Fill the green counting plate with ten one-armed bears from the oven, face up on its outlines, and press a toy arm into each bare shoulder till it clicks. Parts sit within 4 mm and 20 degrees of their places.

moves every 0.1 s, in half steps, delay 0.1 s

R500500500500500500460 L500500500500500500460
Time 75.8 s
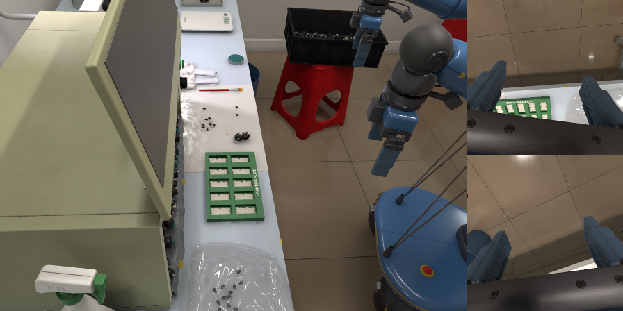C545 R596638491500600500481500402094e673597498 L577630380500600500481500402094e652597391

R512492500500500504460 L506498515501500502460
R530478504502500511460 L515498538500500504460
R552464507504500519500 L526496566501500506500
R572452509505500525472 L539492591502500508500
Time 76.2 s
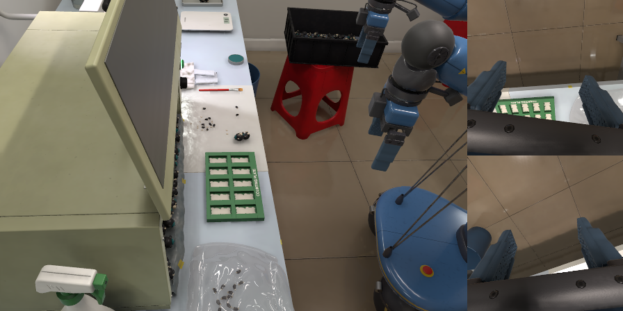C545 R600635492494600501481500402071e677599499 L579630385498600500481500402087e655598392

R570456508504500523500 L547490605502500511470
R548470507502500515500 L547492609502500511500
R523486503501500506500 L544494608503500510500
R504496500 L542496608503500510500
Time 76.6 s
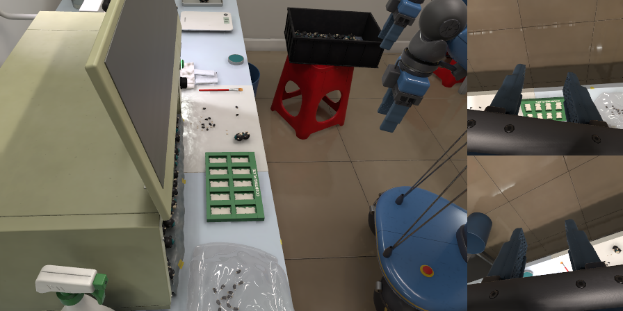C545 R612627493480598503481499402050e695603500 L590628408490599501481499402050e666601398

L540496609503500510500
L542496608504500511500
L538494594503500510500
L532494572502500508500
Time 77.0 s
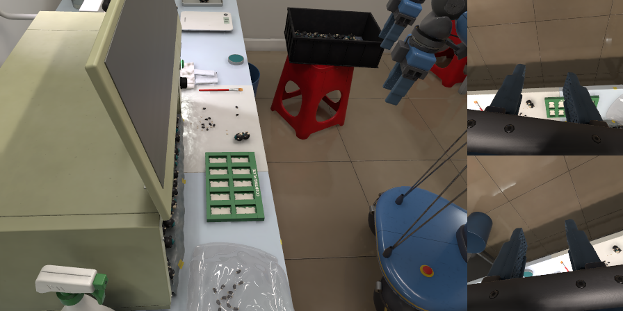C545 R612627493480598504481500402050e696603500 L599627431482598503481499402050e675603401

L519496545
L506500518
hold
hold
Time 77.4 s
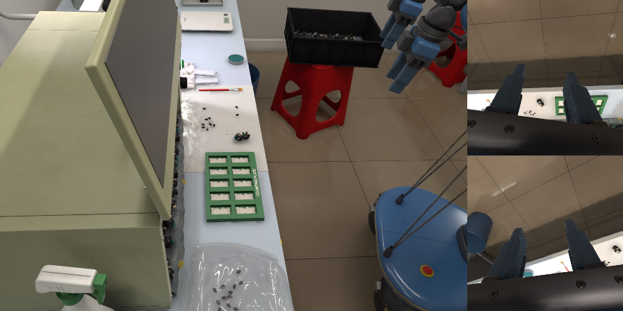C545 R612626493480598504481500402050e696603500 L602626440479598503481500402050e677603402

hold
hold
hold
R503498501
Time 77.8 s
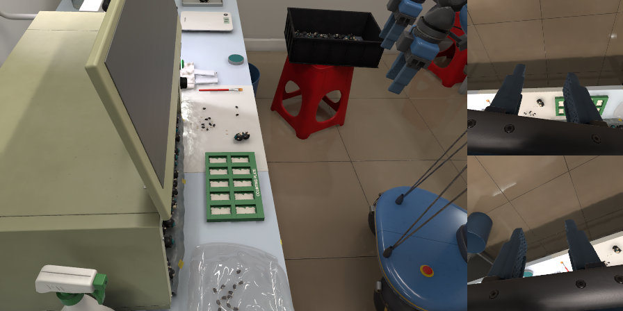C545 R612627493480598504481500402050e696603500 L602627439480598504481500402050e677603402

hold
hold
hold
B501500500
B503501501
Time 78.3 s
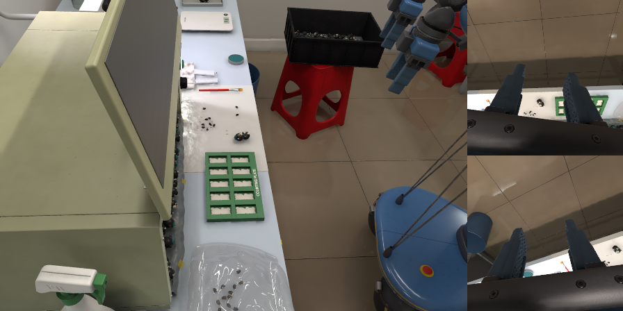C545 R612626493480598504481500402050e696603500 L602627439480598504481500402050e677603402

B507503503
B511504504
B514505505
B517507507
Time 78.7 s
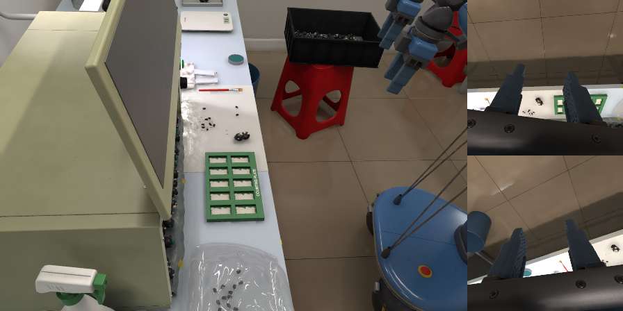C545 R609626492480598503482500402050e691603499 L599626438479598504482500402050e673603401

B520508508
B523509509
B526509509
B528510510
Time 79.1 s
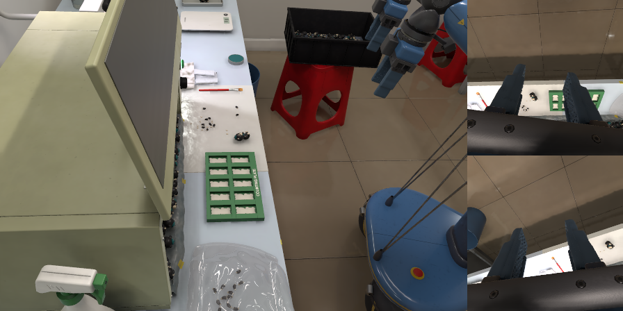C545 R599626488480598503484500401050e682603497 L590626434479598503484500401050e666603399

B530512512
B533513513
B535513513
B536514514
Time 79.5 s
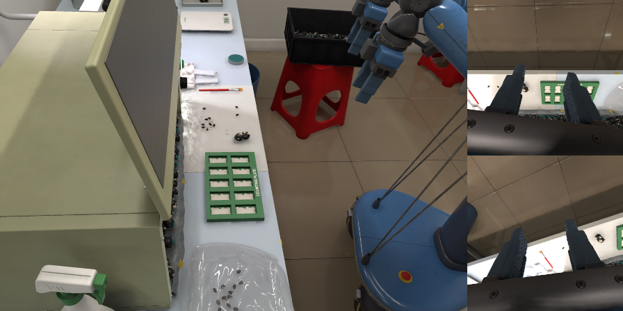C545 R584626481480598502488500401050e666603493 L577626427479598502488500401050e654603394

L500500500 B537515515
B539515515
B540515515
B540515515
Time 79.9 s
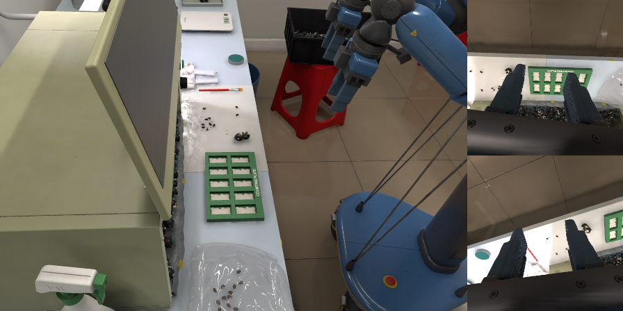C545 R565626472480598501492500400050e647603488 L560626417479598501492500400050e639603388

B540515515
B540515515
B540515515
B539515515
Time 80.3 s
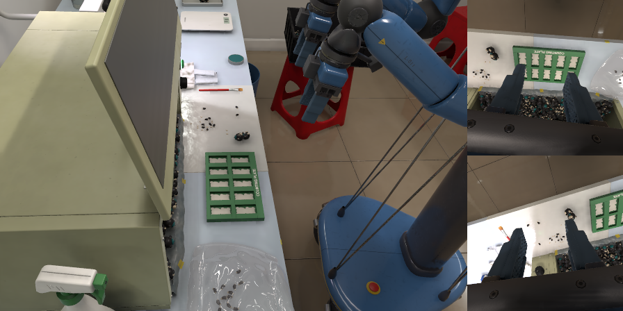C545 R542626460480598500497500400050e621603479 L541627405479598500498500400050e619603379

B538515515
B537515514
B535514514
B534513513
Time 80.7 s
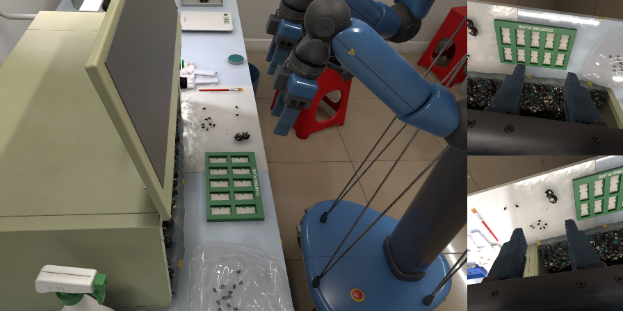C545 R524626449480598499502500400050e603603471 L525627394479598499502500400050e605603371

B532512512
B529511511
B527510510
B524509509
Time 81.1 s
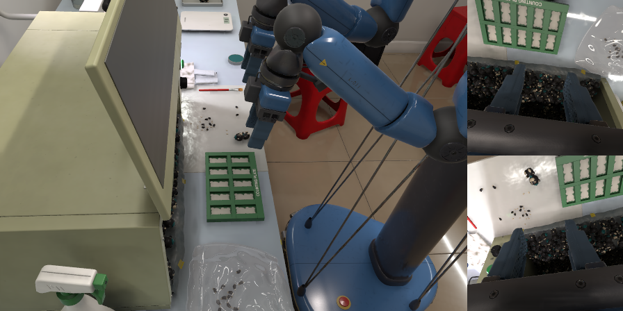C545 R511626440480598499505500400050e591603466 L514627385479598499505500400050e596603367

B522508509
B518507508
B515506506
B512505504
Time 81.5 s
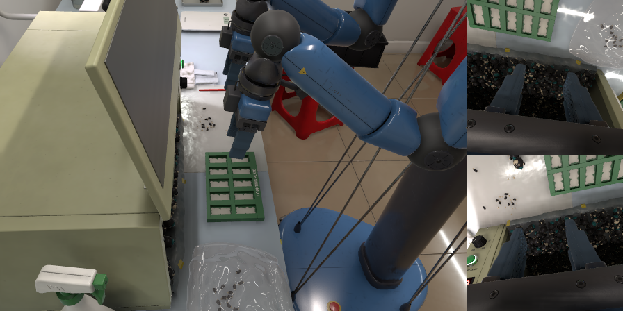C545 R500627432480598498508500400050e579603460 L505627377479598498508500400050e587603361

B509503503
B506502502
hold
hold
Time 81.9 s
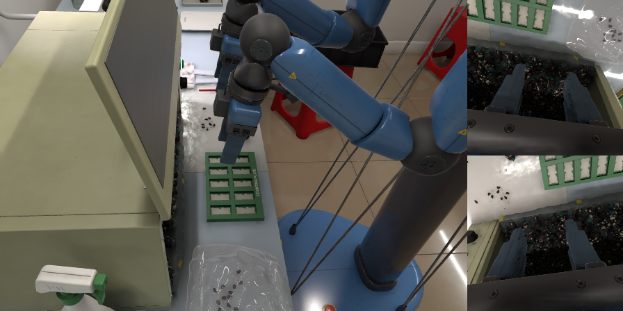C545 R497626429480598498509500400050e576603459 L502627375479598498509500400050e585603359

hold
hold
hold
hold
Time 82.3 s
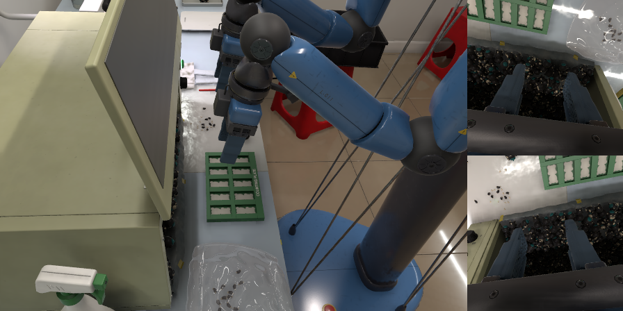C545 R497626430480598498509500400050e576603459 L502626375479598498509500400050e584603359

hold
R500508500e500508500 L500508500e500508500
R500522500e500524500 L500522500e500524500
R500538500e500538500 L500538500e500538500
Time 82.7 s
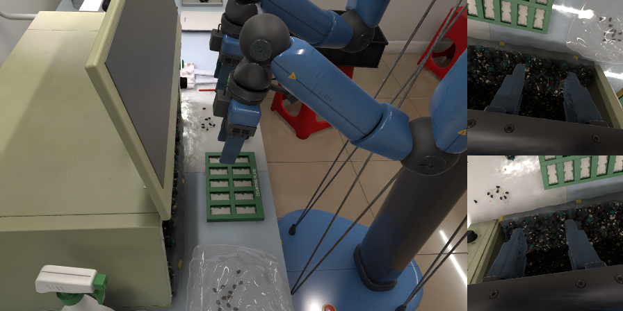C545 R497627429480598498509500400050e576604459 L502627375479598498509500400050e584604359

R500548500e503542501 L500548500e502542499
R500550500e504542502 L500550500e504542500
R500546500e503542501 L500546500e502542499
R500542500e500542500 L500542500e500542500
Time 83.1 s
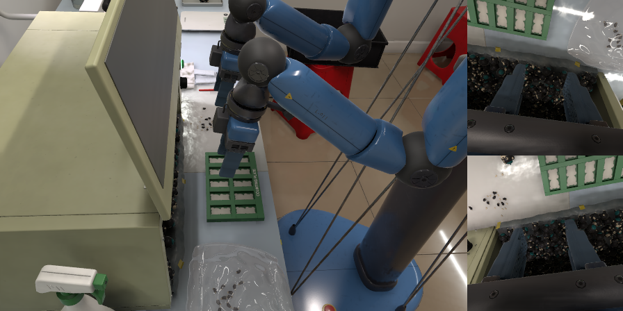C545 R497637430480598498509500400050e576612459 L502637375479598498509500400050e585612359

R502540499e500542500 L500540500e500542500
R500538500e500542500 L500538500e500542500
R501540502e500542500 L500540500e500542500
R500534500e497542499 L500534500e498542501
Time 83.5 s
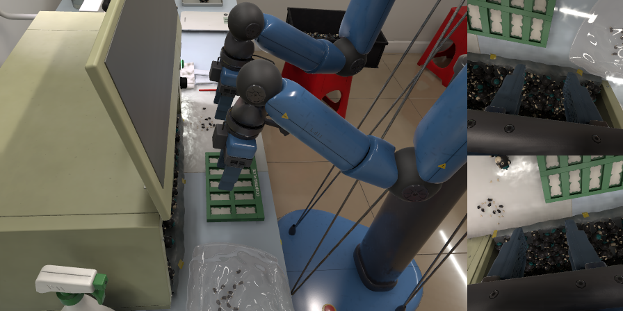C545 R497648430480598498509500400050e576624459 L502648375479598498509500400050e585624359

R500520500e495534499 L502520499e496534500
hold
hold
L501500502
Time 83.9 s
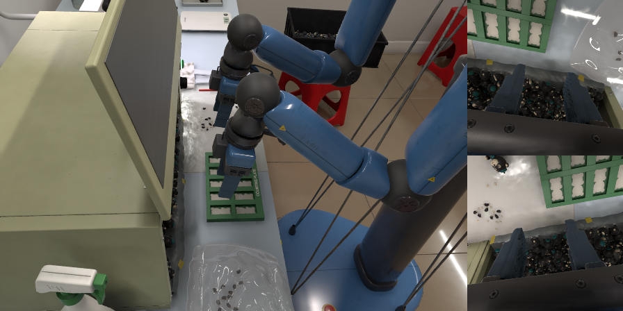C545 R497651430480598498509500400050e576628459 L502652375479598498509500400050e584628359

hold
hold
L488504507499514505483
L474508515495532512500
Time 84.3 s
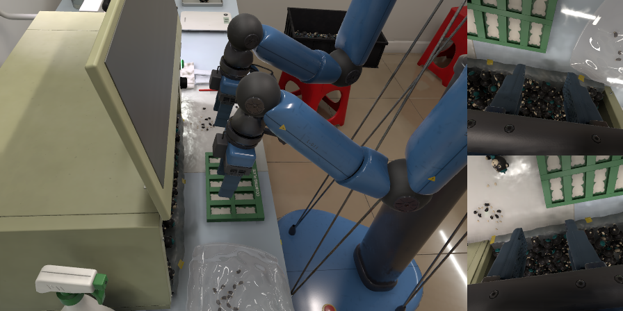C545 R497651430480598498509500400050e576628459 L502651375479598498509500400050e584628359

L463512524492550518500
L454514532490564522500
L447516536489570525500
L447514536490572527500
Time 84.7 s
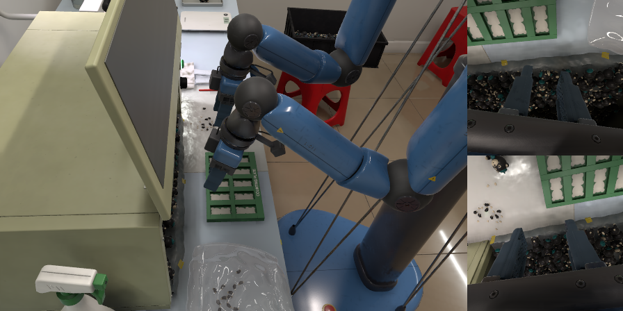C545 R497651430480598498509500400050e576628459 L493654381465594504468492406033e585628360

L449514536490572527500
L450516538490570527500
L449516539490570527500
L450514538492570526500
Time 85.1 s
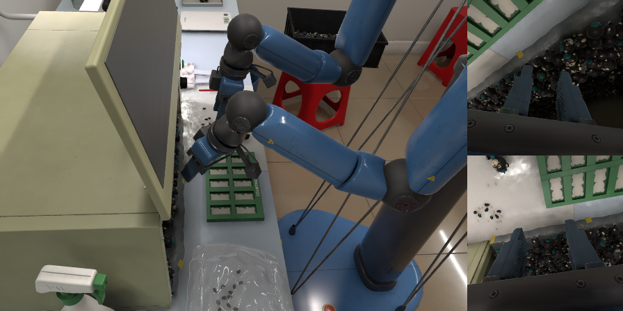C545 R497651430480598498509500400050e576628459 L481658389454587519427475436033e583628360

L452512537492568526500
L457512534491564524500
L468508525494548517500
L482504513497528511500
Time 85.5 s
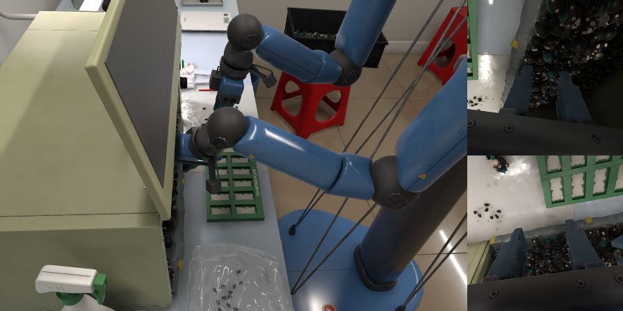C545 R497651430480598498509500400050e576628459 L473661396452581535412459475033e578627360

L494502506499512505500
hold
hold
hold
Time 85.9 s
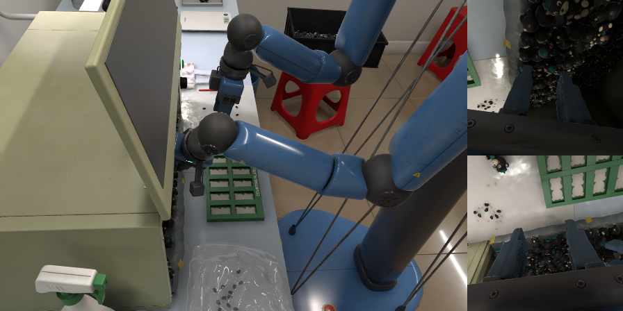C545 R497651430480598498509500400050e576628459 L470662398453579540412454487033e576627360

L499502498509488495500
L500504496521474488500
L500506493534460483500
L500508493541450479500
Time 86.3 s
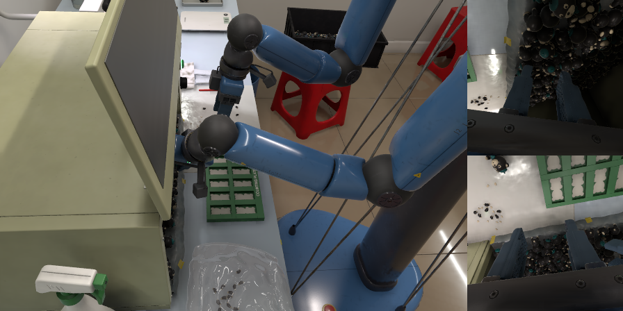C545 R497651430480598498509500400050e576628459 L470662398453578541412459475033e576627360

L498510492544446477500
L495508491546446476500
L492508491544446477500
L489510493540452477500
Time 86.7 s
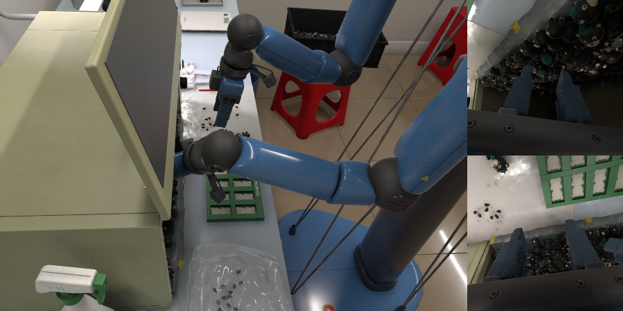C545 R497651430480598498509500400050e576628459 L469664395448571547429494430033e580627358

L485516502528466484500
L480522509516480491500
L479526515507492496500
L480524516
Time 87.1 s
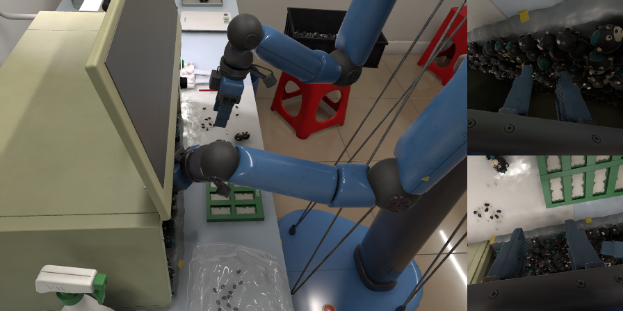C545 R497651430480598498509500400050e576628459 L466668396445569547447514417033e578627359

L483518514
L490514510500500500496
L496506505
hold
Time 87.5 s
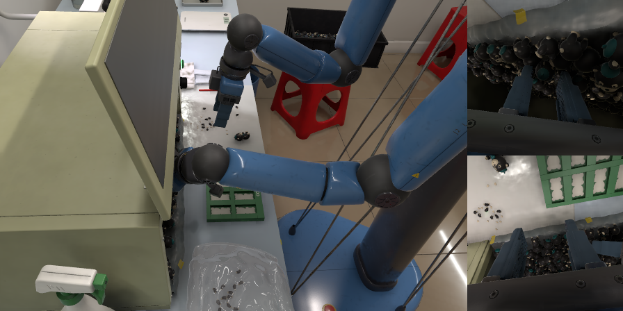C545 R497651430480598498509500400050e576628459 L462672399445568548447516416033e574626360

hold
hold
L500500500500500500496
hold
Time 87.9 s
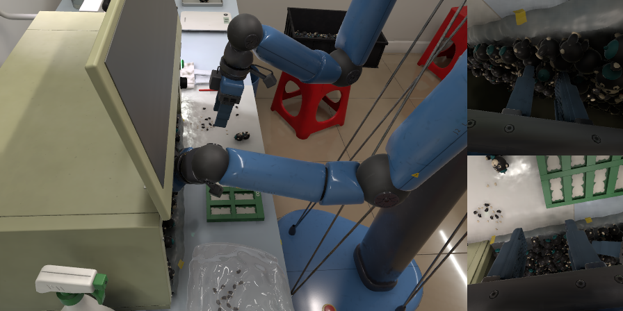C545 R497651430480598498509500400050e576628459 L462672399445568548447515416029e574626360

L500500500500500500496
hold
hold
hold
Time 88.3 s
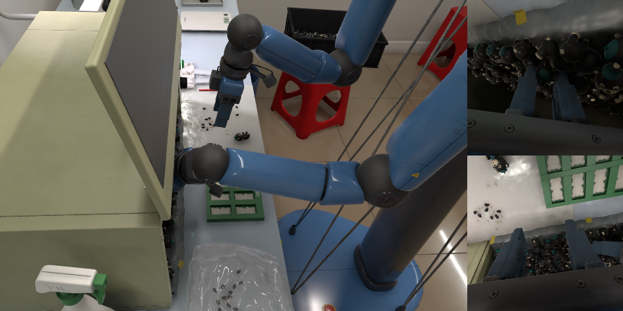C545 R497651430480598498509500400050e576628459 L462672399445568548447515416024e574626360

hold
R504502500508490509481 L498490501
R510506501516476520500 L500478500
R517508502525464532500 L507464500
R522508501532456539500 L520458502500498500500
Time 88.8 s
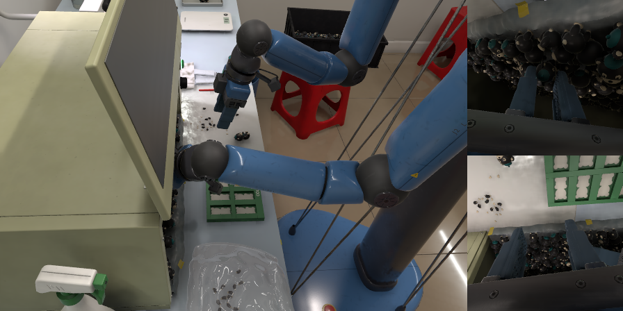C545 R498652430470595503520510403050e580629460 L462669399445568548447516416024e574626360

R522508499535450544500 L534464506507494492500
R521508497535448544500 L545478511516490479500
R521508497535450544500 L545490513528482465500
R521508497535450544500 L540498516537474453500
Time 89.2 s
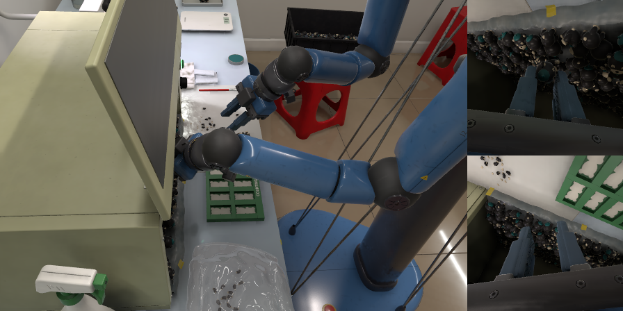C545 R503654429438578510545545423031e597628471 L470663400449570550455528415024e579627359

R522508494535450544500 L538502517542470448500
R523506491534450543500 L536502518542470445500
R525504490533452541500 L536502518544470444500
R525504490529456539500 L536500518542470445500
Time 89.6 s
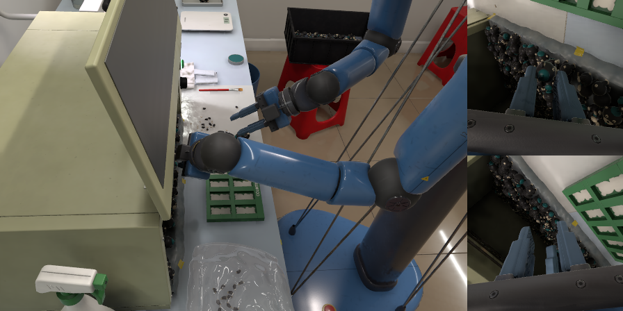C545 R508656428415552499548577458031e608623489 L479663404465570562493564424024e579627359

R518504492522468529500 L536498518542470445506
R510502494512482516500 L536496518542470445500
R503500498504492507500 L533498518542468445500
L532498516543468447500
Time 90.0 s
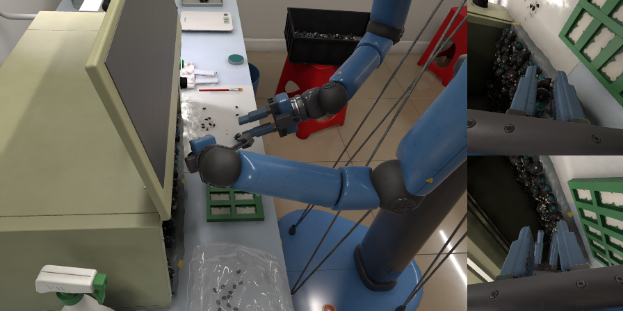C545 R512657426408537486539590479031e612619498 L487663409477558578545578456020e581628358

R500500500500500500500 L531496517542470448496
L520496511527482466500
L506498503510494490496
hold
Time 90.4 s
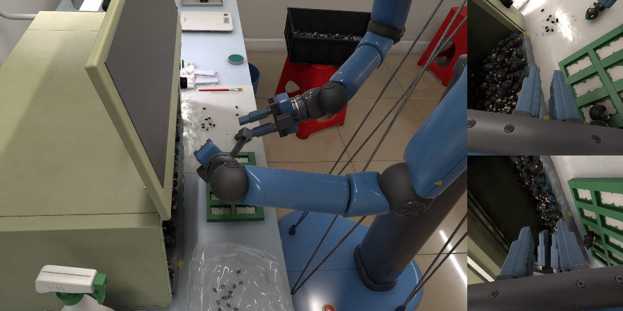C545 R512657426408537486539590479031e612619498 L492662411478547585568570479012e584628357

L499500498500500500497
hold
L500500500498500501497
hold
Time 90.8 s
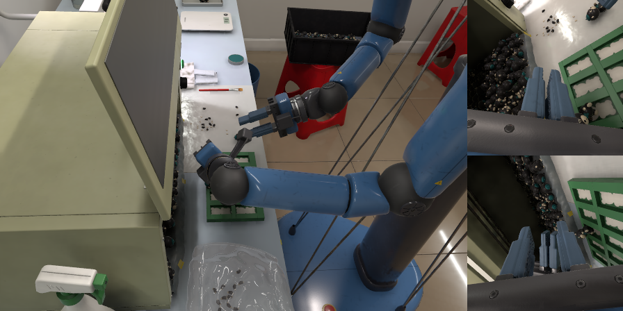C545 R512657426408537486539590479031e612619498 L492662411478547586568570479002e584628357

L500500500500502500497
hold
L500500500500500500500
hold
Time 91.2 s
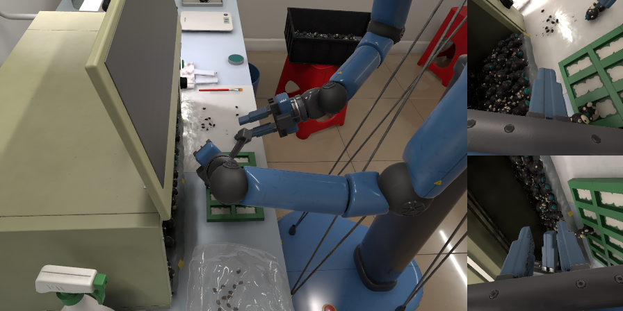C545 R512657426408537486539590479031e612619498 L492662411479547586568570478000e584628357

L500500500500500500540
L503500501501496490540
L506502503504490475540
L510506506504484456540
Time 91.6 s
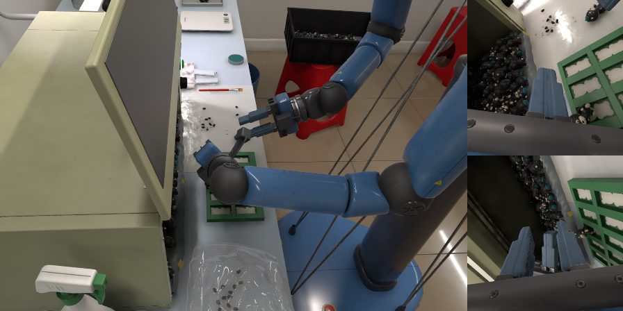C545 R512657426408537486539590479031e612619498 L492662411479548585572566481006e584628357

L511508507506478439537
L512510509508474430500
L515510510508474430500
L517508509508474430500
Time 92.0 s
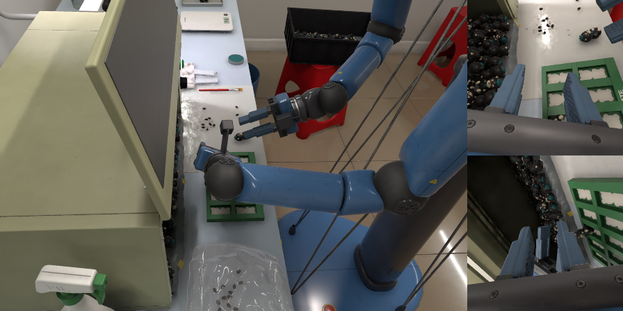C545 R512657426408537487539590479031e612619498 L495665413489551585598520500050e581628358

L515506510507474429500
L514506508507474429500
L514506508508474433500
L511506507507480448500
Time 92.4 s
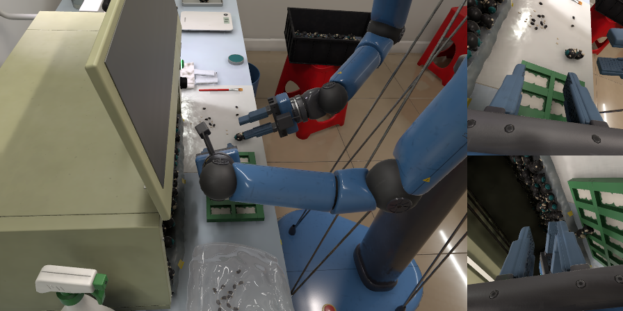C545 R512657426408537487539590479031e612619498 L498666415498550586595474517050e578627358

L507502505505488465500
L504500502502494483500
hold
L500500500500500500500
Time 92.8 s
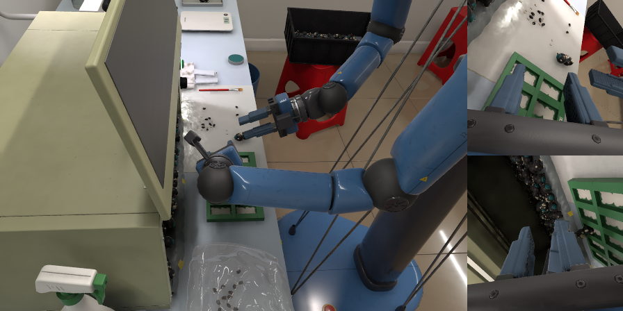C545 R512657426408537486539590479031e612619498 L499667416502548588585453524050e577627358

hold
L500498500
R499500505494508494500 L506482499496500505500
R497502511487518485500 L515462498488500511500
R495502519478532474500 L523444496483502519500
R494504526467544463500 L529430497481504523500
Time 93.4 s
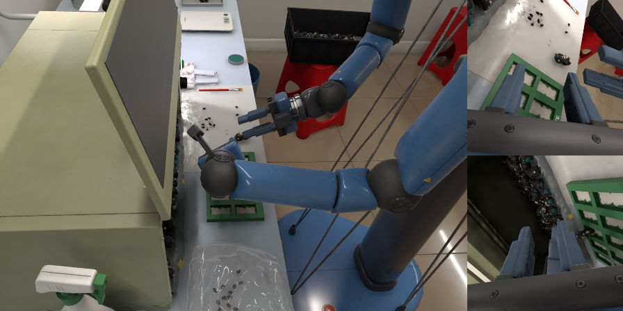C545 R511657427409541490542586472031e611619497 L501663415500552586587457526050e580628358

R494506526463548459500 L522444499485502518500
R496506525464548458500 L511472498492500509500
R495504519472538468500 L502492499
R495502512481524479500
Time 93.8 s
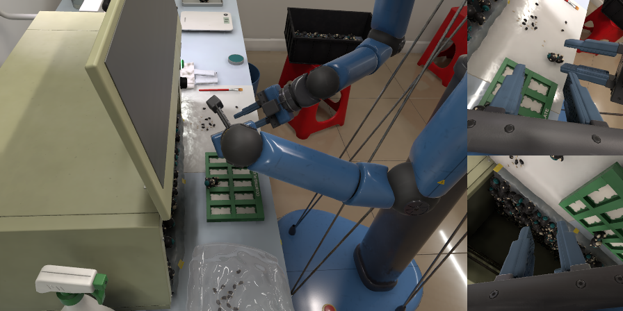C545 R510658433424565506548561436031e610623487 L505652415494561579592472529050e587629358

R499502505491512489500 L500500500
hold
hold
R500498500500500500500
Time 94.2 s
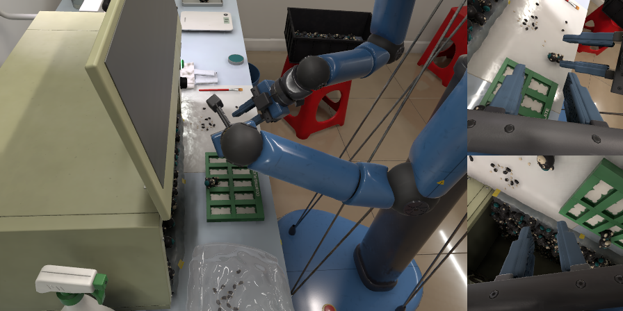C545 R510659435432573508545550426031e609624483 L505651415494561579592472529050e587629358

hold
hold
L502502492493506508500
L505504481486514520500
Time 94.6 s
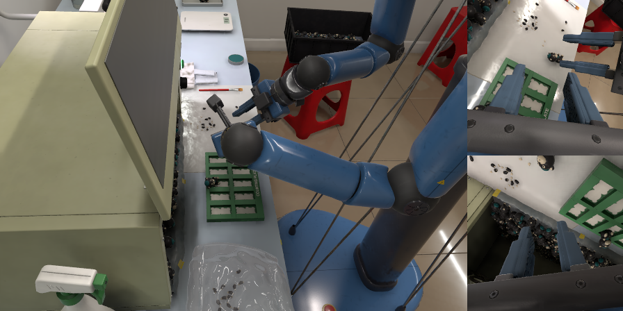C545 R510658435432573508545550426031e609624483 L505651415494560579592472529050e587629358

L507506468478526534500
L510508457470536545500
L512510449465542548500
L511510447463544547500
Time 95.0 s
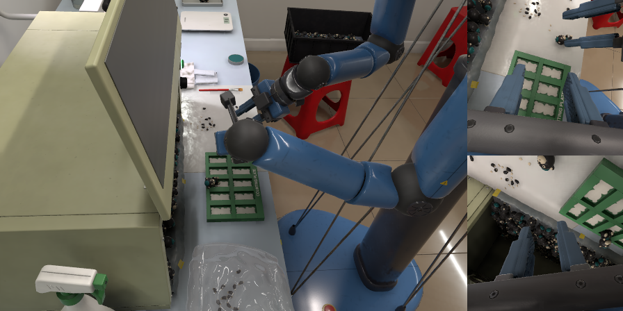C545 R510658435432573508545550426031e609624483 L507653408492571570599499513050e589629357

L511510447462546545500
R500500500500500500503 L513510446461548541500
R493504483496492493500 L512510445460550539500
R481510460491482484500 L512510445458552536500
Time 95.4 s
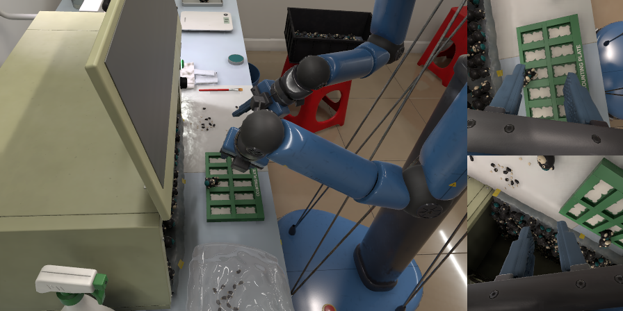C545 R510658435432573508545550426031e609624483 L509655396486584552592531475050e593629357

R469520430484470472500 L512510445458554531500
R457526405480458461500 L512510445458556527500
R451526392476452458500 L511508443456556523500
R451524392476452458500 L510508441454556520500
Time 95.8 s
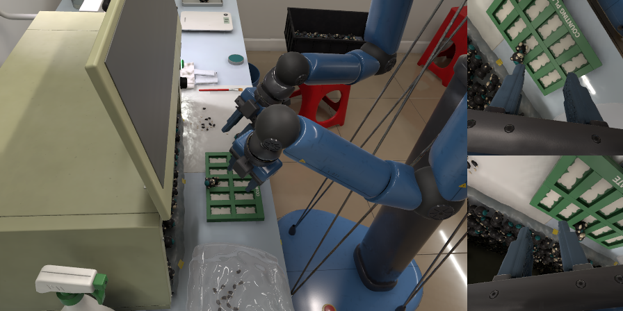C545 R503663421449585486569531434034e599628472 L512657384480593531563536431050e598629356

R463518415480460465500 L513508442454556517500
R477508444486472476500 L514506444454556513500
R492504470492486486500 L512504454461546509500
L507502468472532504500
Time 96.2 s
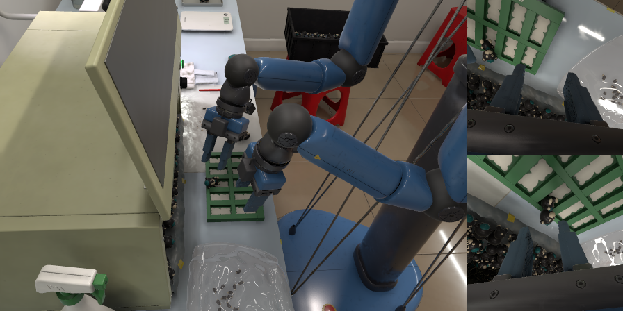C545 R494667401480590461590501456034e576628458 L514659370475597504519509402050e604629355

L504500484485516502500
L501500495
hold
L500500500500500500500
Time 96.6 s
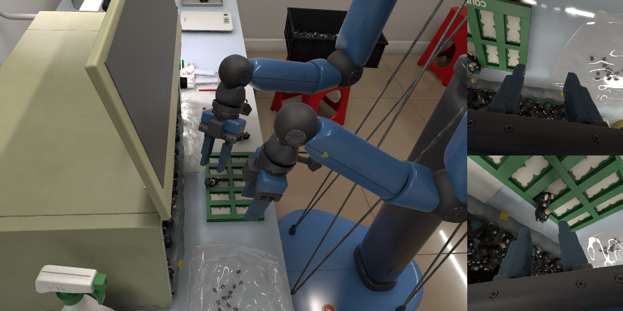C545 R495667401481590460590500457034e576628458 L515659367474596498508500400050e605629355

hold
hold
R500512500
R499526498
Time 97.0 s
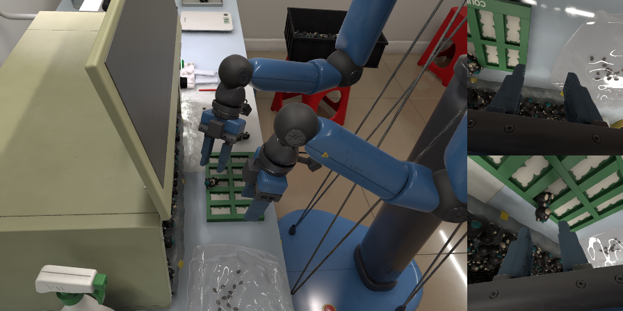C545 R494667401481590461590500457034e576628458 L515659366474596498508500400050e605629355

R497538495
R495542491
R496536489
R496528489
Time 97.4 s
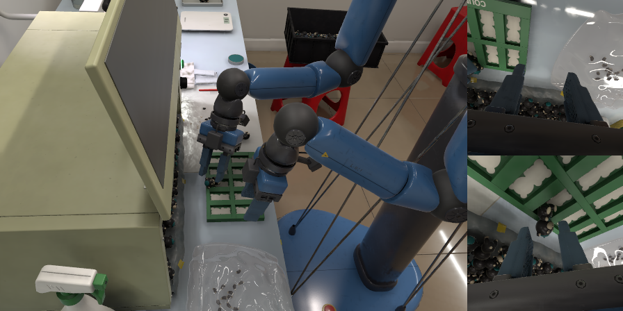C545 R493676399481590461590500457034e576628458 L515659367474596498508500400050e605629355

R495520491
R497510495
hold
R500500500
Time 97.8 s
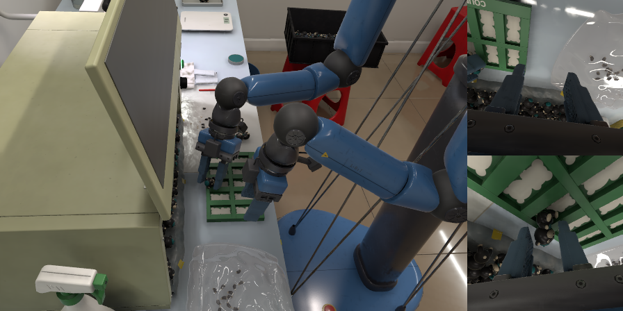C545 R493679398481590461590500457034e575628457 L515659367474596498508500400050e605629355

hold
hold
R500500500500498500496
hold
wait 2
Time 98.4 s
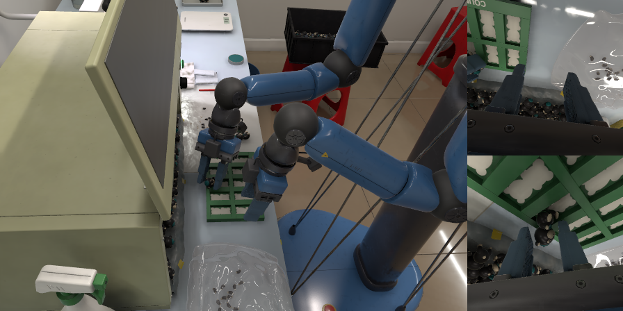C545 R493679398482590460591500458032e575628457 L515659367474596498508500400050e605629355

R500500500500502500496
hold
R502500499500500500496
hold
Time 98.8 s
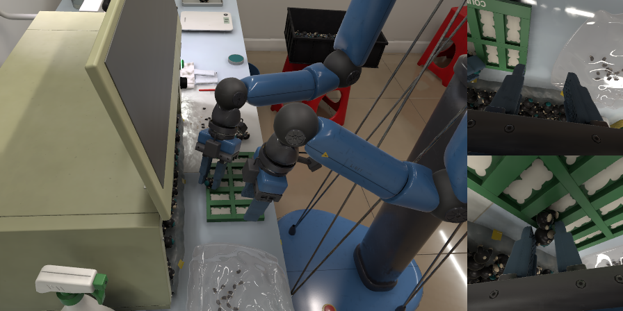C545 R493679398481590461590500457024e575628457 L515659367474596498508500400050e605629355

R500498500500500500496
hold
hold
R500500500
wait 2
R505490501 L499498505511490496508
R510478501498500501500 L496496514525478490500
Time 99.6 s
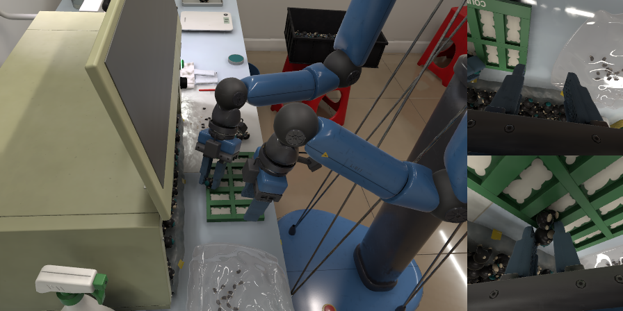C545 R493679398481590461590500457024e575628457 L515659367474597499509501400050e605629355

R515468498495504499500 L494492522538466482500
R519460493486512496500 L493488527550458478500
R522458483471526494500 L492486530554454478500
R523458475457538490500 L490484531554452478500
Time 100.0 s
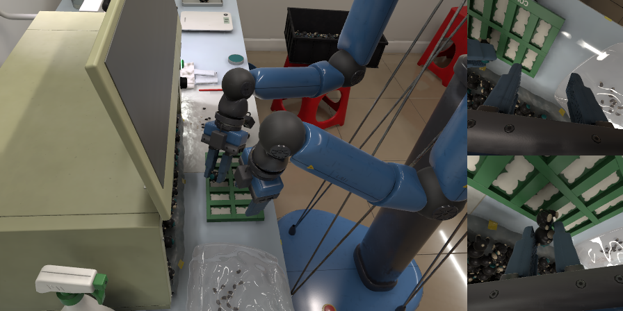C545 R496671397480587455587495451024e578628459 L514657372484596524538528412058e599629356

R522458471448544486500 L490484531554452478500
R522456471444548486500 L489482532554452478500
R519458473446546487500 L488482530554452478500
R516464477453540490500 L486480527552454479500
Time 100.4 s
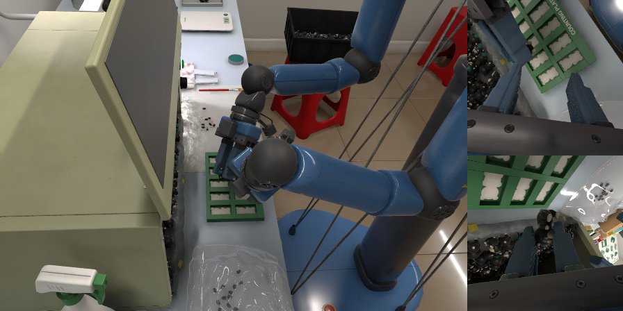C545 R501662390468567434564464432024e590629465 L511654379485582556571548448058e596629356

R512476484468528493500 L487484521543462482500
R508488493484514496500 L490488515532470488500
L494494510519482493500
R500498500
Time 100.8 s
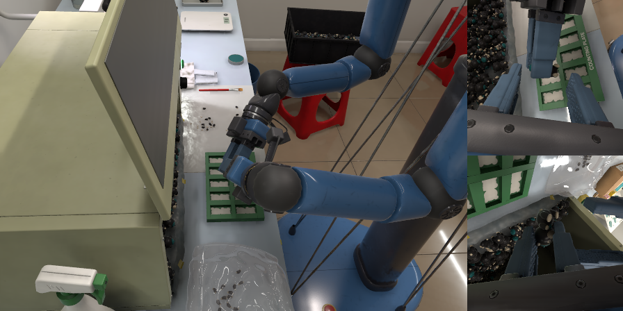C545 R503658388458555428550447431024e598628470 L509651383477564573586548485058e599629357

hold
hold
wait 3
R499500498
hold
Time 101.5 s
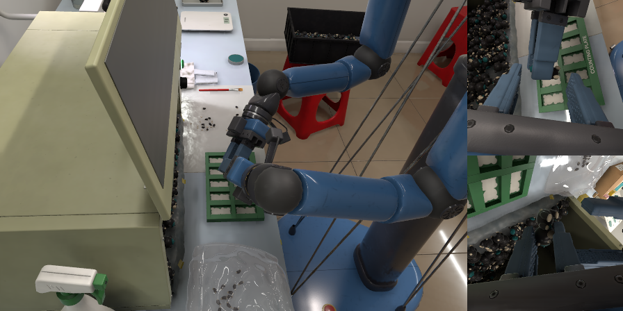C545 R503658388458555428550448431024e597628470 L509651383477564573586548485058e599629357

hold
hold
L497504506508508502500
L495512515515516503500
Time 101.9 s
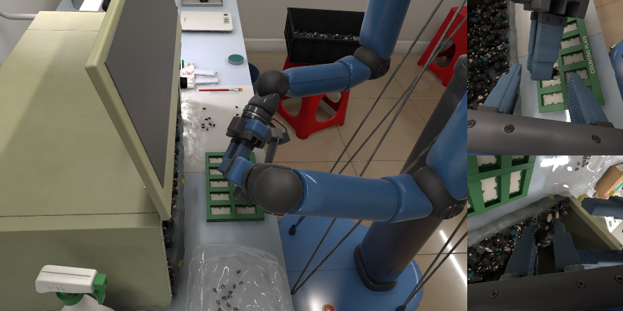C545 R503658387458555428550448431024e597628469 L509651383477564574586549485058e599629357

L493520520513516502500
L492520526508512502500
R500500500 L494518526505506501500
L497514523
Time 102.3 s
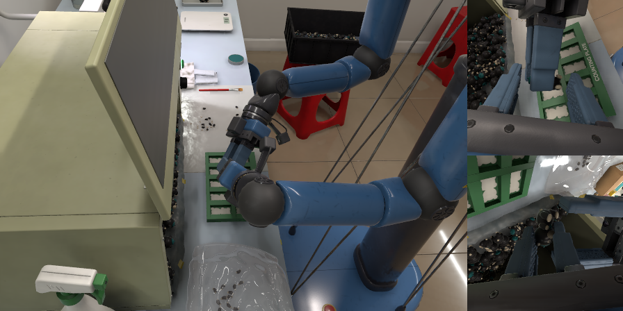C545 R503658387458555428550448431024e597628469 L507655388484556581584551480058e595629356

L498508513
L499504505
hold
hold
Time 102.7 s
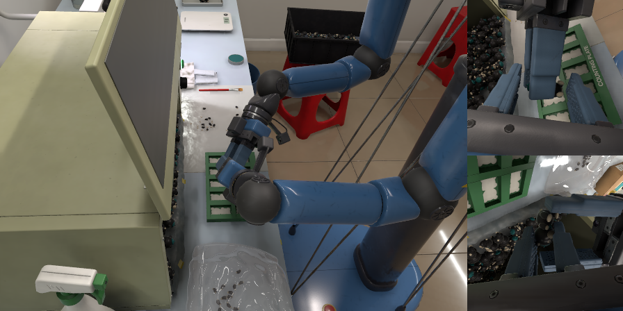C545 R503658387458555428550448431024e597628469 L507657391484556581583552481058e595629356

L502498499500500500496
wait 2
L500500500
hold
L500500500500500500496
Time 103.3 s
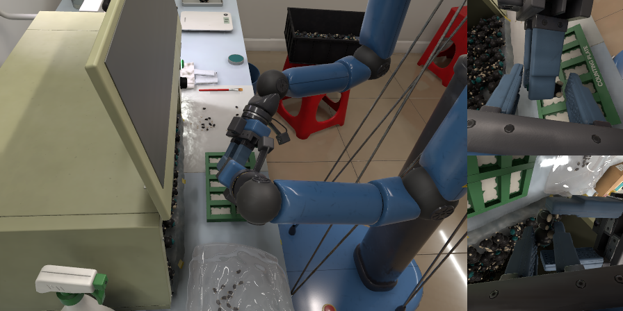C545 R503658387458555428550448431024e597628469 L507656391484556581583552481054e595629356

hold
L500498500500500500496
hold
L500500500500500500496
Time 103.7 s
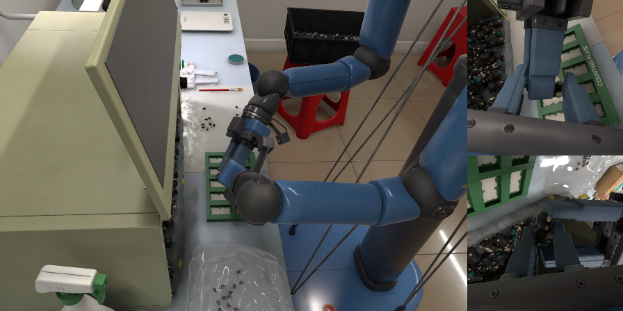C545 R503658387458555428550448431024e597628469 L507656391484556581583552481047e595629356

hold
hold
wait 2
R500500500500500500510
hold
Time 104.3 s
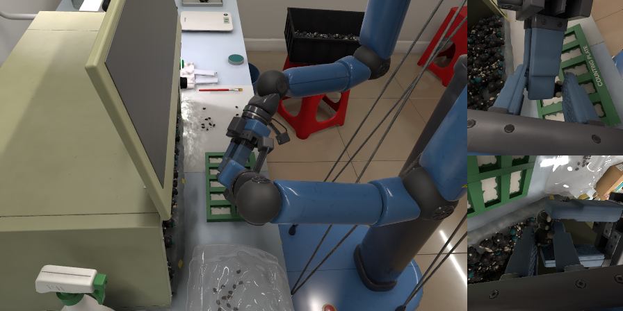C545 R503658387458555428550448431024e597628469 L507657391484556581583552481046e595629356

hold
hold
L500498500
hold
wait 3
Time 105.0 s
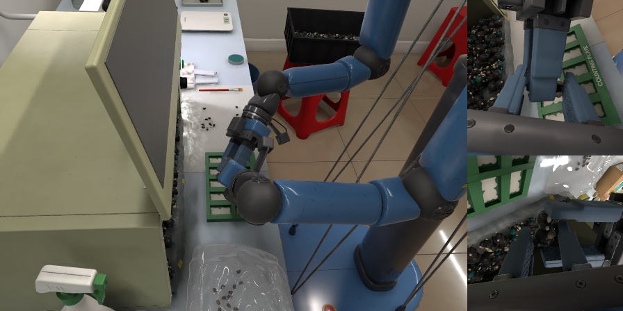C545 R503658387458555428550448431034e597628469 L507656391484556581583552481046e595629356

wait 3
R506492510 L498496492492506502500
R514484520 L493490481483512507500
R520484530505494501500 L489486465470522515500
R519492533515486505500 L490488450455532522500
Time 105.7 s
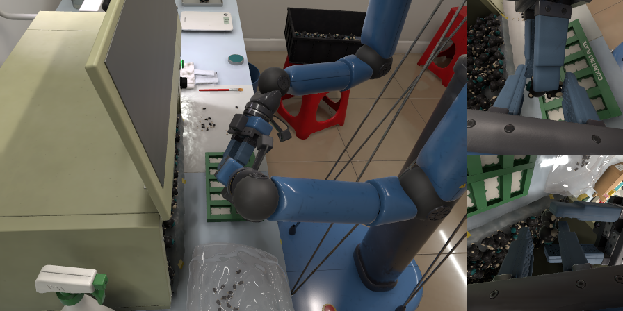C545 R504656389458555428550448431034e599628470 L506655389486560579581552474046e593629356

R511514523530474508500 L492496449445538525500
R498538513545460511500 L497506455443542526500
R478550506554454513500 L505516460441542525500
R463554503556452514500 L513520462442540527500
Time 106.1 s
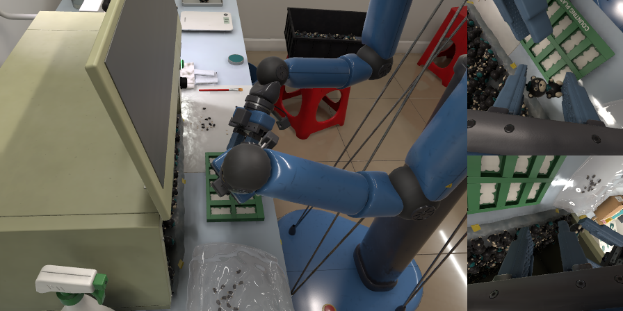C545 R507659395468568434566466433034e597628468 L505655378491584554559548435046e586628355

R457552509553454511500 L525520467443542526500
R456546516545460511500 L535518468443540526500
R469530514530474508500 L538510469448536526500
R486512508514488504500 L540502472455532522500
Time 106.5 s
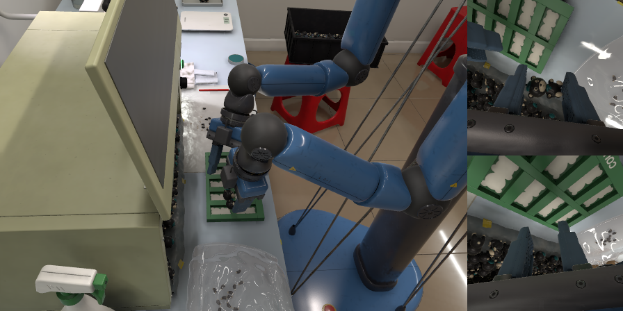C545 R498671397480587456588496453034e580629460 L509659371484597517526521406046e594629357

R498504504 L528498481470520513500
L514498492487508505500
hold
hold
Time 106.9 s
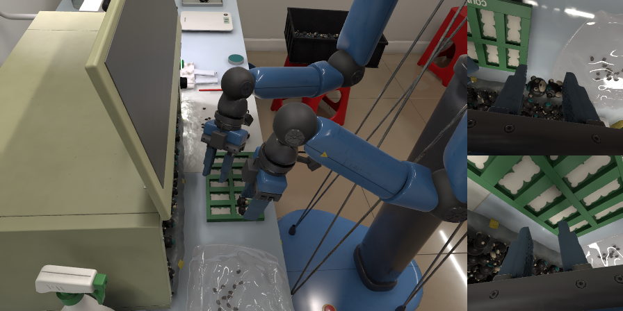C545 R496673398481590460591500458034e577628459 L515659367474597498509500400046e605629355

hold
R500498500 L500500500500500500500
hold
hold
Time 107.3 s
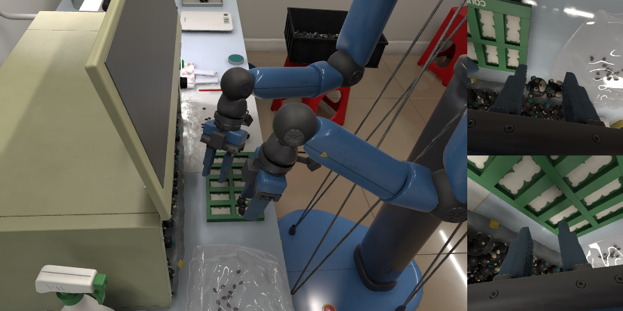C545 R496673398481590460590500457034e577628459 L515659367474597498508500400046e605629355

R506492522503516498500
R512486549504534495500
R523478575505552493500 L500502504505494497500
R526472589506562490500 L497504511511484491500
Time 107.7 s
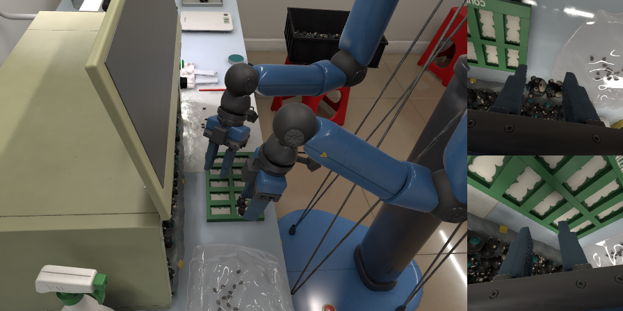C545 R497671403478591464584499446034e581629460 L515659366474597498508500400046e605629355

R523476575507552492500 L491510521523468480500
R513486550506536494500 L486516531532454472500
R505496525502518496500 L482518536538446469500
L480518537539444468500
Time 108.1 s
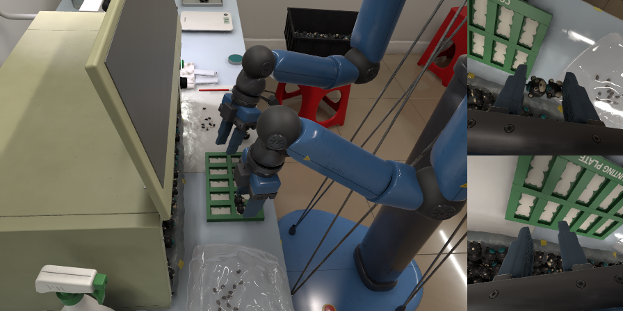C545 R502666419472593477558498419034e589629465 L514662371487599509532513406046e596629356

L481516539539444468500
R502498499 L481514539539444468500
L479514540539444468500
L478514538539444468500
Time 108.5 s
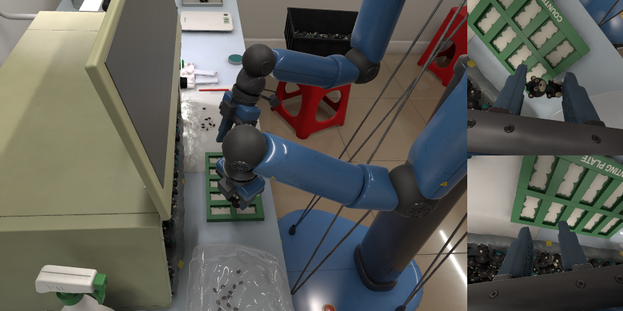C545 R502666419472594478557497418034e589629465 L509666379502593535572524434046e586628357

L476512539538442469500
L474512538538442469500
L473510537539446471500
L475510533535450473500
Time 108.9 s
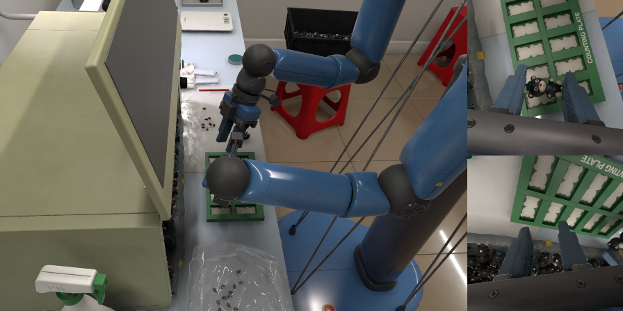C545 R502666419472594478557497418034e589629465 L504669388502578562596515478046e582628356

L484508523525462479500
L491504512515478489500
L496500505507490496500
hold
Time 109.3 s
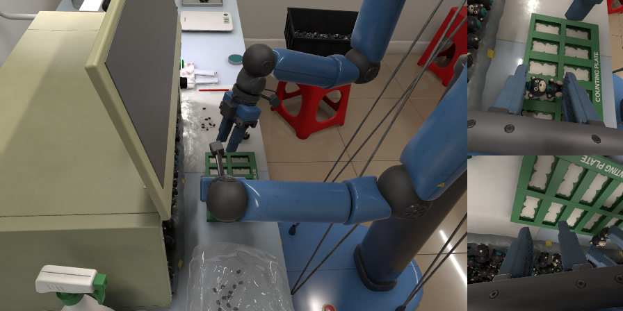C545 R502666419472594478557497418034e589629465 L500670394493564576600500508046e583628355

L500500500
hold
L500502500
L500510500
L500522500500502500500
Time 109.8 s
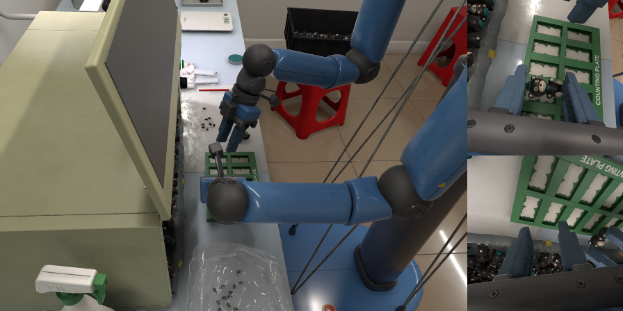C545 R502666419472594478557497418034e589629465 L500671394493564576600500509046e583628355

L498530501
L498532501499502503500
L500524500
L502514499500500500510
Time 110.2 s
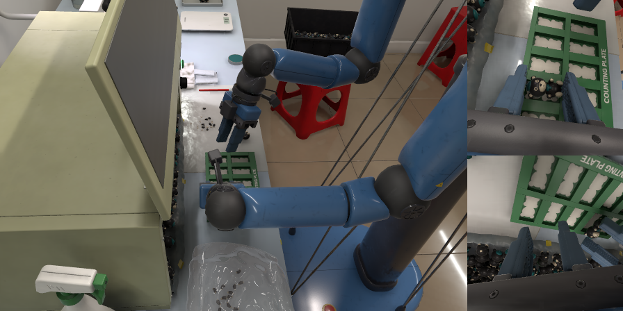C545 R502666419472594478557497418034e589629465 L499677394494564577600501507046e582628355

L502504499499500498507
L500500500
L500500500500500500500
hold
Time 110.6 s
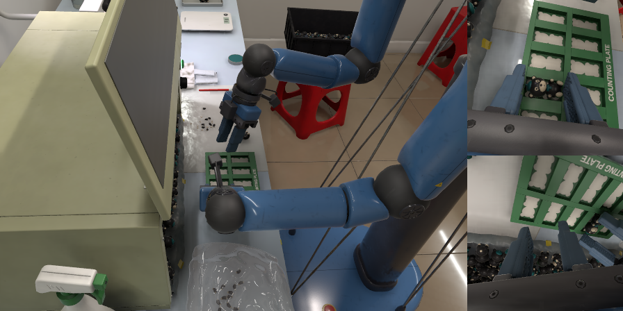C545 R502666419472594478557497418034e589629465 L500678394494564576600501507056e582628355

hold
hold
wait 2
R479496515499512505500 L500486500
R451492531498524513500 L500472500
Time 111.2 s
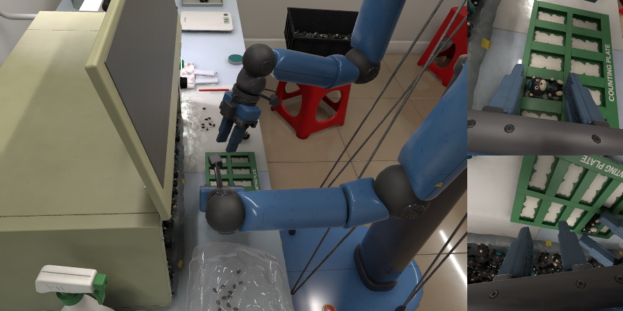C545 R502666420472593478556497417034e589629465 L500678394494564576600500507053e582628355

R423488551495538519500 L500466500
R405486564493550525500 L501468502
R402484566493552527500 L501478502
R412484560493546525500
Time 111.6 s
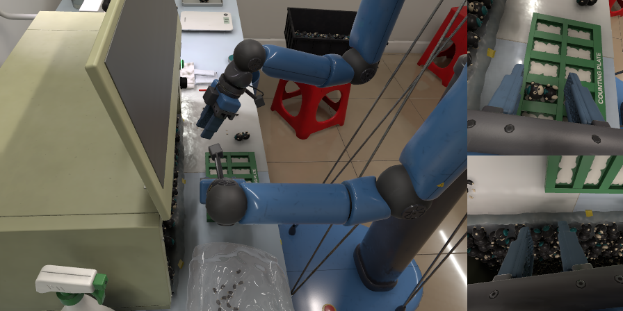C545 R484663431452587486528500404034e587629464 L500671394494564576600501507053e583628355

R442488543496532516500
R469494523499516510500
R489498509500506504500
R498498501
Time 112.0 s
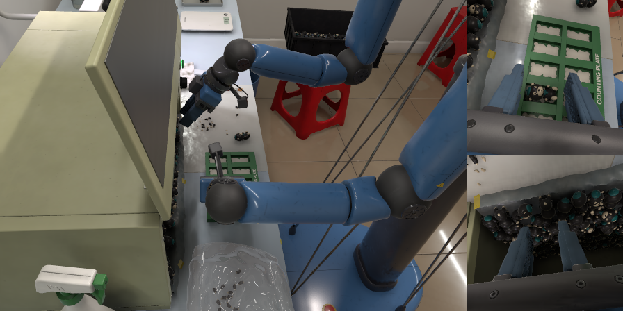C545 R473662439441581495508500400034e583629463 L500671394494564576600500507053e583628355

hold
hold
L495498491491510508496
L491496484479520519500
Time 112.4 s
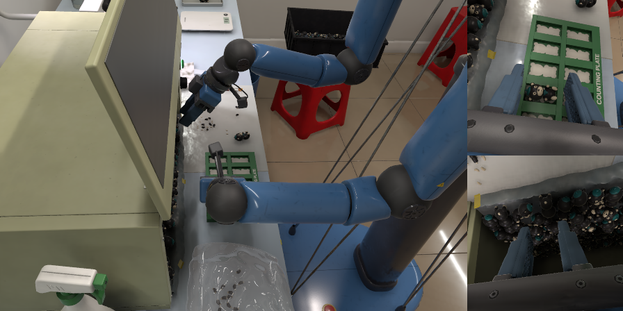C545 R473661439441581495508500400034e583629463 L499671393495566575600503504053e582628355

L486494476468532528500
L482494469457542534500
L477492465453546539496
L477492465453546539500
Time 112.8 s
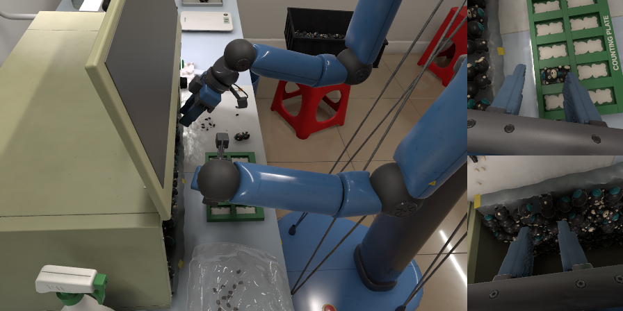C545 R473661439441581495508500400034e583629463 L495669387494584554593525472045e578627356

L477492465453544539496
L474490464453544539500
L473488465453546539496
L473486465455546538500
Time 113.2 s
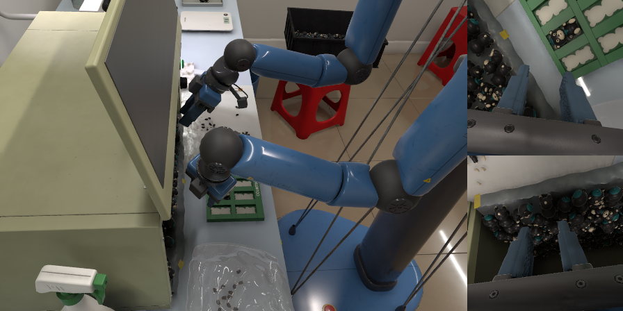C545 R473661439441581495508500400034e583629463 L490668380483594529571532437037e578627357

L473486465455544538497
L471484466453544539500
L471482466453546539500
L473482469455544538500
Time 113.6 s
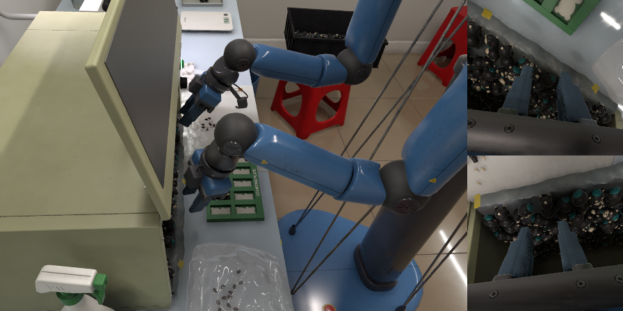C545 R473661439441581495508500400034e583629463 L484664372461592506536520409034e583628358

L476486475462536534500
L481488483473528525500
L491494492485516513500
L498498497
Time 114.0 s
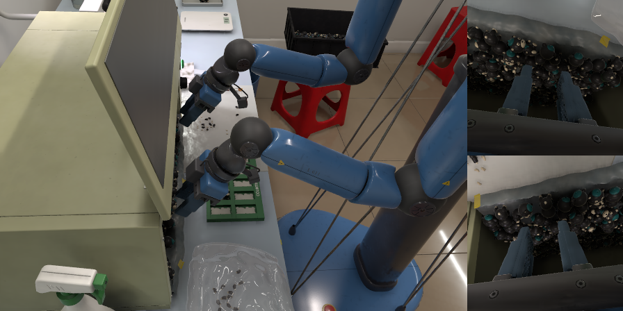C545 R473661439441581495508500400034e583629463 L479661367442581496509501400034e590629357

hold
hold
L482500517499500498500
L463500535495500496500
L452502544494500494500
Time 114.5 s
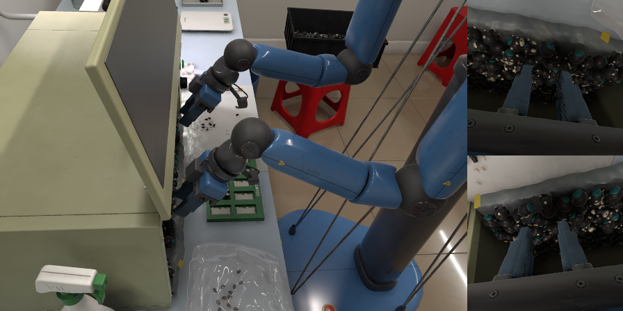C545 R473661439441581495508500400034e583629463 L478661369442581495508500400034e589629358

L451502547496498493500
L467500531
L488498511499500498500
hold
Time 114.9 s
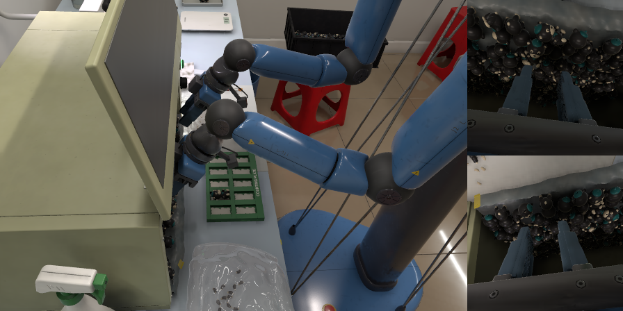C545 R473662439441581495508500400034e583629463 L468662377445583492509496400034e577627362

L502498499
L500500500
hold
hold
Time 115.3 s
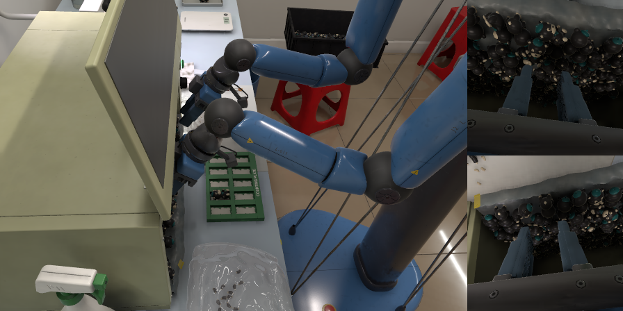C545 R473661439441581495508500400034e583629463 L468662378445583492508496400034e576627362

hold
L494508506502504499500
L487518514503506498500
L481528515503506498500
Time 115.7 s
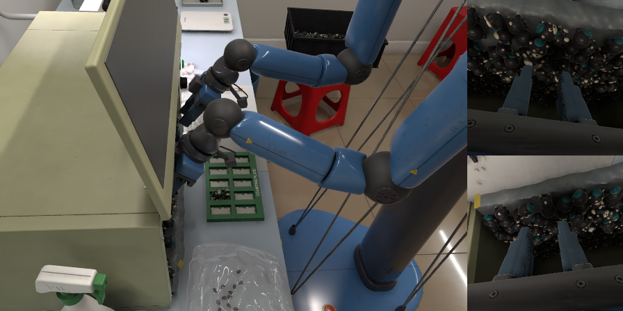C545 R473661439441581495508500400034e583629463 L467663379446584493507496400034e575626362

L476532514503506498500
L479532508
L483528503
L488518500
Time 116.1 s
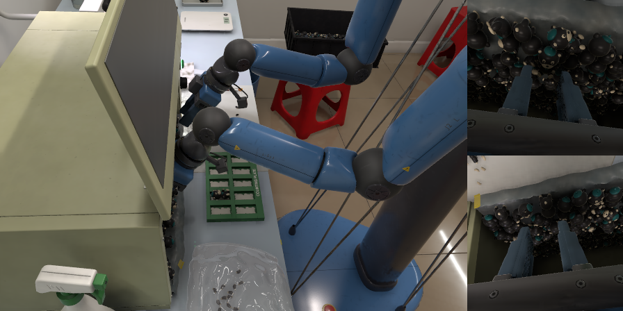C545 R473661439441581495508500400034e583629463 L463669381447584497503498400034e571625363

L495510499
L497504499
hold
hold
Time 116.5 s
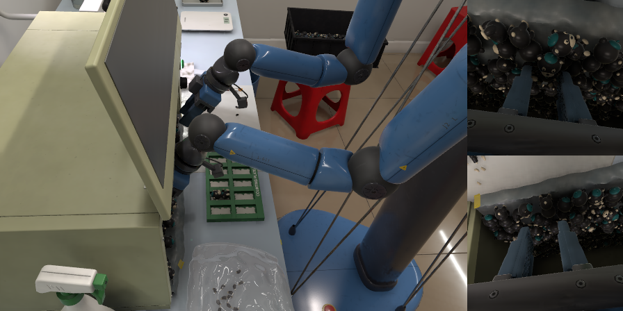C545 R473661439441581495508500400034e583629463 L461672381446584497503498400034e570625363

L500498500500500500496
hold
hold
hold
L500500500500500500496
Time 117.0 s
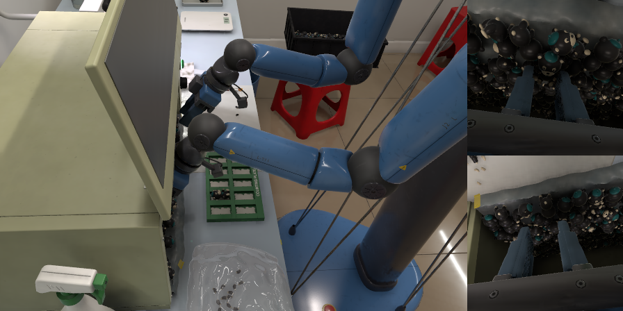C545 R473661439441581495508500400034e583629463 L461672381446584497503498400030e570625363

hold
L500500500500500500496
hold
L503500501500500500496
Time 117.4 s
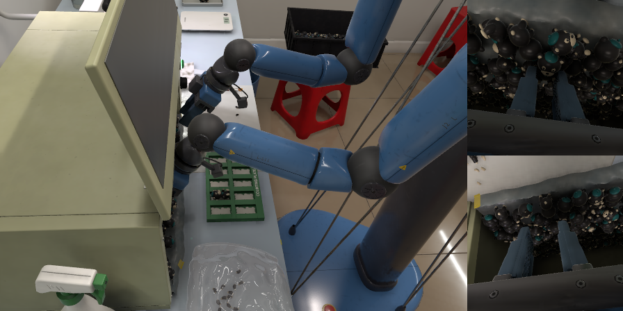C545 R473661439441581495508500400034e583629463 L461672381446584497503498400023e570625363

hold
L500500500
hold
hold
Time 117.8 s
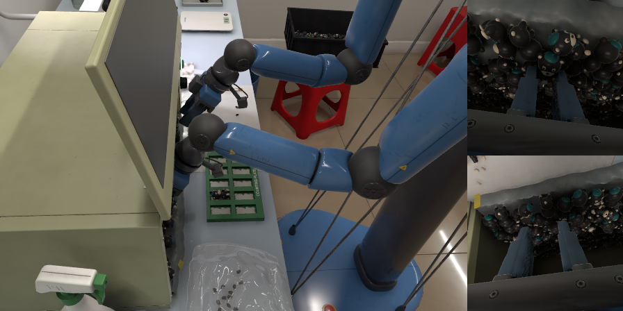C545 R473661439441581495508500400034e583629463 L461672381446584497503498400023e570625363

hold
R504500502 L504490500
R514498508501500497500 L512478500
R543494519502500487500 L522466501
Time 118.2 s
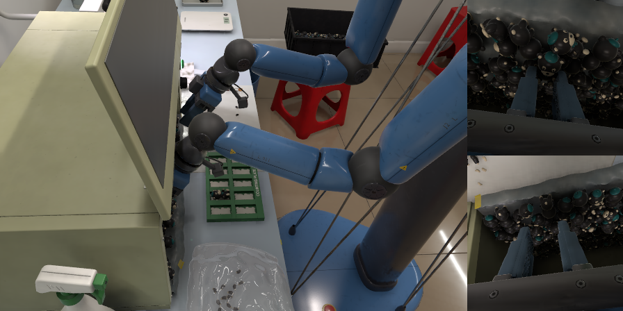C545 R474662440442581495508500400034e584629463 L462671381446584497503498400023e570625363

R575490533502500480500 L531462505500502500500
R597486543504500475500 L539468512498512501500
R610486547504500470500 L544480521496528500500
R611486549503500468500 L536494530490548499500
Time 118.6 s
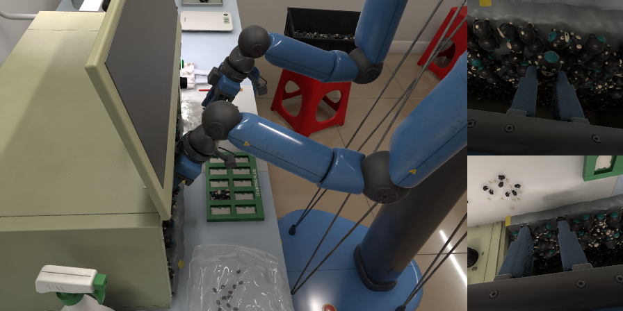C545 R494659449458590497508500400034e594629465 L470664383446584501493497400023e578627362

R606486547502500471500 L528504540487564498500
R578490536503500477500 L525508543487572498500
R550494522503500485500 L527508542487574498500
R524496509 L529508541487574498500
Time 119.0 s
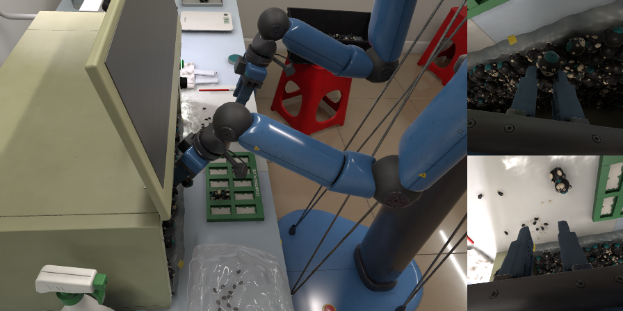C545 R511657456472596498509500400034e601628466 L476665391451586517450489414023e580627361

R508498502 L531506542487576498500
L533506541487576498500
L535506540486576499500
L536506539486574499500
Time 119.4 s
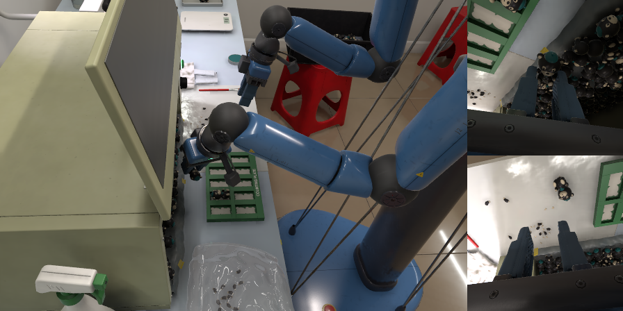C545 R513656456474596498508500400034e603628465 L483666400467589532412483456023e579627361

L535506537487574498500
L534506536487574498500
L534506536487574498500
L533506534486574499500
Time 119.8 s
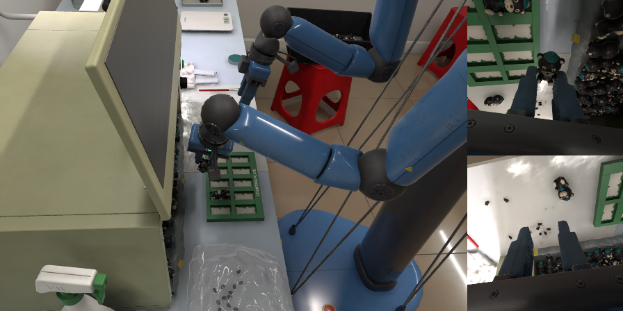C545 R513656456474596498508501400034e602628465 L491668409490593536403482519023e572625364

L532506532486576499500
L530508529486576496500
L526508529487574498500
L523508528486574499500
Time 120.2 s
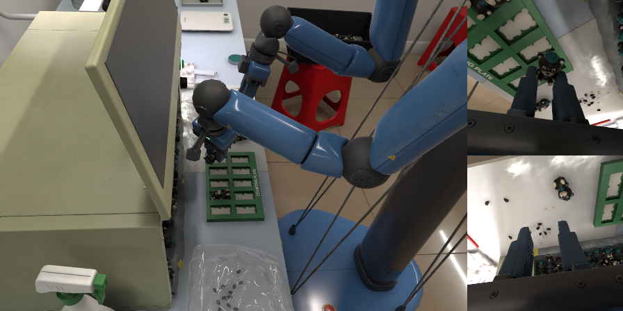C545 R513656456474596498508501400034e602628465 L497669415508596528425488565023e567623368

L521508525486574499500
L517508525487572498500
L513508522487568498500
L507506517490552499500
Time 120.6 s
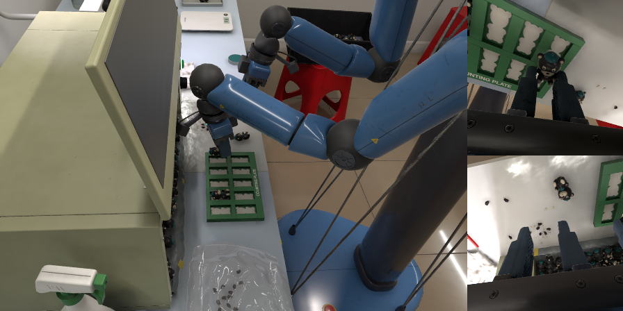C545 R513656456474596498508501400034e602628465 L502671421519598510471496596023e561619376

L503504510496532500500
R500500500 L502502503498516501500
L502500499500504500500
hold
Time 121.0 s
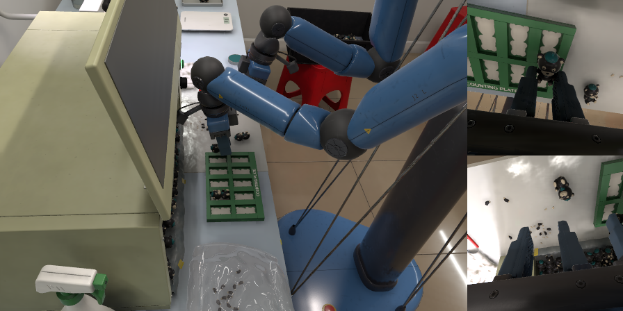C545 R513656457474596498508500400034e602628465 L503672423521598501492500600023e558617380

hold
L500514500491500501500
L502528499485500502500
L502532499487502501500
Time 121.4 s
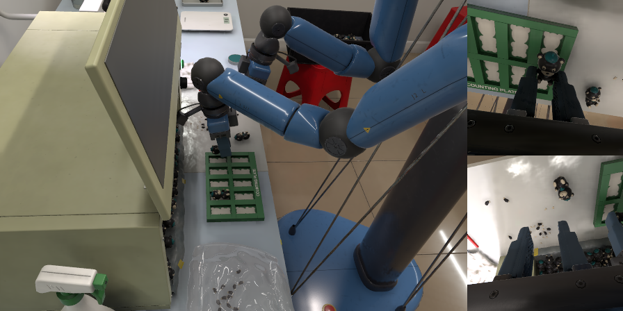C545 R513656456474596498508501400034e602628465 L503675423521598496492506600023e558616382

L500528500491500501500
L499518498496500500500
L499508498498500501510
L500502500500500500507
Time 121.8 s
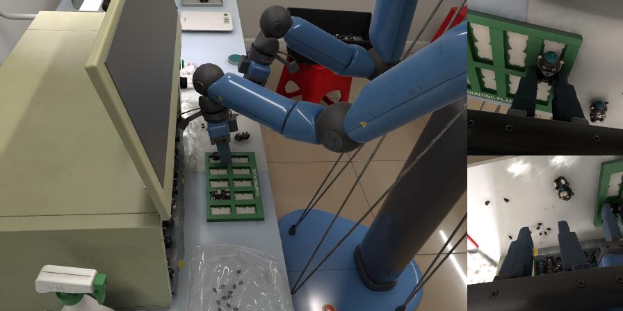C545 R513656457474596498508500400034e602628465 L503680422520598492492510599023e557615383

hold
hold
hold
hold
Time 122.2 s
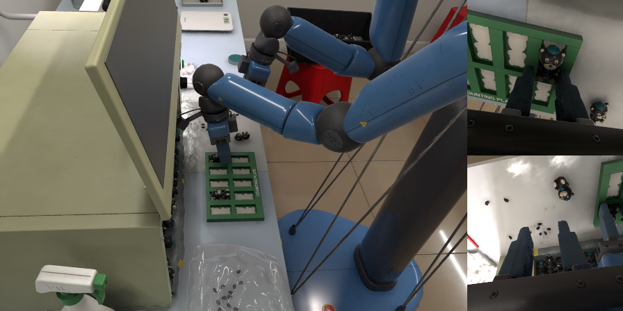C545 R513656457474596498508500400034e602628465 L503680423521598492492510599030e557615383

hold
L500486500
L501472497501498502500
L504464491498486504500
L506464483496470505500
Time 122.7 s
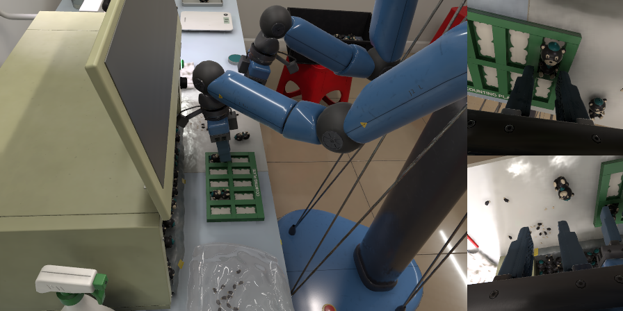C545 R513656457474596498508500400034e602628465 L503677422520598492492510599030e557616383

L508474470496452509500
L511484459494436513500
L511490455494428513500
R498500497500500500497 L511490455494426513500
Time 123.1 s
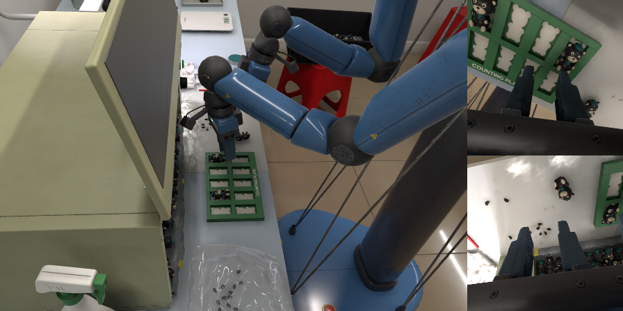C545 R513656457474596498508500400034e602628465 L504671416515599495458511590030e563620377

R489502477497496502500 L511490455495426512500
R475504452494490506500 L511490455495426512500
R460508424492482509500 L511490455498426513500
R449510400490476510500 L511490455500426512500
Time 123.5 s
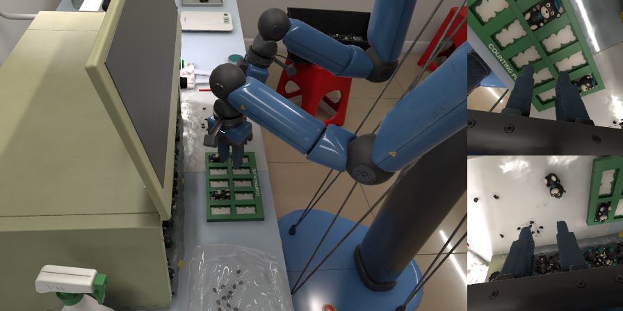C545 R510657451472596495512499401031e600628466 L507669406507600498415507553030e571624370

R444510391489476513500 L510490453500426512500
R443510390487476514500 L510490453500426512500
R445510389487474514500 L511490455502426511500
R445510389487474514500 L511488455503426510500
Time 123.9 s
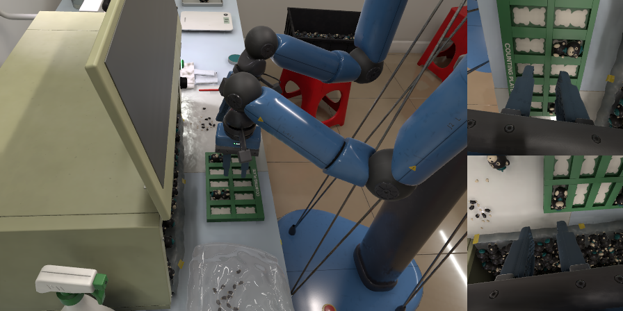C545 R498660429466592483529493405031e590629465 L509666396498600500400498499030e580627364

R446510390486476512500 L511488455506426510500
R444510391486476512500 L512490454506426510500
R444510391486474515500 L512490454506426510500
R447508392487474514500 L511490455509426511500
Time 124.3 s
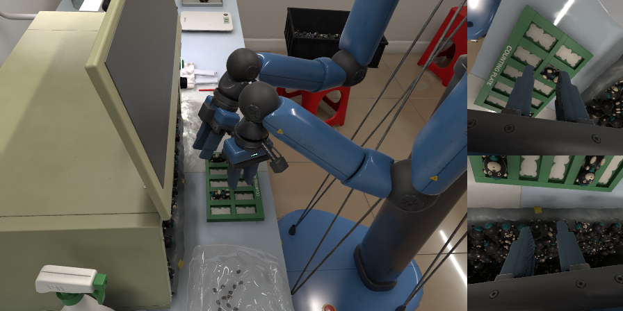C545 R486662405462587468548489413031e578628459 L511664386490600501417492445030e589629359

R454506404489478513500 L510488453509426511500
R463506424490484510500 L510488453510426510500
R478504457494490506500 L511488455511426512500
R491500484 L512490456511430512500
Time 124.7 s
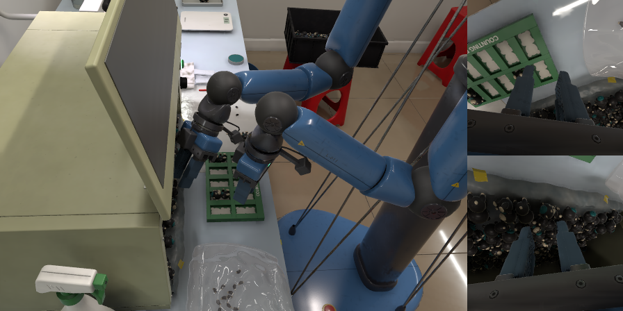C545 R475664383460580454563487423031e566626451 L513661374481598500467493406030e600629356

L510490462510440510500
L507492473508456507500
L503496485505476504500
hold
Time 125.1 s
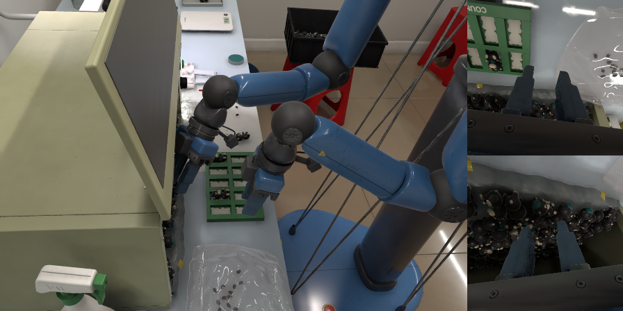C545 R474664382460579454564487424031e566625451 L515659367475597498504499400030e604629355

L500500500500498500500
L500500500
hold
hold
R513498522502506496500 L475504493495498507506
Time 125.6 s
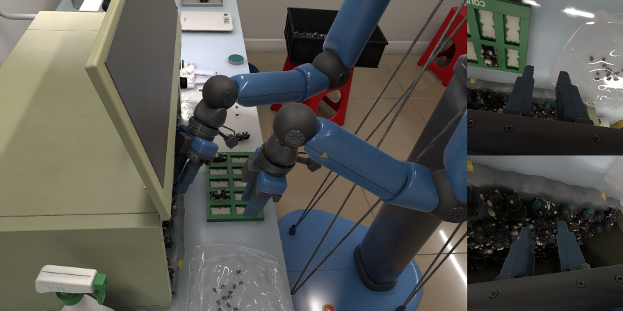C545 R474664382460579454563487424031e566625451 L515659366474597498508500400030e605629355

R528496548506512494500 L445508485491494517500
R542494577510520490500 L413512477487490526500
R553492596513528486500 L391516471484488532500
R557492599513530483500 L384516468481488534500
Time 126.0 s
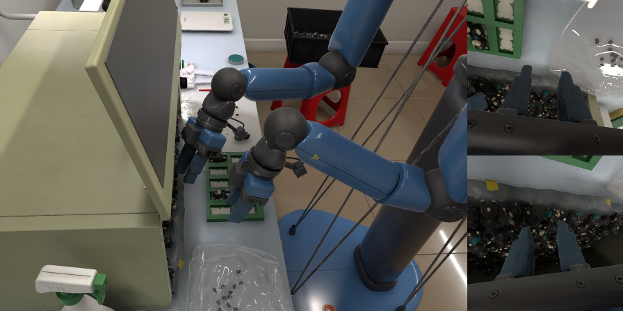C545 R480663392460583461556488418031e572627455 L504661363464593491513496401036e601629356

R552494590513526486500 L390514469482488533500
R536496562508518491500 L417510476487490526500
R518498531504508495500 L448506486492494518500
R507500512502504496500 L475502493
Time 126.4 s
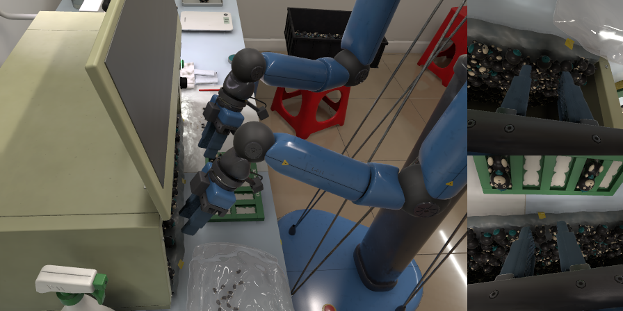C545 R491662410462589474539490408031e582629461 L482665357446581477523488403036e591629357

R502500503
hold
hold
L504506495508508493497
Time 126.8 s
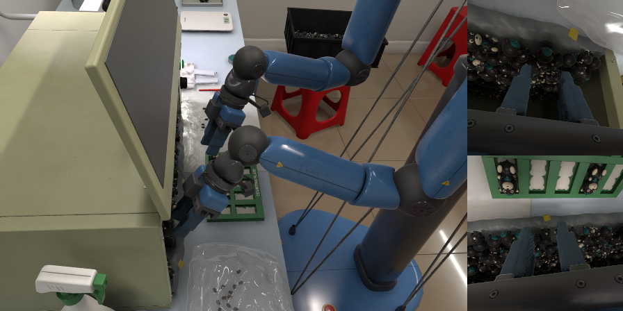C545 R491662412463590476537490408031e582629461 L478665356443578475524487404036e590629358

L505514493516518484500
L501522490519522482500
L495530491519520485500
L490530494513512490500
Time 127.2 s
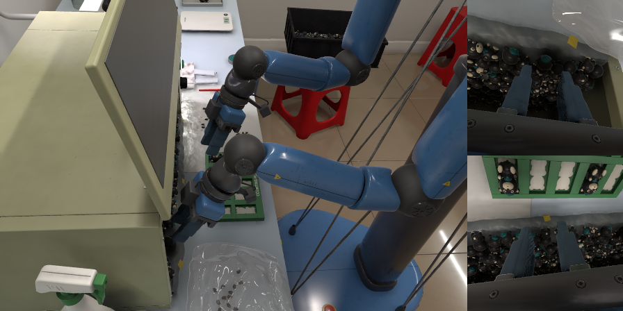C545 R491662412463590476537490408031e582629461 L479668355448585489513495401033e588629357

L487528498
L486524499
L488522500
L490516499
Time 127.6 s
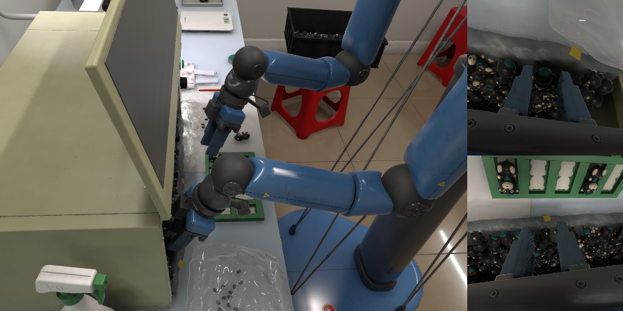C545 R491662412463590476537490408031e582629461 L476674354452587497508500400033e584628356

L488510500
L486506499
L485504497
L489504497
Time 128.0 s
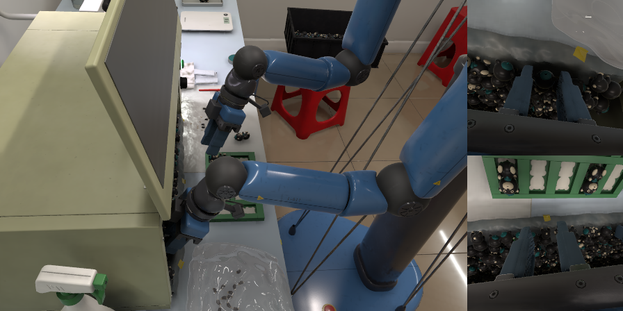C545 R492662412463590476537490408031e582629461 L473677354451587496508500400033e582628356

L495504499
hold
hold
L497504499500500500496
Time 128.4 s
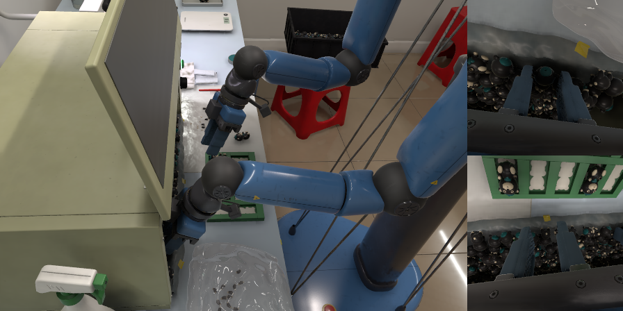C545 R492662412463590476537490408031e582629461 L472676354451587496508500400033e580628356

hold
hold
hold
L498504501501500497496
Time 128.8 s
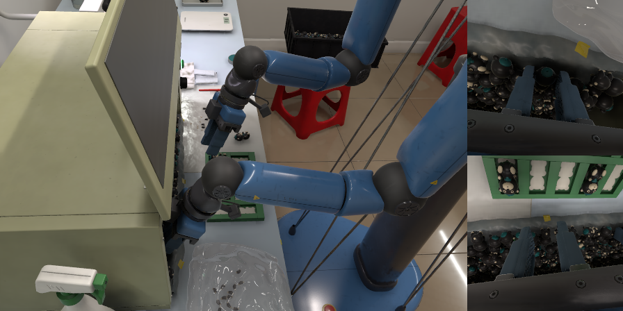C545 R492662412463590476537490408031e582629461 L472677354451587496508500400029e581628356

hold
hold
hold
L507496500
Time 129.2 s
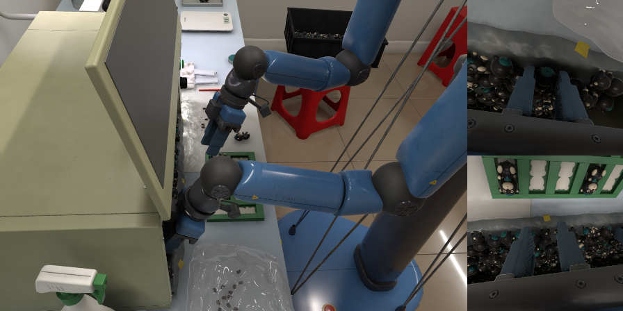C545 R492662412463590476537490408031e582629461 L472677354452587496508500400028e580628356

L514486501
R500500500500498500500 L527472503
R504500502497494502500 L541466506502498499500
R510498513490482506500 L550468519508494493500
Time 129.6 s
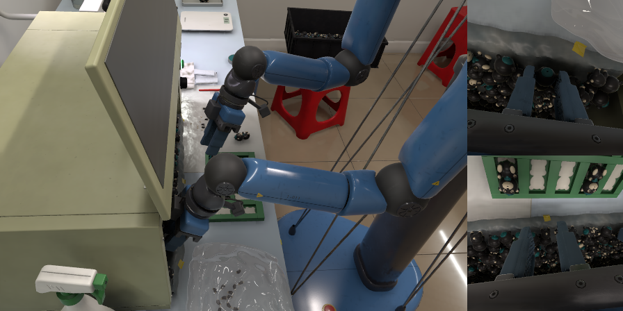C545 R491662412464590476537490408031e582629461 L475674354452588496508500400028e583628356

R517496522481466511500 L553472536515488482500
R523496531474456515500 L550476559528476468500
R525498534471450517500 L547480577538468455500
R527496535471446517500 L548484583544464449500
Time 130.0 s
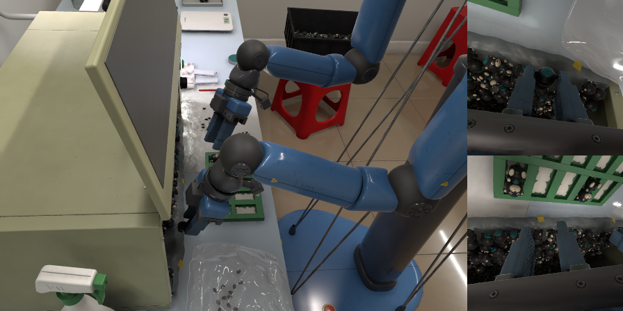C545 R496661417466581452562481424031e592629465 L488667364468595505523513403028e583628357

R530496536471446517500 L550484582544464449500
R531494538469444518500 L549484580544464449500
R534492538467444519500 L548484579546462448500
R527492531475454517500 L544486576546462448500
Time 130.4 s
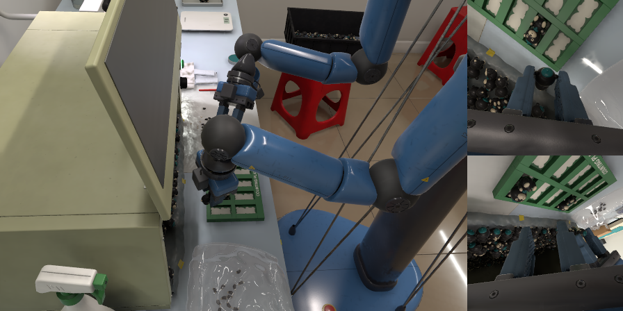C545 R501661424479565427587478455031e593629464 L497664380496596528551526418028e577627358

R516496520484470512500 L540486576546462448500
R508498509491486505500 L530486575546462448500
L522484573545462451500
L509484571545462451500
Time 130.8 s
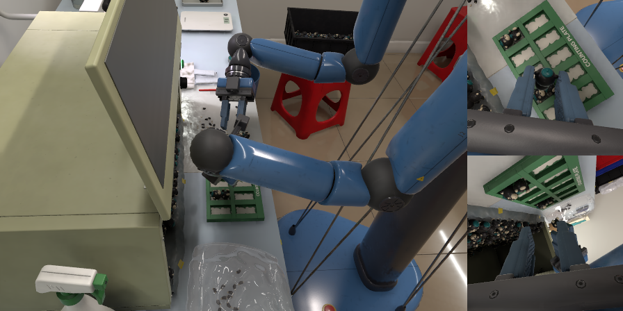C545 R505660429493553415596482480031e588629464 L506661396518578560581523446028e574626357

L499486570545464451500
L484486567544464452500
L473488562539466456500
L476492542526476469500
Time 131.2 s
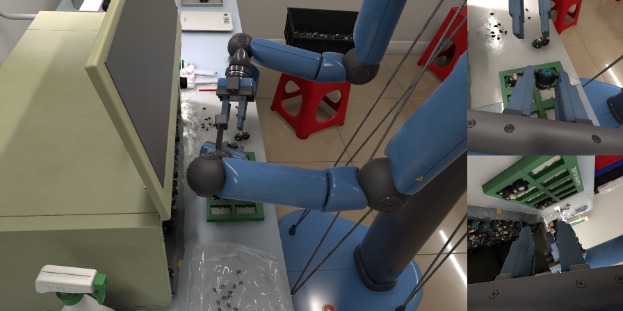C545 R506660429493553415596482480031e588629464 L505658413521542588597499478028e572626358

L484494521515486482500
L493496508
hold
hold
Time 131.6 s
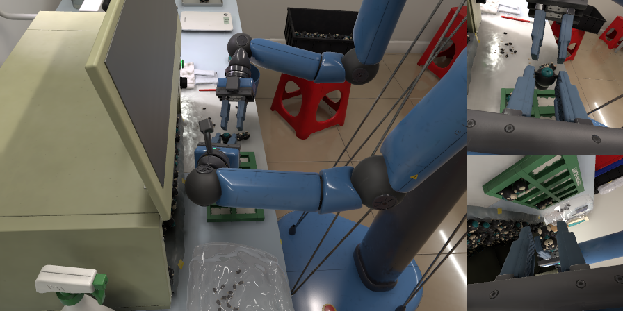C545 R505660429493553415596481480031e588629464 L503657417517531593598490486028e571625358

hold
R497502490506498510500
R493506481512498521500
R494512473510498522500 L500500500
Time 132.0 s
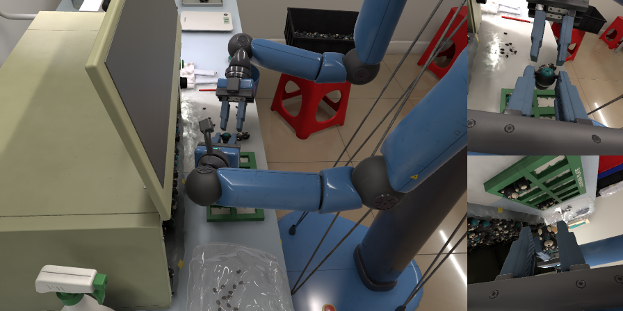C545 R505660428491555417597487481031e589629464 L502657417517531593598489486028e571626358

R495516471506498515500
R494516473504500507500
R494514478502500503500
R497508488
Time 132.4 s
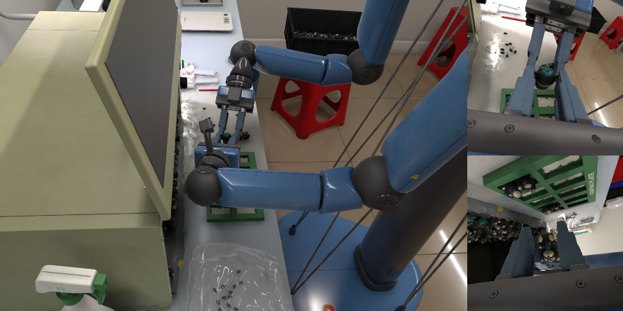C545 R503664421486558420598498481031e591629464 L502657417517531593598490486028e571625358

R500504496
hold
hold
R500498500500500500496
hold
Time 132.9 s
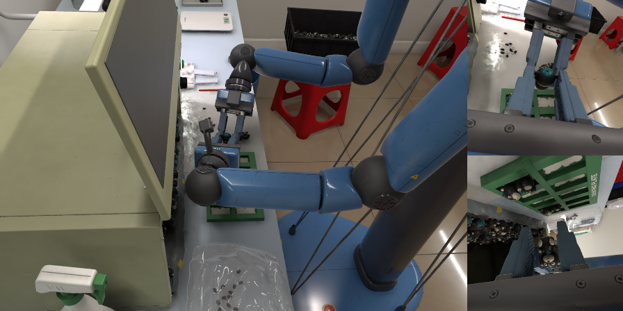C545 R503664421486558420598498481031e591629464 L503657417517531593598490486028e571625358

hold
hold
R500500500500500500496
hold
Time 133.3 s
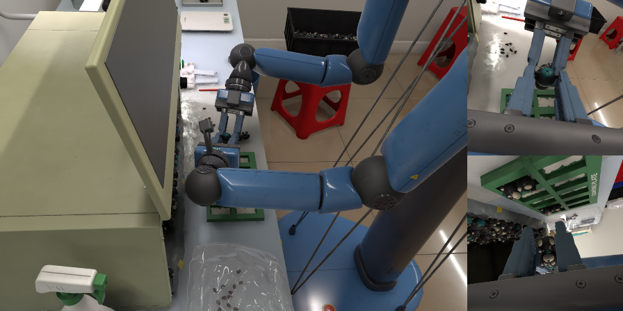C545 R503664421486558420598498481023e591629464 L502657417517531593598490486028e571625358

R502500499500500500496
hold
R500498500500500500496
hold
hold
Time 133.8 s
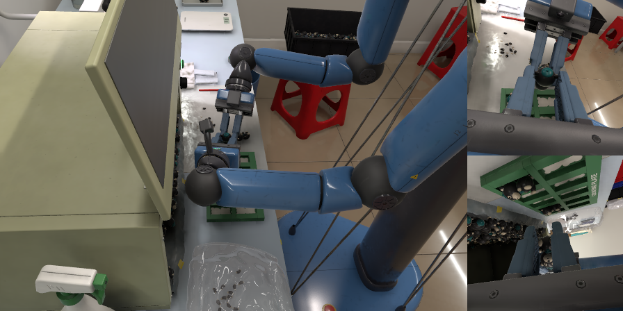C545 R503664421486558420598498481019e591629464 L502657417517531593598489486028e571625358

hold
L500500500500500500510
hold
hold
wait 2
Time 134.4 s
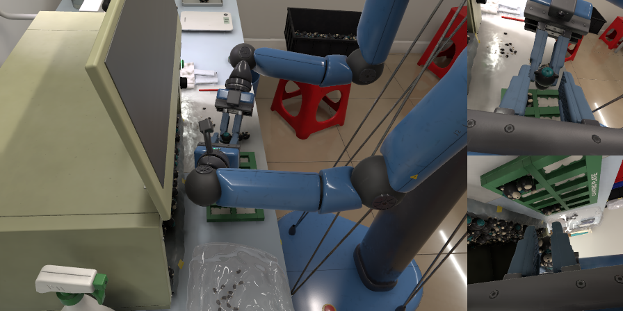C545 R503664421486558420598498481019e591629464 L502657417517531594598489486038e571625358

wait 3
L497496488
R501500497 L497490471
R500502493504506495500 L499488454498502508500
R500504484510514490500 L503488441492504518500
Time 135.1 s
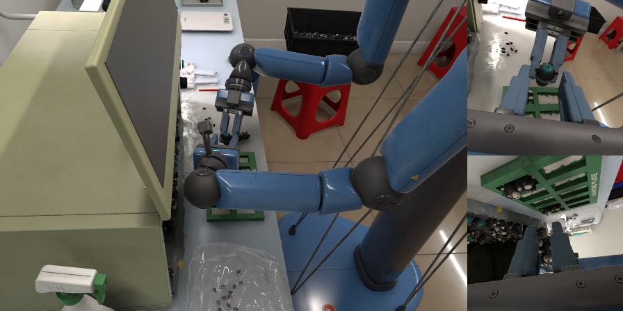C545 R503664420486558420598497481019e592629464 L502656413517531593598490486038e571626357

R503508468518524480500 L513492430483508538500
R504512456527534471500 L524496426477512555500
R504512451530540469500 L531500422471516561500
R504510451532542468500 L531502417464520562500
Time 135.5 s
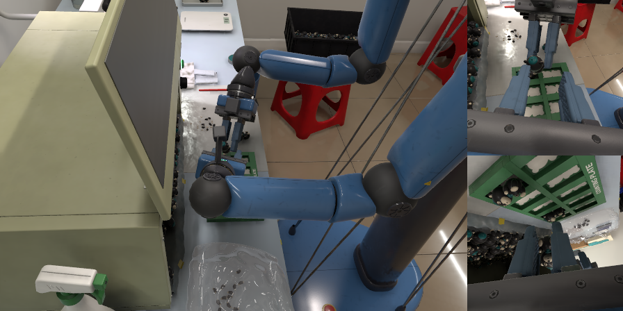C545 R503667413482573434590486459019e592629465 L505654398510549587596520478038e581628355

R503510450531544466500 L530502416462524562500
R504512447533544465500 L531500415460526558500
R507514445535546461500 L532500412457528553500
R510512441537550460500 L533500409453530550500
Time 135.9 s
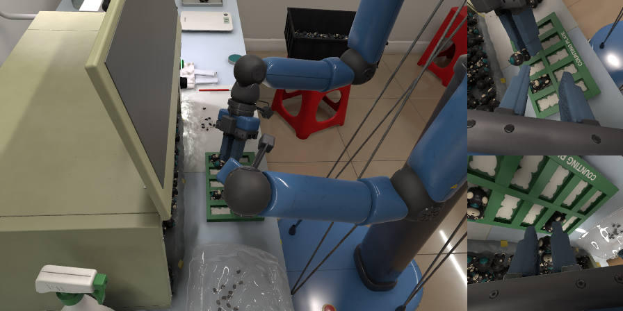C545 R504669403485589457571479432019e584629462 L511654381497570571577547457038e589629355

R512510440539552459500 L534498407450534545500
R513508442539550459500 L534498404447536540500
R513506442535548461500 L537496400443536533500
R513504446531544466500 L538496397440536528500
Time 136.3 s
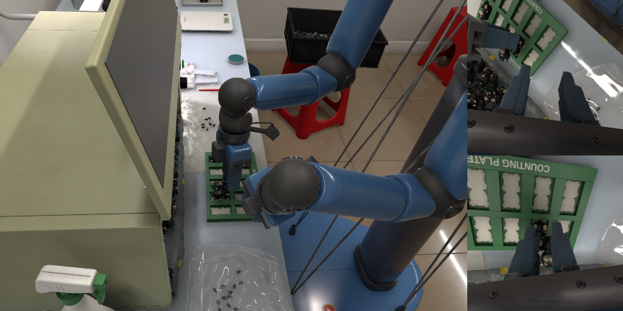C545 R507672390503599487534487407019e566625447 L518654361483588544545547424038e600629357

R509500464521530476500 L538494397439538519500
R504498484512516489500 L538494402442536511500
R501500495504506495500 L528494428456526507500
R502500499 L517496458471516503500
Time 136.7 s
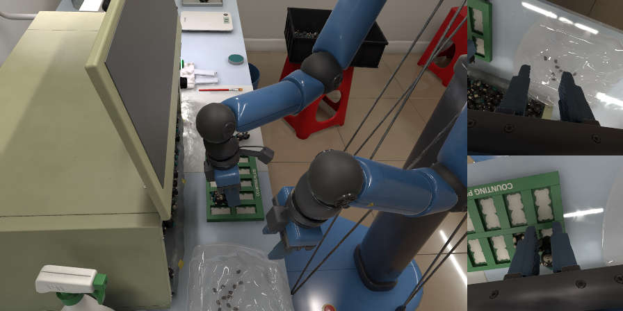C545 R508672381521598502509500400019e555618434 L527653336475597506513509401038e610628362

L509498479
L502500492496502500500
L499500498
hold
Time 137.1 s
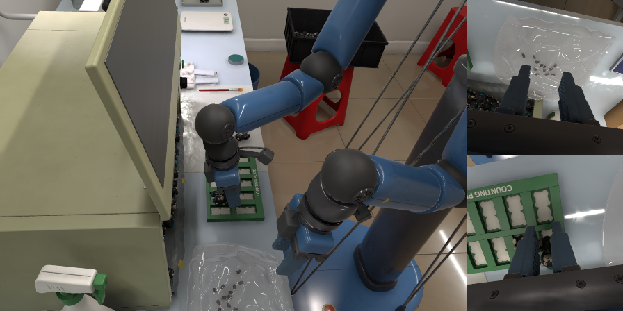C545 R509672381521598502509500400019e555618434 L529652332474597498508501400038e611628363

R500502500
R498510501500500496500
R498520501499498494500
R497528499499498494500
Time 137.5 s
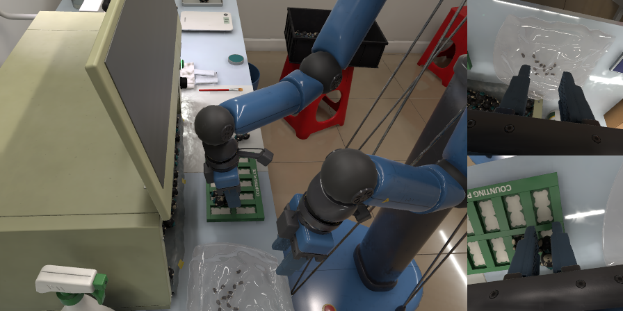C545 R508674381523597502509500400019e554617434 L529652332474597498508500400038e611628363

R497530499499498494500
R498522501
R500512500500500500510
R501506502500500500507
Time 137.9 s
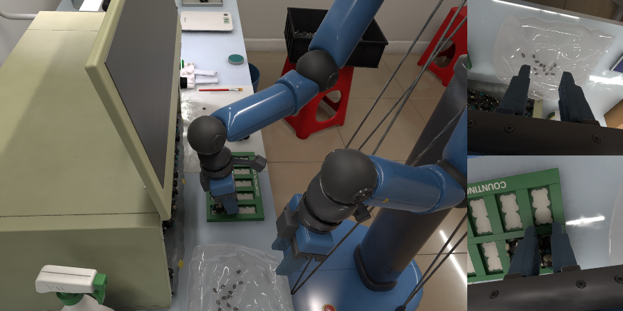C545 R508679381526596501510498401019e552616433 L529652332474597498508500400038e611628363

R500500500
hold
hold
hold
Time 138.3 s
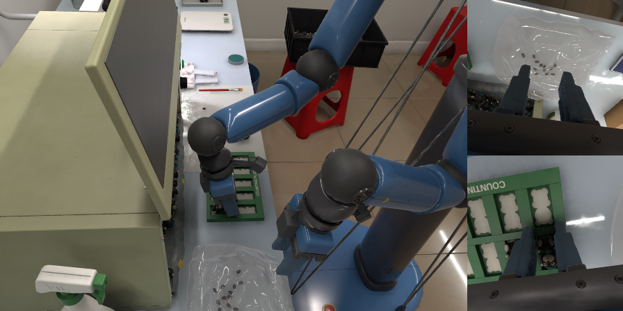C545 R508680381526596501510498401026e552616433 L529652332474597498508500400038e611628363

hold
hold
R501486502
R497472502501500502507
R479462512505500513500
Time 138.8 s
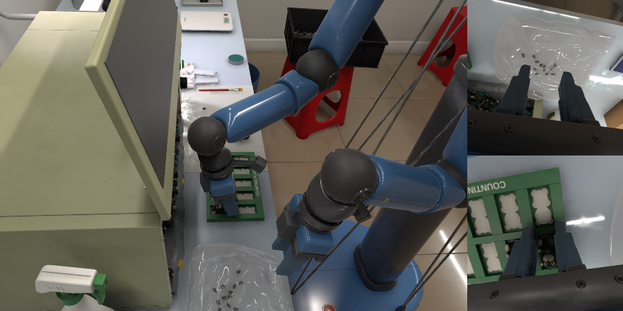C545 R508678381526596501510499401026e552616433 L529652332474597498508500400038e611628363

R455460526510496529500
R426466543516494548500
R401472557522492561500
R389474564526490568500
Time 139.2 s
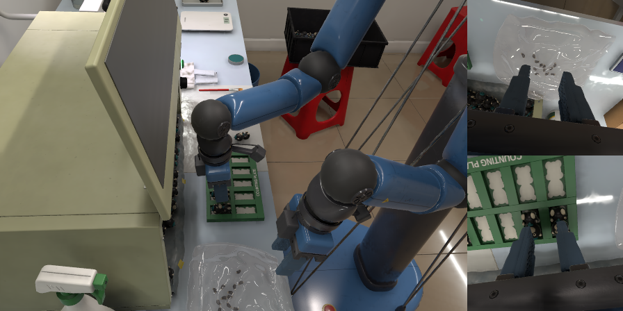C545 R495670389499599511512511401033e556619436 L529652332474597498508500400038e611628363

R385472564528490572500
R388470562525490571500
R397470557525490567500
R426476540519492549500
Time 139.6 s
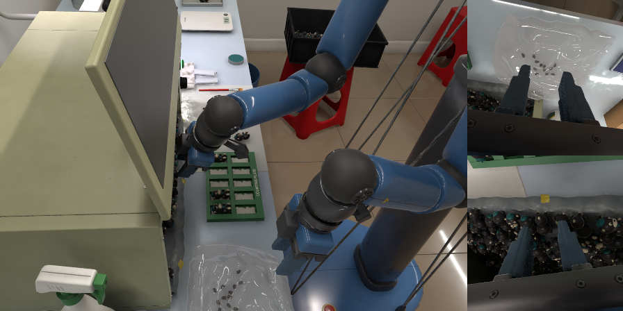C545 R474665401455586526508532406033e560621439 L529652332474597498508500400038e611628363

R456484523511496531500
R479492512505498516500
hold
hold
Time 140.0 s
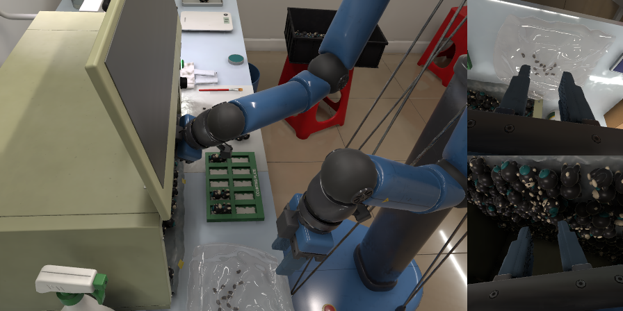C545 R463661407434569531502543410033e562623442 L529652332474597498508500400038e611628363

hold
R502504499488512500500
R500510500476524498500
R498516501464534498500
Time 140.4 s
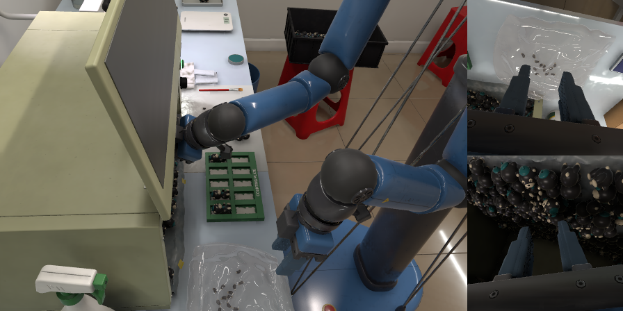C545 R463661407435570531498540408033e562622441 L529652332474597498508500400038e611628363

R498522501460538498500
R490528506469530499500
R483532510483516498500
R480532509
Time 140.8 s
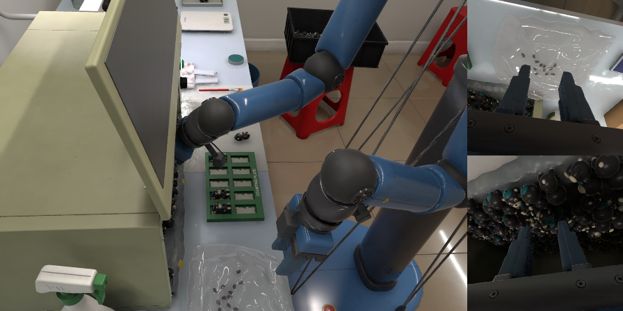C545 R461667408444578527474514404033e557621441 L529652332474597498508500400038e611628363

R482528508
R485520506500500500500
R490512503500500500496
R497506502
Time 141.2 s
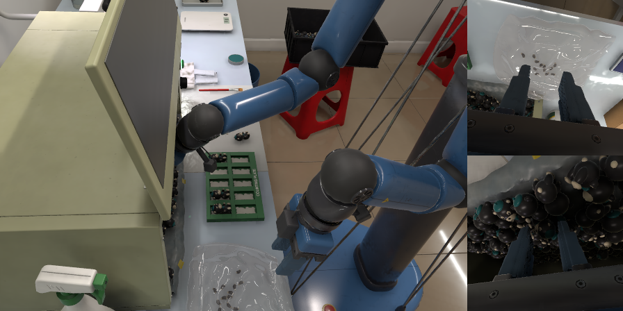C545 R458672410444579526473513405033e555620441 L529652332474597498508500400038e611628363

hold
hold
R500498500500500500496
hold
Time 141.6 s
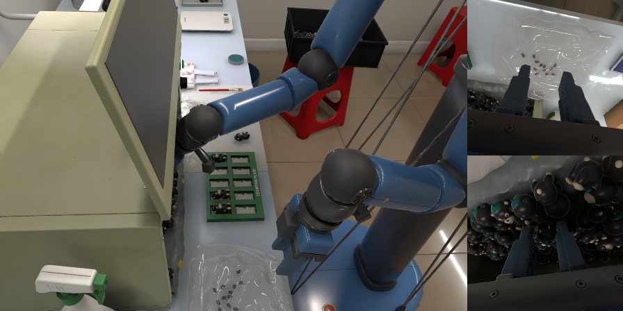C545 R457673410444579526473513405029e555620441 L529652332474597498508500400038e611628363

R500500500500500500496
R500500500
hold
hold
R500490496500500500496 L488502523513494499497
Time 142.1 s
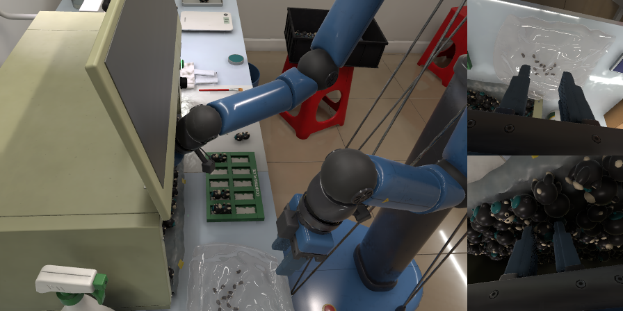C545 R457673410445579526473513405024e555620441 L529652332474597498508500400038e611628363

R502478492 L474506547530486499500
R509468488 L461508569546478496500
R520462486498498501500 L453510587561470490500
R544466484491492505500 L450508594565468485500
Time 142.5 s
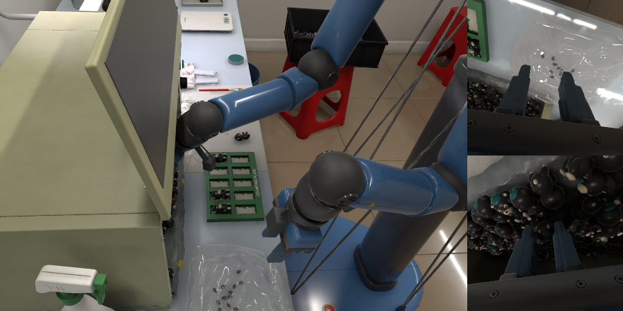C545 R458669408444579526473513405024e555620440 L524654342475596515518520404035e606628360

R571474479483484510500 L450506594564470479500
R591480470470470520500 L454504592565470472500
R602482457458458527500 L455502591563470468500
R608482451452452528500 L457500585558474464500
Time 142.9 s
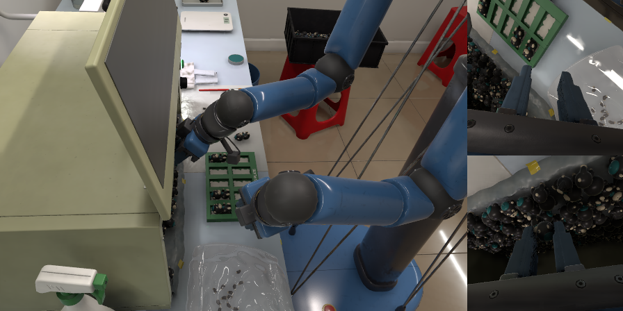C545 R475662402434575502490494401024e578628455 L512656364483580558549558435035e594629355

R610480450452450528500 L459500577554478462500
R606480452453454527500 L469500555540484470500
R598480455457458525500 L481500532524490482500
R570486469469470518500 L492500514
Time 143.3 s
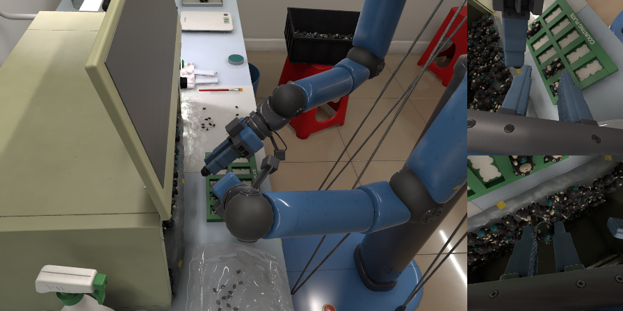C545 R495659393428556460523465409024e595628472 L505656378490561579570560462035e587629354

R538492485483484510500 L498500504503498498500
R515498494491492505500
R503500498
hold
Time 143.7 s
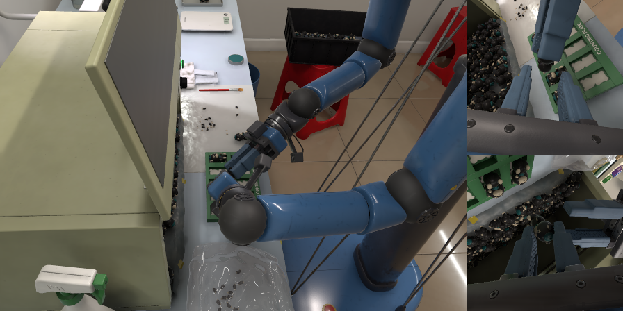C545 R505657388430542441540455420024e602626479 L504656380491557581573559467035e586628353

hold
L501506509501496502500
L499514519504492502500
L497520527504492500500
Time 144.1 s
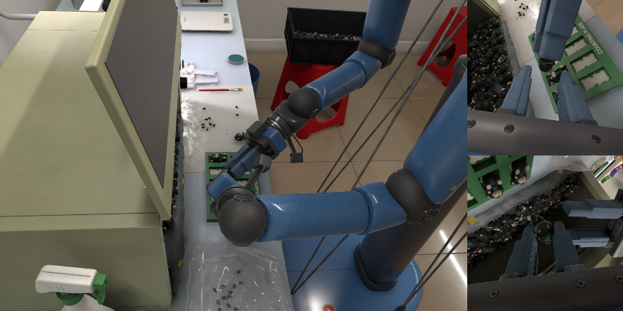C545 R505657388431541441540455421024e603626479 L504656381489557581573560468035e587629354

L495522531503494501500
L494518526
L496514521
L498508513
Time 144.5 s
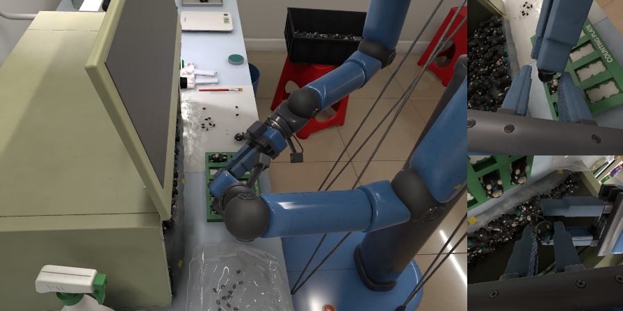C545 R505657388430541441540455420024e603626479 L503661387486555582574561472035e589629355

hold
L500500500
L500500500500500500496
hold
hold
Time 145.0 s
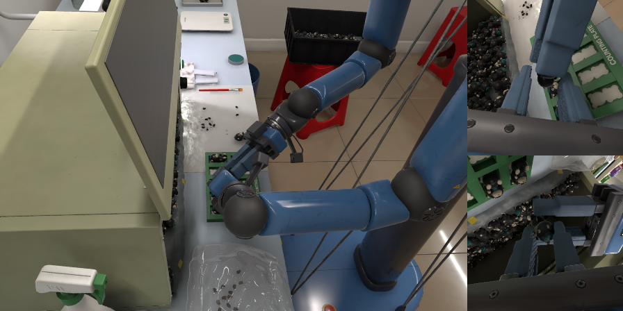C545 R505657388430541441540455420024e603626479 L502662388485555582574561472035e590629355

L500500500500500500496
hold
L500498500500500500496
hold
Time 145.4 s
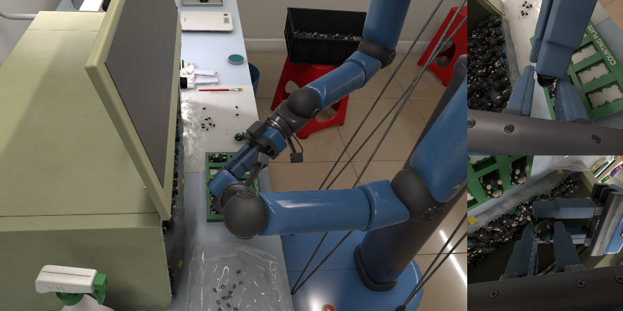C545 R505657388430541441540455420024e603626479 L502662388485555582574561472025e589629355

L500500500500500500496
hold
hold
L500498500
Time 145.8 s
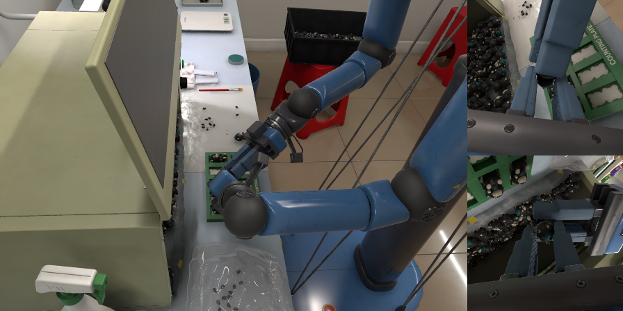C545 R505657388430541441540455421024e603626479 L502662388486555582574561472023e589629355

L500498500500500500496
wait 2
R502500499502500499510
hold
R500500500500500500500
hold
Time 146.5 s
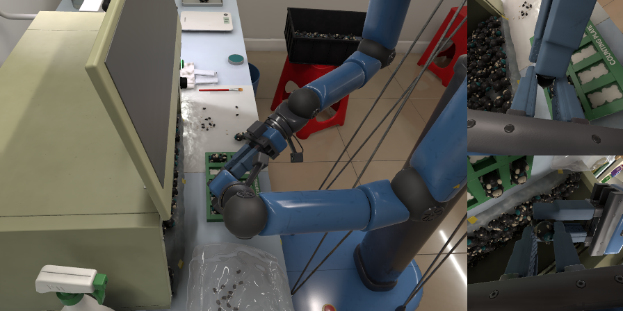C545 R505657388430542442540455420027e602627479 L503662388486555582574561472023e590629355

hold
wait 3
R509494508
R521486516
R526480522500498500500
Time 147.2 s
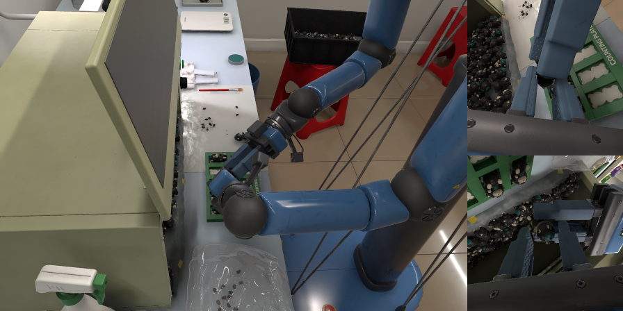C545 R506656389430542441540455420034e603626480 L502662388486555582574561472023e589629355

R525472523500494500506 L501498502502500499500
R512468514500488500500 L502498503503498494500
R497466502499480503500 L504494507508496486500
R489464497500474504500 L508486518517494469500
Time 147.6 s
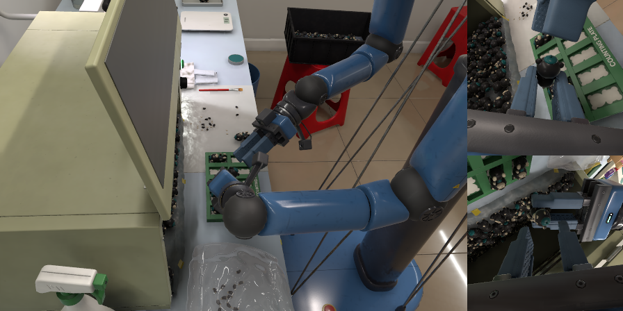C545 R511651393433542438544455422035e608624484 L503662389486555583576560473023e589629355

R488460495500470504500 L514480529527490452500
R490458499499460505500 L518474536533486442500
R492460507497450506500 L520472539537486437500
R496464516498440508500 L518470538537486437500
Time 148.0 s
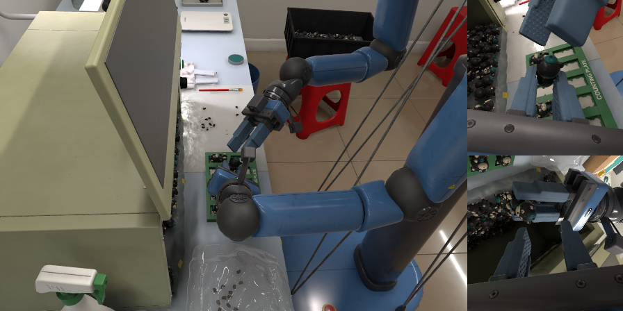C545 R508643393448540424562456435040e609626476 L506658394495542591593535488023e587629355

R498474529498434508500 L515470538537486437500
R495486547498430508500 L514470536537486437500
R493496560498428508500 L512472532535486441500
R491500561500438507500 L509480523525490455500
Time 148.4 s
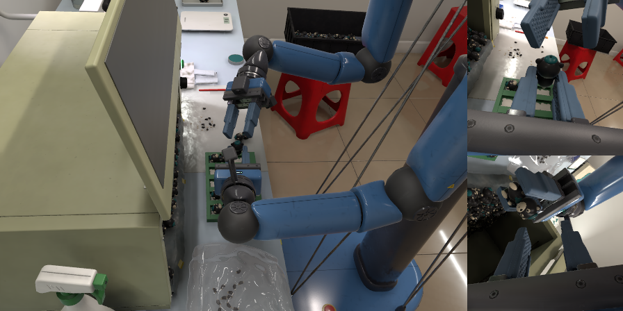C545 R508637399487536408588460472040e593629465 L509651402500516599599488502023e587629355

R492502551500454504500 L506488515514494473500
R495502528501474502500
R500502507 L503498501501498497500
hold
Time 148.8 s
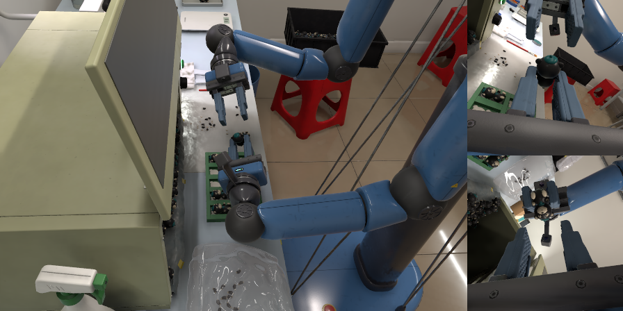C545 R506637410518535408593464505040e574628464 L510648406496503600594465505023e590629356

L500500500500500500500
hold
hold
R503504489502504503500
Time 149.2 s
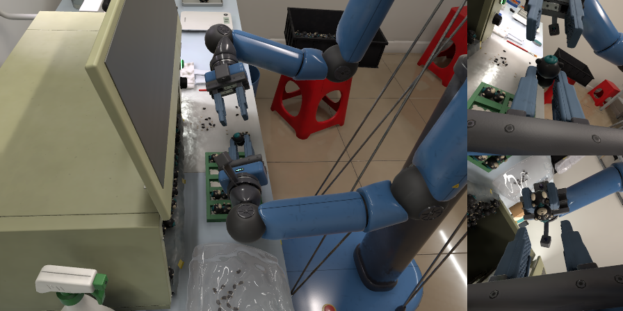C545 R506637410519536408593464505040e574628464 L511648406496503600593465505023e590629356

R506506478503506505500
R508510470502506503500 L502498499
R508512465502504503500
R505512469
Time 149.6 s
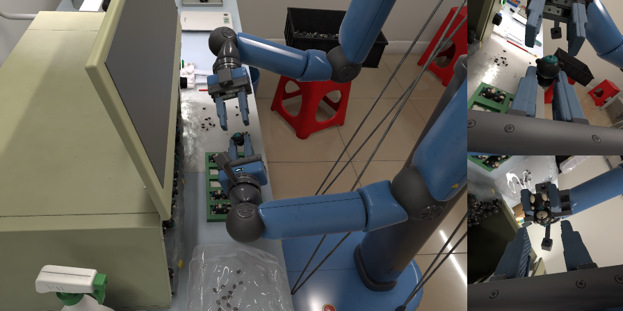C545 R507639405514538408594467501040e578629463 L511648406496503600593465505023e590629356

R505510476500502500500
R504506486
R501502495
hold
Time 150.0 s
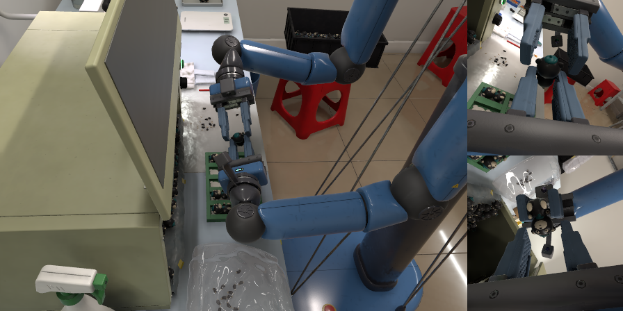C545 R508640400513538408594467500040e579629463 L510648406496504600593465505023e590629356

hold
R500498500500500500496
hold
R500500500
R500500500500500500496
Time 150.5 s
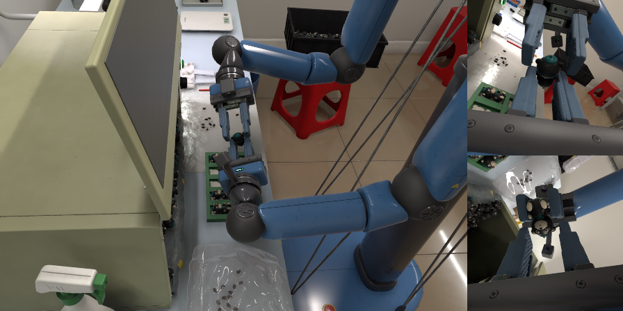C545 R508640400513538408594467500036e579629463 L510648406496504600593465505023e590629356

hold
R500500500500500500496
hold
R500500500500500500496
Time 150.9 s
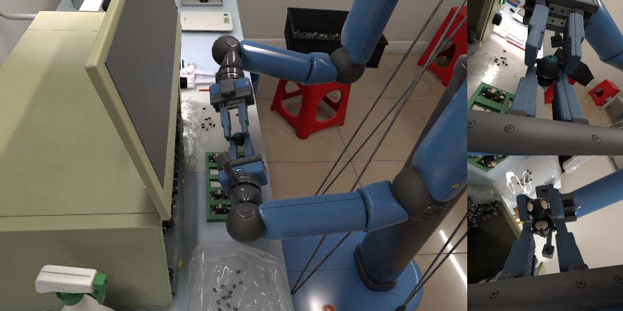C545 R508640400513538408594467500028e579629463 L510648406496504600593465505023e590629356

hold
hold
hold
hold
L500500500500500500510
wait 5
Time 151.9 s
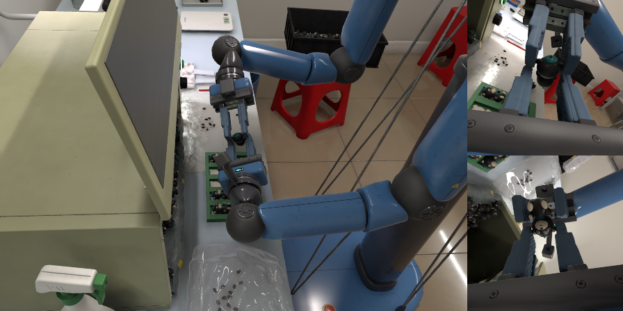C545 R508641400513538408594467500028e579629463 L510648406496504600593465505033e590629356

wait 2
L502498487
R500500500502500499500 L502498471
R499506503507506496500 L503498461
R498514508515514494500 L502498460
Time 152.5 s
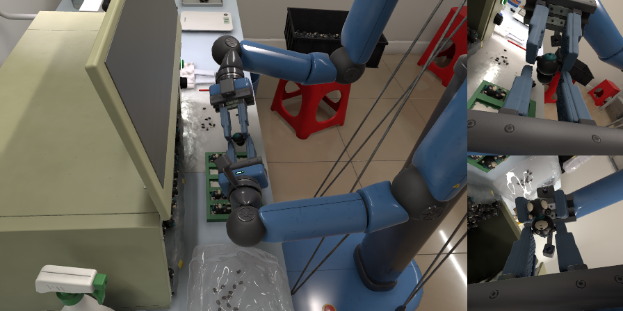C545 R508641400513538409594467500028e579629463 L511648403496504600593465505033e590629356

R497530518529528486500 L503498473
R494546526541542479500 L501500490
R495552531549548476500
R495552535550550475500 L500498500
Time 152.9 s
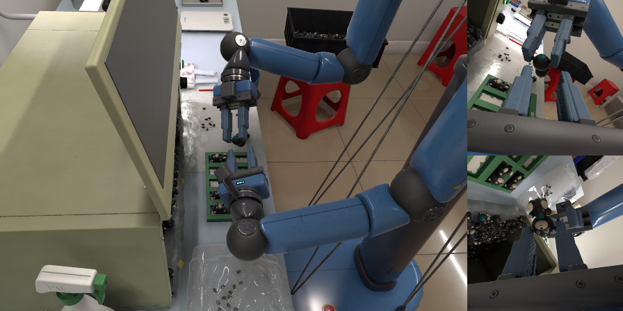C545 R507647404500555417588460473028e585629463 L511648397496504600593465505033e590629355

R496552537549550474500
R498552536551550473500
R499552538552550474500
R500550539550552475500
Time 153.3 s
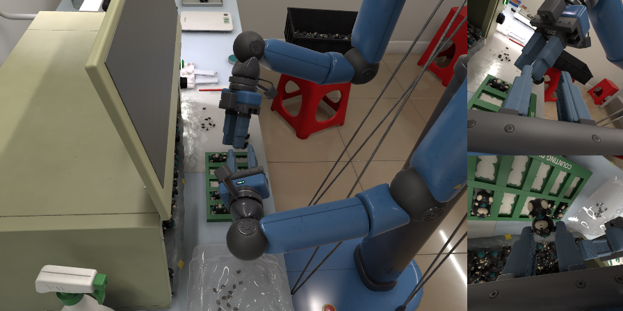C545 R506660413488586451556465425028e587629464 L511648397496504600593465505033e590629355

R502548540549552474500
R504544539549550474500
R505536532543540478500
R503526521530528485500
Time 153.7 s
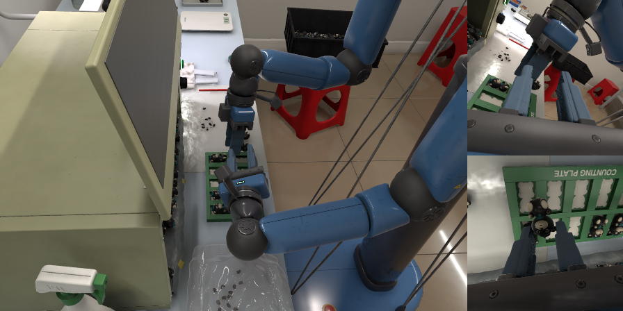C545 R507669420493599485522487403028e582629461 L511648397496504600593465505033e590629355

R501512513517516493500
R501504506
hold
hold
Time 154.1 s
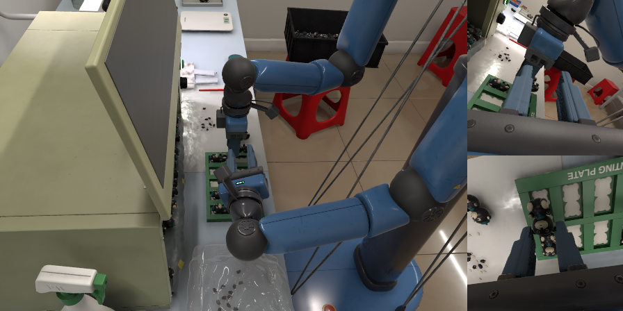C545 R507673423499600501508501400028e578628459 L511648397496504600593465505033e590629355

hold
R499512498496500505500
R501526497492500509500
R502532499492500509500
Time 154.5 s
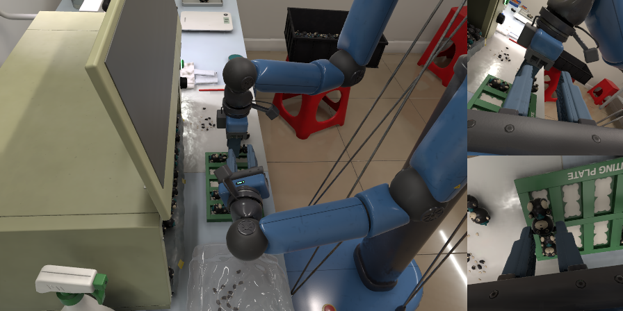C545 R507674423498600499508500400028e579629459 L511648397496504600593465505033e590629355

R502528499495500507500
R500518500498500504500
R500508500499500503510
R500502500500500500507
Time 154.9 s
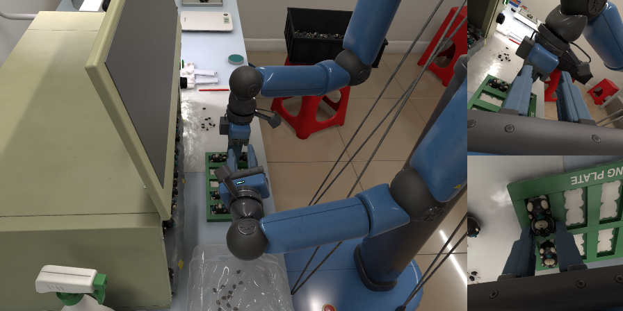C545 R507680423493600495508496400028e583629461 L511648397496504600593465505033e590629355

hold
hold
R500500500
hold
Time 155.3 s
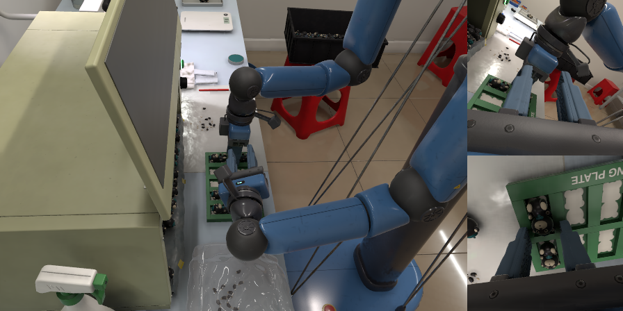C545 R507680423493600495508496400038e583629462 L511648397496504600593465505033e590629355

hold
hold
hold
hold
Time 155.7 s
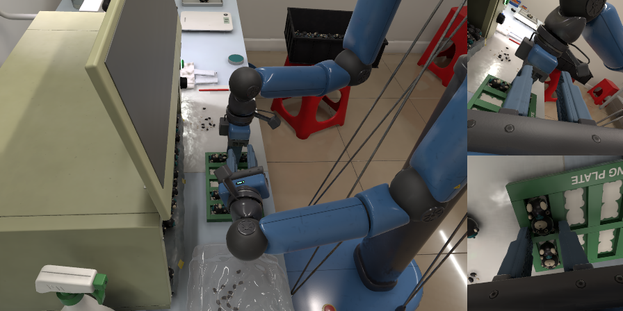C545 R507681423493600495508496400035e583629461 L511648397496504600593465505033e590629355

hold
hold
R500486500
R498470501499498503496
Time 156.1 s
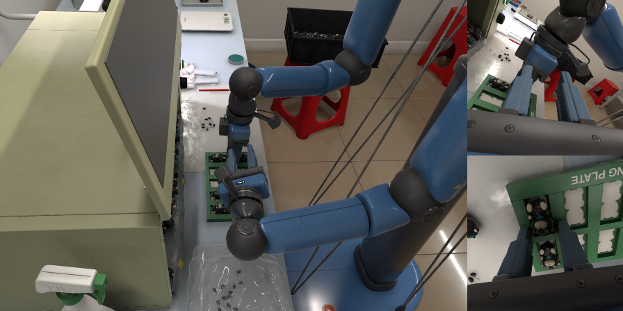C545 R507681423493600495508496400035e583629461 L511648397496504600593465505033e590629355

R479460503495490512500
R456456504489482520500
R427458505483470535500
R403464508479458547500
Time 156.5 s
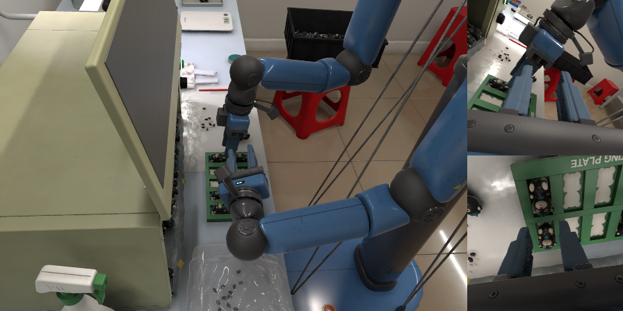C545 R502673423485598490516493402035e583629462 L511648397496504600593465505033e590629355

R392466509476454553500
R392466509474454554500
R398464508476456553500
R405466507476458551500
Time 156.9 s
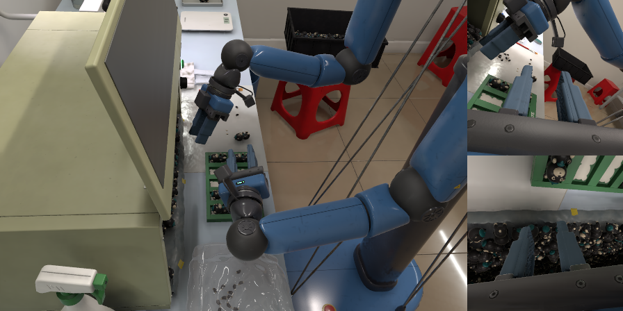C545 R480665425458583464551489415031e582629463 L511648397496504600593465505033e590629355

R418470506479464544500
R437474507483472535500
R464484505491484521500
R487494501496494509500
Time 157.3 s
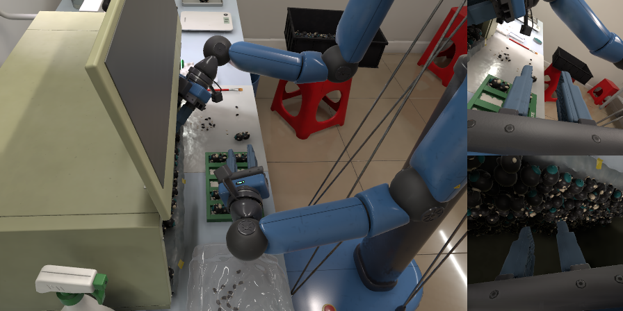C545 R462658427448560440574498433031e573628464 L511648397496504600593465505033e590629355

hold
R500498500
hold
hold
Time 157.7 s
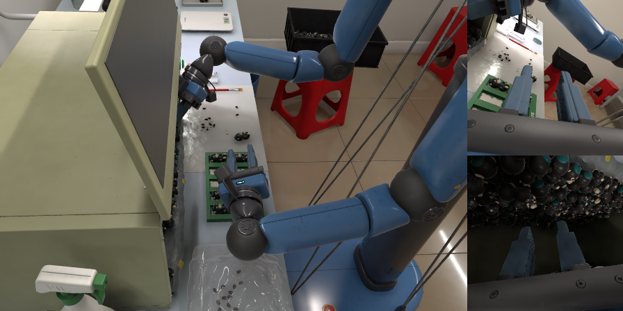C545 R461657427447557438576500435031e572628464 L511648397496504600593465505033e590629355

R501512495515500505497
R500524488531500510500
R498536480540500514500
R491544477543500514500
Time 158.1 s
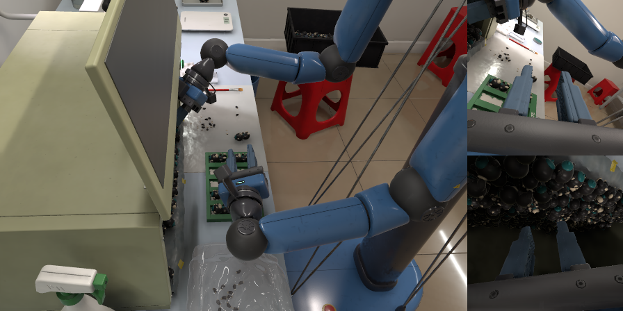C545 R460661426444563447576514436028e573628462 L511648397496504600593465505033e589629355

R485540479529500511500
R477530481512500505500
R478526485
R481520488
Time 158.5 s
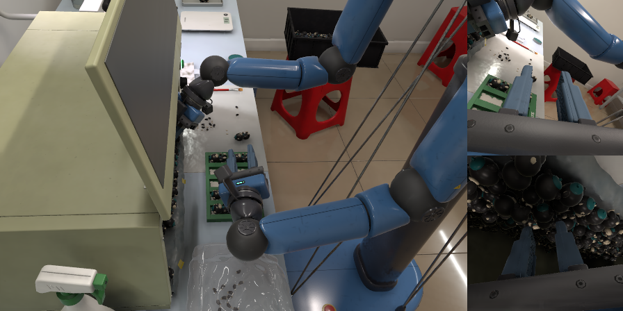C545 R457669421440568459575530440028e570627460 L511648397496504600593465505033e590629355

R489514493
R494506494
hold
hold
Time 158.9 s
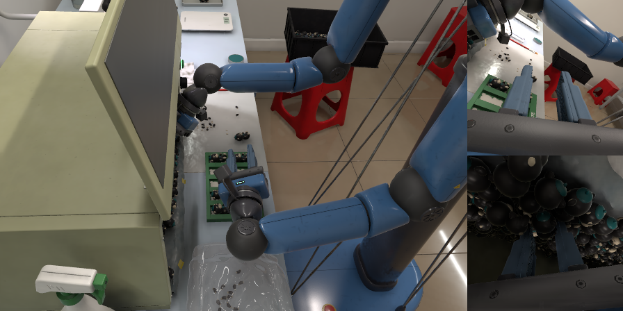C545 R454672419440568458575529440028e568627460 L511648397496504600593465505033e590629355

hold
R500500500500500500496
hold
R500500500
hold
R500500500500500500496
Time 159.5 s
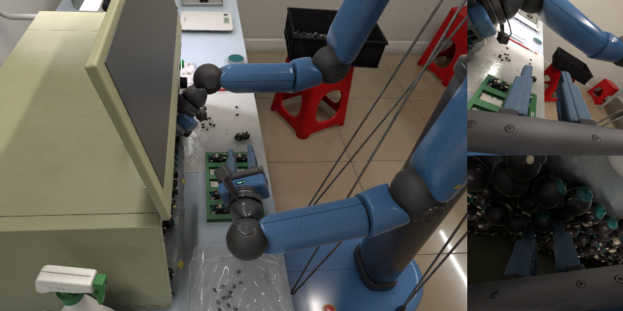C545 R454672419440568459575529440024e568627460 L511648397496504600593465505033e590629355

hold
R500500500500500500496
hold
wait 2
R505490501 L507508500499486510525
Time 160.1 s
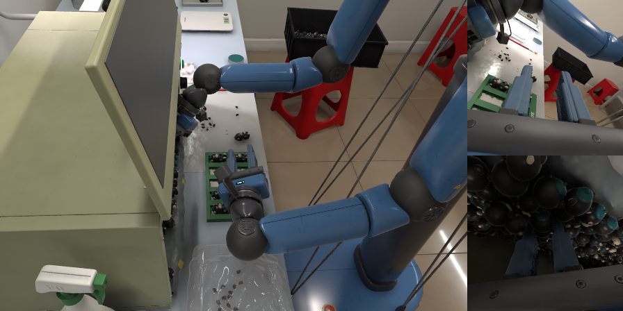C545 R454672419440568459575529440022e568627460 L511648397496504600593465505033e590629355

R513478502 L515518503497470518500
R522466501 L525526504497454527500
R535460501 L533530504495442535500
R557464495493500492500 L534530503494438538500
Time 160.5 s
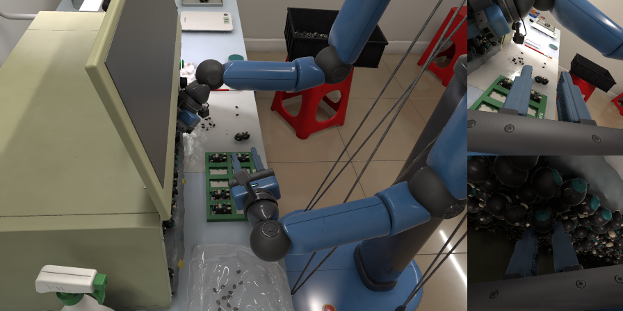C545 R456668419440568459575529440022e570627460 L513652398475503597594477525040e603629358

R580472486485500481500 L532528500495440535500
R599480471471498466500 L526524497495450528500
R612482458462498455500 L520520495496462521500
R618482452458498448500 L511512498497478511500
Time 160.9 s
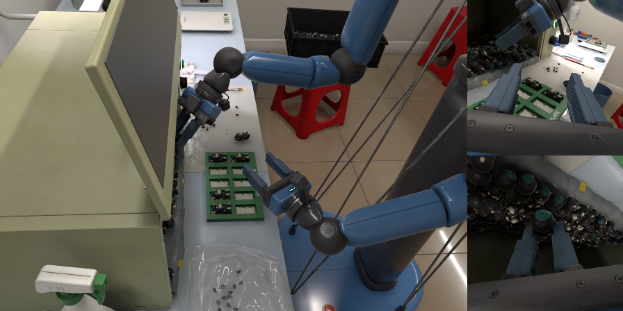C545 R476661415453571448578506438022e583629463 L521658398435494575575503566058e630623359

R620482451456498447500 L504506500
R618480452456498447500
R611478456458498451500
R585482467469498462500
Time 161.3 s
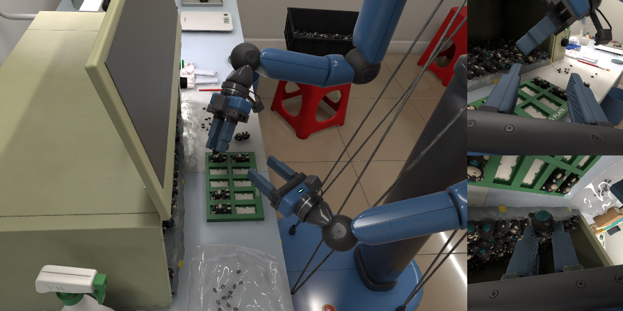C545 R502657405479563426571457444022e593629465 L522659397430493571571506570058e632622357

R552490479480498477500
R523496489489498488500
hold
hold
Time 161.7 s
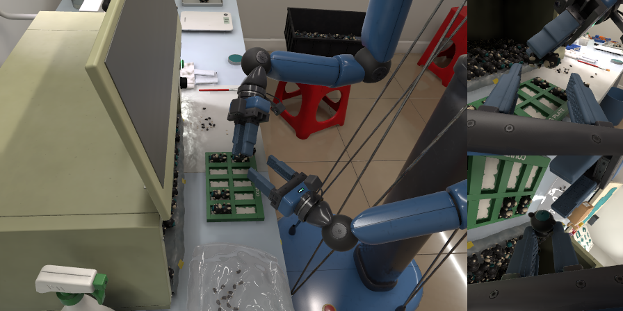C545 R512655401489555417564440452022e596629466 L522659397430493571571506570058e632622357

R500500500
L498498501
L492498507502500499500
L484500516504500495500
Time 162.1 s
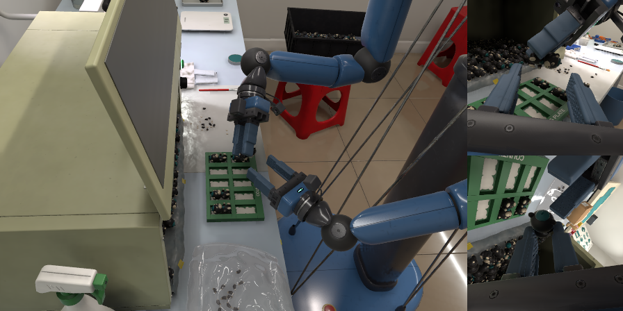C545 R512655401489555417564440452022e596629466 L522659398430493571571505570058e631622357

L479500524503500494500
L476498526501500495500
L478498522
L482498517
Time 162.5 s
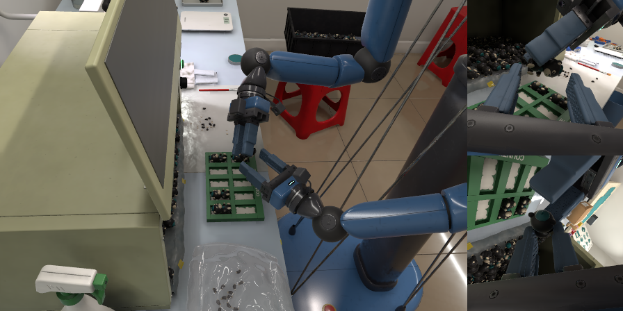C545 R512655400489555417564440452022e596629466 L517659403430494571571501570058e628623353

L490498510
L498500504
hold
L500500500500500500496
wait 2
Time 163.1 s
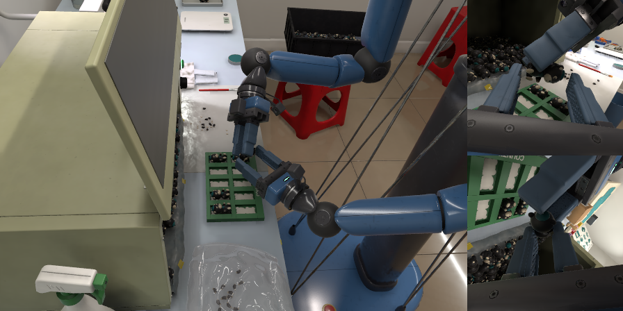C545 R512655401489555417564440452022e596629466 L515659405430494571571501570058e626624352

hold
L500500500500500500496
hold
L500498500500500500496
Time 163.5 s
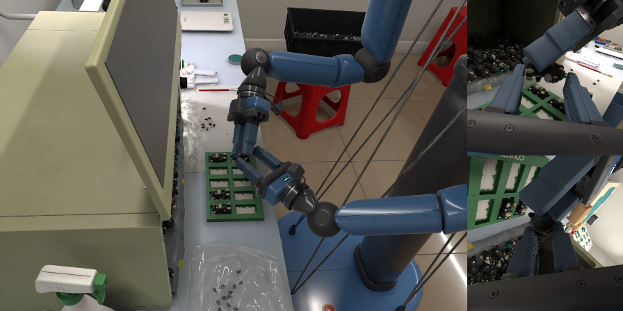C545 R512655401489555417564440452022e596629466 L515659405430494571571501570050e626624352

hold
L500500500500500500496
hold
hold
hold
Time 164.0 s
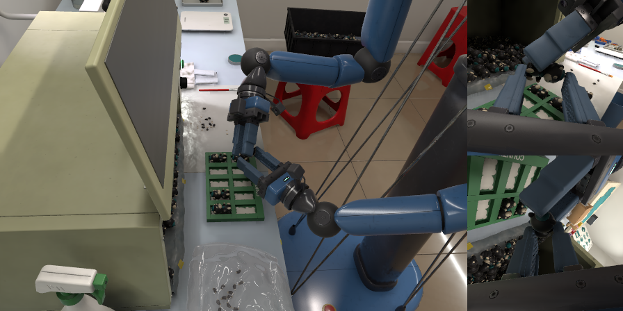C545 R512655400489555417564440452022e596629466 L515659405430494571571501570046e626624352

R500500500500500500510
hold
hold
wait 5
R502492511
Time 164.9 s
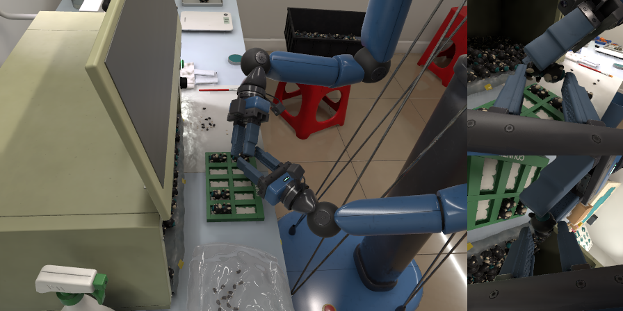C545 R512655400489555417564440452032e596629466 L515659405430494571571501570046e626624352

R502484524502500499500 L500498500499500503500
R502482540508506498500 L500498500495502507500
R502486555517512497500 L500496500487506514500
R497500567531524494500 L497492499473514529500
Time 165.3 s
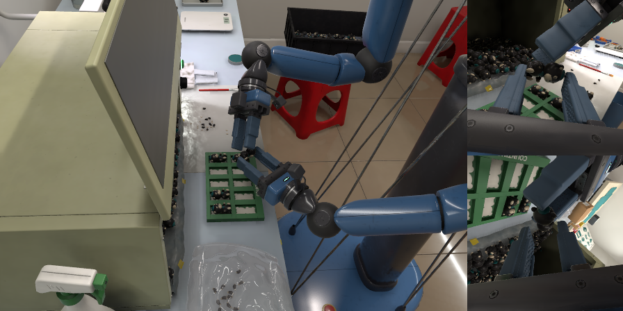C545 R512652406488557419562441449032e598628465 L515659405430494572572504570046e625624352

R492514574546534492500 L496488500459522545500
R490518566546534492500 L496492500454524552500
R492514551537528492500 L494494501455524554500
R495508528522516494500 L495496503455526554500
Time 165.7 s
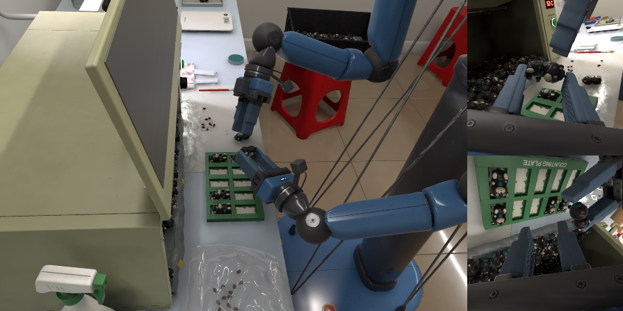C545 R511654420477578442546456422032e601628466 L514657405443495582573543553046e620626356

R499502510509506499500 L495496503455526554500
R501502502 L492498502458528555500
R500500500500500500500 L492500502458528555500
L492502502458528555500
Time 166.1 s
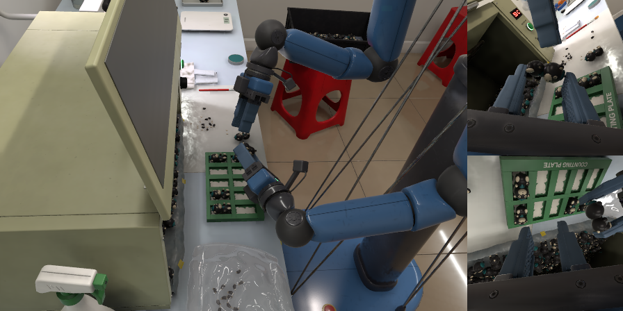C545 R511655424474584452539464415032e601628466 L513656405461504592553583519046e611628358

R500500500 L493504504460530555500
L491506505460532555500
L490508503459534554500
L489508502459534554500
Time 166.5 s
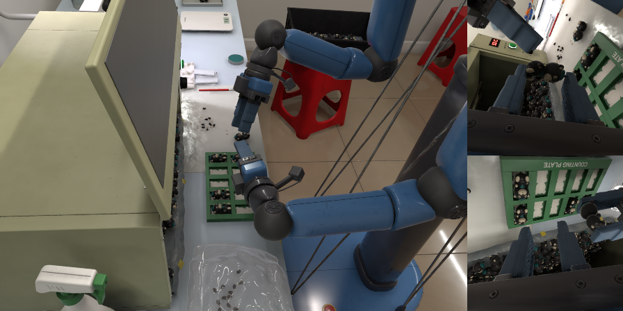C545 R510655424475584452539464415032e601628466 L511657406477520595513598482046e602629357

L488510503462536554500
L488514503461538553500
L487516501460538551500
L487516501462540550500
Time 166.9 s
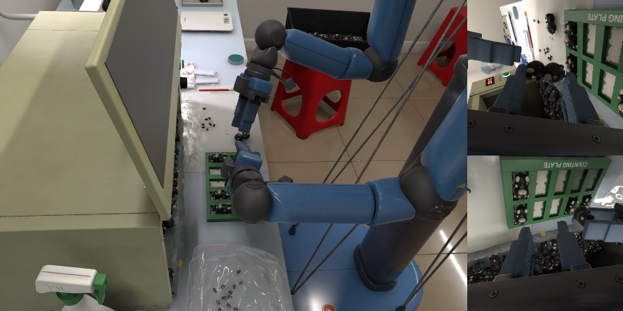C545 R510655424475584452539464415032e601628466 L509660406490542590466584458046e594629356

L484518500461542548500
L483518498460542546500
L483520498459544545500
L482522497460546542500
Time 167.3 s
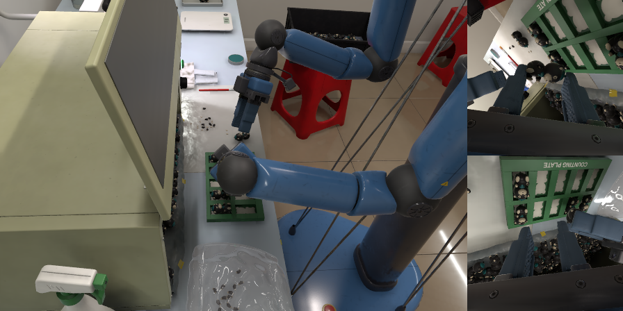C545 R510655424475584452539464415032e601628466 L505664406497565576426549455046e587629357

L481522495458548538500
L483524494457546534500
L483522494460544530500
L485516495473532521500
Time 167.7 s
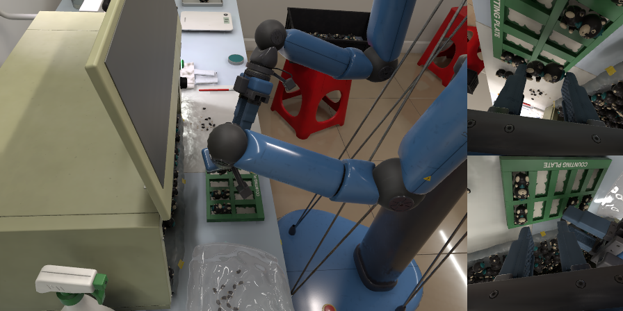C545 R510655424475584452539464415032e601628466 L501669405498585553404512477046e580628360

L491508496484518512500
hold
hold
hold
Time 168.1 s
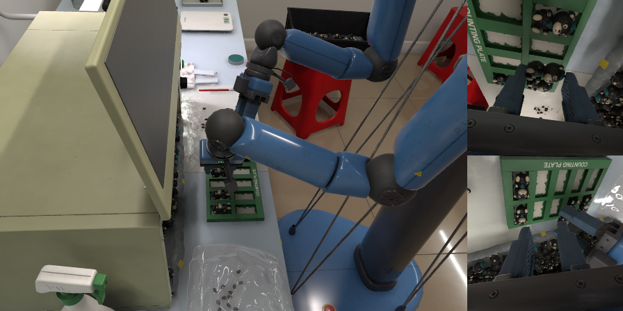C545 R510655424475584452539464415032e601628466 L499672405496591540400499492046e578627361

L502512499498498501500
L501524497496498500500
L500532500
L500532500498498501500
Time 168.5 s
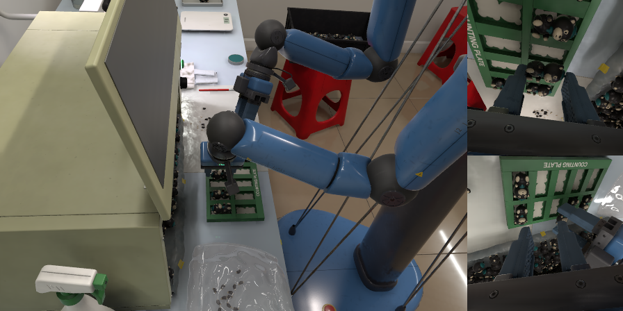C545 R510655424475584452539464415032e601628466 L499674404496592539400499491046e578627361

L499524498
L499512498498500501510
L500504500500500500507
hold
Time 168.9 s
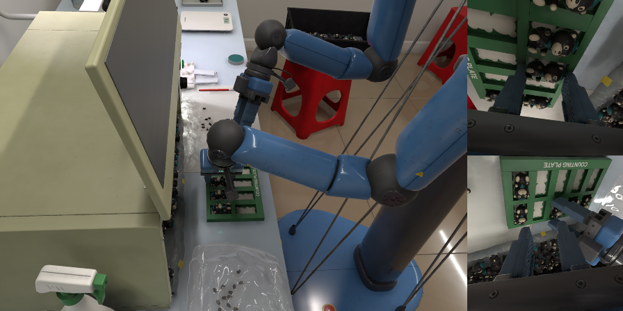C545 R510655424475584452539464415032e601628466 L499680404495592538400498491046e579627361

hold
hold
hold
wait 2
R485502479500494504500 L500486500
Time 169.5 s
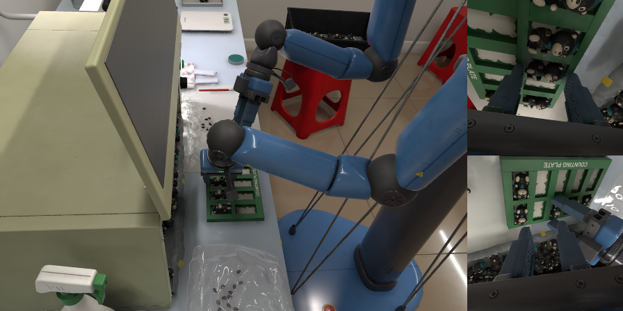C545 R510655424475584452539464415032e601628466 L499680404495592538400499490053e579627361

R468506456501486509500 L501472497500498500500
R448512433502478515500 L506462487499486498500
R433516416504472519500 L515458470498472497500
R428514408505468520500 L524464454498452497500
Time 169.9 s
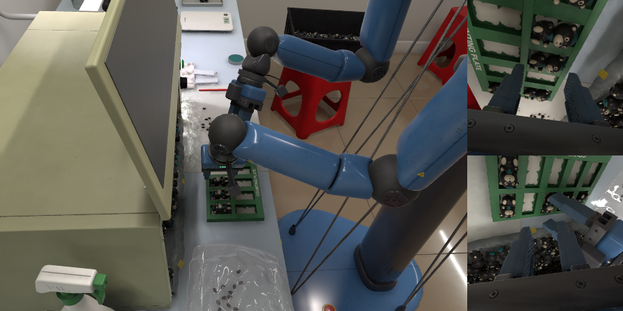C545 R502658413474583450552468421032e589629464 L500673402493593537401499483053e582628360

R429512405503468521500 L529474442497434495500
R429514405503468521500 L525480439497428495500
R433514412503470521500 L520482447497432495500
R445510428503476517500 L513486462497448495500
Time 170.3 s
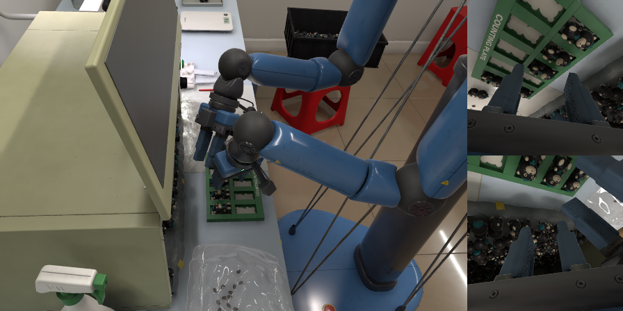C545 R488661395474581447571479433032e575628458 L505668391481594530417501445053e592629357

R460506451503484512500 L506492478498466497500
R479504475500492507500 L502496492497484499500
L502498499
L500498500500500500500
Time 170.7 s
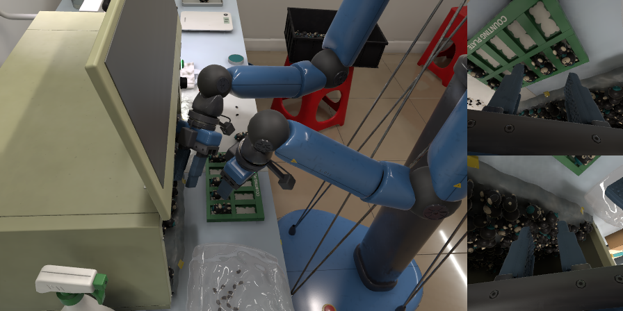C545 R479663383474579445581487443032e565626452 L506666386476594522436502423053e597629356

R501498502500500500500 L500500500
R500500500 L500500500
R493512500
R487524498
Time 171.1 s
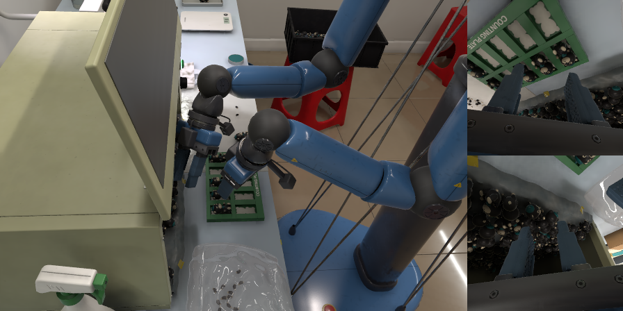C545 R479662384474579444581487443032e565626452 L506666386476594522436502423053e596629357

R484536496
R483542494
R484538488
R488530484
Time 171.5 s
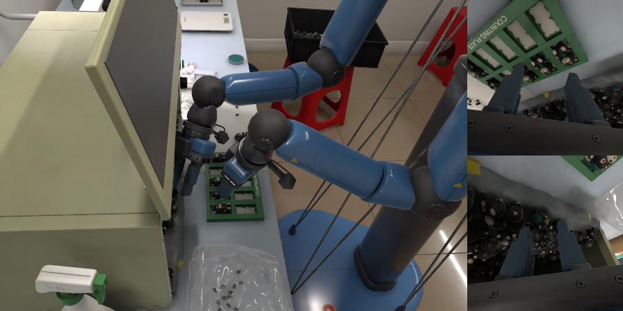C545 R475670383474579444581487443032e562625451 L506666386476594522436502423053e596629356

R493522483
R492518486
R490514487
R489506485500500500496
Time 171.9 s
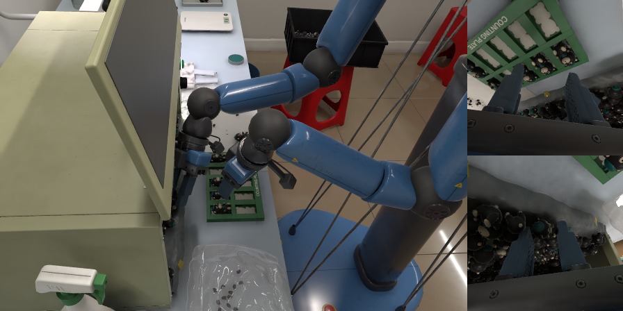C545 R473675379474579444581487443032e559623449 L507666386476594522436502423053e596629356

R493498488
R497496495
R499498498
hold
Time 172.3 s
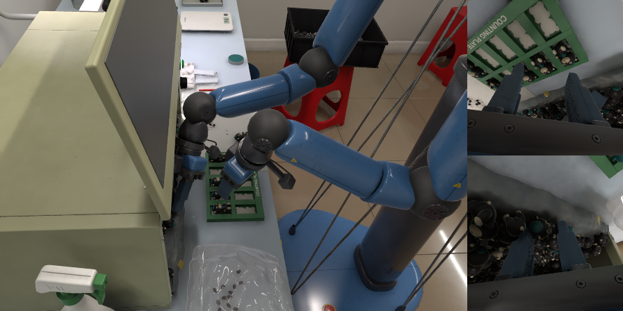C545 R471676377474579444581487443032e557622447 L506666386476595522436502423053e596629356

R500500500500500500496
hold
R500500500500500500496
hold
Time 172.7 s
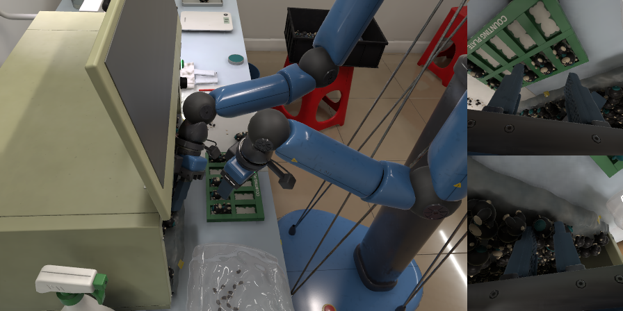C545 R471675377474579444581487443024e557622447 L506666386476594522436502423053e596629356

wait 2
R505490501 L506490503503488510505
R513478502 L514478504506474522500
R522468501 L522466506508460534500
R534460503499500498500 L526458506510450541500
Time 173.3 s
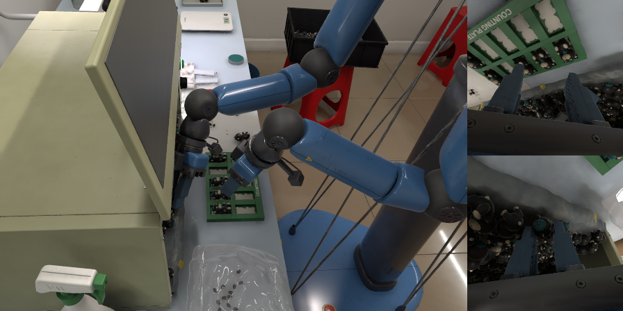C545 R473673377474579444581487443024e558623448 L508663386463591521447498415058e603629355

R552462509494498490500 L528458505510452541500
R567468516486494476500 L523462503509460536500
R575472526475490457500 L514474504508474526500
R579472533467488443500 L505486501504486514500
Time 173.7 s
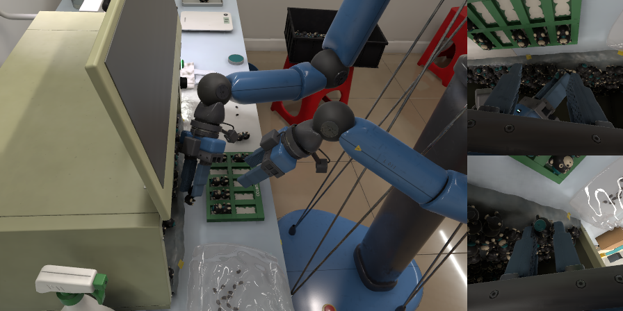C545 R486665380485577438580473447024e565625452 L514654387434575510478493403058e620625344

R578472536465488439500
R573470534466488441500
R553478524475490457500
R530486512486494476500
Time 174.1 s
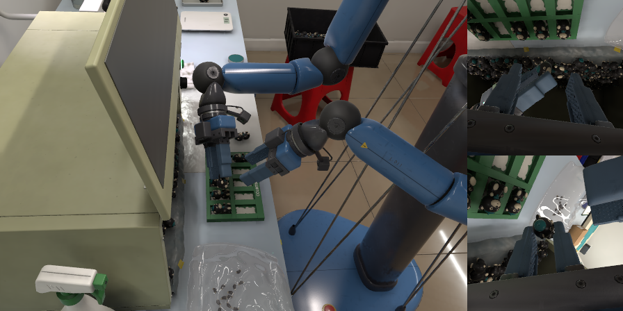C545 R502658387522556420561429466024e566626457 L514653387431572508482493402058e621624341

R514494504494498490500
L500500500
R500500500499500498500
hold
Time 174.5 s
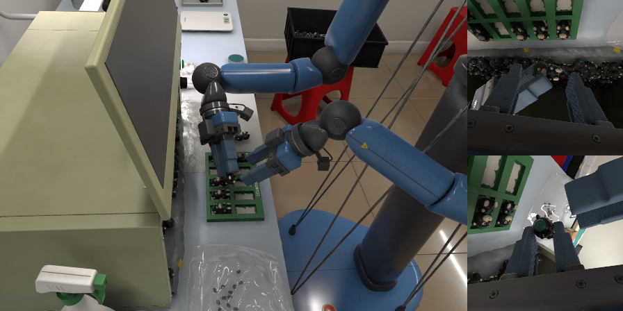C545 R504658388525553419558425469024e566626458 L514653387431572508482494402058e621624341

L500502500
L494508501499498503500
L487518501498498504500
L479524500
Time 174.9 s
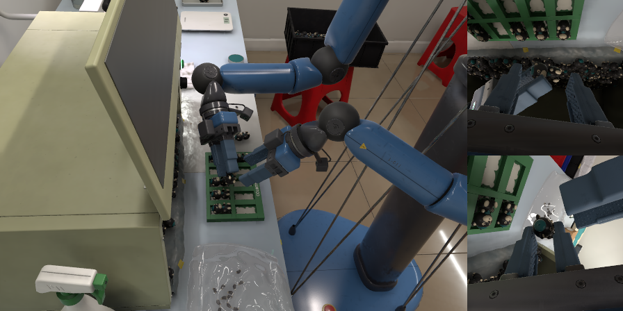C545 R504658388526553419558425469024e566626458 L513654387430571507483493402058e621624341

L475526501499500503500
L478522501
L482518501
L489510502
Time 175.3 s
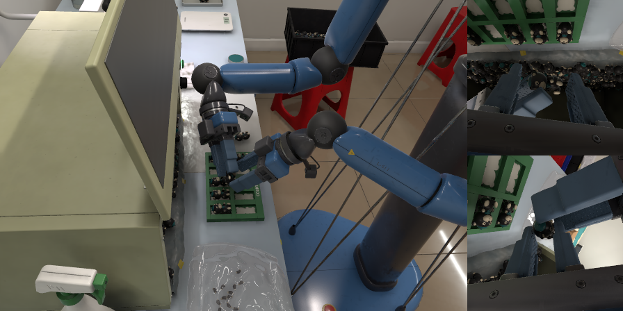C545 R504658388526553419558425469024e566626458 L508660387429570506483492402058e619625343

hold
hold
L500500500500500500496
hold
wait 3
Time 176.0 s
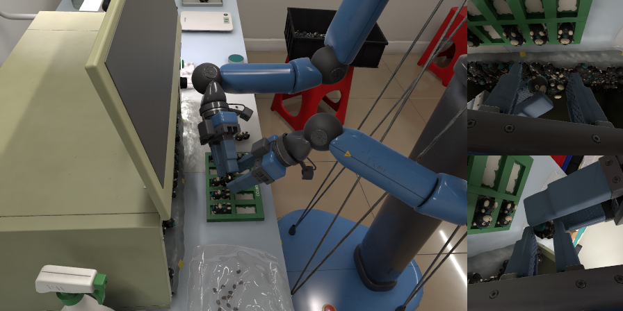C545 R504658388526553419558425469024e566626458 L507661388429570506483492402058e618626344

L500498500500500500496
hold
L500500500500500500496
hold
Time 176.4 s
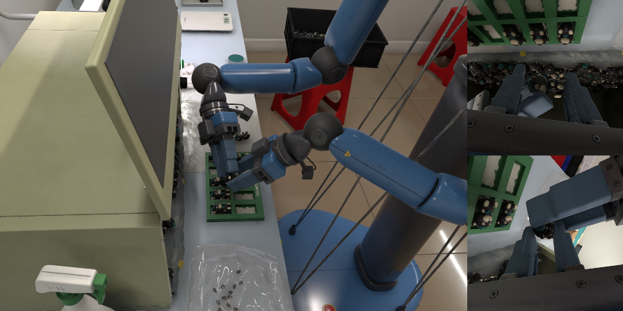C545 R504658388526553419558425469024e566626458 L507661388429570506483492402046e618626344

L502500499500500500496
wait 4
R498498501500500500510
hold
hold
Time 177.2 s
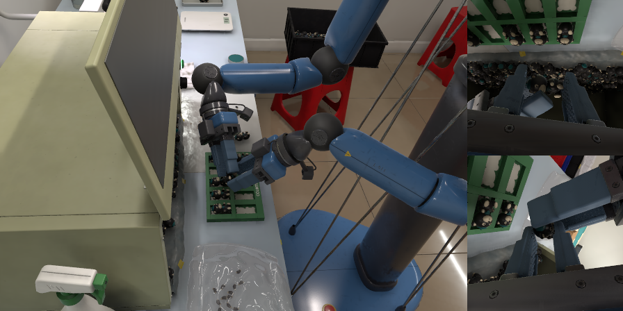C545 R504658388526553419558425469024e566626458 L507661387429570506483492402046e618626344

hold
hold
hold
R498494513
R494486526 L498500501500498500500
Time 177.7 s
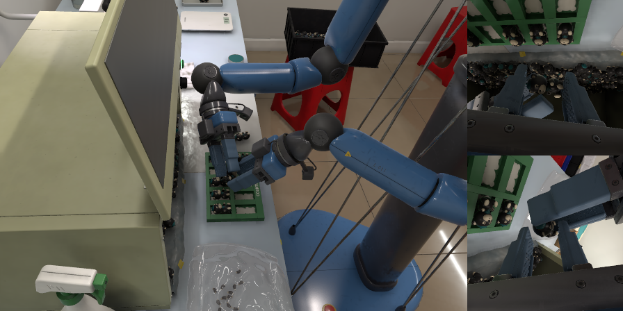C545 R504658388526553419558425469034e566626458 L507661387429570506483492402046e618626344

R493480543505506501500 L498500504503492498500
R495482563515512503500 L496504509508482493500
R504492590531524505500 L492510518515462487500
R513504610544536509500 L487514526521444481500
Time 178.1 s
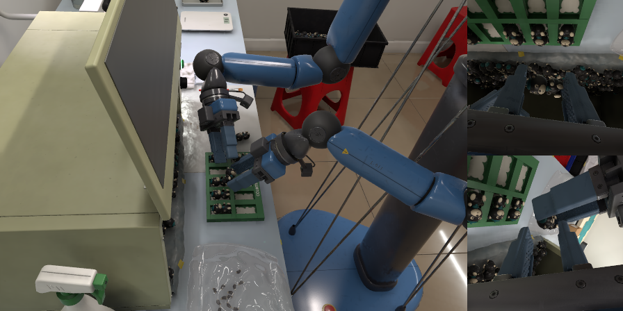C545 R503654397521557421557427462034e568627460 L507661388430572503490495401046e616626345

R518508619553544511500 L486514531524436477500
R519508625554546510500 L489516532525434476500
R520508627554546510500 L490516534528434477500
R521508629554546510500 L490518534528432477500
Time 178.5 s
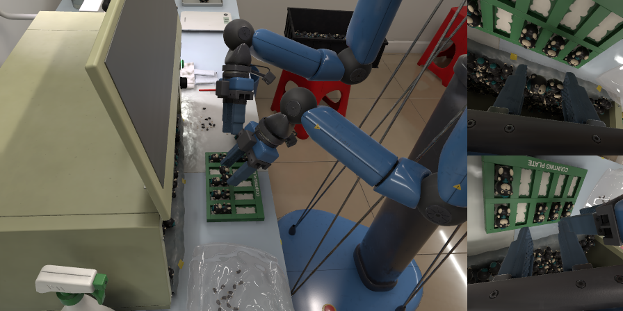C545 R506655423495583445544452424034e585629464 L504665395445583488536510407046e599629354

R522506626554544510500 L488516535527432475500
R522504617552540509500 L489516537525434476500
R517502585538530506500 L490516538526434478500
R510500550524518505500 L490514538526434478500
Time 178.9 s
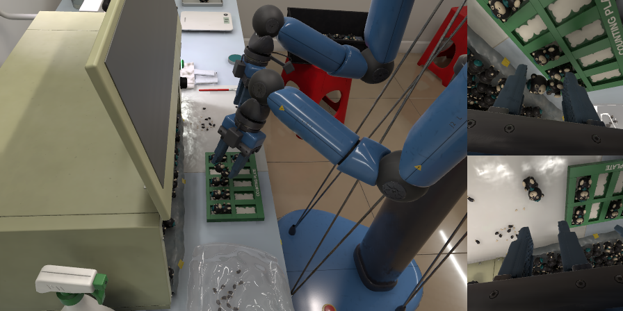C545 R511656450477596485516489402034e599628465 L501669402469594483579515440046e583628366

R503500521513508502500 L488514539528434477500
R500500507 L488514539526434478500
L490510534521444481500
R500500500 L492506526517460486500
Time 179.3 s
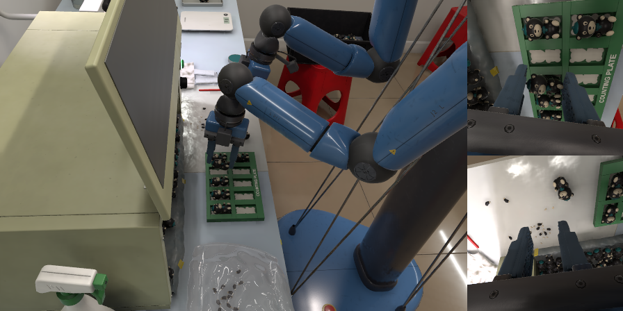C545 R513656457474597498508500400034e602628465 L499672411493599493599506489046e570624373

L496504514510478494500
R502500499
L501500502
L501498502500500500500
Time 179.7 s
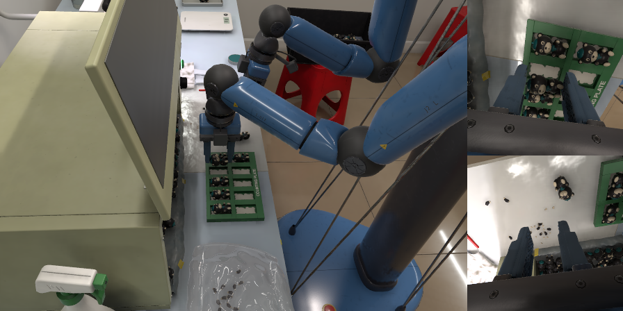C545 R512656457474597498508500400034e602628465 L498673415500600500600500509046e567622374

hold
L500500500
L500502500
L500510500501500497500
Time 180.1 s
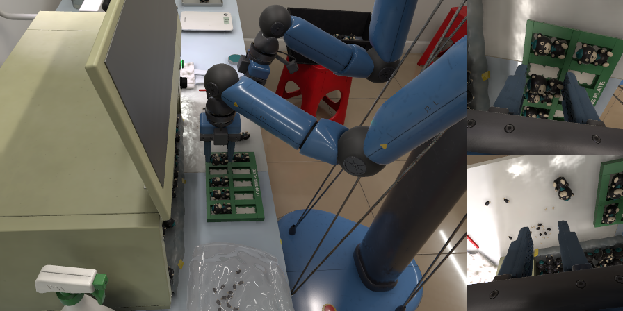C545 R513656457474597498508500400034e602628465 L498673415500600500600500509046e567622374

L501520497501500495500
L499528498501498495500
L500530500
L500522500501500497500
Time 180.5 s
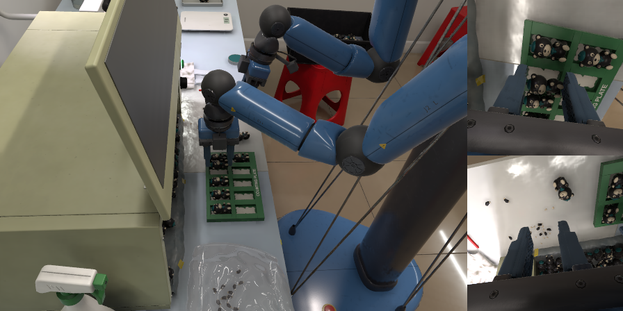C545 R513656457474597498508500400034e602628465 L498677415503600501600497509046e565622374

L500514500501500497510
L500504500500500500507
hold
L500500500
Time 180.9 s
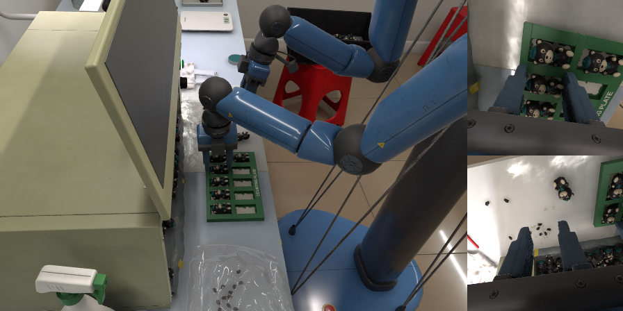C545 R513656457474597498508500400034e602628465 L498681415504600501599496509053e565621375

hold
hold
hold
hold
hold
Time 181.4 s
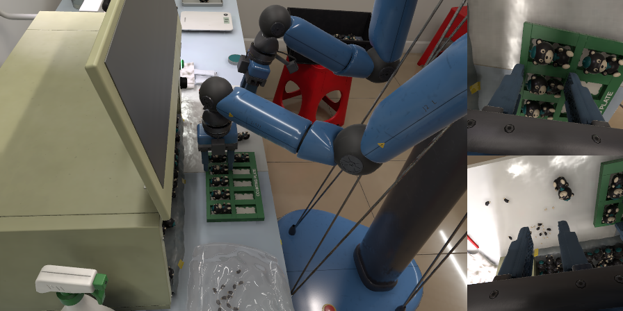C545 R513656457474597498508500400034e602628465 L498681415504600501599496509053e565621375

L500486500
L500472496500502500496
L495464484498514504500
L489462469494530506500
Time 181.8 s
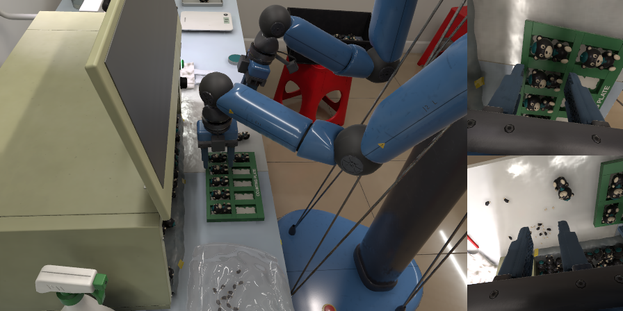C545 R513656457474597498508500400034e602628465 L498677414504600501600496507053e565621374

L481468447492548509496
L473478430488564511500
L472484424486572512496
L470486425486574512500
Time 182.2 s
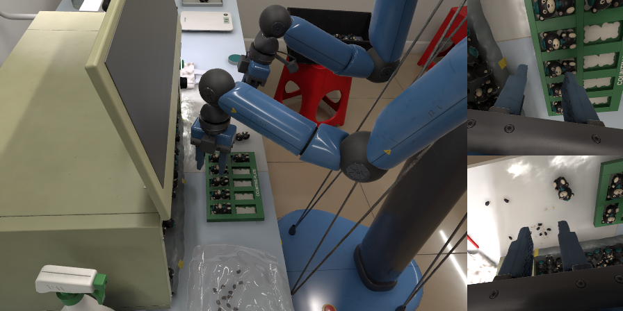C545 R513656457474597498508500400034e602628465 L492670399493600493592504461041e568623370

L469486423486574512496
L469484423486574512500
L470484425487574514496
L471484426487572514500
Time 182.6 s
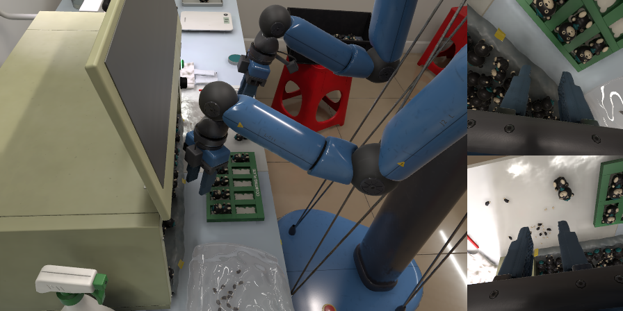C545 R513656457474597498508500400034e602628465 L486667385481598492562506422033e571625366

L473484430485570513500
L475486436486566512500
L480490454492548509500
L489494474494528506500
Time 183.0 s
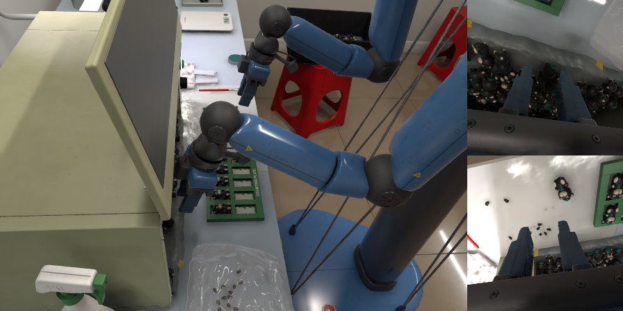C545 R513656456474597498508500400034e602628465 L480664370468595496517502401033e576627360

L496498489497512502500
L498498497
hold
hold
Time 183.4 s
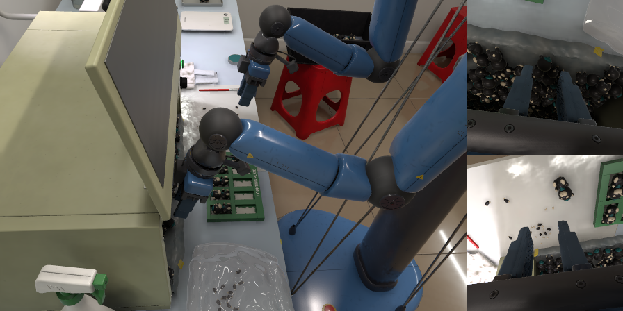C545 R513656457474597498508500400034e602628465 L479664368466594497508500400033e576627359

L492500526504508507500
L481502555508516514500
L470502587510526522500
L462502610514532529500
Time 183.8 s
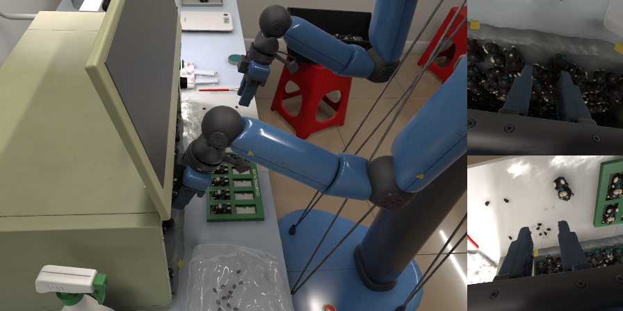C545 R513656456474597498508500400034e602628465 L476664376459591504500504400033e577627360

L463500612516532528500
L468500600515530526500
L477498569511520519500
L490498534505510509500
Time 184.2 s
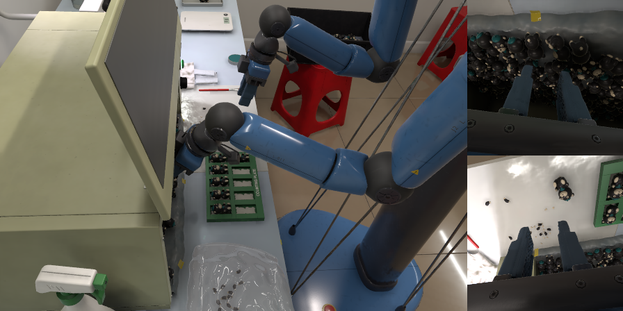C545 R513656457474597498508500400034e602628465 L469664398446581524476512404033e577627362

L497498511502504503500
L499500503
hold
hold
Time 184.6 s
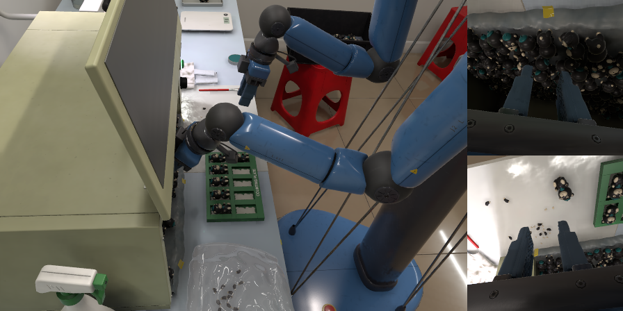C545 R513656457474597498508500400034e602628465 L468664401444579526473513405033e577627362

L498512501
L495524503
L491532505
L488534507
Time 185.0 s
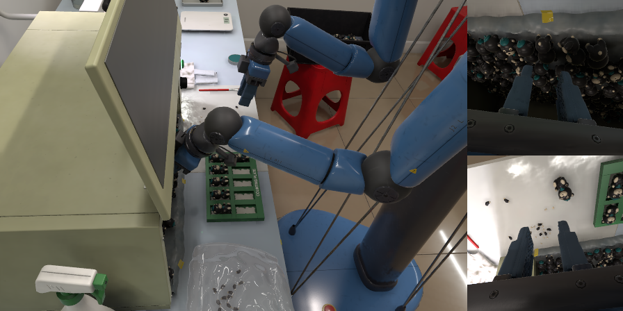C545 R513656457474597498508500400034e602628465 L467668401444579526473513405033e576627363

L486530508
L485522506
L489520504
L491524501
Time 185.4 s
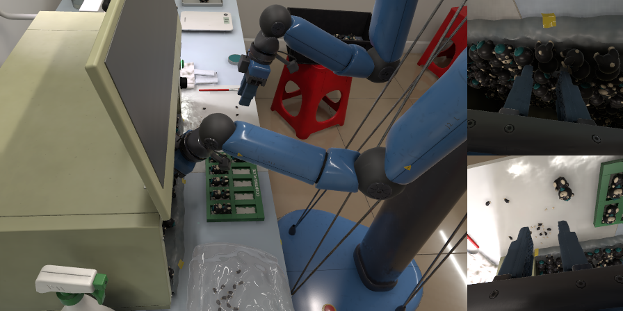C545 R513656457474597498508500400034e602628465 L464673403444579526473513405033e573626364

L491520501
hold
hold
L499512498
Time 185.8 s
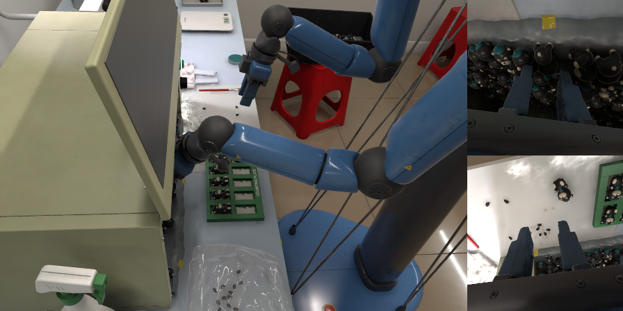C545 R513656456474597498508500400034e602628465 L464673403444578528472514405033e572625364

L508502493
L519488489
L524472486
L522472490
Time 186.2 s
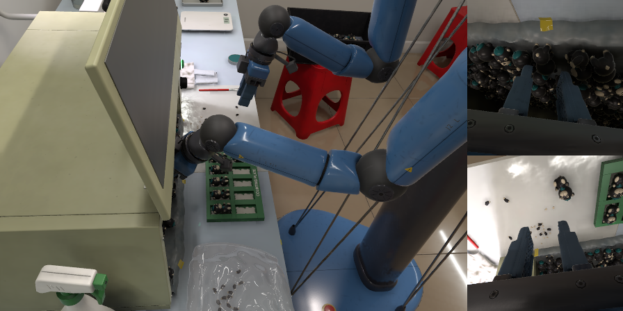C545 R512656457475597498508500400034e602628465 L466672402445579527473513405033e575626363

L514482492
hold
L500498500
hold
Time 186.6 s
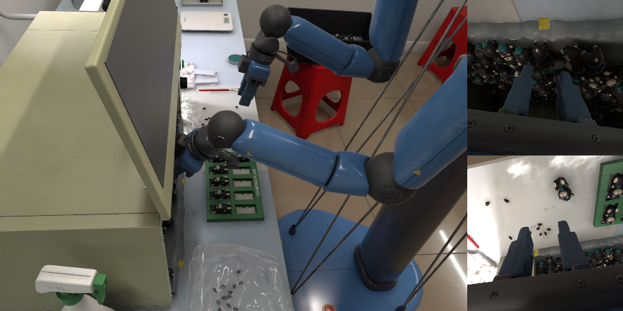C545 R513656457474597498508500400034e602628465 L469668401444579526473513405033e578627362

hold
L497488499
L493480500
L492482498
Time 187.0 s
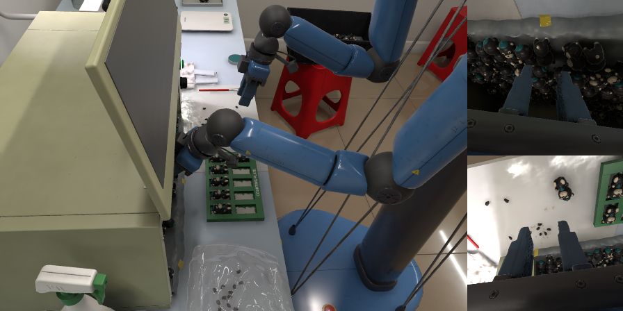C545 R513656457474597498508500400034e602628465 L468666401444579526473513405033e577627362

L495490499
hold
hold
hold
L514504513495490491496
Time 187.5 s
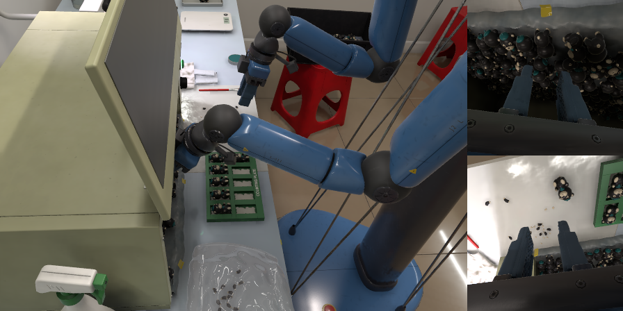C545 R513656457474597498508500400034e602628465 L467665400444579526473513405033e576627363

L530508529491478480500
L544512544485466470500
L552516551479458464500
L539524540483466471500
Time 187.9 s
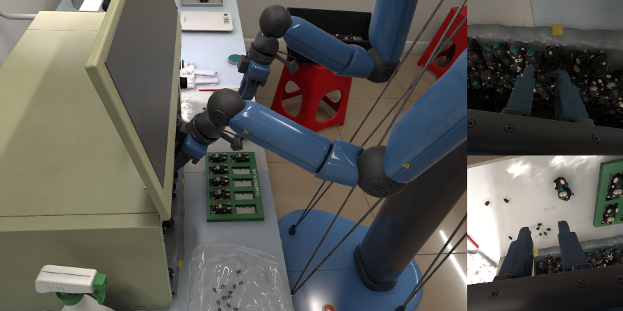C545 R513656456474597498508500400034e602628465 L473667406453587513489509401029e574625367

L517530522490480483500
L501532509497490490500
L493528500
L492524498
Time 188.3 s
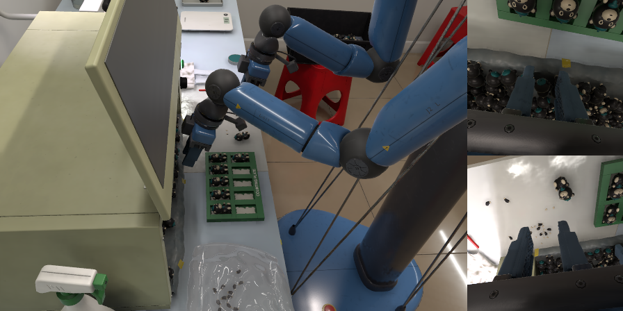C545 R513656457474597498508500400034e602628465 L478674412466594497509500400029e567622374

L492522498
L490514499
L487508501
L481502499
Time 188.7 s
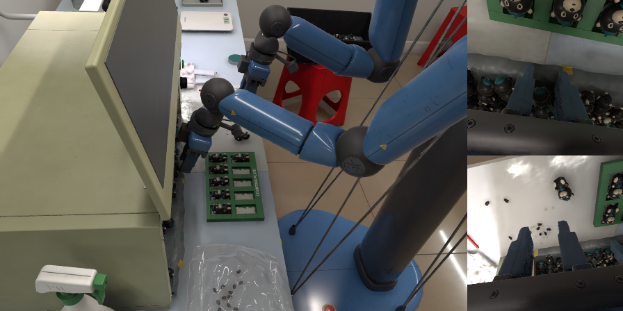C545 R513656457474597498508500400034e602628465 L476677411466594497508500400029e566622374

L477500497
L477500497
L483500498500500500496
L490500499
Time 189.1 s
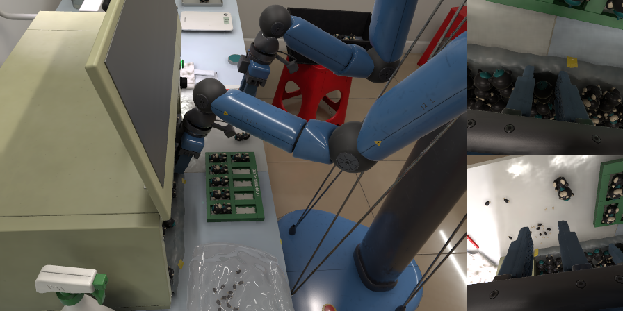C545 R513656457474597498508500400034e602628465 L472678411466594497508500400029e562620375

hold
hold
L498502501500500500496
hold
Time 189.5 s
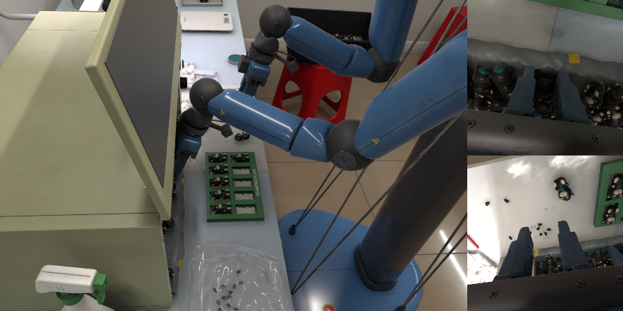C545 R513656457474597498508500400034e602628465 L470678411466594497508500400028e561620375

hold
R493502488484500500497 L504492500
R486504471465498499500 L510480501
R479504456446496499500 L520468502
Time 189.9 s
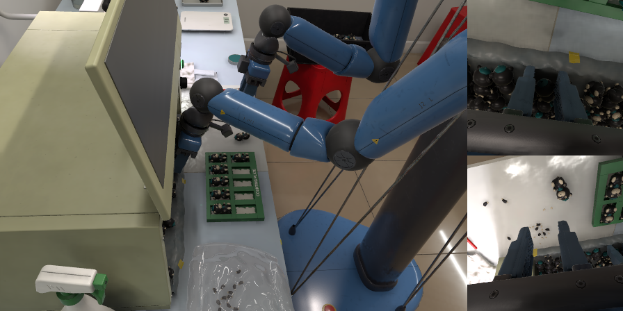C545 R512656455474596493508495400034e602628465 L471677411466594497508500400028e561620375

R475504445432496498500 L533462504501500502500
R473500442426496499500 L552464509512502505500
R473498442424494500500 L570470513525504511500
R474496443423494498500 L582476517544506521500
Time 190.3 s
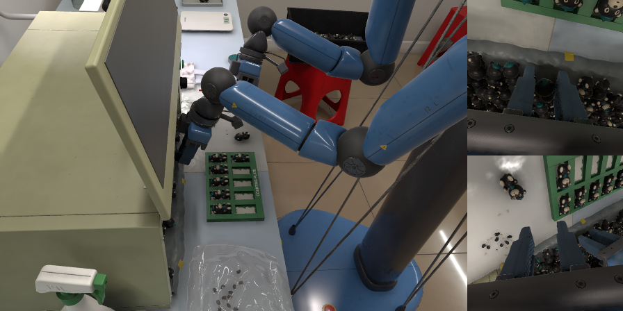C545 R506657443476579443511444418031e596629462 L480669413463593503507506400028e573625370

R472492444423496498500 L587476523561508525500
R474492448426496499500 L590474524567508528500
R477492453432496498500 L587472523565508529500
R482492469449498500500 L568474518552506523500
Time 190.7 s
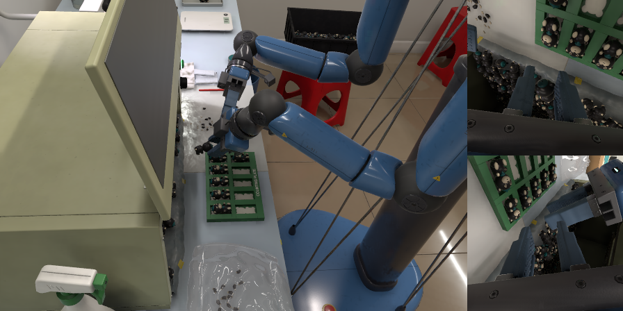C545 R501657433479542411513411455031e590629463 L496664417451578538499543410028e595629357

R488496484469500499500 L544482512537504516500
R496498493486500499500 L520492507518502508500
L505498501506500503500
hold
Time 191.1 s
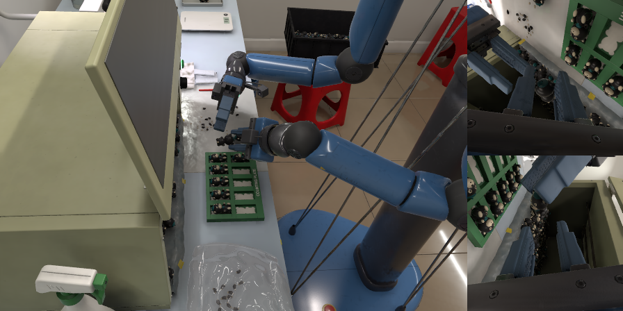C545 R498655428480516403513403481031e585629465 L507660419444558559489566425028e612628349

hold
R509500499506492515500 L502498499505500485500
R519502501514484529500 L506498499514498469500
R529502502521478544500 L509496499525496451500
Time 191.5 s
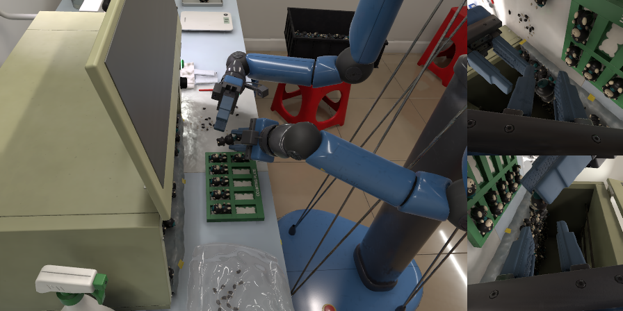C545 R499656428482517403517404480031e585629465 L507660419446558561492568427028e611628349

R539502503526472557500 L510494501531496438500
R540502505529470562500 L512490500533496433500
R540504505529468562500 L513488499533496433500
R540504505529468562500 L513488499533496433500
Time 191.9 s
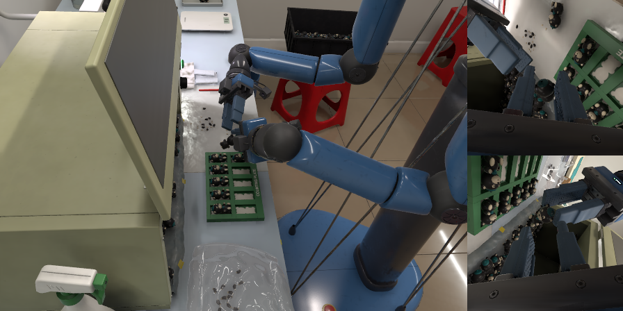C545 R506656429491530405557424470031e588629464 L510659419471563572527578443028e603629354

R537502504529468562500 L512486500533498433500
R533502504527472558500 L511484498535496433500
R531502505522474550500 L509484499533496433500
R521502504515482533500 L509484499533496433500
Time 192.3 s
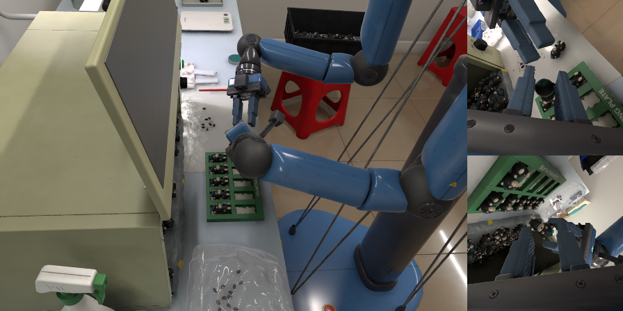C545 R514657430494548412590465475031e595629462 L512656419498550587566566464028e592629357

R508500502506492515500 L508482498534496434500
R502500499502498503500 L505482497531496438500
R500500500 L503484498526498446500
R500500500500500500500 L502488499518498464500
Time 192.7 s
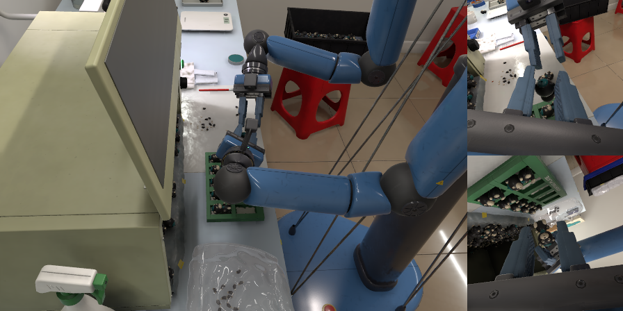C545 R517657430494553416596481481031e598628461 L514652419514524596592532478028e585628357

L502494499509498483500
hold
hold
L500500500500500500500
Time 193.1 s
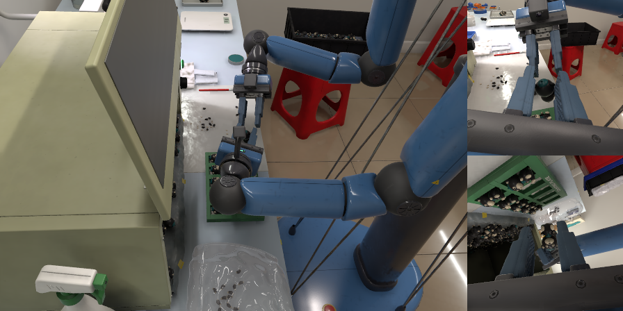C545 R517657430494553416596481481031e598628461 L514650418517513598597517481028e583628357

hold
R499500498
R501504490500506500500
R504510479500512500500
R502514471501512502500
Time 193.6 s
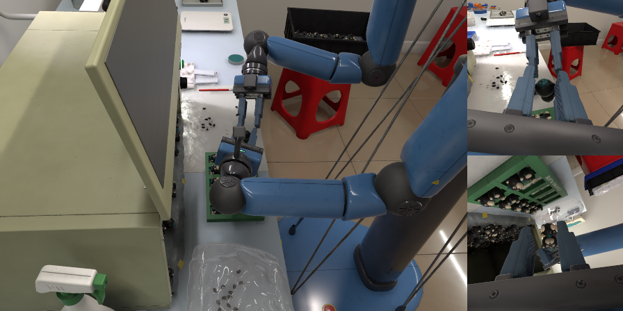C545 R517658429492553416596481479031e599628461 L514650418517512598597517481028e583628357

R500516468501508502500
R497516471500506500500
R498516476
R498510485
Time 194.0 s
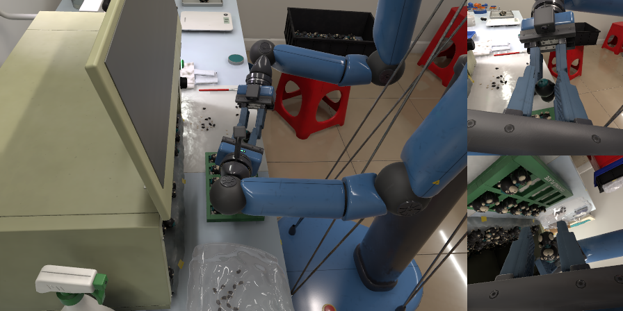C545 R517661423486554417594482473031e604628462 L514650418517513598597517481028e583628357

hold
hold
R500498500500500500496
hold
hold
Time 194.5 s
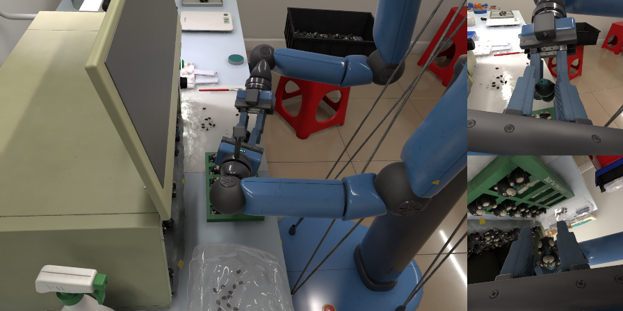C545 R516662421486553417594481472031e604627462 L514650418517513598597517481028e583628357

hold
R500500500500500500496
hold
R500500500500500500496
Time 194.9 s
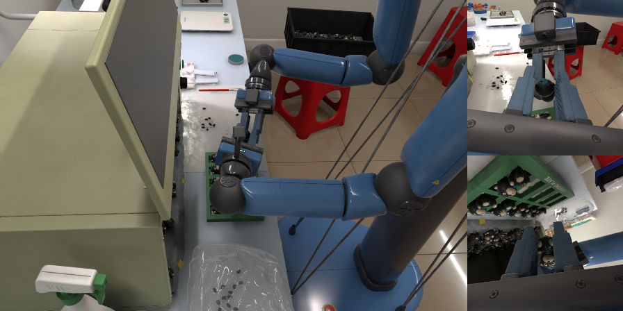C545 R516662421486553417594481472023e604627462 L514650418517513598597517481028e583628357

hold
R500500500500500500496
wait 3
L500498500500500500510
hold
hold
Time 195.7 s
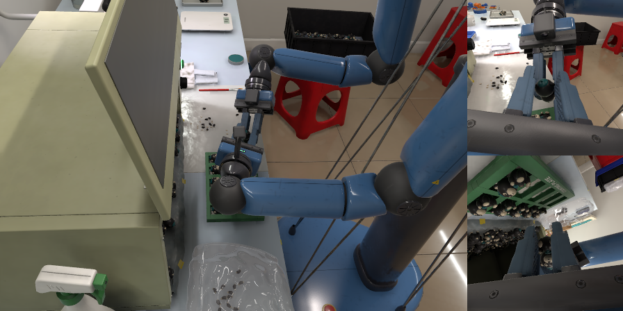C545 R516662421486553417594481472019e604628462 L514650418517513598597517481028e583628357

hold
hold
hold
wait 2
L499498487
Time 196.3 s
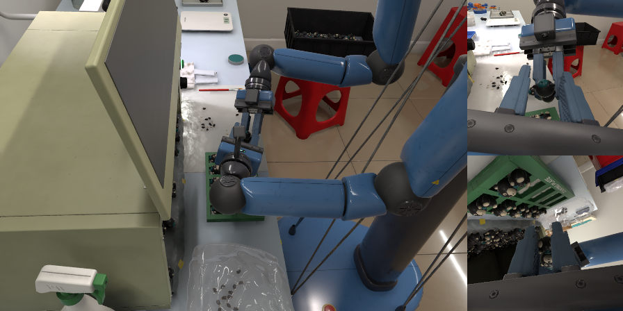C545 R516662421486554417594481472019e604628462 L514650418517513598597517481038e583628357

L497498471
R501502495505506497500 L496498456495500507500
R501504486511512491500 L497498444487504517500
R504510475521524481500 L503502438475508533500
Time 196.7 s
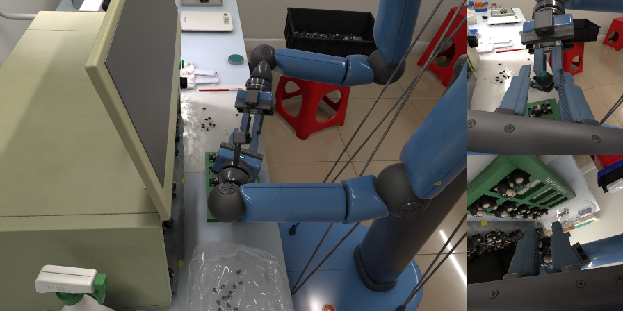C545 R516663419484557420592479467019e606627463 L513650409517518597595522479038e583628356

R503514466531534473500 L510508437465510548500
R506516462532536472500 L513514435458514555500
R507514464532536472500 L514514432453518555500
R505514465533538469500 L511512431452522553500
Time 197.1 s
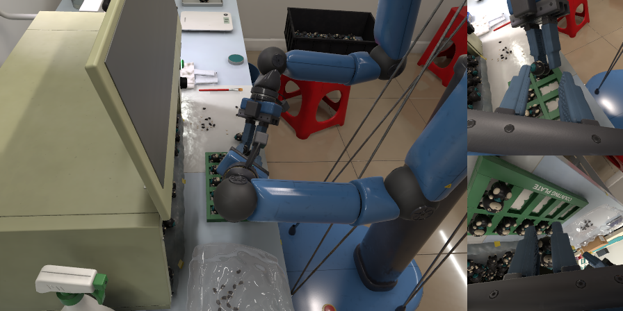C545 R518666411480578441575473439019e605627469 L516652394512552585578547460038e587629355

R507516464535540468500 L511512431451524551500
R509516460538544466500 L511512427450524550500
R512514456539546464500 L510510425447526549500
R513514455541548463500 L511508424444528544500
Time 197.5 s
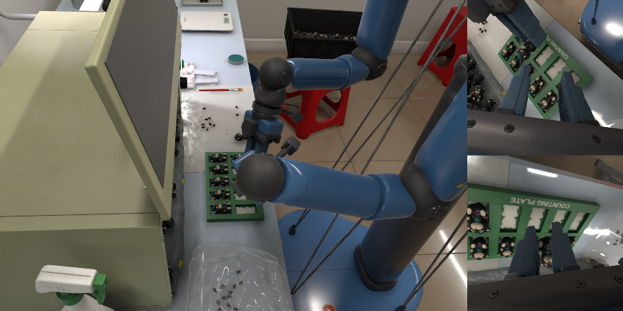C545 R519670402488595471544479413019e590629466 L518655378499582558548551429038e594629356

R515514454542548462500 L510508422442528540500
R514510460537542465500 L511508420439530535500
R511506468529534474500 L511506420439528531500
R509502483517520486500 L511502427442524524500
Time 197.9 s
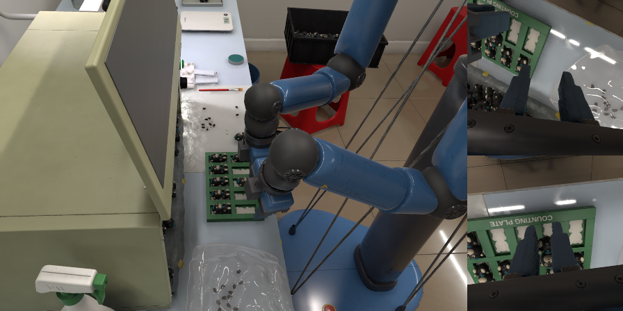C545 R522672394506600497514496401019e576628453 L520656363484596525522528407038e601629357

R504500495 L509500439451520519500
R500500500499502498500 L505500465469514511500
L501500486486506504500
hold
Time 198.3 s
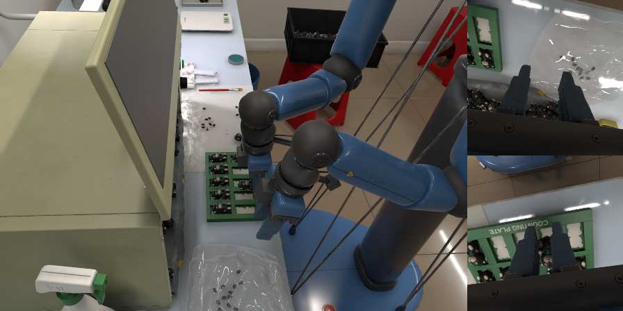C545 R523673393511599501508500400019e572626448 L521656352474597499508501400038e610628357

hold
hold
hold
R501510502507500508500
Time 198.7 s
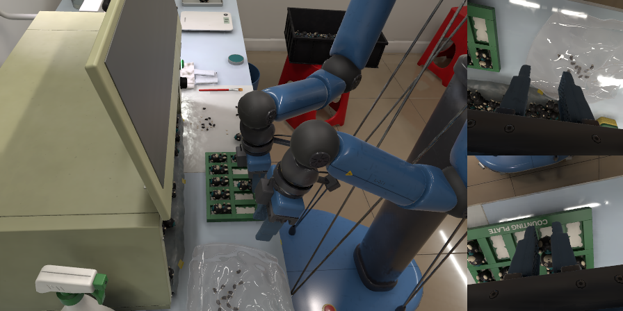C545 R522673393511599501508500400019e572626448 L521656352474597498508500400038e610628357

R501522502512500514500
R503530501514498513500
R500530500510498510500
R500522500506500506500
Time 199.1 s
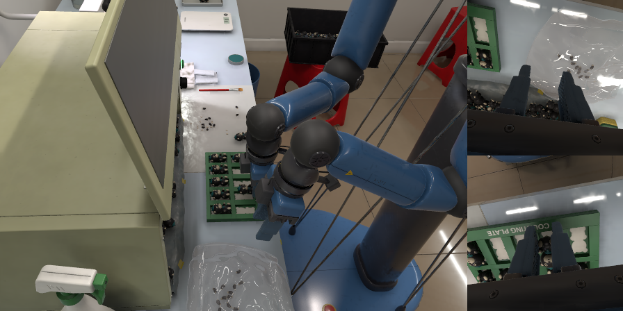C545 R523679393502599510508510401019e573627448 L521656352474597498508500400038e610628357

R500512500502502503510
R500506500500500500507
hold
hold
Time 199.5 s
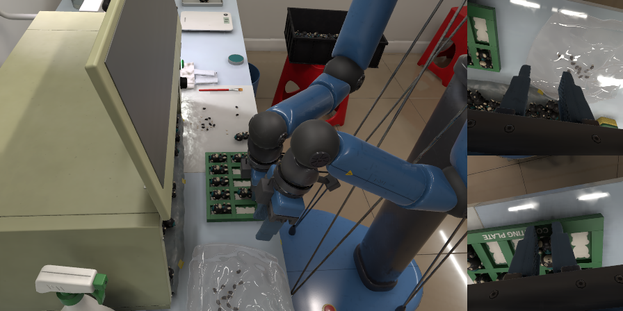C545 R523680393501599511508511401019e574627447 L521656352474597498508500400038e610628357

hold
hold
hold
hold
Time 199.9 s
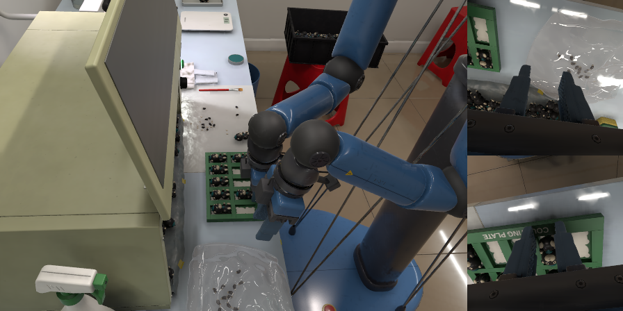C545 R523680393501599511508511401026e573627447 L521656352474597498508500400038e610628357

R500486500
R498472501499500503511
R477464504499504510500
R449462508498506517500
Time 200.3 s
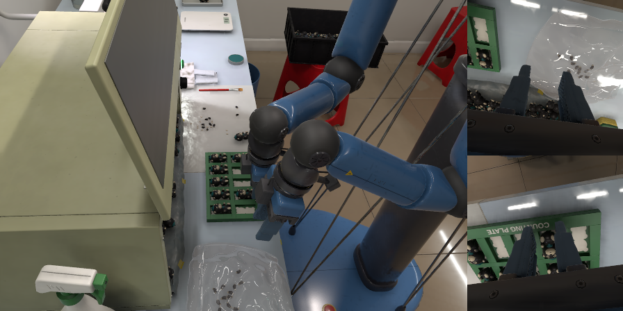C545 R522676393499599511507511401026e574627448 L521656352474597498508500400038e611628357

R415468512498508529500
R388478519497512539500 L500500500
R376484521496514544500
R373484520495514547500
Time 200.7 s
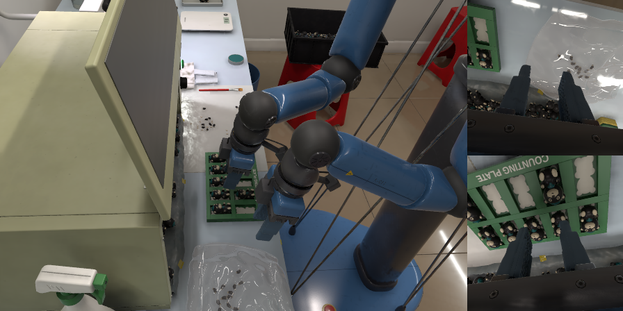C545 R498670397473596509495508400037e570626447 L521656352474597498508500400038e611628357

R374482522495514547500
R379480522496512544500
R397482518497510539500
R424488512496508530500
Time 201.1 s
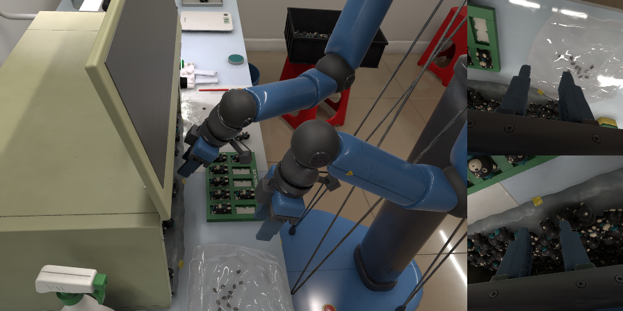C545 R475666401448585510485503401037e567625447 L521656352474597498508500400038e611628357

R457494506498504517500
hold
R500498500
hold
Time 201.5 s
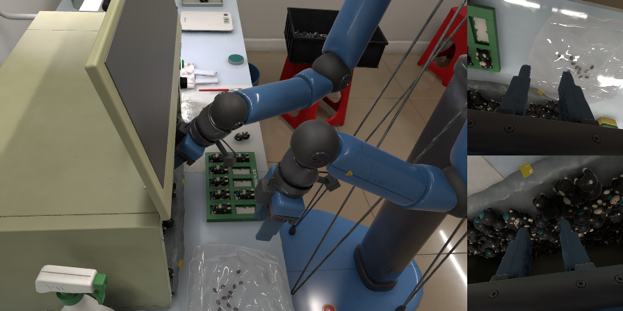C545 R467665403440579511482501402037e565624446 L521656352474597498508500400038e611628357

hold
hold
R498502508499486503496
R494506517498468504500
R490508527497452506500
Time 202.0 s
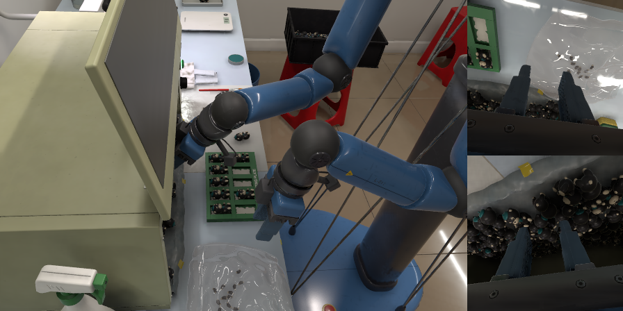C545 R467665403439578509487500401037e566625447 L521656352475597498508500400038e611628357

R489508529496440509500
R492506530496440509500
R493506527496444509500
R493506525496448509500
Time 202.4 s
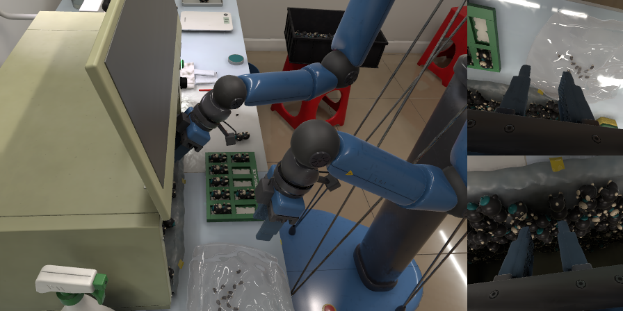C545 R465667409437575481527498404033e573628457 L521656352474597498508500400038e611628357

R495506524498450508500
R495506524498450508500
R496508521498452508500
R491514508499462505500
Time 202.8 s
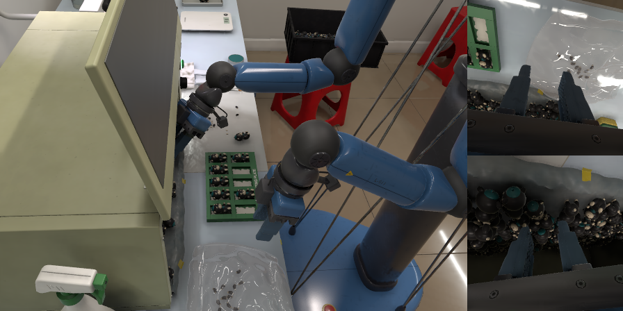C545 R464669415445570456561498421033e574628460 L521656352474597498508500400038e611628357

R485522495499474503500
R482526485
R484526480
R487520482500500500500
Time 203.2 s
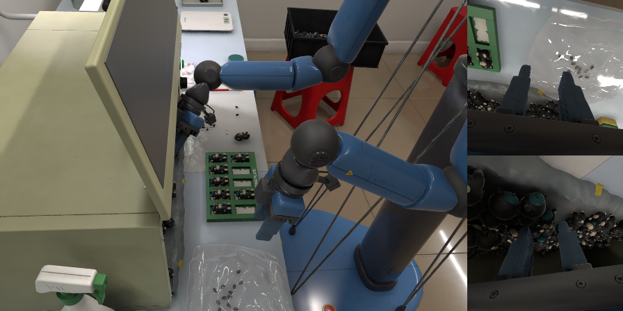C545 R461673415453568444576500435033e567627460 L521656352474597498508500400038e611628357

R492516486
R495518491
R494520494
hold
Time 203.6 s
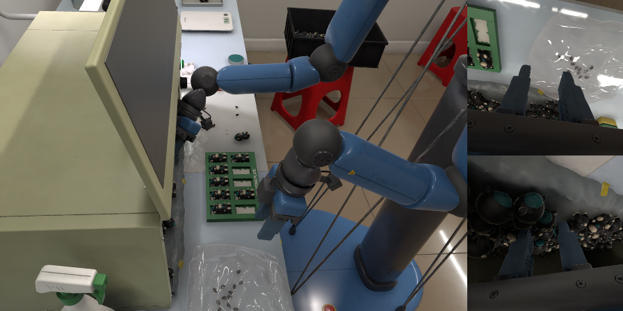C545 R459675412451567444576501435033e565626460 L522656352474597498508500400038e611628357

R497518495
hold
hold
hold
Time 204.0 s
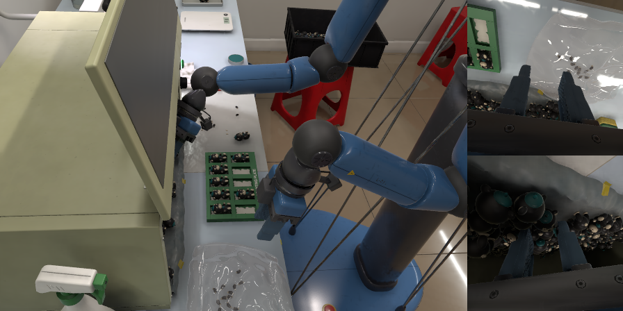C545 R459675412451567445576501435033e565626460 L522656352474597498508500400038e611628357

R504512502
R510504510
R516490520
R520474526
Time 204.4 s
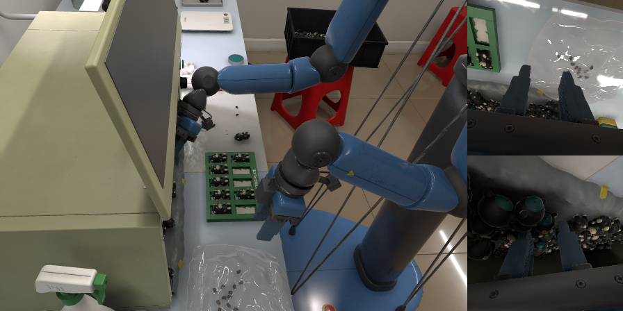C545 R460675413452568445576500435033e566627460 L521656352474597498508500400038e611628357

R522476522
R515484514
R506494506
hold
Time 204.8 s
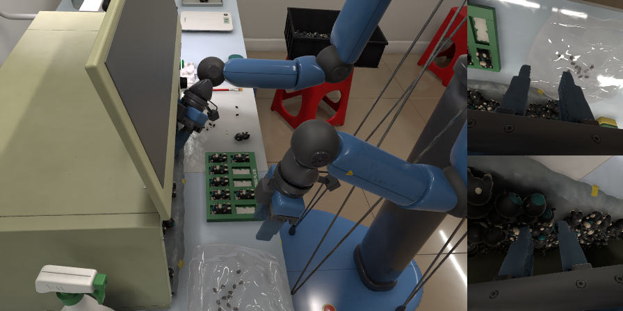C545 R464671418453568444576500435033e571628461 L521656352474597498508500400038e610628357

hold
hold
R505494504502510496497
R512490509505524493500
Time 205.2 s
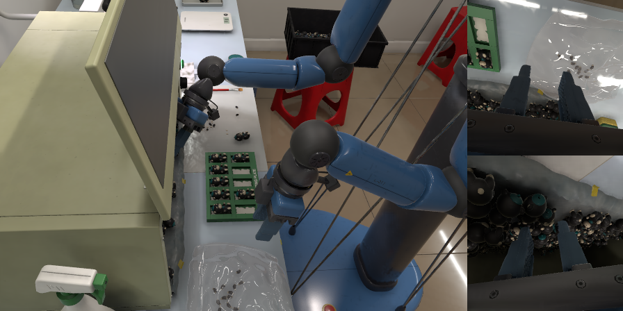C545 R464671418453569445575499434033e571628461 L521656352475597498508500400038e611628357

R519488512508540486500
R523488516511552482500
R526484517511558480500
R530482520510560478500
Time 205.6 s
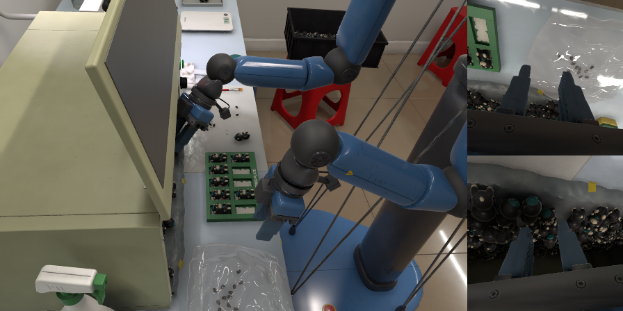C545 R468668421446577466550497414033e577628461 L521656352474597498508500400038e611628357

R528482521511558480500
R524484518510552481500
R516490512506534487500
R507496505503516494500
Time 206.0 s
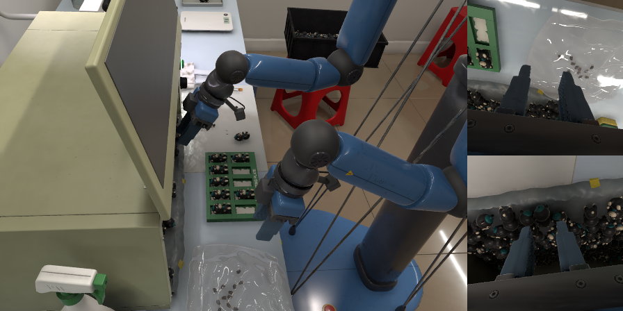C545 R474665424449586491515499401030e576628459 L521656352474597498508500400038e611628357

hold
hold
hold
R490506519497490511500
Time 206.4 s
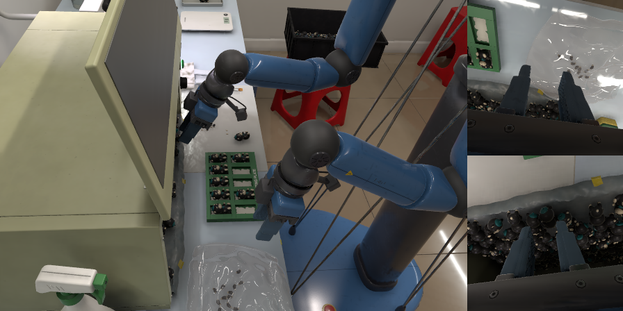C545 R475664425452587496508500400030e575628459 L521656352474597498508500400038e611628357

R481512539493478525500
R474516554492470535500
R469516557493468539500
R468522541494476529500
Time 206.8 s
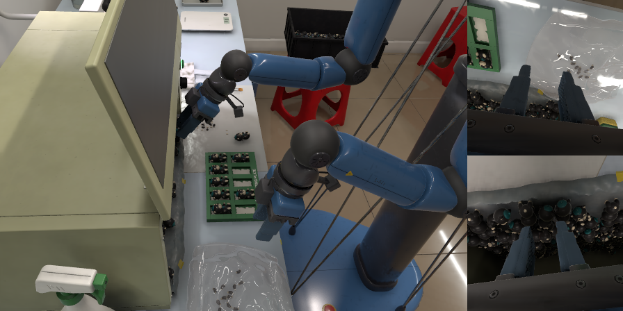C545 R470667434438576483525499403030e583629463 L521656352474597498508500400038e611628357

R470524520497488518500
R471522503
R476520495499498503500
R482518492
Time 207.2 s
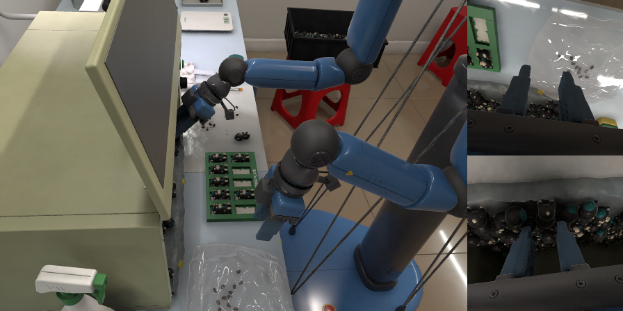C545 R463672438431568476534500406030e584629463 L521656352474597498508500400038e611628357

R485516495
R491512496
R494514497
hold
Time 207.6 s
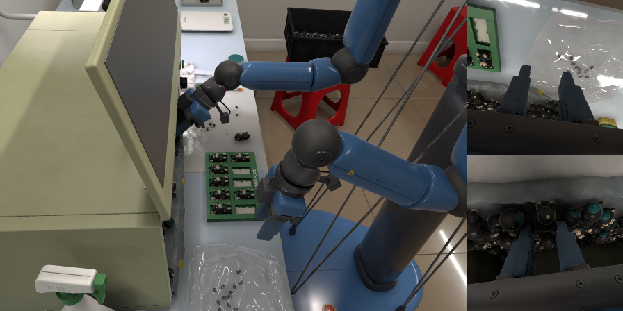C545 R461673437430567475534500406030e581629463 L521656352474597498508500400038e611628357

hold
R503506501
R515498505
R526482508
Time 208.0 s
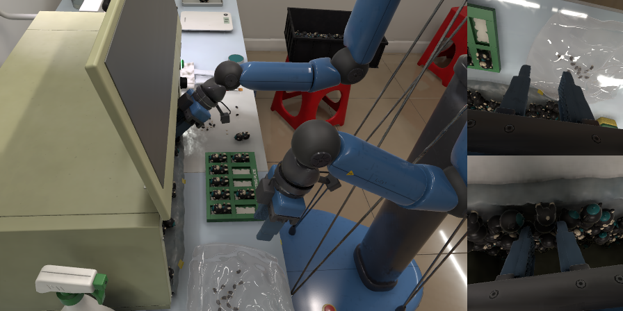C545 R462674437431568475534500406030e582629463 L521656352475597498508500400038e611628357

R535470512
R529474511
R517484506
R506494503
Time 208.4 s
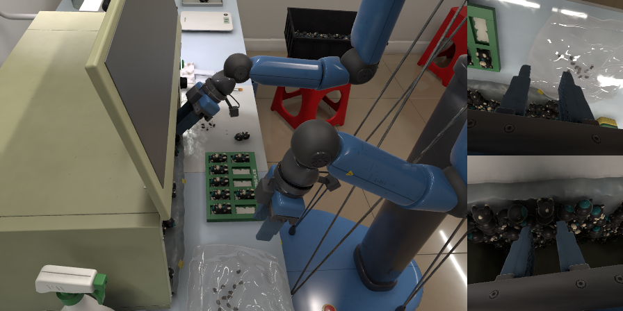C545 R468669439431568475534500406030e588629464 L521656352474597498508500400038e611628357

hold
hold
hold
R502496503498512497503
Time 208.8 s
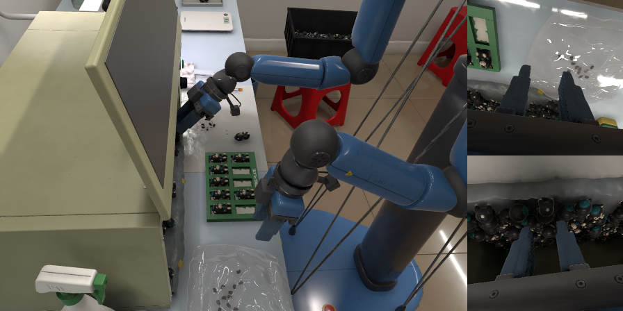C545 R468669439431568475534500406030e588629464 L521656352475597498508500400038e611628357

R501496509493526492500
R502496515489542488500
R502496520486556483500
R501494522485564481500
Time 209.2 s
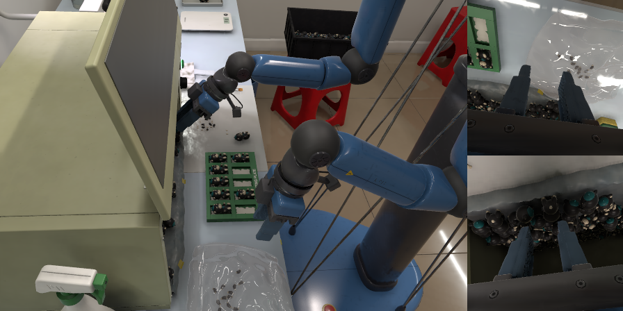C545 R469668442431572487510492401033e588629464 L521656352474597498508500400038e611628357

R502494524482568481500
R504494523482570481500
R508496521482570481500
R508496521485564481500
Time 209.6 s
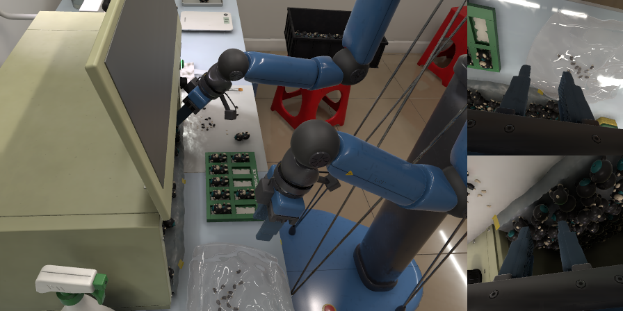C545 R470666447444582513452481414033e579629461 L521656352474597498508500400038e611628357

R507496517486554483500
R503496510490536490500
R500498504495516496500
R501500502
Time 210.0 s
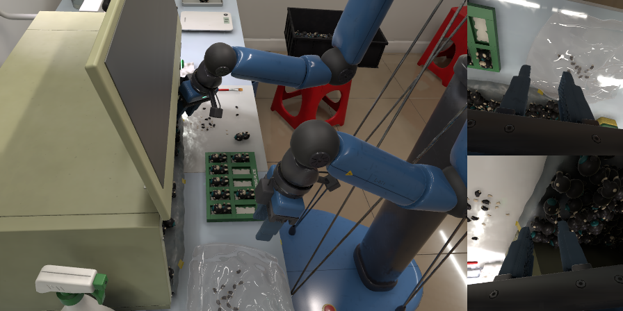C545 R470666450456587520429480432033e572628460 L521656352475597498508500400038e611628357

hold
R502498499500500500500
hold
R499500498503498501497
R498506489510490506500
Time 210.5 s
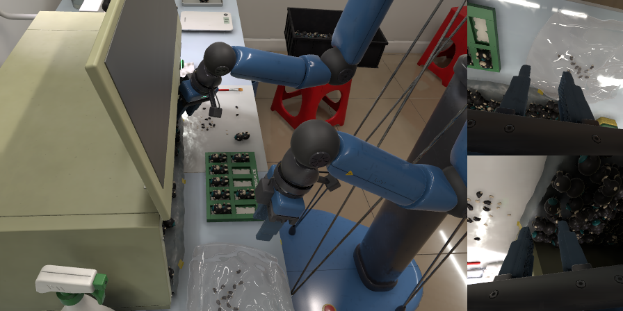C545 R471666450456588520429480433033e572628459 L521656352474597498508500400038e611628357

R500512479519482510500
R495522480523478512500
R487528485520478511500
R481532495511486507500
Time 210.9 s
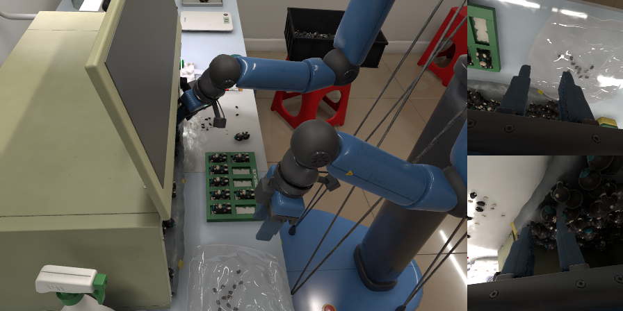C545 R470669446449582526438485423030e575628459 L521656352474597498508500400038e611628357

R480530505
R480526509
R485520506
R493510504
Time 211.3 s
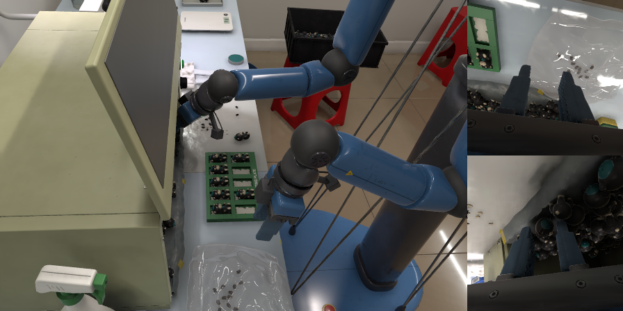C545 R465676447445579526443487419030e573628459 L521656352474597498508500400038e611628357

hold
hold
R500500500500500500496
hold
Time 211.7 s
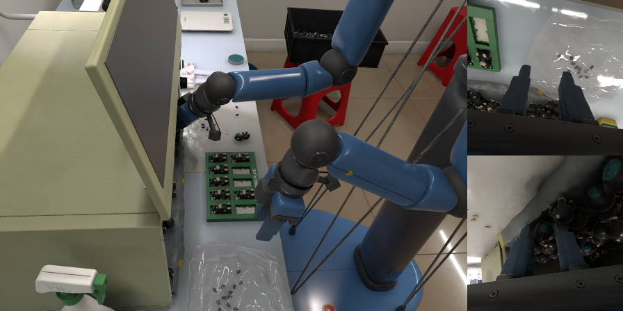C545 R465677447445579526443487419030e572628459 L521656352474597498508500400038e611628357

hold
R500500500
hold
R500500500500500500496
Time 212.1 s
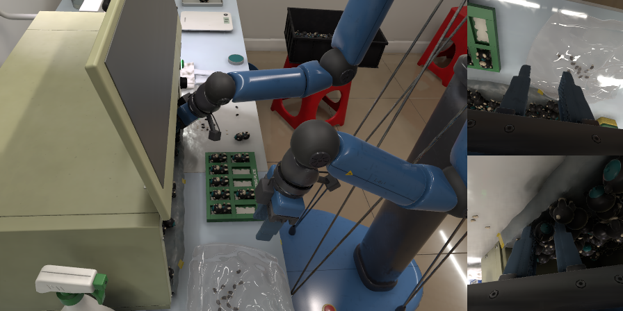C545 R465677447445579526443487419026e572628459 L521656352474597498508500400038e611628357

hold
R500500500500500500496
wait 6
R503490501 L489498525510504501496
R510478501 L477496555523508500500
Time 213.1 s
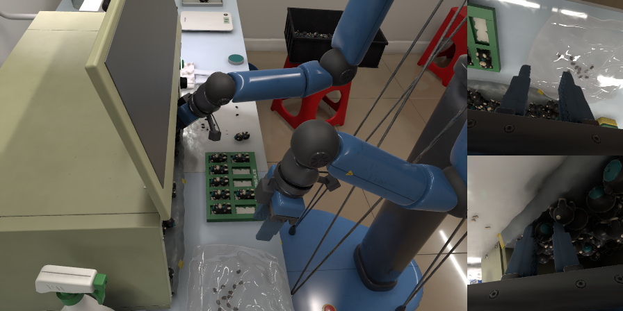C545 R465677447445579526443487419023e572628458 L521656352474597498508500400038e611628357

R520468502 L464496586536514498500
R533464502 L455494609546518499500
R550464490501492502500 L452490620550520499500
R566468474502482503500 L452488620550520499500
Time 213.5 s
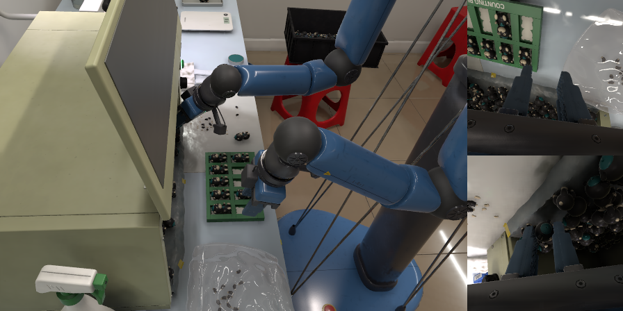C545 R469670447445579526443487419023e576628460 L514656369476594524499524403034e602629357

R577472449501468506500 L452488620551520500500
R582474427501456509500 L453488618551518500497
R584474417502450511500 L456486611548518500500
R582474418503450512500 L459486600544516500500
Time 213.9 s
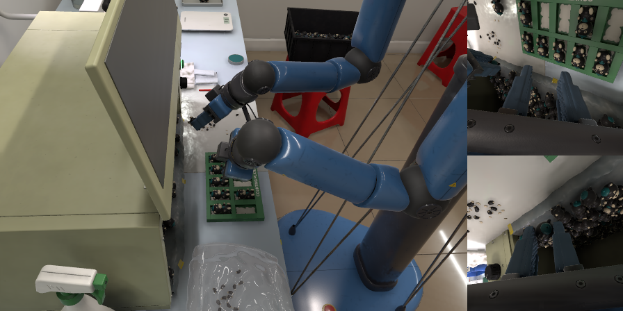C545 R485664437436576514464486408023e592629466 L503653395483579560486558420034e590629357

R576478424503454510500 L471490570532510500497
R568482433502460508500 L486494536518506499497
R544488456500474504500 L495496512507502500497
R520494479499486503500 L499498503501500502497
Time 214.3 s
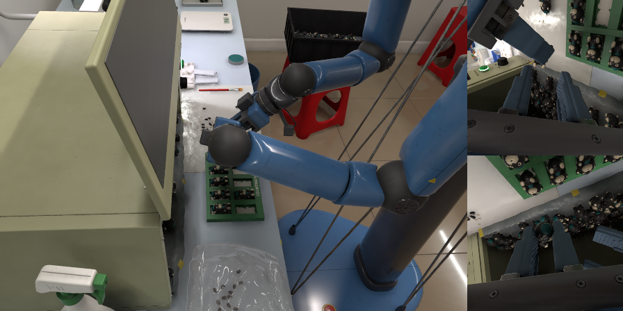C545 R503659419430570491500487401023e603627478 L497651411490562578480576437033e581628358

R506498490
L500502500500500500500
hold
hold
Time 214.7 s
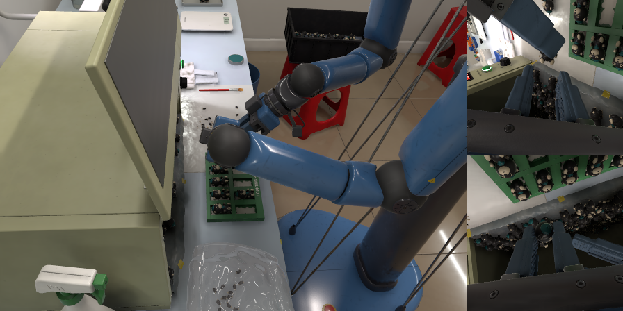C545 R504658417429570488504487401023e603626479 L497651411490562578480575437031e581628358

hold
L500498500
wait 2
L500500500
R501500497500498500500 L500500496499500498500
R503500473497490499500 L501498474491496492500
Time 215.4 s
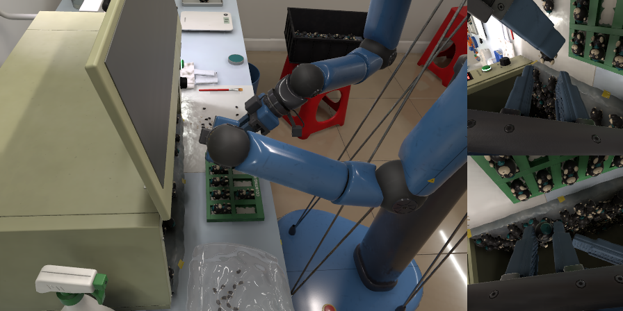C545 R504658417429570488504487401023e603626479 L497651411490562578480575437031e581628358

R504500447492482498500 L503498450479494484500
R504500435489480497500 L502496436476492482500
R505500437490480499500 L502496436476492482500
R505500460493486500500 L502498460483496487500
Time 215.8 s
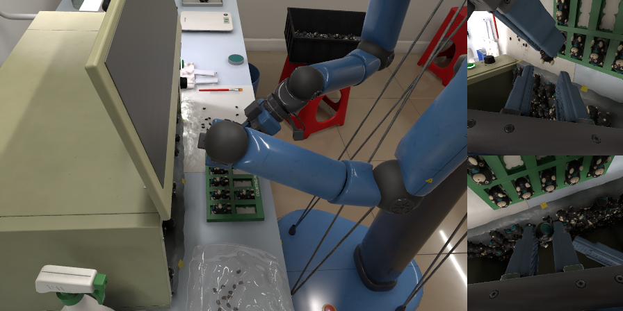C545 R505658406433570476516481403023e600627477 L497651400494573568492567426031e578627357

hold
L500498500
hold
hold
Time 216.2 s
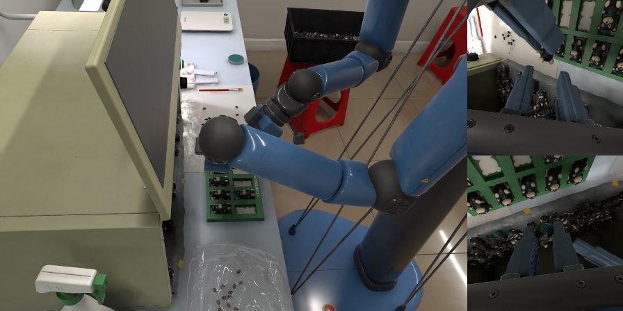C545 R505658403434569471520479404023e600627476 L497650397496577564495564423031e577627357

hold
L500508507496498500500
L500518516494496501500
L501526522496496500500
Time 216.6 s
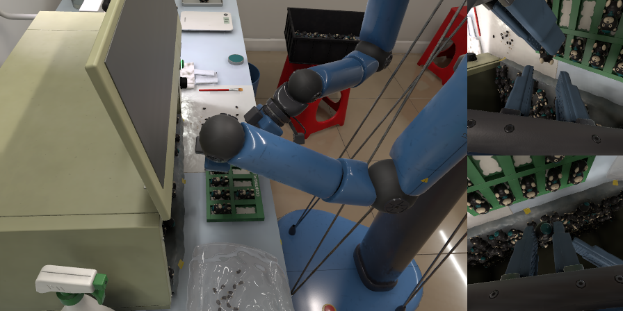C545 R505658403434569471520479404023e600627477 L497652399495579562496562421031e577627358

L500528523496498500500
L499524522
L498520517
L498512508
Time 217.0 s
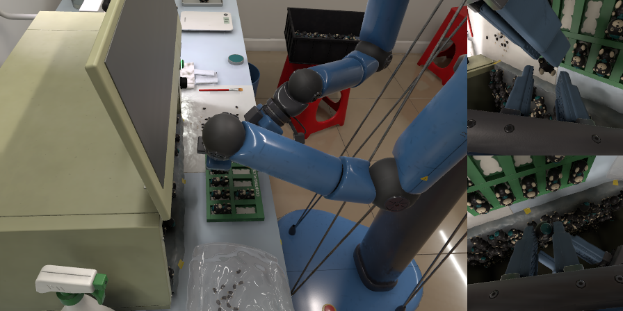C545 R505658403434569471520479404023e600627477 L497657403495580560497560420031e578627359

L499504503
hold
L500500500500500500496
hold
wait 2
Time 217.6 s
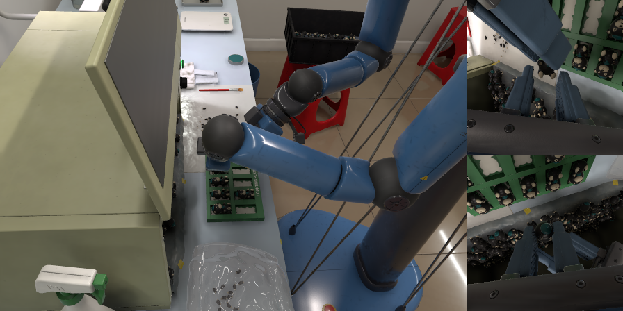C545 R505658403434569471520479404023e600627477 L497659404495580560497560420031e578627359

L500498500500500500496
hold
L501500502500500500496
hold
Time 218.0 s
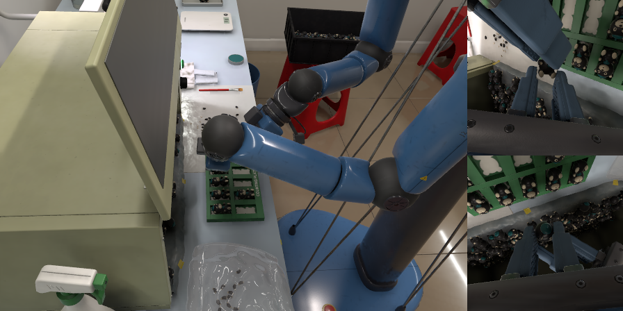C545 R505658403434569471520479404023e600627477 L497658404495580560497560420020e578627359

L502500499500500500496
hold
hold
hold
R500500500500500500510
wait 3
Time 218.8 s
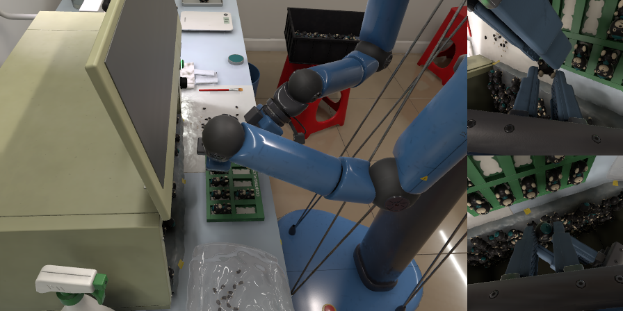C545 R505658403434569471520479404023e600627477 L497659403494580560497560420020e578627359

hold
hold
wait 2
R509490504
R518480511
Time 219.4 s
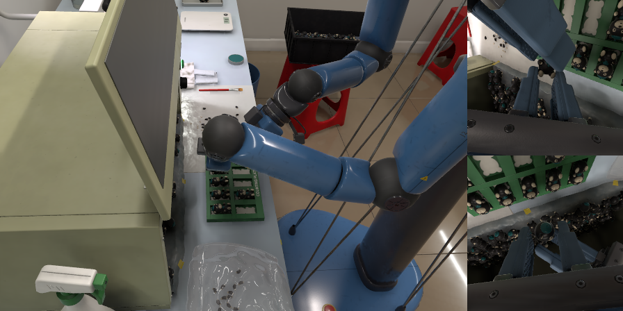C545 R505658403434569471520479404033e600627477 L497659403495580560497560420020e578627359

R524476525504500495500 L502500499499506505500
R525480543509502488500 L507502496495518512500
R513494571514504476500 L516508491488536523500
R502510587518506467500 L520512486484550532500
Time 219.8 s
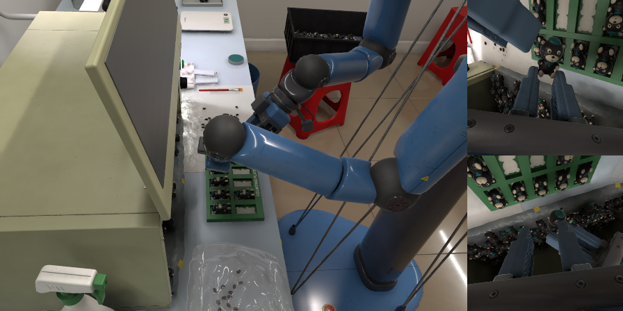C545 R510654411438575475518482403033e603626479 L498659403495581558485557419020e579627359

R498512568516504472500 L520512484482560533500
R499506538509502483500 L521512481481564534500
R498504517505500493500 L522512483481564534500
L523512484482566533500
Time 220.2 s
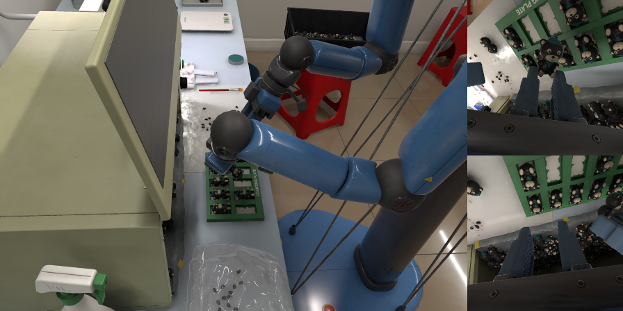C545 R510656423452586483513488402033e603627474 L503662399497587549437536431020e581628359

L523512484483566531500
L522512483484568528500
L521512481483568526500
L522512483482570524500
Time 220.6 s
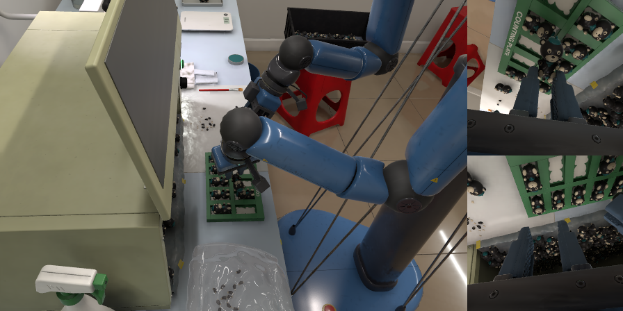C545 R510656423452586484513489401033e603627474 L508665395499592538405511470020e585628359

L522512483484570523500
L522512483484570521500
L522512483485572518500
L522510483484572516500
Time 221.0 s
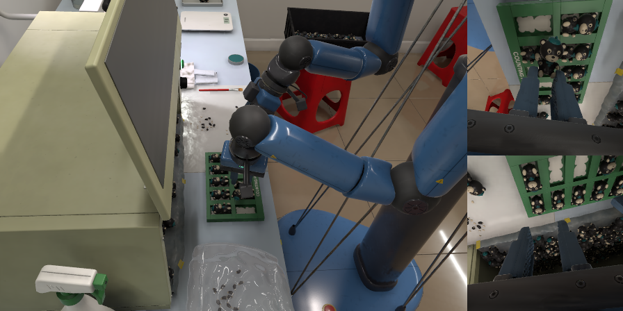C545 R510656423452586484513489401033e603627474 L513668391500597525405493529020e589629358

L522510483484572516500
L522512483485572513500
L522512483485572511500
L521510481484574509500
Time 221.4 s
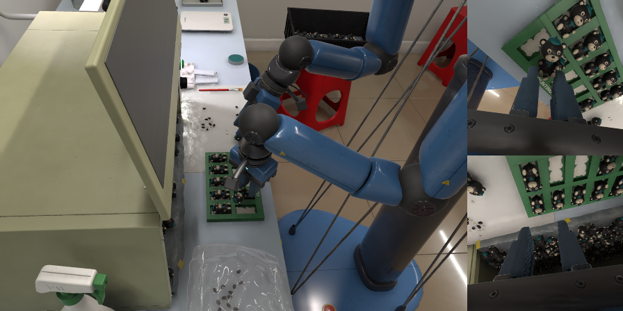C545 R510656423452586484513489401033e603627474 L517670387501599515430490570020e592629358

L521510481483574507500
L520512484485570506500
L517510486488558503500
L515506489491544501500
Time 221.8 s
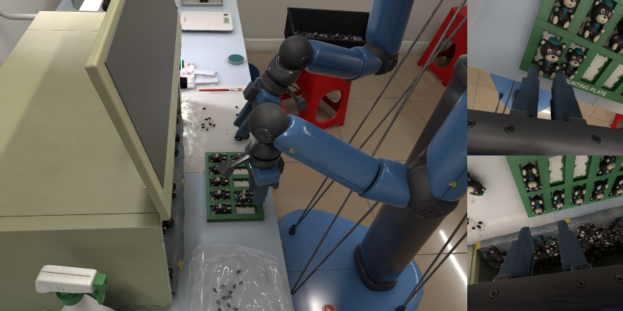C545 R510656423452586484513489401033e603627474 L522673383500600503476497597020e596629357

L508502493496524500500
L502500499
hold
L498500501500500500500
L500500500
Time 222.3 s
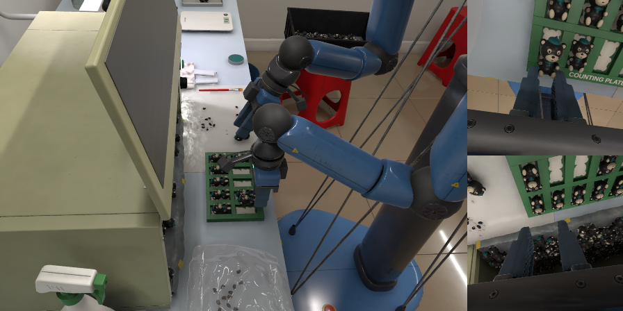C545 R510656423452586484513489401033e603627474 L523673382500600500491500600020e597629356

hold
L500500500503500501500
L501512502512496500500
L499524503522492501500
L498530501520494502500
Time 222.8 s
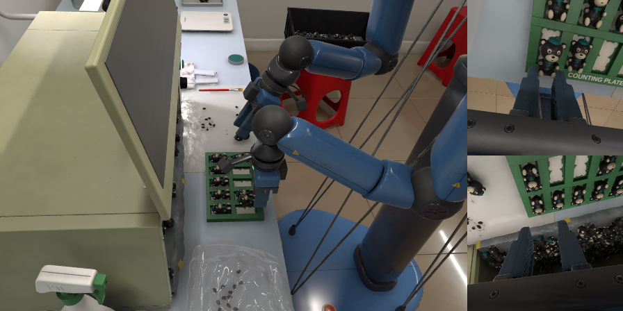C545 R510656423452586484513489401033e603627474 L523674383500600504491496599020e598629356

L500528500514496501500
L500518500
L500508500503498501510
L500502500500500500507
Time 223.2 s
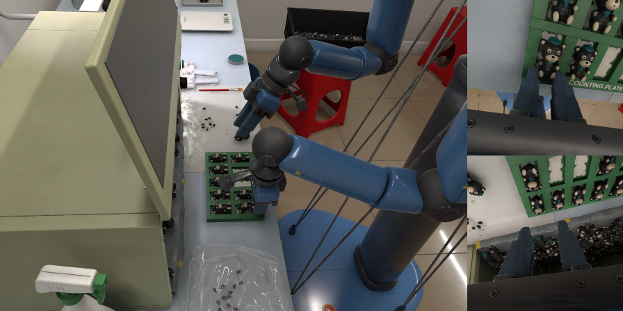C545 R510656423452586484513489401033e603627474 L523680383499599515487485598020e601629355

hold
hold
hold
hold
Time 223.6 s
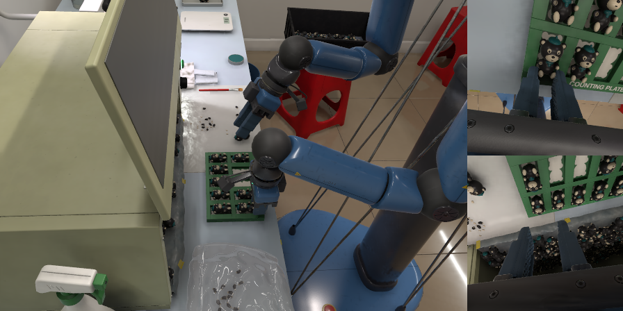C545 R510656423452586484513489401033e603627474 L523680383500599515487485598020e601629355

hold
hold
hold
hold
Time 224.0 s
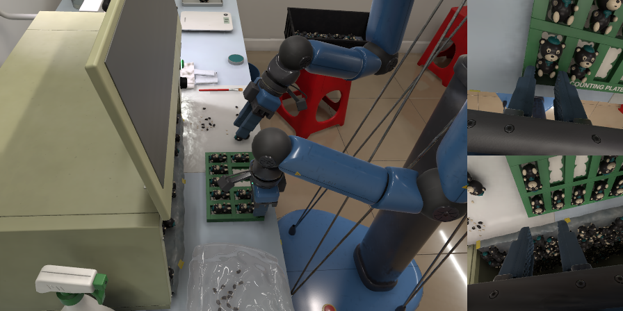C545 R510656423452586484513489401033e603627474 L523680383500599515487485598027e601629355

hold
R503498526502502496500 L500486500
R506496554505502493500 L499472503500498500504
R511494586506502490500 L493464511504486500500
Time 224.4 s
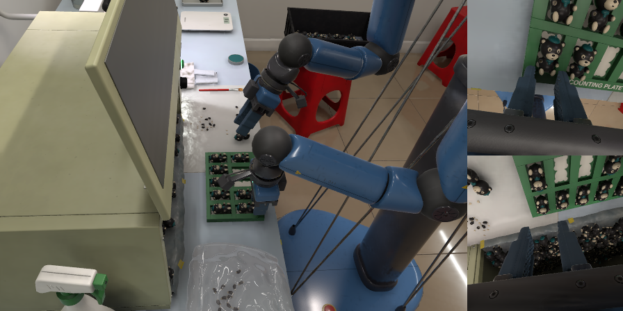C545 R510656427454587485512490401033e604627474 L523678383499599515487485598027e601629355

R512492609508502486500 L483464522512472500500
R515492618510502485500 L471474538521454500500
R515492621510502485500 L459486549527440498500
R515492621510504485500 L455492554531432498500
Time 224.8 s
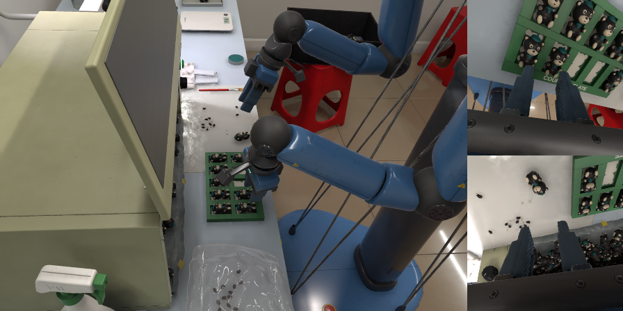C545 R514654451463592491510494401033e610626469 L518672389494597525461474589031e598629356

R512492616512504484500 L453492555531430498500
R511492598510502485500 L452490553531430498500
R509494576507502489500 L452490553530430499500
R506496543 L451492551530430499500
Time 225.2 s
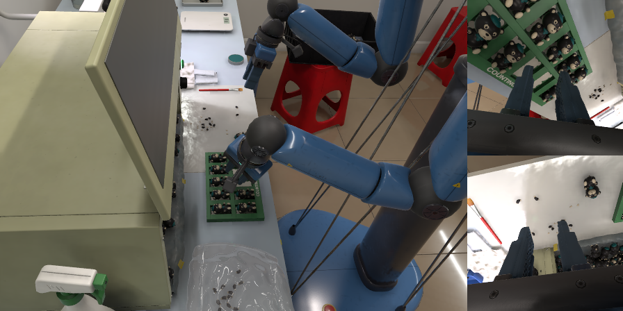C545 R516652473473596497508499400033e605627461 L508670401478589540423459549031e597629356

L452490549531430498500
R501500502502500499500 L454490548531432498500
L453492546530432499500
L453492543528434500500
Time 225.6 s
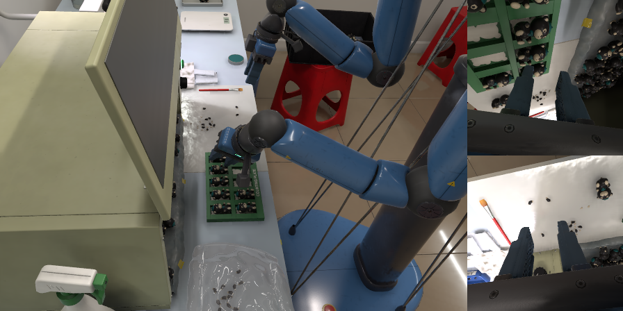C545 R517652477474597498508500400033e603628460 L496668413455579542411456488031e595629357

L457492541528438500500
L460492539527440498500
L463492535525442499500
L463492535525442499500
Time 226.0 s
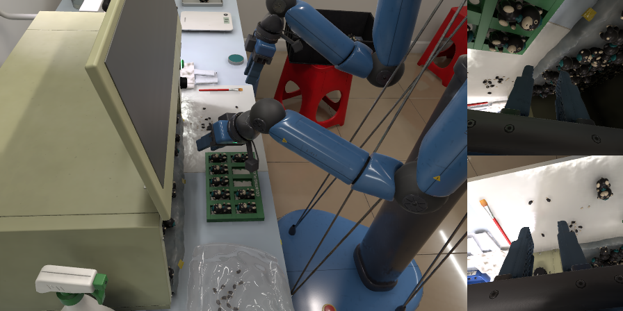C545 R517652477474597498508500400033e603628460 L488667421440573533424463446031e592629359

L464494534525442499500
L464492534525442499500
L463492535527442498500
L463494535529440497500
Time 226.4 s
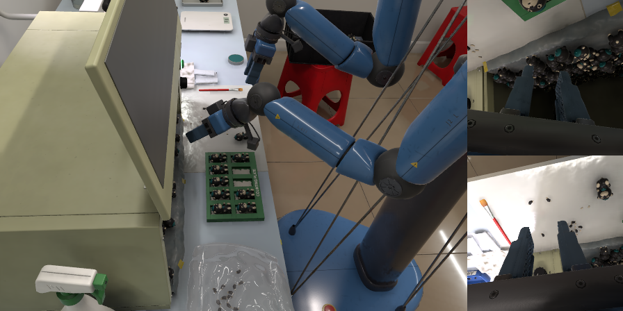C545 R517652477474597498508500400033e603628460 L480665429429568518455476414031e584628366

L463494535529438497500
L466494533525442499500
L470494529522450499500
L482496517515468498500
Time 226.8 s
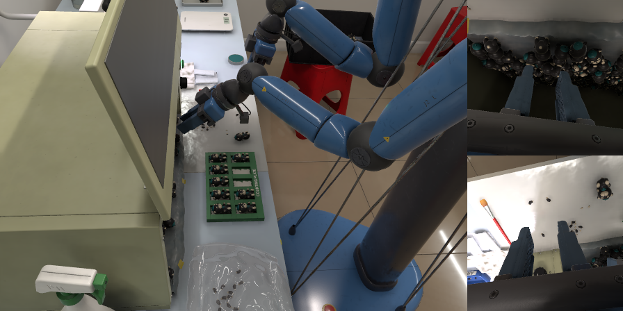C545 R517652477474597498508500400033e603628460 L472664436426567499497495400031e573623379

L493498508506486499500
L501500502502496499500
hold
hold
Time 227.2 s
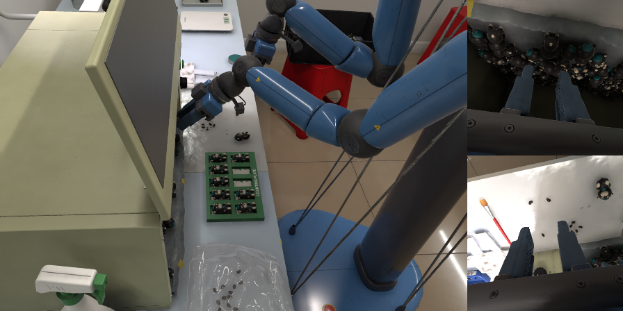C545 R517652477474597498508500400033e603628460 L470664438427568494508500400031e569620385

hold
L500500500488510500500
L500500500474522499500
L502500499459534496500
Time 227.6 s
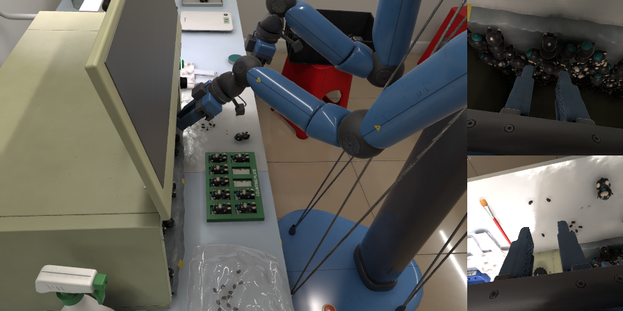C545 R517652477474597498508500400033e603628460 L470664438427568494500490400031e569620385

L502500499448544493500
L502502499443548494500
L502502499442548496500
L502502499441548495500
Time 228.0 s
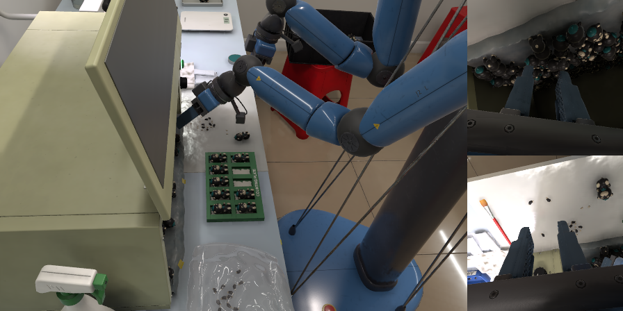C545 R517652477474597498508500400033e603628460 L471664438427568491471457415031e569620385

L502502499441550495500
L502502499443550494500
L502504499441548495500
L502504499442548496500
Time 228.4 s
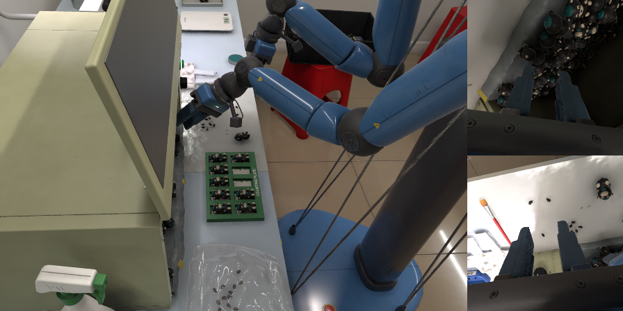C545 R517652477474597498508500400033e603628460 L471665438426566489443430457031e569620386

L502504499444548495500
L502504499441548495500
L502504499441550495500
L503506501441550495500
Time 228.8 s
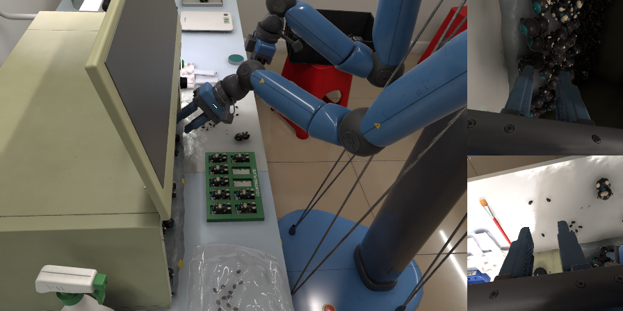C545 R517652477474597498508500400033e603628460 L471666438424564488435425513031e570620386

L502508499441548495500
L502508499441548495500
L503508501443548494500
L504508502444550495500
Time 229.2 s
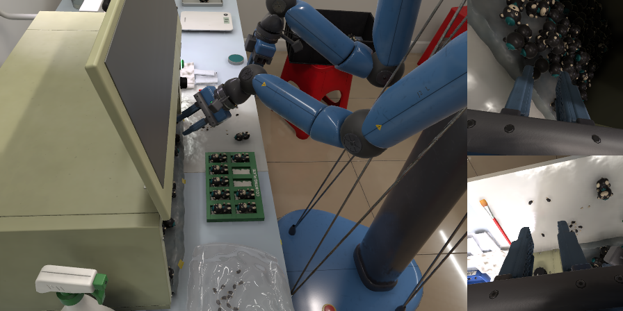C545 R517652477474597498508500400033e603628460 L472668438422562490451449571031e571620385

L501508502444550495500
L501510502444548495500
L498512501447542496500
L488516500461530497500
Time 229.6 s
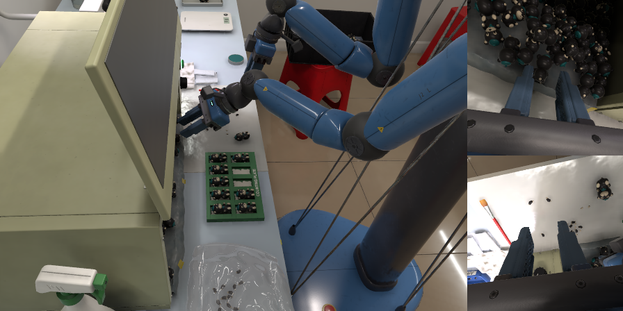C545 R517652477474597498508500400033e603628460 L472670438421561492477482596031e571621384

L478520499478518499500
L476520498492508498500
L476518498
L478514499
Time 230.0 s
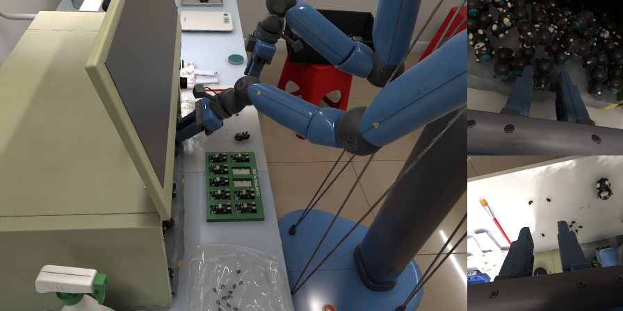C545 R517652477474597498508500400033e603628460 L467674438421561493488497599031e568619386

L482514497
L487510498
L495510499500500500496
R497500499
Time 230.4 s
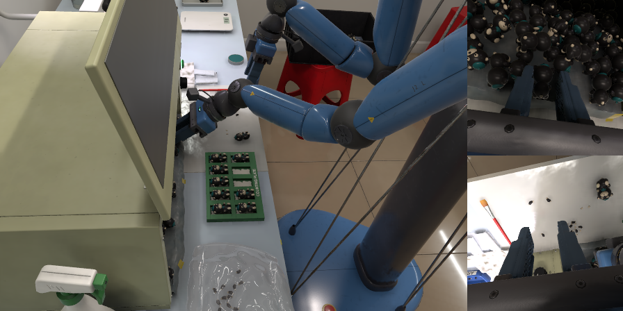C545 R517652477474597498508500400033e603628460 L464676438420560493488497599031e565617388

L496508498
L496508498502502499496
hold
L502502499500500500496
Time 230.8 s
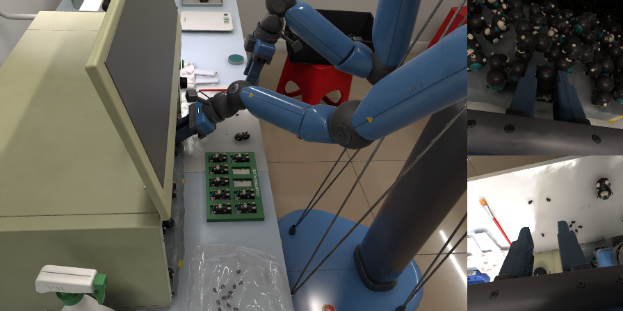C545 R517652477474597498508500400033e603628460 L463677437420560493489496599025e565617388

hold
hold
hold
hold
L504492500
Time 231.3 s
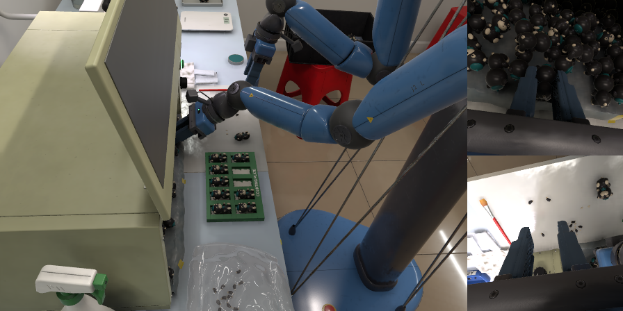C545 R517652477474597498508500400033e603628460 L464677437420560493489496599024e565617388

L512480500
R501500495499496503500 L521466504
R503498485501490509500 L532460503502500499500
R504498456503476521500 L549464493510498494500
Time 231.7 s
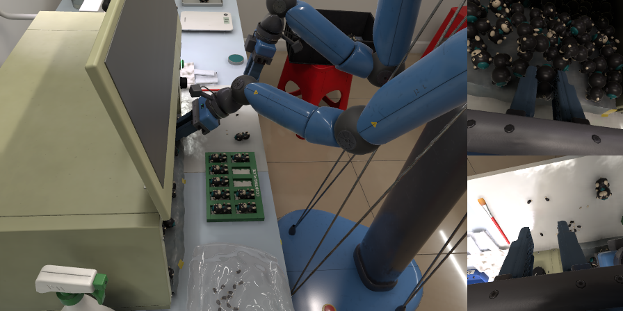C545 R517652475472596497511501401033e605627459 L468671438421561494489496599024e569620385

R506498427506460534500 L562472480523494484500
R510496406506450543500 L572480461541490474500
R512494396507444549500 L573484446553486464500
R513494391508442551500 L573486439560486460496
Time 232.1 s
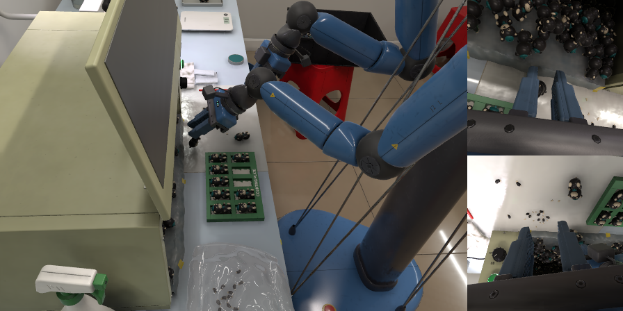C545 R519652457447584488543514411033e627620464 L483666430433574508479472594021e581626371

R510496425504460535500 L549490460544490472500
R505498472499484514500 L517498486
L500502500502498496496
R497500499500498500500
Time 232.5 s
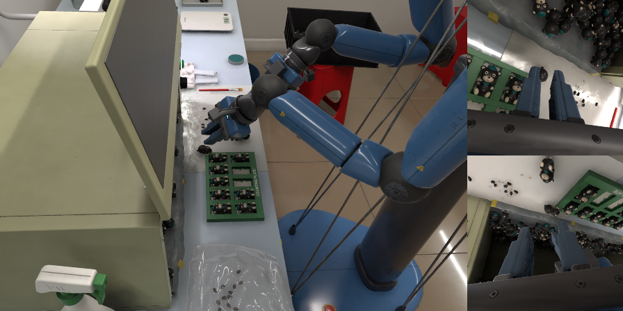C545 R520651447438575479555524420033e635615471 L490665424442579520471457586013e586628365

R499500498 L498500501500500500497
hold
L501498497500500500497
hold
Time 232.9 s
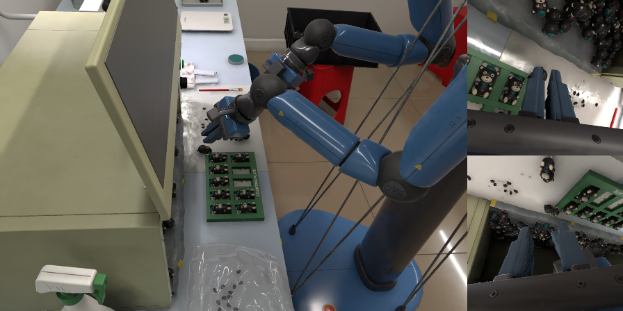C545 R520651447438575479556524420033e635615471 L489665425443580520471457586003e586628365

L500500500500500500497
hold
L499504505497494495540
L498510513494482485540
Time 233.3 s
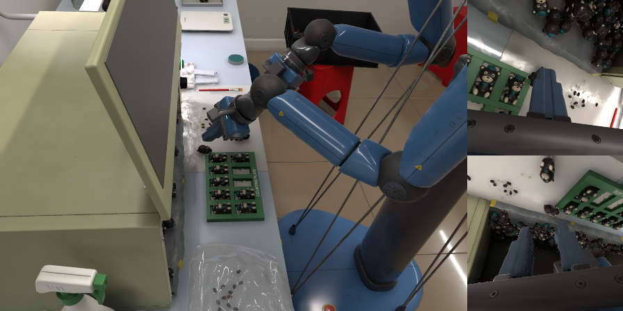C545 R520651447438575479556524420033e635615471 L489665425443580519470458586000e586628365

L495520524492466474540
L492528535488452463540
L492528542485446458540
L495524542485448458534
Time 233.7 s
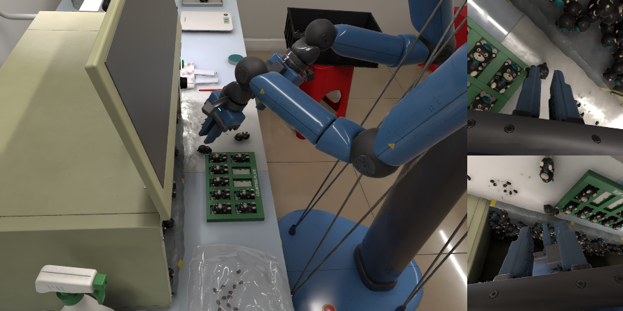C545 R520651447438575479556524420033e635615471 L488670431460591499439474575024e574624376

L499522538488452463500
L499518531489460469500
L500514523491466473500
L501510518495476480500
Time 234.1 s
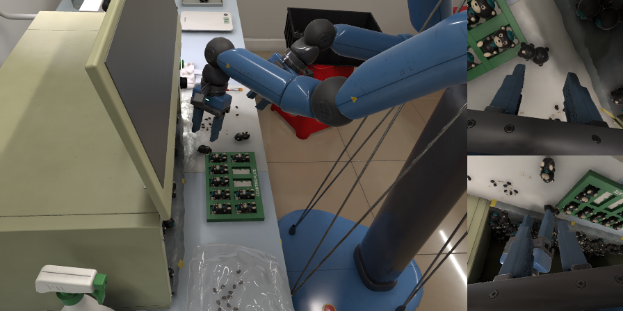C545 R520651447438575479556524420033e635615471 L487674439488597480414500551050e555609395

L502508511497486488500
L502504503499492494500
L501500502
L500500500500500500500
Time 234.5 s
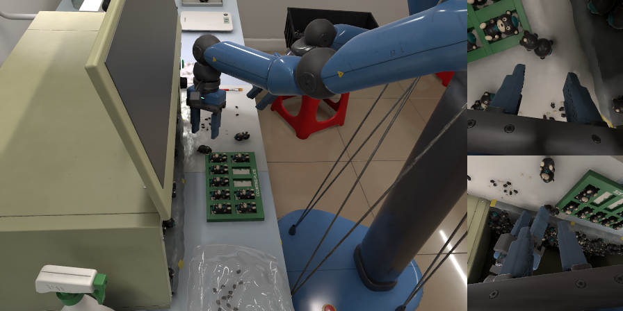C545 R520651447438575479556524420033e635615471 L488676441499597477409508541050e546598402

hold
hold
L506498490501492502500
L511494475505480504500
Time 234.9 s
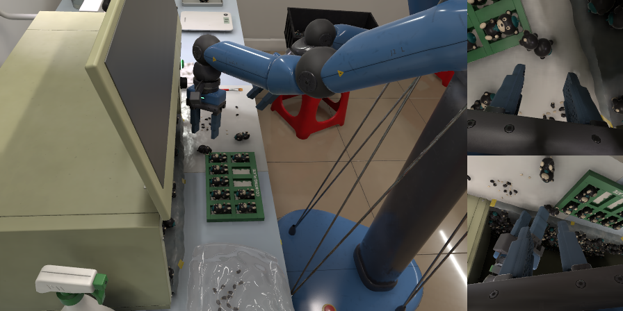C545 R520651447438575479556524420033e635615471 L488676441499597477409508541050e546598402

L519490452507464508500
L526486434510448510500
R490500494498502501503 L532484424511438512500
R469504486496506500500 L536484414512432514500
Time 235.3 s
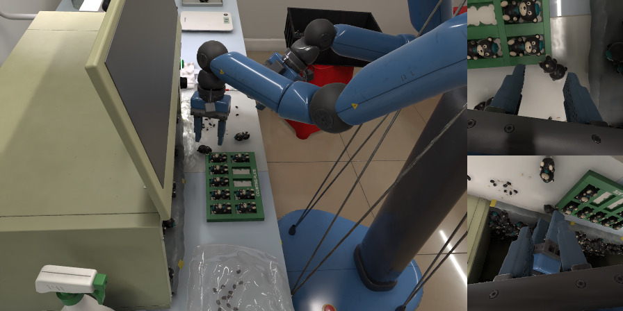C545 R519651447438575479555523420033e635615471 L492673429498599484401500511050e554610391

R440510477492510498500 L536482410514428513500
R413514465487516498500 L535482408514426513500
R394516457484520500500 L535482408513426515500
R391516455483520498500 L535482408513426515500
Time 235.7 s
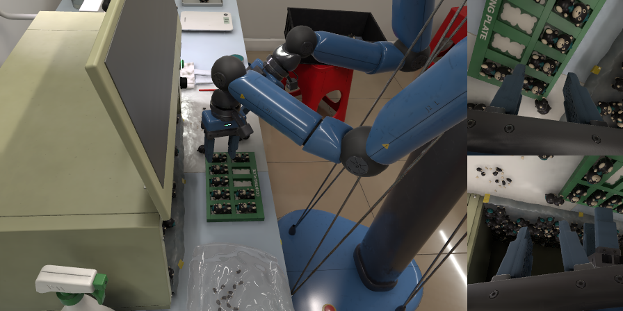C545 R504654441436574479548517414036e621622471 L500669410494600493410492457050e568623375

R393514455483520498500 L535480408514426513500
R394514457483520498500 L535480406514426513500
R394516457483520498500 L534480407513428515500
R392516456484520500500 L534480407513428515500
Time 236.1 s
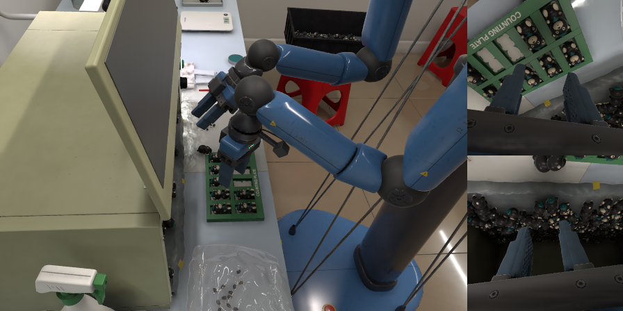C545 R480657431434572479534504406036e597628467 L507664389486599499448491415050e584628362

R398516460486518499500 L533480409512430514500
R413512465487516498500 L531482415511434512500
R438508476490512499500 L525486432510446510500
R470504488 L515490459506466506500
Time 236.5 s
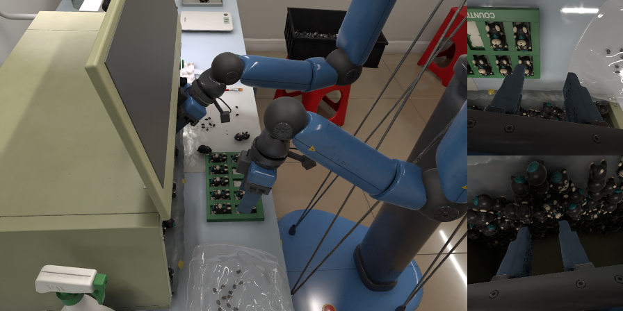C545 R459661423432571481521494402036e576628460 L514660370476597499497498400050e601629356

R492502498498502501500 L506494483501484502500
R499500503498500501500 L502498496
R501500502
L500500500
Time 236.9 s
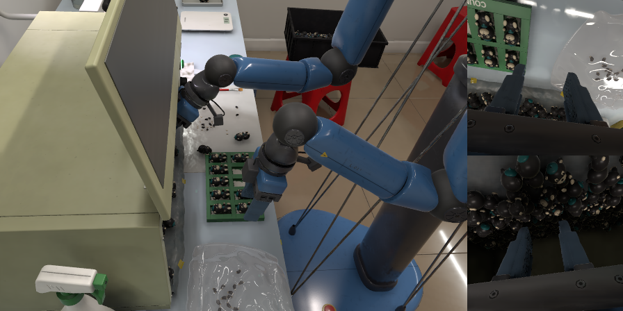C545 R457661422432570480520492402036e572628459 L515659367475597498508500400050e605629355

hold
R503502498504494500496
R509508492509480499500
R518518483515462498500
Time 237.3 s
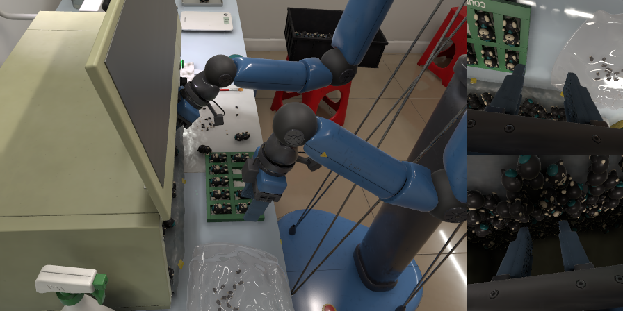C545 R457661422432571479524494403035e572628459 L515659366475597498508500400050e605629355

R525526476524444498500 L500500500
R526530473527440498500
R519534473524448498500
R507536475517462497500
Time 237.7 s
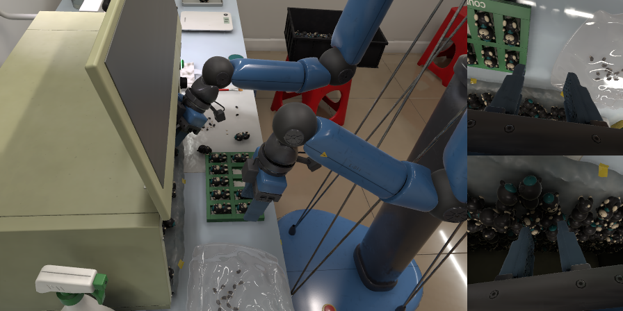C545 R462668416444576468559509420032e572628459 L515659366475597498508500400050e605629355

R493534481509480499497
R485530486503494501497
R481526488500500500497
R486520492
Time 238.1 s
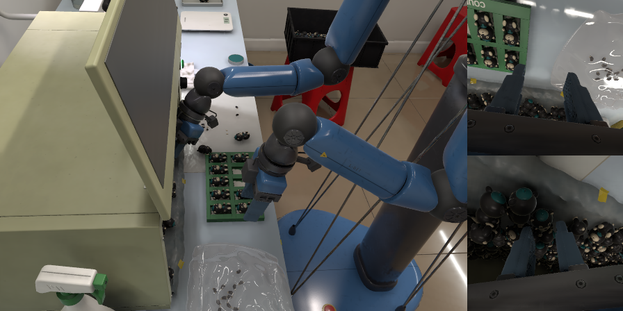C545 R460675412449579465569513429029e567627457 L515659366475597498508500400050e605629355

R493510495
R499512498
hold
hold
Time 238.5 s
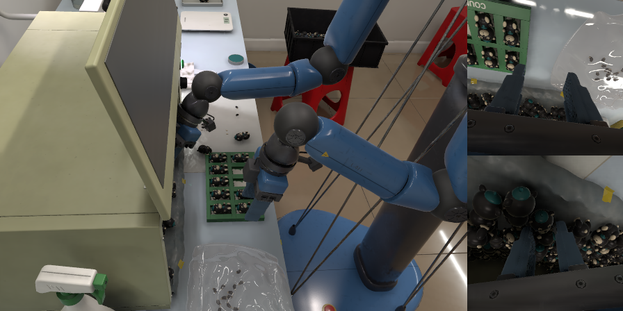C545 R459676411448578465569514429029e565626457 L516659367475597498508500400050e605629355

hold
hold
hold
R498512501500500496496
hold
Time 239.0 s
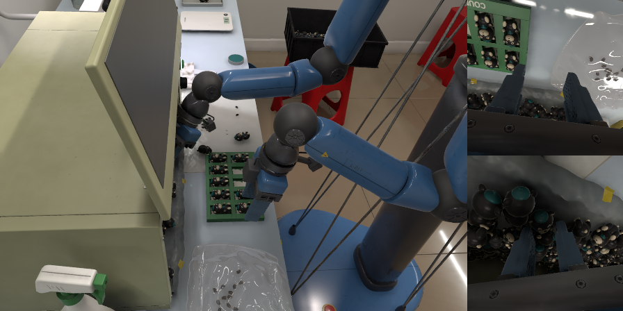C545 R459676411448578465569514429029e565626457 L516659366475597498508500400050e605629355

hold
R498510501501500497496
hold
hold
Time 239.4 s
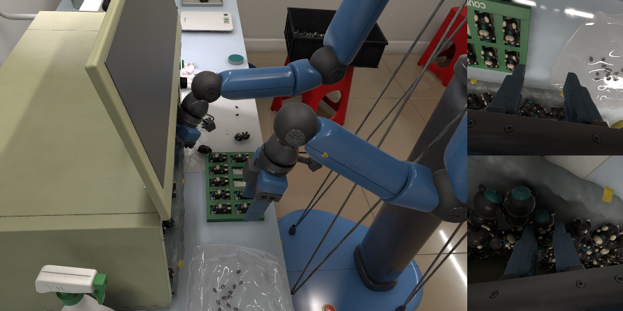C545 R459676411448578465569514429024e565626456 L516659366475597498508500400050e605629355

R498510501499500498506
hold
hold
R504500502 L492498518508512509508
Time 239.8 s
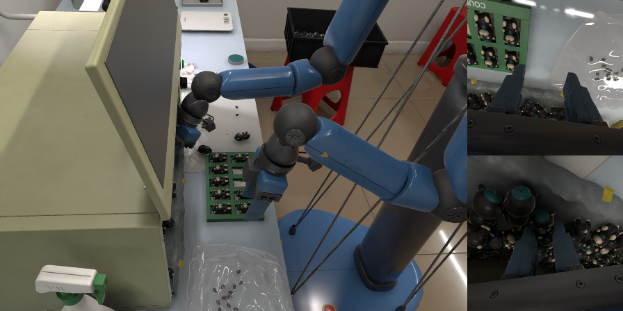C545 R459676411448578465569514429024e565626457 L516659366475597498508500400050e605629355

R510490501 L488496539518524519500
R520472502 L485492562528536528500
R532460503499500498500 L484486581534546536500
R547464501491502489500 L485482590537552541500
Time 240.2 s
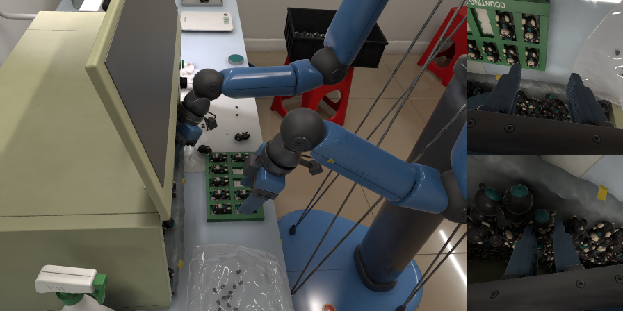C545 R461673411449579465569513429024e567627457 L513659374464592515491512401058e610628354

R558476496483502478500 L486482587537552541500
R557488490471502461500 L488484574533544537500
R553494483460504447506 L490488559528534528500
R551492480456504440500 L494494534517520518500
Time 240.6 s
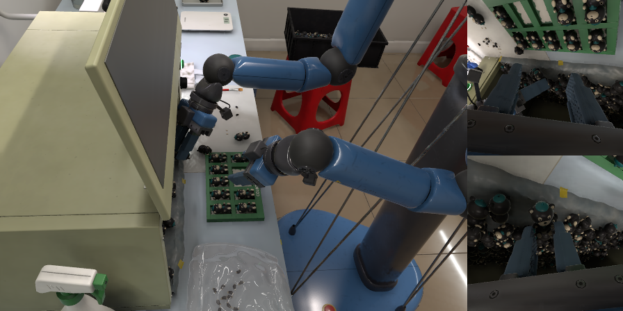C545 R473668411462581455569492428025e571628459 L510655393453571552451528418058e616627355

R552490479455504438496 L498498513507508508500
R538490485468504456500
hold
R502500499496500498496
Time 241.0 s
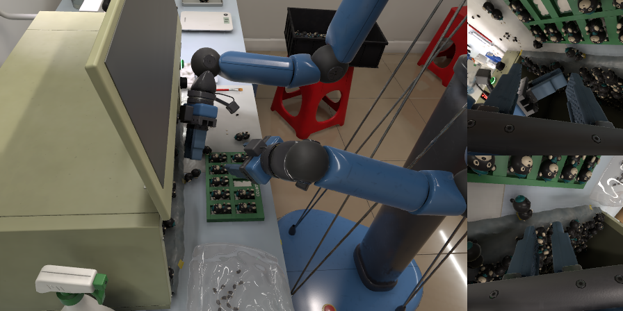C545 R483666407491573433553446435016e567627460 L510654397453563562441530425058e617627355

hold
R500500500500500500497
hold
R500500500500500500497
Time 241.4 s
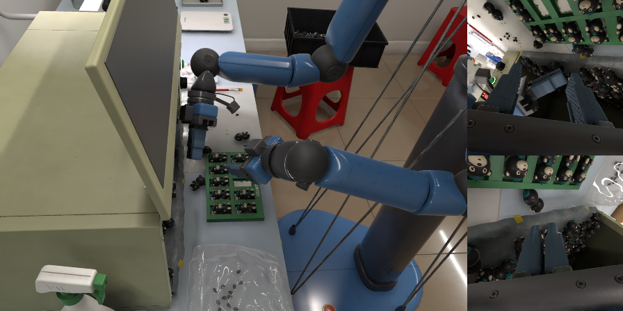C545 R483666406492572431553445436008e566627460 L510654397453563562441530425058e617627355

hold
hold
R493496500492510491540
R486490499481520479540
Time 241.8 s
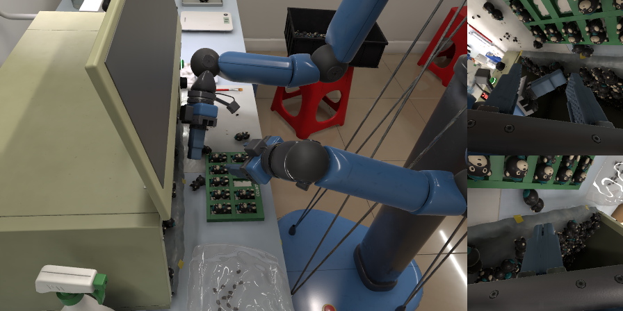C545 R483666406492572431553445436000e566627460 L510654397453563562441530425058e617627355

R473486497470532469540
R465486495463540459540
R460488495460544454540
R458488495461544456535
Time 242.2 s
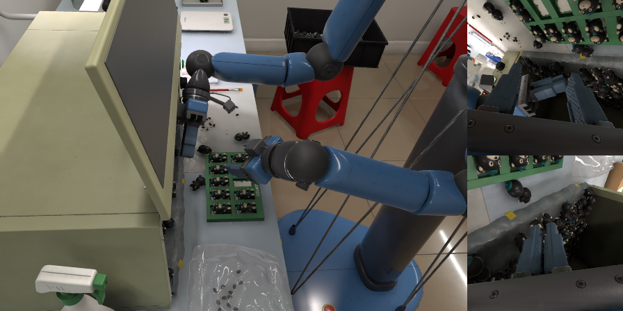C545 R478663406490559420523423441014e563626461 L510654397453563562441530425058e617627355

R462492499465540460500
R469498502472532468500
R480500502483520482500
R494500501492508493500
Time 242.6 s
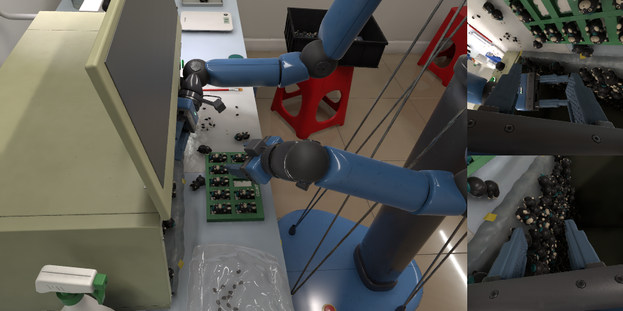C545 R469662405480540411483409463049e560625462 L510654397453563562441530425058e617627355

R500500500
hold
hold
hold
R500502512515506503496
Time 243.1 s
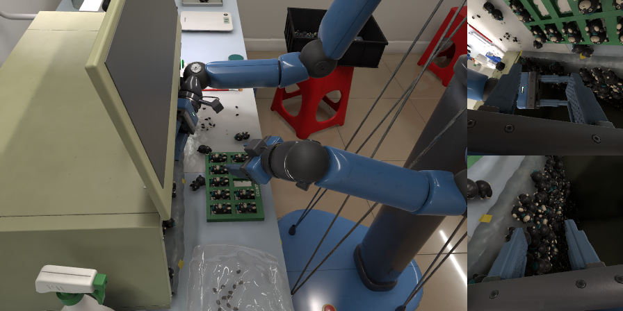C545 R468662406478537410479408467049e560625462 L510654397453563562441530425058e617627355

R500506528532516507500
R500508544547524510500
R500510556558530513496
R497508562565534516500
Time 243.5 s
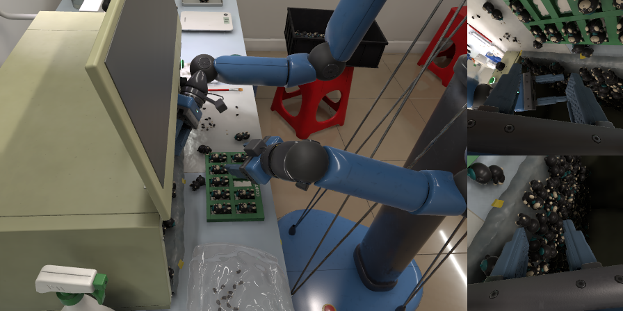C545 R468664413464559427477419446042e570627462 L510654397453563562441530425058e617627355

R496506565566534515496
R497504567564534514500
R499504563558532513497
R500502548547524510500
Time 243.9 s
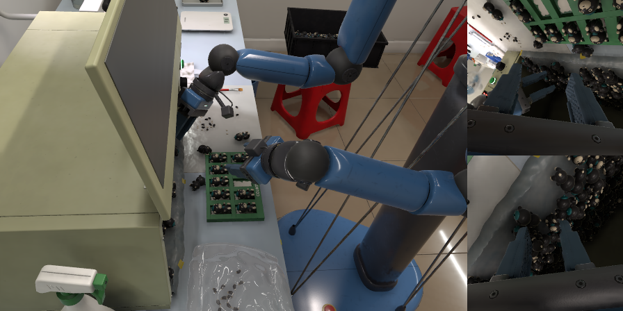C545 R468665425446577467469445422037e577628462 L510654397453563562441530425058e617627355

R500500532532516507500
R500500516516508504500
hold
hold
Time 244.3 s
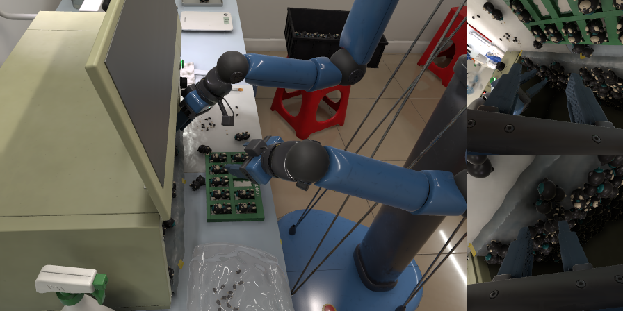C545 R468665433439579494461463416034e579629461 L510654397453563562441530425058e617627355

R523496512506492494500 L494502501489510504496
R550490526511482487500 L488508503475522510500
R577486541515472482500 L480512505461534516500
R596482551519466477500 L473514506450544517500
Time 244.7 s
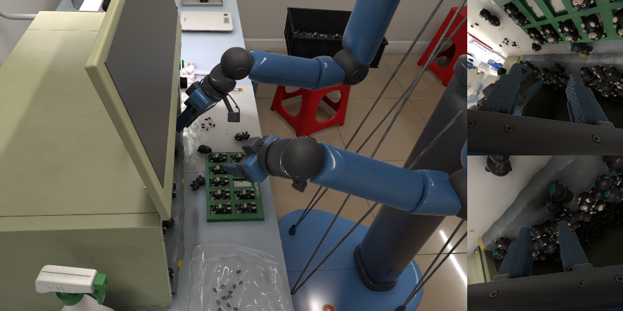C545 R475663437444583494467471410034e585629463 L508656397456568559432517429058e611628355

R607482556522462474500 L471514505445548520496
R608482558522460474500 L468514505445548520500
R608480558522460474500 L467514503445546520496
R601480555521464476500 L468514500445546520500
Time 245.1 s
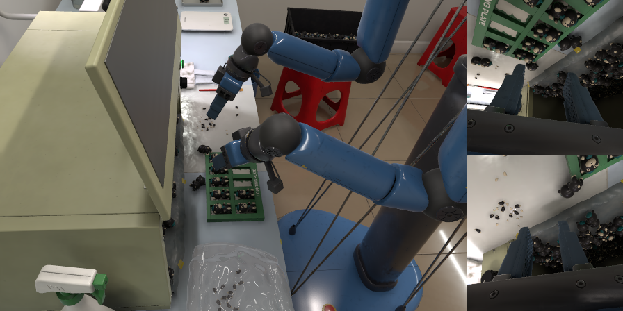C545 R495660447460591494487487402034e594629465 L502658399462581545412485454050e600629356

R574486540517474481500 L469512502445548520496
R547492526511484487500 L467510503445548520500
R521496513505492493500 L464512502447548519496
R505500504 L464510502447546519500
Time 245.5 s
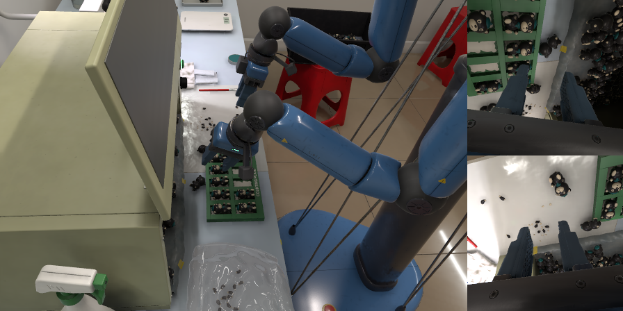C545 R512656456473596498507500400034e602628465 L495661399461589522408460500042e590629359

L463508503445546520496
R500500500 L463508503445548520500
L464508505446548522500
L464506505446548522500
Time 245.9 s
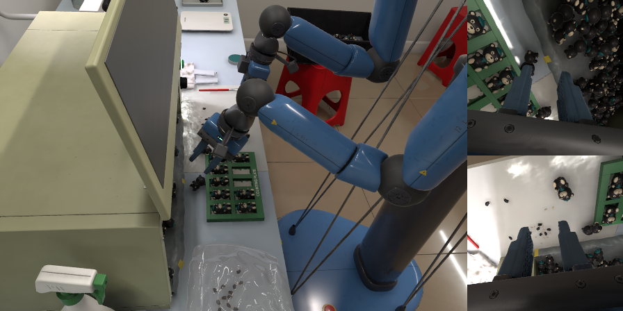C545 R513656456475597498508500400034e602628465 L485664400449586498427458555034e584628364

L464506505445548520500
L462506506447548519500
L463504508448548521497
L464502509448546521497
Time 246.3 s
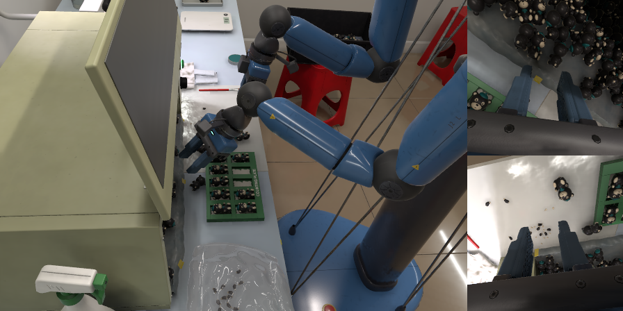C545 R513656456474597498508500400034e602628465 L478665401436575487455476586034e583628365

L469504506454540517500
L476502507464532514500
L486500504480518509500
L496500500493506504500
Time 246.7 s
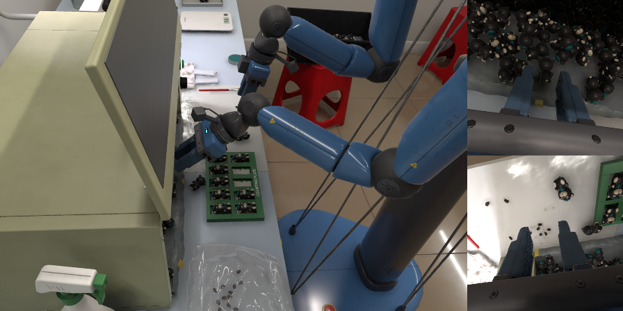C545 R513656456474597498508500400034e602628465 L471666403422561486486505599031e583627366

hold
hold
hold
L498498501513490499500
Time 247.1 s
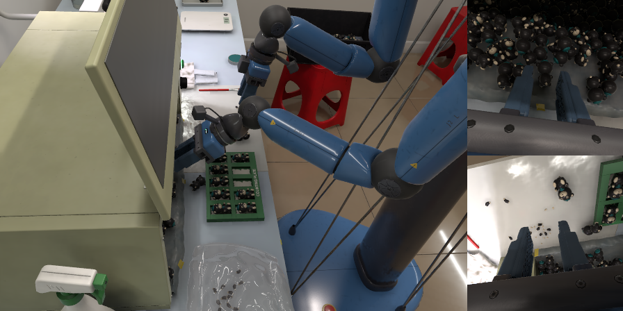C545 R513656456474597498508500400034e602628465 L471666403421559486488508599031e583628366

L496498500528478500500
L493498500540464502500
L495500499550454503500
L496498500555450503500
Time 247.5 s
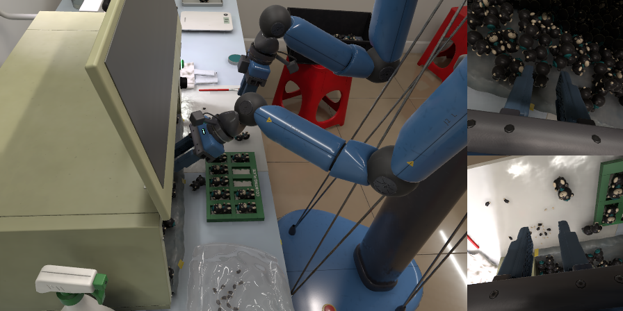C545 R513656456474597498508500400034e602628465 L469666403424563484464480591031e580627367

L496498500558450504500
L496498500556448505500
L495498499553448504500
L495498499553448504500
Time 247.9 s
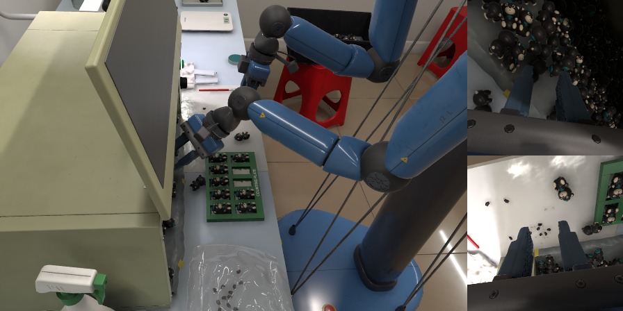C545 R513656456474597498508500400034e602628465 L468665403428567483439449561031e578626369

L497498499553446504500
L498498501552444502500
L497498499550444503500
L499500498549444504500
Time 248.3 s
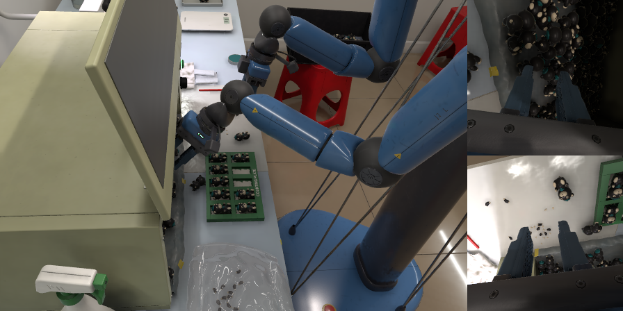C545 R513656456474597498508500400034e602628465 L467665403434573482426433500031e574625371

L500500500549442504500
L498500501549442504500
L497500499547442505500
L499502498546440503500
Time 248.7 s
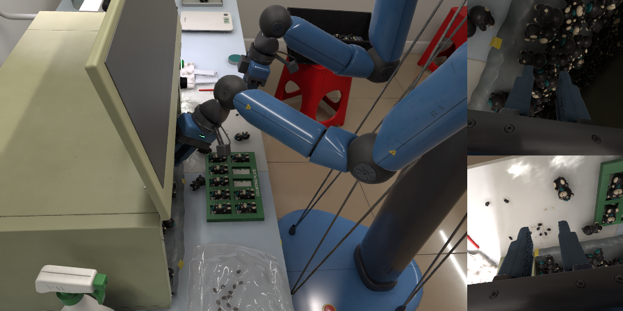C545 R513656456474597498508500400034e602628465 L467665403439577482437439452031e571624372

L498502501544438504500
L498504501544438504500
L500504500544438504500
L498504501541438504500
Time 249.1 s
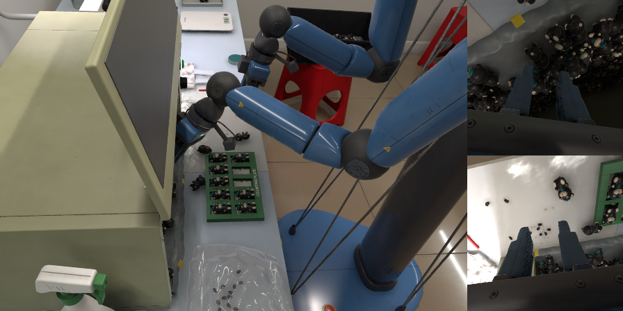C545 R513656456474597498508500400034e602628465 L467666403445582482471461412031e568623373

L498506501540438502500
L498508501539438503500
L496510500534440503500
L490518499527456503500
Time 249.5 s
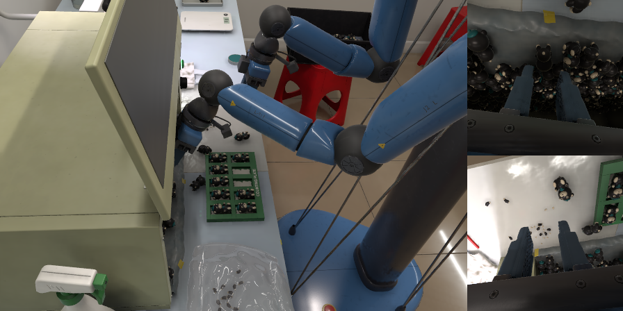C545 R513656456474597498508500400034e602628465 L466668403452586483517490402031e565622374

L486528496517474502500
L485528495507488500500
L485524495
L488524495
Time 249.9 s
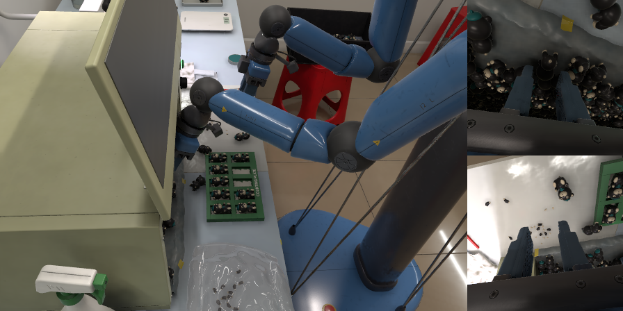C545 R513656456474597498508500400034e602628465 L463674402454588484534500406031e561620375

L491522496
L494514497
L496508498
L497502499
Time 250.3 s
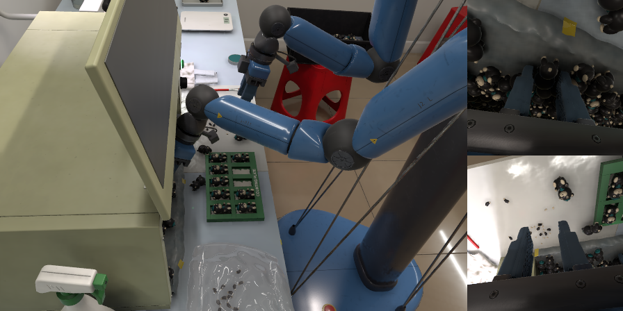C545 R513656456474597498508500400034e602628465 L461678401454587484534500406031e559619375

hold
hold
hold
L500500500500500500496
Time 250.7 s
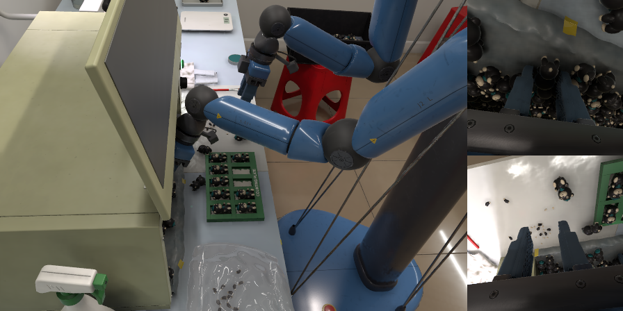C545 R513656456474597498508500400034e602628465 L461678401454587484534500406031e559619375

hold
hold
hold
L500500500500500500496
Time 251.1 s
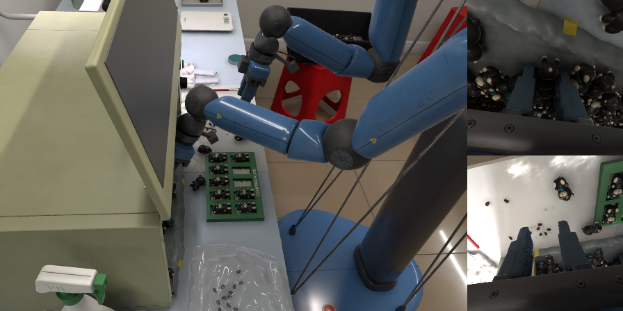C545 R513656456474597498508500400034e602628465 L461678401454587484534500406029e559619375

hold
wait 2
R504498486502488511497 L505490501
R507496468504472523500 L512478500
R513492451507458535500 L522468501
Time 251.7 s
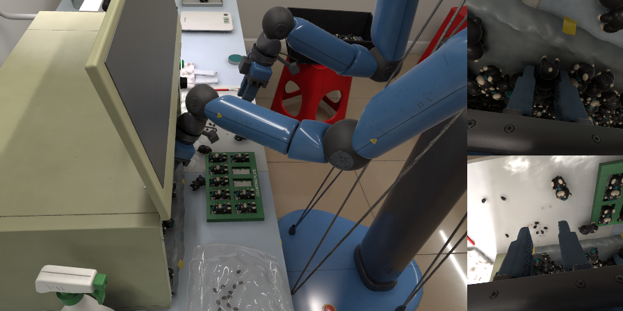C545 R513656454469595497514502401034e604628466 L462676401454587484534500406028e560619375

R518490436507448544500 L533462504502500499500
R521488428506444550500 L551466505510498494500
R520486426506442550500 L565474504525496488500
R520486426506440550500 L572484505544494479500
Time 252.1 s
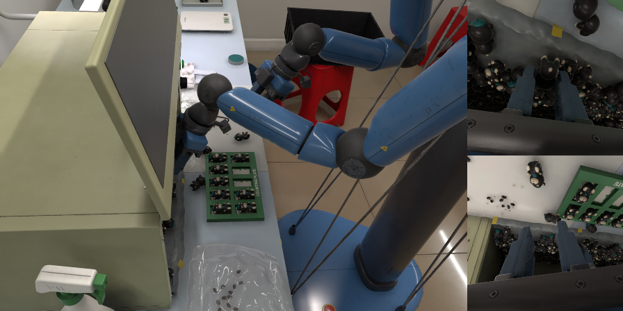C545 R517654440443581485547518414031e621622476 L471669402457590489535505406028e565622373

R521488425506442550500 L576488507560492472500
R525488423506442550500 L576488507567490468500
R527486422507442549500 L576484507569490467500
R526486429506446547500 L576482507569490467500
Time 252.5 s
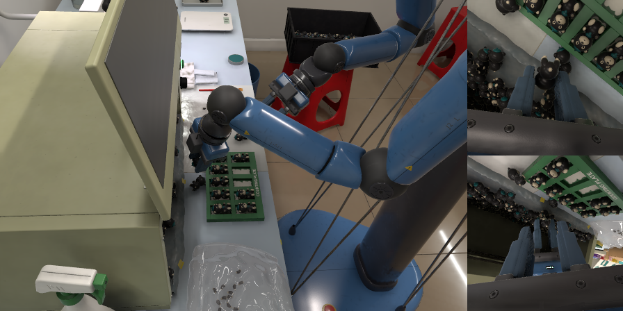C545 R521651424429558461568544442031e629614491 L487666403476593528545536418028e575626364

R524490438505452541500 L576480507569490467500
R517494458504468528500 L576478507570490466500
R508496477502484515500 L574476504569490467500
R504498491 L567478503562492471500
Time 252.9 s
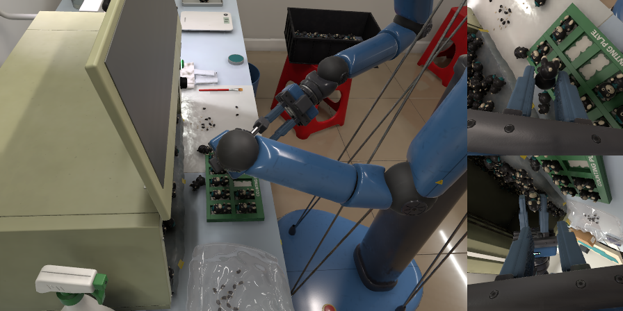C545 R525649413430542442568564465031e628613496 L504661405493571570562558447028e586628358

R502500496500498500500 L554480501550494475500
R502500499500498500500 L533486502532496484500
L514494501515498494500
hold
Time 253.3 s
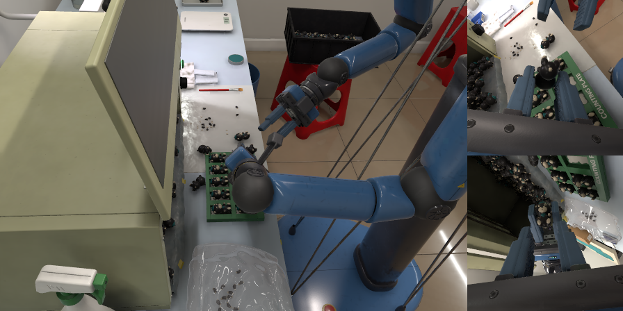C545 R526649412431541440568565466031e628613496 L514657405499546589573561470028e594629356

L500500500502500499500
hold
hold
R491502496505496497500
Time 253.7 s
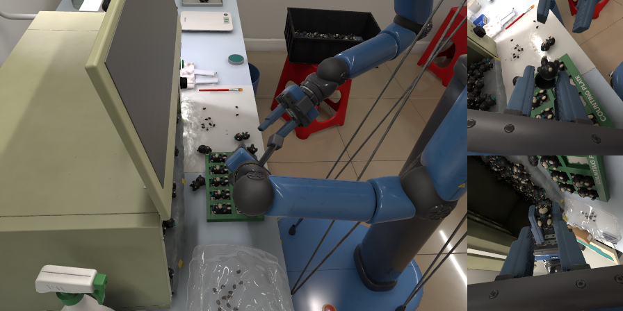C545 R526649412431541440568565466031e628613496 L514658405499545590573561471028e595629356

R484504488511492496500
R480506482512490497500
R476512479510490497500
R476516479505494497500
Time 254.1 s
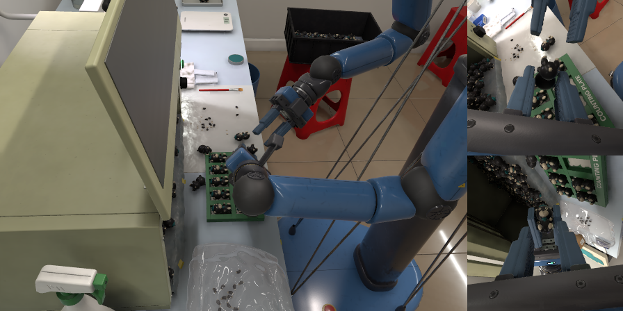C545 R521651409436548439572566476031e624617489 L514658405499545589573561470028e595629356

R480514482
R489510488
R494504494
hold
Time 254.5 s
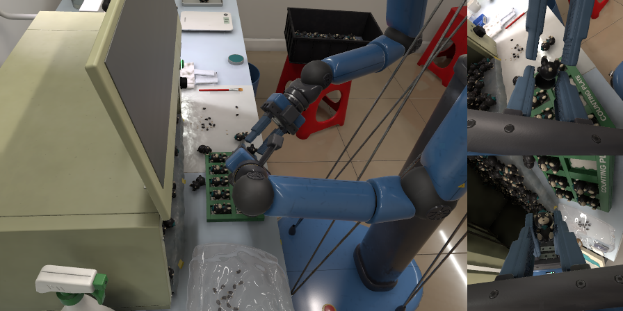C545 R518653406437549439572565477031e621620487 L514658405499545589573561470028e595629356

hold
R500498500500500500496
hold
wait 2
R501500502500500500496
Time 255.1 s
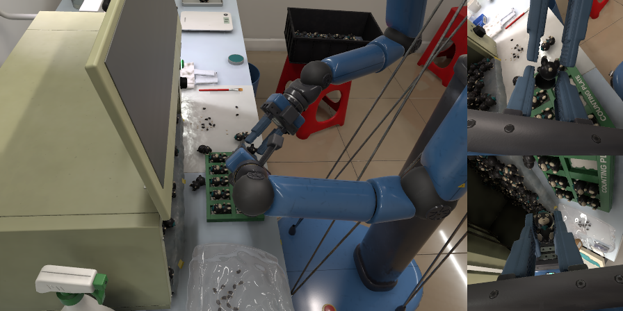C545 R518653406437549439572565477027e621620487 L514658405499545589573561470028e595629356

hold
R500500500500500500496
hold
R500500500500500500496
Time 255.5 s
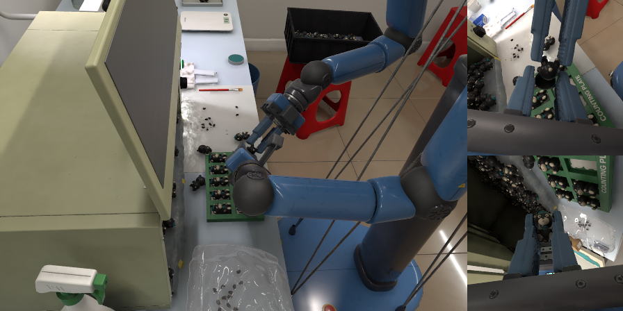C545 R518653406437549439572565477020e621620487 L514658405499545589573561470028e595629356

hold
hold
R500500500500500500506
hold
hold
L500500500500500500510
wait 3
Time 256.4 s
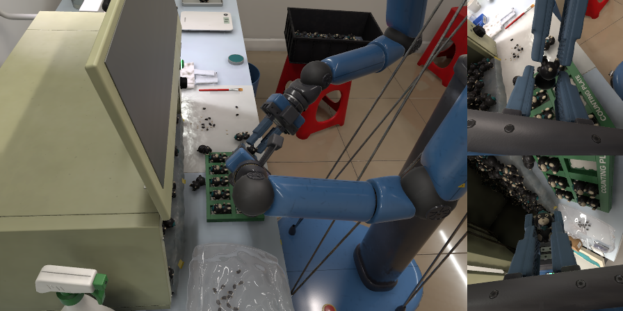C545 R518653406437549439572565477019e621620487 L514658405499545589573561470036e595629356

hold
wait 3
L500492488
R500500500503500501500 L501486474
R500502500509496504500 L502482467
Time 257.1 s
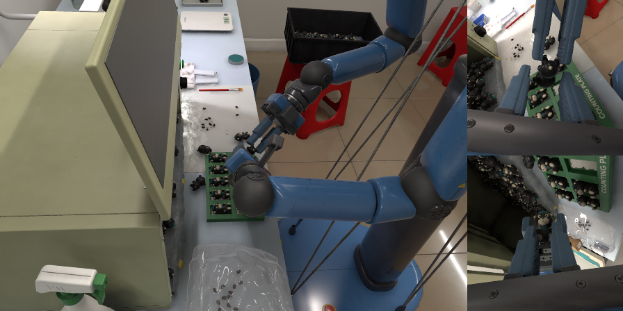C545 R518653406437549439572565478019e621620487 L514656403499545589573561470038e595629356

R501506502518490508500 L501482465
R500516504536482514500 L499488475
R501522506551474521500 L501496490
R501524509561470525500
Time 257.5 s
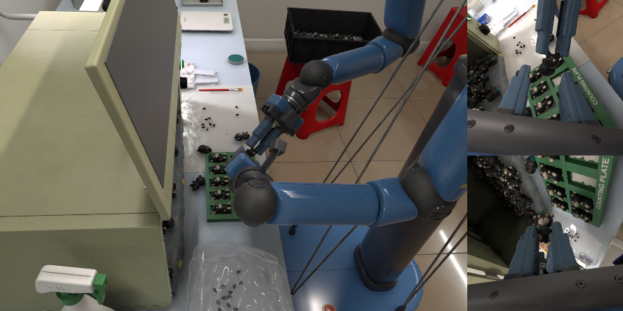C545 R518656407439556444568574499019e619620487 L514654397499545589573561471038e594629356

R500524512563468526500 L500500500
R500524512565468525500
R497524511563468526500
R497524511562468524500
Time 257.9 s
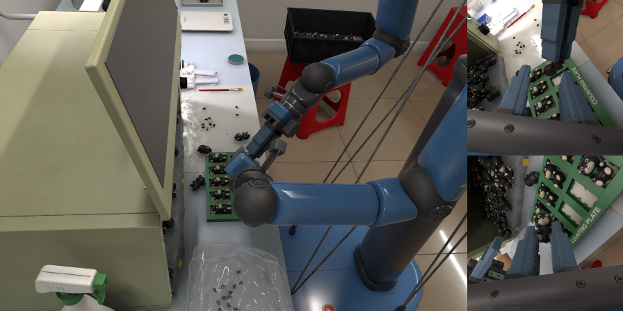C545 R518661409439568459547573550019e613622487 L514654397499545589573561470038e594629356

R497522511562470524500
R497520511563470526500
R497520511563468526500
R497518511563468526500
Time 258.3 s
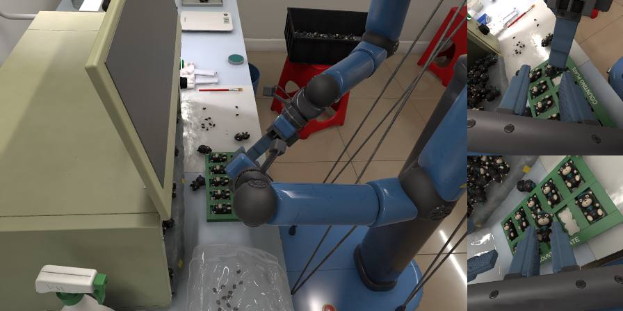C545 R517666411433571478518544588019e606624488 L514654397499545589573561470038e594629356

R497518511561468525500
R497514506549474520500
R499510505536484514500
R499504503518492508500
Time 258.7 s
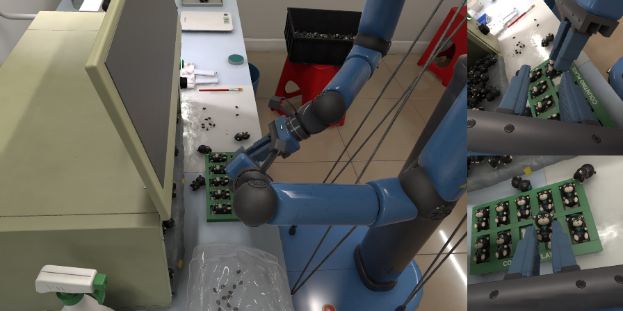C545 R517670413425566492494506600019e601625487 L514654397499545589573561470038e594629356

R500500500
hold
hold
R500512500509498495500
R498526501516496491500
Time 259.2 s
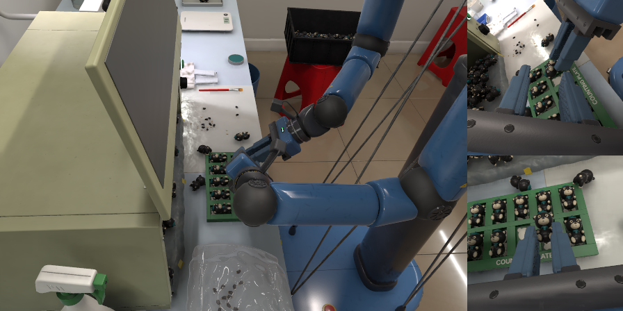C545 R517671414424565493491500600019e600625486 L514654397499545589573561470038e594629356

R498532501513498490500
R500530500508498493500
R500518500505498497500
R500508500502500499510
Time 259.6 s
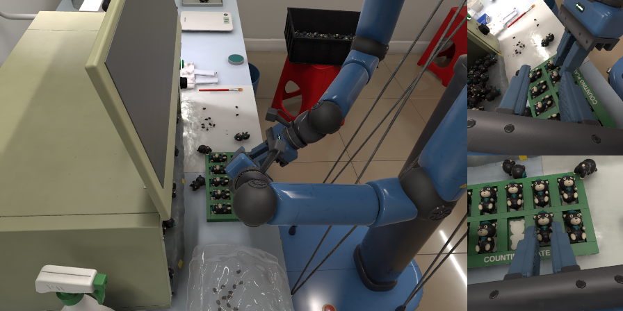C545 R516677414428569498489491599019e599626483 L514654397499545589573561470038e594629356

R500504500500500500507
hold
hold
hold
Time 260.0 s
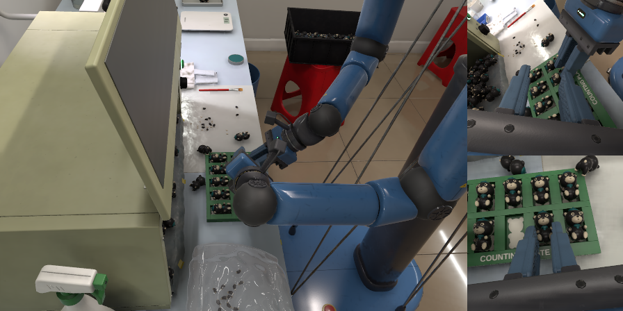C545 R516678414428569498489491599019e599626483 L514654397499545589573561470038e594629356

hold
hold
hold
R503486501
R501470502499502498500
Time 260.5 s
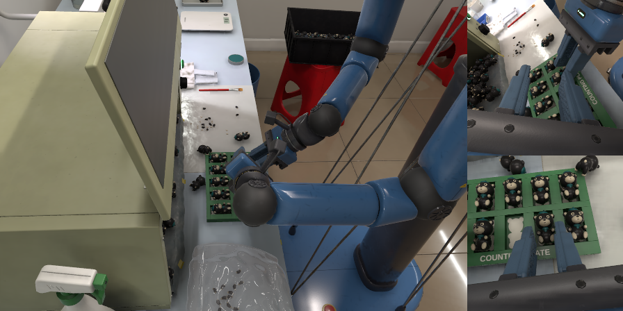C545 R516678414428569498489491599026e599626483 L514654397499545589573561470038e594629356

R500464507492512498500
R499464514484524496500
R498472524473540490500
R496484533463554489500
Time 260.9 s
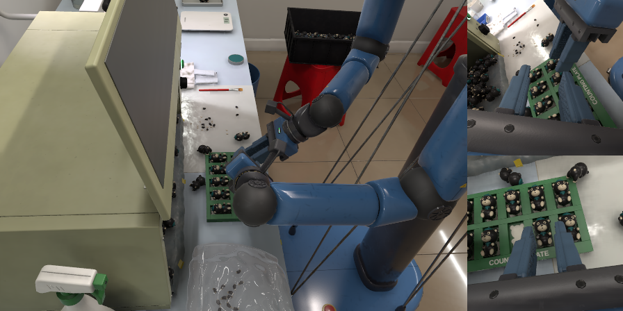C545 R517671415429571500498498600026e599626484 L514654397499545589573561470038e594629356

R495488535459562489500
R497490534459564489500
R497490534462564490500
R498490536463564492500
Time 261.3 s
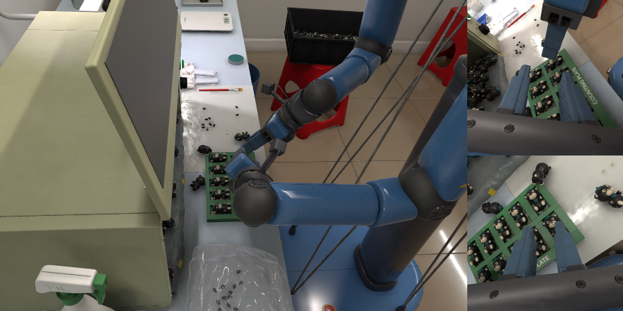C545 R516668423438578507541525588026e601626482 L514654397499545589573561470038e594629356

R498488536461564493500
R498490533462564494500 L500500500498500501500
R498490533464564493500 L496504500492498502500
R497488534464566493500 L489510504482496506496
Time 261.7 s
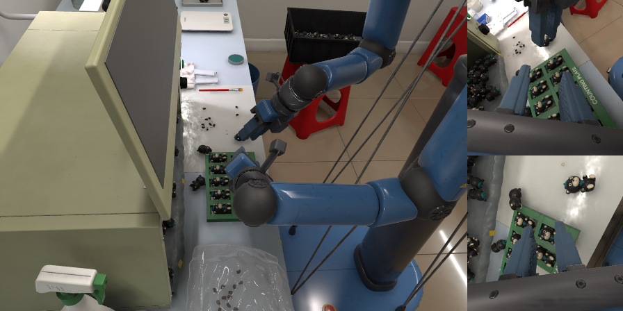C545 R515665431448585512580543541026e603627478 L514654397498546589573561470038e594629356

R497488534465566495500 L474520508460492511500
R497488534466566494500 L463528508440490516500
R497488534466566494500 L456532507433488520500
R497488534467566496500 L453532506430486522497
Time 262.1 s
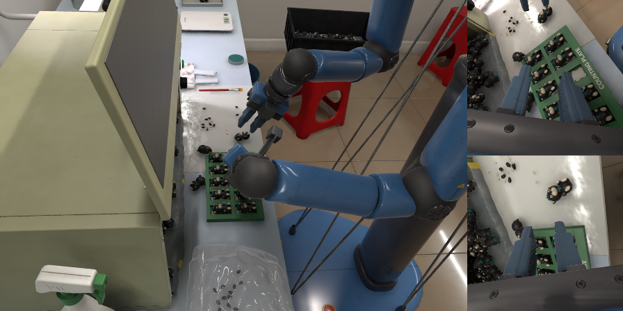C545 R515663438457590512590544492026e604627476 L509658398490568573570556457034e594629356

R497488534467568496500 L453530502429486521500
R497488534467568496500 L453526499429486521500
R497488534467568496500 L453524499428486523500
R496488533469568495500 L454522501428486523500
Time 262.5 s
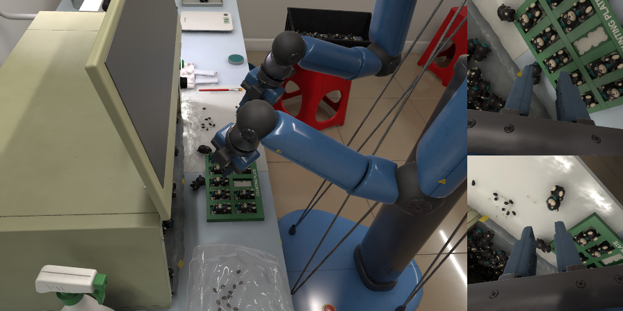C545 R514660445466594508573532439026e605627471 L499665399472592527568539438031e589629359

R494488534471568494500 L456518500430486522500
R494486534472566495500 L459514501435488519500
R495488531475560496500 L470506501452492514500
R496490525479550496500 L484502500473494509500
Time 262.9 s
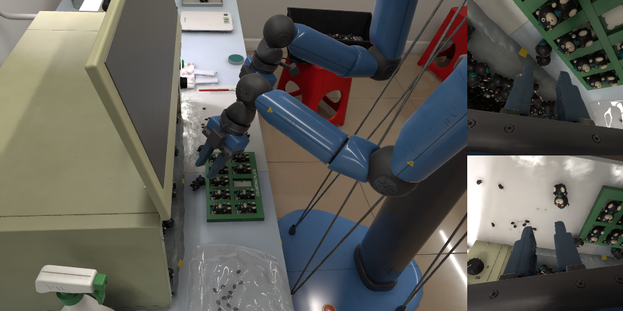C545 R513658453472596502532511406026e603628467 L489669400456587476570515430031e580627368

R499494514486530496500
R500496504495512499500 L499500498498500501500
hold
hold
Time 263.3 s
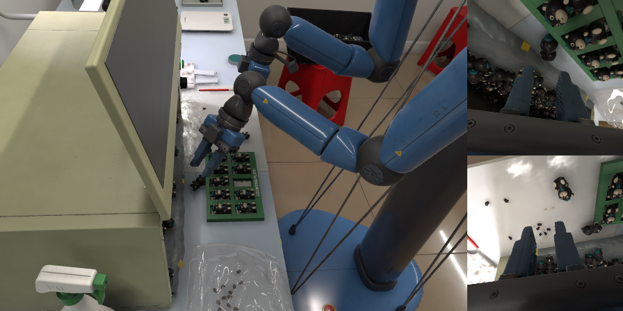C545 R513656456474597498508500400026e602628465 L487670400454581464571510430031e577626372

hold
L498512497501502502500
L494526494502506503500
L491534492504506502500
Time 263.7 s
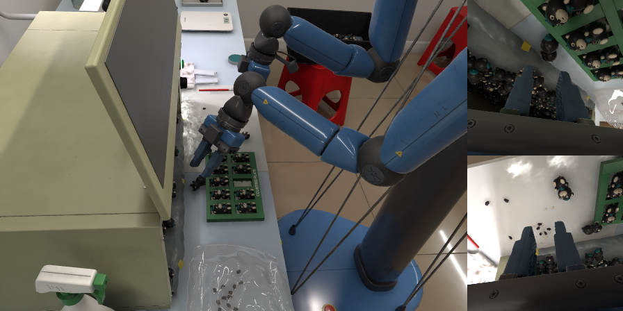C545 R512656457474597498508500400026e602628465 L487671400453581465570510430031e577626372

L487538489504506502500
L484536488
L485528490
L489516493
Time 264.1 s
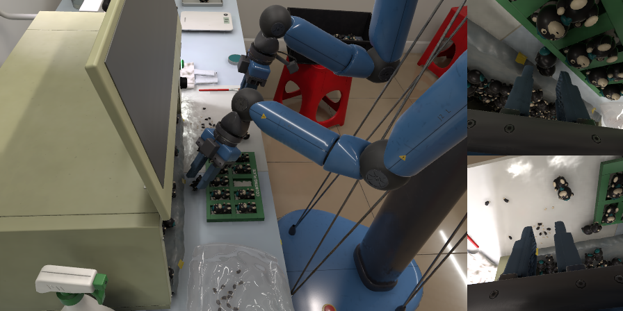C545 R513656456474597498508500400026e602628465 L484679398450581468567513427031e578626370

L493510495
hold
L500500500
hold
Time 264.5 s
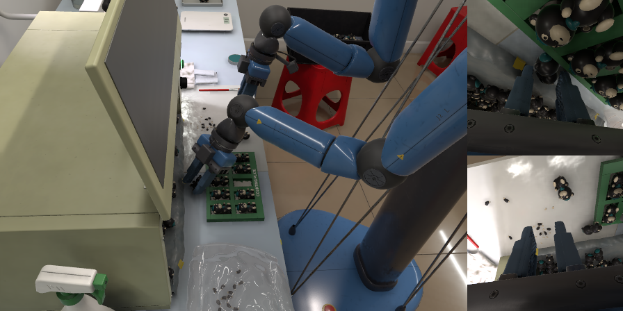C545 R512656456474597498508500400026e602628465 L482681397450581468567513427031e577626370

hold
L500500500500500500496
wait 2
L500498500
hold
L500500500500500500496
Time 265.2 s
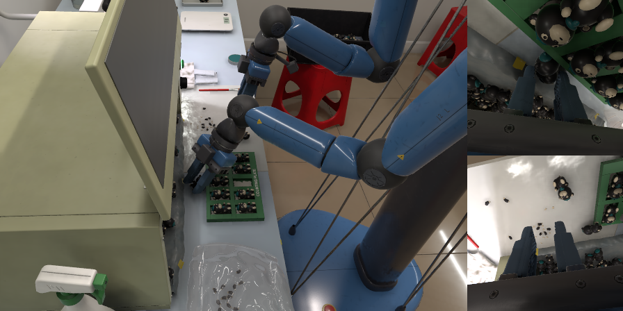C545 R512656456474597498508500400026e602628465 L482681397450581468567513427027e577626370

hold
L500500500500500500496
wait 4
R498514485489508493532 L500492500
R497530467475518485500 L501480502501502502500
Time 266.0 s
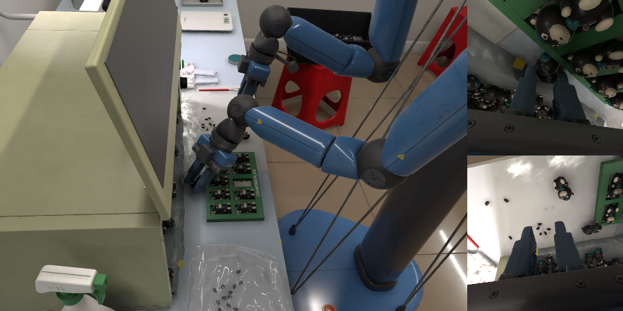C545 R513657456475597497507499400026e602628465 L482681397450581468567513427025e577626370

R494542450462526474500 L502468503502504503500
R493546440452534465500 L506458506504510507500
R492538438449538460500 L514454517513526518500
R493524440450538457500 L524452530520540530500
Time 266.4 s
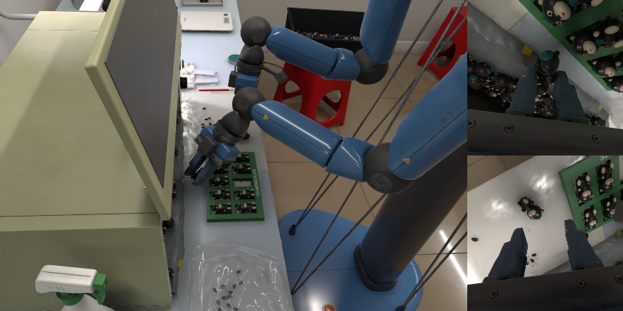C545 R511666445492595471482470406056e594629464 L483673398445579475562518423025e580627368

R491510445452538456500 L533452541524550537500
R491500452455536454500 L540452549529556541500
R486490460456534452500 L544454556530558543500
R480480465455534450500 L544456560529556541500
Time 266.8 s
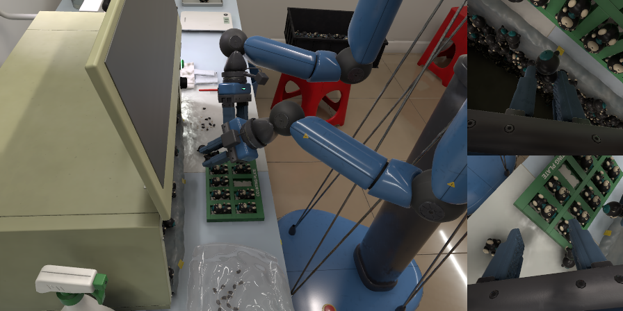C545 R509668433510578439445453431058e584629464 L491663407423562514521546414025e599629355

R476470475457532449500 L536464551524546533500
R473462481458530448500 L528474537517534525500
R475460489461524453500 L514486520509520516500
R479464496469518462500 L504496507
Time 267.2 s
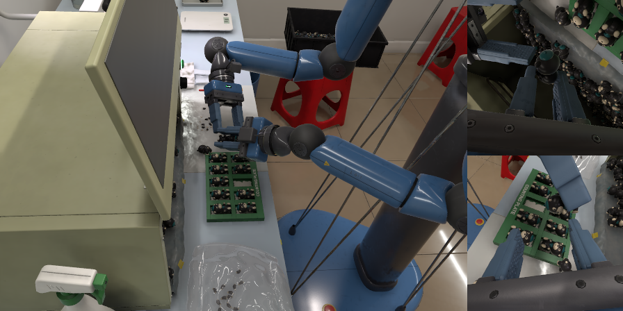C545 R503660428518545412413466465058e571628467 L498656417421539547482559421025e612627347

R486476499483512478500
R495490499492506491500
hold
R500500500
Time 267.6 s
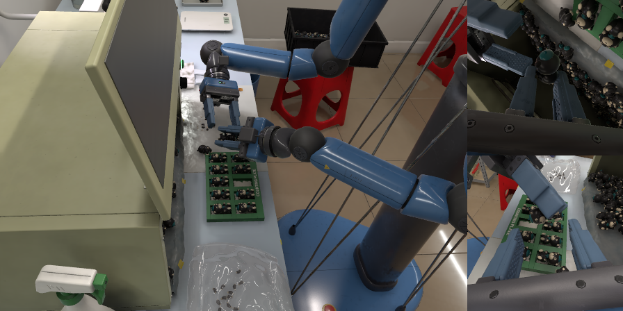C545 R501657428517535408408473473058e569627467 L498656417421539548482559421025e612627347

hold
hold
R501506490491494501500
R504510479481490499500
R506512471481490499500
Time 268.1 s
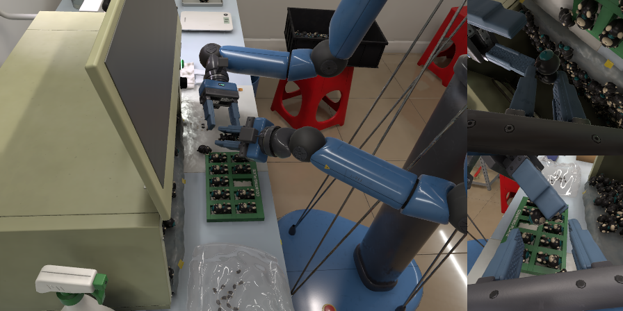C545 R501658426519530407409471472058e568627467 L498656417421539547482559421025e612627347

R510512466486492499500
R509510467491496501500 L502498499503500501500
R507508473498498501500
R506504483 L502500499500500500500
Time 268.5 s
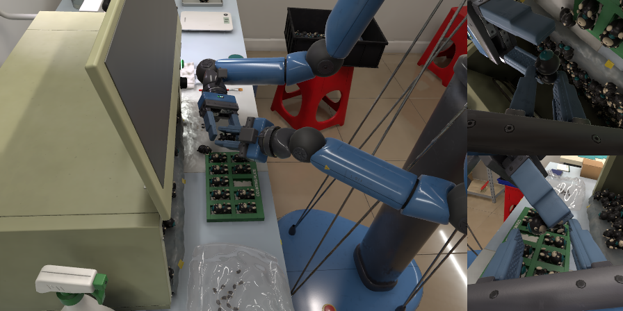C545 R502660419524521405410469470058e565626467 L498656417421538548482560422025e612627347

hold
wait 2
R500500500500500500496
hold
hold
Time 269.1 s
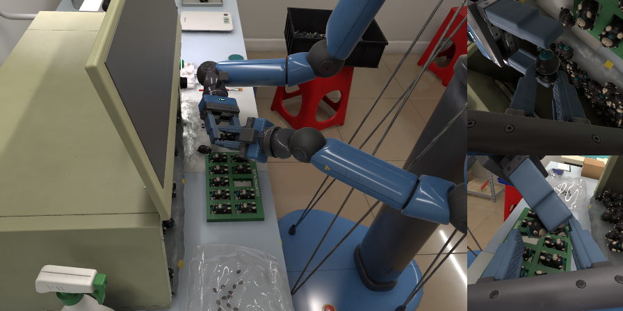C545 R503661418524522405410469470058e566626466 L498656417421538548482560422025e612627347

hold
hold
R500498500500500500496
hold
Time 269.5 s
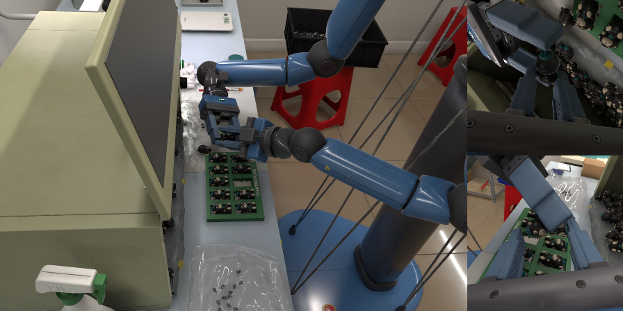C545 R503661418524522405410469470050e566626466 L498656417421538548482560422025e612627347

R500500500500500500496
hold
R500500500500500500496
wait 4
L500498500500500500510
hold
hold
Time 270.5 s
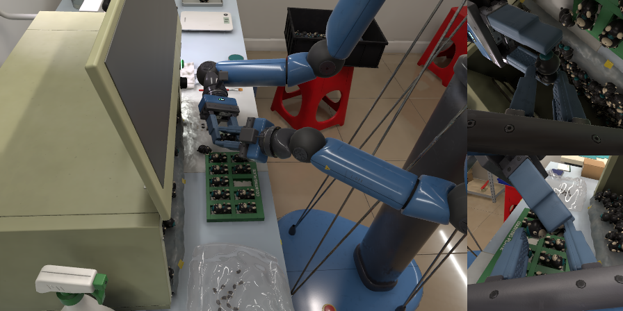C545 R503661418524522405410469470046e565626466 L498656417421538548482560422025e612627347

hold
hold
hold
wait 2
L510496494
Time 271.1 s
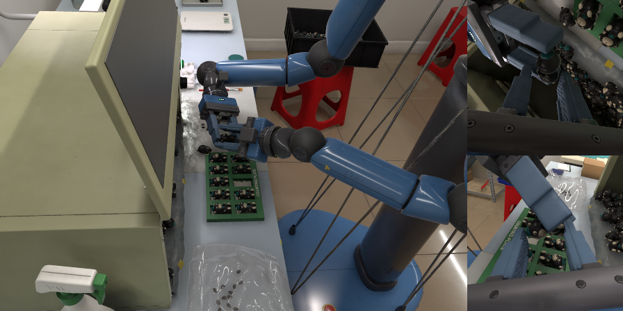C545 R503661418524522405410469470046e565626466 L498656417421538548482560422035e612627347

L524490486
R503500498501496509500 L534488471495500496500
R506502494503492521500 L537488453489500488500
R510508490506482538500 L532500431476498475500
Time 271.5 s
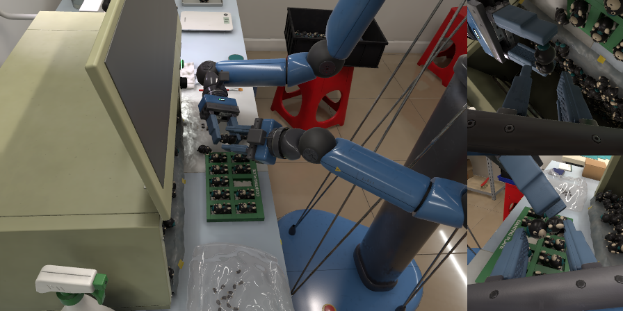C545 R503661417525523406412464468046e565626466 L504654412422542547483558420035e617626344

R514510485509474555500 L525512412466498462500
R513512483509468564500 L522516399460498454500
R513512483508464565500 L522516395457498449500
R513512483505462564500 L524518386453498446500
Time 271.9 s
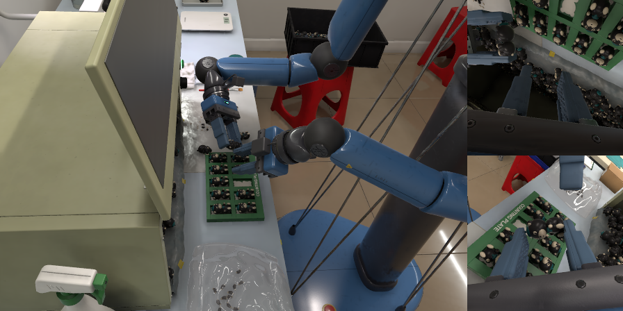C545 R506663414530541414442436449046e567627464 L509656393438572531498538408035e621625347

R512512484505460564500 L526516381453496446500
R513512486506458561500 L524510398460496454500
R513510486505456560500 L518506423467498463500
R512510484502454559500 L510502457481498479500
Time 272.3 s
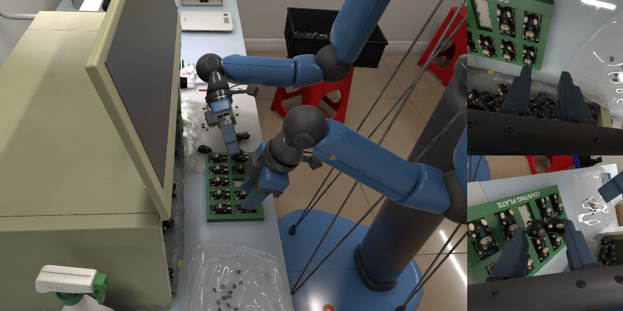C545 R509666411531560426496423436046e570627462 L515659370468595504507507401035e610628354

R512510484502454559500 L503500485
R510510485504452558500
R510508485504450555500 L499500498
R510508485503448554500
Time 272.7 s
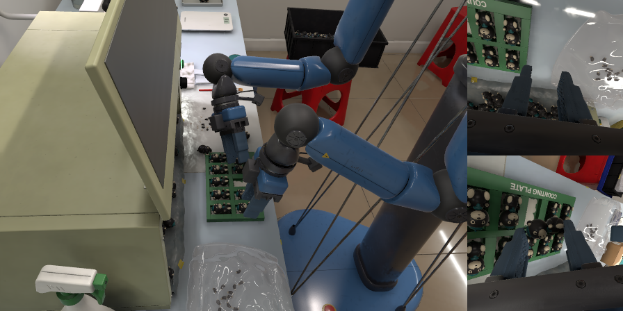C545 R511668407526574438551435443046e574628461 L515659366474596499508501400035e605629355

R510508485505448553500
R508508486505446553500
R508508486506446550500
R507508484506444550500
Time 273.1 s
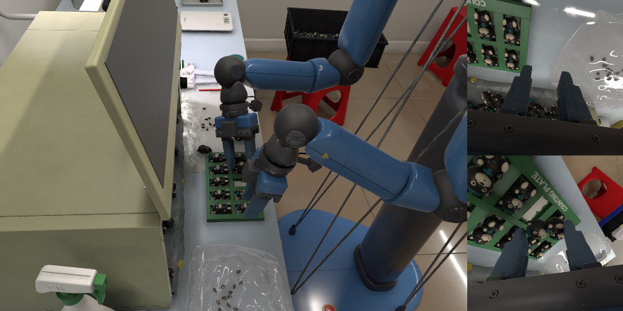C545 R513670404516585450589466471046e578629460 L515659366474596498508501400035e605629355

R507506484506446547500
R506504487505456536500
R504502491505470525500
R502502496504484514500
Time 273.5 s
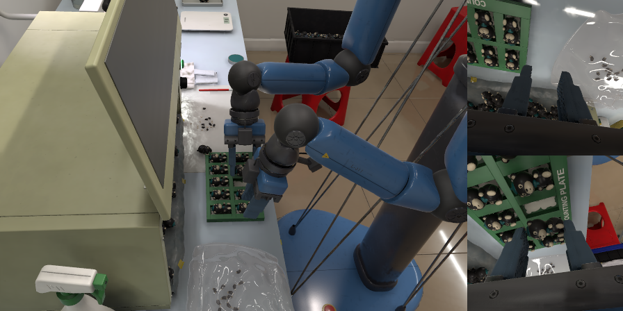C545 R514671401505591458600497505046e582629461 L515659366474596498508501400035e605629355

R502500499500496504500
R500500500
hold
R500502500502500499500
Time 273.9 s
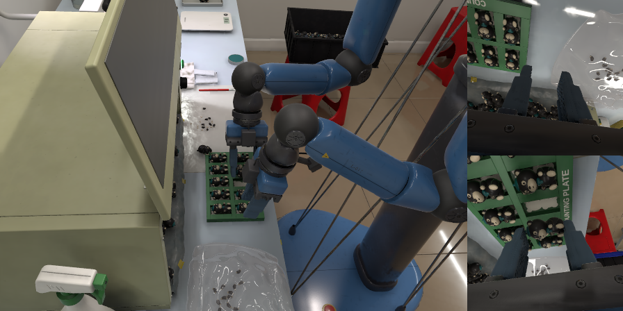C545 R514672401503591459600501509046e583629461 L515659366474596498508501400035e605629355

R500512500512500500500
R500524500519500501500
R500532500521500500500
R501534502518500499500
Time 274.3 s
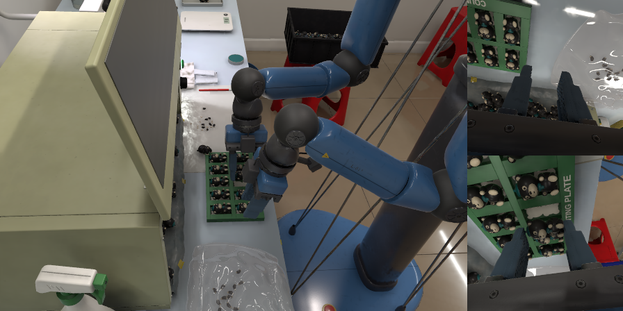C545 R514675401503595468600500509046e581629460 L515659366474596498508501400035e605629355

R499524503
R500512500503500501510
R500504500500500500505
hold
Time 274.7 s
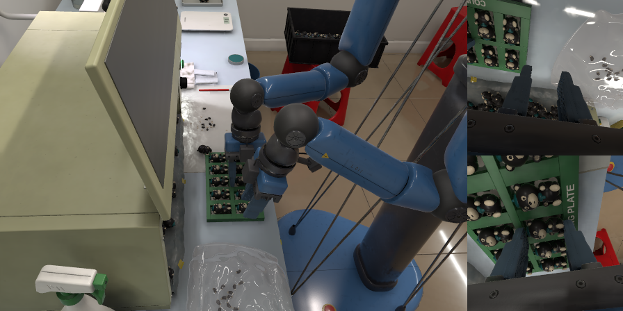C545 R514680401503597474600499509046e580629459 L515659366474596498508501400035e605629355

hold
hold
hold
hold
hold
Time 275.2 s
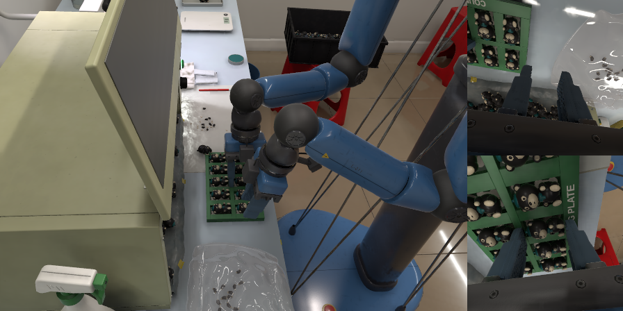C545 R514680401504596474600499509051e579629459 L515659366474596498508501400035e605629355

R501486502 L510494478
R499472503503498501496 L520490454499500498500
R493466508513492506500 L526486437
R487468517523484512500 L528486433
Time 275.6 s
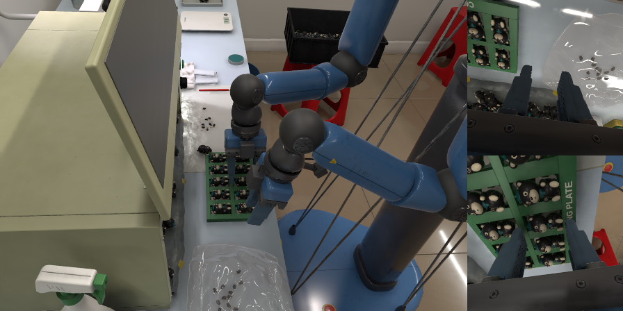C545 R514676401503597476599499510051e579629459 L518658360474597498508500400035e607628355

R478480529537474520496 L518490455
R468492541550466526500 L508496482
R464498546556462530496
R463496547557462531500
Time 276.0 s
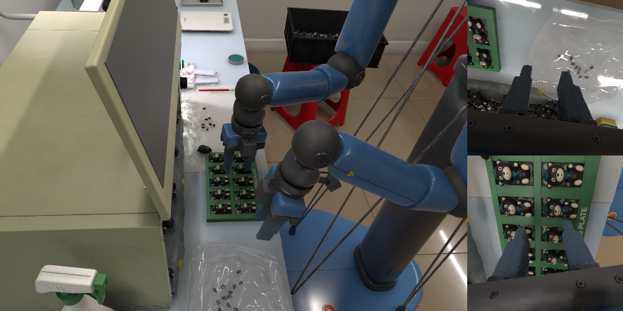C545 R509673409489599506594509532039e576628455 L521656352474597498508500400035e611628357

R462494545557460531496
R462492543556462530500
R466490538553466527496
R470490531546470524500
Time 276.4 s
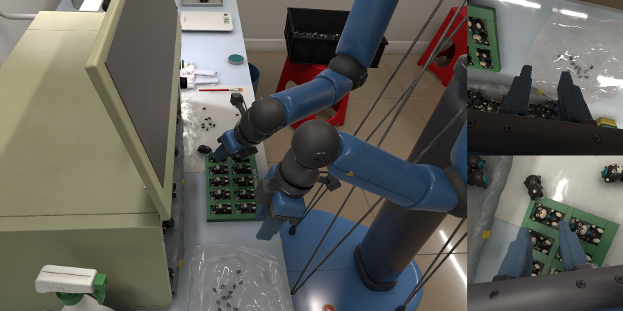C545 R500671418461584539578508562031e577628454 L521656352474597498508500400035e611628357

R482494520528480516500
R492498509511492507500
R498500504504498502500
L500500500
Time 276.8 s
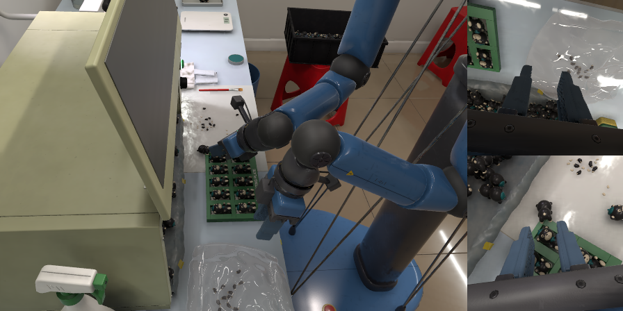C545 R497670422448571548569502572031e579628455 L521656352474597498508500400035e611628357

hold
hold
R493506508497500499500
R482514517495500496500
R475522524493500495500
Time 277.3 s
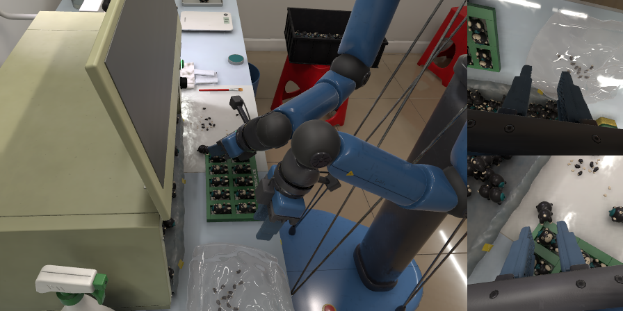C545 R496671423449572547569503572031e580628455 L521656352474597498508500400035e611628357

R470528529491500496500
R474530527494500497500
R479526519
R484522512
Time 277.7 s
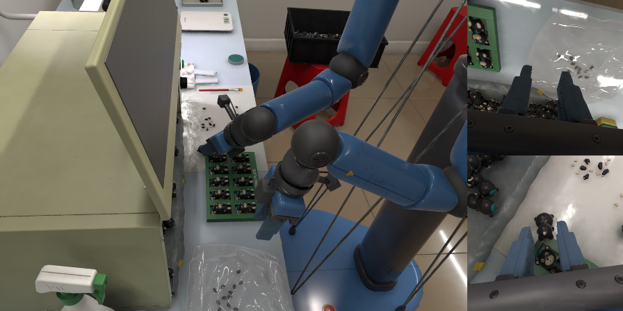C545 R490678429451576543569504572031e579628456 L521656352474597498508500400035e611628357

R489516509
R494508506
hold
hold
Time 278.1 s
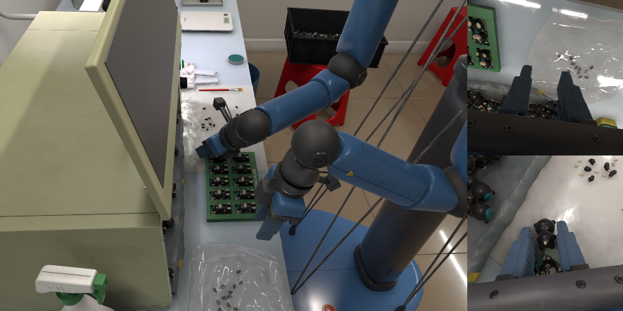C545 R488681430451576543569504572031e578628456 L521656352474597498508500400035e611628357

R500500500500500500496
hold
hold
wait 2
R500500500500500500496
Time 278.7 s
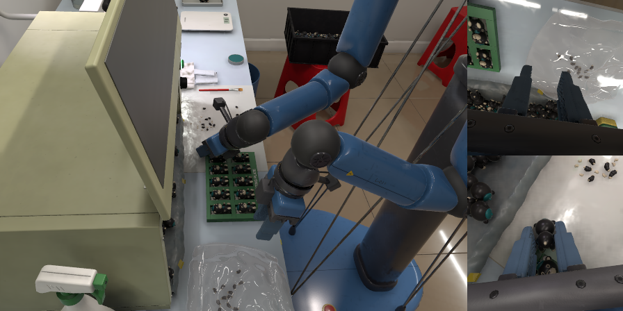C545 R488681431451576543569504572027e578628456 L521656352474597498508500400035e611628357

hold
R500500500500500500496
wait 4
R500490500
R500478500
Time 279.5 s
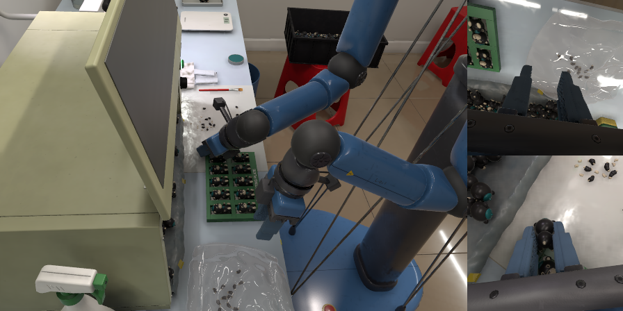C545 R488681431451576543570504572023e578628456 L521656352474597498508500400035e611628357

R501466502497504502500
R499462503491510505500
R496470505477524511500
R494480506463536519500
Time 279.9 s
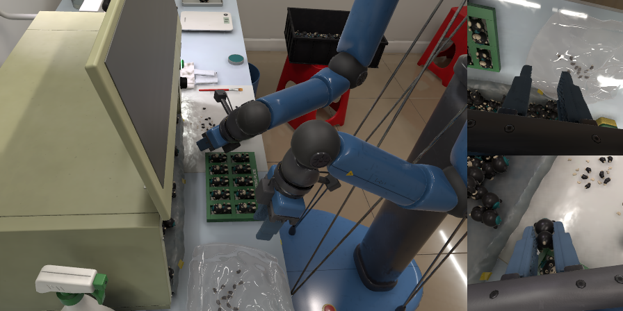C545 R488674431451576542572508569023e578628457 L521656352474597498508500400035e611628357

R491488505454544524500
R491492505452550525500
R491492505451552524500
R493492504450552522500
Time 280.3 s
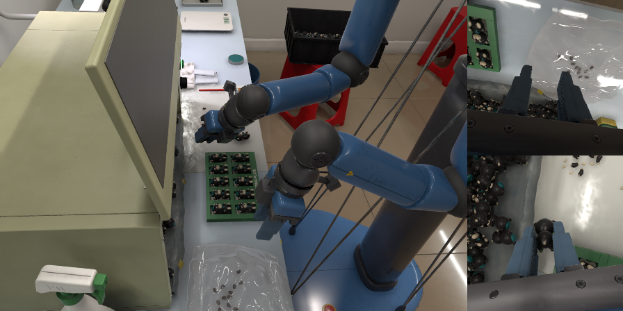C545 R486671432450580533585539536023e580629459 L521656352474597498508500400035e611628357

R491492505449552520500
R491494505448552518500
R491494505447552517500
R493494504449552516500
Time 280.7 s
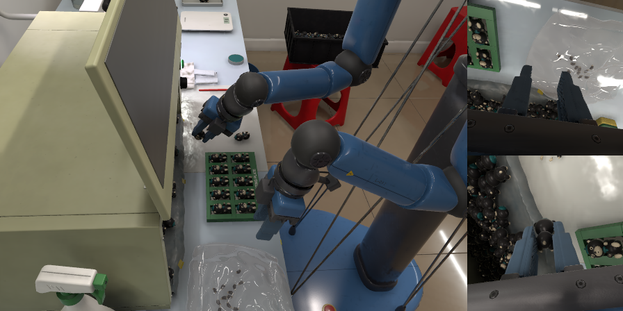C545 R484670433448583520579556476023e584629462 L521656352474597498508500400035e611628357

R493494504450554513500
R490494503449554511500
R490494503449554511500
R492496502448554509500
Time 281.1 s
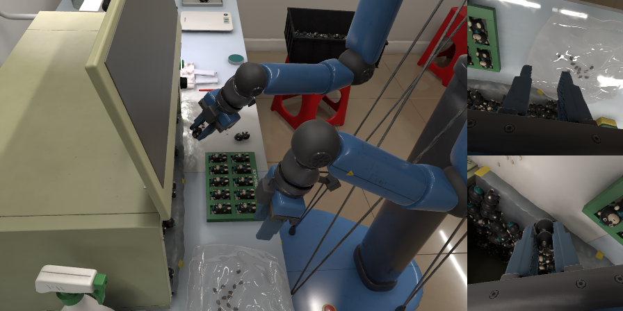C545 R482668434446583510558546433023e585629463 L521656352474597498508500400035e611628357

R492496502448554509500
R490496503447554508500
R490496503447554505500
R492496502446554503500
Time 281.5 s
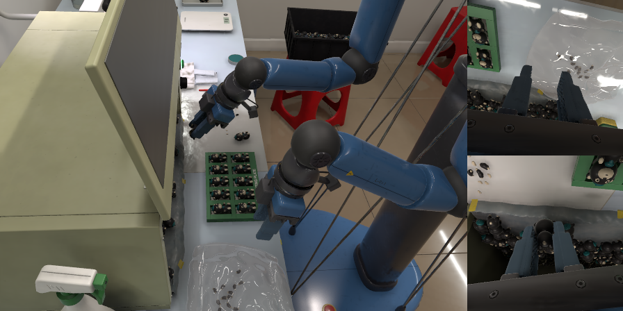C545 R480668435442581499515510402023e588629464 L521656352474597498508500400035e611628357

R492496502446552503500
R490496503446552503500
R490498503445552502500
R490498503444552500500
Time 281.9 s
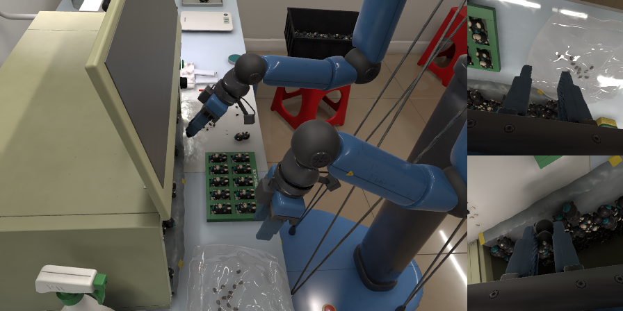C545 R478667435438578492481475405023e590629465 L521656352474597498508500400035e611628357

R491498501444552500500
R490498503444552500500
R490500503443550498500
R490500503442548496500
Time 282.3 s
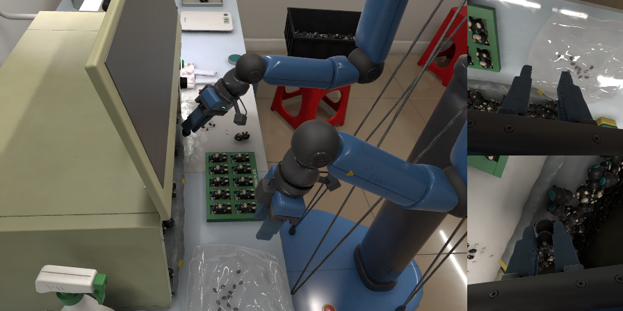C545 R476667436434573485449441438023e592629465 L521656352474597498508500400035e611628357

R490500503442548496500
R490500503442548496500
R490500503442548496500
R490502503440548496500
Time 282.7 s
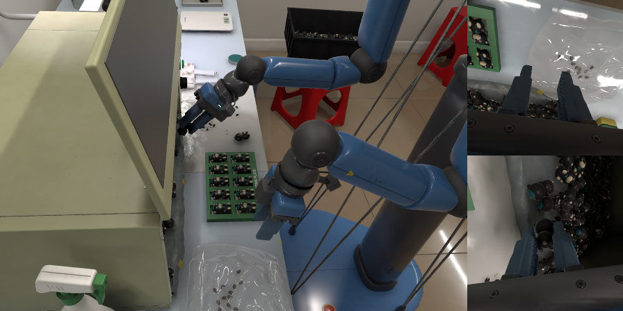C545 R474667437428566479433426498023e594629465 L521656352474597498508500400035e611628357

R490504503440546496500
R490502503440544496500
R491502505439544494500
R491504505439544494500
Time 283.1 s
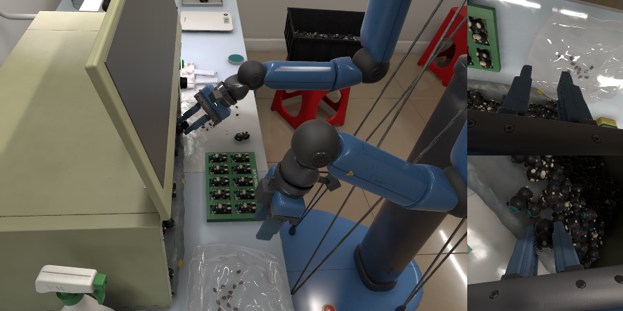C545 R471668437422558476439440553023e596629465 L521656352474597498508500400035e611628357

R490504503437542495500
R490504503437540495500
R491504505442536496500
R491504505451530496500
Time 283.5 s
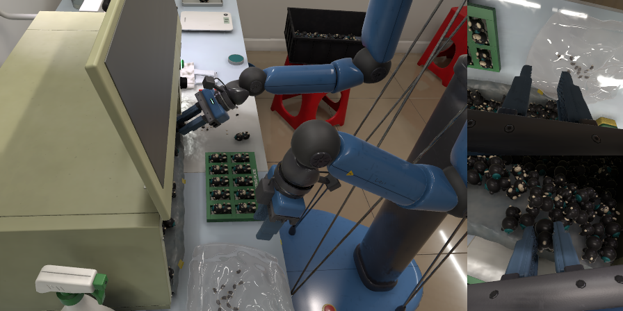C545 R470668438417551476458472586023e596629465 L521656352474597498508500400035e611628357

R495504503468520497500
R498500501486510499500
hold
hold
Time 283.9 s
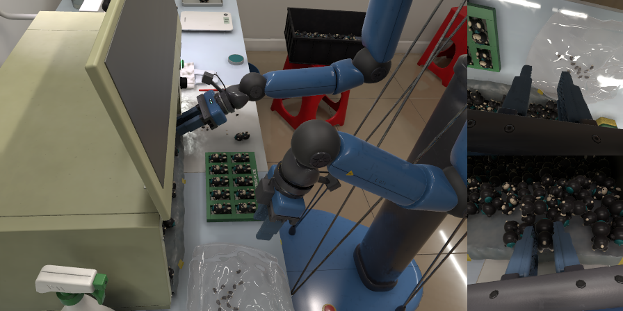C545 R468669439414546477472496596023e596629465 L521656352474597498508500400035e611628357

R500500500500500500500
hold
R499500503
R498504513497498499500
R497512523496498500500
R493520532494496501500
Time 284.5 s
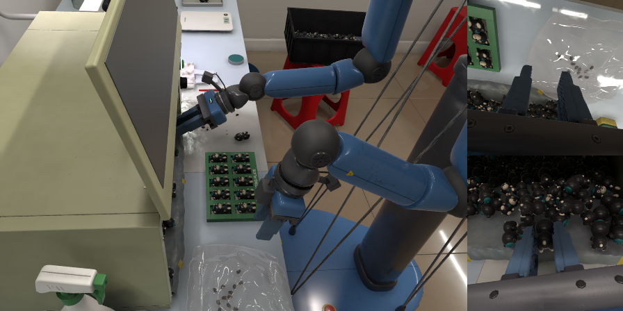C545 R468670440415546476472497596023e596629465 L521656352474597498508500400035e611628357

R492524535494496501500
R492524523496498500500
R494522510
R497516502
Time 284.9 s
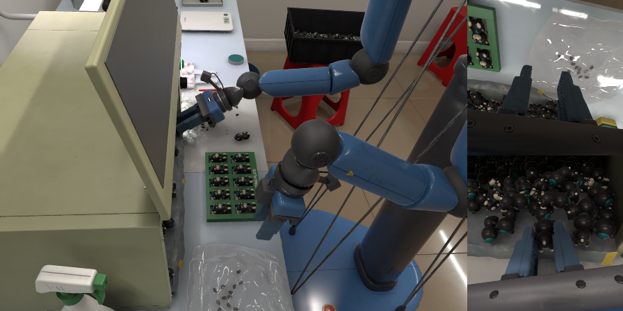C545 R467674446415544472470501595023e594629464 L521656352474597498508500400035e611628357

R497508499500500500510
R499502498500500500508
hold
hold
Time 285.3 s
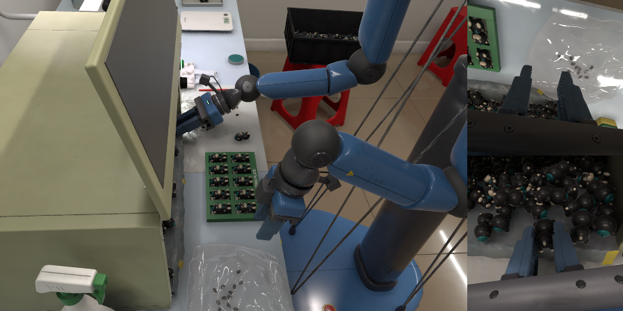C545 R466677446415544472470501595023e593629464 L521656352474597498508500400035e611628357

hold
hold
hold
hold
R504490502 L480502516499500505496
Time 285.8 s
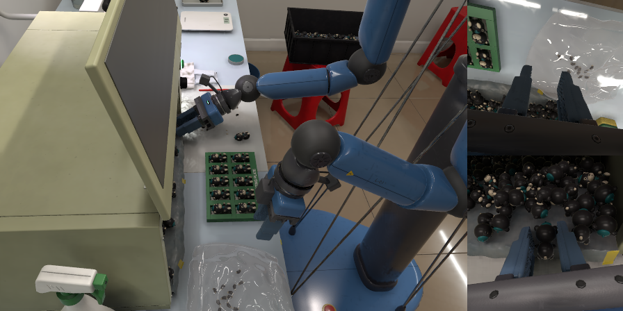C545 R466677446415544472470501595031e593629464 L521656352474597498508500400035e611628357

R509480504 L456506535498500513500
R520468507 L434508554498500517500
R528456509 L422510566498500520496
R533452509503494501500 L434508557499502519500
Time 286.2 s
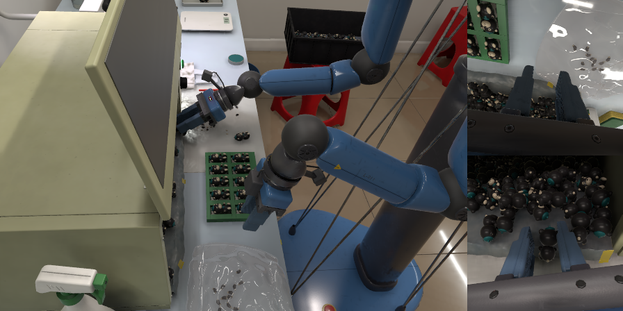C545 R468673447415544472470501595031e596629464 L512658359467594497509500400031e607628356

R533456504508486502496 L455504538501502513496
R527470494522470506500 L478500517
R518488483533454509500 L494500506501500502496
R513496479540444509500
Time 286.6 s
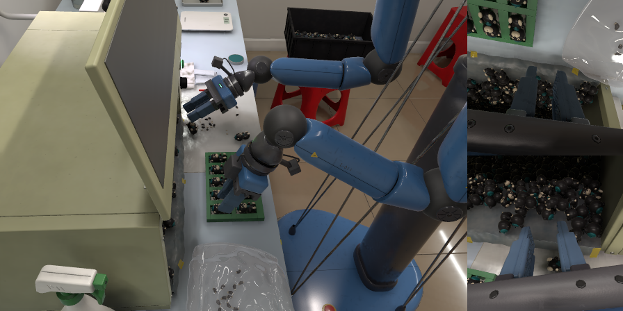C545 R475664448418546466459493591031e603628463 L502659368458591496508500400023e602629355

R512500477542440508496 L500500500500500500496
R513500479543438507500
R514502480544438509496
R516502479543438510500
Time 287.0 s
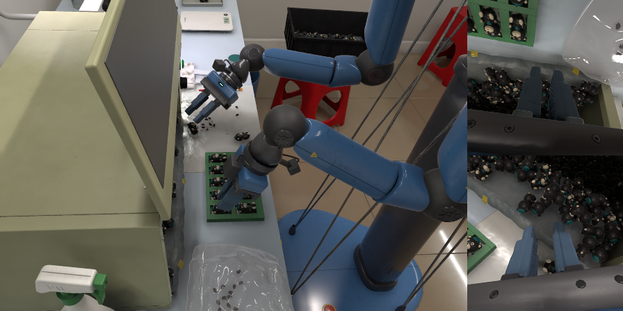C545 R478664443434555448426465558023e596629463 L502659368458591497508500400015e602629355

R517502481543438510496
R516502484544438509500
R514502485544440509500
R514502485543440507500
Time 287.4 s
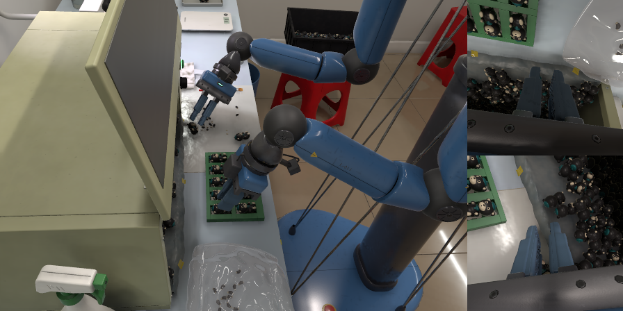C545 R482664439456569443414448504015e587629464 L502659368458591497508500400015e602629355

R515502487542438508500
R514500488543438510500
R513500490544440509500
R513500490544440509500
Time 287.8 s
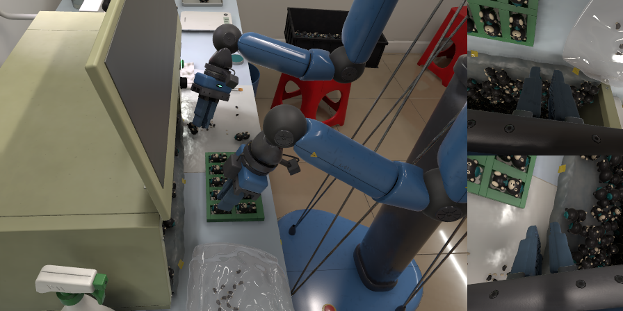C545 R485665436475584453429451449015e578629464 L502659368458591497508500400015e602629355

R513500490542438508500
R511500491542438508500
R508500491543440510500
R508498491543442510500
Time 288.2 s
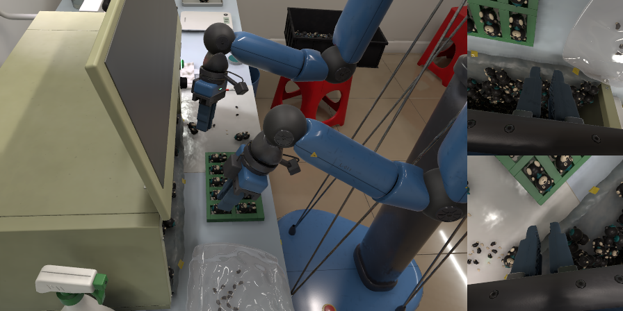C545 R487665434487596474466471411015e572628461 L502659368458591497508500400015e602629355

R506496494539446507500
R504498495528462505500
R503500498515478503500
R502500499505490501500
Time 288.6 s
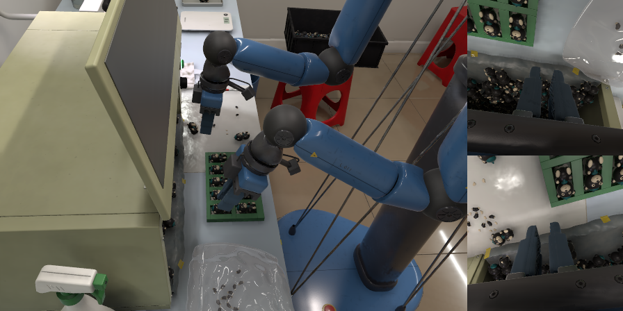C545 R489664432487599497504497400015e570627458 L502659368458591497508500400015e602629355

hold
hold
B498497500
B494489500
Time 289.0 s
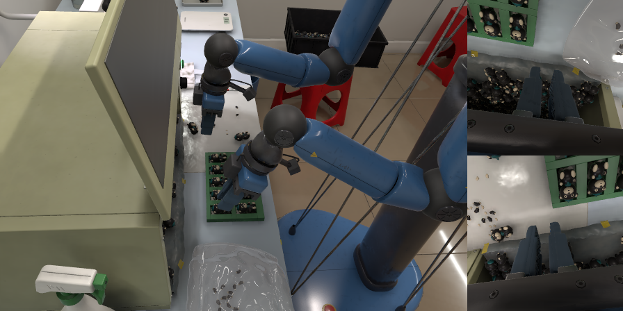C545 R489664432486599499508500400015e570627458 L502659368458591497508500400015e602629355

B488479499
B483470498
B481465498
B481465499
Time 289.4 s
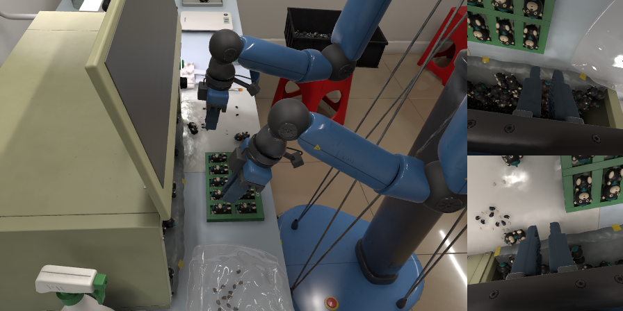C545 R492665440486599499508500400015e574627466 L505659376458591497508501400015e605629364

B484471499
B489480499
B495491500
hold
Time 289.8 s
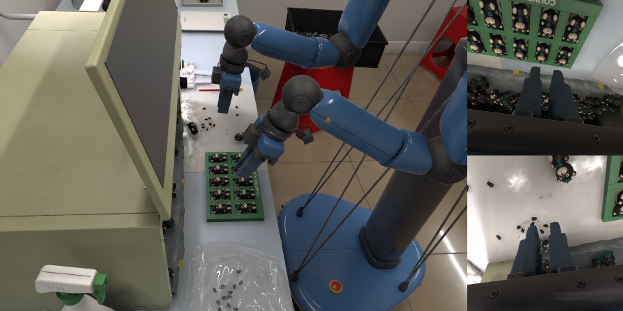C545 R499664456486599498507499400015e580627480 L512658392458591496507499400015e611629378

hold
hold
hold
hold
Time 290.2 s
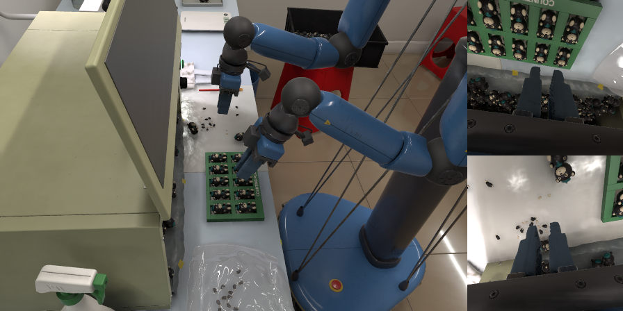C545 R499665454486599499507500400015e580627480 L511659390458591497507500400015e611629378

hold
hold
hold
hold
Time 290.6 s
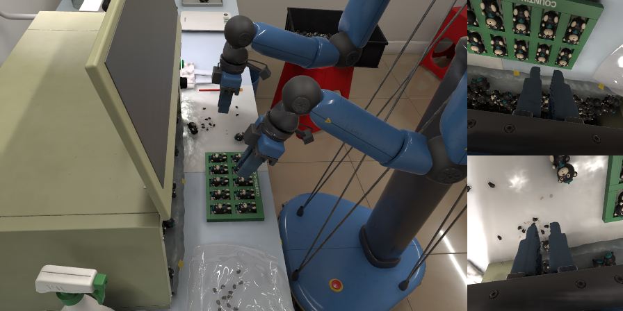C545 R499664455486599499507500400015e580627481 L512659391458591497507500400015e611629378

R472504500499500514521
R443508501498500529500
R428510500498498536500
R425508497497498539500
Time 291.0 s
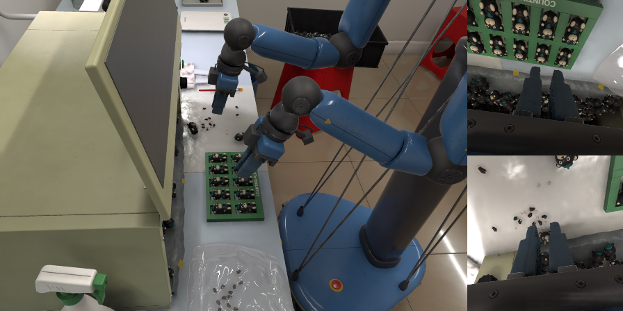C545 R493665455476597498507500400021e581627481 L512659391458591497507500400015e611629378

R449506500497500527500
R479502500500500512500
hold
hold
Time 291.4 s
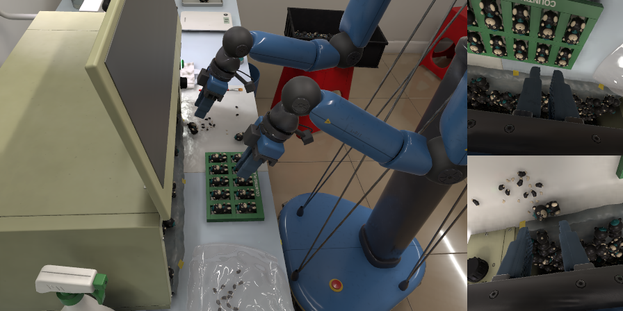C545 R482667455459591497508500400036e581627481 L512659391458591497507500400015e611629378

hold
R498508501496490514520
R498520501494478526500
R497530502492468535500
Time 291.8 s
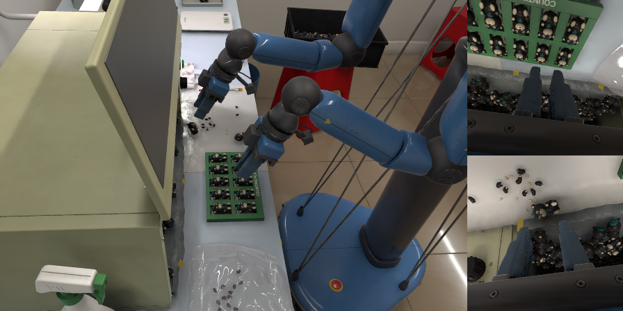C545 R482668455453588493514500401036e584628482 L512659391458591497507500400015e611629378

R494534501491464540500
R487536498492474530500
R480534493496488516500
R476530491
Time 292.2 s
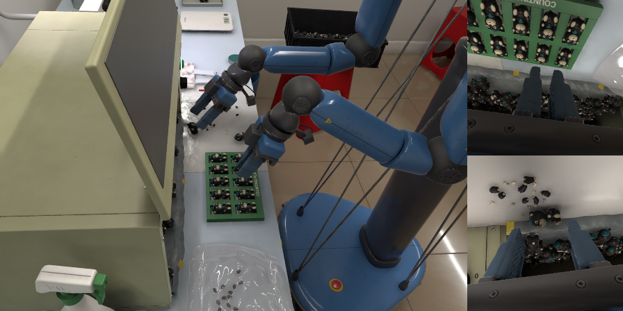C545 R480676455437574477534500406056e595629486 L512659391458591497507500400015e611629378

R477526492
R485516495
R492508498500500500496
R497504499
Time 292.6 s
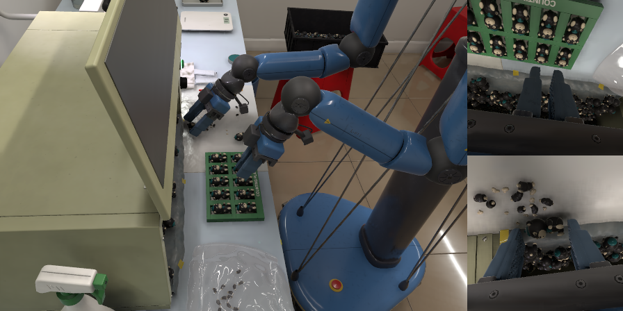C545 R475681453436573476535500406056e591629485 L512659391458591497507500400015e611629378

hold
hold
R500500500500500500496
hold
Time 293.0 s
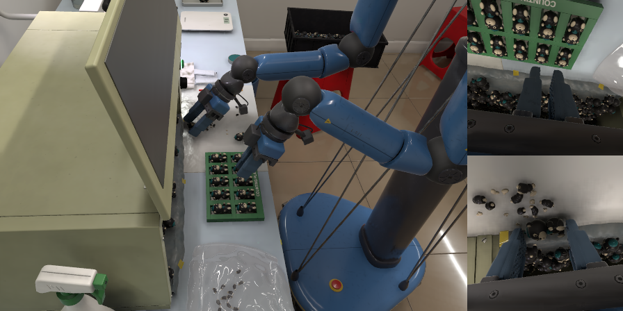C545 R475681453436573476535500406048e590629485 L512659391458591497507500400015e611629378

R500498500500500500496
hold
R500498500500500500496
hold
R500500500
hold
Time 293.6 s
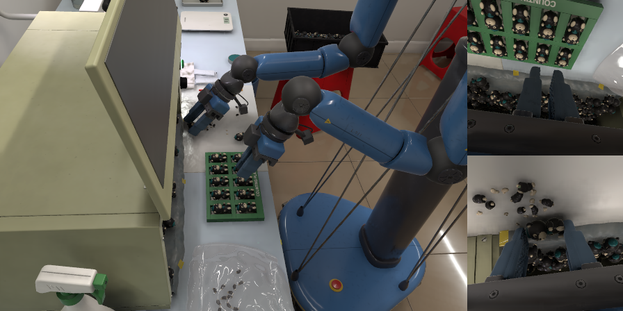C545 R475681453436573476535500406046e590629485 L512659391458591497507500400015e611629378

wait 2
R502488499
R504476500
R503466498501502497500
R496462493502506492500
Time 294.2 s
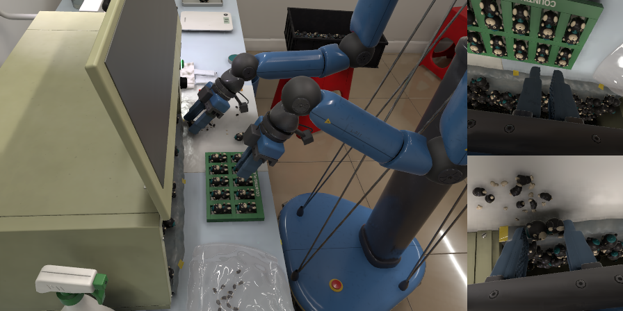C545 R476678453436573477535500406046e591629485 L512659391458591497507500400015e611629378

R478472478505516481500
R462486462506524471500
R453494455507530464500
R455496459508530465500
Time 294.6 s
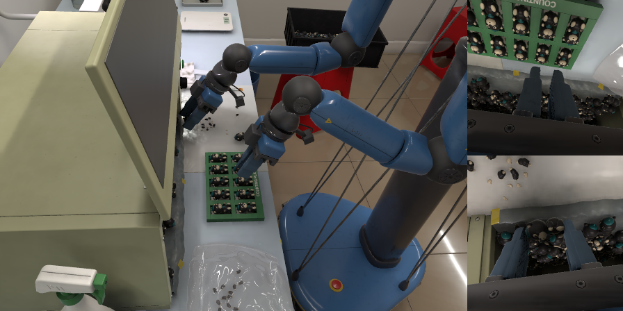C545 R471673449444581485524499403046e580627481 L512659391458591497507500400015e611629378

R472494472507520475500
R489494488502510487500
R498498497
R502498499500500500500
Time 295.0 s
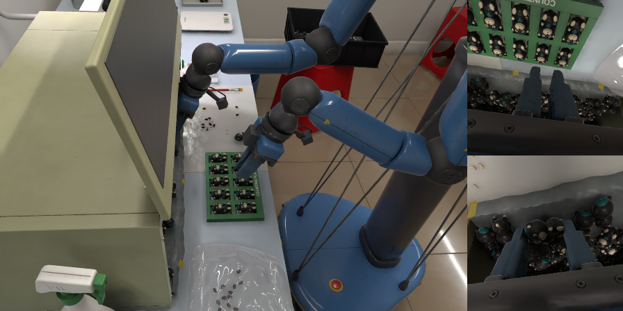C545 R464672442459591497508500400046e563621473 L512659391458591497507500400015e611629378

hold
R500500500
hold
hold
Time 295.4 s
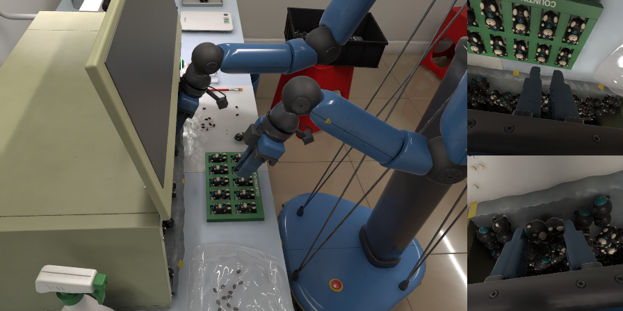C545 R464672442459591497508500400046e563621473 L512659391458591497507500400015e611629378

R498506501
R496512500
R492518498
R491522496
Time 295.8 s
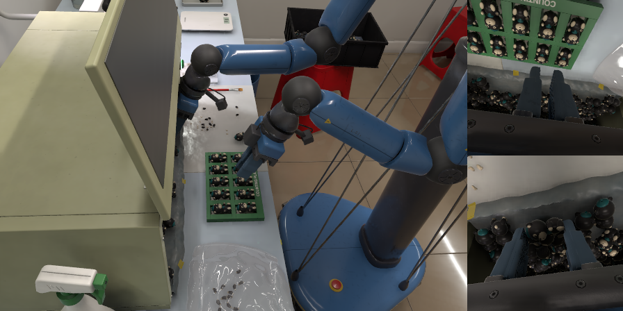C545 R464673442459591497508500400046e563621473 L512659391458591497507500400015e611629378

R492520498
R496514500
R500506500
R502502499500500500512
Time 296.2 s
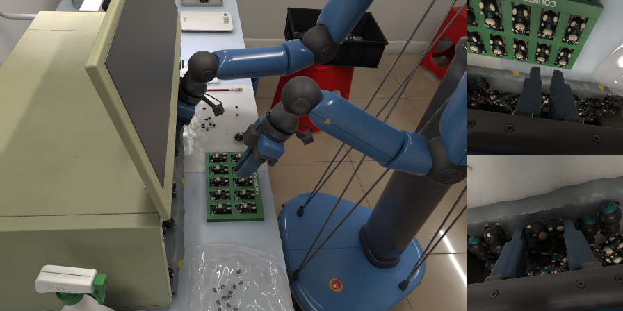C545 R462677442459591497508500400046e561620472 L512659391458591497507500400015e611629378

hold
hold
hold
hold
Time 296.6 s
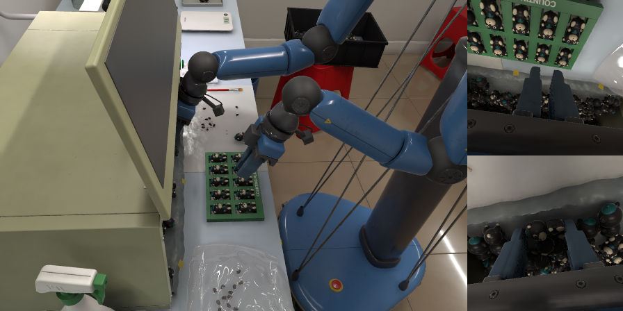C545 R462678442459591497508500400055e561620472 L512659391458591497507500400015e611629378

hold
hold
hold
hold
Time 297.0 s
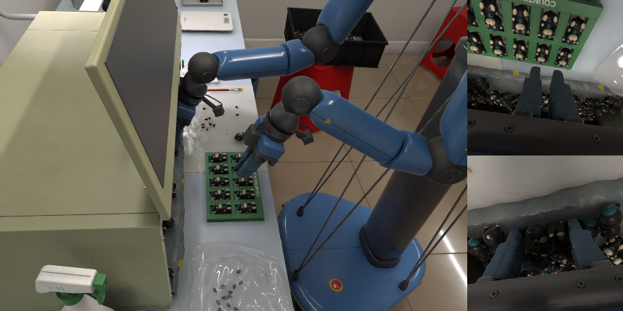C545 R462678442459591497508500400058e561620472 L512659391458591497507500400015e611629378

R500490500
R503478501
R508464502
R513450502
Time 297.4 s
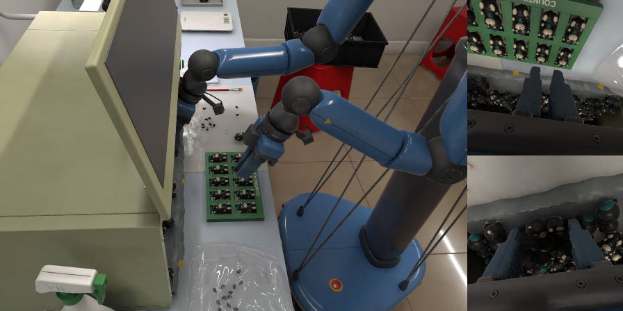C545 R462676442459591497508500400058e561620472 L512659391458591497507500400015e611629378

R517444502
R520448502
R514466501
R507486500
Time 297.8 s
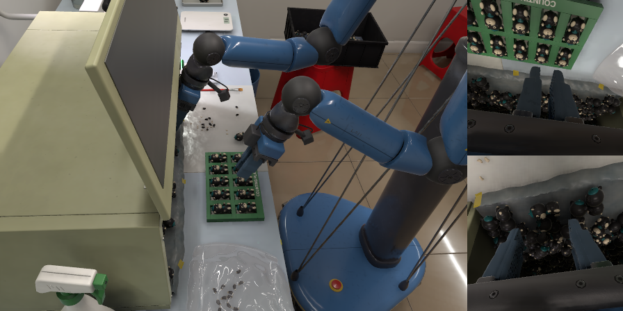C545 R466664442459591497508500400058e564622473 L512659391458591497507500400015e611629378

hold
hold
hold
hold
R506504503502484496460
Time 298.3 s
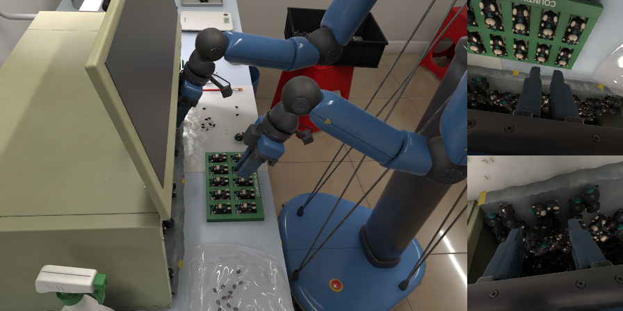C545 R467663442459591497508500400058e564622473 L512659391458591497507500400015e611629378

R515510505506466494460
R527516510509448492460
R535520512512434489500
R538522517513428486500
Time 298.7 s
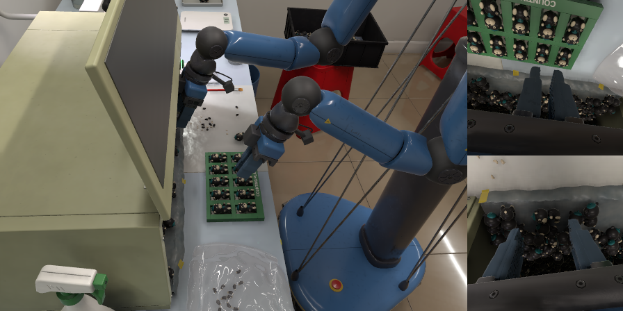C545 R471665444466593490538504407054e566623476 L512659391458591497507500400015e611629378

R538522517514426488467
R537522516514426488500
R539522515514426488500
R538520517514426488500
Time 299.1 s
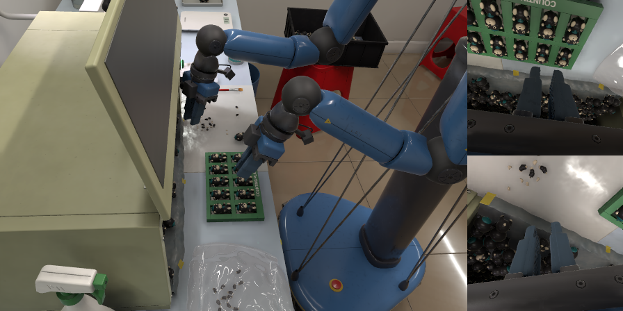C545 R479670447480597485577506437014e566623477 L512659391458591497507500400015e611629378

R537520520512428489500
R531516517510438490500
R524514514508452491500
R514506508506474494500
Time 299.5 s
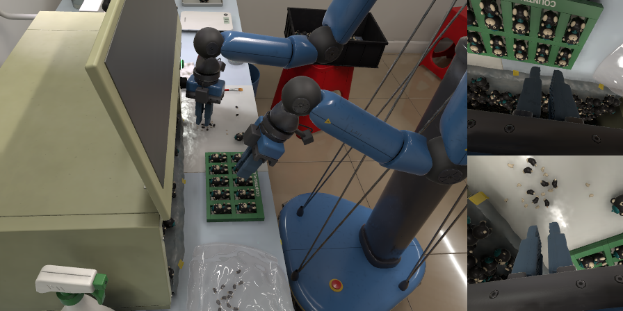C545 R487674451497599488599501489013e565623478 L512659391458591497507500400015e611629378

R506502503502490499500
hold
R500500500
hold
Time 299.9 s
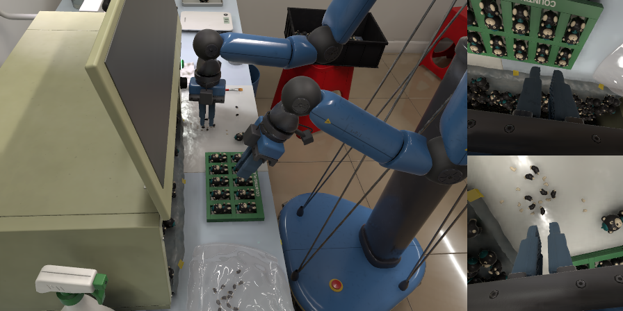C545 R488675452500599490600500497013e566623478 L512659391458591497507500400015e611629378

hold
R498512497502502499500
R499526494502504499500
R500534493
R500534496500502500500
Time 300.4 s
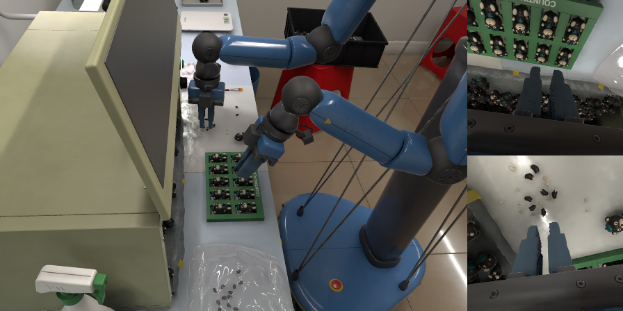C545 R488678451500600490600499496013e565623478 L512659391458591497507500400015e611629378

R501526497
R501516502
R500508504
R500502507
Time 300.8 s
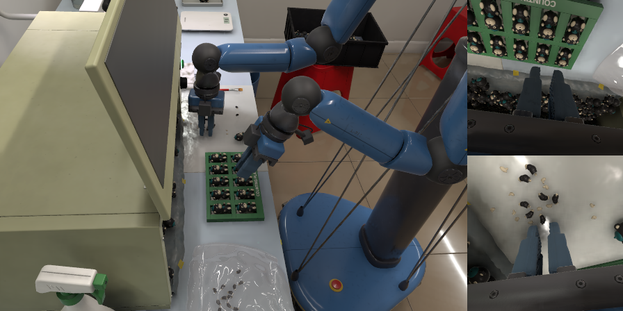C545 R488684451500600490600499495013e565622477 L512659391458591497507500400015e611629378

hold
R502498503
hold
R500500500
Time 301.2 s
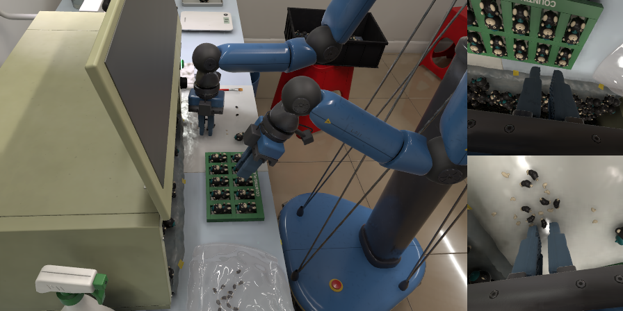C545 R488684452500600490600499495013e565623478 L512659391458591497507500400015e611629378

hold
hold
R500500500500500500494
hold
hold
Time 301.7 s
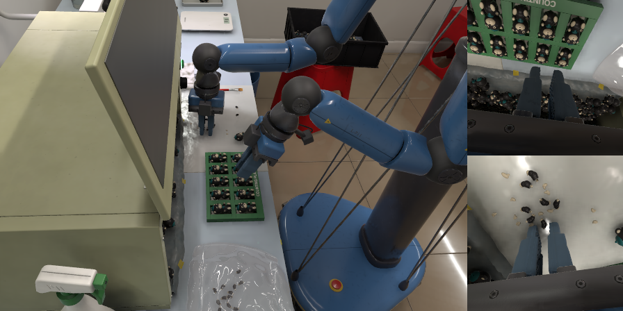C545 R488684452500600490600499495012e565623478 L512659391458591497507500400015e611629378

hold
R502498499500500500497
hold
R500500500
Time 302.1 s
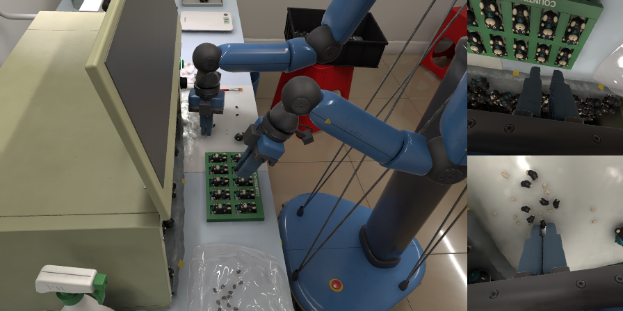C545 R488684451500600490600499495005e565623478 L512659391458591497507500400015e611629378

R500500500500500500508
hold
hold
hold
hold
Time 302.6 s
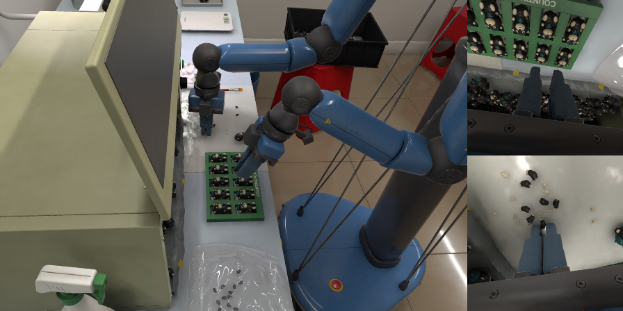C545 R488684451500600490600499495006e565623478 L512659391458591497507500400015e611629378

hold
R500488500 L497502511508486498497
R500476500498502501500 L494504522518472494500
R501468497490510499500 L490508534529456490500
R503468494478522494500 L486510543537442488500
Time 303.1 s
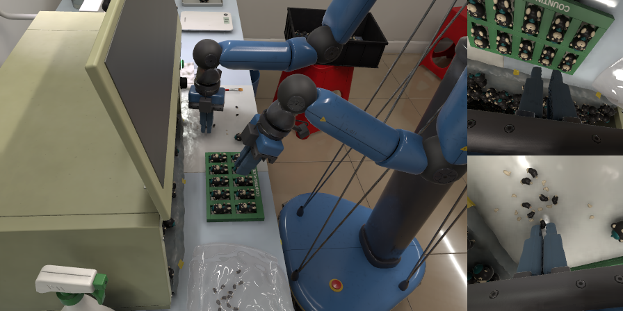C545 R488681451500599489600500493006e565623478 L511660394461592499522509403012e609629378

R505476488463536492500 L486510547540438489500
R506482483452546489500 L487510549541438488500
R505484481446550487500 L484510548541438488500
R503484482445552485500 L484510548541436488500
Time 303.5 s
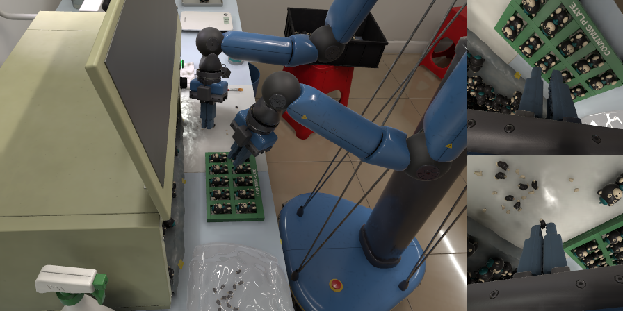C545 R489675448498590456591484463006e570625483 L507662406468594512569532435012e601629380

R503484482445552485500 L484508548541436488500
R502480483446552487500 L484508548540438489500
R501480486447552489500 L481508548540438489500
R500480488447552489500 L481506548541436488500
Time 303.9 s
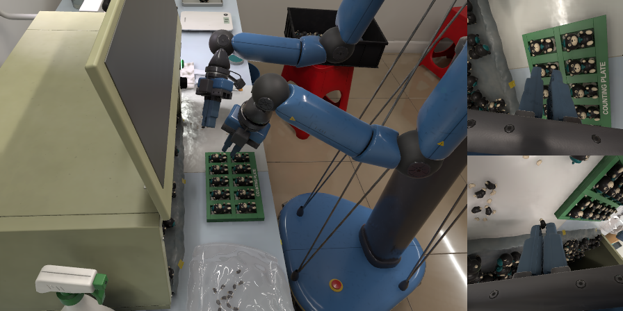C545 R489672445485569430572459444006e577627486 L504664415468592524590537478012e598629381

R498480489445552488500 L481506548541436488500
R497480490445552488500 L481508548541438488500
R498480492446552487500 L480508546541438488500
R499480494446552487500 L482506545539438487500
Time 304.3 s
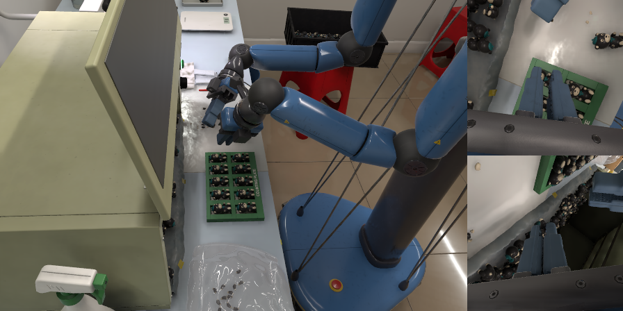C545 R489667442455536418540426445006e593629487 L499666427462585536589523540012e597629382

R498480497447550489500 L483506538533444490500
R497484499453546490500 L486504531528456493500
R498490501465534492500 L492502518518474494500
R499494503478520494500 L497500506508490498500
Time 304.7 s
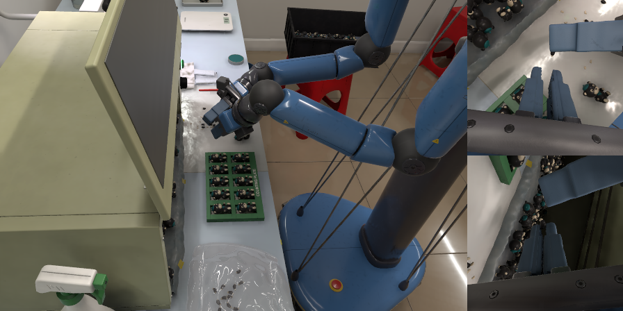C545 R488664442431514429518408464006e604629487 L496667434455580539572506569012e597628383

R500496500490510499500
hold
R500498500500500500500
hold
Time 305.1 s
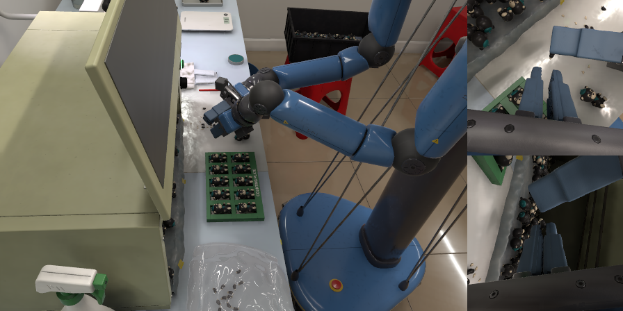C545 R488663442428511431516407468006e605629487 L496667434454580540571505570012e597629383

hold
L497500506
L493500511499500498500
L488498516
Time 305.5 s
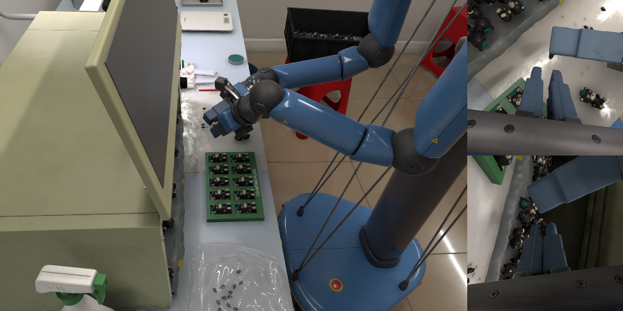C545 R488663442428512431516407468006e605629487 L495667435455580540571505570012e597628383

L487496517
L491498512
L495498507
hold
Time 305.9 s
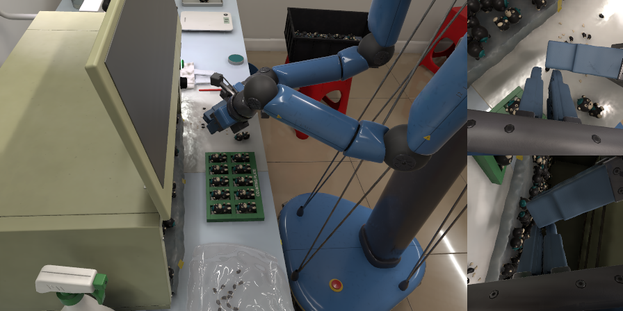C545 R488663442428512431516407468006e605629487 L493667438455580539571505570012e593628384

hold
L500500500500500500497
hold
hold
hold
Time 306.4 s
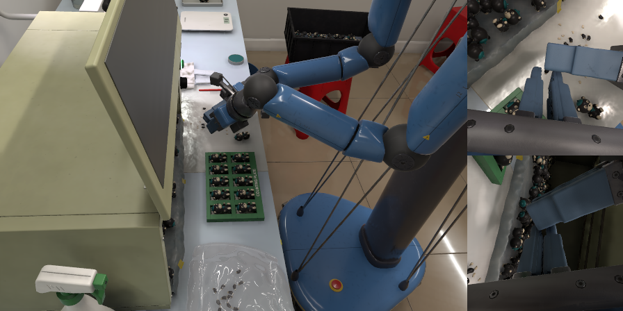C545 R488663442428512431516407468006e605629487 L493667438455580540571505570011e593628385

L502498499500500500497
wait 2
L500500500
hold
R500500500
hold
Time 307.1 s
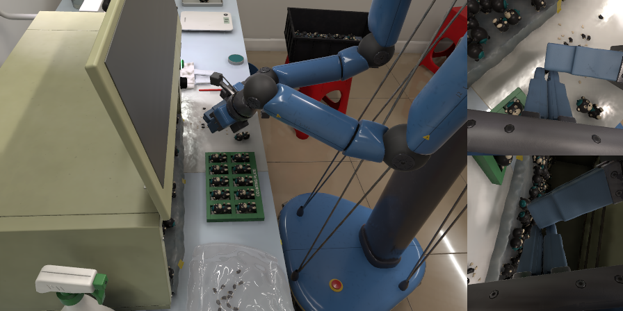C545 R488663442428512431516407468006e605629487 L493667438455580539571505570005e593628385

hold
R500500500500500500513
hold
hold
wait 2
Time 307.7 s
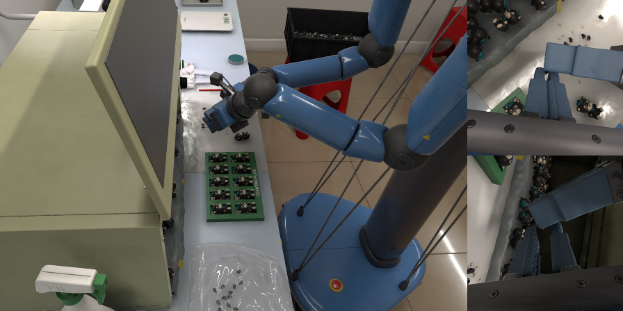C545 R488663442428512431516407468019e605629487 L493667438455580540571505570005e593628385

hold
R505498509
R511496519501498502519
R518494524509492508500
R523492524522482515500
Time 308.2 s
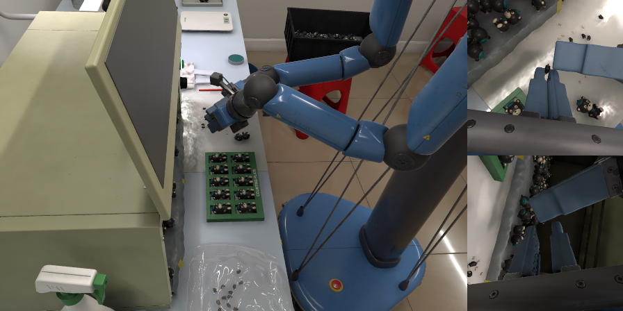C545 R490663445429512430517407467019e606629487 L493667438455580540571505570005e593628385

R526492513536472526500
R526496501545462534500
R526498497548458539500
R525502495548456539500
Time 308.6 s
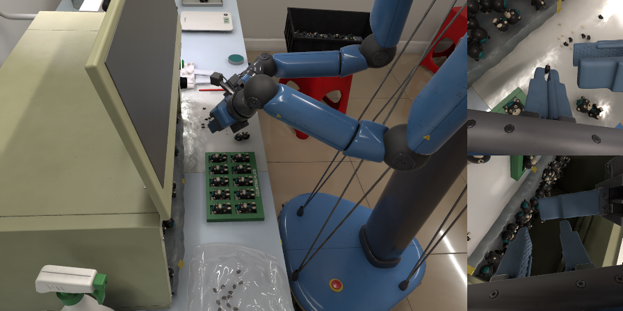C545 R496661447444520420545426450038e606629486 L493667438455580540571505570005e593628385

R524504493546454540500
R521504492545454541500 L501500497498500501500
R520504491544452539500 L507500489490506503500
R517506490542452540500 L516502479482516508500
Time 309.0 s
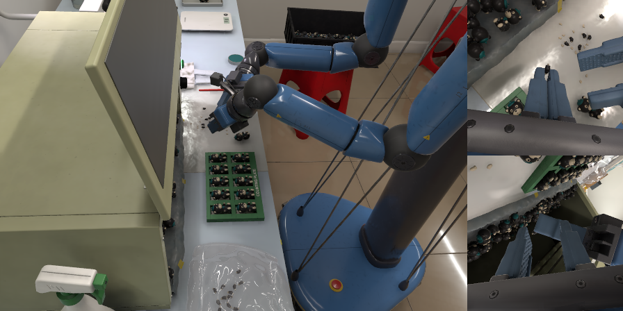C545 R501663445464536414580464452038e601629486 L493667438455580539572507570005e593628385

R516508491540452541500 L525506467467530515500
R515510489540450541500 L531508454451540519500
R514512488539448540500 L535504452445544520500
R513510486538446538500 L534502455445546520500
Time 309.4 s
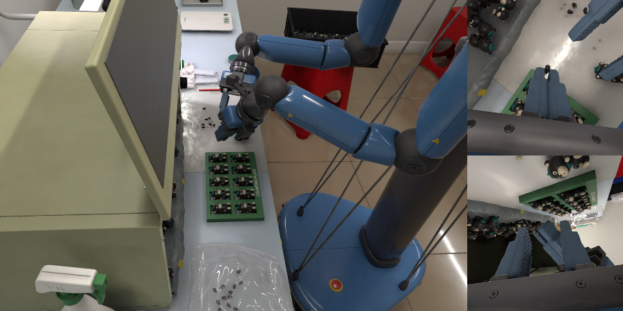C545 R504665443483554418598504482038e595629487 L499668429453584526583533545005e598629383

R510510485538446538500 L533502460445546520500
R507512484538446538500 L531500466446546522500
R506514483537444536500 L528498472446546522500
R505512481536442535500 L526498478443546521500
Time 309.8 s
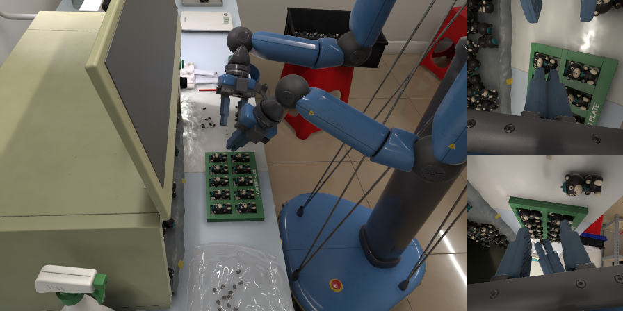C545 R506667440496574432591531527038e589629486 L506668421445583509583556495005e607629379

R504512479535442533500 L523498484443546521500
R502512476536442530500 L521500488446548522500
R501510474538442529500 L519500493446548522500
R502508471538440529500 L518500499446546522500
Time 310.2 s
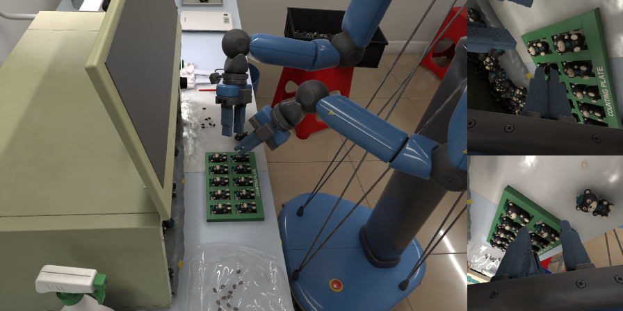C545 R507670435501589455560535572038e583628483 L511668418432573497562555444005e615629373

R501508469538440526500 L517502506446546522500
R500506468541442523500 L517506509445546520500
R500504463539444519500 L512508514448544521500
R500502463535448517500 L511508515454540520500
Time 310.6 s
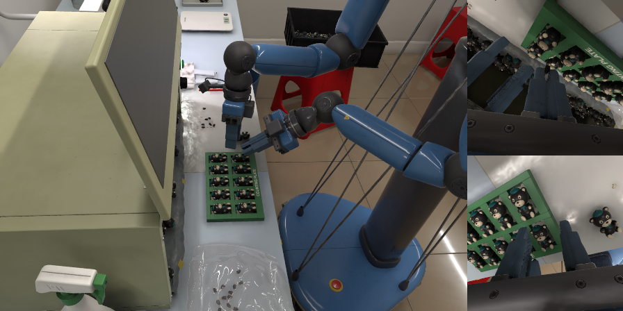C545 R507672428497599484515516598038e578626476 L515669419419559495528531409005e619627367

R499500475525464511500 L507506512468528512500
R500498488514482504500 L504504507484514505500
R500498496505494501500 L501502506495504503500
R500500500
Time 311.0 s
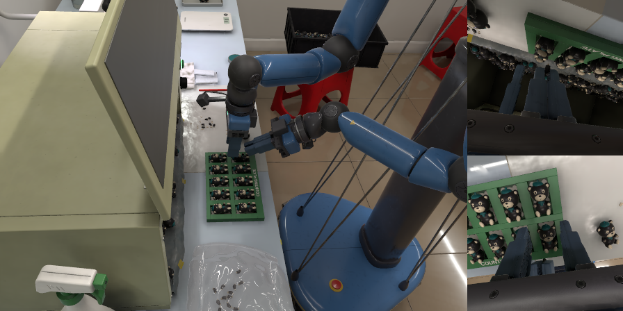C545 R506672423493600500491500600038e575625470 L516670421414551499509512401005e620627364

L500498500500500500500
hold
hold
R500504500500500500481 L497502499502500499490
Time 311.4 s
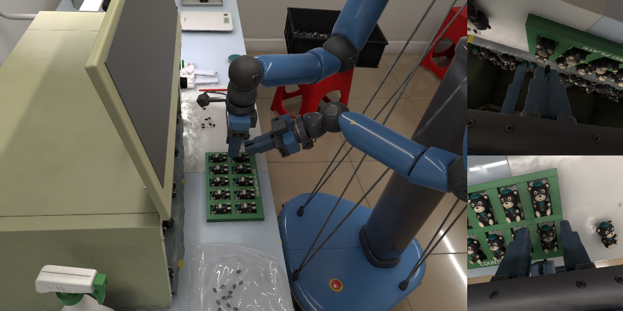C545 R506672423493600500491500600038e575625470 L516670421414551499508512401005e620627364

R500510500 L496504500
R500516500 L493506500503498501500
R500518500 L492508498505498501500
R500520500 L491510496505498501500
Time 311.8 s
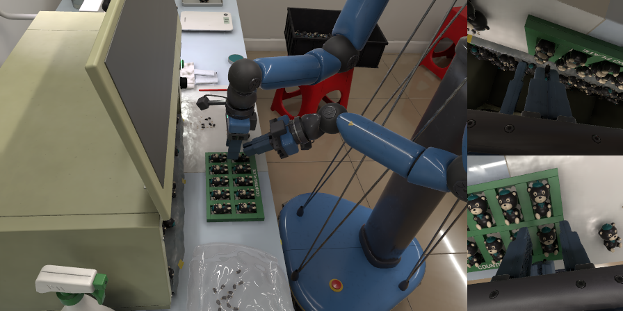C545 R506675423493600500491500600030e575625470 L515671421414551499509514401004e620627365

R500518500 L492510498504498500500
R500516500 L493508500
R500512500 L495508499
R500508500 L497506499
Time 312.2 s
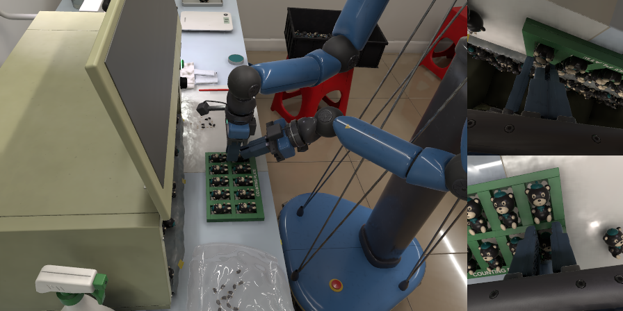C545 R506678423493600499491500600019e575625470 L513673421414551500510517402004e619627366

L497504499
R501506502499500498497
R501506502499500498509
hold
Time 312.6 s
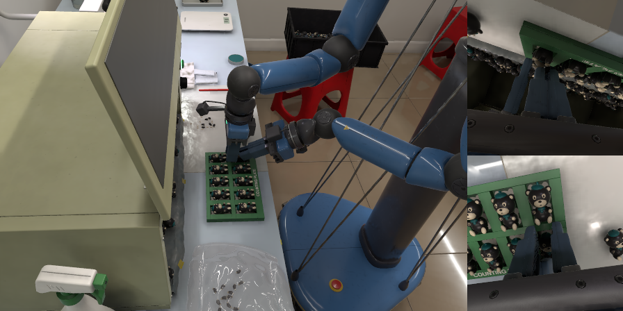C545 R506679423493600499492501600020e575625470 L512674421414551500510517402004e619627367

hold
R503506501502500499490
hold
hold
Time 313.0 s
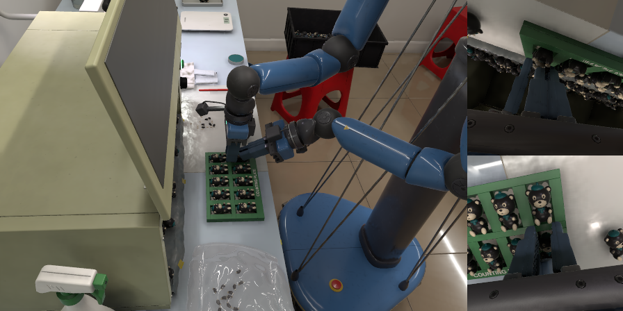C545 R506679423493600499492500600019e575625470 L512674421414551500510517402004e619627367

R503510501500500500500 L500500500
R504512502500500500509
hold
hold
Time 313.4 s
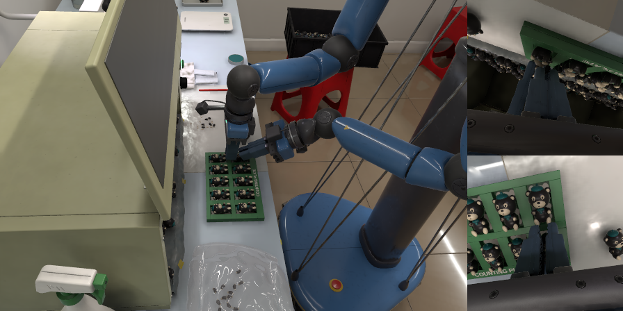C545 R506678423493600499492500600009e575625470 L513674421414551500510517402004e619627367

R500500500500500500500
hold
hold
hold
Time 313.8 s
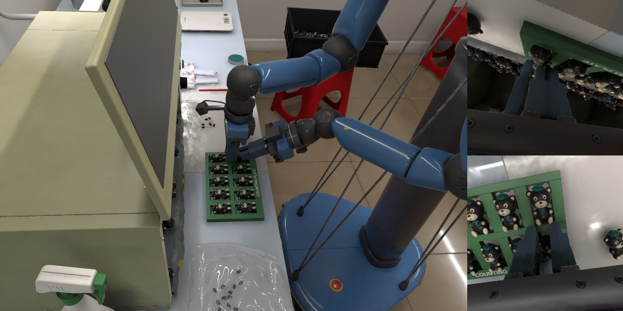C545 R506678423493600499492500600018e575625470 L512674421414551500510517402004e619627367

hold
R503504501
R505508501
R504506502502500499500
hold
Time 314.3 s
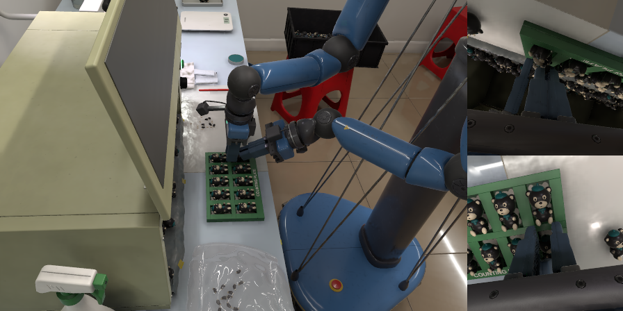C545 R506679423492600499492500600019e575625470 L513674421414551500510517402004e619627367

hold
hold
L498502504
L497506506
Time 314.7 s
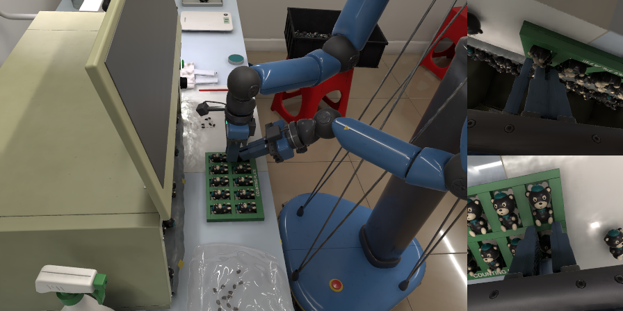C545 R506679423493600499492500600019e575625470 L512674421414551500510517402004e619627367

hold
L497504502
L498504501
L501502502
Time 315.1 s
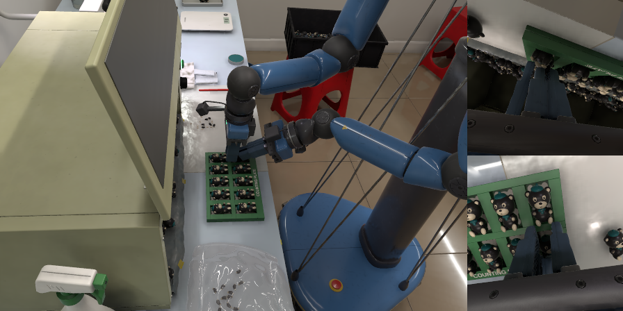C545 R506679423493600499492500600019e575625470 L512675422414551500510517402004e618628367

L504500502
L504500500
hold
L502502496
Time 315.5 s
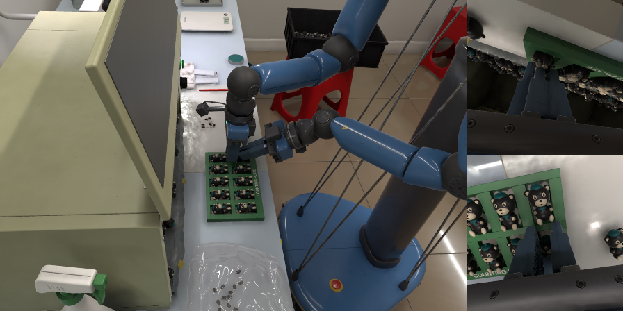C545 R506679423493600499492500600019e575625470 L512675422414551500510517402004e618628367

hold
L501500497
L497500499500498500500
hold
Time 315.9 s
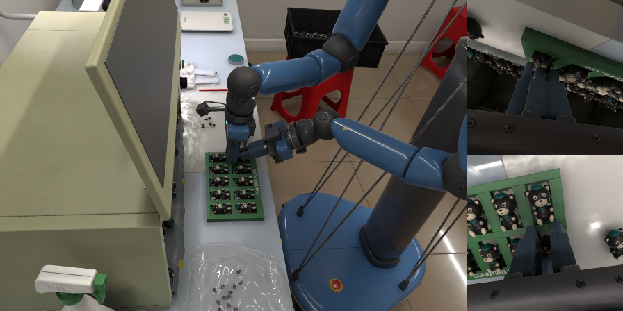C545 R506679423493600499492500600019e575625470 L512675421414551500511517402004e618628367

L499500503
L501502502
L503504501
R503506501 L503508501
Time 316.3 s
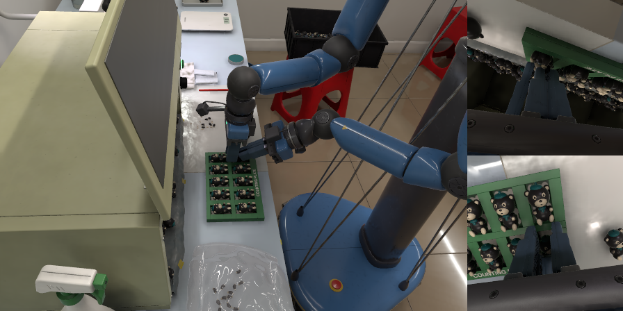C545 R506679423493600499492500600019e575625470 L512675422414550499511517402004e618628367

L501510502
R501508502 L501512502
hold
hold
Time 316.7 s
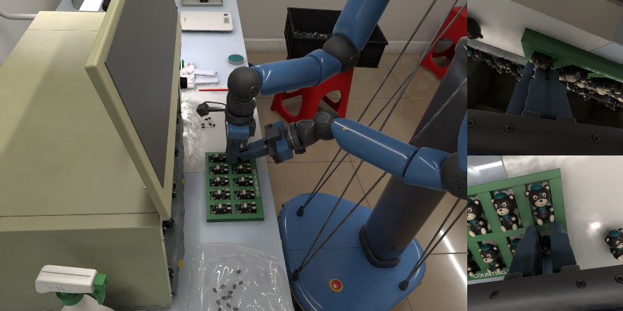C545 R506679423493600500492500600019e575625470 L512676421413549499511517402004e618628367

hold
L500516500502502496500
R502510503 L500518500
L500520500502500496500
R502512503 L498522501502500496500
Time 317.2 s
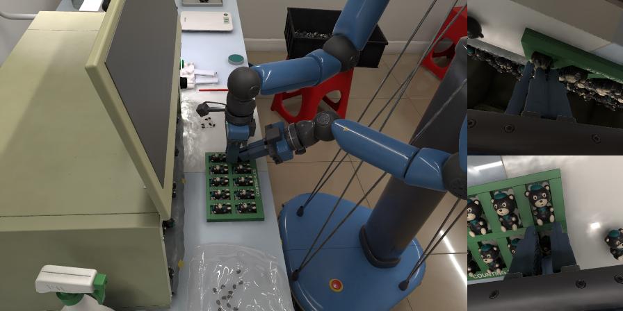C545 R506679423492600500492500600019e575625470 L512676421413549500510518402004e618627367

hold
hold
L498524501501502495500
L498526501503502494500
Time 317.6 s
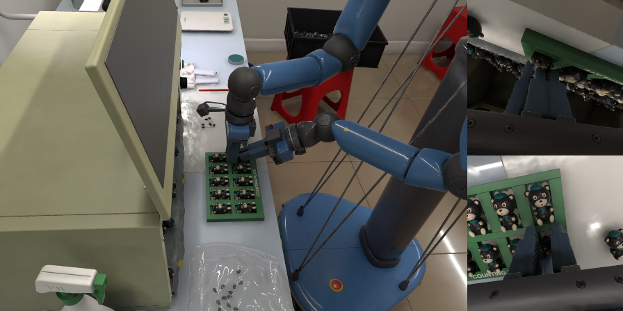C545 R506679423492600500492500600019e575625470 L512676421412548500510519402004e618627367

R503512501
R503514501 L498528501503500494500
hold
hold
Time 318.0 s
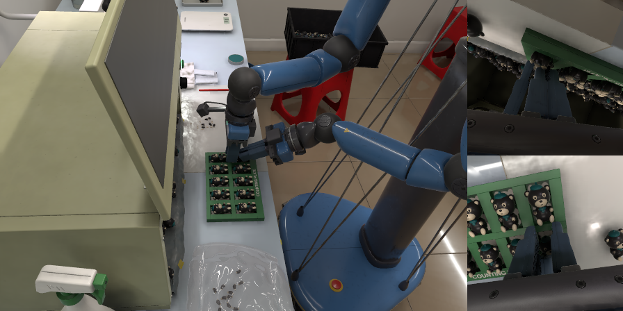C545 R506679423492600500492500600019e575625470 L512676421412548501510521403004e619627367

L498528501
L498530501502502492500
hold
L498530501502502492500
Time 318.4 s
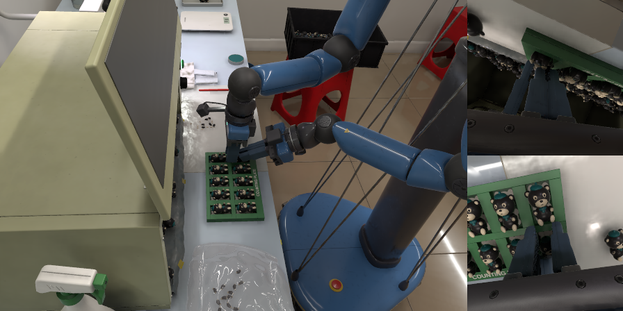C545 R506679423492600500492499600019e575625470 L512676421412547502510522403004e619627367

hold
L498530501500500493500
hold
R504514502
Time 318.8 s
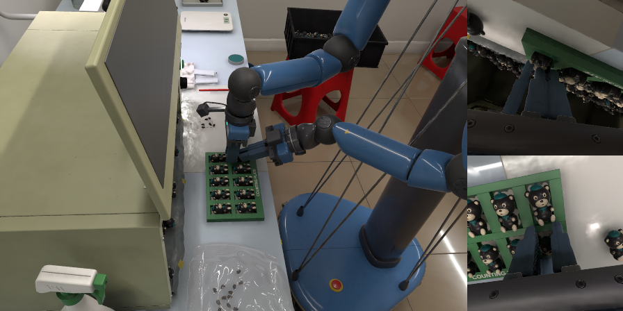C545 R506679423492600500491499600019e575625470 L512676421412547502510523403004e619627367

hold
L498524501
L498518501
L501510502
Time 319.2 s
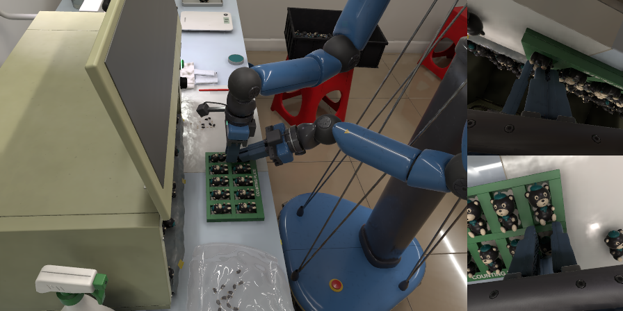C545 R506679423492600500491499600019e575625470 L512676421412548502510523403004e619627367

R504512502498500497518 L501498502
R504504502 L504488502
R505492501 L505478501
R502472499 L513474502
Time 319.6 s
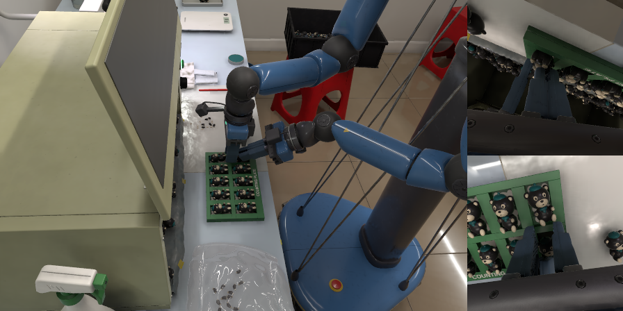C545 R506680423493600499491500600029e575625470 L512675421414550503511523403004e620627366

R502460499 L517476502
R500468500 L514486501
R500482500 L507494500
R498492501 L502498499
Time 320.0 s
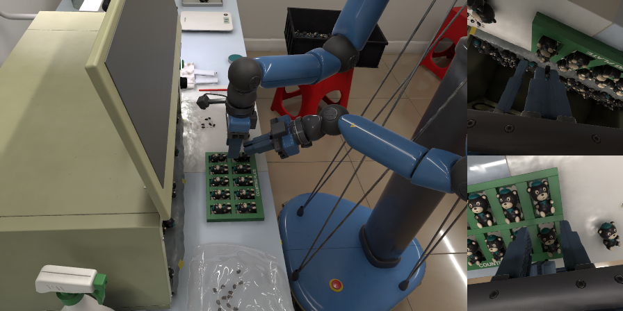C545 R507673423493600499491500600037e575625470 L515670422414550503510523403004e621627364

L500500500
hold
hold
R502506499501500502481 L500502500500498500500
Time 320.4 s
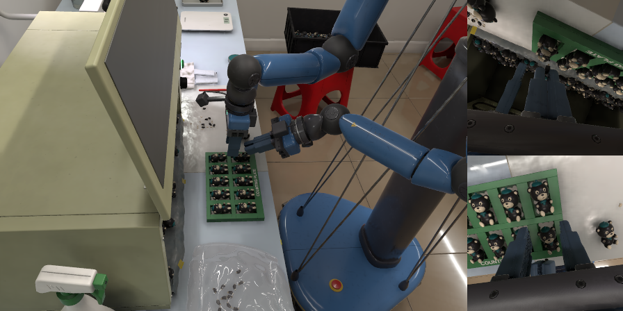C545 R506672423493600499491500600037e575625470 L516670422414550503511523403004e621627364

R502512499 L497506499497496499500
R503518501 L496510500495492499500
R503520501 L494510501495490499500
R503522501 L494510501496490500500
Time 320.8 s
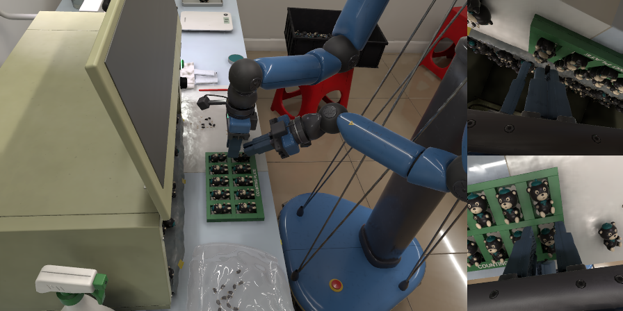C545 R507675423493600500491500600020e575625470 L515671422414551498515521403004e620627365

R503520501 L493510500496492500500
R503516501 L495510499497494499500
R500514500 L497510499
R500510500 L497506499
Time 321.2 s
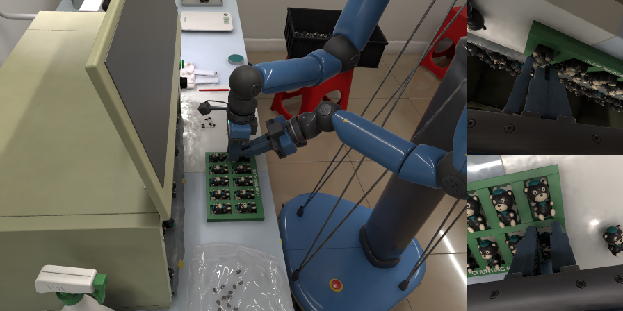C545 R507678423493600499491500600019e576625471 L514673422414551492520518404004e616628368

L497504499
hold
hold
hold
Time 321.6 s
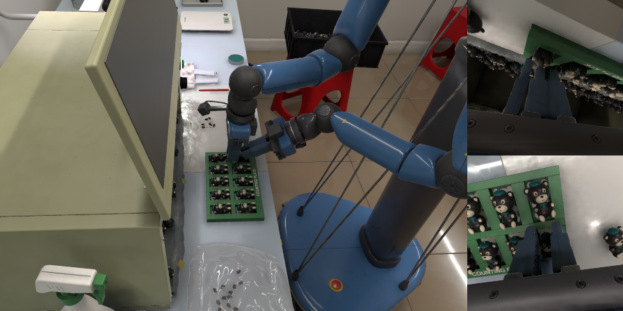C545 R507679423492600499491500600019e576625470 L513674422414551492520518404004e616628368

hold
L497504499499500498500
L496506498
L495506499
hold
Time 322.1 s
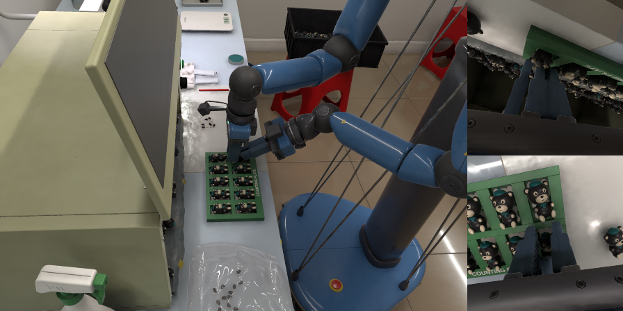C545 R507679423492600499491500600019e576625470 L513675421415551492520518404004e616628369

L498504501
L501504502
hold
L503504501
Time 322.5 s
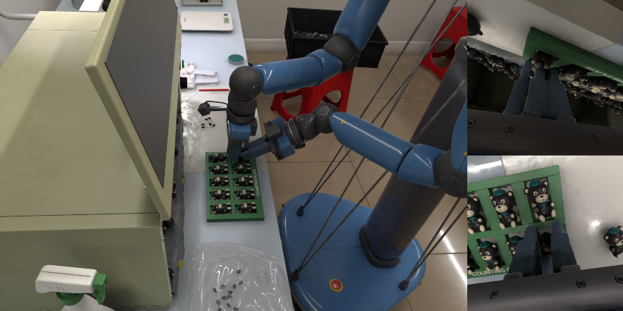C545 R507679423492600499491500600019e576625470 L513675422414551491520517404004e616628369

L503504498
hold
L500502496
L496502498
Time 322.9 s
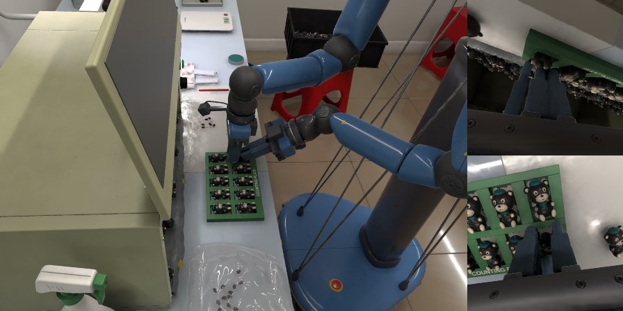C545 R507679423493600499491500600019e576625470 L513675421414551492520518404004e616628368

hold
L496502500
hold
L498504501
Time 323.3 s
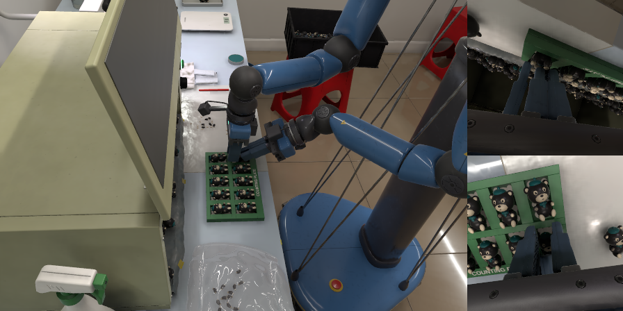C545 R507679423493600499491500600019e576625470 L513676421415551491520517404004e616628369

R501508502 L498506501
R501510502 L498508501
L498510501
R499512503 L498512501
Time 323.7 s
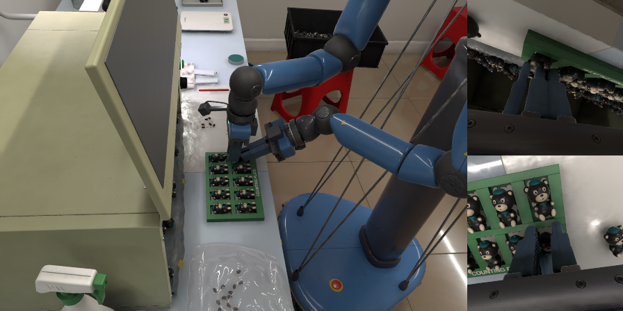C545 R507679423492600499491500600019e576625470 L513676421414551491520517404004e616628369

hold
hold
L496514500
R500514500 L496516500
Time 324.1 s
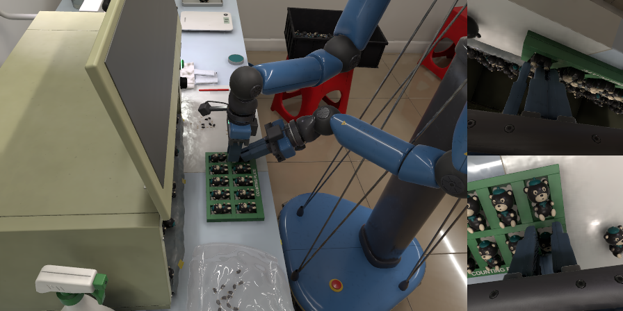C545 R507679423492600499491500600020e576625470 L513676421414550491520518404004e615628369

L496516500503500498500
hold
L496518500
L496518500502502496500
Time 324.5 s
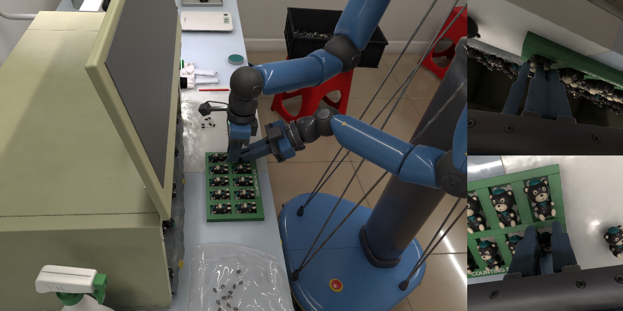C545 R507679423492600500491500600020e576625470 L513676421414550491520519404004e616628369

hold
hold
R498512501 L496514500497506495500
R497508499 L494510501493512495500
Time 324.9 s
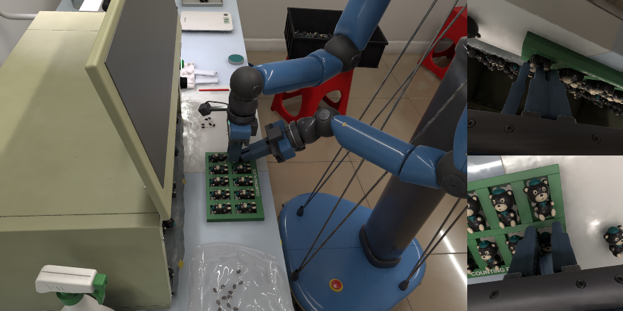C545 R507679423492600500491499600020e576625470 L513676421413549492520519404004e616628369

R496506500 L493504500488514495500
R496504500 L494500497485516495500
R495502499 L494500497489512497500
L496502498495504499510
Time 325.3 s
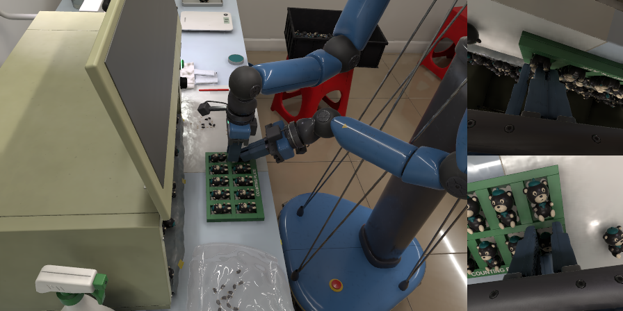C545 R507679423493600500492500600020e575625470 L513676421414551497510511401004e618628368

L497502499497500499505
hold
L497504499500500500500
hold
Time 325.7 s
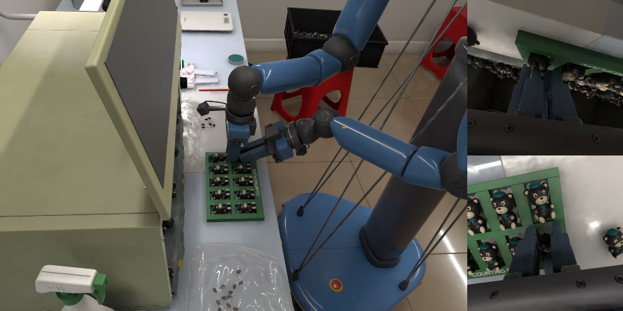C545 R507679423493600500491500600019e575625470 L512676421414551497508509401013e618628368

L499502498
hold
hold
hold
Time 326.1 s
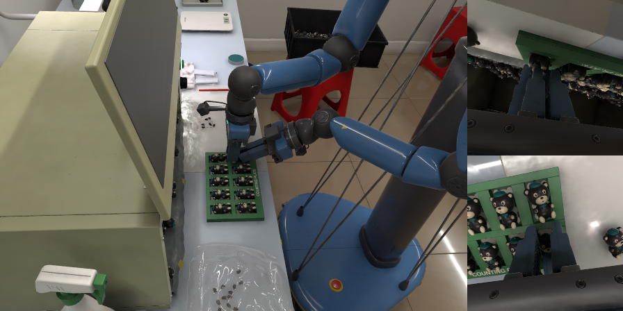C545 R507679423493600500491500600019e575625470 L512676421414551498508509401009e618628368

R500500500 L500500500
hold
hold
hold
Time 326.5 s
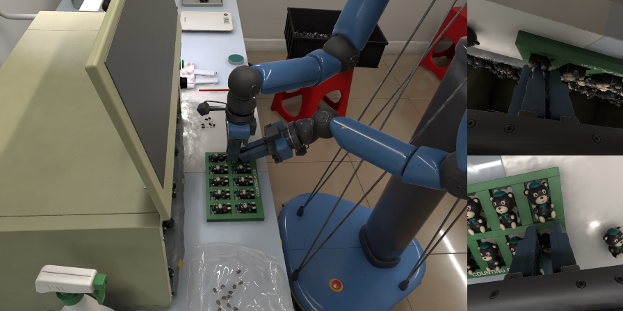C545 R507678423493600500491500600019e575625470 L512676421414551497508509401009e618628368

hold
R499502498
L501500497
R500504500
hold
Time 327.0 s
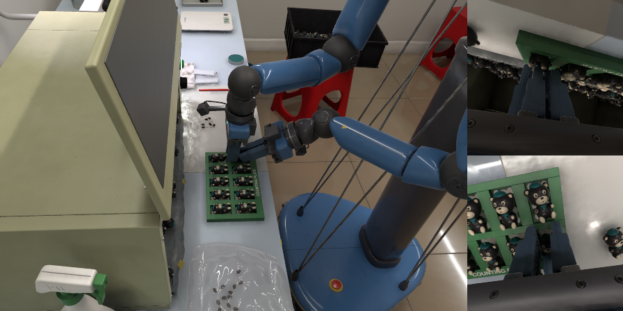C545 R507679423493600500491500600019e575625470 L512676421414551498508509401009e618628367

hold
hold
R500500500 L503494501
R500496500500500500508 L507486500
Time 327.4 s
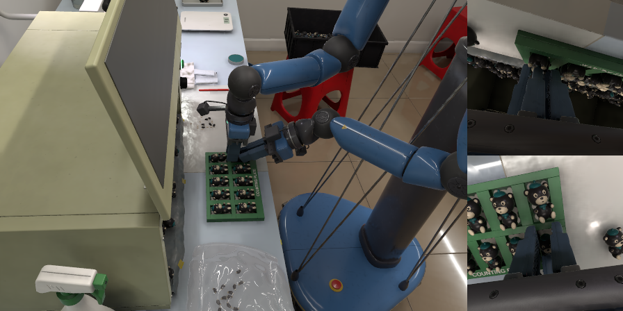C545 R507679423493600499491500600019e575625470 L512676421414551498508509401009e618628367

R500486500 L510478501
R500476504500504500495 L512476500
R501474530500516500500 L508484502
R503478561500528500500 L503494501
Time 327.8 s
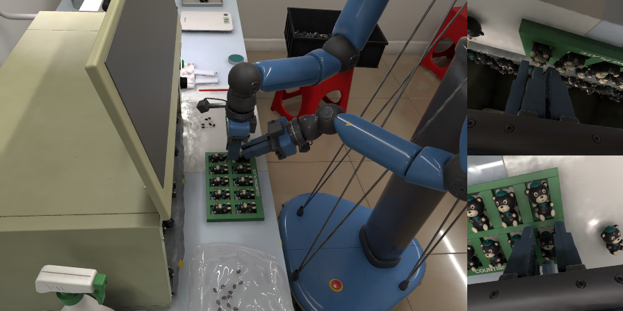C545 R507675424493600500494500600027e576625471 L515671421414551498508509401009e619627365

R505490589500544500500
R506502610501556502500
R506506619501560502500
R506504619503560501500
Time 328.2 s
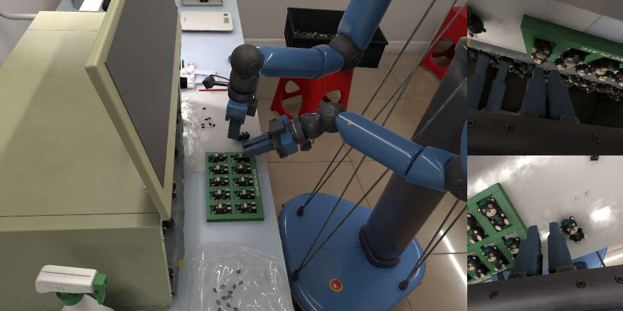C545 R508673442493600502524500597013e582627478 L515671421414551497508509401009e619627365

R506506619503558501500
R505506617501558502500
R507506612502556503500
R507504600503550501500
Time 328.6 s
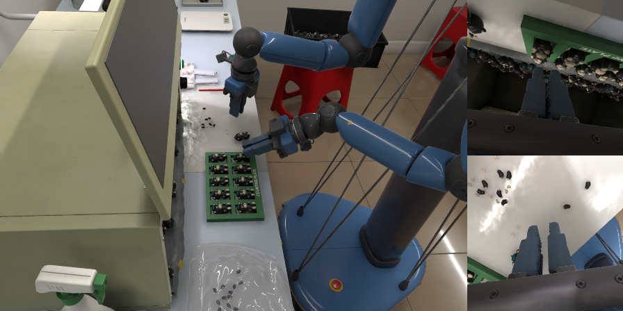C545 R509674468493600505564500577013e589629484 L515671421414551497508509401009e619627365

R504502567503534501500
R500502532503518501500
R500502512
R499500503
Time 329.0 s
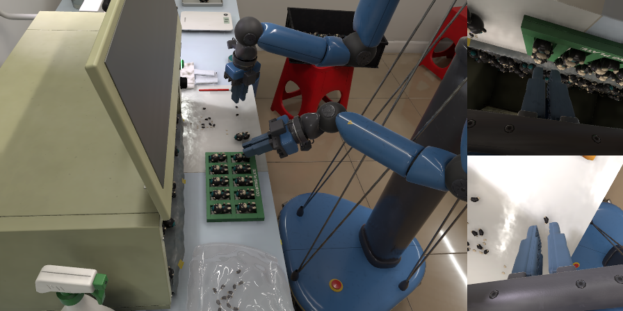C545 R510675483494600508582500557013e592629486 L515671421414551497508509401009e619627365

hold
hold
R495508507500502500500
R490518515
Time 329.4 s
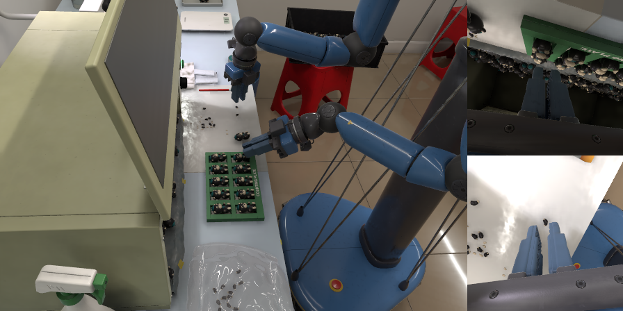C545 R510675484494599508582500557013e592629486 L515671421414551497508509401009e619627365

R488526516500502500500
R489530513500502500500
R495528507
R499522503
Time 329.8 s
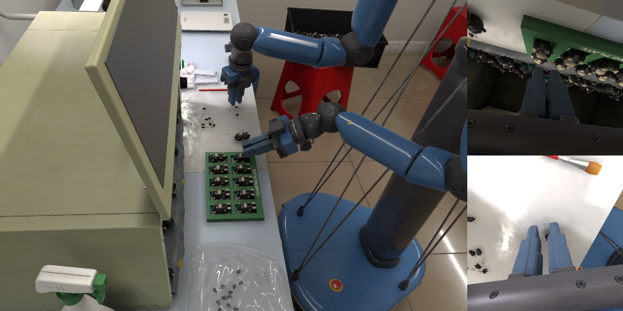C545 R508681487495600508583500555013e591629486 L515671421414551497508509401009e619627365

R502514499
R500506500
R500502500
hold
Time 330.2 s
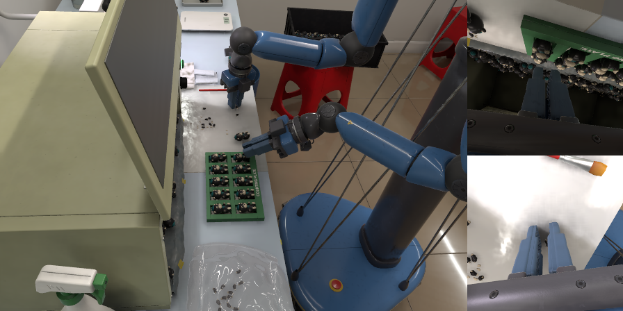C545 R508684487495600508583500555013e591629486 L515671421414551497508509401009e619627365

hold
R500500500500500500494
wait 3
R500500500500500500497
hold
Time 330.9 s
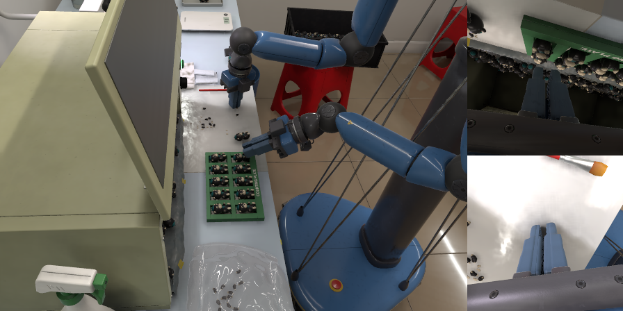C545 R508684487495600508583500555006e591629486 L515671421414551497508509401009e619627365

hold
R500500500500500500508
hold
hold
hold
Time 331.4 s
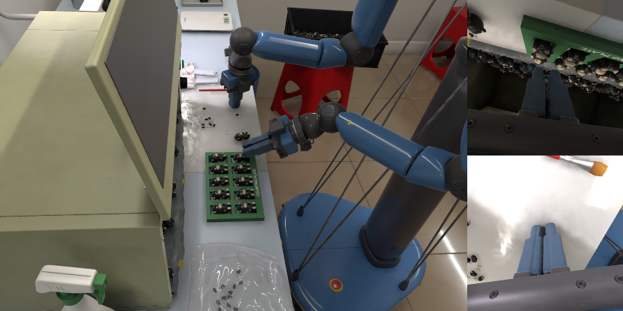C545 R508684487495600508583500555006e591629486 L515671421414551497508509401009e619627365

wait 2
R500488500 L496498521513506495504
R502476499498502501500 L490496543530510487500
R505470493493512495500 L485496562545516481500
R509472483485526490500 L483494575551520477500
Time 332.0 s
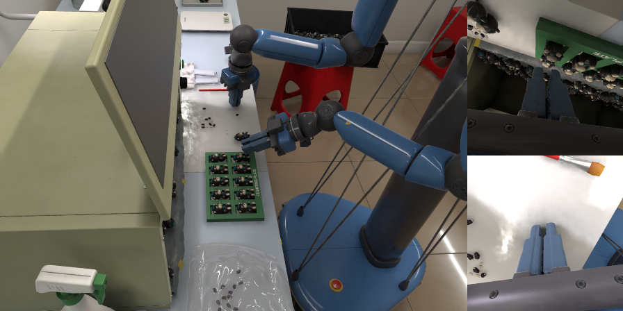C545 R508682487494600508584500555006e591629486 L514671425417555506505519402009e619627366

R511480471473542486500 L482490577553520476500
R513490462465554479500 L483488575551520477500
R515494459461558476500 L484488572551520480500
R514492457459560477500 L485488569548518479500
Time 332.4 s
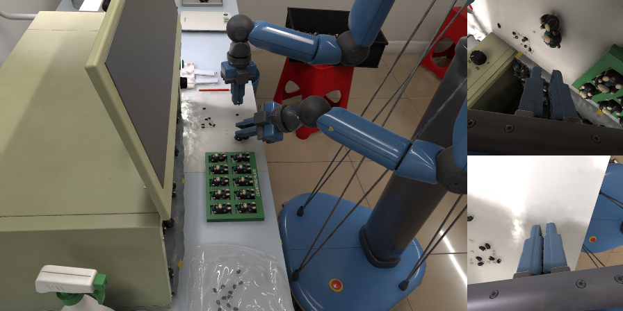C545 R511677480506599485597497523006e586628487 L510669444432559544498559419013e614629374

R514492457459562477500 L488488560543516482500
R510492457461560476500 L490490547533514485500
R510492457461560476500 L495494528520508491500
R508490458462560478500 L500496512510504497500
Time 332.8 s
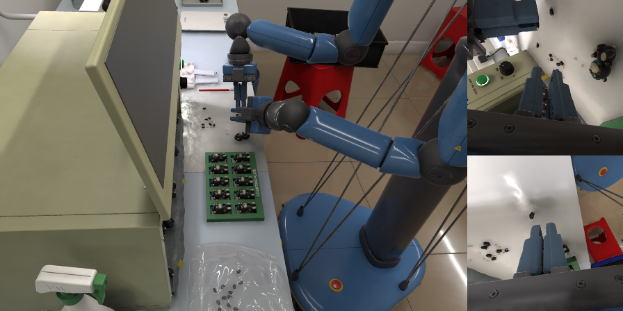C545 R513675470508588453596480480006e588629488 L507667455445551566499579439013e608629378

R506490462463558480500
R504490467468550481500
R504494479479532487500
R501496490490516494500
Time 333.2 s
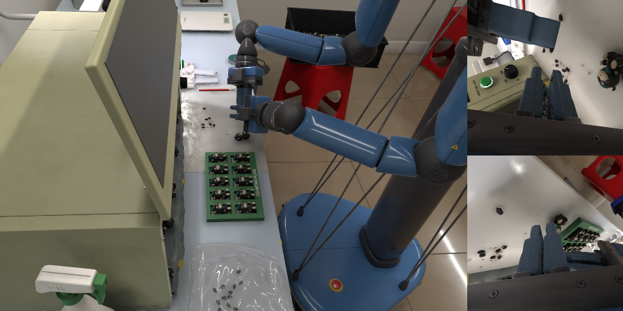C545 R514674463498574432579460454006e594629487 L507667456446549568499581441013e608629378

hold
hold
hold
R500500500500500500500
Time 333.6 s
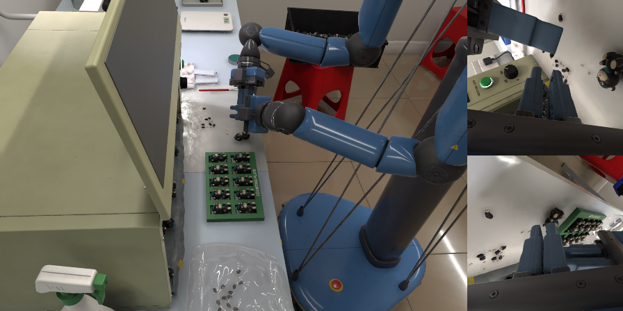C545 R514673462495570429575456450006e596629487 L507667456446550568499580441013e608629378

L500500500
L503504505
L505510509
L507512512
L510512513
L508510509
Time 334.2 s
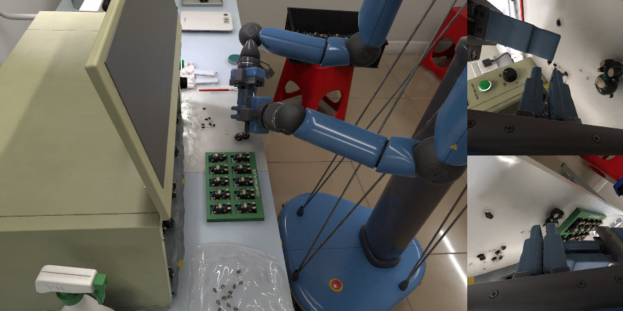C545 R514673462495570429575456450006e596629487 L508668458446550568499580441013e608629378

L505506504499500498500
L501502502
hold
hold
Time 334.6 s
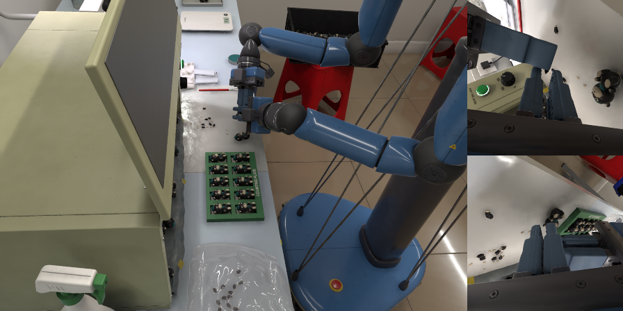C545 R514673462495570429575456450006e596629487 L509670459447550568500580440013e608629378

L500498500500500500497
hold
hold
L500500500500500500497
hold
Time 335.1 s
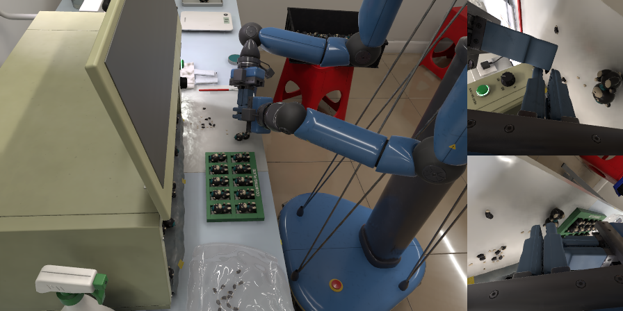C545 R514673462495570429575456450006e596629487 L509670459447550568500580440009e608629378

hold
hold
L500500500500500500497
hold
hold
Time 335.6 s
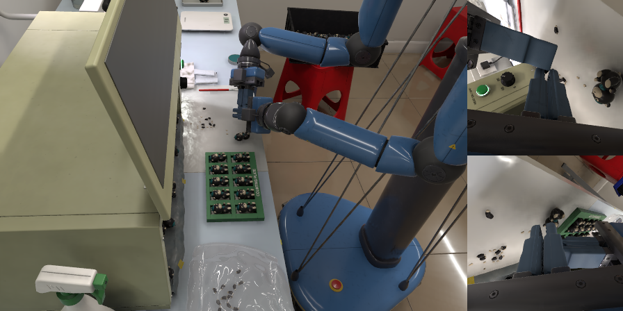C545 R514673462495571429575456450006e596629487 L509670459447550568500580440004e608629378

R502498499500500500513 L500500500500500500506
hold
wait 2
R500500500
hold
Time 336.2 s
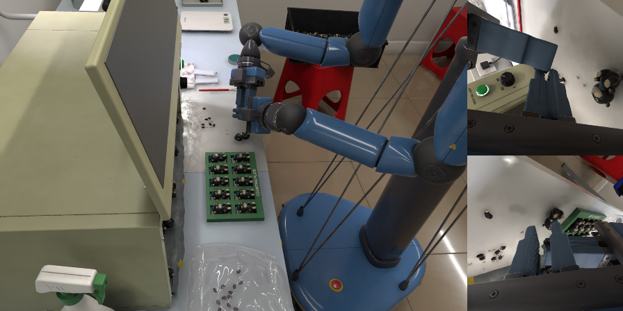C545 R515673462495571429575456450019e596629487 L509670459447550568500580440005e608629378

hold
hold
R502494511
R503488521501498502519
R491478524502486508500
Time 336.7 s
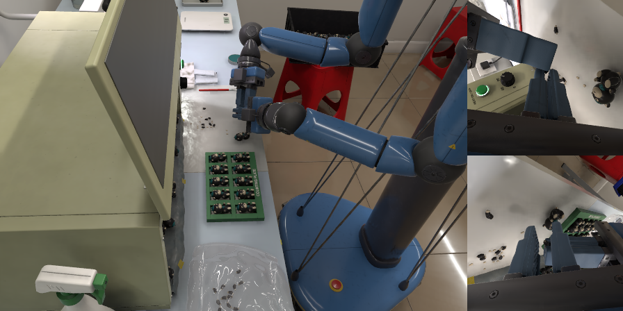C545 R515673463495571429575456450019e596629487 L509670459447550568500580440005e608629378

R474468520505470513500
R458464503511452519500
R450466485514438524500
R454474469516432528500
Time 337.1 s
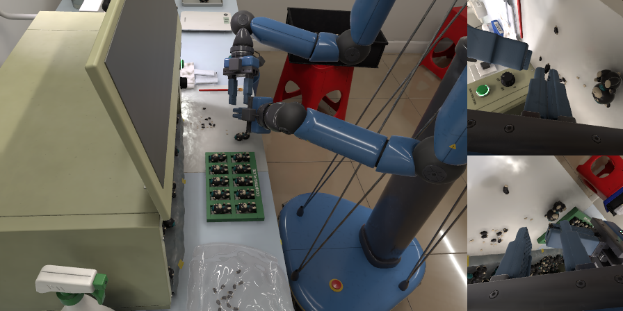C545 R510667466503574432588466466038e586628489 L509670459446550568500580440005e608629378

R465482460517432529500
R478488450514432529500
R485496442514432529500
R489504437515432530500
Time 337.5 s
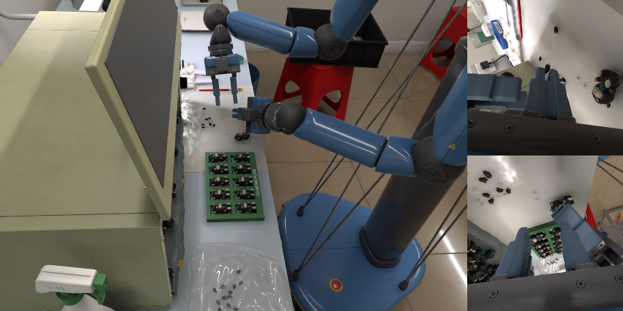C545 R502662458518583447598488514038e570625487 L509670459447550568500580440005e608629378

R494510434515434530500
R496512433514434529500 L499498494498498501500
R496516433514432529500 L497498483491496505500
R494518434514432529500 L494498457477492511500
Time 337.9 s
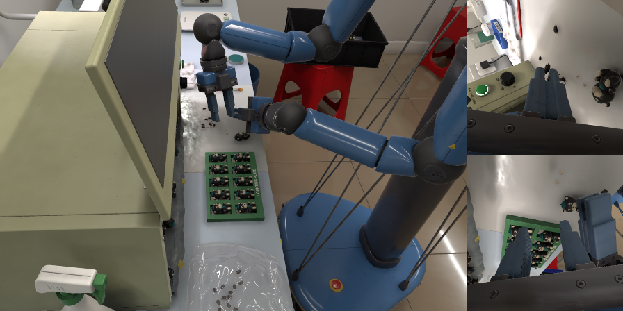C545 R500664443520593468580503560038e565623479 L509670459446551567500580440005e608629378

R493520437514432529500 L491498433463486517500
R487520441515432530500 L488498419455480522500
R482520448515434530500 L485498414449478523500
R476516458514436529500 L484498412445478525500
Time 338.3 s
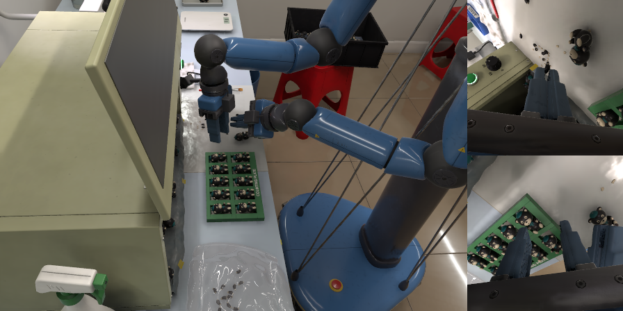C545 R497670428508599491531507595038e563620468 L506670443432559544498559419005e614629374

R473512469512442525500 L481500412443476526500
R478508483507460517500 L480500417445478525500
R486504492503478510500 L482500425453480523500
L488502451470488515500
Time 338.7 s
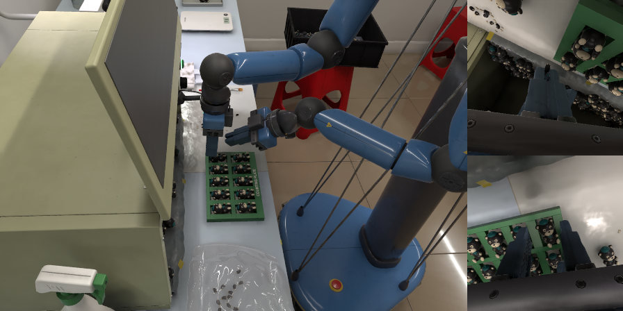C545 R492672422495600499494501600038e563619465 L502670425417555508505522403005e615628373

R498500501501498502500 L495502480485494506500
L499500494
hold
hold
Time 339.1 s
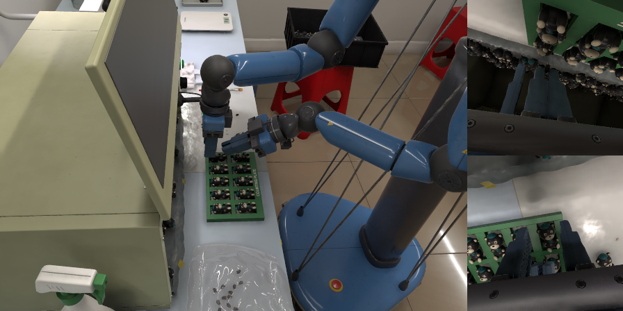C545 R492672422493600500491500600038e563619465 L501670420414551499509512401005e614629373

hold
R500504500500500500481 L498502501500498500490
R499508498 L496504500500496500500
R497514499 L492504502500494500500
R498518501 L489506504503490501500
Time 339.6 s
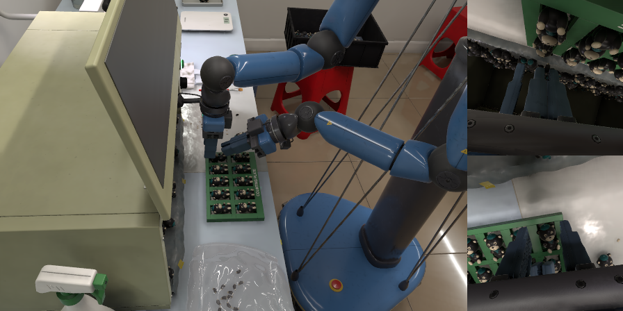C545 R491673422493600500491500600038e563619465 L501670420414551498510512401005e614629373

R498520501 L489508504503490501500
R498518501 L492508502502492499500
R500516500 L493506500502494499500
R500514500498502501500 L495508499
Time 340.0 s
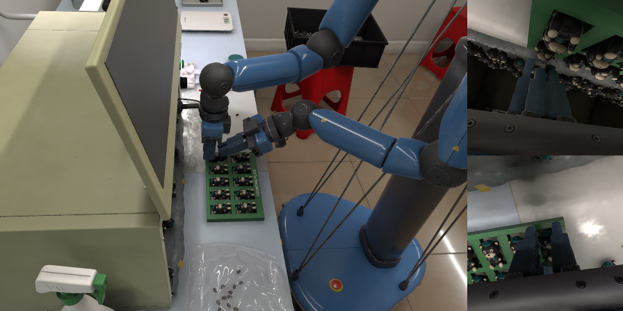C545 R491677422493600500491500600019e563619465 L498672421414551493517514402004e610629376

R500508500 L496506498
L499504498
R504506502
hold
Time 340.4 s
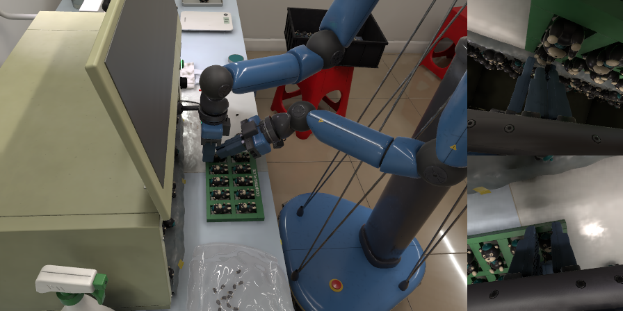C545 R491679422493600499492501600019e563619465 L498673420414551492518514403004e609629377

hold
R502506503502498499497 L498502497
R502506503502498499509 L497506495
R502506503502500499500 L495506496
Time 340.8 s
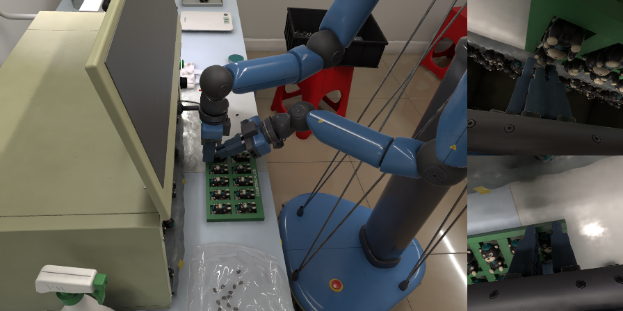C545 R491679422493600499492501600019e563619465 L497674420415551492518514403004e609629377

L496504500
L499502503
R504506502 L502500503
L502500503
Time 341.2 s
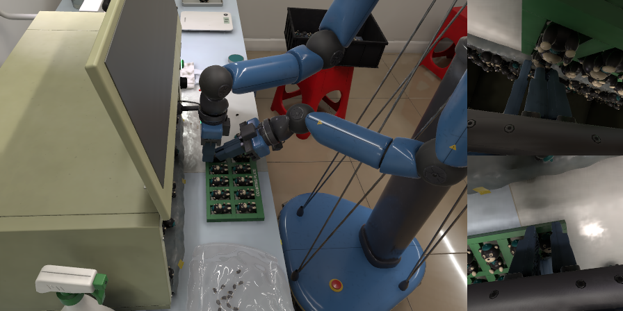C545 R491679422493600499492501600019e563619465 L497675420415551492518514403004e609629377

L504500502
L504500500
L503500498
L500500496
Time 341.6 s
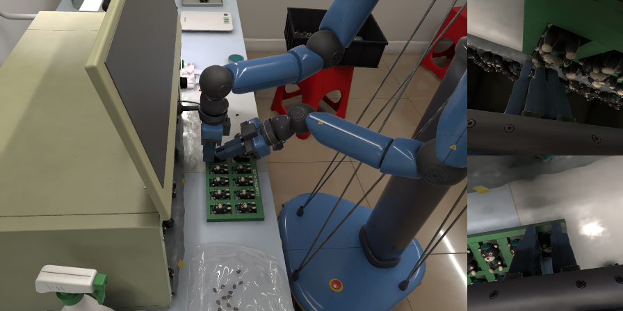C545 R491679422493600499492500600019e563619465 L497675420414551492518514403004e609629377

L498502497
L497502499
L497500502
L498502501
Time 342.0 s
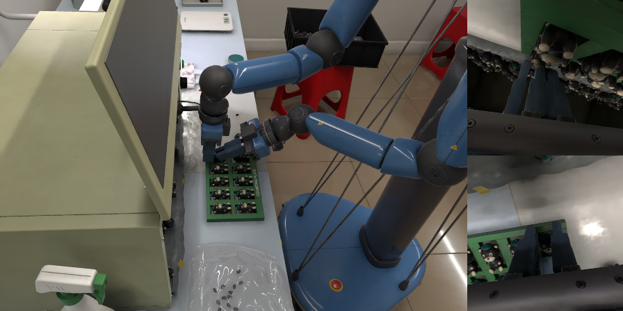C545 R491679422493600499492500600019e563619465 L497675419414551492518514403004e609629377

L501502502
L501506502
R501508502 L500508500
R501510502 L498510501
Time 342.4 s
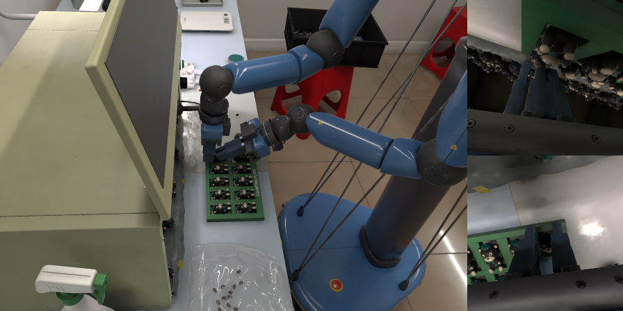C545 R491679422493600499492500600019e563619465 L497675420414551492518514403004e609629377

L498512501499500498500
hold
hold
R501512502 L497516499
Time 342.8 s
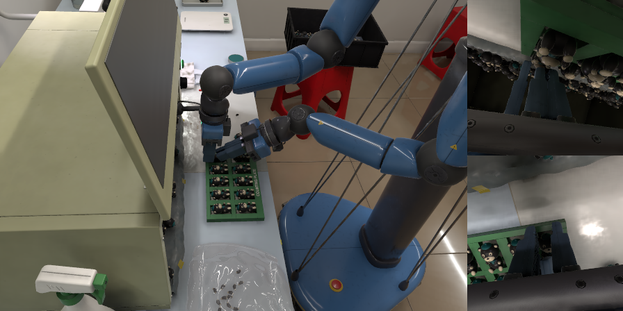C545 R491679422493600499492500600019e563619464 L497675420414550491518514403004e609629377

L497518499503500498500
R501514502 L497520499
L496522500502500496500
R501516502 L496524500
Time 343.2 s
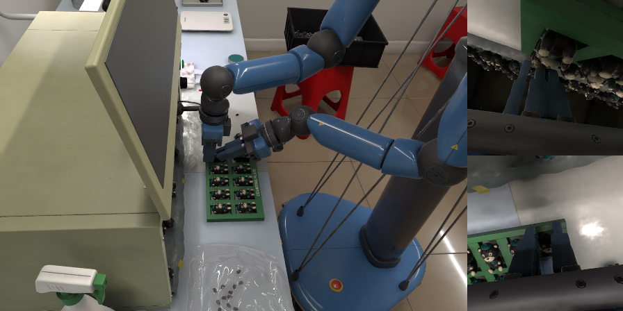C545 R491679422492600499492500600020e562619464 L498675420413549491518515403004e609629377

hold
L496524500501502495500
hold
hold
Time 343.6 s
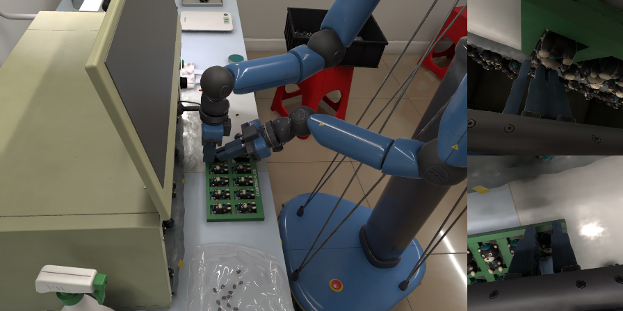C545 R491679422492600499492500600020e562619464 L498675420413549492518516403004e609629377

hold
L496524500503500494500
R501516502 L496526500504500495500
L496526500504502495500
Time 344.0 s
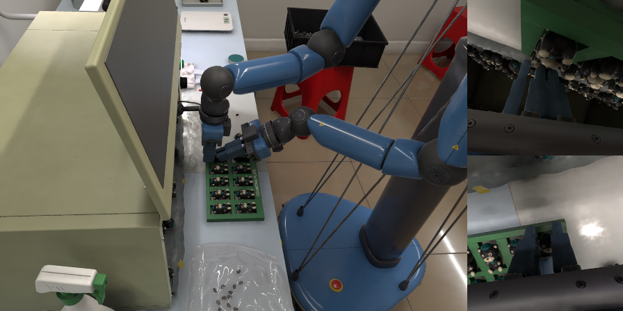C545 R491679422492600500492500600020e562619464 L498675420413549492518517403004e609629377

hold
hold
L496520500
L497514499
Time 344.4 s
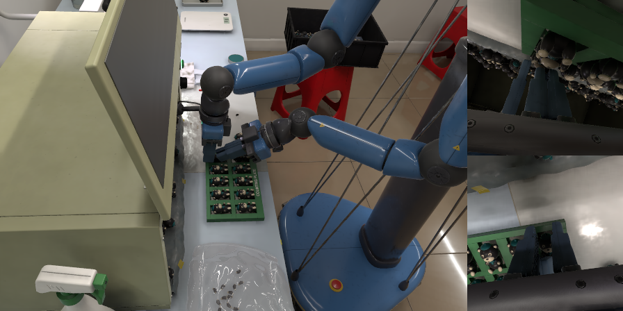C545 R491679422492600500492500600020e562619464 L498675419413548493518518403004e610629376

L498506501
R501514502499500498518 L500496500
R501506502 L503484501
R503494501 L507476500
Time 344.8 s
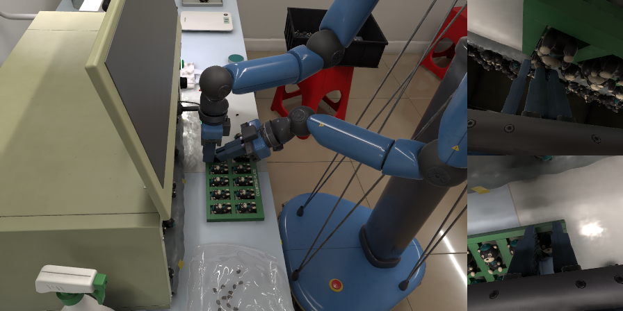C545 R491679422493600499492500600020e562619464 L497675420414550494518518403004e610629376

R504476502 L514474501
R503462501 L517478502
R500470500 L513486502
R499482498
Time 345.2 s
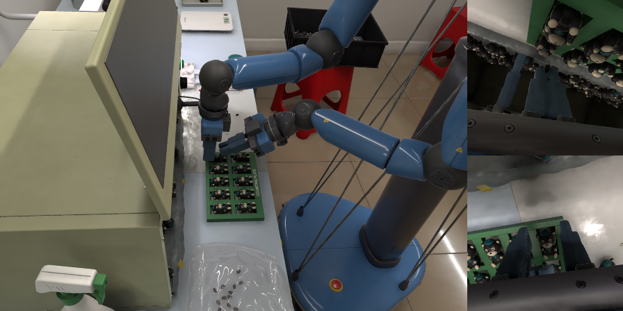C545 R491674422493600499492500600038e563619465 L500669420414551494518518403004e613629374

L500500500
R500498500
hold
hold
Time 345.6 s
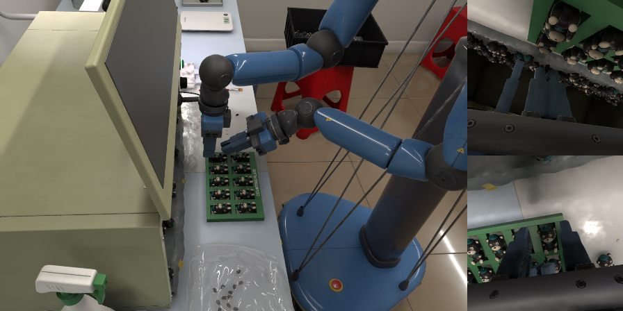C545 R491672422493600499492500600038e563619465 L501669420414551494518518403004e613629374

R500504500500500500481 L500502500
R500510500 L496506500500502500500
R500516500 L492510498500506500500
R503522501 L492512498500508500500
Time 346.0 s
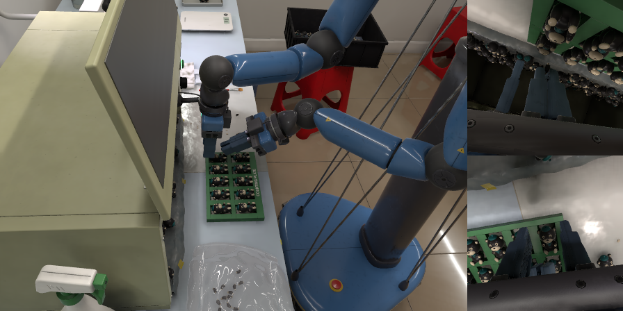C545 R491673422493600499492500600035e563619465 L500670420414551495517518403004e613629374

R503522501 L493512500501506502500
R502518499 L493512500501506502500
R500516500 L493510500
R500514500 L496510500
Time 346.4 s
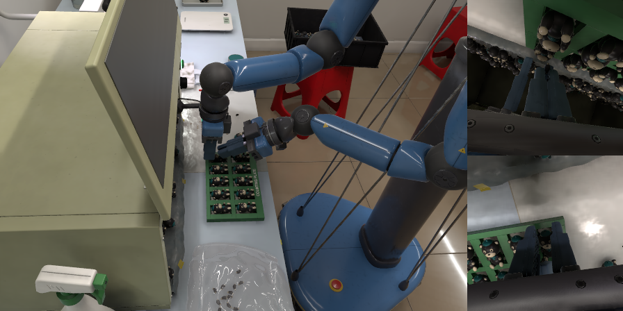C545 R491678422493600499492500600019e563619465 L498673420414550499512518402004e613629374

R500508500 L497508499
R501506502500500500497 L497504499
R503506501500500500496
R503506501502500499509
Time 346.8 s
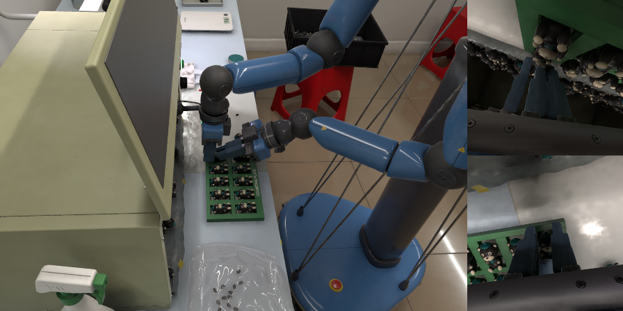C545 R491679422493600499492500600019e563619465 L497674420413550499511518402004e612629375

hold
R503506501500500500500
hold
hold
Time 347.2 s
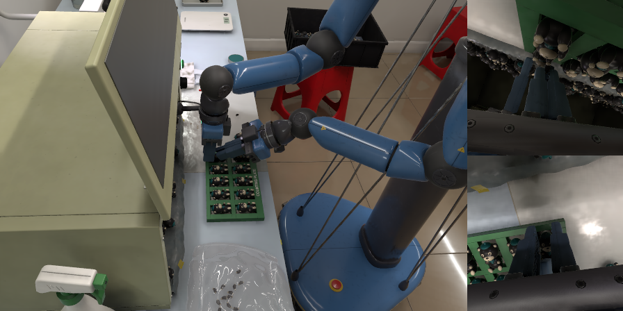C545 R491679422493600499492500600019e563619465 L497674420414550499511518402004e612629375

hold
hold
L497504499
L497508499501502497500
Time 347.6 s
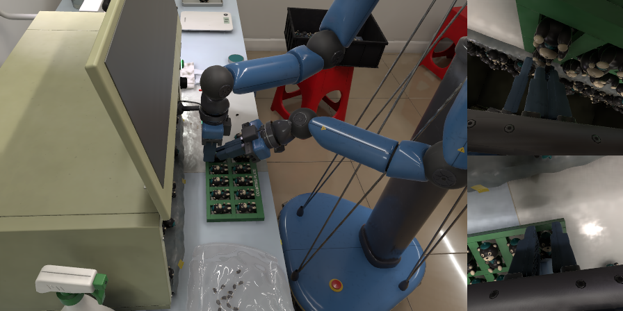C545 R491679422493600499492500600019e563619465 L497674420414550499512518402004e612629375

L497506499
L497504499
L498504501
hold
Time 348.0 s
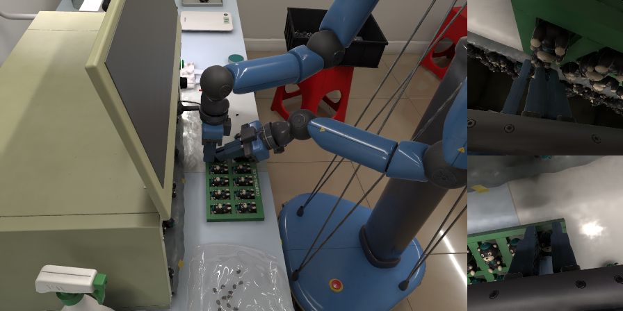C545 R491679422493600499492500600019e563619465 L497675419414551500511519402004e612629375

L501502502
L503502501
hold
L501502497
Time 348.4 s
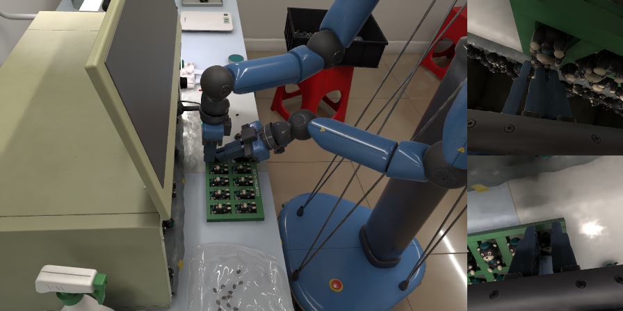C545 R491679422493600500492500600019e563619465 L497675420414551500511519402004e612629375

hold
L498502497
L495502499
hold
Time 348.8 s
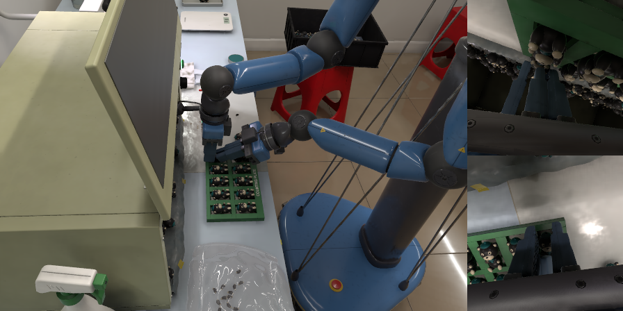C545 R491679422493600499492500600019e563619465 L497675419414551500511519402004e612629375

L497502502
L498504501
R500508500 L498506501
L498508501
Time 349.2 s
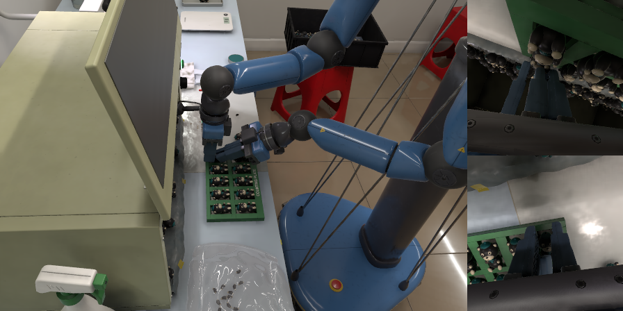C545 R491679422493600500492500600019e563619465 L497676419414551500511518402004e612629375

R500510500 L498512501
hold
L498512501
hold
hold
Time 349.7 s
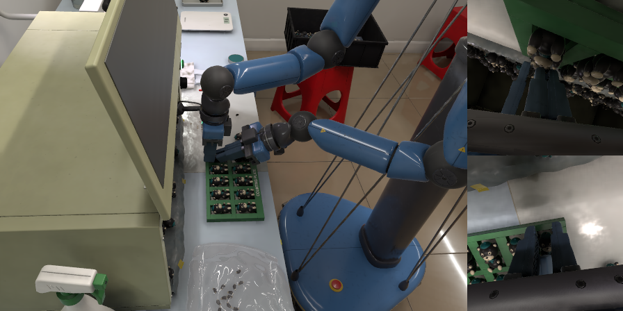C545 R491679422493600500492500600019e563619464 L497676419413550500511519402004e612629375

R500512500 L497516499501500497500
R500514500 L497518499503500498500
L496520500
R500516500 L496522500502500496500
hold
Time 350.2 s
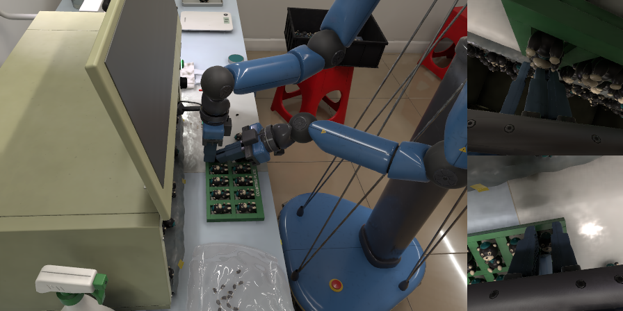C545 R491679422492600500492500600020e563619464 L497676419413549500511520403004e612629375

hold
R501512502 L498516501494502494500
R503508501 L499510503488504495510
R503506501 L501504502485504495505
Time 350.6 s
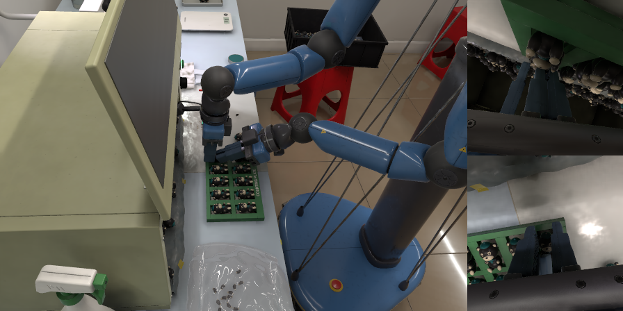C545 R491679422493600500492500600020e563619465 L497676419413550500510517402004e612629375

R503504501 L503500501485504495500
L503498501
hold
hold
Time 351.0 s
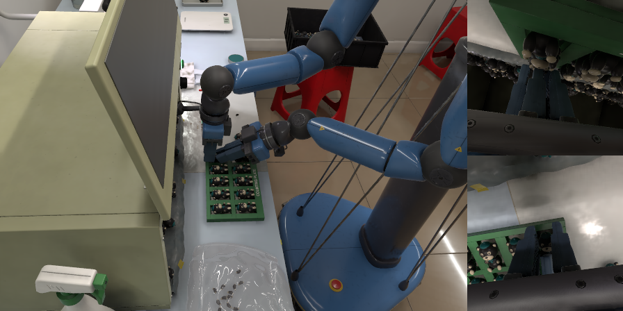C545 R491679422493600499492500600020e563620465 L498676420414551498508509401008e612629375

hold
hold
hold
R503502501 L503494501
R503498501500500500507 L505486501
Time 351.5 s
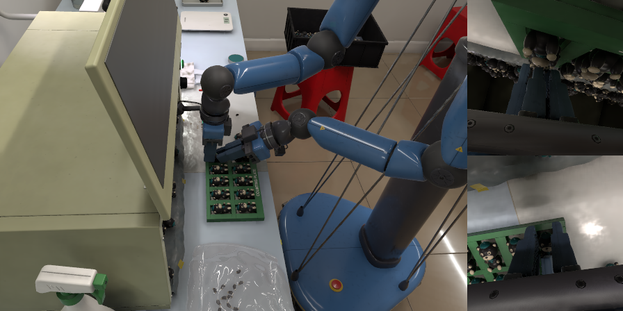C545 R491679422493600499492500600020e563620465 L498676420414551498508509401008e612629375

R503486501 L510478501
R501474502500504500492 L513476502
R498472513496518500495 L510486501
R494476526491536501500 L504494500
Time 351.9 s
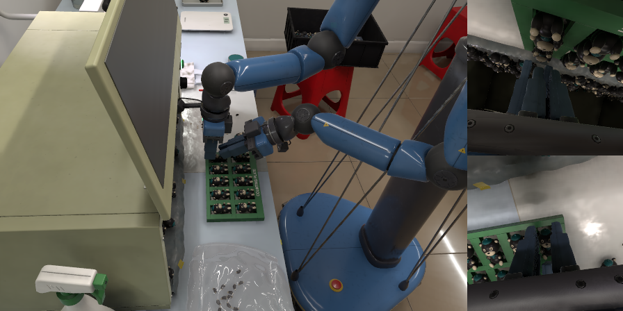C545 R492676422493600500493500600018e564620465 L500671420414552498508510401008e613629374

R493488539487554498500
R490498547486568499500
R491502552484574500500
R491502552484574500500
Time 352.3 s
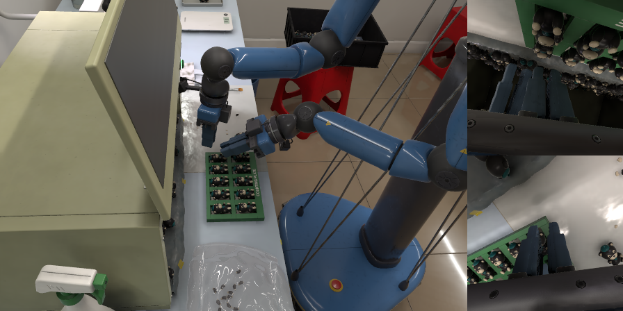C545 R490673430492599494531509595013e566622470 L500671420414552498508509401008e614629373

R490502550484572500500
R491502552484572500500
R489502553482574501500
R489500553482574501500
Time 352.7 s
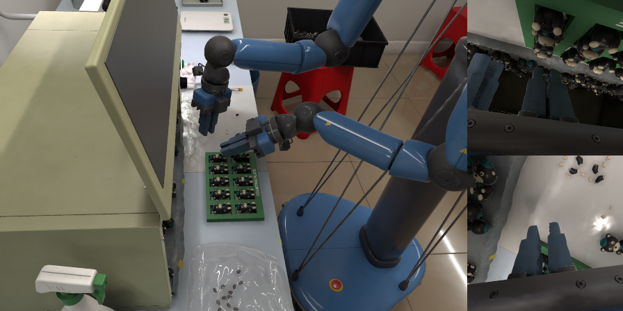C545 R488673441486598487576519562013e571624477 L500671420414551498508509401008e614629373

R489500553484574500500
R489502553483574498500
R487502554484574500500
R488502555484574500500
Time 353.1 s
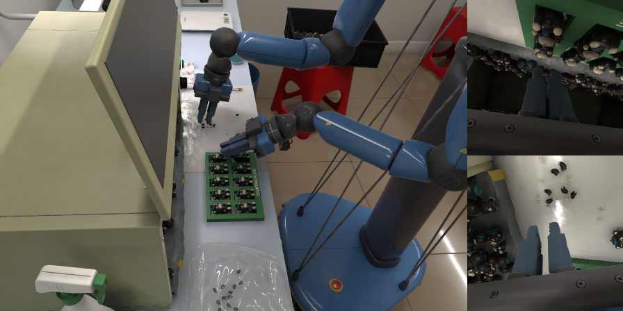C545 R486673453478596484597524508013e576626481 L500671420414551498508509401008e614629373

R488500555484574500500
R490502554484574500500
R490502554484572500500
R488502555484572500500
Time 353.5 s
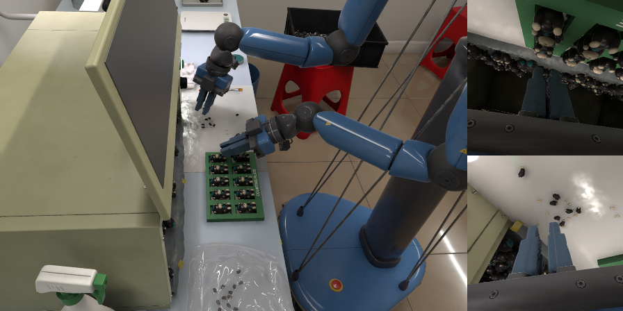C545 R483674467468594488582521446013e580627484 L500671420414551498508509401008e614629373

R491502552484568500500
R493500543487560501500
R495500528493538500500
R496500514497518499500
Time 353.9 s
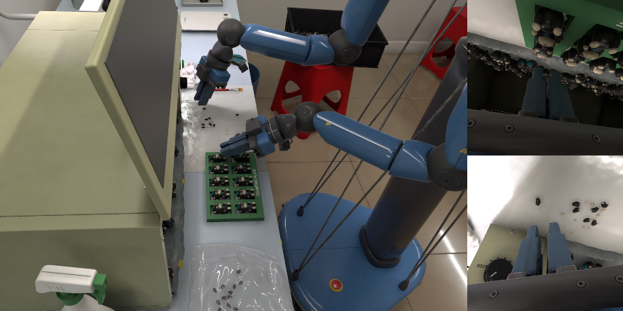C545 R481674477464593494548513413013e582628485 L500671420414551498508509401008e614629373

hold
hold
R500500500500500500500
hold
R500502500
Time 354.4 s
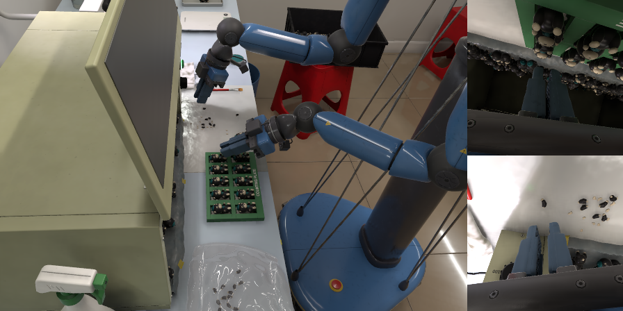C545 R481674478464593495544512411013e581628486 L500671420414551498508509401008e614629373

R502512499501500497500
R503524501500500493500
R501534502499502491500
R501536502500502493500
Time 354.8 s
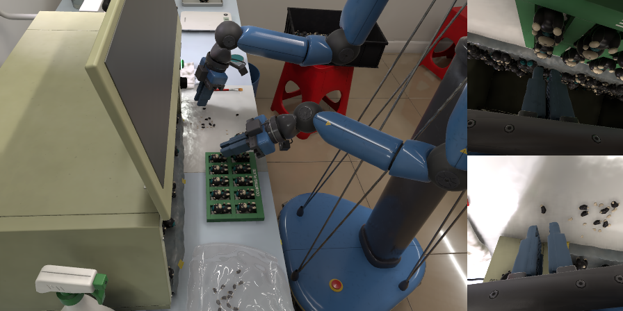C545 R481678478467594495544511411013e580627485 L500671420414551498508509401008e614629373

R503526501
R502514499
R500506500
R500502500
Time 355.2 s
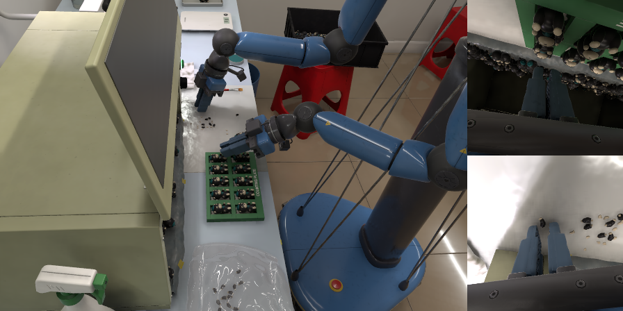C545 R481683478469595495544510411013e579627485 L500671420414551498508509401008e614629373

hold
hold
R500500500500500500494
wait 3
R500498500500500500497
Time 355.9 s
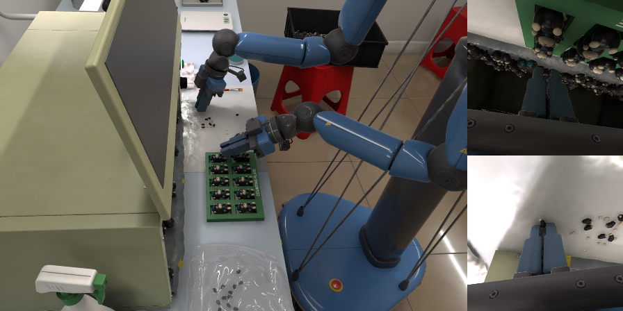C545 R481683479469595495544510411006e579627485 L500671420414551498508509401008e614629373

hold
hold
hold
R500488500 L498500501511490496505
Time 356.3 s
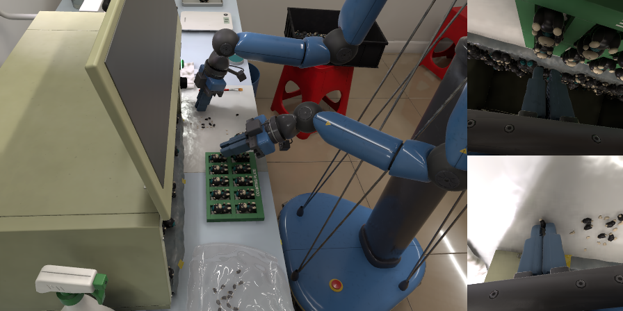C545 R481683479469595495544510411005e579627485 L500671420414551498508509401008e614629373

R501476497498500501509 L498500504526480489500
R504468486486506504500 L500500507540470481500
R508466470472512507500 L501502509551460477500
R512470449454520513500 L498502513556456477500
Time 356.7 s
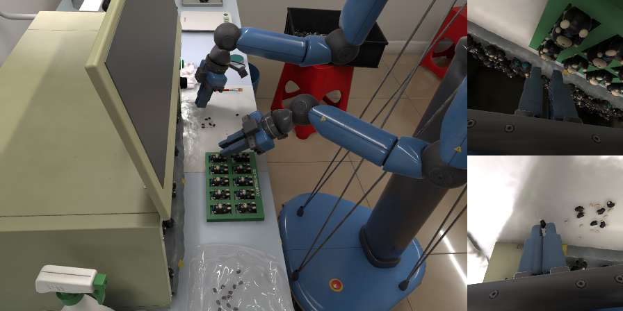C545 R481677476467594490540504409005e580627486 L500671421421561496528530409013e611629375

R515474434441528518500 L498502513556456477500
R514474429435530519500 L498500513556456477500
R514472429433530520500 L499500514557456474500
R514472429431530521500 L499498514557456474500
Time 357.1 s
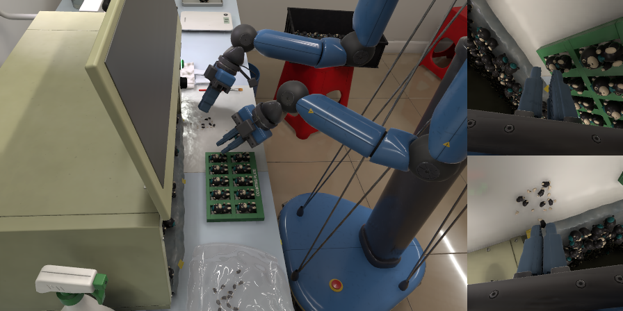C545 R484672462450577460523468408006e591629486 L499671424434575500562554443013e606629379

R515472431432530523500 L497498515556456477500
R515470434434530522500 L497498515556456477500
R514470441438528520500 L498498517556458477500
R512478456451522515500 L497496518556458477500
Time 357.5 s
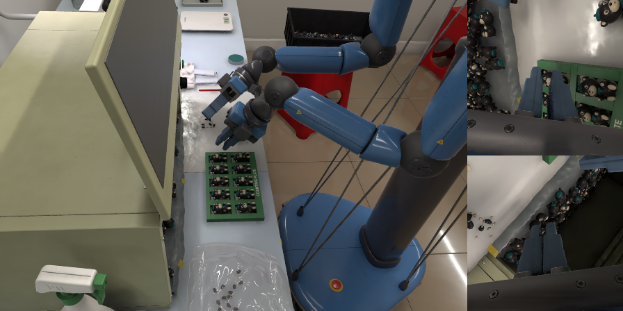C545 R487665447429542443513429431006e606629487 L499671427447583515583555493013e601629382

R510488473467516510500 L496496516556456477500
R504494486482508506500 L494494517558456476500
L494494517558456476500
L494492517556456477500
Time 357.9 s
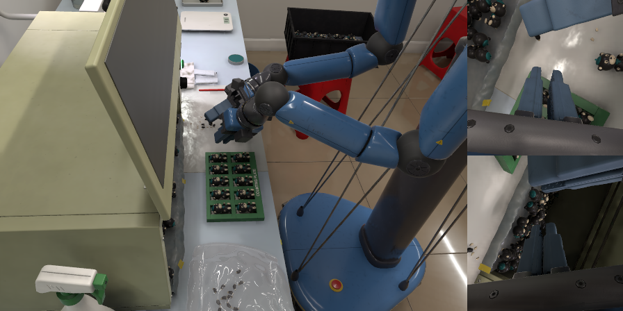C545 R489663442421525444512417446006e611628489 L498670432454581537585527546013e599629382

L496492516554458478500
L496494514545466481500
L496496509533474485500
L499498505518484492500
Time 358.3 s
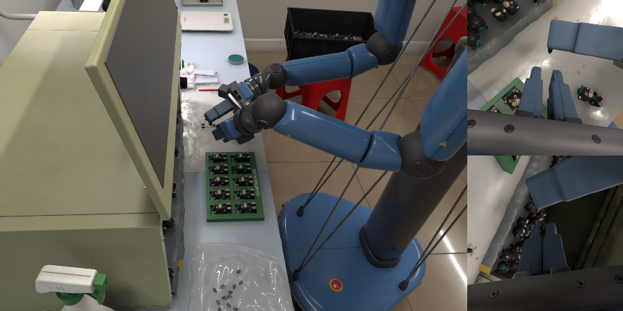C545 R489663442421525444512417446006e611628489 L497669435454573550572497570013e600629381

L498500501508494498500
L500498500
hold
hold
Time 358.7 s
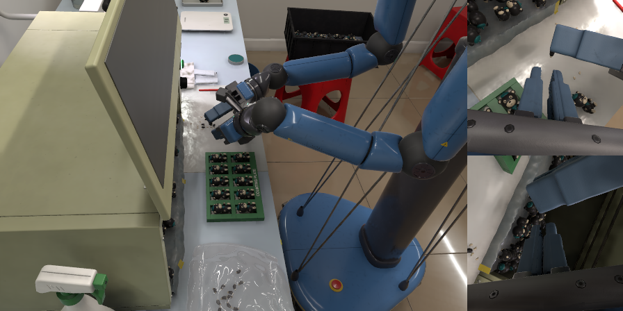C545 R489663442421525444512417446006e611628489 L497668435453571552568491573013e601629381

hold
L494498506
L491496512497500499500
L487494514
L486494515
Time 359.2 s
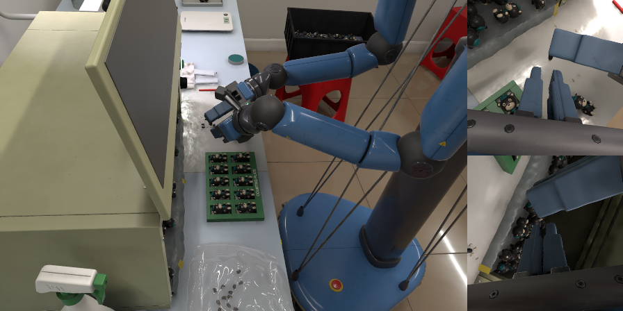C545 R489663442421525444512417446006e611628489 L495668437453572552568492573013e598629382

L488496511
L494498506
hold
hold
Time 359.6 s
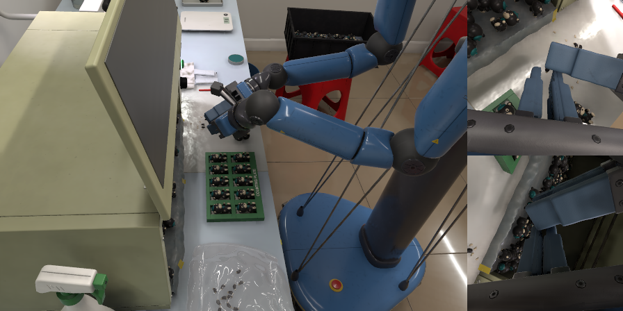C545 R489663442421525444512417446006e611628489 L493667439453572552568492573013e596628382

L500500500500500500497
hold
hold
L500498500
L500498500501500502497
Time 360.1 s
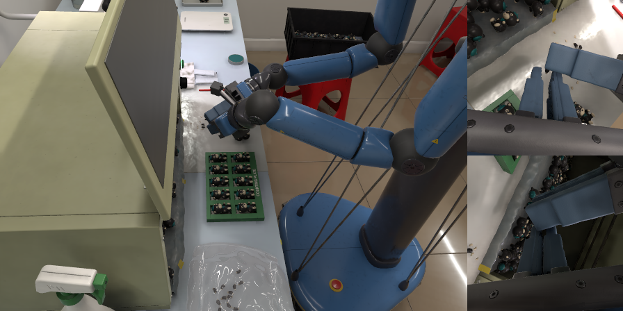C545 R489663442421525444512417446006e611628489 L493667439453572552568492573010e596628382

hold
L502500499500500500497
hold
hold
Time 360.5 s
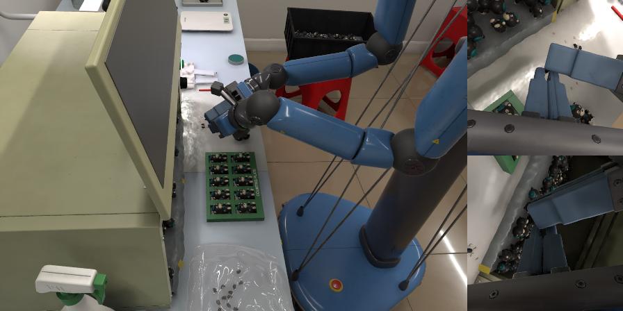C545 R489663442421525444512417446006e611628489 L493667439453571552568492573004e596628382

L500500500
hold
L500500500500500500506
hold
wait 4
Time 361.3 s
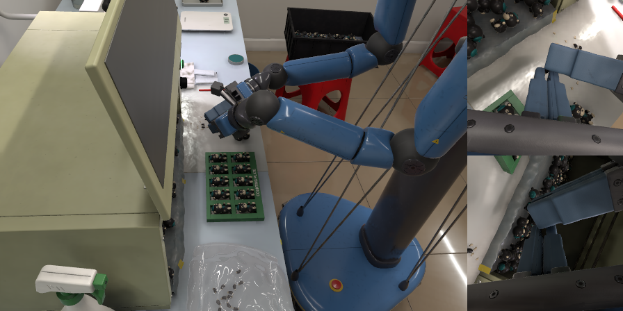C545 R489663442421526444512417446006e611628489 L493667439453571552568492573005e596628382

hold
R502500499500500500513
hold
hold
R500498500
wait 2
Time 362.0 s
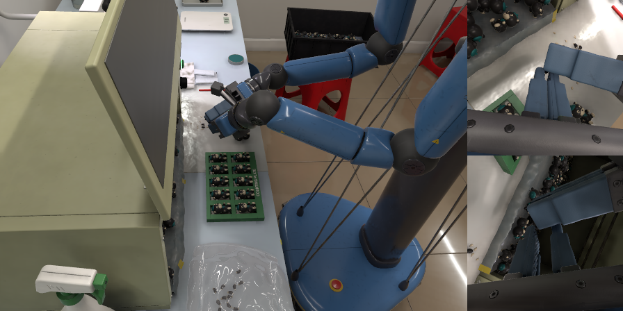C545 R489663442421526444512417446019e611628489 L493667439453571552568492573005e596628382

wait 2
R506496510
R513492518503498501519
R516490520513490506500
R516492520526480513500
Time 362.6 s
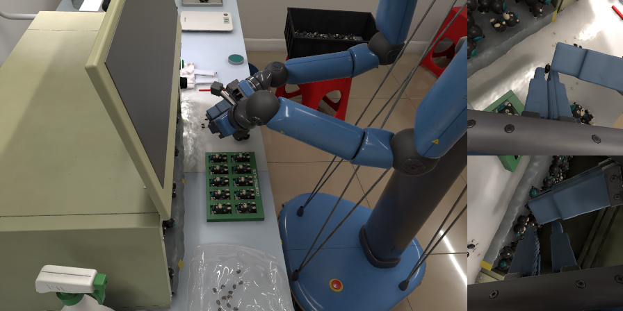C545 R490662444422526443512417445019e613628489 L493667439453571552568492573005e596628382

R517496513539468519500
R515500505549458525500
R513502499552452530500
R513506499552452530500 L500498500498502501500
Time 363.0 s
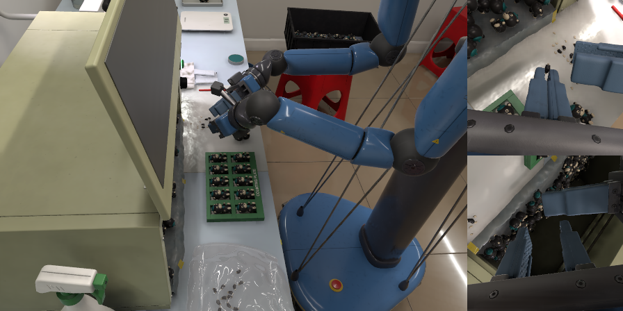C545 R494661447432533435537438431038e613628487 L493667439453571552568492573005e596628382

R516508500551452528500 L501498495494504501500
R515508498549450529500 L505498488489508504500
R514508496548450530500 L510494473475520512500
R514508496548448530500 L515492459457532518500
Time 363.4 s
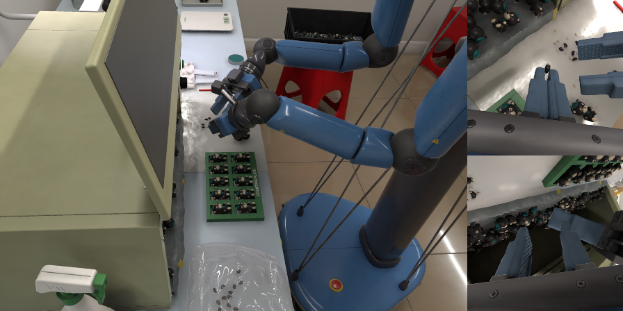C545 R497662447449547428573478435038e607629486 L494667437453573550571497571005e597628382

R515510494546446531500 L520492451448540521500
R513510490543446531500 L523494452444544523500
R512512489545446530500 L523496459444544523500
R511512487545444530500 L523496464444542523500
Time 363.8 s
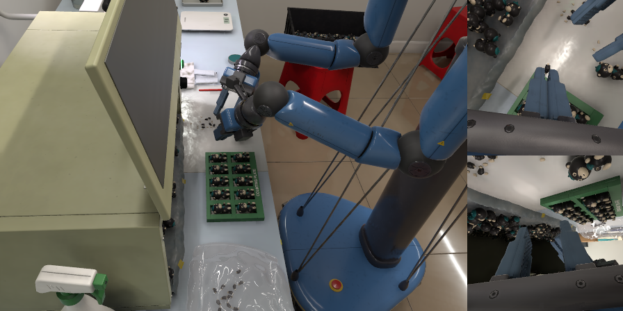C545 R500665445466562429593516468038e600629486 L498665428453581535585531543005e600629381

R509512483541442527500 L522498466443542526500
R507512480540442525500 L522498471443544526500
R505512476540442525500 L522500474444544523500
R502510471539440524500 L519502477444544523500
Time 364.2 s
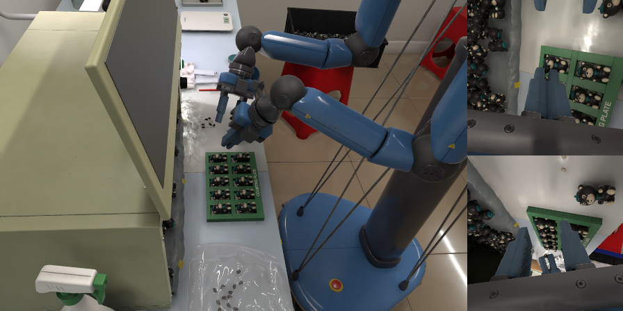C545 R502668442479578440591538519038e593629486 L503665420446582516583556495005e607629379

R497510467540438521500 L514504480442544524500
R492510463540438521500 L510506481443544526500
R488510456539438519500 L506508483445544525500
R486508448540438516500 L502510483444542523500
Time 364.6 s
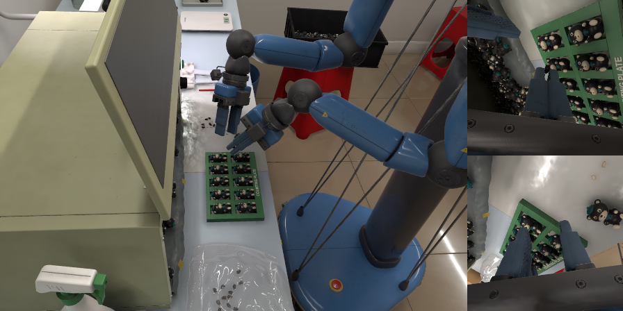C545 R502670435489591459563538568038e584628482 L506666415433575502562556445005e614629375

R481506439539436512500 L495510484444542523500
R475504433538436510500 L488512484445542525500
R472502431537442508500 L484514484449540523500
R473500433531450505500 L482512485455536519500
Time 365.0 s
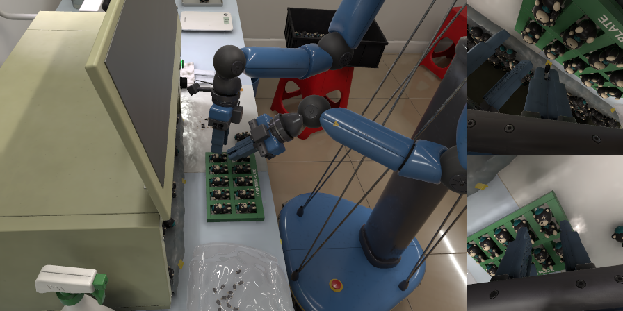C545 R496672420493599487513514598038e567621466 L504669411419559497524529407005e620628371

R480498454520468502500 L487508489470524513500
R491498480510484501500 L494504494486510508500
R497500495
L501500502500500500500
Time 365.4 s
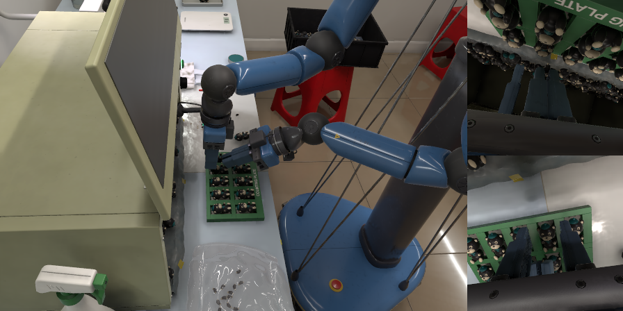C545 R493672412493600500492500600038e561617459 L502670409414551499508512401005e621628371

hold
hold
R500504500500500500481 L497502499502500499490
R500510500 L495504499504500500500
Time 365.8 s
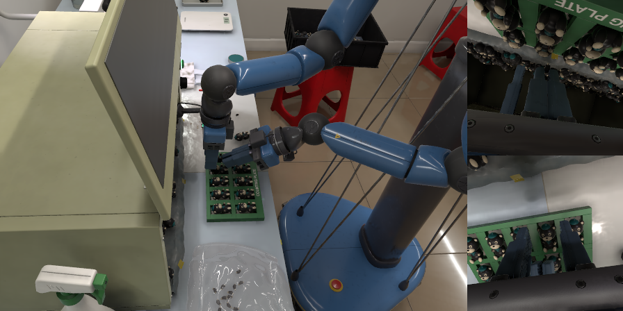C545 R493672412493600499492500600038e561617459 L502670410414551499508512401005e621628371

R500516500 L493506500507498500500
R498518501 L491508501507498500500
R498518501 L490510499507498500500
R500518500 L490510499507500500500
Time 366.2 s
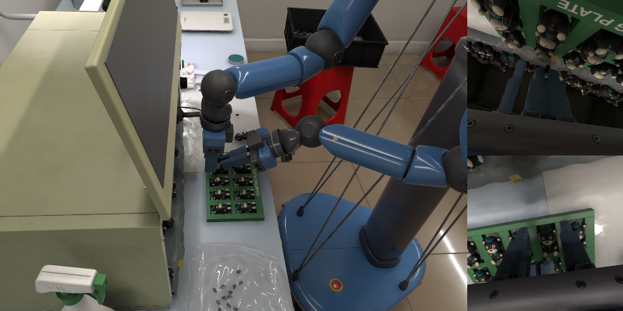C545 R492676412493600500491500600031e561617459 L500672409414551501509517402004e620628372

R500516500 L493508500507500500500
R500514500 L496506500
L497506499
R503506501500500500497 L497504499
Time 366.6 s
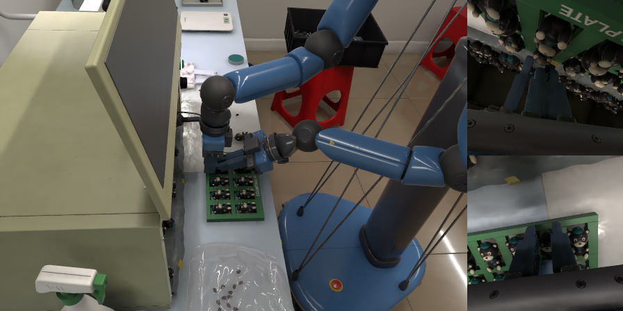C545 R492679412493600499492500600019e561617459 L499674409414551503509521403004e619628372

R503506501500500500496
R503508501
hold
hold
L498504501
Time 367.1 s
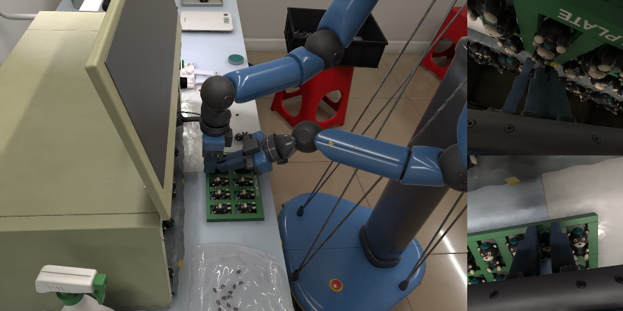C545 R492679412493600499492500600018e561617459 L498674409414551502509521403004e619628373

L497508499
L497506499
L497504499
L498504501
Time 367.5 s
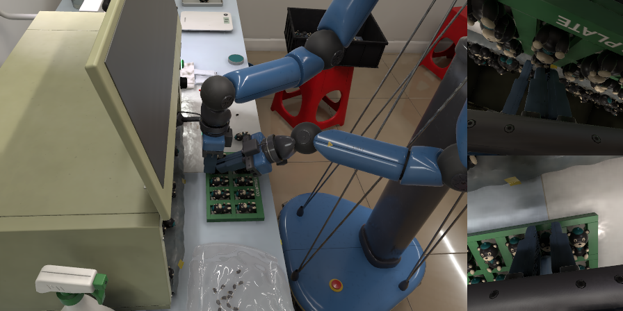C545 R492679412493600499492500600018e561617459 L498675409414550503509521403004e618628373

L501502502
hold
L503502501
L503502498
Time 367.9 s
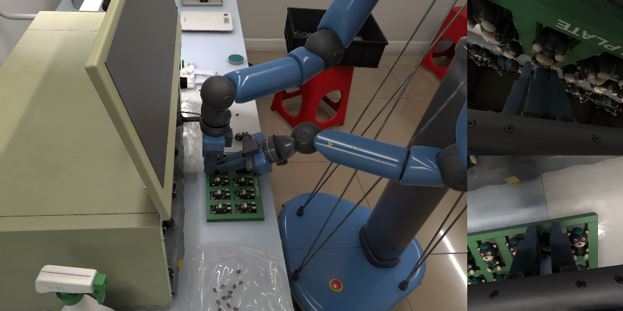C545 R492678412493600499491500600018e561617459 L498675409414550502510521403004e618628373

hold
L500502496
L498502497
L496500498
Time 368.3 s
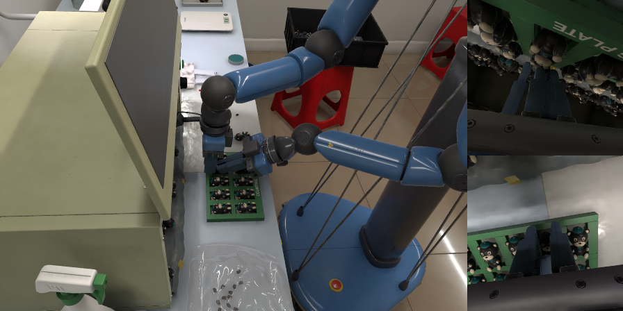C545 R492678412493600499491500600018e561617459 L498676409414550503509521403004e619628373

L496500500
L498502501
hold
L500506500
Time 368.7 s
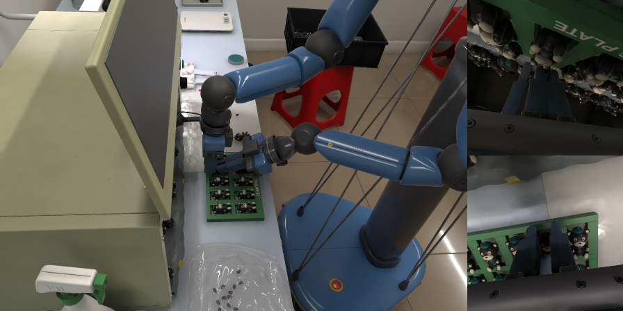C545 R492678412493600499491500600017e561617459 L498676409414550502509521403004e618628373

R500510500 L500508500
R500512500 L497510499
L497512499
hold
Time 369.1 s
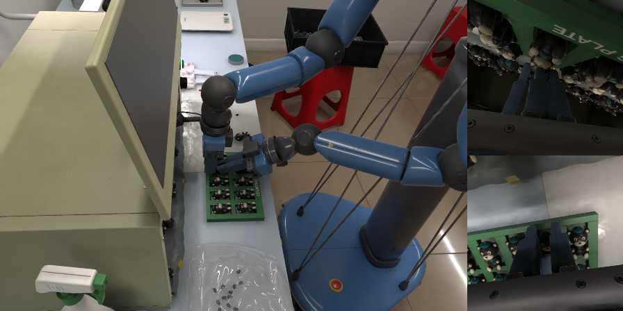C545 R492678412493600499491500600017e560616459 L498676409413550502509521403004e618628373

hold
R500514500 L497516499
R500516500 L497518499502500499500
L497520499503500498500
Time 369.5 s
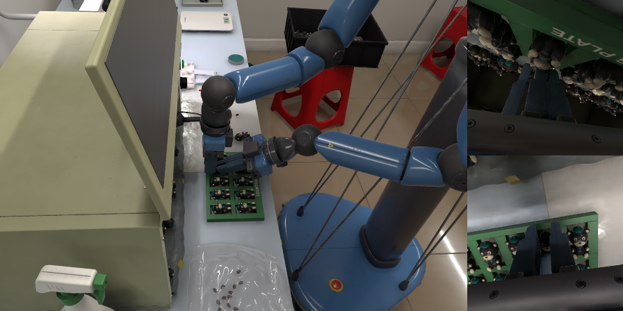C545 R492678412493600500491500600017e560616459 L498676409413549502509521403004e618628373

R500518500 L497522499
hold
hold
R500514500 L497518499494500494500
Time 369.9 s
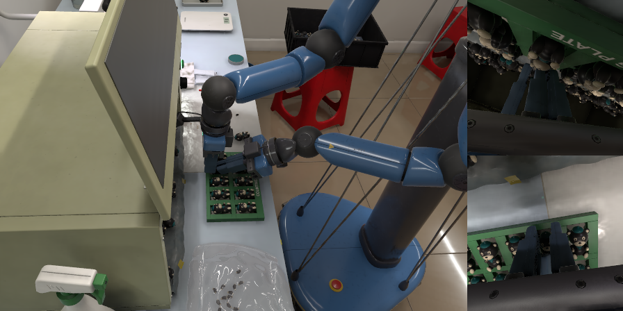C545 R492678412493600500491500600017e560616459 L499676409412548503509522403004e618628373

R500510500 L497512499489502493500
R502508499500502500503 L499506498484502493500
R502506499 L502500499481502495510
L502498499486500496505
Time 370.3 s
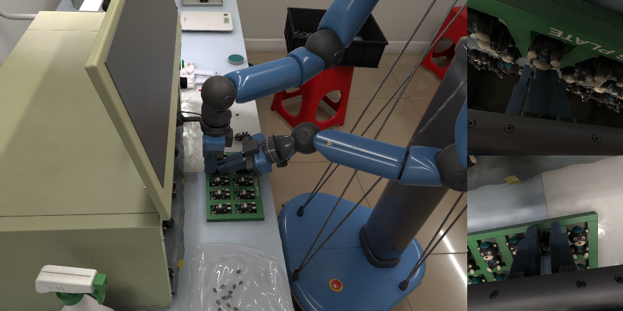C545 R492678412493600500492499600017e561617459 L498676410414550500508514401004e618628373

L501498497495500499500
hold
R502504499498500501497
hold
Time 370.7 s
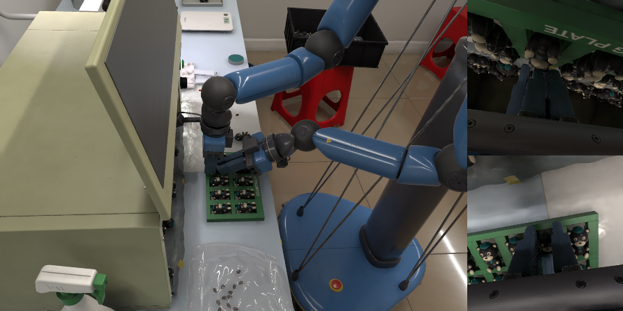C545 R492679412493600500492500600021e561617459 L499676409414551498508509401008e617628373

hold
L500500500
hold
hold
R500502500 L503492501
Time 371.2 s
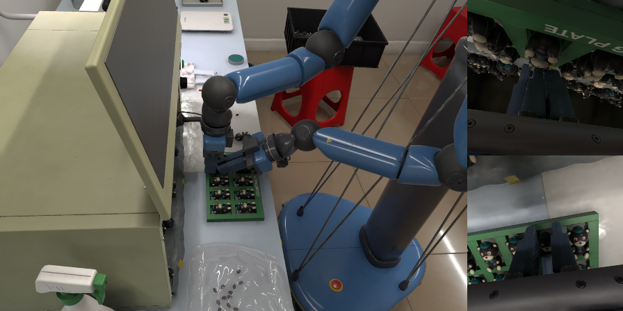C545 R492679412492600499492500600019e561617459 L499676409414551498508509401008e617628373

R500498500500500500508 L505484501
R502486499 L510480501
R501474502499504498493 L513478499
R499472510496518498492 L509484499
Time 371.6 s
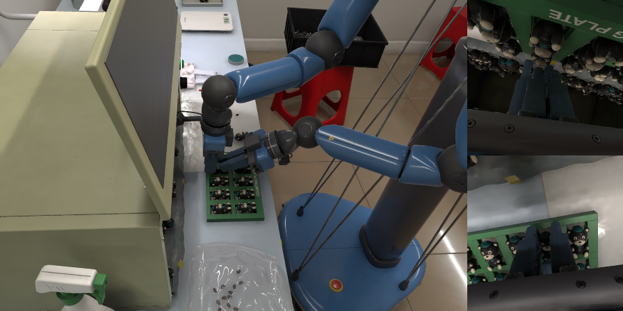C545 R493677411493600499492500600022e561617459 L500673409414551498508509401008e619628372

R496476521495536499500
R494488534491554496500
R491498540488568495500 L500500500
R490502543486574496500
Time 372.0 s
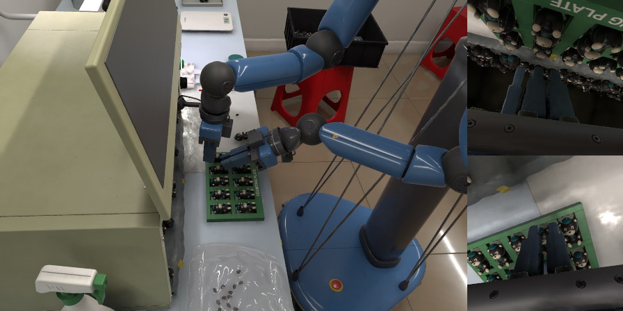C545 R492672416494600497518504598011e562618462 L501671409414551498508509401008e620628371

R490502543486574496500
R492502542485574495500
R490502543485574495500
R490504543488574495500
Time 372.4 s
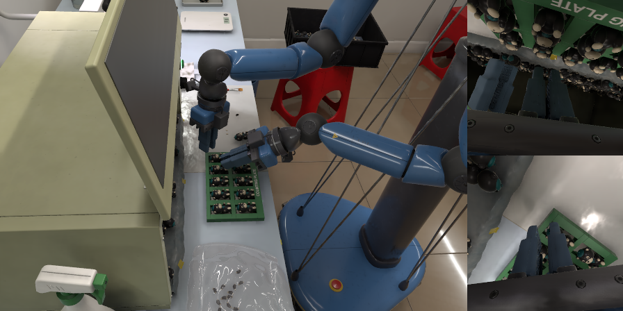C545 R490673425493599489568513572014e564621469 L501671409414551498508509401008e620628371

R488504544488574495500
R487502542485574495500
R490500543485574495500
R490500543488574495500
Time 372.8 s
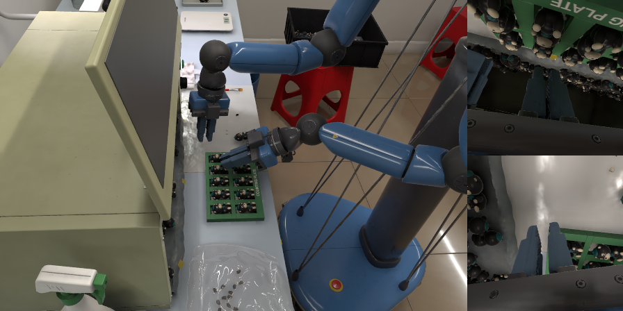C545 R487674435489598483596514523014e567623474 L501671409414551498508509401008e620628371

R488502544488574495500
R487502545488574495500
R488502544487574494500
R488502544485574495500
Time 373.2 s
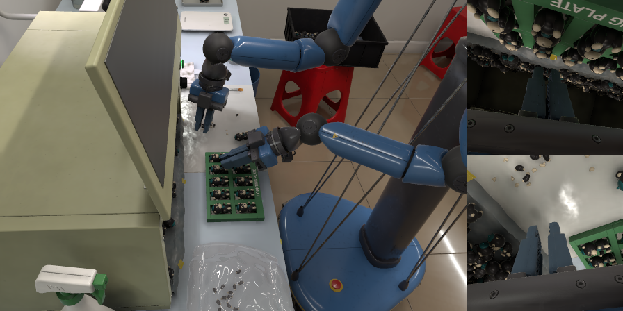C545 R485674444483597482594510467014e571625478 L501671409414551498508509401008e620628371

R488502544486572496500
R492502537491562496500
R494500526494546497500
R497500515496524500500
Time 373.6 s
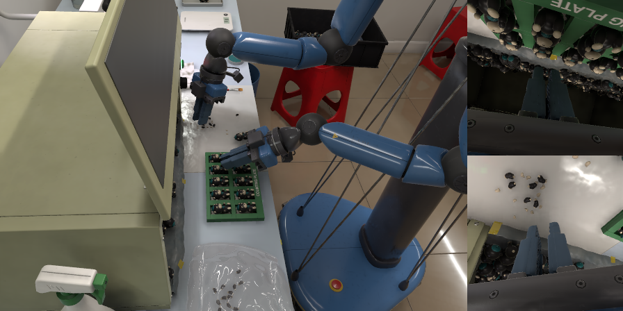C545 R483674454477596483564502423014e574626481 L501671409414551498508509401008e620628371

R499500505498508501500
hold
hold
hold
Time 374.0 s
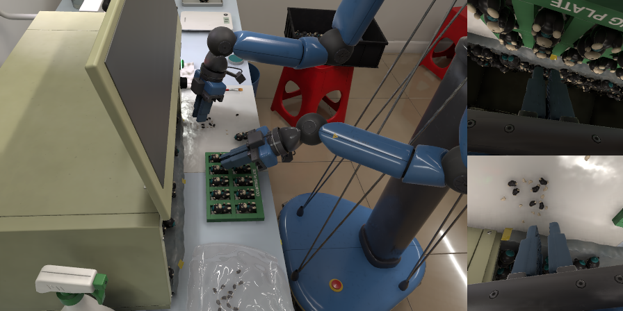C545 R482674455475595484555500416014e574626481 L501671409414551498508509401008e620628371

R500514500
R500528500500498500500
R501534502500496500500
R501534502
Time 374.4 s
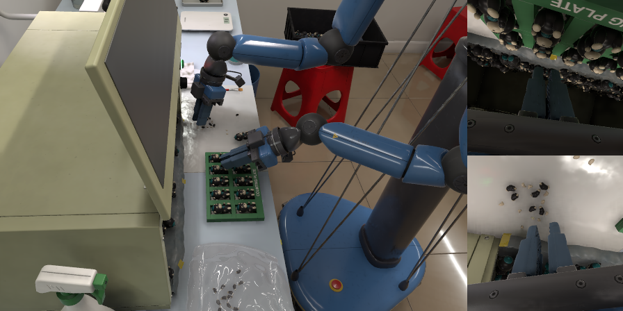C545 R482679456476596483556500417014e575626482 L501671409414551498508509401008e620628371

R500526500
R500516500
hold
R502502499
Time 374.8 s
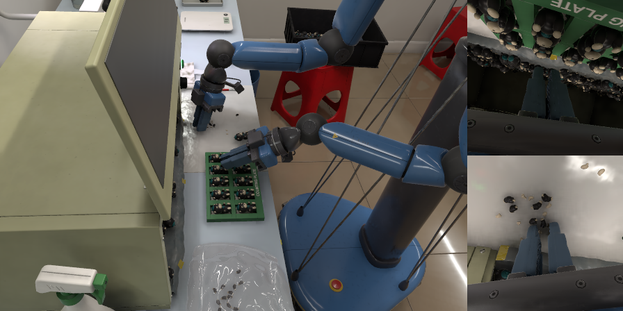C545 R482683456475595483557500418014e575626482 L501671409414551498508509401008e620628371

hold
hold
hold
R500502500502500499494
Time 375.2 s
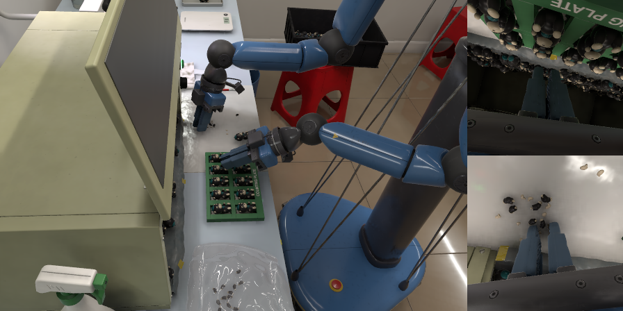C545 R482683456475595483557500418014e575626482 L501671409414551498508509401008e620628371

hold
hold
hold
R500500500500500500497
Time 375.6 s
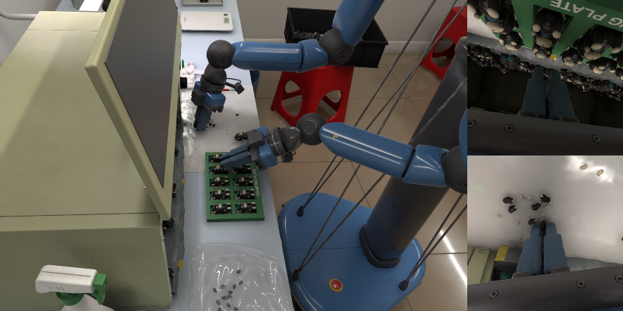C545 R482683455476596484557500418006e574626481 L501671409414551498508509401008e620628371

hold
hold
R500500500500500500509
hold
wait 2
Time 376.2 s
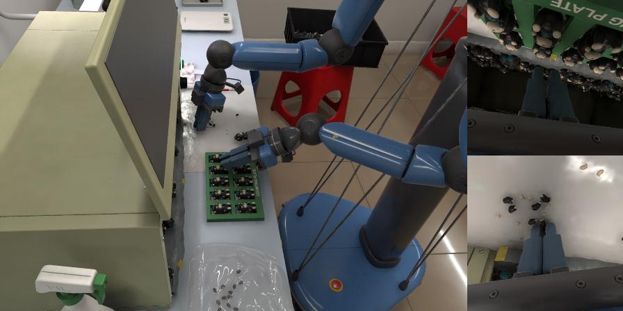C545 R482683455476596484557500418005e575626481 L501671409414551498508509401008e620628371

hold
hold
R498498501 L498500508512492493505
R498492501 L497500518524480486500
R500478500496502500500 L494498526539470480500
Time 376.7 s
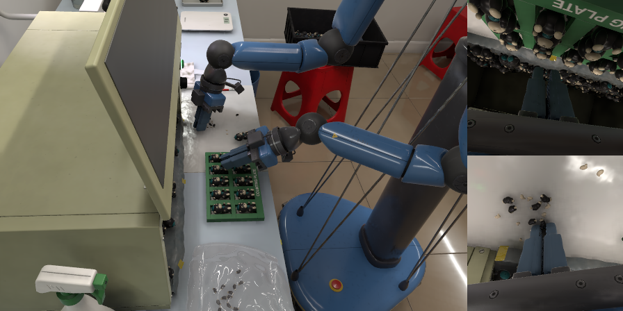C545 R482683456476596484557500418006e574626481 L501671410415553497511513401008e619628372

R503466501490506503500 L494500534549462474500
R505464501474516508500 L494502538555458471500
R508468502459528512500 L497502539556458470500
R509470504447536517500 L497500539556458470500
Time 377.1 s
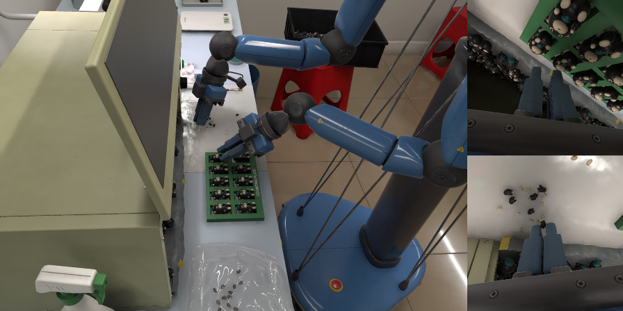C545 R482677456472593477552494415006e578627483 L500671417427569497541540418013e610629377

R510472506441540518500 L497498539555458471500
R511472507439540519500 L498500540555458471500
R509470508440540521500 L496500541555458471500
R509470511440542521500 L495498542555458471500
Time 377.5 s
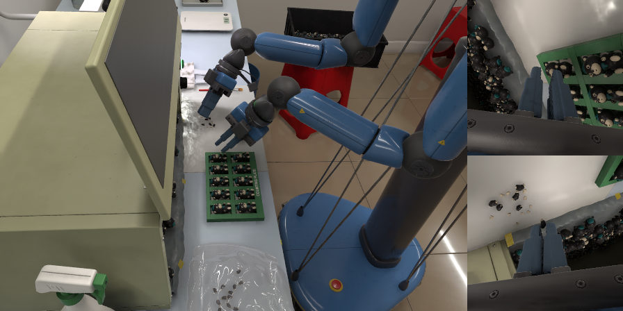C545 R485671457450572452529462412006e594629486 L499671426444583509573554457013e602629382

R510470513439542519500 L495498542555460471500
R510474513447536517500 L497498543556460470500
R506480510460528514500 L496496544557458471500
R504488507475516510500 L494496545555458471500
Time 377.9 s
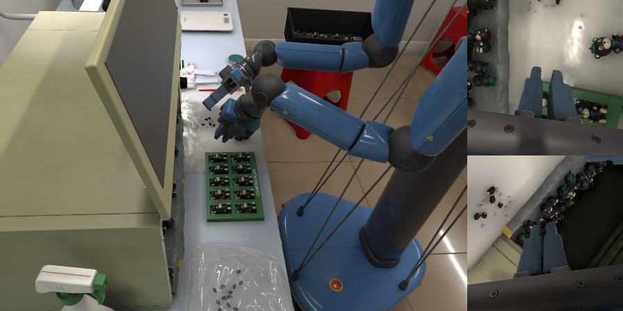C545 R487664460425538446512427432006e611628485 L498671436459585532591539511013e594628384

R502496503490506503500 L492494546555458471500
R500500500 L491494549555458471500
R499500498500500500500 L492494546555458471500
L491492544552460474500
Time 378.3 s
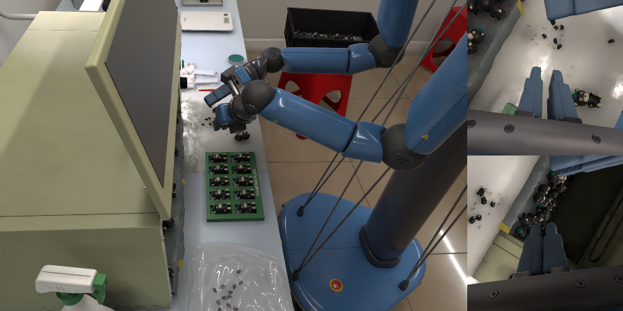C545 R487663461421532448510423437006e612628485 L497670446464578552588510546013e592628385

L493492539545466478500
L496496525529478486500
L497498511514490492500
hold
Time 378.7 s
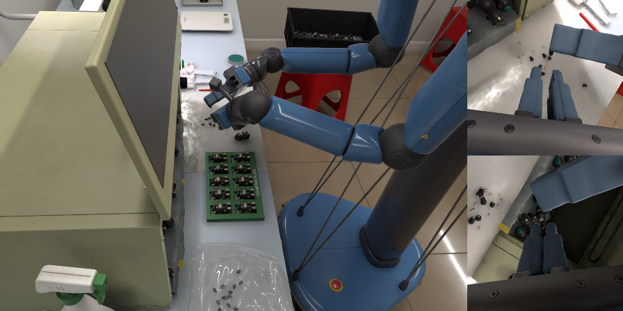C545 R487663460421532448510423437006e612628485 L495669454461565566572477565013e592628385

L500498500
hold
hold
L497498506506502494500
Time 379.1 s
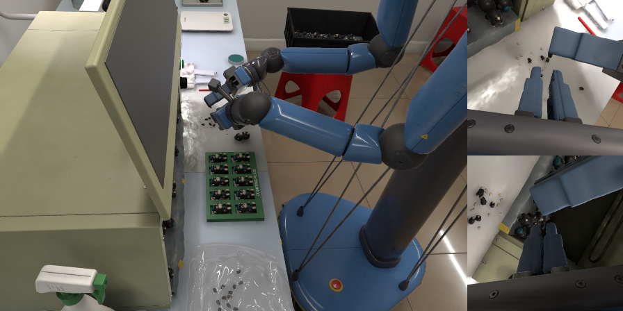C545 R487663460421532448510423437006e612628485 L495669454461564566572476565013e592628385

L491498512510504490500
L487496514508504491500
L487494514508502493500
L490494510
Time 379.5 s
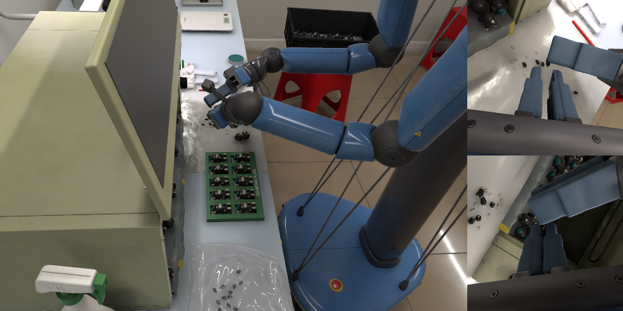C545 R487663460421532448510423437006e612628485 L493668457467562571572468562013e588627386

L496498505
L499498503
hold
hold
L500500500500502500497
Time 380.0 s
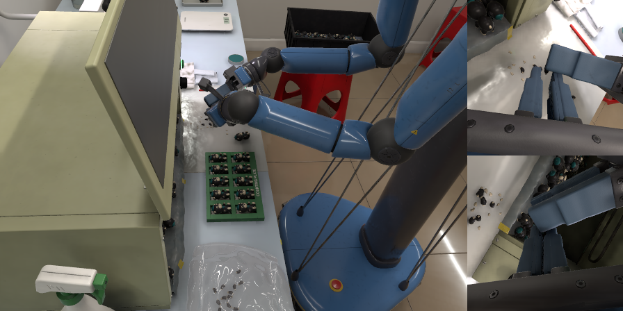C545 R487663460421532448510423437006e612628485 L492667458467562572571466561013e586626387

hold
L500500500500500500497
hold
hold
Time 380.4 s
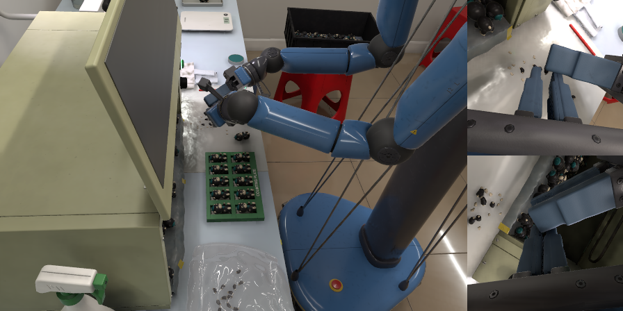C545 R487663460421532448510423437006e612628485 L492667458468562572572466561013e585626387

L500500500500500500497
hold
L500498500500500500497
hold
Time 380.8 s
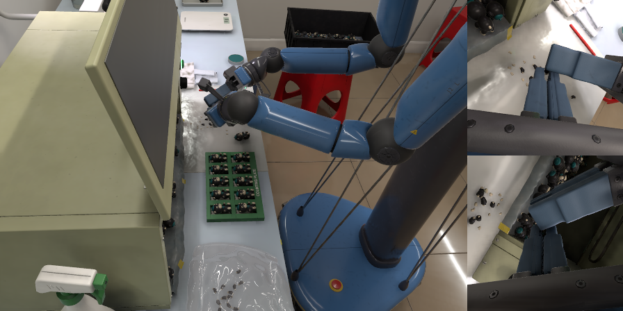C545 R487663460421532448510423437006e612628485 L492668458468561572572466561005e585626387

hold
L500500500500500500506
hold
hold
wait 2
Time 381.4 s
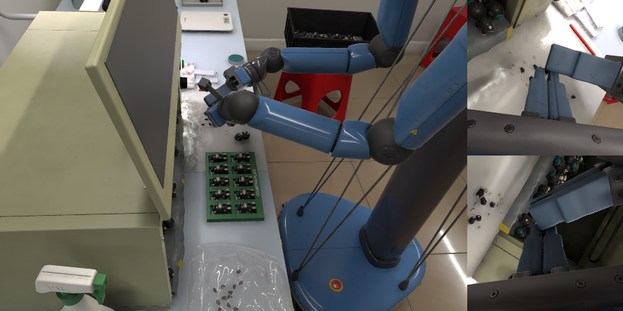C545 R487663460421532448510423437006e612628485 L492667458468562572572466561004e585626387

hold
hold
R500498500500500500513
hold
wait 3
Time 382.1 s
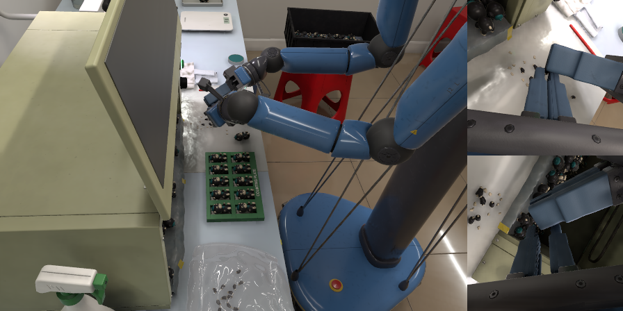C545 R487663460421532448510423437019e612628485 L492667458468562572572466561005e585626387

hold
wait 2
R507496508
R514490517503498501519
R523488519512488505500
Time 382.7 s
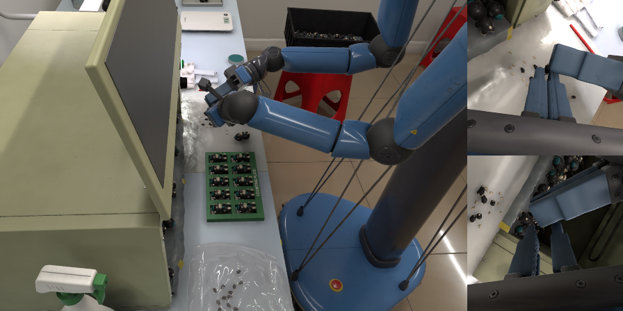C545 R488662462421532448510423437019e612628485 L492668458468562572572466561005e585626387

R529490513524478509500
R532496503539464515500
R533500493548454519500
R531500486551448521500 L501500497498502501500
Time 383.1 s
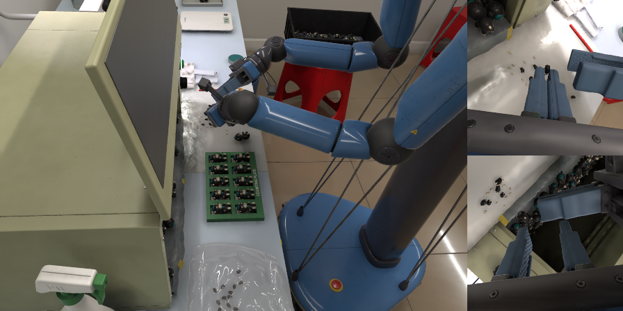C545 R495661463430538440531440426038e614628483 L492667458468562572572466561005e585626387

R530502485551446521500 L505500493493504504500
R528502484548446523500 L513502474481514511500
R528502481546446524500 L523504456467528519500
R525500479546444524500 L531506443454536524500
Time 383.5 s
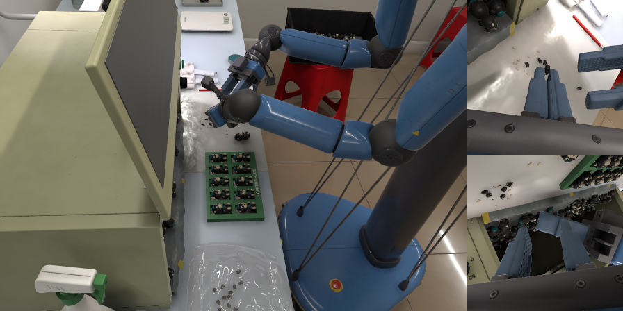C545 R501661460449553432568477430038e610628484 L494668454469567568578477558005e586627386

R522502478545442525500 L535506436447540528500
R521502476542442524500 L534504434445542529500
R520502475542442524500 L535502436444544530500
R516504472540440525500 L536500438445544532500
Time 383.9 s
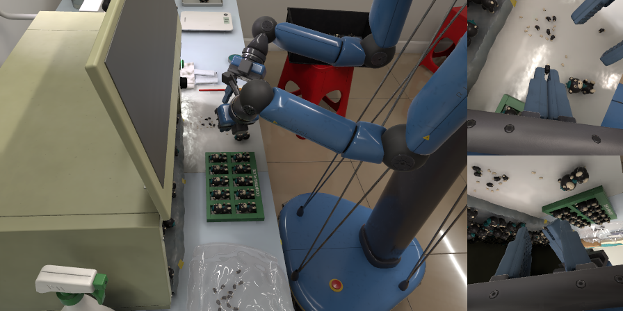C545 R506662455467568434593511465038e605629485 L501669440470583547593515533005e592628384

R514504469539440524500 L535500441446542531500
R513504467538438522500 L532500444445542529500
R509506464536438523500 L530498448444542530500
R506508459535436521500 L527498452445542532500
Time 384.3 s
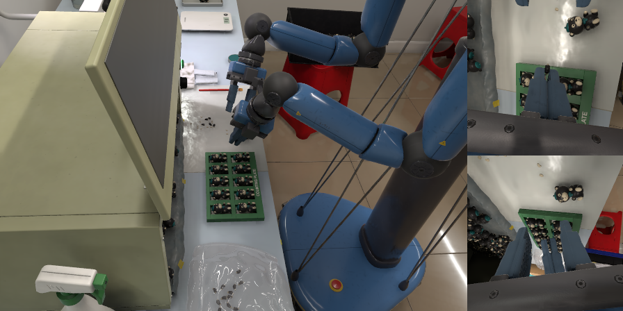C545 R509663448482582445593532516038e599629486 L508669427461589522590542489005e602629381

R506508455537436520500 L526498457446542531500
R504510451534436519500 L524500461445542529500
R502512448533436518500 L520500463445542529500
R499514443535434517500 L519500468446542531500
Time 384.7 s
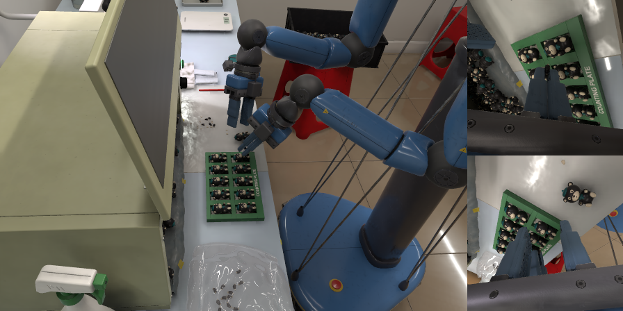C545 R510665438492592463567533566038e590629484 L514668417444583501568547444005e613629375

R496514438534434515500 L514502473446542531500
R495518431533434513500 L510504478446542531500
R493520428534434510500 L507504484448542530500
R493518432530442508500 L504506491453538527500
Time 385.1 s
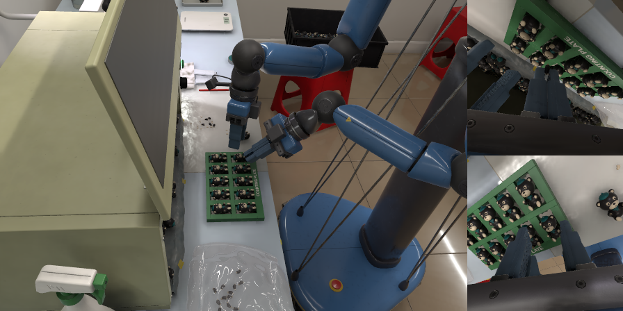C545 R509669423495599485522515596038e580627476 L517669412424565492534529410005e622627367

R494516441525452507500 L501506495462530522500
R495510464515472505500 L502504499478518513500
R498504485505490501500 L500502500490508506500
R499500498500498500500
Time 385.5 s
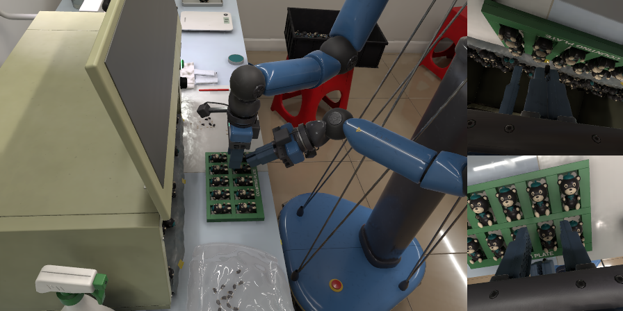C545 R508672413493600500492500600038e572623465 L517670411415552494513509401005e625626362

hold
hold
hold
R500504500500500500481 L497500499502498499490
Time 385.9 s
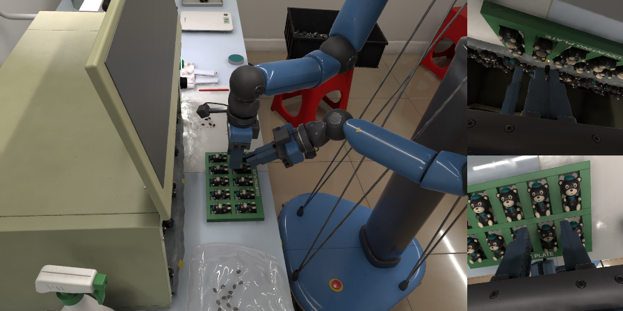C545 R507672413493600500492500600038e572623465 L517670411415552493513509401005e625625362

R500510500 L496504500503498498500
R500516500 L493508500503498498500
R498518501 L493510500503498498500
R498520501 L491510501505498497500
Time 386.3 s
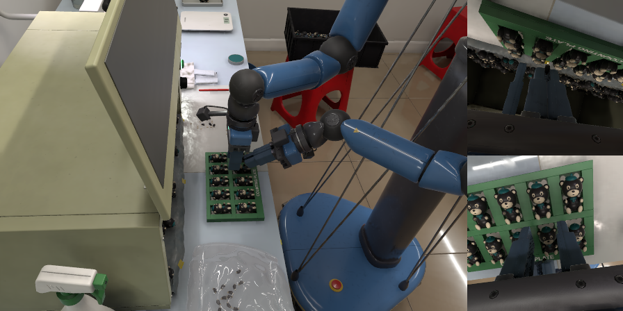C545 R507675413493600500492500600024e572623465 L515671411415553493514511402005e625626363

R500518500 L490508499505498497500
R500516500 L493508500
R501514502 L496508500
R500508500 L497506499500498500500
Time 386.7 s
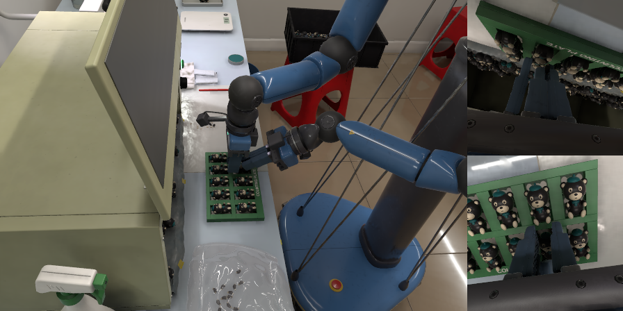C545 R507679413493600499492500600020e572623465 L514674411416554494515513402004e624626365

R501506502500500500497 L497504499
R501506502500500500508
hold
hold
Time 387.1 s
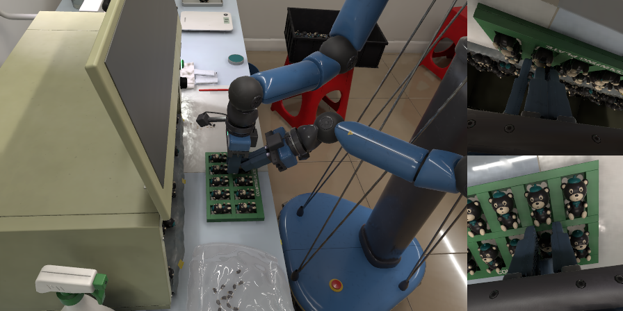C545 R507679413493600499492500600020e572623465 L513674411416554493516513402004e623626365

hold
hold
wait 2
L499502498
L498506497
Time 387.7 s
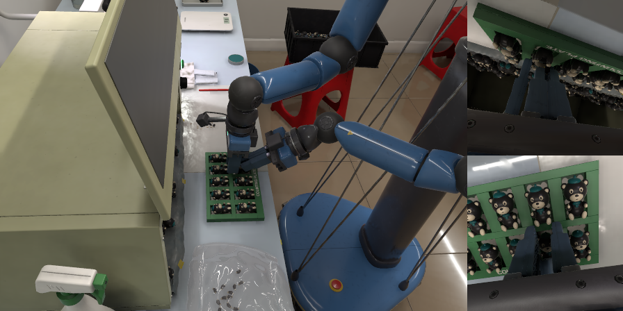C545 R507679413493600499492500600019e572623465 L513674411416554493516513402004e623626365

L496506498
L496504500
hold
L499502503499502498500
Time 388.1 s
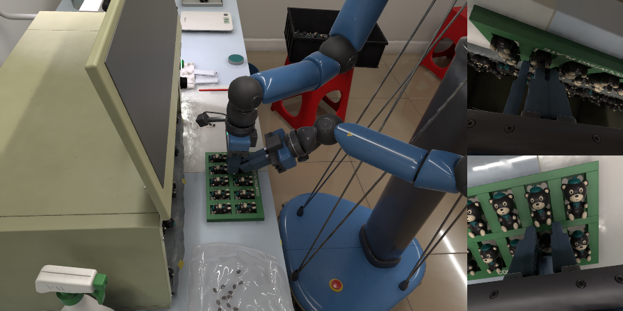C545 R507679413493600499492500600019e572623465 L513675410416554493516513402004e623626365

L501502502
R503506501500500500490 L503502501
L503502498
hold
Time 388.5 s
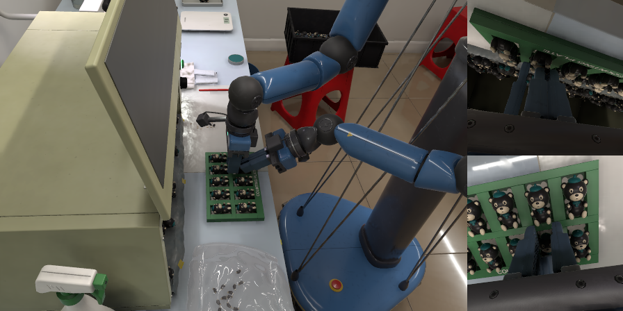C545 R507679413493600499492500600019e572623465 L513675410416554494516513402004e623626365

R501506502500500500510 L498500497
R504512502502500499509
L496500498
hold
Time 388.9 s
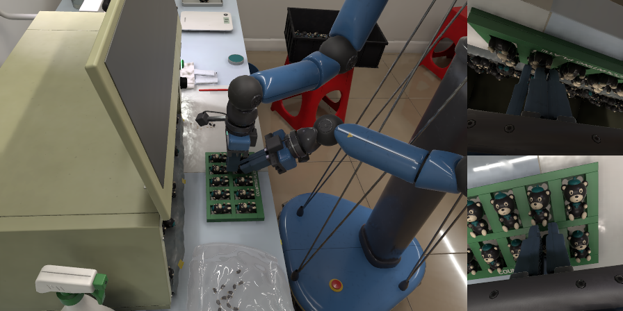C545 R507679413493600499492500600018e572623465 L513676410416555494516513402004e624626365

hold
hold
R500500500500500500500 L500500500
hold
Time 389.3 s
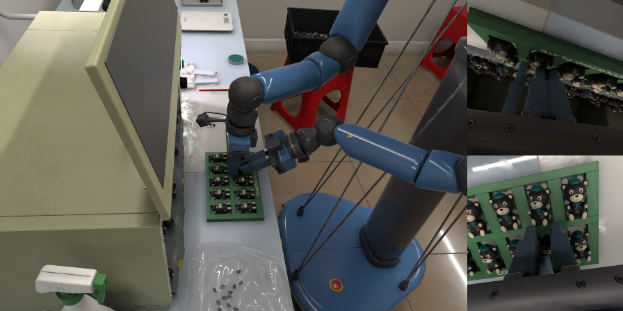C545 R507679413492600499492500600019e572623465 L513676410416555494516512402004e624626365

hold
hold
hold
R503502501 L497500502
R504504502 L496500505
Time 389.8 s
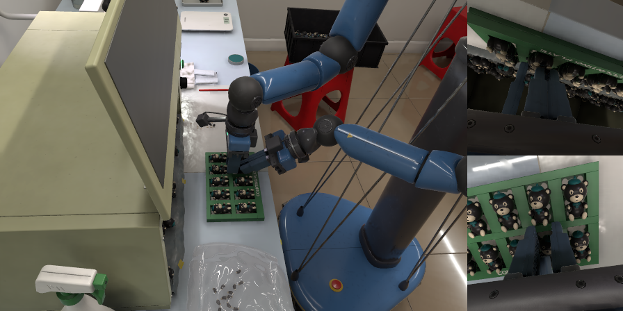C545 R507679413492600499492500600019e572623465 L513676410416554494516513402004e624626365

R504506502501500497500 L498500504
L498502504501500502500
L499504503
R504508502 L498508504
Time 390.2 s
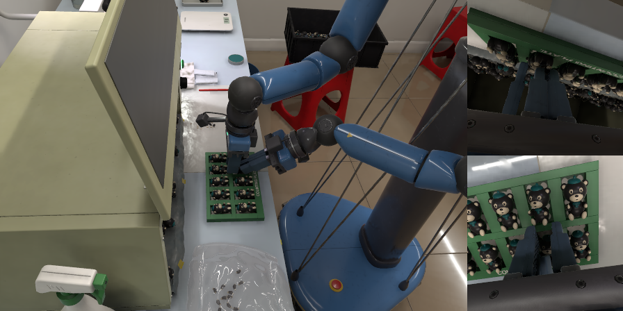C545 R507679413493600499492500600019e572623465 L513676410416554493516512402004e623626365

L498510504
R504510502 L498510504
hold
hold
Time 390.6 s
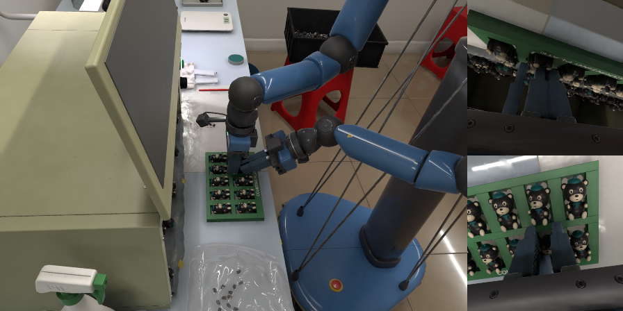C545 R507679413493600499492500600019e572623465 L513676410416553493516512402004e623626365

L497514502
R503512501 L497516502503500498500
R503514501 L497518502505500497500
L495520503
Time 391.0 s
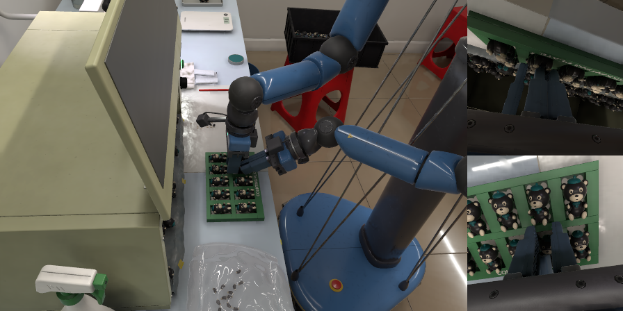C545 R507679413492600500492500600019e572623465 L513676410415553493516513402004e623626365

R504516502 L495522503
hold
hold
R504512502 L498516504495502496500
R504508502 L499510505490504494500
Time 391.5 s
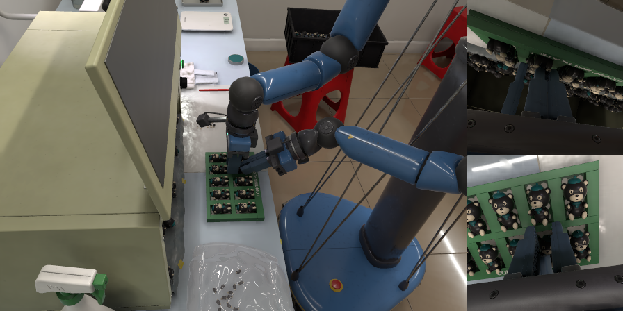C545 R507679413492600500492500600019e572623465 L513676410415552493516514402004e623626365

R504504500 L500504504487504494500
R504500500 L500500504487504494500
L500498504491504496500
L499500503497502499510
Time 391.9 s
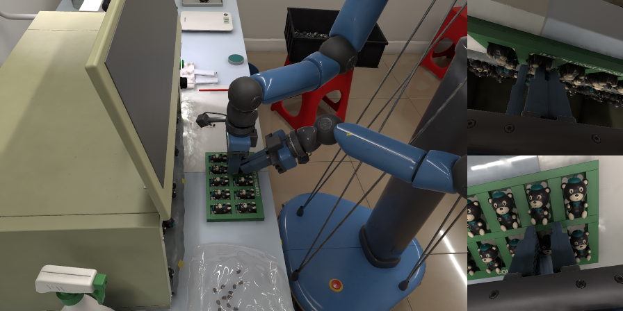C545 R507679413493600500492500600019e572623465 L513676410417554490514504401004e622627366

L499500503500500500505
hold
L501500502500502500500
hold
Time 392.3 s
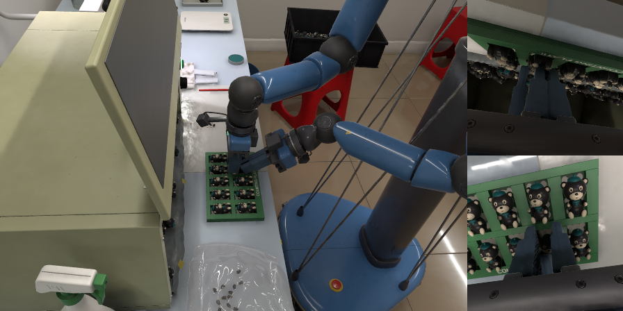C545 R507679413493600500492500600019e572623465 L514676410417554490515504401004e622627366

hold
hold
hold
hold
R501500502 L500494500
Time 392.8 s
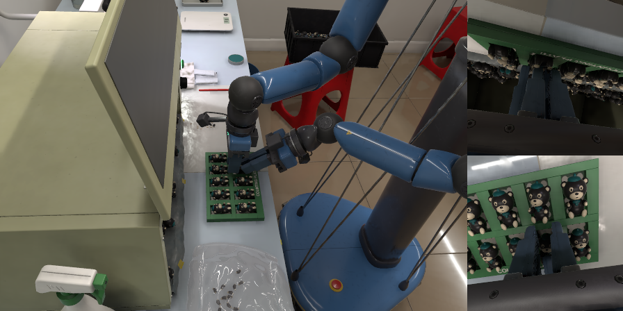C545 R507679413493600500492500600019e572623465 L514676411416554491514504401009e622627365

R501496502500500500508 L504486500
R500486500 L510478501
R498474501500504500495 L513478502
R496472514500520500500 L510484501
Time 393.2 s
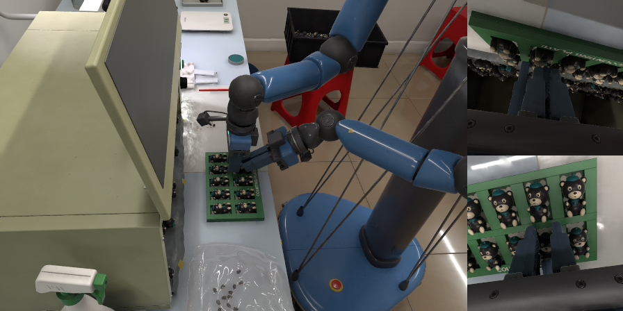C545 R507676413493600500492500600025e572623465 L515672411416554491514504401009e623626364

R489478529497536499500
R485490546497554499500
R482500557499570498500
R481504559499576498500
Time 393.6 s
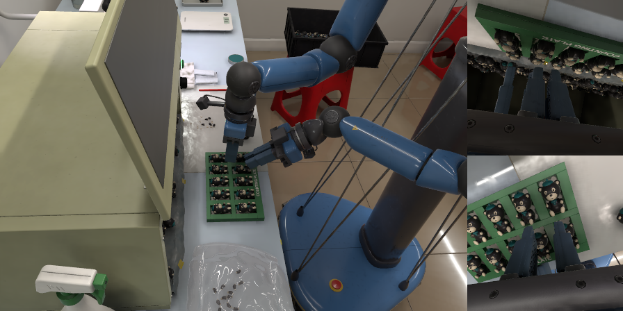C545 R506673419494600500518501598017e572623467 L516671411417554491514504401009e624626363

R481504559497576499500
R481504559497576499500
R481504559498576497500
R481504559498574497500
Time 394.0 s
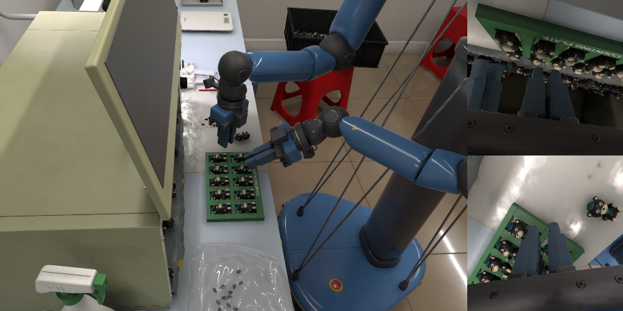C545 R501674432495600501569502572014e573624472 L516671411416554491514504401009e624626363

R481504559499574498500
R481504559499576498500
R480504558497576499500
R480504558497576499500
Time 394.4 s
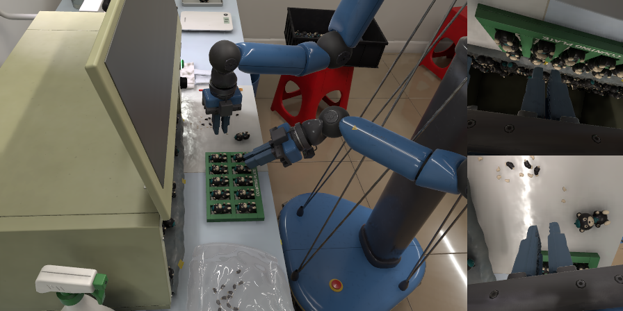C545 R497674445498600501597501523014e572625475 L516671411416554491514504401009e624626363

R482504557499572498500
R484502548499560498500
R488502535499546498500
R495500519500526500500
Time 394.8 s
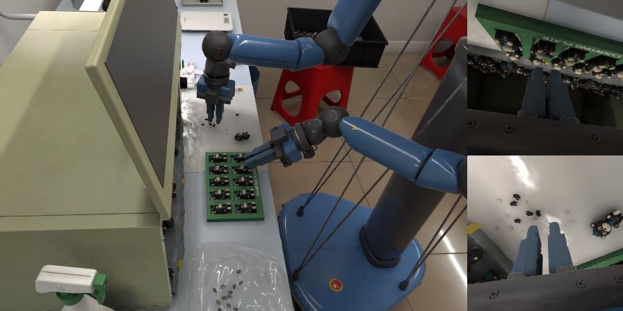C545 R493675457500600500596500470014e570624479 L516671411416554491514504401009e624626363

R499500505
R501500502500502500500
hold
R500500500
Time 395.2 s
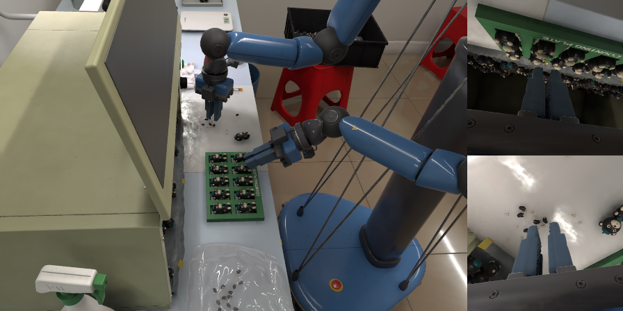C545 R493675460500600500591500459014e570624479 L516671411416554491514504401009e624626363

hold
R501500502500500500496
R506504510
R511510523
R516516535
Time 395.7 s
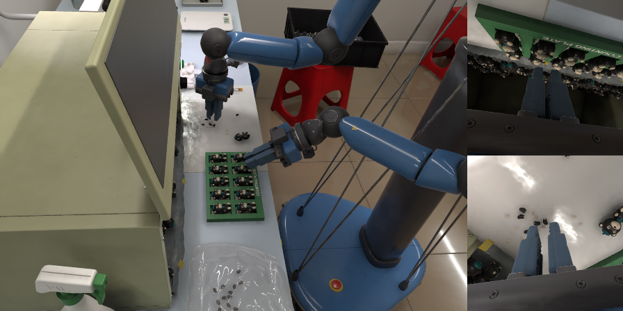C545 R493676461500600500591500459014e571625480 L516671411416554491514504401009e624626363

R517520541
R514526531
R506526515503498501500
R503522505
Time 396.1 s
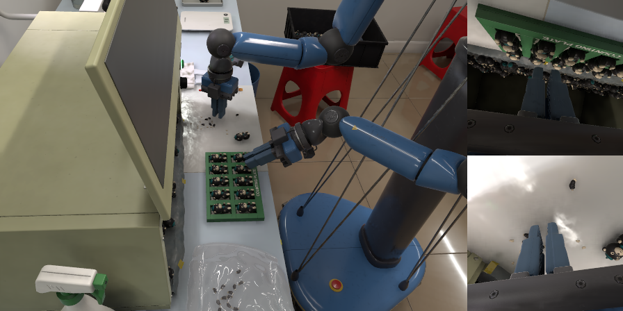C545 R496680468500600499591500459009e575626482 L516671411416554491514504401009e624626363

R499518498500500500500
R499510494
R496502489
R492500482
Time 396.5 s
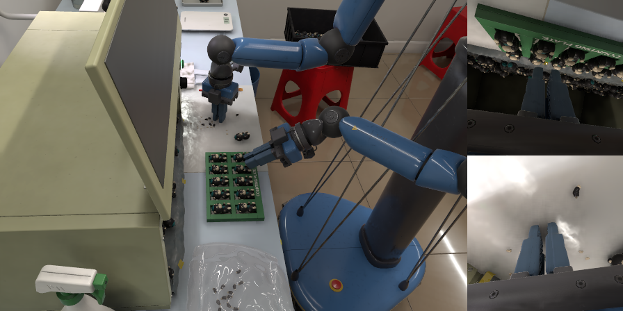C545 R496684468500600500591500459009e575626482 L516671411416554491514504401009e624626363

R490500478
R492500482
R495500487
hold
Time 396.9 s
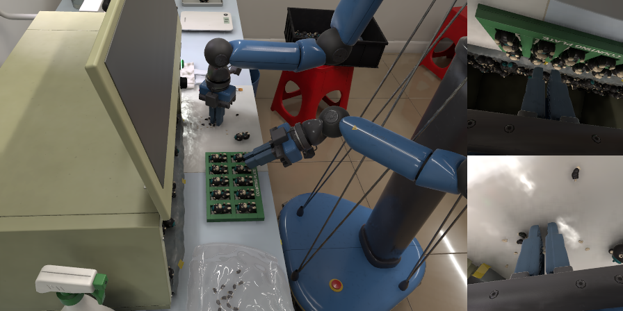C545 R495684464500600500591500459009e573625481 L516671411416554491514504401009e624626363

hold
R500500500
hold
R500500500500500500497
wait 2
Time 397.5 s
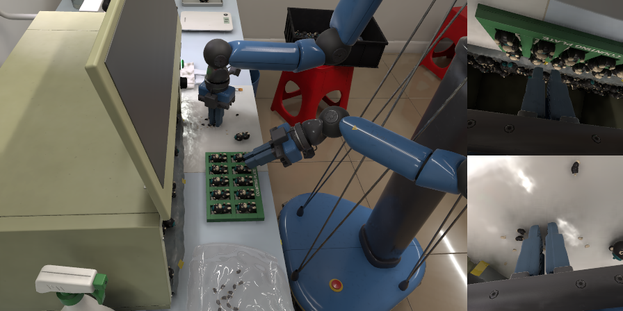C545 R494684464500600500591500459009e572625481 L516671411416554491514504401009e624626363

hold
hold
hold
R500498500 L497498502509490492504
R500492500 L494498506519478482500
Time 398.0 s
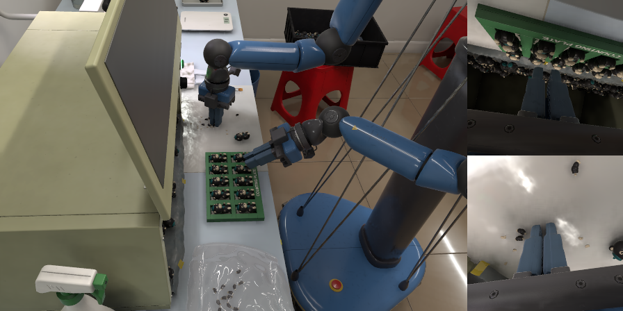C545 R494684464500600500591500459006e572625481 L516671411417555490515505401009e623626364

R500480500501498502500 L491500512532466472500
R501470502501496506500 L488500516542458464500
R501472506503484521500 L487498517544454461500
R503480505506472538500 L486498520544454461500
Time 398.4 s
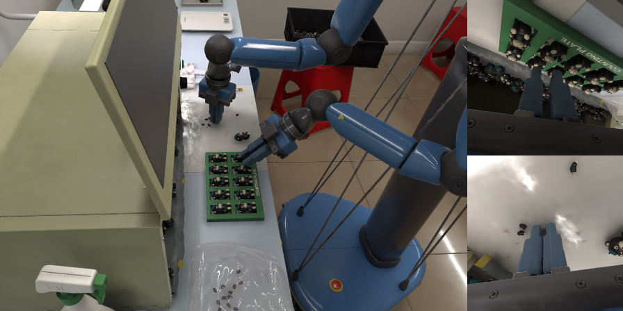C545 R494681464498600501592502461006e574626481 L514671413432572487539521410013e617628371

R505486501508462551500 L487496521546454460500
R504486495510458557500 L488496523547454461500
R504482484509456559500 L487496526545454462500
R503476473508454562500 L484496528544454461500
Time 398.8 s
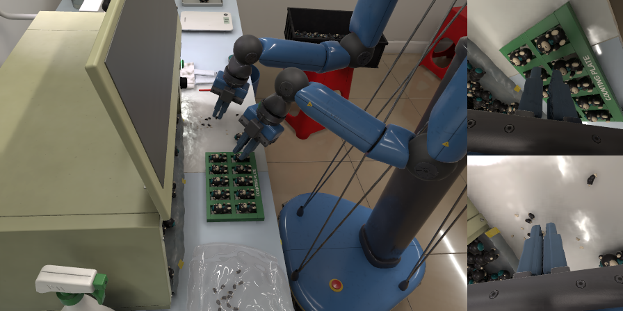C545 R495677464464593501592536487006e593629485 L511670418460592497574530440013e603629381

R504472463508454562500 L481494527544454461500
R504468451508456562500 L482494529546454460500
R504464440509456559500 L480492530547454461500
R503462433508456558500 L477490532545456462500
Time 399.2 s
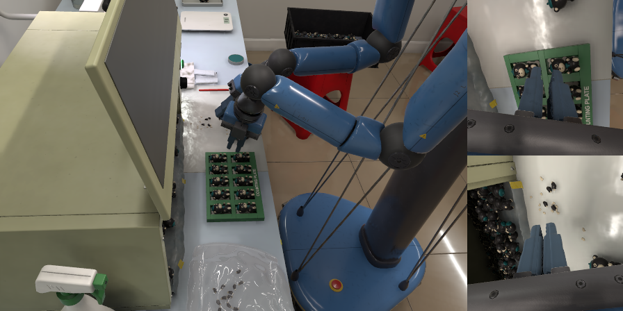C545 R496671456427568488565574519006e613628492 L507670424487597520596517479013e589627385

R502468443505466545500 L477492532545456462500
R502478460504478530500 L477492532543456463500
R501490478502488515500 L480492525532466472500
L487494517520480484500
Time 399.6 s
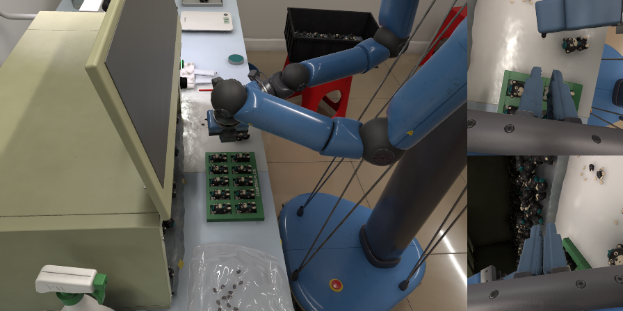C545 R497664444413540470529589536006e618626497 L502668432503585553597486518013e577624385

L495496507511490491500
L499498503
hold
hold
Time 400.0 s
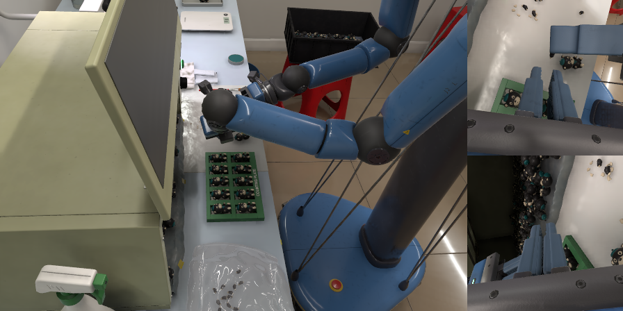C545 R497664443413540469528589537006e618626497 L500667433504581559595479523013e577624384

hold
hold
L500498507
L499498514
L498498520
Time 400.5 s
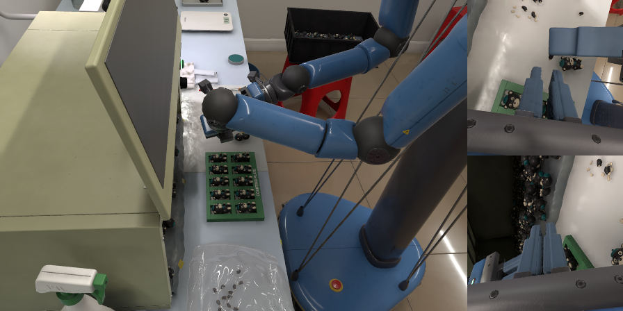C545 R497664443413540469528589536006e618626496 L500667435504581559595479523013e576624385

L498498520
L497498515
L501500509
hold
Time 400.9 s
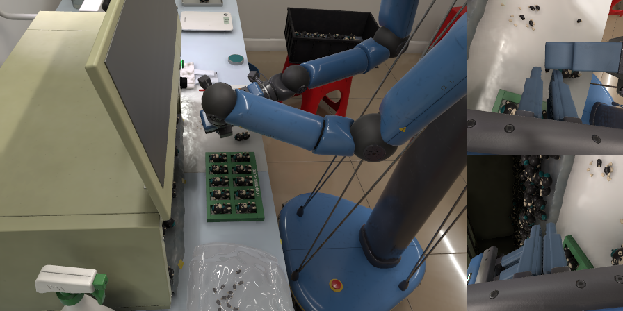C545 R497664444413540469528589536006e618626496 L500667438504581559595479523013e575623386

L500500500
L500498500498500501497
L500498500498500501497
hold
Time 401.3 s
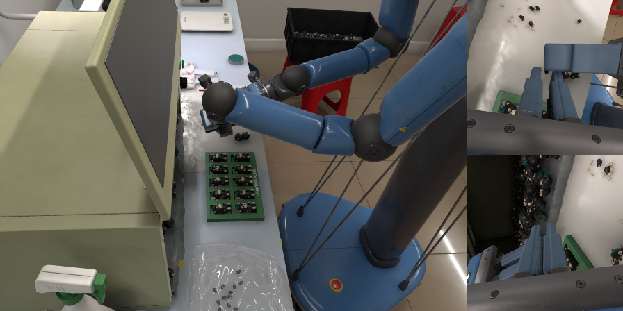C545 R497664443413540469528589536006e618626496 L500666438504581558595480523013e576623386

hold
L500500500502500499497
hold
L500500500500500500497
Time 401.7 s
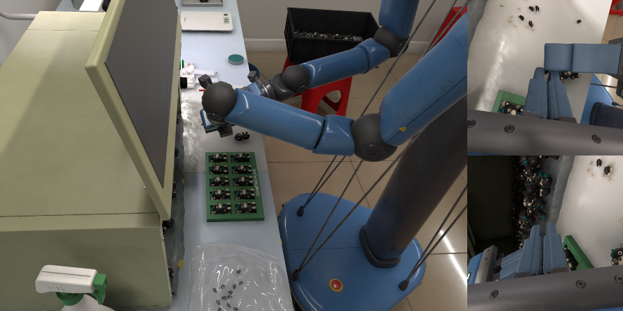C545 R497664444413540469528589536006e618626496 L500667438504581559595479523005e575623386

hold
hold
L500500500500500500506
hold
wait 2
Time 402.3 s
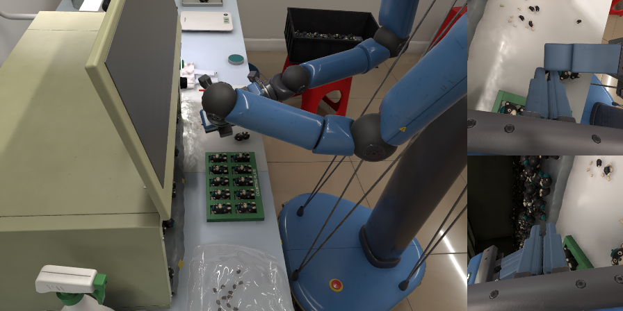C545 R497664444414540469528589536006e618626496 L500667438504581558595479523004e575623386

hold
hold
hold
R502498499500500500513
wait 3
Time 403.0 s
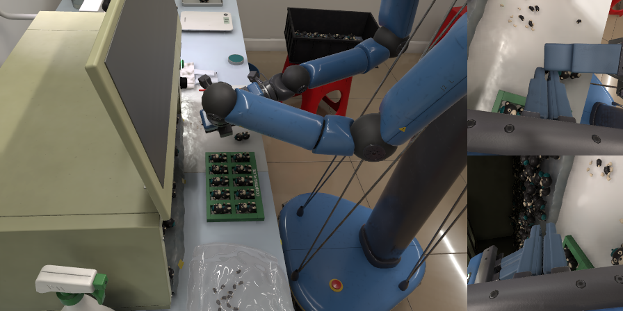C545 R497664443414540470528589537006e618626496 L500667438504581558595479523005e575623386

hold
hold
hold
hold
R507496508 L503498498499500503500
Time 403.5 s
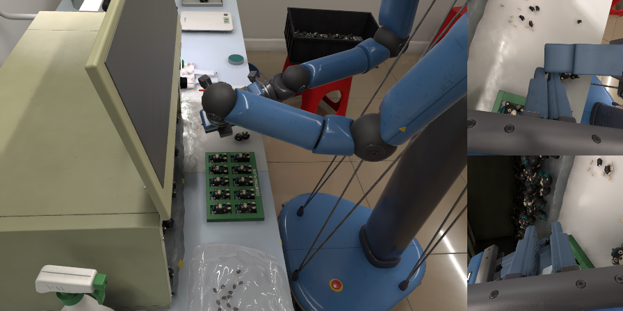C545 R497664443414540469528589536019e618626497 L500667438504581558595479523005e575623386

R516492516500500500519 L507498492496504505500
R521490520503498498500 L526500469485516513500
R519488521509494495500 L544498444475526524500
R513492515516484488500 L559498426464536534500
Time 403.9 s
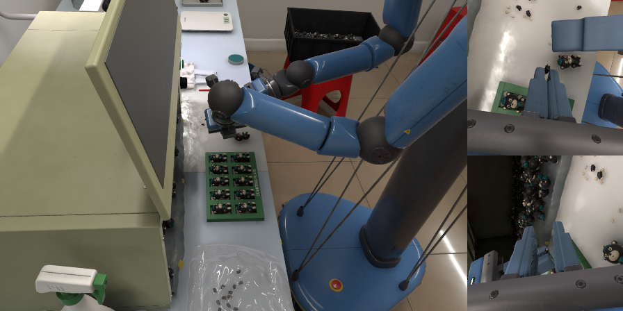C545 R500662447414542469529588539030e622625498 L503667433502586552598488516005e578624385

R509496504526476480500 L567496417459542540500
R506496483535466473500 L566496418457544541500
R508498463542458469500 L561496421455546542500
R512500440547456466500 L553498428455546542500
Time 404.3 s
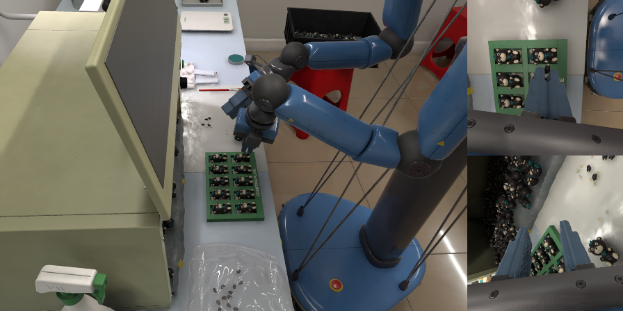C545 R502661444434565463531568566038e616627493 L519665414483596522595522479005e604629380

R514504420548456463500 L546498436455544542500
R516510403548456463500 L537500444455544542500
R518516395546456464500 L527500452456546544500
R517524393544458465500 L516502463456546544500
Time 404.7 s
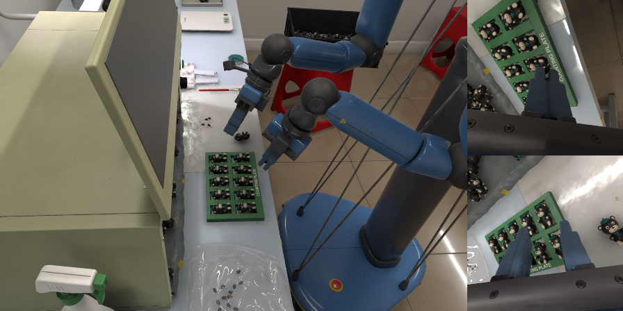C545 R505663427462588472519537591038e597629486 L527665402459591503575535444005e621628374

R514532397544460468500 L504504475456544544500
R512536410537466472500 L489508485458544543500
R509534428528472477500 L476512495458544543500
R505522458517482486500 L465516507460542542500
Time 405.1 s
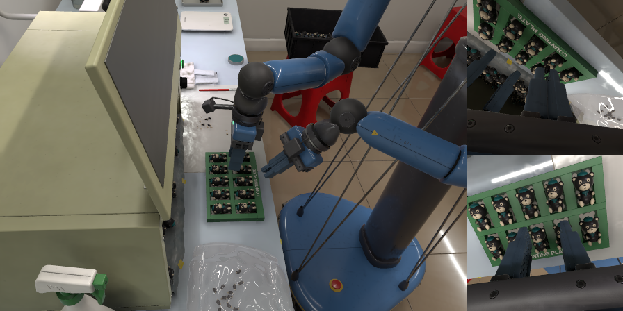C545 R508670406488599494497506600038e575624466 L526667397431572495539530413005e636623363

R503510485508494493500 L457516518462538538500
R502504499502498499500 L466512517472528528500
L479508512486516515500
L490504506494506506500
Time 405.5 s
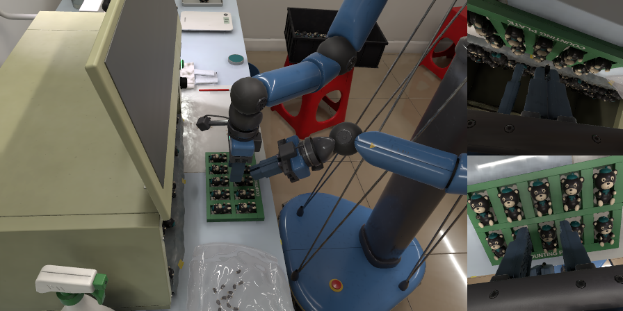C545 R508672402493600500491500600038e569620458 L519670400415552499509513401005e636622361

hold
hold
hold
R500504500500500500481 L497500499503500501490
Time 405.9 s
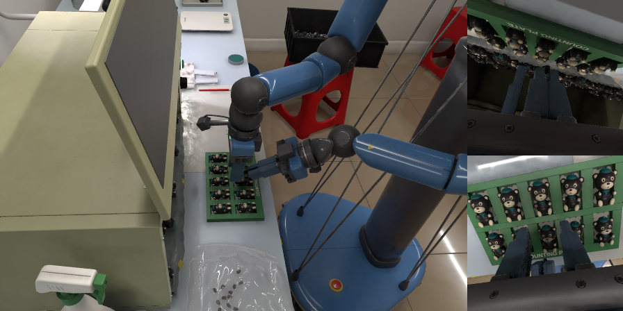C545 R508672402493600499491500600038e569620459 L518670401414551499508512401005e636623362

R500508500 L496504498504500500500
R500514500 L494508497506498499500
R500518500 L492508498507498500500
R500520500 L489508497508500502500
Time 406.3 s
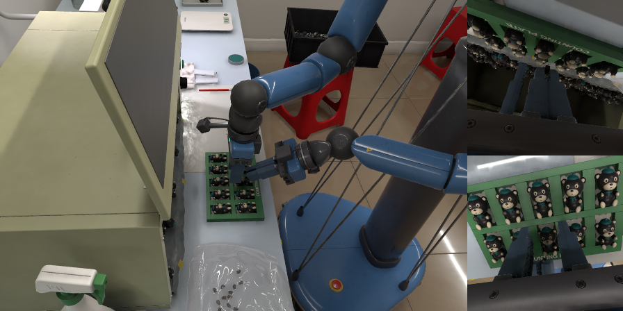C545 R508675402493600499491500600026e569620458 L517671400414551501509515402005e636623363

R500518500 L490510499507500500500
R500516500 L493510500506498499500
R500514500 L496508500
R500508500 L497506499
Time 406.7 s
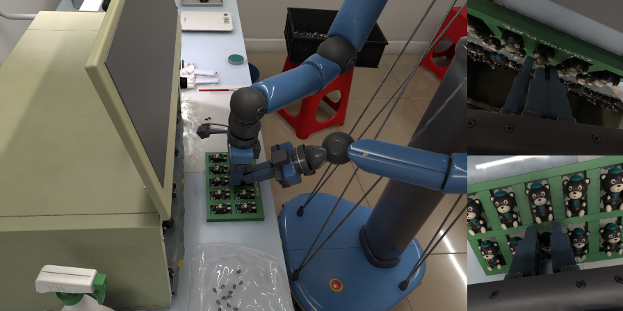C545 R508679402493600500491500600019e569620459 L515674400414551502509520403004e635623365

R502506499
L499502498
hold
hold
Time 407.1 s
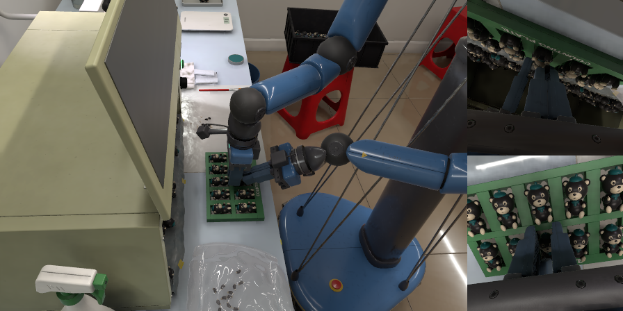C545 R508679402493600500491500600019e569620459 L514674400414551502509520403004e635623366

hold
L498502501
L496506500501502502500
L496506500
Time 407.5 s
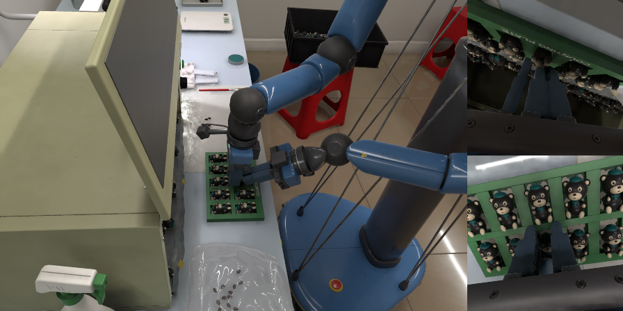C545 R508679402493600500491500600019e569620459 L514675400414551503509520403004e635624366

L496504500500500500500
hold
L499502503
L501502502
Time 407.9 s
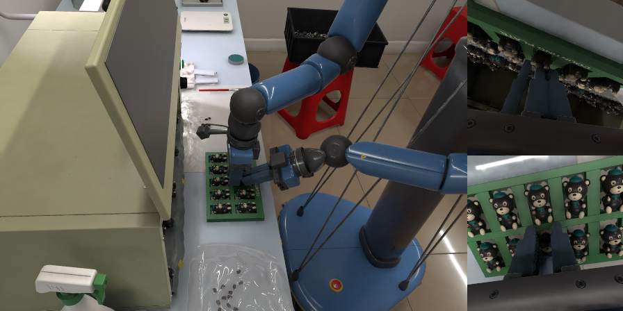C545 R508679402493600500491500600020e569620458 L514675400414550503509521403004e634624366

L503502501500500500500
L502502499
L501500497
L498500497
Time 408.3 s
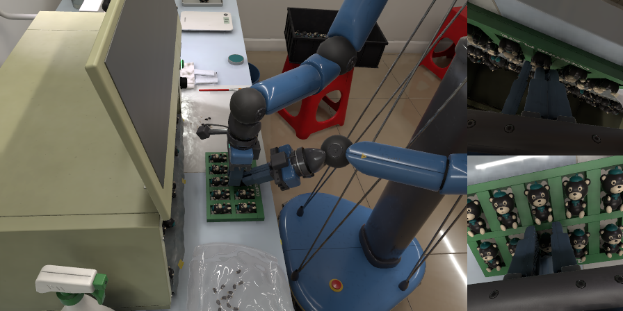C545 R508679402493600500491500600020e569620458 L514675400414550503509520402004e635624366

L496502498
L495502499
hold
R500506500 L496502500
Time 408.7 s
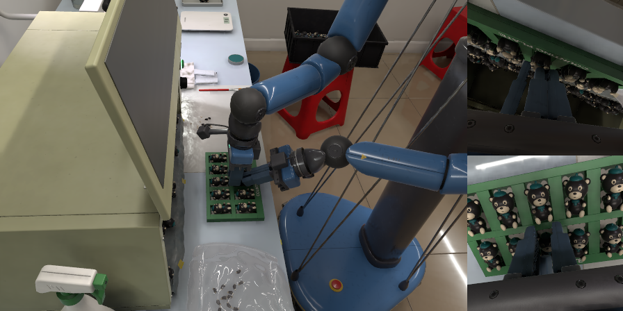C545 R508679402493600500491500600019e569620458 L514676400414550503509520402004e635624366

L498502501
L498506501
R500508500 L498510501
L498510501
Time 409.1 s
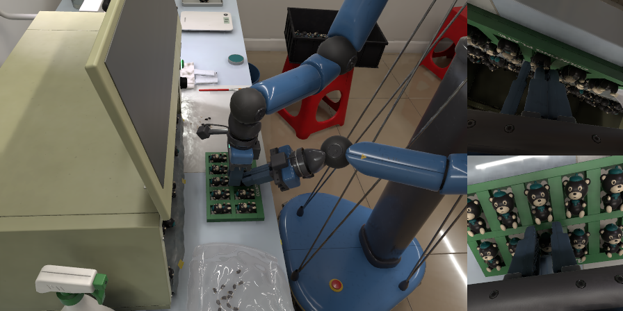C545 R508679402493600500491500600019e569620458 L514676400413550503509520402004e634624366

R500510500 L496512500
hold
hold
R500512500 L496514500
L496518500503500498500
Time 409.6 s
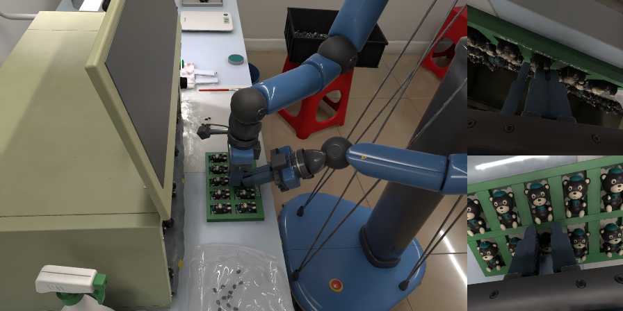C545 R508679402493600500491500600019e569620458 L514676400413549503509520402004e634624366

R500514500 L496520500
R500516500 L496522500
L496522500502500496500
R499516498499502498500
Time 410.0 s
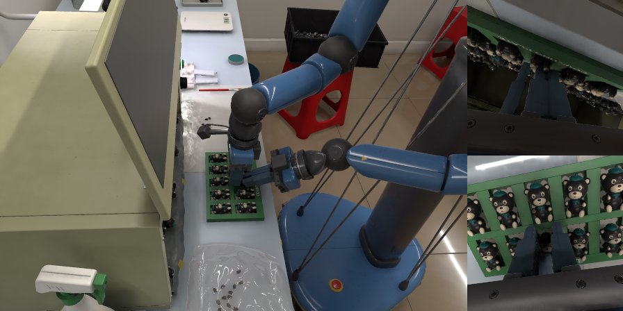C545 R508679402492600500491500600020e569620458 L514676400412548503508522403004e634624366

hold
hold
R500512500 L496516500494500494500
R500506500 L496510500487500494500
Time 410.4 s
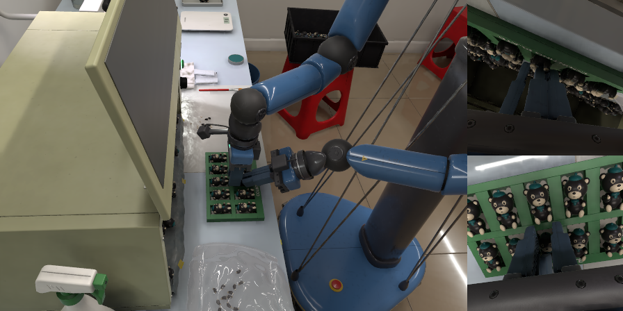C545 R508679402493600500492500600020e569620458 L514676400412548504508523403004e635624366

R500504500 L497504502484502493500
L498498501484502496510
R499502498 L498498501487500498505
hold
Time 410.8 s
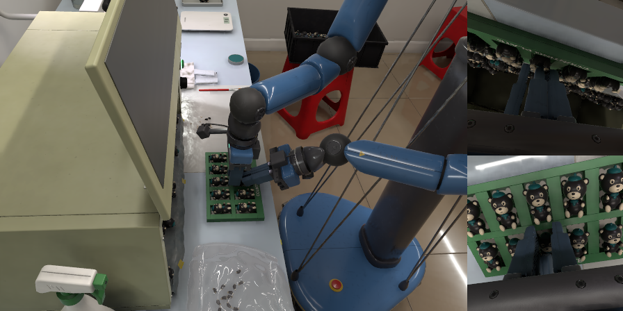C545 R508679403493600500492500600020e569620459 L514676400414551499508512401004e633624365

hold
R502504499 L500500500
hold
hold
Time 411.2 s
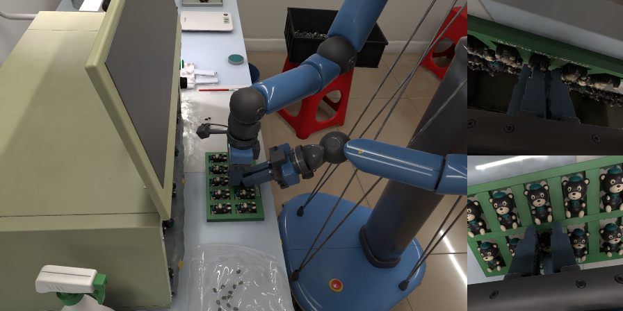C545 R508679402493600499492500600019e569620459 L514676400414551498508510401009e632624365

hold
hold
R500500500 L503494498
R500496500500500500508 L506486499
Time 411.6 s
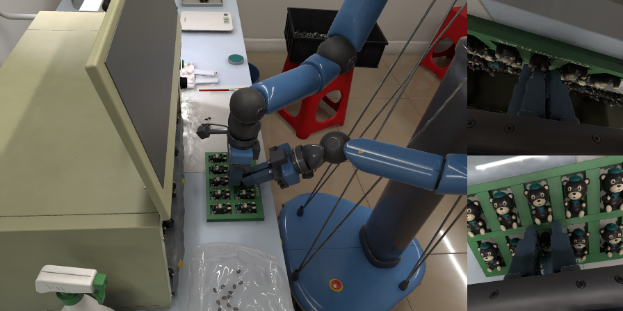C545 R508679402493600499492500600019e569620459 L514676400414551498508510401009e632624365

R500486500 L510478501
R501474502500504500495 L513476502
R497472511497518499500 L508484502
R492476523497536499500 L503494501
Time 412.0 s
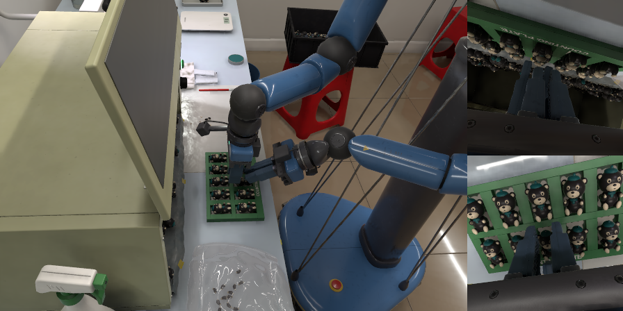C545 R508676402493600500493500600021e569620459 L516672400414551498508510401009e634623363

R490488534496556498500 L500498500
R487498542496570498500
R487502545496576498500
R487502545496576498500
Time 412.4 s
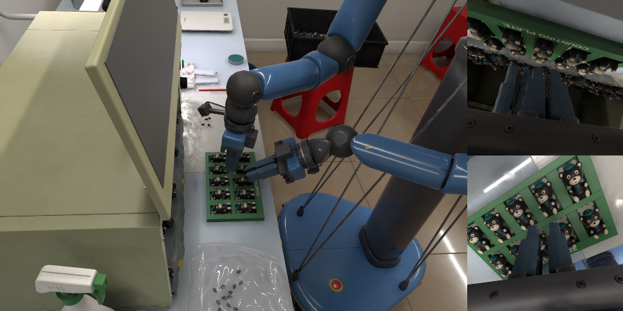C545 R506672411494600499539503592014e570622463 L517671400414551498508510401009e635623363

R488502544496576498500
R486502543496576498500
R487502545496576498500
R487502545496576498500
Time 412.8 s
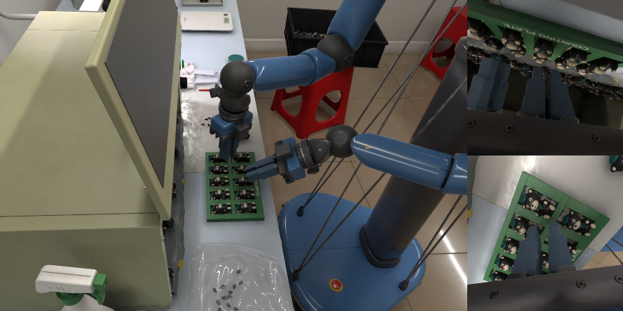C545 R503673420496600499583504555014e570623467 L517671400414551498508510401009e635623363

R487502545498576497500
R487502545497576495500
R486502543496576498500
R486502543498576497500
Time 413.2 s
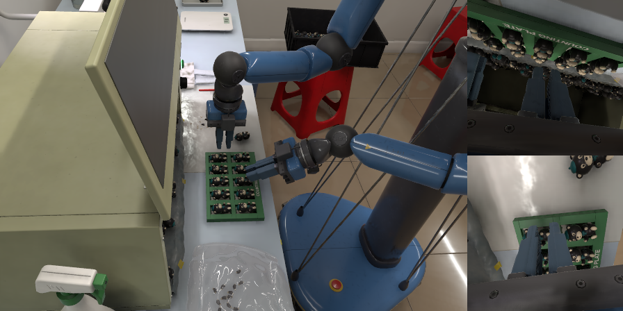C545 R500673429498600498600502507014e570623470 L517671400414551498508510401009e635623363

R487500545498576497500
R487500545498576497500
R487502545498576497500
R487502545498576497500
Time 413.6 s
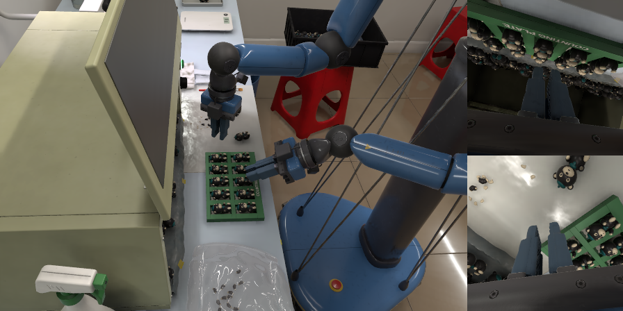C545 R497674439499600497587500451014e570624474 L517671400414551498508510401009e635623363

R487502545498576497500
R486502543500576496500
R486502543500576496500
R486500543498576497500
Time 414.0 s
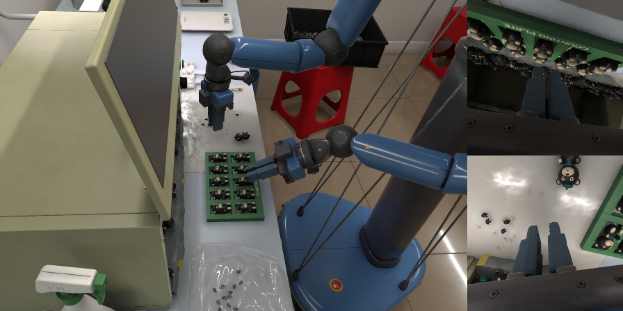C545 R494674450500600496539496408014e569624477 L517671400414551498508510401009e635623363

R488502544498576497500
R487502545499576494500
R487502545499576494500
R486500543500576496500
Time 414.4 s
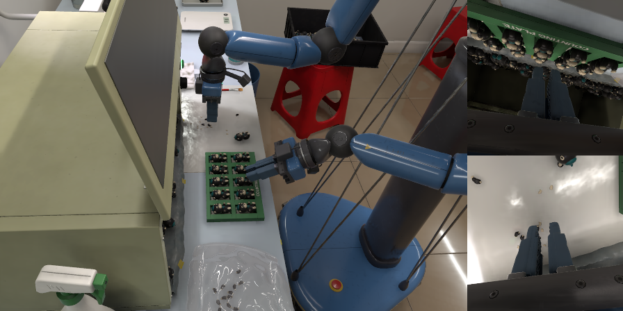C545 R491675458501600494490495401014e568624480 L517671400414551498508510401009e635623363

R486500540500572496500
R489500537500562496500
R493502525500542496500
R497502511499520498500
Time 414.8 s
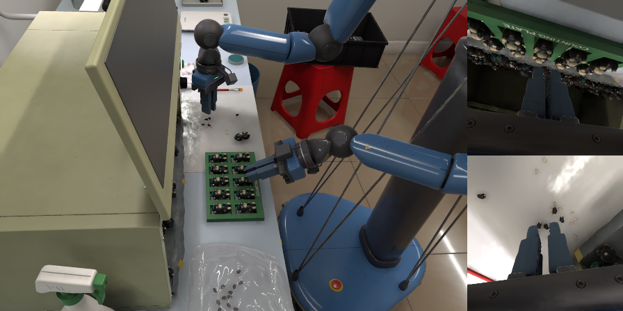C545 R488675467501600493440495420014e566623482 L517671400414551498508510401009e635623363

R499500503500508500500
hold
hold
hold
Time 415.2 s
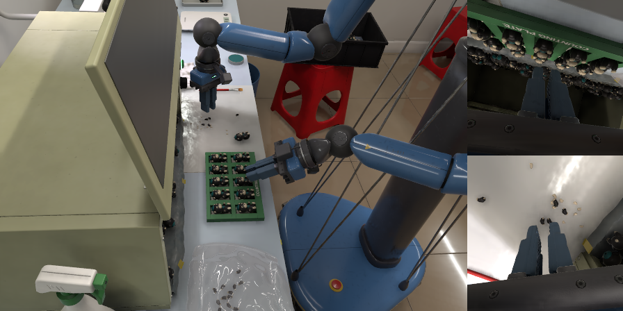C545 R488675469502600493432496427014e566623483 L517671400414551498508510401009e635623363

R510508494501496497500
R518516487501492495500
R521524485500492493500
R520528486500494493500
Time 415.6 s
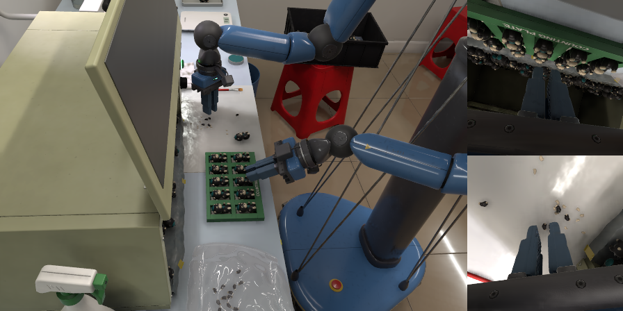C545 R490677467504600493434498425014e567624482 L517671400414551498508510401009e635623363

R514528492500496496500
R503524498
R498516501
R497508502
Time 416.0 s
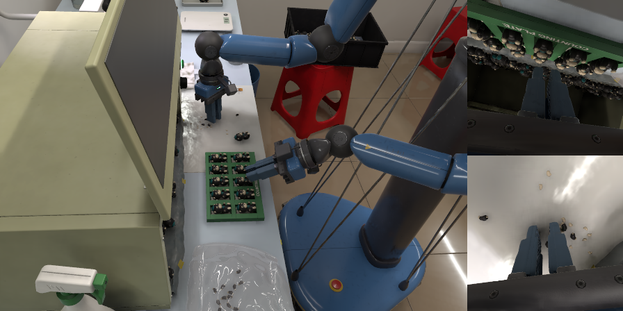C545 R493683465508599493437500423014e567624482 L517671400414551498508510401009e635623363

R496502505
R496500505
hold
hold
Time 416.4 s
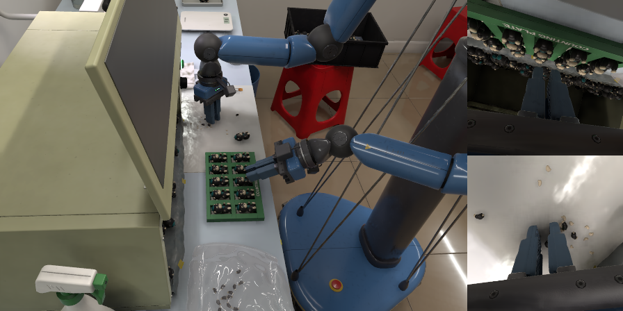C545 R492684466507599493437500423014e567623482 L517671400414551498508510401009e635623363

hold
R500498500502500499494
hold
R500500500500500500500
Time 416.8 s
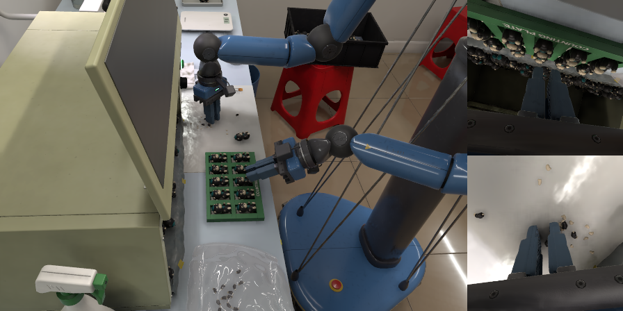C545 R492684466508600494437500423011e566623482 L517671400414551498508510401009e635623363

hold
R500500500500500500497
hold
hold
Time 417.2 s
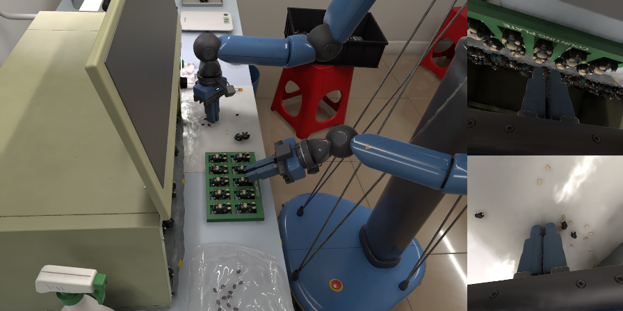C545 R492684466508600494437500423005e566623482 L517671400414551498508510401009e635623363

R500500500500500500509
hold
hold
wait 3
R500488500
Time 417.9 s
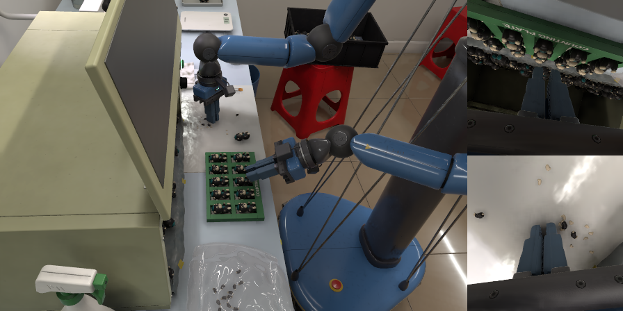C545 R492684466508600494437500423006e566623482 L517671400414551498508510401009e635623363

R501476502500498500500 L498498501502498496504
R508470509508488502500 L495496503511490487500
R517470522516474504500 L490494506522482474500
R526478533526456506500 L484492512533472460500
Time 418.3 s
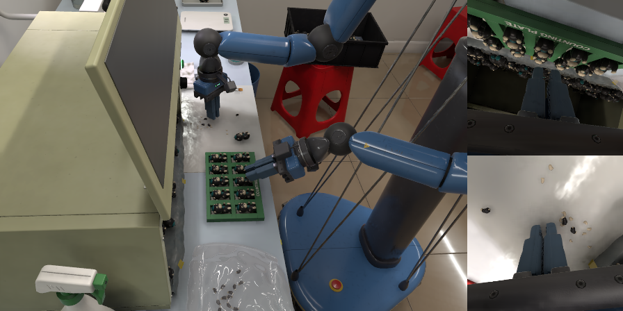C545 R492680467507600497440502420006e567624482 L516671400416555497512513402009e634624364

R531486542536442507500 L484492521539466452500
R530490543542438508500 L485492530543466450500
R523488540540438509500 L483492535544466449500
R518486536540436509500 L484496540543464447500
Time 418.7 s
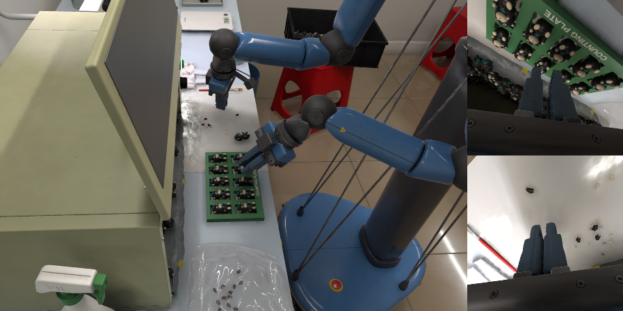C545 R499676475498597523474521406006e577627481 L513669405440580499541530414013e621628372

R514486529542436508500 L485498546542464448500
R509486523542436508500 L485500555542464448500
R506486518540436509500 L484502560544464449500
R503486510540436509500 L481506567544464449500
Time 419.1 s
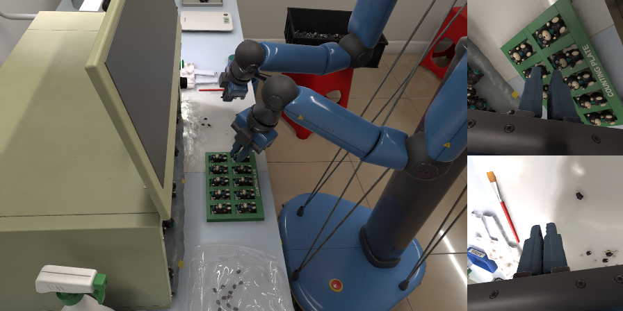C545 R502673482475586545517550415006e591629484 L509669415473595516574531441013e600629381

R499486503540438509500 L479508572543464450500
R495486496540438509500 L477510580543466450500
R493488488540436509500 L474512587543466450500
R491490480540436509500 L470516591543464450500
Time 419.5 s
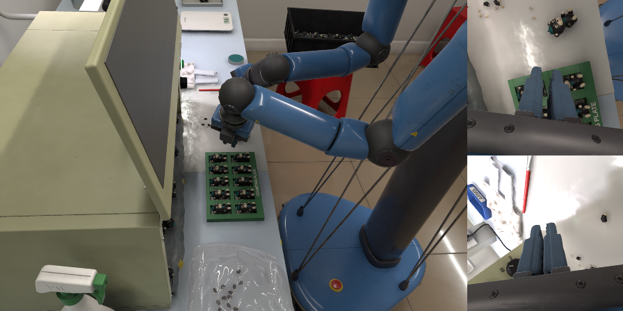C545 R502670483447568550547573450006e604629490 L505670431502590544595512472013e581625386

R490494471538436510500 L469520590542466453500
R490496462537436508500 L474518571533474465500
R489498453539436507500 L481512548519482477500
R486502444540438509500 L493508525510490490500
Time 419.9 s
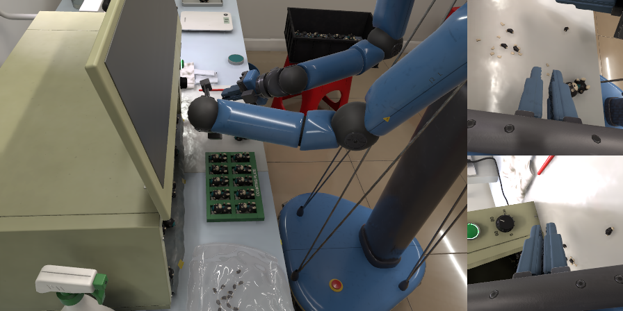C545 R499668477421551535554584500006e614627496 L498674449517570569598482494013e565618389

R487504438536440509500
R492504449527452507500
R494504466519470505500
R497502483508486502500 L500500500
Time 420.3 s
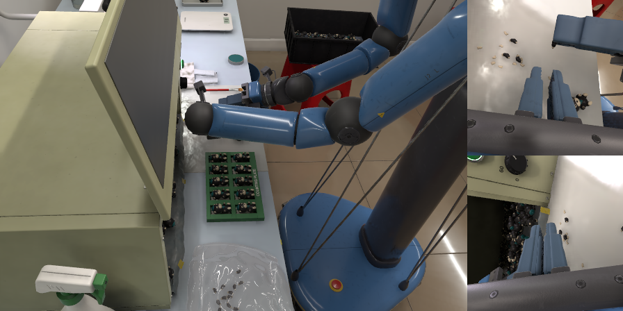C545 R497669464408539508538580546006e617626498 L498675452517566573597478498013e563617390

R499500494
hold
R500500500500500500500
hold
L501498506
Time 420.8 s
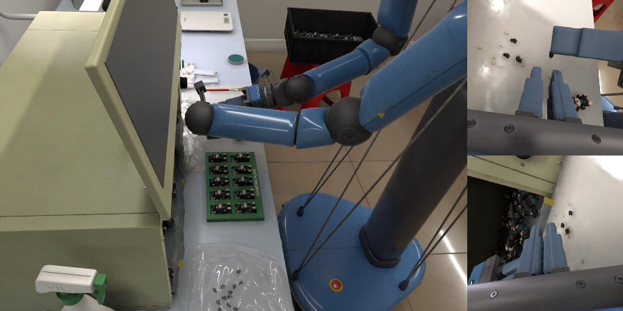C545 R496669462408538506536579549006e617626498 L497675452517566573597478498013e563617390

L502496515
L502494520
L502494520
L501494513
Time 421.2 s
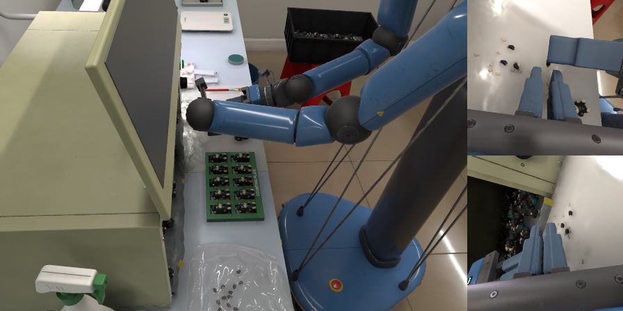C545 R496669462408538506536579549006e617626498 L498674456517566573597478498013e563617391

L501496509
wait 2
L500498500500500500497
hold
L500500500500500500497
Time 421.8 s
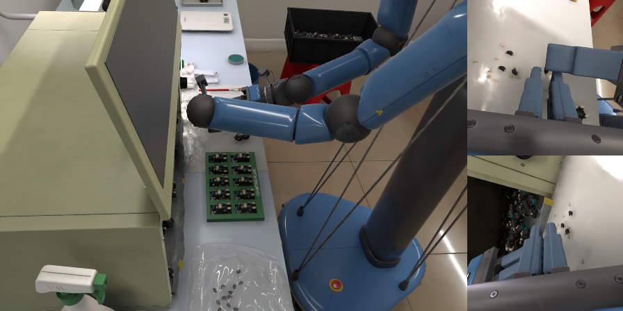C545 R496669462408538506536579549006e617626498 L498673457517566573597478498013e563617392

L500500500500500500497
hold
L500498500500500500497
hold
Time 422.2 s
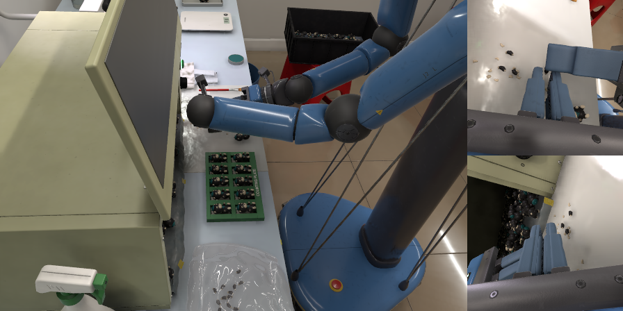C545 R496669462408538506536579549006e617626498 L498673457517566573597478498005e563617392

L500500500500500500497
hold
hold
L500498500500500500506
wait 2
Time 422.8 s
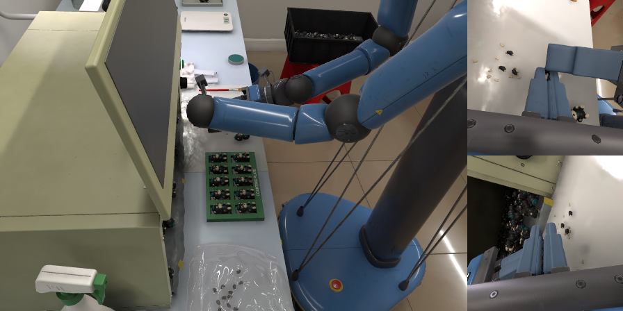C545 R496669462408538506536579549006e617626498 L498673457517566573597478498004e563617392

hold
hold
hold
R500500500500500500513
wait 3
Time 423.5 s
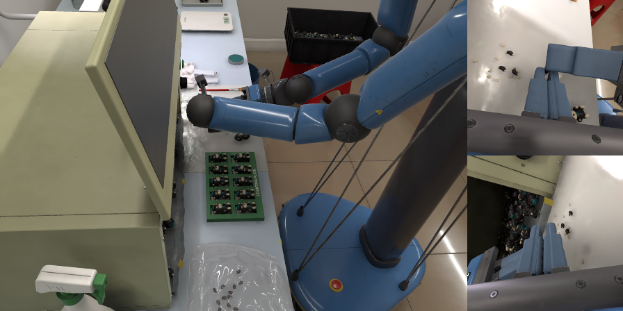C545 R496669462408538506536579549009e617626498 L498673457517566573597478498005e563617392

hold
hold
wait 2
R509494504 L502500499
R520488507502500499519 L507498492499502503500
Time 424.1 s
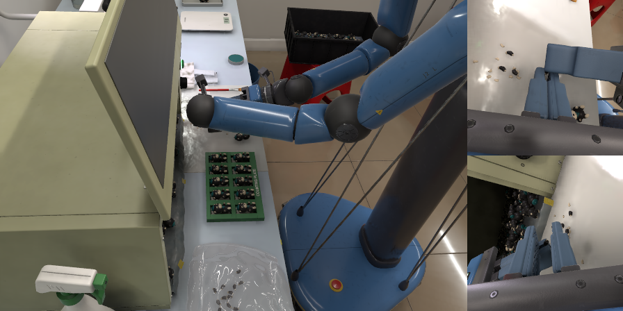C545 R496669462408538506536579549019e617626498 L498673457517566573597478498005e563617392

R530482508504496495500 L523492468491508512500
R535480508506490490500 L543486443483514522500
R533482502509484483500 L558482420476520530500
R528486493515478478500 L564480407468526537500
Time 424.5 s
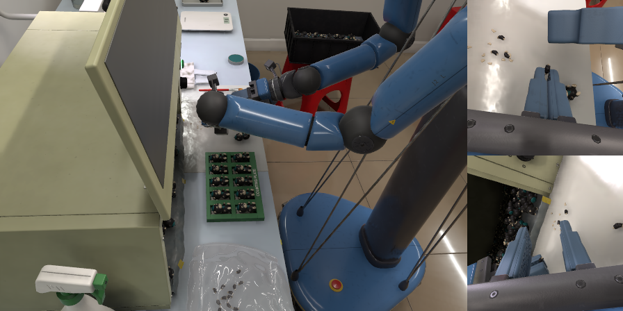C545 R503666464410544502538575554038e623624501 L504671448514574565599489492005e571621389

R522490483517474474500 L567482404464530542500
R519494473520470470500 L566484402461532544500
R515502454526462464500 L559488406458534547500
R510508437529456458500 L550492411457536550500
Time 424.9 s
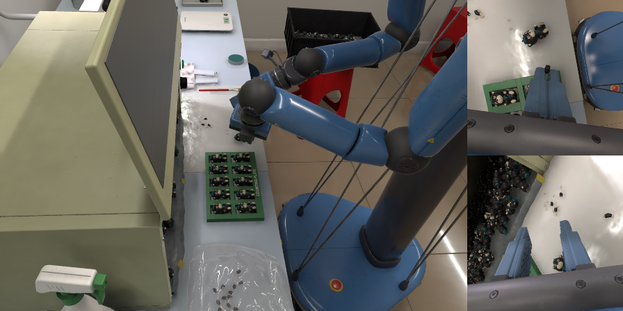C545 R508664459422562492539558571038e626623501 L518667427498591541594516469005e592628383

R500514417529454453500 L536496419456536551500
R491518401529452453500 L525500428456536551500
R480520394528456456500 L508504438456536551500
R474518391525460460500 L494504446456536551500
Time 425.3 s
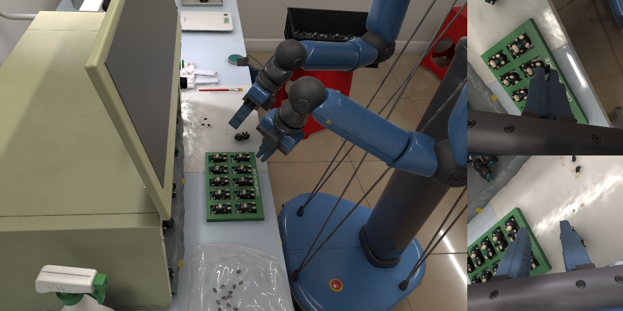C545 R507667440451586486525530592038e607628492 L526666410469594515571534438005e615629376

R469516391523464464500 L478506457457534553500
R465514396520468467500 L462508466458534552500
R461512398520472470500 L444510475458536552500
R462508402517476474500 L430512483458536552500
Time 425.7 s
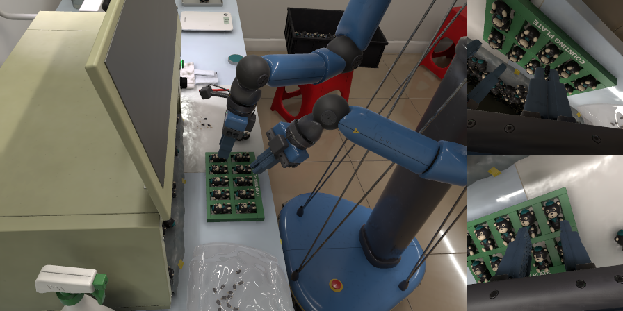C545 R499671414482598494502507600038e572623466 L517668401432574499532528410005e630625368

R467504420512480481500 L422512490463530547500
R477504444508486486500 L428508495471524538500
R489502474 L456504500483514522500
L482502501493506508500
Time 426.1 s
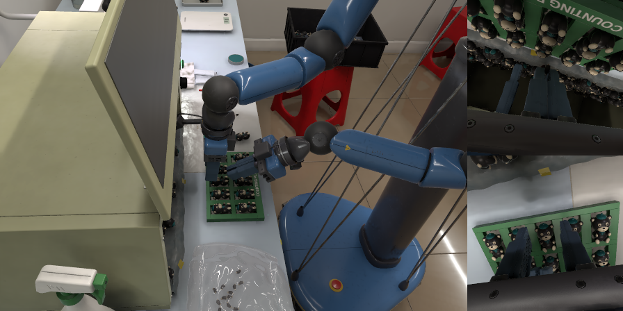C545 R493672401493600500492500600038e559614454 L504670399415553499510514401005e628626370

R501500502
L498500501
hold
hold
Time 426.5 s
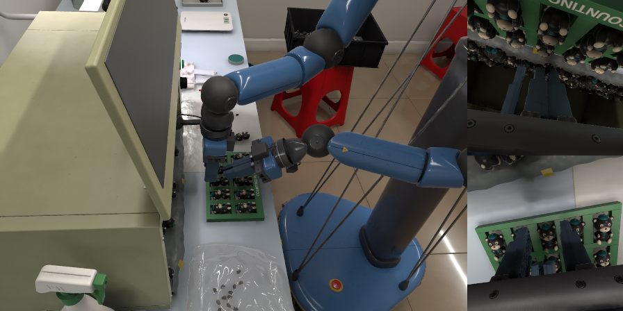C545 R493672401493600499492500600038e558613453 L503670399414551499508512401005e626626371

R500504500500498500481 L497502499500498500490
R501510502 L496504498503498501500
R501516502500500500500 L495506499505498501500
R498518501 L490508499505496501500
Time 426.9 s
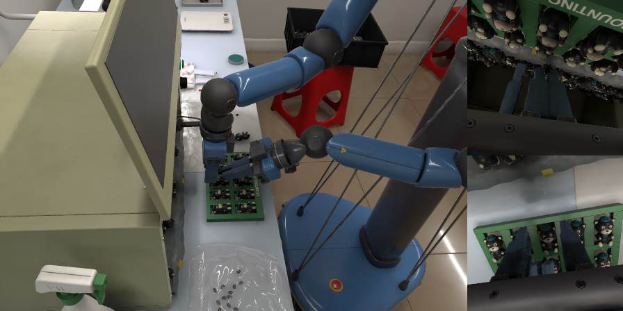C545 R493674401493600499491500600034e558613453 L502671399414551499509514401005e626627371

R497518499 L489510497504496500500
R500518500 L490510499504496500500
R500516500 L493510500
R500514500 L496508500
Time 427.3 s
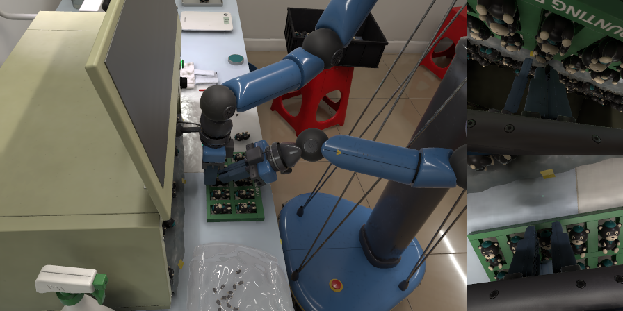C545 R493678401493600499491500600019e558613453 L500673399414551499512517402004e624627372

R500508500 L497506499
R501506502500500500497
R501506502502500499496
R501506502502500499509 L498500501
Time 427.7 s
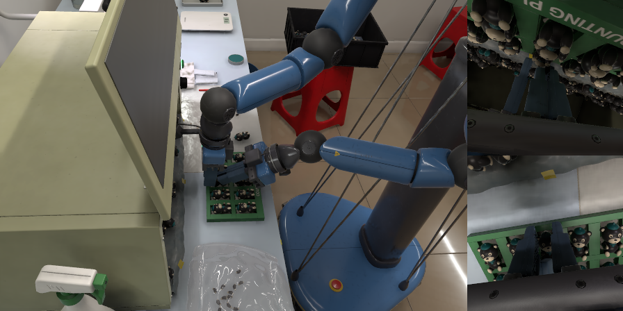C545 R493679401493600499491500600020e558613453 L499674399414551499512517402004e623627373

hold
R504506502500500500490
L500500500
hold
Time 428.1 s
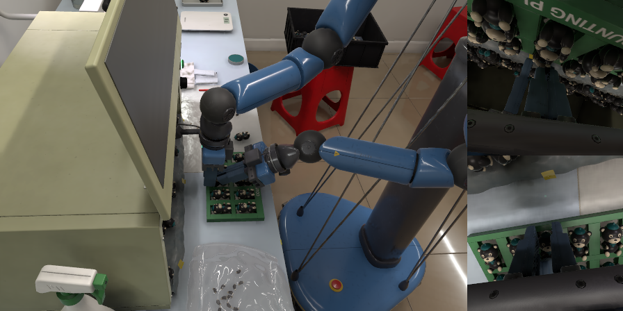C545 R493679401493600499492500600019e558613453 L499674399414551499512517402004e623627373

hold
hold
R502514503500500500508
hold
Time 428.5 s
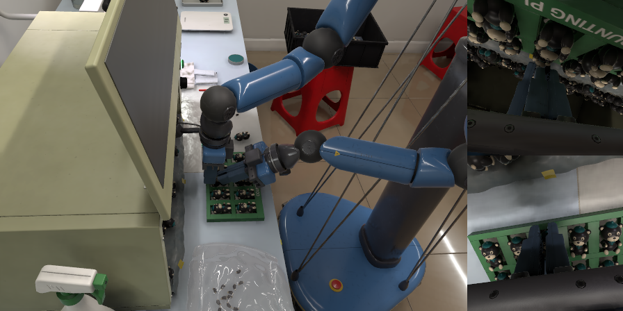C545 R493678401493600499491500600010e558613453 L499674399414551499512517402004e623627373

R502514503
R502514503502500499500
hold
hold
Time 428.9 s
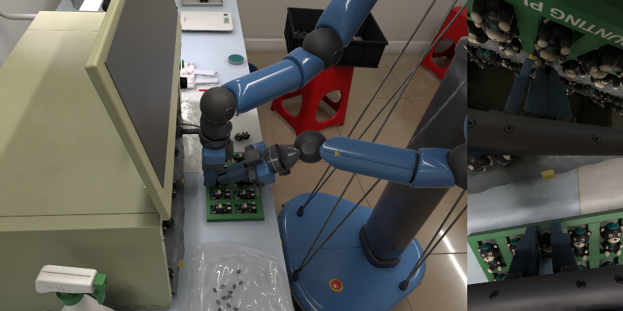C545 R493679401493600499491500600020e558613453 L499674399414551499512517402004e623627373

L499502498502498499500
R504506502 L498504497
L496504498
L496504500
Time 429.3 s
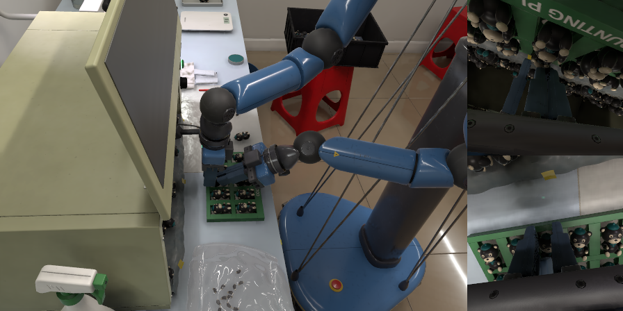C545 R493679401493600499492500600020e558613453 L499675398414551498513518402004e623627373

L498502501
L499502503
L501502502
L503502501
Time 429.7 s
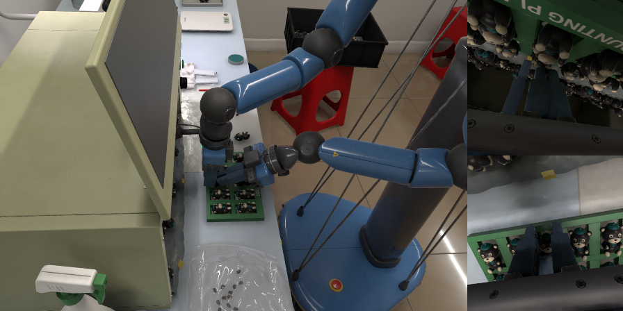C545 R493679401493600499492500600020e558613453 L499675399414551498513518402004e622627373

L503500498
hold
L499502498
L498502497500500500500
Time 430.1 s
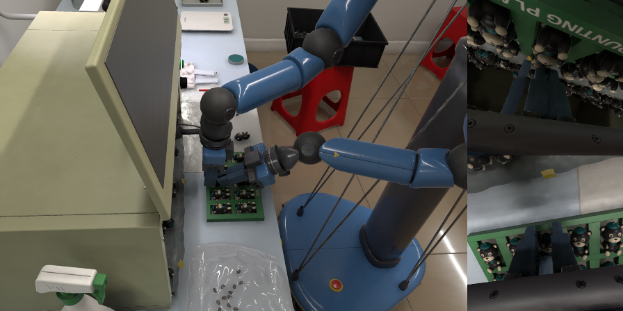C545 R493679401493600499491500600020e558613453 L499675398414551498512518402004e623627373

L496500498
L496500500
L498502501
hold
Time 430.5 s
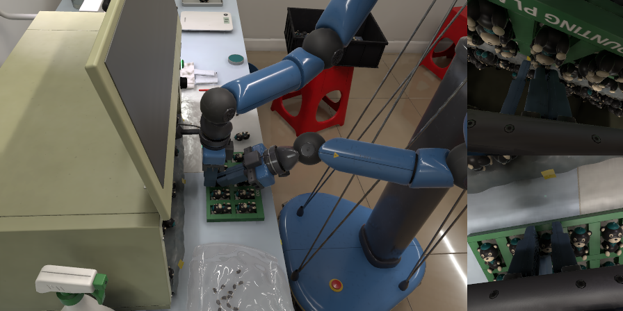C545 R493679401493600499492500600020e558613453 L499675398414551498513518402004e623627373

L498506501
R501508502 L498508501
R501510502 L498510501
L498512501
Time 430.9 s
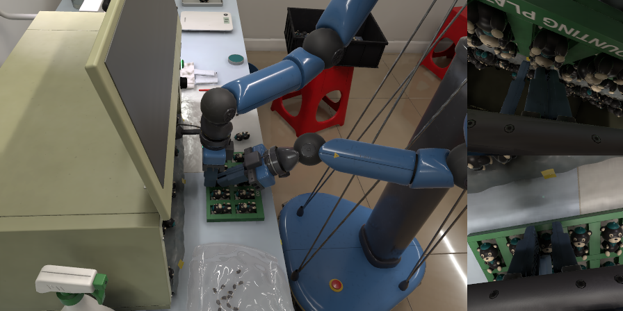C545 R493679401493600499492500600020e558612453 L499676398414551498513518402004e623627373

hold
hold
R501512502 L497514502502500499500
L497516502503500498500
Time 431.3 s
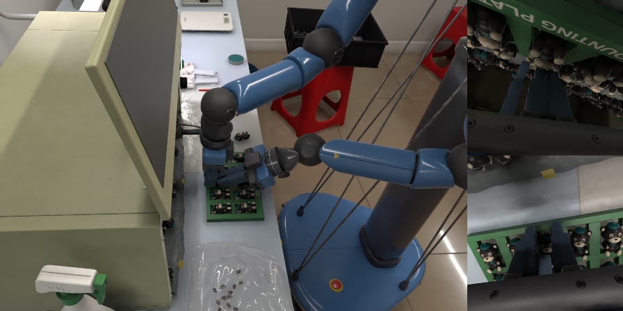C545 R493679401493600499492500600020e558612453 L499676398413550498512518402004e623627373

R501514502 L497520502
R501516502 L497520502503502498500
L497522502
hold
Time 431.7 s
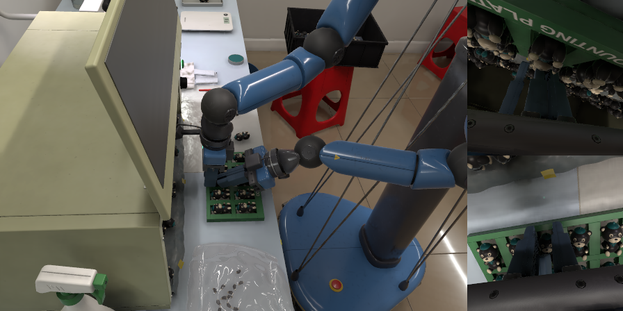C545 R493679401492600500492500600021e557612452 L499676398413548499512520403004e623627373

R501516502499500498497 L497520502501500495500
hold
hold
hold
hold
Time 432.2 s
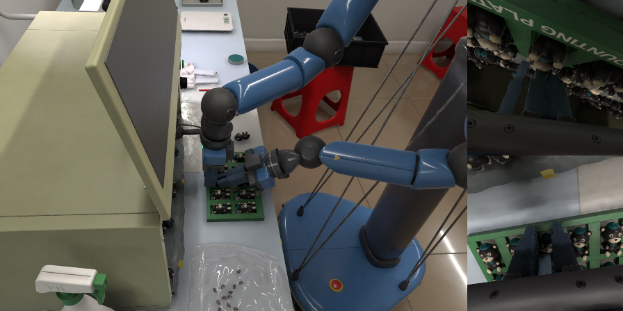C545 R493679401493600499492500600021e557612453 L499676398413549499512520403004e623627373

hold
hold
R501512502 L498516501494502494500
R501508502 L499510503489504493500
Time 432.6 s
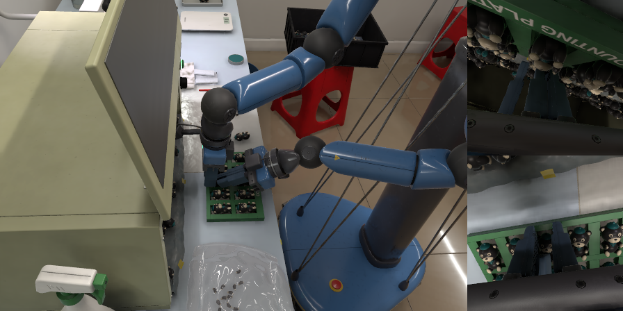C545 R493679401493600499492500600021e558612453 L499676398413549499512520403004e623627373

R503504501 L500504504485506495500
R503502501 L502498503486506496500
R502502499 L503498501492504498500
R502502499 L502498499497502499510
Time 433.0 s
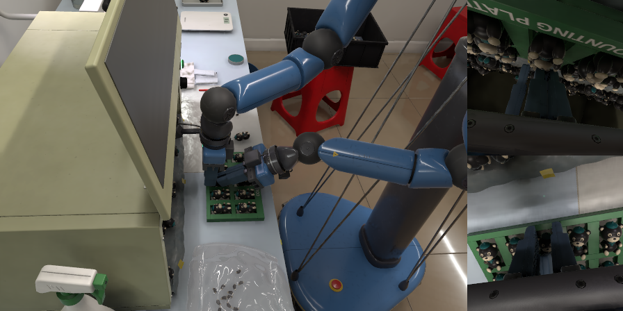C545 R493679401493600499492500600019e558613453 L499676399414551498509510401004e622628373

L502500499500500500505
hold
hold
hold
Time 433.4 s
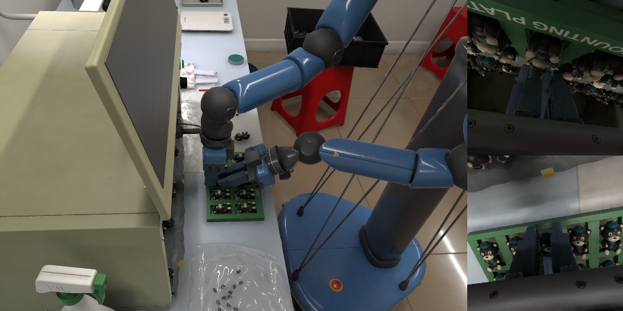C545 R493678401493600499492500600018e558613453 L499676399414551497509510401009e623627373

L498500501
hold
R500500500 L500500500
hold
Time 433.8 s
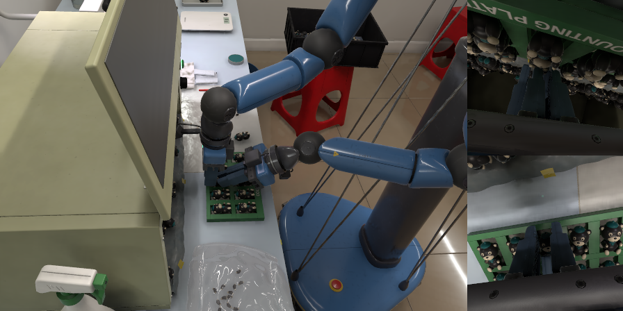C545 R493678401493600499492500600018e558613453 L499676399414551497509510401009e623627373

R500502500
L500500500499502498500
hold
R500504500
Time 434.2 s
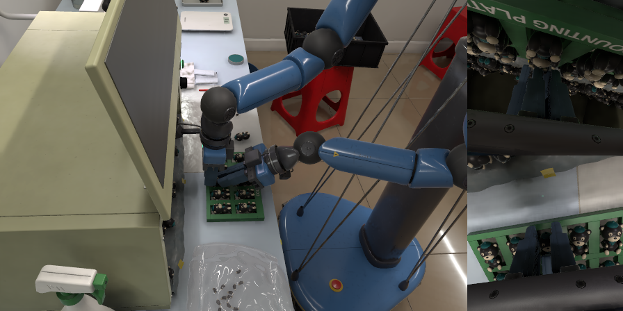C545 R493678401493600499492500600018e558613453 L499676399414552498508509401009e623627373

hold
hold
R503502501 L503494501
R503498501500500500509 L507486500
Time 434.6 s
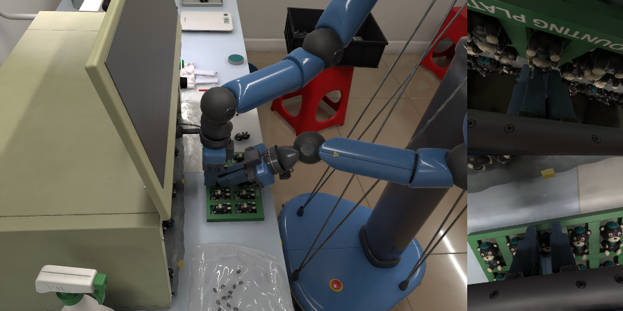C545 R493678401493600499492500600018e558613453 L499676399414552498508509401009e623627373

R501486502 L510478501
R500474504500504500494 L513476502
R504472519500520500492 L510484501
R508478537497538499500
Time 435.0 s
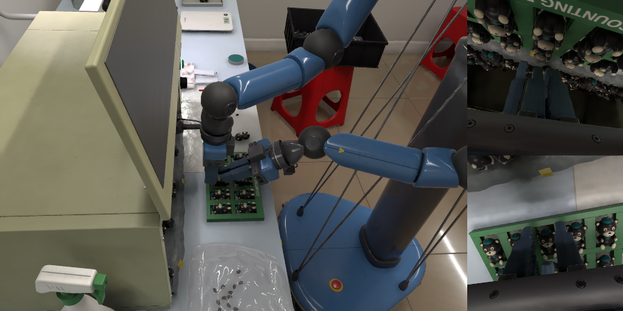C545 R493675402493600499495500600027e558613453 L502671399414552498508509401009e625627372

R511488558495554499500 L500498500
R514498573494568497500
R517504578495574496500
R517504578495576496500
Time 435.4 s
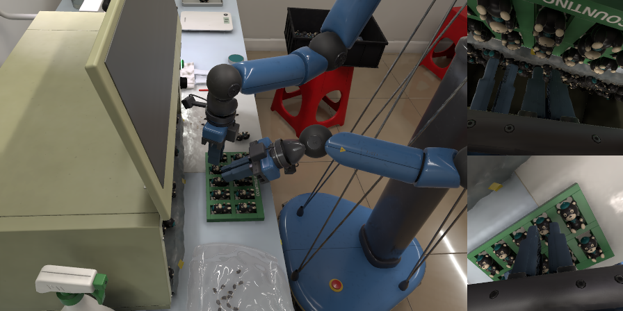C545 R496673415494600498538504592014e564619461 L502671399414552498508509401009e626627371

R516504579494576497500
R516504579494576497500
R516504576495574496500
R516502576495574496500
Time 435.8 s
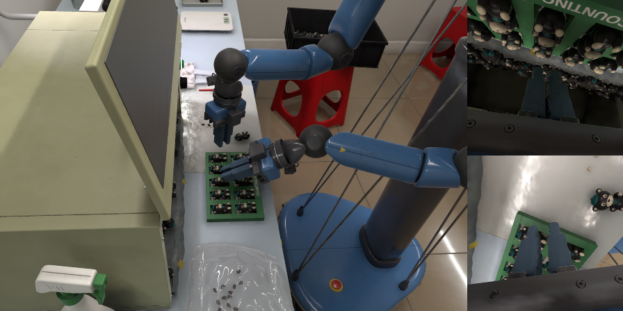C545 R500674433495600496583506556014e572624472 L502671399414552498508509401009e626627371

R515502577495576496500
R515504577494576497500
R515504577494574497500
R516504579495574496500
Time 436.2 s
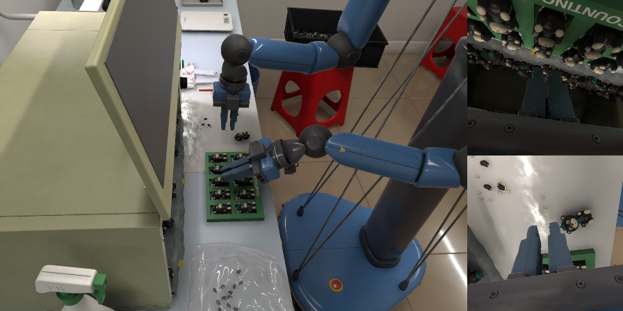C545 R504674452495600493600505495014e582628481 L502671399414552498508509401009e626627371

R516504579495576496500
R515502574496574498500
R512502565496564498500
R508502551496550498500
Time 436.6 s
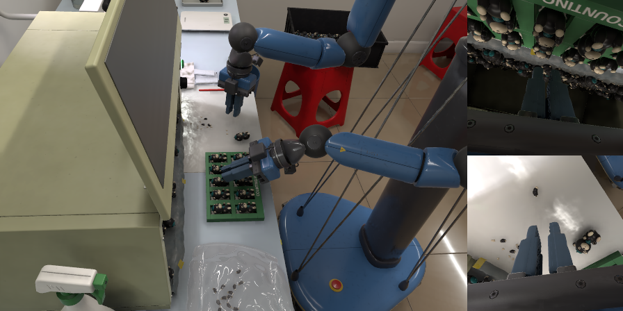C545 R507675466494600493585501448014e587628484 L502671399414552498508509401009e626627371

R505502529499528498500
R502500511500510500500
L500500500
hold
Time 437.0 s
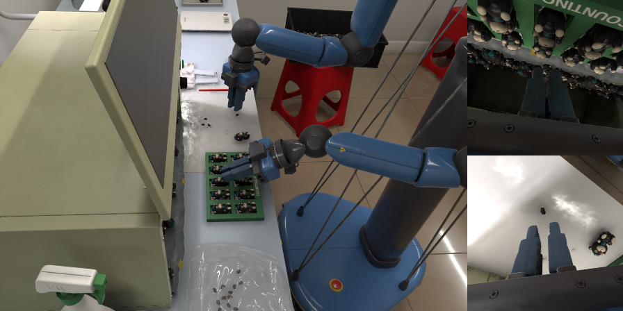C545 R508675472493599492574500433014e590629486 L502671399414552498508509401009e626627371

hold
R500512500
R500526500
R502534499
R502536499
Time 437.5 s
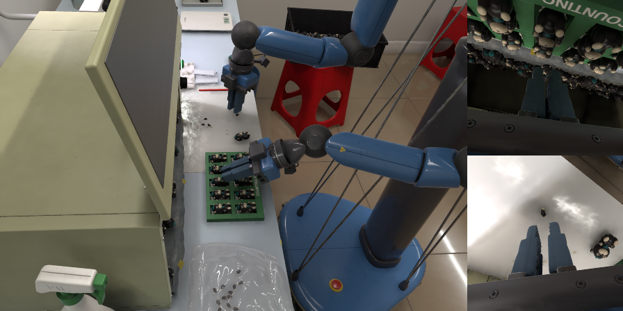C545 R508679472493599492574500433014e591629486 L502671399414552498508509401009e625627371

R500528500502498499500
R500516500
hold
hold
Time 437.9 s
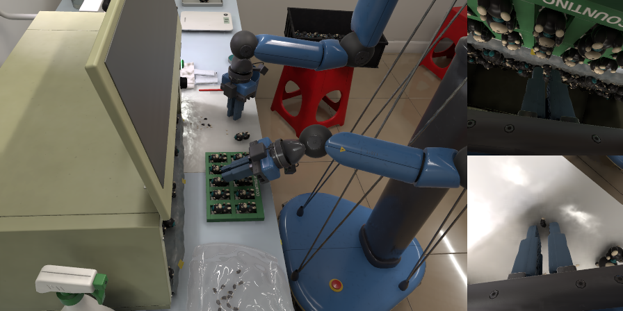C545 R508684472494600493575500434014e591629486 L502671399414552498508509401009e625627371

hold
R500500500498500501493
hold
hold
hold
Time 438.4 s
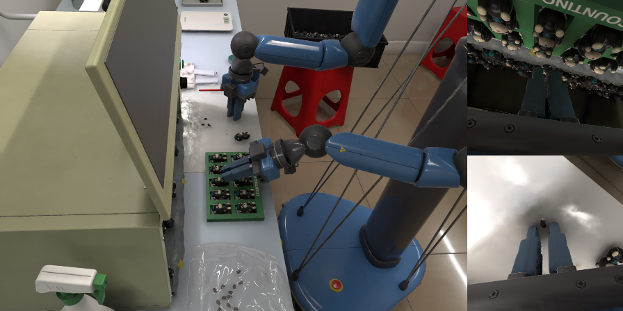C545 R508684472493599492575500434014e591629486 L502671399414552498508509401009e625627371

hold
hold
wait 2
R500488500 L500500512504506495504
R502476499503498501500 L499500526508512491500
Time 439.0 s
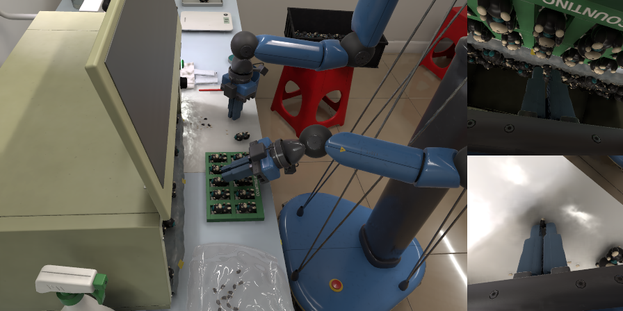C545 R508684472493599492575500434006e591629486 L502671399415552499507510401009e625627372

R502468499504486502500 L498498540516520484500
R504468495506470506500 L499498554522528478500
R505474493511452512500 L499496565524534474500
R508482491513440515500 L500496576530540471500
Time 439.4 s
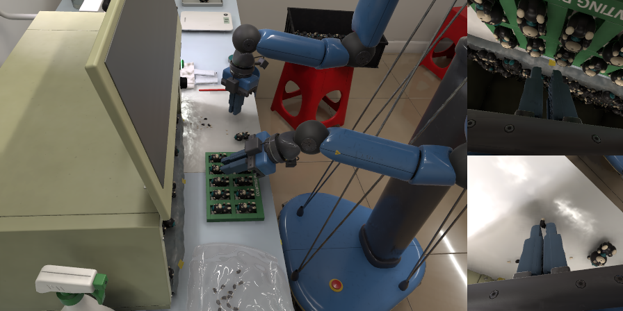C545 R508678471492599494582504443006e592629486 L502671407422561516496520402013e623627374

R509486488514432517500 L502494587534546467500
R508488486516428516500 L502490596536550463500
R506486487516428516500 L503486597537552460500
R506486487514428517500 L505486596539554459500
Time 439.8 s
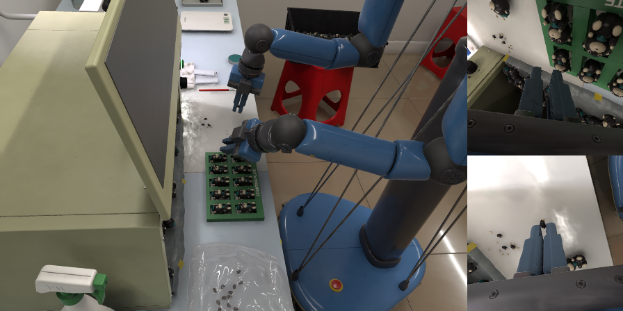C545 R510674469481598499598519490006e598629486 L502670426450568553473546415013e610629378

R508486486514428517500 L508486594539554459500
R510486485515430519500 L508482590539552459500
R508488486514434517500 L507482579535548464500
R508488486513438515500 L505484569529542467500
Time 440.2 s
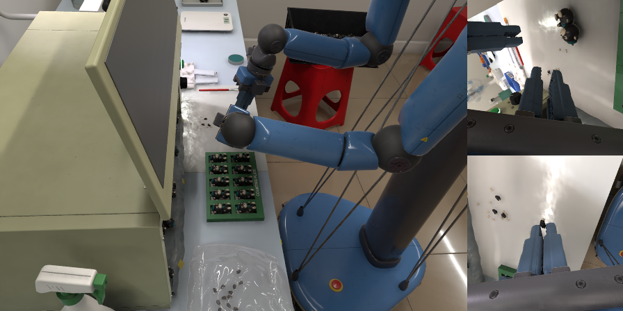C545 R512671465469595497585529544006e606629489 L503666446496556583464576447013e584626383

R508488486512440514500 L506486559525536472500
R510488485515436514500 L505486548521530476500
R509488483513434515500 L504490535515522482500
R510486485513436515500 L502494520508512491500
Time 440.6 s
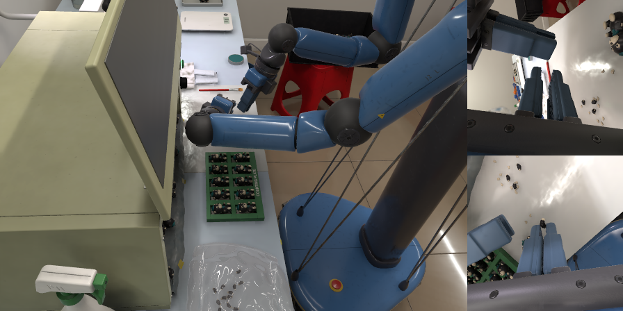C545 R514669462462592491551529581006e612628491 L504663459531536588471592473013e560615390

R509488488512448514500 L501498506504504495500
R507492492507468508500 L503500501
R503498494502484503500
hold
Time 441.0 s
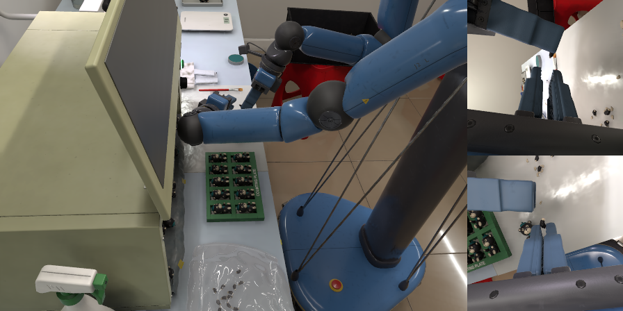C545 R515666460459589483514525596006e615627491 L505662462537530588474594479013e553610393

R500500500
hold
hold
L507502500498500501500
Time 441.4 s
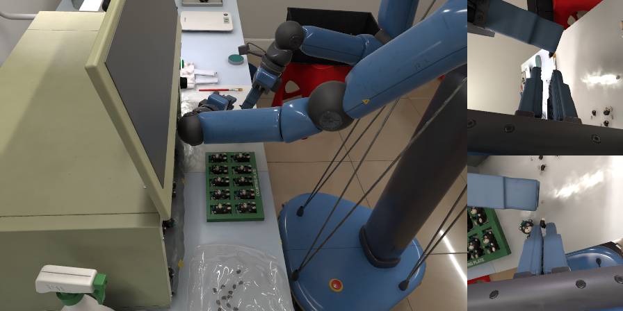C545 R515666459458589482512525596006e616627492 L505662462537530588474594479013e553610393

L513504499
L518506499
L521508500
L516506500
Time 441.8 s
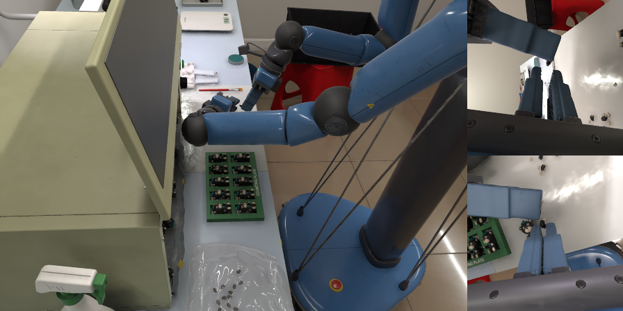C545 R515666459458589482512525596006e616627492 L507663462537531588473594478013e556613392

L507504500
L503500501
hold
hold
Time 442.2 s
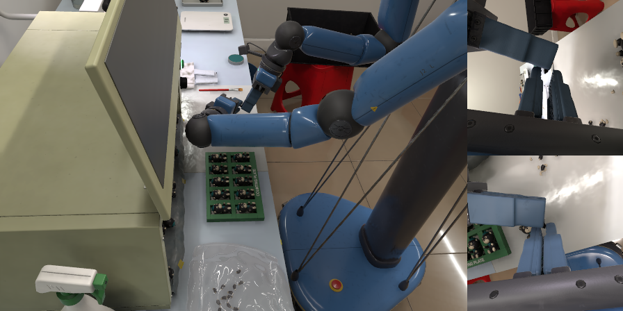C545 R515666459458589482512525596006e616627492 L509664462537531588474594478013e558614392

L500500500500500500497
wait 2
L500500500500500500497
L500500500500500500497
hold
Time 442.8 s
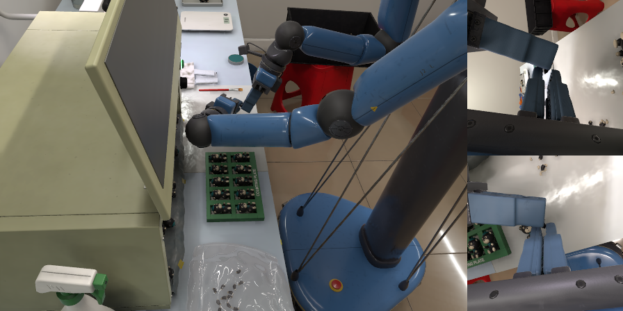C545 R515666459458589482512525596006e616627492 L509664462537531588474594478009e558614392

L500500500500500500497
hold
hold
L500498500500500500506
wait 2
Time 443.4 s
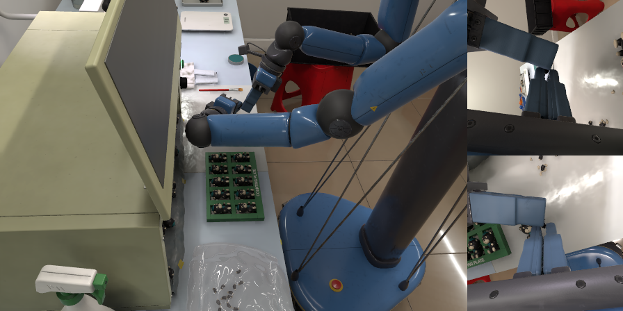C545 R515666459458589482512525596006e616627491 L509664462537531588474594478004e558614392

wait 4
R500500500500500500513
hold
hold
hold
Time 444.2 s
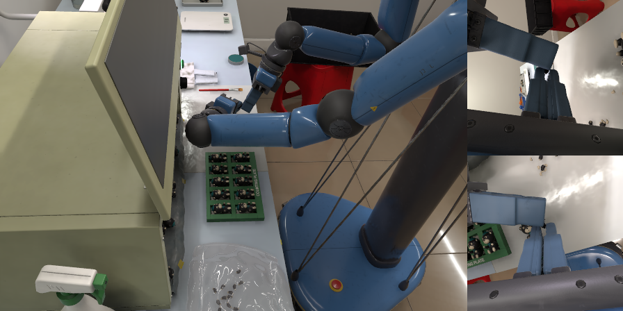C545 R515666459458589482512525596006e616627491 L509664462537531588474594478005e558614392

hold
hold
hold
hold
R508492502 L502502499
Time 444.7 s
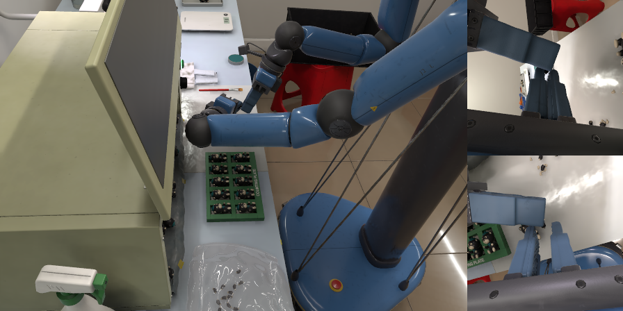C545 R515666459458589482512525596019e616627491 L509664462537531588474594478005e558614392

R516480504502500499519 L504504491499498503500
R513460499504496495500 L511512468493490508500
R505448488507492489500 L522522443486482512500
R493458460513488483500 L530524420482476517500
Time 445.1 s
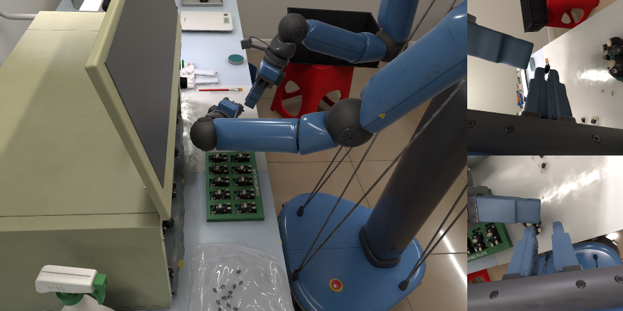C545 R518660459461591483511523597029e616627492 L511666457531536588471592473005e563618389

R481478432516484479500 L532524408480472521500
R475504413516484479500 L531518399477466525500
R475528401512488481500 L530510392475462528500
R475538397510490485500 L525502388471458533500
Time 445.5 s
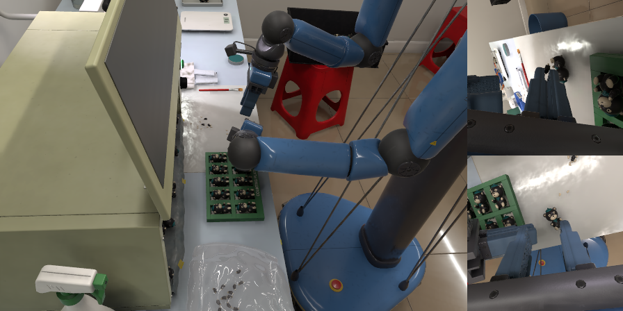C545 R513658444476597490503511599038e596629486 L518671436503553585465580451005e591628381

R474538395507492489500 L520492387465452536500
R469534395506492490500 L508484389464450537500
R465532396507492492500 L494480395463448540500
R459528394505494493500 L477484405463446540500
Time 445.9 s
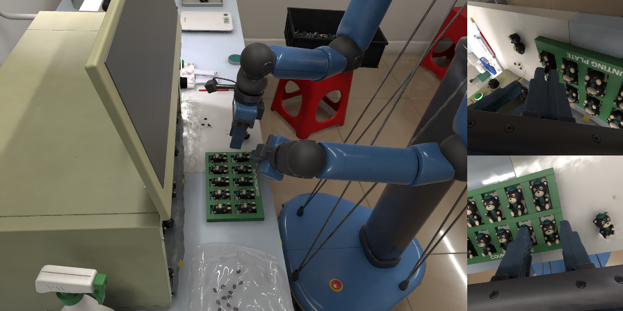C545 R507666421486599495497504600038e579626473 L521669412460567563470555422005e621628380

R457522393503496494500 L463488415462446538500
R457516402503496494500 L454496432464452534500
R460514410501496495500 L451504447470460531500
R470510432501496497500 L452510461477466527500
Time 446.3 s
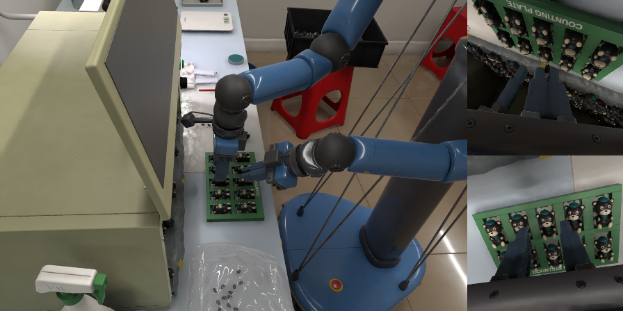C545 R498671399492600499493500600038e563616455 L513667395425563523492526404005e636624378

R481504460 L453514471481472523500
R490502483500500500500 L463512484484480516500
L475508493490490510500
L487504498496496505500
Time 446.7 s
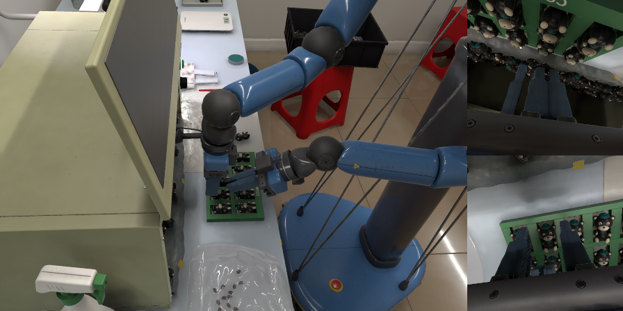C545 R494672391493600500492499600038e556608446 L505669389415552500507513401005e633625374

L496502500
hold
hold
R500500500500500500481 L500500500500500500490
R500504500 L497502499
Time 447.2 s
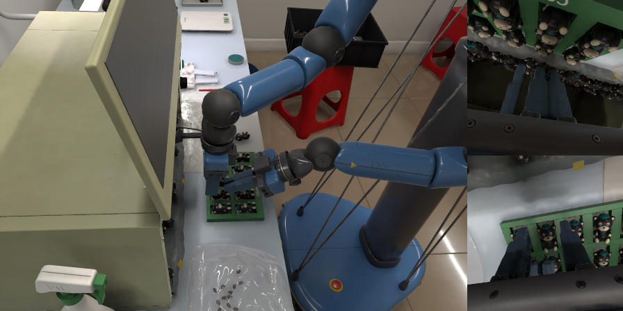C545 R494672391493600500492499600038e556608446 L504670389414551499508512401005e631626374

R497510499 L496504500503498501500
R498516501 L493506500504498500500
R498518501497498499500 L490510499506498499500
R500520500 L490510499507498500500
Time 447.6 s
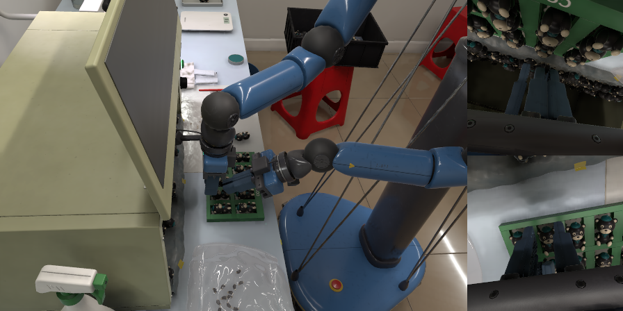C545 R494674391493600500492499600019e556608446 L503671389414551499509514401004e630626374

R500518500500500500500 L493510500
R500514500 L493510500503500501500
R500512500 L495508499
R500508500 L497506499
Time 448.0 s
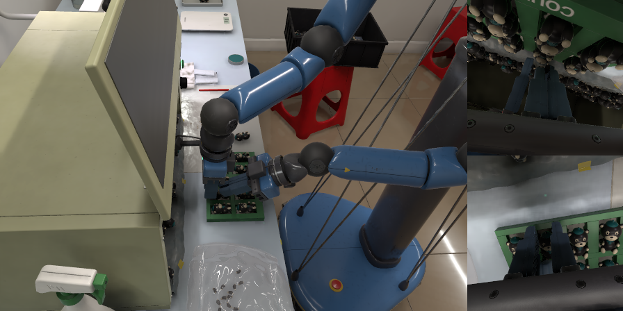C545 R494678391493600499491500600019e555608446 L501673389414551500510517402004e628626375

R501506502
hold
R503506501500500500497
R503506501500500500509
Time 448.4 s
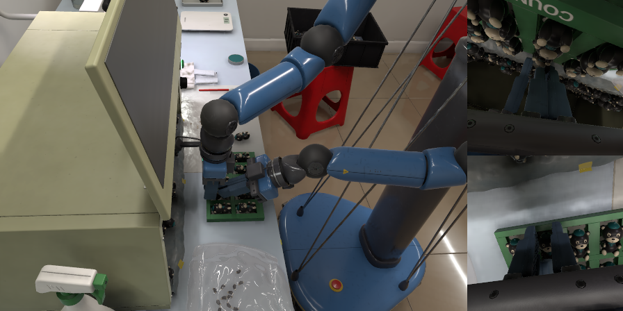C545 R494679391493600499491500600019e555607446 L500674388414551501510518402004e628626375

hold
hold
hold
hold
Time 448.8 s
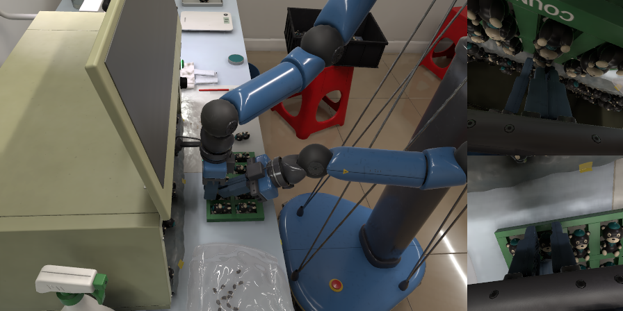C545 R494679391493600499491501600019e555607446 L500674388414551501510518402004e628626375

hold
L497504499
L496506498
L496506498
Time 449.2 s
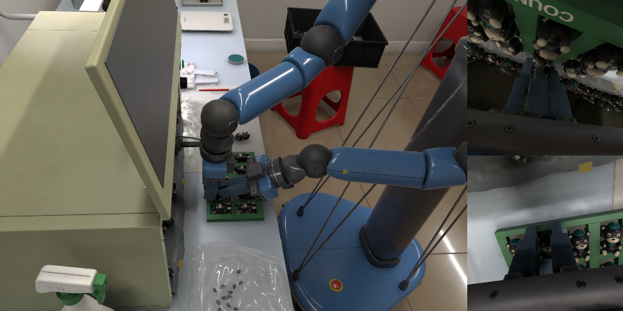C545 R494679391493600499491501600019e555607446 L500675388414551501510518402004e627627376

L497504499
R501506502502500499490
L501502502
hold
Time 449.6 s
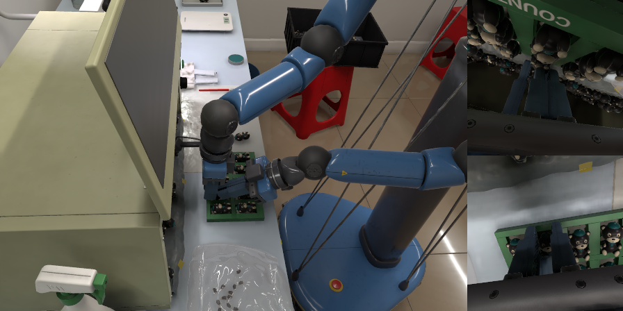C545 R494679391493600499491500600019e555607445 L500675388414551501510518402004e627627376

L503502501
R504512502500500500510 L502500499
L502502496
L500502496
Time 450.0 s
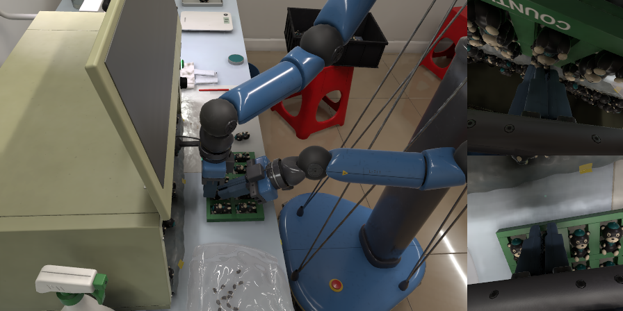C545 R493678390493600499491500600008e555607445 L500675388414551501510518402004e627627375

L498502497
L495500499
L494500501
L498500504
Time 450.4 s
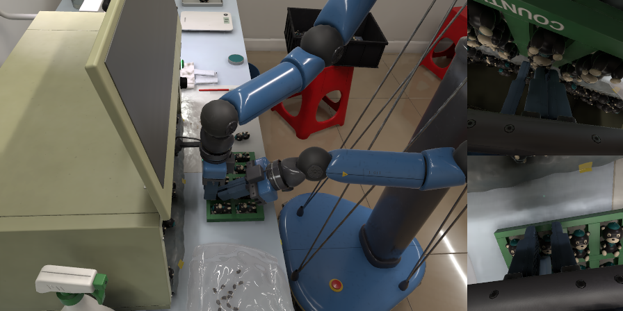C545 R494679391493600499491500600019e555607446 L500676388414551500510517402004e627627376

L499502503
R503506501 L499504503
R503508501 L499508503
L498510504
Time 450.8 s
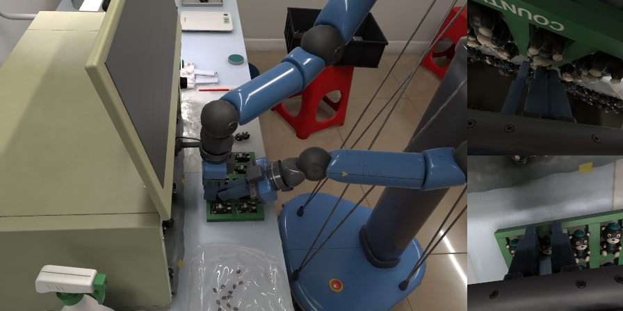C545 R494679391492600499491500600019e555607445 L500676388414551500510517402004e627627376

L498512504
R503510501
hold
hold
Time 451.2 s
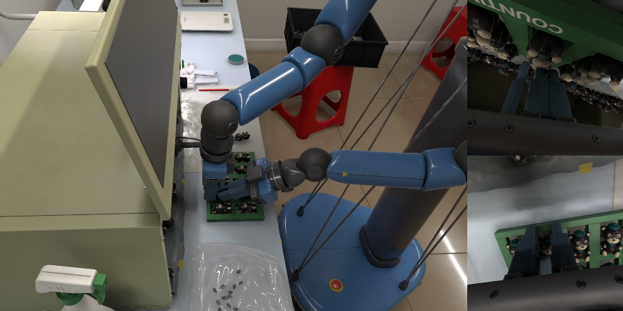C545 R493679391492600499491500600019e555607445 L500676388413550500510517402004e627627376

L498514504
R503512501 L497518502503500498500
R503514501 L497520502505500497500
L497522502
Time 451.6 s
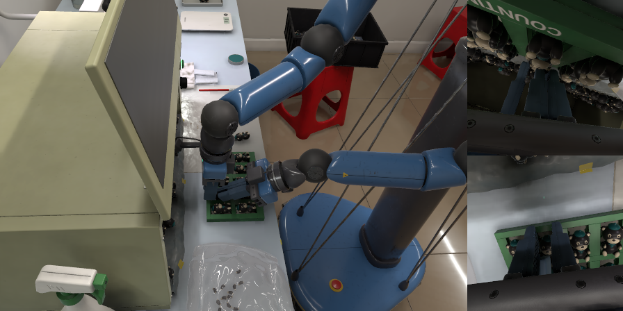C545 R493679391492600499491500600019e555607445 L500676387413549500510518402004e627627376

R504516502
L496524505
hold
hold
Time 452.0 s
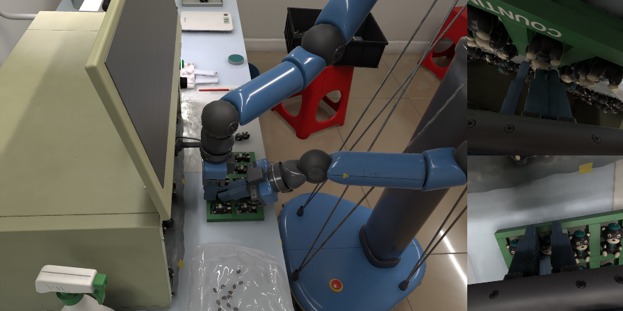C545 R493679391492600499491500600019e555607445 L500676387413549500510519402004e627627376

R504512500 L498518504497502495500
R505508501 L499512505492504493500
R505504501 L499506505487504494500
R505500501 L501500506488502495500
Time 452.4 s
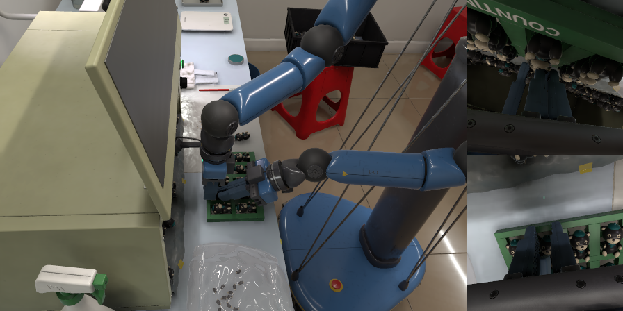C545 R493679391492600499491500600019e555607445 L500676388413550499509514401004e627627376

L500498504494502497500
L500500504497502499510
L499500503500500500505
hold
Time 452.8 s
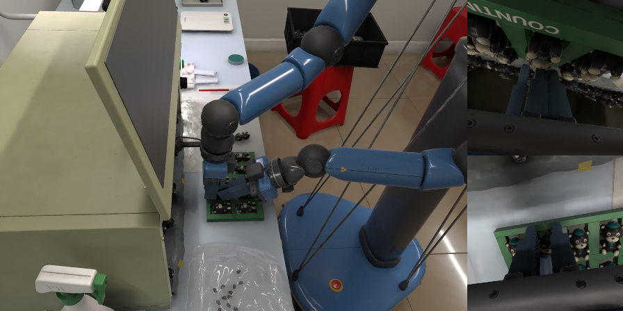C545 R494679391493600499491500600019e555608446 L500676388414551497509509401004e627627375

hold
hold
hold
hold
hold
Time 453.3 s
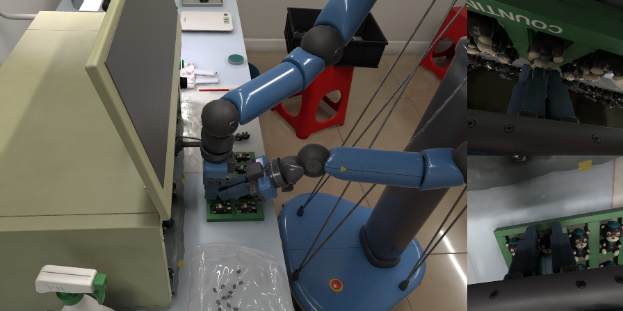C545 R494679391493600499491500600019e555608446 L500676388414551497509509401009e627627375

R500500500 L502498499
R500496500500500500508 L503494501
R500484500 L507484500
R499474503500504500495 L513476502
R499472514497520499500 L513478502
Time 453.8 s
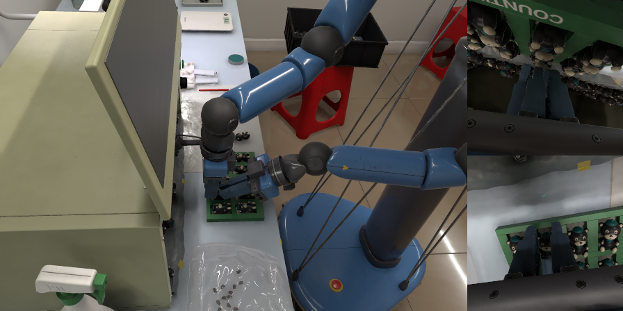C545 R494676391493600499492500600021e556608446 L501673388414551497509510401009e628626375

R499476531497538499500 L507486500
R497488546497556499500 L503494501
R495498559496568500500
R495502563495574499500 L500500500
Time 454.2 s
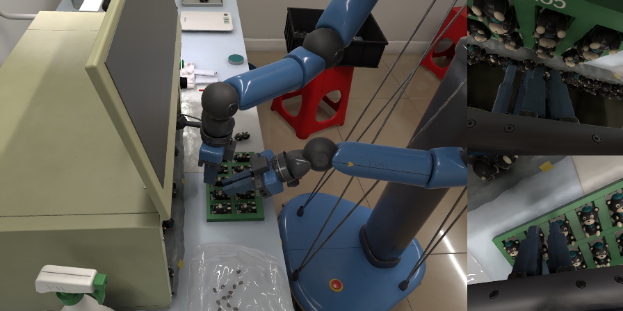C545 R494673400493600499532503595014e558613453 L503671389414551497509509401009e630626374

R495502563495574499500
R496502560496574500500
R496502560497576499500
R494502561496576498500
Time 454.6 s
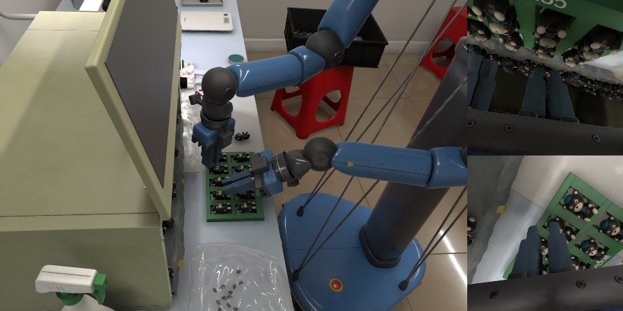C545 R493673412493600499573506568014e561617459 L503671389414551497509509401009e630626374

R494502561495574499500
R494502561496574500500
R494502561497576499500
R494502561496576498500
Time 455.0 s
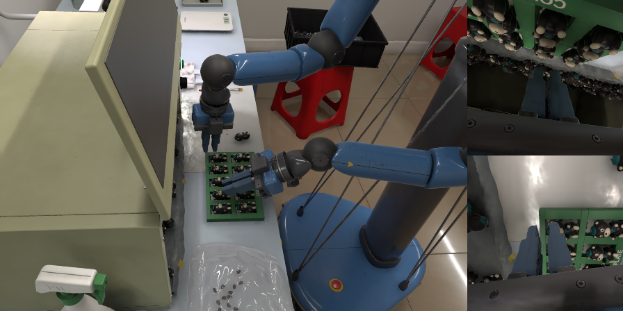C545 R491673426493600499598507517014e564620466 L503671389414551497509509401009e630626374

R492502562496574500500
R492502562496574500500
R492502562496576500500
R491502561496576500500
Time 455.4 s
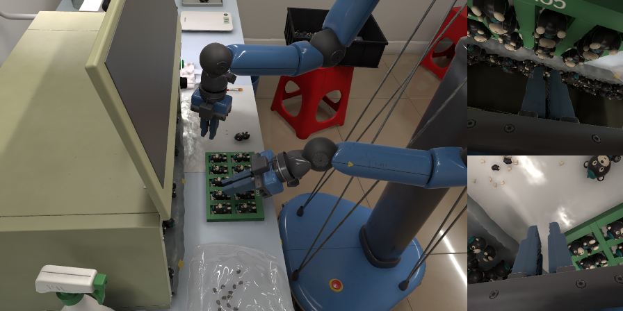C545 R490674439493600499592506461014e566622472 L503671389414551497509509401009e630626374

R491504561496574498500
R490502559496574498500
R488502560496574500500
R488504560496576500500
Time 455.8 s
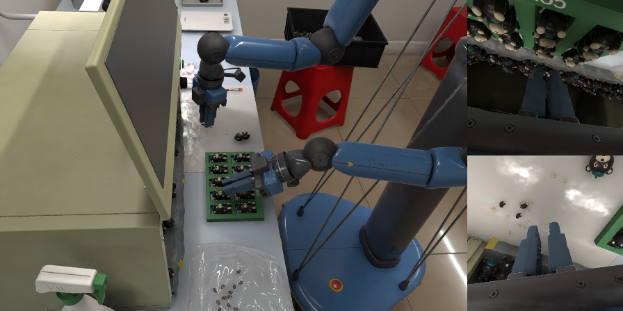C545 R488674453494600499556503417014e567623476 L503671389414551497509509401009e630626374

R490504559497574499500
R492504553497566499500
R493504543497554499500
R494502526498532501500
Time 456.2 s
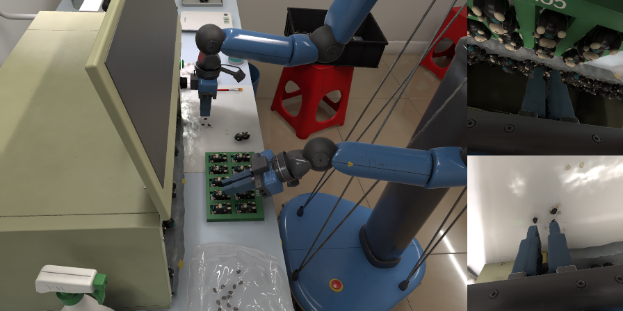C545 R486675466494600499502500400014e567624481 L503671389414551497509509401009e630626374

R496500509500512500500
hold
R500498500500500500500
hold
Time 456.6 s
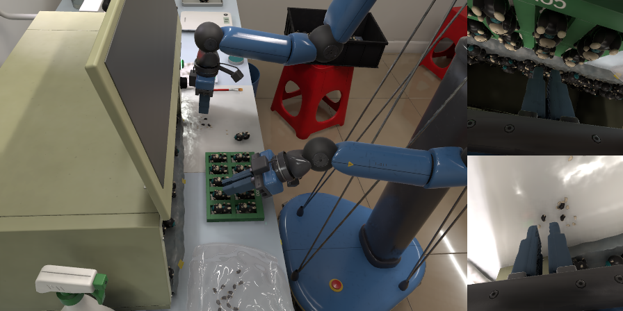C545 R485675467494600500496499400014e567624481 L503671388414551497509509401009e630626374

hold
R511510498501510497500
R521520497500518493500
R522526499499520491500
R518528499500518493500
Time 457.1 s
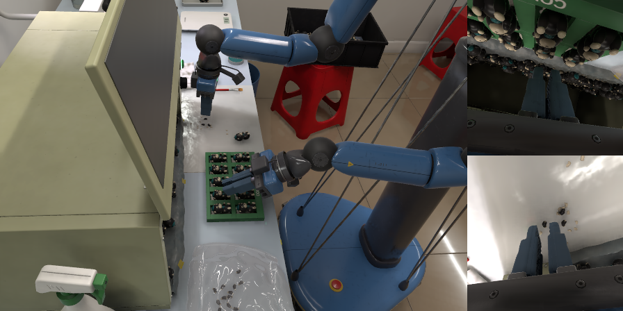C545 R488678467498600500488500401014e568624481 L503671389414551497509509401009e630626374

R511528498
R502524499
R500514500
R500506500
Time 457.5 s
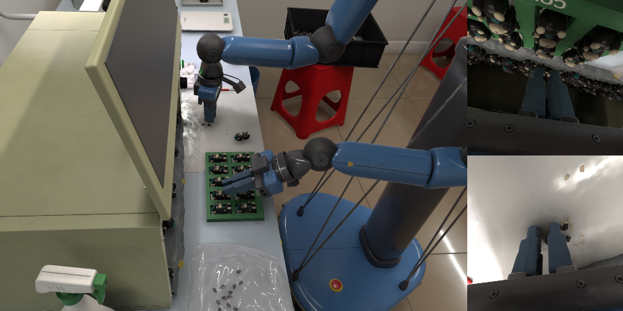C545 R490684467500600500482500402014e568624481 L503671389414551497509509401009e630626374

hold
hold
R500500500500500500493
hold
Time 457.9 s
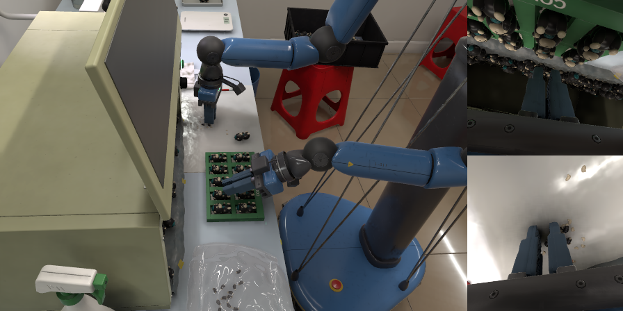C545 R490684467500600500482500402014e568624481 L503671389414551497509509401009e630626374

hold
hold
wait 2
R500488500
R500476500 L498498504504498495504
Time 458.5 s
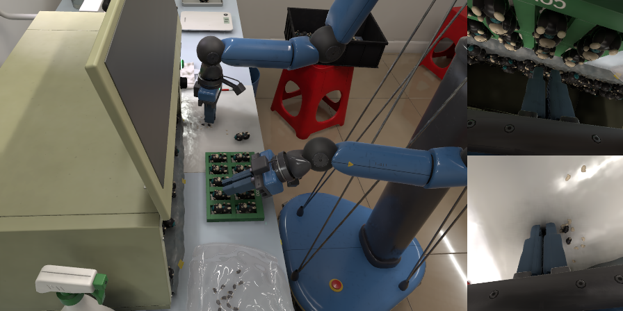C545 R490684467500600500482500402006e568624481 L503671389414551497509509401009e630626374

R501468502507490505500 L495496512517488486500
R503468501518474511500 L492494523532478475500
R503476501528458516500 L491494536542470464500
R503484501534446519500 L491494540548466459500
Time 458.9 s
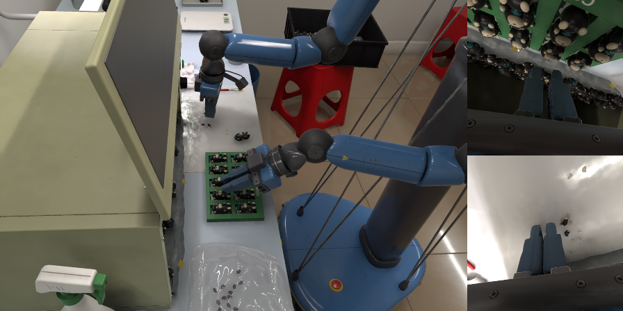C545 R490678467496600506491506401006e570625480 L502670391420560497519520404013e626627374

R501484497536442523500 L490496543548464456500
R499482494537440525500 L494498545550464455500
R495480491540440525500 L495500547550464455500
R495478487540440525500 L494500545549464458500
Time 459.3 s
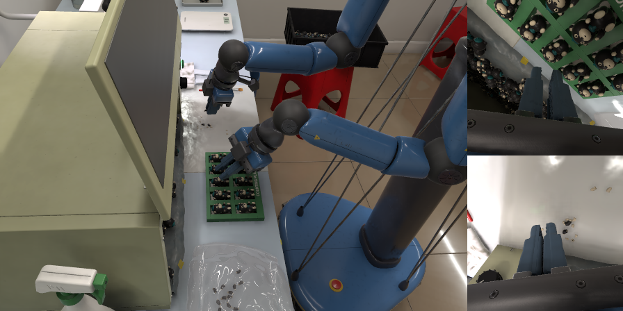C545 R490675466472592526529534411006e581627480 L500670401444583505553541425013e610629378

R494478482537440525500 L492500546551464457500
R493478481537440525500 L494500550551464457500
R493478476539440524500 L491500552548466456500
R494478473539440524500 L489500553550466455500
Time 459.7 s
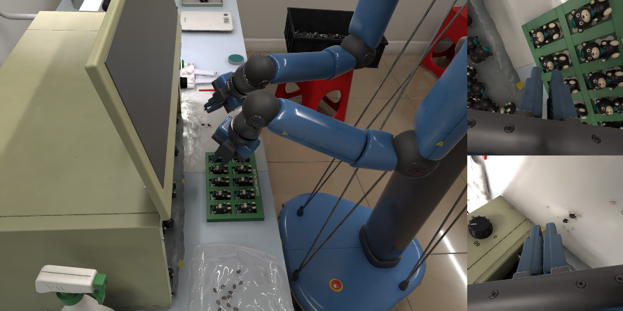C545 R489670463443575532554564445006e592629483 L498670411469591527583540461013e594628381

R496478470537440525500 L488498555551464457500
R497480467537438525500 L486496556549464458500
R500482463537438525500 L483496558549464458500
R502486460537440525500 L481496555547466461500
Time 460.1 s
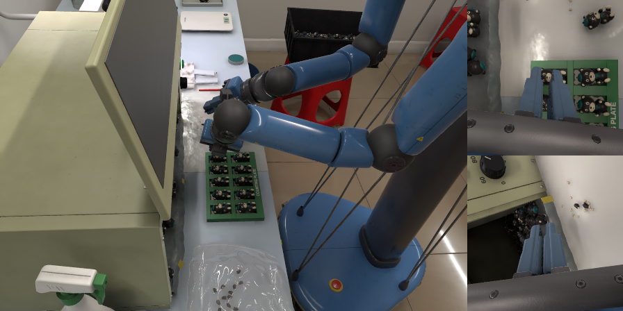C545 R488665456419555519555583494006e602629489 L496670423488583555599516497013e582626382

R503490457537440525500 L486496543536474470500
R505494458537440525500 L490496527523482480500
R510498462531448521500 L495498512511492491500
R510500469524460518500
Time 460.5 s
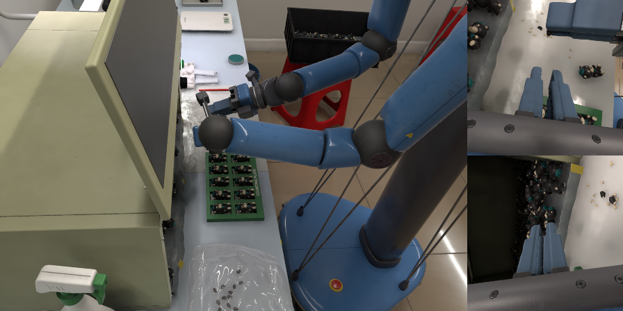C545 R488663447408537492531586540006e609628494 L493669433493567574598490518013e576624382

R505498481515476510500
R500500493506490503500
hold
R500500500
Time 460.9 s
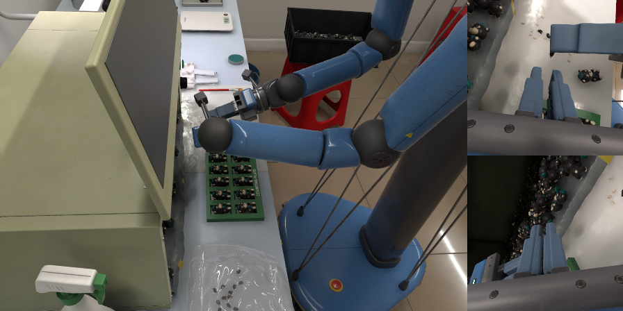C545 R489663443408531477514582555006e612628494 L492669433493566575598489519013e576624382

hold
hold
L500496507
L499494514500498500500
L498494520
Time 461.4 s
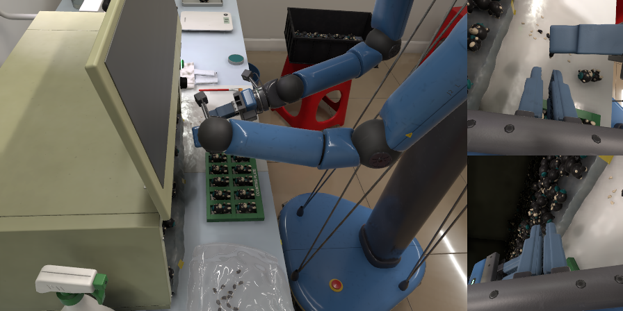C545 R489663443408531477514582555006e612628494 L492669434493566575598489519013e576624382

L498494520
L499494514501500502500
L501498509
hold
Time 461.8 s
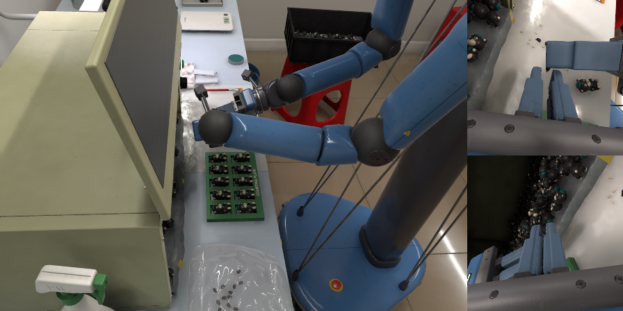C545 R489663443408531477514582555006e612628494 L492667438492566575598490519013e576624383

hold
L500498500500500500497
hold
hold
hold
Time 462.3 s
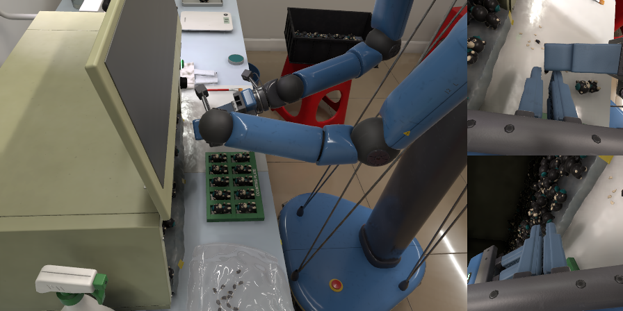C545 R489663443408531477514582555006e612628494 L492667438492566575598490519013e576624383

hold
L500500500500500500497
hold
hold
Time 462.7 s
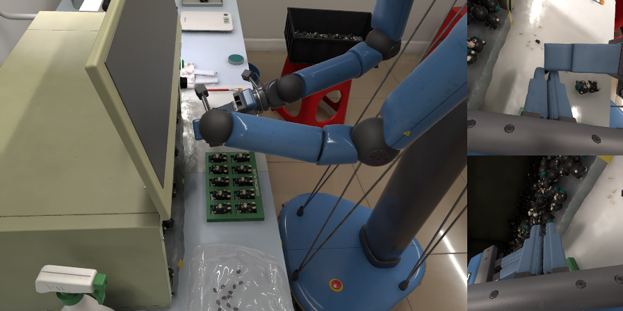C545 R489663443408532477514582555006e612628494 L492667438492566575598490519005e576624383

hold
L500500500500500500497
hold
hold
R500498500500500500513 L500500500500500500506
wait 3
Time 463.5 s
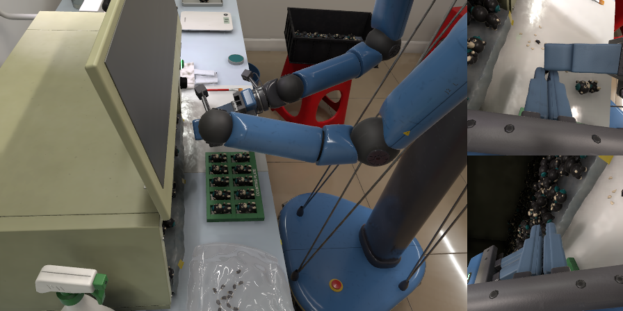C545 R489663443408532477515582555006e612628494 L492667438492566575598490519004e576624383

hold
hold
hold
hold
R510496506 L501500497
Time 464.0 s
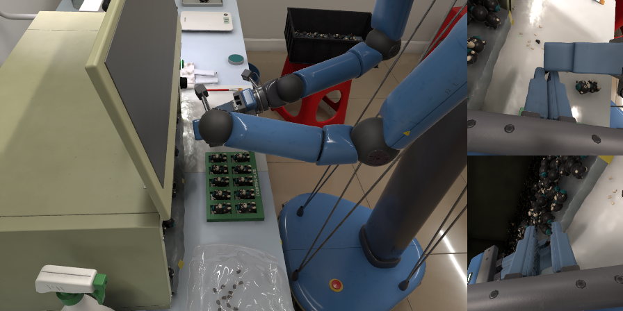C545 R489663443408532477514582555019e612628494 L492667438492566575598490519005e576624383

R519490512500500500519 L506500490495502503500
R522486515501498497500 L519504468483512514500
R521486516504496495500 L531510443471522526500
R512486509510492490500 L544512421460530535500
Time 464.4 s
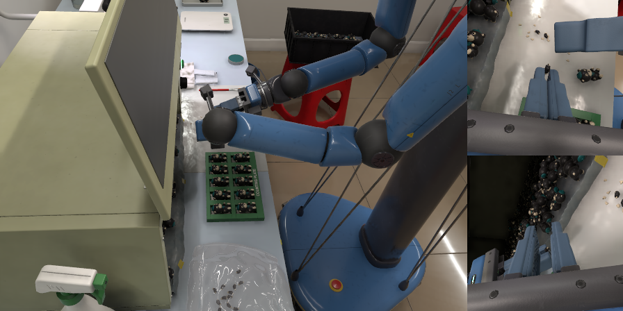C545 R493661445409533477515581556023e615627496 L494668433491572569599499514005e578624383

R503488498516488484500 L554510409452534541500
R502486480523482475500 L559506406450536545500
R507486464528476468500 L562502408449536543500
R515488438534468462500 L561498414449536543500
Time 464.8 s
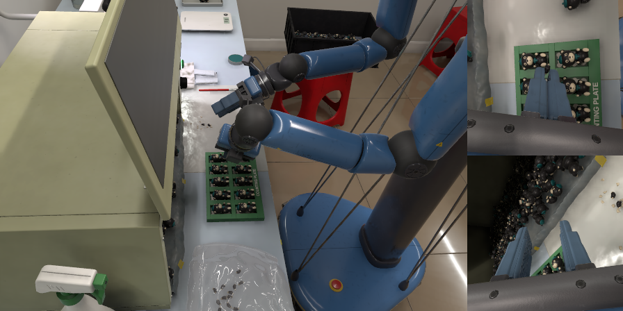C545 R494658443418550473520570568038e616627495 L506670413480587545594530483005e594628380

R524494417538464457500 L559496418449536543500
R531502401539464456500 L554496425447536544500
R535512392539466456500 L547494433450536545500
R535522389538468457500 L540494445450536545500
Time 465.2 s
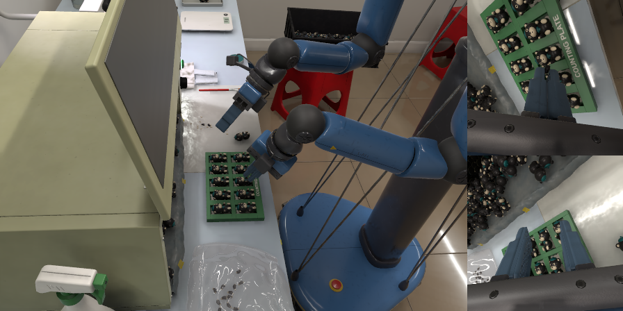C545 R500657425445579473517542589038e599629487 L518669396458589518571544445005e618628378

R534530390537470460500 L530494455450536545500
R530542397535470461500 L517496469450536545500
R526548406534470462500 L503500482450534545500
R522546427528476468500 L486506496452534544500
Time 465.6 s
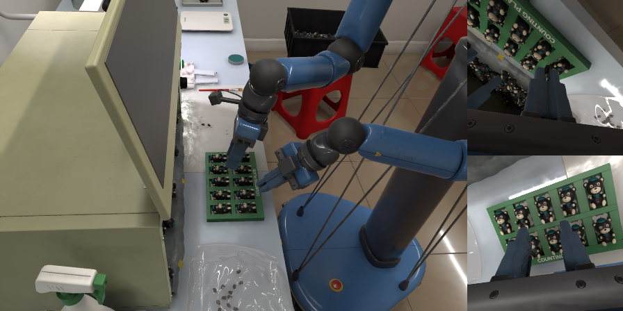C545 R507665401477597488503513599038e578625467 L524668387433574502537536414005e640622374

R515538450521482476500 L475508510454532540500
R507522475511490487500 L477508516465524532500
R502506492 L482506517479516519500
R501500502499500498500 L490502510491508508500
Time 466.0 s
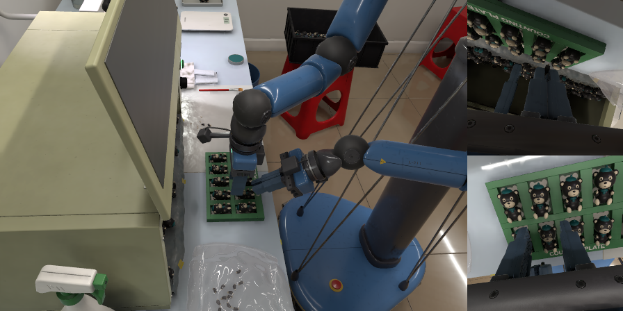C545 R509672392493600500492500600038e567616452 L519670389415553499510514402005e644620368

L498498504498502504500
hold
hold
R499506498500500500481 L498504497502500499490
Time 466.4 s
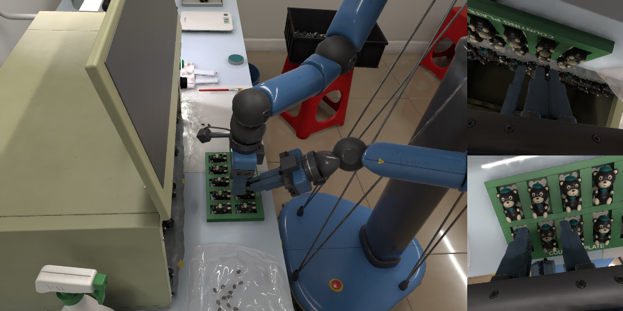C545 R509672392493600499492500600038e567616452 L519670390414551499508512401005e643620367

R500510500 L496506498504500500500
R500514500 L493508500507498500500
R501520502 L490510499509498499500
R500520500 L492510498509500499500
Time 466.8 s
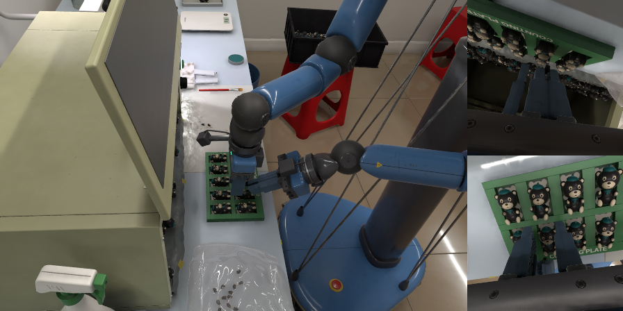C545 R509675392493600499492500600020e567616452 L517672390414551501509516402004e643621369

R498518501 L492508498507500500500
R500516500 L493508500
R500514500 L496508500
R501508502 L497506499
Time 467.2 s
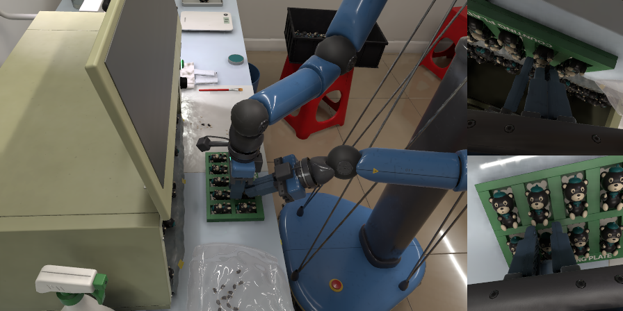C545 R509678392493600499492500600019e566616452 L516674390414551503509520402004e641622371

R501508502 L497504499
hold
hold
L499504498
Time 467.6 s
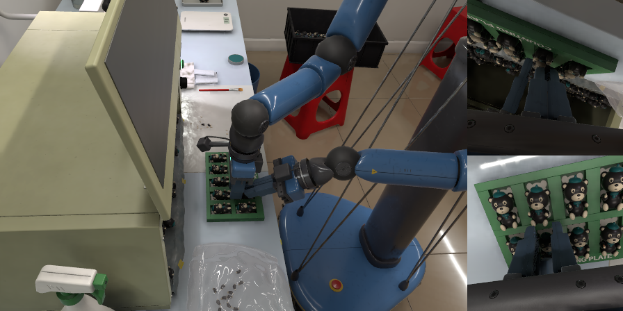C545 R509679392493600499492500600020e566616452 L515674390414551503509520402004e641622371

L497506499
L496506500
L497504499
L498502501
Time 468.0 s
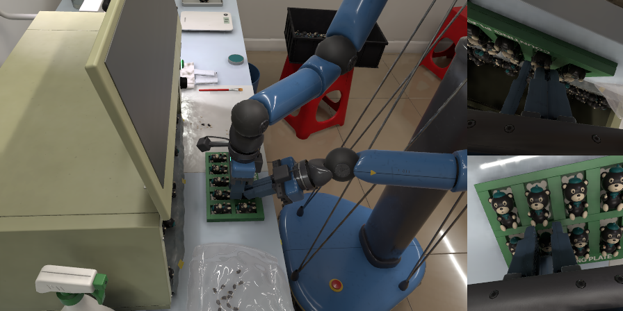C545 R509679392493600499492500600020e566616452 L515675389414551503509520402004e640622372

L499502503
L501502502
R500506500500500500500 L503502501502500499500
L502502499
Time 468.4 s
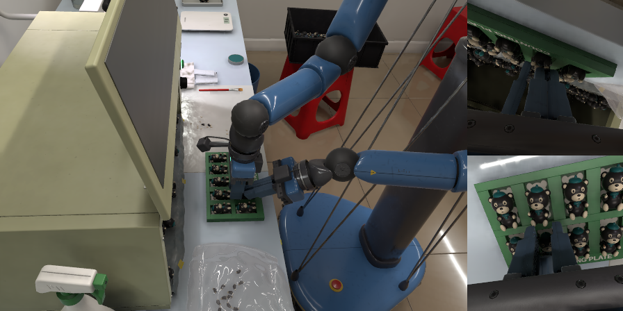C545 R509679392493600499492500600020e566616452 L515676390414551503509520402004e640622371

L501502497
L500502496500500500500
L498502497
L496502498
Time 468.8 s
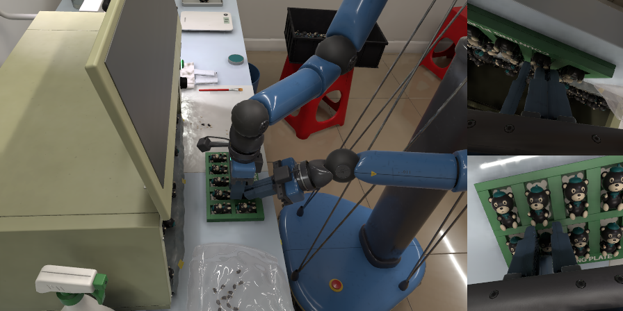C545 R509679392493600499492500600020e566616452 L515676389414551503509521403004e641622372

L496502500
hold
L498504501
R500508500 L500506500
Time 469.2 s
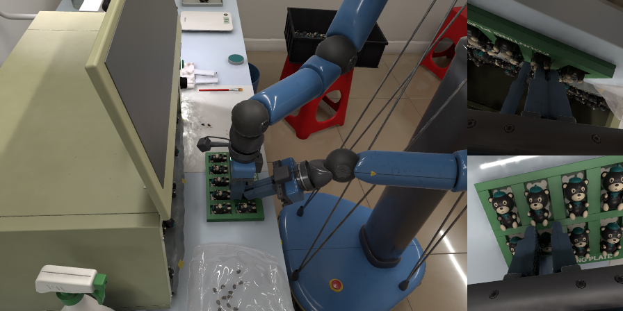C545 R509679392493600499492500600020e566616452 L515676389414551503509521403004e640622372

L500508500
R500510500 L498512501
L497514499
hold
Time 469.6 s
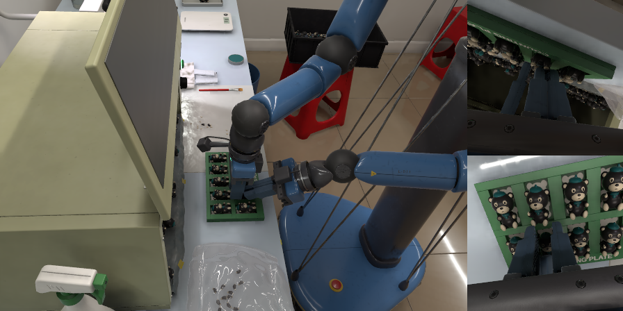C545 R509679392493600499492500600020e566616451 L515676389413550503509521403004e640622372

hold
R500508500 L498508501494500497500
R500506500 L498504501486500496510
R500506500500500500500 L498502501484502496505
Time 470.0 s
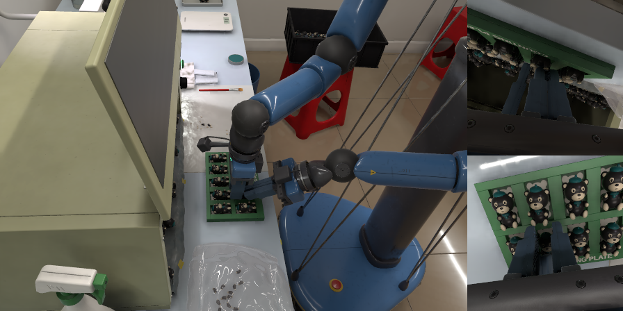C545 R509679392493600499492500600020e566616451 L515676389413550501509517402004e640622371

R499504498 L498500501486502496500
R499504498 L498498501
hold
R500504500
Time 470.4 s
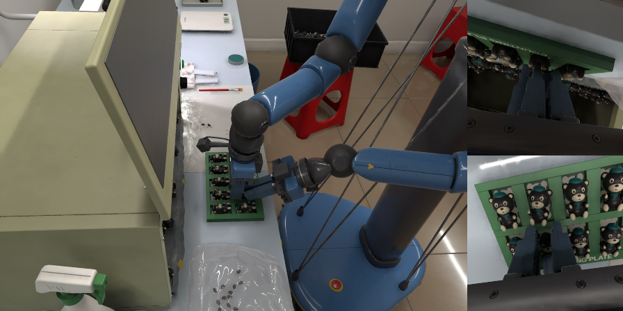C545 R509679392493600500492500600020e566616451 L515676390414552498508510401009e639623369

hold
hold
hold
R500502500
R500498500500500500507 L502496499
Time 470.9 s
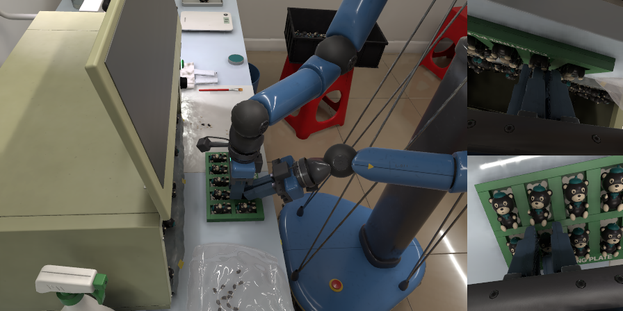C545 R509679392493600499492500600020e566616451 L515676390414552498508510401009e639622370

R501486502 L504488500
R501474506500504500492 L510480501
R507470528500516500495 L513478502
R512474557499532498500 L510482501
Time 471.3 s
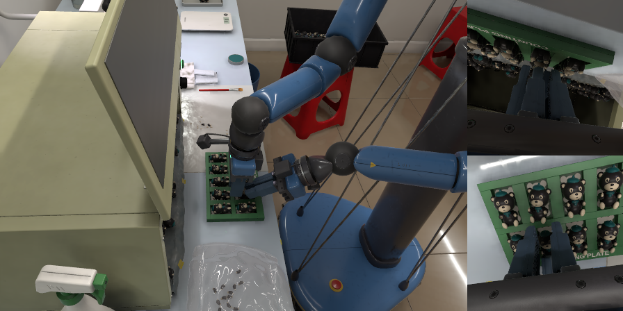C545 R509676392493600500493500600021e567617452 L516673390414552498508510401009e641622369

R521486587499548498500 L505488501
R525498608498562497500
R529504615498568497500
R534506614498570497500
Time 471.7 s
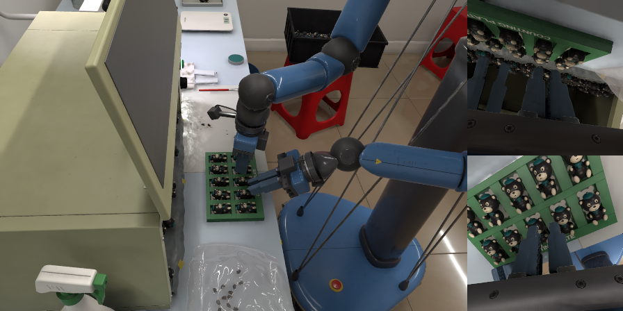C545 R513672410494600500527501596014e574623464 L518671390414552498508510401009e642621368

R536506613498570497500
R537506612500572496500
R535508612500572496500
R535510612501570497500
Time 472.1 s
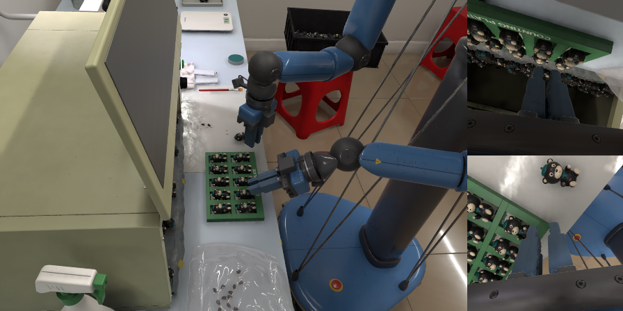C545 R521673435497600501573502569014e587628479 L518671390414552498508510401009e642621368

R532510606499566498500
R526508593499558498500
R516504563501538497500
R506502531502518499500
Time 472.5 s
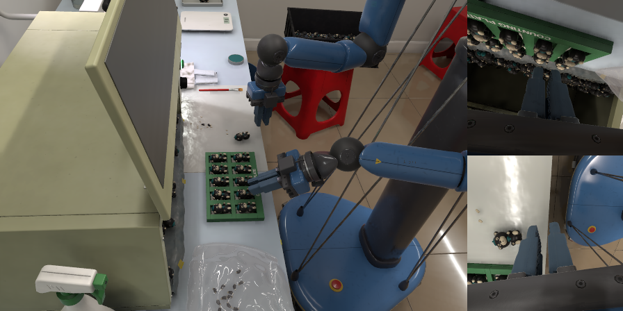C545 R528675457499600500597501526014e601629488 L518671390414552498508510401009e642621368

R502502511
hold
hold
R500500500
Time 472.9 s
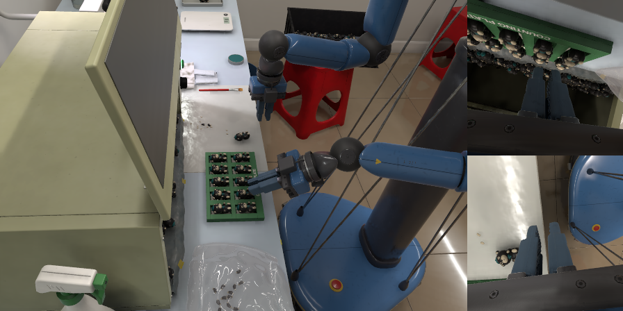C545 R529675461500600500598500518014e603629488 L518671390414552498508510401009e642621368

R498500501500502500500
R488500500498516501500
R477500500497534502500
R462500501498552504500
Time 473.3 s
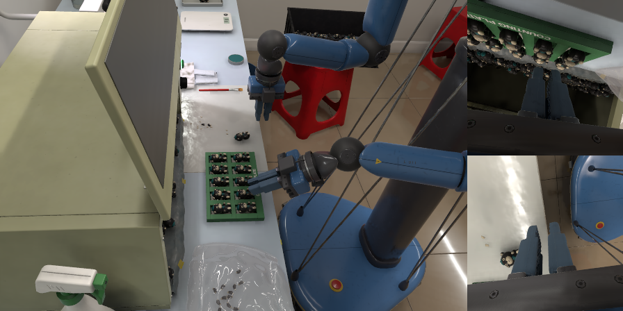C545 R527675461499600500600501510014e603629488 L518671390414552498508510401009e642621368

R450498501496568505500
R444498500496574505500
R445500502497576506500
R445500502497576506500
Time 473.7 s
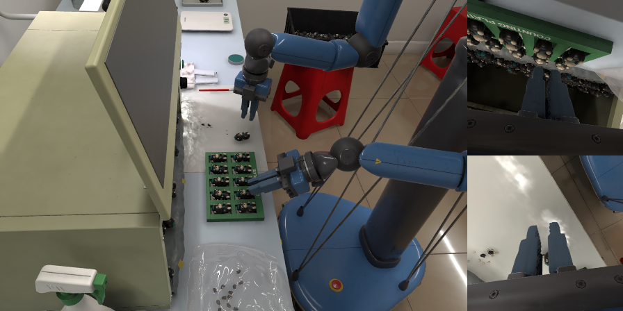C545 R516675462496600498592503460014e596629486 L518671390414552498508510401009e642621368

R445498502495576507500
R444496503495574507500
R445498504497574506500
R446500503496576505500
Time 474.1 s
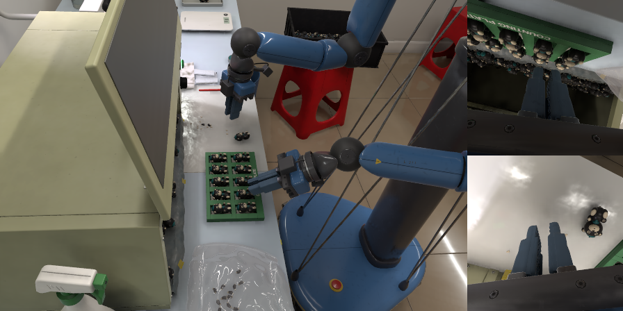C545 R503675463489599500549505413014e585628483 L518671390414552498508510401009e642621368

R446498503494576506500
R446498503495576507500
R446498503497574506500
R448498502497574506500
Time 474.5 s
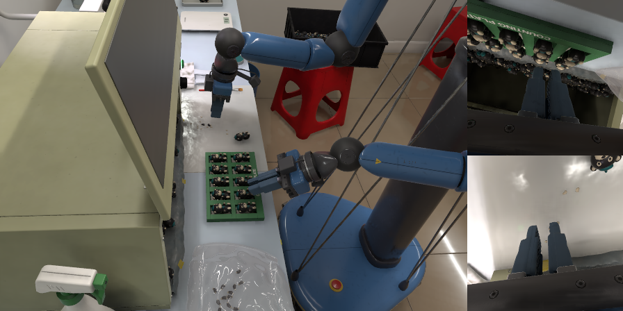C545 R492675463486599503500503400014e579627481 L518671390414552498508510401009e642621368

R451498503497570506500
R464498502496550505500
R480498502498530504500
R492500502
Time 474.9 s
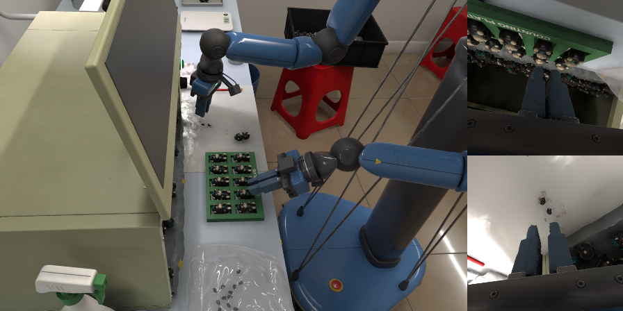C545 R483675464485599507457500410014e570624479 L518671390414552498508510401009e642621368

R498500501500504500500
R500498500
hold
R500500500500500500497
R493510504
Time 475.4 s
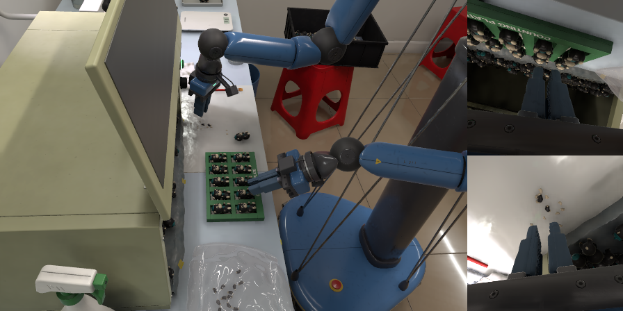C545 R483675464485599508453500412014e568624479 L518671390414552498508510401009e642621368

R487518510500502500500
R485526511500504500500
R488530507500504500500
R493528504
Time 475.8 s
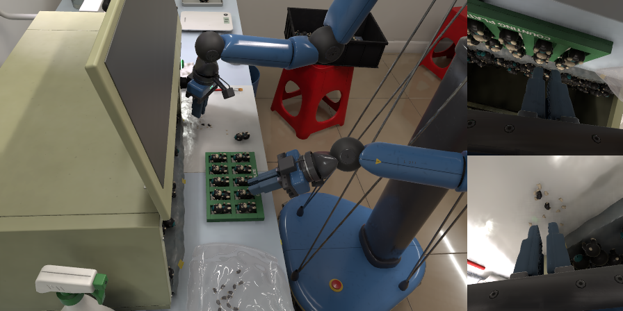C545 R480679466486599508452500413011e566623479 L518671390414552498508510401009e642621368

R498522501
R503512498
R509506495
R516502491
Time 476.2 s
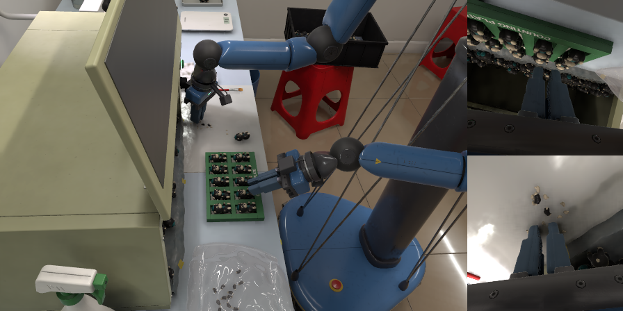C545 R480683466485599508451500413011e566623479 L518671390414552498508510401009e642621368

R522500490
R523500489
R521498488
R517500490
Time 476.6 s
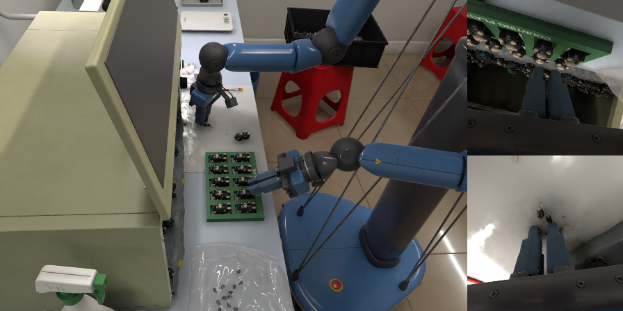C545 R484684463485599508451500413011e571625479 L518671390414552498508510401009e642621368

R510500494
R505500497
hold
hold
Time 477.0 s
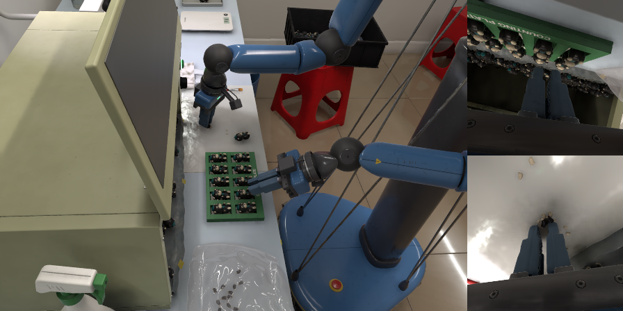C545 R486684462485599508451500413011e572625479 L518671390414552498508510401009e642621368

hold
R500500500500500500496
hold
hold
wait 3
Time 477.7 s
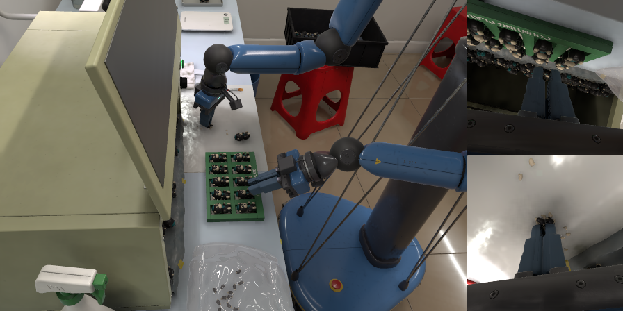C545 R486684462485599508451500413004e572625479 L518671390414552498508510401009e642621368

R500498500
hold
hold
hold
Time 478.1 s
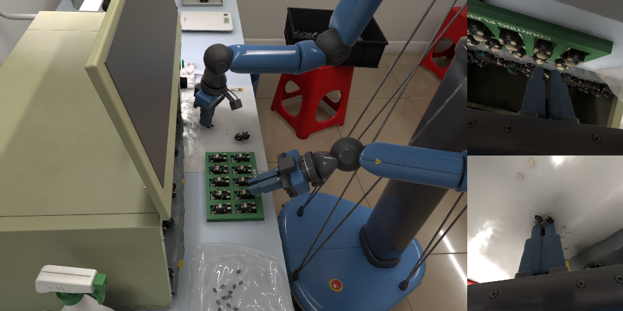C545 R486684462485599508451500413004e572625479 L518671390414552498508510401009e642621368

hold
hold
hold
hold
hold
hold
R500500500500500500509
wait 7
R500494500
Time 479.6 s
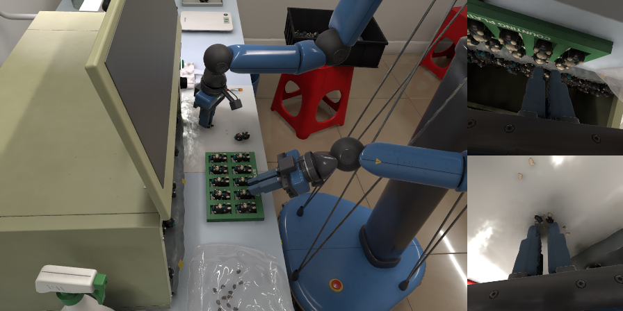C545 R486684462485599508451500413013e572625479 L518671390414552498508510401009e642621368

R498484501
R493474504
R486464508
R484464509
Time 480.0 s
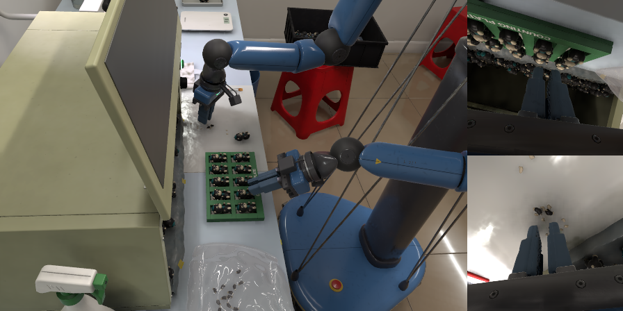C545 R485680463485599508451500413013e571625479 L518671390414552498508510401009e642621368

R488474507
R493486504
R497494502
hold
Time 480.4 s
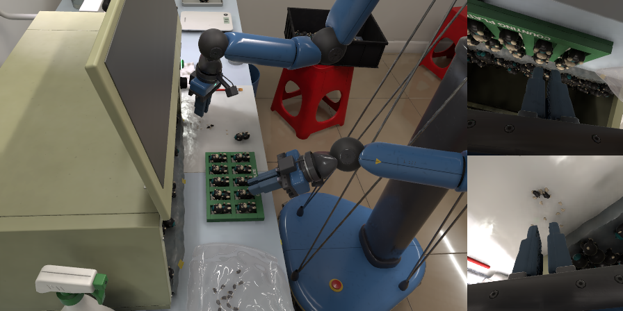C545 R483675464485599508451500413013e569624479 L518671390414552498508510401009e642621368

hold
R512500500500486500500
R524500498502466499500
R538500499502446496500
R549500497504432495500
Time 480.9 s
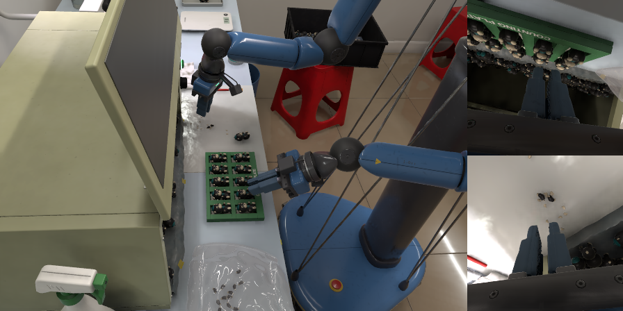C545 R485675464485599507462501407013e571625480 L518671390414552498508510401009e642621368

R554502497506426494500
R554502497505424493500
R554502497503424494500
R553500495503424494500
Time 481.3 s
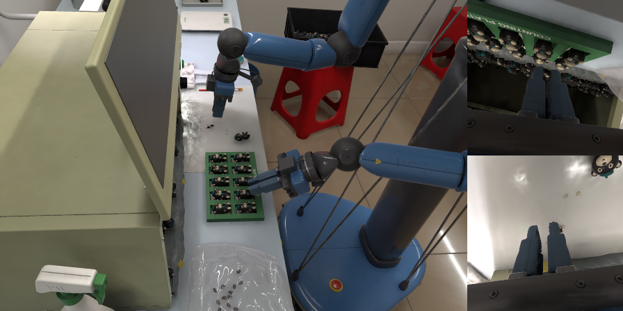C545 R496675463487599502516504401013e581627482 L518671390414552498508510401009e642621368

R554500497505426493500
R554500497505426493500
R554502497504424495500
R555502498504424495500
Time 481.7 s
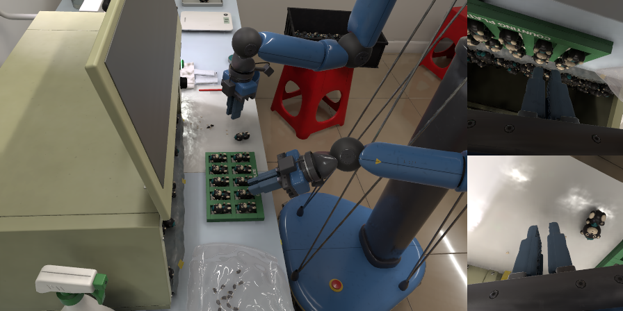C545 R508675462491600499567505426013e589629484 L518671390414552498508510401009e642621368

R555500498503424494500
R552500498503424494500
R552500498505426493500
R550502499506430494500
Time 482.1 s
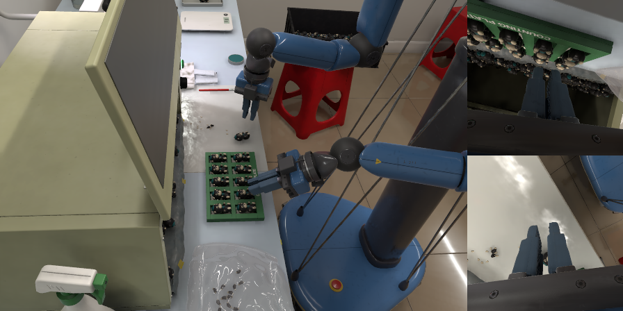C545 R520675462496600498597503475013e598629486 L518671390414552498508510401009e642621368

R539500500502446496500
R526500501501464497500
R512500500501482497500
hold
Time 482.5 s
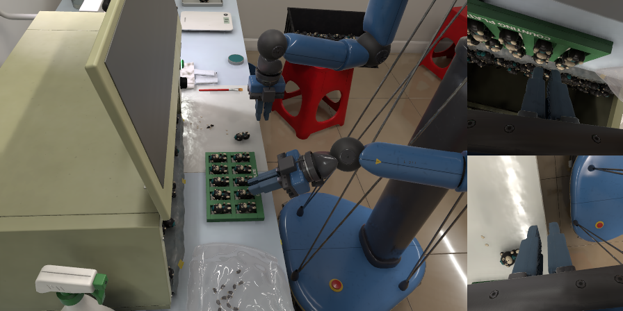C545 R529675462500600500599500516013e603629488 L518671390414552498508510401009e642621368

hold
R500500500
R503500501
R510504510503504501500
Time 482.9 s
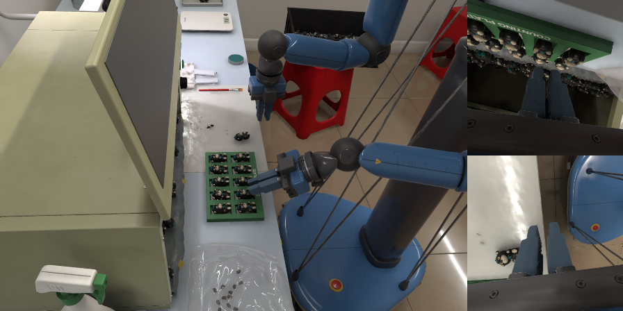C545 R529675462501600500598499518013e603629488 L518671390414552498508510401009e642621368

R519508521508510502500
R528514532511514503500
R534518538513516502500
R527520531510514501500
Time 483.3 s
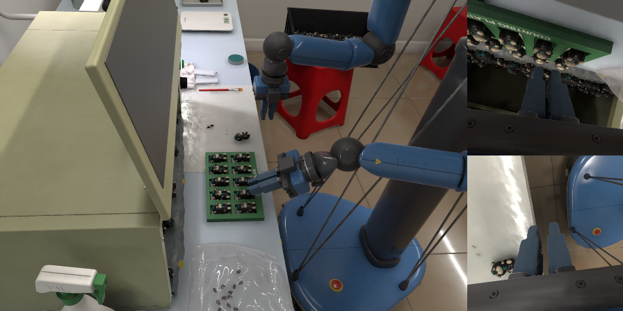C545 R533677466500600505599500512013e608628490 L518671390414552498508510401009e642621368

R516522516505508501500
R507524508
R501520502
R500512500
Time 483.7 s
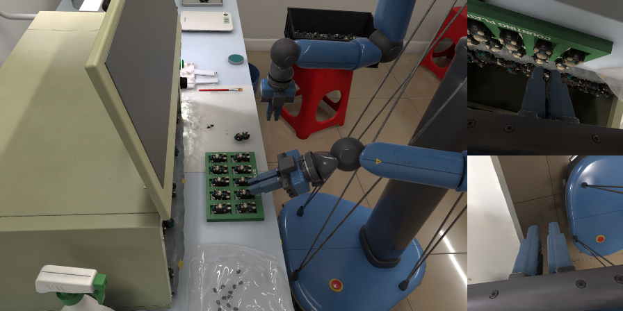C545 R537682470499600510600500505013e613628492 L518671390414552498508510401009e642621368

R500506500
hold
hold
hold
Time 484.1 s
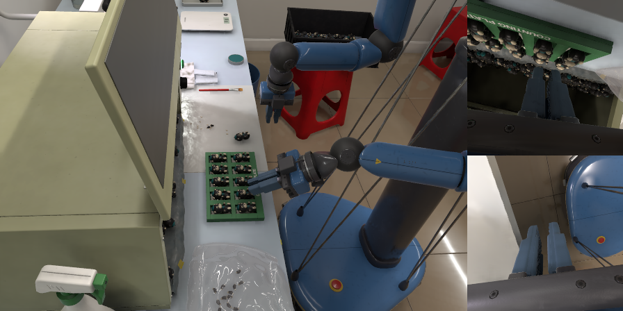C545 R537684470499600510600500505013e613628492 L518671390414552498508510401009e642621368

R500500500500500500494
hold
hold
R500498500
hold
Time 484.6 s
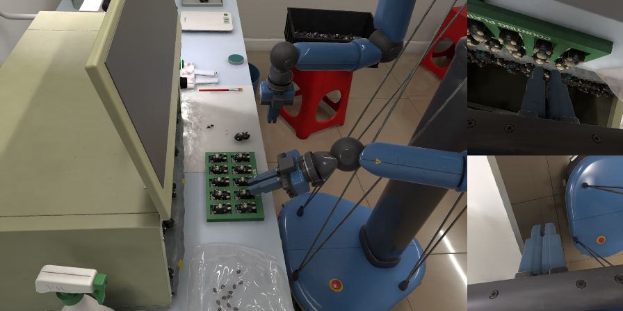C545 R537684470499600510600500505004e613628492 L518671390414552498508510401009e642621368

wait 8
R500500500500500500511
hold
hold
hold
hold
hold
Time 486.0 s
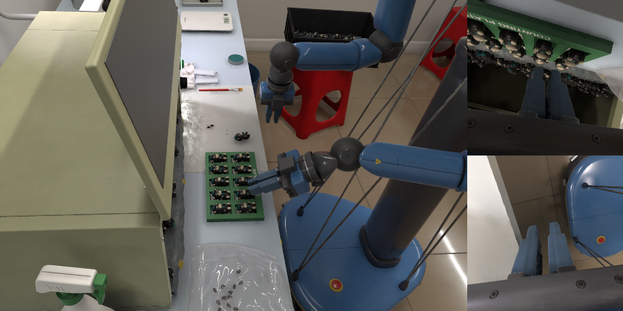C545 R537684470499600510600500505015e613628492 L518671390414552498508510401009e642621368

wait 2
R500494500
R501486497
R502474492
R502462483
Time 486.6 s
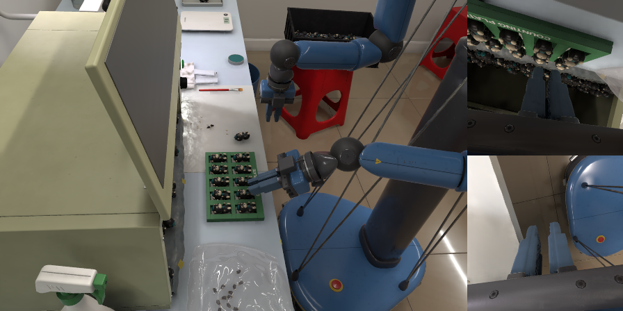C545 R537682470499600510600500505015e612628492 L518671390414552498508510401009e642621368

R500464479
R500474484
R501486490
hold
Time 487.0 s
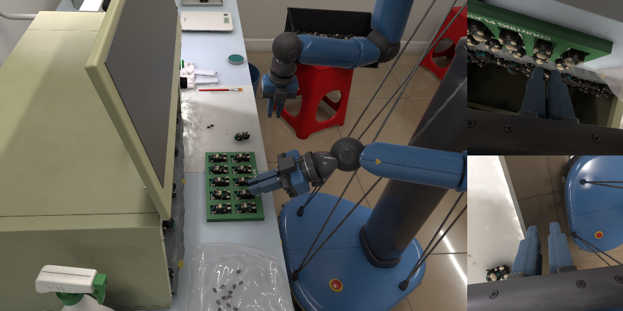C545 R537675466499600510600500505015e611628492 L518671390414552498508510401009e642621368

hold
hold
R482500497498516501500
R462500494496534505500
R439500491492552507500
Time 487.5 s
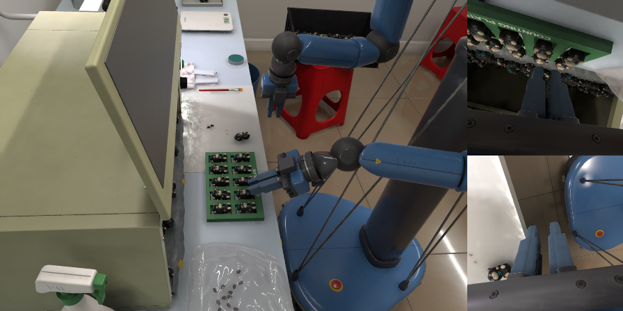C545 R536675466499600509600501501015e609628491 L518671390414552498508510401009e642621368

R422500490491568508500
R415498489492574509500
R415498489490574510500
R415498489490574510500
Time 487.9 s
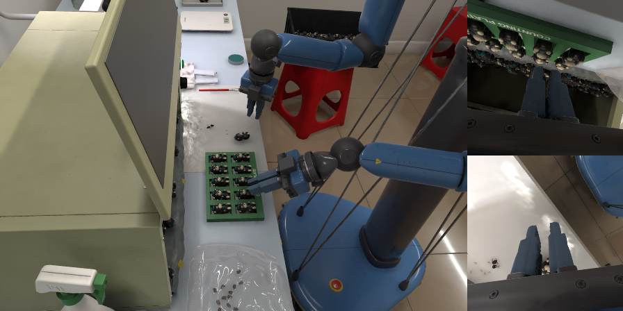C545 R520675464497600504589505455015e597629486 L518671390414552498508510401009e642621368

R418498490490574510500
R418500490490574510500
R416500491490574510500
R419498492489572509500
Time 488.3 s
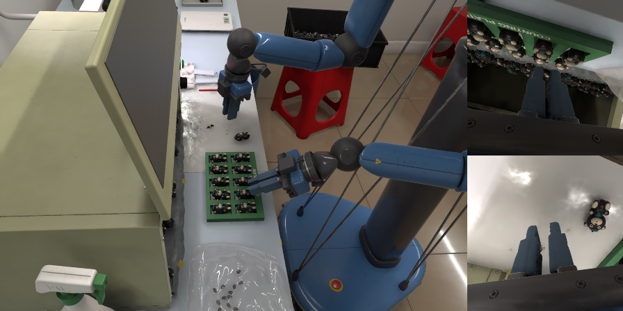C545 R502675462490600500550505414015e584628483 L518671390414552498508510401009e642621368

R426498492489564509500
R449498495492544507500
R474498499498524504500
R490498499499510503500
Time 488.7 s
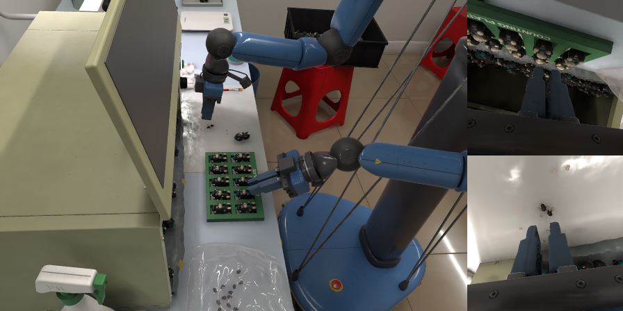C545 R486675460484599499505500400015e572625480 L518671390414552498508510401009e642621368

hold
hold
R502500499500500500500
hold
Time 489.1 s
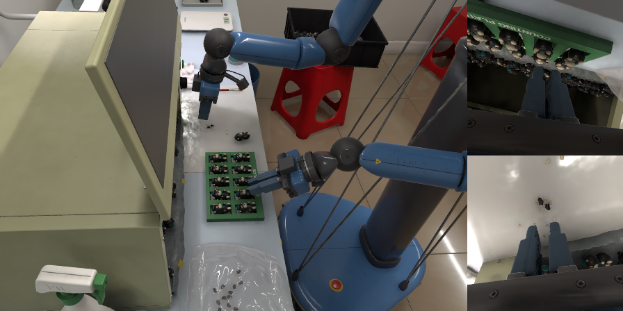C545 R485675460483599499502500400015e572625480 L518671390414552498508510401009e642621368

R503500501502500499496
R514504501501494495500
R529510502501488490500
R545516502502480483500
R556520500502476480500
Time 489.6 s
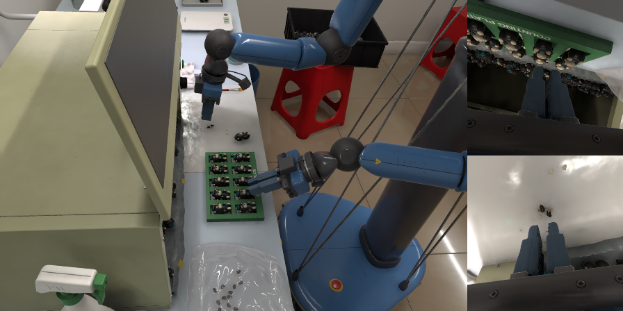C545 R488676460487599500506500400011e573625480 L518671390414552498508510401009e642621368

R547522501502480483500
R531524501502486487500
R516524500
R504522500
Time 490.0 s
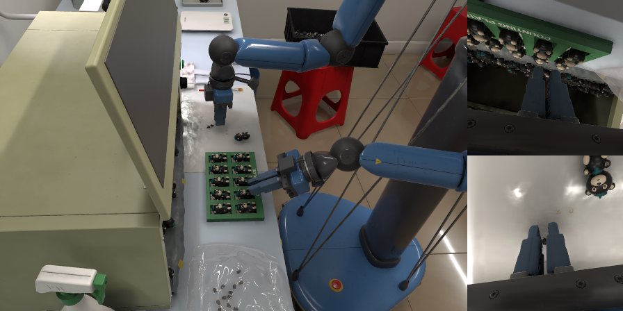C545 R498681460500600500521500402011e575626480 L518671390414552498508510401009e642621368

R497514499
R492506498
R484502496
R479500496
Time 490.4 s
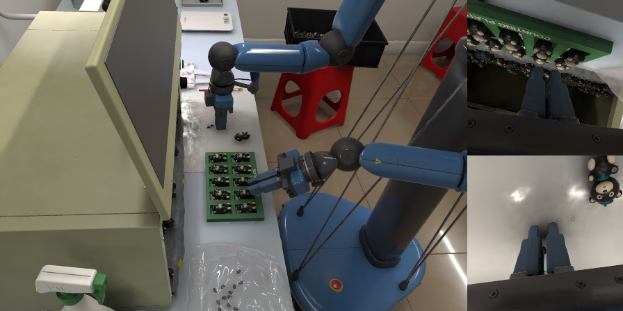C545 R498684460500600500522500402011e575626480 L518671390414552498508510401009e642621368

R476498495
R482500497
R489500497
hold
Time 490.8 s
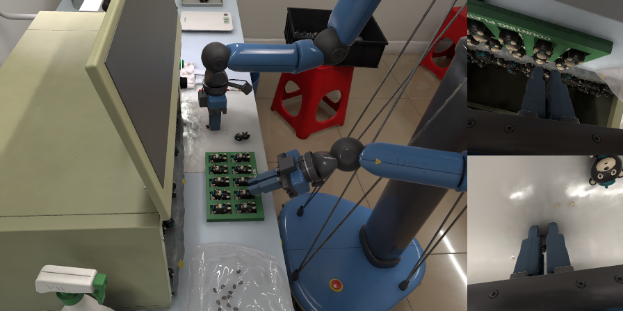C545 R493684459500600500522500402011e570625479 L518671390414552498508510401009e642621368

hold
R500500500500500500496
hold
hold
hold
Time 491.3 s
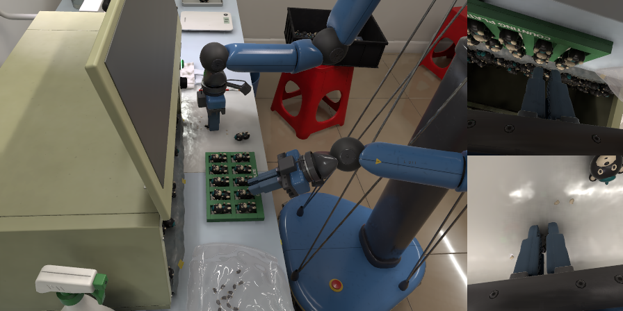C545 R493684459500600500522500402011e570624479 L518671390414552498508510401009e642621368

hold
hold
hold
hold
hold
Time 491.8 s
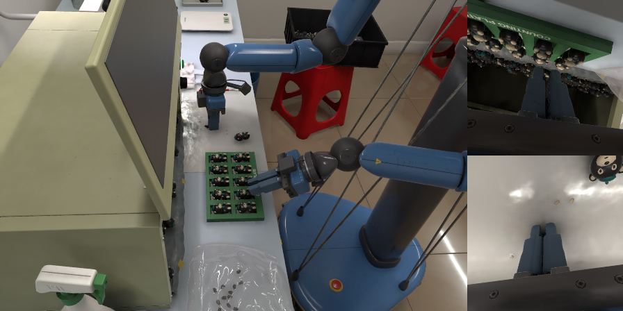C545 R493684459500600500522500402005e570624479 L518671390414552498508510401009e642621368

hold
hold
R500488500 L498498504506494494500
R501476502501498502500 L492496509514488488504
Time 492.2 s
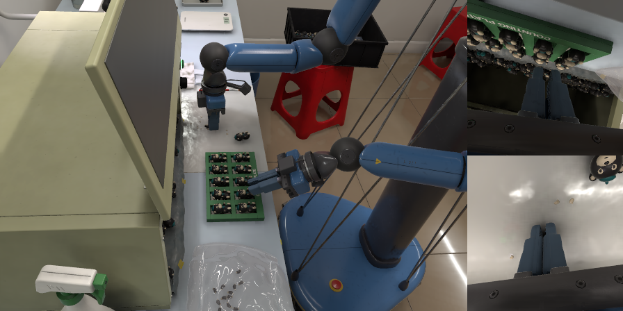C545 R493683459500600500522500402005e570624479 L518671390415553497510511401009e641621368

R501470502507488508500 L482492517528480477500
R499470503514476513500 L478488526542470464500
R498478504524460521500 L479490531548466459500
R498486504531448530500 L479494535548466456500
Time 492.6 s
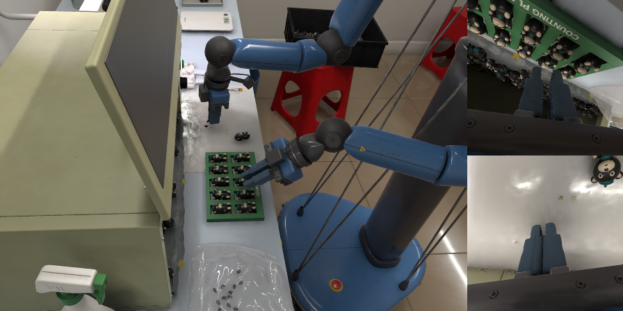C545 R492678459492599507534509406005e572625479 L514669394428569498531530410013e634624370

R497486499533444534500 L480496537550464455500
R495482496535442533500 L480498537550464455500
R493482492536442535500 L481500539550464455500
R491480489534442536500 L480502542550464455500
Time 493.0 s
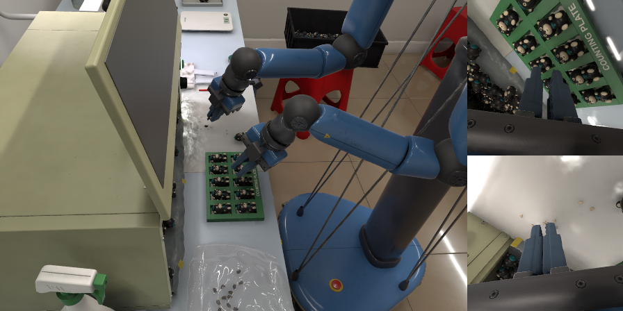C545 R491674459458587524565547440005e587628481 L509669404457589515569543441013e611629378

R491478484533442534500 L478502545548464456500
R492476479535442533500 L475502549549464458500
R493476476535442533500 L474502554549464458500
R495478475535442533500 L470502556551464457500
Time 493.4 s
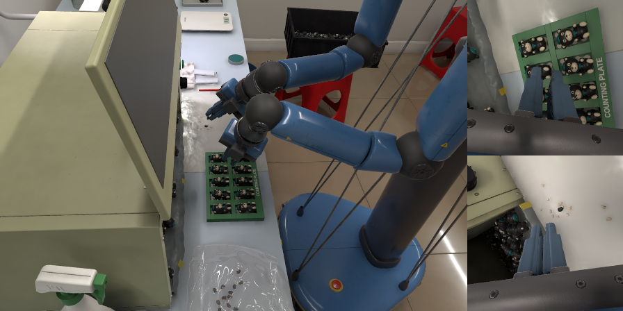C545 R490670455431570520567572481005e596629485 L504669413477590537591533474013e598629380

R496478472533442534500 L466500561551464457500
R497480467533442534500 L461498564549464458500
R499482466533440534500 L461496564544468461500
R502484467532442532500 L465496555537472467500
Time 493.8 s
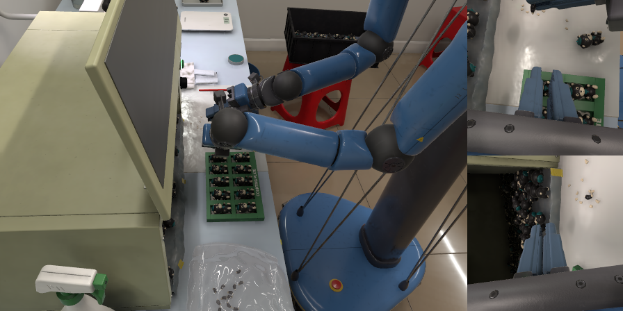C545 R489665448412547500545585528005e606629492 L497669427492576565600504508013e583626381

R505488472528452528500 L479498535523482480500
R504492479519466521500 L491500517509492492500
R502496487510480513500
L500500500501500502500
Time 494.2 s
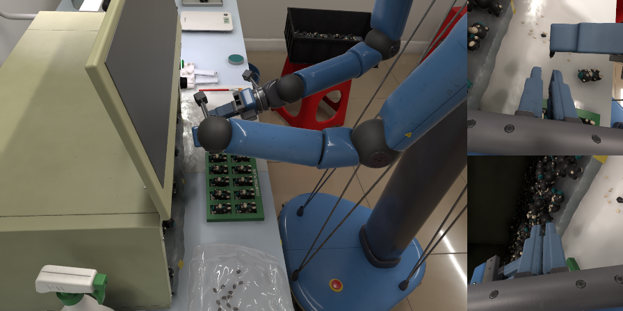C545 R489663443408532479516583554005e611628494 L492669433494567574598489519013e576624382

hold
R500500500 L500500500500500500500
hold
hold
L501498506
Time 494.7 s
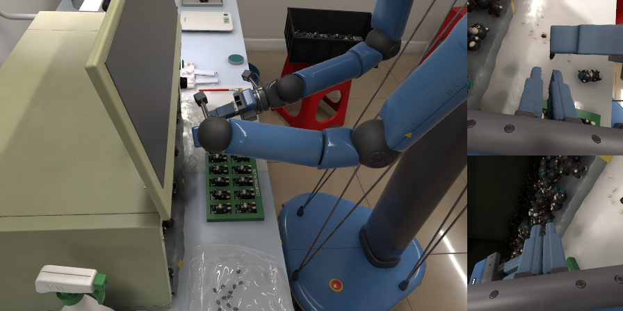C545 R489663443408531477515582555005e612628494 L492669433493567574598489519013e576624382

L501496513
L498494517
L497492518
L499494514499498503500
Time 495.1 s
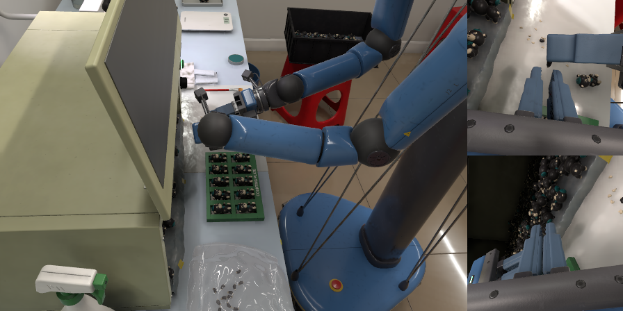C545 R489663443408531477515583555005e612628494 L492668437493567574598489518013e575623383

L501498509
L502500503500500500500
L500498500
hold
L499500498500500500497
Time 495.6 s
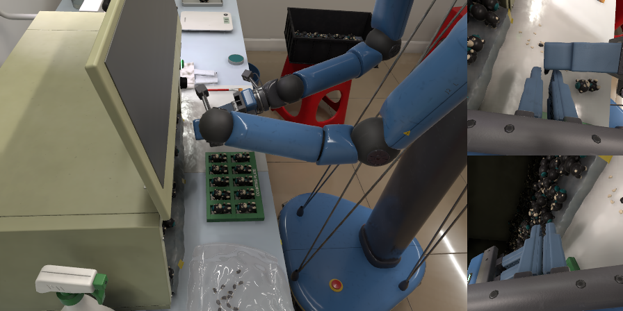C545 R489663443408531477515583555005e612628494 L492667438492567574598490519013e576624383

L500500500500500500497
hold
L500498500500500500497
L500498500500500500497
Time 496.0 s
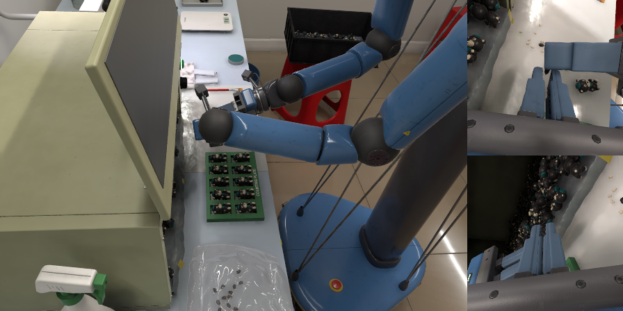C545 R489663443408531477515583555005e612628494 L492667438492567574598490519008e576624383

L500500500
L500500500500500500497
hold
hold
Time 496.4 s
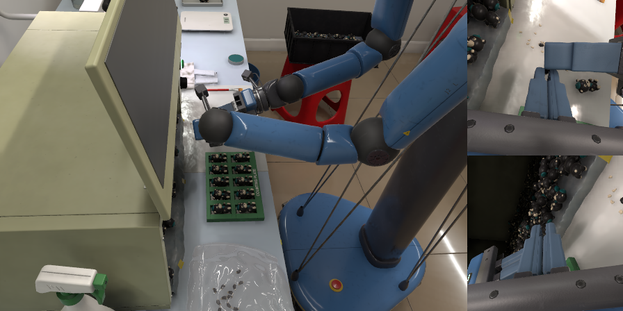C545 R489663443408531477515583555005e612628494 L492667438492567574598490519005e576624383

R502500499502500499514 L500500500500500500506
hold
R500498500500500500500
hold
hold
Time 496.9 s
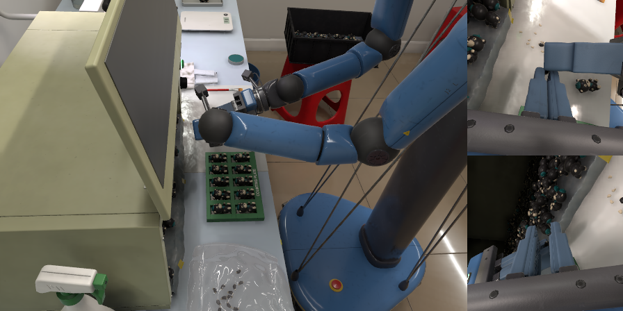C545 R489663443408532478515582555019e612628494 L492667438492567574598490519005e575624383

hold
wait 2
R510496506 L502500499
R519490512500500500519 L505500493495502503500
R522486515502498499500 L517504469483512514500
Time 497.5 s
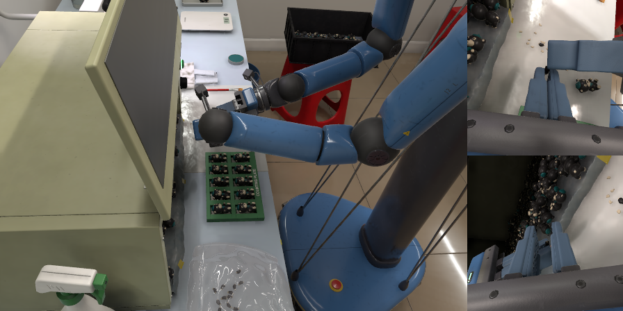C545 R491662444408532478515582555019e613627495 L492668437492567574598490519005e576624383

R519486512506496494500 L528508445471522526500
R510488506512492489500 L541510423461530536500
R502488492515486482500 L547508413452534541500
R503490468522480474500 L551506408449536543500
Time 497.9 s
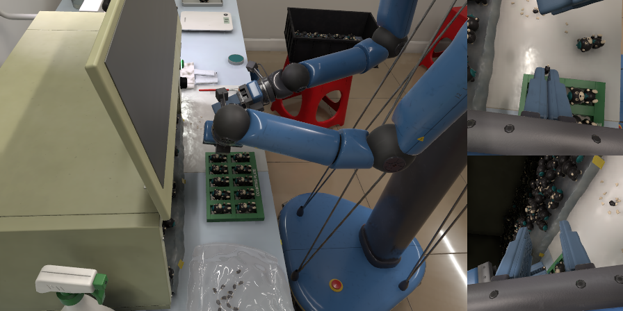C545 R494660445411539476518578561038e617627496 L499669424487581558599515501005e584626382

R507490445531472466500 L551504408449536543500
R517492421535468461500 L549502414449536543500
R524496403537466460500 L547500417449536543500
R528504393537466460500 L544498421450536545500
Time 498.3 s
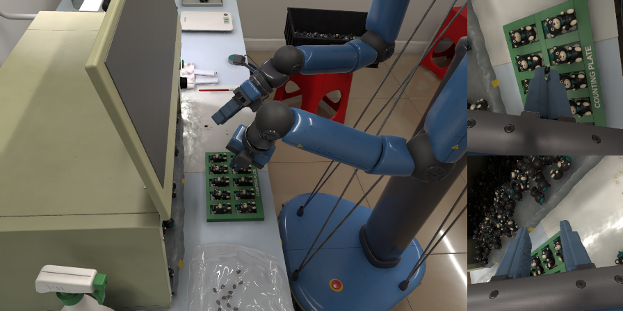C545 R496658432431566471520557580038e607628492 L510670405470591530585540464005e603629379

R531512390537468460500 L542496425450536545500
R533518389535472461500 L535496433449536543500
R533524389532472463500 L529498442449536543500
R530530392530472464500 L522498450450536545500
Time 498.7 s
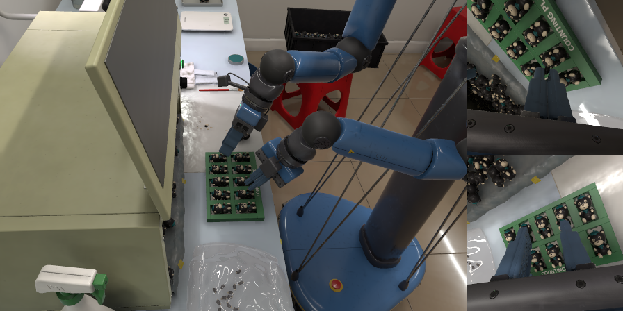C545 R503661407460589479512528595038e586628475 L518669389445583508555543428005e627627377

R529536398531474466500 L514500457450536545500
R527540411528476468500 L503502468452534544500
R521540425523478473500 L494504478455532542500
R513528455517486481500 L493504488465524532500
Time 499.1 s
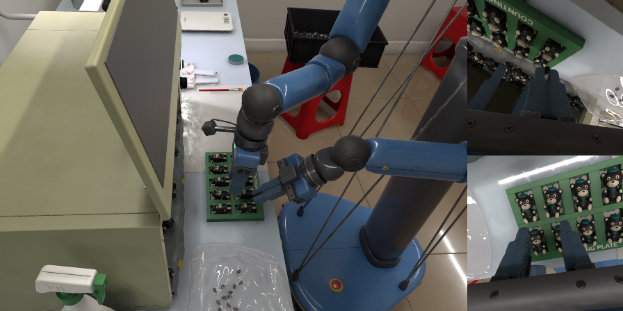C545 R509669386486599495497505600038e569618453 L520669381421562499520524405005e644621376

R508514482508494491500 L494502494479514519500
R504506495 L497500499491508508500
L499500503
hold
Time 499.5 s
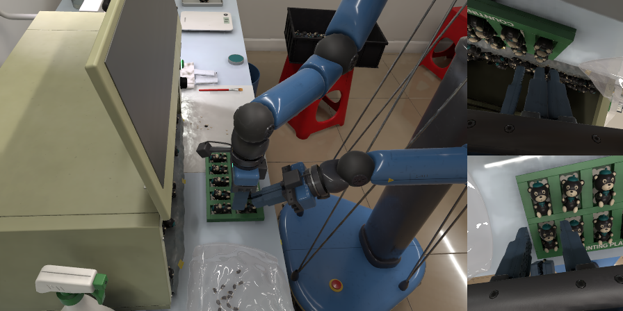C545 R510672381493600500492499600038e564611444 L519670379414551499508512401005e647619378

hold
hold
hold
R498506501500500500481 L497502499501498502490
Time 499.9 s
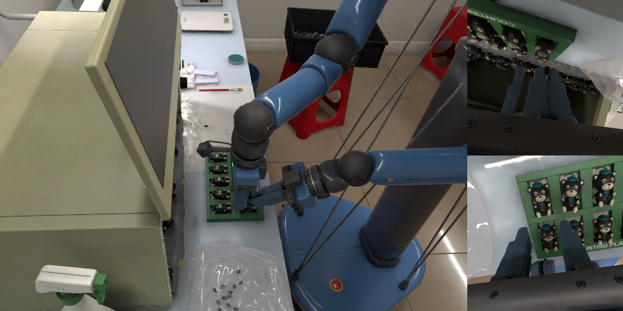C545 R510672381493600500492499600038e564611444 L519670380414551499508512401005e647620378

R498510501 L496504500503498501500
R498516501 L493506500504498500500
R500518500 L490510499505498501500
R500520500 L487510498505498501500
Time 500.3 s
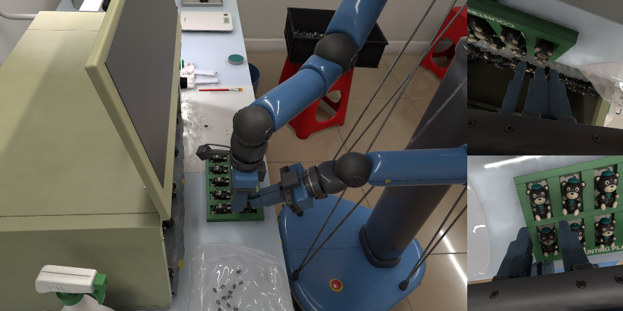C545 R510675382493600500492499600021e564611444 L518672379414551500509515402005e645620378

R500518500 L490508499505498501500
R498516501 L493510500504500500500
R500512500497498499500 L496510500
R500508500 L496506500
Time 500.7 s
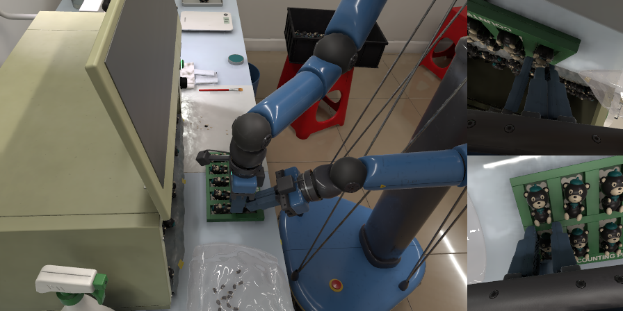C545 R509679381493600500492500600019e563611444 L516674379414551501510518402005e644621379

R501508502500500500497
R501508502502500499509
hold
hold
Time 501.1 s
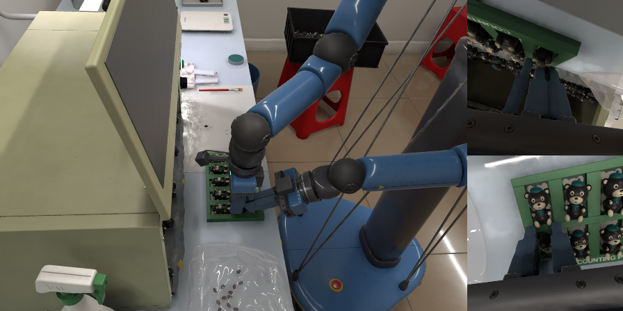C545 R509679381493600499491500600019e563611444 L516674379414551501510518402005e643621379

R504506502500500500490
R504506502500500500509 L500500500
hold
hold
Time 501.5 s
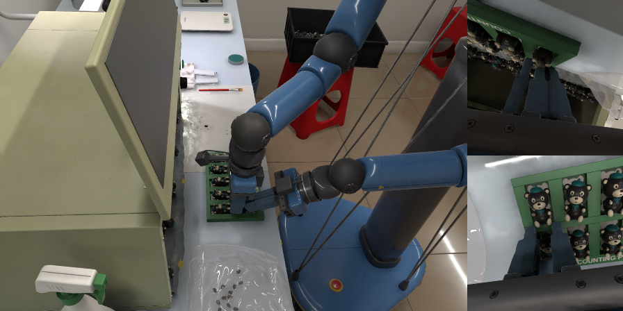C545 R509679381493600499491501600019e563611444 L516674379414551501510518402005e643621379

L499504498
L496506498
L495504499
L497502499
L498502501
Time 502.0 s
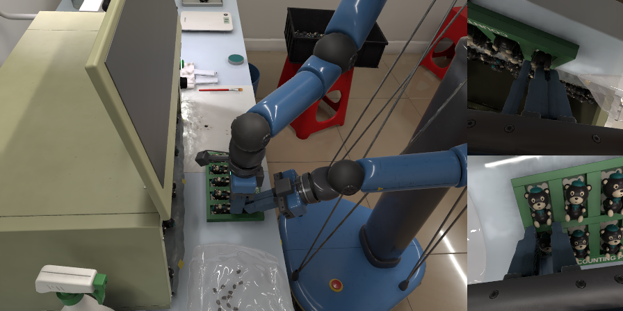C545 R509679381493600499491500600019e563611444 L515675379414551501510518402005e642622379

R503506501500500500490 L499502503
L501502502
L503502501
R503506501500502500509 L504502500
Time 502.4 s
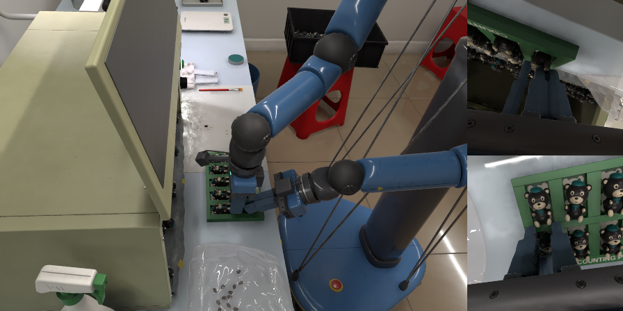C545 R509679381493600499491500600019e563611444 L515675379414550500510518402005e642622379

R504512502 L503502498
R504512502502500499500 L498502497
hold
hold
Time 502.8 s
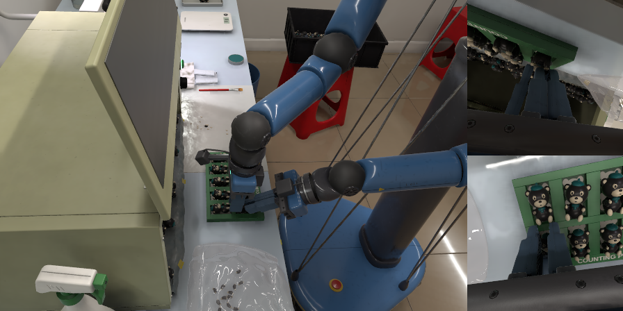C545 R509679381493600499492500600019e563611444 L516676379414551501510518402005e643622379

R500500500 L500500500
hold
hold
hold
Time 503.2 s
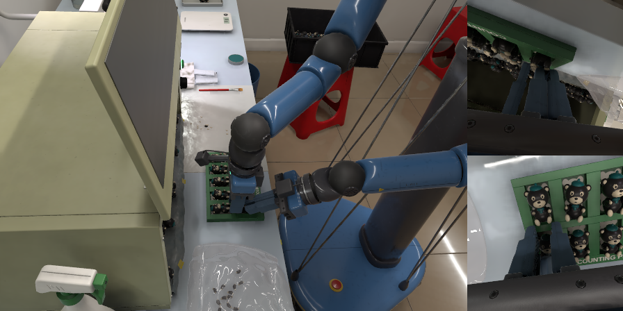C545 R509679381493600499492500600019e563610443 L516676379414551501510518402005e643622379

hold
R503504501 L497500499
R504506502 L496500500
R505506501 L495500503
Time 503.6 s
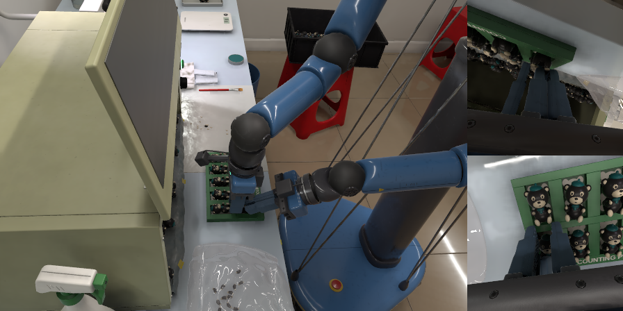C545 R509679381493600499492500600019e563610443 L516676379414551501510518402005e643622380

L495500503
L496500505
L498502504
R504506500 L498506504
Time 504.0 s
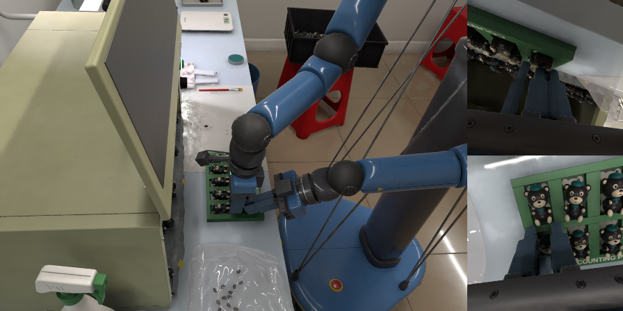C545 R509679381493600500492500600019e563611444 L516676379414551500510518402005e642622379

R503508501 L498508504
R503510501 L498510504
L496512505
hold
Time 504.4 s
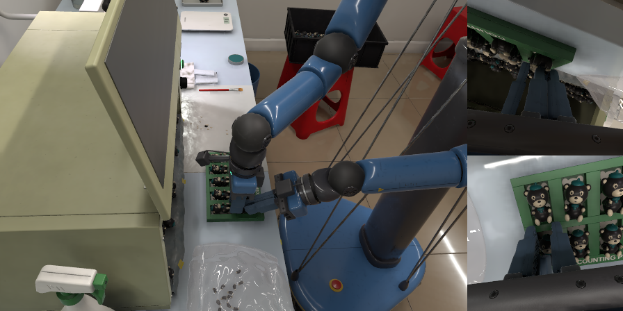C545 R509679381493600500491500600019e563610443 L516676379413550500510518402005e642622379

L495510503
hold
hold
R503512501 L495514503
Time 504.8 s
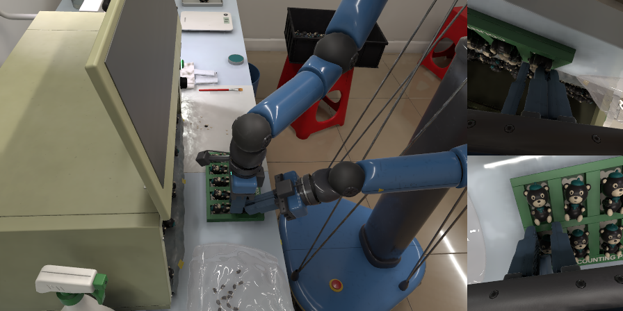C545 R509679381493600500492500600019e563610443 L516676379413550500510518402005e642622379

R503514501 L495518503503500498500
R503516501 L495520503
L495522503504502495500
R503518501 L495524503
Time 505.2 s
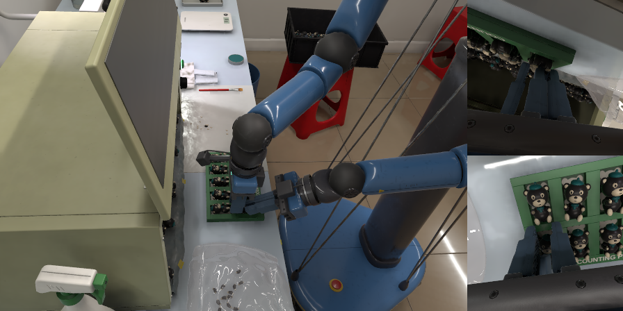C545 R509679381492600500492500600019e563610443 L516676379413549500510519402005e642622379

hold
hold
hold
L493526504504502495500
L493528504
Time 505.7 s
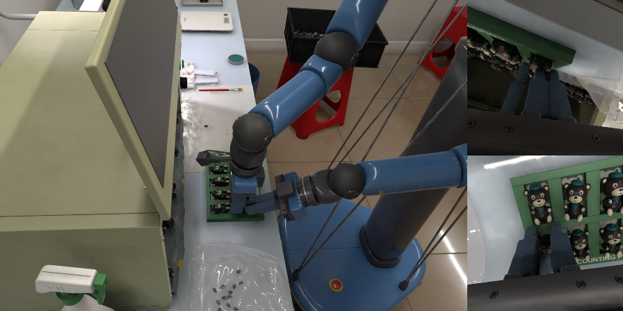C545 R509679381492600500492500600019e563610443 L516676379413549501510520402005e642622380

R503520501 L493530504504500495500
hold
hold
L493530504502502492500
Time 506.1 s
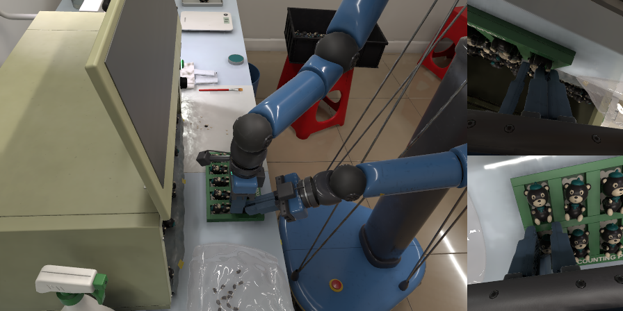C545 R509679381492600500492500600019e563610443 L516676378412547502510522403005e642622380

L493532504
R503522501 L493532504503502494500
L493534504505502493500
hold
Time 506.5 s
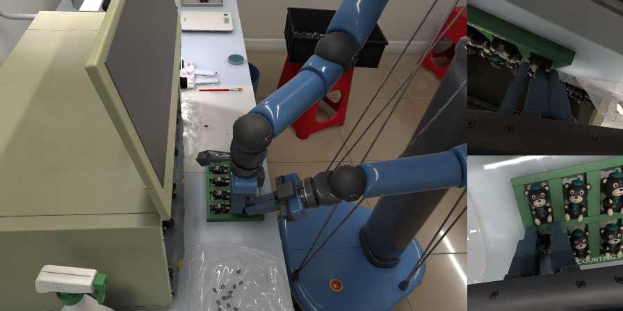C545 R509679381492600500492500600019e563610443 L516676378412547502510523403005e642622381

hold
hold
L493528504
L493524504
L494514506
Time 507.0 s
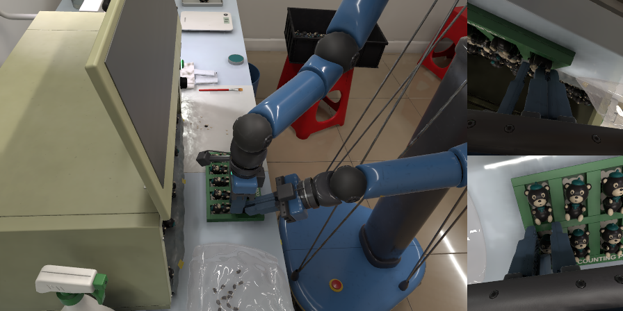C545 R509679381492600500492500600019e563610443 L516676378412547503510524403005e642622381

R501520502499500498519 L496506505
R503510501 L496496505
R506496503 L498486504
R505474501 L505480504
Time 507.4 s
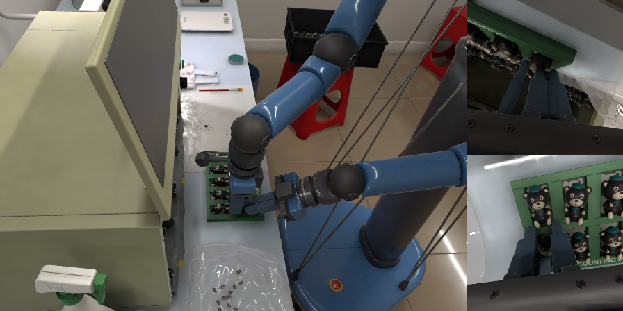C545 R509680382493600500491499600026e563611443 L516676379414550503510524403005e642622381

R503460498 L512474505
R502468499 L516478504
R500482500 L514484501
R498492501 L507492500
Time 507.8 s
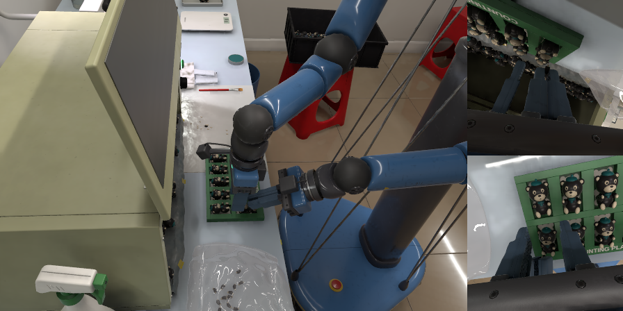C545 R510673382493600499491500600038e564611444 L518671379414550504510524403005e645620381

hold
hold
hold
R502504499500500500481 L498504501499502505500
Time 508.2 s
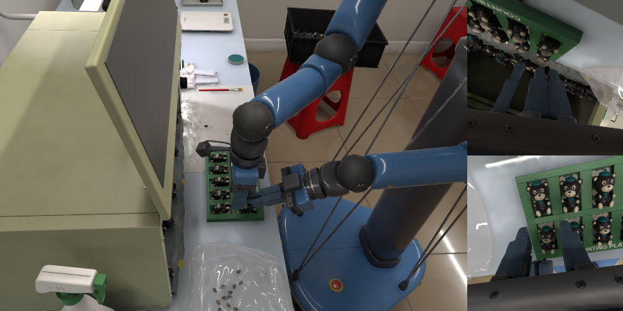C545 R510672382493600499492500600038e564611444 L519670379414550504510524403005e647620381

R502510499 L496508500500504512500
R500516500 L494512501499504514500
R500520500500502500500 L495512499499502514500
R500520500 L494510497499502514500
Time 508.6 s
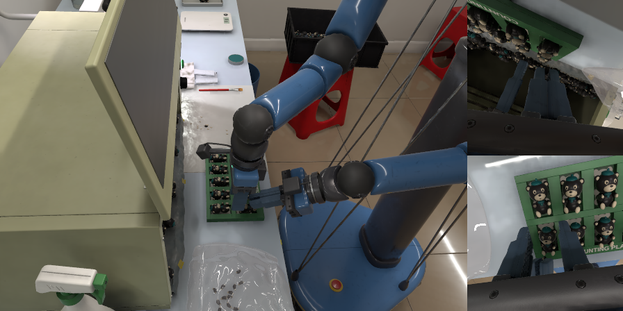C545 R510674382493600499491500600028e564611444 L518672379410544506506524403005e646620382

R502520499 L495508496499502510500
R502516499 L496508498499500505500
R500514500 L497508499
R500510500 L498506501
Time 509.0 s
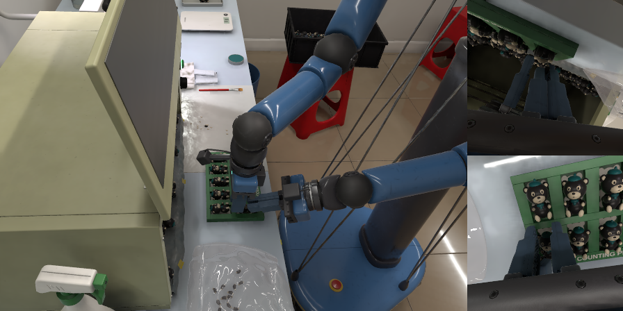C545 R510678381493600500492500600019e564611444 L517674379407537506503524403005e644621383

L498506501
hold
L499500498
hold
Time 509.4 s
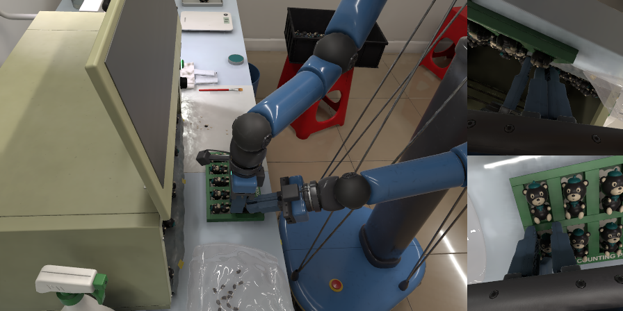C545 R510679382493600500492500600019e563611444 L516675379407537506503524403005e644621383

hold
hold
L498504501
L497506502500502500500
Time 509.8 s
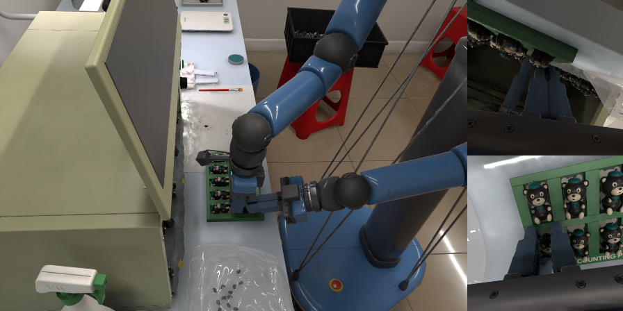C545 R510679382493600500492500600019e563611444 L516675379407537506503524403005e644621383

L497506502
hold
hold
L501502502
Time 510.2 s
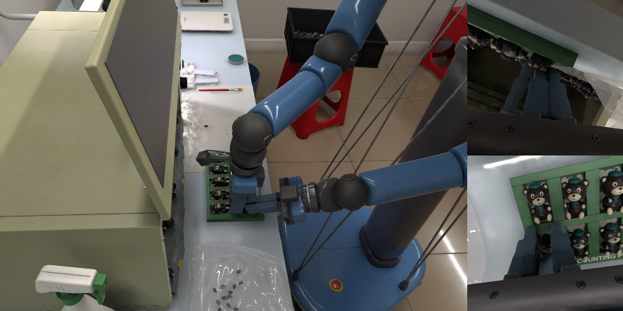C545 R510679382493600500492500600019e563611444 L516676379407537507502524403005e643621383

L504502502
L504500500
L503500498
L502500496
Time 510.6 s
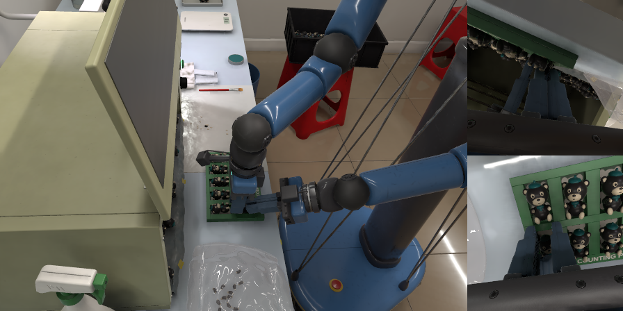C545 R510679381493600500492500600019e563611444 L516676379407537507503524403005e643621382

L501502497
L496500498
L495500499
L496502500
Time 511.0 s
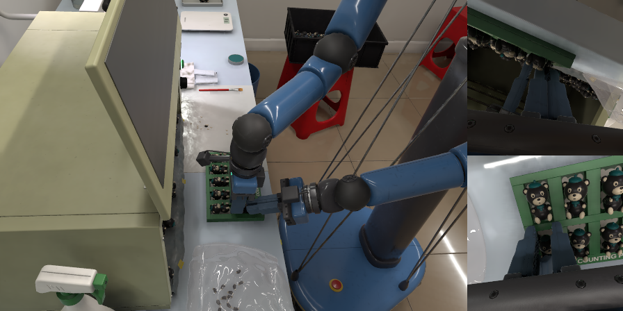C545 R510679381493600500492500600019e563611444 L516676379407537507502524403005e643621383

L499502503
L503502501
R503506501 L502504499
L500506500
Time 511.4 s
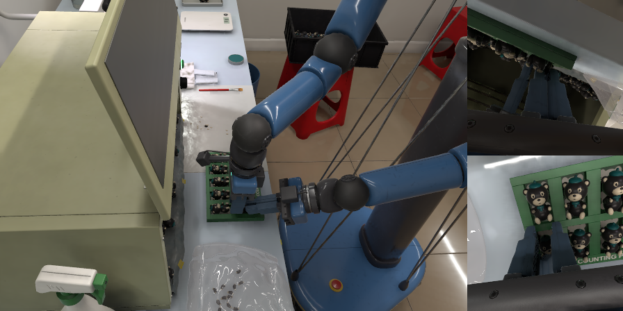C545 R510679381493600500492500600019e563611444 L516676379407537507502524403005e643621383

R503508501 L500508500
L500510500
hold
hold
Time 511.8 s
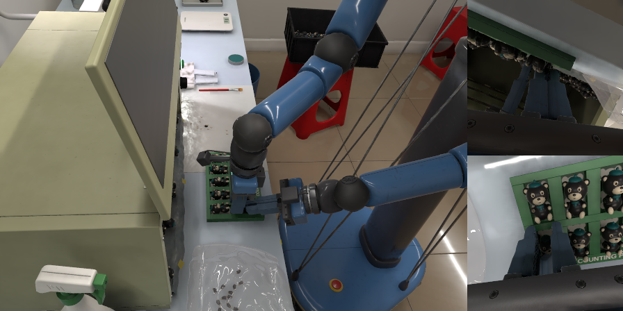C545 R510679381493600499492500600019e563611444 L516676379407536506503524403005e643621383

R501512502 L498514501502500499500
L497516499503500498500
R503514501 L497520499
R503516501 L497524499
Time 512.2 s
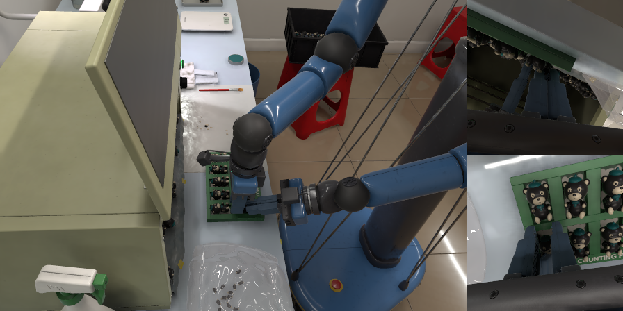C545 R510679381492600499492500600019e563611444 L516676379407535507503525403005e642622383

L497524499501500497500
hold
hold
hold
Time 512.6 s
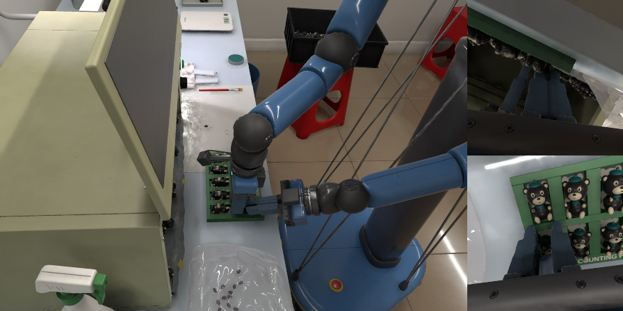C545 R510679381492600499492500600020e563611443 L516676379406534507502527404005e642622383

R501516502
L497526499500502493500
R501518502 L497528499501502495500
hold
L497530499499500494500
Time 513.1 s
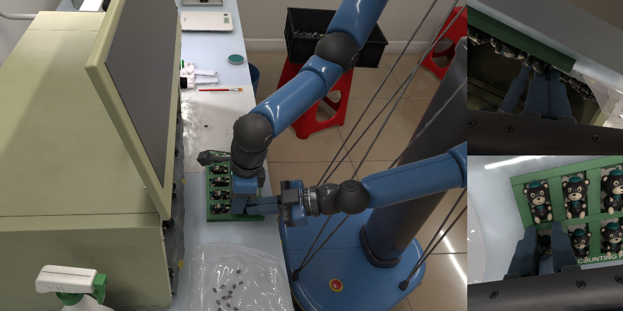C545 R510679381492600499492500600020e563610443 L516676379406534509501528404005e642622384

hold
hold
L497530499499500494500
L497532499500500493500
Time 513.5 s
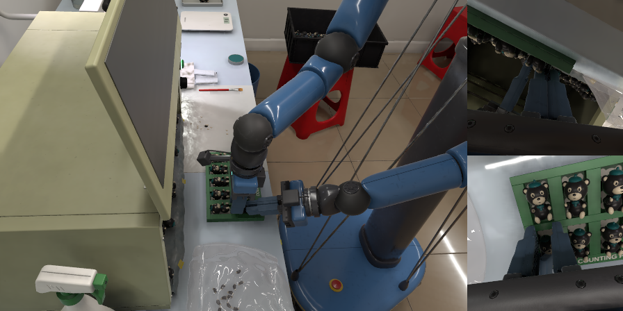C545 R510679381492600499492500600020e563610443 L516676379406533509501529404005e642622384

R501520502 L497534499
L497534499500500493500
hold
hold
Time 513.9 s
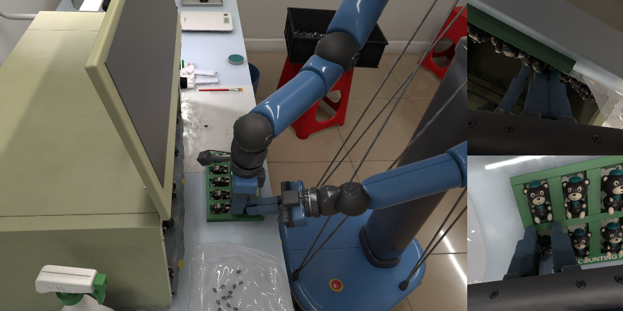C545 R510679381492600499492500600020e563610443 L516677379406533509501531405005e641622385

L497536499
R501522502 L497538499499500491500
L497540499
L496540500499500491500
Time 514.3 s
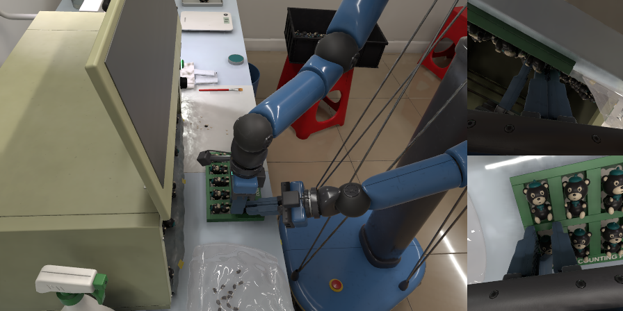C545 R510679381492600499492500600020e563610443 L516677379406532510501532405005e641622385

hold
hold
L497536499
L497530499
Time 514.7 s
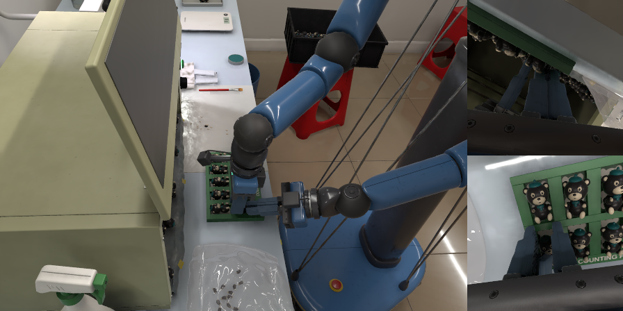C545 R510679381492600499492500600020e563610443 L516677379406532510501533405005e641622385

L497522499
R501520502501500497518 L497512499
R501512502 L500502500
R501502502 L500492500
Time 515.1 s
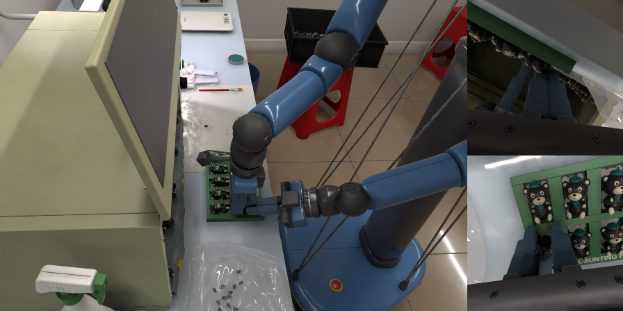C545 R510679381493600499493500600020e563611443 L516677379407534510502532405005e642622385

R501484502 L504482500
R503464501 L510472501
R503464501 L515474503
R501474502 L516480504
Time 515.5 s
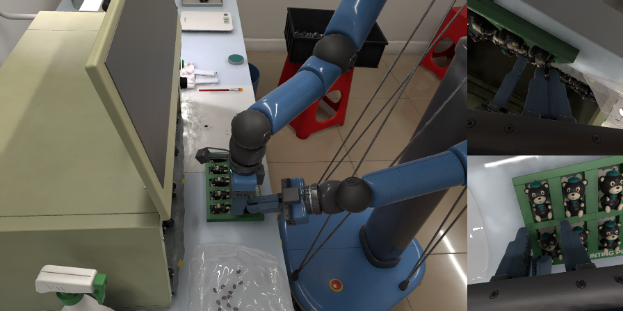C545 R510676381494600499492500600038e564611444 L517673379407536510502532405005e644621385

L510488501
L503496501
R500502500
hold
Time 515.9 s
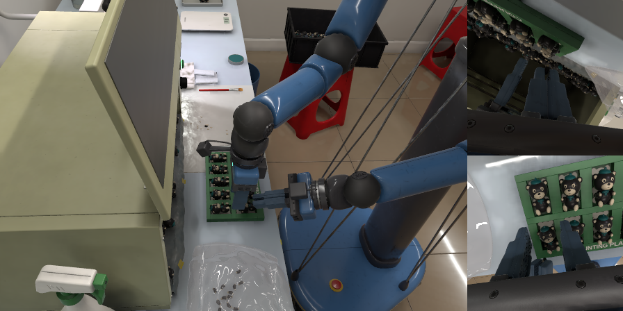C545 R510672382493600499492500600038e564611444 L520670379407536510502532405005e647619386

hold
R501498518498512501500 L502494515489510502500
R502496540496528500500 L502488531476524502500
R505494569493548500500 L499484549463538503500
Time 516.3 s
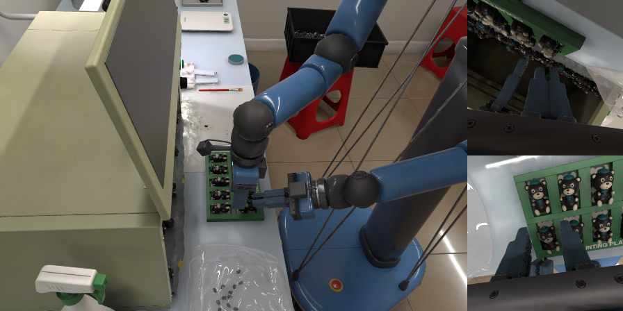C545 R510672384493600499499501600038e566614448 L520669381408536513497526403005e648619385

R506490591488566500500 L494482566453550506500
R507490600487574498500 L489486573448554507500
R507492600487574498500 L486492575446554506500
R505492596488574500500 L480498574447554505500
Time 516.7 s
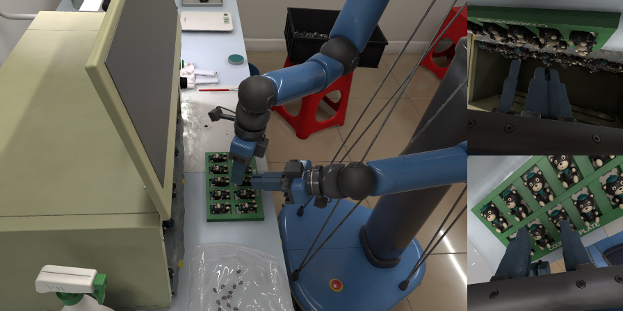C545 R512670401492600494540508591038e572621460 L519666393413539530466495406005e646620382

R505492592490574499500 L477502576447554505500
R505492592489574497500 L471506577447554505500
R504492590487574498500 L467510579447554505500
R502492587487576498500 L464514578447554505500
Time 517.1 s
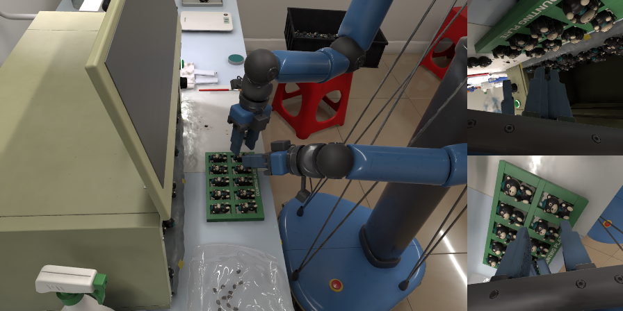C545 R513668422489599490583515555038e582627474 L514667410426551545434460437005e635624376

R502492584490576499500 L463516579447554505500
R501492582490574499500 L460518579447554505500
R499490579488574500500 L457520578447554505500
R498488577487574498500 L456520579449552504500
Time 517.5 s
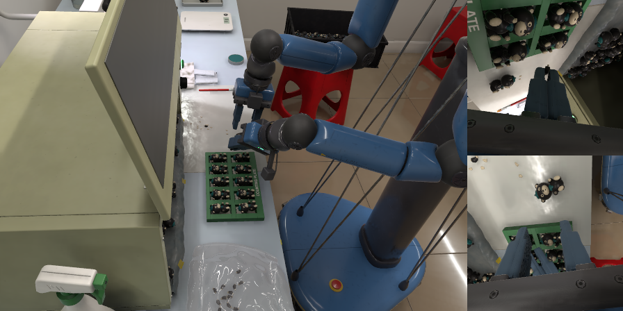C545 R514666440483598489599517499038e591629483 L505670428443567548420441489005e615629376

R499488574489574497500 L455520577449552504500
R497488571489574497500 L459520570455548505500
R496486569488574500500 L466520557464538505500
R496484565488574500500 L480524533476522502500
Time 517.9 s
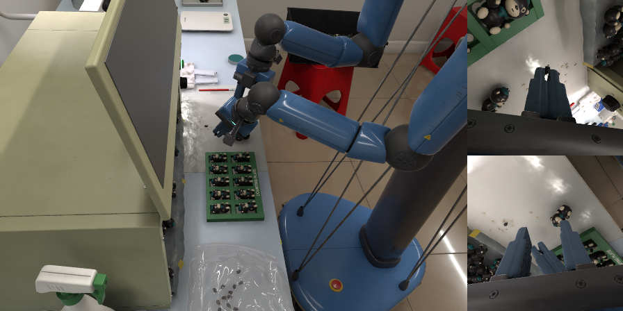C545 R513663457479597490582512445038e598629487 L496675444458582539429443542005e592628386

R494482561490574499500 L493524511491510501500
R493482560490574499500 L499522503
R493480555490572499500 L500520500500500500500
R494484541490558499500 L500514500
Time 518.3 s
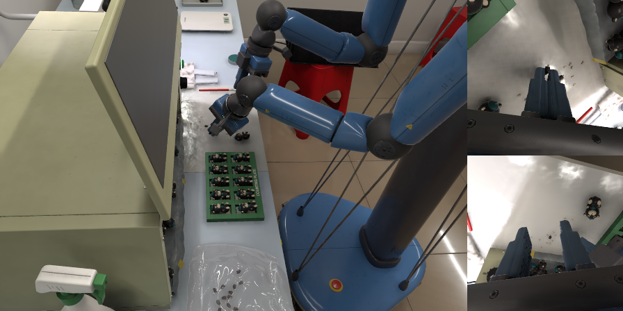C545 R512659471475597495540505408038e601629487 L493680449461585534435448555005e586626390

R493488527493540500500 L500506500500500500510
R497494515497520499500
hold
hold
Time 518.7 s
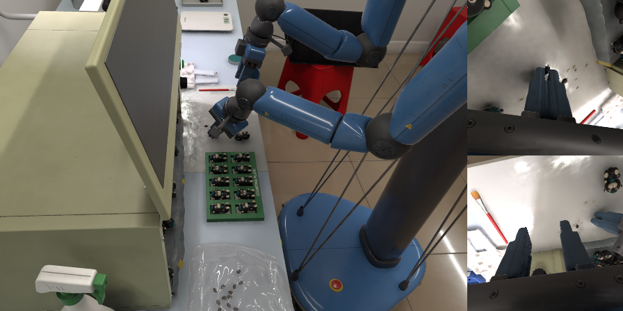C545 R511656478475597498509500400038e600629487 L493682449461585534435448556005e586626390

hold
hold
R500500500
L500496500
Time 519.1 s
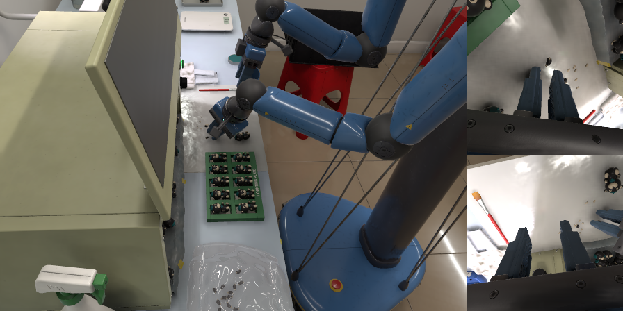C545 R511656478475597498509500400038e600629487 L493682449461585534435448555015e586626390

L502490499496500498500
L507482500486500483500
L512476500475500468500
L516474500463500457500
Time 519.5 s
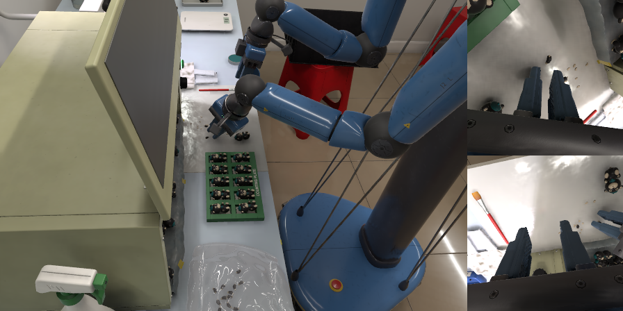C545 R511656478475597498509500400038e600629487 L494679449468591528431458559015e580624394

L518476499458500451500
L516478500465500460500
L512484500479500475500
L506492499491500489500
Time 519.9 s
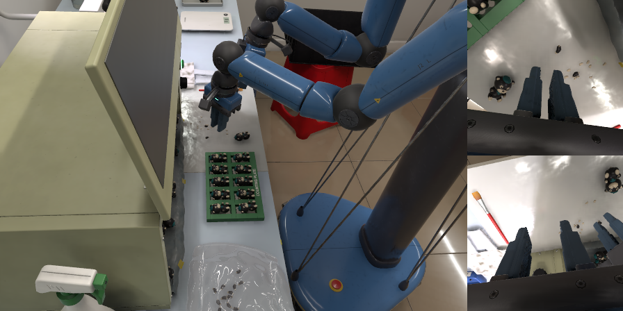C545 R511656478475597498509500400038e600629487 L497675449495600504424493565015e568617404

hold
hold
hold
hold
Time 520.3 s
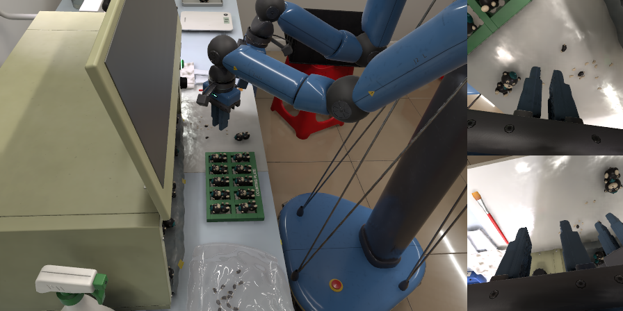C545 R511656478475597498509500400038e600629487 L498674449500600500424500565015e565615405

hold
hold
L500500500
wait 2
R486512483501492497476 L507494484502484499500
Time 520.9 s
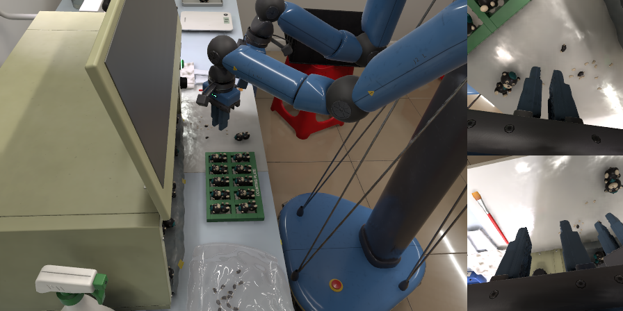C545 R511656478475597498509500400038e600629487 L497674449500600500424500565015e565615405

R472528463501480495500 L515486461503466501500
R454540441503466494500 L522482439506448503500
R442546425504456491500 L528480424509432504500
R436544414506452490500 L527484419509426504500
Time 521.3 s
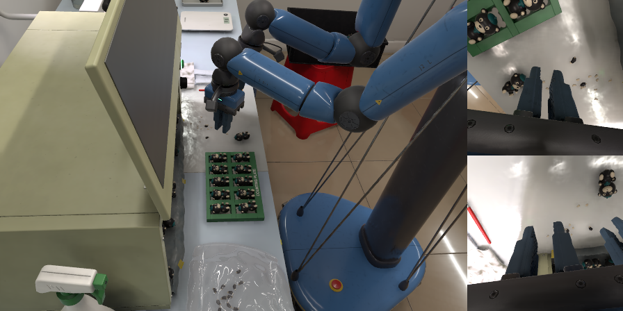C545 R503663468480598495527501404014e588629484 L501671439498600504408496539015e574621397

R435538413506452490500 L524488426509424504500
R439536415504456491500 L517490437509424504500
R446534423502462492500 L511490447507428505500
R464524447501474495500 L505490460506438503500
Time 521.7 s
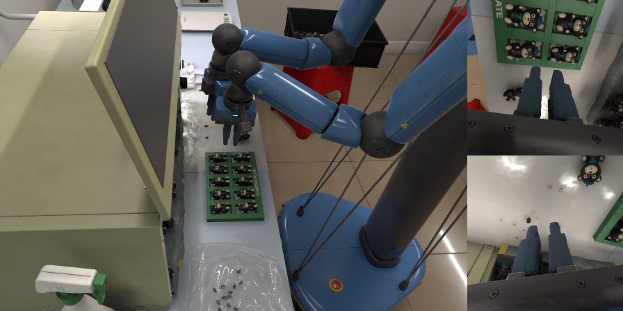C545 R490672450490599494558501419014e569624477 L505668424491599508402492482015e584626388

R481510472501486497500 L499492475506454503500
R494504490 L498494489504474502500
R499500498
hold
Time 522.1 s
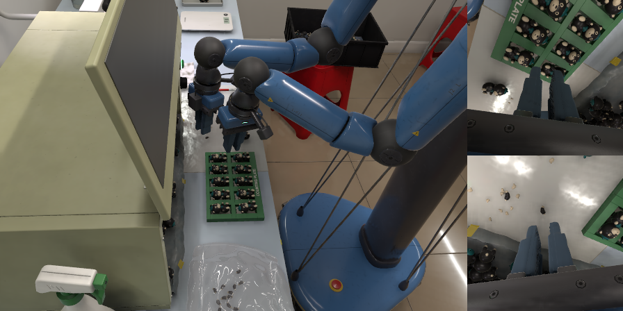C545 R486675444493600494566500425014e565622475 L505667419486599509411491455015e587627386

hold
hold
R500512500500496500500
R500526500500494500500
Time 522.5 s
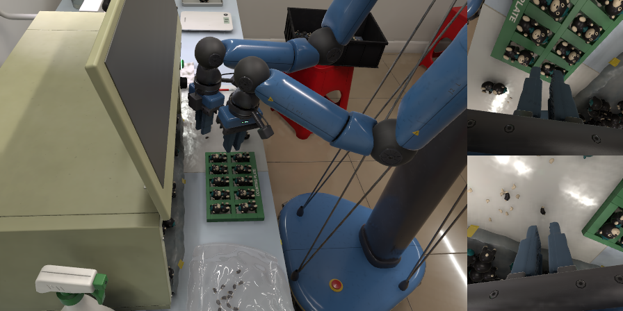C545 R486675444493600494566500425014e565622475 L506667419486599508411491455015e586627387

R500534500500494500500
R499536498500496500500
R500528500 L500500500
R500514500500498500500
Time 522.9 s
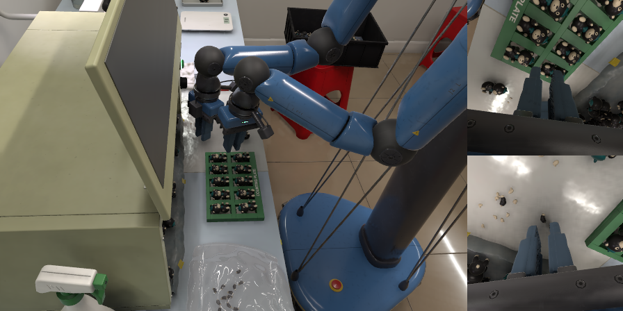C545 R486682444493600493569500427014e565622475 L506667419486599508411491455015e586627387

R500506500
hold
hold
R502498499500500500493
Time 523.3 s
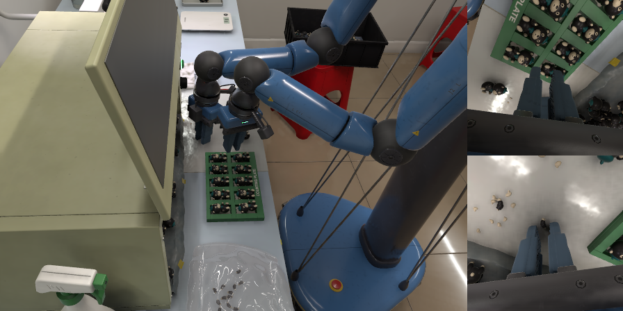C545 R486684444493600493570500428014e565622475 L506667419486599508411491455015e586627387

hold
R500500500
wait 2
R500498500500500500497
hold
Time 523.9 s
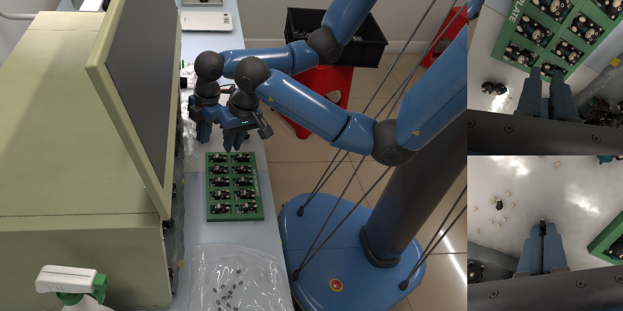C545 R486684444493600493570500428006e565622475 L506667419486599508411491455015e586627387

hold
R500500500500500500508
hold
hold
hold
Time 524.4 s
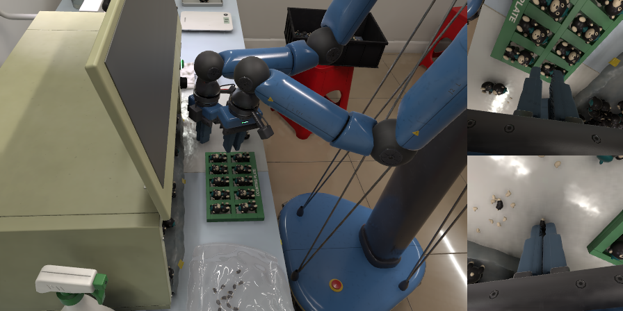C545 R486684444493600493570500428006e565622475 L506667419486599508411491455015e586627387

hold
hold
R500488500
R504476502501498502500
R516474516508492507500
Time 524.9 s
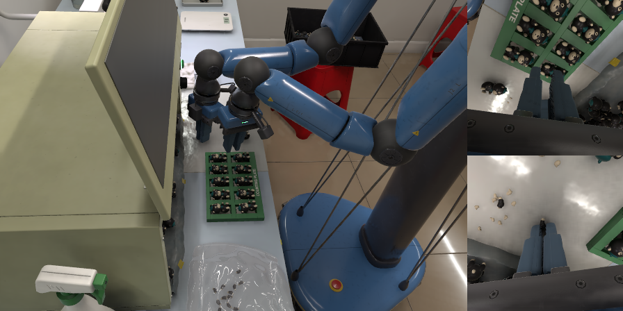C545 R486682444493600493570500428006e565622475 L506667419486599508411491455015e586627387

R532478535520482514500
R552486553534468522500
R565494564546456527500 L501498502
R568496565550452531500 L503496512503502498500
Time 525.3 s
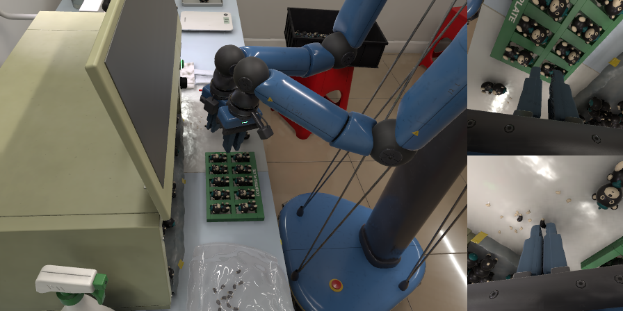C545 R494678453480598509580522444006e576626478 L505667419486599508411492455015e586627387

R566492559551452533500 L504494530511506496500
R560488548551452533500 L506490566526518489500
R553484539550452534500 L510484601541528483500
R546484527549452532500 L512478620548532479500
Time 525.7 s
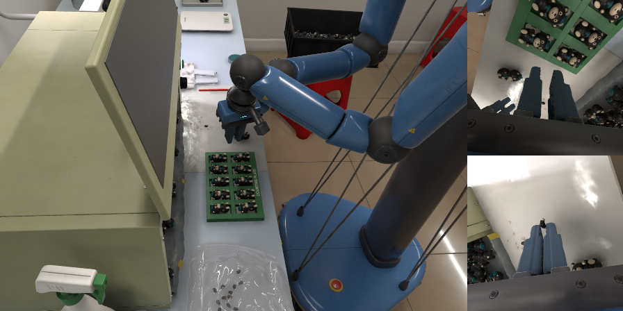C545 R508676464450581532583555490006e601629488 L507665430494597523407503463015e584626388

R537482516550452531500 L513474626552534479500
R525480504551452533500 L514474624552534479500
R516480491550452534500 L514474612549532481500
R502480480549452532500 L508480578534522487500
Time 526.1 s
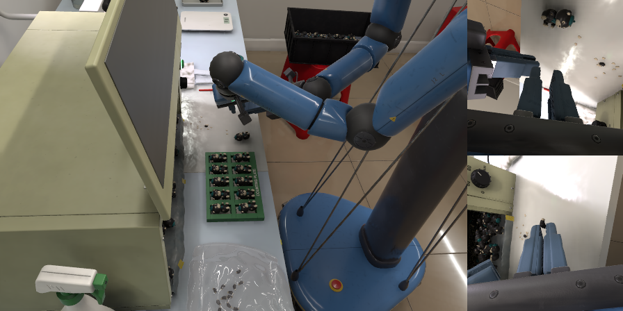C545 R515672467422552534562567541006e614626503 L510660456518581555404527493015e574622392

R492482470548454530500 L504488544521512492500
R483486463541460527500 L504494519
R480490465534468522500
R487494478520480514500 L500500500
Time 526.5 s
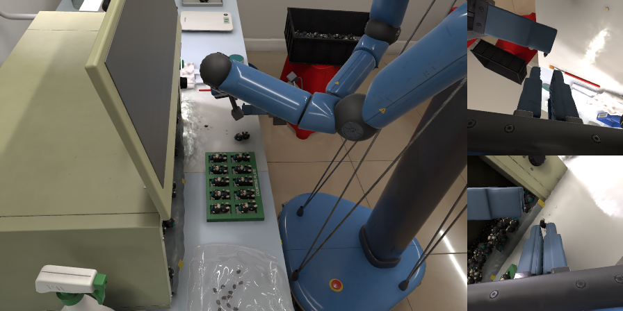C545 R513668460405524518529556577006e614625509 L511658465527572564405532505015e568619396

R496496493507492505500
R498498501 L500500500
hold
R500500500
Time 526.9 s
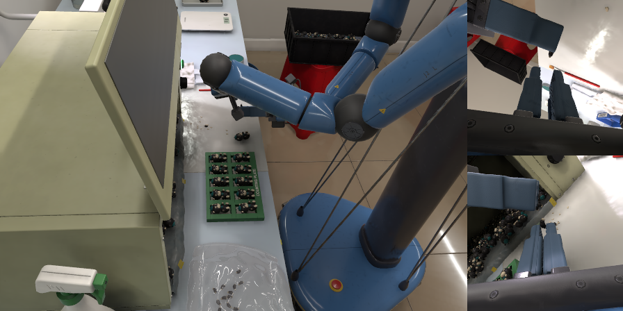C545 R512668458403519514522552582006e615625508 L511658465527572564405532505015e568619396

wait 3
L501506497
L501514495
L503520494
L505518493
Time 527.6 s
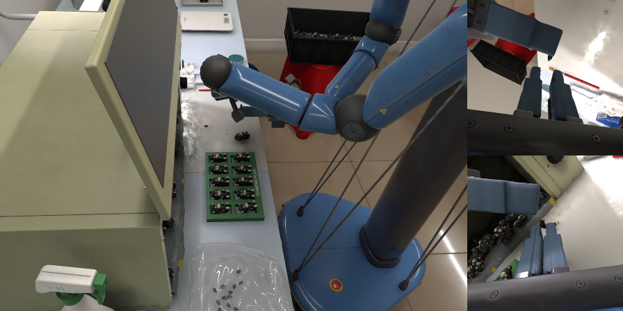C545 R512668458403519514522552582006e615625508 L511660464527572564405532505015e568619395

L503512494
L501508497
hold
hold
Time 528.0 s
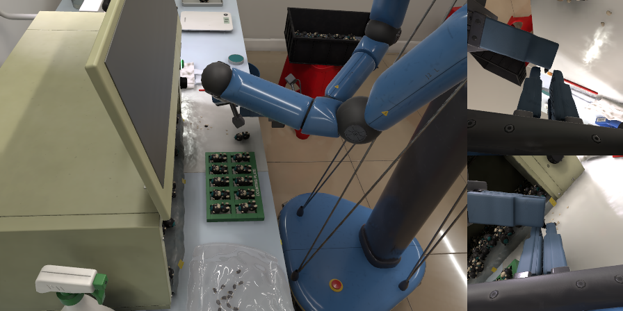C545 R512668458403519514522552582006e615625508 L512663463527572564405532505015e569620395

L500498500500502500496
hold
L500500500
hold
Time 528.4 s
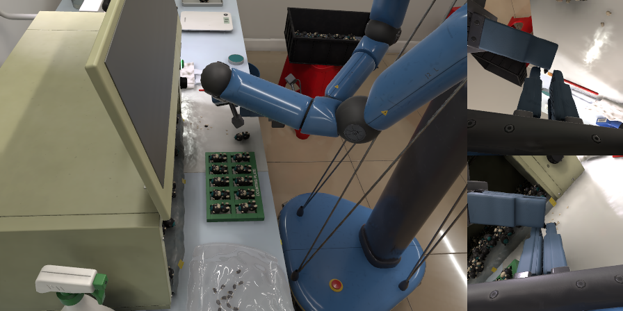C545 R512668458403519514522552582006e615625508 L512663463528572564405532505011e569619395

L500500500500500500497
hold
L500498500500498500497
hold
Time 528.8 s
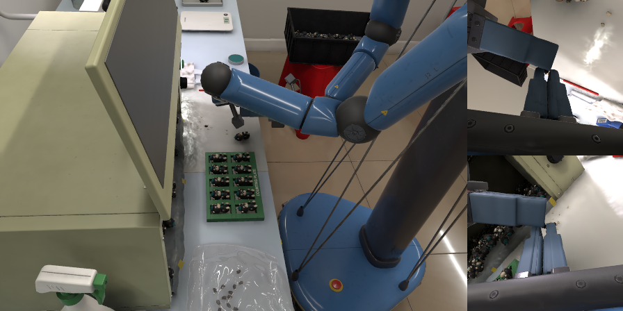C545 R512668458403519514522552582006e615625508 L512663463528572564405532505005e569619395

L500500500
hold
hold
R500500500501500502513 L500500500500500500506
hold
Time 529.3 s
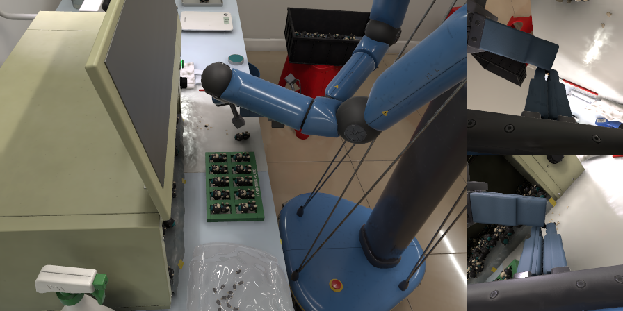C545 R512668458403519514522552582006e614625508 L512663463527572564405532505004e569620395

R502498499500500500500
hold
hold
R500500500
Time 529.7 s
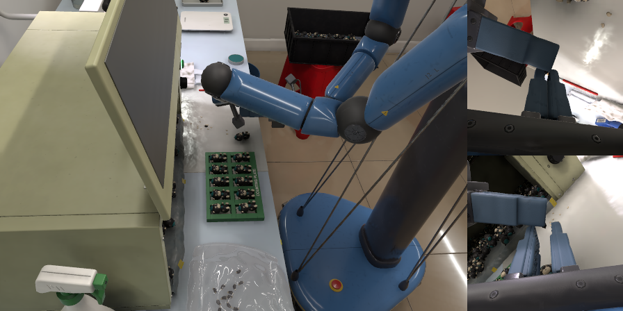C545 R512668458403519514522552582019e614625508 L512663463527572564405532505005e569620395

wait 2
R511502498
R524502493501498497519 L499500494500498500500
R531500486503494489500 L500502472502484503500
R532494479506490478500 L498508445502468508500
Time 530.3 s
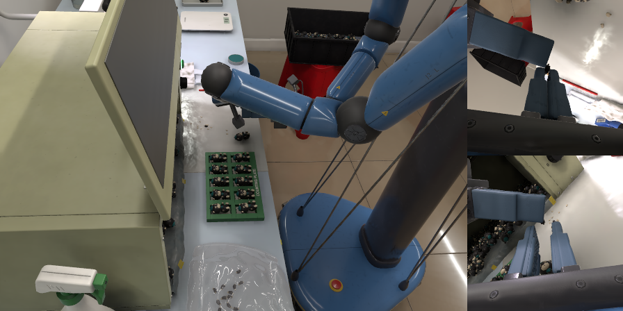C545 R514668457403520513522552583019e614625509 L511663463527572564405532504005e569620394

R524484470510484466500 L500512417503450512500
R514478464513480458500 L502512395504438514500
R505476460513480458500 L507512385503432517500
R497478455512478456500 L509512384503428517500
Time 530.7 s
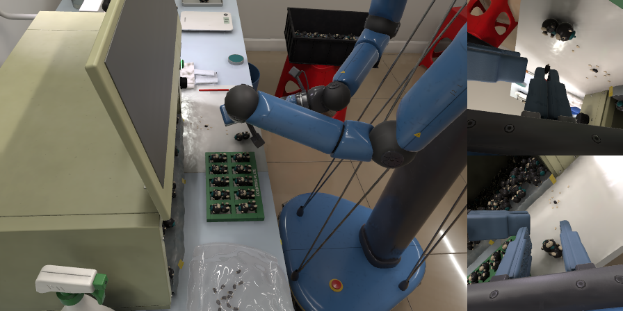C545 R519665452409542505524541588038e616623514 L511665446498572570407525471005e590627384

R490482443514476453500 L511512383503426517500
R485484430515474450500 L512510382504426519500
R480492410515472445500 L513510379504426519500
R480500394516472444500 L515510378503426517500
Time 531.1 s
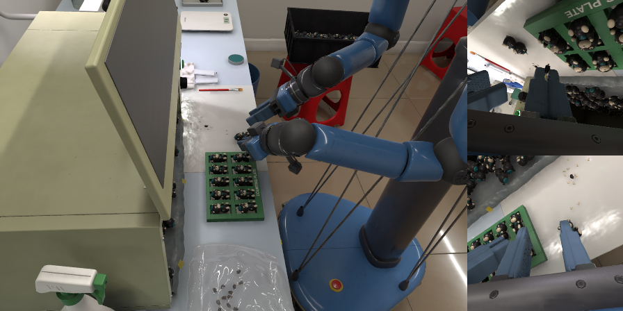C545 R517661439429570496519524595038e611627502 L514667420453567558433515427005e621628377

R480506386515474450500 L518510379501426518500
R483514387513476455500 L517508382501428518500
R486520388510480462500 L516506396502436515500
R489524389508484465500 L513506414501448513500
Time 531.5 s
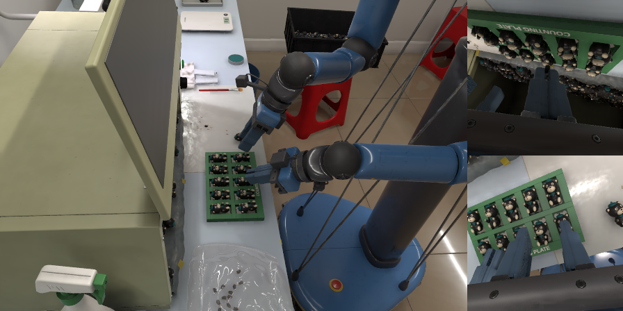C545 R512663412465593495504507600038e583626470 L518669391420557519485512402005e644621378

R491530389507486468500 L508506442502464511500
R491532392507486473500 L503504466501478506500
R494528409506488478500 L500504484
R495522431504492484500 L500502496
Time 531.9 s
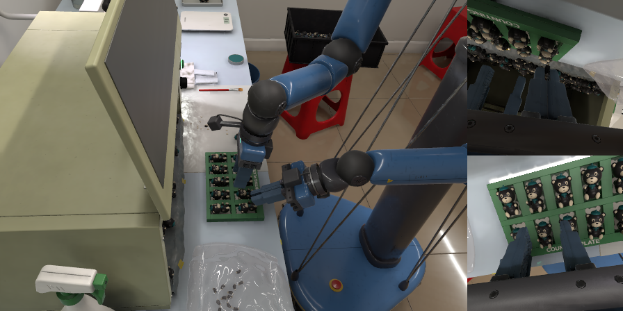C545 R510669391485599498495502600038e570618453 L519670380414551501507513401005e647620378

R500514463
R502504487
hold
R498500501
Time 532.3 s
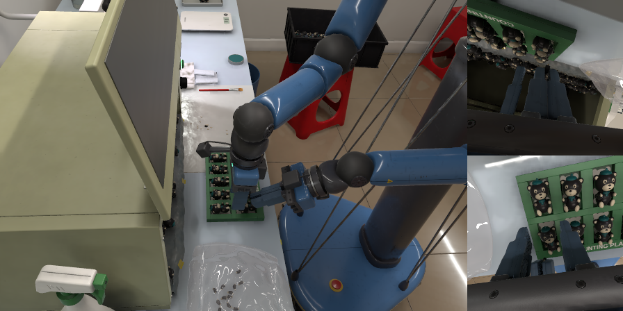C545 R510672381493600500492500600038e564611444 L519670380414551500508513401005e647620378

hold
hold
hold
hold
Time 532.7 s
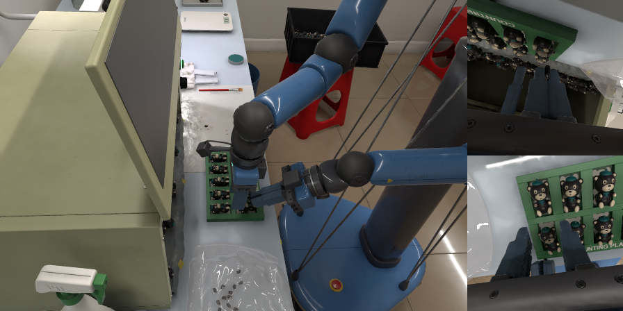C545 R510672381493600499492500600038e564611444 L519670380414551500508512401005e647620378

hold
hold
L502498499
hold
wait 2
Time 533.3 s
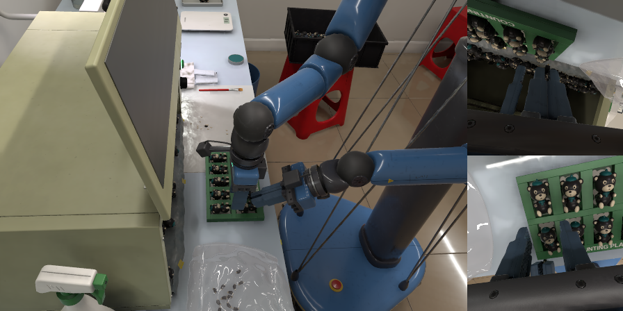C545 R510672381493600499492500600038e564611444 L519670379414551500508513401005e647620378

R503504501500500500481 L498502501500496500490
R503510501 L497504502503494501500
R503516501 L496506500504490500500
R503518501 L494508501504488500500
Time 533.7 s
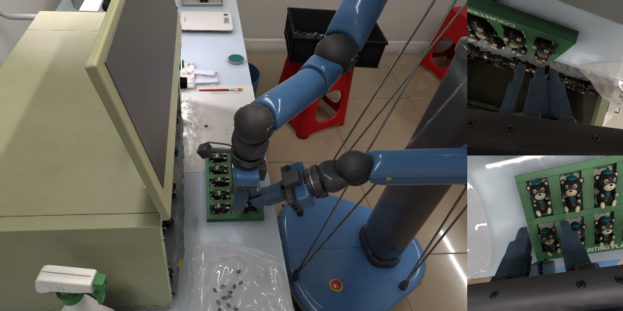C545 R510674381493600499492500600038e564612444 L519671380414551497512514402004e646620376

R503520501 L494510501505488501500
R501518502 L494510501505488501500
R501516502 L494508501503492501500
R500512500 L496508500502496499500
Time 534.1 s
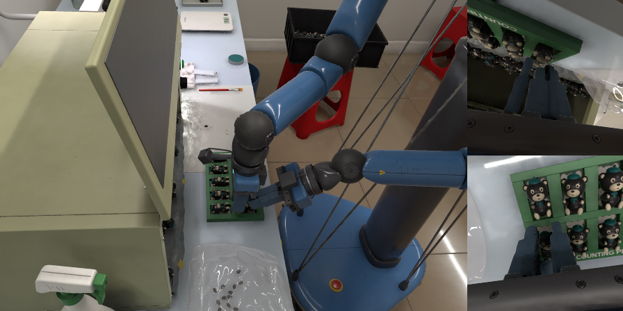C545 R511678382493600499492500600019e564612444 L517673380414551492519517403004e644621374

R500508500 L497506499
L497504499
R501506502
hold
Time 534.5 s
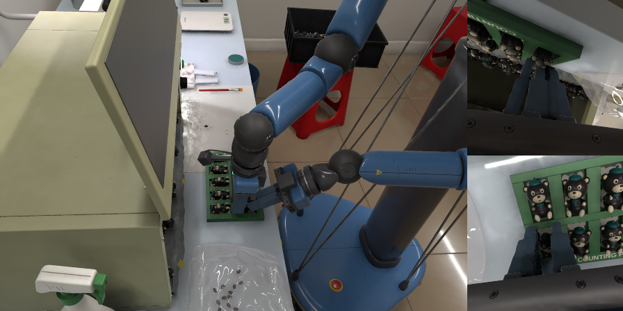C545 R510679381492600499492500600019e564611444 L517674380415551491520518404004e643621373

hold
hold
hold
L500502500
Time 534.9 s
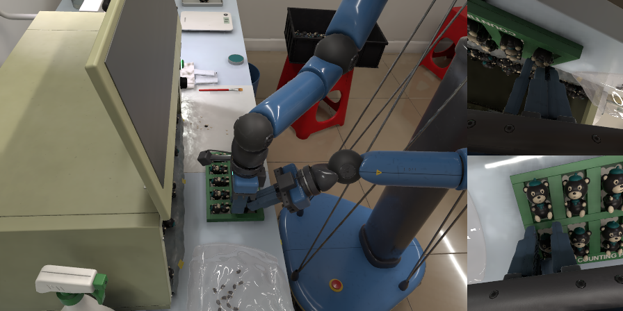C545 R510679381492600499492500600019e564611444 L517674380415551491520518404004e643621373

L497504499501500502500
L496504500
L497504499
L498502501
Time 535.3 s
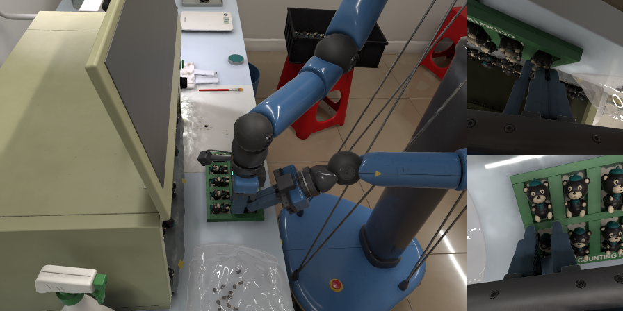C545 R510679381492600499492500600019e564611444 L517675380414551491520518404004e642622374

hold
L501502502
R503506501501498497500 L503502501
L502502499
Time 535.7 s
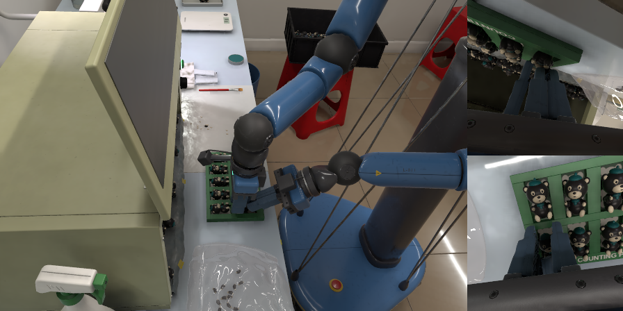C545 R510679381492600499492500600019e564611444 L517675380414551491520518404004e642621373

L501502497
L498502497
hold
L495500499
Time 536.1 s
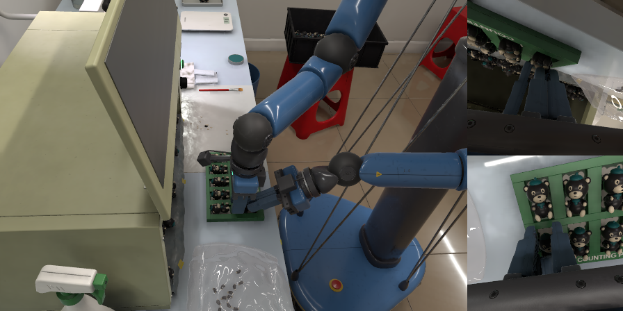C545 R510679381493600499491500600019e564611444 L517675380414551492520518404004e643621374

hold
L496502500
L497502499
L497506499
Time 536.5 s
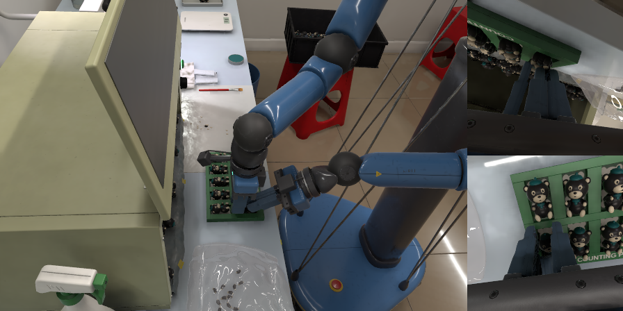C545 R510679381493600499491500600019e564611444 L517676380414551491520518404004e642621374

R501508502 L497508499
R501510502 L497510499
L497512499
hold
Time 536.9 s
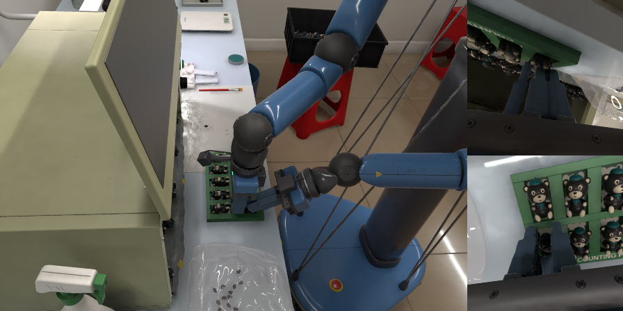C545 R510679381493600499491500600019e564611444 L517676380414550491520518404004e642621374

hold
R501512502 L497516499
R501514502 L497518499
L495522499503500498500
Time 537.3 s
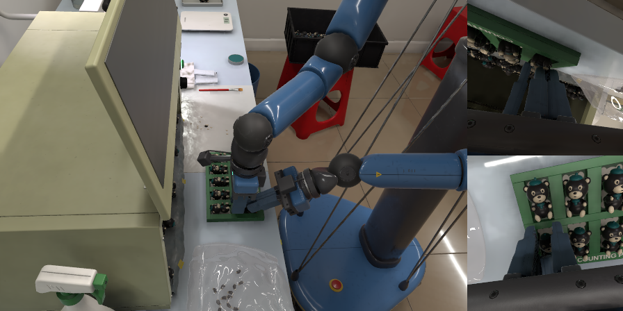C545 R510679381493600499491500600020e564611444 L517676380413549491520518404004e642621374

R501516502 L495524499
hold
hold
R501512502 L495520499499504494500
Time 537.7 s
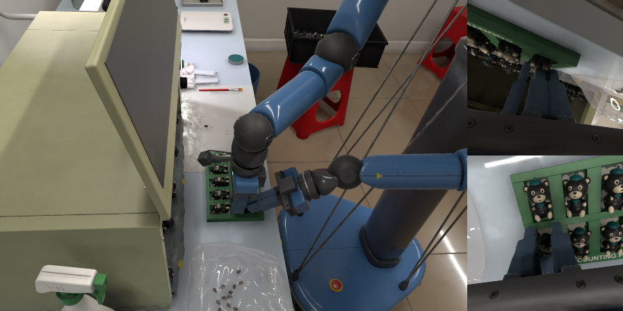C545 R510679381493600499491500600020e563611444 L517676380413548492520520404004e642622374

R500508500 L495516499494508494500
R498504501 L494508497490512494500
R498502501 L494504497485514495500
R498502501 L493500495488512495500
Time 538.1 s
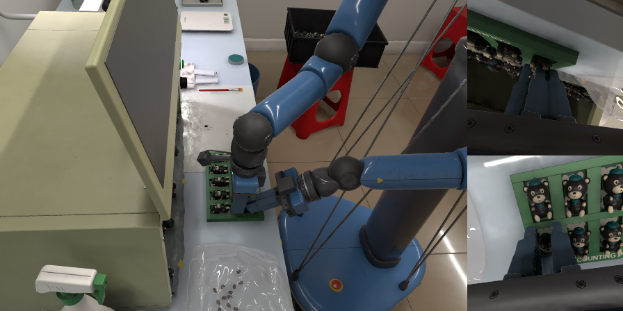C545 R510679382493600499491500600019e564611444 L517676380414550496512513402004e643622376

R498502501 L494498497492508498510
R500502500 L496500498496504500505
hold
hold
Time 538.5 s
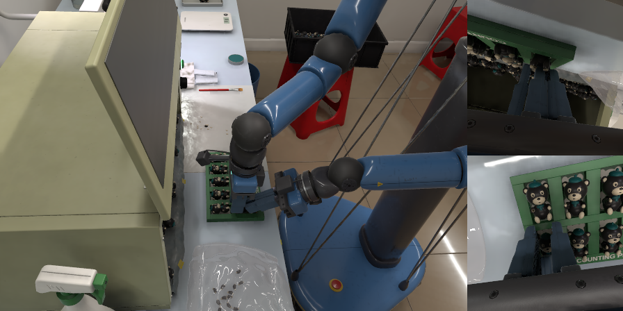C545 R510679382493600499491500600019e563611444 L516676380414551498508510401004e643622377

hold
hold
hold
R500500500 L499498498
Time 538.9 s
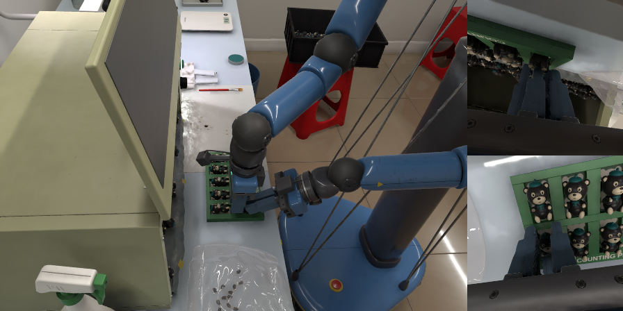C545 R510679381493600499491500600019e563611444 L516676379414551498508510401009e643622377

R500496500500502500508 L501496497
R500486500 L506484499
R499474503500504500495 L511476503
R494470517498518501500 L511480503
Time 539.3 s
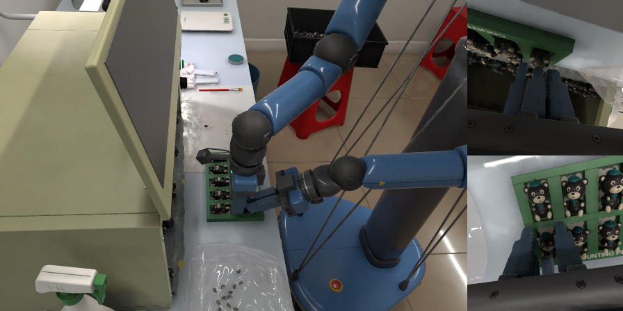C545 R510676381493600499492500600027e564611444 L517673379414551498508510401009e644621377

R488476535497536499500 L509486499
R482488552495556499500 L504492500
R475496565495570499500
R476500570495574499500
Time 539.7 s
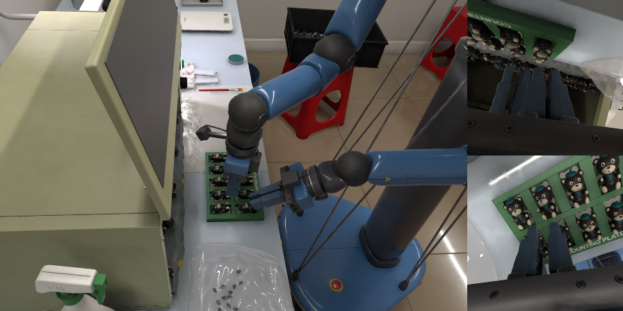C545 R507672390493600498525503597014e564614449 L518671379414551498508509401009e646620377

R476500570495574499500
R477502569495576499500
R477502569495576499500
R476502567495574499500
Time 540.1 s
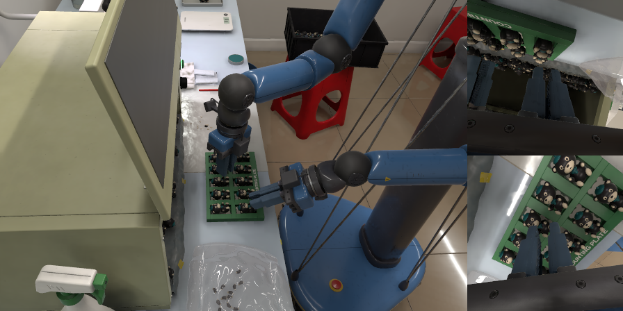C545 R502672406494600498574506567014e566618458 L518671379414551498508509401009e646620377

R475502568495574499500
R475502568495576499500
R477504569495576499500
R476504567495574499500
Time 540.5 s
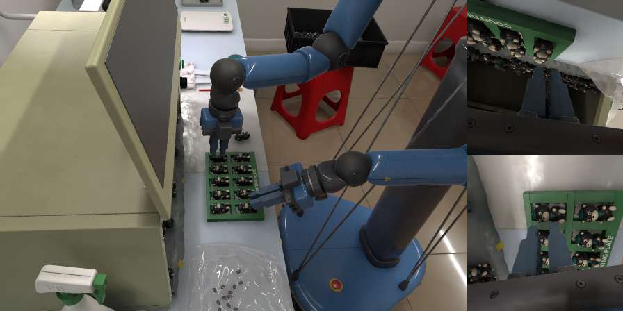C545 R496673423493600496599507509014e567622467 L518671379414551498508509401009e646620377

R477504569495574499500
R476502567496576500500
R476504567495576499500
R475504568495576499500
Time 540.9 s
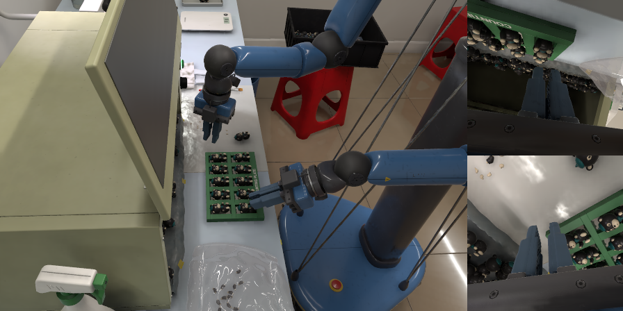C545 R491674436492600497591506459014e568623471 L518671379414551498508509401009e646620377

R476504570495576499500
R477504569495574499500
R478504566496572500500
R483504554496560500500
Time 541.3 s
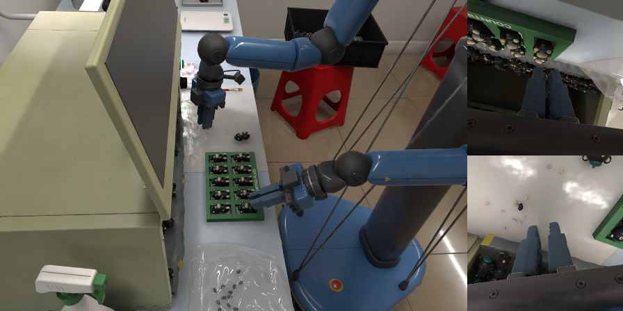C545 R485675453491600497549502413014e567623477 L518671379414551498508509401009e646620377

R487502538497542499500
R493500520500522500500
R497500506500508500500
hold
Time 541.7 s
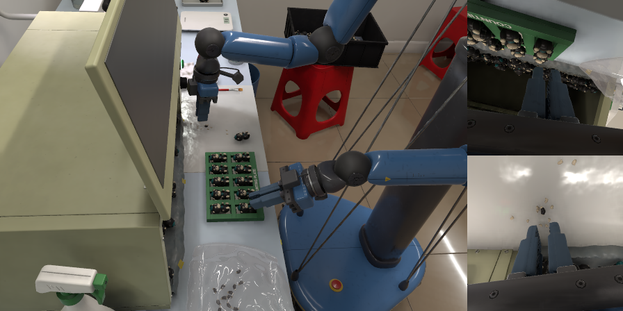C545 R484675458490600497530500405014e567623479 L518671379414551498508509401009e646620377

hold
hold
R500512500
R500526500500502500500
R500534500500504500500
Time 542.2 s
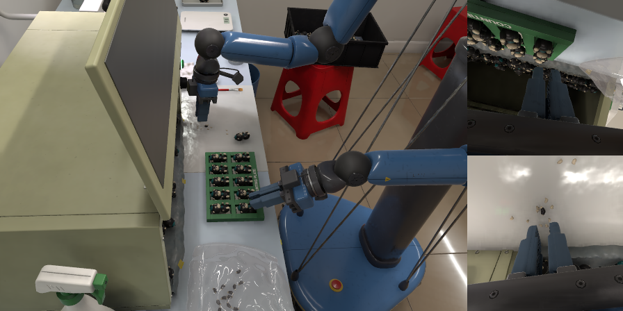C545 R484676458490600497530500405014e567623479 L518671379414551498508509401009e646620377

R500534500
R502526499
R502516499
hold
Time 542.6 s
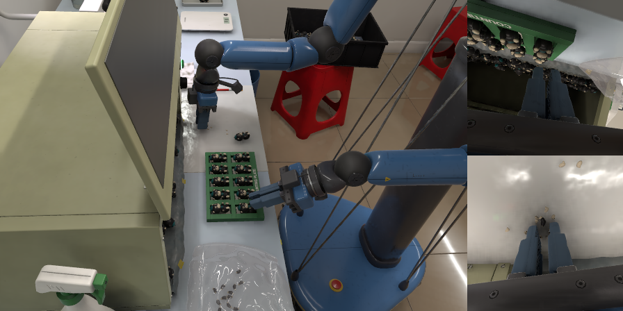C545 R484683458491600497528500404014e567623479 L518671379414551498508509401009e646620377

hold
hold
hold
R500502500500500500493
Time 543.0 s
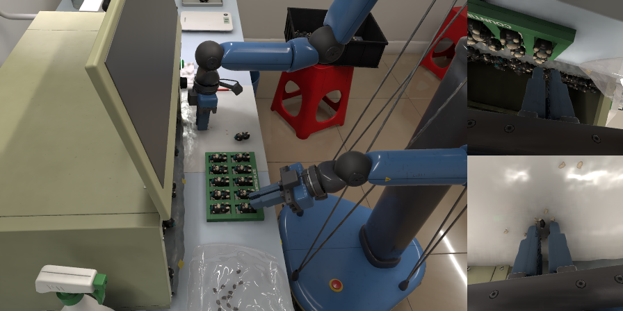C545 R484684458490599497528500404014e567623479 L518671379414551498508509401009e646620377

hold
hold
hold
hold
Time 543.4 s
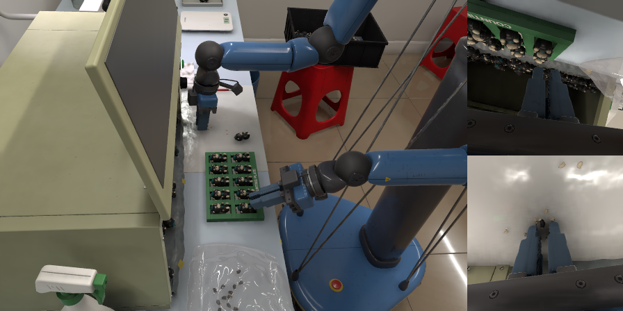C545 R483684458490599497528500404006e567623479 L518671379414551498508509401009e646620377

hold
hold
hold
hold
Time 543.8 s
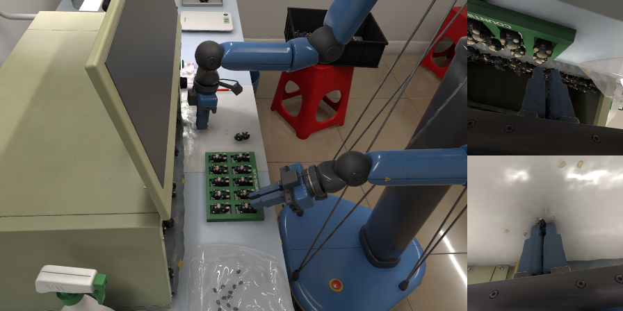C545 R483684458490599497528500404006e567623479 L518671379414551498508509401009e646620377

R500492500 L496496516488510503504
R504480500497500499500 L493494536473522506500
R519466501487498498500 L491492556460536511500
R536462502476494495500 L490490566455542514500
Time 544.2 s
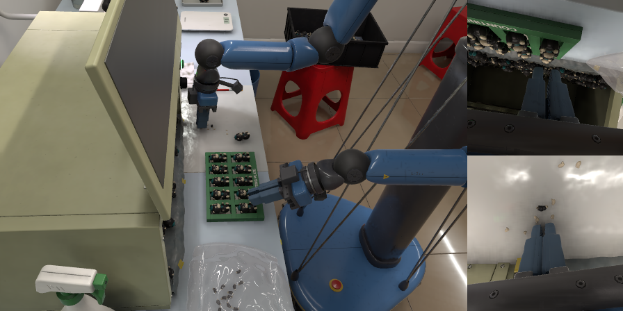C545 R484682458490599497528499404004e567623479 L518670383413549500500500400009e645620374

R529476502482494497500 L494492545471528510500
hold
hold
R497500499
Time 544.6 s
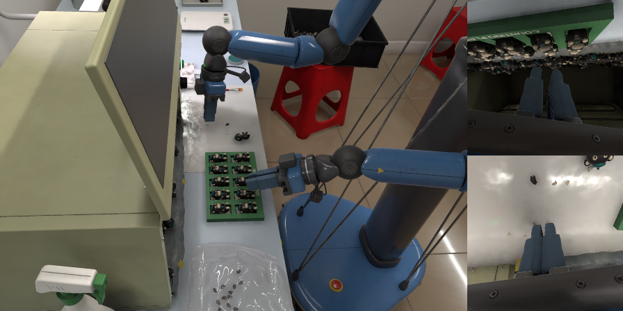C545 R489677458493599485531488406004e572625481 L516669392410543508481478404013e644621370

R503500510502504499509 L500500500500500500500
R510498533509514495500
R515496558514522492500
R520496574518528487500
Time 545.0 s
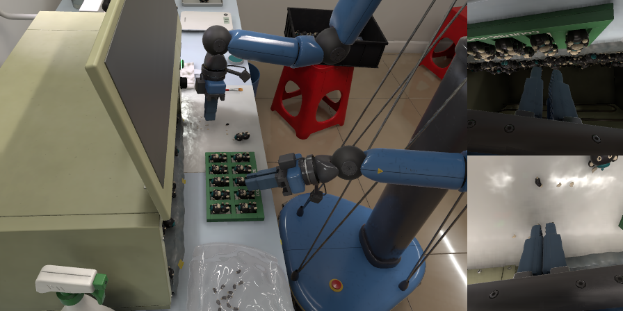C545 R490677461494599488526490404012e572625482 L516669392410543508481478404013e644621370

R520496570516528488500
R510496541510516494500
R504500514505506497500
hold
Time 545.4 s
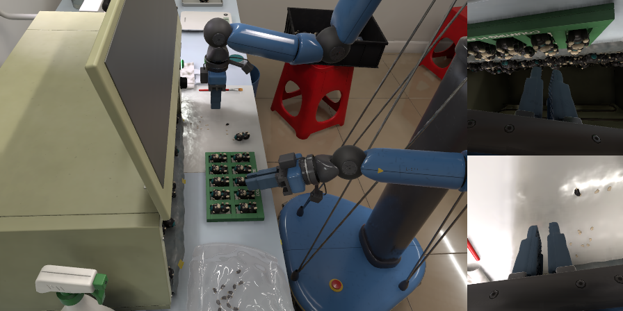C545 R493676474500600499509499400013e573626484 L516669392410543508481478404013e644621370

hold
hold
hold
R510498485501484497500
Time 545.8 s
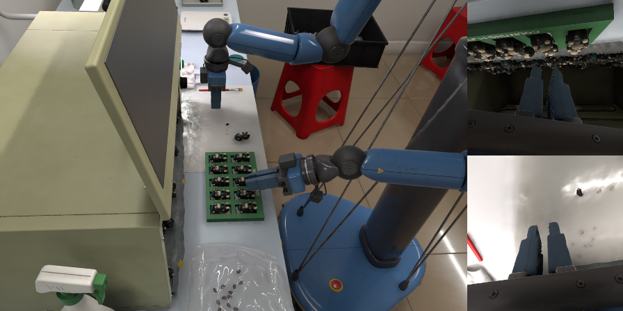C545 R493676475500600500508500400013e572625483 L516669392410543508481478404013e644621370

R522496466503466494500
R535496452504450491500
R540496445503444489500
R531498457503456489500
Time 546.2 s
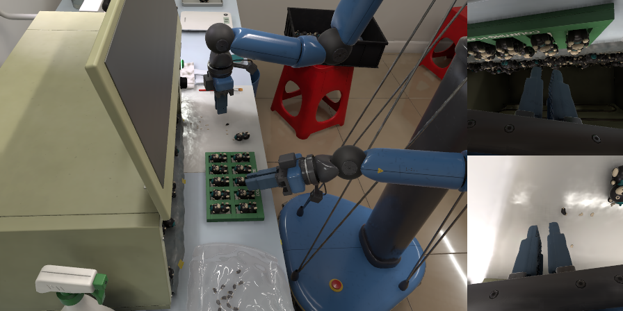C545 R500675465506600503541501409013e574626481 L516669392410543508481478404013e644621370

R516498477501476495500
R507498492499490498500
hold
hold
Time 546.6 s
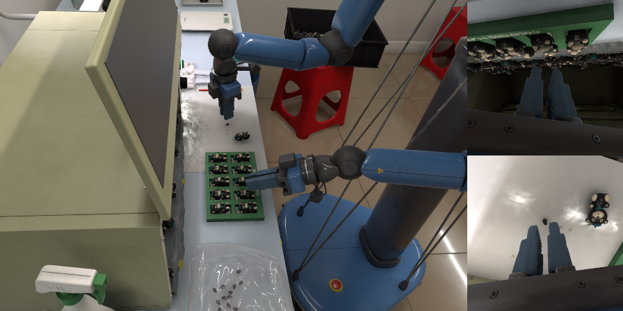C545 R502675462508600505551500414013e574626480 L516669392410543508481478404013e644621370

hold
R507508505
R515520510502500499500
R518528511
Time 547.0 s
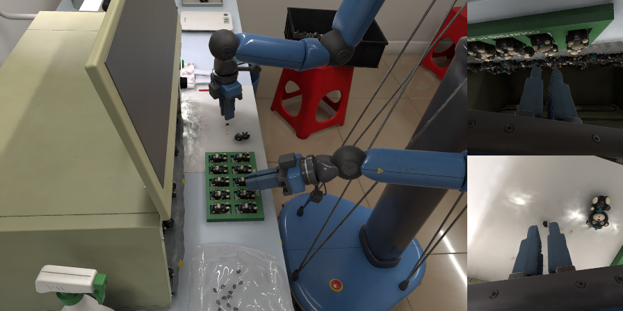C545 R503676463508600505551500414013e575626480 L516669392410543508481478404013e644621370

R517530509
R510528506
R503524501
R500514500
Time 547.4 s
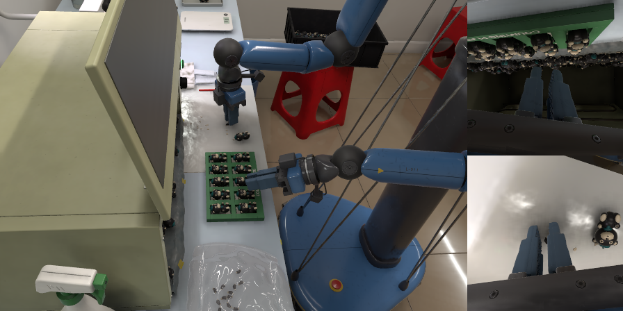C545 R506683464509599505551500414013e578627481 L516669392410543508481478404013e644621370

R500506500
hold
hold
hold
R500500500500502500494
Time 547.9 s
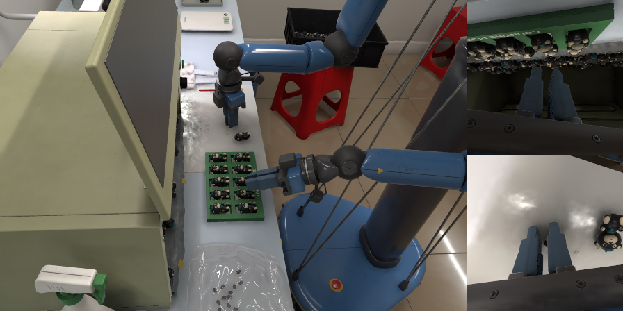C545 R506684464509599505551500414013e578627481 L516669392410543508481478404013e644621370

hold
hold
hold
hold
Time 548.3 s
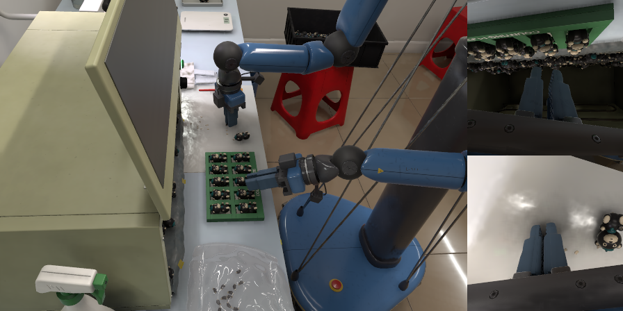C545 R506684464509599505550500414006e578627481 L516669392410543508481478404013e644621370

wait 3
R500498500 L498498504508492491500
R500494500 L493496508519480477500
R500482500500498500500 L490496515531470466500
R498470501502494503500 L489498520538462457500
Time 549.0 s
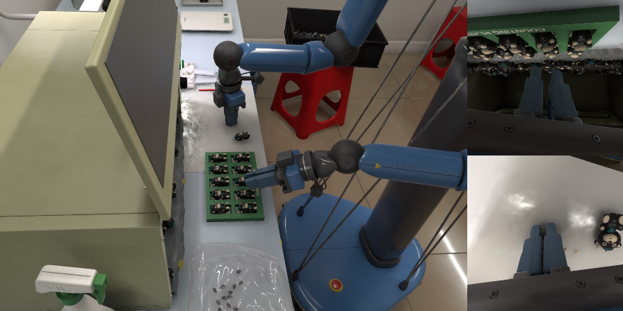C545 R506683464509599505551500414006e578627481 L515669393415553504489489401013e639622369

R497468506510482510500 L489500525540460454500
R495472512520466518500 L491500528542458453500
R493478511528454528500 L493500532544458452500
R491484508532446532500 L495502535542460453500
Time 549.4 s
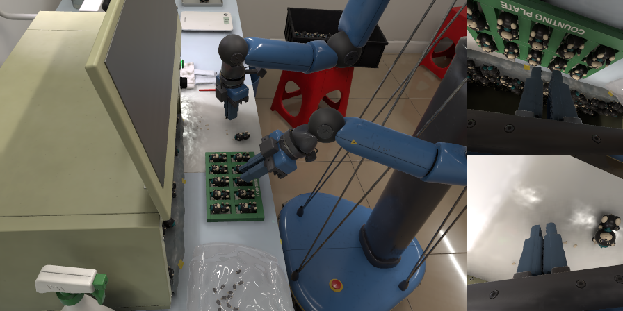C545 R505677465500599514562511422006e581627481 L513668398434575501517516403013e627626372

R488484503534442536500 L494504538541460451500
R485482497534442536500 L492506542543458450500
R483482491533442534500 L490506543542458453500
R483480487533442534500 L490504547542460453500
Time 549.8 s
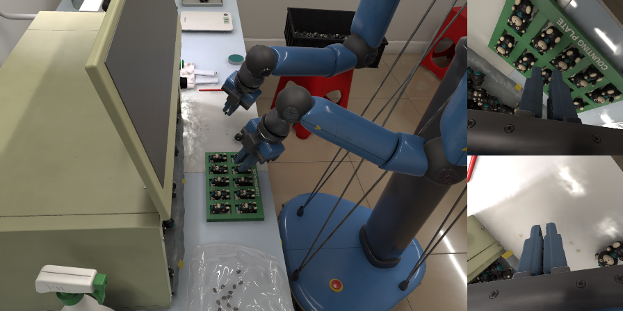C545 R503673466465589531580545461006e594629484 L512669407464592512555532422013e609629378

R485480481534442536500 L490502550542460453500
R486478476534442536500 L488502551542460453500
R488478472533442534500 L487502554542458453500
R489478469533442534500 L484502556542458453500
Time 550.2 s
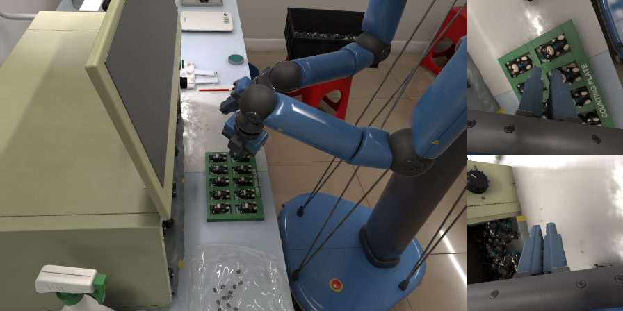C545 R499668461428564526569571517006e607628493 L509670419494592538588523458013e589627382

R490478467534442536500 L482500557543458454500
R492480466532444535500 L480498560543458454500
R496482470526452529500 L478498561543458454500
R499488478519464521500 L475496561543460454500
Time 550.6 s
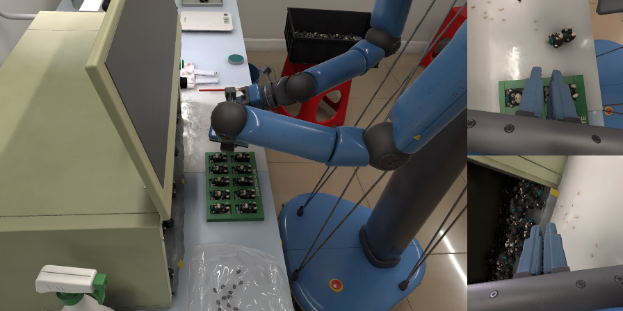C545 R497664455409541507538575555006e613627498 L505670431507578563599501489013e581625383

R497492488511480512500 L477496552537466460500
L480496542529472470500
L488498523516482484500
L496500509506494494500
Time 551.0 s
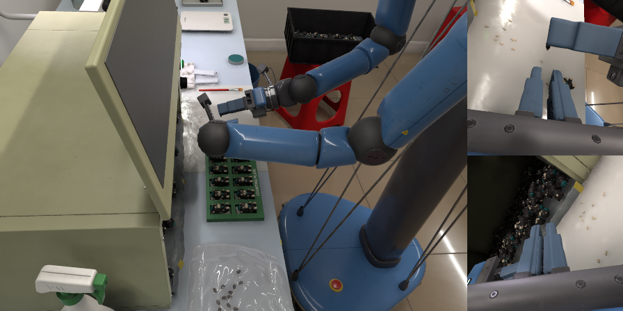C545 R496662452405532494520571567006e616626499 L500670443508554584594468512013e574623383

hold
hold
hold
hold
L500496507
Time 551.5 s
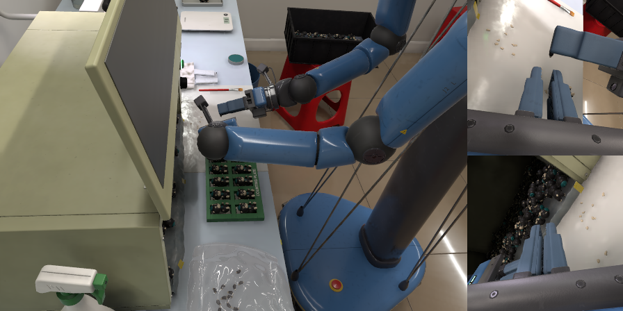C545 R496662452405532495520571567006e616626499 L500670443507553585594467512013e573623383

L496492514
L497490518
L497490518
L498492513
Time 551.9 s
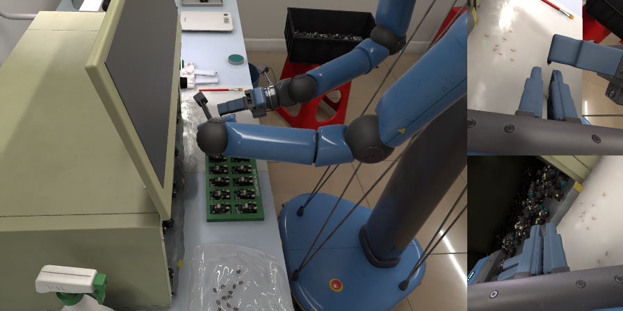C545 R496662452405532495520571567006e616626499 L499668446507553585594467512013e573622384

L500496507
hold
hold
L500500500500500500497
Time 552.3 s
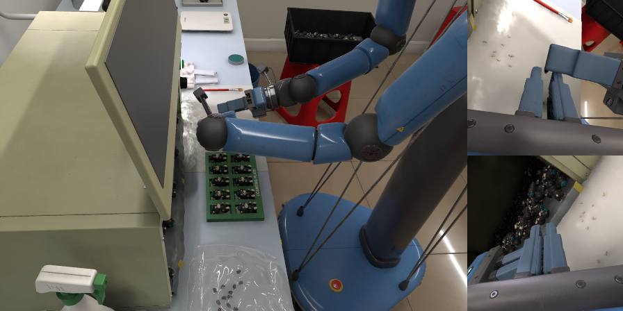C545 R496662452405532495520571567006e616626499 L499667448507553585594467512013e573622385

hold
hold
L500498500
L500498500500500500497
hold
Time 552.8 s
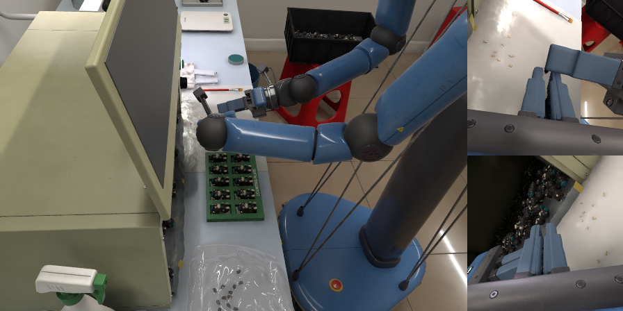C545 R496662452405532495520571567006e616626499 L499667448507553585594467512005e572622385

hold
hold
L500500500500500500497
hold
hold
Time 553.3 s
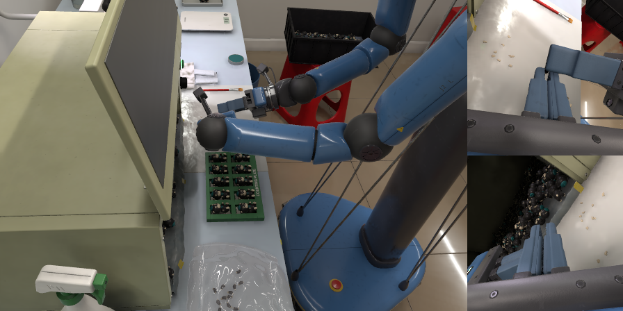C545 R496662452405532495520571567006e616626499 L499667448507553585594467512004e572622385

R502500499500500500513 L500500500500500500506
hold
hold
R500498500
hold
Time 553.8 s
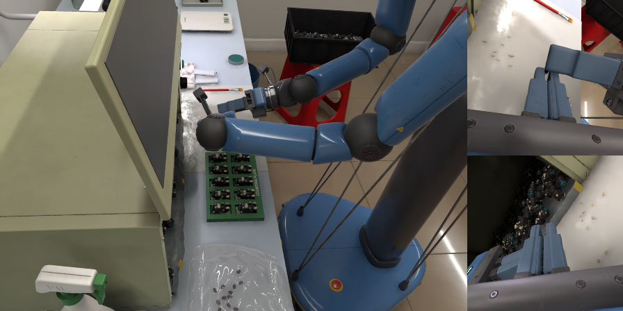C545 R496662452405532495520571567017e616626499 L499667448507553585594467512005e572622385

hold
hold
hold
R509494504 L502500496
R518488508500500500519 L506500490498502504500
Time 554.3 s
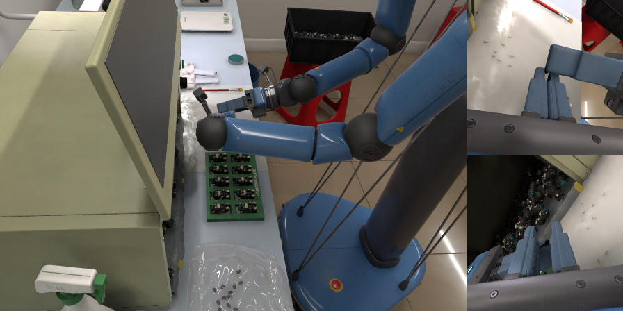C545 R497662452405532495520571567019e617626500 L499667447507553585594467512005e573622385

R518484511502498496500 L518500464489508513500
R511482512505494493500 L532502435478516522500
R498482504508490486500 L545504409471522530500
R486484492512488481500 L549504393465526536500
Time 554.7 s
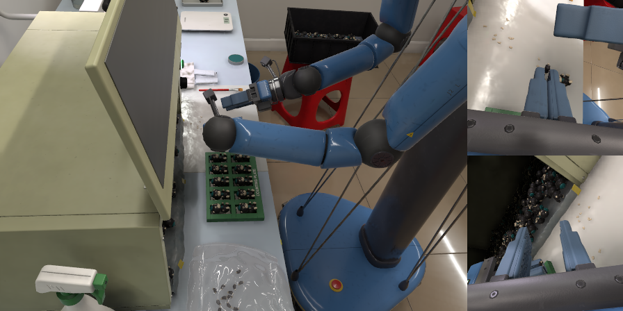C545 R500659454407536493521569569038e620625501 L504668437507563578598480508005e578624383

R483488475517482474500 L552502387461530541500
R487494454519476466500 L550502388458532543500
R498506425523470459500 L549502389454534545500
R511514399527468454500 L545500391453534546500
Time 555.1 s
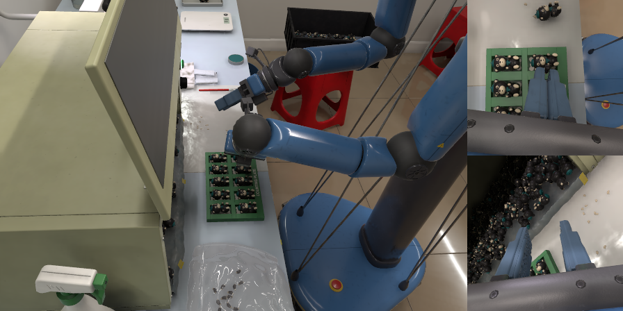C545 R497657444422561484523551583038e611628494 L516668410496585552597515483005e598629379

R518522388528468456500 L538498397454534548500
R521526384525470460500 L529498407452536549500
R519530385522474462500 L519498417452536549500
R515530387520476463500 L511498427453536550500
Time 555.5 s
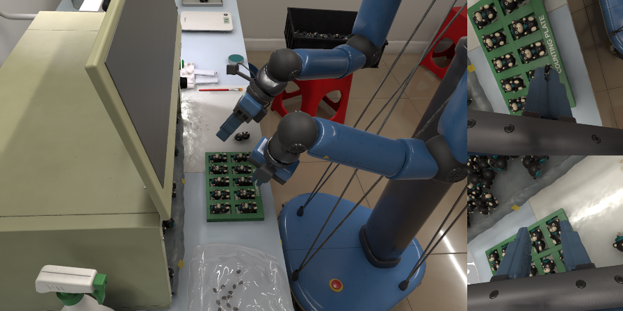C545 R500662422445582483517530594038e595629484 L522668392476593527582535454005e612629379

R509528388521476465500 L499498438453536550500
R501526391521476465500 L487500450452534549500
R492524398519478468500 L476502463454532548500
R482520409515480470500 L467502475457532546500
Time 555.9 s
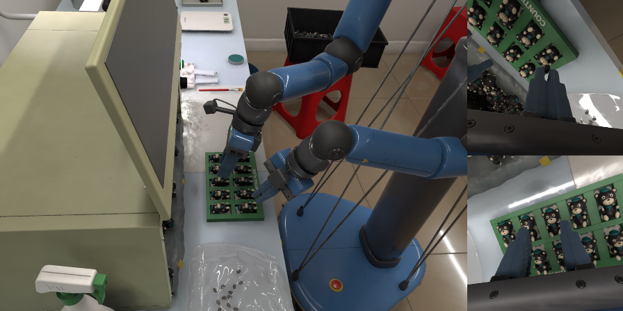C545 R500669395474596491503510599038e571620458 L520668378443582504547537420005e633625381

R479516424514484473500 L456504488459532545500
R475512441513486479500 L444508500460532546500
R479508459509488483500 L441510506462528543500
R488502479504494491500 L448508509469522534500
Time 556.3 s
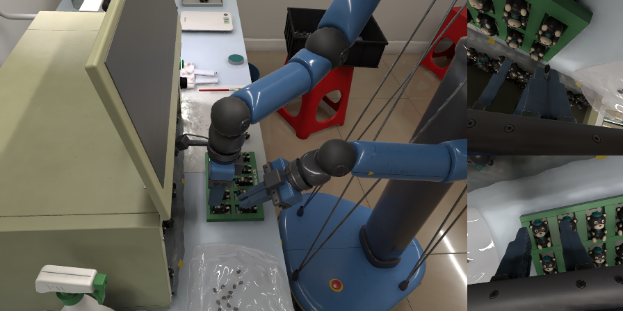C545 R496672382490600498494501600038e557607443 L511669377422563499520523405005e636624380

R496502493501498497500 L462506510480516521500
L482502506492508509500
hold
hold
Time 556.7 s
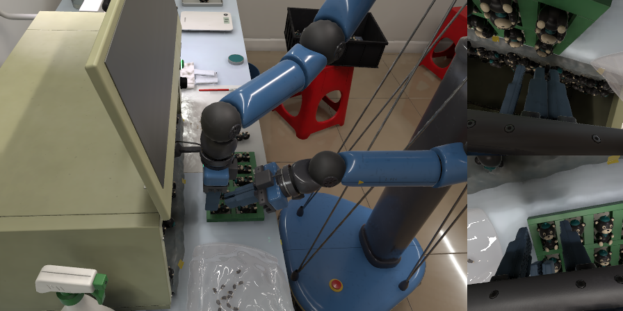C545 R495672380493600499492500600038e553601438 L504670378414551500508512401005e633625379

hold
hold
R498504501500500500481 L497502502500500500490
R497510499 L494504501503498501500
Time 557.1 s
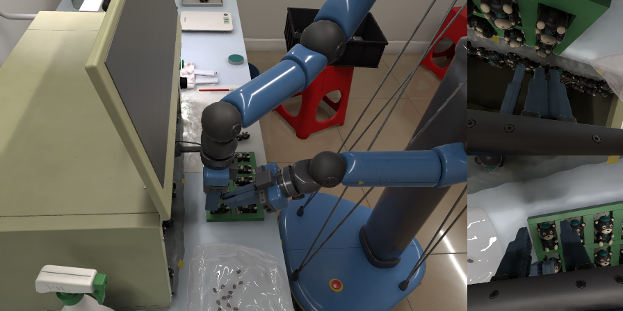C545 R495672380493600499492500600038e553601439 L504670378414551500508513401005e633625379

R497514499 L493506500503496501500
R497518499 L490508499504496500500
R497520499 L488510500505496501500
R498518501 L490508499505496501500
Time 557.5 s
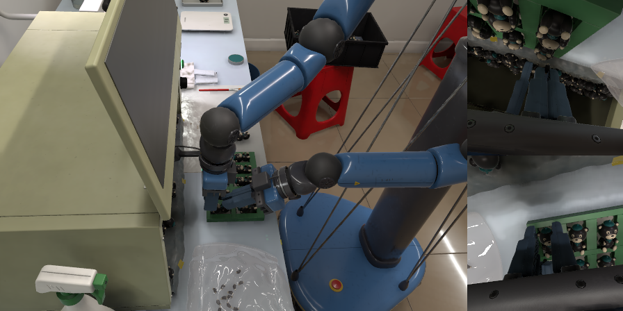C545 R494676380493600499492500600019e552600438 L502672378414551499510515402004e632626379

R498514501 L492508498
R498512501 L495508499
R500508500 L497506499
hold
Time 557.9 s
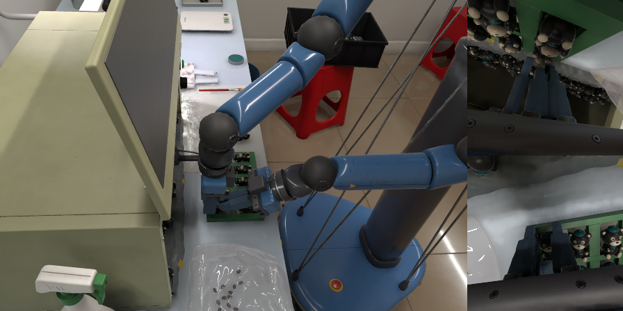C545 R494679380493600499492501600019e551598437 L501674378414551499512517402004e629626379

R503506501502500499497
R503506501502500499496
R503506501500500500509
hold
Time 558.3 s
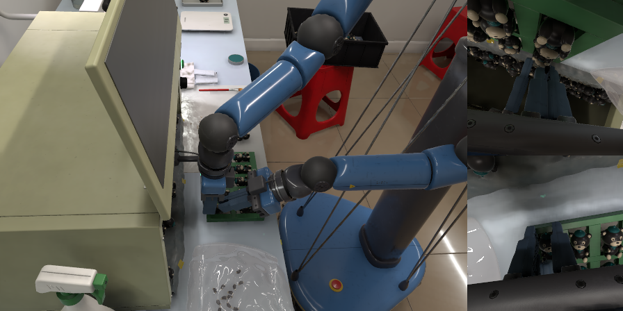C545 R494679380493600499492500600019e550597436 L501674378414551499512517402004e629626379

L498500501
hold
hold
hold
hold
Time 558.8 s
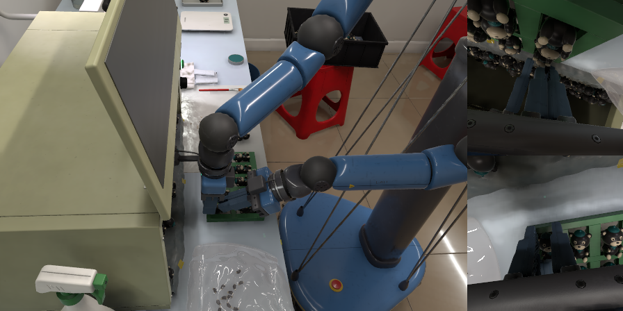C545 R494679380493600499492500600019e550597436 L501674378414551499512517402004e629626379

L499504498
L498506497
L498506497
L499504498
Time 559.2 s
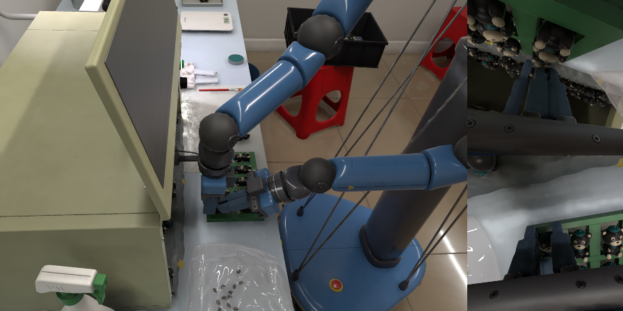C545 R494679380493600499492500600019e550597436 L500675378414550499511517402004e628626379

L500502500
L501502502
L503502501
L504502500
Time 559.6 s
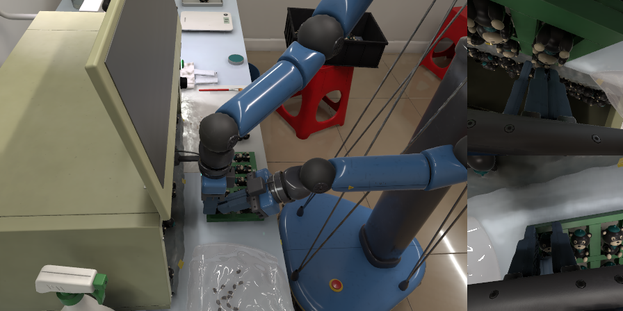C545 R494679380493600499492500600019e550597436 L500675378414550498512517402004e628626379

L503502498
L502502496
hold
L498502497
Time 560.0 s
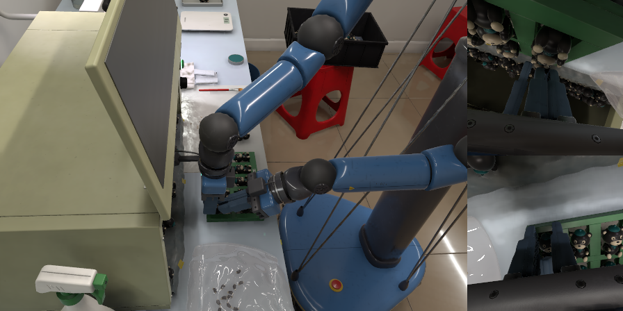C545 R494679380493600499492500600019e550597436 L501675378414550499511517402004e629626379

L496502498
hold
L500502500
L500504500
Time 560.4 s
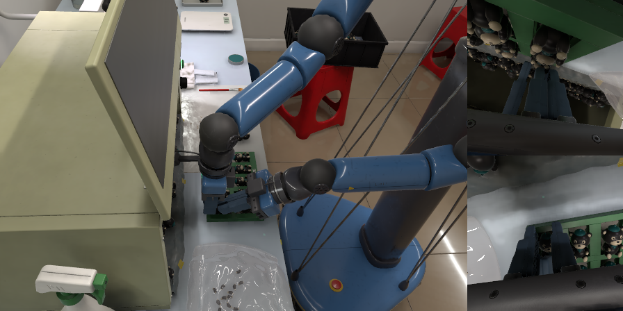C545 R494679380493600499492500600019e550597436 L500675378414550499512517402004e628626379

R501508502 L500506500
L500510500
R501510502 L500512500
L500512500
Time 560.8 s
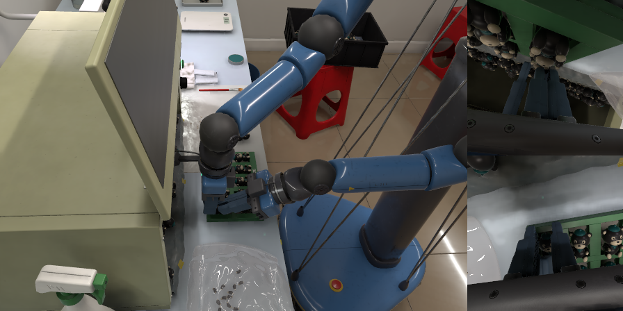C545 R494679380493600499492500600019e550597436 L500676377413550498511517402004e628626379

L500514500
hold
hold
R501512502 L500516500501500495500
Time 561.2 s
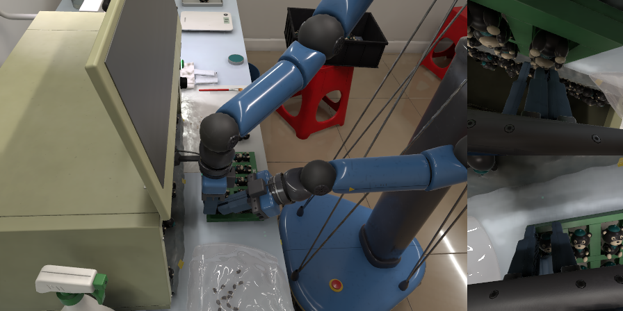C545 R494679380493600499492500600019e550597436 L500676377413549498511517402004e628626379

R501514502 L500520500502500496500
R501516502 L500522500502500496500
L498524501504500495500
R501518502
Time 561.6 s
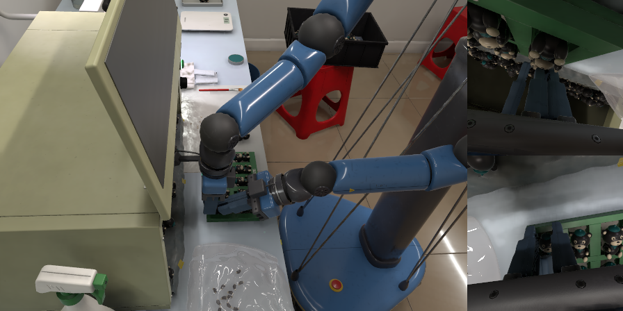C545 R494679380492600499492500600020e550597436 L500676377413549499512518402004e628626379

L498524501
L498524501
hold
R501516502
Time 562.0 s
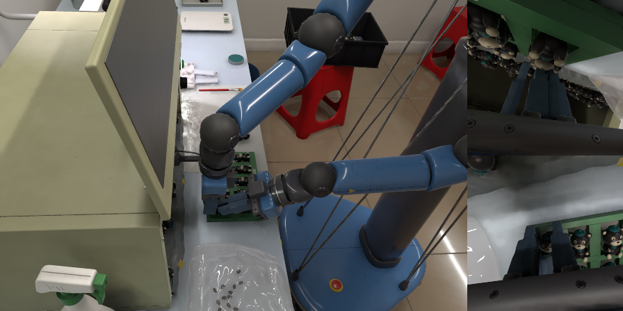C545 R494679380492600499492500600020e550597436 L500676377412548499512519402004e628626379

R503512501 L501518502496502493500
R504508502 L503512501491504492500
R505506501 L504506502489506493500
R505502501 L506500503488506495500
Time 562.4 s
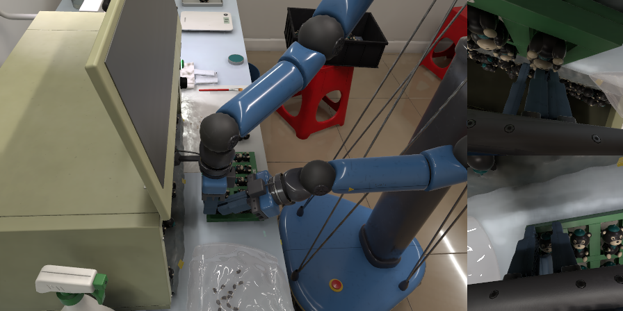C545 R494679380493600499492500600020e551598437 L500676378414550498510513401004e629626379

hold
R504502502 L505500501496502498510
L503500501499500498505
R501502502
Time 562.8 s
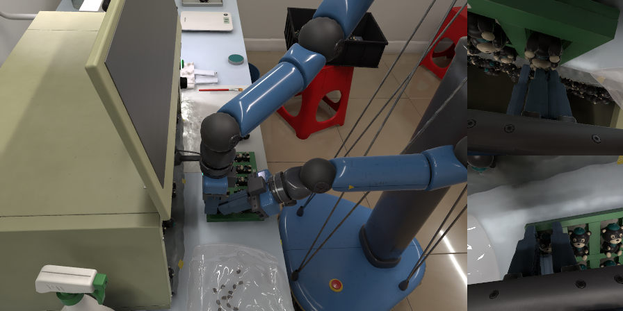C545 R495679380493600499492500600019e551599437 L501676378414551498508509401004e629626379

hold
hold
hold
hold
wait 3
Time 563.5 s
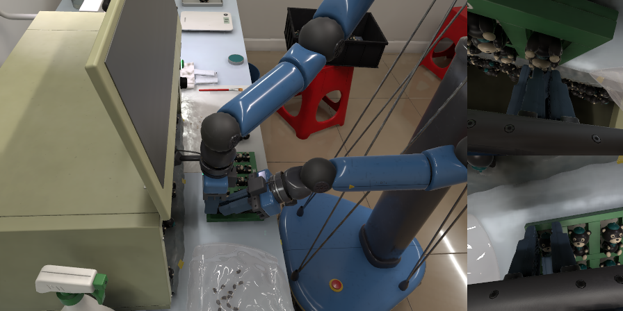C545 R495678380493600499492500600019e552599437 L501676378414551498509509401009e629626379

R500500500
hold
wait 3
R501502502
hold
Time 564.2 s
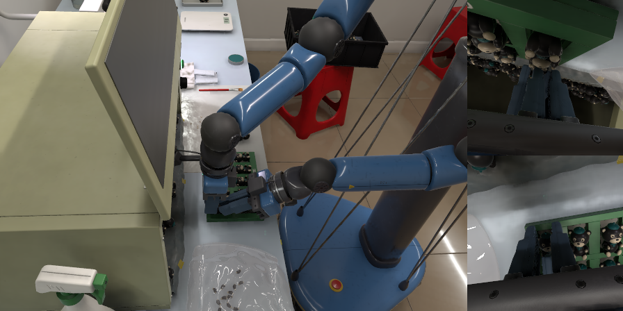C545 R495678380493600499492500600019e551599437 L501676378414551498509509401009e629626379

L501500502
hold
hold
hold
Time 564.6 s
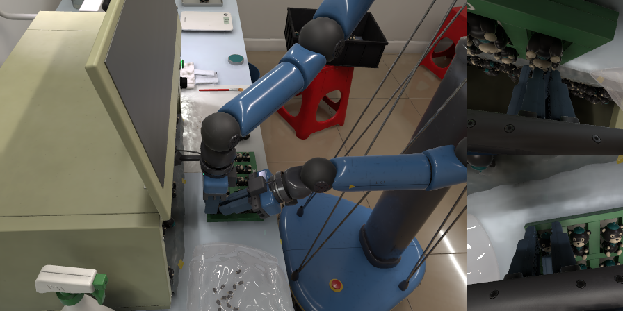C545 R495678380493600499492500600019e552599437 L501676378414551498508509401009e629626379

L503492501
R501500502 L507484500499502498540
R501492502 L523470500499504494540
R503482501500500500540 L542458497496508486540
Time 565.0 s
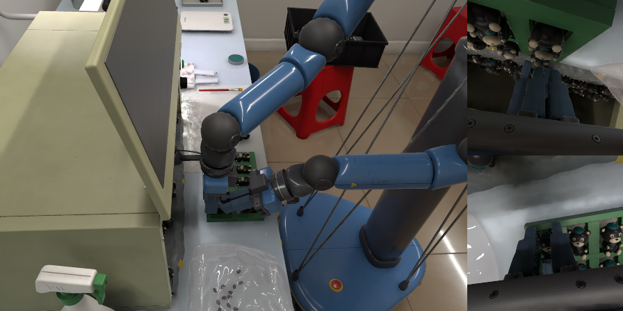C545 R495678380493600499492500600018e552599437 L503673378415552498508509401009e630626379

R511472507499500503540 L565454485493514472540
R525466515500500504540 L580456474490522459540
R539466528501500509540 L577468462490526455540
R550470538498500513540 L569482451490526455540
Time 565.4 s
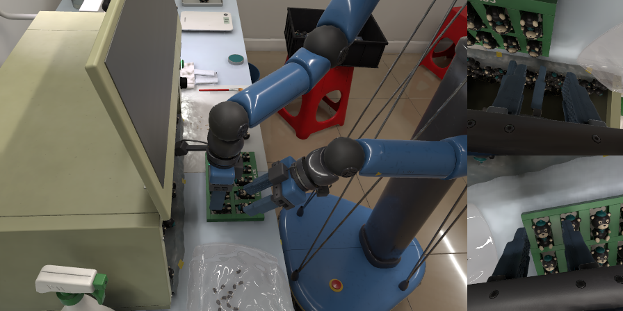C545 R498672383490600499492500600050e556605441 L517664374430571505496503400049e638624383

R544478537500500512537 L557490435488526451540
R528482528500500507500 L547494417485530446540
R511490515500500504500 L530492413486528448531
L513488423489524453500
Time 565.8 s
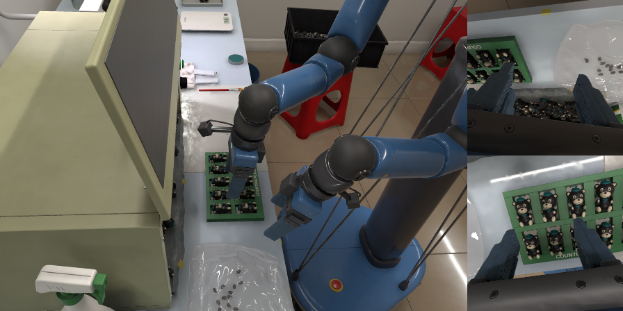C545 R507667390482598498492500600084e568617452 L530661357465593509472498404092e619628385

L504488447493516467500
L499492475495506484500
R503498501
L500498500499500498500
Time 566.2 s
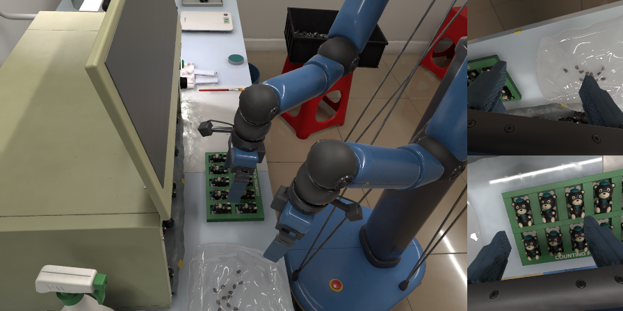C545 R506667390482598499492500600094e568617451 L530659350480598507465500406094e609629380

L500500500
hold
hold
hold
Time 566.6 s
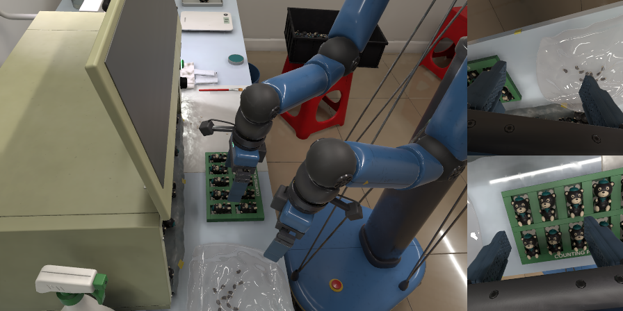C545 R507667390482598499492500600094e568617451 L530659350480598507465500406094e608629380

R478508501500500493460
R455516503500500488460
R445522504502498487460
R445524504502498487460
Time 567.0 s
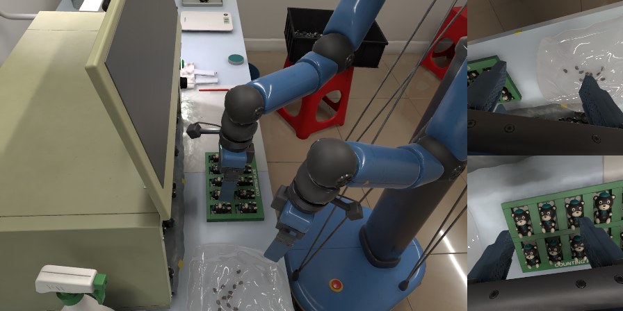C545 R499670390489599499491500600070e561612448 L530659350480598507465500406094e608629380

R463514503499500491468
hold
R500498500
hold
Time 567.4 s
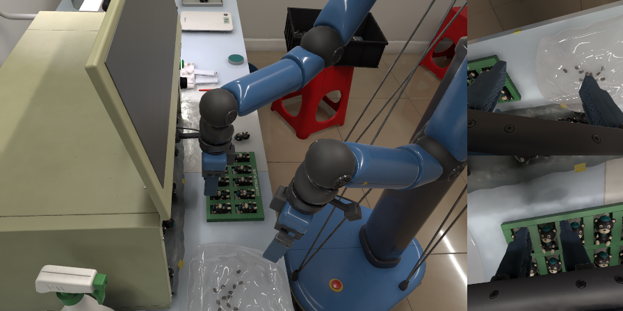C545 R494672391494600499491500600038e555608446 L530660350480598507465500406094e608629380

hold
hold
L485504522507492512460
L471508549513484527460
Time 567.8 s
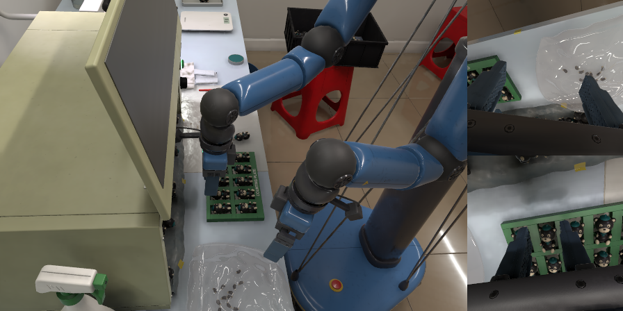C545 R494672391493600499491500600038e556608446 L529660350479597508466500406094e608629380

L456514572519476540460
L443518589525470550500
L438522589527468554460
L440526581525470550460
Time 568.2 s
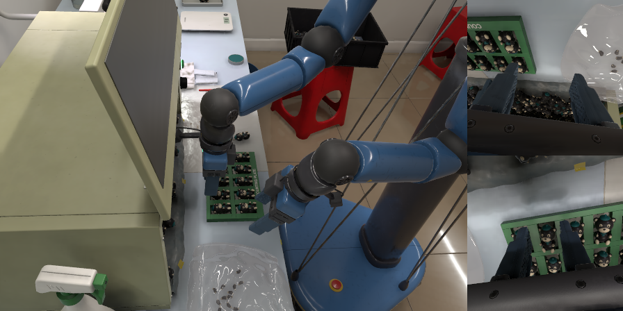C545 R494672391493600499491500600038e556608446 L517664369444581515486509401054e625627385

L442528575523472547460
L445528569522474545460
L452528558519478540471
L460526546515482530500
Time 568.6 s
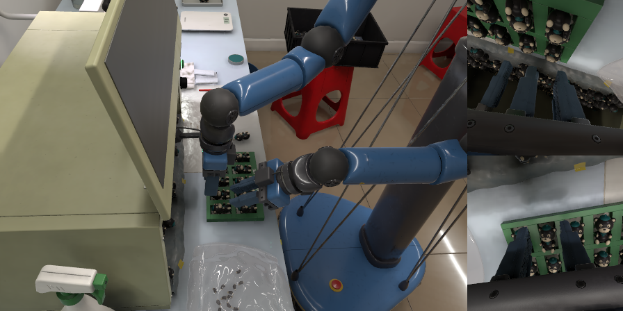C545 R494672391493600499491500600038e556608446 L506670382421560513500521402017e632625382

L469524530509490520500
L479522512
L489518504
L495514503
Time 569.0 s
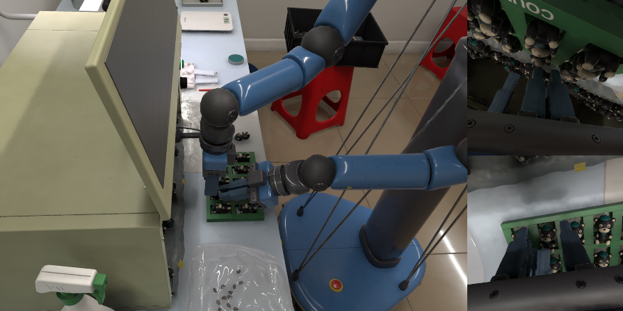C545 R494672391493600499491500600038e556608446 L500675387414549511503526404009e629626378

L499508503500500500500
L500502500500500500491
L500500500
hold
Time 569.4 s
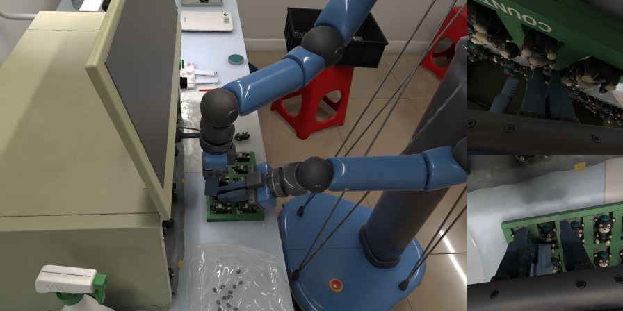C545 R494672391493600499491500600038e556608446 L500677388414549511503526404009e628627378

hold
hold
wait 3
L500500500497498499500
L501500502493498500500
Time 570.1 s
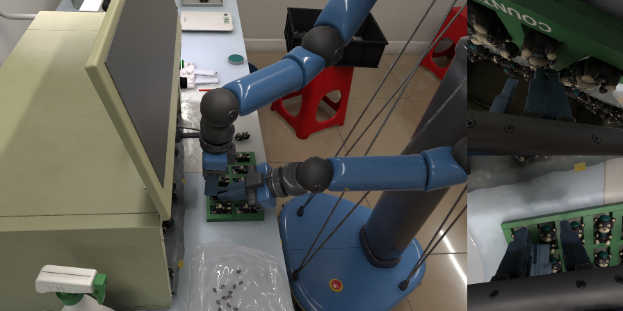C545 R494672391493600499491500600038e556608446 L500676388414549511503526404004e628627378

L500500504487498498500
L499498503483498498500
L499498503483498498500
L499498503483498498500
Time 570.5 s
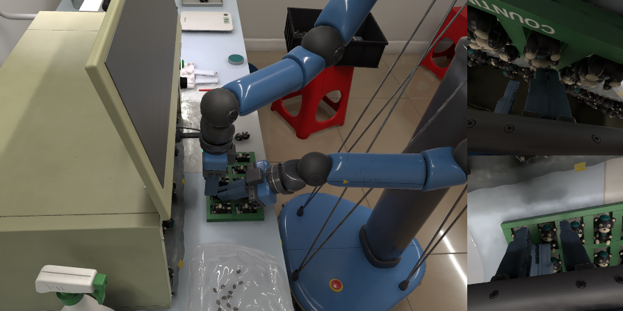C545 R494672391493600499491500600038e556608446 L500676388414551505505518402004e627627377

L499498503483498498500
L499498503483498498500
L499498503483496498500
L501498502483496498500
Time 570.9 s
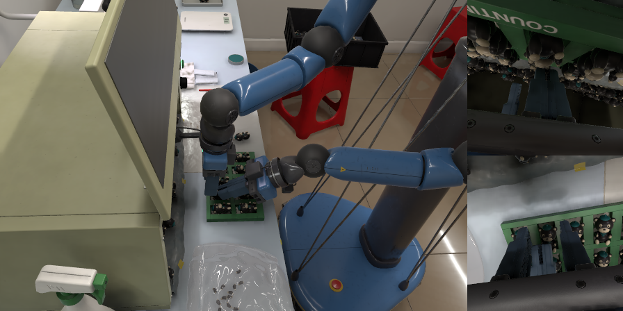C545 R494672391493600499491500600038e556608446 L500676389414552497506505400004e626627375

L500498500488498500500
L498498501493500500510
L500500500496500500505
L500500500
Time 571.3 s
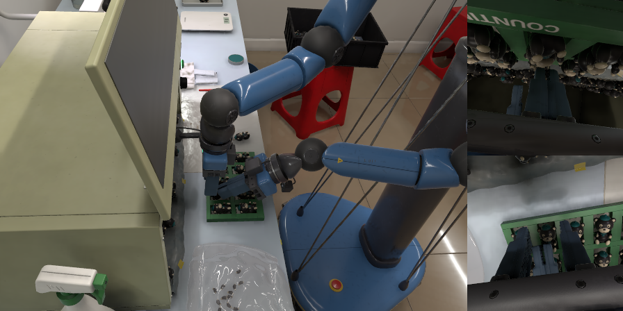C545 R494672391493600499491500600038e556608446 L500676389415552490508495400004e625627374

hold
hold
hold
hold
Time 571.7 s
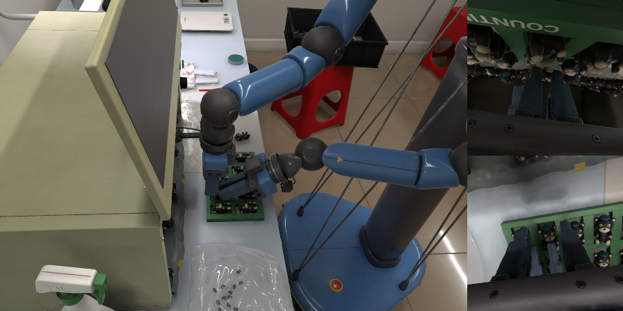C545 R494672391493600499491500600038e556608446 L500675389415551490508494401014e625627374

hold
hold
hold
hold
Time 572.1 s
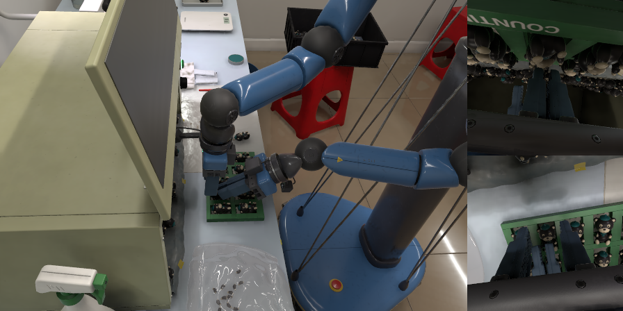C545 R494672391493600499491500600038e556608446 L500676389415551490508494400008e625627374

hold
L504492500
L509484499501500497500
L527474498501500490500
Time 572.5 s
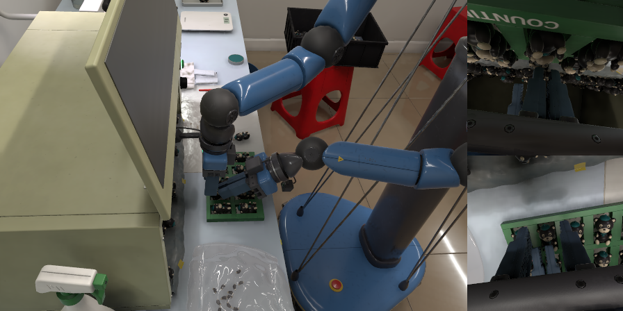C545 R494672391493600499491500600038e556608446 L500675389415551490508494400008e625627374

R505500501 L547466489503498482500
R527498503 L566464466505498469500
R550498503 L578462443507498457500
R566500506 L573458427507500452500
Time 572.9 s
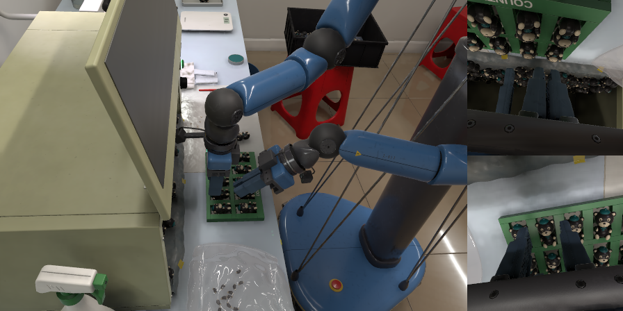C545 R498672391493600499491500600038e557610447 L512667383426567491509496400008e633625373

R565500509 L560454417508500454500
R542502505 L545452407508498454500
R514502501502500499500 L534456404507498452500
L522464418504498456500
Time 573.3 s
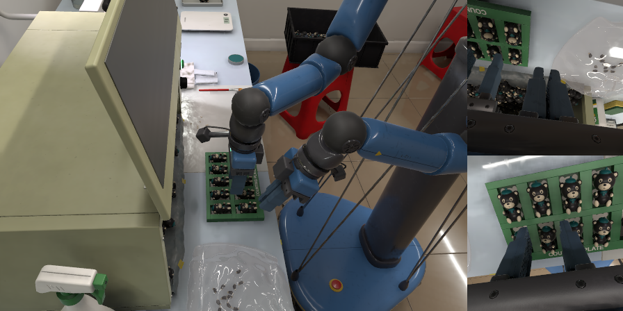C545 R509672392493600499491500600038e566616452 L525656363457590496508499400008e624627383

L513472435504498463500
L507484461503498477500
L503494485501498490500
hold
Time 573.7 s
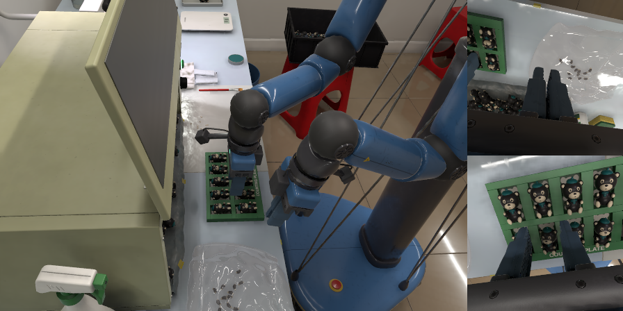C545 R509672392493600500491500600038e566616451 L527653354473596499508501400008e611629381

L502498499
hold
R500500500 L499500498
hold
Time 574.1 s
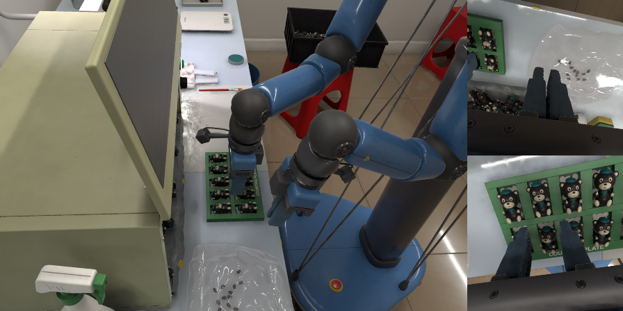C545 R509672392493600500491500600038e566616452 L527652354474597498508500400008e610629380

hold
L495510519503500512505
L487524542505500525500
L483536563509498539500
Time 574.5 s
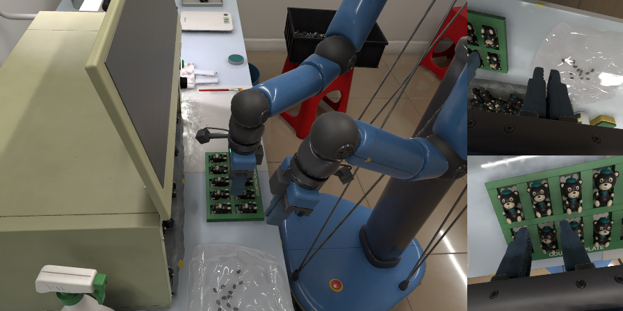C545 R509672392493600500491500600038e566616452 L526654356468595499508502400008e612629381

L480540577510498550500
L480540581511498551500
L481540578512498549497
L480538574512496549500
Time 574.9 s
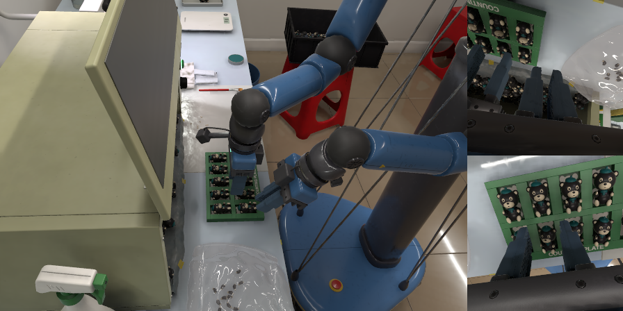C545 R509672392493600500491500600038e566616452 L521664375435576506507514401013e638623384

L483536570511496547500
L484534560510498541500
L484530548507500533500
L488528530505500520500
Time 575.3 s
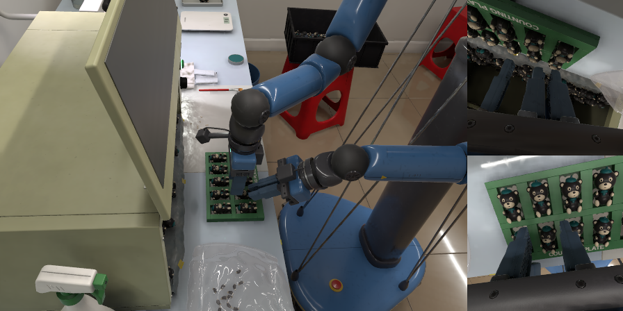C545 R509672392493600500491500600038e566616452 L518671386417555508505521402009e644621378

L489524513
L490520503
L494514501
L498508501
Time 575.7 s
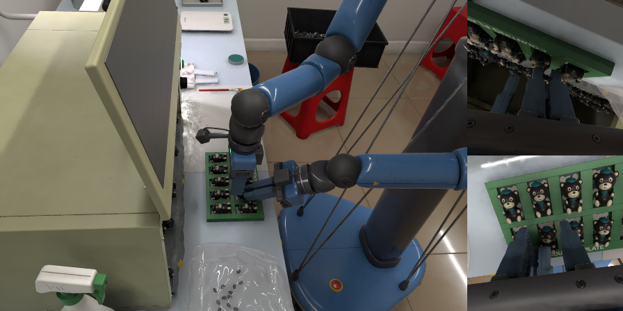C545 R509672392493600500491500600038e566616452 L515676389414550509503523403009e642622375

L501502502500502500491
hold
L500500500
hold
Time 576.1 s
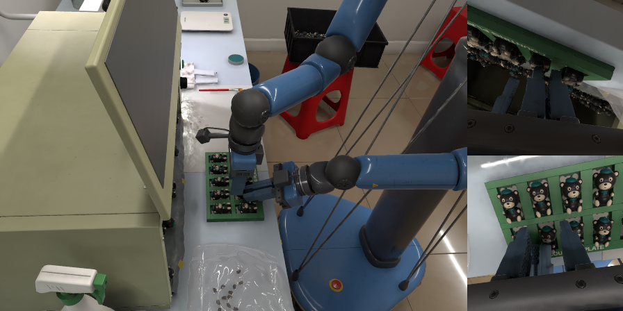C545 R509672392493600500491500600038e566616452 L515676389414550510502523403008e641622375

hold
hold
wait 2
L501500502496498500500
L501500502493498500500
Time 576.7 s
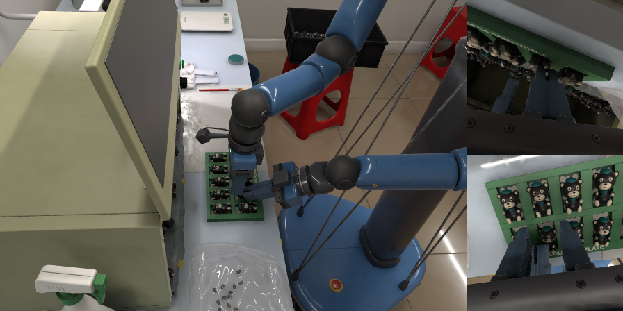C545 R509672392493600500491500600038e566616452 L515676389414550509503523403003e641622375

L499500503489498497500
L499498503485496497500
L499498503483496498500
L498498504483496498500
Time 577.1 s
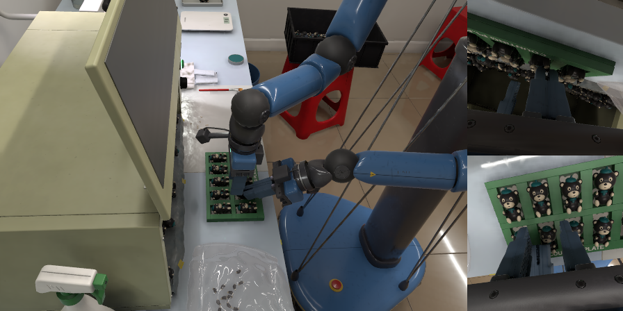C545 R509672392493600500491500600038e566616452 L515676390414551502505513401003e640622372

L498498504483496498500
L498498501484496500500
L498498501488498500500
L498498501493500500510
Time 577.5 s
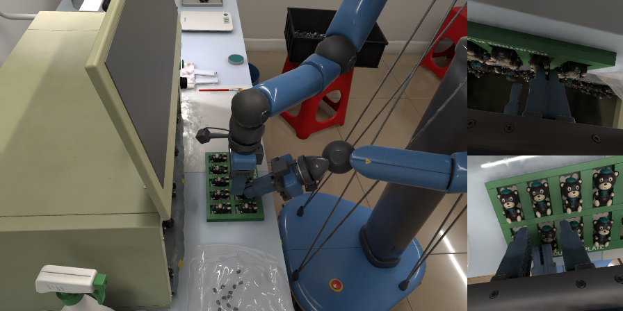C545 R509672392493600500491500600038e566616452 L515676390415551494508501400003e638623368

L500500500496500500506
hold
hold
L500500500
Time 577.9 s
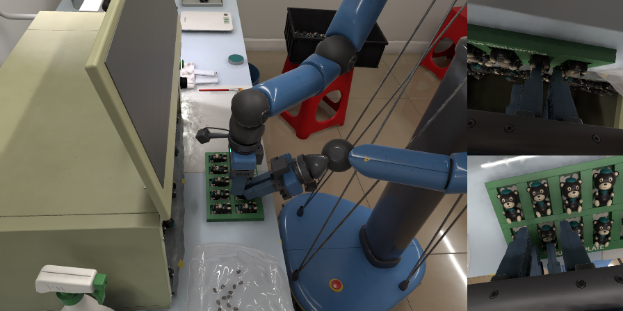C545 R509672392493600500491500600038e566616452 L515675390414551492508498400011e637623367

hold
hold
hold
R483500519 L503492501
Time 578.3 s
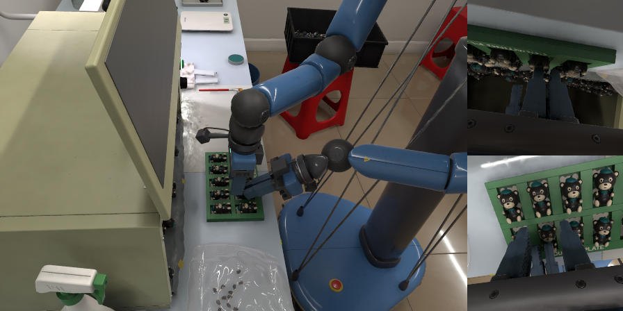C545 R509672392493600500491500600038e566616452 L515676390415551492508498400008e637623367

R464500542 L507484500
R445498564 L510478501
R434498578 L511476503
R441500569 L508484502
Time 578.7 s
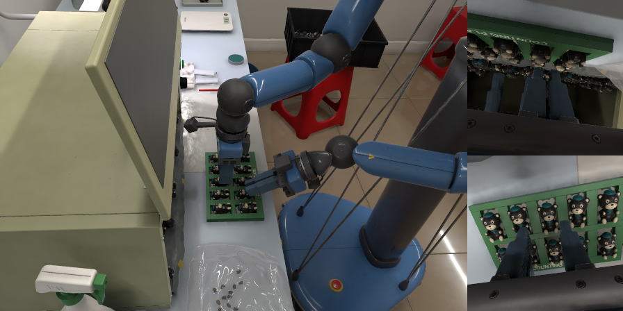C545 R500672402493600500491500600038e564617455 L516672390415551492508498400008e638622366

R457500550 L504494500
R477498525 L502498499
hold
hold
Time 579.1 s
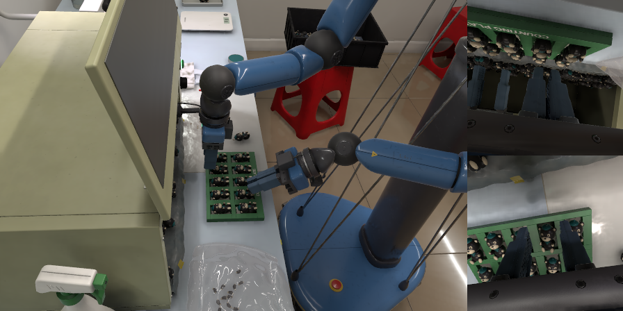C545 R492672412494600499491500600038e560617459 L517671390415551492508498400008e640622365

hold
L488500523509502499500
R501500502 L471502549519504501500
L448504570529506502500
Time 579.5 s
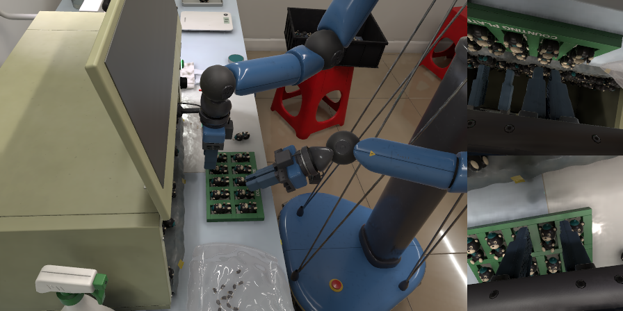C545 R492672412493600500491500600038e560617459 L515671394414552496507503400008e638622366

L431506577534506503500
L432510558529506502500
L443516533519506501500
L464518514510504501500
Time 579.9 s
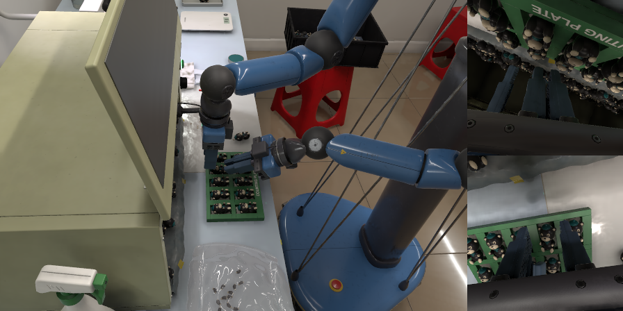C545 R492672412493600500491500600038e561617459 L500673408414550511502525403008e623627372

L484518505
L497514502
L498508501500500500492
L500504500
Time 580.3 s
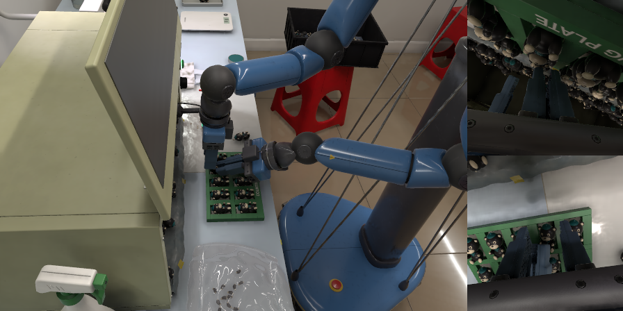C545 R492672412493600500491500600038e561617459 L498676409414549512502527404008e621628373

hold
hold
hold
L500500500
hold
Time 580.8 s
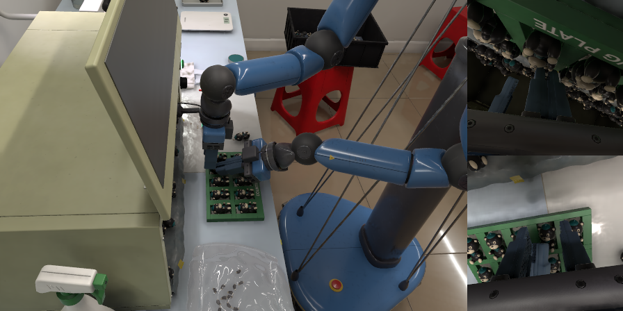C545 R492672412493600500491500600038e561617459 L498676409414549512502527404004e621628373

hold
L501500502497498499500
L501500502493498500500
L501500502487498498500
L501498502483498498500
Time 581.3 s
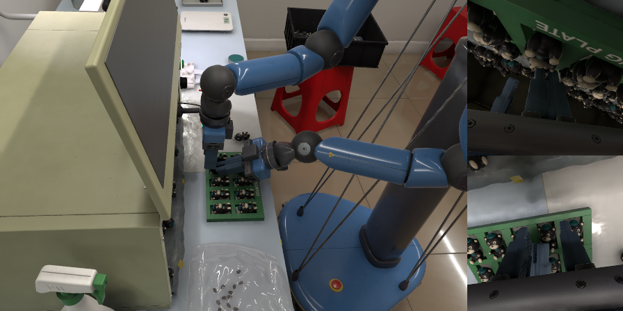C545 R492672412493600500491500600038e561617459 L498676409414549510503523403004e620628373

L501498502483498498500
L501498502483496498500
L501500502482496497500
L501500502482496497500
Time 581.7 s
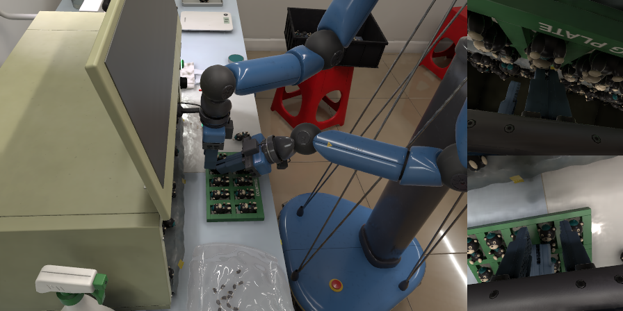C545 R492672412493600500491500600038e561617459 L498676409414551500505509401004e618628373

L501498502481496499500
L501498502483498498500
L501498502487498498500
L501498502490498499500
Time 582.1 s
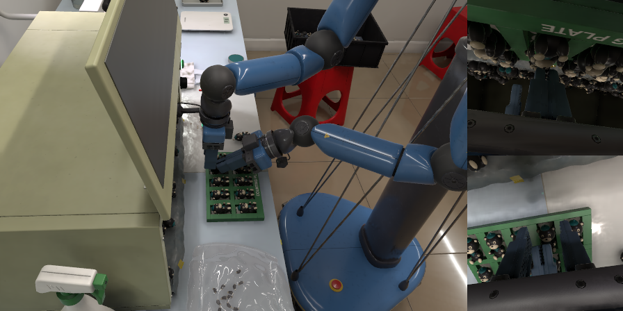C545 R492672412493600500491500600038e561617459 L498676410415552492507497400004e616628373

L500500500
L500500500497500499510
L500500500500500500505
hold
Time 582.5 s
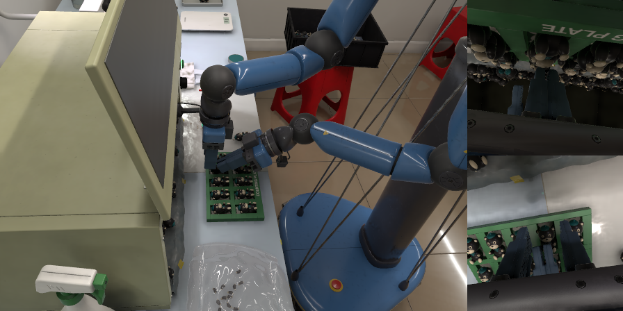C545 R492672412493600500491500600038e561617459 L498675410415552490508494401004e614629374

hold
hold
hold
hold
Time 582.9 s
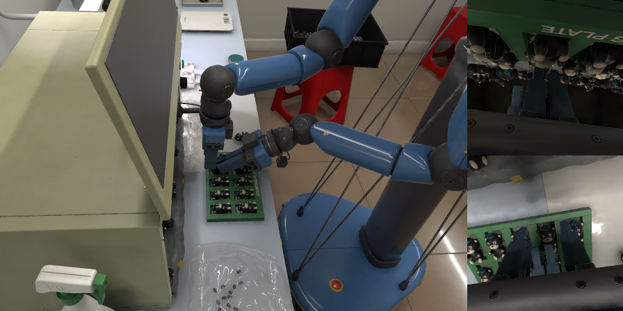C545 R492672412493600500491500600038e561617459 L498676410415552490508494400007e615629374

hold
L503492501
L508484498499500498500
L522472490500500493500
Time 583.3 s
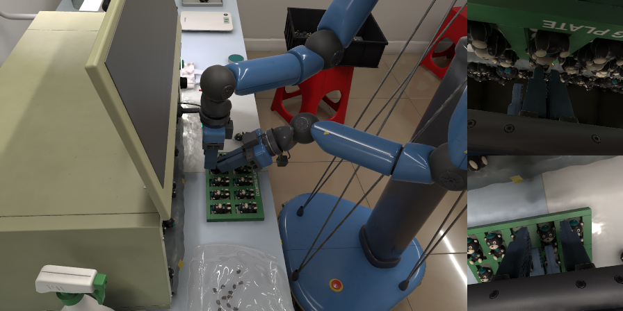C545 R492672412493600500491500600038e561617459 L499674410415552490508494400007e615629374

R502500499 L536462474503498485500
R514498501 L550460446505498469500
R532498503 L559462422507498452500
R558500504499502503500 L556464410509498444500
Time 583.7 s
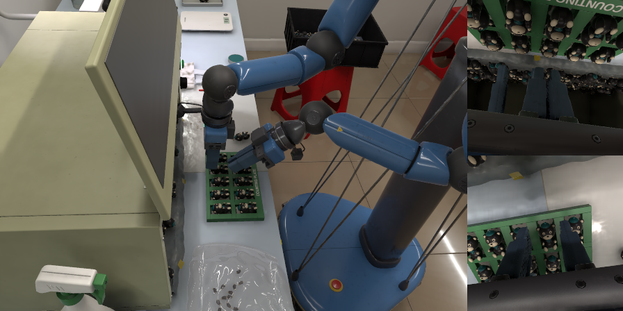C545 R494672412493600500491500600038e561617460 L508667401426566491508495400007e621627371

R576502507 L551464404509498439500
R558502508 L541466403510498441500
R530500504 L528468410508498447500
R509500499 L515476434506498462500
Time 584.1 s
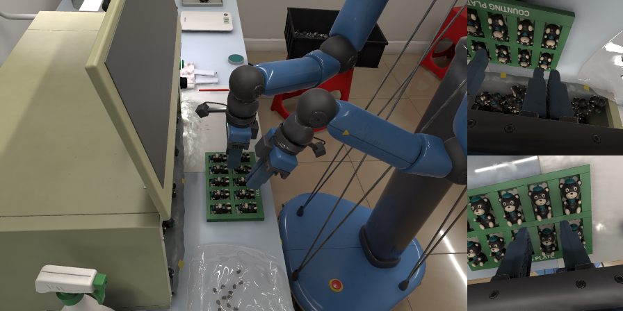C545 R507672413492600499492500600038e572623464 L518659381460592496507499400007e619628378

L506486459503498477500
L502494480500498488500
hold
hold
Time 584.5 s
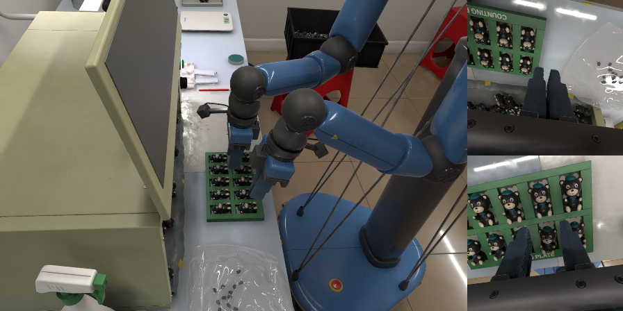C545 R507672413492600499492500600038e573623465 L519656373474597498508500400007e608629379

hold
R497500523
R496500544
R497500550501500497500
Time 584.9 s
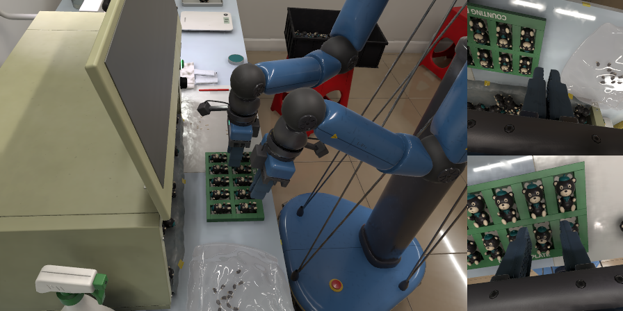C545 R507672416492600499492500600038e573623466 L519656373475597498508500400007e608629379

R497500543
R498500524
hold
hold
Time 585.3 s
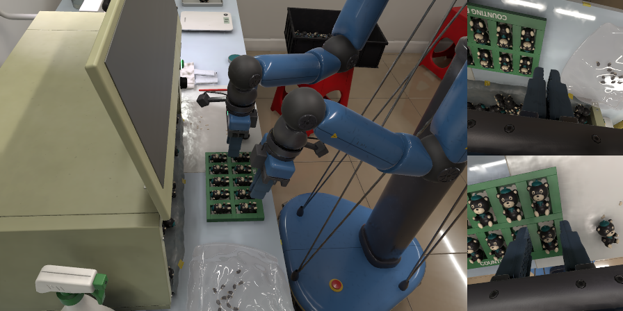C545 R507672423493600499492500600038e575625470 L519656373475597498508500400007e608629379

hold
R500502500500498500481
R500506500500494500500
R502510499500492500500
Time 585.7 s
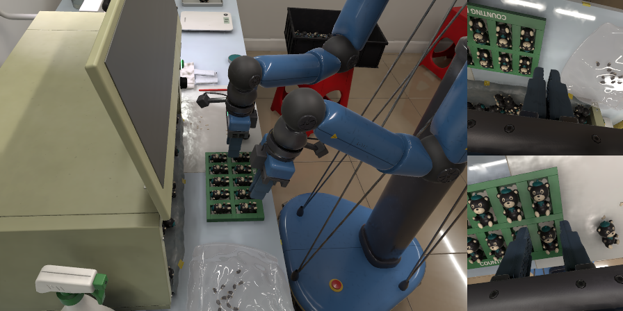C545 R507673423493600500491500600038e575625470 L519656373475597498508500400007e608629379

R502514499500490500500
R502516499500490500500
R502516499501492502500
R502516499499494503500
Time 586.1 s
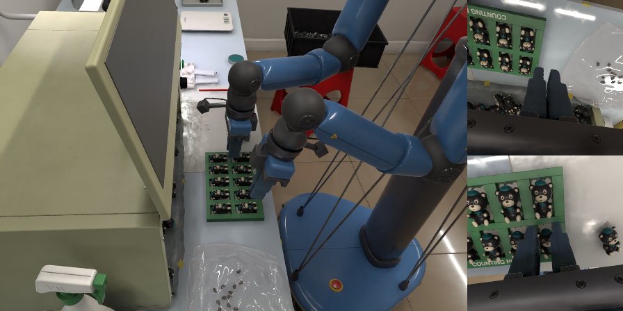C545 R507676423493600499483499599019e575625470 L519656373475597498508500400007e608629379

R500516500
R498512501500500500500
R498508501500504500500
R498506501500508500500
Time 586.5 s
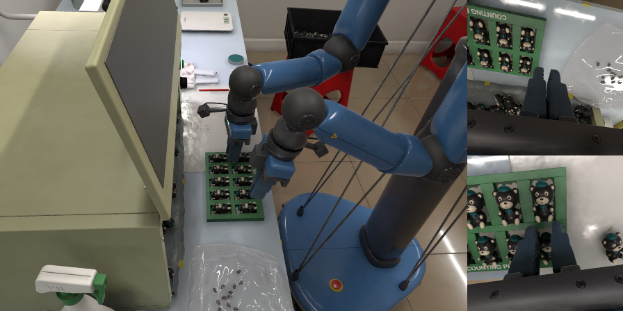C545 R507679423492600499483500598019e576625470 L519656373475597498508500400007e608629379

R498506501499512498500
R498504501499512498500
R498500501500510500500
R500490500
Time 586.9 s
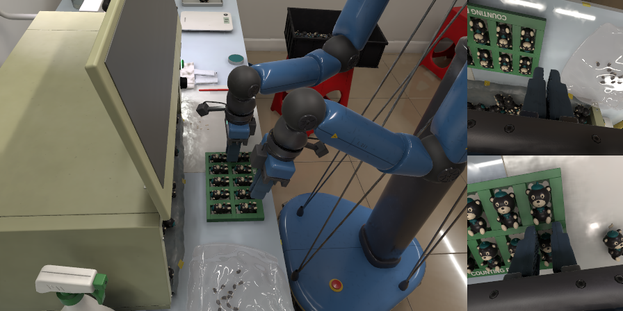C545 R506679423493600499490500600019e575625470 L519656373475597498508500400007e608629379

R500478500500502500519
R500470500
R500468500
R500478500
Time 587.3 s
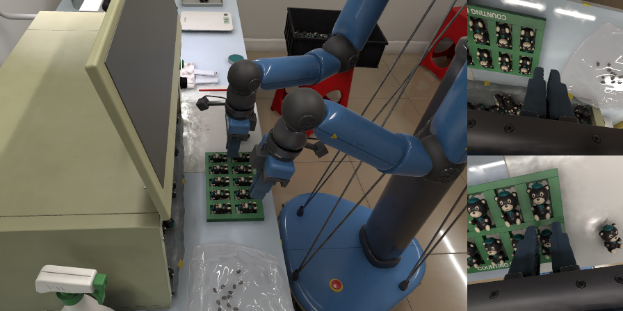C545 R506674423493600499492500600019e575625470 L519656373475597498508500400007e608629379

R500492500
hold
hold
R508482482500500500540 L500500500500500500540
R516466463500500500540 L502500499500500500540
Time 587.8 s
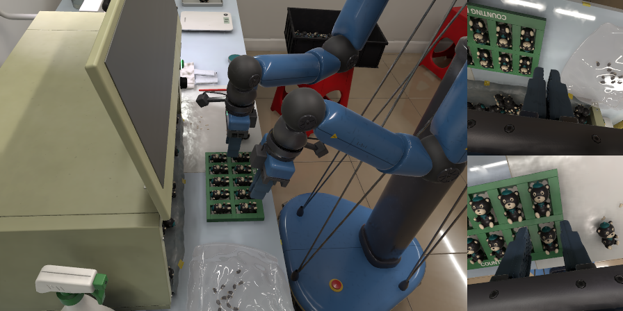C545 R506672423493600499492500600045e574624469 L519656373475597498508500400007e608629379

R520456454500500500540 L502500499500500500540
R520454454500500500527 L500500500500500500540
R512470470 L500500500500500500540
R505490488 L500498500500500500540
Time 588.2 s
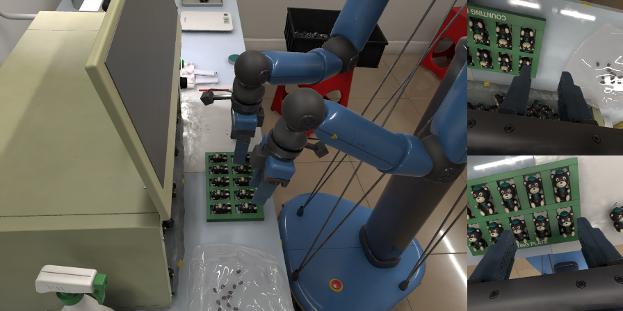C545 R510663414493600499492500600078e573623465 L519656373475597498508500400043e608629379

L501498502500500500537
hold
hold
hold
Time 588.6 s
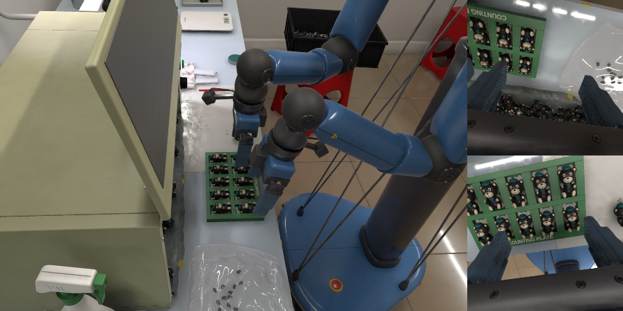C545 R510662413493600499492500600094e573623464 L519656373475597498508500400094e608629379

hold
hold
R494522501502500499460 L500500500
R488542503502500499460
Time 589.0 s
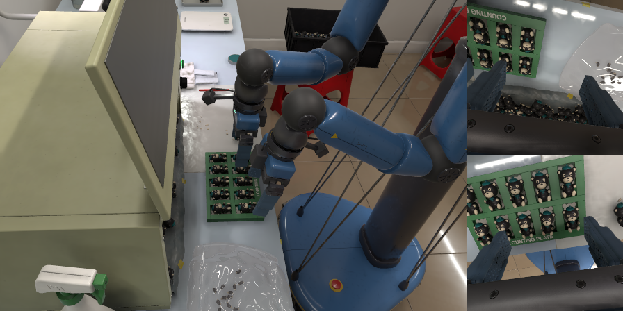C545 R510663413493600499492500600094e573623464 L519656373475597498508500400094e608629379

R485546502500500500460
R487538501
R493522500
R497506499498500501460
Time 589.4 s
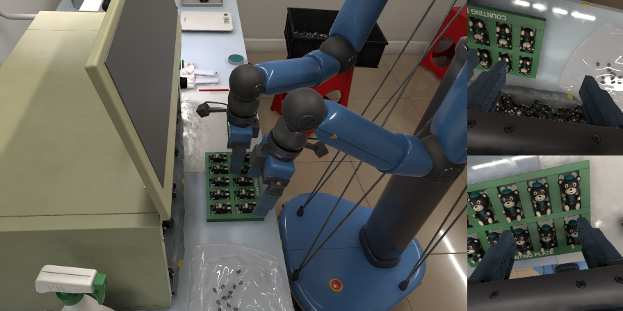C545 R507672413494600500492499600064e572622464 L519656373475597498508500400094e608629379

hold
hold
hold
hold
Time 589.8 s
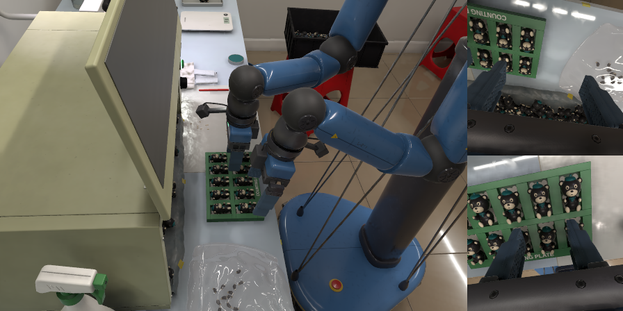C545 R507672413493600499492500600047e572623465 L519656373475597498508500400094e608629379

hold
hold
R503502501500502500481
R503506501500504500500
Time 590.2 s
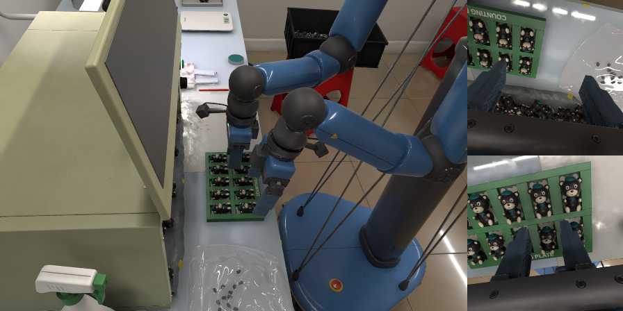C545 R507672413493600499492500600031e572623465 L519656373475597498508500400094e608629379

R501512502500508500500
R501514502501510502500
R503516501501510502500
R503516501500510500500
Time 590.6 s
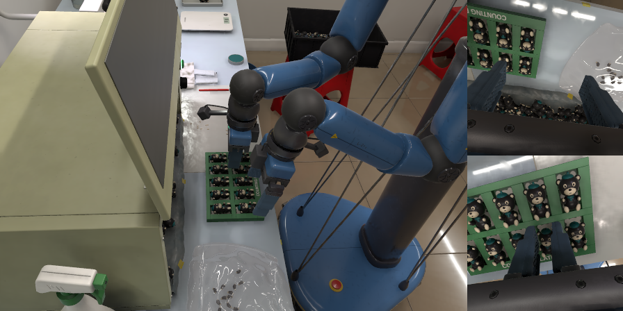C545 R508675413493600500498500600019e572623465 L519656373475597498508500400094e608629379

R500516500
R500514500500504500500
R500512500500500500500
R500510500500496500500
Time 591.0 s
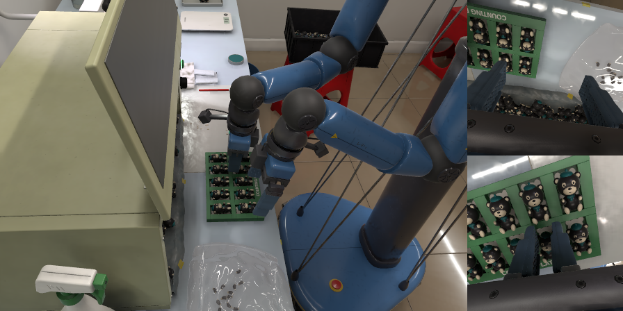C545 R508678413493600501503500600019e573623465 L519656373475597498508500400094e608629379

R499506498500490500500
R499504498500484500497
R499502498500486500508
R499500498500490500500
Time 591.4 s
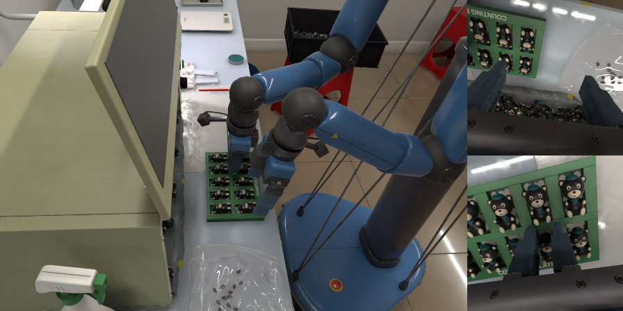C545 R507679413493600500494500600020e572623465 L519656373475597498508500400094e608629379

R499490498
R500478500500498500518
R500470500500500500500
R500468500
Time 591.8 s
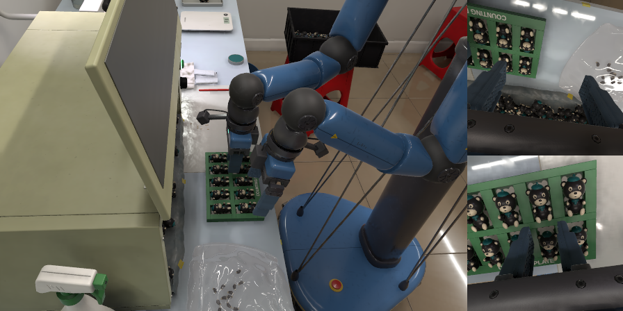C545 R507675413493600500491499600038e572623465 L519656373475597498508500400094e608629379

R500478500
hold
hold
hold
R507476500500500500540
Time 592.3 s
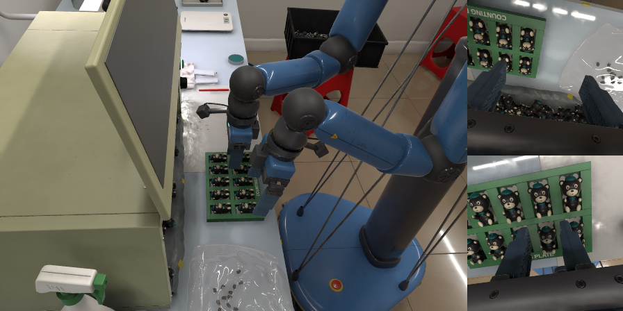C545 R507672413493600500491499600038e572623464 L519656373475597498508500400094e608629379

R514456501500500500540
R516452500500502500540
R513460499500502500540
R506478499500500500540
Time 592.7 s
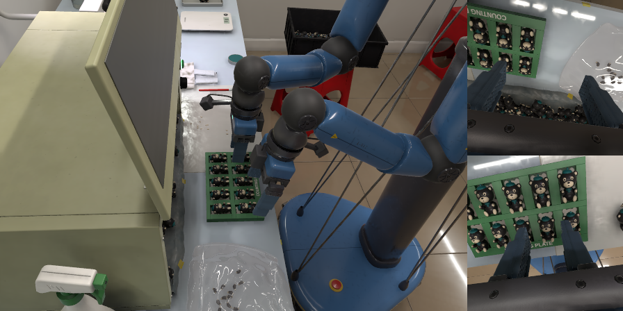C545 R510664413493600500492500600055e573623464 L519656373475597498508500400094e608629379

R502494499499500498532
hold
hold
hold
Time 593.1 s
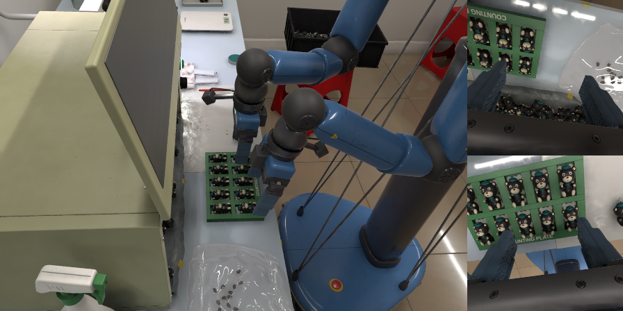C545 R511662413493600499492500600083e573623464 L519656373475597498508500400094e608629379

hold
hold
hold
hold
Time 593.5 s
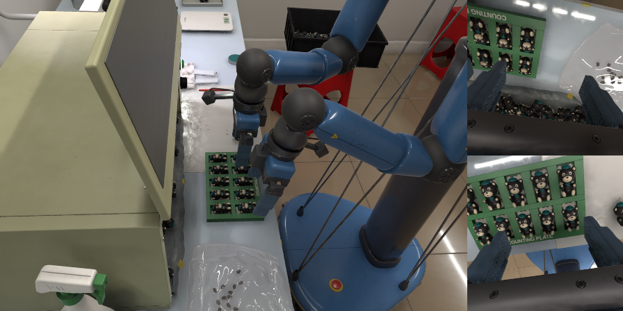C545 R511662413493600499492500600094e573623464 L519656373475597498508500400094e608629379

hold
hold
hold
hold
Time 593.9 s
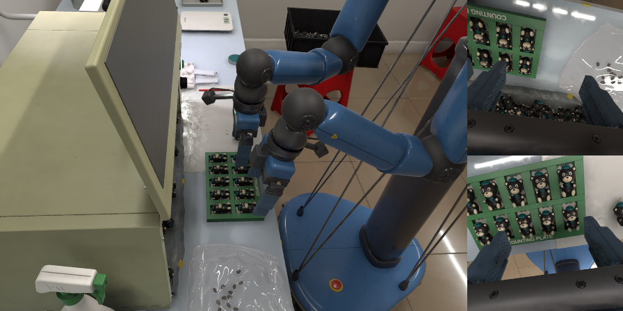C545 R511662413493600499492500600094e573623464 L519656373475597498508500400094e608629379

hold
hold
hold
hold
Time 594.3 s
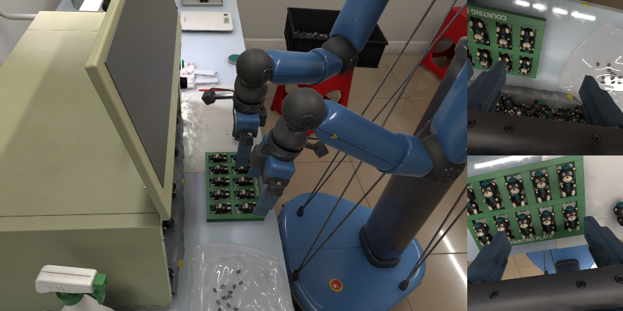C545 R511662413493600499492500600094e573623464 L519656373475597498508500400094e608629379

done
